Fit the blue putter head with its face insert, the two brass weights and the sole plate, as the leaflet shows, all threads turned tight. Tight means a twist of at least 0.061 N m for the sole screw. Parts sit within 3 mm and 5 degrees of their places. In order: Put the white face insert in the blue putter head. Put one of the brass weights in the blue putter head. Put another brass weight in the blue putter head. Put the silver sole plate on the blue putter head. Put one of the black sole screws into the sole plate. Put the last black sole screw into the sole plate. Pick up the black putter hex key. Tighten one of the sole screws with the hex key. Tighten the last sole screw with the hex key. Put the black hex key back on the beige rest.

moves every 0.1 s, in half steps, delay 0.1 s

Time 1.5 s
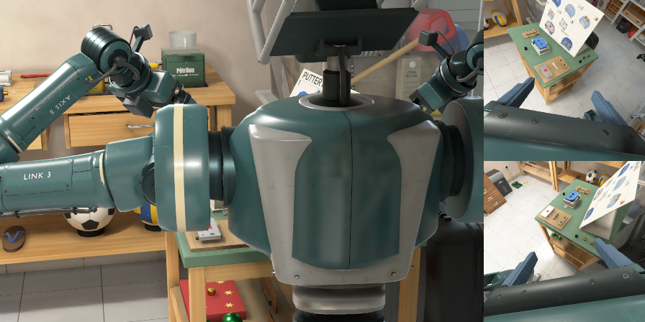C518 R573597607446567550557486581110e653614566 L473590593543565563584499445110e400599524

hold
R501504502500502500500
R502510508497508499500
R503520514493514499500
R504528522491520500500
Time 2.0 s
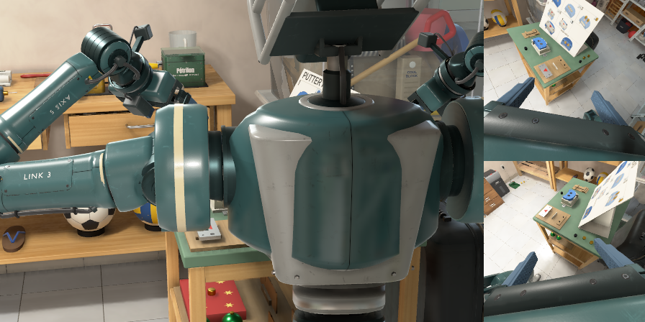C518 R573600609450569552563489577110e653614566 L473590593543565563584499445110e400599524

R507536528489526501500
R508540530488530499500
R508540530488532499500
R508540530488532499500
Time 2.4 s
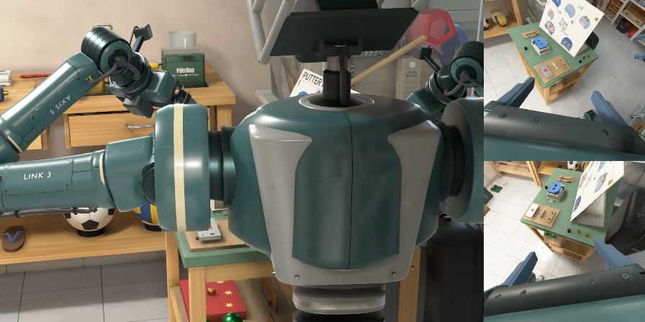C518 R575608615461574555577494563110e651615568 L473590593543565563584499445110e400599524

R508542530488532499500
R508542530487532500500
R507540528487530500500
R507536528488528499500
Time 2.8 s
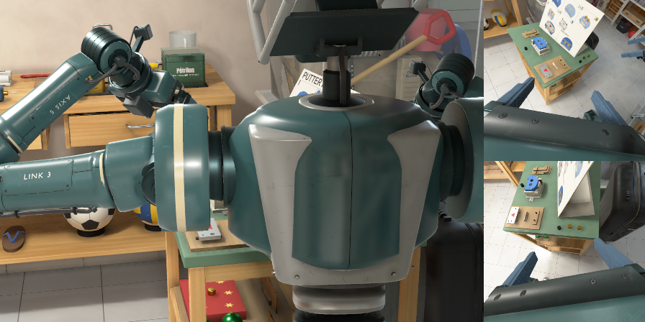C518 R577618622476580555591499541110e647618572 L473590593543565563584499445110e400599524

R506530522493522499500
R504520513496514500500e494500505
R504512507496508500500e501494502
hold
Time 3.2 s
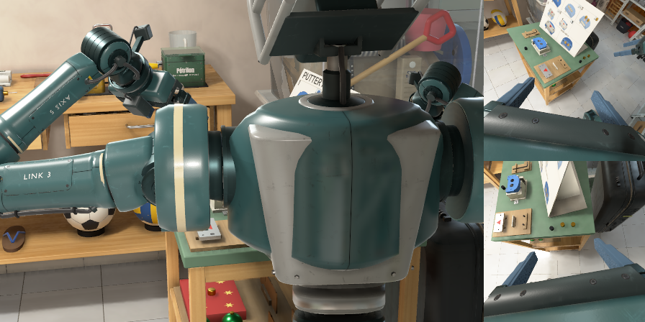C518 R577622625482582554595500532110e646619573 L473590593543565563584499445110e400599524

hold
hold
hold
L497504504499498498500
L494510510496496497500e503508505
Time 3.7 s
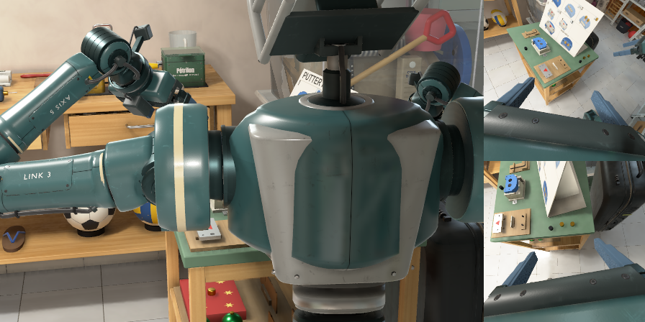C518 R577622625482582554595500532110e646619573 L473590593543565563584498446110e400600524

L493516517495492498500e502510513
L491520522494490496500e504518518
L491526527491488495500e507520523
L491534531489486496500e506526526
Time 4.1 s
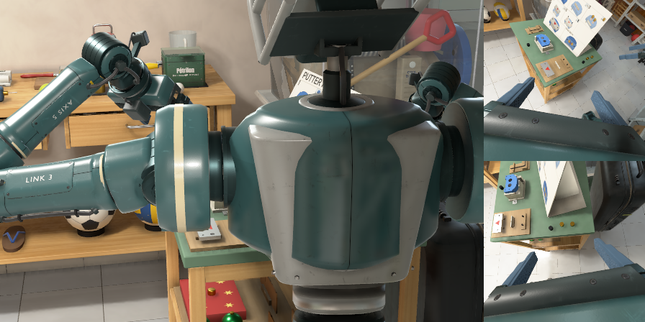C518 R577622625482582554595500532110e646619573 L471596599539567562588492453110e401603528

L494540534487486497500e511526535
L500544536487484497500e512528539
L505546538489484501500e515524544
L509546536488486504500
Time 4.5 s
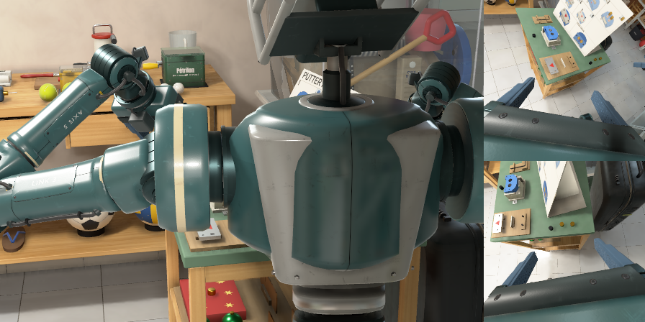C518 R577622625482582554595500532110e646619573 L471604606534572560592488463110e403609536

L513546536488488504500
L517546534490488507500e520514550
L519542531491488509500e520506550
L520536526494490510500e524502548
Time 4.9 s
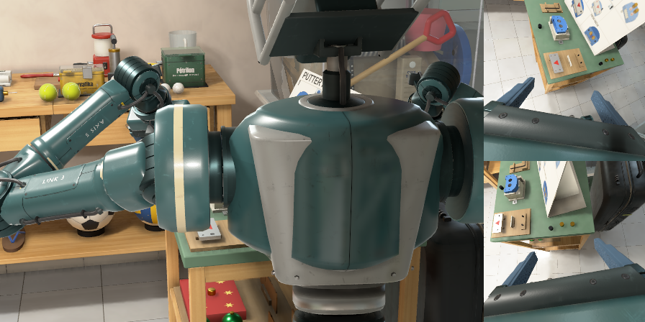C518 R577622625482582554595500532110e646619573 L475615614524579557596490473110e408612548

L520534523495492512500e522502545
L519528520496492511500e519498539
L515522517498494510500e515496531
L511516513500496509500e511496523
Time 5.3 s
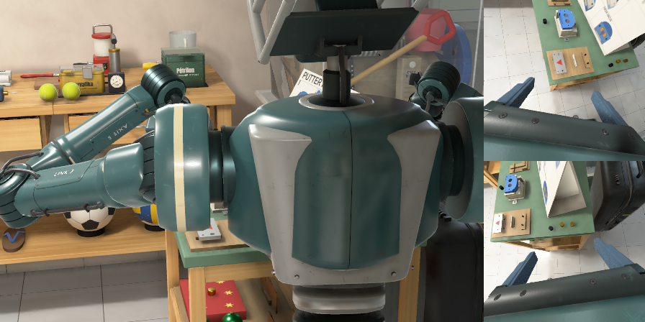C518 R577622625482582554595500532110e646619573 L479621619514582556598498479110e412612556

L508510507501496506500e508496516
L504506505
hold
hold
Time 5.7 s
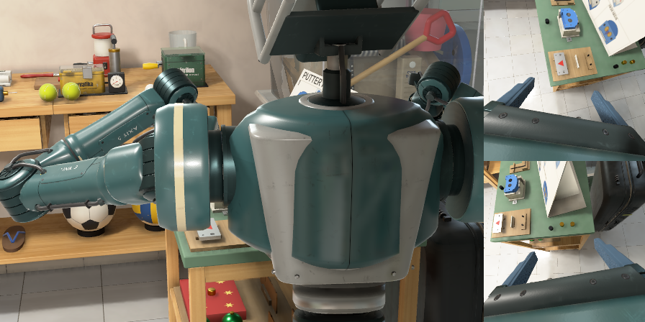C518 R577622625482582554595500532110e646619573 L480622619512582556598500480110e413612559

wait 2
B500502498
B500505496
B500508494
B500511492
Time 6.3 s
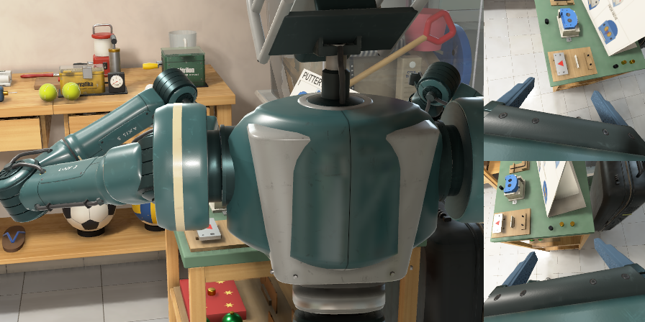C518 R577622625482582554595500531110e645619572 L479622620512582556598500479110e412612560

B501513490
B501516488
B500518486
B500520484
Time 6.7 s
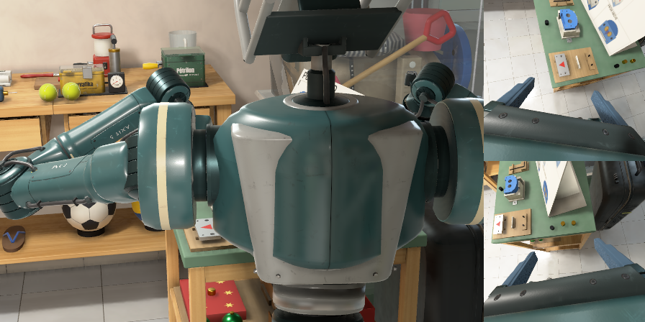C518 R575622623484582555596500528110e640619568 L477622622514582556597500476110e407612564

B501522482
B501524480
B501527479
B501529478
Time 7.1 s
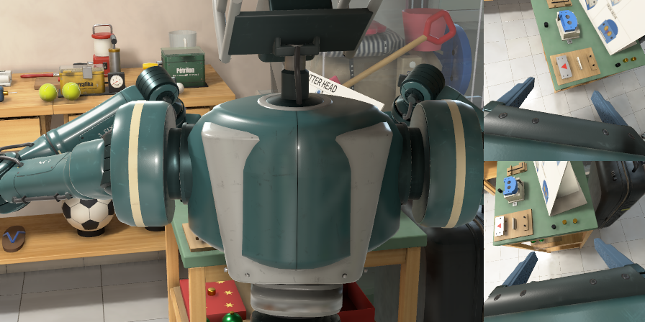C518 R571622620487582556597500522110e633619561 L473622625517582555596500471110e400612571

B501530476
B501531475
R500500500 B502533474
B502535473
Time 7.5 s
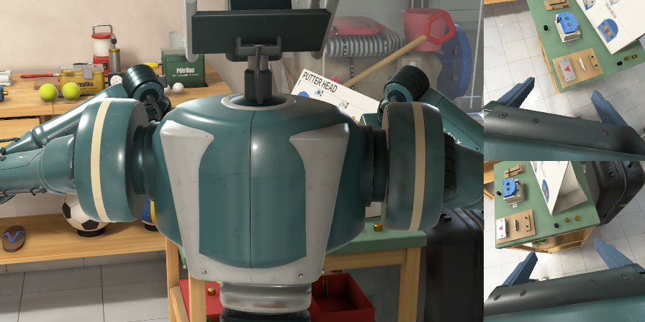C518 R565622617491582556599500515110e622619554 L468622629521582553593500464110e391612581

B501536471
B501537471
B502538470
B502539470
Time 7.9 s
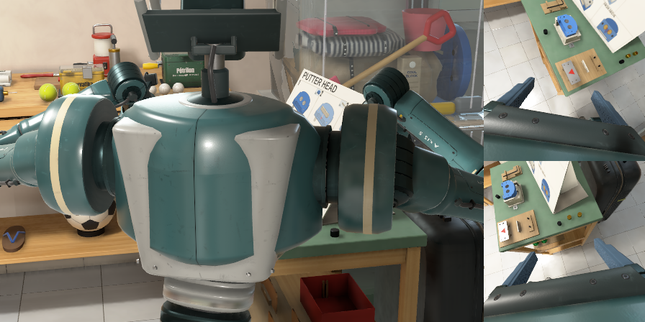C518 R558622614496582557600500506110e609619546 L463622634526582551590500455110e381612594

B502539469
B502539469
B502539469
B501539469
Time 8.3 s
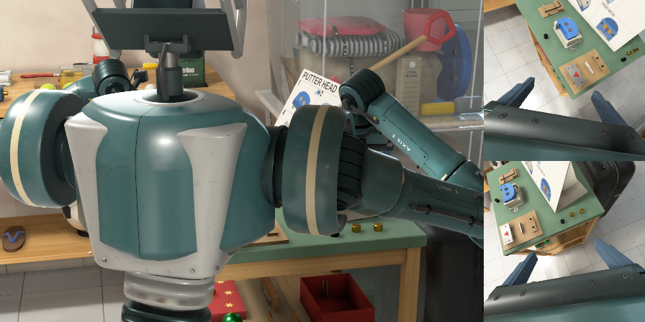C518 R551622612502582557600500497110e595619539 L457622641531582549585500447110e373612609

B501539469
B502539469
B502539470
B502538470
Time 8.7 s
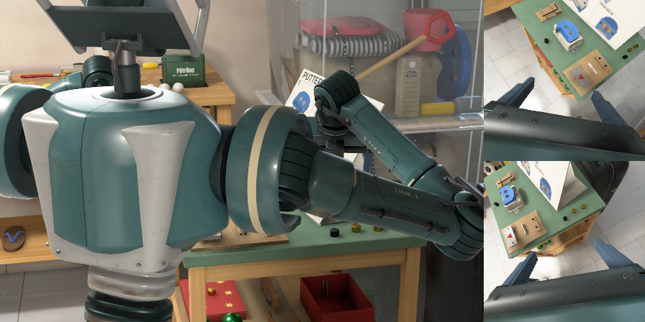C518 R543622610507582557599500487110e580619533 L453622647535582545579500439110e365612624

B502537471
B502535472
B501534473
B501533474
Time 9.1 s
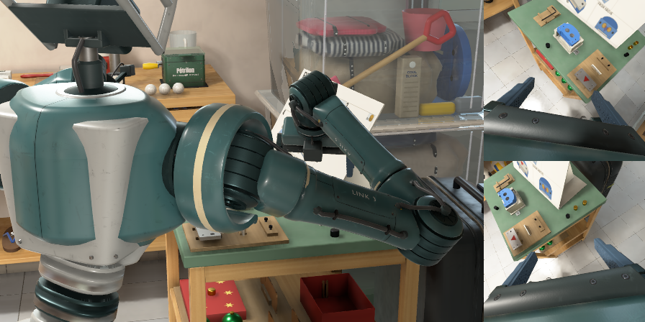C518 R535622609513582556597500478110e566619529 L449622655539582542573500432110e360612638

B501532475
B501530476
B501528478
B501526480
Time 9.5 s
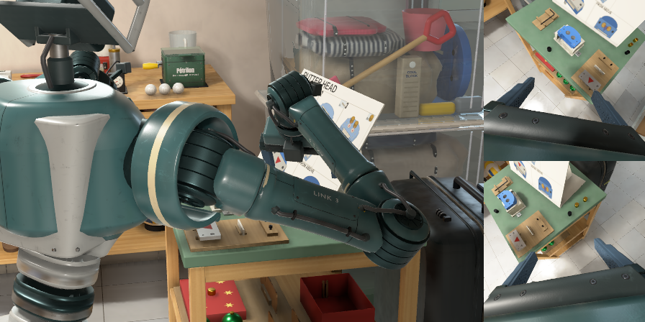C518 R529622608516582555596500471110e554619526 L446622660542582539568500427110e356612650

B501524481
B501522482
B501519484
B500517487
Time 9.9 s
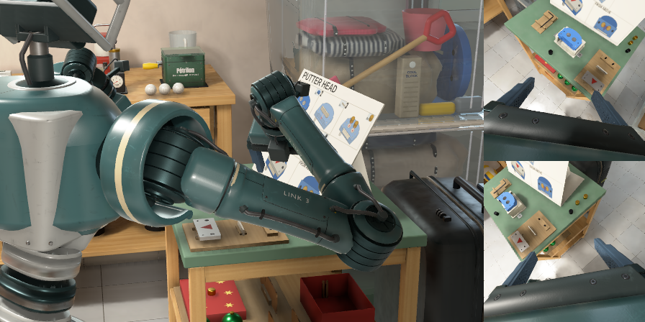C518 R525622609519582554594500466110e545619525 L445622665544582537564500423110e355612660

B500515489
B500512490
B500510492
B500507494
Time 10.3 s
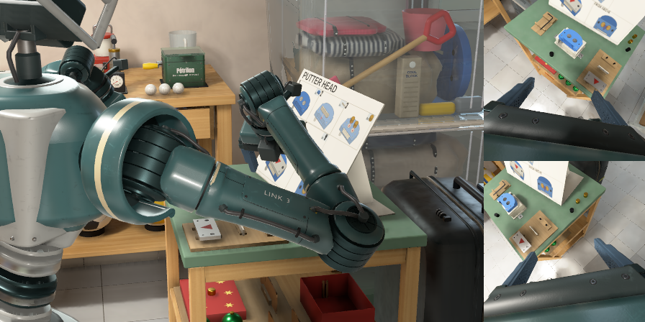C518 R521622609521582553593500462110e540619525 L444622668546582535561500421110e354612665

B500504497
B500502499
B501502499
B502503497
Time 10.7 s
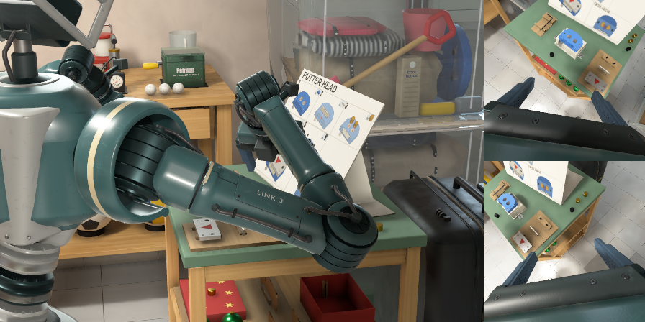C518 R521622609522582553592500462110e539619525 L443622668546582535561500421110e353612666

B502506495
B503509493
B504512491
B505515489
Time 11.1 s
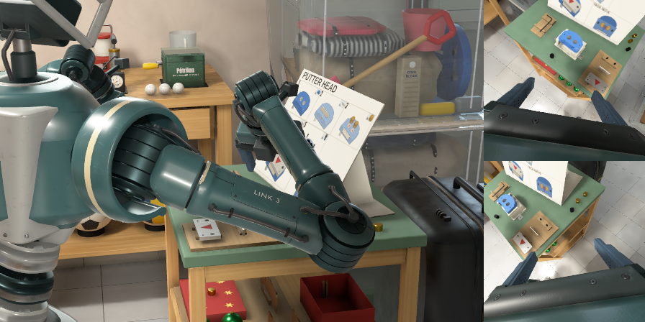C518 R520622610523582552592500460110e536619526 L444622671546582534559500419110e354612671

B505517487
B506519485
B507521483
B508523481
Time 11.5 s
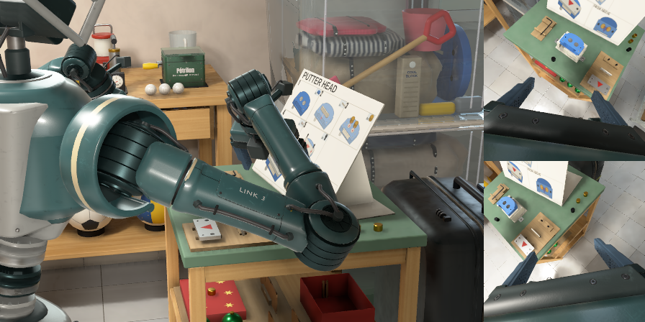C518 R518622612525582551590500456110e530619527 L444622676548582532556500417110e354612681

B509525480
B510528479
B510530477
B511531475
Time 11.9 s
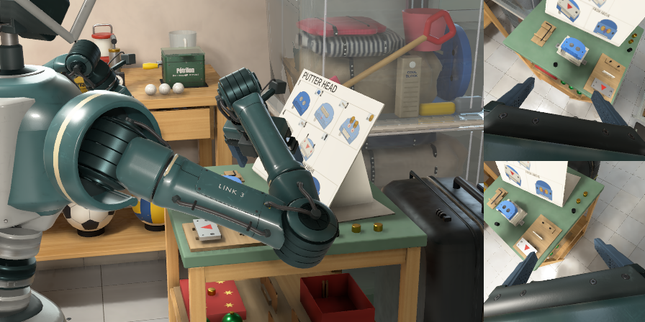C518 R515622616528582550587500450110e521619530 L446622685550582528550500413110e356612695

B511532474
B512534473
B512535472
B513536471
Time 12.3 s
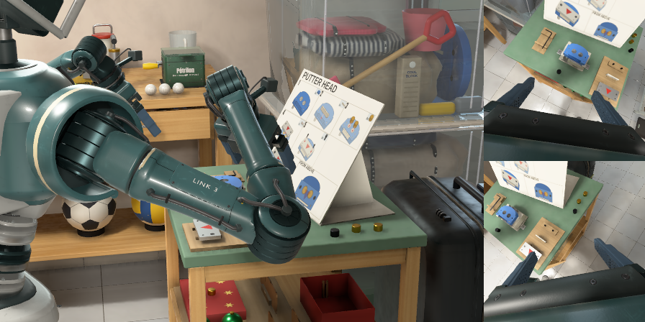C518 R512622620532582547583500444110e511619535 L448622694552582525544500410110e360612713

B513537471
B514538470
B514539470
B514539469
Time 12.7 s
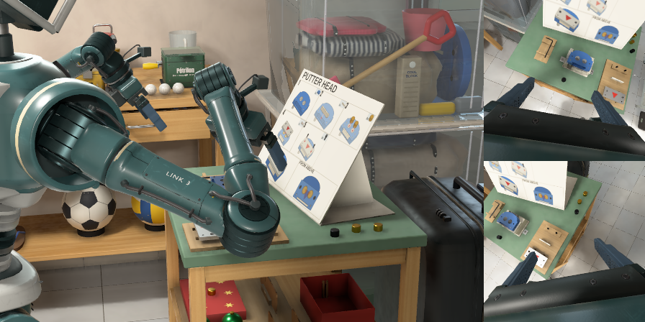C518 R509622626536582544577500437110e500619541 L452622705554582520535500406110e366612732

B514539469
B514539469
B514539469
B514539469
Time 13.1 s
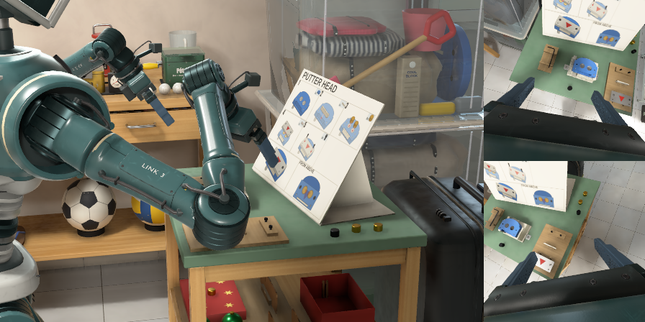C518 R505622633541582540570500429110e489619549 L458622718556582514525500403110e374612751

B513538470
B513537471
B513536471
B513536472
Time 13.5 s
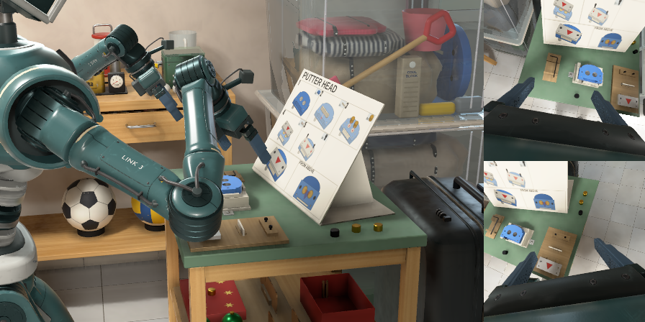C518 R503622639544582536563500423110e479619557 L464622728557582509516500401110e383612769

B512534473
B511533474
L499500498 B511531475
B510530477
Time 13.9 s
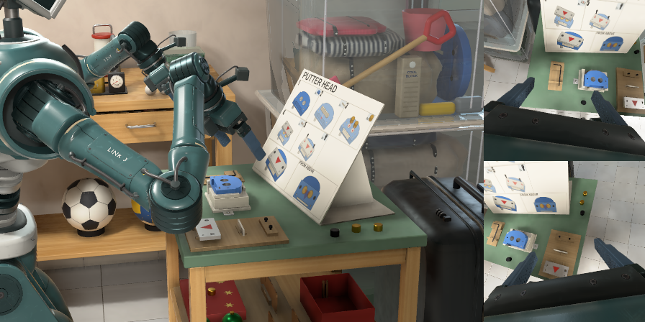C518 R502622645547582533557500418110e471619565 L469622737557582504508500400110e393612784

B509528478
B509526479
B509523481
B508521483
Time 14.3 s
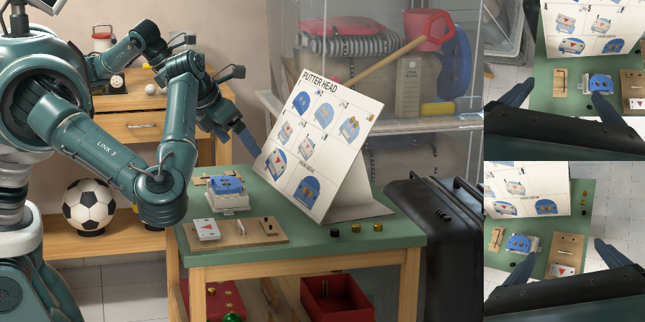C518 R501622649549582529551500414110e466619571 L475622743557582500502500400110e401612795

B506519485
B505517487
B505515489
B504512491
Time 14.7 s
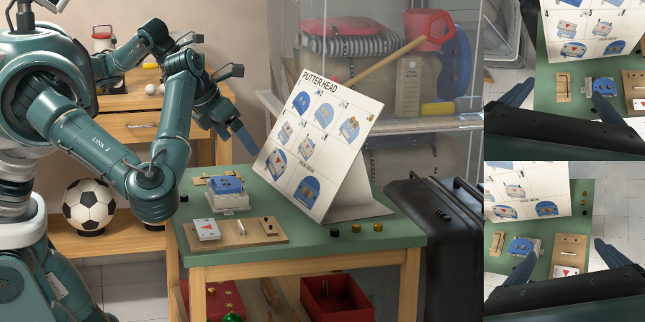C518 R501622652550582527548500412110e462619576 L478622747557582498497500400110e407612802

B503509492
B502507494
B501504497
hold
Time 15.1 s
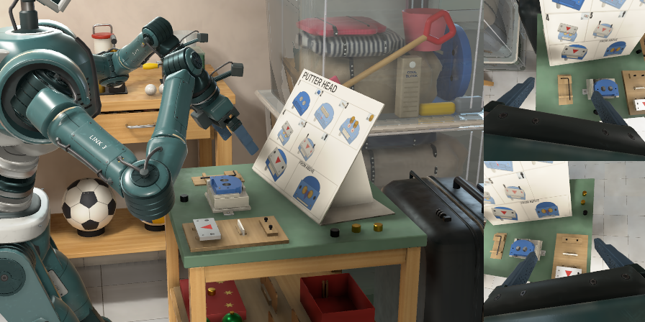C518 R501622653551582527546500411110e460619578 L480622749557582497496500400110e409612805

hold
R499502498500500500464
R500510500500504500500
R501522502500508500500
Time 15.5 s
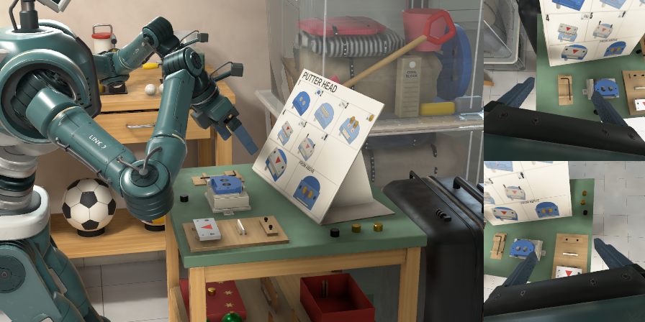C518 R501622653551582526546500411100e460619578 L480622749557582497496500400110e409612805

R503540501501512502500
R503558501499516503500
R504576500499518503500
R504588500500520500500
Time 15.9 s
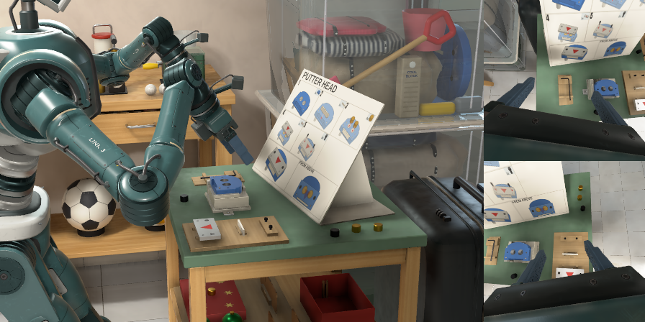C518 R501635654552583520535500406074e457624578 L480622749557582497496500400110e409612805

R502590499500520500500
R500586500499518503500
R503572501499514503500
R502558499500508500500
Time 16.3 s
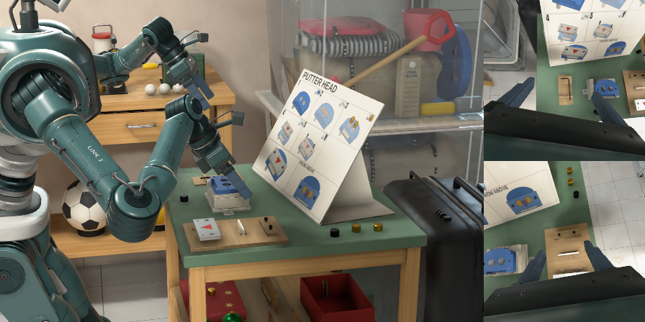C518 R502652653553584513523500403074e452632579 L480622749557582497496500400110e409612805

R500540500500504500500
R500522500
R500510500
hold
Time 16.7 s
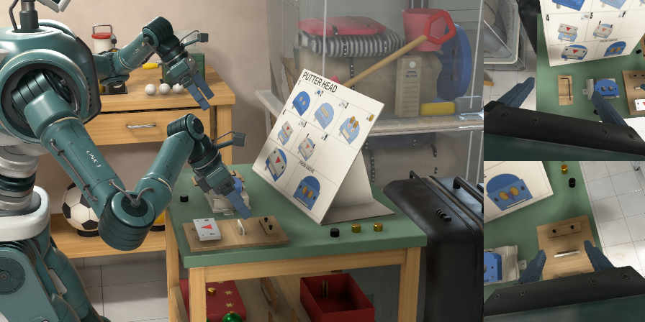C518 R502660653554584511520500402074e450634578 L480622749557582497496500400110e409612805

R500500500
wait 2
R500504500500502500500
R500512500
R500520500
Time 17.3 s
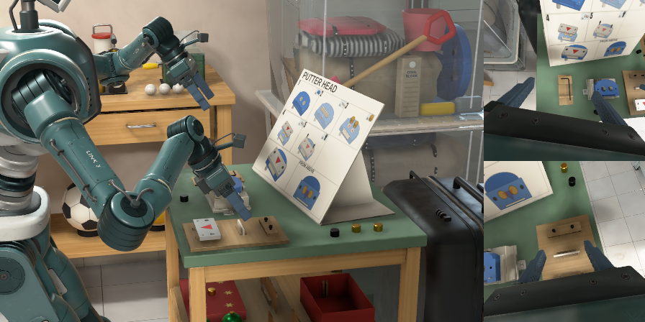C518 R502661653554584510519500402074e450634579 L480622749557582497496500400110e409612805

R500524500
R500526500
R500522500
R500516500
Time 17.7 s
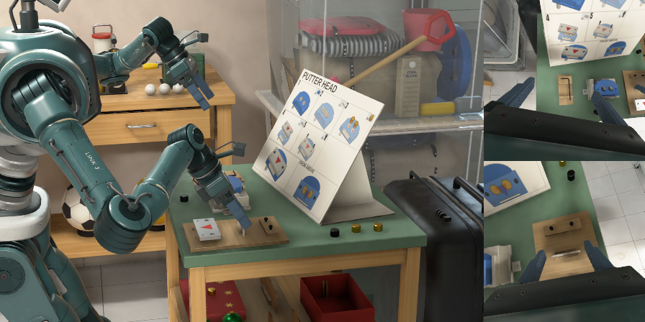C518 R502666653554584510519500402074e448635578 L480622749557582497496500400110e409612805

R500510500
hold
hold
hold
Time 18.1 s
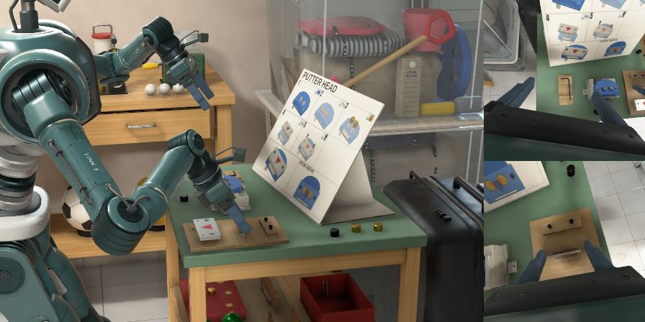C518 R502667653554584510519500402074e448636578 L480622749557582497496500400110e409612805

R500500500502500499460
R500500500500500500460
R500500500500500500460
R500500500500500500460
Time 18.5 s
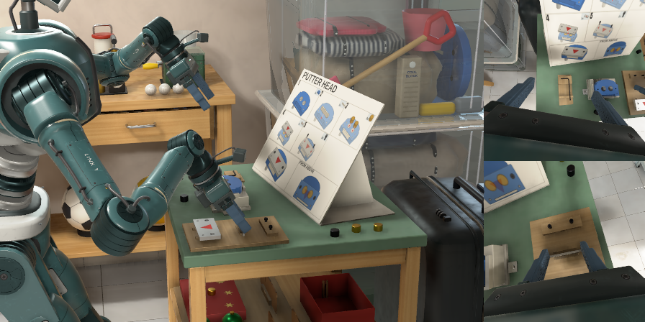C518 R502667653554584511519500402059e447636578 L480622749557582497496500400110e409612805

R500500500500500500490
R500500500500500500490
R500500500500500500490
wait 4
R500496500
R500492500
R500484500
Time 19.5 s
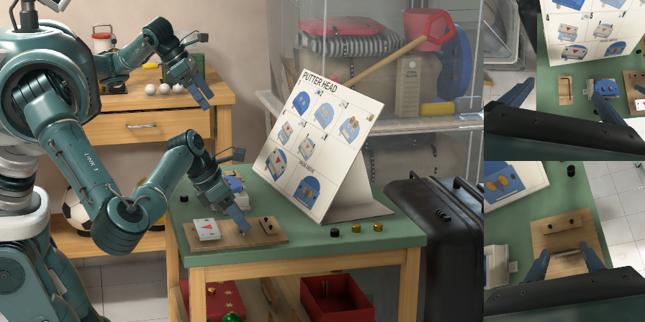C518 R502667653554584511519500402059e448635578 L480622749557582497496500400110e409612805

R501478502
R497474508
R493468521
R487464537502500499500
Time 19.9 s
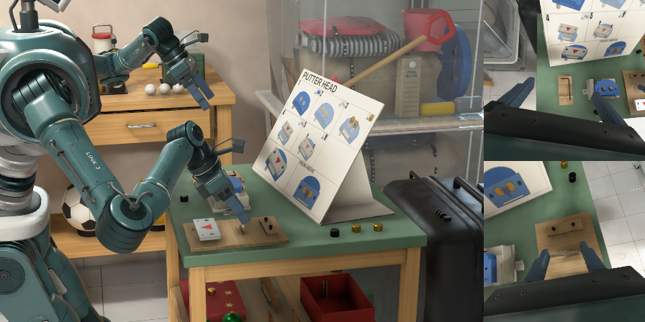C518 R501661655554583511519500402059e450635580 L480622749557582497496500400110e409612805

R484466553503502501500
R476468570504502503500e551496559
R474470584505500502500e567472563
R473474589e568464569
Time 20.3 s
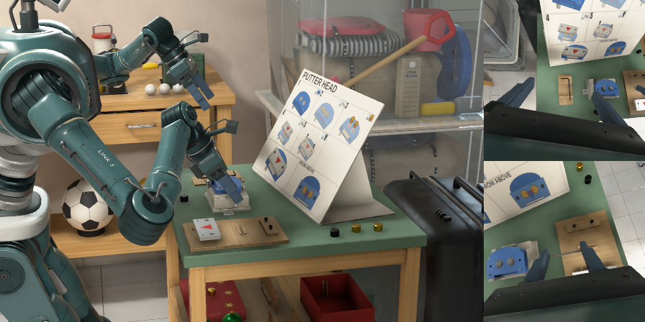C518 R496653673554583513519503402059e461634593 L480622749557582497496500400110e409612805

R469480591504500503500e564460576
R469486591505500502500e556456577
R471494590505498502500e547456577
R473502580505498502500e536458569
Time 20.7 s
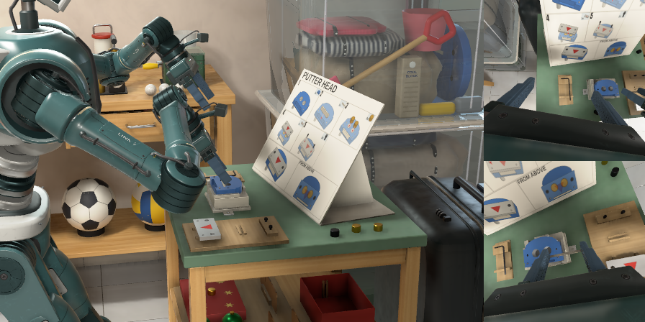C518 R490650690553583515519506402059e473625611 L480622749557582497496500400110e409612805

R476508565e526462558
R484514546503500501500e518470540
R490514529e512476525
R495512513e509482509
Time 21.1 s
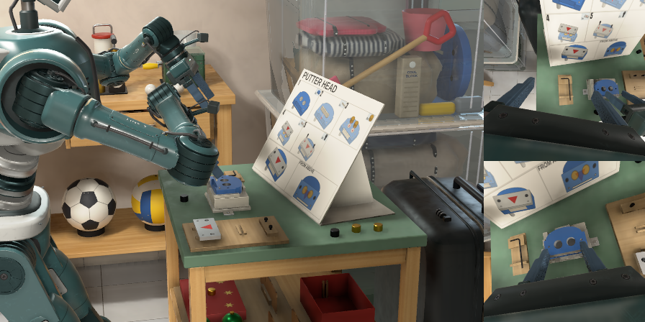C518 R486653702553583517518508402059e478618621 L480622749557582497496500400110e409612805

R498510505e505486502
Re503492496
hold
hold
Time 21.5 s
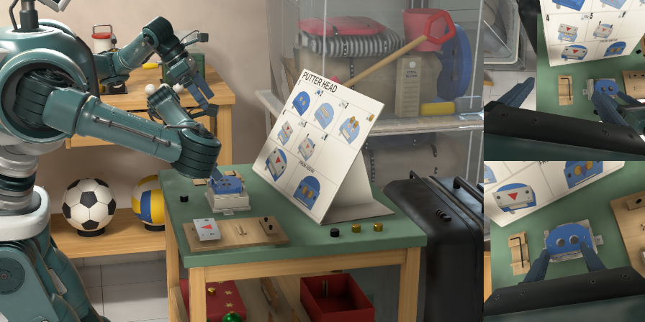C518 R486654702553583517519508402059e478616621 L480622749557582497496500400110e409612805

hold
R499502498
R499506498
R500506500
R500506500
R500506500
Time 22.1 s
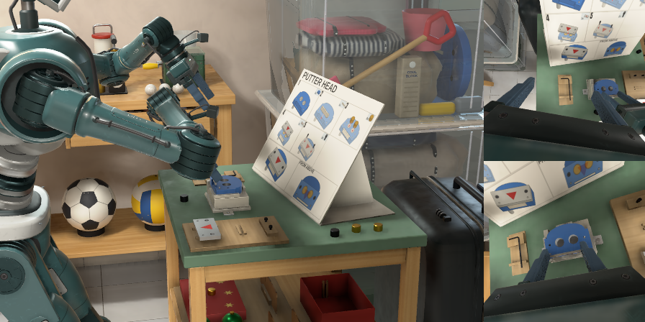C518 R486655702553583517519508402059e478616621 L480622749557582497496500400110e409612805

R500506500
R502506499
hold
R503500496
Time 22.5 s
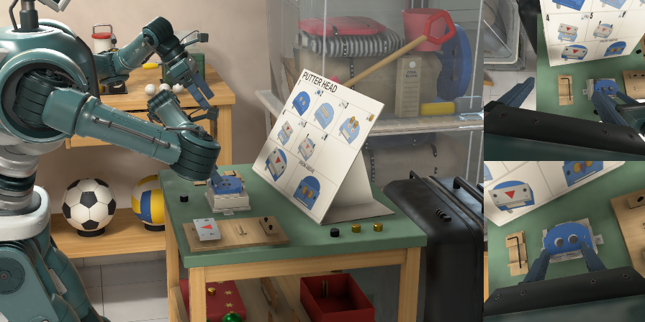C518 R486656702553583517519508402059e478617620 L480622749557582497496500400110e409612805

R502500495
R502500495
R502500495498500501500
R501502497496500500500
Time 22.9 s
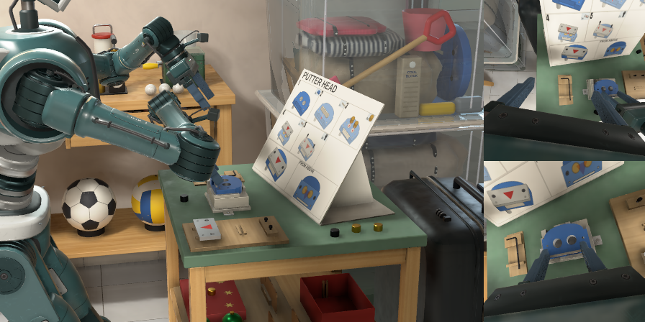C518 R487657700553583517519508402059e478617619 L480622749557582497496500400110e409612805

R500502500490500498500
R498504501489500496500e506488522
R500504500490500498500
R501502502
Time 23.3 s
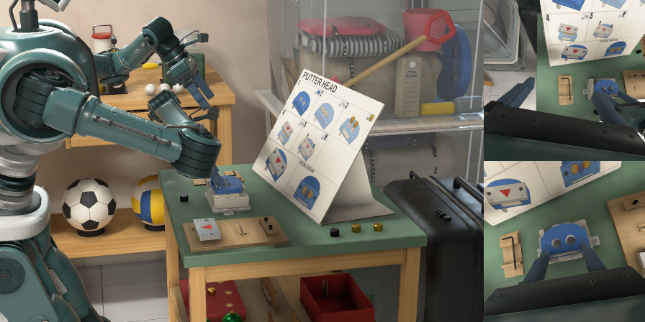C518 R487657700554583511519501402059e479615623 L480622749557582497496500400110e409612805

hold
R500500500
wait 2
R500502500
R498506501
R498506501
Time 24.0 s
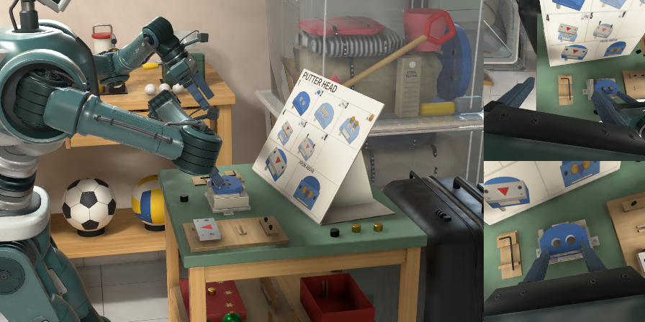C518 R487658701554584510519500402059e479615623 L480622749557582497496500400110e409612805

R498506501
hold
hold
R500500500500500500511
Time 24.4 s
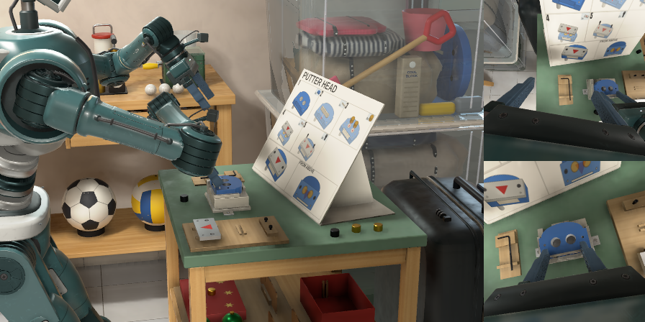C518 R487658701554583510519500402059e479615623 L480622749557582497496500400110e409612805

hold
hold
hold
hold
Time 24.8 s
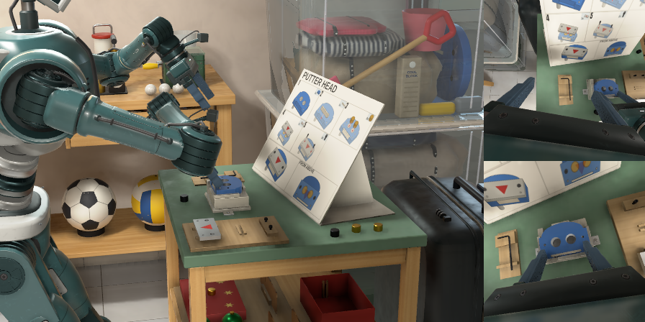C518 R487658701554583510519500402070e479616624 L480622749557582497496500400110e409612805

hold
R500492500e505482502
R502484499e510470502
R510478493e512462492
R521474483500498500500e509466478
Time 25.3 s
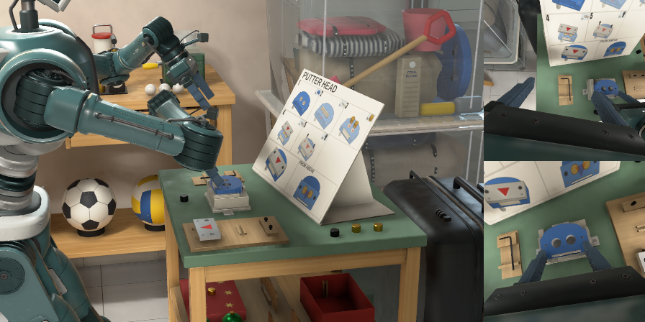C518 R487655700554583510519500402070e480610623 L480622749557582497496500400110e409612805

R536472469
R549476456500496500500
R566484443501496497500
R576490436501496497500
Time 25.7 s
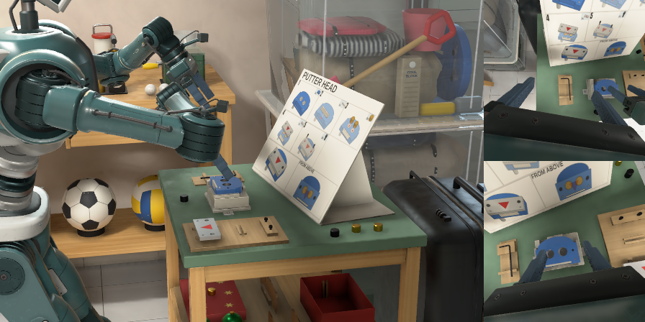C518 R496651693554583512521500402070e480605610 L480622749557582497496499400110e409612805

R578496433501494497500
R577500431501494497500
R577502431500496496500e475486432
R577504431500496496500e475486441
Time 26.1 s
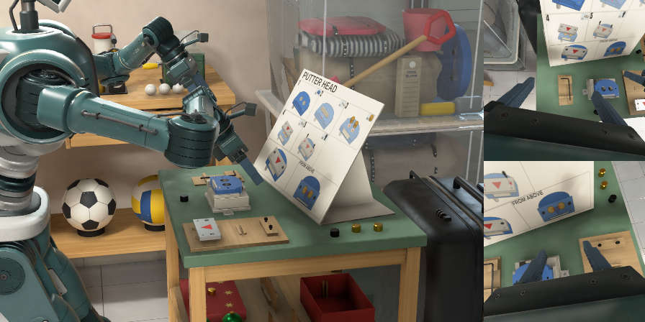C518 R513650678555582514525500403070e476602594 L480622749557582497496499400110e409612805

R577504431501496497500e473498444
R576506429501496497500
R577508431501494497500
R577508435501494497500
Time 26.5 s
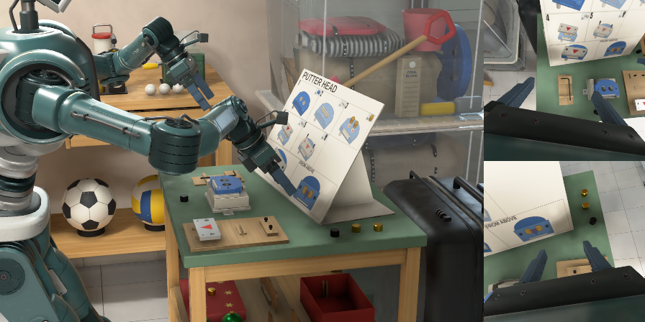C518 R530651662557581516528500404070e470602583 L480622749557582497496500400110e409612805

R581510451503496496500
R583514470502494495500
R584522490500494496500
R581528507501494497500
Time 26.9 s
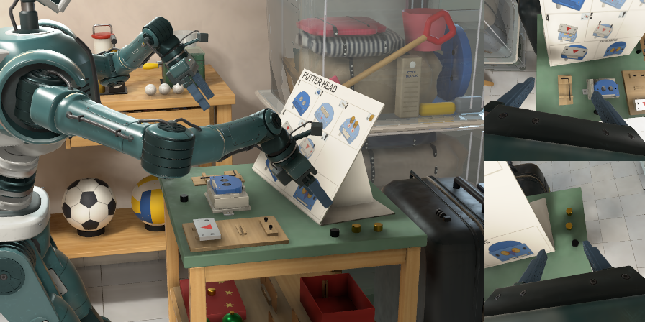C518 R551655653558579520533500406070e471603585 L480622749557582497496500400110e409612805

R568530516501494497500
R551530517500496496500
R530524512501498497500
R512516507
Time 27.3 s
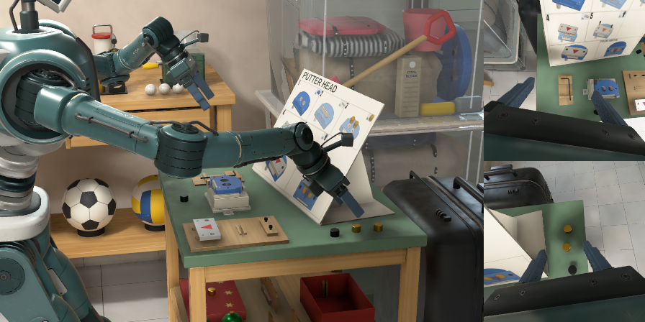C518 R562661655558578523536500407070e475606593 L480622749557582497496500400110e409612805

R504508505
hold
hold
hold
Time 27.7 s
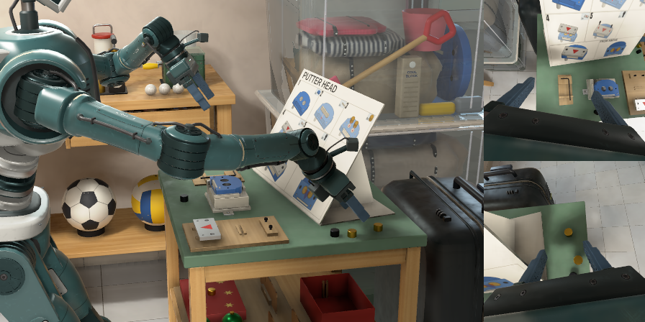C518 R563662656558578523536500407070e475607594 L480622749557582497496500400110e409612805

R498502496500504500466e502492499
R496502493500508500500
R497502486500512500500
R497506479500516500500
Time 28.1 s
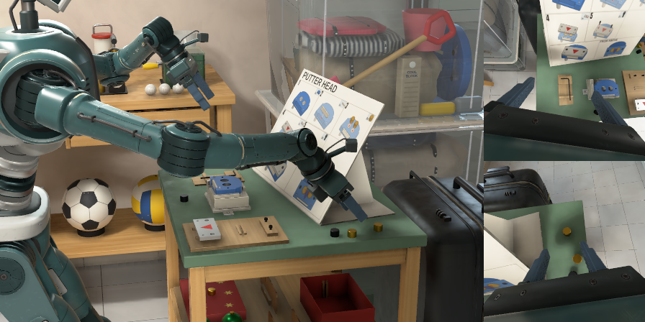C518 R563662654560578520531500405051e475606594 L480622749557582497496500400110e409612805

R496510478500520500500
R495514480500520500500
R495518485500514500500
R497522490498510501500
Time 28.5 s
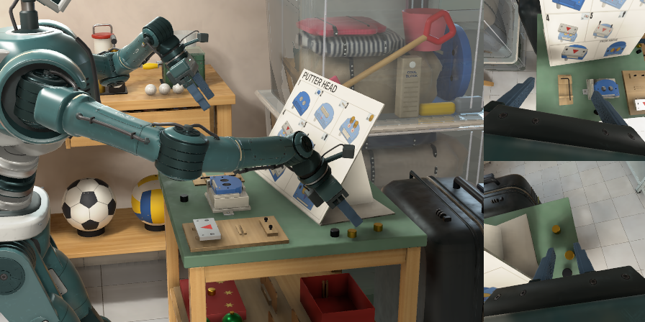C518 R562666649562578511517500401036e474607593 L480622749557582497496500400110e409612805

R499522494
R499518498
R500514500
R500508500
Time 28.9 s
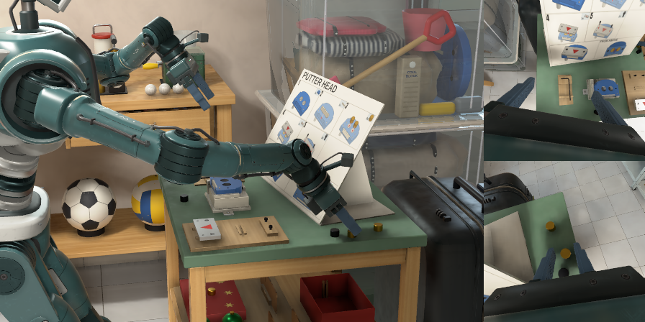C518 R561669649562578510516500401036e474609594 L480622749557582497496500400110e409612805

R500504500
hold
hold
hold
R500500500500500500464
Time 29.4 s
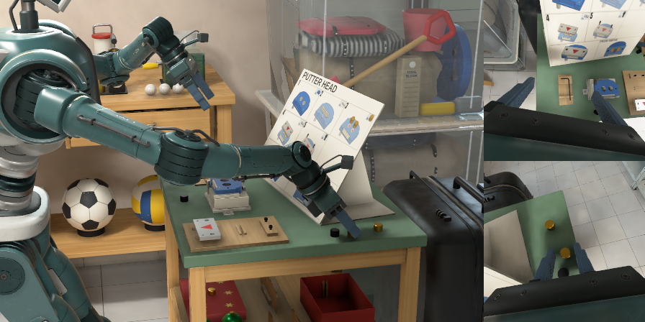C518 R561670649562578510516500401036e474609594 L480622749557582497496500400110e409612805

hold
hold
hold
hold
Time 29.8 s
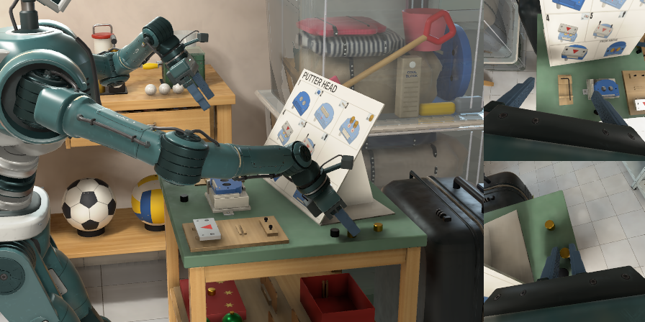C518 R561670649562578510516500401019e474609594 L480622749557582497496500400110e409612805

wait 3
R500492500
R499484498
R494472492
R484466481500498500500
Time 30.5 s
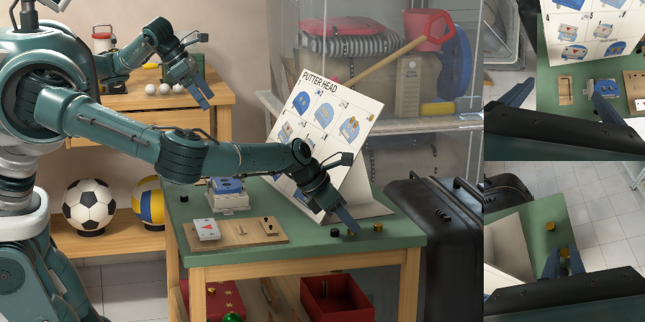C518 R561666648562578509516500401019e474608592 L480622749557582497496500400110e409612805

R471462468502496499500
R460462455500494500500
R448466454500492500500
R439470461500492500500
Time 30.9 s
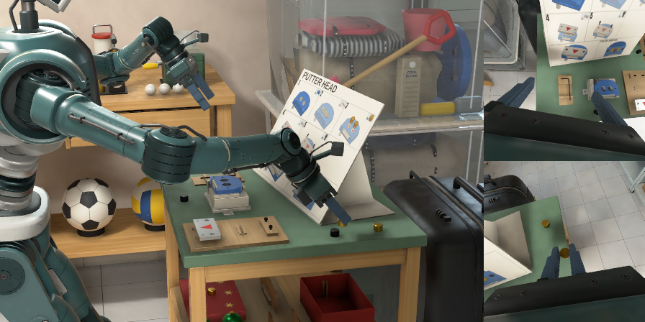C518 R552658640562578512520500402019e467604579 L480622749557582497496499400110e409612805

R430476481500492500500
R427480505500490500500e466482459
R424484531500490500500
R419486549500492500500
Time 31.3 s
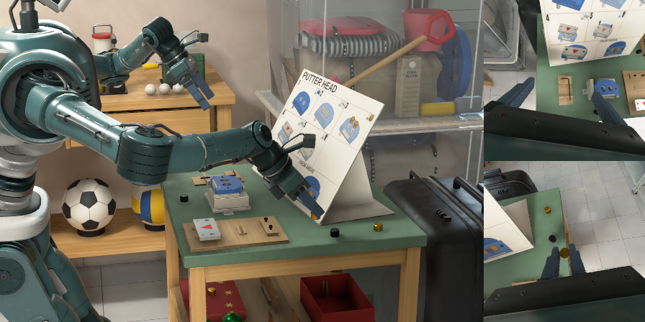C518 R537653640561577517527500404019e460601570 L480622749557582497496500400110e409612805

R420490559499492503500
R425490566501492502500
R432492574500494500500
R436496578500494500500e533510540
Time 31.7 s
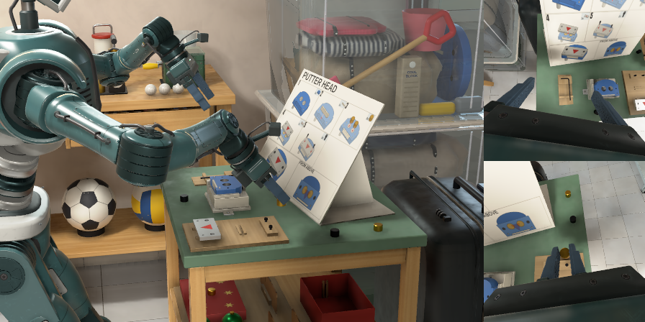C518 R520651654560577520532500405019e462602573 L480622749557582497496500400110e409612805

R442498582e541508551
R448498586500496500500
R449500587500494500500
R449502587
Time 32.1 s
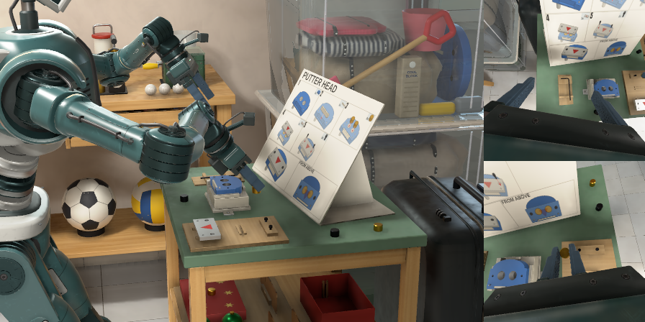C518 R506651675559577522535500406019e471606586 L480622749557582497496500400110e409612805

R449502587501496502500
R451502586500496500500e533514589
R457504577500496500500
R465508564
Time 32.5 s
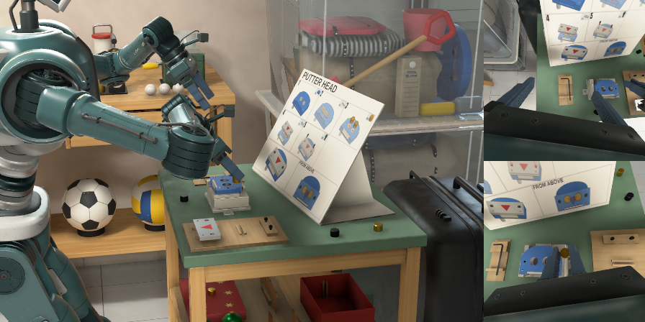C518 R497651691559577523538500407019e478609604 L480622749557582497496500400110e409612805

R474512546501498502500
R483514529
R493512512
R497508504
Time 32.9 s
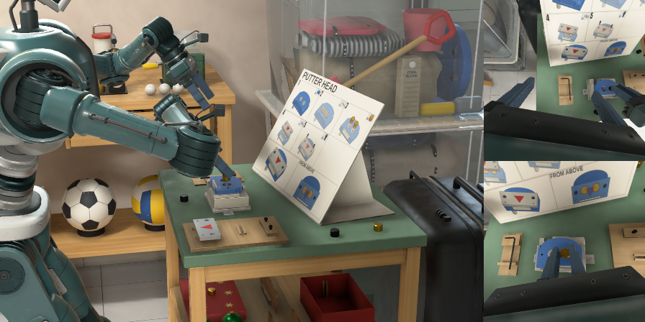C518 R493654698558578524538500408019e479612612 L480622749557582497496500400110e409612805

R500504500
hold
hold
R500502500
R502502499
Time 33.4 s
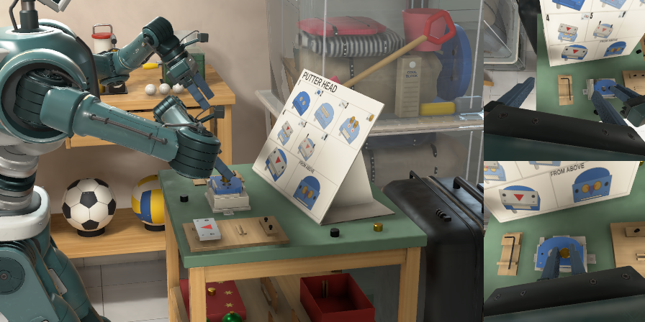C518 R493655698558578524538500408019e479613612 L480622749557582497496500400110e409612805

R502506499
R502508499
R500510500
R500512500
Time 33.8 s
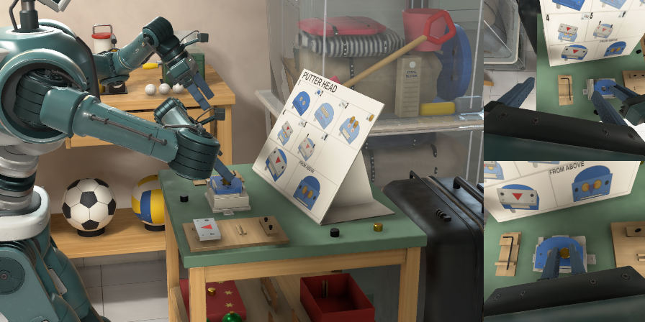C518 R494657698558578524538500408019e478614612 L480622749557582497496500400110e409612805

R500512500
R500508500
hold
hold
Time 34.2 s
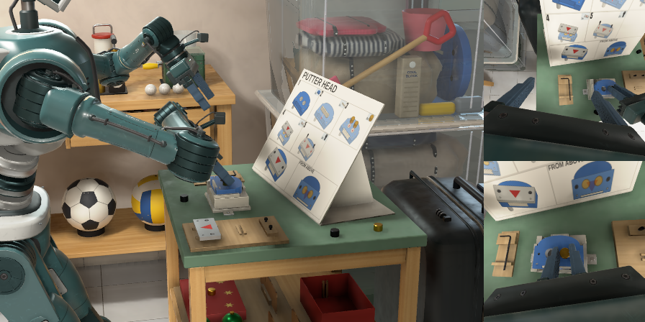C518 R494658698558578524538500408019e478615612 L480622749557582497496500400110e409612805

hold
R500500500499500498511
hold
hold
hold
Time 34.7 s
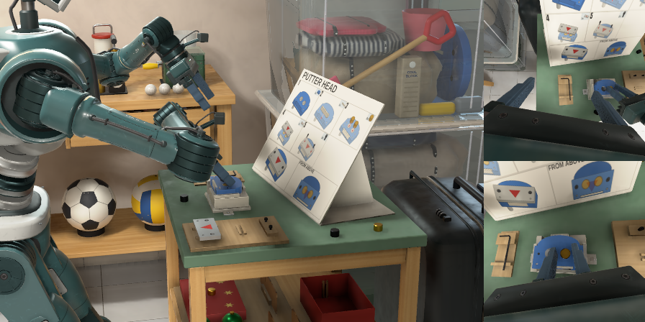C518 R494658698559577524538499408030e478615612 L480622749557582497496500400110e409612805

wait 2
R500492500500498500506
R500484500
R506476490
R515474477
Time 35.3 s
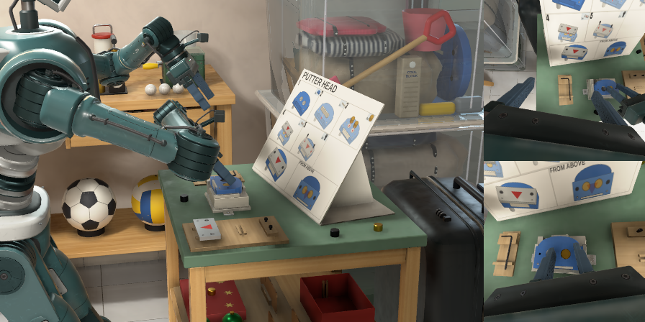C518 R494656698558577525539500408036e478613611 L480622749557582497496500400110e409612805

R527478460500496500500
R539484443502494499500e487472424
R549492427502494499500
R555500417502492499500
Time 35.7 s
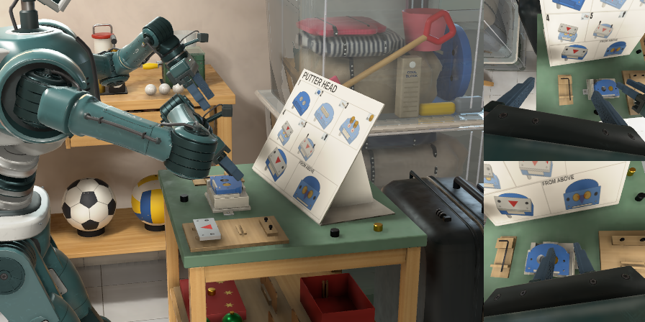C518 R501652688558577527542500409036e475608596 L480622749557582497496499400110e409612805

R559504415501492497500
R560504415499492498500
R560504415500492500500
R561504416502492499500e455474435
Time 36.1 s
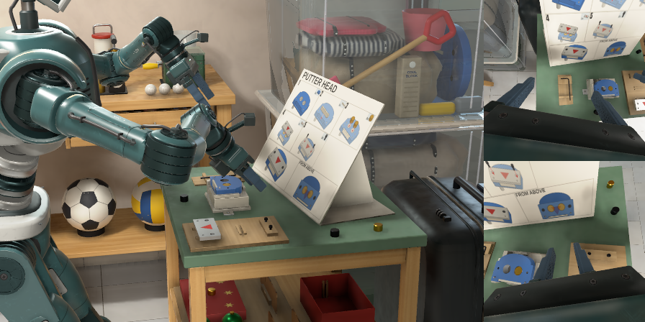C518 R514652669557577530547500412036e466604577 L480622749557582497496499400110e409612805

R563506420501490497500e462474450
R571504427501490497500
R578506437501488497500
R584506445503486496500
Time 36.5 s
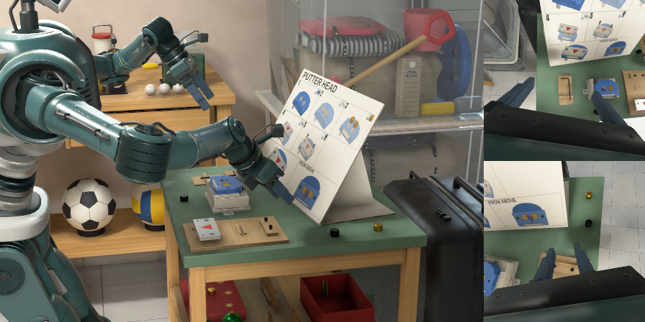C518 R529653652555575536554500416036e459600569 L480622749557582497496500400110e409612805

R589508450503486496500
R592508457501484497500
R591508471501484497500
R588506488503484496500
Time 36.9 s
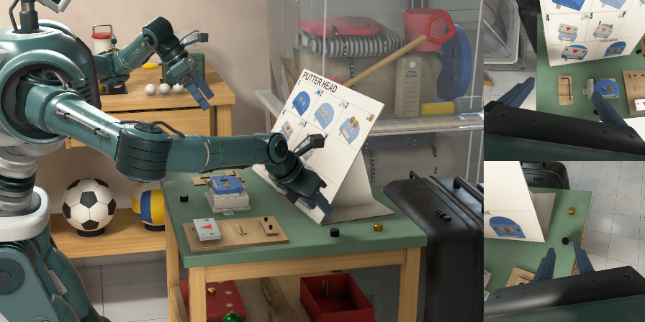C518 R548655641552574543563501422036e463600573 L480622749557582497496500400110e409612805

R582508513503484496500
R577510538500484496500
R569512559500484496500
R561514570501484497500
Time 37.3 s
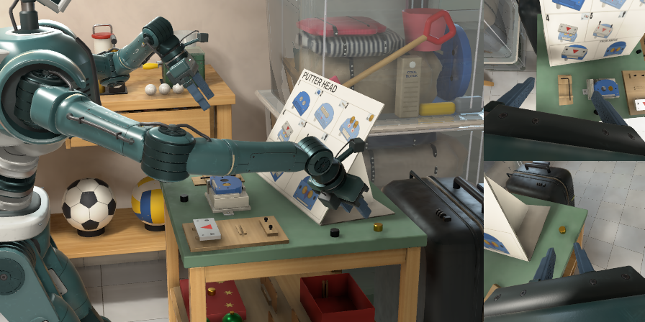C518 R566657646548572550572500431036e474606591 L480622749557582497496500400110e409612805

R549518563501488497500
R535520549499492498500
R519518531
R508514516500498500500
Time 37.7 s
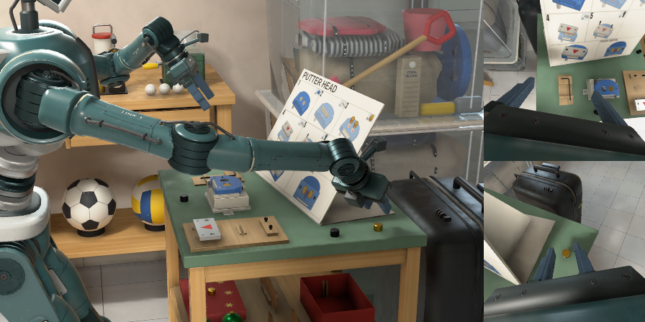C518 R576660658545571555577500437036e480609611 L480622749557582497496500400110e409612805

R503508505
hold
R500500500
hold
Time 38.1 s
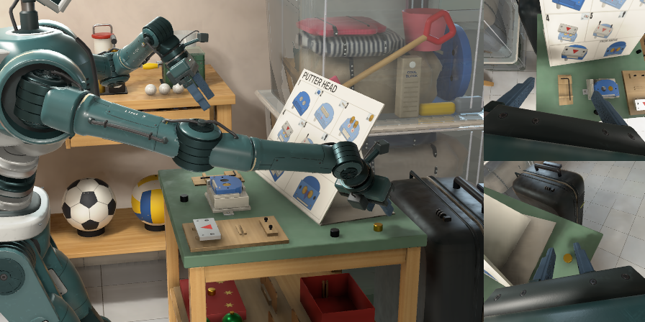C518 R577662659545571555578500437036e480609613 L480622749557582497496500400110e409612805

hold
R500502500498502501500
R499504498495504504500
R499508498494508505500
R498514496492510506500
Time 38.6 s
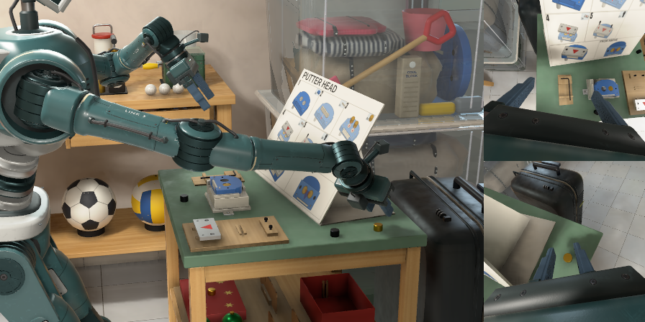C518 R577662659544573552576500435036e480609613 L480622749557582497496500400110e409612805

R500518496492508506500
R499522498494506505500
R500524500495504504500
R499522498
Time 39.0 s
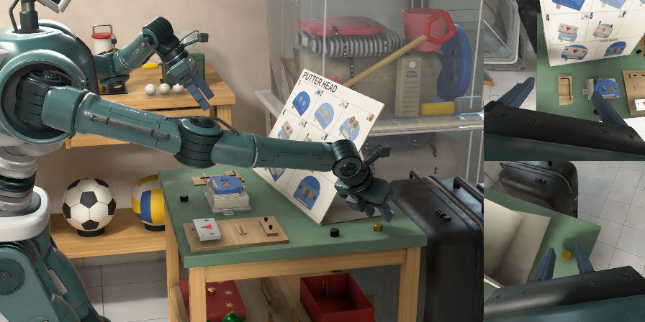C518 R576667658544577546572500431036e480609617 L480622749557582497496500400110e409612805

R498516501
R500510500
hold
hold
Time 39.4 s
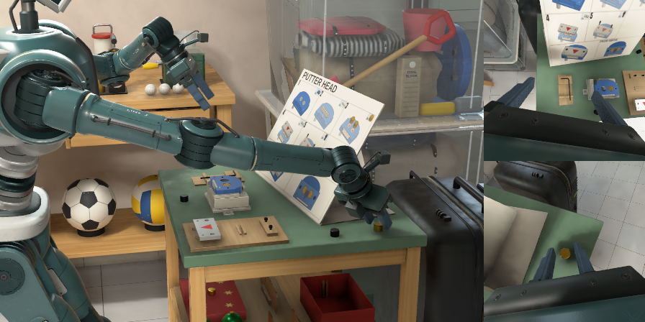C518 R576670658544578545572500431036e480610618 L480622749557582497496500400110e409612805

R500500500
hold
R500500500500500500464
hold
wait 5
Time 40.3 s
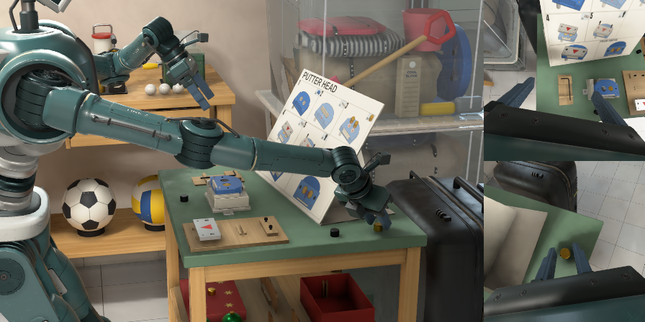C518 R576670658544578545572500431023e480610618 L480622749557582497496500400110e409612805

hold
hold
hold
R500492500
R499484498
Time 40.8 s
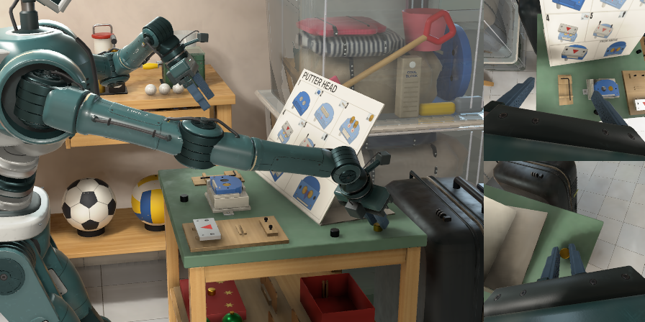C518 R576668658544578545572500431019e480610618 L480622749557582497496500400110e409612805

R493474490500502500500
R481470480500504500500
R466470463500506500500
R451472450501508502500
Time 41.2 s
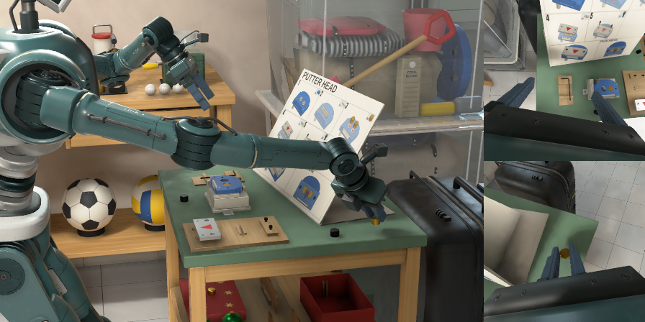C518 R572663654546578544570499429019e478606603 L480622749557582497496499400110e409612805

R439478443501510502500
R429486446501512502500e451468397
R422488465501512502500
R419488489500512500500
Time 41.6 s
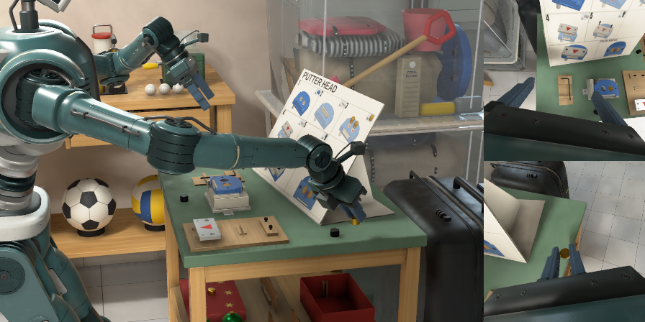C518 R555659642550578539562500422019e469600581 L480622749557582497496500400110e409612805

R416488515500512500500
R412488534501512502500
R414488547501512502500
R415488553500512500500
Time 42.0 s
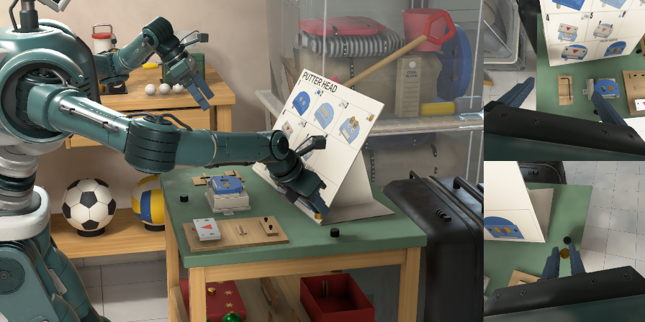C518 R536656650553577534555500416019e463597573 L480622749557582497496500400110e409612805

R418488556500510500500
R424490562500510500500e515500517
R430492570499510503500e528506533
R435492576499508503500e535514548
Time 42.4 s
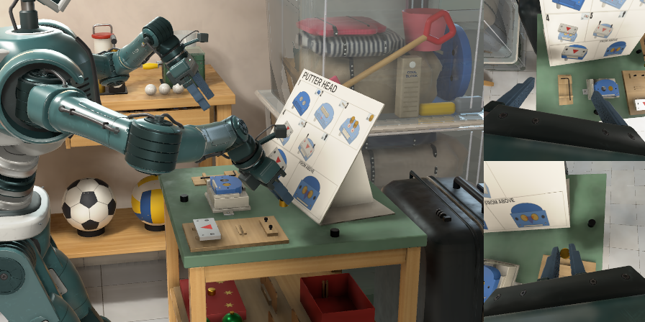C518 R520654664555578530548500412019e466598576 L480622749557582497496500400110e409612805

R440494581501506502500e538512555
R443494584500506500500
R444494585500506500500
R444494585500506500500
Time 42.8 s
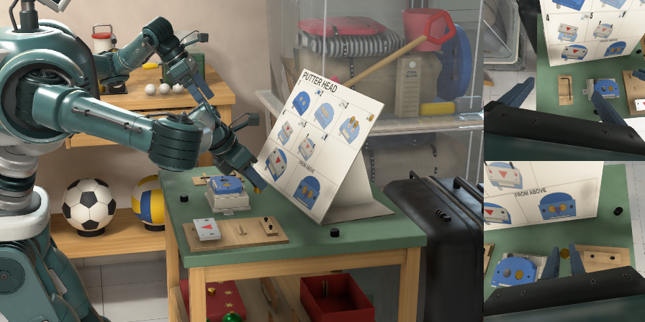C518 R509653681556578528545500410019e475602591 L480622749557582497496500400110e409612805

R444494585500506500500e535512594
R446494585500506500500e529512599
R452498575500506500500e520512590
R459504562e511512577
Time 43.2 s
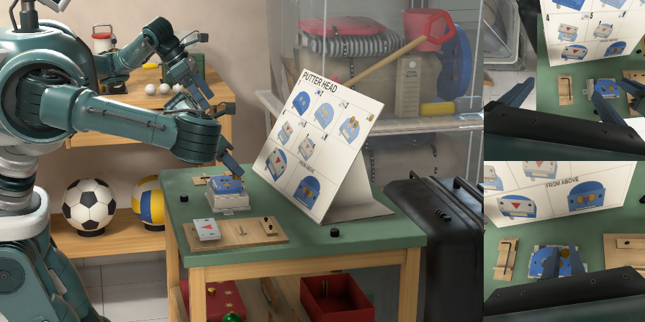C518 R497652699558578525540500408019e481605612 L480622749557582497496500400110e409612805

R469510546500502500500e505514555
R481512529500502500500e501512538
R491512513
R497510504
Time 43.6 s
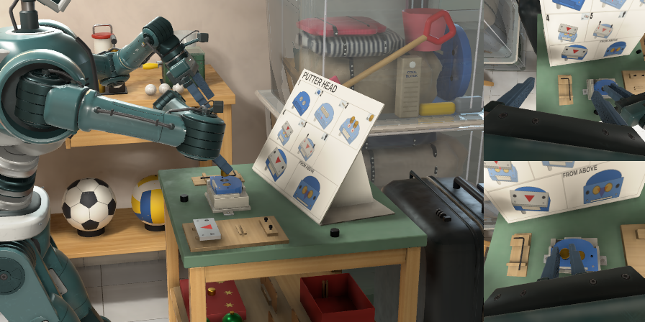C518 R492654706558578524539499408019e481607621 L480622749557582497496500400110e409612805

hold
hold
R500500500
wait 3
R500502500
R500506500
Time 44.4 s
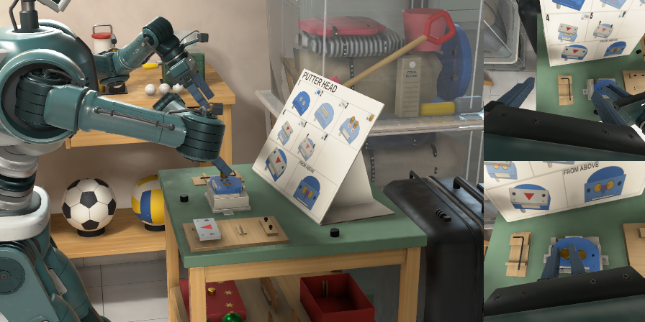C518 R492655706558578524539500408019e481608621 L480622749557582497496500400110e409612805

R500508500
R498510501
R498512501
R500510500
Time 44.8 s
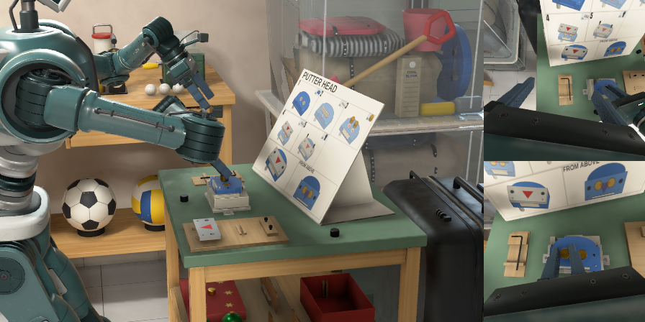C518 R492658706558578524539500408019e481609621 L480622749557582497496500400110e409612805

R500506500
R500504500
hold
hold
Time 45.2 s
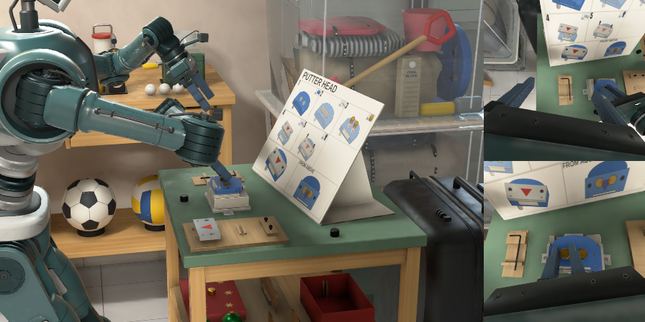C518 R492658706558578524539500408019e481609621 L480622749557582497496500400110e409612805

hold
R500500500500500500512
hold
hold
hold
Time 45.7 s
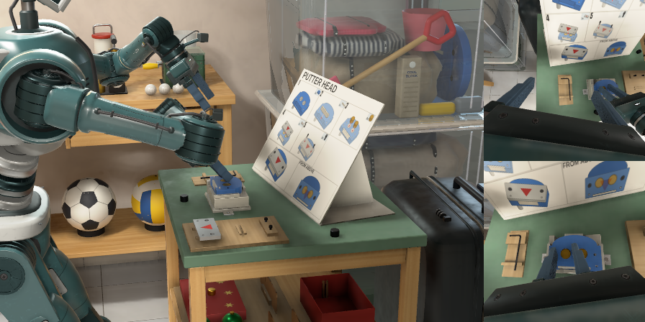C518 R492658706558578524539500408031e481609621 L480622749557582497496500400110e409612805

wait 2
R500492500500500500540
R499484498500500500540
R499476489501502502540
R498472479501502502540
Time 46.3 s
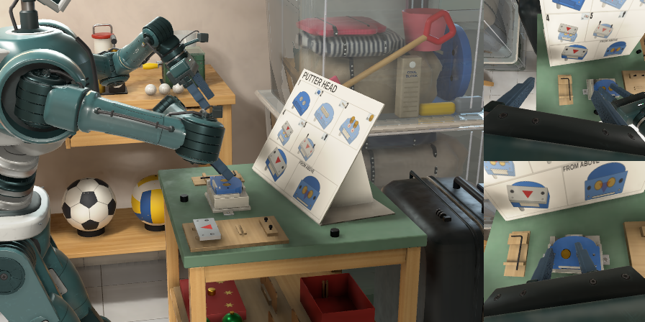C518 R492654705558578524538500408054e481608620 L480622749557582497496499400110e409612805

R494470461499504503540
R490474443497506504540
R489482423497508504540e493482436
R487492410498510505533e487484419
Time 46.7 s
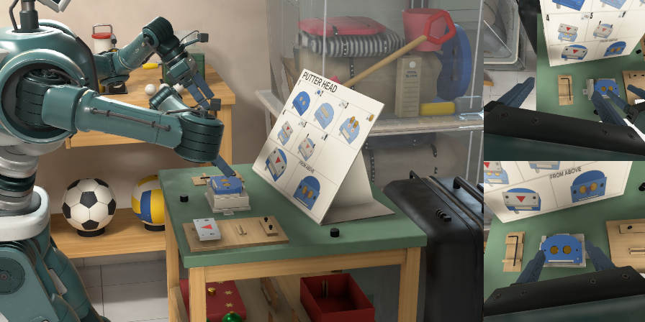C518 R490650693557579521535500406086e480604610 L480622749557582497496499400110e409612805

R485500402498510505500
R486506400498510505500
R485514402497510508500
R485518405497512508500
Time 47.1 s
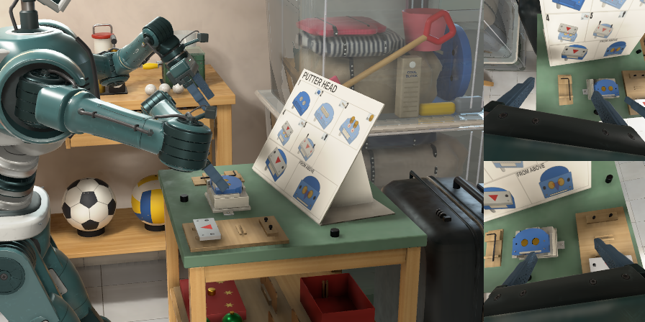C518 R487651671555582516528501404110e474603589 L480622749557582497496499400110e409612805

R487522410498510505500e450490416
R489528419498508505500
R491530436497508504500
R492528453497506504500
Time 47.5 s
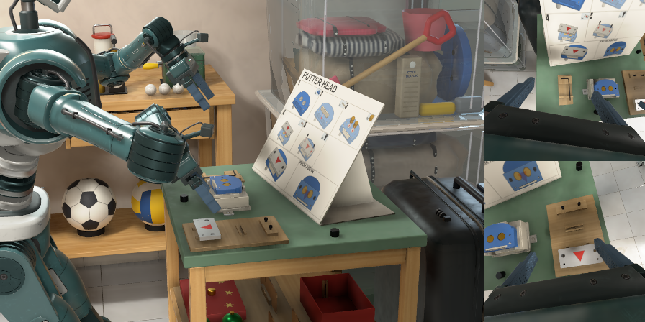C518 R484657653552584511520500402110e463602573 L480622749557582497496499400110e409612805

R495522471
R498516487
R500508496
hold
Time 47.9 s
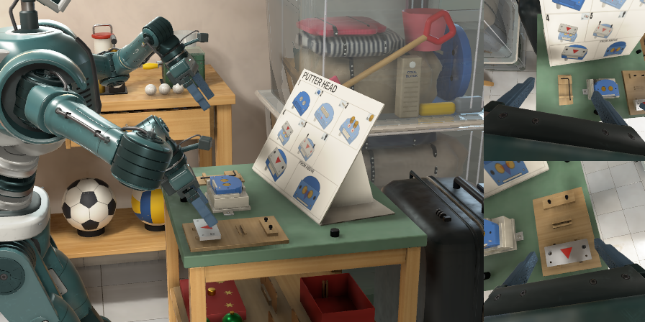C518 R484660650552585510520500402110e459603570 L480622749557582497496500400110e409612805

hold
hold
R501506502
R501512502500502500500
R500520500
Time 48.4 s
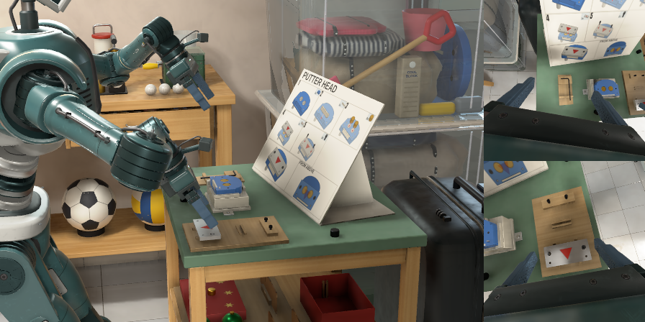C518 R484661650552585510519500402110e459604570 L480622749557582497496500400110e409612805

R499524498
R498524501
R500520500
R500514500
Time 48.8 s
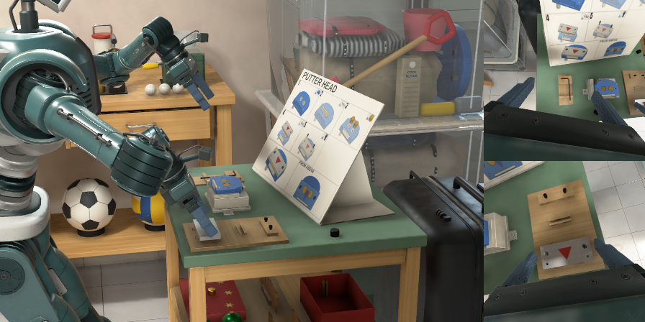C518 R484666650552585510519500402110e459606571 L480622749557582497496500400110e409612805

R500510500
hold
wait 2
R500500500500500500460
R500500500500500500460
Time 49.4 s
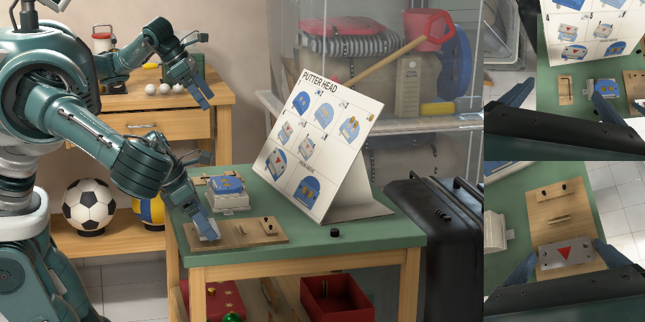C518 R484668650552585510519500402109e459607571 L480622749557582497496500400110e409612805

R500500500500500500460
R500500500500500500460
R500500500500500500490
R500500500500500500490
R500500500500500500490
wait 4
R500492500
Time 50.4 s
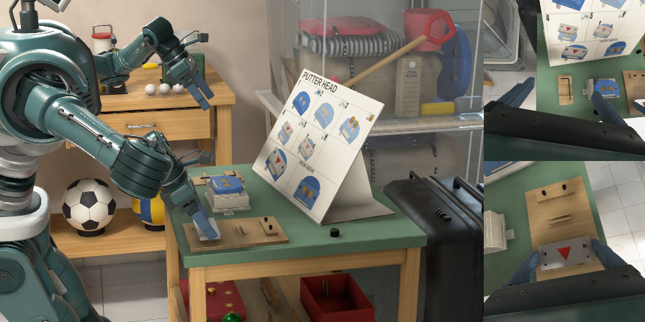C518 R484668650552585510519500402100e459607571 L480622749557582497496500400110e409612805

R501484502
R502474513
R503468525
R506462544e541490542
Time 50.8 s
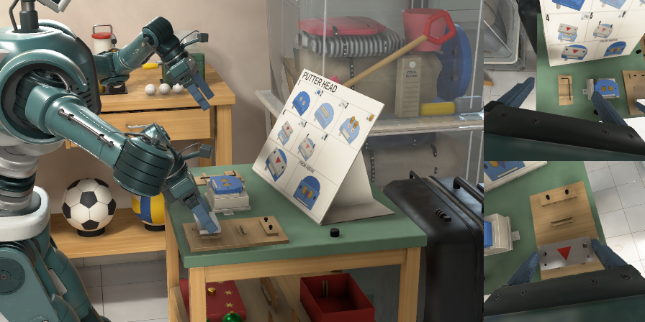C518 R484662654552585510519500402100e461606573 L480622749557582497496500400110e409612805

R509460560e553490563
R513464576
R515470589
R513476594
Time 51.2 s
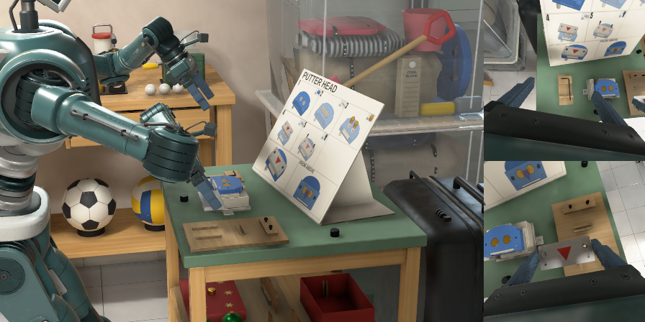C518 R487655669552585510519500402100e473605590 L480622749557582497496500400110e409612805

R514480596
R514488596e532498600
R513494594
R511502581
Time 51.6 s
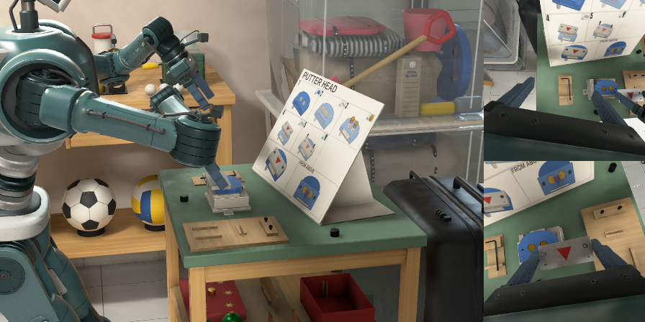C518 R490652690552585509519500402100e481606612 L480622749557582497496500400110e409612805

R510508566
R508512547
R504514531
R501514515
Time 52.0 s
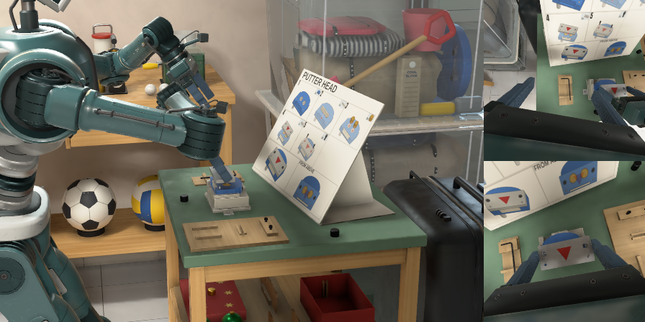C518 R491654701552585510519500402100e481607623 L480622749557582497496500400110e409612805

R500510504
hold
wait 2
R500502500
hold
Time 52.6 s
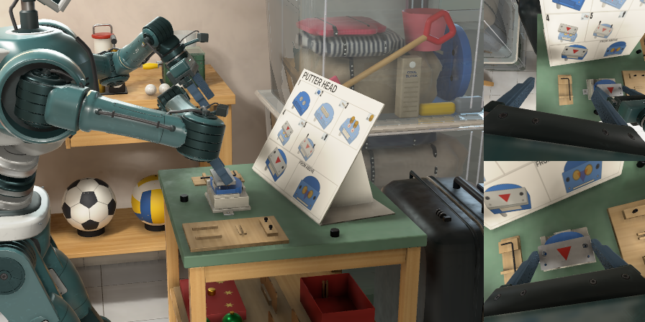C518 R491656702552585510519500402100e481608624 L480622749557582497496500400110e409612805

R500504500
R500506500
R499508498
R499508498
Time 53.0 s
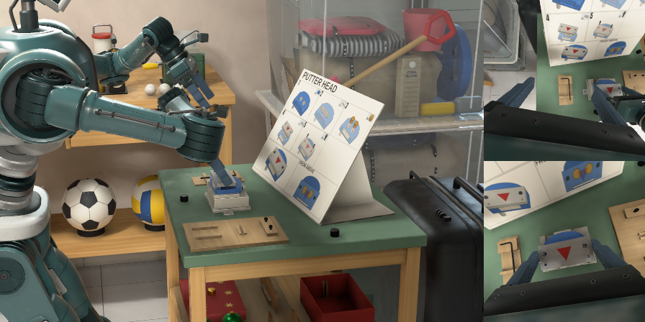C518 R491657702552585510519500402100e481609623 L480622749557582497496500400110e409612805

R500508500
hold
R498502501
hold
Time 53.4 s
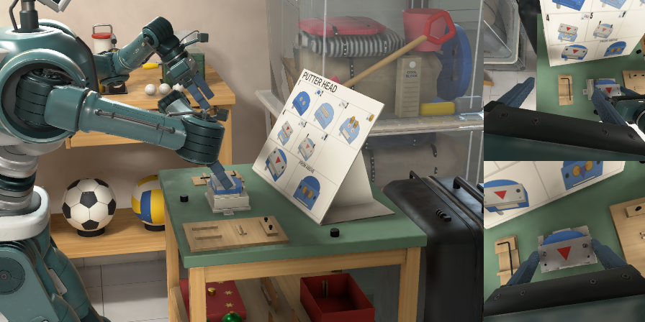C518 R491658701552585510519500402100e481610623 L480622749557582497496500400110e409612805

R500500500
hold
R500500500500500500510
hold
hold
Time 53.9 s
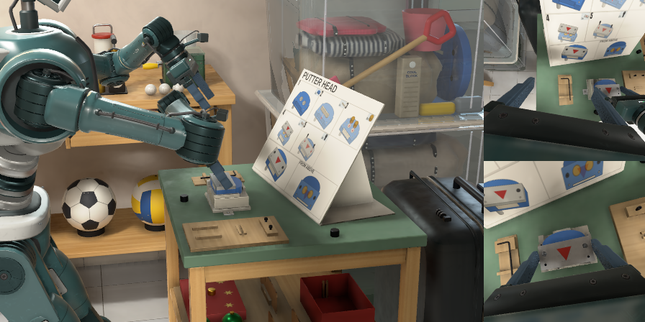C518 R491658702552585510519500402107e481610623 L480622749557582497496500400110e409612805

hold
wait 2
R500492500
R502484499
R506476490499500503500
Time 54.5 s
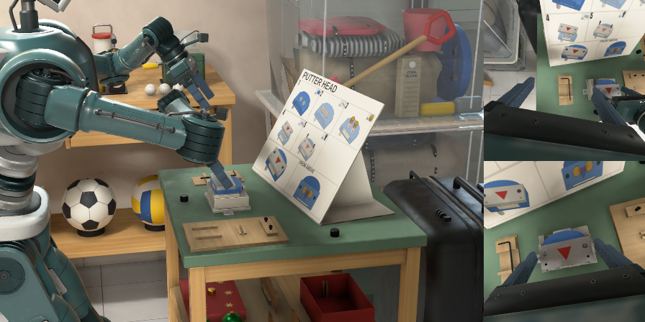C518 R491657702552585510519500402110e481609623 L480622749557582497496500400110e409612805

R512472479497500508500
R522472463496500515500
R532476447497500521500
R542488431495500527500
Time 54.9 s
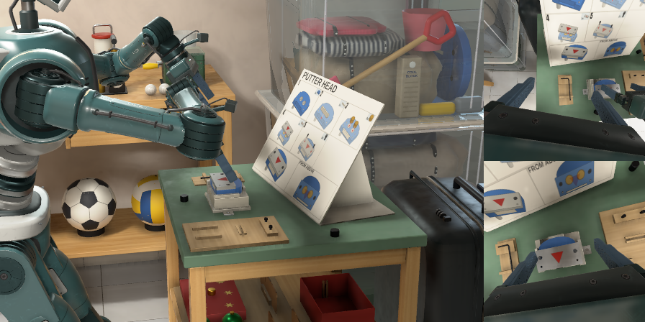C518 R496651694543590508519500402110e481605615 L480622749557582497496499400110e409612805

R545500420493500530500
R547510414494500532500
R547516414494500532500
R545524420494500532500
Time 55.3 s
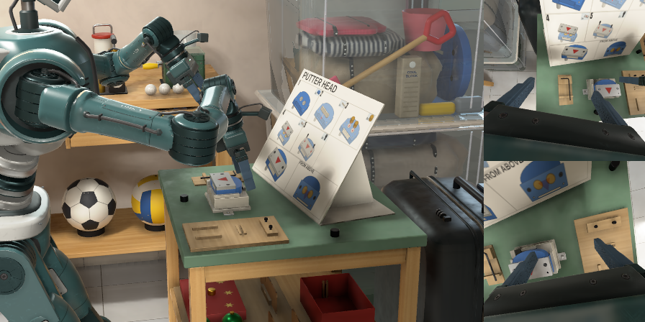C518 R507653673517599503519500402110e478603600 L480622749557582497496500400110e409612805

R541530429494500529500
R532532442495500522500
R524530457496500515500
R514524475497500508500
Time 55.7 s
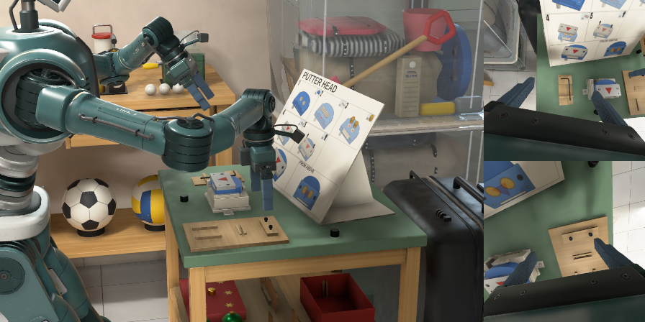C518 R514660662501600500519500402110e476605596 L480622749557582497496500400110e409612805

R507518488
R503508496500500500500
R502502499
R500500500
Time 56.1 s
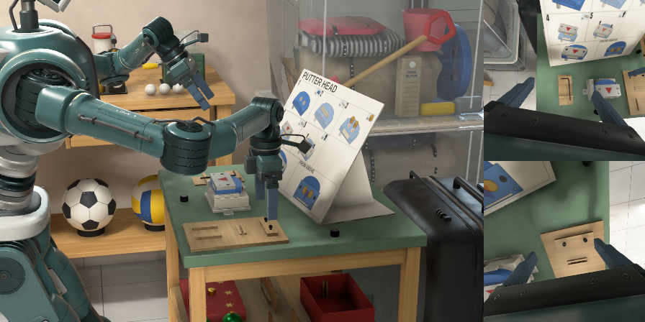C518 R514661661500600500519500402110e476605596 L480622749557582497496500400110e409612805

hold
R500500500498500501460
R500506500498500501460
R500512500500500500460
R500516500500500500460
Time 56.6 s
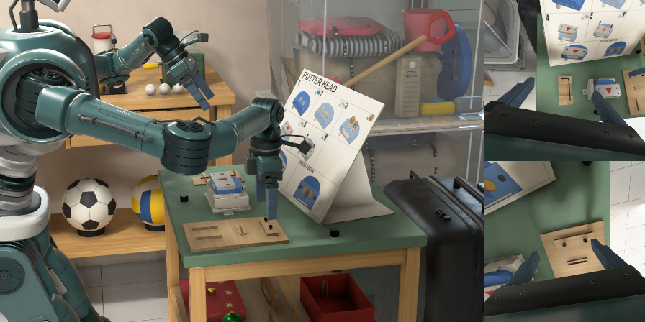C518 R514663661500600500519500402090e476606596 L480622749557582497496500400110e409612805

R500516500500502500460
R498514501500502500460
R500510500500500500460
R500506500500500500461
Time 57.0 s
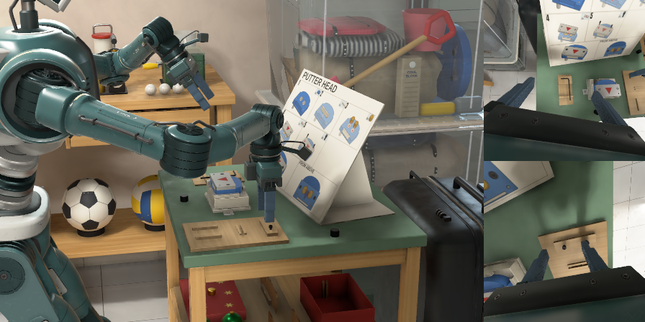C518 R514666661500600500519500402054e476607597 L480622749557582497496500400110e409612805

R500506500
R500506500
R500506500
R500506500
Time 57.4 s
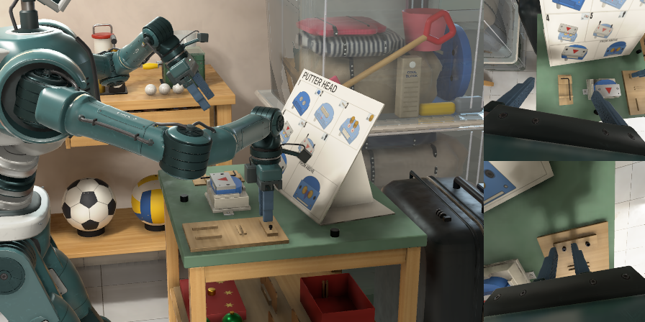C518 R514667661500600500518500402024e476608597 L480622749557582497496500400110e409612805

hold
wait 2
R500500500500500500476
hold
hold
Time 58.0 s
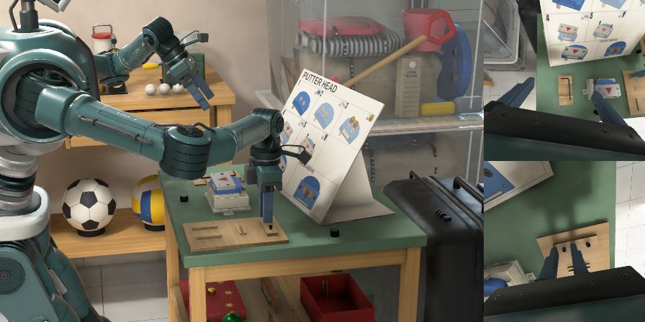C518 R514667661500600499518500402014e476608597 L480622749557582497496500400110e409612805

hold
hold
hold
hold
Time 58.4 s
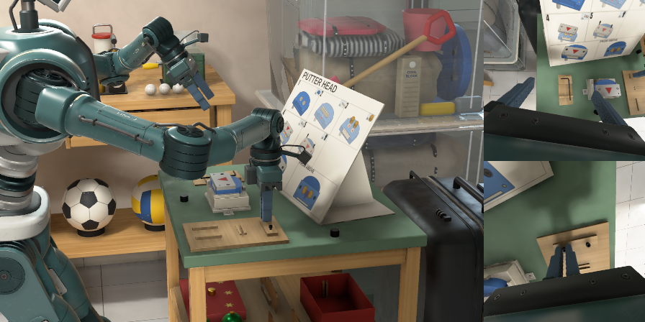C518 R514667661500600499518500402007e476608597 L480622749557582497496500400110e409612805

hold
R500498500
R500492500
R500484500
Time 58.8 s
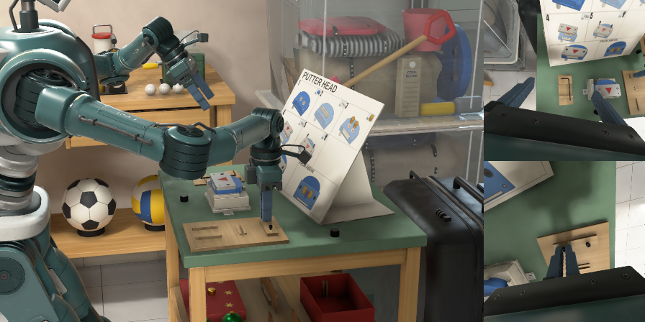C518 R514667661500600499518500402007e476608597 L480622749557582497496500400110e409612805

R499478503
R495472509e505482502
R492468520
R482466536
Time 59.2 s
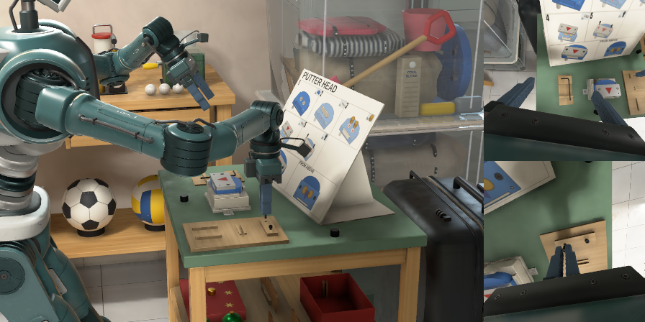C518 R513662662500600500518500402006e477605597 L480622749557582497496500400110e409612805

R473466553
R466468570
R460470582
R456476588
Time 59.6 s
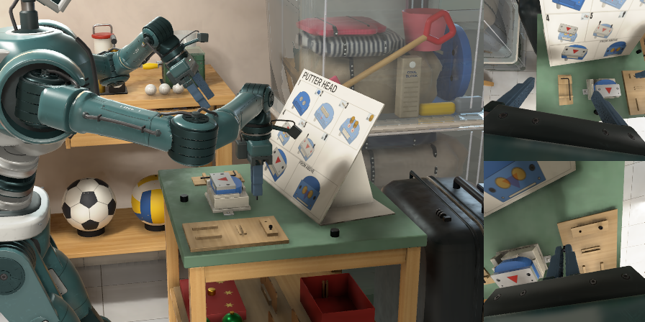C518 R507654675500600500518500402006e480603607 L480622749557582497496500400110e409612805

R456480588
R457486590
R456492588
R458498583
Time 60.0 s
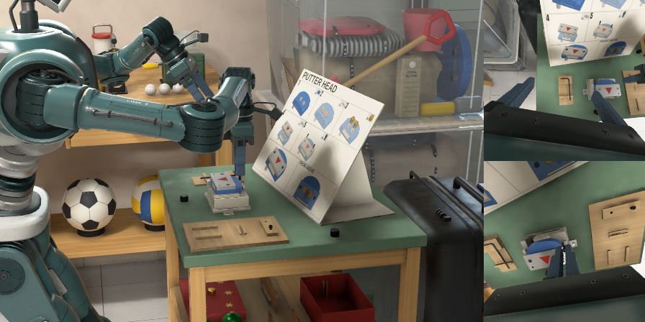C518 R497651695500600499518499402006e482602624 L480622749557582497496500400110e409612805

R463504574
R473510558
R482514540
R490512521
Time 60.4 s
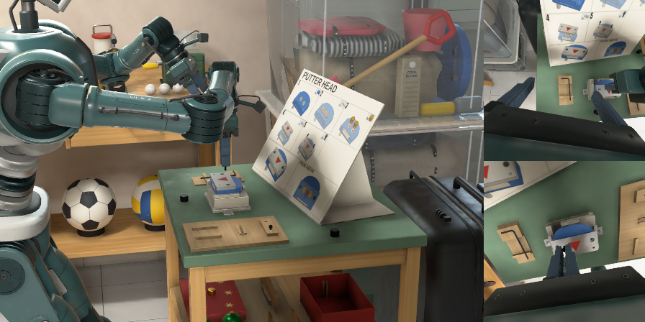C518 R490652709500600499518499402006e481603636 L480622749557582497496500400110e409612805

R495510507
hold
hold
hold
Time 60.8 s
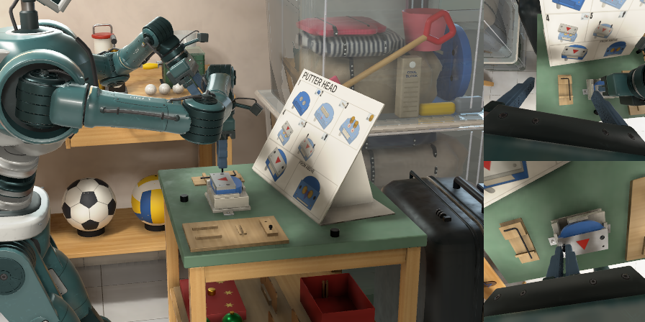C518 R489653711500600500518500402006e481603637 L480622749557582497496500400110e409612805

hold
R500502500
R500506500500498500500
R500510500
R500514500
R500514500
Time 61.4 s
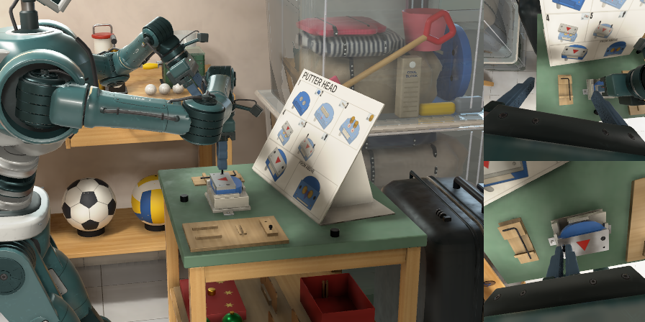C518 R489655711500600500519500402006e481604637 L480622749557582497496500400110e409612805

R500514500
R500510500
R500506500
hold
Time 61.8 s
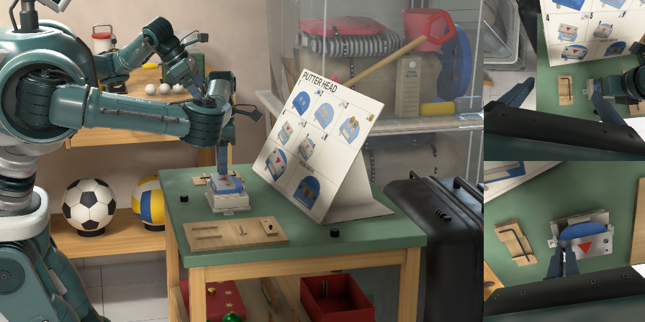C518 R489658711500600499519499402006e481605637 L480622749557582497496500400110e409612805

hold
hold
R500498500500500500518
hold
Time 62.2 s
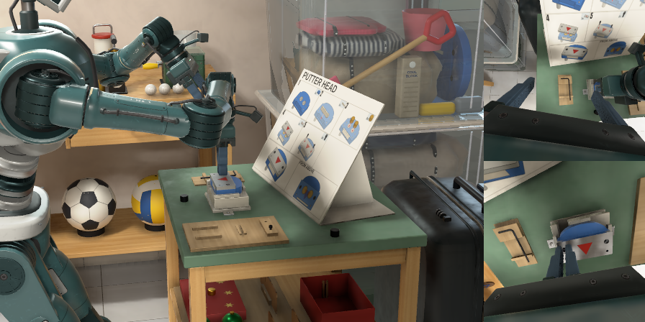C518 R489658711500600499519499402007e481605637 L480622749557582497496500400110e409612805

hold
hold
hold
hold
R500494500
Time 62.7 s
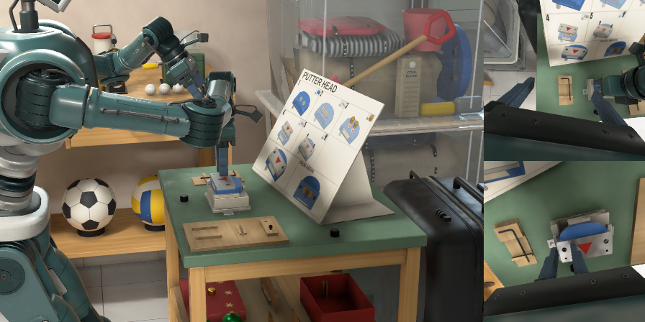C518 R489658711500600499519499402024e481605637 L480622749557582497496500400110e409612805

R499486498
R502476490
R510472479
R518472464
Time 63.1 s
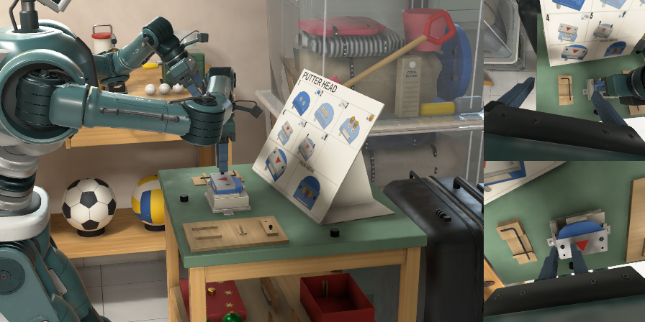C518 R490653709500600500519500402024e481603635 L480622749557582497496500400110e409612805

R523476446
R530484430
R537492417
R541500411
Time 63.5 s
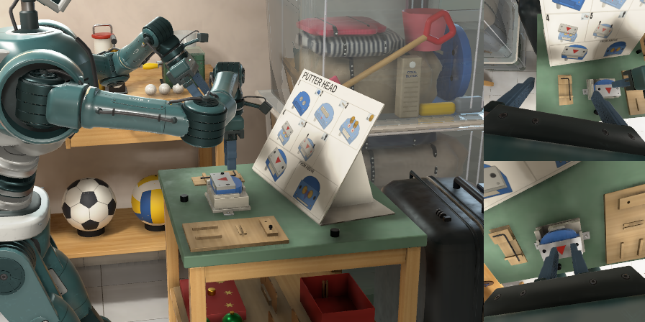C518 R497649694500600500519500402024e482601621 L480622749557582497496499400110e409612805

R540504409
R538508410
R539512412
R539516412
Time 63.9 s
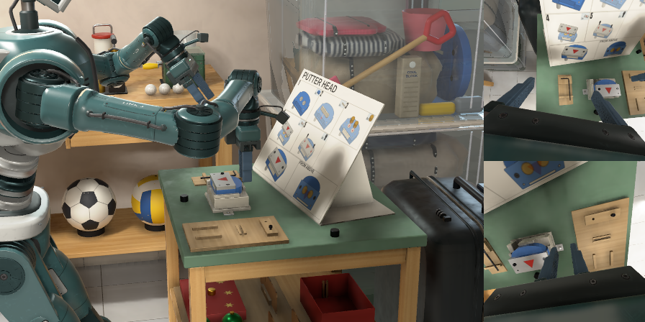C518 R505651674500600500519500402024e480601604 L480622749557582497496499400110e409612805

R539520412
R537524417
R533528426
R526530440
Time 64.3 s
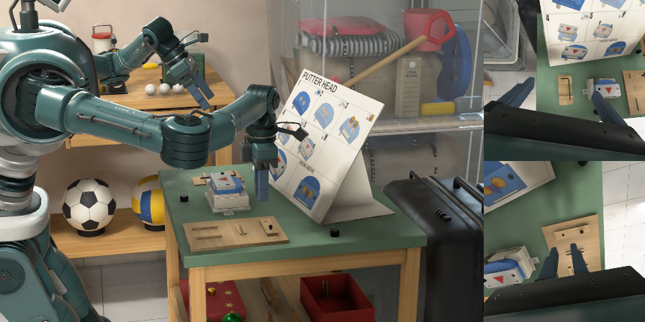C518 R514657655500600500519500402024e475603592 L480622749557582497496500400110e409612805

R519526457
R512520474
R505516488
hold
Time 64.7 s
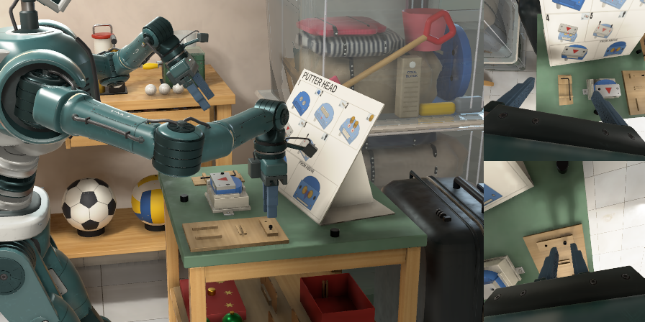C518 R516661650500600500519500402024e473604589 L480622749557582497496500400110e409612805

R500502500
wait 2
R500506500
R501514502
R501524502502500499500
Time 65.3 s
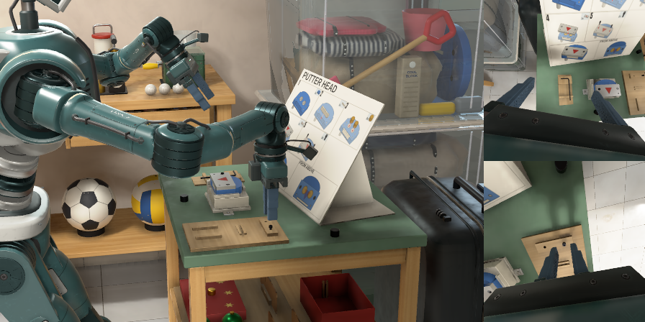C518 R516663650500600499519500402024e473605589 L480622749557582497496500400110e409612805

R500526500
R499522498
R500514500
hold
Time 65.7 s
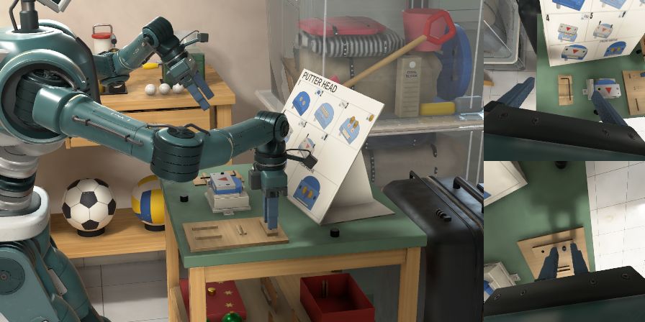C518 R516667650500600500519500402024e472607589 L480622749557582497496500400110e409612805

hold
R500500500
hold
R500500500500502500476
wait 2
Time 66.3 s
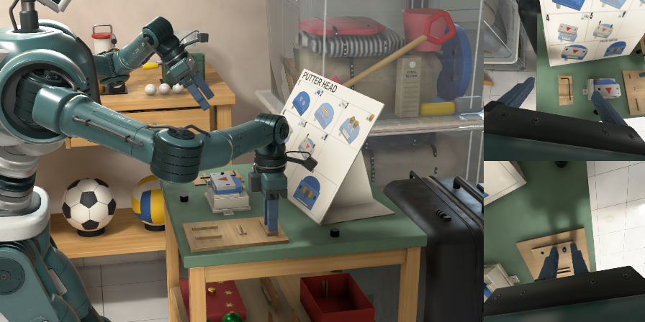C518 R516667650500600500518500402016e473607589 L480622749557582497496500400110e409612805

hold
hold
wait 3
R500498500
R500492500
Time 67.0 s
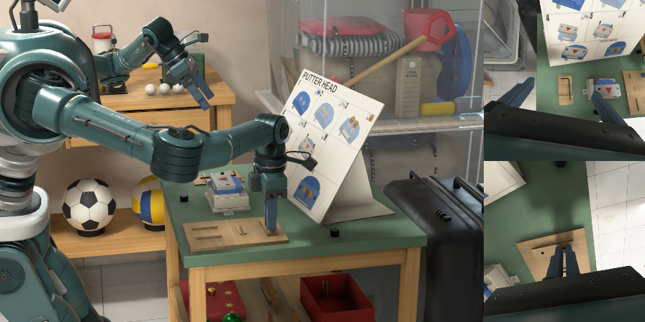C518 R516667650500600500518500402007e472607589 L480622749557582497496500400110e409612805

R500486500
R500480500
R496474506
R494470514
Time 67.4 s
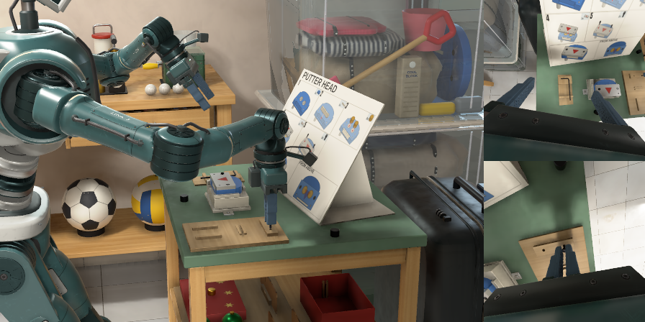C518 R516662650500600500518500402007e473605589 L480622749557582497496500400110e409612805

R486468527
R477466540
R469466555498498501500
R463468570
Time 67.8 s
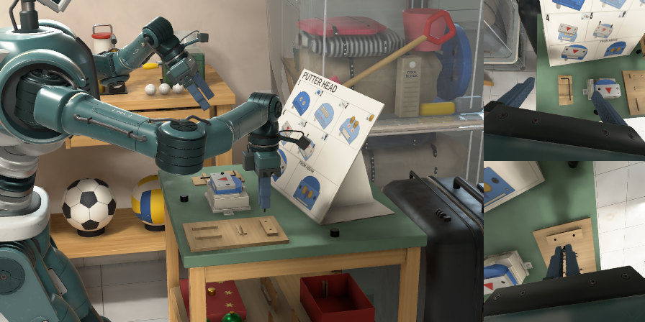C518 R510655661500600500519500402007e475603593 L480622749557582497496500400110e409612805

R457472577
R455478580
R453484581503500501500
R455490580
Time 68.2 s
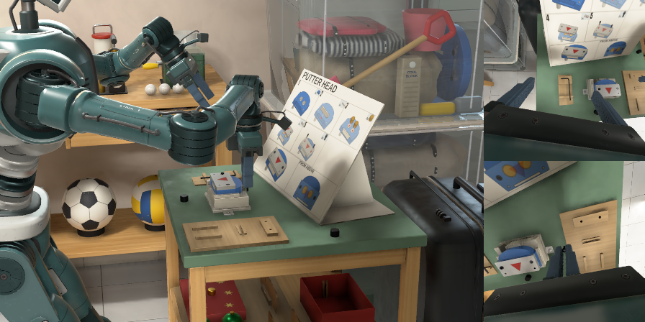C518 R501651676500600500519500402007e480603605 L480622749557582497496500400110e409612805

R460498573e513498558
R466506563e509498551
R476510545
R484512530
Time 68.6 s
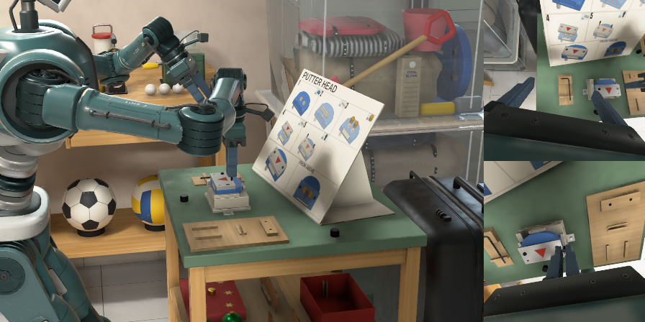C518 R494652691500600500519500402007e482603616 L480622749557582497496500400110e409612805

R490510516
R496508506
hold
hold
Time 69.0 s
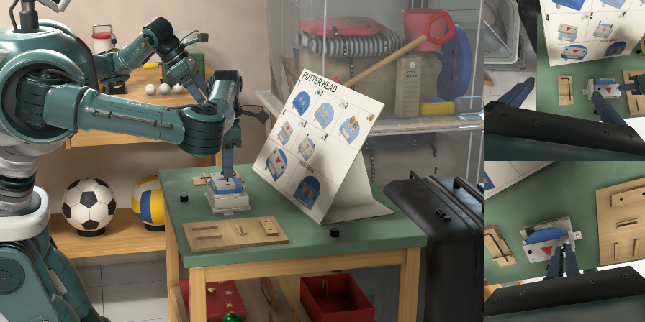C518 R493653692500600501519501402007e482604618 L480622749557582497496500400110e409612805

hold
R500502500
R502504499
R502508499
R500510500
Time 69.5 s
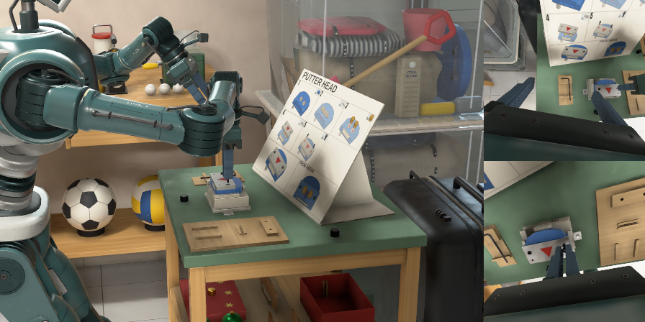C518 R493654692500600501519501402007e482604618 L480622749557582497496500400110e409612805

R500512500499500498500
R500514500
R500514500
R500512500
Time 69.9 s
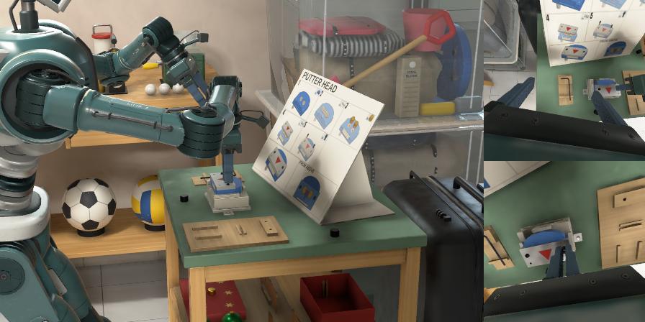C518 R493657692501600500519500402007e481605618 L480622749557582497496500400110e409612805

hold
hold
hold
R500500500500500500517
hold
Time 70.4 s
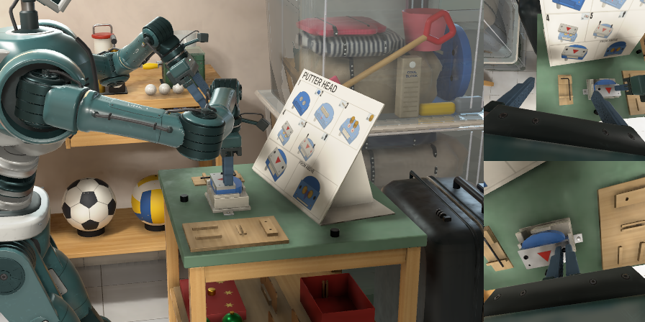C518 R493658692501600500519500402007e481606618 L480622749557582497496500400110e409612805

hold
hold
hold
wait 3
R500492500 L502510495500498500460
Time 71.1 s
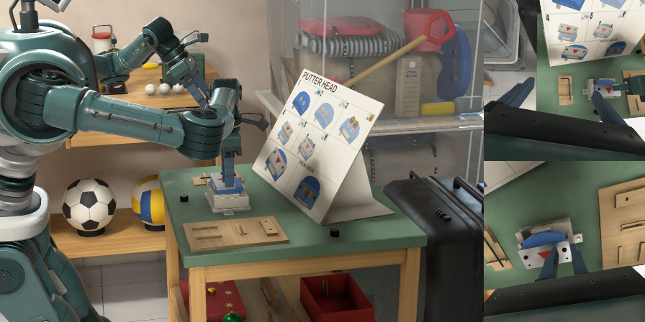C518 R493658692501600500519500402024e481606618 L480622749557582497496500400110e409612805

R500484500 L504520489500494500460
R502474499503498501500 L505536484500490500460
R501466497508496503500 L507550479500488500463
R501460497513494505500 L509568473500486500500
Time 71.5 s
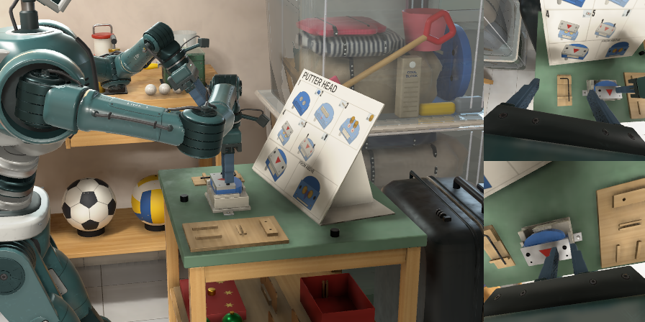C518 R493653692500600502520502402024e482604616 L481628746557582500501499400083e412616802

R498460496518492505500 L512578470502484499500
R500462496525490506500 L510582471502484499500
R500466496529488506500 L507580474500486500500
R502468495530486507500 L504570480500490500500
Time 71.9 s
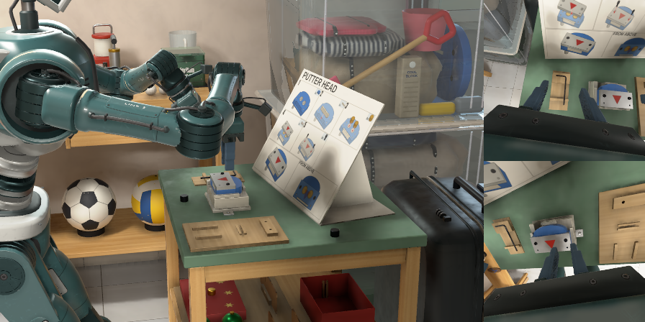C518 R493645691496598518526518405024e480603608 L483645740557582507513500401060e414626796

R499470494530486507500 L503556487500492500500
R499470494530488507500 L502538495
R499472494531488509500 L501522497500498500500
R499472494533486508500 L500510500
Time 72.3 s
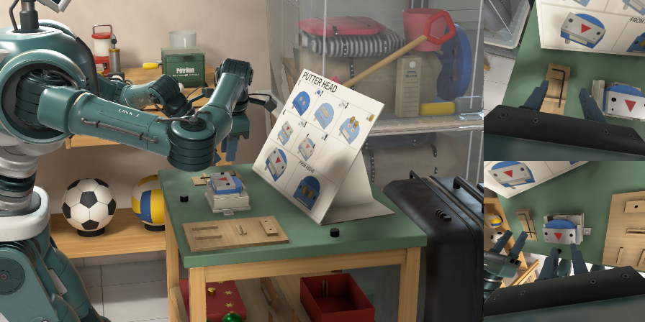C518 R493638690488591539534541415024e477606598 L484656738557582510518500402060e414630794

R501472493532486506500
R499472494530486507500
R499472494530486507500
R501474493532488506500 L500500500
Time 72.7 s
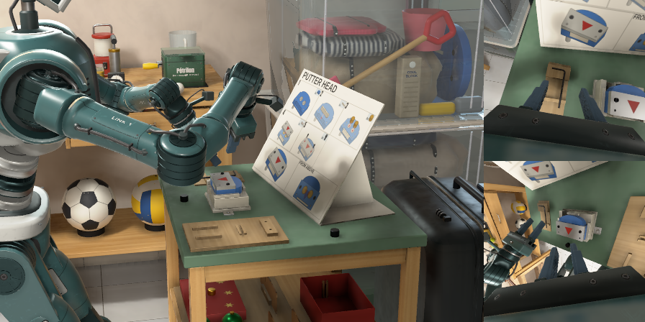C518 R493631688476577560539564434024e473611591 L484656738556582510518500402060e414630794

R500476491532488506500
R499476489530486507500
R498476492530486507500
R499480494526488507500
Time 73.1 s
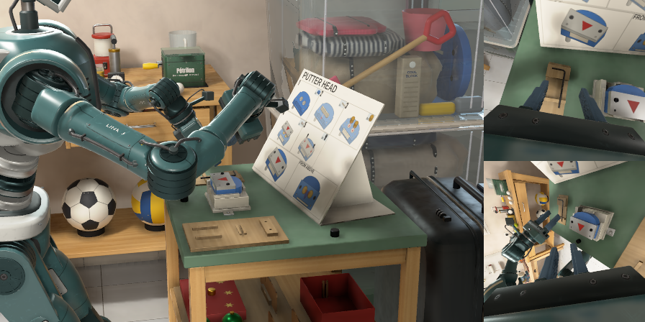C518 R493626686467561572541578452024e469615588 L484656738556582510518500402060e414630794

R499484494521490507500
R499488494516492505500
R500494496510496502500
hold
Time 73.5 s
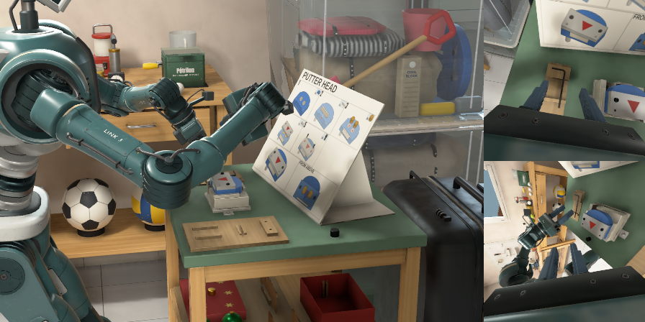C518 R493623685460548578540586468024e468618588 L484656738556582510518500402060e414630794

R500498500502500499500
hold
hold
L500506500500500500462
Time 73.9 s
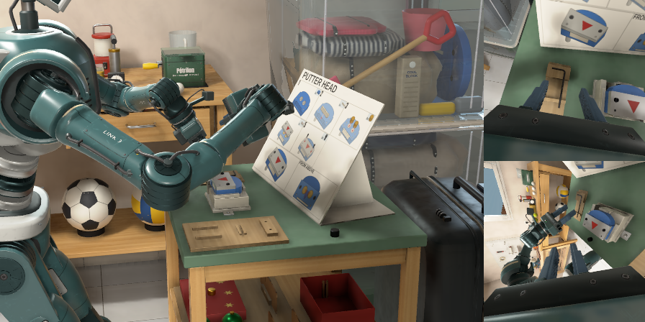C518 R493623685460548578541586469024e468618588 L484656738556582510518500402060e414630794

L502514499500498500500
L503522501
L503530501500496500500
L501532502
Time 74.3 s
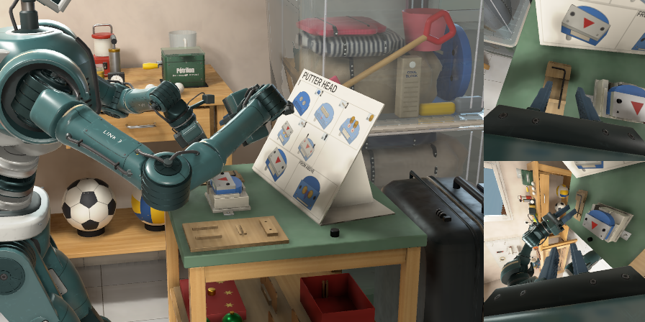C518 R493623685460548578541586469024e468618588 L485660738556582511519500402037e413632793

L500528500
L499524498
L500522500
L500516500
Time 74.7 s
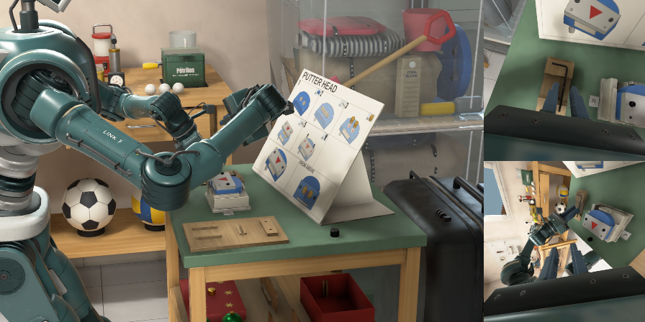C518 R493623685460548578541586469024e468618588 L485666738556582512521500402022e411634792

L500510500
L500506500
hold
hold
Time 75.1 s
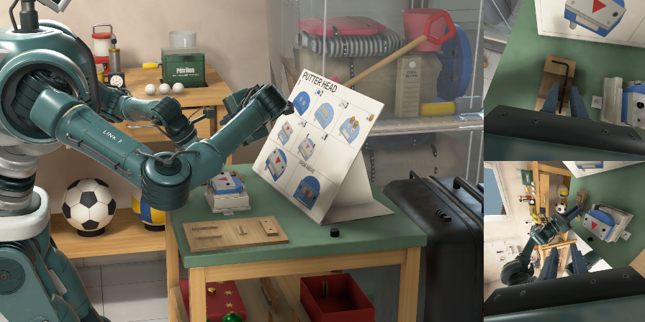C518 R493623685460548578541586469024e468618588 L485668738556582512521500402022e411634792

hold
L500500500500500500478
hold
hold
hold
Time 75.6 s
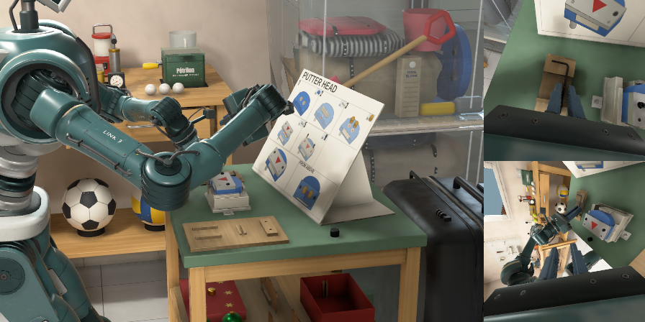C518 R493623685460548578541586469024e468618588 L485668738556582512521500402004e411634792

hold
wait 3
L500492500
L500482500
L501472497499502498500
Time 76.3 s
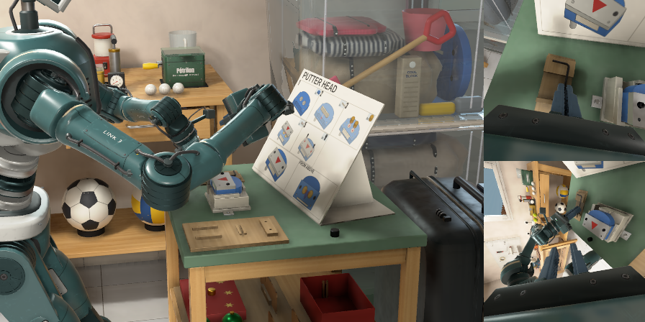C518 R493623685460548578541586469024e468618588 L485666738556582512521500402004e411634792

L501464493500508496500
L500460487501514493500
L502458481500520491500
L501460475499526489500
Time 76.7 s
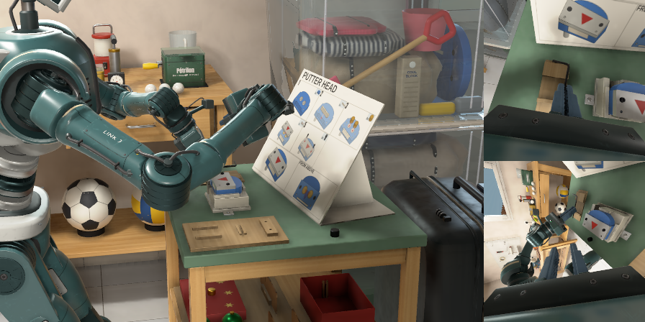C518 R493623685460548578541586469024e468618588 L485659735560580507513500401004e412631794

L501464470497530486500e493478517
L500466469499532485500
L498468470499532485500
L500470469499532485500
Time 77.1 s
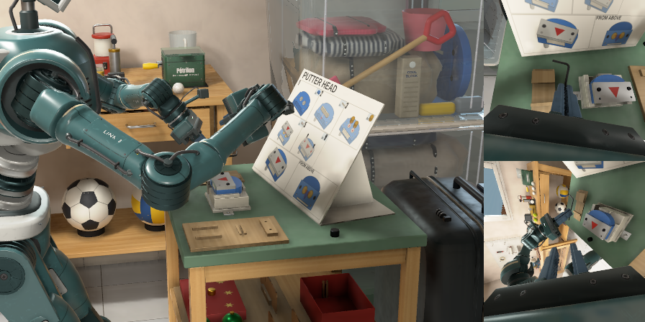C518 R493623685460548578541586469024e468618588 L485650728569572490487499401004e410627797

L501472470499532485500
L499472471497532486500
L498474470497534486500
L498474468499532485500
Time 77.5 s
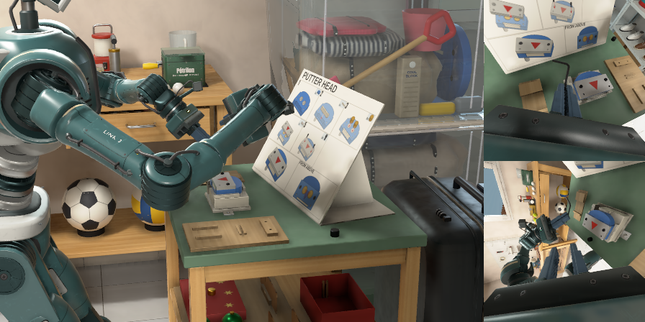C518 R493623685460548578541586469024e468618588 L485644722572564472463501407004e407624800

L496476469499532485500
L496476469499532485500
L497476470497532486500
L497478470497532486500
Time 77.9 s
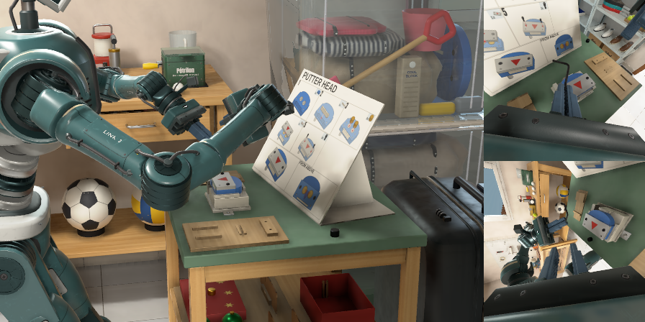C518 R493623685460548578541586469024e468618588 L484639715570556455442506419004e406621803

L497480470499532485500
R497502504 L496482469499532485500e504478509
R496504506 L495486471499532485500
R493508512 L495486476498528487500
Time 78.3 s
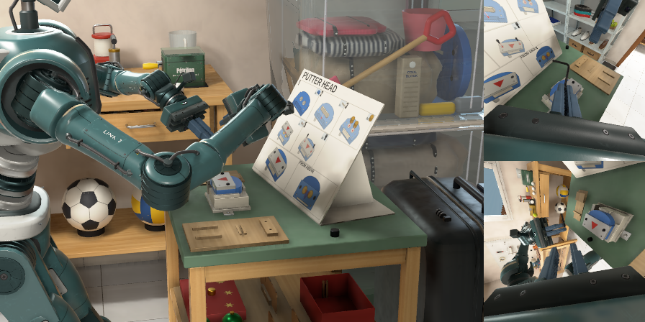C518 R492623685460548578541586469024e468619588 L483635709564549440427513433004e406617804

R491510518 L497488479499522489500
R489512519 L497490484498516492500
R489512519 L497494490500512496500
R492508515 L498498496501506497500
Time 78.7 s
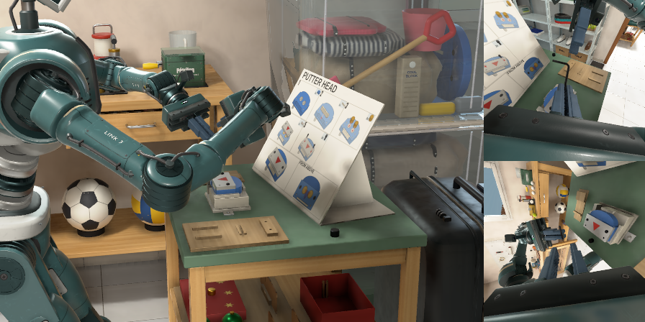C518 R490625689460548578541586469024e468620589 L482633705557544430419518445004e408615805

R496504511
hold
R500502500
hold
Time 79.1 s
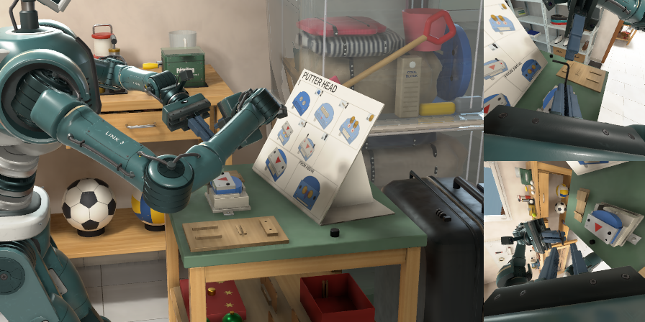C518 R490627691460548578541586469024e468621590 L482633704556544430418519446004e408615805

R500500500
R500498500501500502492
R497500504
R497502508
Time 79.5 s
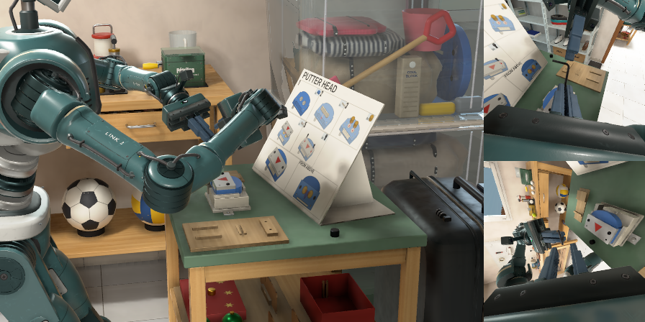C518 R489626691460547579540586469016e468621590 L482633704556544430418519446004e408615805

R493504512502500499500
R491506518
R489508519
R490510521
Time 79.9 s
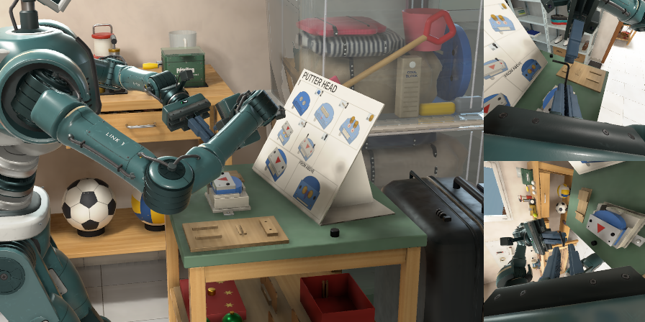C518 R488627694460547579540586470016e468622592 L482633704556544430418519446004e408615805

R490512521
R490512521
R492510515501502502500
R495506509
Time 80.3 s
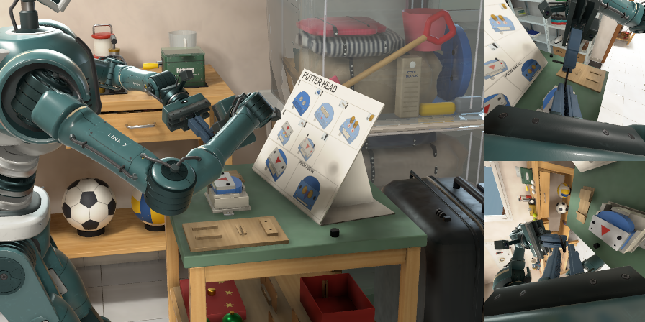C518 R486630699460546579540586470016e468624594 L482633704556544430418519446004e408615805

R497502504500500500500
hold
hold
R500500500500500500484
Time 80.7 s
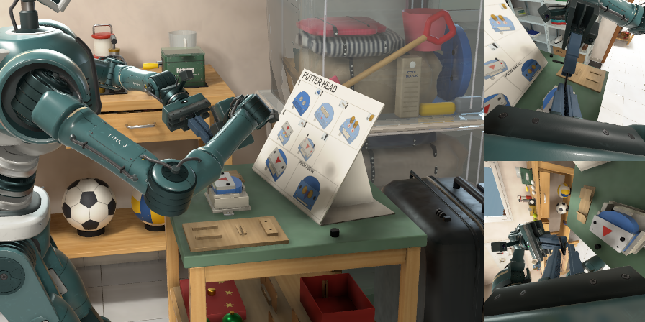C518 R485631699460546579540586470016e468624594 L482633704556544430418519446004e408615805

hold
hold
hold
hold
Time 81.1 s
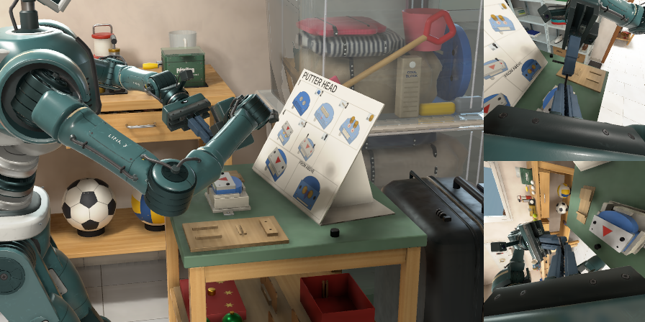C518 R485631699460546579540586469004e468624594 L482633704556544430418519446004e408615805

hold
L502500499500500500520
hold
hold
hold
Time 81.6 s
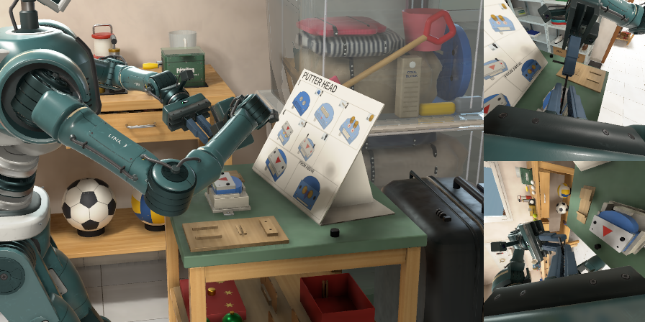C518 R485631699460546579540586470004e468624594 L482633704556544430418519446024e408615805

hold
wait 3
L493496508
L485490519
L479484535500498500500
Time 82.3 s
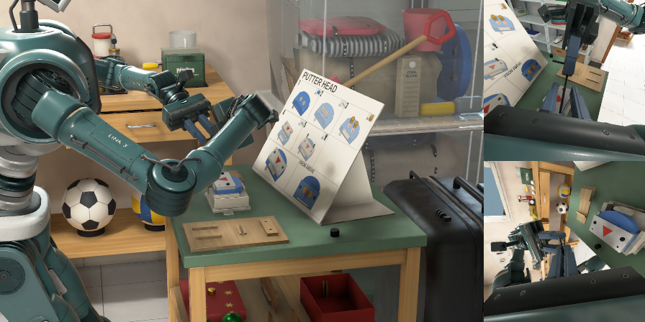C518 R485631699460546579540587470004e468624594 L480632706556544430418519446024e405613806

R500500500501500497500 L476482552499496503500
R503498496504496494500 L486488571501490506500
R504494494506492486500 L498498586502486508500
R506494495506486472500 L509508596501482511500
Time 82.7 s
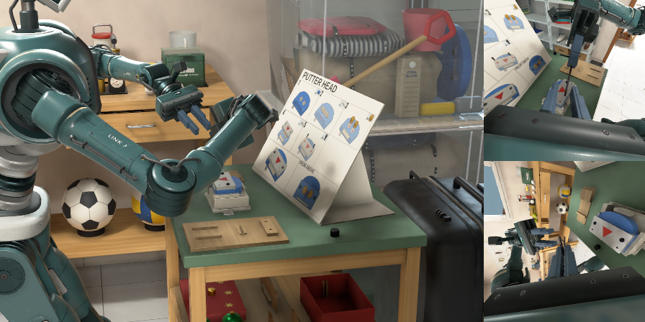C518 R486630699460546579544586472004e468624594 L477629718559546433420517442024e392604812

R506496495506478462500 L516514601502478513500
R505496502504470449500 L516516601503476514500
R505498506501464439500 L516516597503476514500
R504500512500458436500 L514514582503474514500
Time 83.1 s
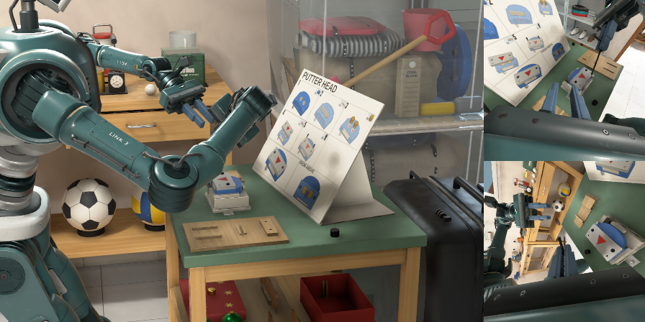C518 R487629698462556574573567487004e471620597 L480632740564552444430510429024e382598813

R502502517495454436500 L509512564503472516500
R503502519491452437500 L508508547503472516500
R503500516491448440500 L507508537503470516500
R503502516489444445500 L505506529503470516500
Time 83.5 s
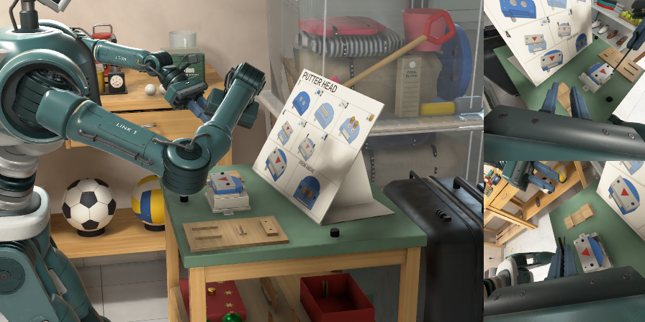C518 R487629702471578556596520521004e477613606 L482635754568562461448503415024e380596813

R502502517488442448500 L502506528503470516500
R502500517487438451500 L503506530504470518500
R503498516484436454500 L503506530504470518500
R503496516481434458500 L503506530503468516500e522496500
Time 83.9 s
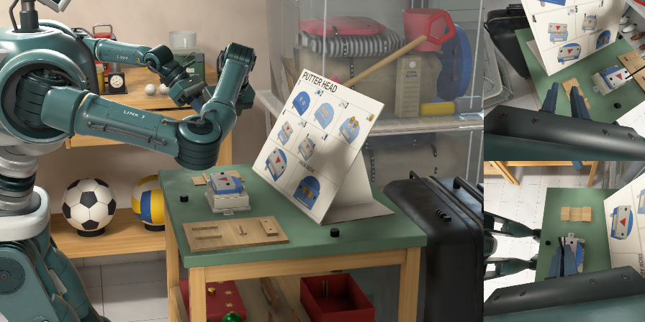C518 R488629706480590539581493558004e481605618 L483636760566571476465500406024e383598813

R503496516480432463500 L501506529503470516500e521500498
R503496516477432467500 L500504527503472516500e525506497
R503498514477430471500 L499508525502474517500e525506497
R502504513480430477500 L501504520501480511500e519504497
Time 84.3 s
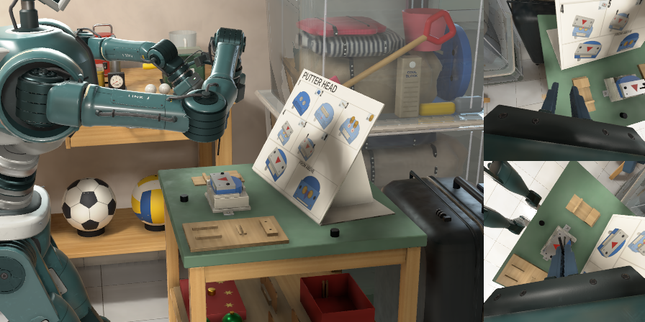C518 R489629709492598516538489592004e483595631 L483637766561579492487500401024e388598813

R503508510482430482500e499458538 L501502511501488506500e513502498
R502514508486438489500e498464528 L500502504502494504500
R503514505490450494500
R501516502496464497500
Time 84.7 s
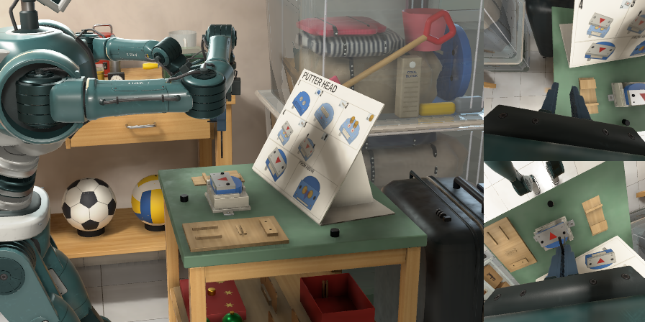C518 R489631711500600500485500599004e482589638 L483638768557582497496500400024e390598813

R500512500499478498500
R499506498500490500500
hold
R500500500
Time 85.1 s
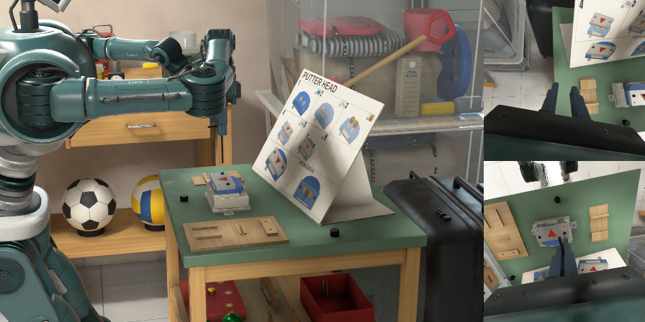C518 R489633711500600500475500597004e482590638 L483638768557582497496500400024e390598813

hold
R500502500
R498508501
R498516501
R500520500502498499500
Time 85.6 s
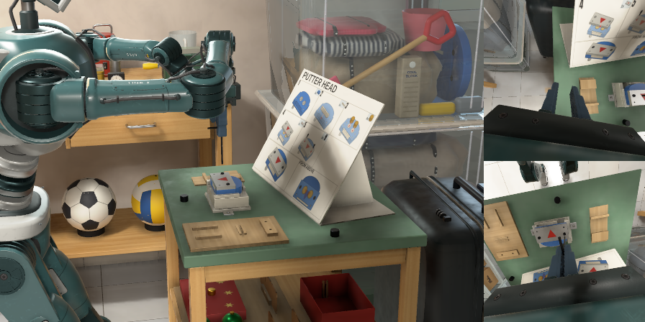C518 R489635711500600500475500597004e482591638 L483638768557582497495500400024e390598813

R500518500
R500516500500500500500
R500514500
hold
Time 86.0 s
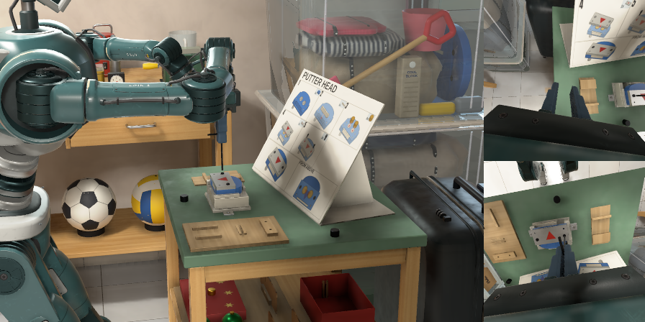C518 R489639711500600500474500597004e482593637 L483638768557582497495500400024e390598813

hold
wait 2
R500502500
R500502500500504500500
R500504500500508500500
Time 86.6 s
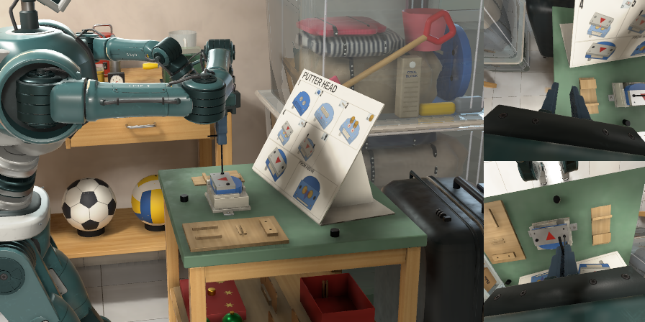C518 R489639711500600500475500597004e482593637 L483638768557582497495500400024e390598813

R500506500500514500500
R500506500500516500500
R500504500500510500500
hold
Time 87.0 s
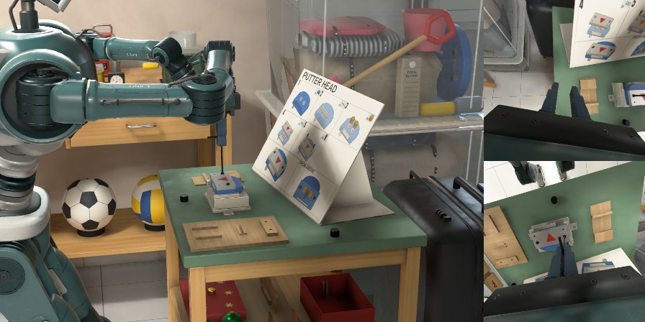C518 R489640711500600500485500599004e482594637 L483638768557582497495500400024e390598813

hold
R500500500501544502500
R500500500501586502500
R500498500500600500500
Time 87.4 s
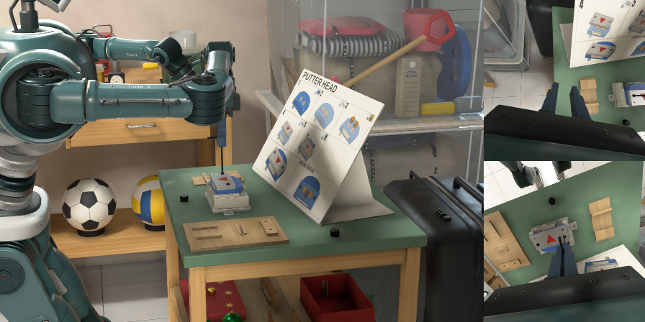C518 R489640711500600500508500600004e482594637 L483638768557582497495500400024e390598813

R500498500500602500500
R500498500500604500500
R500498500500604500500
R498498501501602502500
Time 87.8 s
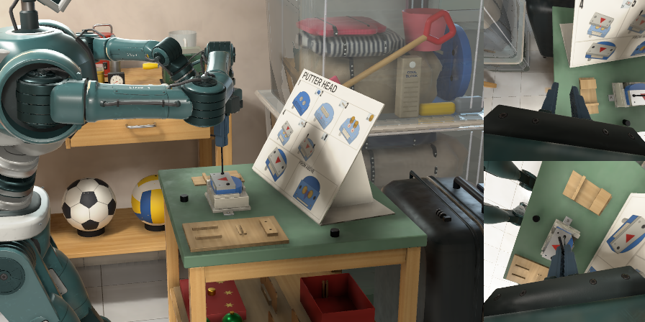C518 R489640711500600500581500558004e482595637 L483638768557582497495500400024e390598813

R500498500501602502500
R500498500500602500500
R500500500500602500500e499510503
R498500501500602500500
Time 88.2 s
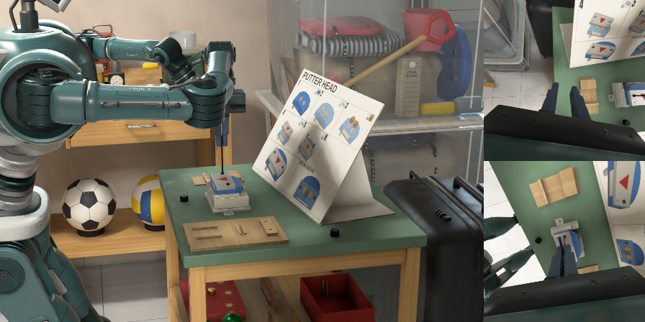C518 R489640711500600500600500494004e482596637 L483638768557582497495500400024e390598813

R500498500500604500500
R500498500501604502500
R500498500501602502500
R500498500498602501500
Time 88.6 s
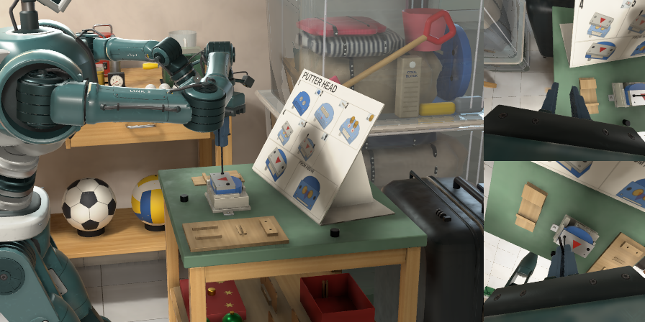C518 R489640711500600501567500426004e482598637 L483638768557582497495500400024e390598813

R500500500498602501500e500494500
R500500500500602500500
R500498500500604500500
R500498500501604502500 L500500500
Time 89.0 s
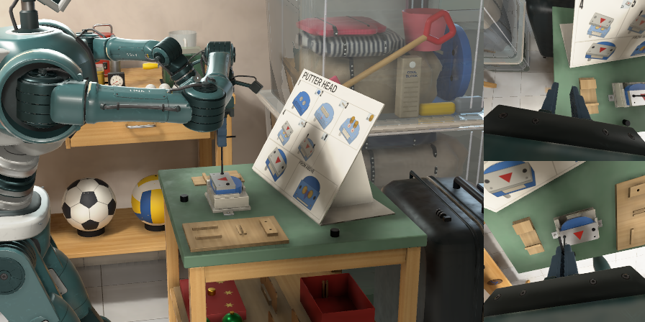C518 R489640711500600500496500400004e482597638 L483638768557582497495500400024e390598813

R500498500501602502500
R500498500500602500500
R500498500498602501500
R500498500500602500500
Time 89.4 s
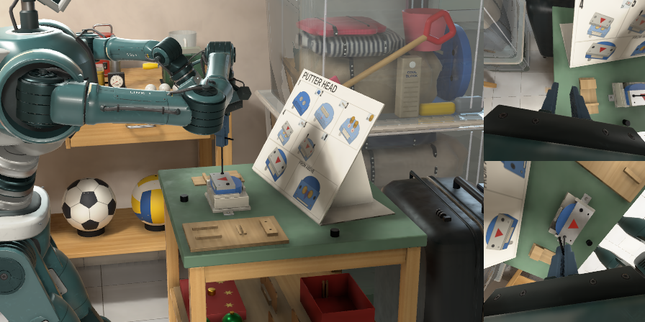C518 R489640711500600500427500432004e481599638 L483638768557582497495500400024e390598813

R500498500500594500500
R500494500
R500490500501494502500
R498490501500442500500
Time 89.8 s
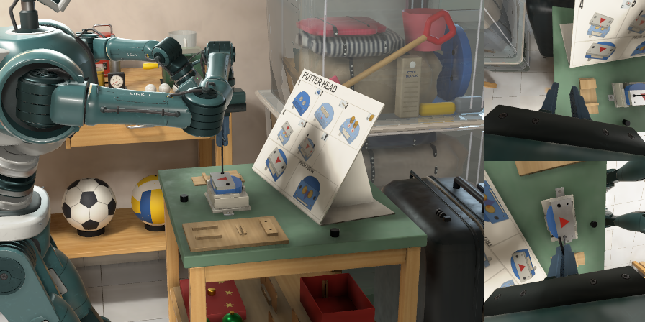C518 R489639711500600500403500475004e481599638 L483638768557582497495500400024e390598813

R498494501502408499500
R500500500500396500500
R500502500500394500500
R500500500499394498500
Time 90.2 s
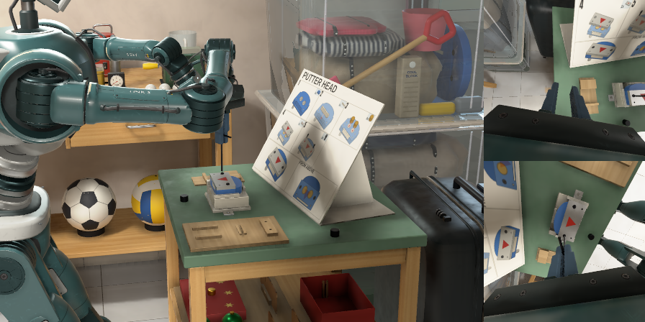C518 R489638711500600500440500420004e482597638 L483638768557582497495500400024e390598813

R500500500499394498500
R500500500500392500500
R500500500500392500500
R500498500502394499500
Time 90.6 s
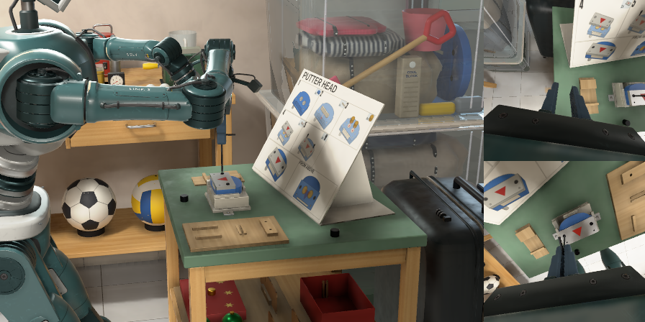C518 R489638711500600500517500401004e482595638 L483638768557582497495500400024e390598813

R499500498502394499500
R499500498500392500500
R500500500500392500500
R500500500500394500500
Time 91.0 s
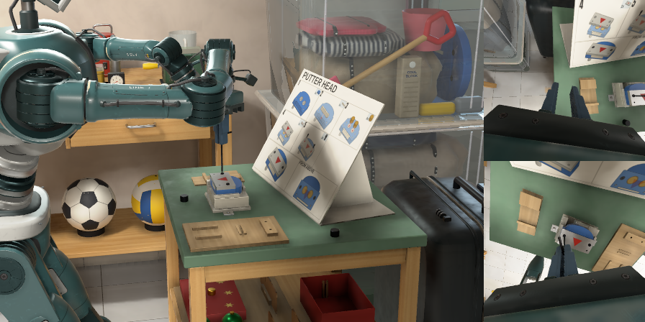C518 R489638711500600500583500445004e482594637 L483638768557582497495500400024e390598813

R500500500499394498500
R500498500499392498500
R500500500500392500500
R500500500500392500500
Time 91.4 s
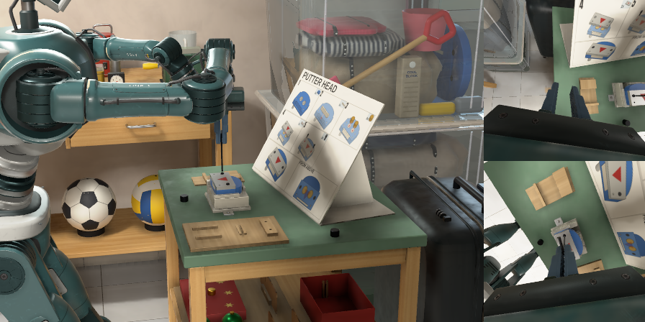C518 R489638711500600500597500522004e482592637 L483638768557582497495500400024e390598813

R502500499500394500500
R500498500500394500500
R500500500500392500500
R500500500500392500500
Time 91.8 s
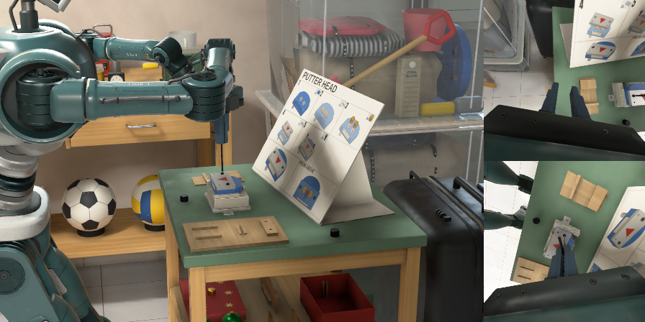C518 R489638711500600500542500591004e482592637 L483638768557582497495500400024e390598813

R502500499500394500500
R502500499500394500500
R500500500500392500500
R500500500500392500500
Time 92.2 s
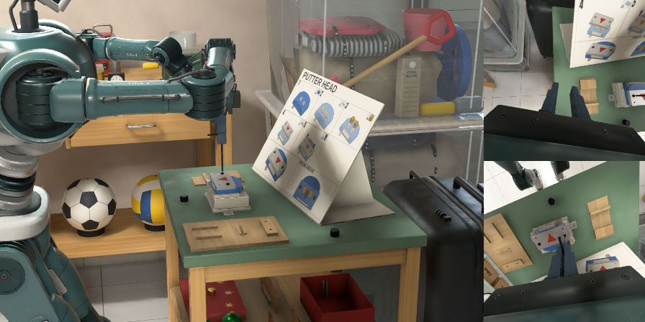C518 R489638711500600500472500596004e482591637 L483638768557582497495500400024e390598813

R500500500500398500500
R500502500500426500500
R500502500500458500500
R500502500500482500500
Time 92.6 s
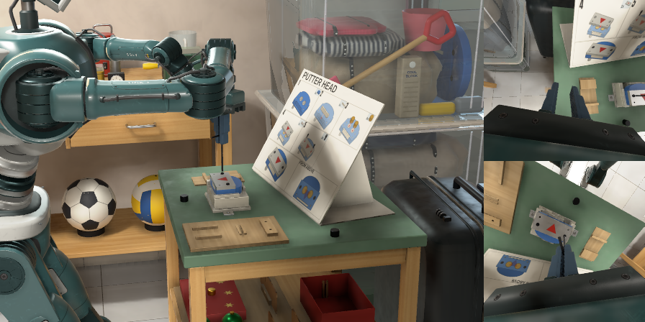C518 R489638711500600500420500560004e482591637 L483638768557582497495500400024e390598813

hold
hold
hold
R498502501
hold
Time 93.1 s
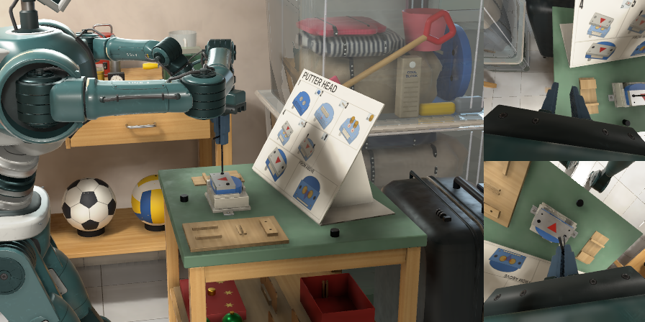C518 R489639711500600500418500557004e482591637 L483638768557582497495500400024e390598813

R499504503501502497500
R499504503501508497500
R500504500500514500500
R500504500500514500500
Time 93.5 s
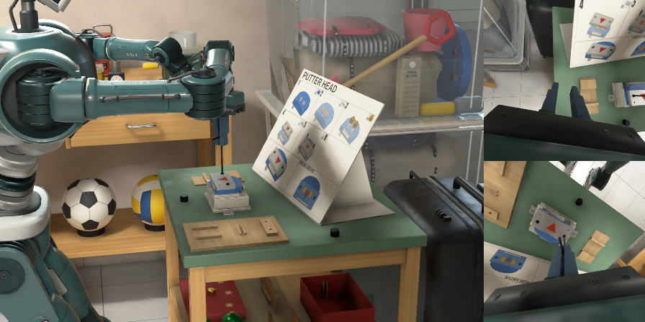C518 R489639711501600500422500562004e482591637 L483638768557582497495500400024e390598813

R500506500500510500500
hold
hold
R501506497498490501500
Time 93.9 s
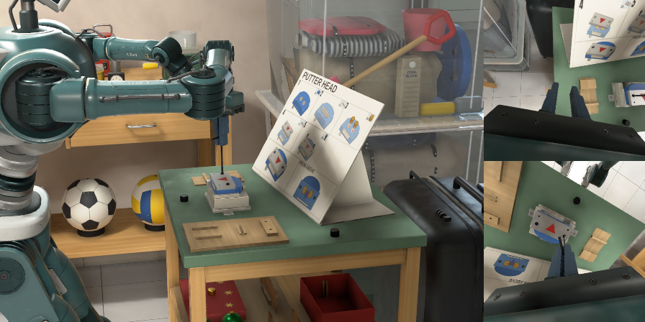C518 R489639711501600500424501565004e482591637 L483638768557582497495500400024e390598813

R500506496498482501500
R500506496500486500500
hold
hold
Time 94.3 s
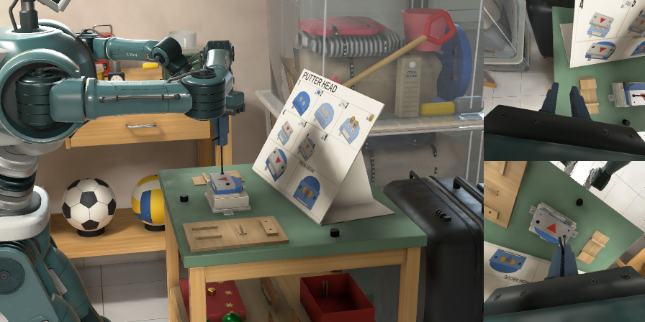C518 R489639711501600501418500558004e482591636 L483638768557582497495500400024e390598813

R500504500498500501500
hold
hold
R500500500
R501494502500496500500
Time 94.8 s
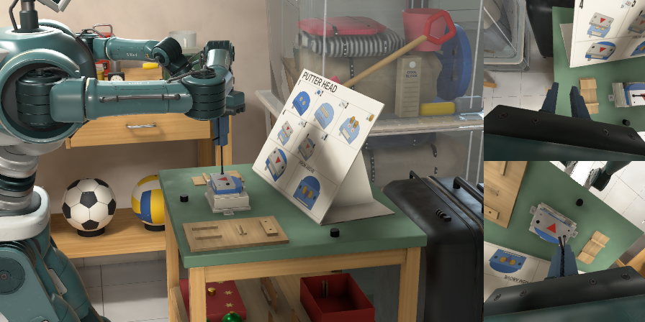C518 R489639711501600500418500558004e482591637 L483638768557582497495500400024e390598813

R501492502500474500500
R500496500500456500500
R500500500500468500500
R500502500500488500500
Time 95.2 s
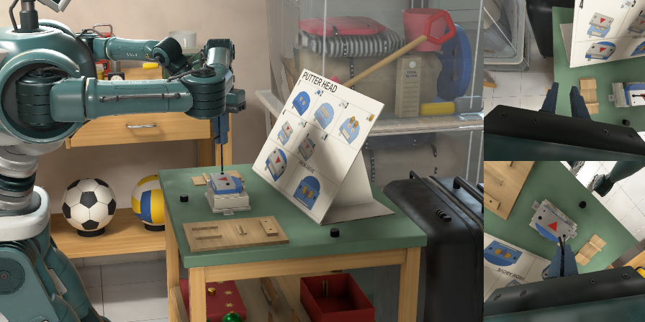C518 R489638711501600500408500540004e482590637 L483638768557582497495500400024e390598813

hold
hold
hold
R500502500
R501502497498502501500
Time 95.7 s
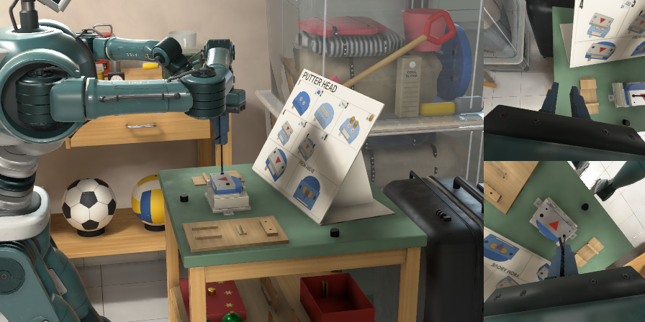C518 R489639711500600500407500538004e482590637 L483638768557582497495500400024e390598813

R501504497498504501500
R500504500500508500500
R500506500500514500500
R500504500500516500500
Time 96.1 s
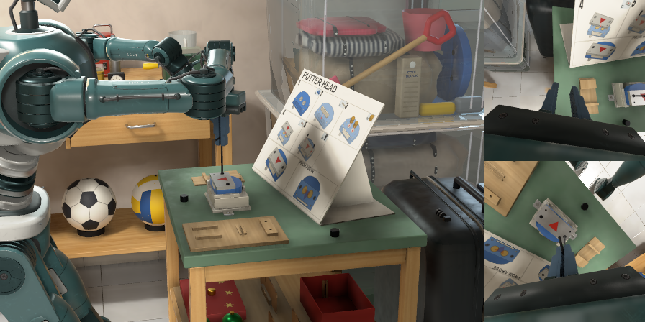C518 R489639711500600500410500544004e482591637 L483638768557582497495500400024e390598813

R500504500500510500500
hold
hold
R500498500
R500494500500506500500
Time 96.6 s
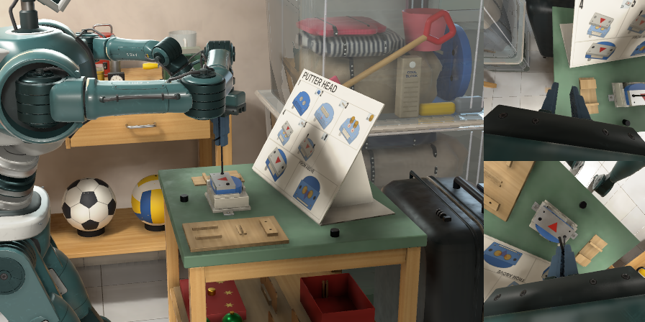C518 R489639711500600500412500548004e482591637 L483638768557582497495500400024e390598813

R500494500500540500500
R500496500500570500500
R500500500501552502500
R500502500501520502500
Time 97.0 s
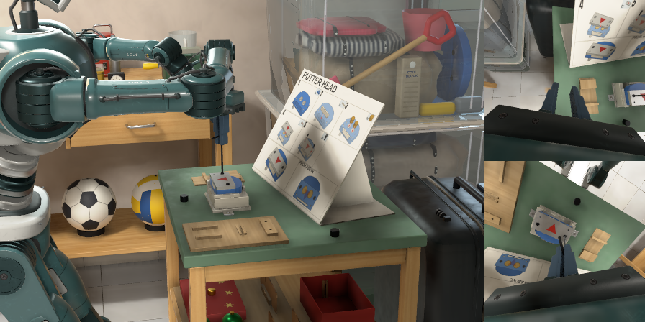C518 R489639711500600500432500573004e482591637 L483638768557582497495500400024e390598813

hold
hold
R500502500499502498500
R498504501499506498500
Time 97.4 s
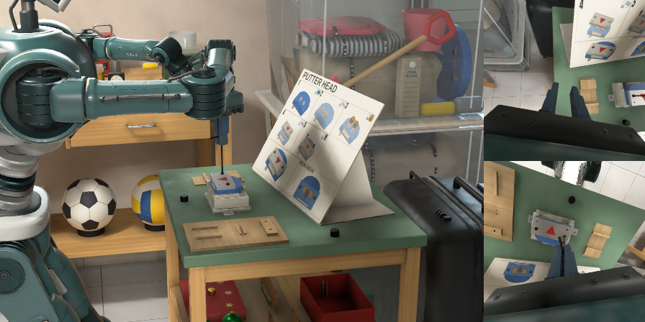C518 R489639711500600500436500577004e482591637 L483638768557582497495500400024e390598813

R498506501500512500500
R500506500500514500500
R500504500500510500500
hold
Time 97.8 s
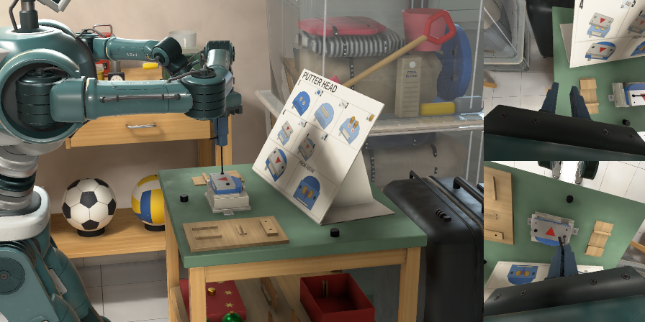C518 R489639711500600500442500581004e482591637 L483638768557582497495500400024e390598813

hold
R499504498500490500500
R499504498500482500500
R499504498500486500500
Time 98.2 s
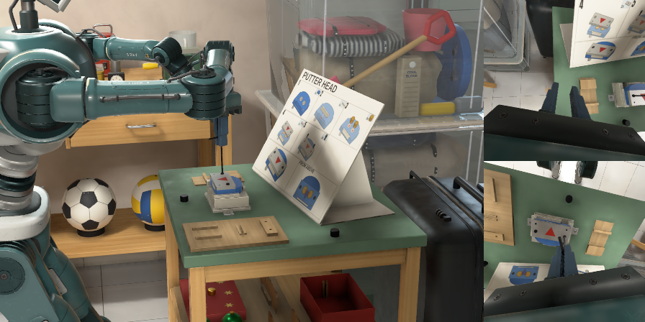C518 R489639711501600500438500578004e482591637 L483638768557582497495500400024e390598813

hold
hold
R500498500
R500494500498504501500
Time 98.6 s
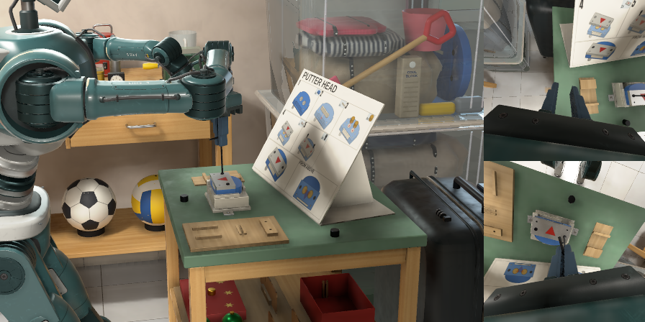C518 R489639711501600500436500577004e482591636 L483638768557582497495500400024e390598813

R501492502498526501500e499504507
R500496500500546500500
R500500500500536500500
R502502499
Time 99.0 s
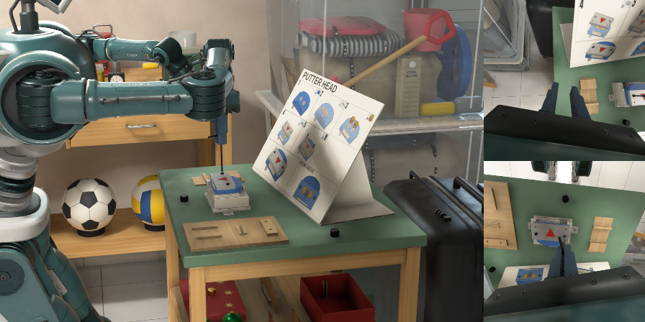C518 R489638711501600499456501590004e482591637 L483638768557582497495500400024e390599813

hold
R500502500
hold
hold
R500500500503500501500
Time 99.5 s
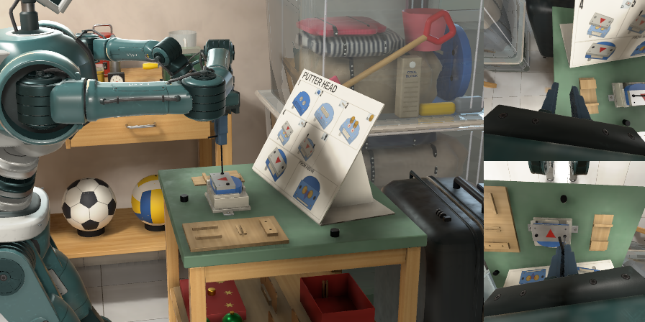C518 R489639711500600499456501590004e482592637 L483638768557582497495500400024e390599813

R500502500
R500504500501504502500
R500504500500508500500
R498504501500514500500
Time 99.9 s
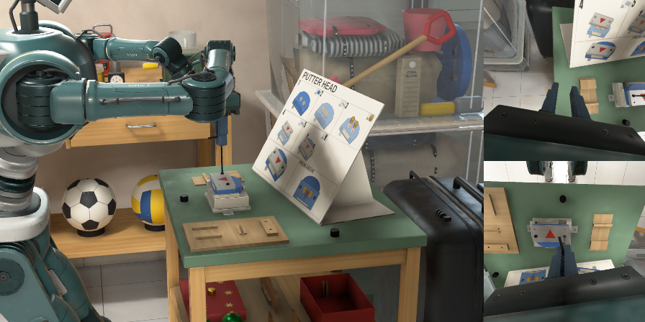C518 R489639711500600500460500592004e482592637 L483638768557582497495500400024e390599813

R500504500500516500500
R500504500500510500500
hold
hold
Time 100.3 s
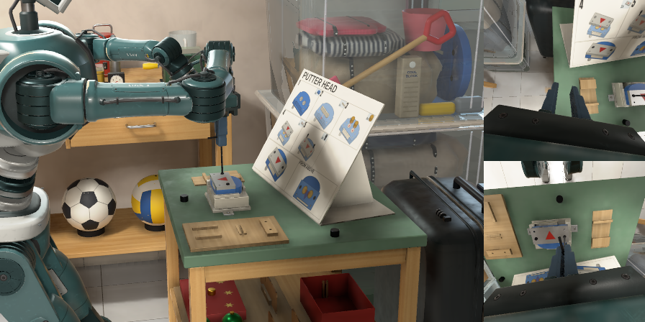C518 R489639711500600500466500594004e482592637 L483638768557582497495500400024e390599813

R500498500
R500494500500502500500
R500492500500518500500
R500496500500530500500
R500500500500522500500
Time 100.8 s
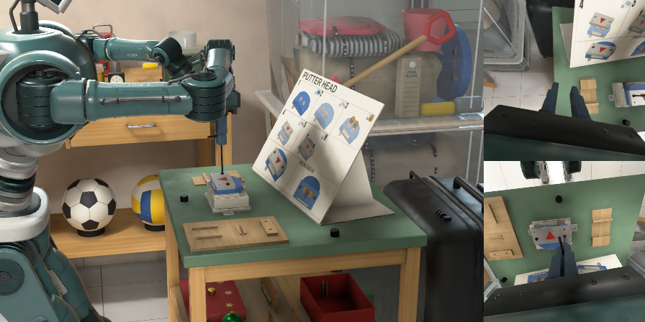C518 R489638711500600500475500597004e482592637 L483638768557582497495500400024e390599813

R500504500
hold
hold
hold
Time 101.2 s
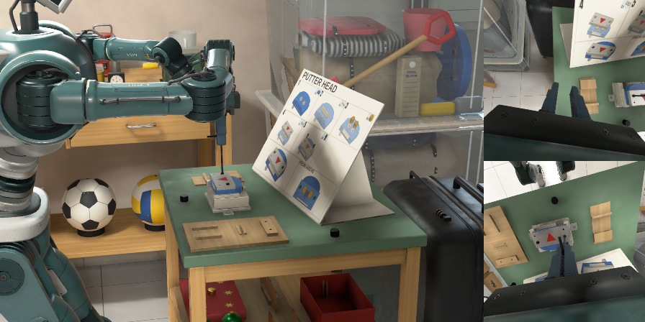C518 R489639711500600500481500598004e482592637 L483638768557582497495500400024e390599813

R501500502500504500500
R501502502500510500500
R500504500498514501500
R500506500500514500500
R500504500500510500500
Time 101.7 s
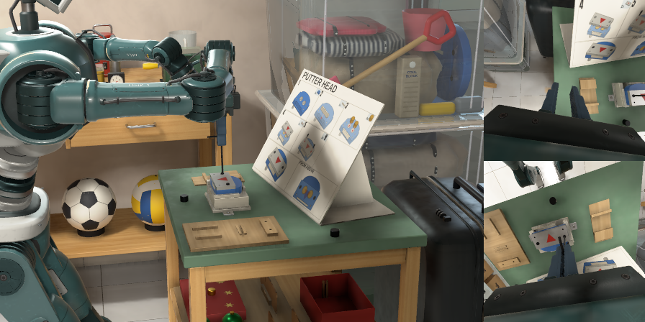C518 R489639711500600500489500599004e482592637 L483638768557582497495500400024e390599813

hold
hold
R500498500
R500492500500502500500
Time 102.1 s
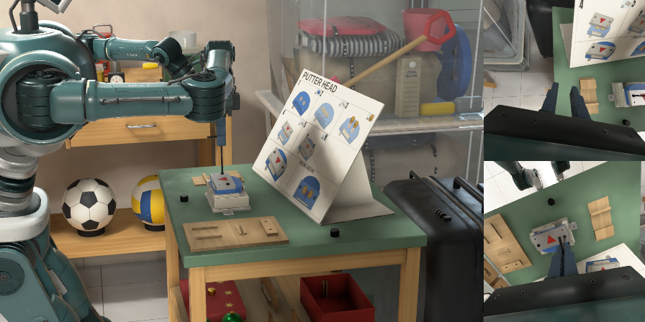C518 R489639711500600500492500600004e482592637 L483638768557582497495500400024e390599813

R500492500500516500500
R500496500500530500500
R500500500500524500500
R500502500
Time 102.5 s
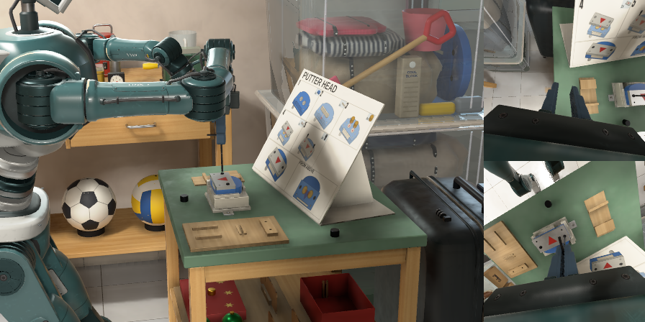C518 R489638711500600500508500600004e482592637 L483638768557582497495500400024e390599813

hold
hold
hold
R500504500500504500500
R500506500500508500500
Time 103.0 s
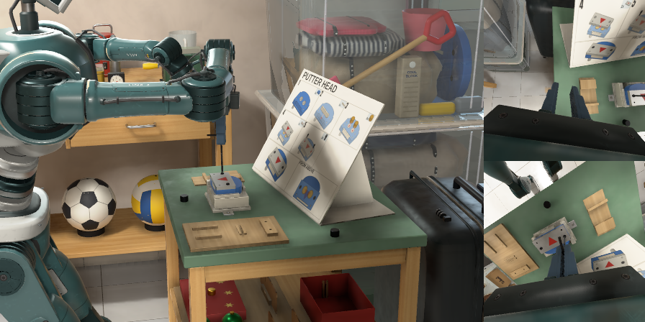C518 R489639711500600500510500600004e482592637 L483638768557582497495500400024e390599813

R500506500500512500500
R500504500500514500500
R500504500500510500500
hold
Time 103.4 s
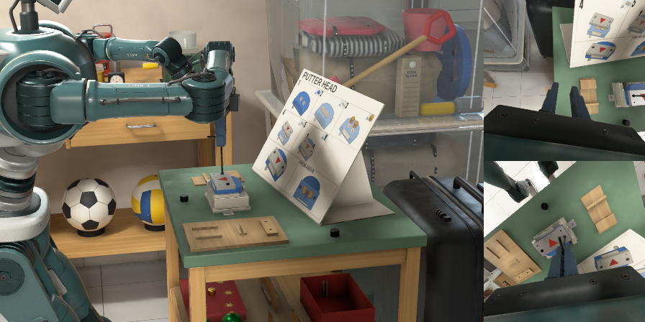C518 R489640711500600500518500598004e482593637 L483638768557582497495500400024e390599813

hold
hold
R501500502500544500500
R501500502500588500500
R500500500500602500500
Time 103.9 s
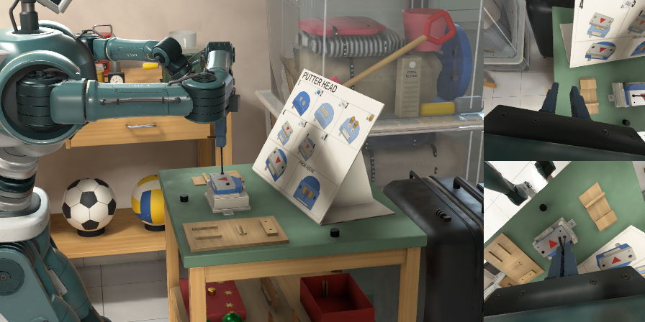C518 R489640711500600500540500592004e482593637 L483638768557582497495500400024e390599813

R500500500500602500500
R500500500500604500500
R500500500500604500500
R500500500500604500500
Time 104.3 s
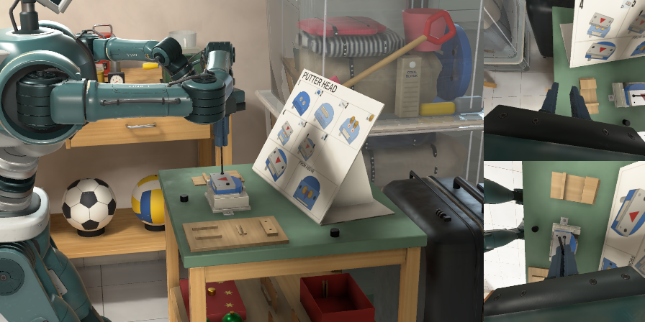C518 R489640712500600500593500537004e482593637 L483638768557582497495500400024e390599813

R500498500500604500500e499508503
R500498500500604500500
R500500500500604500500
R500498500500604500500
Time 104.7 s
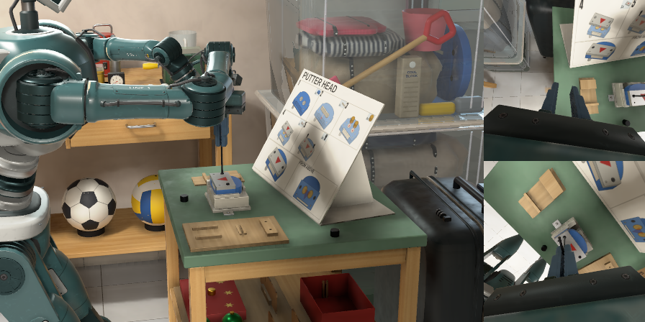C518 R489640712500600500587500451004e482595638 L483638768557582497495500400024e390598813

R500498500501604502500
R500498500501604502500
R502498499500604500500
R500498500500604500500
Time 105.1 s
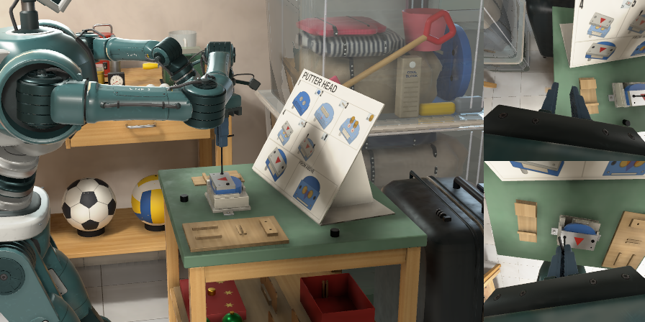C518 R489640711500600500536500407004e482596638 L483638768557582497495500400024e390598813

R500500500500604500500
R500500500500604500500
R500498500501604502500e498514505
R500498500501604502500
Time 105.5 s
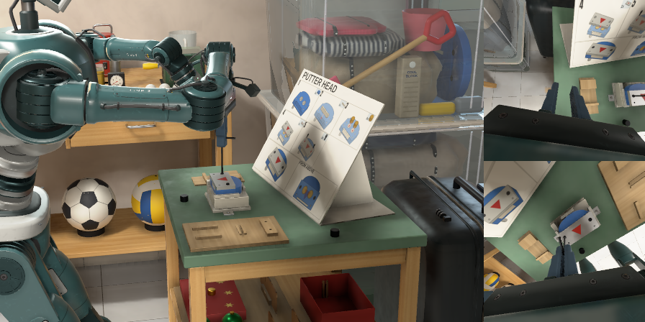C518 R489640711500600500459500409004e482598638 L483638768557582497495500400024e390598813

R500498500500604500500
R500498500500604500500
R500498500500594500500
R500492500
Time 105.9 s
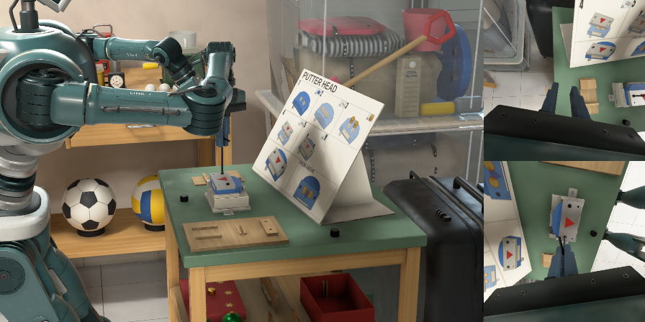C518 R489640711500600499404500471004e481600638 L483638768557582497495500400024e390598813

R500488500500494500500
R498490501502442499500
R499496503502408499500
R500500500500396500500
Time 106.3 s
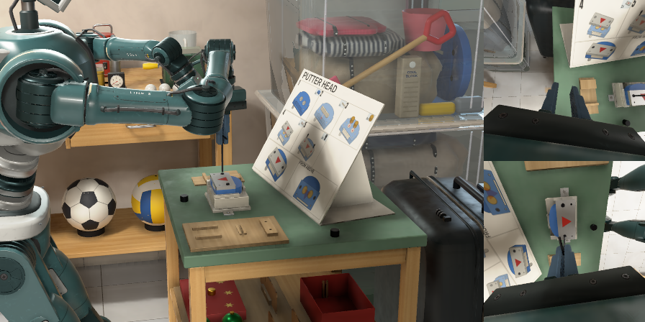C518 R489638711501600500419501441004e482598638 L483638768557582497495500400024e390598813

R500502500500394500500
R500500500500394500500
R500500500500394500500
R500500500500394500500
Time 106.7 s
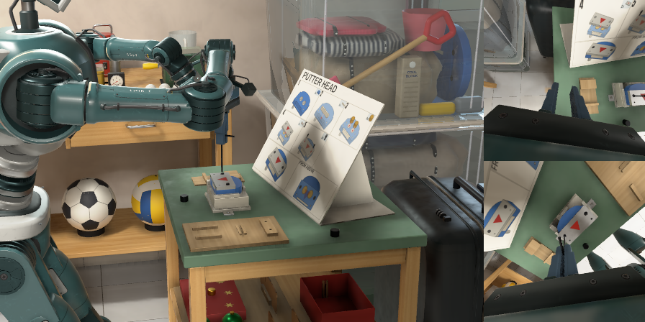C518 R489638711500600500477500403004e482596638 L483638768557582497495500400024e390598813

R500500500499394498500
R500500500499392498500
R498500501500392500500
R500500500500394500500
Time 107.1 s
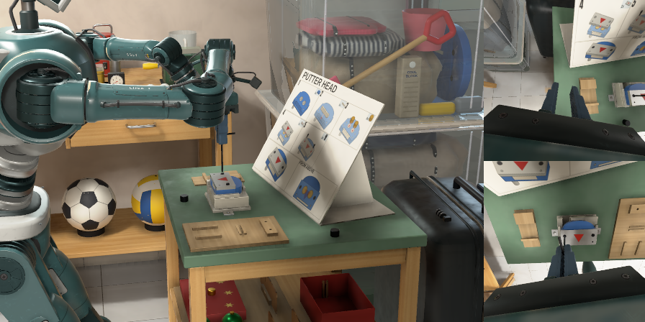C518 R489639711500600500555500416004e482594638 L483638768557582497495500400024e390598813

R500500500500392500500
R500498500500392500500
R498498501500394500500
R500500500500394500500
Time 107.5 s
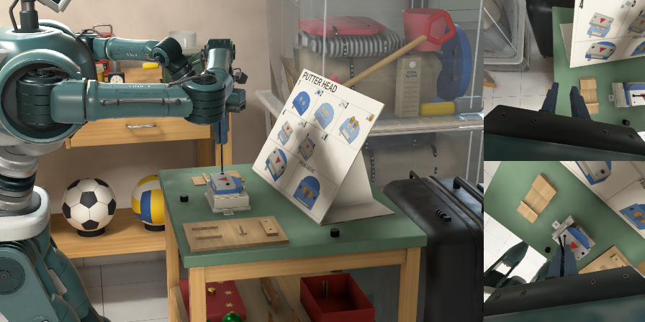C518 R489638712500600500598500482004e482593638 L483638768557582497495500400024e390598813

R500500500500392500500
R499500498500392500500
R499500498500394500500
R500500500500394500500
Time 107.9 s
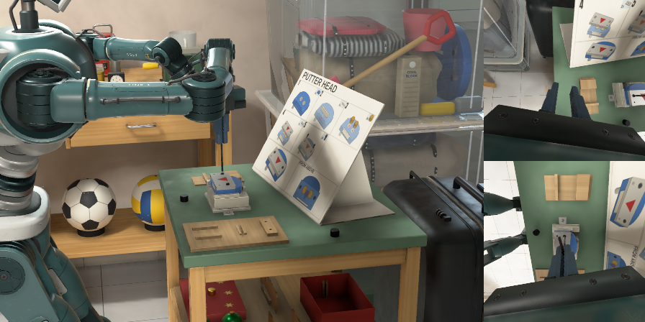C518 R489638711500600500580500559004e482592637 L483638768557582497495500400024e390598813

R500500500500392500500
R499500498500392500500
R501500497500394500500
R502500499500394500500
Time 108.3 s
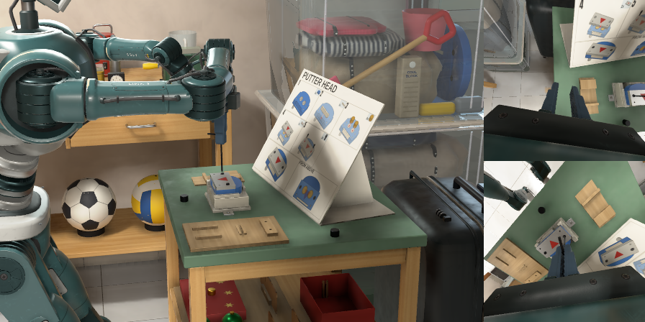C518 R489638711500600500512500599004e482591637 L483638768557582497495500400024e390598813

R500500500500392500500
R500500500500392500500
R500500500500398500500
R500500500500426500500
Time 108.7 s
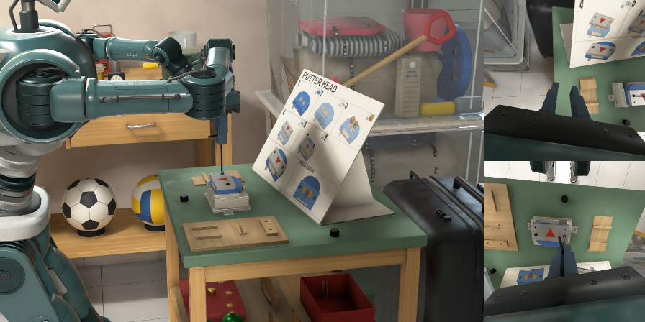C518 R489638711500600500437500577004e482591637 L483638768557582497495500400024e390598813

R500502500500458500500
R500502500500482500500
hold
hold
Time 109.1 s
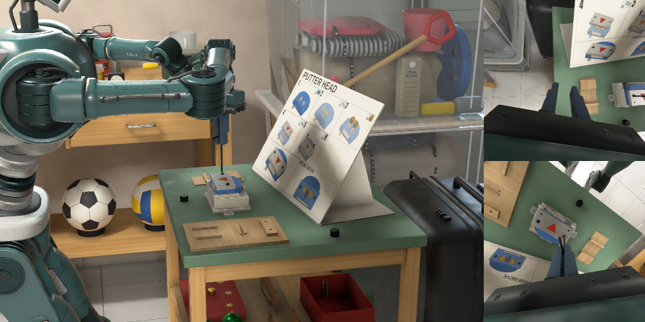C518 R489639711500600500417500556004e482591637 L483638768557582497495500400024e390598813

R500502500
R502504499
R502504499500504500500
R499504498502508499500
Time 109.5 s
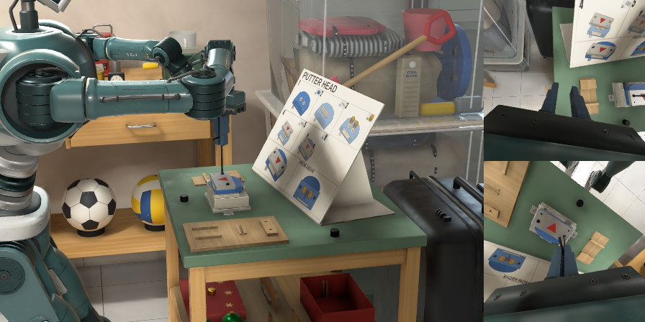C518 R489639711500600500418500557004e482591637 L483638768557582497495500400024e390598813

R499504498500512500500
R500504500500514500500
R500504500500510500500
hold
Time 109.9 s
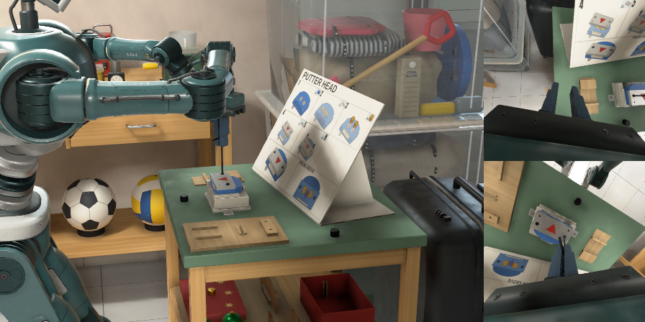C518 R489640711500600500423500564004e482591636 L483638768557582497495500400024e390598813

R500500500
hold
R500500500498508501500
R498500501498546501500e499506503
R498500501500588500500
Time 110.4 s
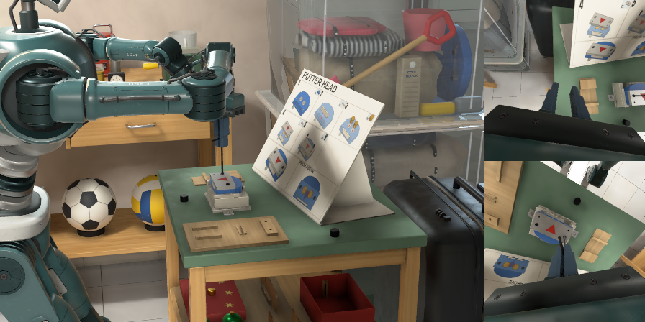C518 R489640711500600500434500575004e482592637 L483638768557582497495500400024e390598813

R500500500500606500500
R500500500500608500500
R500500500500608500500
R500500500500610500500
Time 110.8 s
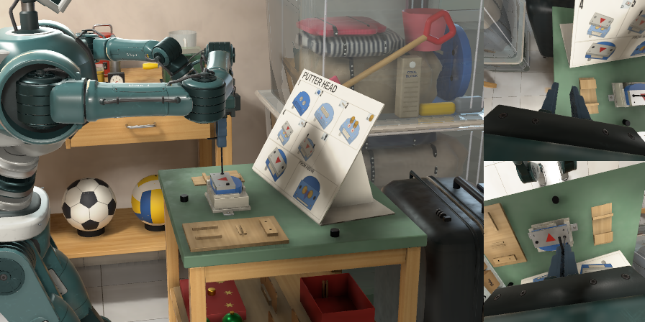C518 R489640711500600500499500600004e482593637 L483638768557582497495500400024e390598813

R500500500500610500500
R501500502500608500500e499508503
R503500501500608500500
R502500499500610500500
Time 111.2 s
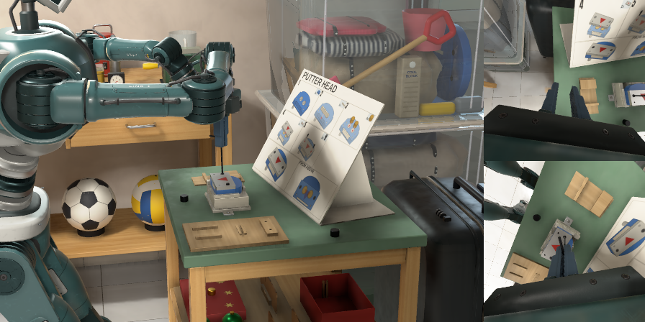C518 R489640711500600500579500561004e482594637 L483638768557582497495500400024e390599813

R502500499500610500500
R500500500500610500500
R500500500500610500500
R500500500500608500500
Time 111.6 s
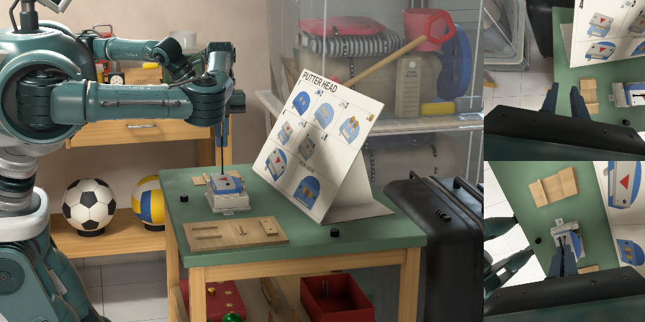C518 R489640711500600500600500492004e482595637 L483638768557582497495500400024e390599813

R502500499500608500500e498514501
R502500499499610503500
R500500500499610503500
R499498498500608500500
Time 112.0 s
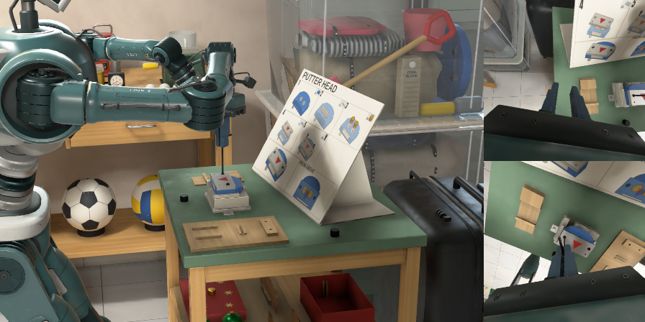C518 R489640711499600500553500415004e482597638 L483638768557582497495500400024e390598813

R499498498500608500500
R500498500500610500500
R500500500498610501500
R500500500498610501500
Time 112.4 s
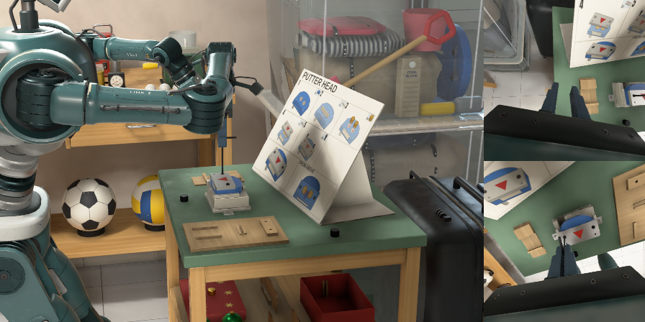C518 R489640711500600500484500401004e482599638 L483638768557582497495500400024e390598813

R499498498500610500500e502488495
R499498498500610500500
R499498498501610502500
R500498500500600500500
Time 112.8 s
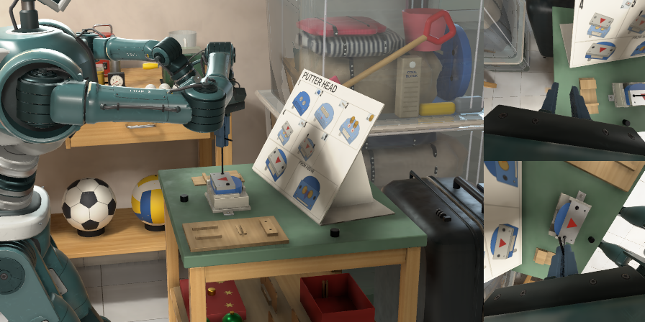C518 R489640711500600500411500455004e482598637 L483638768557582497495500400024e390598813

R500494500
R500490500500494500500
R500490500500442500500
R500494500500408500500
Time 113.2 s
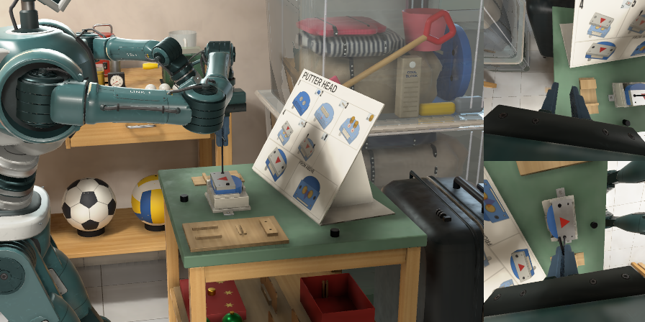C518 R489639711500600500406500465004e482597637 L483638768557582497495500400024e390598813

R500500500500396500500
R500502500500394500500
R501500502500394500500
R501500502500394500500
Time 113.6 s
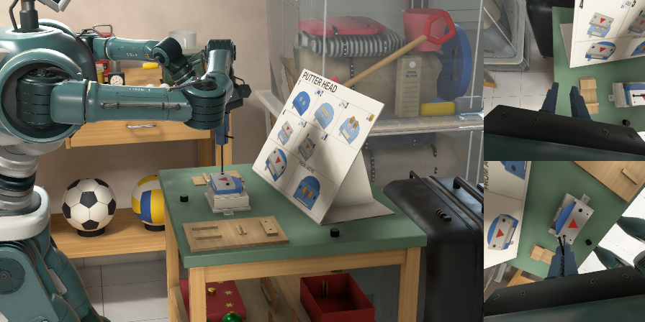C518 R489639711500600500458500409004e482595637 L483638768557582497495500400024e390598813

R500500500500394500500
R500500500502394499500
R500500500502392499500
R498500501500392500500
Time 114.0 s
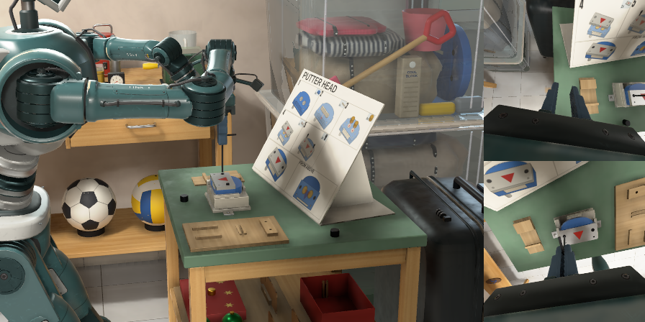C518 R489639711500600500536500407004e482594637 L483638768557582497495500400024e390598813

R498498501500394500500
R500498500500394500500
R500500500502392499500
R498502501502392499500
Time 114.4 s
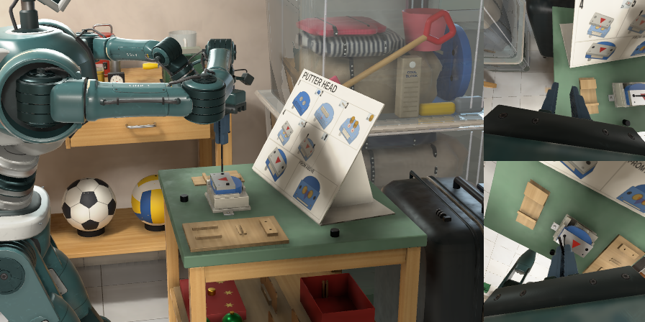C518 R489638711499600500593500462004e482593637 L483638768557582497495500400024e390598813

R500500500499394498500
R500498500499394498500
R500500500500392500500
R499500498500392500500
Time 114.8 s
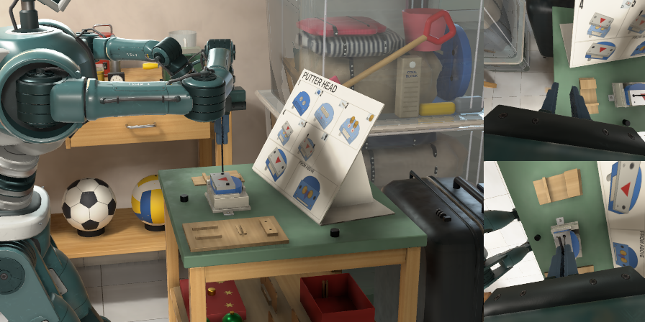C518 R489639711500600500591500542004e482592637 L483638768557582497495500400024e390598813

R499500498500394500500
R500500500500392500500
R500500500500392500500
R500500500500394500500
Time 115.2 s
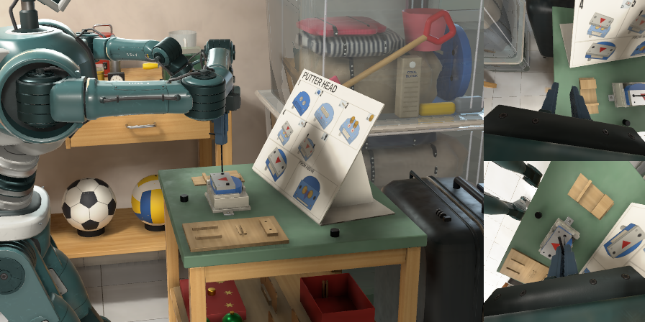C518 R489639711500600500532500595004e482591637 L483638768557582497495500400024e390598813

R499500498500394500500
R500498500500392500500
R500498500500392500500
R500500500500398500500
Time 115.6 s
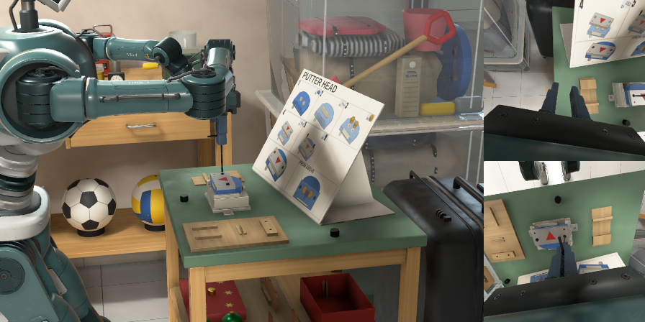C518 R489638711500600500445500583004e482590637 L483638768557582497495500400024e390598813

R502502499500426500500
R502504499500458500500
R500502500500482500500
hold
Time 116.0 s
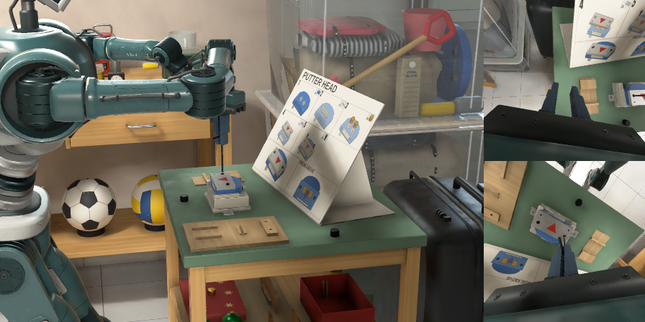C518 R489639711500600500418500557004e482590637 L483638768557582497495500400024e390598813

hold
R500504500501504497500
R500506500501508497500
R499508498500514500500
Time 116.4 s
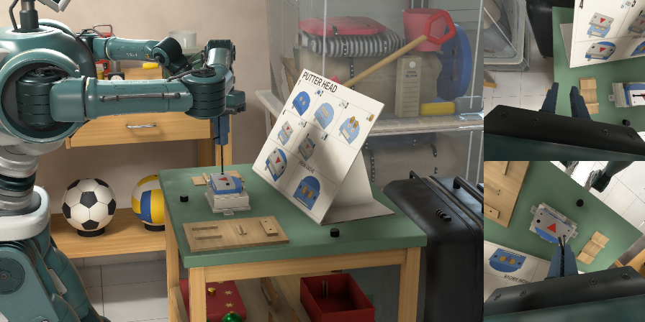C518 R489639711501600500419501558004e482591636 L483638768557582497495500400024e390598813

R500506500500516500500
R500504500500510500500
hold
hold
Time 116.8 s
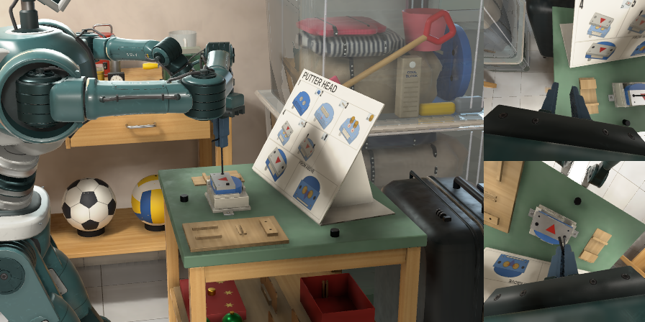C518 R489640711501600500424500565004e482591636 L483638768557582497495500400024e390598813

R500500500500546500500
R500500500500592500500
R500500500498608501500
R500500500498608501500
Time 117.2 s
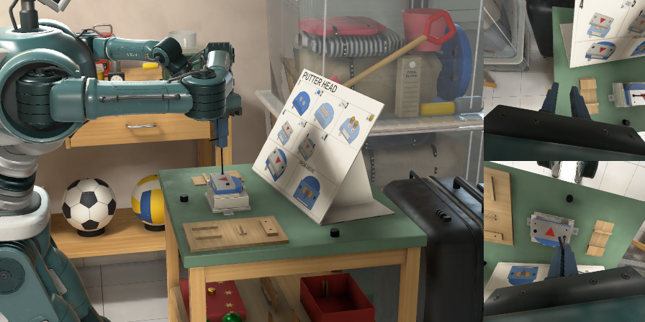C518 R489640711501600500469501595004e482591637 L483638768557582497495500400024e390598813

R500500500500608500500e499512503
R500500500500608500500
R500500500500610500500
R500500500500610500500
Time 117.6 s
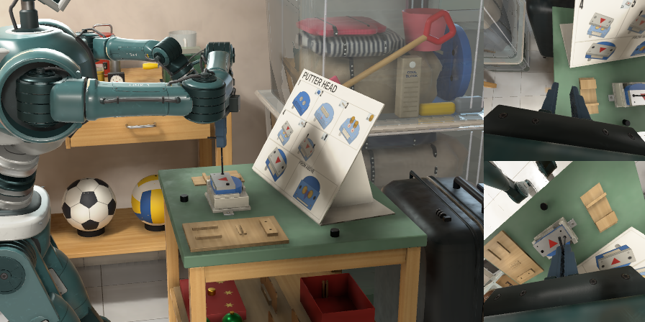C518 R489640711500600499539501592004e482593637 L483638768557582497495500400024e390598813

R502500499500608500500
R502500499500608500500
R502500499500610500500
R502500499500610500500
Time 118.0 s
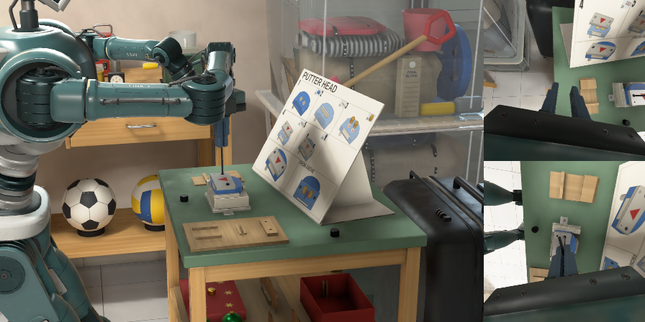C518 R489640711500600500594500534004e482594637 L483638768557582497495500400024e390598813

R500500500498610501500
R499500498498610501500
R499500498500608500500
R499500498500608500500
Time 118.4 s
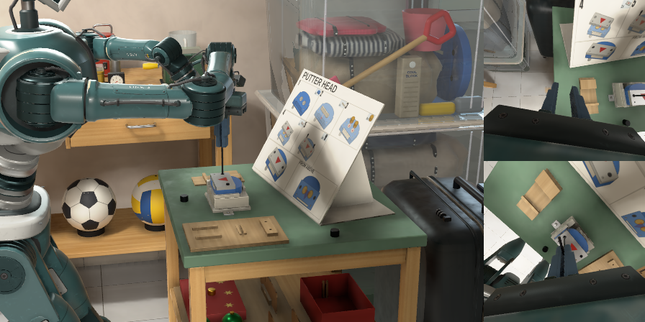C518 R489640711500600500588500453004e482595637 L483638768557582497495500400024e390598813

R500498500498610501500
R500498500498610501500
R502498499500608500500
R502498499500608500500
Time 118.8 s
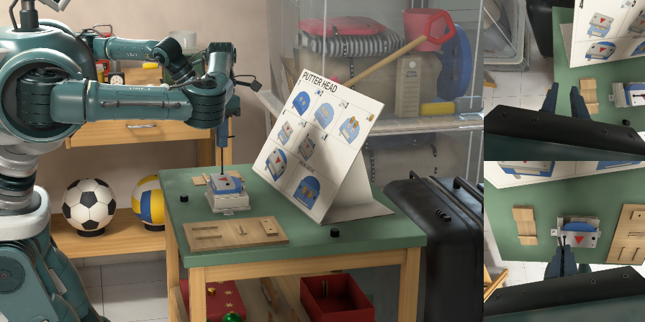C518 R489640711500600500515500401004e482596637 L483638768557582497495500400024e390598813

R499498498500610500500
R499500498500610500500
R499500498500610500500
R500498500498610501500
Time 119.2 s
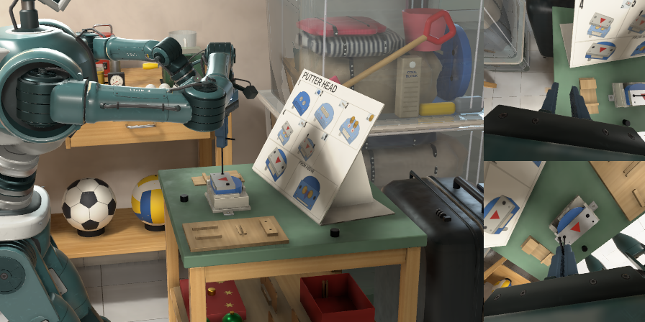C518 R489640711500600501446501416004e482597637 L483638768557582497495500400024e390598813

R500498500498608501500
R499498498500598500500
R499494498
R500488500500496500500
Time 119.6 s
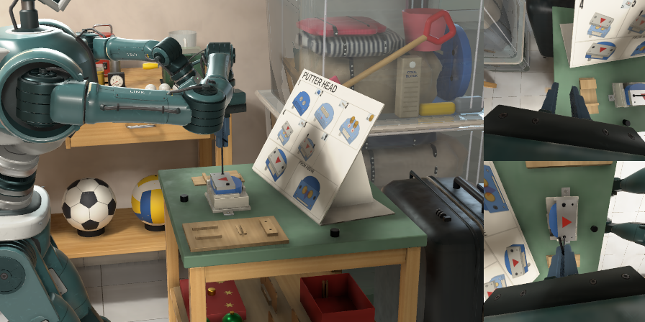C518 R489640711501600501403501475004e482598637 L483638768557582497495500400024e390598813

R500490500500444500500
R500496500500408500500
R502500499500396500500
R500500500500394500500
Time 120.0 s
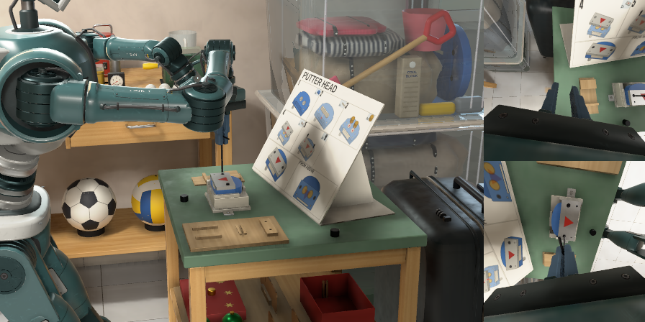C518 R489639711500600501426500433004e482596637 L483638768557582497495500400024e390598813

R500500500500394500500
R501500502499394498500
R501500502502392499500
R498500501500392500500e500500500
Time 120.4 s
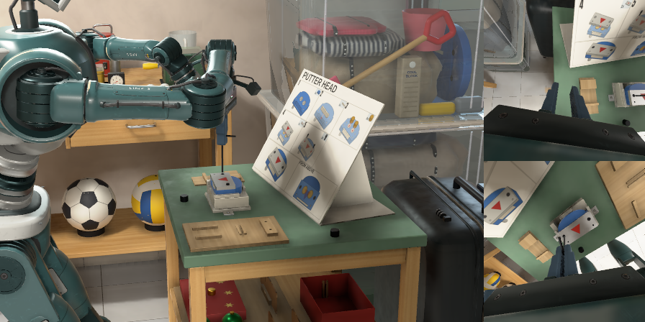C518 R489639711500600500497500400004e482595637 L483638768557582497495500400024e390598813

R500500500500394500500
R500500500500394500500
R500500500502392499500
R500500500502392499500
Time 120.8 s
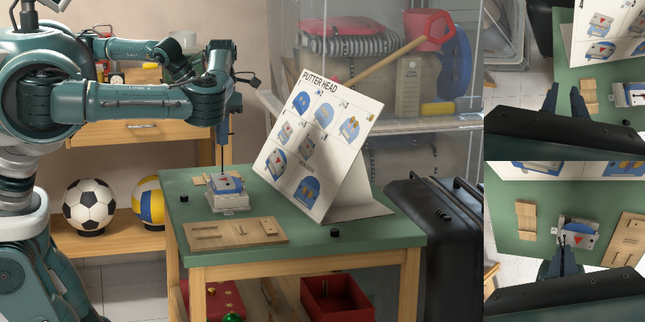C518 R489639711499600500571501429004e482594637 L483638768557582497495500400024e390598813

R500498500500394500500
R498500501499394498500
R498500501500392500500
R500500500500392500500
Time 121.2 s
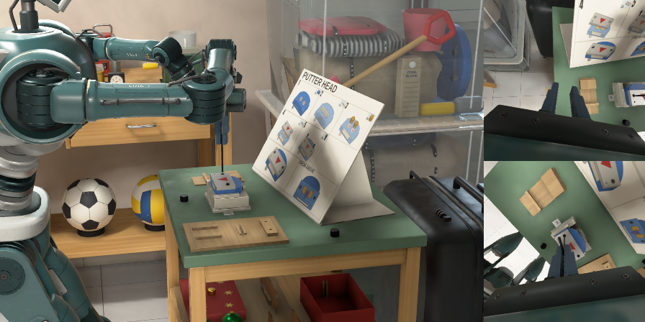C518 R489639711500600499599501513004e482593637 L483638768557582497495500400024e390598813

R500500500500392500500
R499500498500392500500
R499498498500394500500
R500500500500394500500
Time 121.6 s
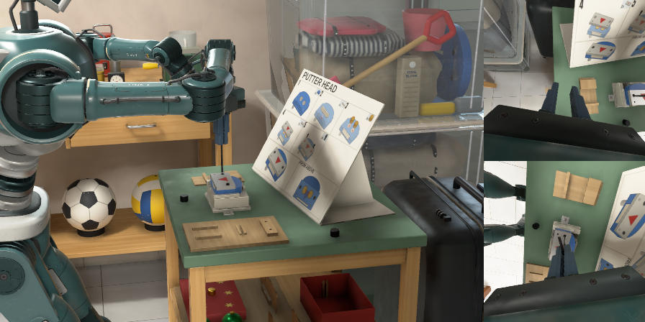C518 R489639711500600499566501575004e482592637 L483638768557582497495500400024e390598813

R500500500500392500500
R500500500500392500500
R499500498502394499500
R500500500500394500500
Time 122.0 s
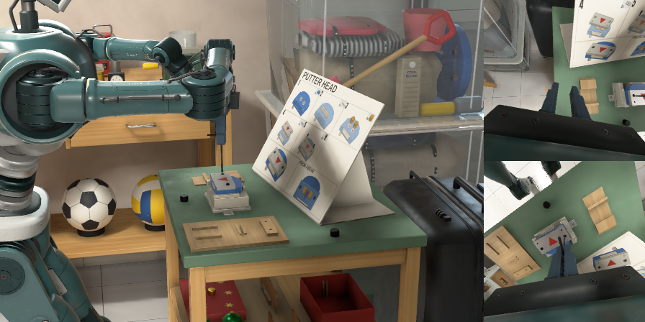C518 R489639711500600499491501600004e482591637 L483638768557582497495500400024e390598813

R502500499500392500500
R500500500500398500500
R500502500500426500500
R500502500500458500500
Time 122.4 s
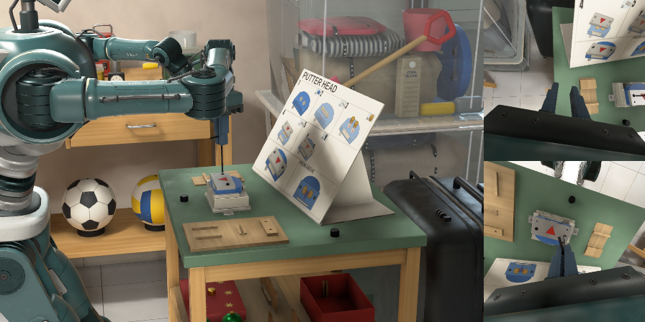C518 R489639711500600500422500563004e482591636 L483638768557582497495500400024e390598813

R500502500500482500500
hold
hold
hold
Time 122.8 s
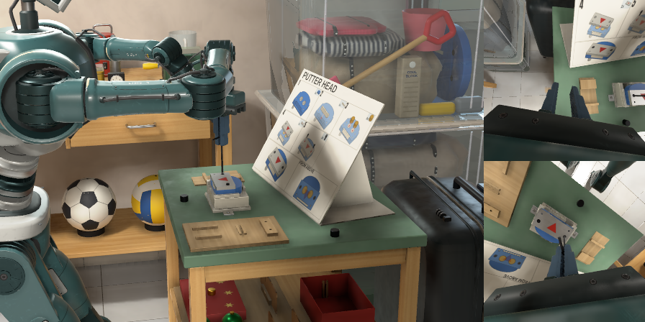C518 R489639711500600500417500556004e482591636 L483638768557582497495500400024e390598813

hold
R501502502
R501504502500504500500
R501504502500508500500
R500504500500512500500
R500506500500514500500
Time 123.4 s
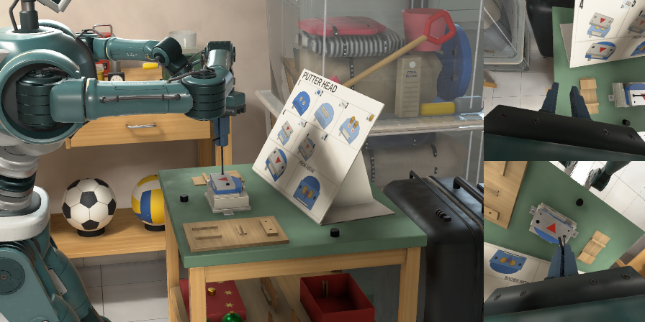C518 R489640711500600500420500561004e482591637 L483638768557582497495500400024e390598813

R500504500500510500500
hold
hold
R500500500500546500500
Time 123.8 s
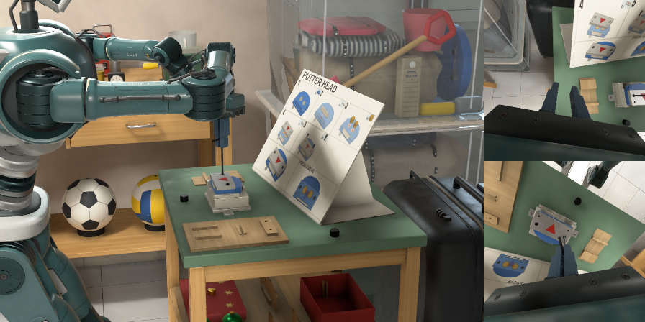C518 R489640711500600500423500564004e482591637 L483638768557582497495500400024e390598813

R500500500500592500500
R500500500500606500500
R502500499500606500500e499512498
R502500499500608500500
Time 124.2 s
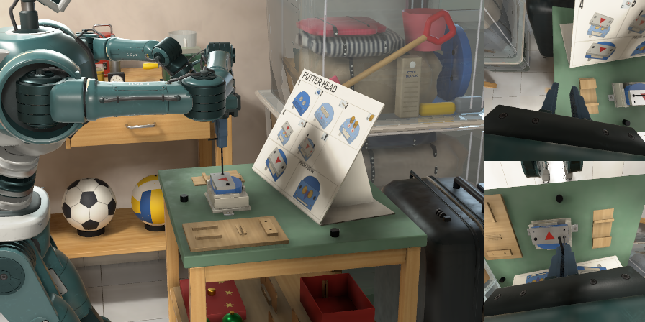C518 R489640711500600500487500599004e482593637 L483638768557582497495500400024e390598813

R500500500500608500500
R500500500500608500500
R500500500500608500500
R499500498500608500500
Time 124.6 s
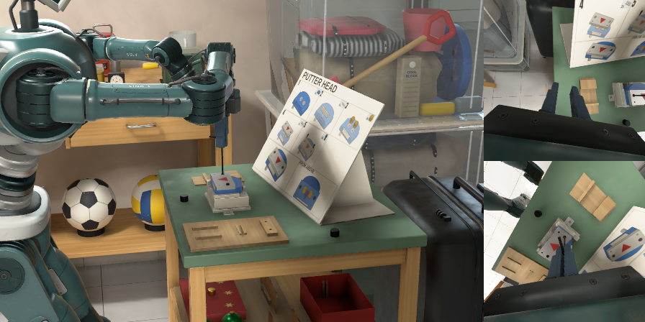C518 R489641711500600500563500577004e482594637 L483638768557582497495500400024e390598813

R499500498500608500500
R502500499498608501500
R502498499498608501500
R499498498500608500500
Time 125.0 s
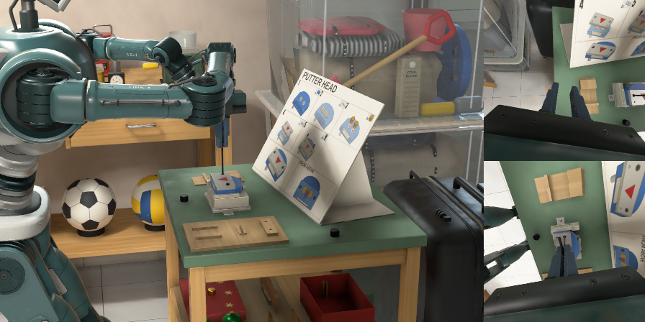C518 R489641711500600499600500506004e482595637 L483638768557582497495500400024e390598813

R499498498500608500500
R500500500500608500500
R500500500500608500500
R500498500500608500500
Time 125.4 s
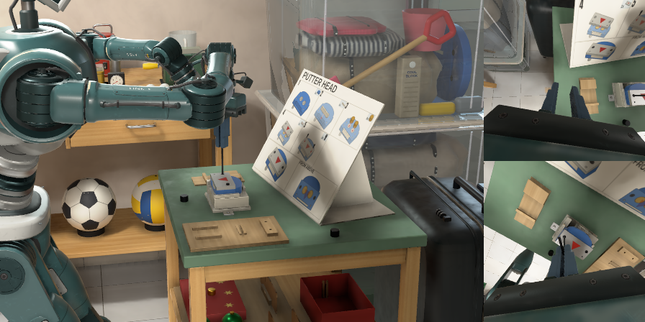C518 R489641711500600500573500431004e482596637 L483638768557582497495500400024e390598813

R500498500500608500500
R500498500498608501500
R500498500498608501500
R500500500500608500500
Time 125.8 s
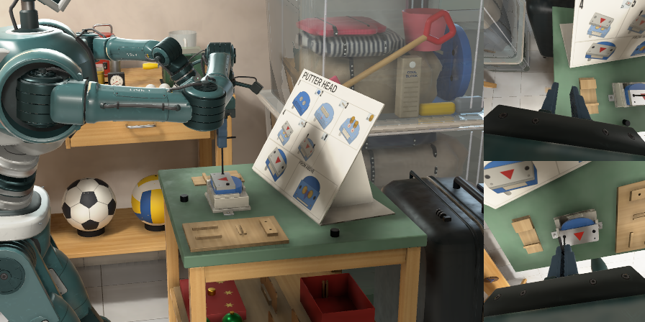C518 R489641711500600500489500401004e482597637 L483638768557582497495500400024e390598813

R500500500500608500500
R500498500500608500500
R502498499500608500500e498514501
R502498499500608500500
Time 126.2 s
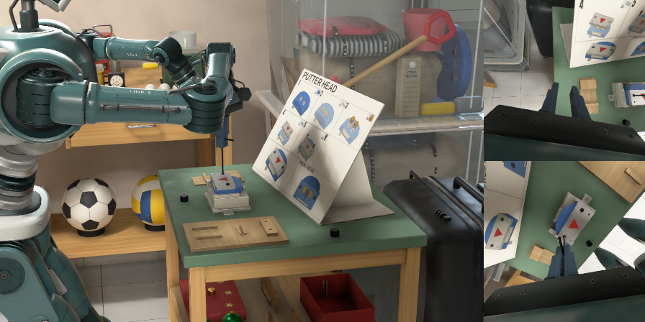C518 R489641711500600501420501440004e482599637 L483638768557582497495500400024e390598813

R499498498500600500500
R499498498500562500500
R500500500500522500500
hold
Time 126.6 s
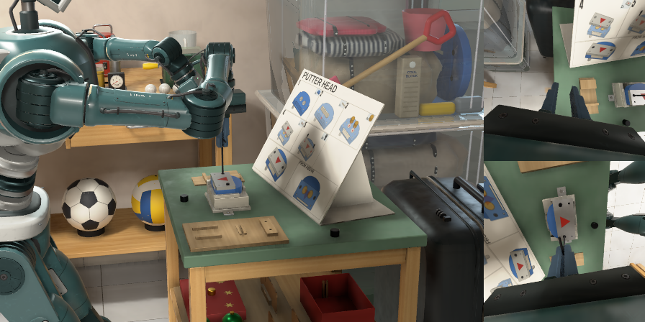C518 R489641711501600501403501474004e481600637 L483638768557582497495500400024e390598813

hold
R499492498498488501500
R499488498500472500500
R500490500500444500500
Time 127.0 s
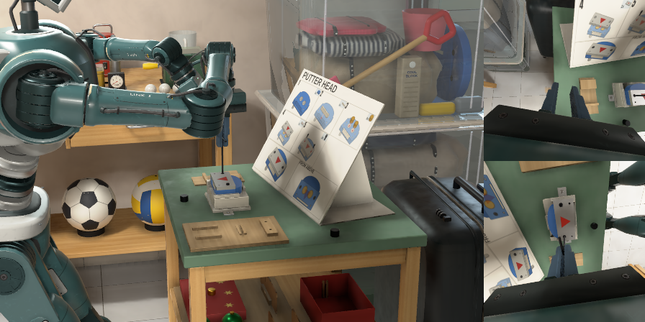C518 R489639711500600501409501460004e482600638 L483638768557582497495500400024e390598813

R500496500500420500500
R500500500500408500500
R500500500500406500500
R500500500499408498500
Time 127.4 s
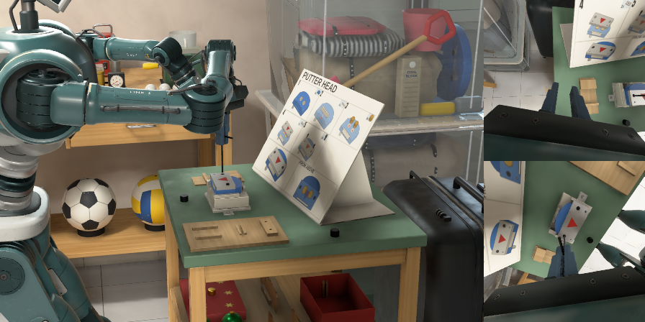C518 R489639711500600500448500415004e482597637 L483638768557582497495500400024e390598813

R500500500499408498500
R500500500500406500500
R500500500500406500500
R500500500502406499500
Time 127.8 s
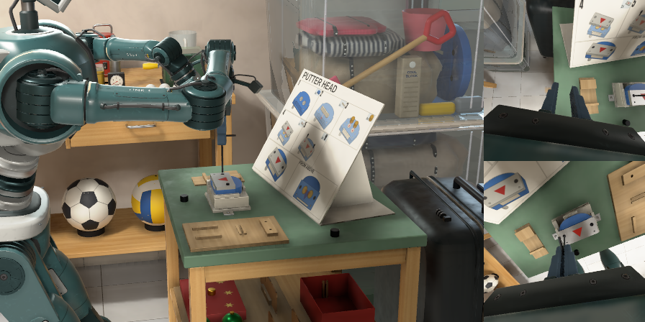C518 R489639711500600500524500403004e482596637 L483638768557582497495500400024e390598813

R500498500502406499500
R500500500500406500500
R500500500500410500500
R500502500500434500500
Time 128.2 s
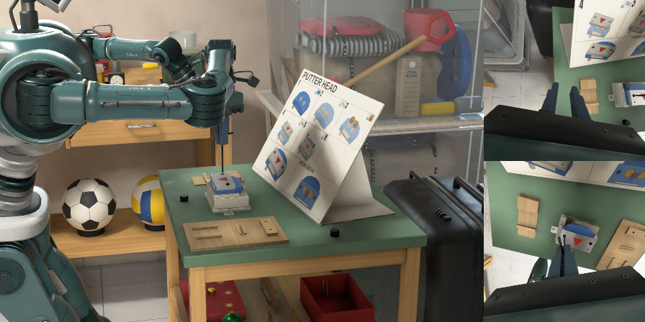C518 R489639711499600500580501440004e482595637 L483638768557582497495500400024e390598813

R500502500500462500500
R500502500500482500500
hold
hold
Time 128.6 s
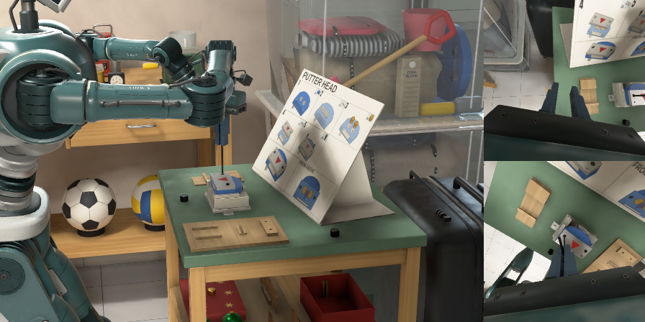C518 R489639711499600500587501450004e482595637 L483638768557582497495500400024e390598813

hold
R500502500499502498500
R500504500499504498500
R500504500500508500500
R500504500500514500500
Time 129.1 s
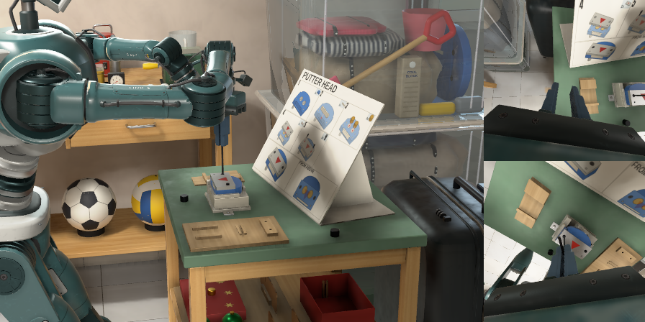C518 R489640711500600500585500447004e482595637 L483638768557582497495500400024e390598813

R500504500500516500500
R500504500500510500500
hold
hold
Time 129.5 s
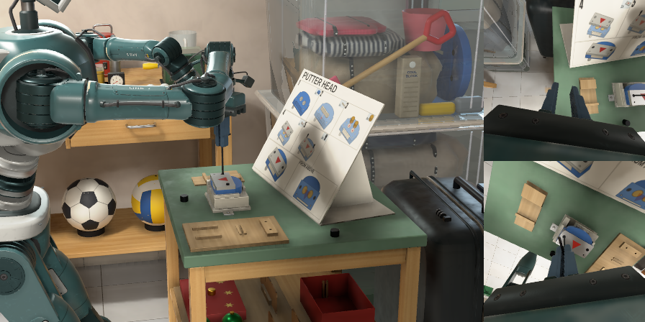C518 R489640711500600500580500441004e482595637 L483638768557582497495500400024e390598813

R499504503500490500500
R499504503500482500500
R499504503500486500500
hold
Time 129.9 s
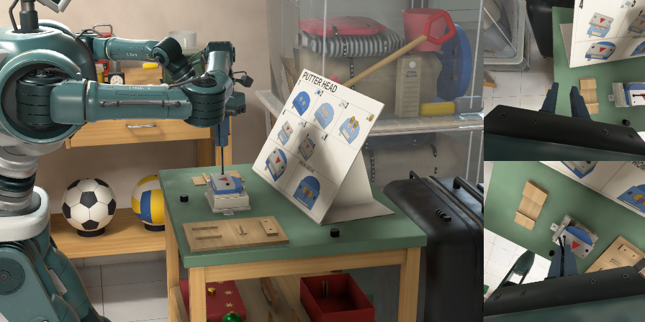C518 R489640711501600500585499447004e482595638 L483638768557582497495500400024e390598813

hold
R500498500
R502494499501496502500
R502492499500474500500
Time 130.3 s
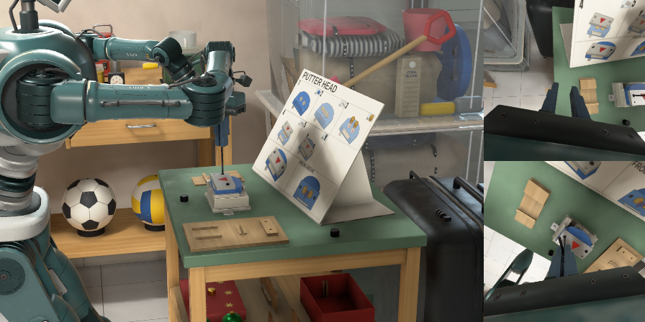C518 R489639711500600500586500449004e482594637 L483638768557582497495500400024e390598813

R499496498500456500500
R497500499500468500500
R500502500
R503502501500498500500
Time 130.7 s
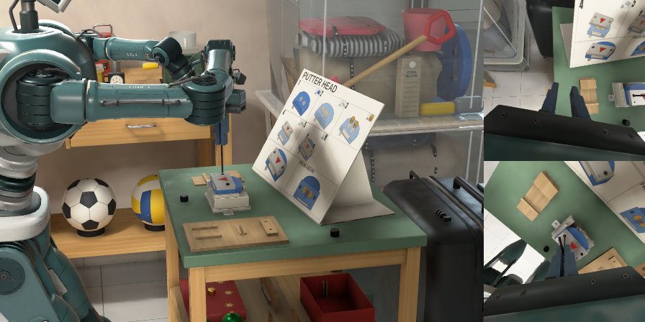C518 R489639711500600500595500468004e482594637 L483638768557582497495500400024e390598813

R500502500
hold
R500500500
hold
hold
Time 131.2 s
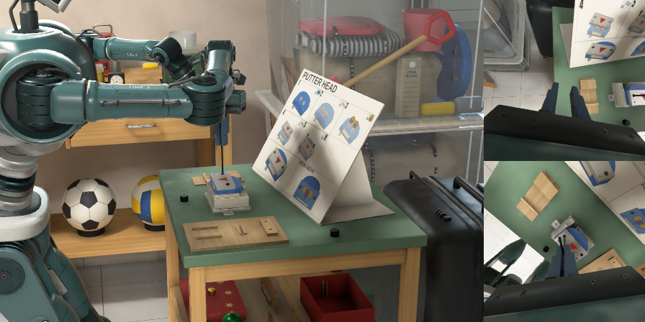C518 R489639711500600500595500469004e482594637 L483638768557582497495500400024e390598813

R502502499
R502504499500504500500
R500504500500508500500
R500504500500514500500
R500504500500516500500
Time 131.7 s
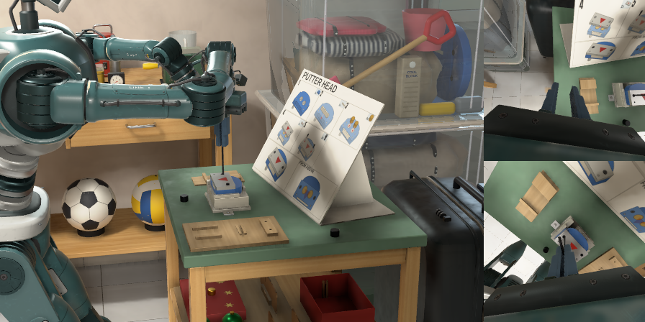C518 R489640711500600500593500465004e482594637 L483638768557582497495500400024e390598813

R500504500500510500500
hold
hold
R498504501500490500500
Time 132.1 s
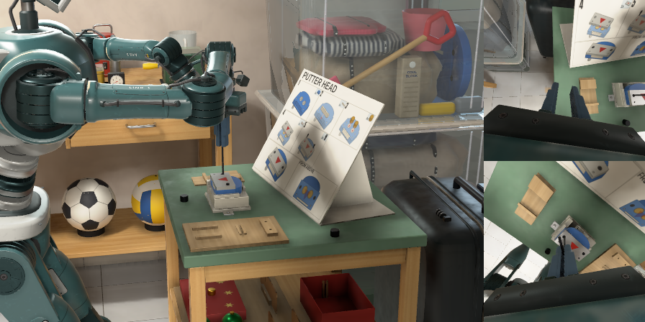C518 R489640711500600500591500459004e482594637 L483638768557582497495500400024e390598813

R497504499500482500500
hold
hold
hold
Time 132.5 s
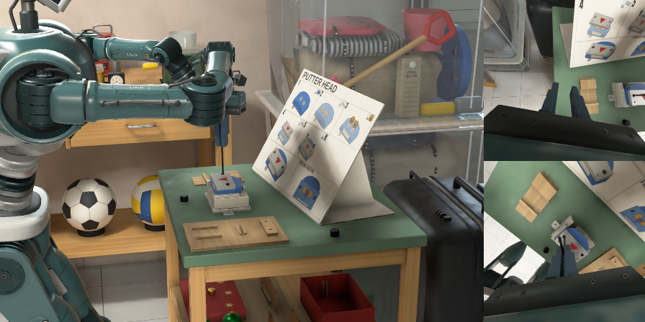C518 R489640711501600500594499466004e482594637 L483638768557582497495500400024e390598813

R500500500
R501494502500502500500
R501492502500520500500
R500496500500536500500
R500500500500526500500
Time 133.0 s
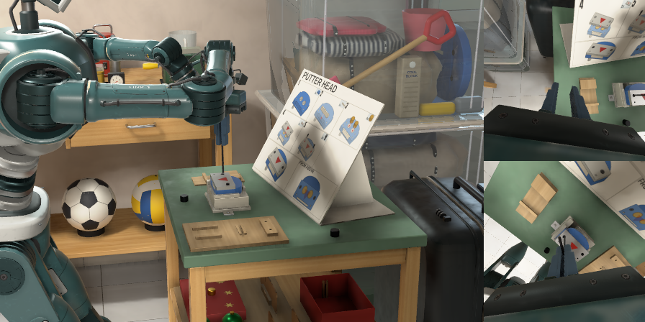C518 R489639711501600500588499453004e482594637 L483638768557582497495500400024e390598813

R500502500500510500500
R500502500
hold
hold
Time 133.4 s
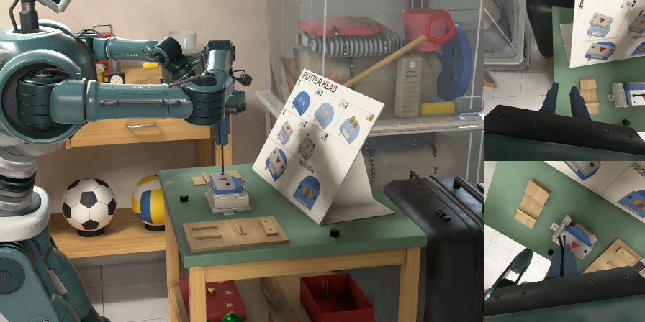C518 R489639711501600500586499449004e482594637 L483638768557582497495500400024e390598813

R500502500
R498502501499498503500
R498502501499502503500
R500504500500508500500
R500506500502512499500
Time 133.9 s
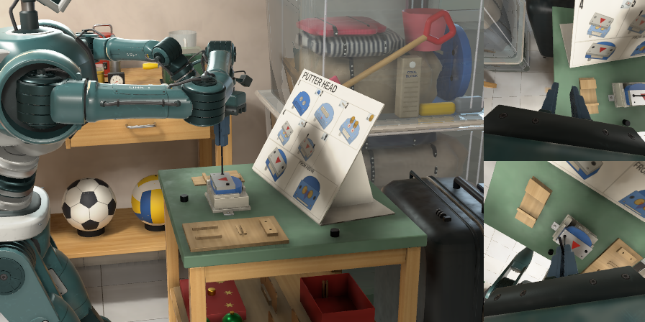C518 R489640711499600499585500448004e482595638 L483638768557582497495500400024e390598813

R500504500500516500500
R500502500
hold
hold
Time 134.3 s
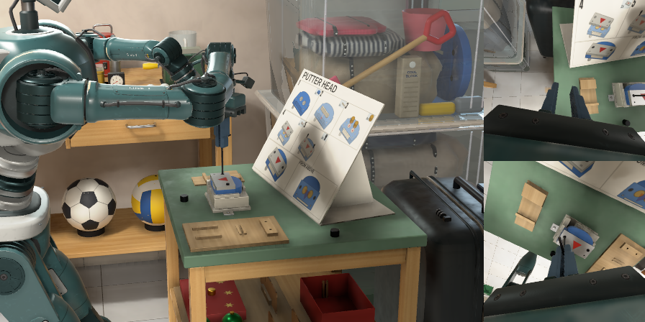C518 R489641711500600500581500441004e482595638 L483638768557582497495500400024e390598813

R500500500500542500500e499508503
R500500500500582500500
R500500500500594500500
R501500502501596502500
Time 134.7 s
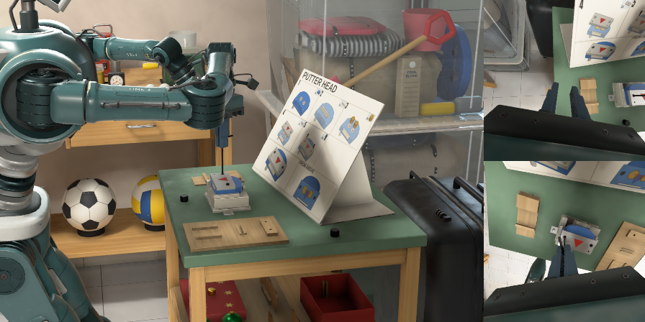C518 R489641711500600500552500415004e482596638 L483638768557582497495500400024e390598813

R501500502501596502500
R501500502500596500500
R500500500500596500500
R500500500501590502500
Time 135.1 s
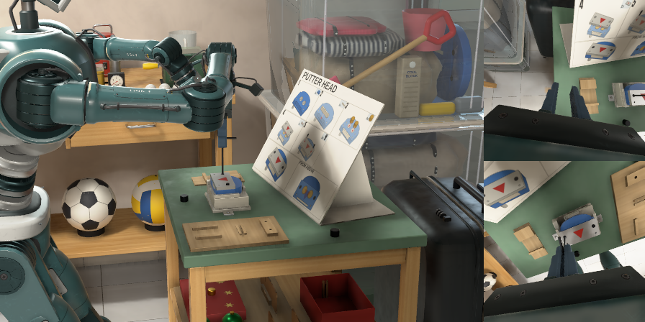C518 R489641711500600500482500402004e482597638 L483638768557582497495500400024e390598813

R500500500501558502500
hold
hold
R501500502502502499500
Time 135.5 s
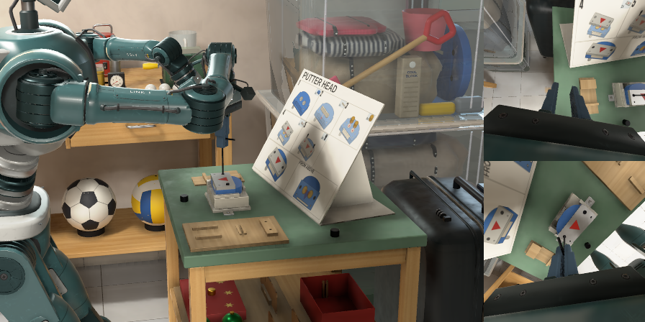C518 R489641711500600500450500413004e482598638 L483638768557582497495500400024e390598813

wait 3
R500500500
R500500500502494499500
R500500500500480500500
R500496500500476500500
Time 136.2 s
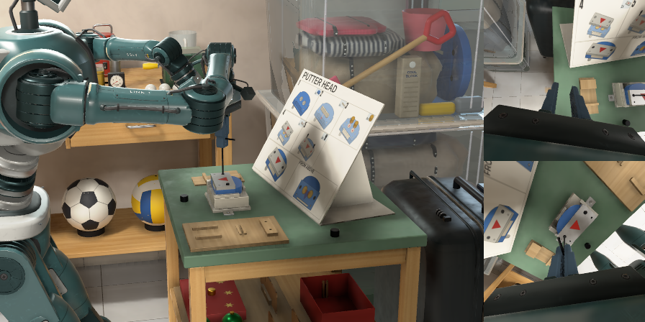C518 R489641711500600500456500410004e482598638 L483638768557582497495500400024e390598813

R501492502
R500490500502492499500
R500492500500486500500
R499496498500472500500
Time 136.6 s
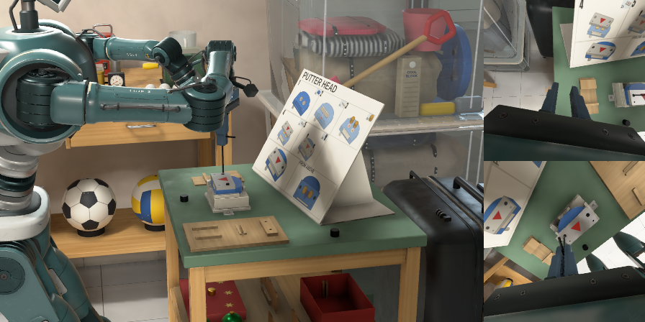C518 R489639711499600501469500405004e482597638 L483638768557582497495500400024e390598813

R501496497500456500500
R501496497499442498500
R501494497499428498500
R500492496500420500500
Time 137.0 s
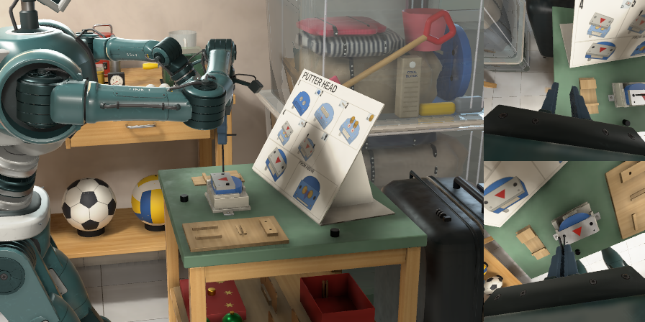C518 R489638711500600500509500400004e482595637 L483638768557582497495500400024e390598813

R501492493500418500500
R503492492500416500500
R502490490500416500500
R502490486500416500500
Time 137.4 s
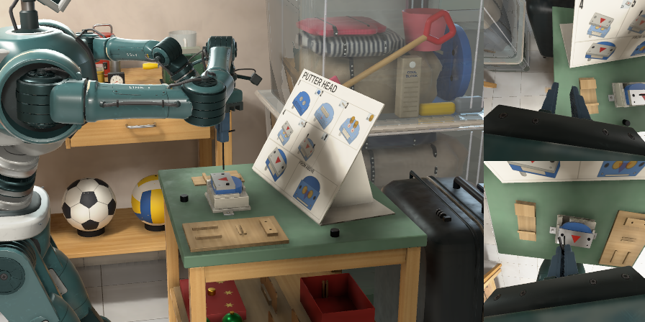C518 R490636709500600500572500430004e482593636 L483638768557582497495500400024e390598813

R503490483500416500500e502498486
R504490480500416500500e502502486
R504490480500416500500e502496481
R505492478499416498500e502492477
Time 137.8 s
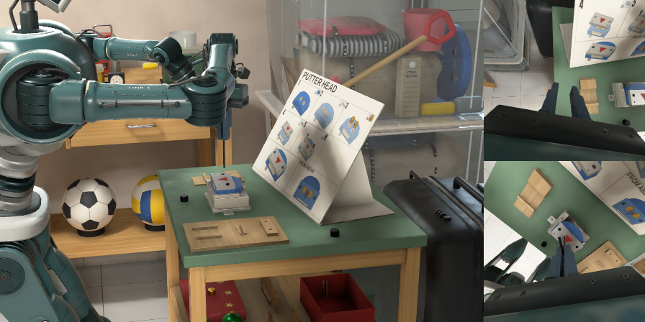C518 R491634705499600500598500479004e483593632 L483638768557582497495500400024e390598813

R504492476499416498500e502492477
R503494474500416500500e501500475
R505496473500416500500e501500475
R506498475500416500500
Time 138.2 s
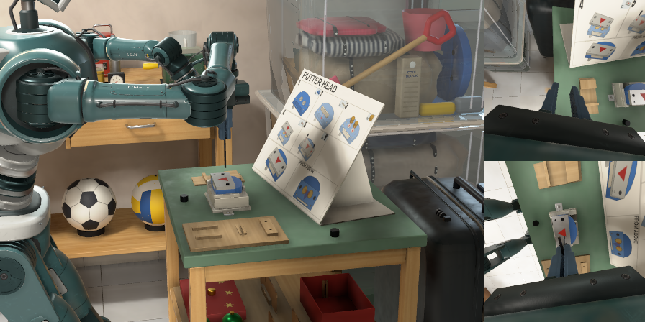C518 R491632699500600500591500541004e483592626 L483638768557582497495500400024e390598813

R505498478498416501500
R504498480498416501500
R502500481500414500500
R504500485500416500500
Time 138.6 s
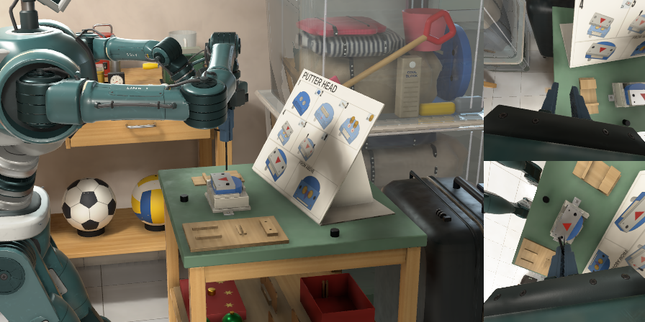C518 R492632695500600500548500588004e483592622 L483638768557582497495500400024e390598813

R503500487500418500500
R502500490500424500500
R501500493500434500500
R502500495500450500500
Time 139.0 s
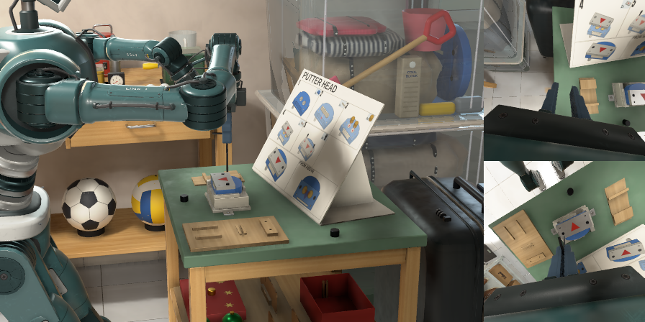C518 R493632692500600500488500599004e483591620 L483638768557582497495500400024e390598813

R501502497500466500500
R500502500500480500500
hold
R500500500500498500500
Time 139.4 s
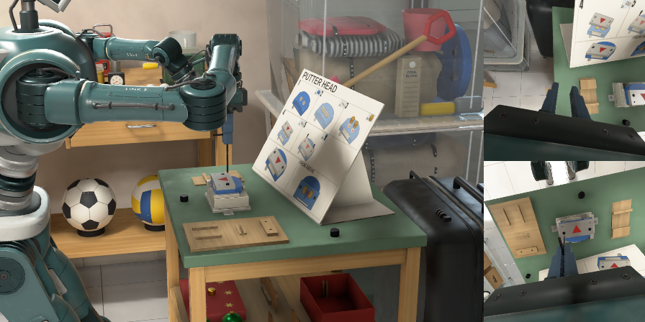C518 R493633692500600500475500597004e483591619 L483638768557582497495500400024e390598813

hold
hold
R500508500
R499516498
R499522498
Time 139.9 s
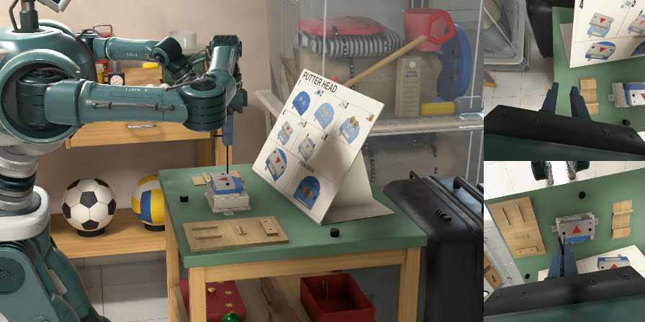C518 R493634692500600500475500597004e483592619 L483638768557582497495500400024e390598813

R500522500
R500518500
R500514500
hold
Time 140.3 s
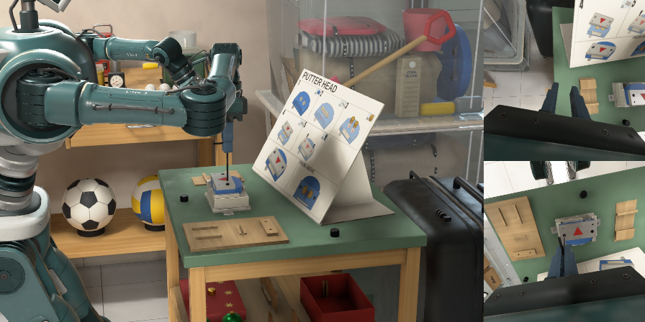C518 R493638692500600500475500597004e483594619 L483638768557582497495500400024e390598813

hold
R500500500
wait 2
R502500499
R502502499
R502504499500504500500
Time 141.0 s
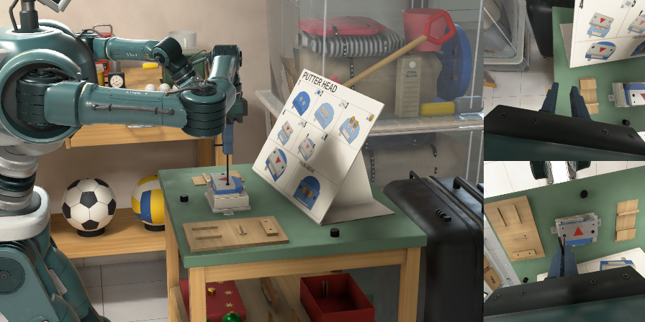C518 R493639692500600500475500597004e483595619 L483638768557582497495500400024e390598813

R499504498500508500500
R499504498500514500500
R500506500500516500500
R500506500500510500500
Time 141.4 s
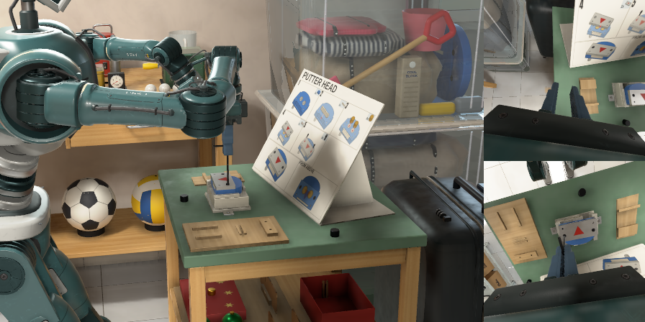C518 R493639692500600500485500599004e483595618 L483638768557582497495500400024e390598813

hold
hold
R501506502500490500500
R501506502500482500500
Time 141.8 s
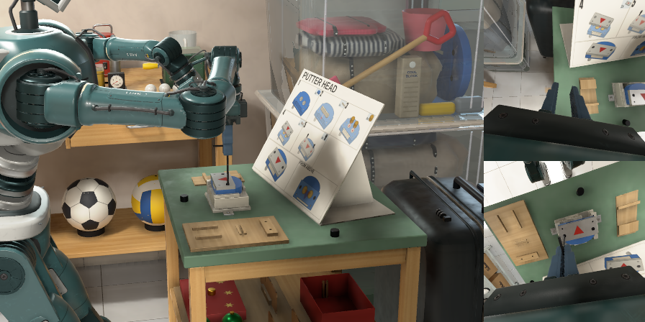C518 R493639692500600500483500599004e483595618 L483638768557582497495500400024e390598813

R501506502500488500500
hold
hold
R500506500500508500500
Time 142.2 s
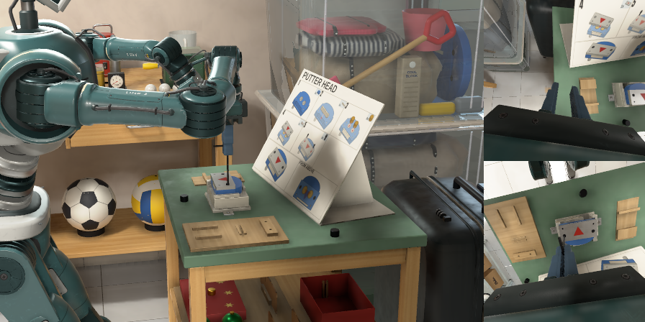C518 R493639692500600500478500598004e483595619 L483638768557582497495500400024e390598813

R499506503500516500500
R499506503500512500500
hold
R500506500
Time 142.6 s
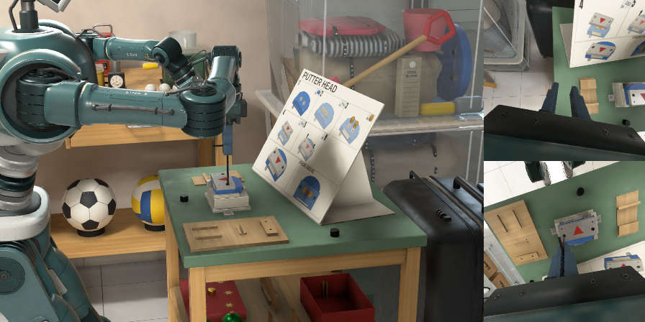C518 R493639692501600500486501599004e483595619 L483638768557582497495500400024e390598813

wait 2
R500500500
R501496497500496500500
R501494497500466500500
R500496500500440500500
R501500502500454500500
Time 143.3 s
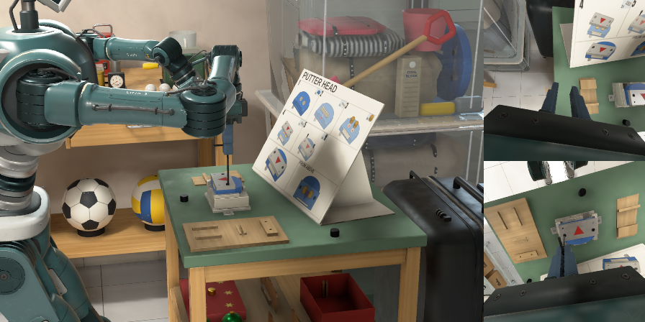C518 R493638692500600500463500593004e483594618 L483638768557582497495500400024e390598813

R501502502
hold
hold
hold
R498502501
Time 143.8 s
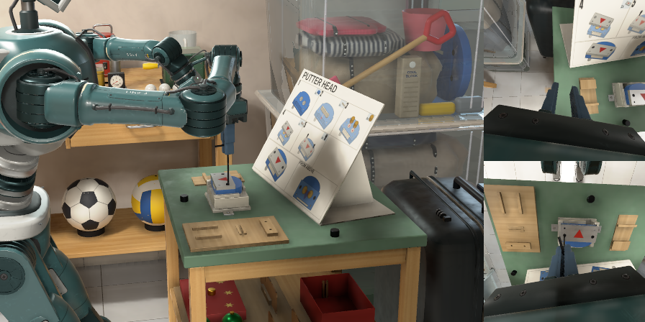C518 R493639692500600500456500590004e483594619 L483638768557582497495500400024e390598813

R498504501501504502500
R498504501501508502500
R500504500500514500500
R500504500500516500500
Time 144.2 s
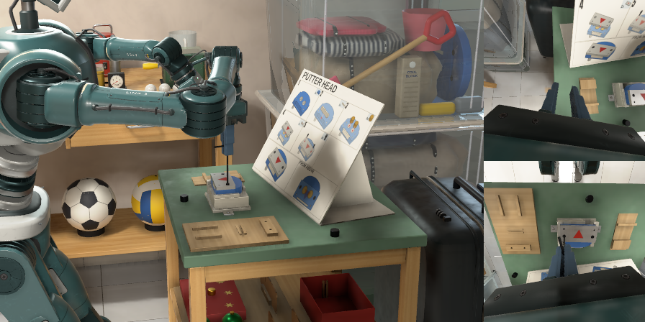C518 R493639692500600500463500593004e483595618 L483638768557582497495500400024e390598813

R500504500500510500500
hold
hold
R502506499500490500500
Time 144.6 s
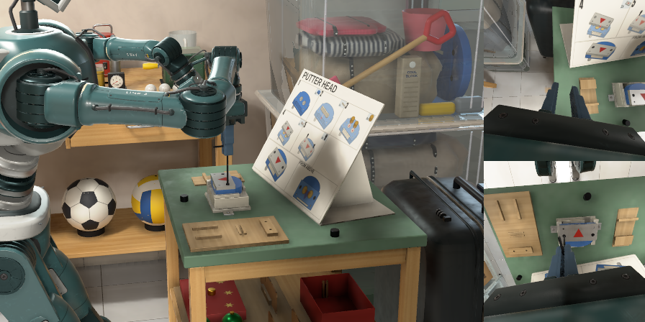C518 R493639692500600500466500594004e483595618 L483638768557582497495500400024e390598813

R501506497500482500500
R501504497500488500500
R502504499500496500500
hold
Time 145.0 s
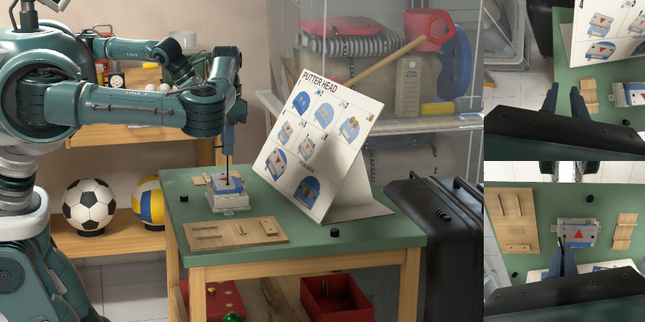C518 R493639692500600500458500591004e483595618 L483638768557582497495500400024e390598813

hold
R500500500
R498494501500504500500
R498494501500524500500
R500496500500546500500
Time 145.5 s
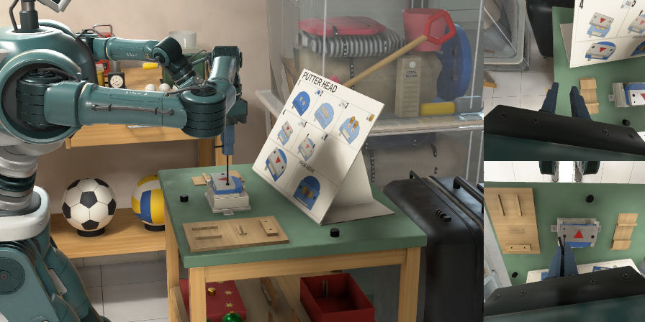C518 R493639692500600500465500594004e483594618 L483638768557582497495500400024e390598813

R500498500500558500500
R500500500500556500500
R500502500500534500500
hold
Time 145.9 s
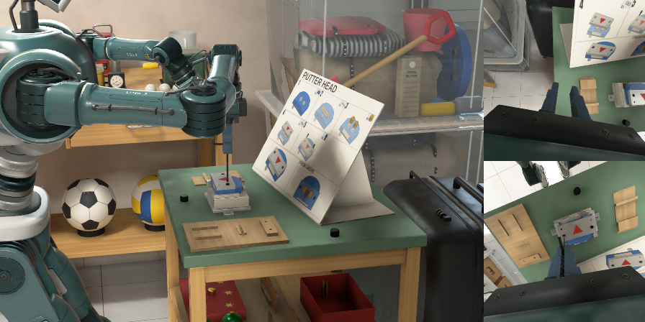C518 R493638692500600500500500600004e483595618 L483638768557582497495500400024e390598813

hold
R501502497
R501504497498500501500
R501504497498504501500
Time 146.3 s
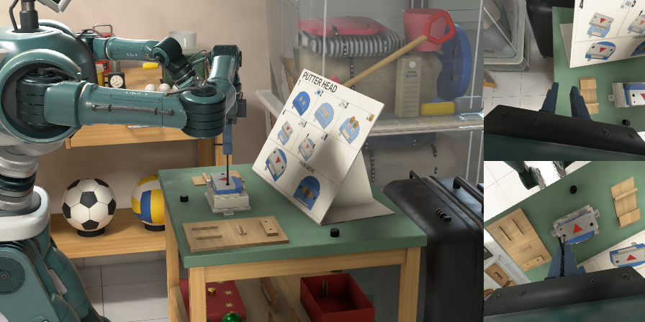C518 R493639692500600500502500600004e483595618 L483638768557582497495500400024e390598813

R500504500500508500500
R500506500500512500500
R500506500500514500500
R500508500500510500500
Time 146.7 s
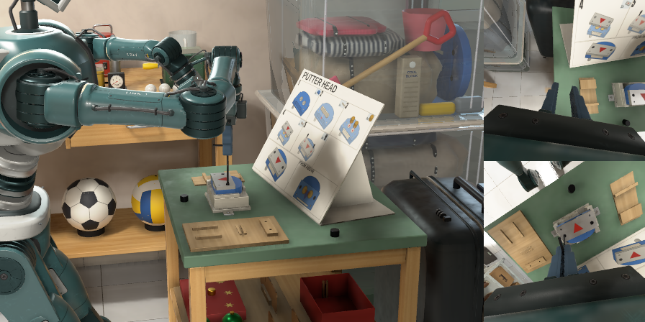C518 R493639692500600500510500599004e483595618 L483638768557582497495500400024e390598813

hold
hold
R500508500500490500500
R501508502500482500500
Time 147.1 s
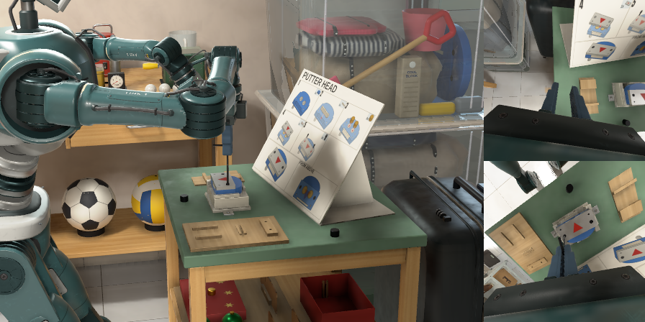C518 R493639692500600500509500600004e483595618 L483638768557582497495500400024e390598813

hold
R501508502500496500500
hold
hold
R501508502500508500500
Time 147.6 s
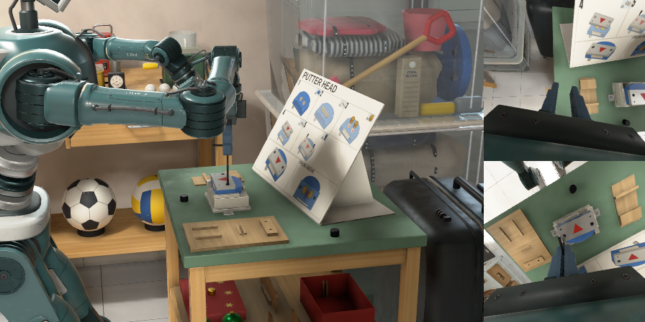C518 R493639692500600500504500600004e483595619 L483638768557582497495500400024e390598813

R501508502500516500500
R501508502500514500500
hold
hold
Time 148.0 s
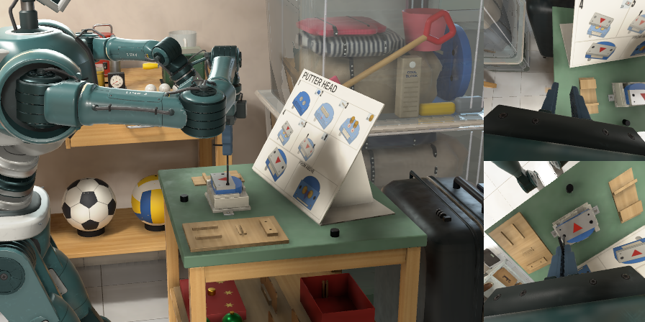C518 R493639692500600499512501599004e483595619 L483638768557582497495500400024e390598813

R501502497
R500496496501502502500
R501496497501516502500
R499496498500530500500
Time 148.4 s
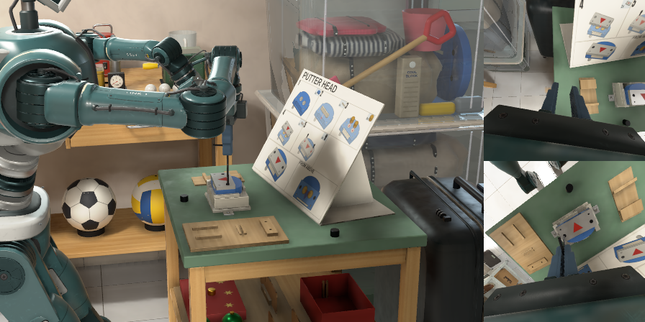C518 R493639692500600500514500599004e483595618 L483638768557582497495500400024e390598813

R500500500500522500500
R500502500500508500500
hold
hold
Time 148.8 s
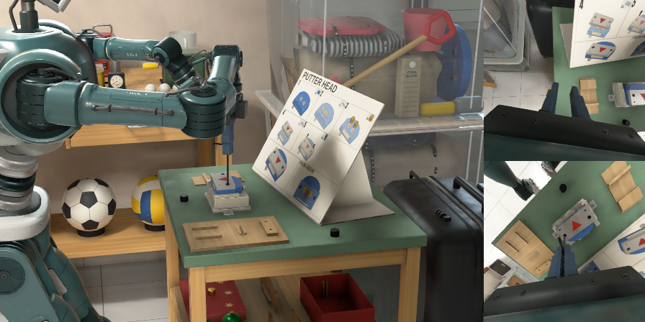C518 R493639691500600500527500596004e483595618 L483638768557582497495500400024e390598813

hold
R501500502
R501502502502500499500
R501502502501504497500
R500504500500508500500
R500504500500512500500
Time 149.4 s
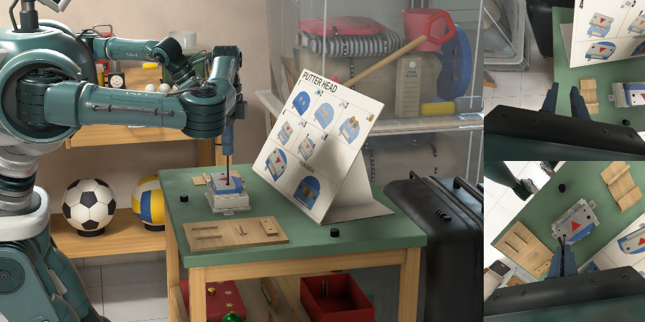C518 R493639692501600500529500596004e483595618 L483638768557582497495500400024e390598813

R500506500500516500500
hold
R500506500500504500500
hold
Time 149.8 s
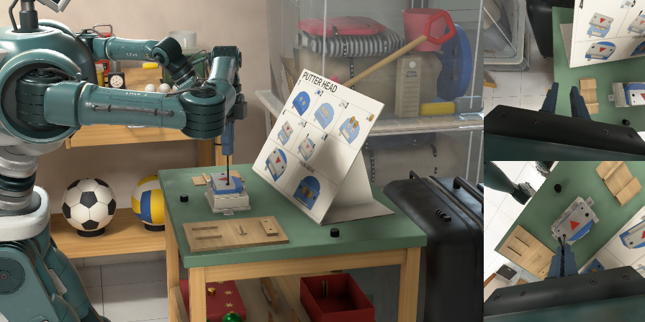C518 R493639692501600500537500593004e483595618 L483638768557582497495500400024e390598813

hold
R500506500500490500500
R498506501500482500500
R498506501500486500500
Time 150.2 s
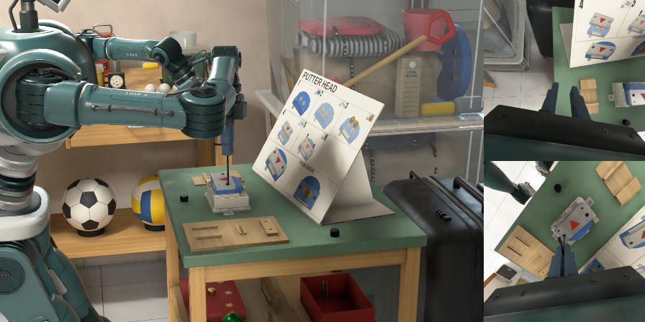C518 R493639692501600500533500594004e483595618 L483638768557582497495500400024e390598813

hold
hold
R500500500
R502496499
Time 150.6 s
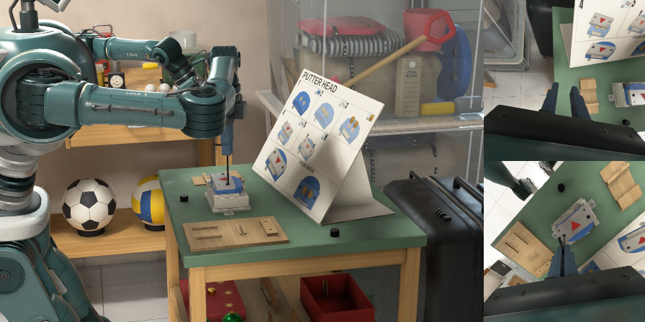C518 R493639692501600500529500596004e483595618 L483638768557582497495500400024e390598813

R502494499501498502500
R502496499500496500500
R500500500
R500502500
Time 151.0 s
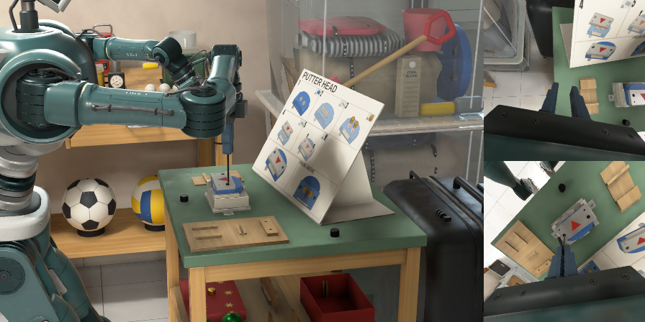C518 R493639692501600500527500596004e483595618 L483638768557582497495500400024e390598813

hold
R500502500
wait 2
R498500501499500503500
hold
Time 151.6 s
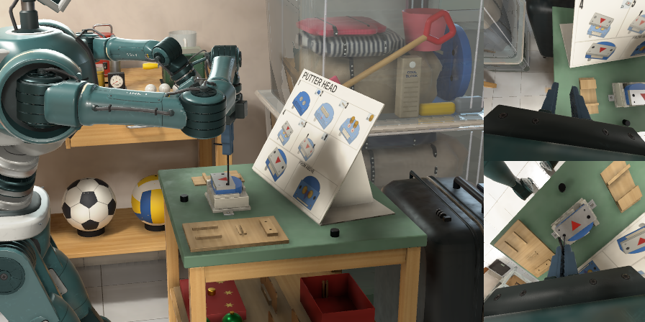C518 R493639692500600500527500596004e483595618 L483638768557582497495500400024e390598813

R500502500500504500500
R500504500500508500500
R500506500500514500500
R500506500500516500500
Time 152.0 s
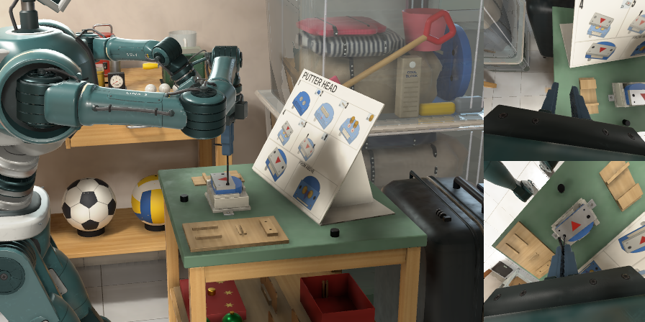C518 R493639692500600500533500594004e483595618 L483638768557582497495500400024e390598813

R500506500500510500500
hold
hold
R500500500
R500494500500498500500
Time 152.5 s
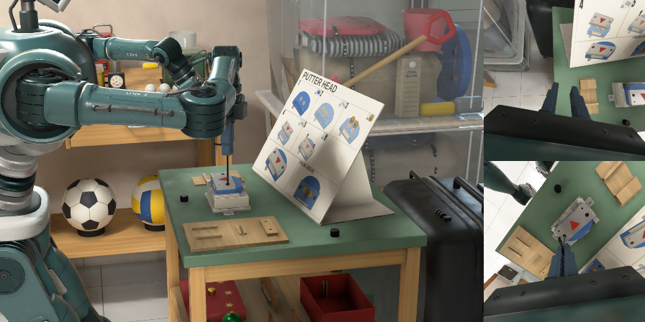C518 R493639692500600500537500593004e483595619 L483638768557582497495500400024e390598813

R500494500500488500500
R500496500500480500500
R500500500500484500500
R500502500
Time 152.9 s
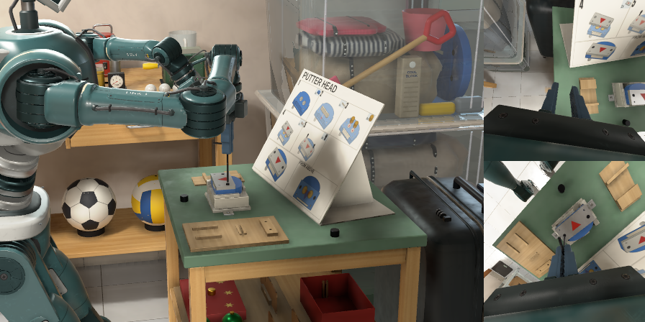C518 R493638692500600500527500596004e483595619 L483638768557582497495500400024e390598813

hold
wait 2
R501502502
R503502501500502500500
R500504500500506500500
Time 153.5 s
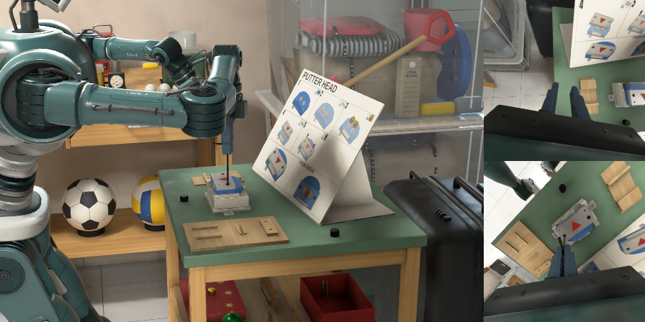C518 R493639692500600500528500596004e483595619 L483638768557582497495500400024e390598813

R500504500500508500500
R500504500500512500500
R500506500500516500500
hold
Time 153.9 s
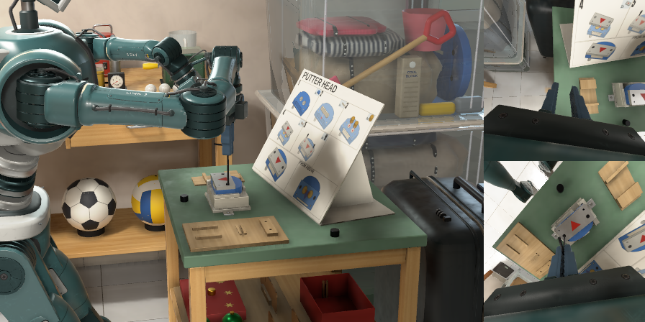C518 R493639692500600500535500594004e483595619 L483638768557582497495500400024e390598813

hold
R500506500500492500500
R499506498500484500500
R499506498501486502500
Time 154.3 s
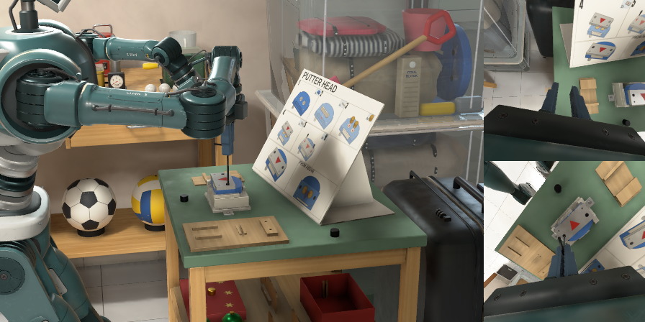C518 R493639692500600500534500594004e483595618 L483638768557582497495500400024e390598813

hold
hold
R499506498500510500500
R497506499500518500500
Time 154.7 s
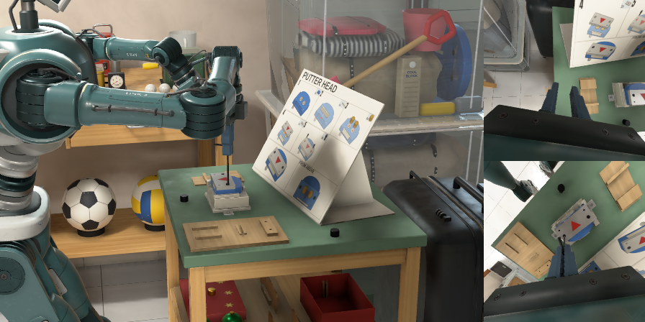C518 R493639692500600500532500595004e483595618 L483638768557582497495500400024e390598813

hold
R499506498498504501500
hold
hold
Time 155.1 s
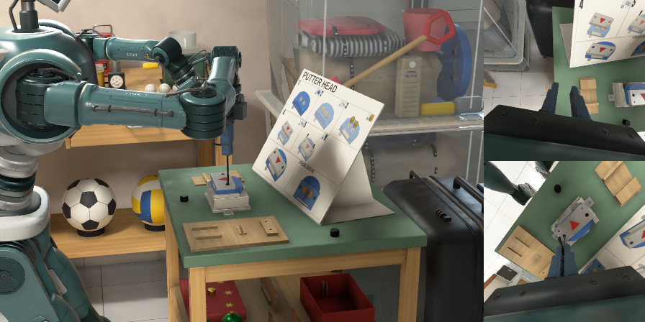C518 R493639692501600500538500593004e483595618 L483638768557582497495500400024e390598813

R500500500
R501496502501498502500
R501494502500488500500
R501496502500480500500
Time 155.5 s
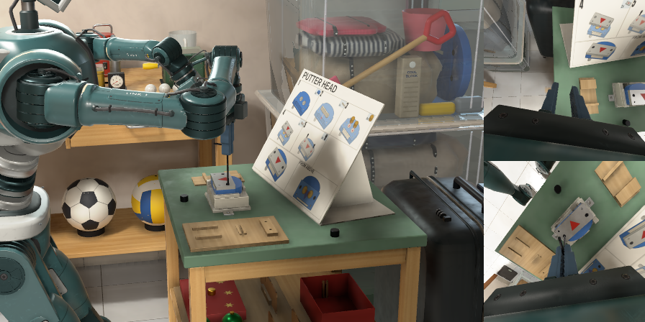C518 R493639692500600500534500594004e483595618 L483638768557582497495500400024e390598813

R500500500500484500500
R500502500
hold
hold
R499502498
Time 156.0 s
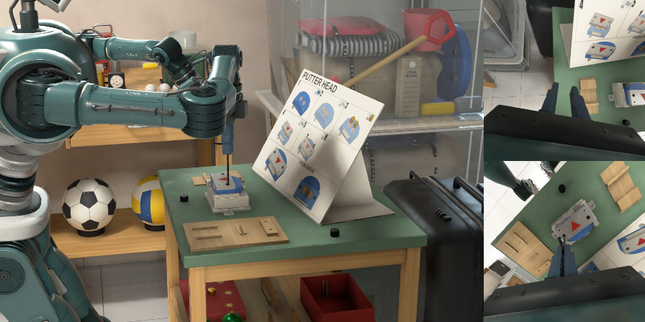C518 R493639692500600500528500596004e483595618 L483638768557582497495500400024e390598813

hold
R501502497500504500500
R502504499498508501500
R500506500500512500500
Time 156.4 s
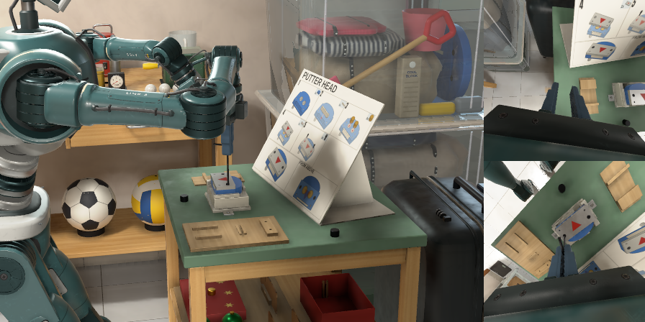C518 R493639692500600500532500595004e483595618 L483638768557582497495500400024e390598813

R498506501500516500500
hold
R500506500500504500500
hold
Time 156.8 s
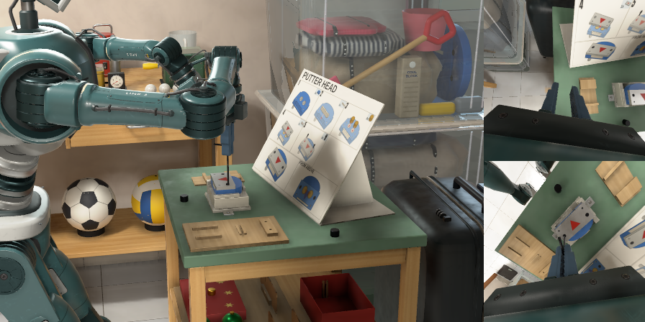C518 R493639692500600500538500593004e483595618 L483638768557582497495500400024e390598813

hold
R498506501500490500500
R498506501500482500500
R498506501498486501500
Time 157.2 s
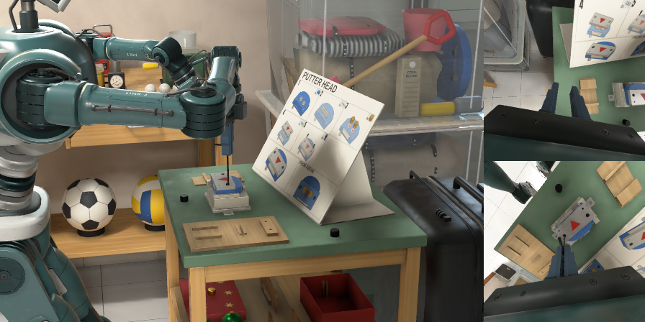C518 R493639692501600500530500595004e483595618 L483638768557582497495500400024e390598813

hold
hold
R498506501501500502500
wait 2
R498506501500508500500
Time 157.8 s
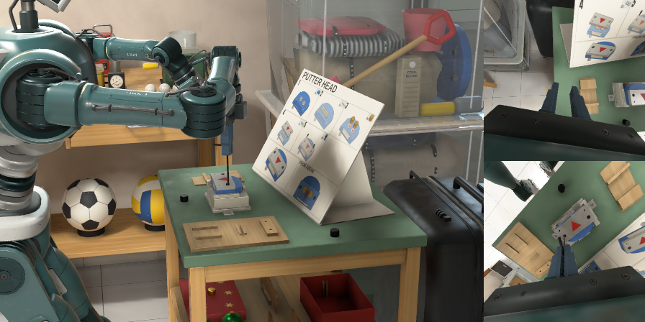C518 R493639692500600500530500596004e483595619 L483638768557582497495500400024e390598813

R498506501500516500500
R498506501501514502500
hold
hold
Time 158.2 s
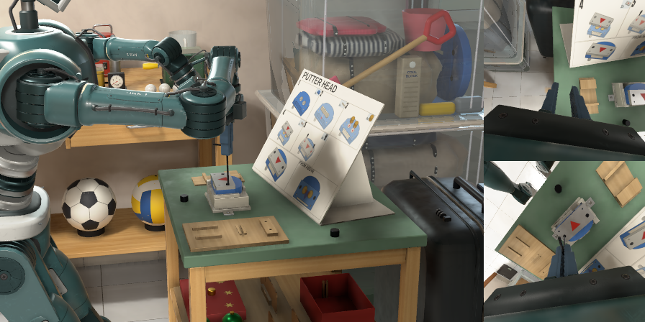C518 R493639692500600500538500593004e483595619 L483638768557582497495500400024e390598813

R502500499
R504496498500502500500
R503494496500516500500
R499496498500530500500
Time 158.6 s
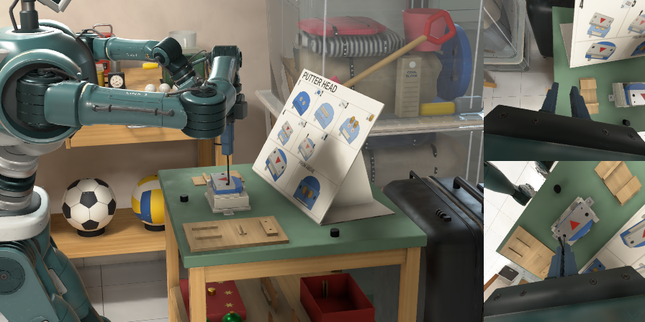C518 R493638691500600500545500589004e483595618 L483638768557582497495500400024e390598813

R498500501500522500500
R501502502500508500500
R500502500
hold
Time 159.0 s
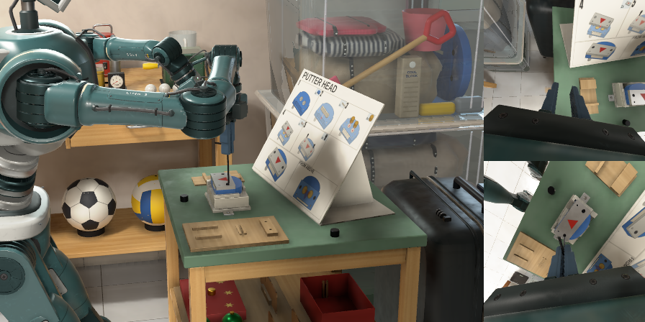C518 R493639692500600500552500586004e483595618 L483638768557582497495500400024e390598813

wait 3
R499500503
R499502503500504500500
R500504500500508500500
R500506500500512500500
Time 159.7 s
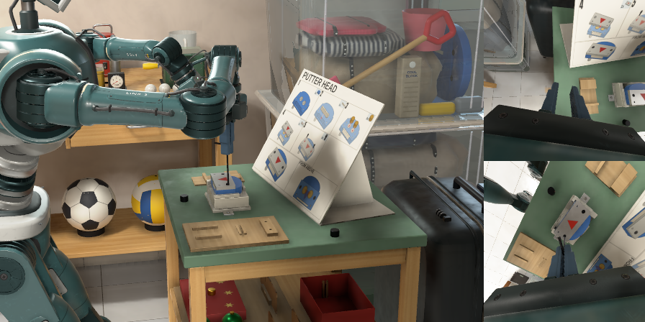C518 R493639692500600500553500585004e483595618 L483638768557582497495500400024e390598813

R500506500500514500500
R500506500500510500500
hold
hold
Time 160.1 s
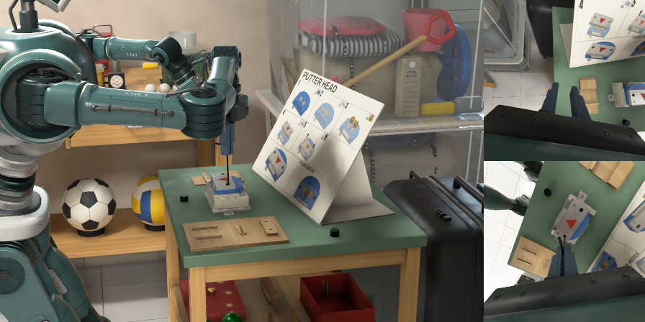C518 R493639692500600500560500580004e483595618 L483638768557582497495500400024e390598813

R498506501500492500500
R497506504500484500500
R497506504500486500500
hold
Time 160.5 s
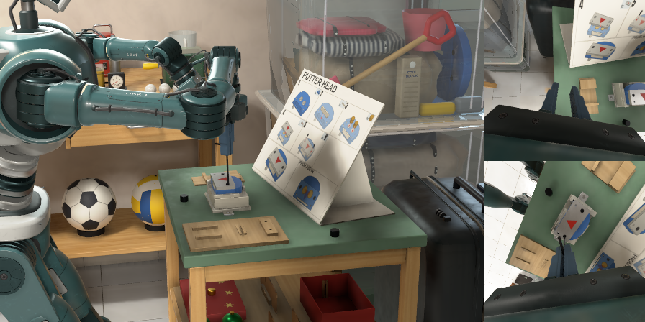C518 R492639692501600499554500584004e483595619 L483638768557582497495500400024e390598813

R500504500501498502500
hold
hold
hold
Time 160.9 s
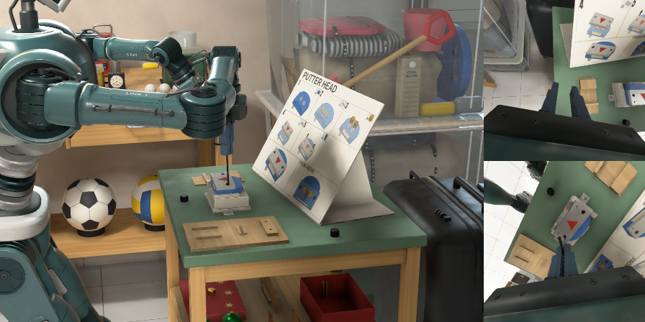C518 R492639692500600500553500585004e483595619 L483638768557582497495500400024e390598813

R498506501500510500500
R497504504500518500500
R497504504500512500500
hold
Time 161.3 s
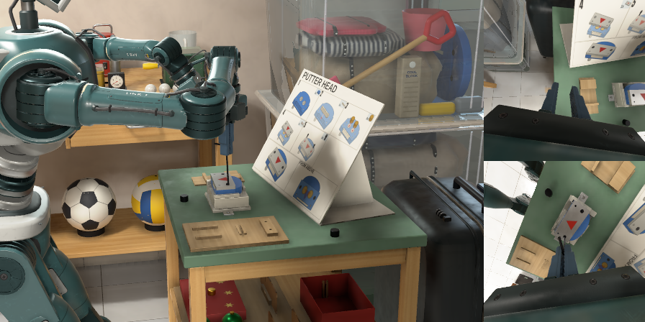C518 R492639692500600499559500580004e483595619 L483638768557582497495500400024e390598813

hold
R502498499
R503494496501504502500
R503494496501518502500
R502496499500530500500
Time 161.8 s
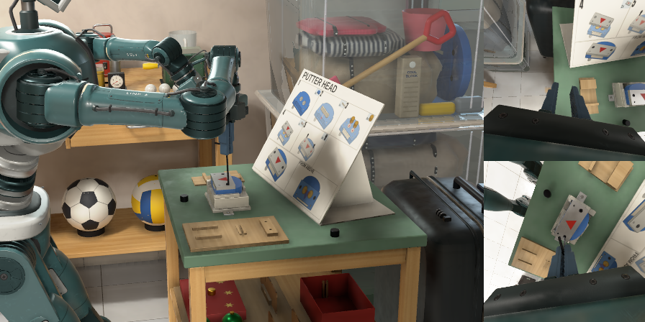C518 R492639692500600500562500578004e483595619 L483638768557582497495500400024e390598813

R500500500500522500500
R501502502
hold
hold
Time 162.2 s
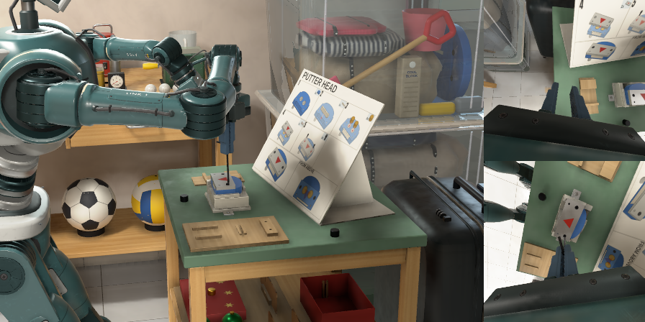C518 R493639692500600500572500570004e483595619 L483638768557582497495500400024e390598813

hold
R497502499
R496502500499502498500
R496502502499504498500
R498504501500508500500
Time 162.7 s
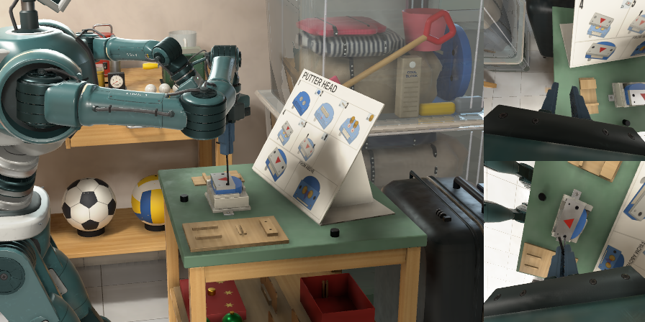C518 R492639692500600500572500569004e483595619 L483638768557582497495500400024e390598813

R500506500500514500500
R502504499500516500500
R502506499500510500500
hold
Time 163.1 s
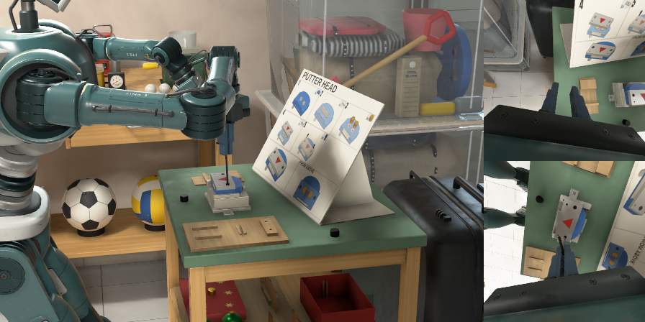C518 R492639692500600500578500562004e483596619 L483638768557582497495500400024e390598813

hold
R501506502500490500500
R503506501500482500500
R503506501500486500500
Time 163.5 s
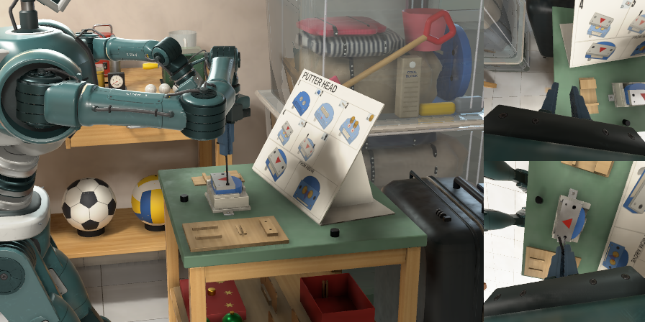C518 R492639692500600500576500565004e483596619 L483638768557582497495500400024e390598813

hold
R501506502
hold
hold
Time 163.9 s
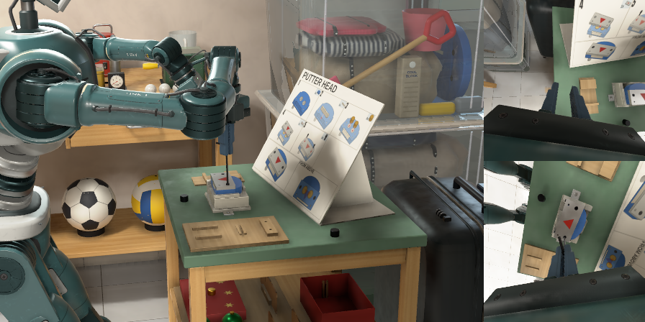C518 R492639692500600499573500568004e483596619 L483638768557582497495500400024e390598813

R501506502502510499500
R502506504502518499500
R502506504500512500500
R502506504500504500500
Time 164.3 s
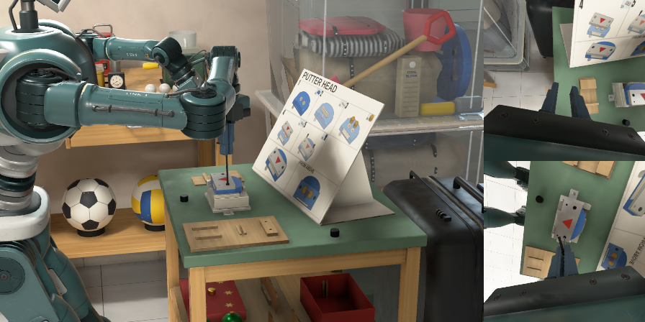C518 R492639693500600500578500562004e483596620 L483638768557582497495500400024e390598813

hold
hold
R499500498
R498494496502504499500
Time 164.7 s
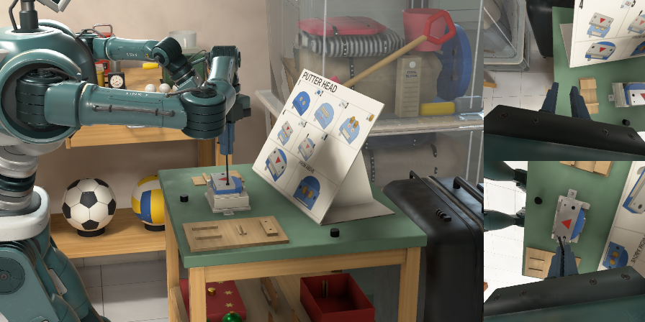C518 R492639693500600499579500562004e483596620 L483638768557582497495500400024e390598813

R499492498502518499500
R500496500500530500500
R500500500500522500500
R500502500
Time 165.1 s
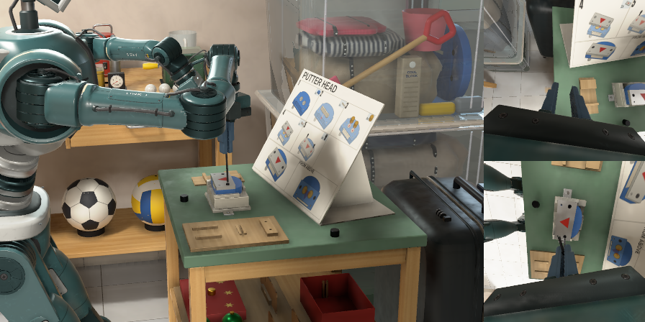C518 R492638692501600500587500549004e483596619 L483638768557582497495500400024e390598813

R500502500
hold
hold
R500500500499500503500
R502502499
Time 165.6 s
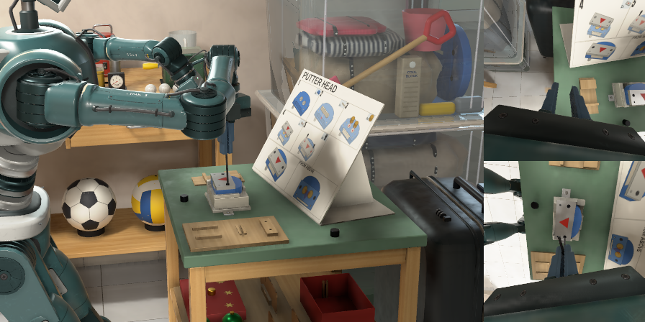C518 R492639692500600500587500549004e483596619 L483638768557582497495500400024e390598813

R502504499500504500500
R500504500500508500500
R500504500500512500500
R500504500500516500500
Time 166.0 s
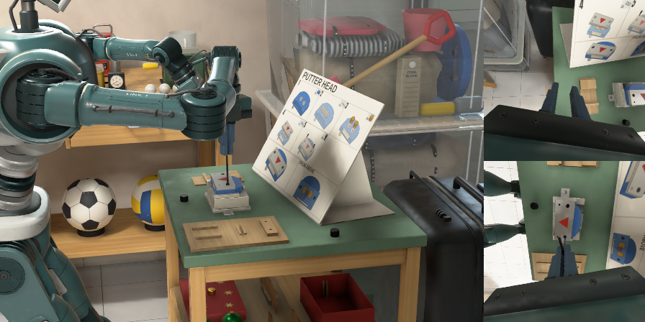C518 R492639692500600500590500544004e483596619 L483638768557582497495500400024e390598813

R500506500
R500506500500504500500
hold
hold
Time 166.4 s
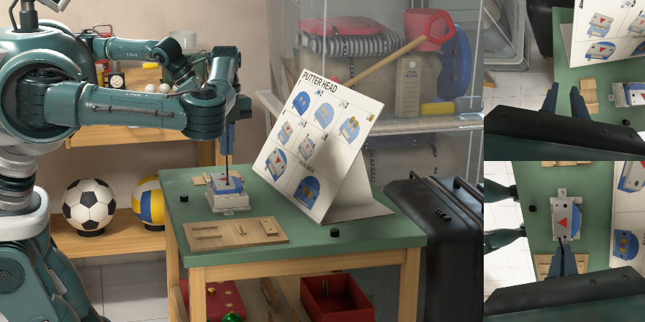C518 R492639692500600500592500539004e483596619 L483638768557582497495500400024e390598813

R501506502500490500500
R501506502500482500500
R501506502500486500500
hold
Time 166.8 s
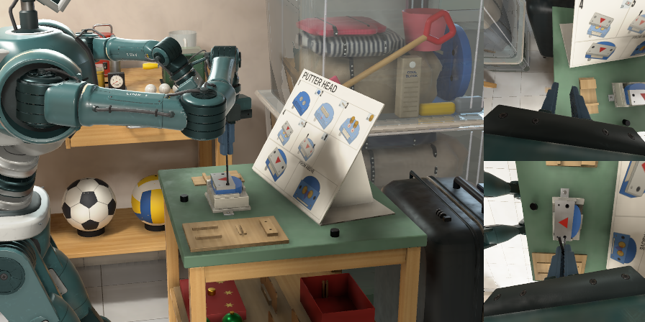C518 R492639692500600499588500547004e483596619 L483638768557582497495500400024e390598813

hold
R500500500
R500494500500504500500
R500494500500526500500
R500496500500546500500
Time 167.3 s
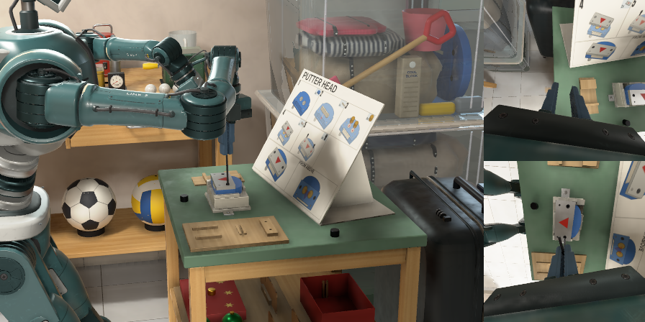C518 R492639693500600499590500543004e483596620 L483638768557582497495500400024e390598813

R500500500500536500500
R500502500
hold
hold
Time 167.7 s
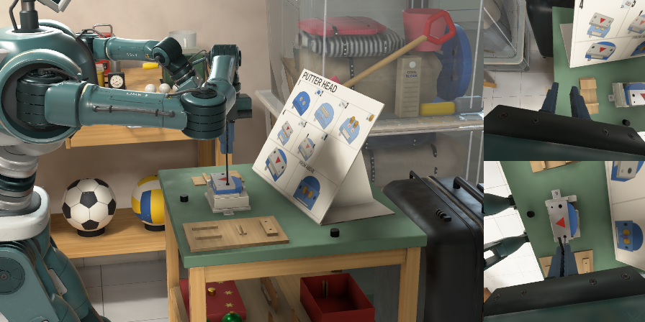C518 R492639692500600499597500524004e483596620 L483638768557582497495500400024e390598813

hold
R502500499502500499500
hold
R500502500502504499500
R500504500500508500500
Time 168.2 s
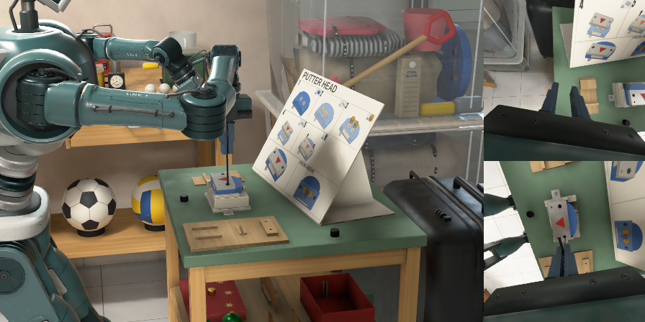C518 R492639692500600500597500524004e483596619 L483638768557582497495500400024e390598813

R500506500500512500500
R500506500500514500500
R500504500501510502500
hold
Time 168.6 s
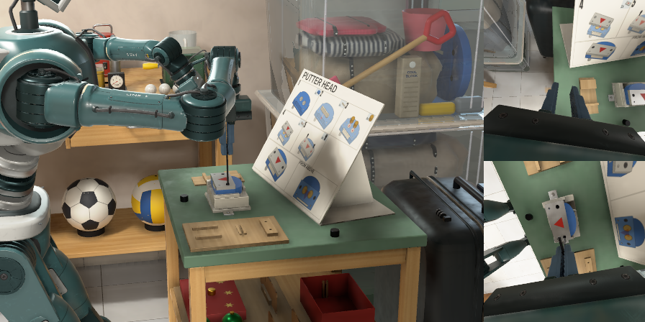C518 R492639692501600500599499515004e483596619 L483638768557582497495500400024e390598813

R500504500500502500500
hold
hold
R499504503500490500500
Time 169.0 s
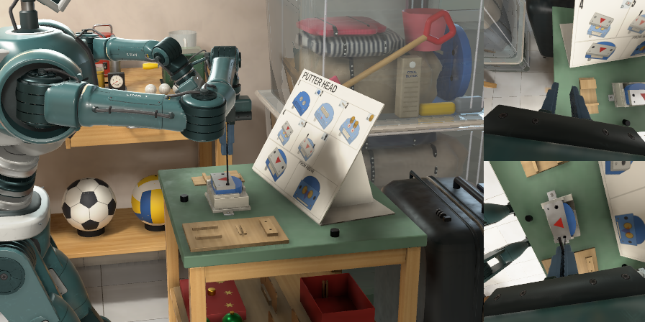C518 R492639692500600500599500514004e483596619 L483638768557582497495500400024e390598813

R498504505500482500500
R498504505500486500500
R499504503
R500504500
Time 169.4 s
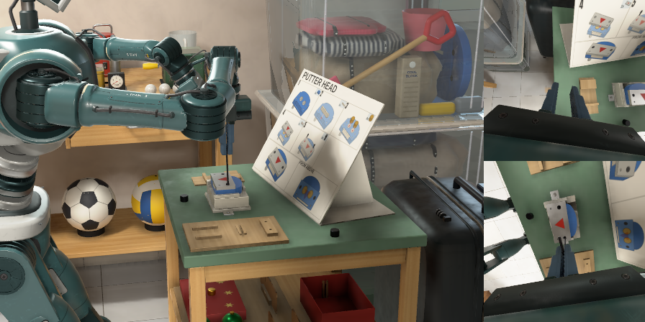C518 R492639693500600500598500522004e483596620 L483638768557582497495500400024e390598813

hold
hold
R499504498501508502500
R498504496501516502500
R498504496500514500500
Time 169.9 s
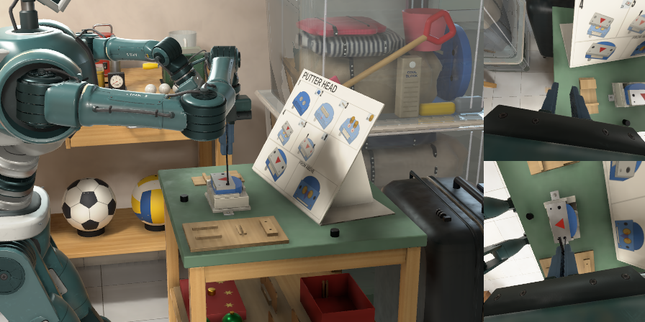C518 R492639693500600501599500517004e483597619 L483638768557582497495500400024e390598813

hold
hold
R502498499
R502494499498498501500
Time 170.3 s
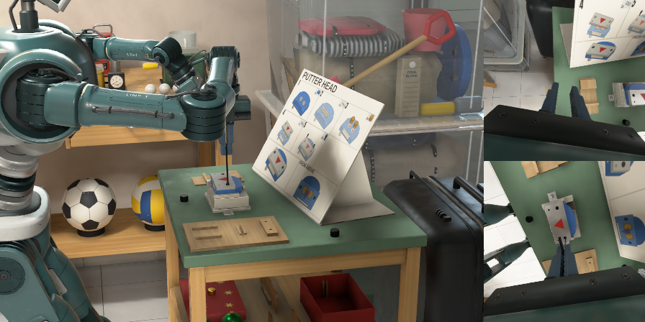C518 R492639693500600501599499514004e483596619 L483638768557582497495500400024e390598813

R503492501498488501500
R501496502500480500500
R500500500500484500500
hold
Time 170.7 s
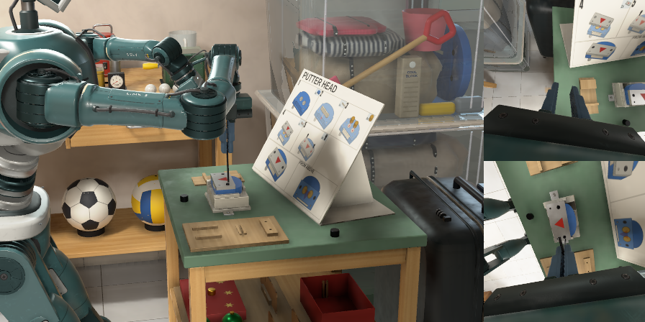C518 R492638693500600500597500523004e483596619 L483638768557582497495500400024e390598813

R500502500
R500502500
hold
hold
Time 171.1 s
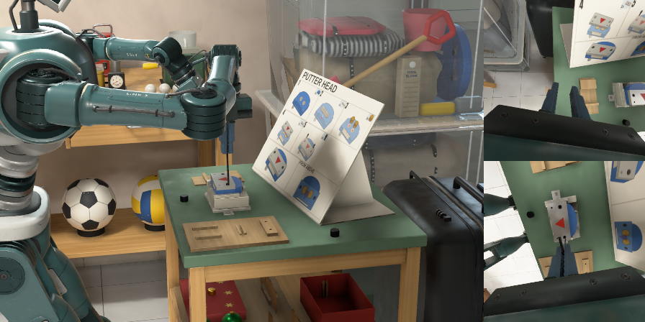C518 R492639693500600500597500525004e483596619 L483638768557582497495500400024e390598813

hold
R499502498500502500500
R499504498500504500500
R499504498500508500500
R500504500500514500500
R500504500500516500500
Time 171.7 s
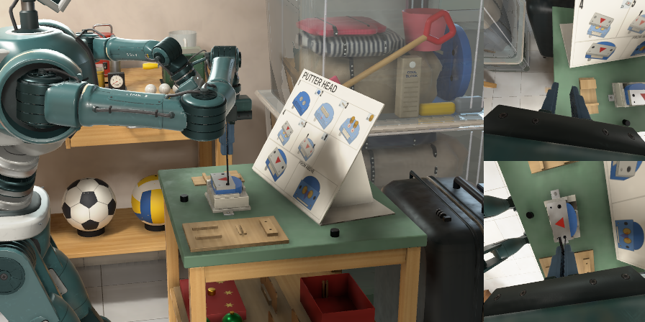C518 R492639692500600500598500520004e483596619 L483638768557582497495500400024e390598813

R500504500500510500500
hold
hold
R499504503500490500500
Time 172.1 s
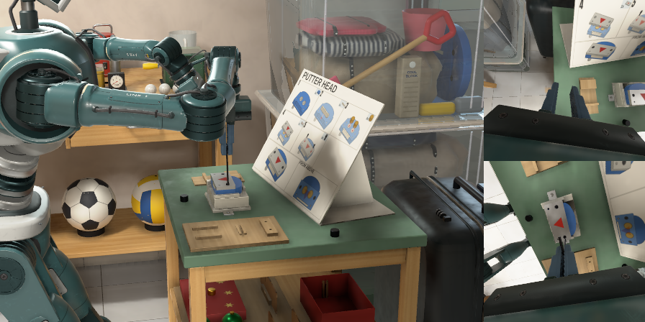C518 R492639692500600500599500514004e483596619 L483638768557582497495500400024e390598813

R497504504500482500500
R497504504500486500500
hold
R498504501
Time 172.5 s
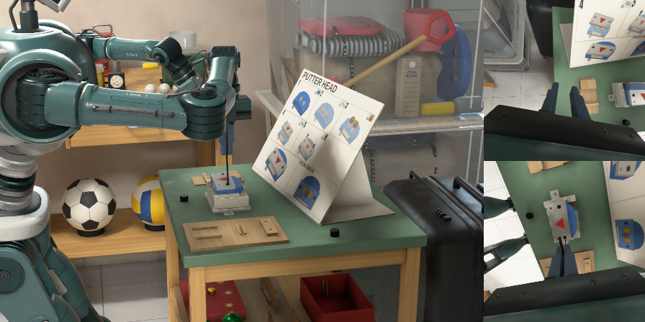C518 R492639693501600500598499522004e483596619 L483638768557582497495500400024e390598813

hold
hold
R497504499501510502500
R497504499501518502500
hold
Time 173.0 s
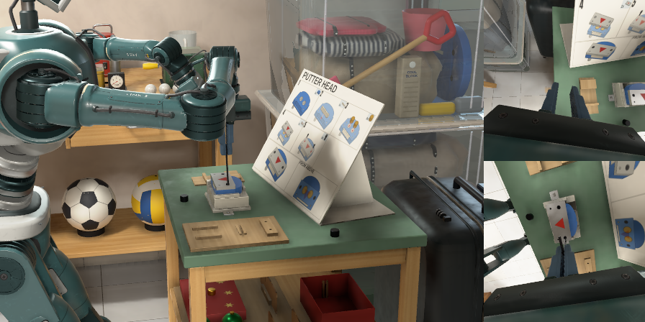C518 R492639693501600500599499515004e483596619 L483638768557582497495500400024e390598813

hold
hold
R500498500
R502492499
R502492499500490500500
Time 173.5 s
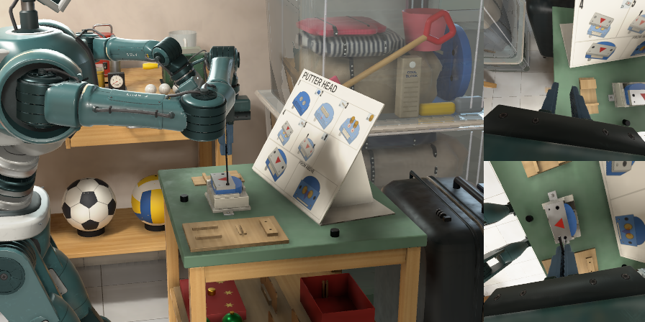C518 R492639693500600500599500514004e483596619 L483638768557582497495500400024e390598813

R500496500500480500500
R500500500500484500500
R500502500
hold
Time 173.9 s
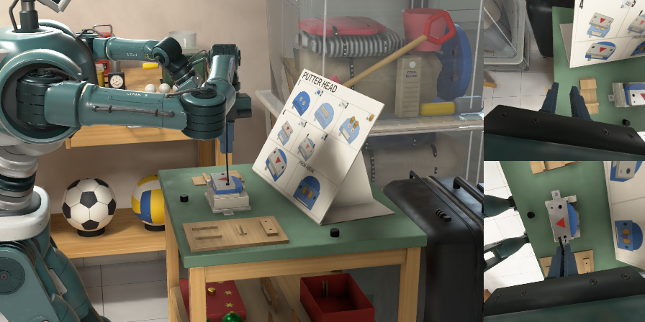C518 R492638693500600500597500524004e483596619 L483638768557582497495500400024e390598813

R500502500
hold
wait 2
R500502500
R500502500500504500500
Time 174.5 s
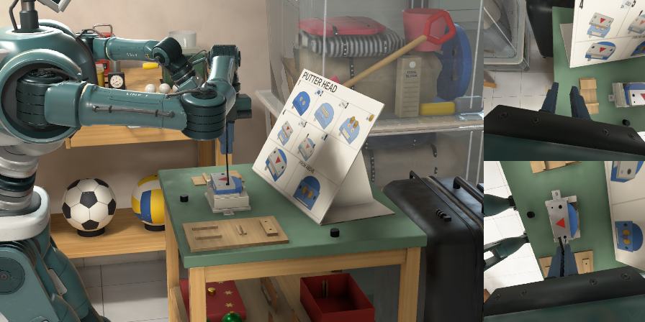C518 R492639693500600500597500524004e483596619 L483638768557582497495500400024e390598813

R500504500500508500500
R500504500500512500500
R500506500500516500500
hold
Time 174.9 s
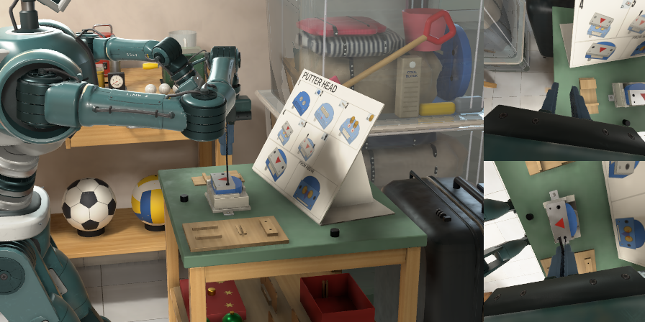C518 R492640693500600500599500514004e483597619 L483638768557582497495500400024e390598813

hold
hold
R501498497500516500500
R500498496500536500500
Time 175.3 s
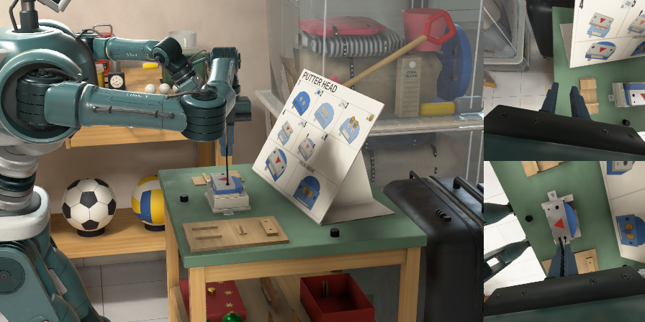C518 R492640692500600500600500510004e483597619 L483638768557582497495500400024e390598813

R499500498500562500500
R500500500498586501500
R501500502498596501500
R501500502500598500500
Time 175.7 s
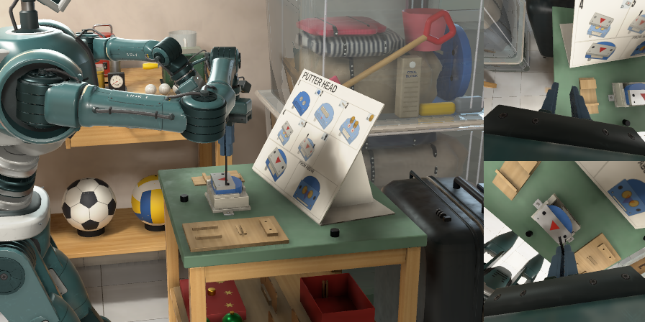C518 R492640692500600499588500453004e483597619 L483638768557582497495500400024e390598813

R501502502500598500500e501488497
R501500502500598500500
R503498501500598500500
R503500501500598500500
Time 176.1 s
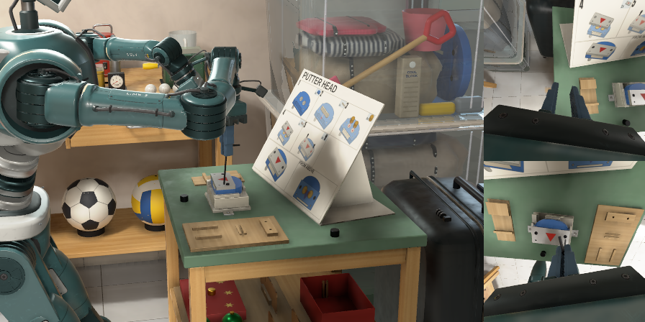C518 R493640693500600500533500405004e483596619 L483638768557582497495500400024e390598813

R502500499500598500500
R502500499500598500500
R502500499501598502500
R503500501501600502500
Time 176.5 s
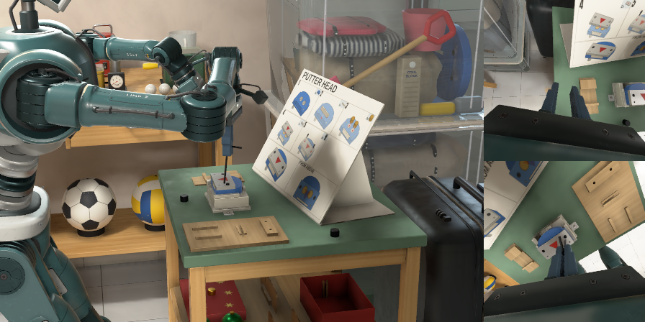C518 R493640692500600500460500408004e483597619 L483638768557582497495500400024e390598813

R502500499500600500500
R500500500500598500500
R499500498500598500500
R501500497500590500500
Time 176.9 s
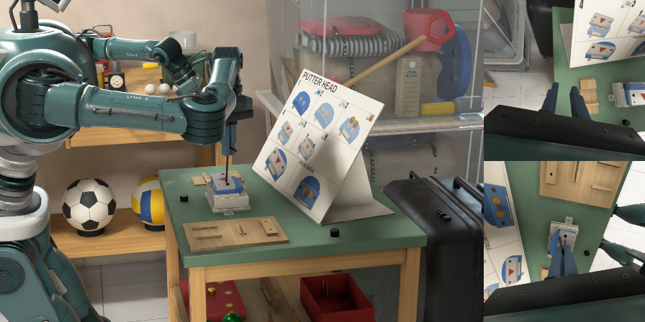C518 R493640692500600500408500461004e483598619 L483638768557582497495500400024e390598813

R502494499500546500500
R500490500500492500500
R499492503500442500500
R499498503500410500500
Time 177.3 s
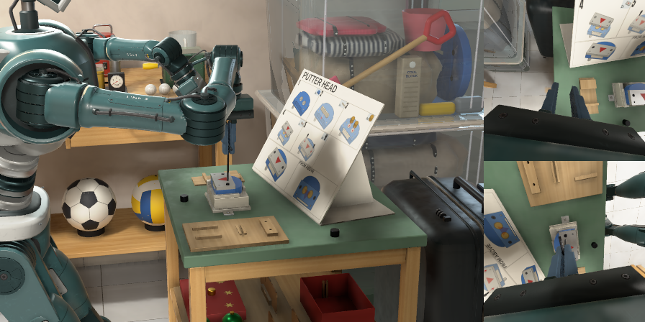C518 R493638692500600500412500453004e483598619 L483638768557582497495500400024e390598813

R498500501500396500500
R498500501500394500500
R498500501499394498500
R498500501499392498500
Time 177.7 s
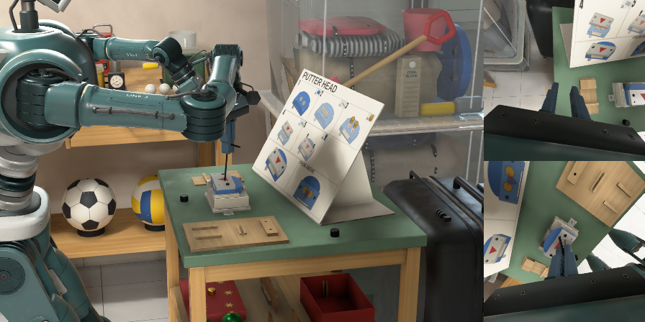C518 R493638693500600500463500407004e483597620 L483638768557582497495500400024e390598813

R498500501500392500500
R499500498500394500500
R499498498500394500500
R497498499500392500500
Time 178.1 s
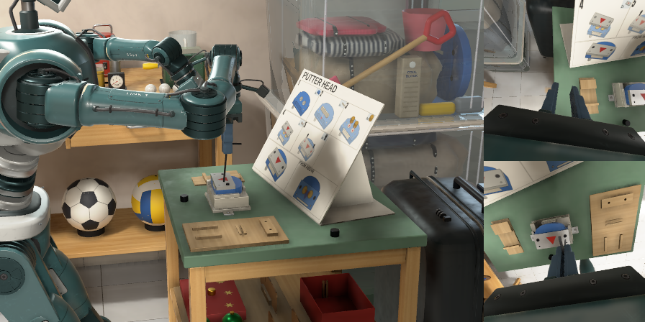C518 R493638692500600499551500414004e483595619 L483638768557582497495500400024e390598813

R497500499500392500500
R499500498502394499500
R499500498502394499500
R499500498500392500500
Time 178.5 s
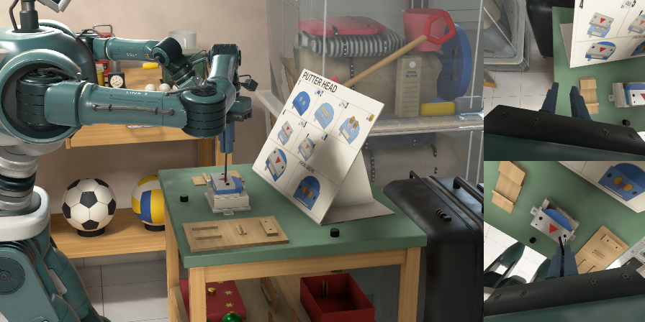C518 R492638692500600500595500468004e483595619 L483638768557582497495500400024e390598813

R499500498500392500500
R501500497500394500500
R501500497499394498500
R502500499499392498500
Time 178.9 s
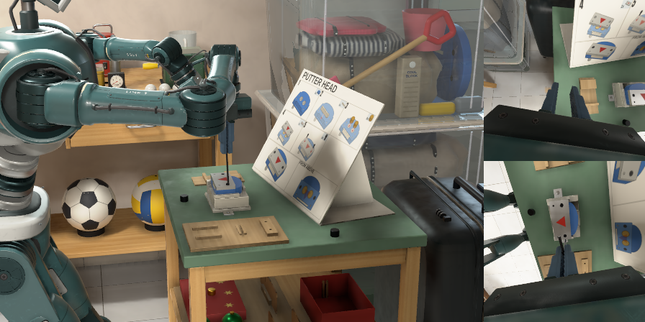C518 R492638692501600500583500556004e483594618 L483638768557582497495500400024e390598813

R502500499500392500500
R502500499500394500500
R502500499500394500500
R502498499500392500500
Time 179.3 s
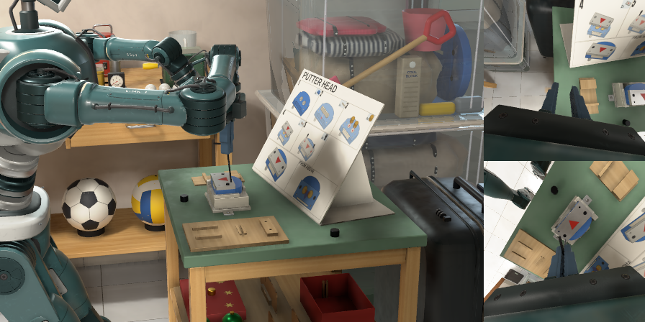C518 R493638692500600500527500596004e483593618 L483638768557582497495500400024e390598813

R502500499500392500500
R503500501500392500500
R503500501499394498500
R501500502499398498500
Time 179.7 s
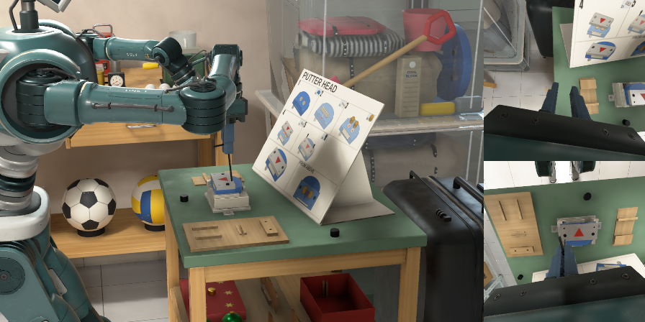C518 R493638692500600500448500585004e483593618 L483638768557582497495500400024e390598813

R500502500500426500500
R500502500500458500500
R500502500500482500500
hold
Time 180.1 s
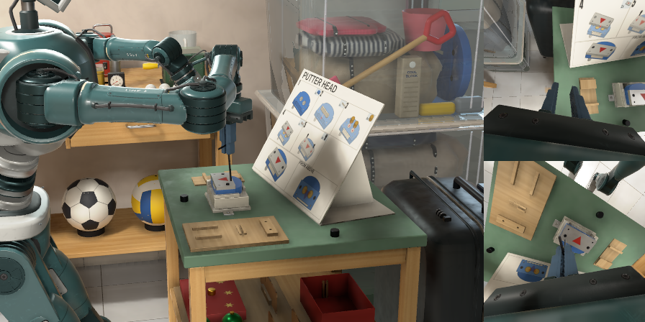C518 R493639692500600500420500560004e483593618 L483638768557582497495500400024e390598813

hold
R500502500500500500500
hold
R500504500500502500500
R500504500500508500500
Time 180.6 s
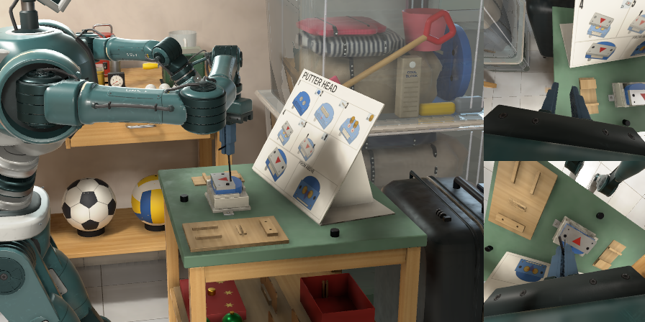C518 R493639692500600500420500560004e483593618 L483638768557582497495500400024e390598813

R499506498500512500500
R499506498500514500500
R500502500500510500500
hold
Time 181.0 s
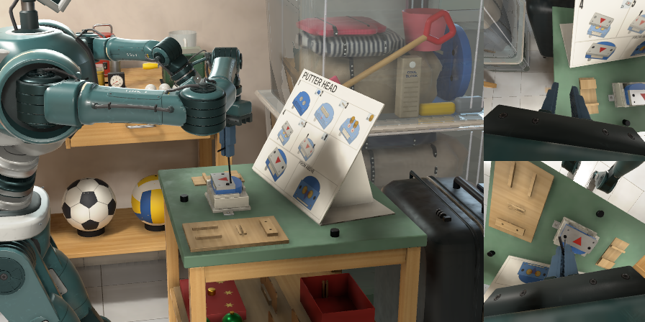C518 R493640691500600500425500567004e483593618 L483638768557582497495500400024e390598813

hold
R500500500
R500500500500508500500
R500500500500544500500
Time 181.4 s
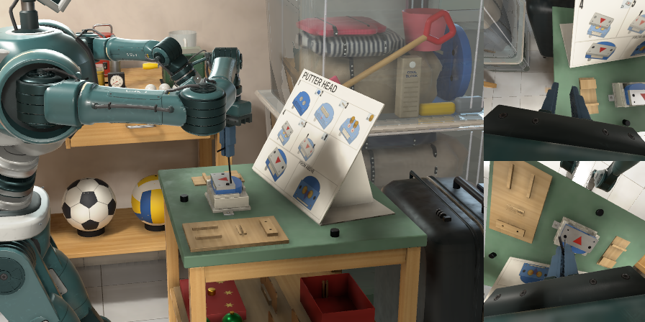C518 R493640692500600500427500569004e483593618 L483638768557582497495500400024e390598813

R499500498500582500500
R497500499500598500500
R497500499501600502500
R498500501501600502500
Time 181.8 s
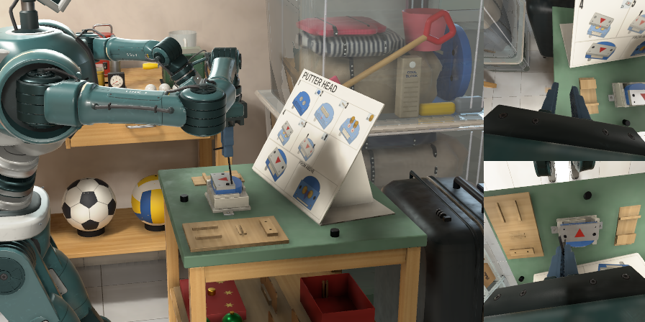C518 R493640691500600500487500599004e483594618 L483638768557582497495500400024e390598813

R500500500500602500500
R498500501500602500500
R497500499500602500500
R498500501501602502500
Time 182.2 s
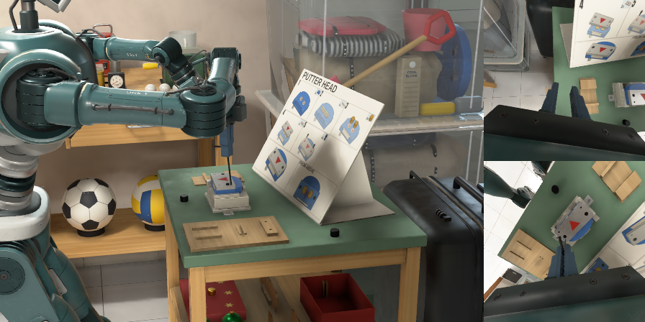C518 R492640691500600500560500580004e483595618 L483638768557582497495500400024e390598813

R499500503501600502500
R499500503500600500500
R499500503500602500500
R498500501500602500500
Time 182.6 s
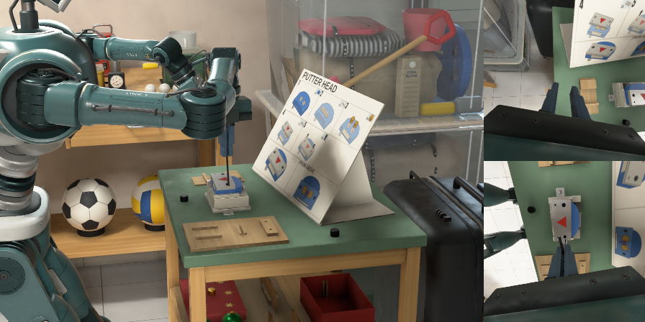C518 R492640692500600500599500516004e483596618 L483638768557582497495500400024e390598813

R500500500500602500500
R501500502500602500500
R501500502500602500500
R501500502500602500500
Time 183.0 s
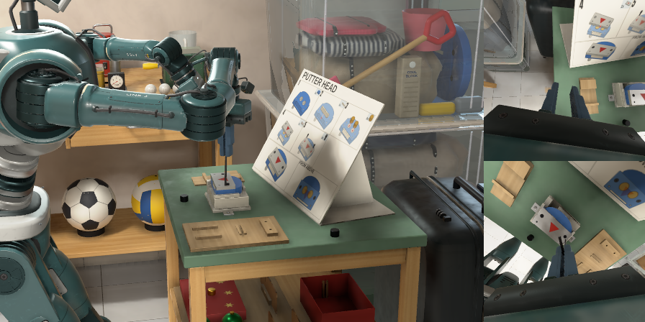C518 R492640692500600500582500442004e483596619 L483638768557582497495500400024e390598813

R501500502501602502500
R503500501501602502500
R503500501500602500500
R503500501500600500500
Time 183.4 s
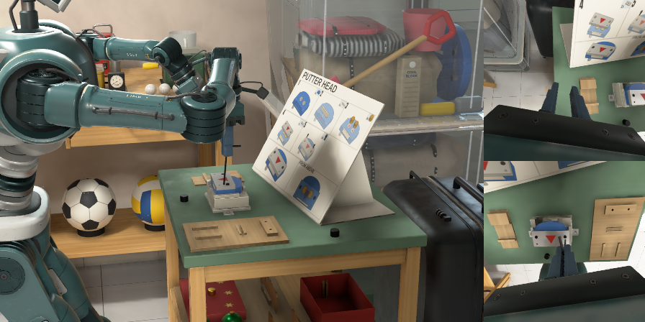C518 R493640692500600500518500402004e483598619 L483638768557582497495500400024e390598813

R500500500500600500500
R502500499500602500500
R502500499500602500500
R502500499501602502500
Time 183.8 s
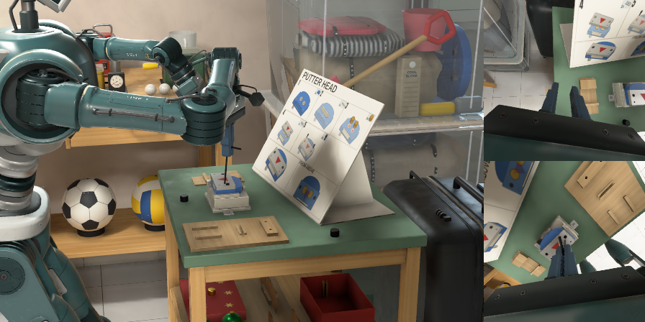C518 R493640692501600500445500417004e483599619 L483638768557582497495500400024e390598813

R502500499501602502500
R501500497499602503500
R499498498498592501500
R500494500
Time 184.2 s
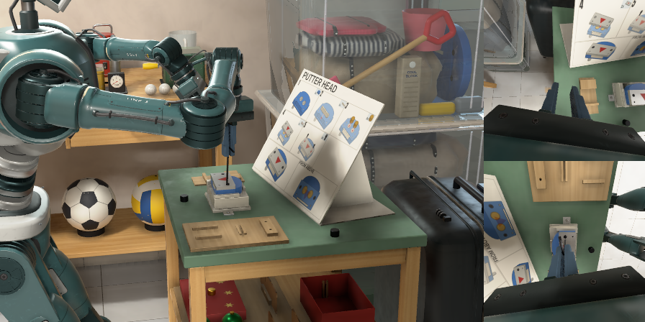C518 R493640692500600500402500481004e482600620 L483638768557582497495500400024e390598813

R500490500500494500500
R501492502502442499500
R501498502500408500500e503468492
R498500501500396500500
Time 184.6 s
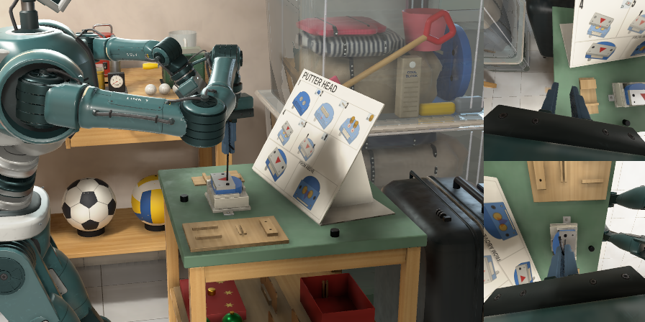C518 R493639692500600500417500445004e483597619 L483638768557582497495500400024e390598813

R498498501500394500500
R498500501500394500500
R498500501500394500500
R498500501502394499500
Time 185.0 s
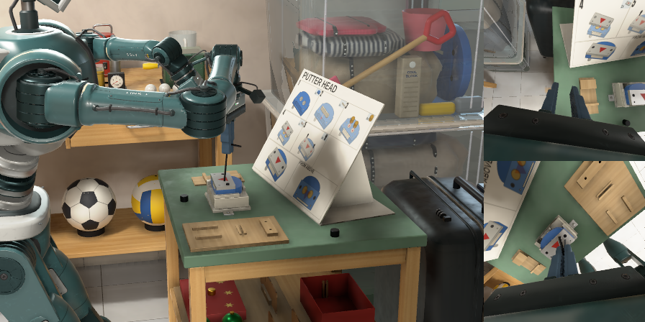C518 R493638692500600500482500402004e483595619 L483638768557582497495500400024e390598813

R497500499502392499500
R497500499499392498500
R497500499499394498500
R499500498500394500500
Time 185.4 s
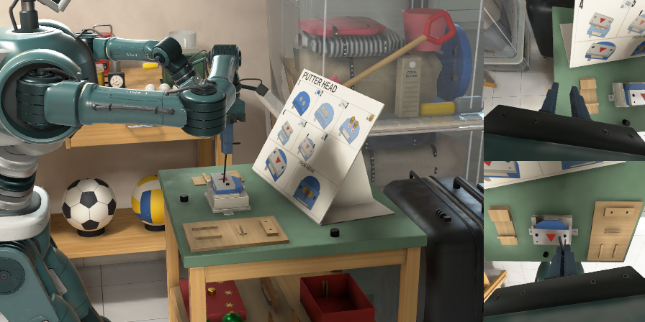C518 R492639692500600500566500425004e483594619 L483638768557582497495500400024e390598813

R499500498500392500500
R499500498500392500500
R499498498500392500500
R501498497500394500500
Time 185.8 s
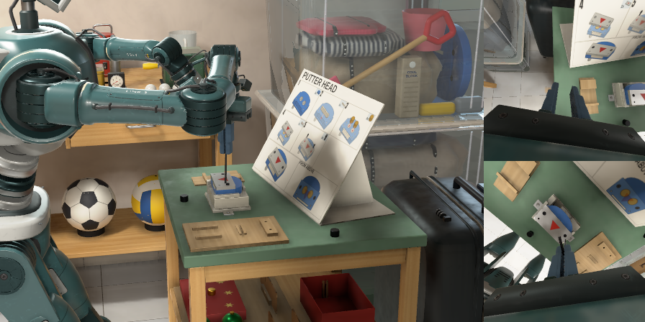C518 R492638692500600500599500487004e483593618 L483638768557582497495500400024e390598813

R501500497500394500500
R502502499500392500500
R502500499500392500500
R502500499500394500500
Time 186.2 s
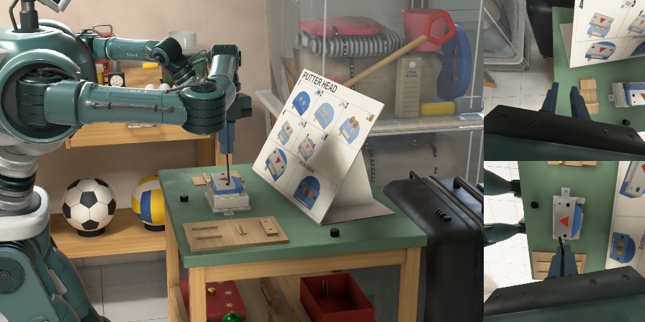C518 R492638692500600500571500571004e483593618 L483638768557582497495500400024e390598813

R501500497500394500500
R501500497500392500500
R500500500500392500500
R501500502500394500500
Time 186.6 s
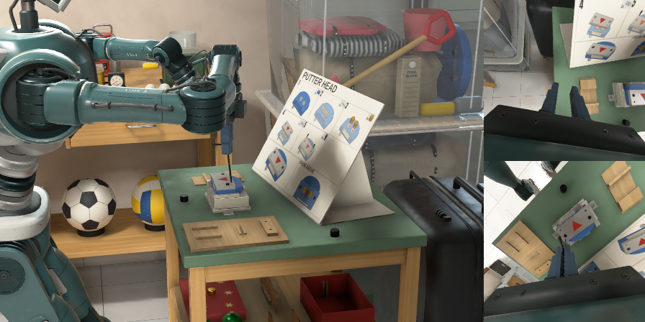C518 R493638691500600500507500600004e483592618 L483638768557582497495500400024e390598813

R503498501500394500500
R503498501500392500500
R503500501500398500500
R501502502500426500500
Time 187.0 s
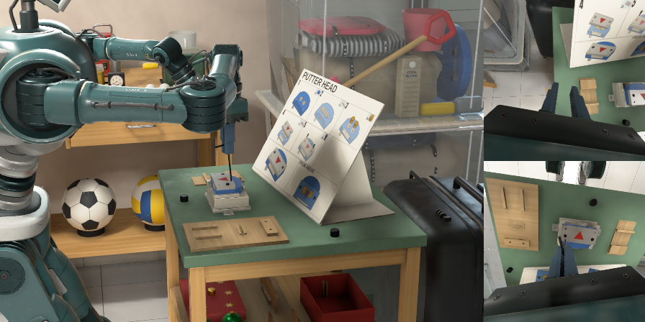C518 R493638692500600500429500570004e483592618 L483638768557582497495500400024e390598813

R500502500500458500500
R500502500502482499500
hold
R500500500500500500500
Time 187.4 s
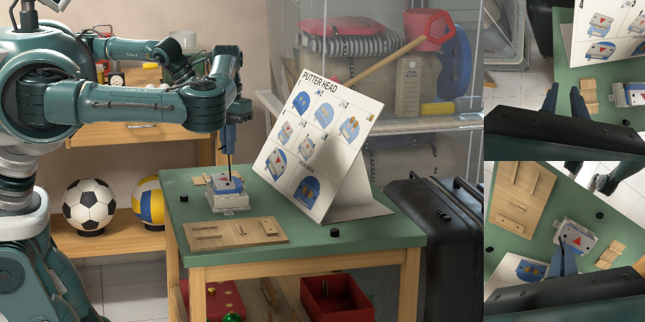C518 R493639692500600500420500561004e483592618 L483638768557582497495500400024e390598813

hold
hold
R500502500
R500504500499500498500
R500504500499504498500
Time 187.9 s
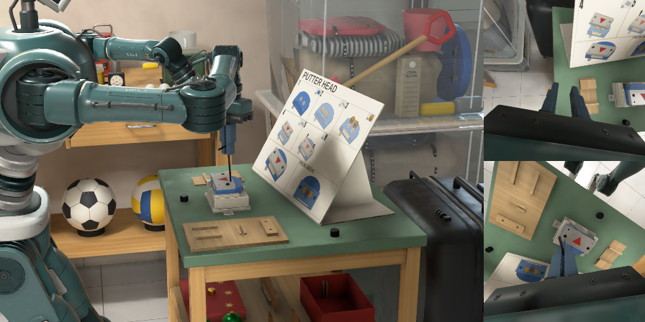C518 R493639692501600500421501561004e483592618 L483638768557582497495500400024e390598813

R500504500500508500500
R500504500500512500500
R500506500500514500500
R500504500500510500500
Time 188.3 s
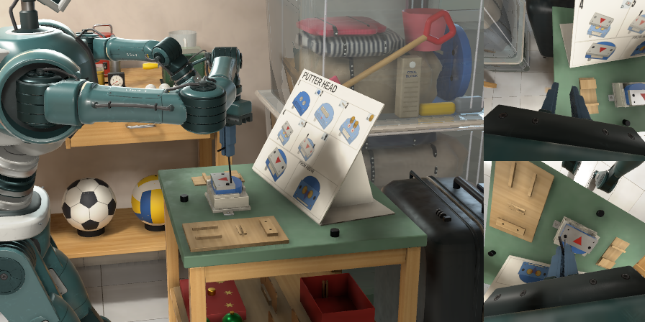C518 R493640692500600500426501568004e483593618 L483638768557582497495500400024e390598813

hold
hold
R499500498500546500500
R497500499500592500500
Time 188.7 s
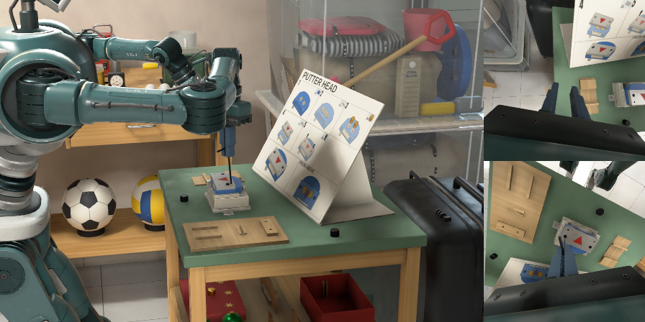C518 R493640691501600500445501584004e483593618 L483638768557582497495500400024e390598813

R497500499501608502500
R497500499501608502500
R497500499500608500500
R498500501498608501500
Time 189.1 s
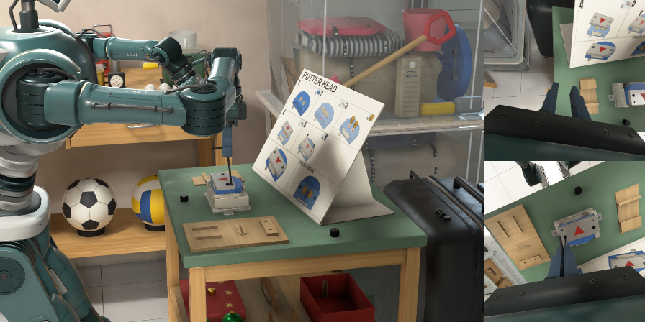C518 R492640691500600500524500597004e483594618 L483638768557582497495500400024e390598813

R498500501501610502500
R498500501501610502500
R498500501500610500500
R499500503500608500500
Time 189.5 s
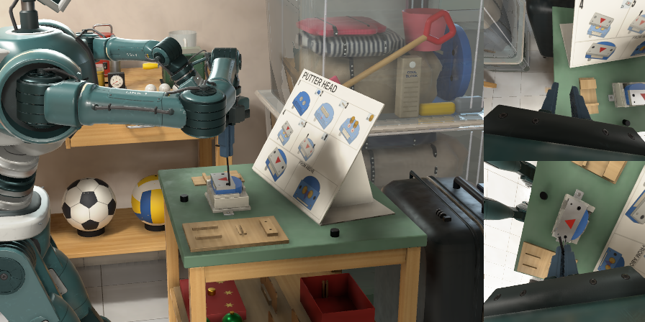C518 R492640692500600500588500548004e483595618 L483638768557582497495500400024e390598813

R499500503500608500500
R501500502500610500500
R501500502500610500500
R501500502501610502500
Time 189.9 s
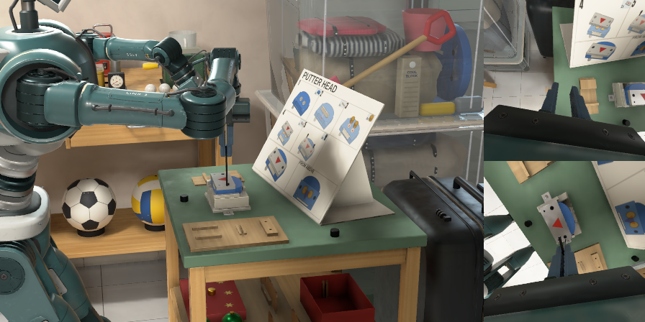C518 R492640692500600500597500477004e483595618 L483638768557582497495500400024e390598813

R501500502501608502500
R501500502500608500500
R501500502500610500500
R501500502500610500500
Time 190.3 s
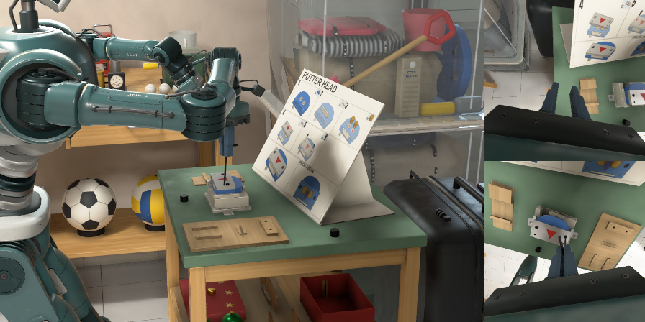C518 R492640692500600501549501413004e483597619 L483638768557582497495500400024e390598813

R503500501498608501500
R502500499498608501500
R502500499500610500500
R502500499500610500500
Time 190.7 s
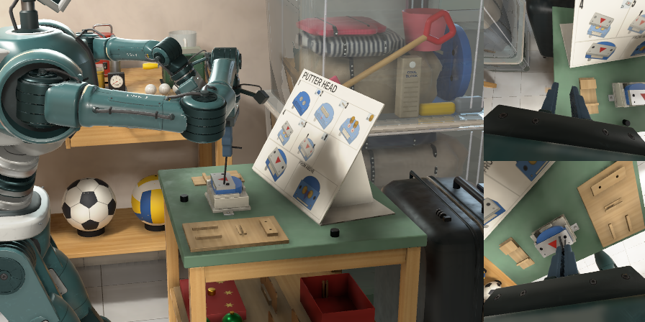C518 R493640692501600500469500405004e483598619 L483638768557582497495500400024e390598813

R502500499500608500500e500500500
R502500499500608500500
R501500497500610500500
R501500497501600502500
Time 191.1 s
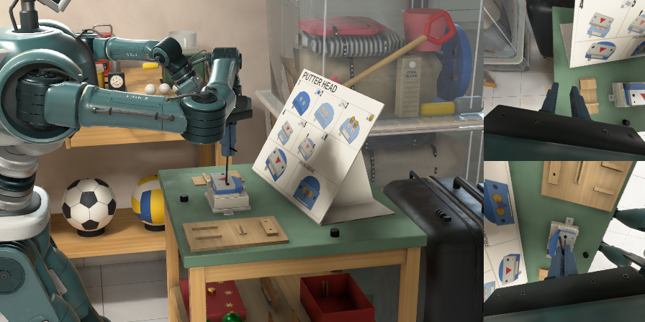C518 R493640692501600500409500458004e483598619 L483638768557582497495500400024e390598813

R502494499
R500490500500496500500
R499492503500444500500
R499496503500408500500
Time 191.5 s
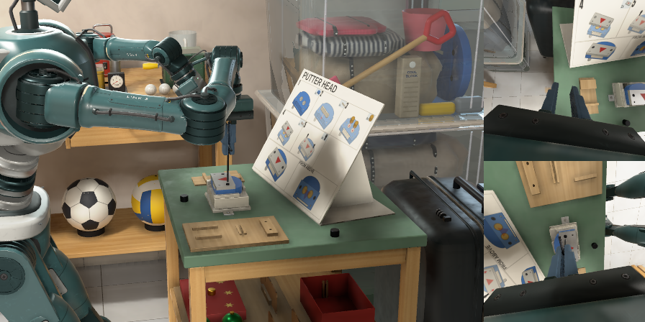C518 R493639692500600500407500462004e483598619 L483638768557582497495500400024e390598813

R499500503500396500500
R498500501501394497500
R498500501501394497500
R497500499500394500500
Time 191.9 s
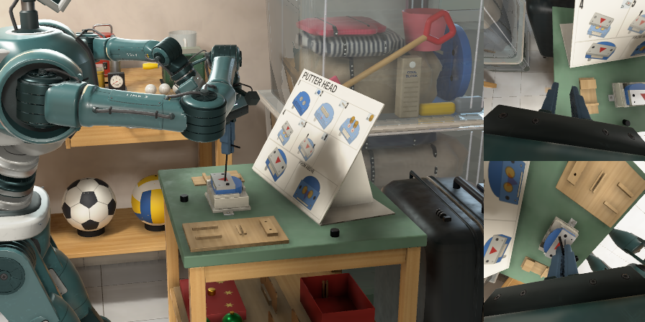C518 R493639692501600500463501407004e483596619 L483638768557582497495500400024e390598813

R498500501500392500500
R498500501500392500500
R497500499500394500500
R499500498500394500500
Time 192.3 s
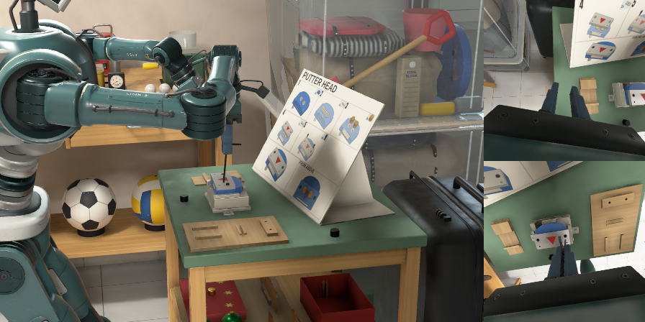C518 R492639692500600500542501409004e483596619 L483638768557582497495500400024e390598813

R499500498500392500500
R499500498500392500500
R499500498502394499500
R499500498502394499500
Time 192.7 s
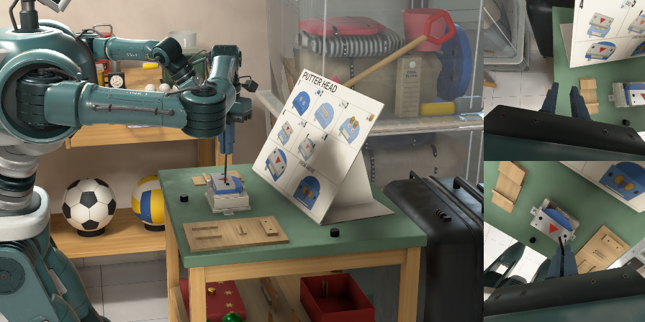C518 R492639692499600501595501468004e483595618 L483638768557582497495500400024e390598813

R499498498499392498500
R499498498499392498500
R499500498500394500500
R501500497500394500500
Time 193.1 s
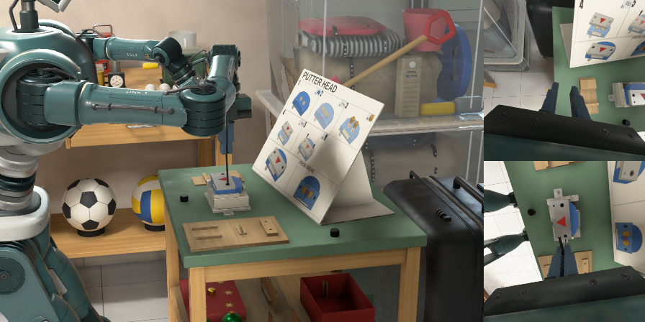C518 R492639692500600500588500547004e483594618 L483638768557582497495500400024e390598813

R504500498500392500500
R504500498500392500500
R502500499500394500500
R502500499500394500500
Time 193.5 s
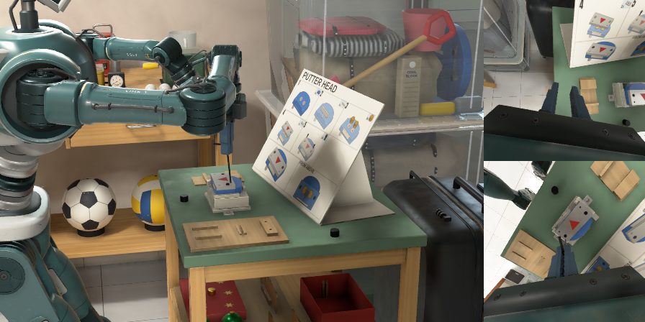C518 R493639691500600500527500596004e483593618 L483638768557582497495500400024e390598813

R502500499500392500500
R503500501499392498500
R501500502499392498500
R501500502500398500500
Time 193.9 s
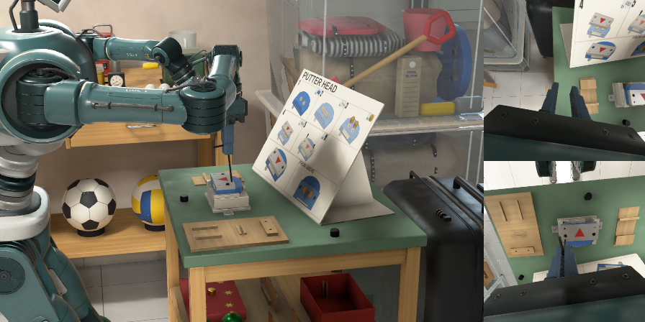C518 R493639692500600499440501580004e483593618 L483638768557582497495500400024e390598813

R500500500500426500500
R500502500500458500500
R500502500500482500500
hold
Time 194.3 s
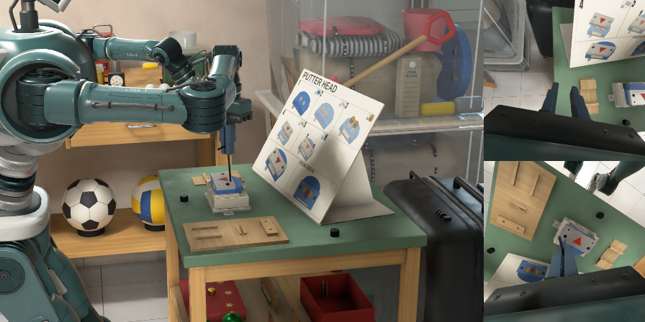C518 R493639692500600500420500560004e483593618 L483638768557582497495500400024e390598813

hold
R500502500
R503504501
R503504501500504500500
R500504500500508500500
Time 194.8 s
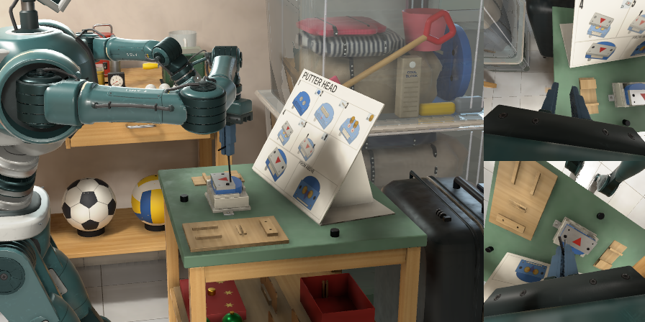C518 R493639692500600500420500561004e483593618 L483638768557582497495500400024e390598813

R500504500500514500500
R500504500500516500500
R500504500
hold
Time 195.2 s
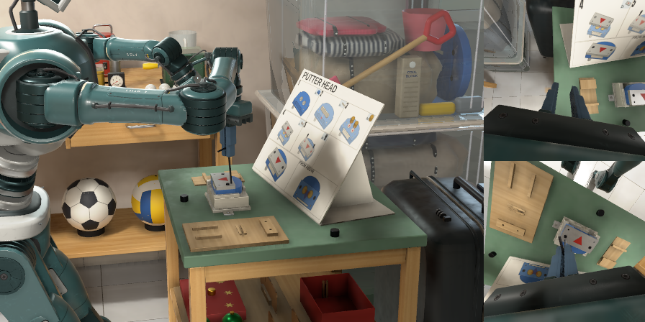C518 R493640692500600499427501568004e483593618 L483638768557582497495500400024e390598813

hold
R499502498500548500500
R497502499500594500500
R499502498500608500500
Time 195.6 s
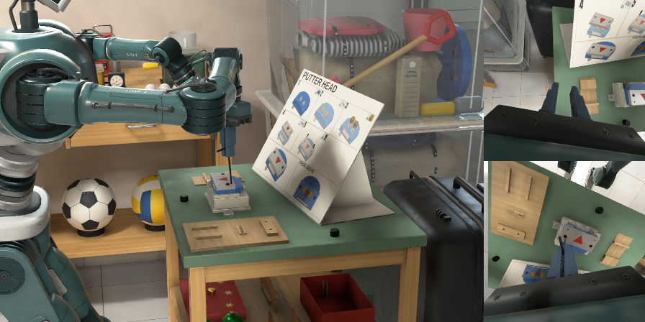C518 R493640692500600500445500584004e483594618 L483638768557582497495500400024e390598813

R499502498501608502500
R499502498501610502500
R497502499498610501500
R497502499498610501500
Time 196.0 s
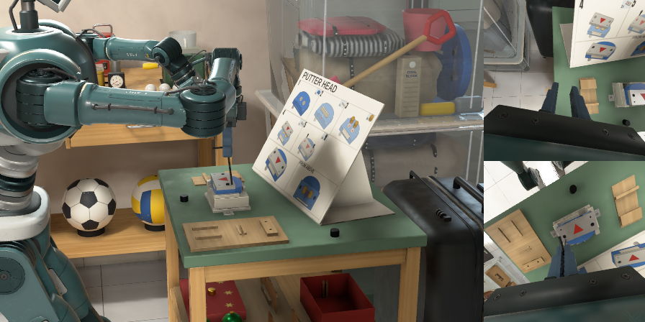C518 R493640692500600500534500594004e483594618 L483638768557582497495500400024e390598813

R497502499498610501500
R497502499501610502500
R498502501501610502500
R498502501499608503500
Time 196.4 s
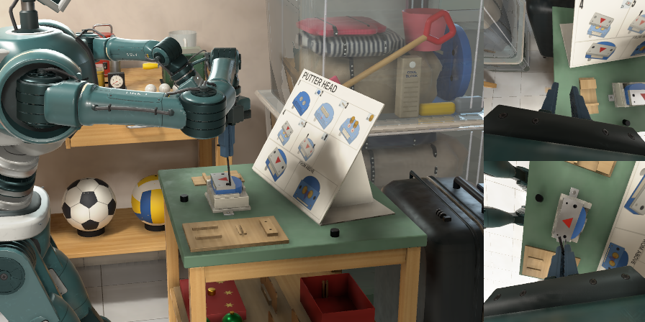C518 R492640692500600500593500538004e483595618 L483638768557582497495500400024e390598813

R499502503498608501500
R499502503500610500500
R499502503501610502500
R499502503501610502500
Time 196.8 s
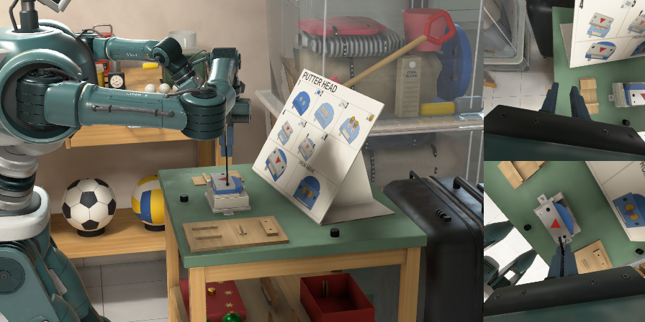C518 R492640692500600500594500467004e483596619 L483638768557582497495500400024e390598813

R499502503501610502500
R501502502501608502500
R501502502501608502500
R502502504500610500500
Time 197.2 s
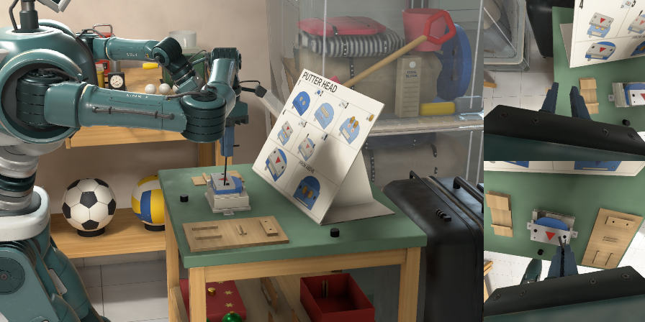C518 R493640692500600500540500408004e483597619 L483638768557582497495500400024e390598813

R502502504500610500500
R501502502502610499500
R503502501502610499500
R503502501501608502500
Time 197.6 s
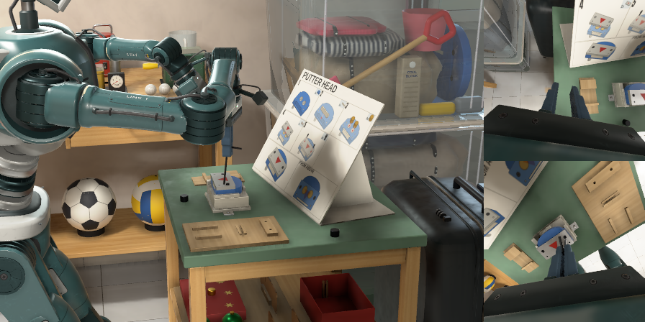C518 R493640692500600500449500414004e483599619 L483638768557582497495500400024e390598813

R503502501501608502500
R502502499500610500500
R502500499500600500500
R502496499
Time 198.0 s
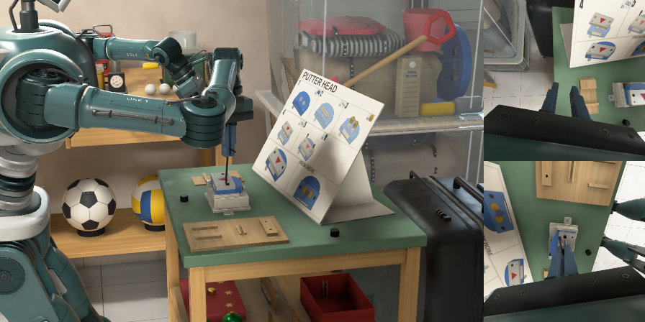C518 R493640692499600500405499468004e482600620 L483638768557582497495500400024e390598813

R503490501501496497500
R501490502501444497500
R498496501500408500500
R498500501500396500500
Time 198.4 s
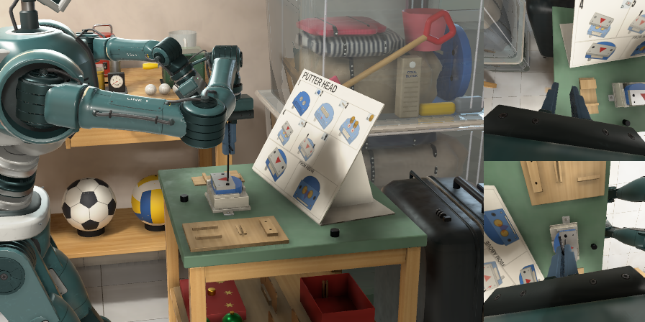C518 R493639692500600500411501454004e483599619 L483638768557582497495500400024e390598813

R498500501500394500500
R498500501500392500500
R498500501499392498500
R498500501499394498500
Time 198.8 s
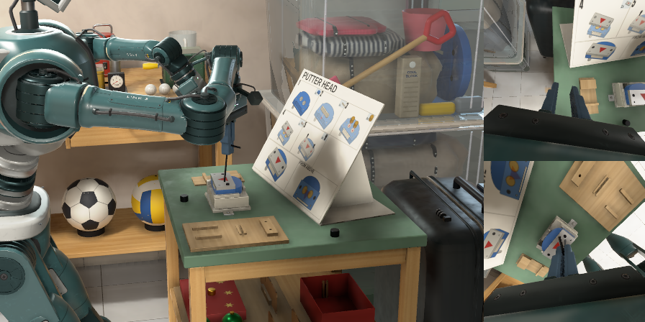C518 R493639692500600500472500404004e483598619 L483638768557582497495500400024e390598813

R498500501500394500500
R497500499500392500500
R499500498500392500500
R499500498500394500500
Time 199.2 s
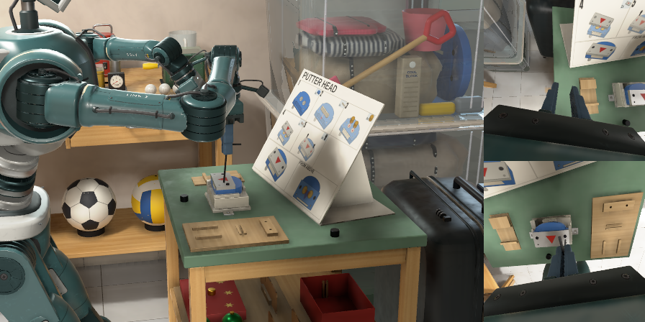C518 R492639692500600500550500414004e483596619 L483638768557582497495500400024e390598813

R499500498500394500500
R499498498502392499500
R499498498502392499500
R499500498500394500500
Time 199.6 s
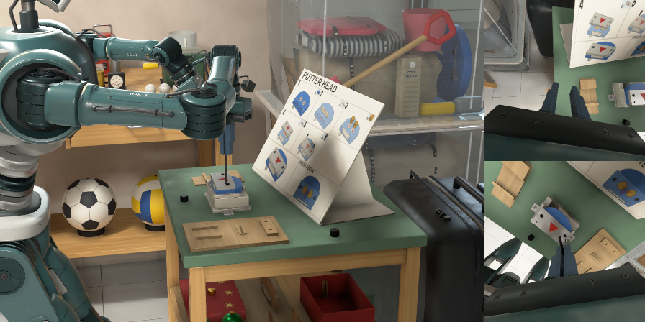C518 R492639692500600500597500477004e483595618 L483638768557582497495500400024e390598813

R499502498500394500500
R501500497500392500500
R501500497499392498500
R502500499499394498500
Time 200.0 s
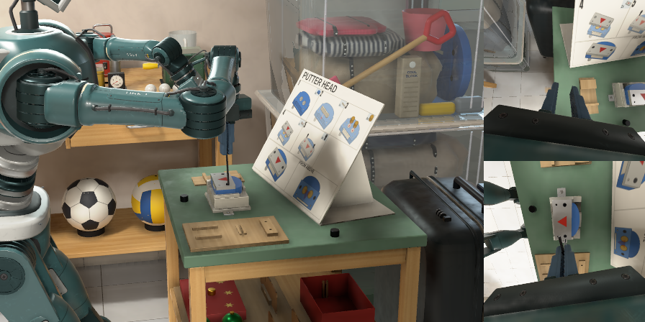C518 R492639691500600500578500563004e483594618 L483638768557582497495500400024e390598813

R502500499500394500500
R502498499500392500500
R502498499500392500500
R503500501500392500500
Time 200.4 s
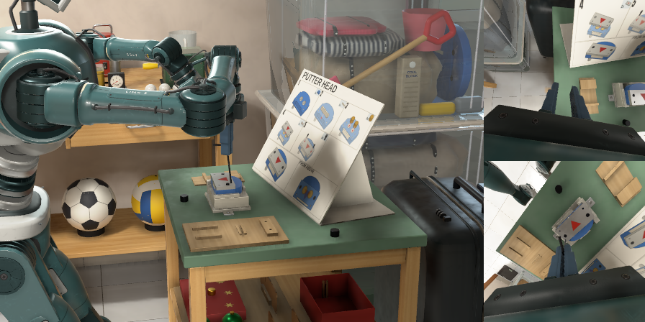C518 R493639691500600500507500600004e483594618 L483638768557582497495500400024e390598813

R503500501500394500500
R501500502499394498500
R501500502499398498500
R501502502500426500500
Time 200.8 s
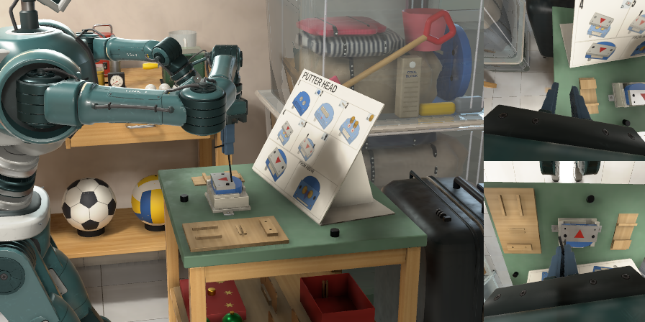C518 R493639692500600500434500575004e483593618 L483638768557582497495500400024e390598813

R502504499500458500500
R500504500500482500500
hold
R500500500
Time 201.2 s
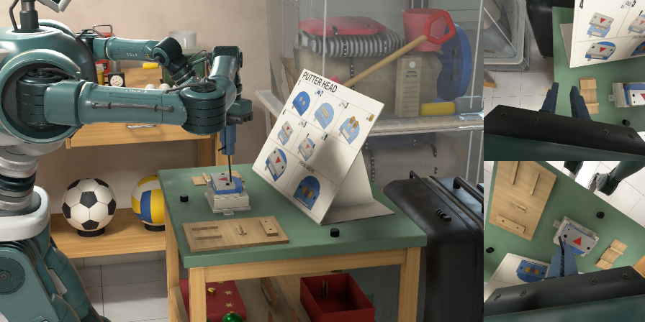C518 R493639692500600500421500561004e483593618 L483638768557582497495500400024e390598813

R500500500500500500500
hold
R500500500
hold
R502502499500502500500
R501504497500508500500
R499506498500514500500
R500506500500514500500
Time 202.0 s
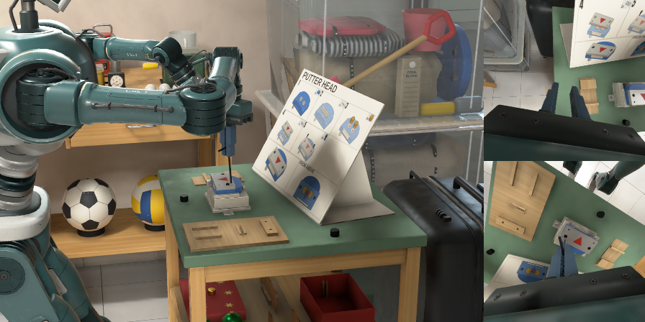C518 R493640691500600500424500565004e483594618 L483638768557582497495500400024e390598813

R500504500500510500500
R500502500
hold
hold
R500502500500544500500
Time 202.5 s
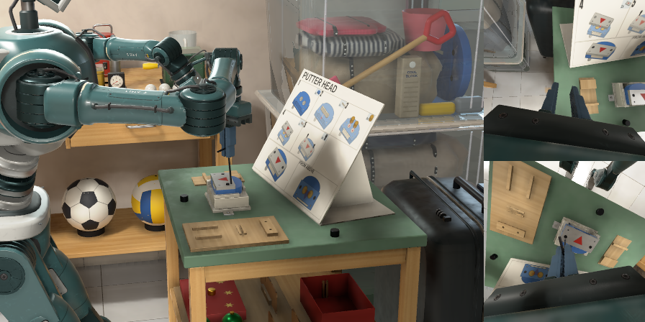C518 R493640691500600500427500569004e483594618 L483638768557582497495500400024e390598813

R500502500500590500500
R499502498500606500500
R497502499498606501500
R497502499498606501500
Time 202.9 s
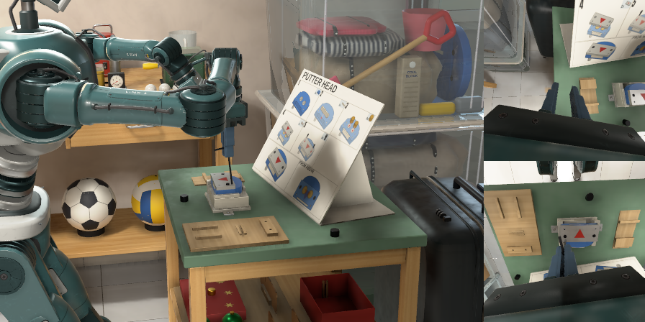C518 R493640691500600500482500598004e483594618 L483638768557582497495500400024e390598813

R497502499501608502500
R497502499501608502500
R497502499498606501500
R498502501498606501500
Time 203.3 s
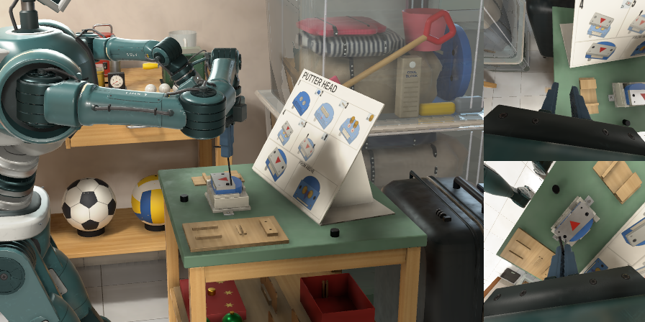C518 R492640691500600500559500581004e483595618 L483638768557582497495500400024e390598813

R499502503501608502500
R499502503501608502500
R498502501501606502500
R498502501500606500500
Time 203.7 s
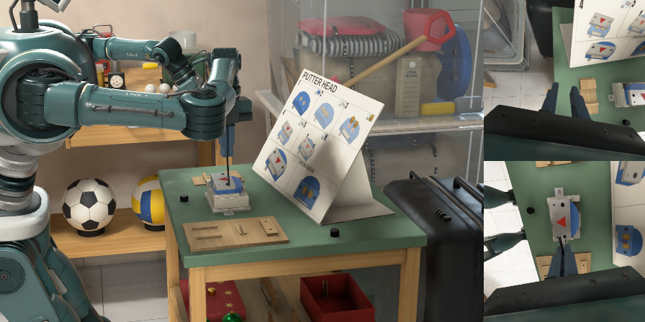C518 R492640692500600500599500513004e483596618 L483638768557582497495500400024e390598813

R501502502500608500500
R501502502501608502500
R499502503501606502500
R499502503501606502500
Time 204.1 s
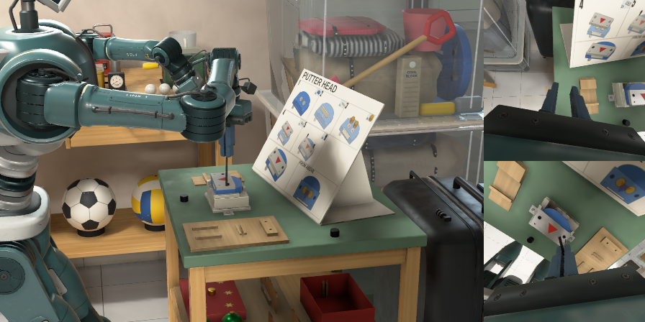C518 R493640692501600500577500437004e483597619 L483638768557582497495500400024e390598813

R499502503501608502500
R501502502501608502500
R502502504501606502500
R502502504500606500500
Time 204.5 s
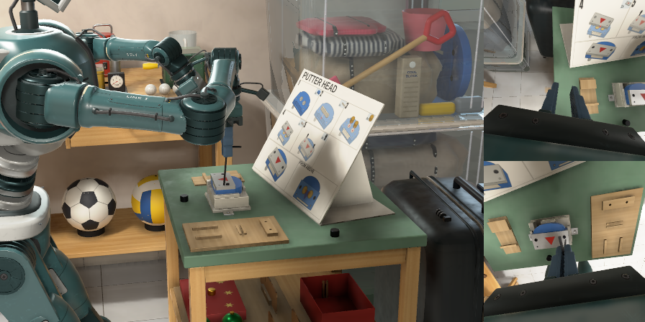C518 R493640692500600500507500400004e483599619 L483638768557582497495500400024e390598813

R501502502502606499500e500496496
R503502501502606499500e501486493
R503502501501608502500
R503502501500608500500
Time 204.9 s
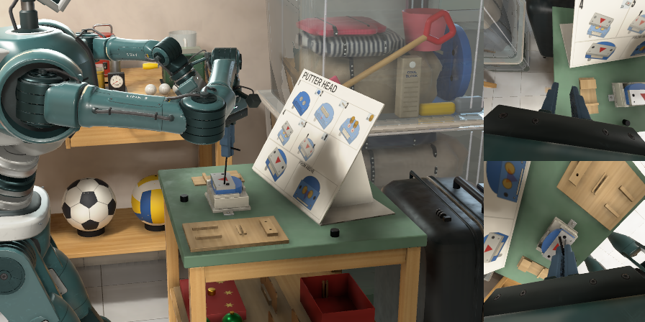C518 R493640692500600500433500426004e483597619 L483638768557582497495500400024e390598813

R502502499500600500500
R502502499502562499500
hold
hold
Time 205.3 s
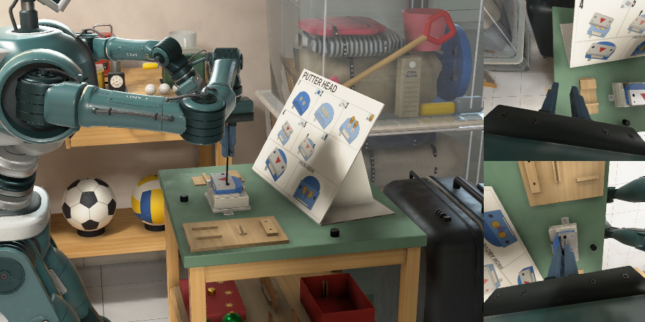C518 R493640692500600500403500475004e483598619 L483638768557582497495500400024e390598813

hold
R501496502499488498500
R501492502499472498500
R501492502500444500500
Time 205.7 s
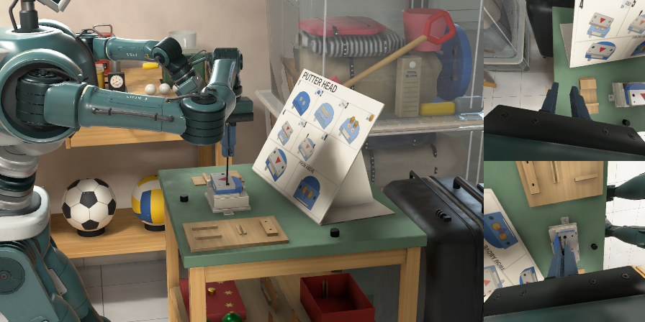C518 R493640692500600500405500469004e483597619 L483638768557582497495500400024e390598813

R498496501500418500500
R498498501500408500500
R498500501500408500500
R499500503500406500500
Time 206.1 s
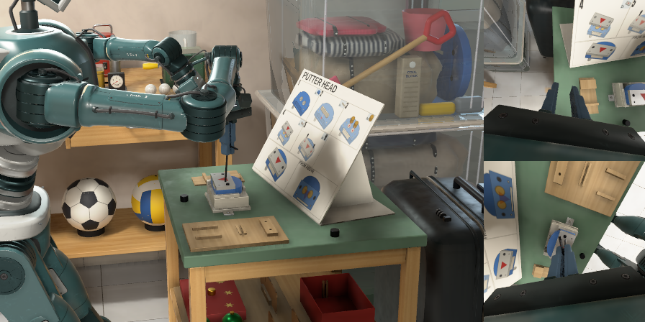C518 R493639692500600500439500421004e483596619 L483638768557582497495500400024e390598813

R499498503502406499500
R498498501502406499500
R499500498500406500500
R499500498499406498500
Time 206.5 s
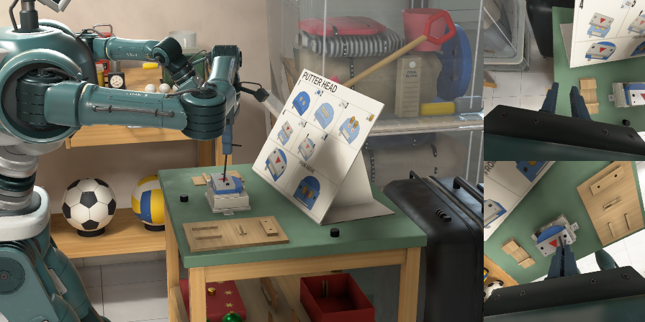C518 R493639692500600500515500401004e483595619 L483638768557582497495500400024e390598813

R497500499500406500500
R497500499500406500500
R499500498500412500500
R500502500500434500500
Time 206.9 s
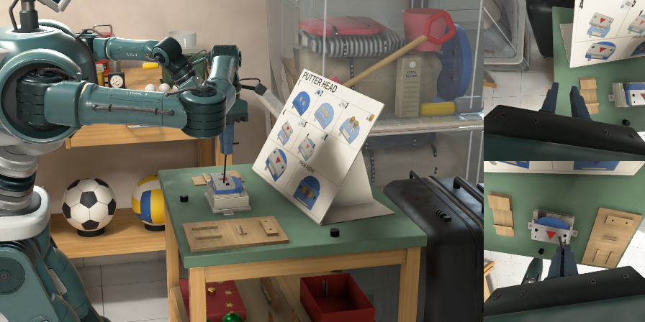C518 R492639692500600500575500434004e483595618 L483638768557582497495500400024e390598813

R500502500500460500500
R500502500500482500500
hold
hold
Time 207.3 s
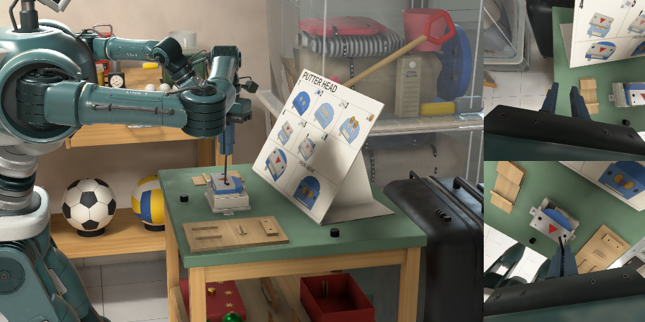C518 R492639692500600500586500449004e483595618 L483638768557582497495500400024e390598813

R500502500
hold
R501504502500504500500
R501504502500508500500
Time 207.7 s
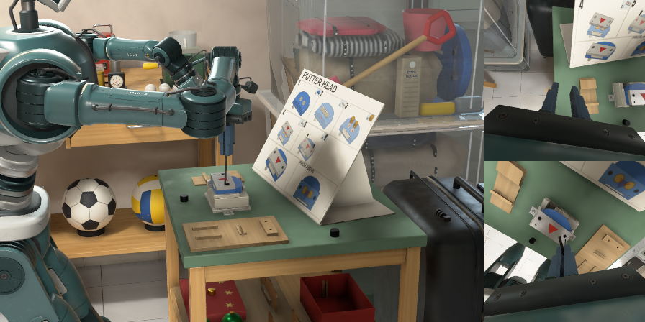C518 R492640692500600500585500448004e483595619 L483638768557582497495500400024e390598813

R500506500500514500500
R500506500500516500500
R500504500500510500500
hold
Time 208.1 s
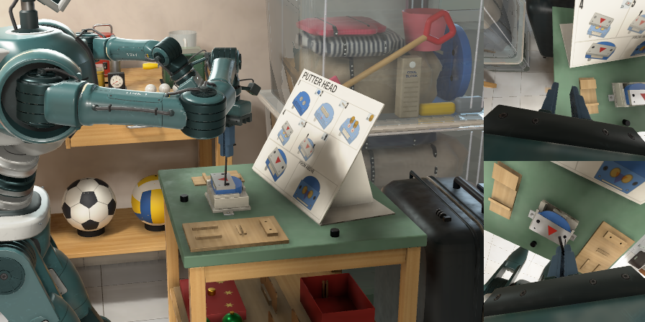C518 R492640692500600500580500440004e483595619 L483638768557582497495500400024e390598813

hold
R500498500
R500492500500494500500
R500492500502466499500
R497496499500440500500
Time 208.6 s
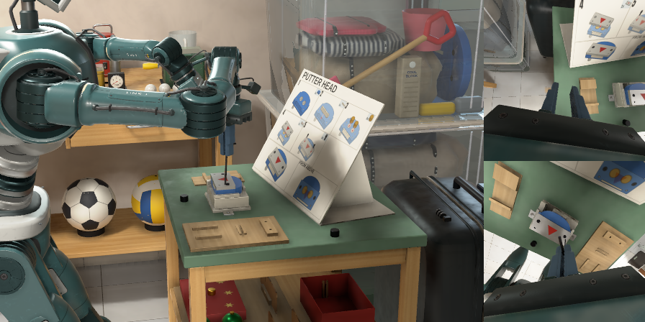C518 R492639692500600500586500449004e483595618 L483638768557582497495500400024e390598813

R499500498500454500500
R500502500
hold
hold
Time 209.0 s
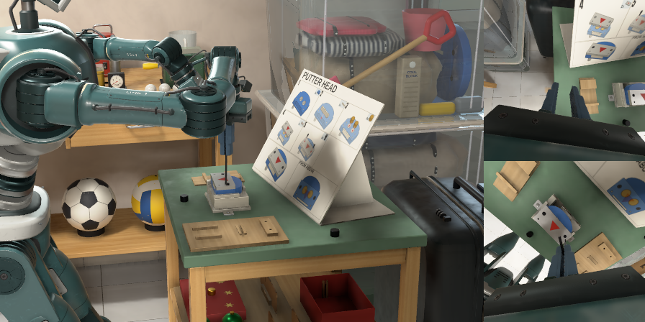C518 R492639692500600500595500468004e483595618 L483638768557582497495500400024e390598813

hold
R500502500499500498500
hold
R501502502500504500500
R501504502500508500500
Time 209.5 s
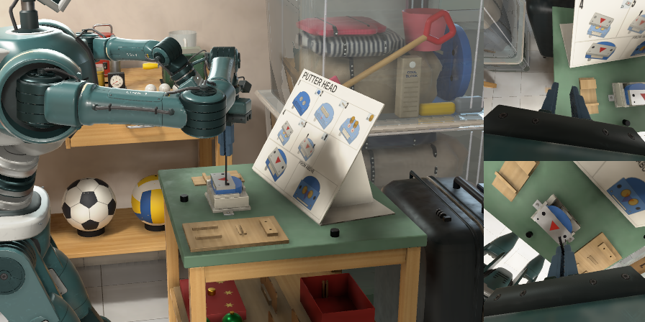C518 R492640692500600500594500467004e483595618 L483638768557582497495500400024e390598813

R500506500500514500500
R500504500500516500500
R500504500500510500500
hold
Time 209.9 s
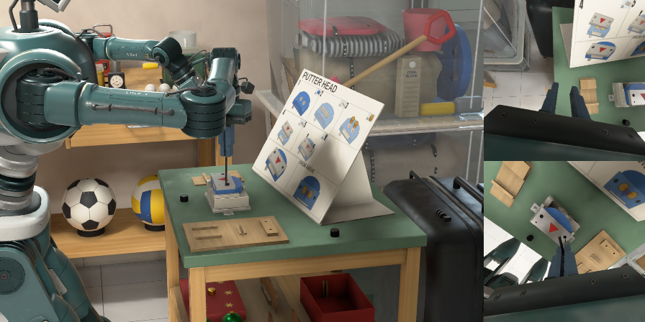C518 R492640692501600500591499458004e483595619 L483638768557582497495500400024e390598813

hold
R499504498500490500500
R497504499500482500500
R499504498498486501500
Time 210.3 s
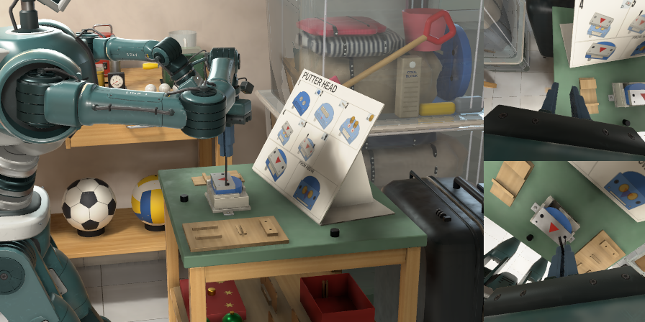C518 R492640692501600500593499464004e483595618 L483638768557582497495500400024e390598813

R499504498
hold
hold
R499504498500510500500
R500504496501518502500
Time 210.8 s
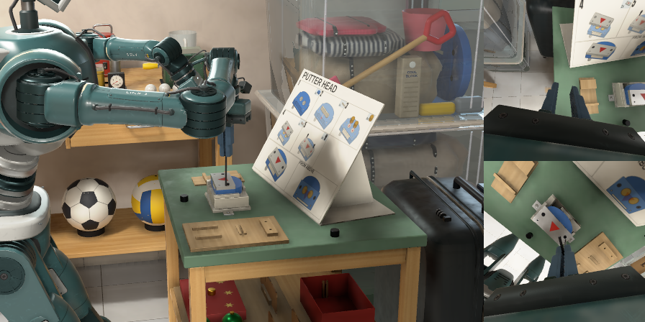C518 R492640692501600500594499465004e483595618 L483638768557582497495500400024e390598813

R501504497499512503500
R499504498
R499504498498502501500
hold
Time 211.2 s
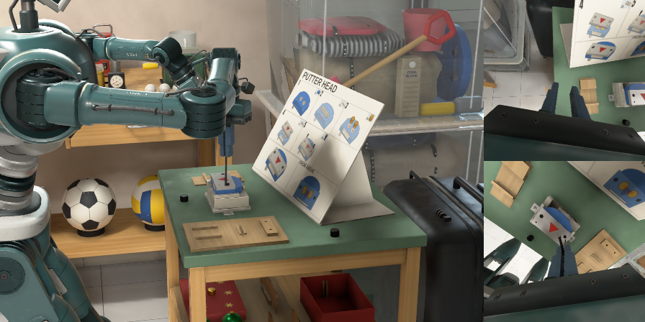C518 R492640692501600500591499458004e483595618 L483638768557582497495500400024e390598813

hold
R500498500
R500494500498506501500
R503492501500540500500
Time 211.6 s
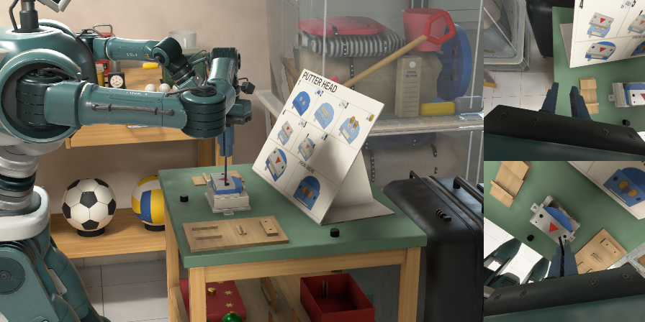C518 R492640692500600499590500456004e483595619 L483638768557582497495500400024e390598813

R501496502500570500500
R501500502500552500500
R500502500500518500500
R500502500
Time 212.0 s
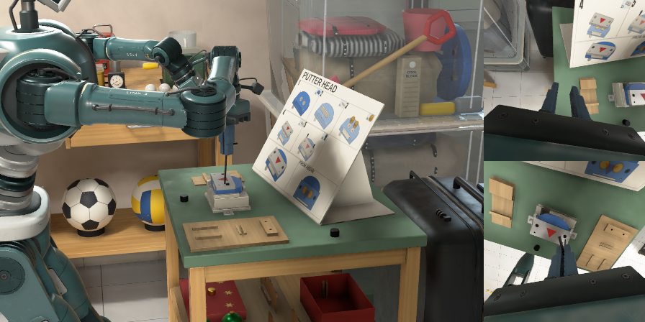C518 R492639692500600500570500428004e483595619 L483638768557582497495500400024e390598813

hold
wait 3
R500502500500504500500
R500504500500508500500
R500506500500514500500
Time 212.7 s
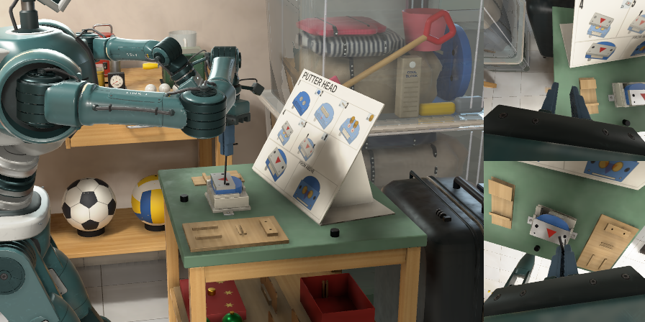C518 R492640692500600500567500426004e483595619 L483638768557582497495500400024e390598813

R500506500500516500500
R500504500500510500500
hold
hold
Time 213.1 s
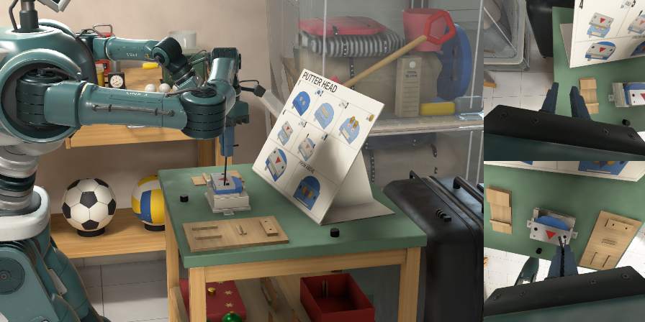C518 R492640692500600499562499421004e483595619 L483638768557582497495500400024e390598813

R498504501500490500500
R498504501500482500500
R498504501500486500500
hold
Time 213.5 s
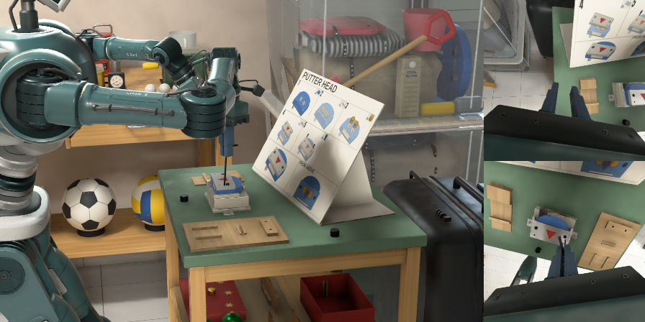C518 R492640692500600499567499426004e483595619 L483638768557582497495500400024e390598813

hold
R500498500
R502492499501504502500
R502492499501526502500
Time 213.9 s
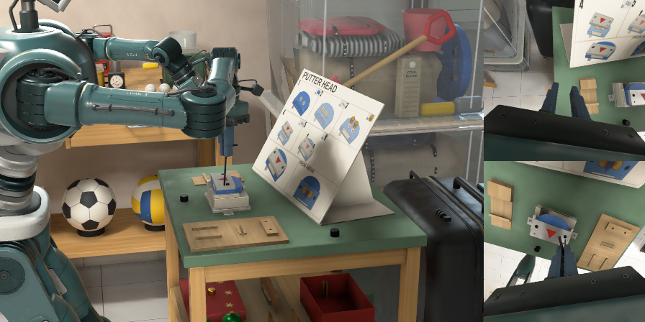C518 R492639692500600500565500424004e483595619 L483638768557582497495500400024e390598813

R500496500500546500500
R500502500500536500500
hold
hold
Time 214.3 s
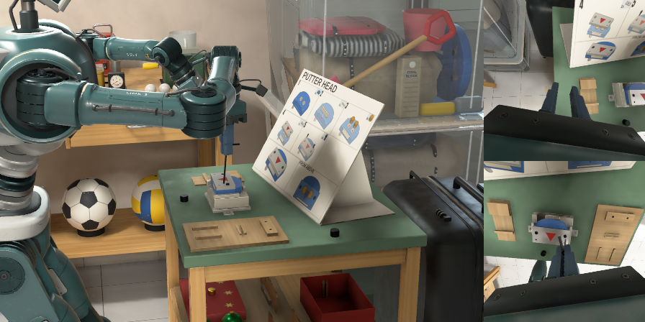C518 R492639692500600500548500412004e483595619 L483638768557582497495500400024e390598813

hold
R500504500499502498500
R500506500499508498500
R498506501500512500500
R501504502500514500500
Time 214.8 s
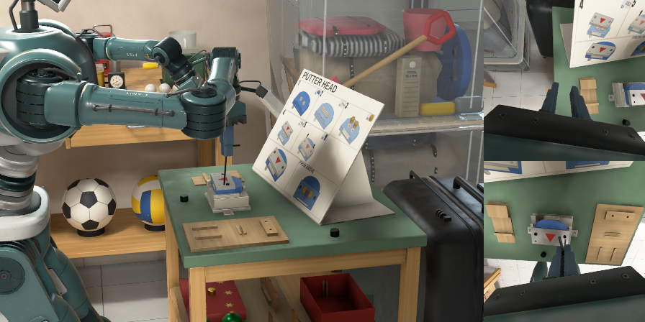C518 R492640692501600500545499411004e483596619 L483638768557582497495500400024e390598813

R501504502500510500500
hold
hold
R498504501500490500500
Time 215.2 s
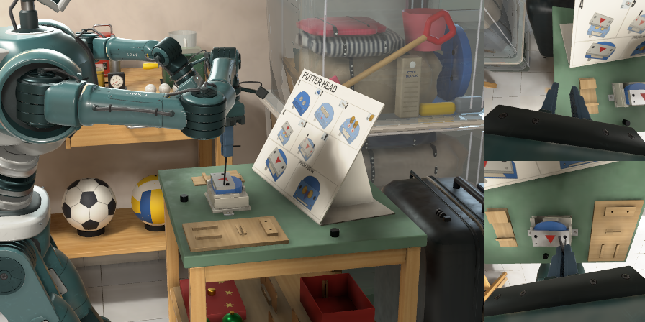C518 R493640692501600499539499408004e483596619 L483638768557582497495500400024e390598813

R496504502500482500500
R498504501501486502500
R498504501
hold
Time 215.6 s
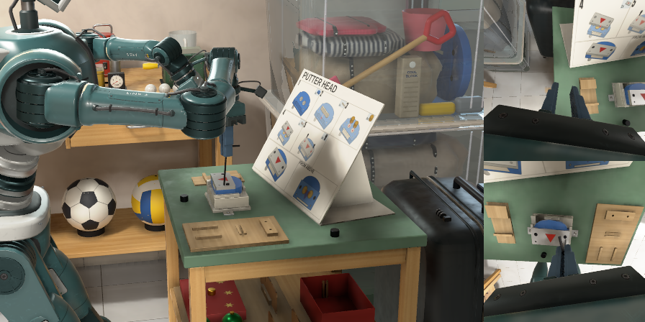C518 R492640693501600499547499412004e483596619 L483638768557582497495500400024e390598813

hold
R500498500
R502494499500504500500
R502492499500528500500
R502496499500548500500
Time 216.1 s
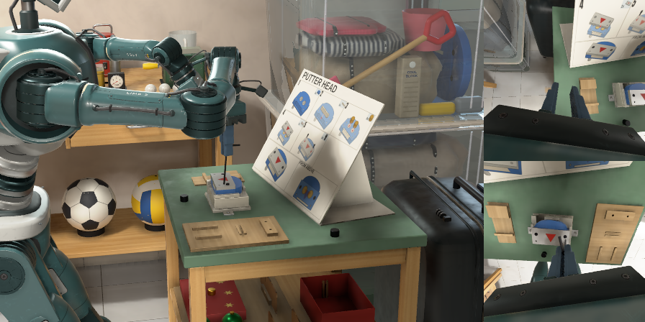C518 R493639692500600499534499406004e483595619 L483638768557582497495500400024e390598813

R501500502500534500500
R501502502500512500500
R500502500
hold
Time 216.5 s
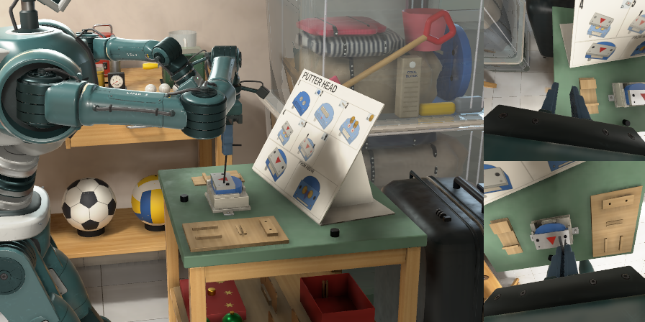C518 R493639693500600499524499403004e483596619 L483638768557582497495500400024e390598813

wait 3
R499502498
R499504498500504500500
R500504500500508500500
R500504500500512500500
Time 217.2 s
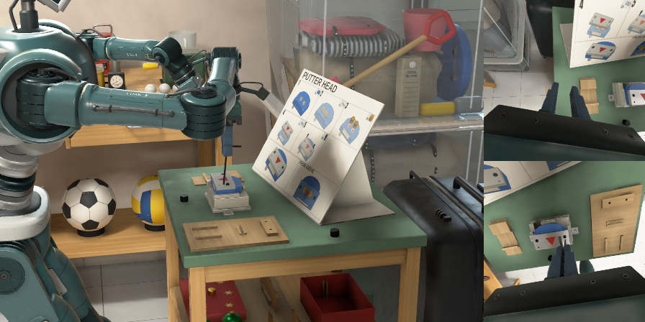C518 R493640692500600499522499402004e483596619 L483638768557582497495500400024e390598813

R500504500500514500500
R500504500500510500500
hold
hold
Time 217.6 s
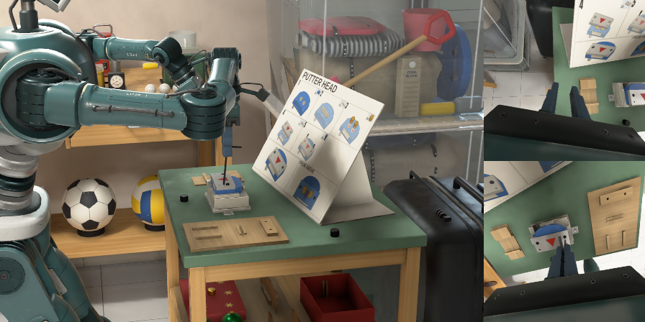C518 R493640692500600499515499401004e483596619 L483638768557582497495500400024e390598813

R499504503500490500500
R499504503500482500500
hold
R498504501503496501500
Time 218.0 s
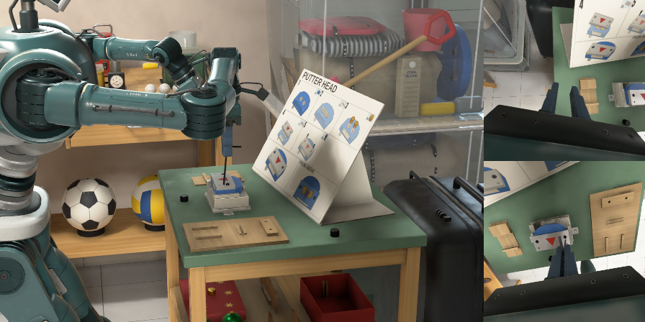C518 R493640693500600499522499402004e483596619 L483638768557582497495500400024e390598813

hold
hold
hold
R500504500500508500500
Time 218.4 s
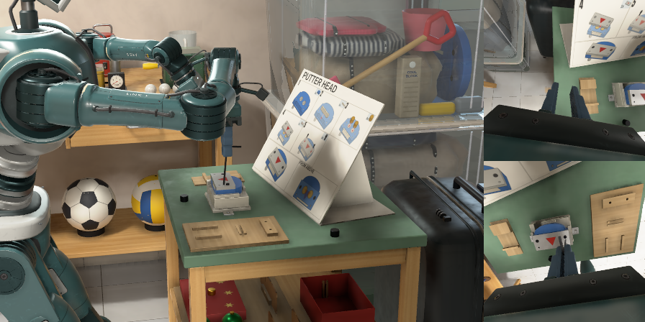C518 R493640692500600500523500403004e483596619 L483638768557582497495500400024e390598813

R500504500500518500500
hold
R500504500501504502500
hold
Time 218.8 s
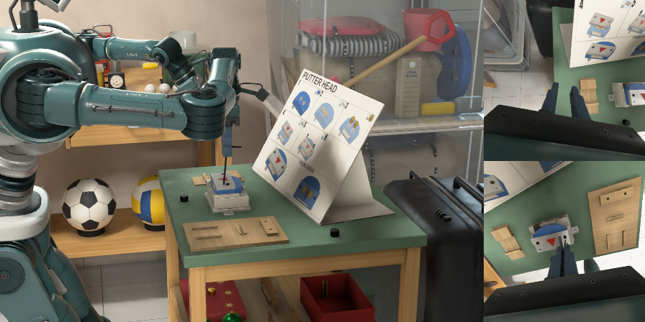C518 R493640692500600500514500401004e483596619 L483638768557582497495500400024e390598813

hold
R500498500
R500494500500502500500
R500492500500518500500
R500496500500530500500
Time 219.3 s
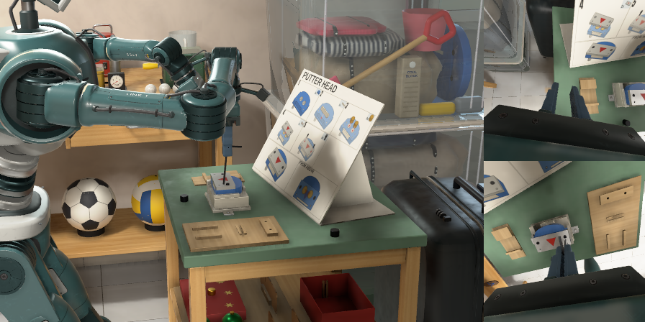C518 R493640692500600500512500401004e483596619 L483638768557582497495500400024e390598813

R500500500500522500500
R500502500
hold
hold
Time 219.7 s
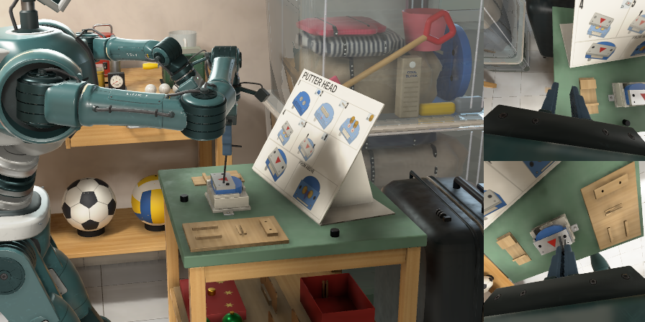C518 R493639692500600500499500400004e483596619 L483638768557582497495500400024e390598813

R501502502
R501502502500502500500
R500504500500506500500
R500504500500508500500
R500504500500512500500
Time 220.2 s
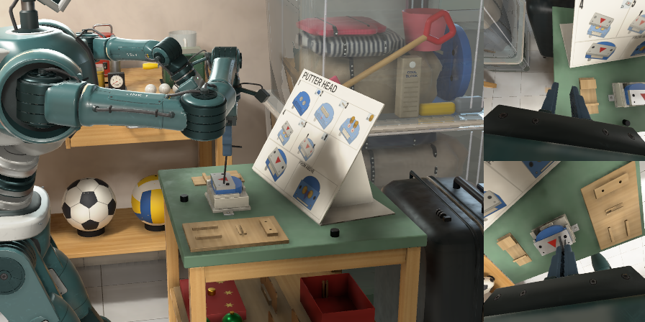C518 R493640692500600500496500400004e483596619 L483638768557582497495500400024e390598813

R500504500500516500500
R500504500
hold
hold
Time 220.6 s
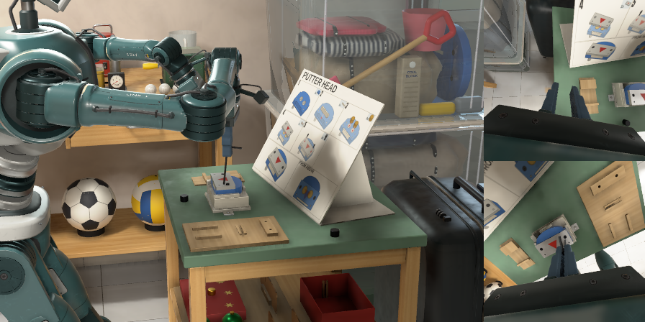C518 R493640692500600500488500401004e483597619 L483638768557582497495500400024e390598813

R500498500
R500494500500504500500
R500492500500518500500
R500496500500530500500
R501500502500522500500
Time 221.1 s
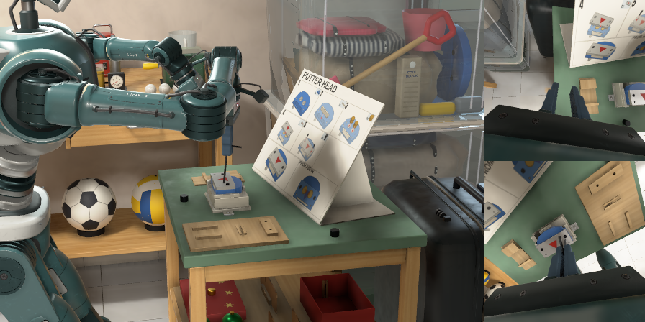C518 R493639692500600500476500403004e483596619 L483638768557582497495500400024e390598813

R503502501
hold
hold
hold
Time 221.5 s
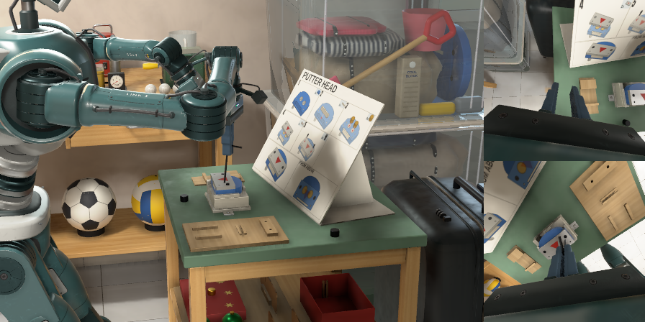C518 R493639692500600500473500404004e483596619 L483638768557582497495500400024e390598813

R497502499
R497502499500502500500
R499502498500506500500
R500504500500508500500
R500506500500512500500
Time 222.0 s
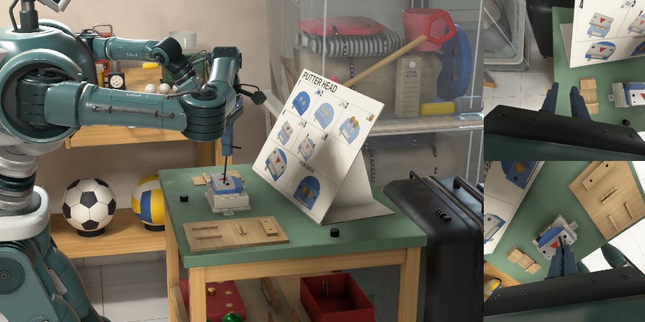C518 R493640692500600500470500405004e483597619 L483638768557582497495500400024e390598813

R500504500500514500500
R500504500500510500500
hold
hold
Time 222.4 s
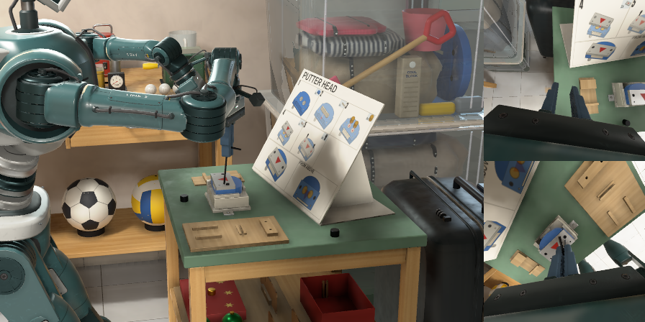C518 R493640692500600500462500407004e483597619 L483638768557582497495500400024e390598813

R501504502500490500500
R501504502500482500500
R501504502500486500500
hold
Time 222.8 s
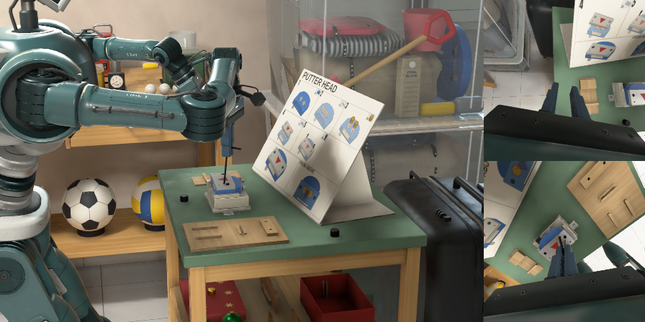C518 R493640692500600500470500404004e483597619 L483638768557582497495500400024e390598813

hold
R500498500
R499494498500504500500
R499492498500528500500
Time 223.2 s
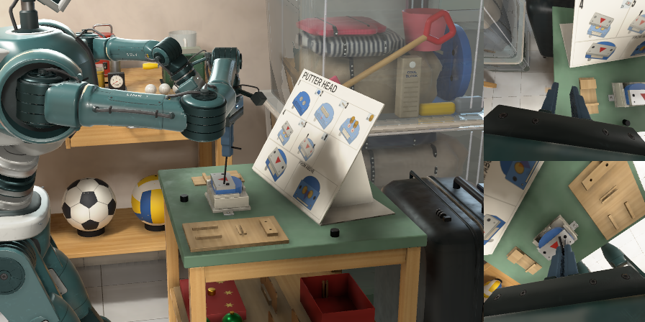C518 R493640692500600500470500405004e483597619 L483638768557582497495500400024e390598813

R500496500500548500500
R500500500500534500500
R500502500
R500502500
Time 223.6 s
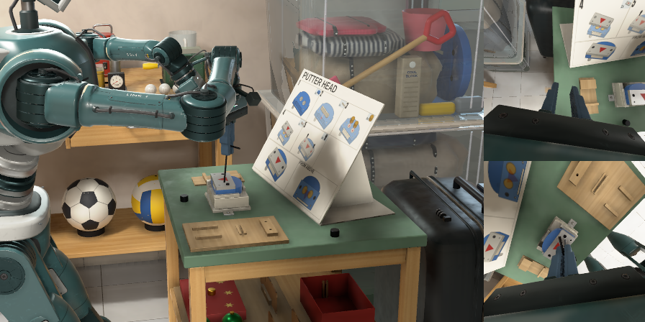C518 R493639692500600500449500414004e483597619 L483638768557582497495500400024e390598813

R500502500500500500500
hold
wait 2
R503500501
R503502501502504499500
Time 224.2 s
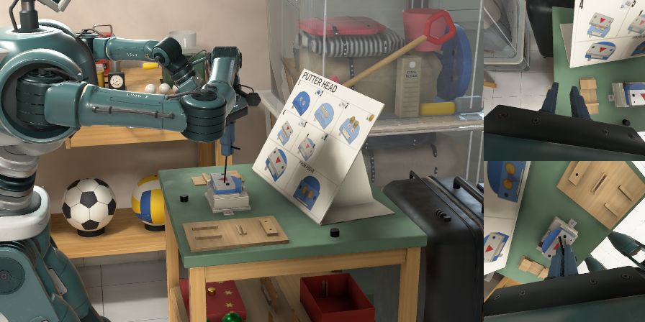C518 R493640692500600500449500414004e483597619 L483638768557582497495500400024e390598813

R501504502502508499500
R500504500500512500500
R500504500500516500500
hold
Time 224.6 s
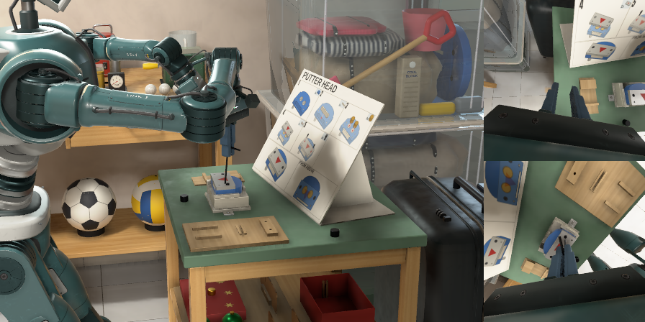C518 R493640692500600500441500419004e483597619 L483638768557582497495500400024e390598813

R500504500
hold
hold
R499504498501490502500
R497504499500482500500
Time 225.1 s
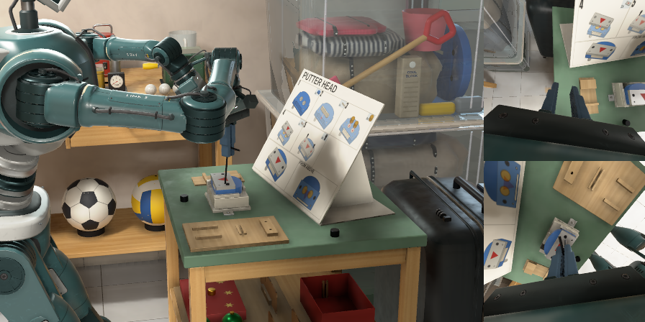C518 R493640692500600501442501418004e483597619 L483638768557582497495500400024e390598813

hold
R497504499498496501500
R499504498499498503500
hold
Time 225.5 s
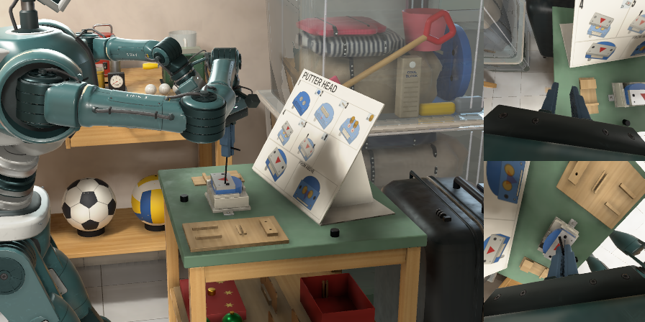C518 R493640692500600501447501415004e483597619 L483638768557582497495500400024e390598813

hold
R500498500
R501492502500504500500
R501492502500526500500
R500496500500546500500
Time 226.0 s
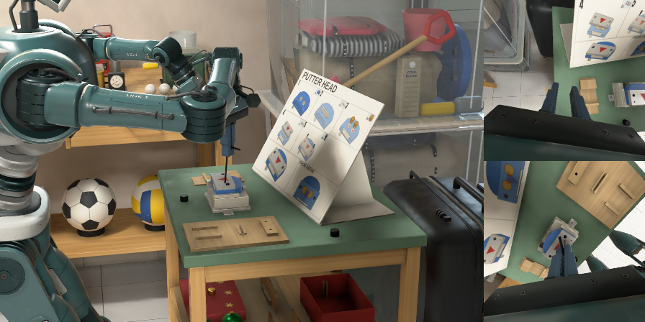C518 R493639692500600500440500420004e483597619 L483638768557582497495500400024e390598813

R502500499500536500500
R502502499
R500502500
hold
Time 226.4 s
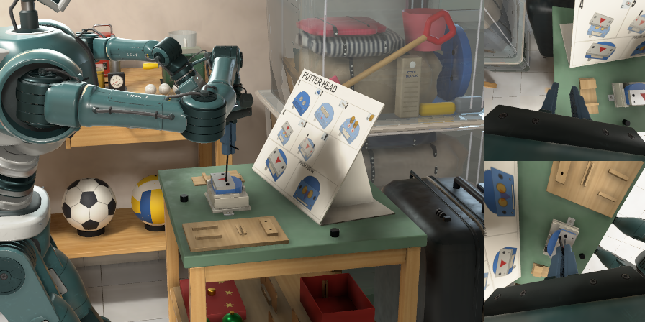C518 R493639692500600500428500431004e483597619 L483638768557582497495500400024e390598813

hold
R500502500
R499504498498500501500
R499504498498504501500
R498504501500508500500
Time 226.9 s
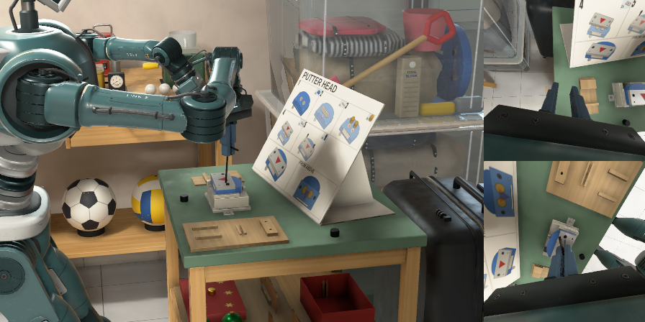C518 R493640692500600500427500431004e483597619 L483638768557582497495500400024e390598813

R500504500500512500500
R500504500500514500500
R500504500500510500500
R500504500500504500500
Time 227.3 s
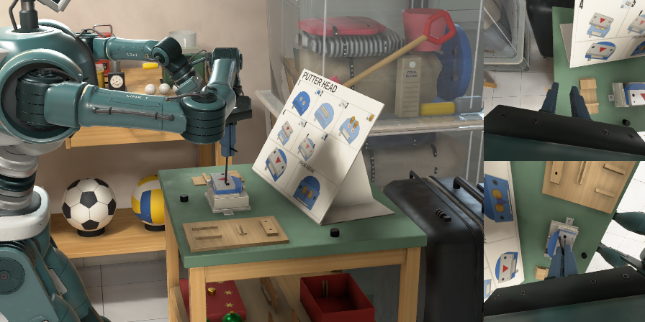C518 R493640692500600500422500438004e483598619 L483638768557582497495500400024e390598813

hold
hold
R503504501500490500500
R503504501500482500500
R503504501500488500500
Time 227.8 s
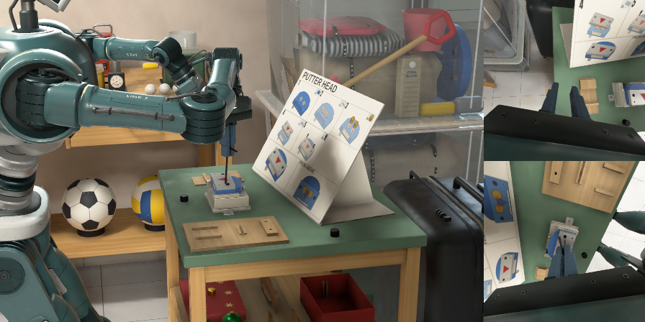C518 R493640692500600500425500434004e483598619 L483638768557582497495500400024e390598813

hold
hold
R502504499500508500500
R501504497500516500500
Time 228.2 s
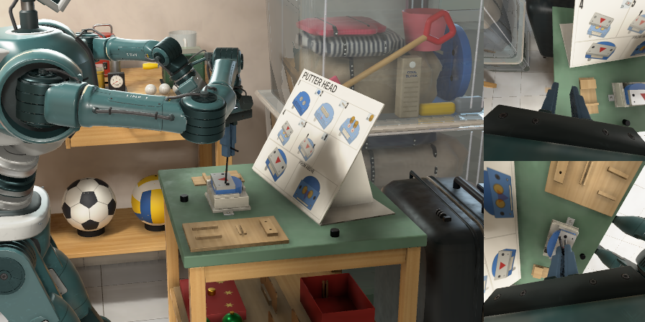C518 R493640692499600500426500432004e483598619 L483638768557582497495500400024e390598813

R501504497500514500500
hold
hold
R500498500
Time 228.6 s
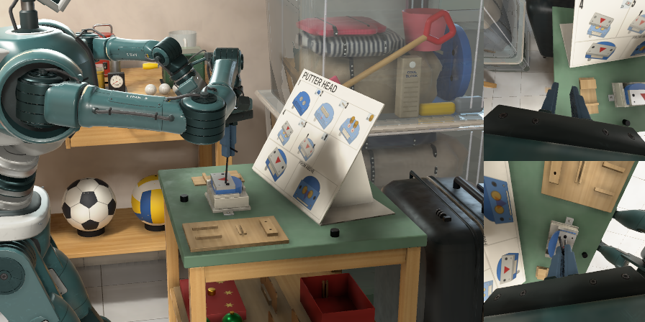C518 R493640692499600500421500438004e483598619 L483638768557582497495500400024e390598813

R498494501499502498500
R498492501499516498500
R500496500500530500500
R502500499500522500500
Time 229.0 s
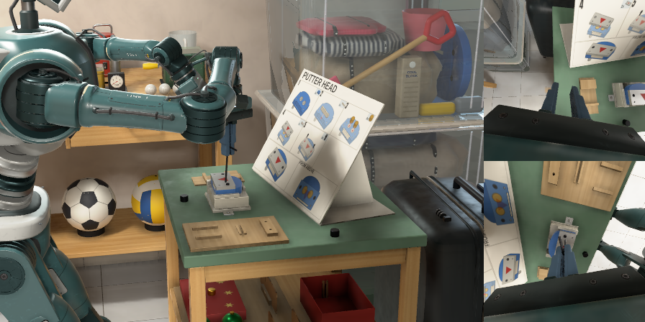C518 R493639692500600500416500445004e483597619 L483638768557582497495500400024e390598813

R502502499500508500500
R500502500
hold
hold
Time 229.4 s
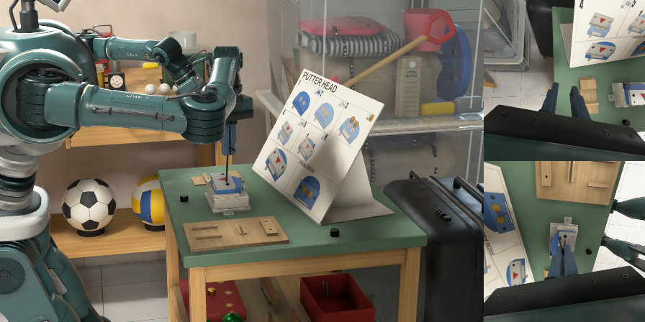C518 R493640692500600500413500451004e483598619 L483638768557582497495500400024e390598813

hold
R499500498
R499502498500504500500
R500504500500510500500
R500506500500514500500
R500506500500514500500
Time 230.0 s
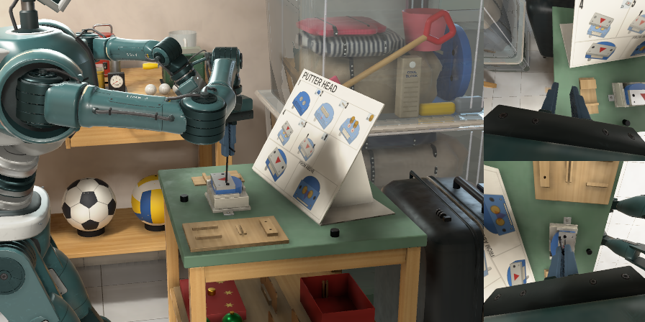C518 R493640692500600500410500456004e483598619 L483638768557582497495500400024e390598813

R500504500500510500500
hold
hold
R504504500500490500500
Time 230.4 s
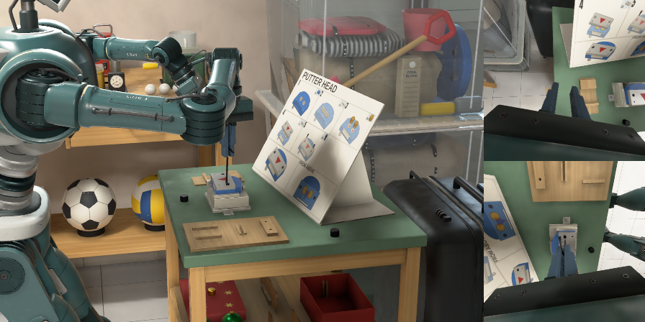C518 R493640692500600500408500461004e483598619 L483638768557582497495500400024e390598813

R507504501500482500500
R505504502500486500500
hold
hold
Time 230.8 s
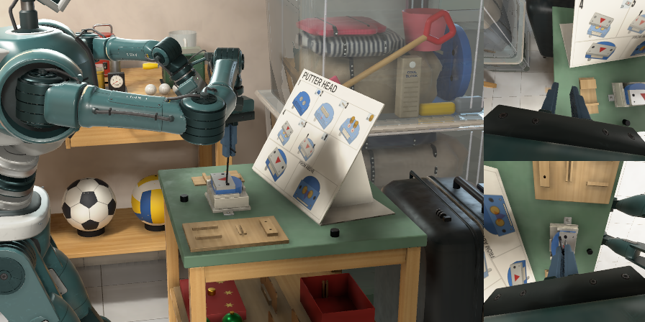C518 R494640692499600500412499453004e483598619 L483638768557582497495500400024e390598813

Re501492497
Re503468496
Re504444494
Re502434495 Le498504501
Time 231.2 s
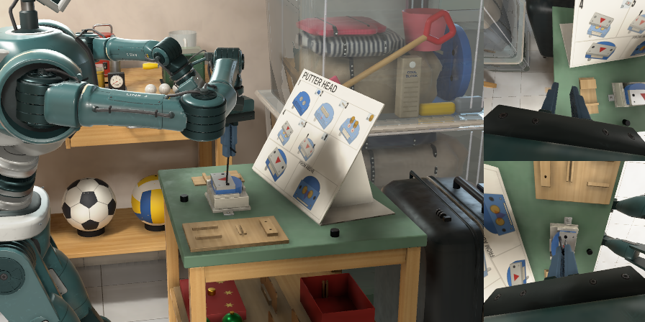C518 R494640692499600500412499453004e483591618 L483638768557582497495500400024e390598813

R500504500e498432501
Re495432504
R499506498e492432506
Re489432510
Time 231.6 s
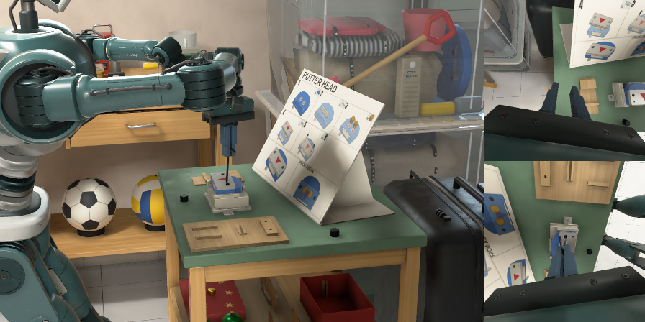C518 R494640692500600500412500453004e482577619 L483638768557582497495500400024e390599813

Re486434518
R500506500498500501500e484436521
R499506498498508501500e486452520
R496506497497522499500e489466514
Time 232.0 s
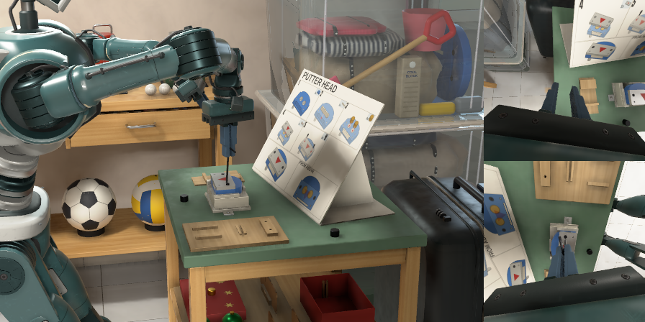C518 R494640692500600501411500455004e479563622 L483638768557582497495500400024e390599813

R496506495497542499500
R496506497498562501500e493480508
R499506498498568501500
R497508499498560501500e474446533
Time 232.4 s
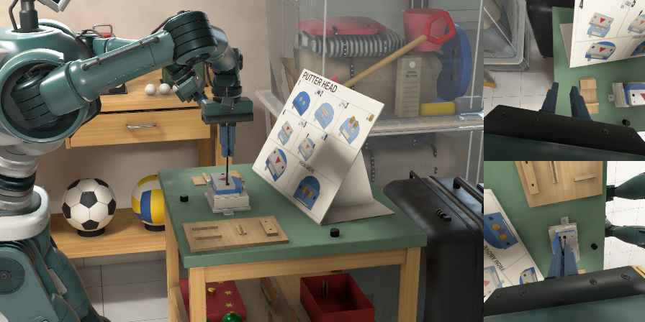C518 R493640692500600500401500488004e477559624 L483638768557582497495500400024e390598813

R496508497498554501500e445404569
R501508497498544501500e440414574
R503508496499522498500e468460543
R505508497499506498500e489490514
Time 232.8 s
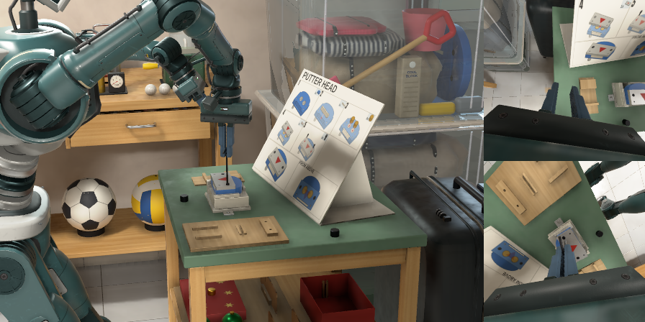C518 R493640692499600500403499523004e467543635 L483638768557582497495500400024e390599813

R504508498
hold
R502504499499494498500
R502500499499484498500
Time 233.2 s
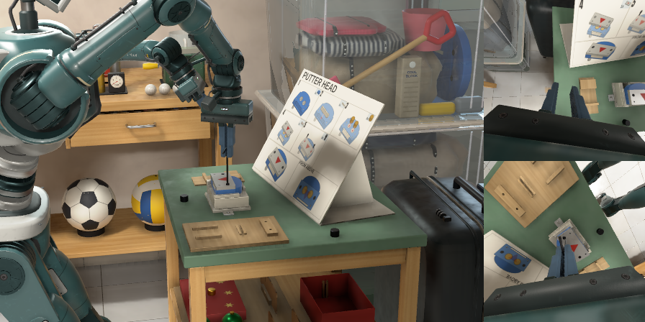C518 R493640692499600500403499524004e467543635 L483638768557582497495500400024e390599813

R502496499499462498500
R501496502500434500500
R499498503500414500500
R499500503500406500500
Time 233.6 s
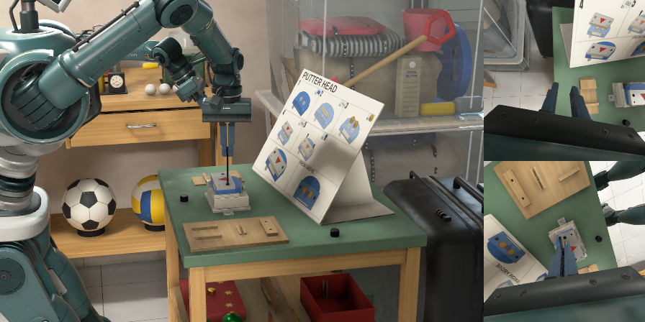C518 R493639692500600500401500486004e470546632 L483638768557582497495500400024e390599813

R499498503500406500500
R499498503501408502500
R498500501501406502500
R500500500502406499500
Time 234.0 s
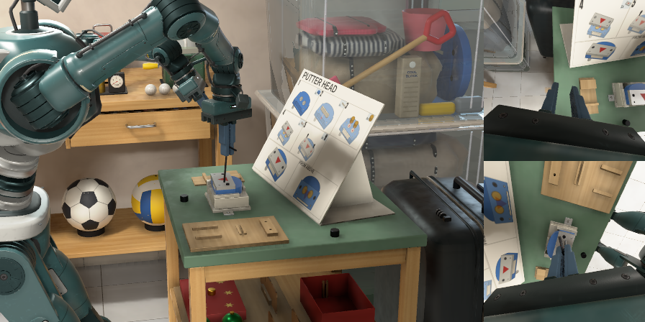C518 R493639692499600500434499425004e473551628 L483638768557582497495500400024e390599813

R498500501502406499500
R498500501500406500500
R498500501500406500500
R498500501500406500500e508516489
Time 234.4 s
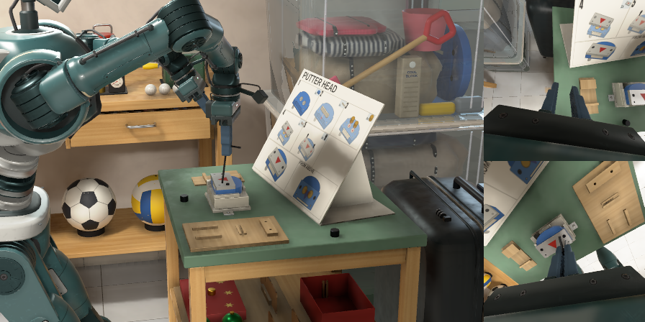C518 R493639692500600500500500400004e476557625 L483638768557582497495500400024e390599813

R497500499500420500500
R500502500500446500500
R500504500501470502500
hold
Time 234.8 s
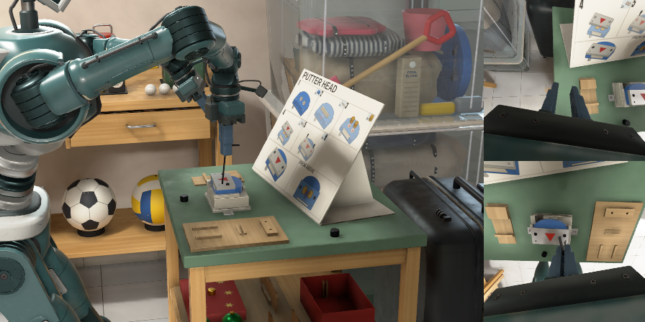C518 R492639692500600500549500413004e477559624 L483638768557582497495500400024e390599813

R500500500500498500500
hold
hold
R501502502
hold
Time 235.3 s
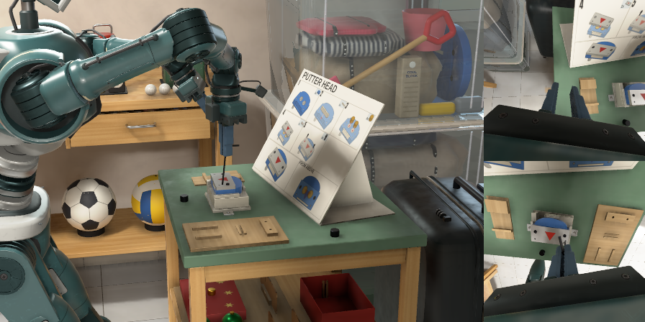C518 R492639692500600500551500414004e477559624 L483638768557582497495500400024e390599813

R501504502502502499500
R501504502502508499500
R500504500500514500500
R500506500500516500500
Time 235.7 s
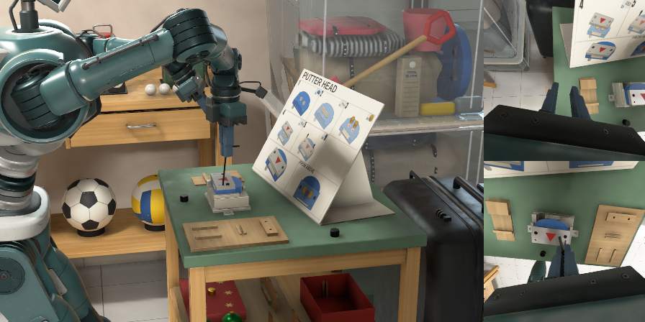C518 R493640693500600500548500412004e477559624 L483638768557582497495500400024e390599813

hold
hold
R500500500
R500496500
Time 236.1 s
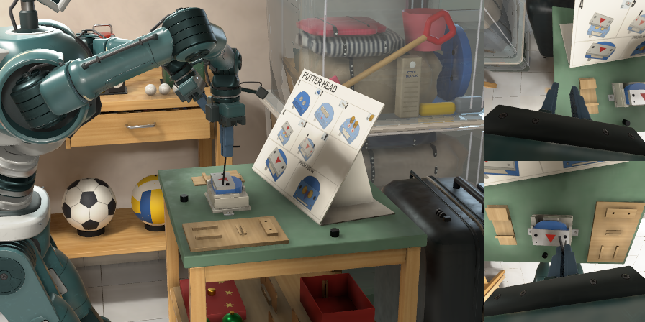C518 R493640693500600500543500410004e477559624 L483638768557582497495500400024e390599813

R500494500500490500500
R499496498500480500500
R500500500500484500500
R500502500
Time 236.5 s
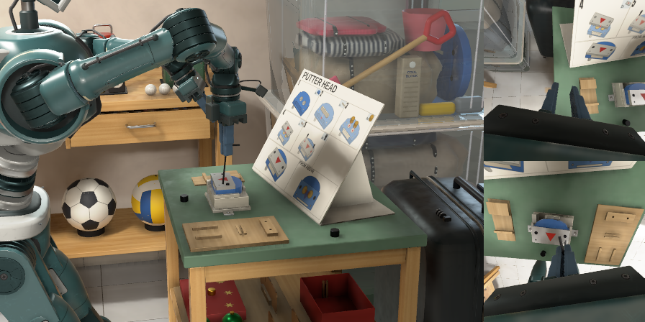C518 R493639693500600500551500414004e477559623 L483638768557582497495500400024e390599813

R500502500
hold
hold
R500500500498500501500
R501502502
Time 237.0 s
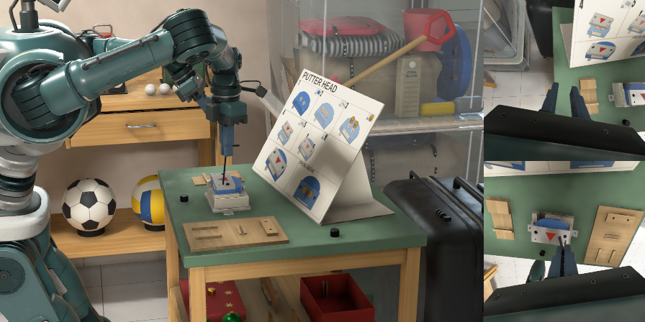C518 R493640693500600500552500414004e477560624 L483638768557582497495500400024e390599813

R501502502500504500500
R500504500500508500500
R500504500500514500500
R500506500500516500500
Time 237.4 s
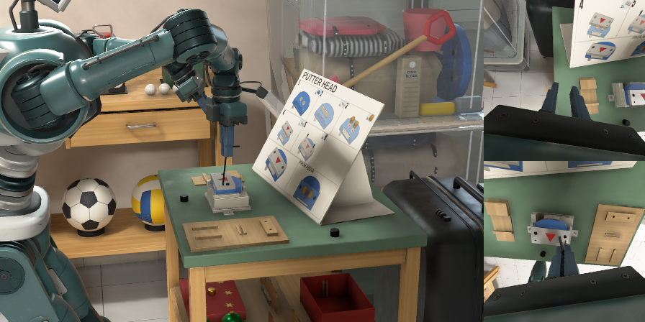C518 R493640693500600500546500411004e477560624 L483638768557582497495500400024e390599813

R500506500500510500500
hold
hold
R499506503500490500500
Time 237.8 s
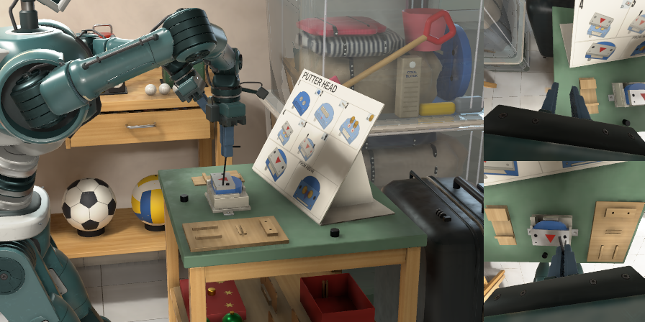C518 R493640693500600500542500409004e477559624 L483638768557582497495500400024e390599813

R497506504500482500500
R497506504500486500500
R498506501
hold
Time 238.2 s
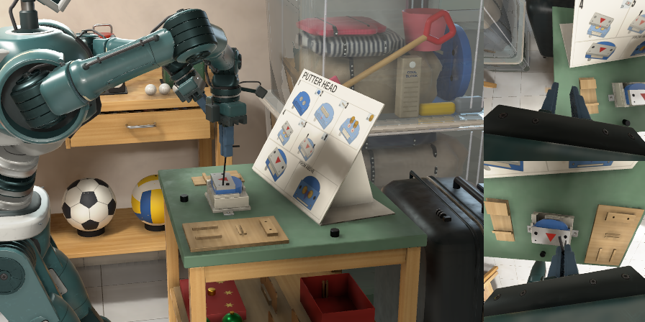C518 R493640693500600499550499414004e477560625 L483638768557582497495500400024e390599813

hold
R500506500501510502500
R500506500500518500500
R498506501500514500500e497494504
R498506501
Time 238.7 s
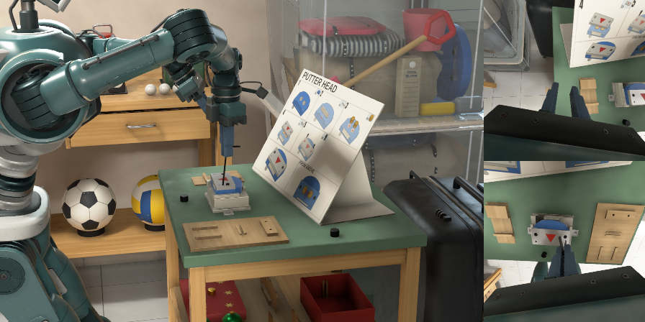C518 R493640693500600499542499409004e477559625 L483638768557582497495500400024e390599813

hold
hold
R499500498
R499494498501498502500
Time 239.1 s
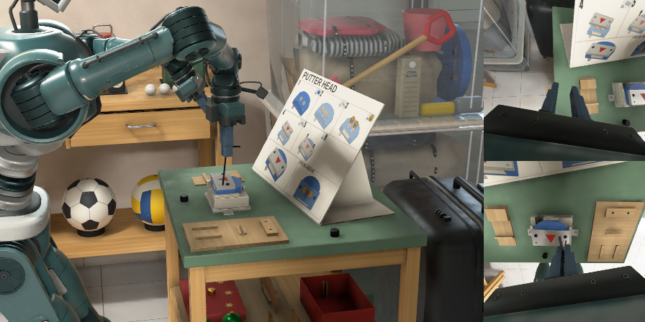C518 R493640693500600499542499409004e477559625 L483638768557582497495500400024e390599813

R502494499501488502500
R502496499500480500500
R500502500500484500500
hold
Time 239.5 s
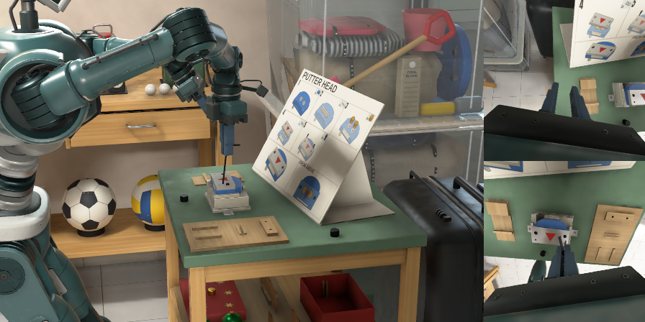C518 R493639693500600499551500414004e477559624 L483638768557582497495500400024e390599813

hold
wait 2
R500502500501502497500
R500504500501504497500
R500504500500508500500
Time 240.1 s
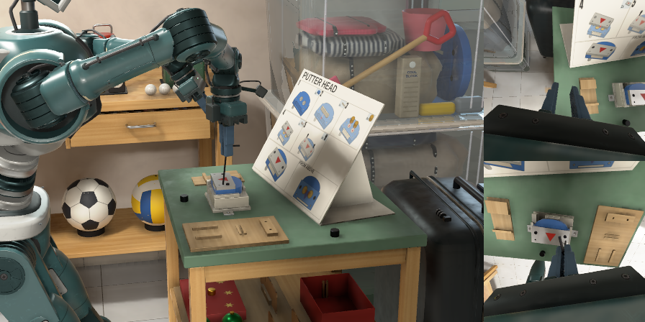C518 R493640693501600500550499413004e477559624 L483638768557582497495500400024e390599813

R500504500501514502500
R500506500500516500500
R500506500500510500500
hold
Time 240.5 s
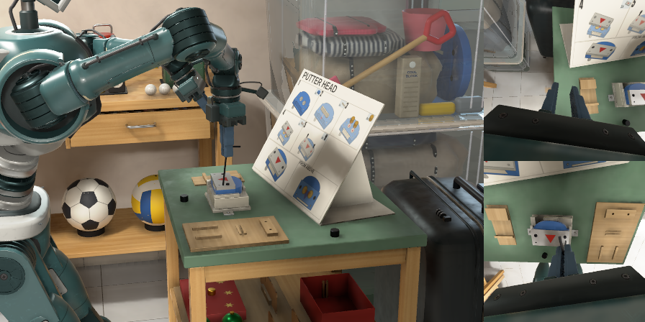C518 R493640693501600500542499409004e477559624 L483638768557582497495500400024e390599813

hold
R498506501500490500500
R496506502500482500500
R496506502500486500500
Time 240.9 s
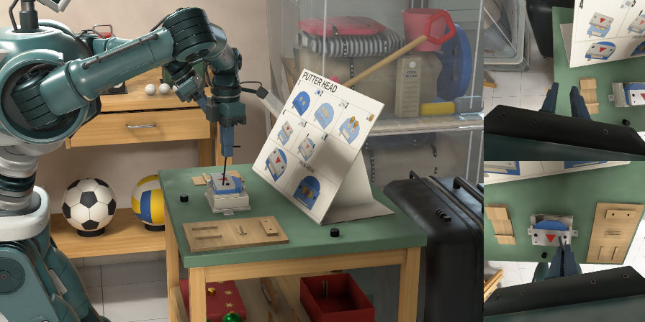C518 R493640693501600500548499412004e477559624 L483638768557582497495500400024e390599813

hold
hold
R497506499501508502500
R496506500501518502500
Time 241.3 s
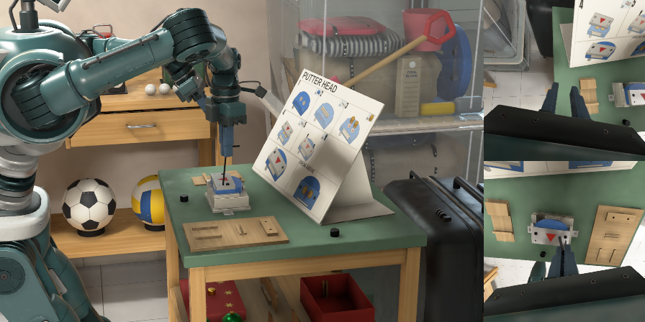C518 R493640693501600500548499412004e477559624 L483638768557582497495500400024e390599813

hold
R496506500501504502500
hold
hold
R500500500
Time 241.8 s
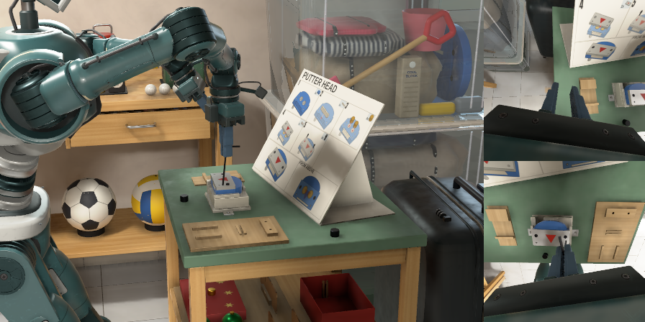C518 R493640693501600500542500409004e477559624 L483638768557582497495500400024e390599813

R502496499499498503500
R502494499500488500500
R500496500500480500500
R500500500500486500500
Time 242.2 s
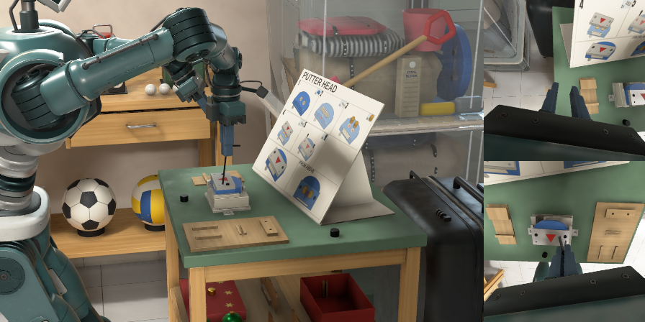C518 R493639693500600500549500413004e477559624 L483638768557582497495500400024e390599813

R500502500500494500500
R500502500
hold
hold
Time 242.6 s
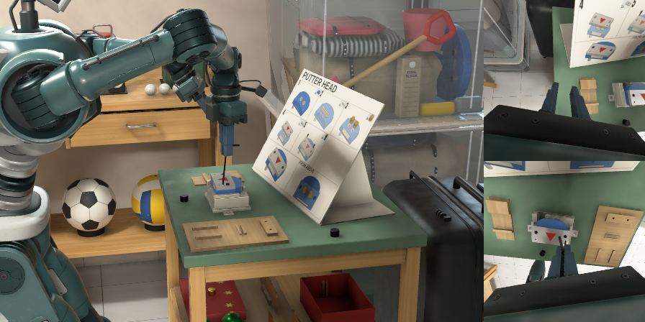C518 R493639693500600500552500414004e477560624 L483638768557582497495500400024e390599813

hold
R499502498500502500500
R499502498500504500500
R500504500500508500500
R500504500500514500500
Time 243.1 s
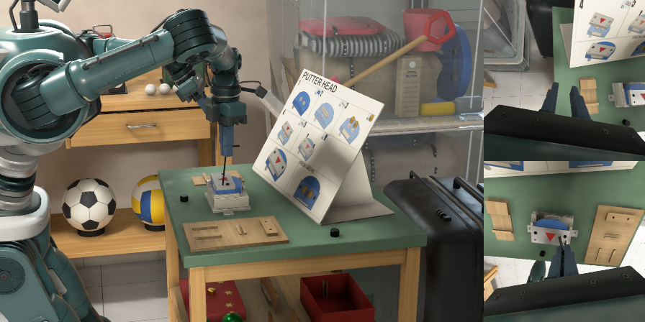C518 R493640693500600500548500412004e477560624 L483638768557582497495500400024e390599813

R500506500500516500500
hold
hold
R498506501501492502500
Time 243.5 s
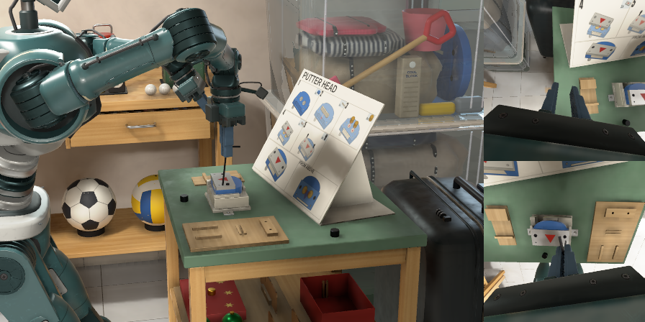C518 R493640693501600500542500409004e477559624 L483638768557582497495500400024e390599813

R497506504501482502500e500500504
R497506504500486500500
R498506501
hold
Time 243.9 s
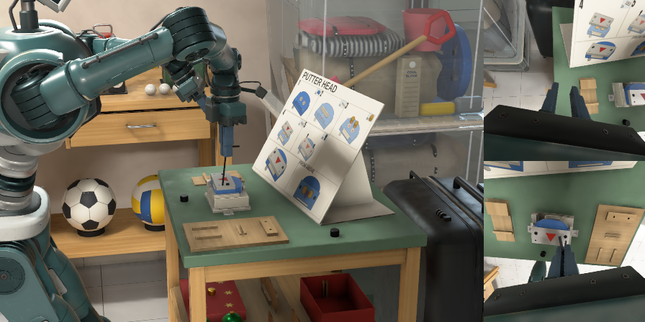C518 R492640693501600500550499413004e477559625 L483638768557582497495500400024e390599813

hold
R500506500501510502500
R500506500500518500500
R500506500500512500500
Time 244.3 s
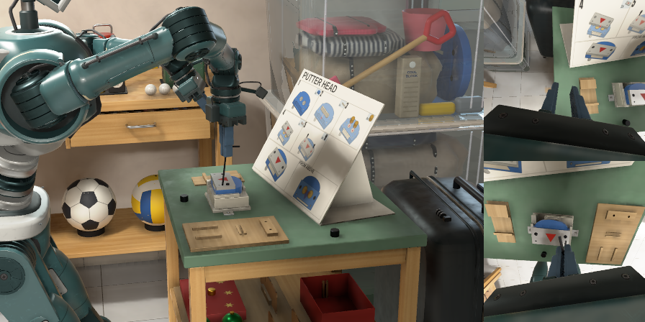C518 R493640693500600500544500410004e477558625 L483638768557582497495500400024e390599813

hold
hold
R500500500
R501494497
R501494497500488500500
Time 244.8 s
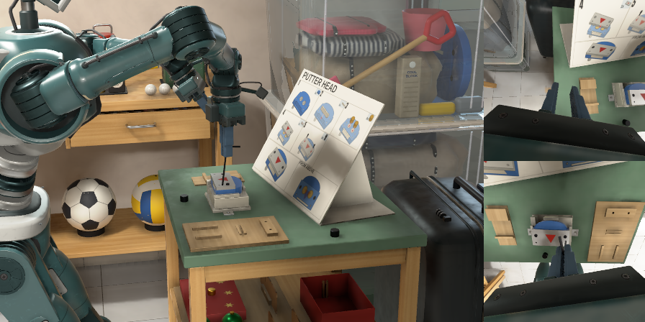C518 R493640693500600500542500409004e477558624 L483638768557582497495500400024e390599813

R500496500500480500500
R500500500500486500500
R500502500500494500500
hold
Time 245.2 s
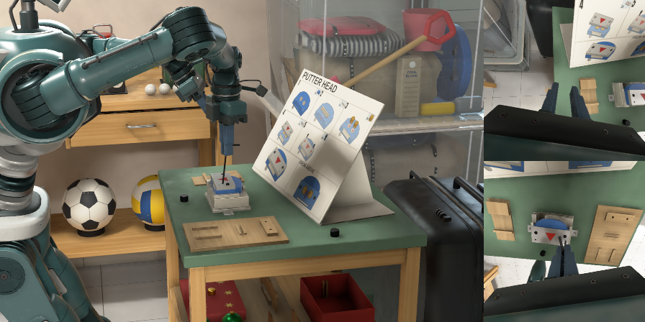C518 R493639693500600500551500414004e477559624 L483638768557582497495500400024e390599813

R500502500
hold
hold
R499500503
hold
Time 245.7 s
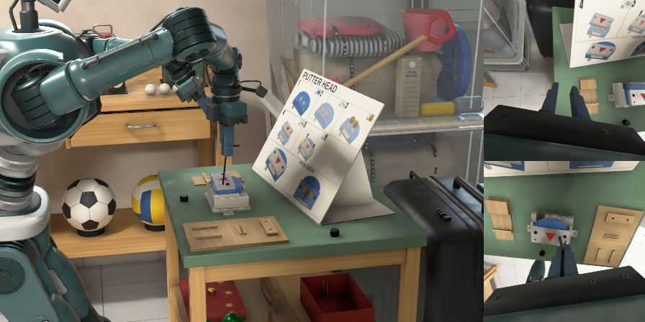C518 R493640693500600500552500414004e477559624 L483638768557582497495500400024e390599813

R499502503500504500500
R500504500500508500500
R500506500500512500500
R500506500500516500500
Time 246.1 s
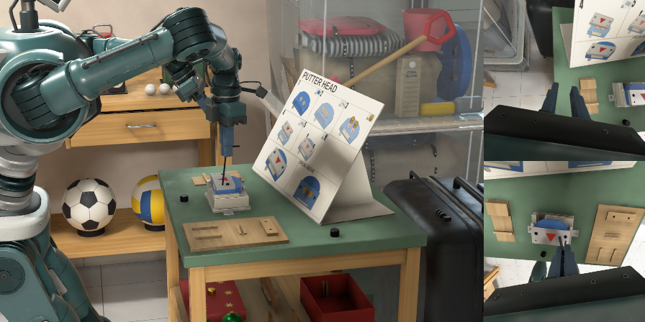C518 R493640693500600500545500411004e477559624 L483638768557582497495500400024e390599813

hold
R500506500501504502500
hold
hold
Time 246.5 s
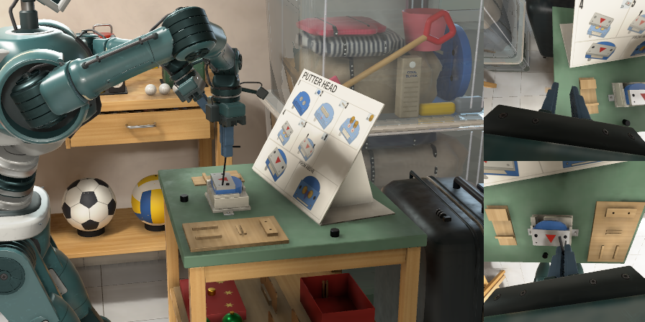C518 R493640693500600500542500409004e477559625 L483638768557582497495500400024e390599813

R500500500
R500494500500494500500
R500494500500464500500
R499496498500440500500
R500500500500456500500
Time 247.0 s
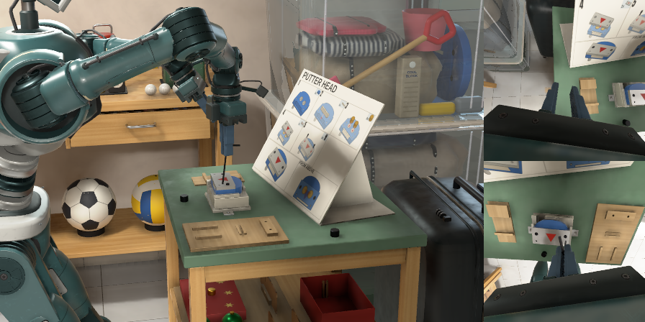C518 R493639693500600500558500418004e478560624 L483638768557582497495500400024e390599813

R500502500500484500500
hold
hold
hold
hold
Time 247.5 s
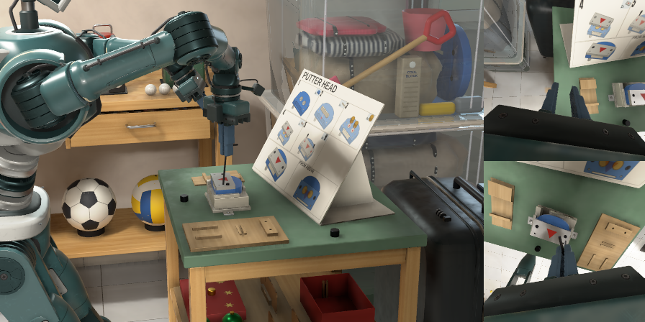C518 R493639693500600500568500427004e478561623 L483638768557582497495500400024e390599813

R500502500
R500504500500504500500
R500504500500508500500
R500504500500512500500
R500506500500516500500
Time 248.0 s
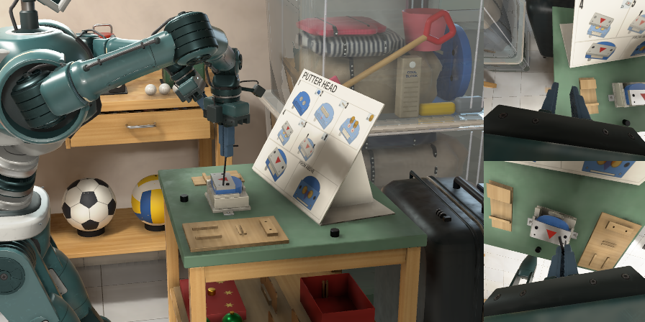C518 R493640693500600500564500423004e478561624 L483638768557582497495500400024e390599813

hold
R498506501500504500500
hold
hold
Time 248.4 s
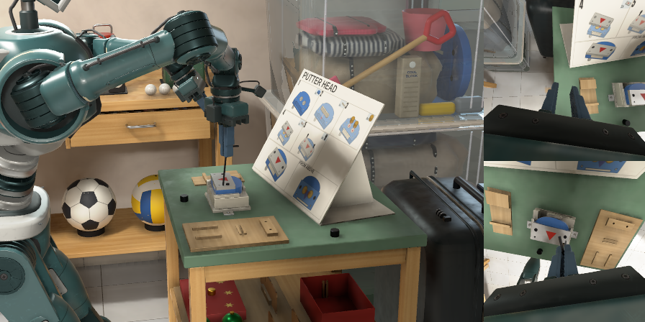C518 R493640693500600499560499420004e478560624 L483638768557582497495500400024e390599813

R497506499501490502500
R497506499501482502500
R497506499500486500500
hold
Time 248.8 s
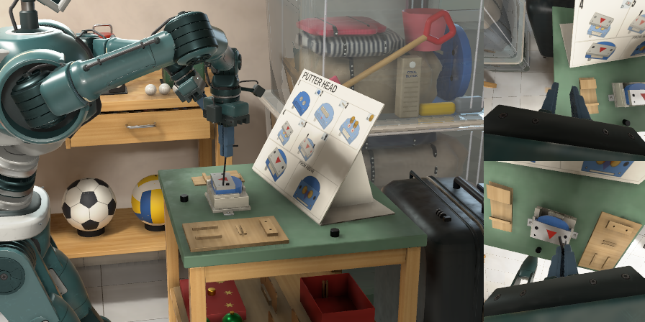C518 R492640693501600500566500425004e478561624 L483638768557582497495500400024e390599813

hold
hold
R499506498501510502500
R499506498501518502500
hold
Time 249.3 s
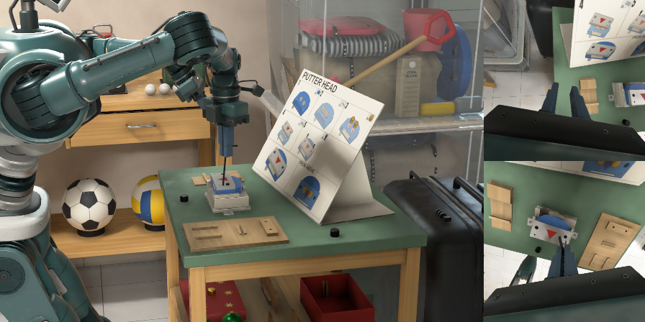C518 R493640693500600500563500422004e478561623 L483638768557582497495500400024e390599813

R499506498498504501500
hold
hold
R500500500
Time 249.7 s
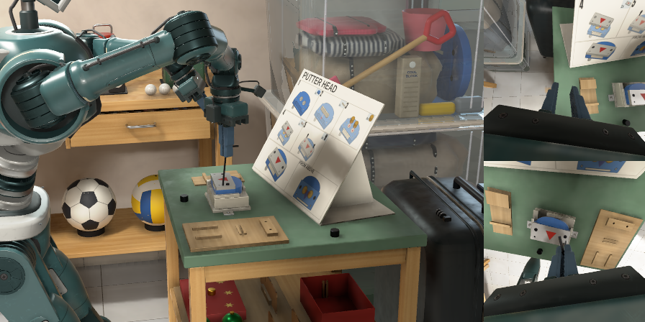C518 R493640693500600500560500420004e478560624 L483638768557582497495500400024e390599813

R500494500500506500500
R501494502500540500500e494484505
R500496500500570500500
R502500499500552500500
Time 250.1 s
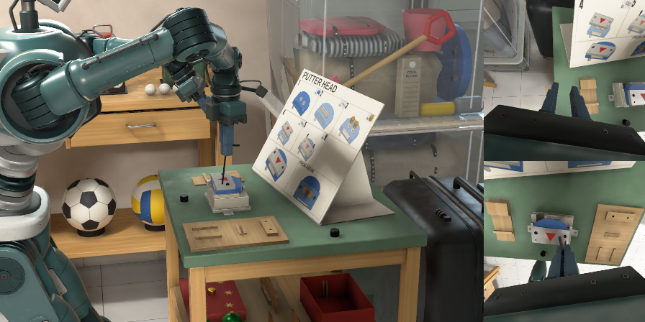C518 R493639693500600500531500405004e477558625 L483638768557582497495500400024e390598813

R500504500500518500500
R501502502
R500500500500500500500
hold
R500500500
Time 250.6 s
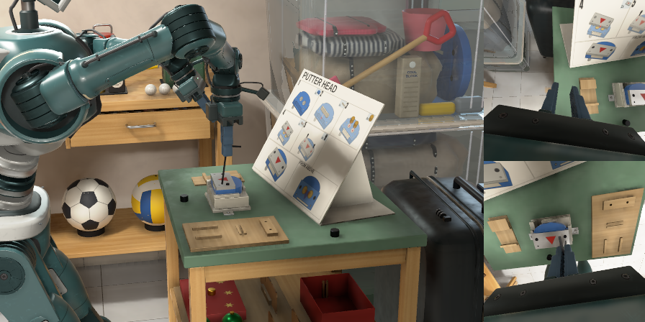C518 R493640693500600500528500404004e477558625 L483638768557582497495500400024e390598813

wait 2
R499500503
R499502503500504500500
R501504502500508500500
R502506499500512500500
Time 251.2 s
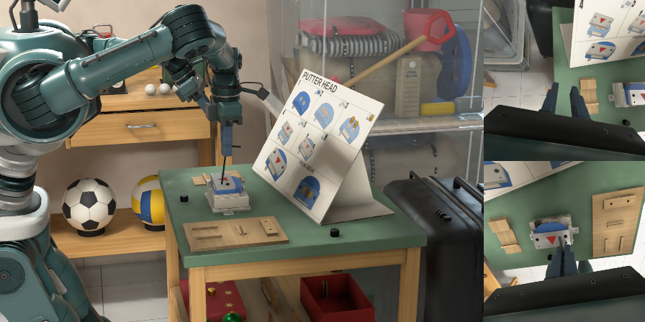C518 R493640693500600500524500403004e477558625 L483638768557582497495500400024e390598813

R500506500500516500500
hold
hold
hold
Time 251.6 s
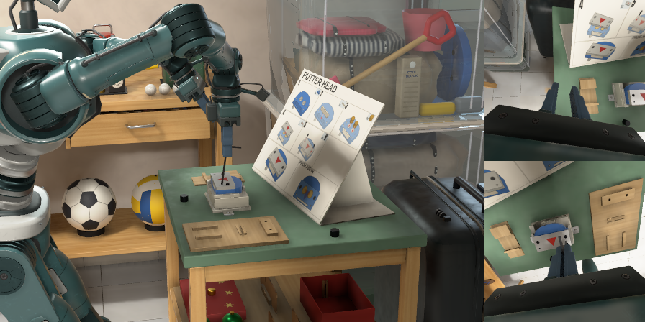C518 R493640693500600500518500402004e477557626 L483638768557582497495500400024e390598813

R499506498500492500500
R501506497500482500500
hold
hold
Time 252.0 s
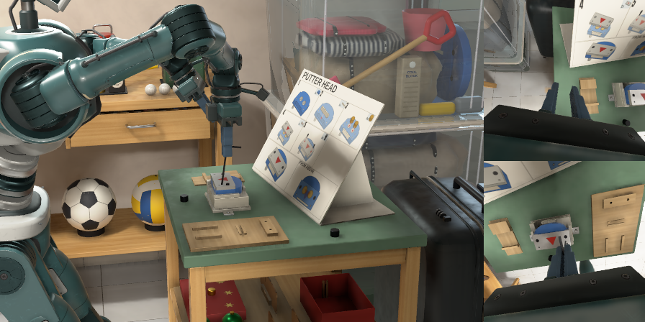C518 R493640693500600500525500403004e477558625 L483638768557582497495500400024e390599813

R501506497500498500500
hold
hold
R498506496500510500500
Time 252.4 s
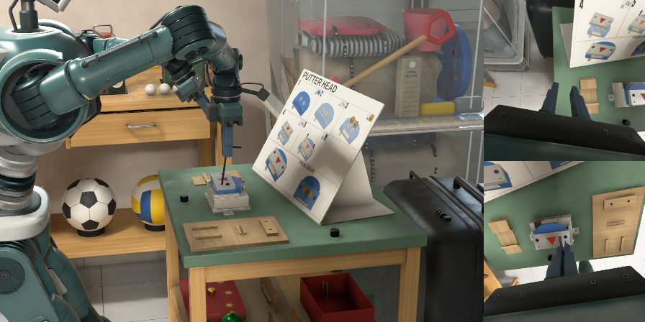C518 R493640693500600500526500403004e477558625 L483638768557582497495500400024e390599813

R500506496500518500500
R498506496498512501500
hold
hold
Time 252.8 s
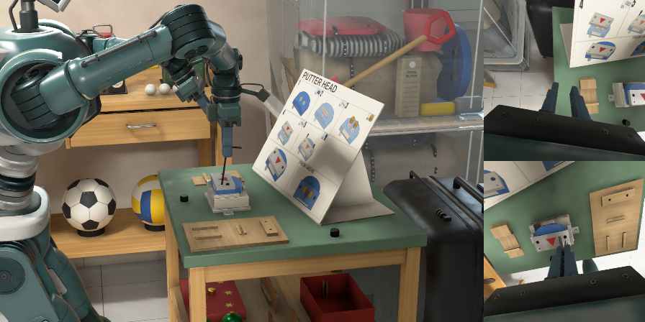C518 R493640693500600500518500402004e477558625 L483638768557582497495500400024e390598813

R500500500
R500494500498504501500
R501494502500518500500
R501496502500530500500
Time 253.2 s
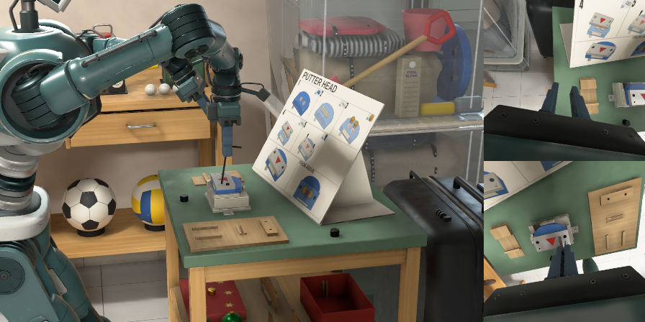C518 R493639693500600500509500400004e476557625 L483638768557582497495500400024e390599813

R500500500500522500500
R500502500
hold
hold
hold
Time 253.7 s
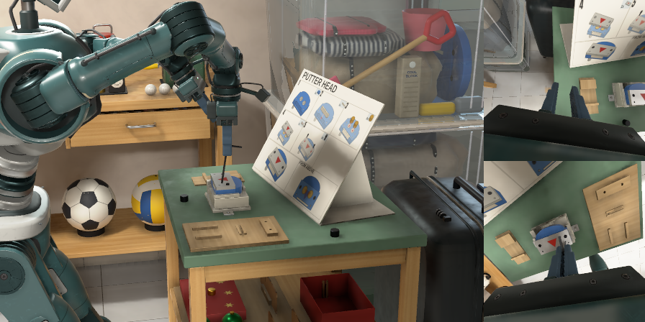C518 R493639693500600500502500400004e476557625 L483638768557582497495500400024e390598813

R500502500
R498504501500502500500
R498504501500506500500
R500504500500508500500
R500504500500512500500
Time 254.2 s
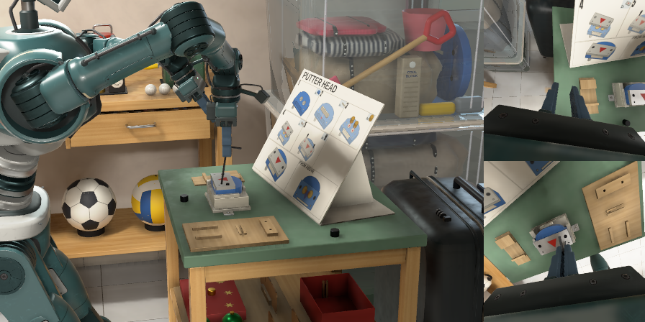C518 R493640693500600500499500400004e476557626 L483638768557582497495500400024e390598813

R500506500500516500500
hold
hold
R503506501500492500500
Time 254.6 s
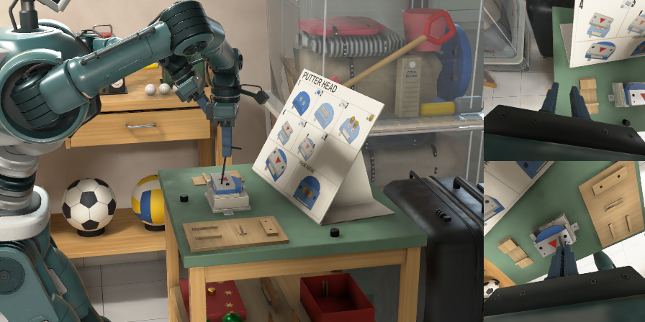C518 R493640693500600500492500400004e476556626 L483638768557582497495500400024e390598813

R503506501500482500500
hold
hold
R500506500499498498500
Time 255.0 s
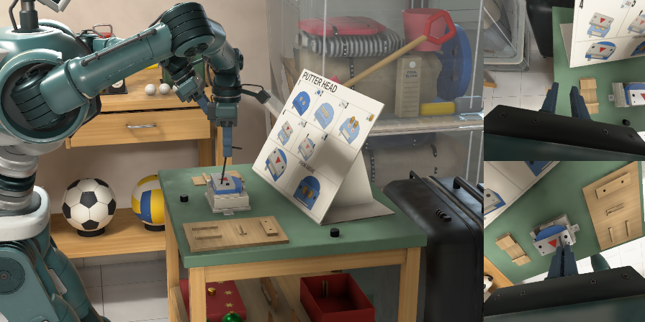C518 R493640693500600500499500400004e476557626 L483638768557582497495500400024e390599813

hold
hold
hold
R499506498500510500500
R498506496500518500500
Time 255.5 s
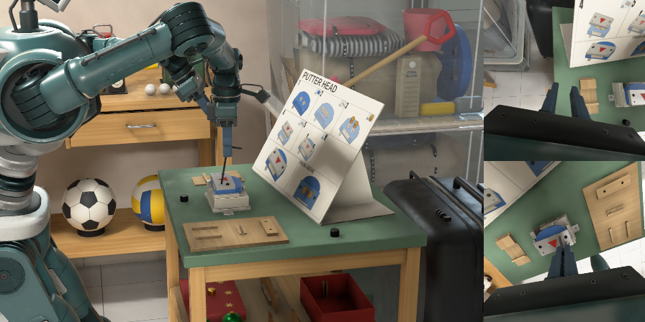C518 R493640693500600500499500400004e476557626 L483638768557582497495500400024e390598813

R498506496500512500500
R499506498
hold
hold
R500500500
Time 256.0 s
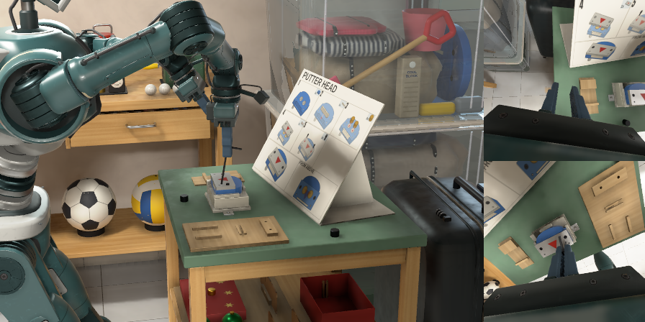C518 R493640693500600500491500400004e476556626 L483638768557582497495500400024e390598813

R500496500498498501500
R500494500500488500500
R498496501500480500500e497496499
R500500500500486500500
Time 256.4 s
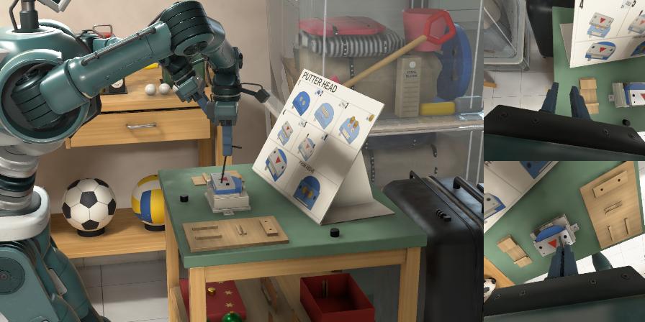C518 R493639693500600500501500400004e476556626 L483638768557582497495500400024e390599813

R500502500
hold
hold
hold
R501500502500498500500
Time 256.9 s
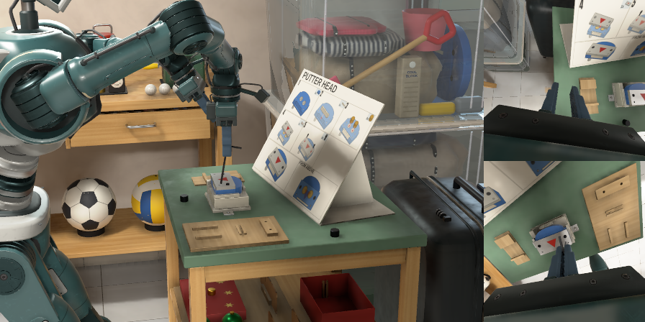C518 R493640693500600500501500400004e476556626 L483638768557582497495500400024e390599813

R502500504501498502500
R501502502501502502500
R500504500500508500500
R500506500500514500500
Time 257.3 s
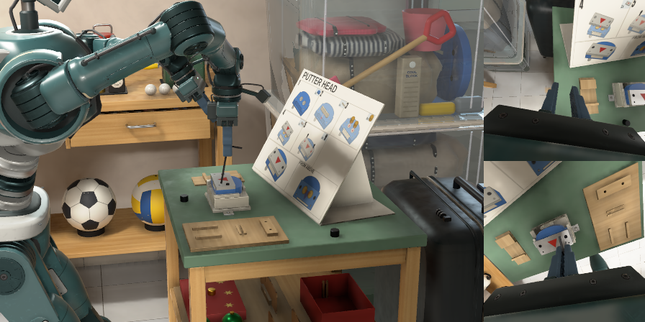C518 R493640693500600500499500400004e476556626 L483638768557582497495500400024e390599813

R500504500500516500500
R500504500500510500500
hold
hold
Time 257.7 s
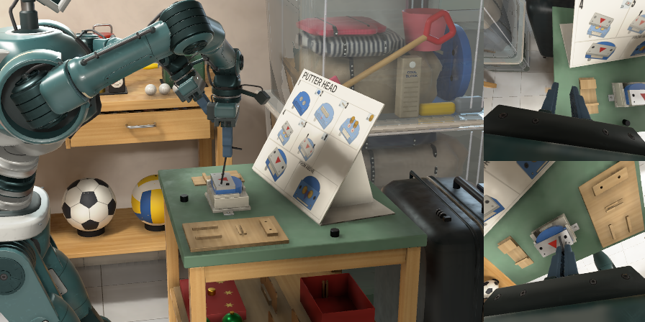C518 R493640693500600500492500400004e476556627 L483638768557582497495500400024e390599813

R500498500
R500494500500502500500
R500494500500518500500
R500496500500530500500
R500500500500522500500
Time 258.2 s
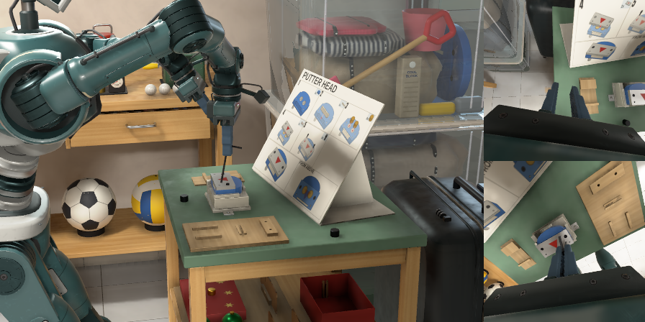C518 R493639693500600500480500402004e475555627 L483638768557582497495500400024e390599813

hold
R500502500
hold
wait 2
R500502500499502498500
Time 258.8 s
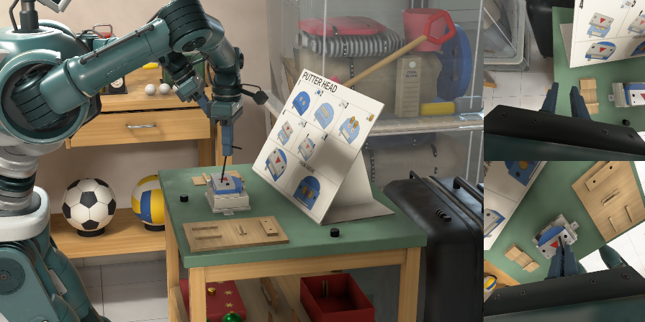C518 R493639693500600500477500403004e475555627 L483638768557582497495500400024e390599813

hold
R500502500500504500500
R500504500500508500500
R500506500500514500500
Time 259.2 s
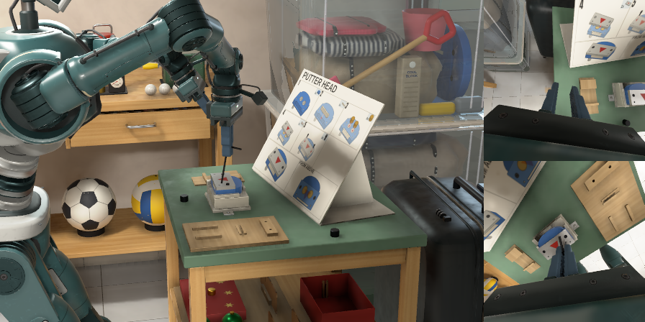C518 R493640693500600500473500404004e475555627 L483638768557582497495500400024e390599813

R500506500500516500500
R500506500500510500500
hold
hold
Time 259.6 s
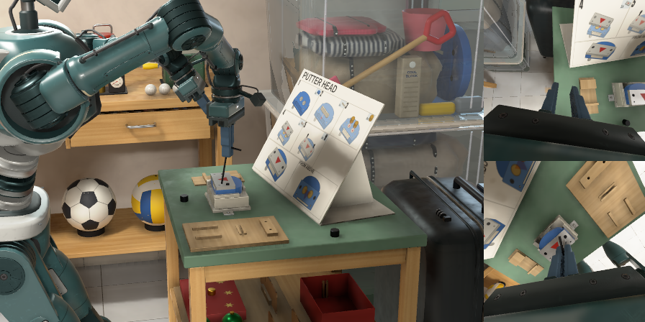C518 R493640693500600499466500406004e475554628 L483638768557582497495500400024e390599813

R501506502500492500500
R499506503500484500500
R499506503500486500500
hold
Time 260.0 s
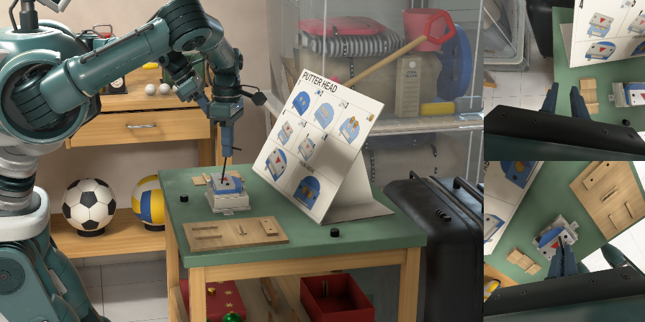C518 R493640693500600499473499404004e475555628 L483638768557582497495500400024e390599813

hold
R500506500502510499500
R499506498502518499500
R499506498501512502500
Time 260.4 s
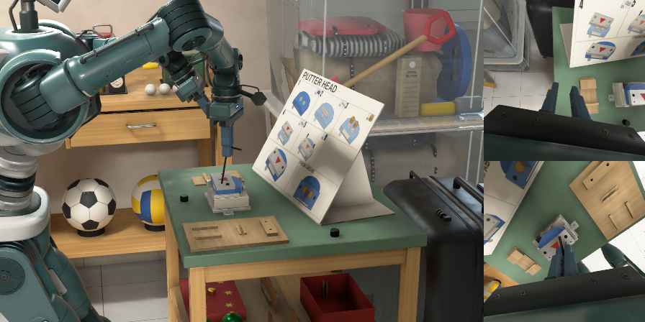C518 R493640693501600500466500406004e475554628 L483638768557582497495500400024e390599813

R500506500501504502500
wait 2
R500500500
R500494500500502500500
R502494499500518500500
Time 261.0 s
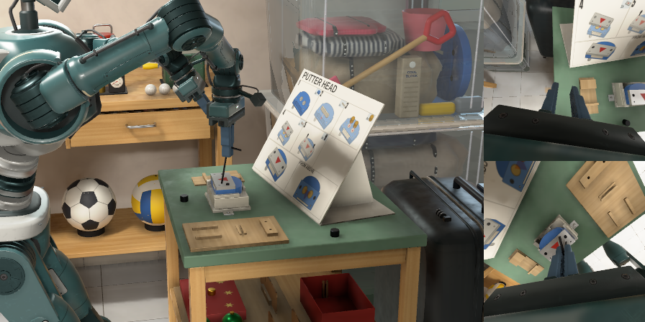C518 R493640693500600500466500406004e475554627 L483638768557582497495500400024e390599813

R501496497500530500500
R500500500500522500500
R500502500
R500502500500502500500
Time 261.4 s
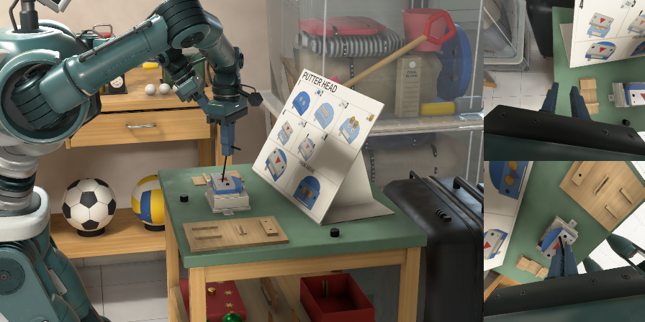C518 R493639693500600500452500412004e474553628 L483638768557582497495500400024e390599813

hold
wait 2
R501502502
R501502502500502500500
R500504500500506500500
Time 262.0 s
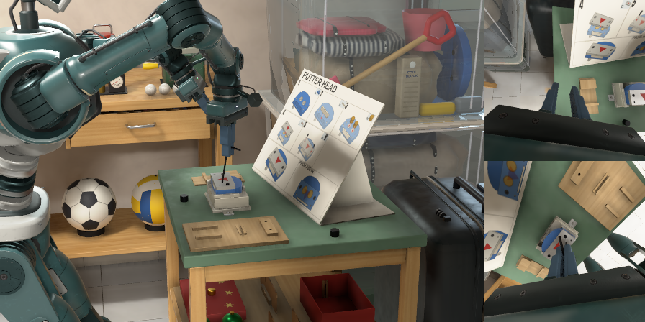C518 R493640693500600500451500413004e474553628 L483638768557582497495500400024e390599813

R500504500500512500500
R500504500500516500500
R500506500500512500500
hold
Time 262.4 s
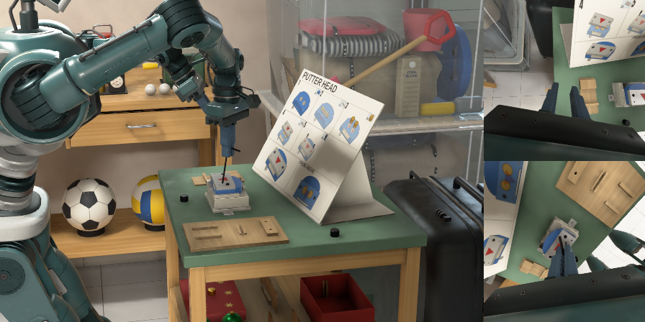C518 R493640693500600500443500417004e474553628 L483638768557582497495500400024e390599813

hold
R500506500500490500500
R502506499500482500500
R502506499500486500500
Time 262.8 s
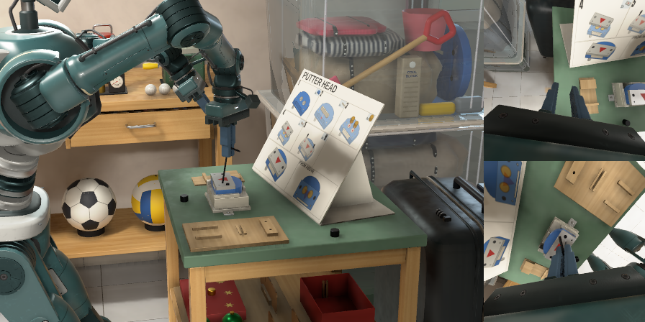C518 R493640693500600500447500415004e474553628 L483638768557582497495500400024e390599813

hold
hold
R499506498499510498500
R498506496499518498500
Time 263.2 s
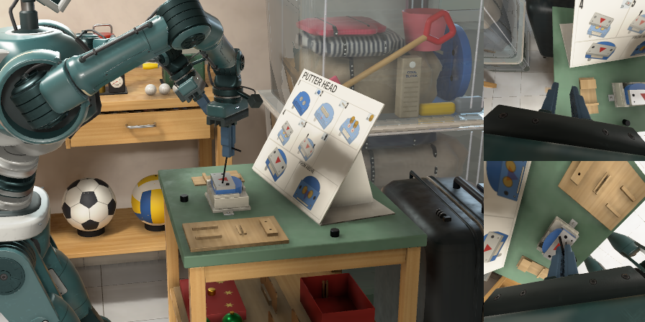C518 R494640693500600500449500414004e474553628 L483638768557582497495500400024e390599813

R499506498500512500500
hold
hold
R500500500
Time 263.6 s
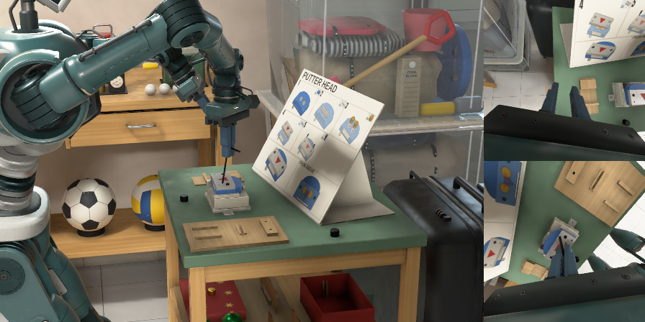C518 R493640693500600500443500418004e474553628 L483638768557582497495500400024e390599813

R500494500500504500500
R500494500500518500500
R500496500500530500500
R500500500500522500500
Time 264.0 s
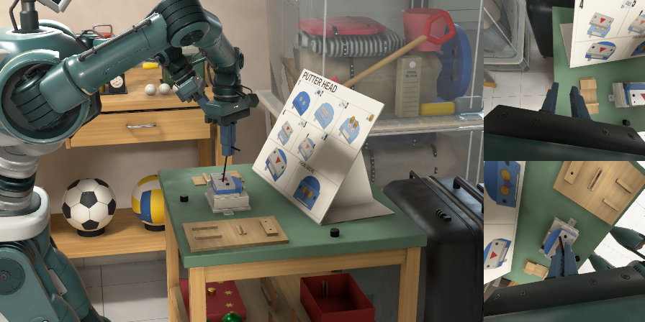C518 R493639693500600500436500423004e473552628 L483638768557582497495500400024e390599813

R500502500
R500502500
hold
hold
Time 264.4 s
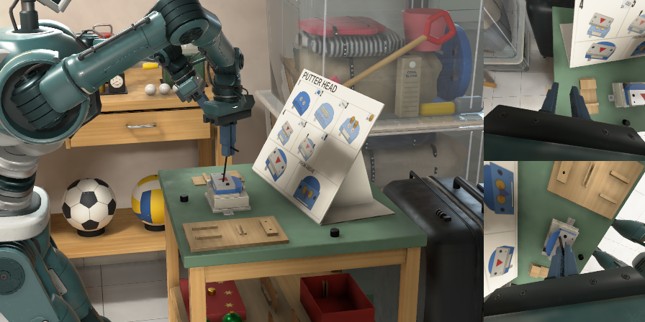C518 R493640693500600500431500428004e473552629 L483638768557582497495500400024e390599813

R501500502
R501502502500502500500
R500502500500506500500
R500504500500508500500
R500504500500512500500
R500506500500516500500
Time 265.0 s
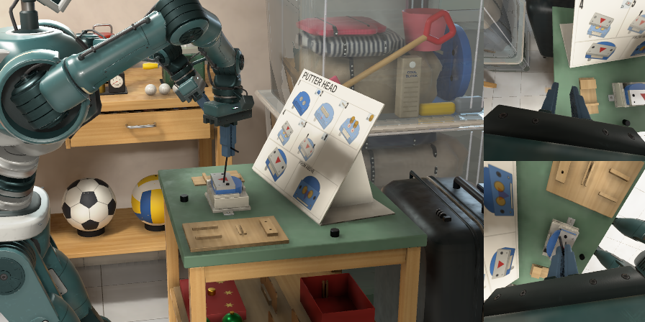C518 R494640693500600500428500431004e473552629 L483638768557582497495500400024e390599813

hold
R500504500500504500500
hold
hold
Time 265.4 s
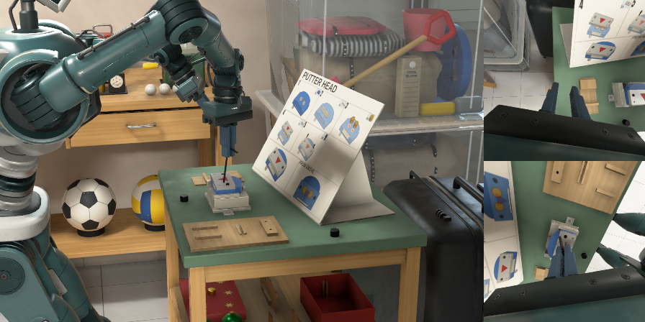C518 R493640693500600500423500436004e473551630 L483638768557582497495500400024e390599813

R502504499500490500500
R502504499500482500500
R501504497500486500500
hold
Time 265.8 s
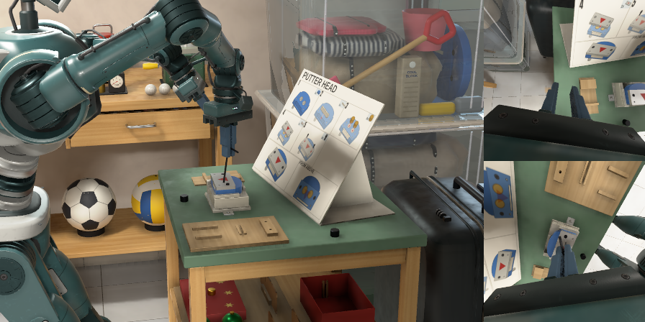C518 R494640693500600500428500430004e474552629 L483638768557582497495500400024e390599813

hold
hold
R499504498498510501500e495492509
R499504498498518501500
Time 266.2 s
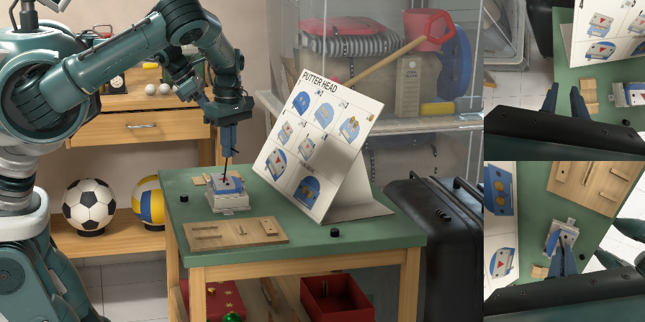C518 R494640693500600500427500432004e473551629 L483638768557582497495500400024e390599813

R499504498499512498500
R499504498499504498500
hold
hold
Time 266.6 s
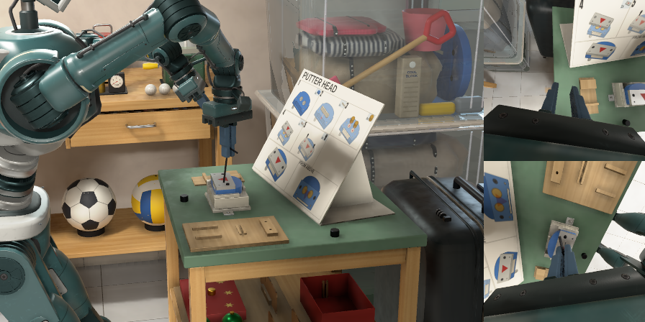C518 R493640693500600500423500436004e473550630 L483638768557582497495500400024e390599813

R500500500
R500494500498502501500
R501492502500518500500
R501496502500530500500
R500502500500522500500
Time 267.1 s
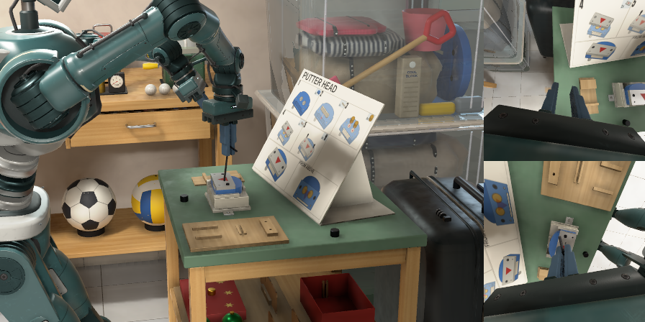C518 R493639693500600500416500446004e472549631 L483638768557582497495500400024e390599813

hold
hold
hold
R499504498500504500500
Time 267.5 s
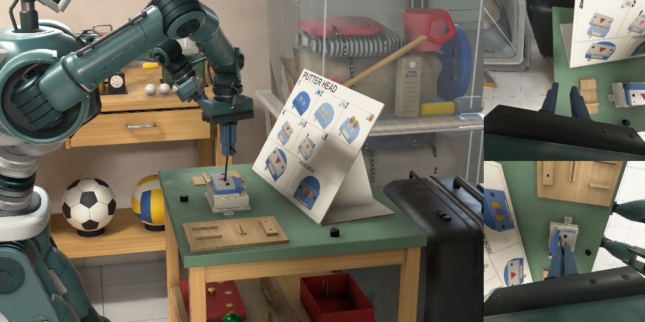C518 R494639693500600500414500449004e472549631 L483638768557582497495500400024e390599813

R499506498500508500500
R500506500500512500500
R500506500500514500500
R503506501500510500500
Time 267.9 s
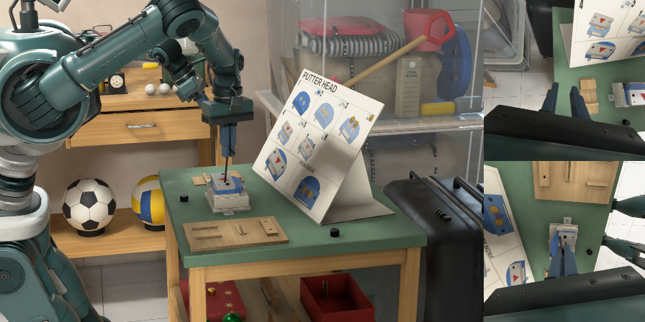C518 R493640693500600500410500456004e472549631 L483638768557582497495500400024e390599813

hold
hold
R500506500
hold
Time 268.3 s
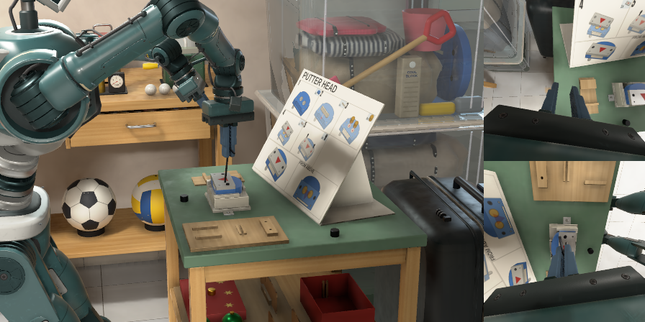C518 R494640693500600500410500457004e472549631 L483638768557582497495500400024e390599813

R503506501500490500500
R503506501500482500500
hold
R501506502500496500500
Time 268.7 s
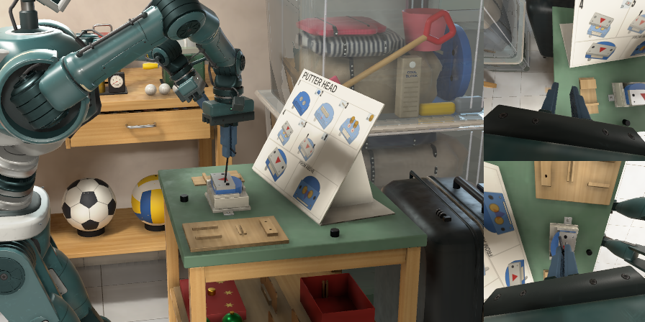C518 R494640693500600500413500450004e472549631 L483638768557582497495500400024e390599813

hold
hold
R500506500502510499500
R500506500500518500500
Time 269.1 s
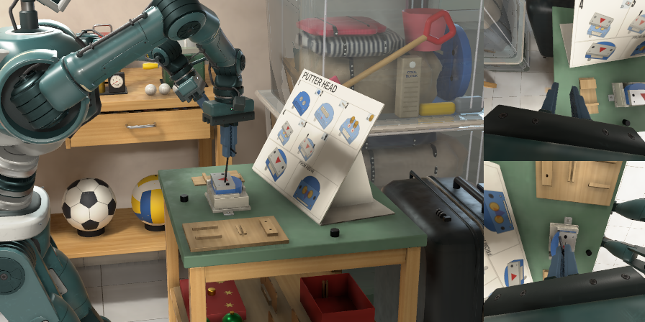C518 R494640693500600500411500454004e472549631 L483638768557582497495500400024e390599813

R500506500500512500500
hold
hold
R500500500
R499494498500504500500
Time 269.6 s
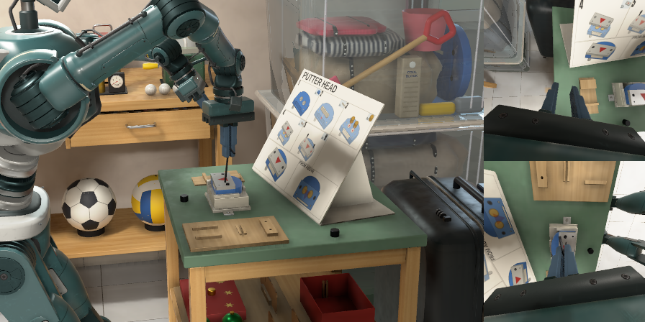C518 R494640693499600500410499457004e472549631 L483638768557582497495500400024e390599813

R501494497499518498500
R501496497500530500500
R500500500500522500500
R500502500
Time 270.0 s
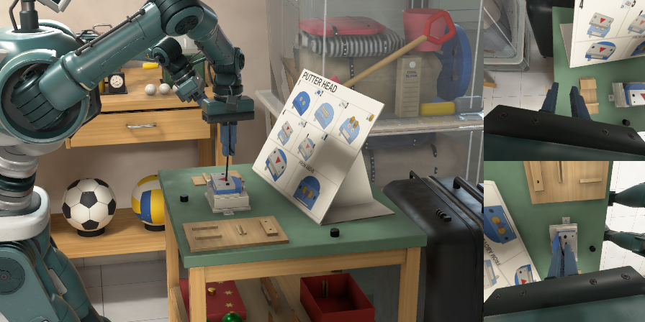C518 R494639692500600500404500471004e471547632 L483638768557582497495500400024e390599813

hold
hold
hold
R501502502
R502502504500502500500
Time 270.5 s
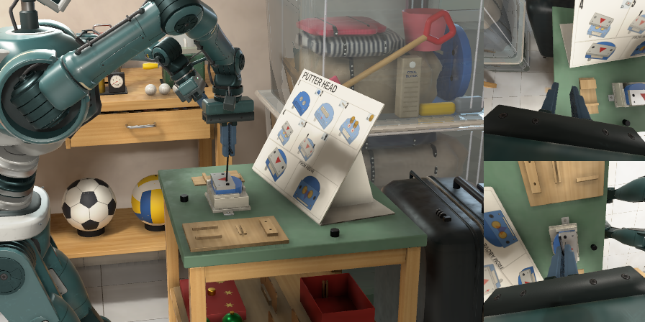C518 R494640693500600500404500472004e471547632 L483638768557582497495500400024e390599813

R502502504500506500500
R500504500500508500500
R500506500502512499500
R500506500500514500500
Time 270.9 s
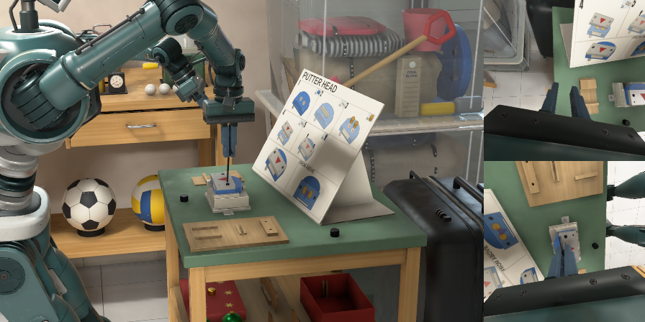C518 R494640693500600500402500479004e470547633 L483638768557582497495500400024e390599813

R500506500500510500500
hold
hold
R502506499500490500500
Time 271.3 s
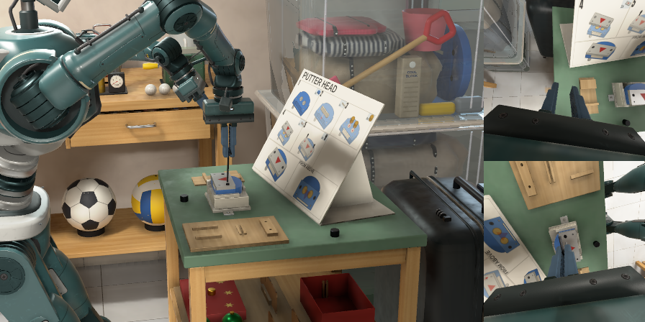C518 R494640693500600500402500481004e470547633 L483638768557582497495500400024e390599813

R504506498500482500500
R504506498500488500500
hold
hold
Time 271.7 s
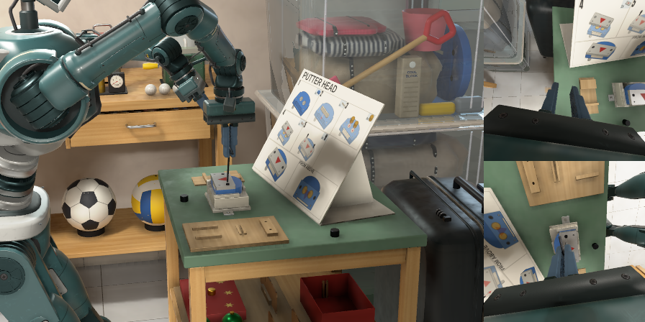C518 R494640693500600501403500474004e471548632 L483638768557582497495500400024e390599813

R499506498499508498500
R498506496499518498500
hold
R501506497498504501500
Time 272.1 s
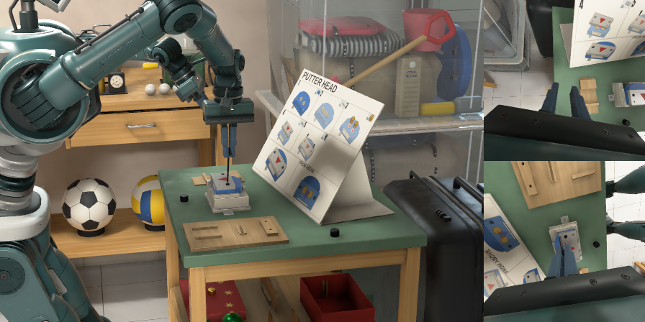C518 R494640693500600501402501482004e470547632 L483638768557582497495500400024e390599813

hold
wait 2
R500498500
R501494502500502500500
R501494502500518500500
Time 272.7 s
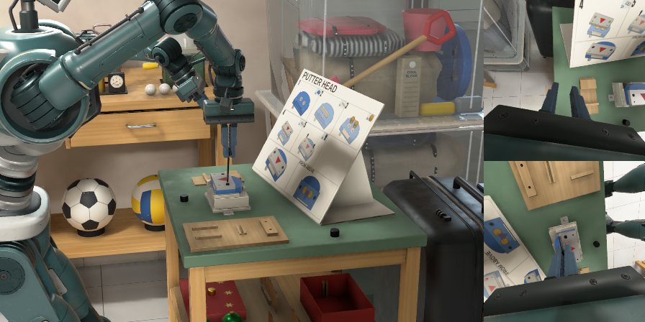C518 R494640693500600500402500483004e470547632 L483638768557582497495500400024e390599813

R500496500500530500500
R500500500500522500500
R500502500
R500502500500502500500
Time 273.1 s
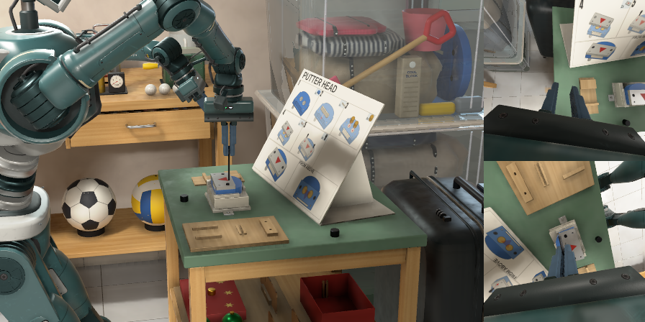C518 R494639693500600501400500498004e469546633 L483638768557582497495500400024e390599813

hold
hold
R500500500500490500500
R500500500500478500500
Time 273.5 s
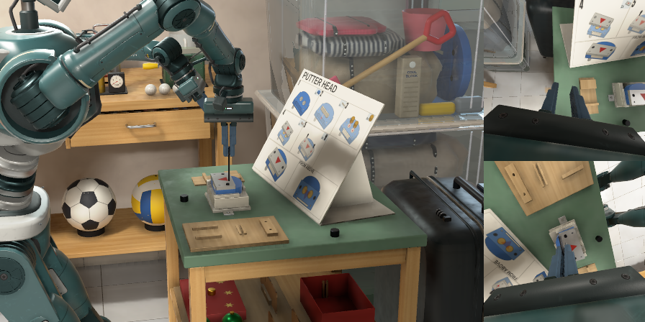C518 R494639693500600500400500497004e469546633 L483638768557582497495500400024e390599813

R500500500500464500500
R500498500500450500500
R500498500500434500500
R500498500502422499500
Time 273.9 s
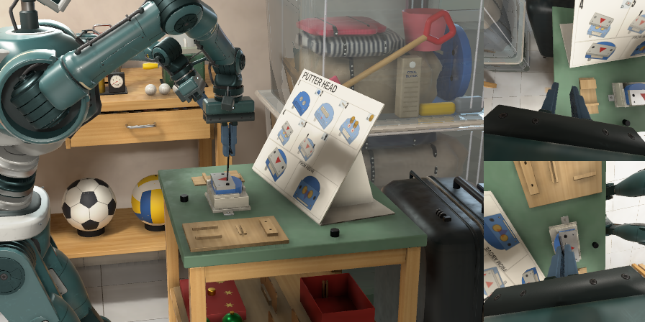C518 R494639693500600500406500466004e471548631 L483638768557582497495500400024e390599813

R500498500502416499500
R500498500500414500500
R500498500500416500500
R500498500500416500500
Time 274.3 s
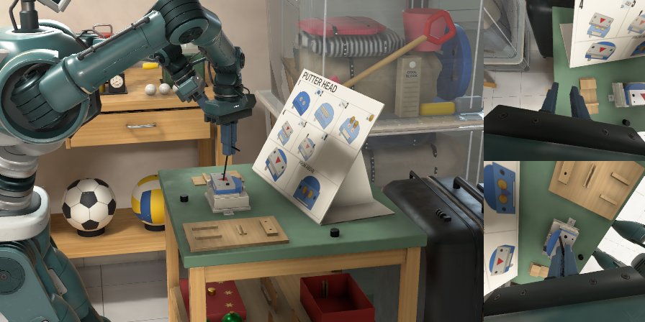C518 R494639693500600500445500417004e474553627 L483638768557582497495500400024e390599813

R500498500500414500500
R500498500499414503500
R500498500499416503500
R500496500499416503500e506514495
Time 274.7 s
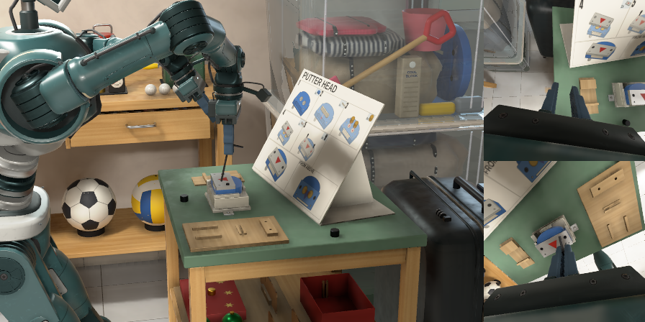C518 R494638693499600499506499400004e477558625 L483638768557582497495500400024e390599813

R498496501500416504500
R498498501500414504500
R499498498500414504500
R497496499501414506500
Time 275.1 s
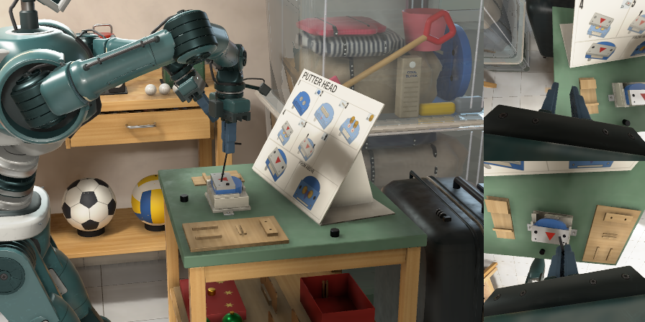C518 R494638693497600497565500424004e478562624 L483638768557582497495500400024e390599813

R498496501502414508500e505514502
R500496500500416509500
R497496499502416508500
R497498499502414508500
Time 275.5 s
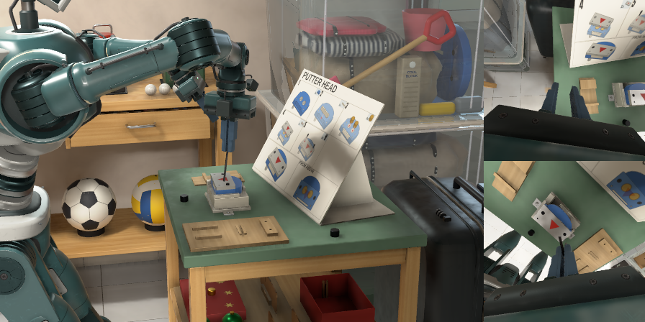C518 R493637692494600495598505479004e480565624 L483638768557582497495500400024e390598813

R499498498503414510500
R500498500503416510500
R497500499504416512500
R497498499504414512500e504514507
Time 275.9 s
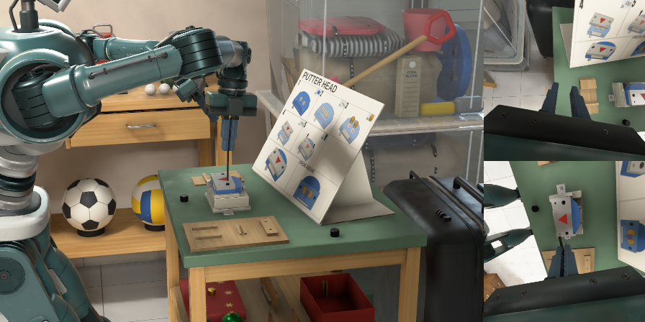C518 R493636692491599491590512542004e481570625 L483638768557582497495500400024e390598813

R499500498506416513500
R500498500506416513500
R500500500506416513500e502510508
R498500501506416513500
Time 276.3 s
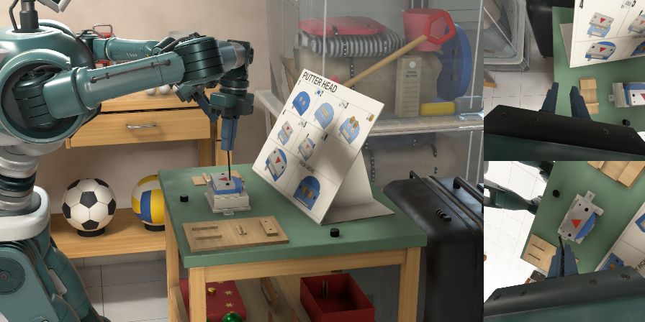C518 R493636692488599488545516588004e481573626 L483638768557582497495500400024e390599813

R497498499508416512500
R499498498509416513500
R499500498509416513500
R500500500511420513500
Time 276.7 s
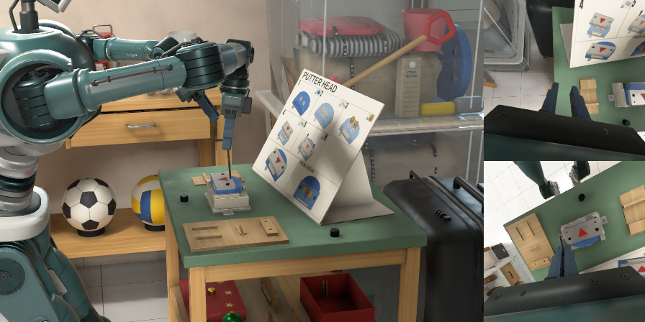C518 R492636692486598486483512598004e482576627 L483638768557582497495500400024e390599813

R500500500508430512500
R500500500507442510500e500502500
R500500500505458506500
R500500500504472503500
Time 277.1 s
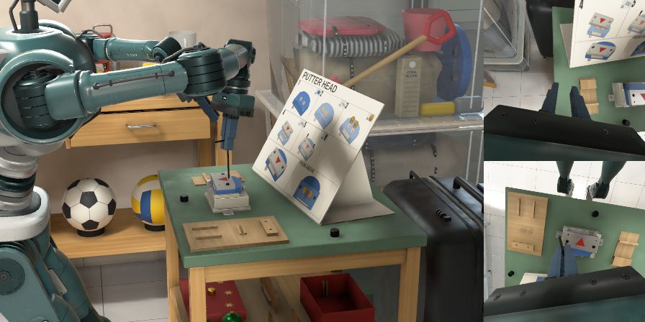C518 R492636692485598485437503578004e482577627 L483638768557582497495500400024e390599813

R500502500503486501500
hold
R500500500
hold
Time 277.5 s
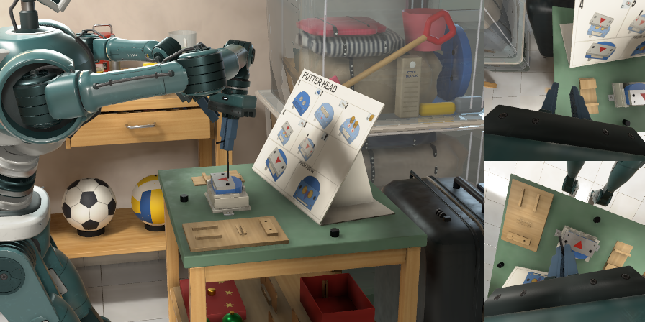C518 R492636692486598485431501572004e482577627 L483638768557582497495500400024e390599813

hold
R499502498
R499506498
R499510498
R499510498
R500508500
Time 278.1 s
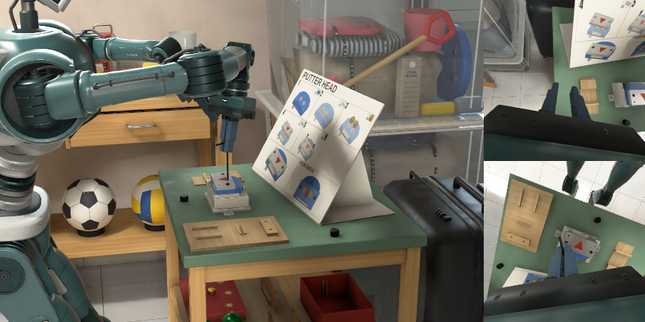C518 R492638691486598485431501572004e482578627 L483638768557582497495500400024e390599813

R500506500
hold
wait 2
R501500502
R499502503502498499500
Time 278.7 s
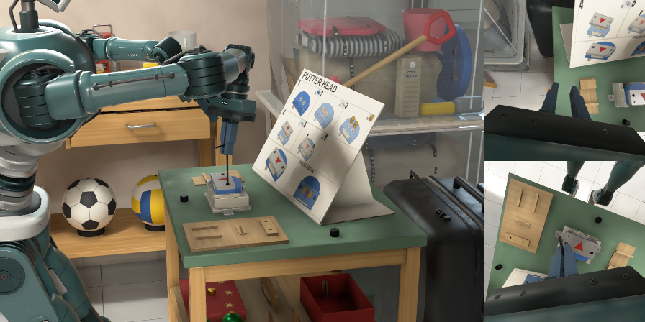C518 R492639691486598485431501572004e483579627 L483638768557582497495500400024e390599813

hold
hold
hold
R502500499500502500500
hold
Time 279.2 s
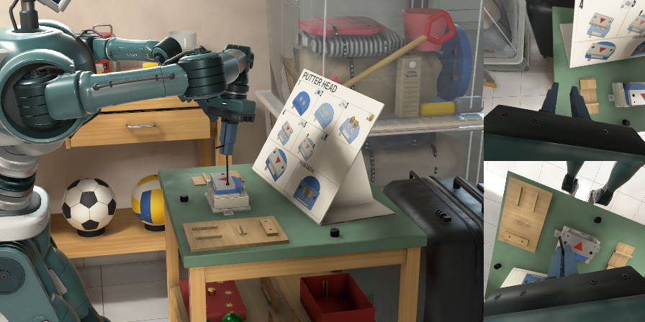C518 R492639692487598486431501572004e483579626 L483638768557582497495500400024e390599813

R500502500498506501500
R500502500498512501500
R500502500500514500500
R500502500502514499500
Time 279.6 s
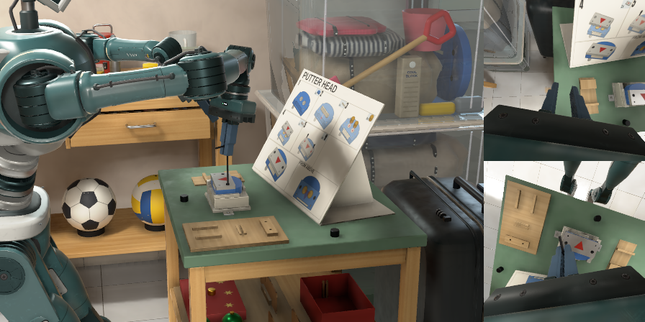C518 R492639692485598486436501577004e483579626 L483638768557582497495500400024e390599813

hold
R500502500500502500500
hold
hold
R500504500500496500500
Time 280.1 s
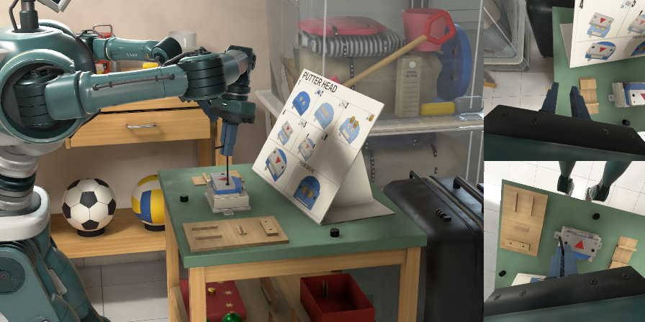C518 R492639691485598487438501579004e483579626 L483638768557582497495500400024e390599813

R502504499500494500500
R502504499500500500500
R500502500500508500500
R500500500500508500500
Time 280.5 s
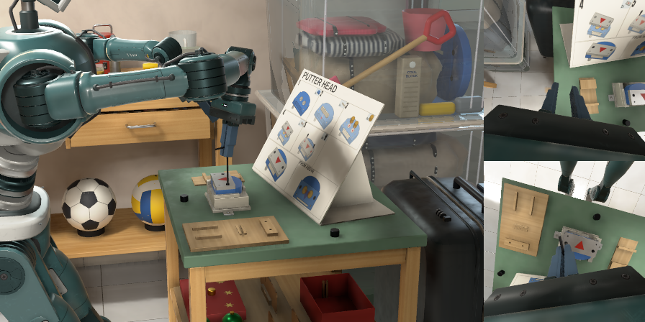C518 R492640691485598487439501579004e483580626 L483638768557582497495500400024e390599813

hold
hold
R500500500503500496500
R501500502504500494500
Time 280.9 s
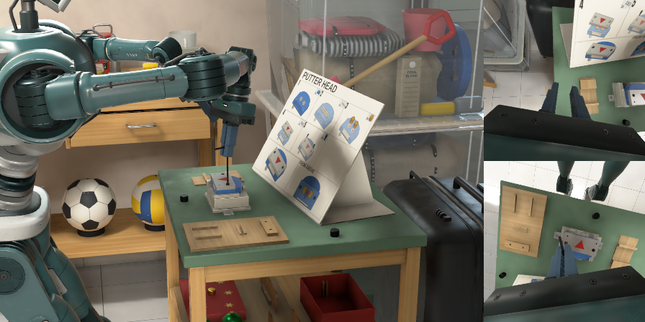C518 R492640691485598488440501580004e483580625 L483638768557582497495500400024e390599813

R503500501506500490500
R504500503510500488500
R505500502510500488500
R505500502510500488500
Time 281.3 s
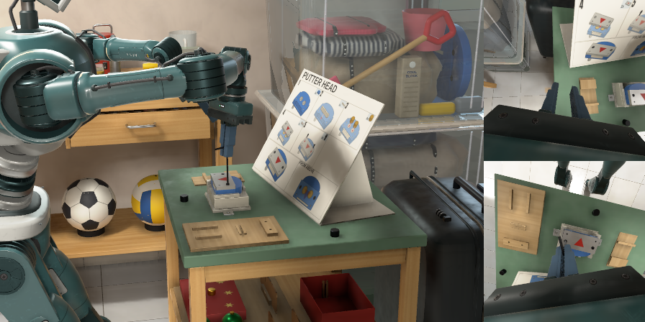C518 R493640692493600495440500580004e483579622 L483638768557582497495500400024e390599813

R504500503510502488500
R501500502508502489500
R501502502505500493500
R503502501
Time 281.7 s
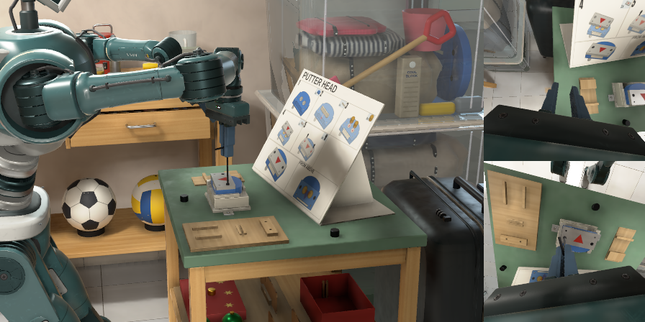C518 R493640692499600499441500581004e482578619 L483638768557582497495500400024e390599813

R503502501501500497500
hold
hold
R500500500500516500500
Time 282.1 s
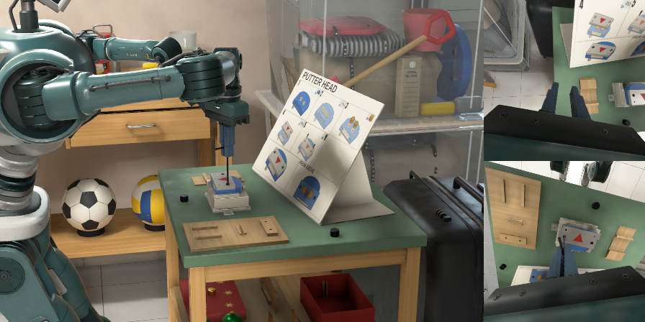C518 R493640692500600500441500581004e482578618 L483638768557582497495500400024e390599813

R502500499500536500500
R500500500500564500500e498492496
R500500500500588500500
R500500500500600500500
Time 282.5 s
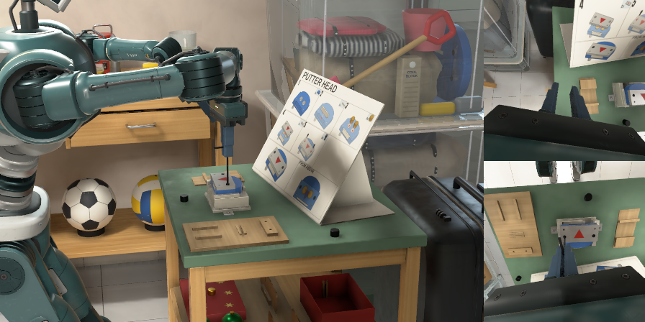C518 R493640692500600500492500600004e482577618 L483638768557582497495500400024e390599813

R500500500500602500500e498486501
R500500500499602498500
R500500500499602498500
R500500500500604500500
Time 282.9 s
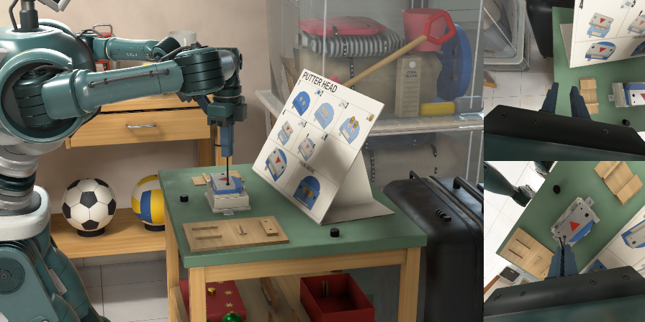C518 R493640692500600500557500582004e482575619 L483638768557582497495500400024e390598813

R500500500500604500500
R500500500500602500500e496484502
R500500500500602500500
R500500500500602500500
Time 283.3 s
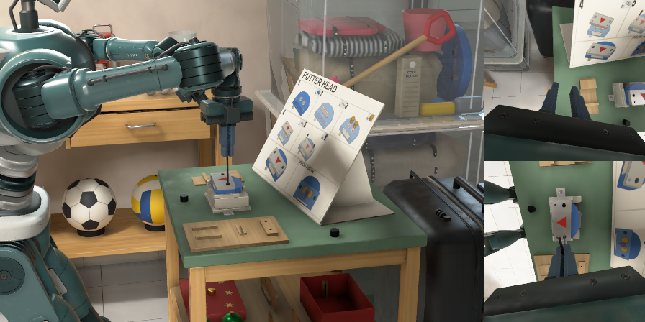C518 R493640692500600501600500509004e481572619 L483638768557582497495500400024e390599813

R500500500498602501500
R500500500498602501500
R500500500497604499500e496484506
R500500500499604498500
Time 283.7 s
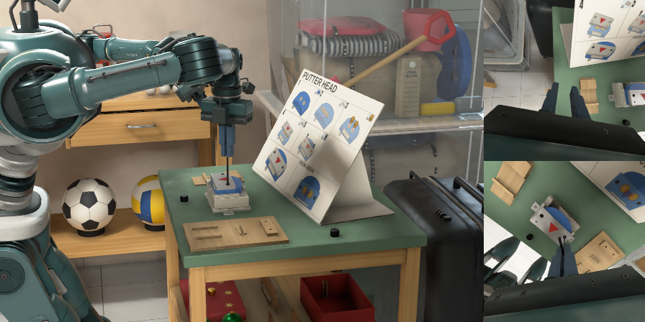C518 R493640692500600500577500436004e481570620 L483638768557582497495500400024e390599813

R501500497500602500500e495480503
R501500497500602500500
R500500500498602501500
R500500500498602501500
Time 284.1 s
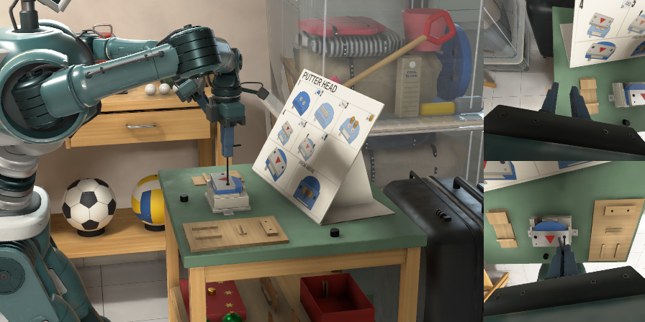C518 R493640692500600500520500402004e480566621 L483638768557582497495500400024e390599813

R500500500498604501500
R499500498498604501500
R499500498498602501500e493478508
R499500498498602501500
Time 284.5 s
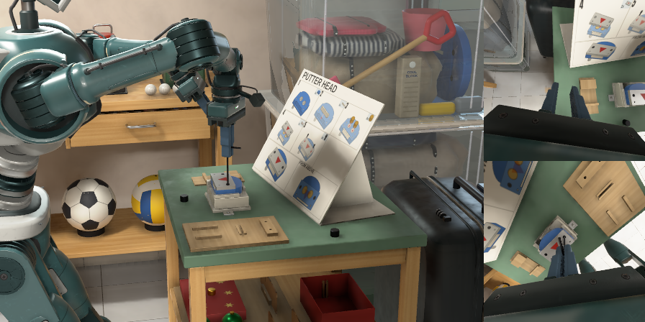C518 R493640692500600500437500422004e478562622 L483638768557582497495500400024e390598813

R499500498497604499500
R499500498497602499500
R501500497498594501500
R501496497500548500500
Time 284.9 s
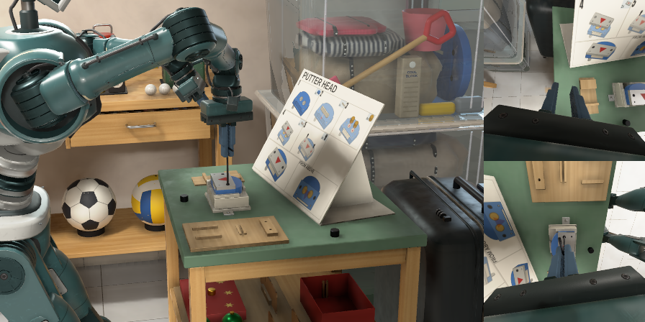C518 R493640692500600500402500481004e477558624 L483638768557582497495500400024e390598813

R500490500500494500500
R500490500500442500500
R500494500500408500500
R500498500500396500500
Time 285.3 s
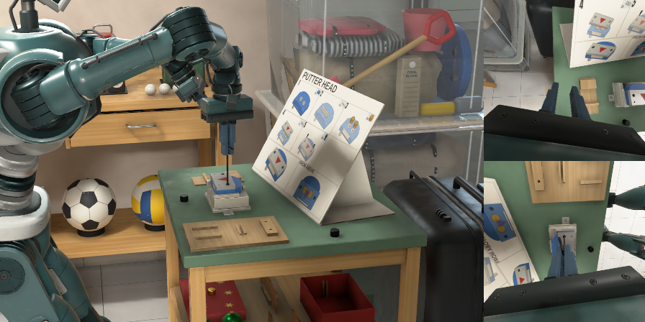C518 R493639692500600500416500446004e478560623 L483638768557582497495500400024e390598813

R501500502500394500500e506516495
R501500502500394500500
R500500500502394499500
R500500500502394499500
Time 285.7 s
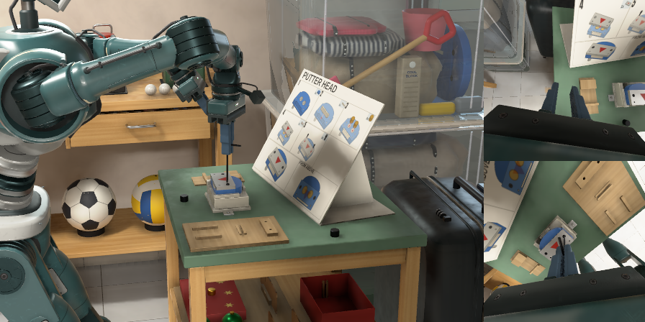C518 R493639692500600500491500400004e479564621 L483638768557582497495500400024e390598813

R500500500500394500500
R500500500500392500500
R500500500500392500500e503512496
R498500501502394499500
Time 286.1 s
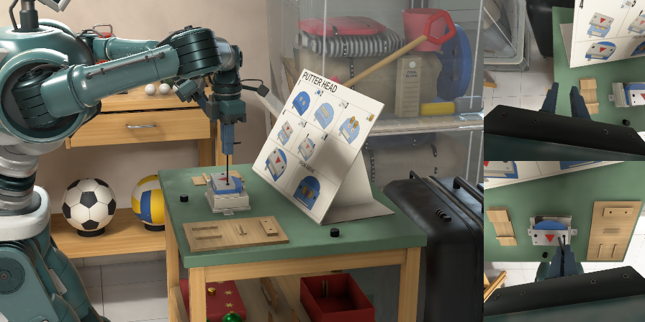C518 R493639692500600500566500425004e480568620 L483638768557582497495500400024e390598813

R498498501500394500500
R500500500500392500500
R500500500500392500500
R500500500500394500500e503512496
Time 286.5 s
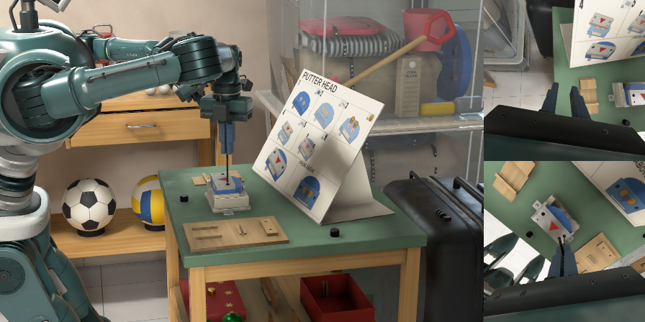C518 R493638692500600500600500497004e481571619 L483638768557582497495500400024e390599813

R500500500500394500500
R500500500500392500500
R500500500500392500500
R500500500500392500500e501506497
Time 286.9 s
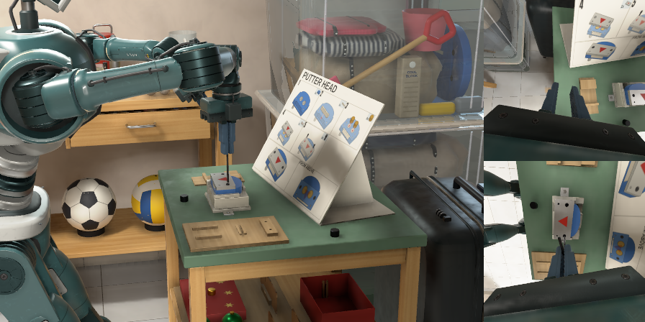C518 R493638692500600500578500563004e482574618 L483638768557582497495500400024e390599813

R500500500500392500500
R500498500500394500500
R500500500500394500500
R502500499500392500500
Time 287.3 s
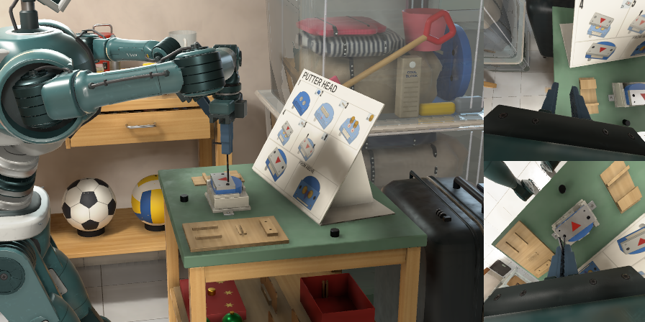C518 R493638692500600500508500600004e482576618 L483638768557582497495500400024e390599813

R502500499500392500500
R500498500500394500500e500502500
R500500500500400500500
R500502500500426500500
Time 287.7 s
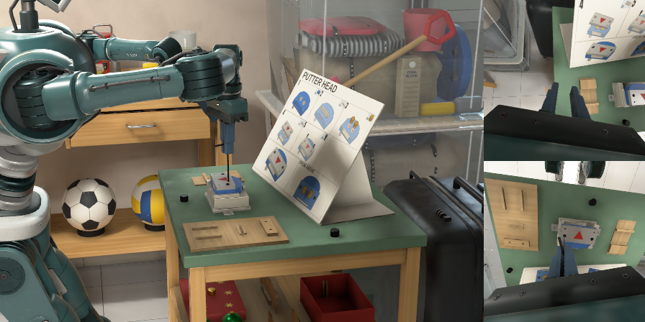C518 R493638692500600500434500575004e482578618 L483638768557582497495500400024e390599813

R500504500500458500500
R500502500500482500500
hold
R500500500
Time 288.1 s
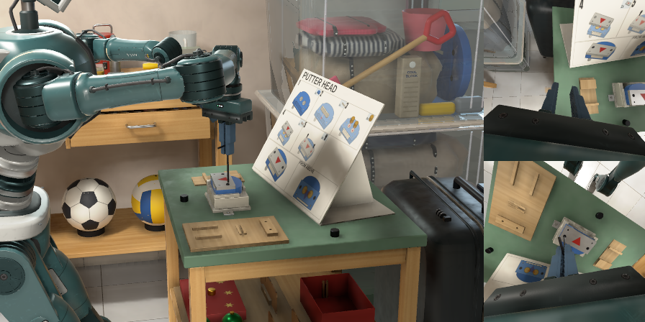C518 R493639692500600500421500561004e482579618 L483638768557582497495500400024e390599813

R500500500500500500500
hold
R500502500
R498504501499498498500
R498506501499502498500
R500504500500508500500
R500504500500512500500
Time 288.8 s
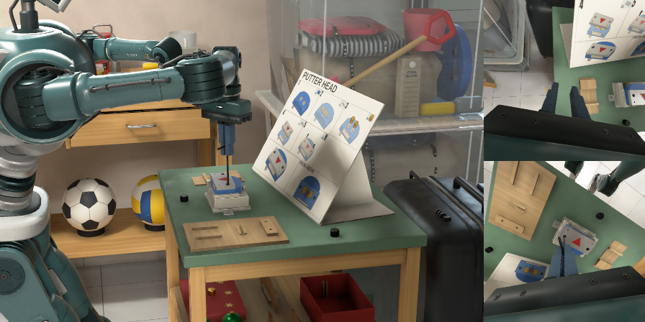C518 R493639692501600500422501562004e482579618 L483638768557582497495500400024e390599813

R500506500500516500500
hold
hold
hold
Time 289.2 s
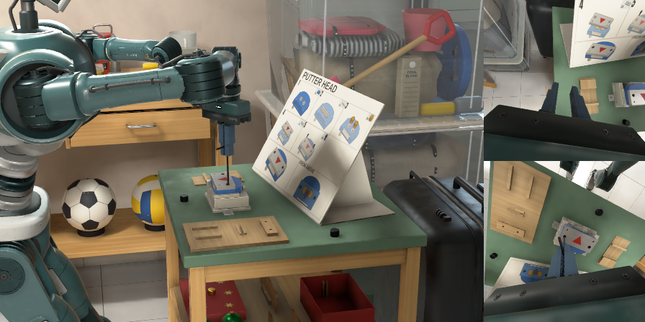C518 R493639692501600500427501568004e482579618 L483638768557582497495500400024e390599813

R500504500500496500500
R500500500500490500500
R499500498500486500500
R499500498500486500500
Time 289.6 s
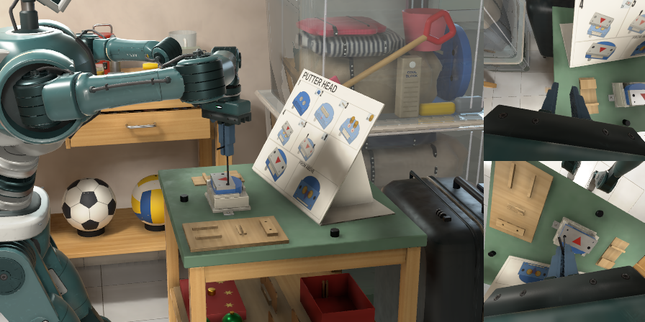C518 R493639692501600500422501562004e482579618 L483638768557582497495500400024e390599813

R500502500500496500500
R500502500500506500500
R500504500500512500500
R500506500500514500500
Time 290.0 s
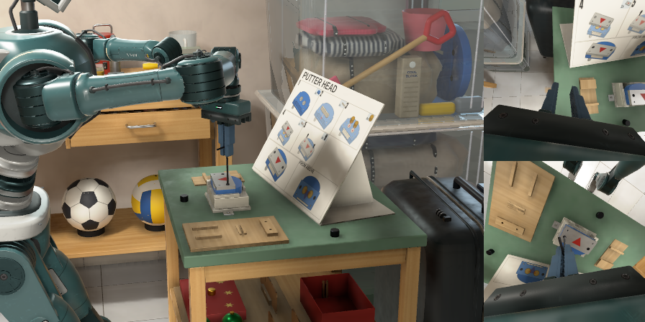C518 R493640692501600500425501566004e482579618 L483638768557582497495500400024e390599813

R500504500500510500500
hold
hold
R501500502500516500500
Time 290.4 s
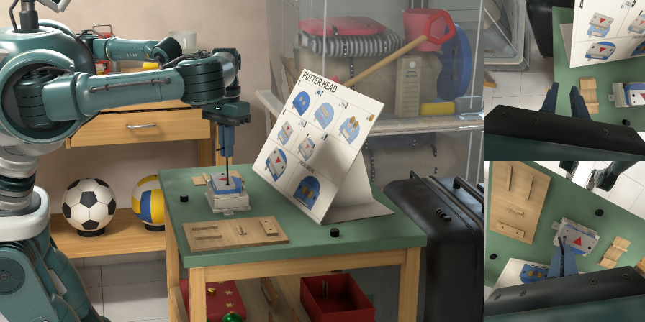C518 R493640692501600500427501568004e482579618 L483638768557582497495500400024e390599813

R501500502500536500500
R501500502500566500500
R503500501500592500500e498488501
R503500501500604500500
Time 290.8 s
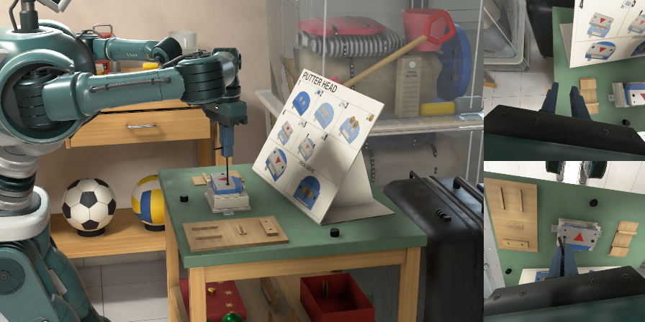C518 R493640692500600499476501597004e482578619 L483638768557582497495500400024e390599813

R503500501500606500500
R500500500500606500500
R500502500499606498500
R500502500499606498500e498486501
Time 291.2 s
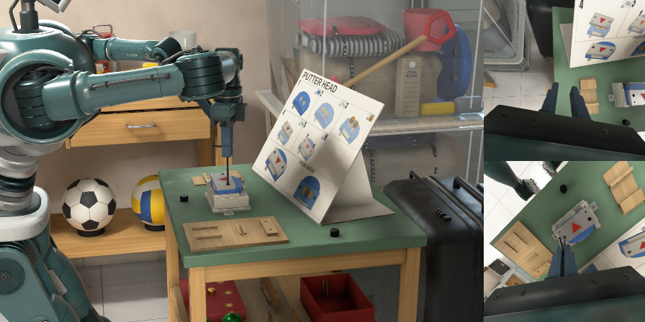C518 R493640692499600500544501590004e482577619 L483638768557582497495500400024e390599813

R502502499500606500500
R502502499500606500500
R500502500499606498500
R499502498497606499500e496484502
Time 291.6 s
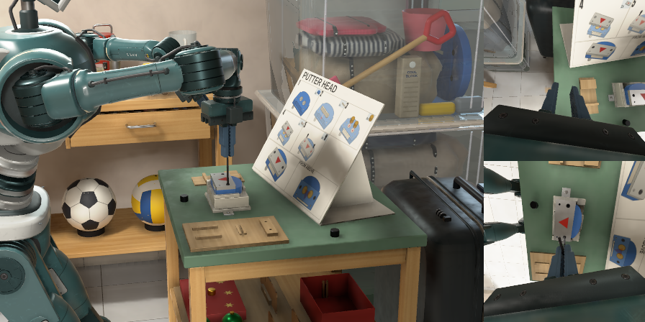C518 R493640692500600500595500530004e482574619 L483638768557582497495500400024e390598813

R499502498498606501500
R499502498500606500500
R499502498500606500500
R500502500498608501500
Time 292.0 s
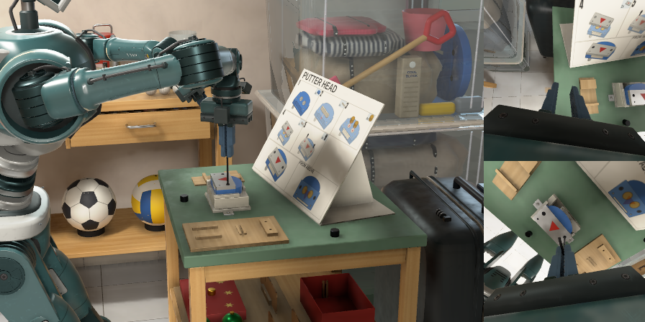C518 R493640692500600501582500443004e481572619 L483638768557582497495500400024e390599813

R500502500498608501500e496482506
R500502500498606501500
R499502498500606500500
R499502498500606500500
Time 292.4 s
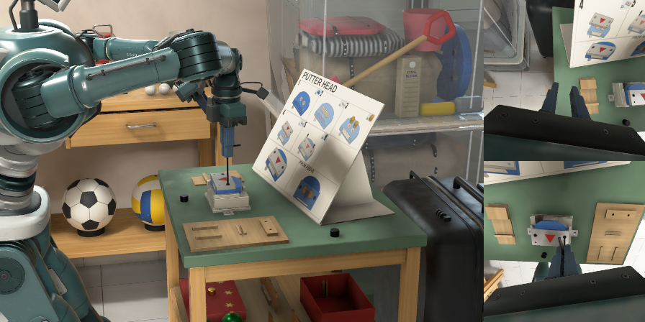C518 R493640692500600501526500403004e480568620 L483638768557582497495500400024e390598813

R499502498499606503500
R500502500499606503500e494480510
R498504501498606501500
R498504501498606501500
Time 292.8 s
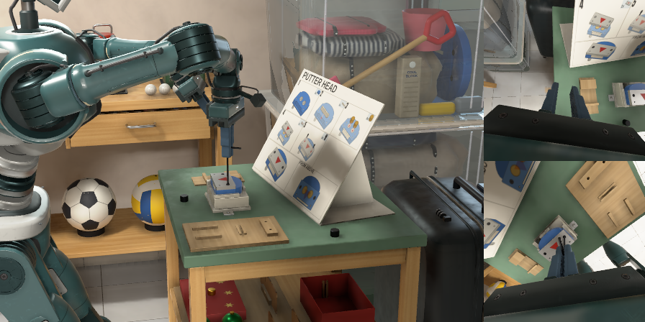C518 R493640692500600501448501415004e479564621 L483638768557582497495500400024e390599813

R499504498498606501500
R499504498500606500500
R499502498500598500500
R500498500498550501500
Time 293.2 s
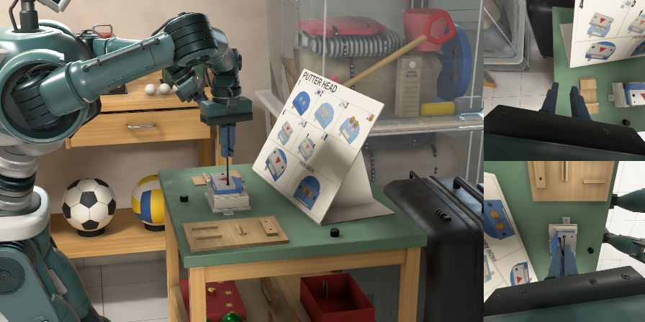C518 R493640692501600501403501476004e478560623 L483638768557582497495500400024e390599813

R500494500498494501500
R500492500500444500500
R500494500500408500500
R500498500500394500500
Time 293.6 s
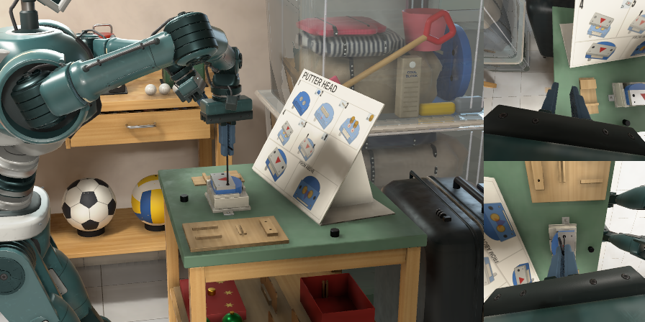C518 R493639692500600500417500445004e478562622 L483638768557582497495500400024e390599813

R500500500500394500500e505514493
R500500500502394499500
R501500502502394499500
R500500500500394500500
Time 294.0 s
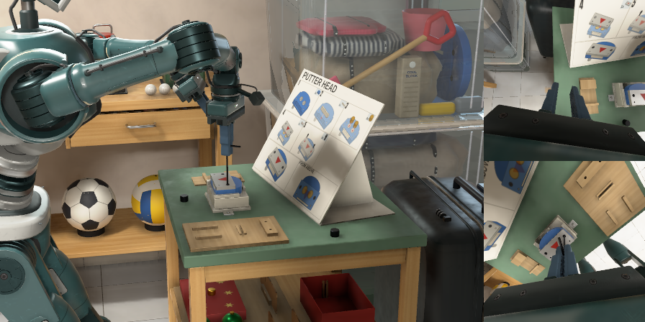C518 R493639692500600501482501402004e480566620 L483638768557582497495500400024e390598813

R500500500500392500500
R500500500500392500500
R500500500500394500500e502510499
R502498499502394499500
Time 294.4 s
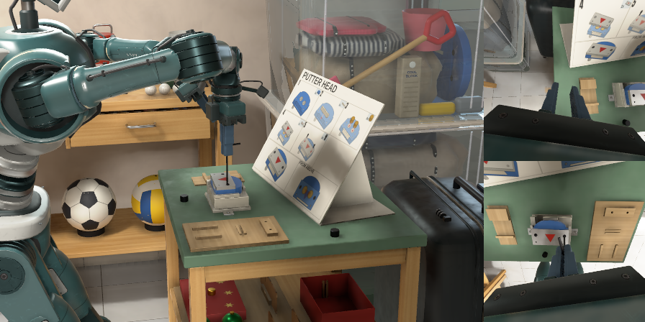C518 R493639692500600500559500419004e481569620 L483638768557582497495500400024e390599813

R501498502502392499500
R500500500500392500500
R500500500500394500500
R500500500500394500500
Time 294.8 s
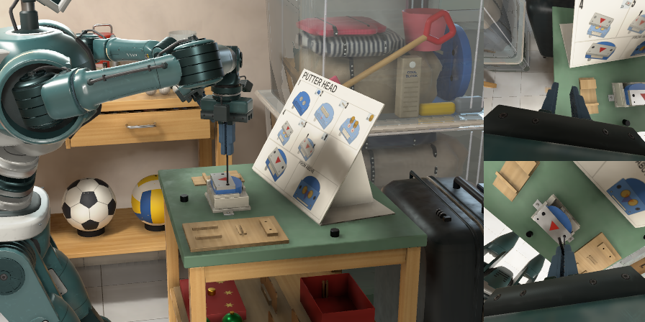C518 R493639692500600500599500487004e481573619 L483638768557582497495500400024e390599813

R500500500500392500500e502508499
R500500500500392500500
R501500502500394500500
R500500500500394500500
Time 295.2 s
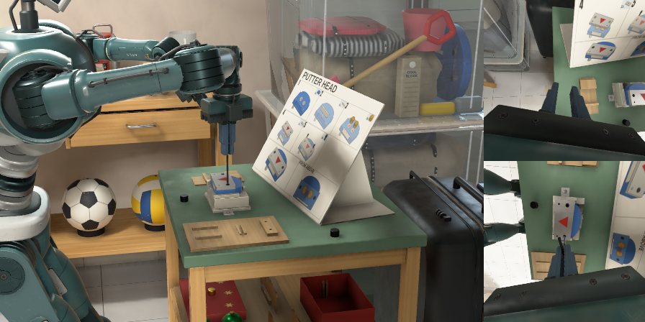C518 R493639692500600500571500571004e482575619 L483638768557582497495500400024e390599813

R500500500500392500500
R500500500500392500500e501504502
R500500500500394500500
R500498500500394500500
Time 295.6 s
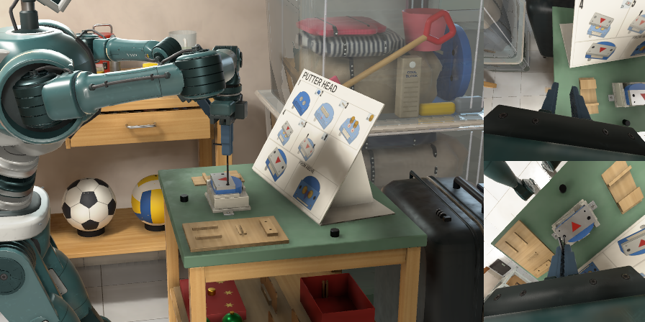C518 R493639692500600499497501600004e482577619 L483638768557582497495500400024e390599813

R500500500500392500500
R500500500500392500500
R500500500500398500500
R500502500500426500500e500500500
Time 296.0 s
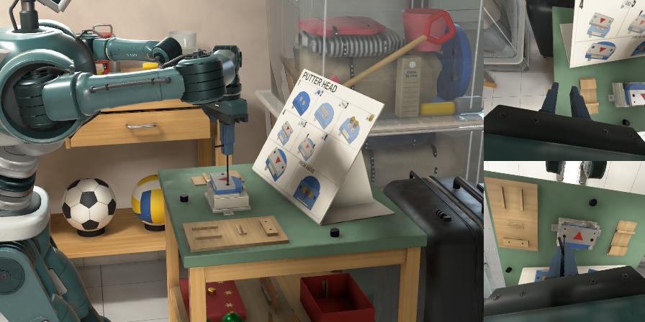C518 R493639692500600500433500574004e482579618 L483638768557582497495500400024e390599813

R500504500500458500500
R498502501500482500500
hold
hold
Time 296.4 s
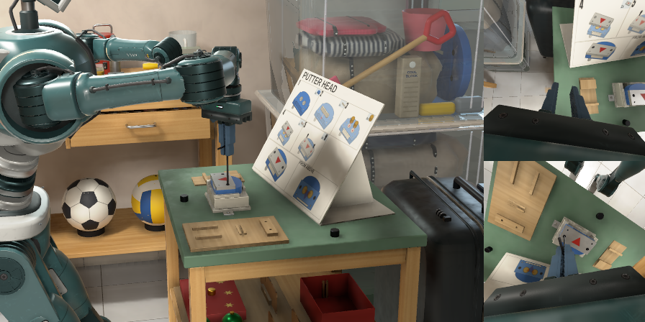C518 R493639692500600500420500560004e482579618 L483638768557582497495500400024e390599813

hold
R502500499
hold
R502502499502504499500
R500504500502508499500
R500504500500514500500
R500506500500516500500
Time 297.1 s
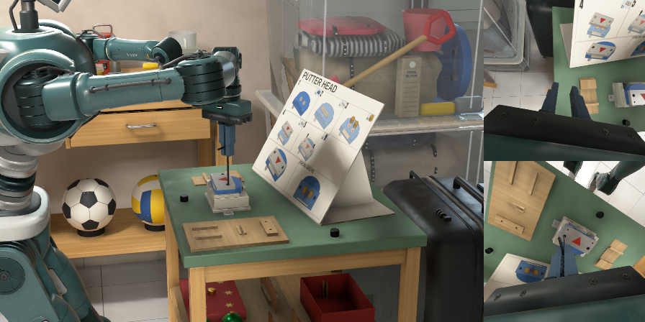C518 R493640692501600500424500565004e482579618 L483638768557582497495500400024e390599813

R500506500501510502500
hold
hold
R498502501500494500500
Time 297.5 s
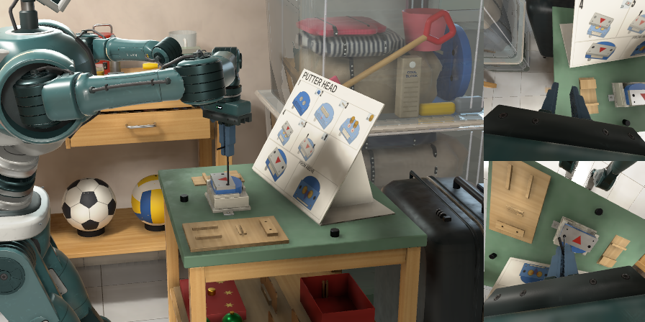C518 R493640692500600500427500568004e482579618 L483638768557582497495500400024e390599813

R498500501500488500500
R498498501500486500500
R499500498500488500500
R499502498500496500500
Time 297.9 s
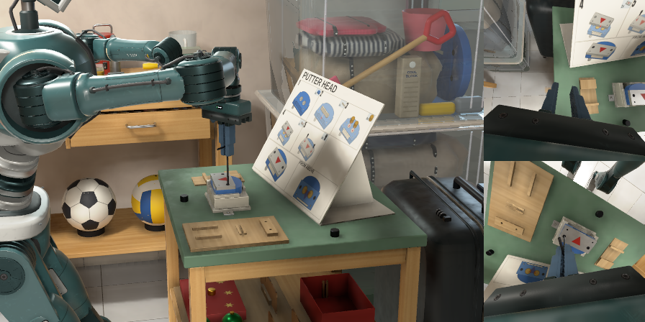C518 R493639692500600500422500562004e482580618 L483638768557582497495500400024e390599813

R500502500500506500500
R500504500500514500500
R500504500500516500500
hold
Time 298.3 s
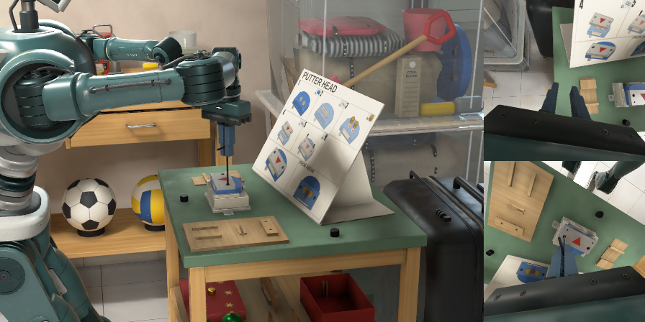C518 R493640692501600500425500566004e482580618 L483638768557582497495500400024e390599813

hold
R500500500500516500500
R501500502500536500500
R501500502500566500500
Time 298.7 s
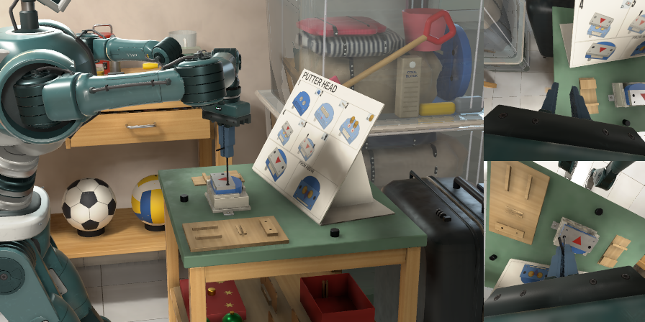C518 R493640692501600500436500577004e482580618 L483638768557582497495500400024e390599813

R502500499500592500500
R502500499500604500500e498488501
R502500499500606500500
R500500500500606500500
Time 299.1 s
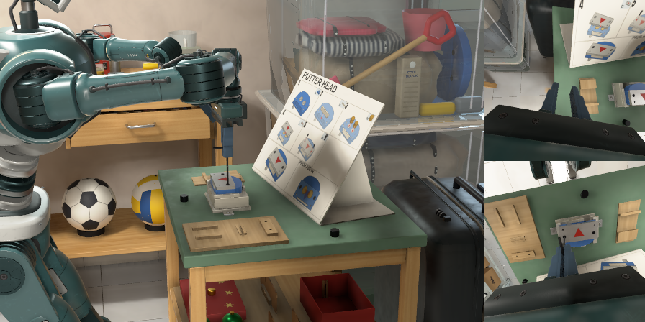C518 R493640692500600500495500600004e482578618 L483638768557582497495500400024e390599813

R500500500500606500500
R500500500500606500500
R500500500500606500500e498488501
R500500500500606500500
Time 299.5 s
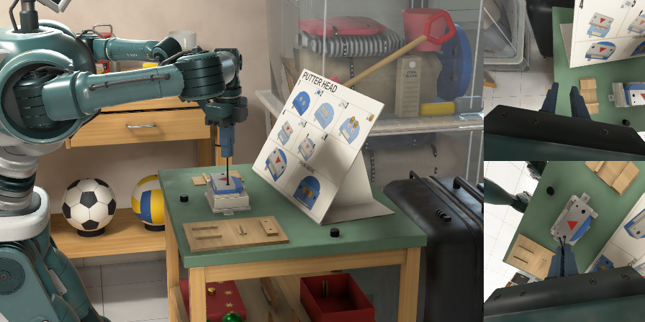C518 R493640692500600500569500573004e482576618 L483638768557582497495500400024e390599813

R500500500499608498500
R500500500499608498500
R499500498500606500500e497484504
R499500498500606500500
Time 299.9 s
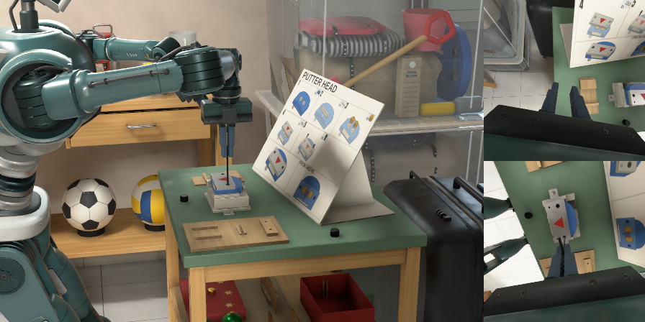C518 R493640692500600500599500490004e482574619 L483638768557582497495500400024e390599813

R500502500498606501500
R500502500498606501500
R499502498498606501500
R499502498500606500500e496484502
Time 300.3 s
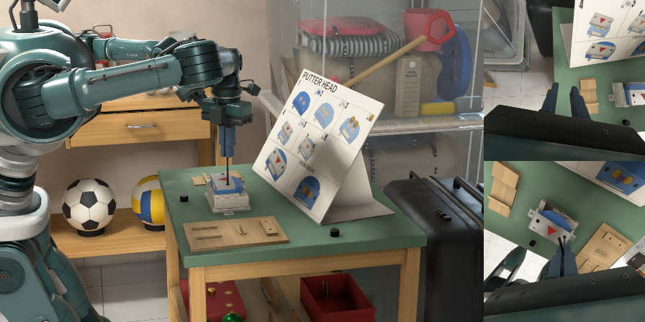C518 R493640692500600500569500428004e481571619 L483638768557582497495500400024e390599813

R499502498500606500500
R500502500498608501500
R500502500498608501500
R500502500498606501500
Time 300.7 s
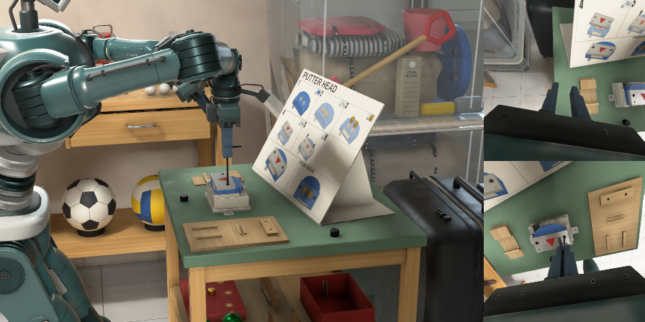C518 R493640692500600500495500400004e480568620 L483638768557582497495500400024e390598813

R499502498500606500500e494480505
R499502498500606500500
R500502500498606501500
R500502500498606501500
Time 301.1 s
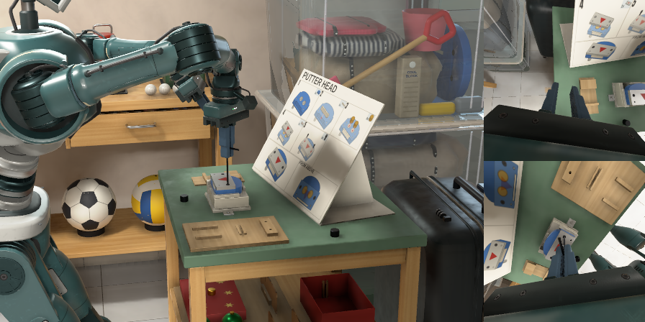C518 R493640692500600501418501442004e479564621 L483638768557582497495500400024e390599813

R500502500498598501500
R499498498500550500500
R499492498500494500500
R500492500500442500500
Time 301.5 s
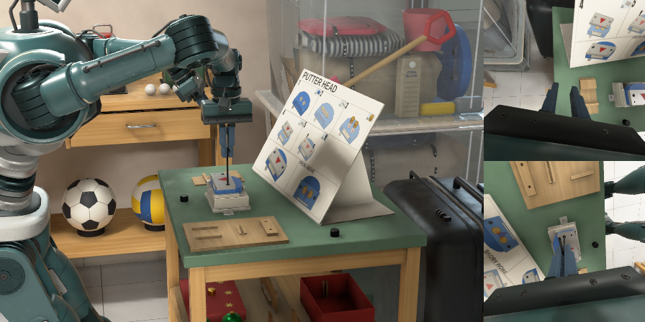C518 R493640692501600501402501479004e478562622 L483638768557582497495500400024e390599813

R500494500498408501500
R500498500500396500500
R500500500500394500500e505512496
R502500499500394500500
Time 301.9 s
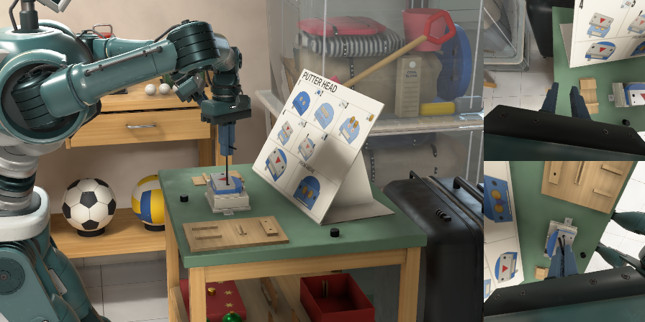C518 R493639692500600500436500423004e480566621 L483638768557582497495500400024e390599813

R501498502500394500500
R500498500500394500500
R500500500502394499500
R500500500502394499500
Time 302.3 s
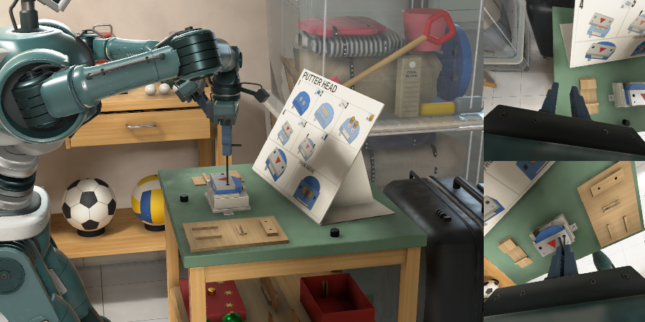C518 R493639692500600500522500402004e481569620 L483638768557582497495500400024e390598813

R500500500500392500500
R500500500500392500500e502508499
R502500499500392500500
R500500500500394500500
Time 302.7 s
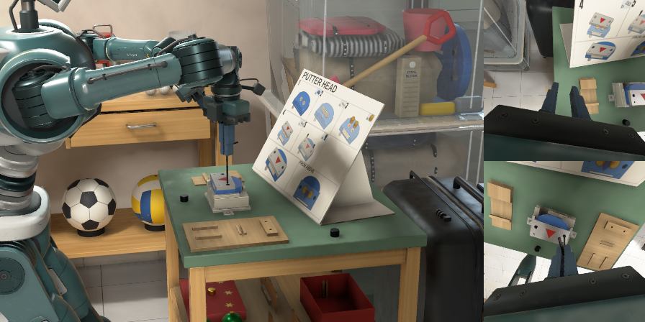C518 R493639692500600500580500441004e481572619 L483638768557582497495500400024e390599813

R500500500500394500500
R500500500500392500500
R500500500500392500500
R500500500500394500500e501506497
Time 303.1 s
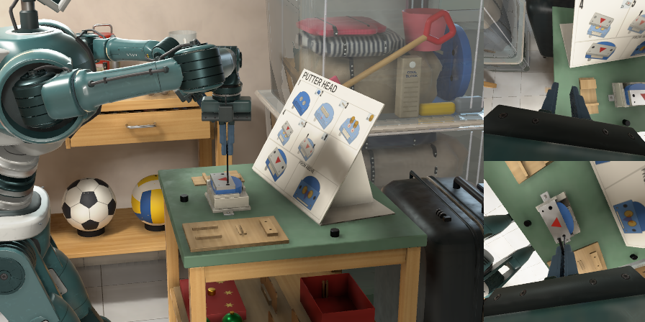C518 R493639692500600500598500518004e482575619 L483638768557582497495500400024e390599813

R500500500500394500500
R501498502500392500500
R501500502500392500500
R500500500500394500500
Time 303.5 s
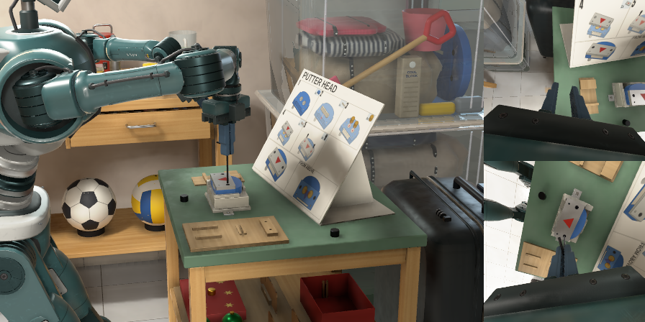C518 R493639692500600500555500584004e482577618 L483638768557582497495500400024e390598813

R500500500500394500500
R500500500500392500500e500502500
R500500500500392500500
R500498500500392500500
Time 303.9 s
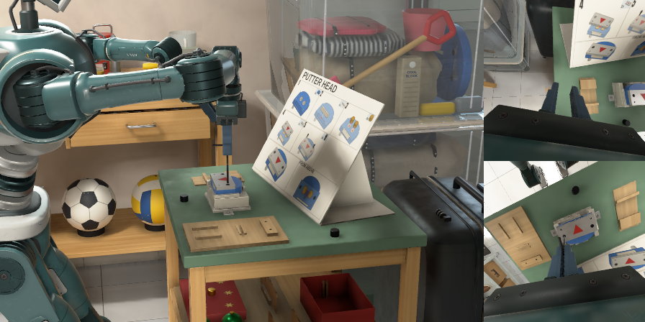C518 R493639692500600500477500597004e482578618 L483638768557582497495500400024e390599813

R500500500500400500500
R500502500500428500500
R500504500500458500500
R500502500500480500500
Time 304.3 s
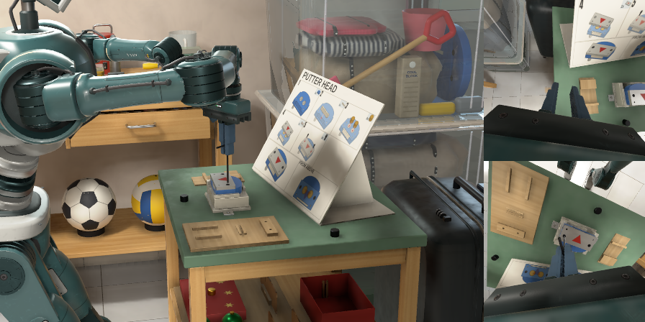C518 R493639692500600500422500563004e483580618 L483638768557582497495500400024e390599813

hold
hold
R500502500
hold
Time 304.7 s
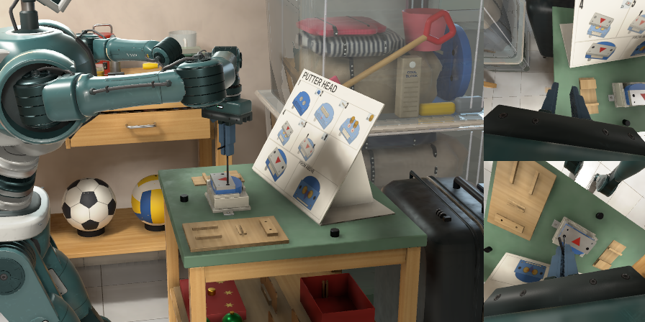C518 R493639692500600500420500560004e483580618 L483638768557582497495500400024e390599813

R500504500500504500500
R500504500500508500500
R500504500500514500500
R500506500500516500500
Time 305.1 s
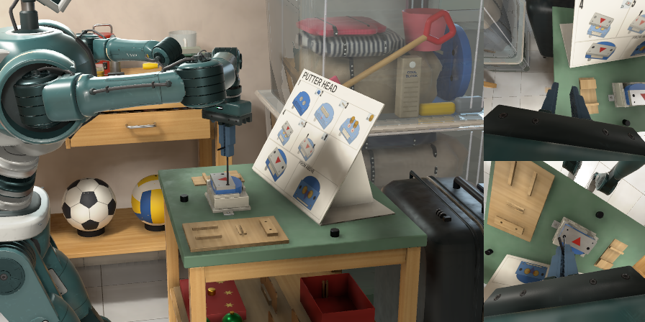C518 R493640692500600500425500566004e483581618 L483638768557582497495500400024e390599813

R500506500500510500500
hold
hold
R500500500500546500500
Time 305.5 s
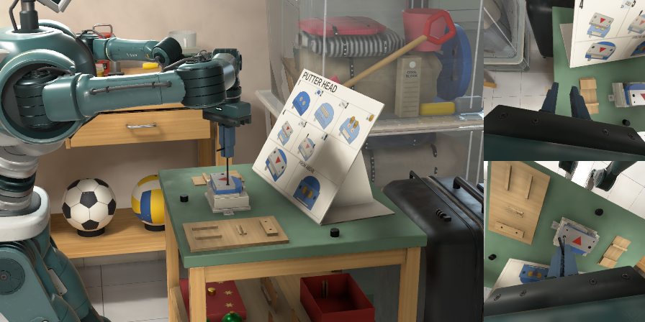C518 R493641692500600500430500572004e483581618 L483638768557582497495500400024e390599813

R500500500500592500500e499488503
R500502500500608500500
R500502500500608500500
R500502500500608500500
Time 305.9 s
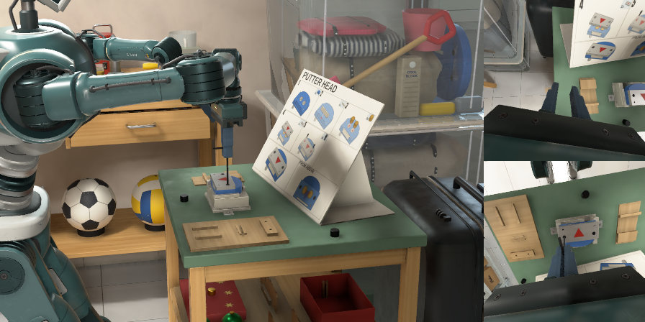C518 R493641692500600500493500600004e482579618 L483638768557582497495500400024e390598813

R500502500500610500500
R500502500500610500500e498488501
R499502498500610500500
R499502498500610500500
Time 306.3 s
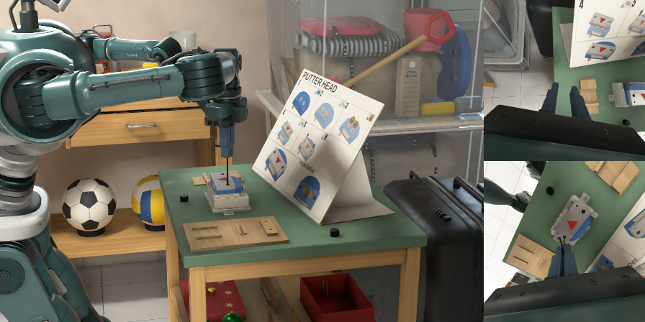C518 R493641692500600500577500564004e482577618 L483638768557582497495500400024e390599813

R500502500500608500500
R502502499499608503500
R499502498498610501500e497484504
R499502498500610500500
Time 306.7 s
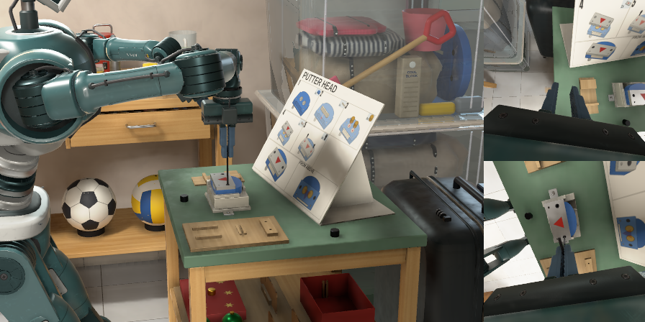C518 R493641692500600500599500487004e482575619 L483638768557582497495500400024e390599813

R499502498500610500500
R500502500498610501500
R500502500498608501500
R500502500498608501500
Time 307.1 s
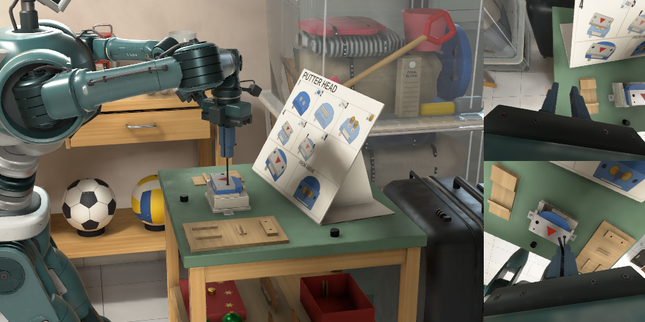C518 R493641692500600501558501418004e481573619 L483638768557582497495500400024e390599813

R499502498498610501500
R499502498498610501500e495480504
R498502501498608501500
R498502501498608501500
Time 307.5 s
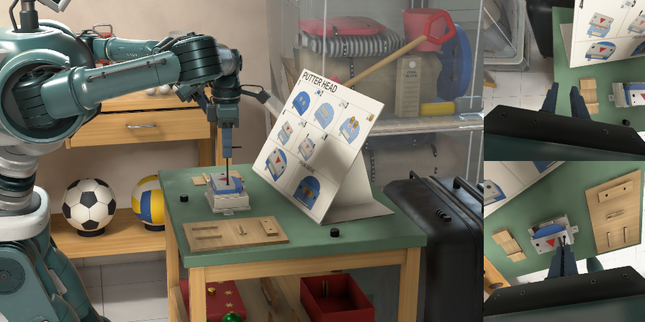C518 R493641692500600500479500402004e481569620 L483638768557582497495500400024e390599813

R500502500498610501500
R500502500500610500500
R500502500500610500500
R500502500498608501500
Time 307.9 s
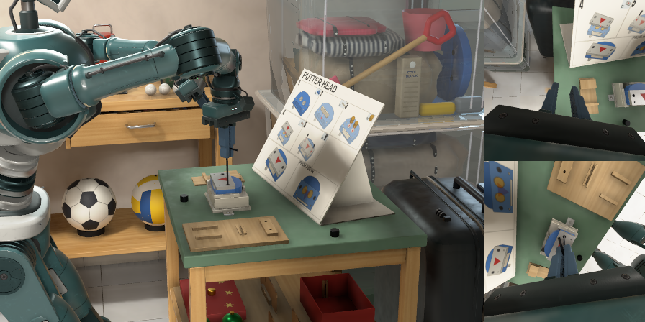C518 R493641692500600501419501442004e480566620 L483638768557582497495500400024e390599813

R500500500498598501500e494478510
R499496498
R499492498500496500500
R500490500500444500500
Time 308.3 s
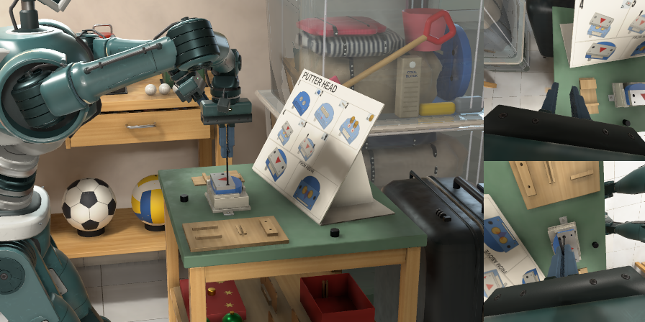C518 R493640692500600501404501471004e479563621 L483638768557582497495500400024e390598813

R500492500498408501500
R500498500500396500500
R502500499500394500500
R500500500500394500500
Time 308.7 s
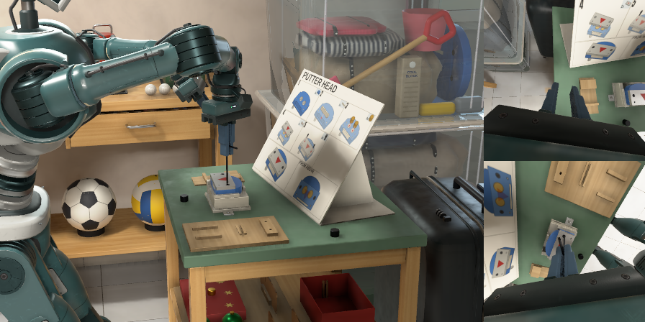C518 R493639692500600500453500412004e480567620 L483638768557582497495500400024e390598813

R500500500502394499500
R500500500502392499500
R500500500500392500500e502510499
R500500500500394500500
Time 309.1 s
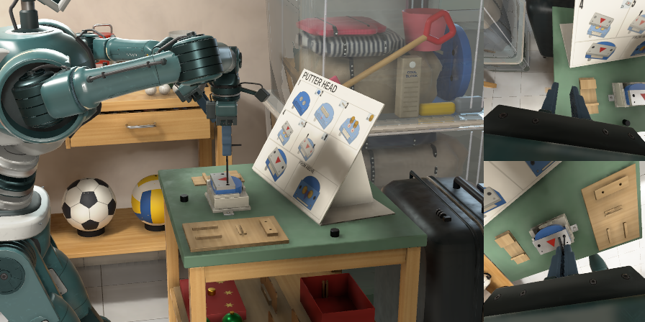C518 R493639692500600500532500405004e481571619 L483638768557582497495500400024e390599813

R500498500500394500500
R502500499500392500500
R502500499502392499500
R500500500502394499500
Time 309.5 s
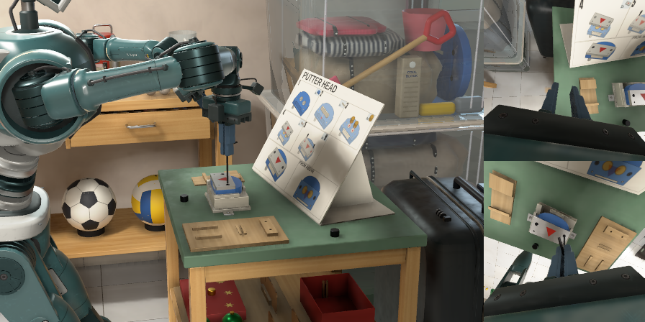C518 R493639692500600500591500458004e482574618 L483638768557582497495500400024e390599813

R500500500500394500500e502506504
R500500500500392500500
R500500500500392500500
R500500500500392500500
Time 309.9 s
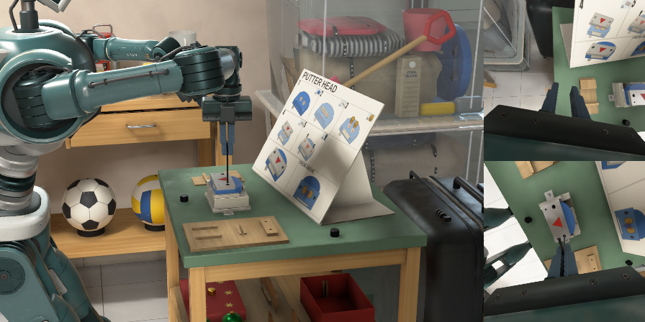C518 R493639692500600500596500527004e482576618 L483638768557582497495500400024e390599813

R501500502500392500500
R500500500500394500500
R500500500500394500500e500500500
R500500500500392500500
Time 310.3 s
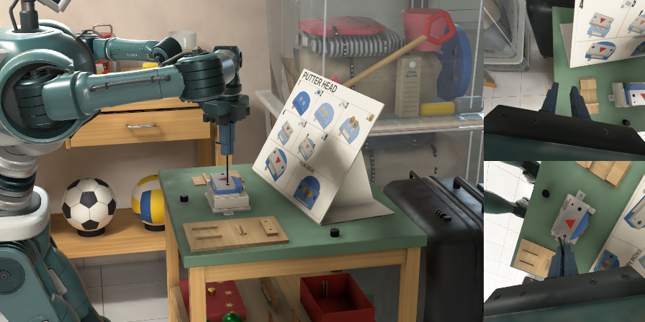C518 R493639692500600500546500589004e482578618 L483638768557582497495500400024e390599813

R501498502500392500500
R501500502500394500500
R500500500500394500500
R500500500500392500500
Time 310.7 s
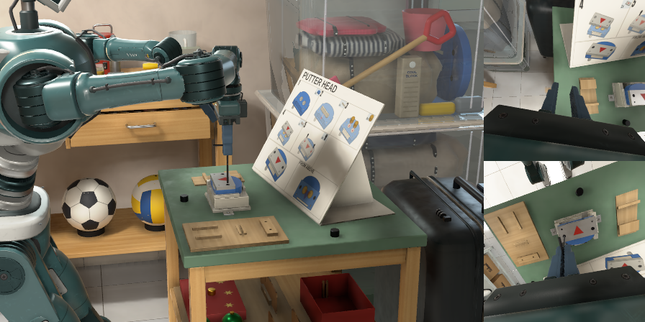C518 R493639692500600500468500595004e482580618 L483638768557582497495500400024e390599813

R500500500500398500500
R500502500500426500500
R500502500500458500500
R500502500500482500500
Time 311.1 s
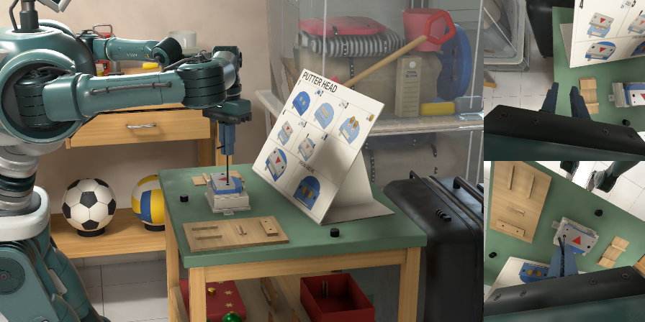C518 R493639692500600500422500562004e483581618 L483638768557582497495500400024e390599813

hold
hold
R500500500502500499500
R500502500
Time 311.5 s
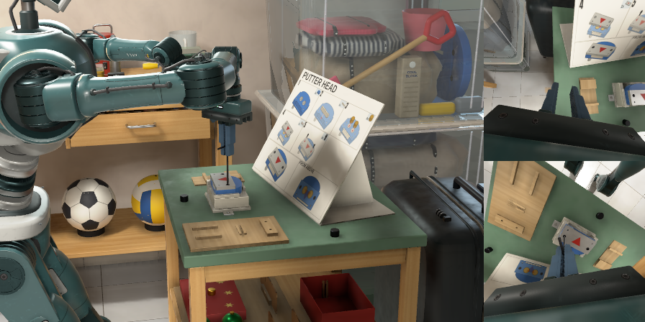C518 R493639692500600500420500561004e483581618 L483638768557582497495500400024e390599813

R500504500500504500500
R500504500500508500500
R500504500500512500500
R500506500500514500500
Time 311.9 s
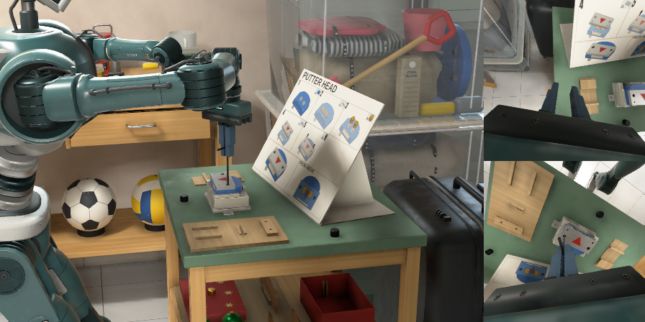C518 R493640692500600500425500566004e483582618 L483638768557582497495500400024e390599813

R500506500500510500500
hold
hold
R500500500500516500500e499492498
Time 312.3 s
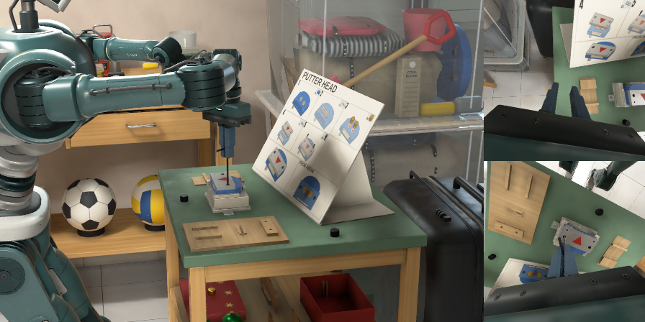C518 R493641692500600500428500569004e483582618 L483638768557582497495500400024e390599813

R501500502500536500500
R501500502500564500500
R500500500500590500500
R502500499500604500500
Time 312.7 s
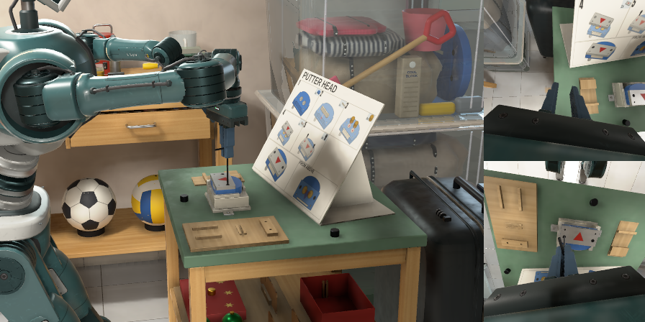C518 R493641692500600500465500594004e483581618 L483638768557582497495500400024e390598813

R502500499500606500500
R500500500500604500500e498488501
R500500500500604500500
R500500500499606498500
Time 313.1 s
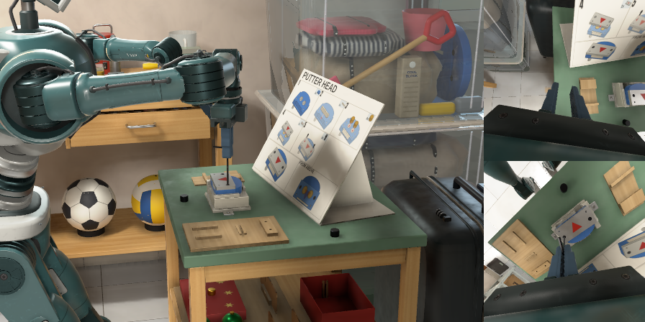C518 R493641692500600500552500586004e482579618 L483638768557582497495500400024e390599813

R499500498499606498500
R499500498500604500500
R501500497500604500500
R499500498500606500500e498486501
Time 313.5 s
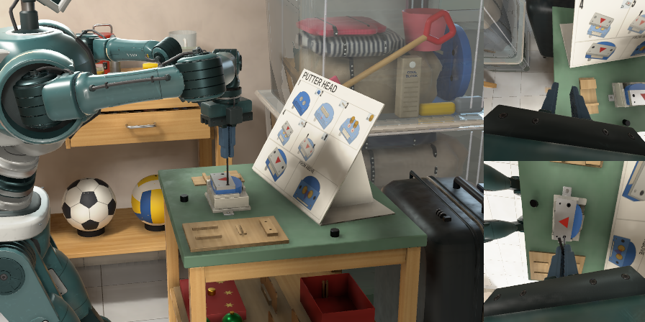C518 R493641692500600500595500533004e482578618 L483638768557582497495500400024e390599813

R499500498500606500500
R500500500498606501500
R500500500498598501500
R500500500499560498500
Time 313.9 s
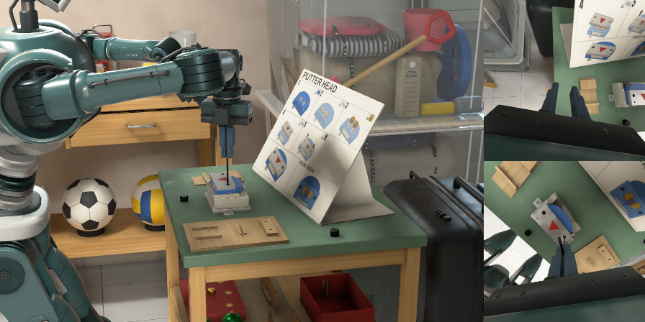C518 R493641692500600500587500452004e482575619 L483638768557582497495500400024e390598813

R499500498499522498500
hold
hold
R500500500498526501500
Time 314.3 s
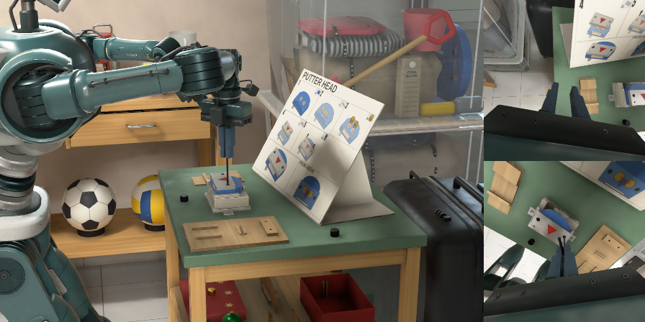C518 R493641692500600500584500446004e482575619 L483638768557582497495500400024e390598813

R500500500498554501500
R500500500500562500500
R497500499500558500500
R499500498500536500500e498490501
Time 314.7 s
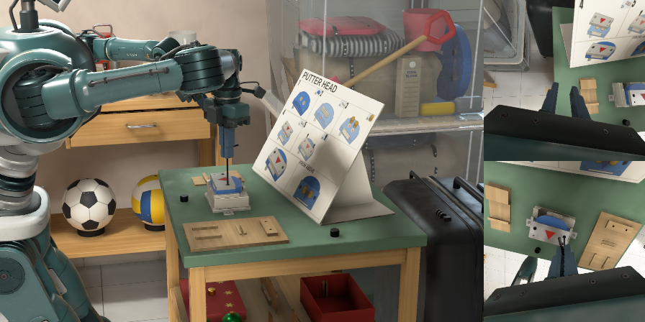C518 R493641692500600500556500417004e482574619 L483638768557582497495500400024e390598813

R500500500498514501500
hold
hold
R499500498500526500500
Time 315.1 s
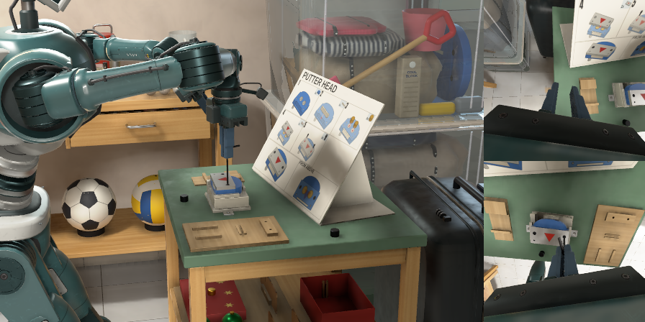C518 R493641692500600499551500414004e482573619 L483638768557582497495500400024e390598813

R499500498500554500500
R500500500500562500500
R498500501500558500500
R498500501498536501500
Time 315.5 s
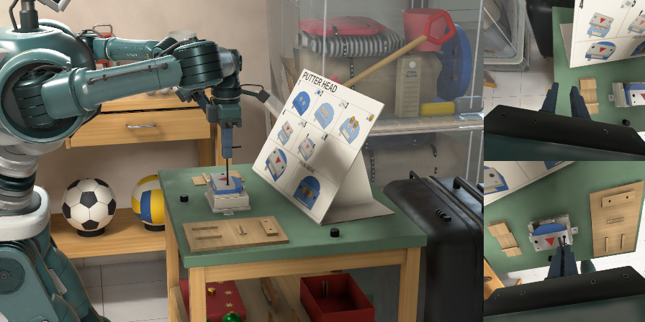C518 R493641692500600500507500400004e481572619 L483638768557582497495500400024e390598813

R500500500498514501500
hold
hold
R499500498500526500500
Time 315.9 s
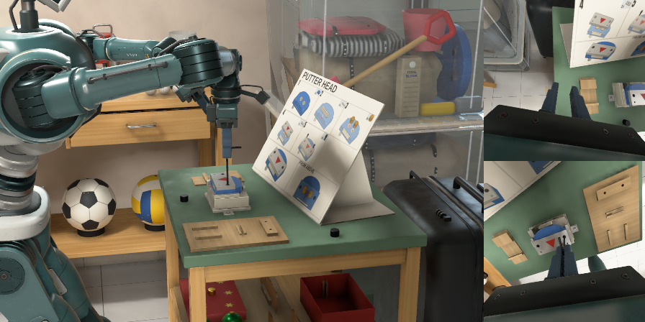C518 R493641692500600500502500400004e481572619 L483638768557582497495500400024e390598813

R500502500500554500500
R500502500500564500500
R500502500500560500500
R500502500500536500500
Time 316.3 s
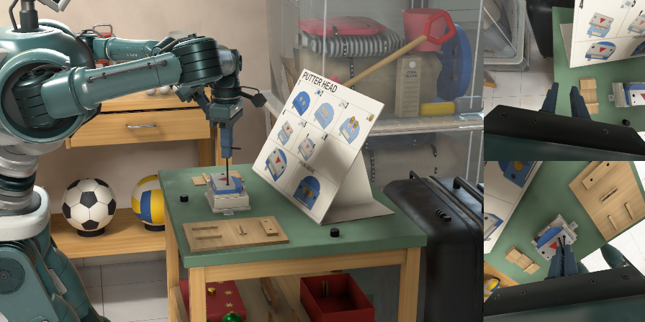C518 R493641692500600500463500407004e481571619 L483638768557582497495500400024e390598813

R500502500500514500500
hold
hold
R499500498500486500500e498494501
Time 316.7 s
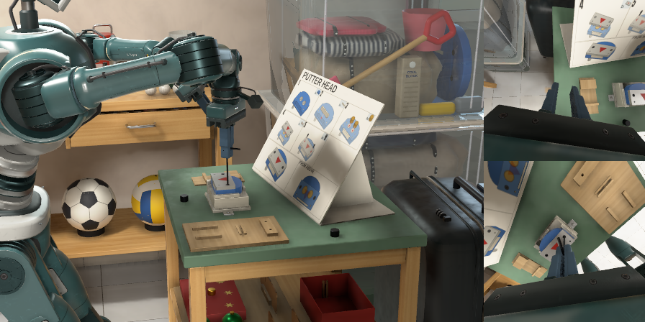C518 R493641692500600500457500410004e481571620 L483638768557582497495500400024e390598813

R499500498500474500500
R499494498500482500500
R500490500500492500500
R500486500498494501500 L500498496499504498500
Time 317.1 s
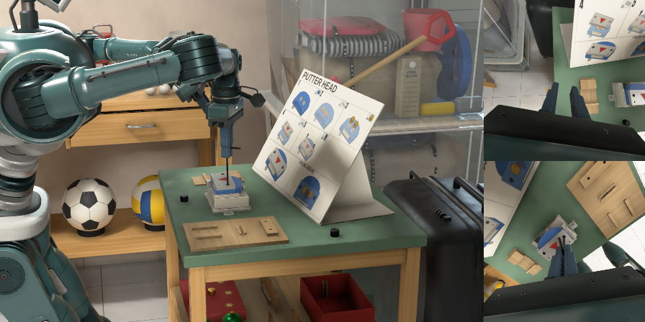C518 R493640692500600500468500405004e481570619 L483638768557582497495500400024e390599813

R498484501501492502500 L500498491499508494500
R499482503505488502500 L499498485499516489500
R499480503511482504500 L498496479498524487500
R495480504517476507500 L498494474497526486500
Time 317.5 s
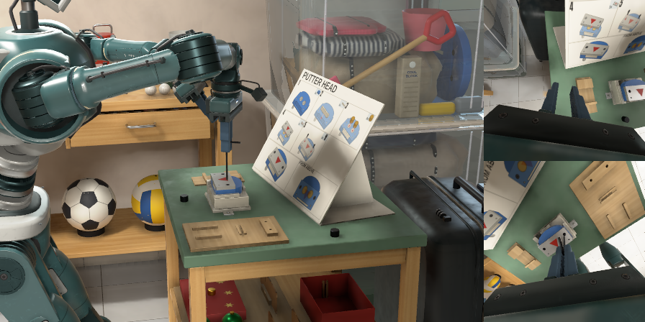C518 R492636692498600504478503403004e480569617 L483637765562578490484500401024e387598813

R492484506522474509500 L500494473497528484500
R493488508529472510500 L499494471497530484500
R492490511534470510500 L498494472497530484500
R491492509535470507500 L498494472497528484500
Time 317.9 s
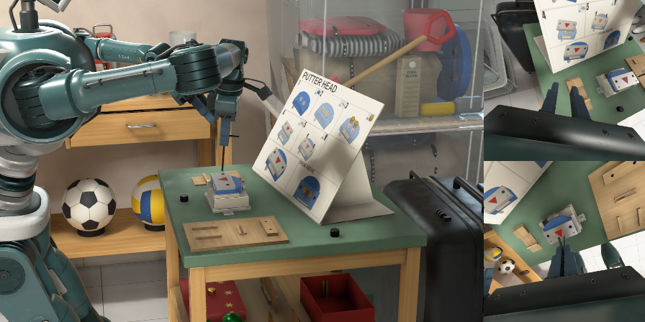C518 R491633694488597523498523403004e480575609 L483636759567570474463501407024e382597813

R491492509535472507500 L497494470497528484500
R493492508537474507500 L495494471497530484500
R491494509538474504500 L497494470497530484500
R491496509538474501500 L496492464497528484500
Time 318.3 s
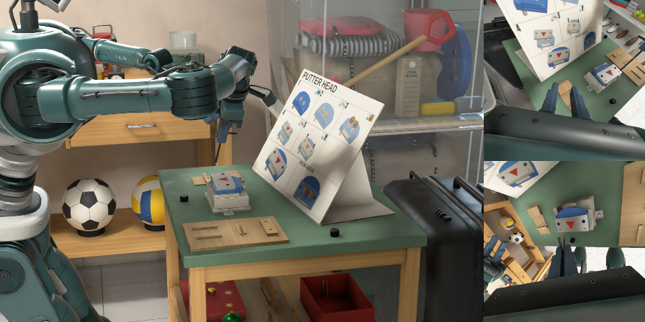C518 R489631696477586545516549414004e479584600 L482634753567560457443505418024e380596814

R493496508540474500500 L493492454497526484500
R493498508540476500500 L489490436497526486500
R493500508539478498500 L486486418497526486500
R492498506541480498500 L484484408497524486500e538518495
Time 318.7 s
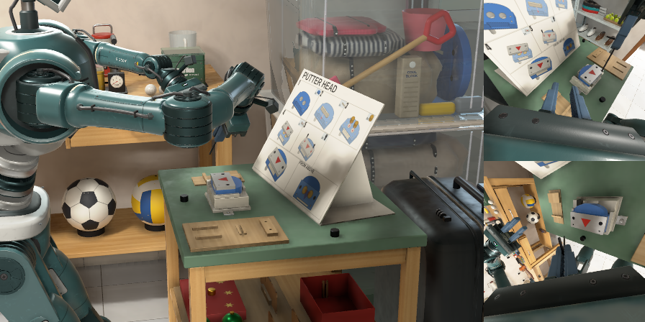C518 R487631698466568565532574440004e477595594 L480632736563551441428512432024e383599813

R494498505542482495500 L484484403498522487500e545518496
R494498505538484495500 L485484402498522487500
R495498504531488496500 L486488409499520489500
R497500504521492498500 L492496426498516492500
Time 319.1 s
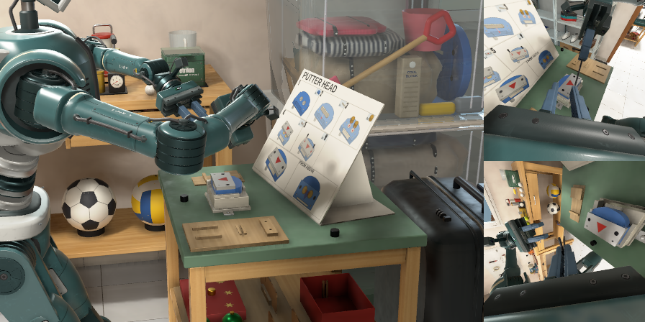C518 R486631699460550577540585465004e473605590 L476629716558545432419518444024e394605811

R496500502515496499500 L502500445497510495500
L506504466
L505504484500502500500
L504504494
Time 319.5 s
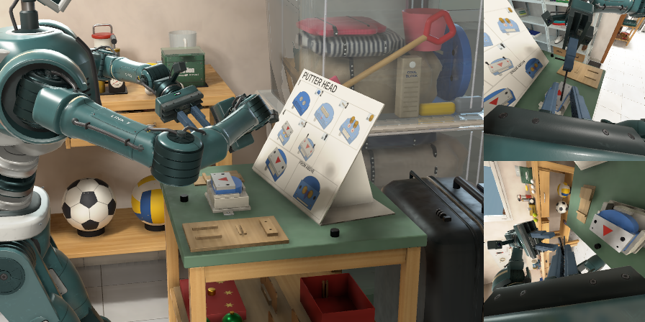C518 R485630699460546579540586470004e472608589 L477629710556544429418519446024e401609809

L502502499
hold
hold
L501502497500500500492
L505504493
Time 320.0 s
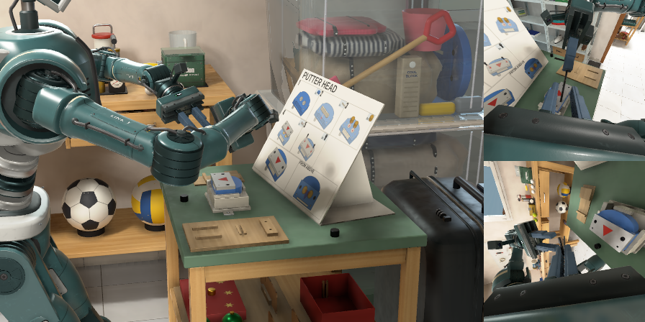C518 R485631699460547579540586470004e473608589 L478630709556544429418519447024e402610808

L510508488
L512510483
L512512483
L512512483
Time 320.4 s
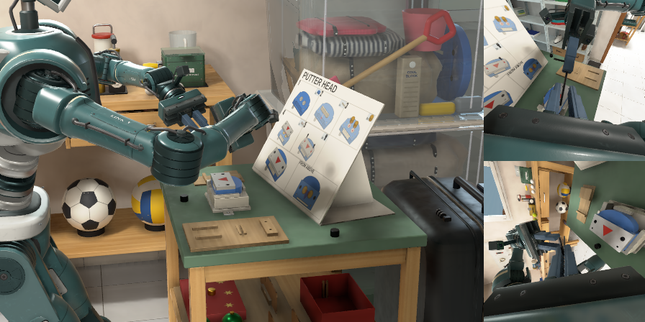C518 R485631699460547579540586469004e473608589 L480631706556544429417519447016e406613806

L509510487
L507506492
hold
hold
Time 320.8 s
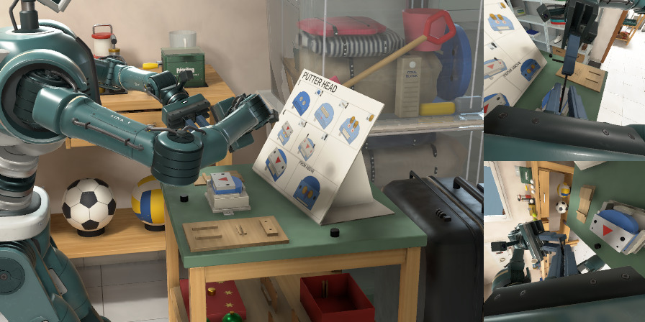C518 R485631699460547579540586469004e473608589 L482633704556544429418519447016e408615805

hold
L500500500499500498485
hold
hold
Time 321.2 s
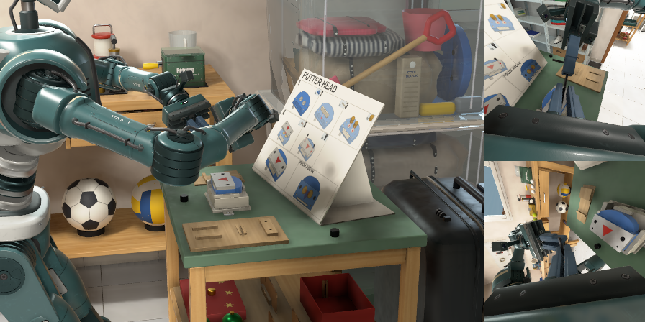C518 R485631699459547579540586469004e473608589 L482633704556543429418519447004e407615805

hold
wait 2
R500500500500500500521
hold
hold
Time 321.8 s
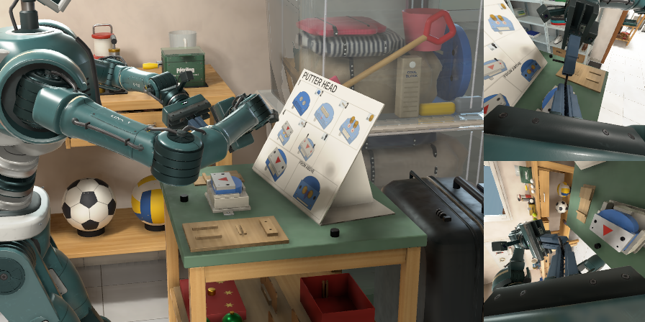C518 R485631699459547579540586469018e473608590 L482633704556543429418519447004e407615805

hold
hold
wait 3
R505496491
R511490481
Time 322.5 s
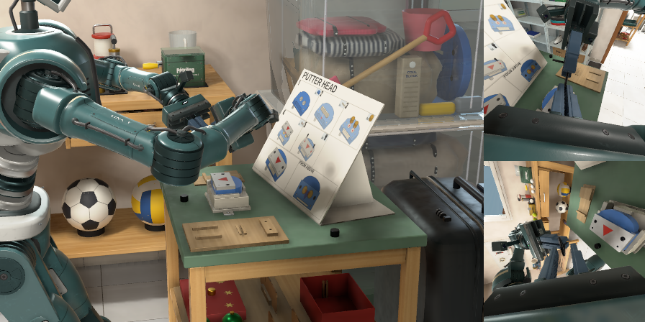C518 R485630699459547579540586470025e472608589 L482633704556543429418519447004e407615805

R519482466499500498500
R523478455498502496500 L500500500501498502500
R524484453494504492500 L499502503501496502500
R522494454488508486500 L501504506500492504500
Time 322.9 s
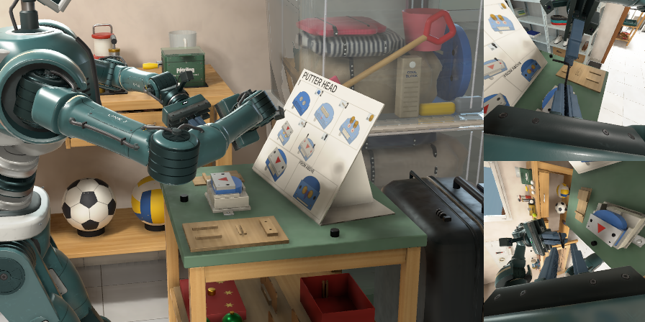C518 R490626690462550578542584467025e470605584 L482633704557544430418519445004e407615804

R521506456484512481500 L503506516501484506500
R520514459482514478500e481468465 L503510521500478509500
R519516462480514477500 L505514524502474513500
R519516462480514477500 L505516529503470514500
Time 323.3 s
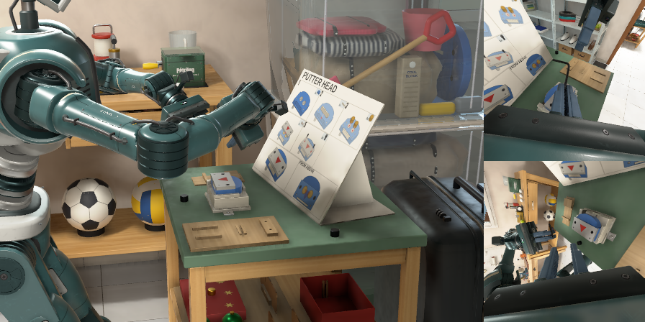C518 R494628681477562575550573454025e466598577 L482635708562547438425514436004e406618804

R521516461480516477500 L507516532501466515500
R520516459481516476500 L505516533501466515500e502510495
R518516460481514476500 L504518531501468515500e506508495
R518514460480514477500 L503520530501468515500e507512492
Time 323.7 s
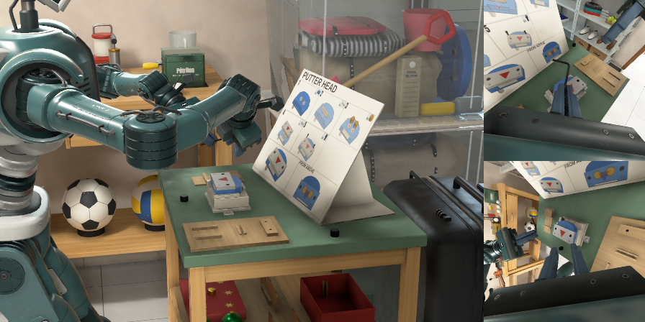C518 R498632672498575566556556438025e462594571 L484639715570555455442507419004e406621803

R520514459480516477500 L504524531501468515500
R520514459480516477500 L504524531501466515500
R520512459480514477500 L502524532501466515500
R519512457480514477500 L502524532503468514500
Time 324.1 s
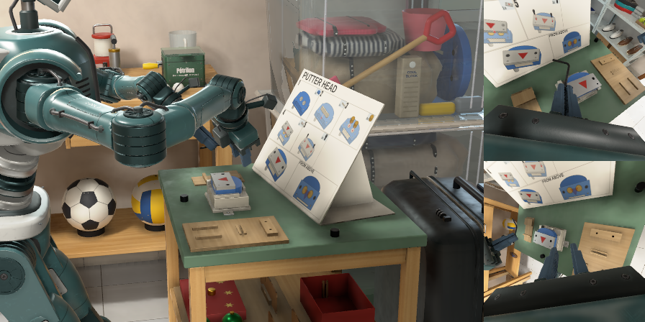C518 R503635663519583552556535425025e458592567 L484644721572563472464501407004e407624800

R519512457479514475500 L502526530503468516500
R519512457480516477500 L502528530502468517500
R518510460482514478500 L500530531501468515500
R517508463483512479500 L500530531501466515500
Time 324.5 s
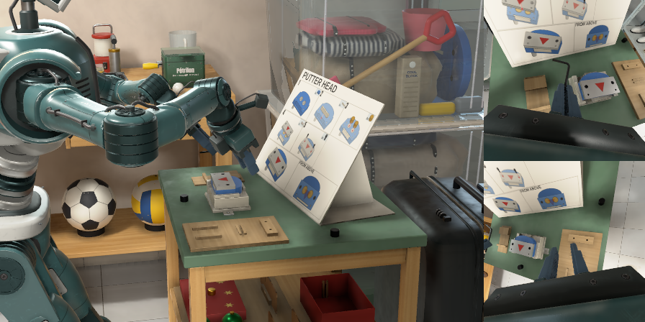C518 R507637654539584536551513415025e456591565 L485649729569572490487499401004e410628797

R513506471488510484500 L499530530501468515500
R508504485493506490500 L500532531503470514500
R504502494496504495500 L500536527502474513500
R501500497 L498538519501478511500
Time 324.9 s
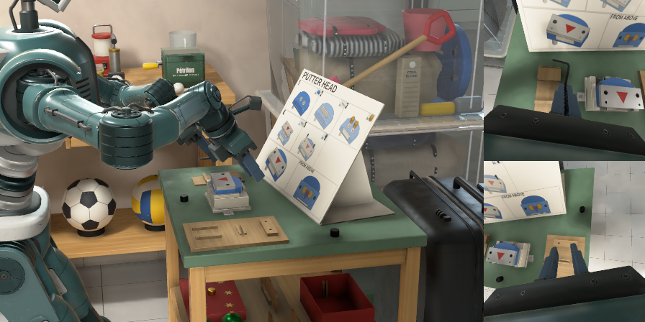C518 R509638649550582527546501411025e455592564 L485656735561579506511499401004e412631794

L499534512501486506500
L499530507501492502500
L499522503
L500514500
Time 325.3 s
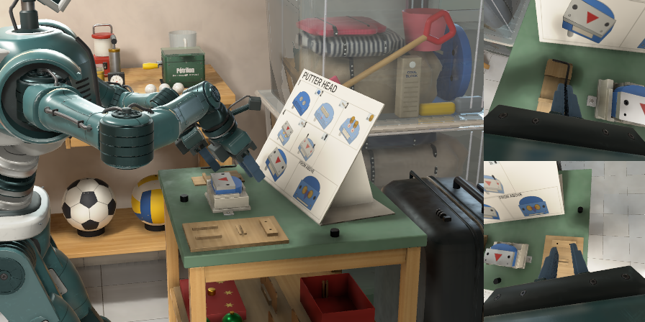C518 R509638648550582526546500411025e455592564 L485664738556582512521500402004e412633792

hold
L500502500
hold
hold
L500502500
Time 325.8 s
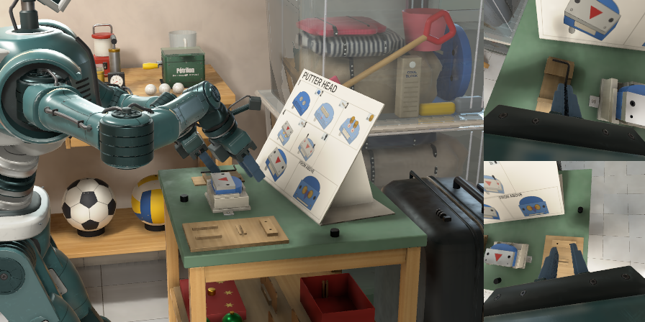C518 R509638649550582526546500411025e455592564 L485665738557582512521500402004e411634792

L500506500
L500510500
L500512500e501496502
L500510500
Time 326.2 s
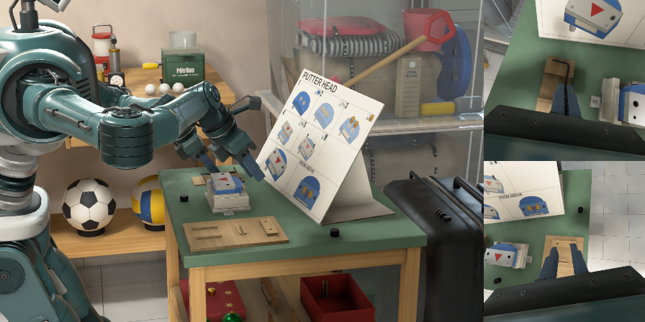C518 R509638649550582526546500411025e455592564 L485667738556582512521500402004e411634793

L501506502498500501500
L500504500
hold
hold
hold
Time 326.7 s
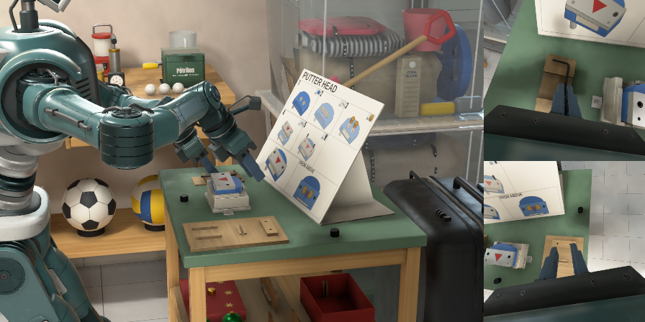C518 R509638649550582526546500411025e455592564 L485668738556582511521500402004e411633793

L500500500500500500520
hold
hold
hold
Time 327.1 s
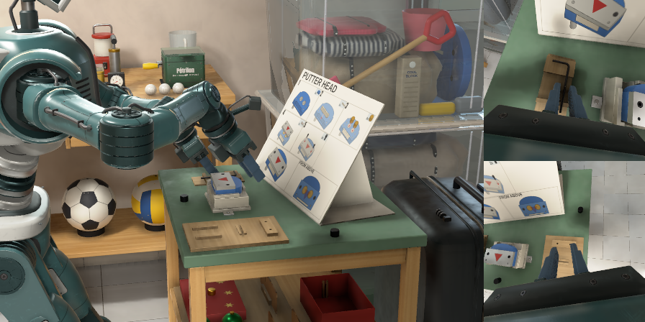C518 R509638649550582526546500411025e455592564 L485668738556582511521500402024e411633793

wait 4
L500492500500500500527
L500484500
L497470499
L490456498
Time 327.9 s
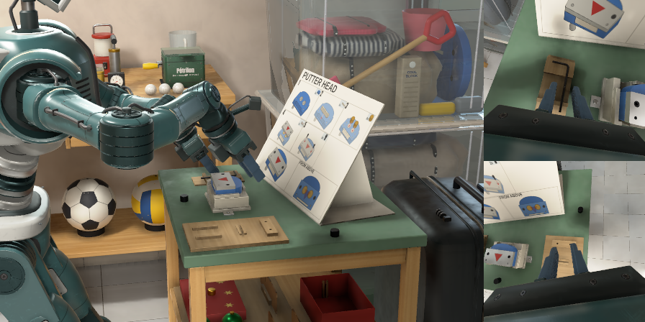C518 R509638649550582526546500411025e455592564 L484664738556582511521499402043e412632793

L480442496
L475434494
L470434493e521476506
Re500494500 L468440494e524462508
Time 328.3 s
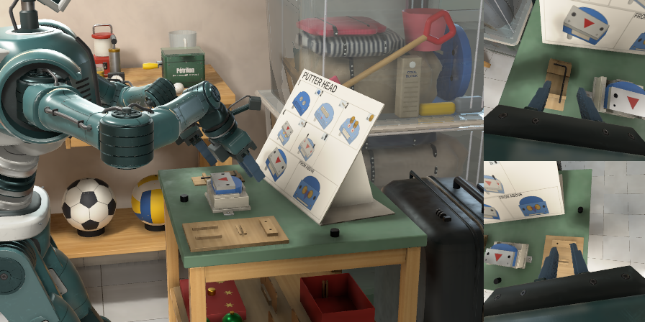C518 R509638649550582526546500411025e455592564 L480652737556582511521499402051e415628794

L475456494e521462510
L485472496e514472506
L493488499
hold
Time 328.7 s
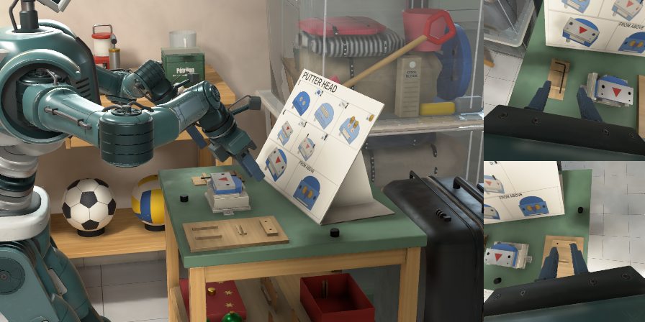C518 R509638649550582526546500411025e455591564 L475644736556582512521500402051e418622796

hold
L500500500
hold
hold
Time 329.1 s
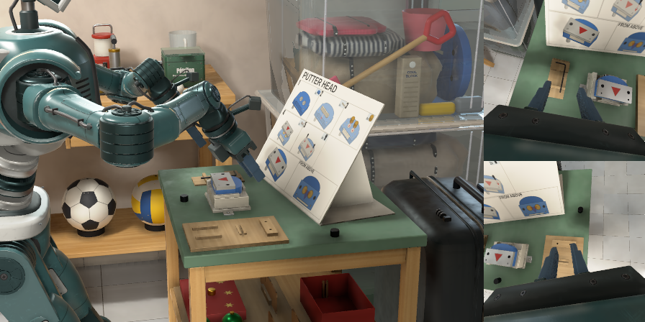C518 R509638649550582526546500411025e455591564 L475644736556582512521500402051e418622796

hold
hold
hold
hold
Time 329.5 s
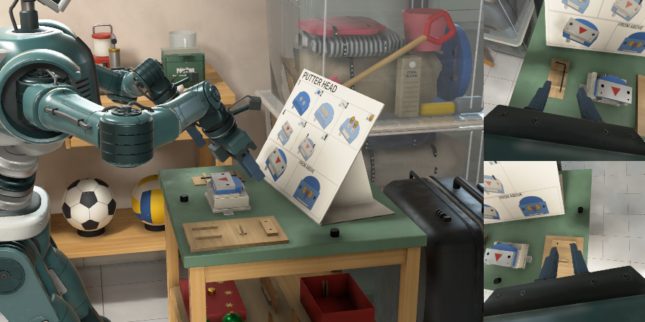C518 R509638649550582526546500411025e455591564 L475644736556582512521500402051e418622796

done
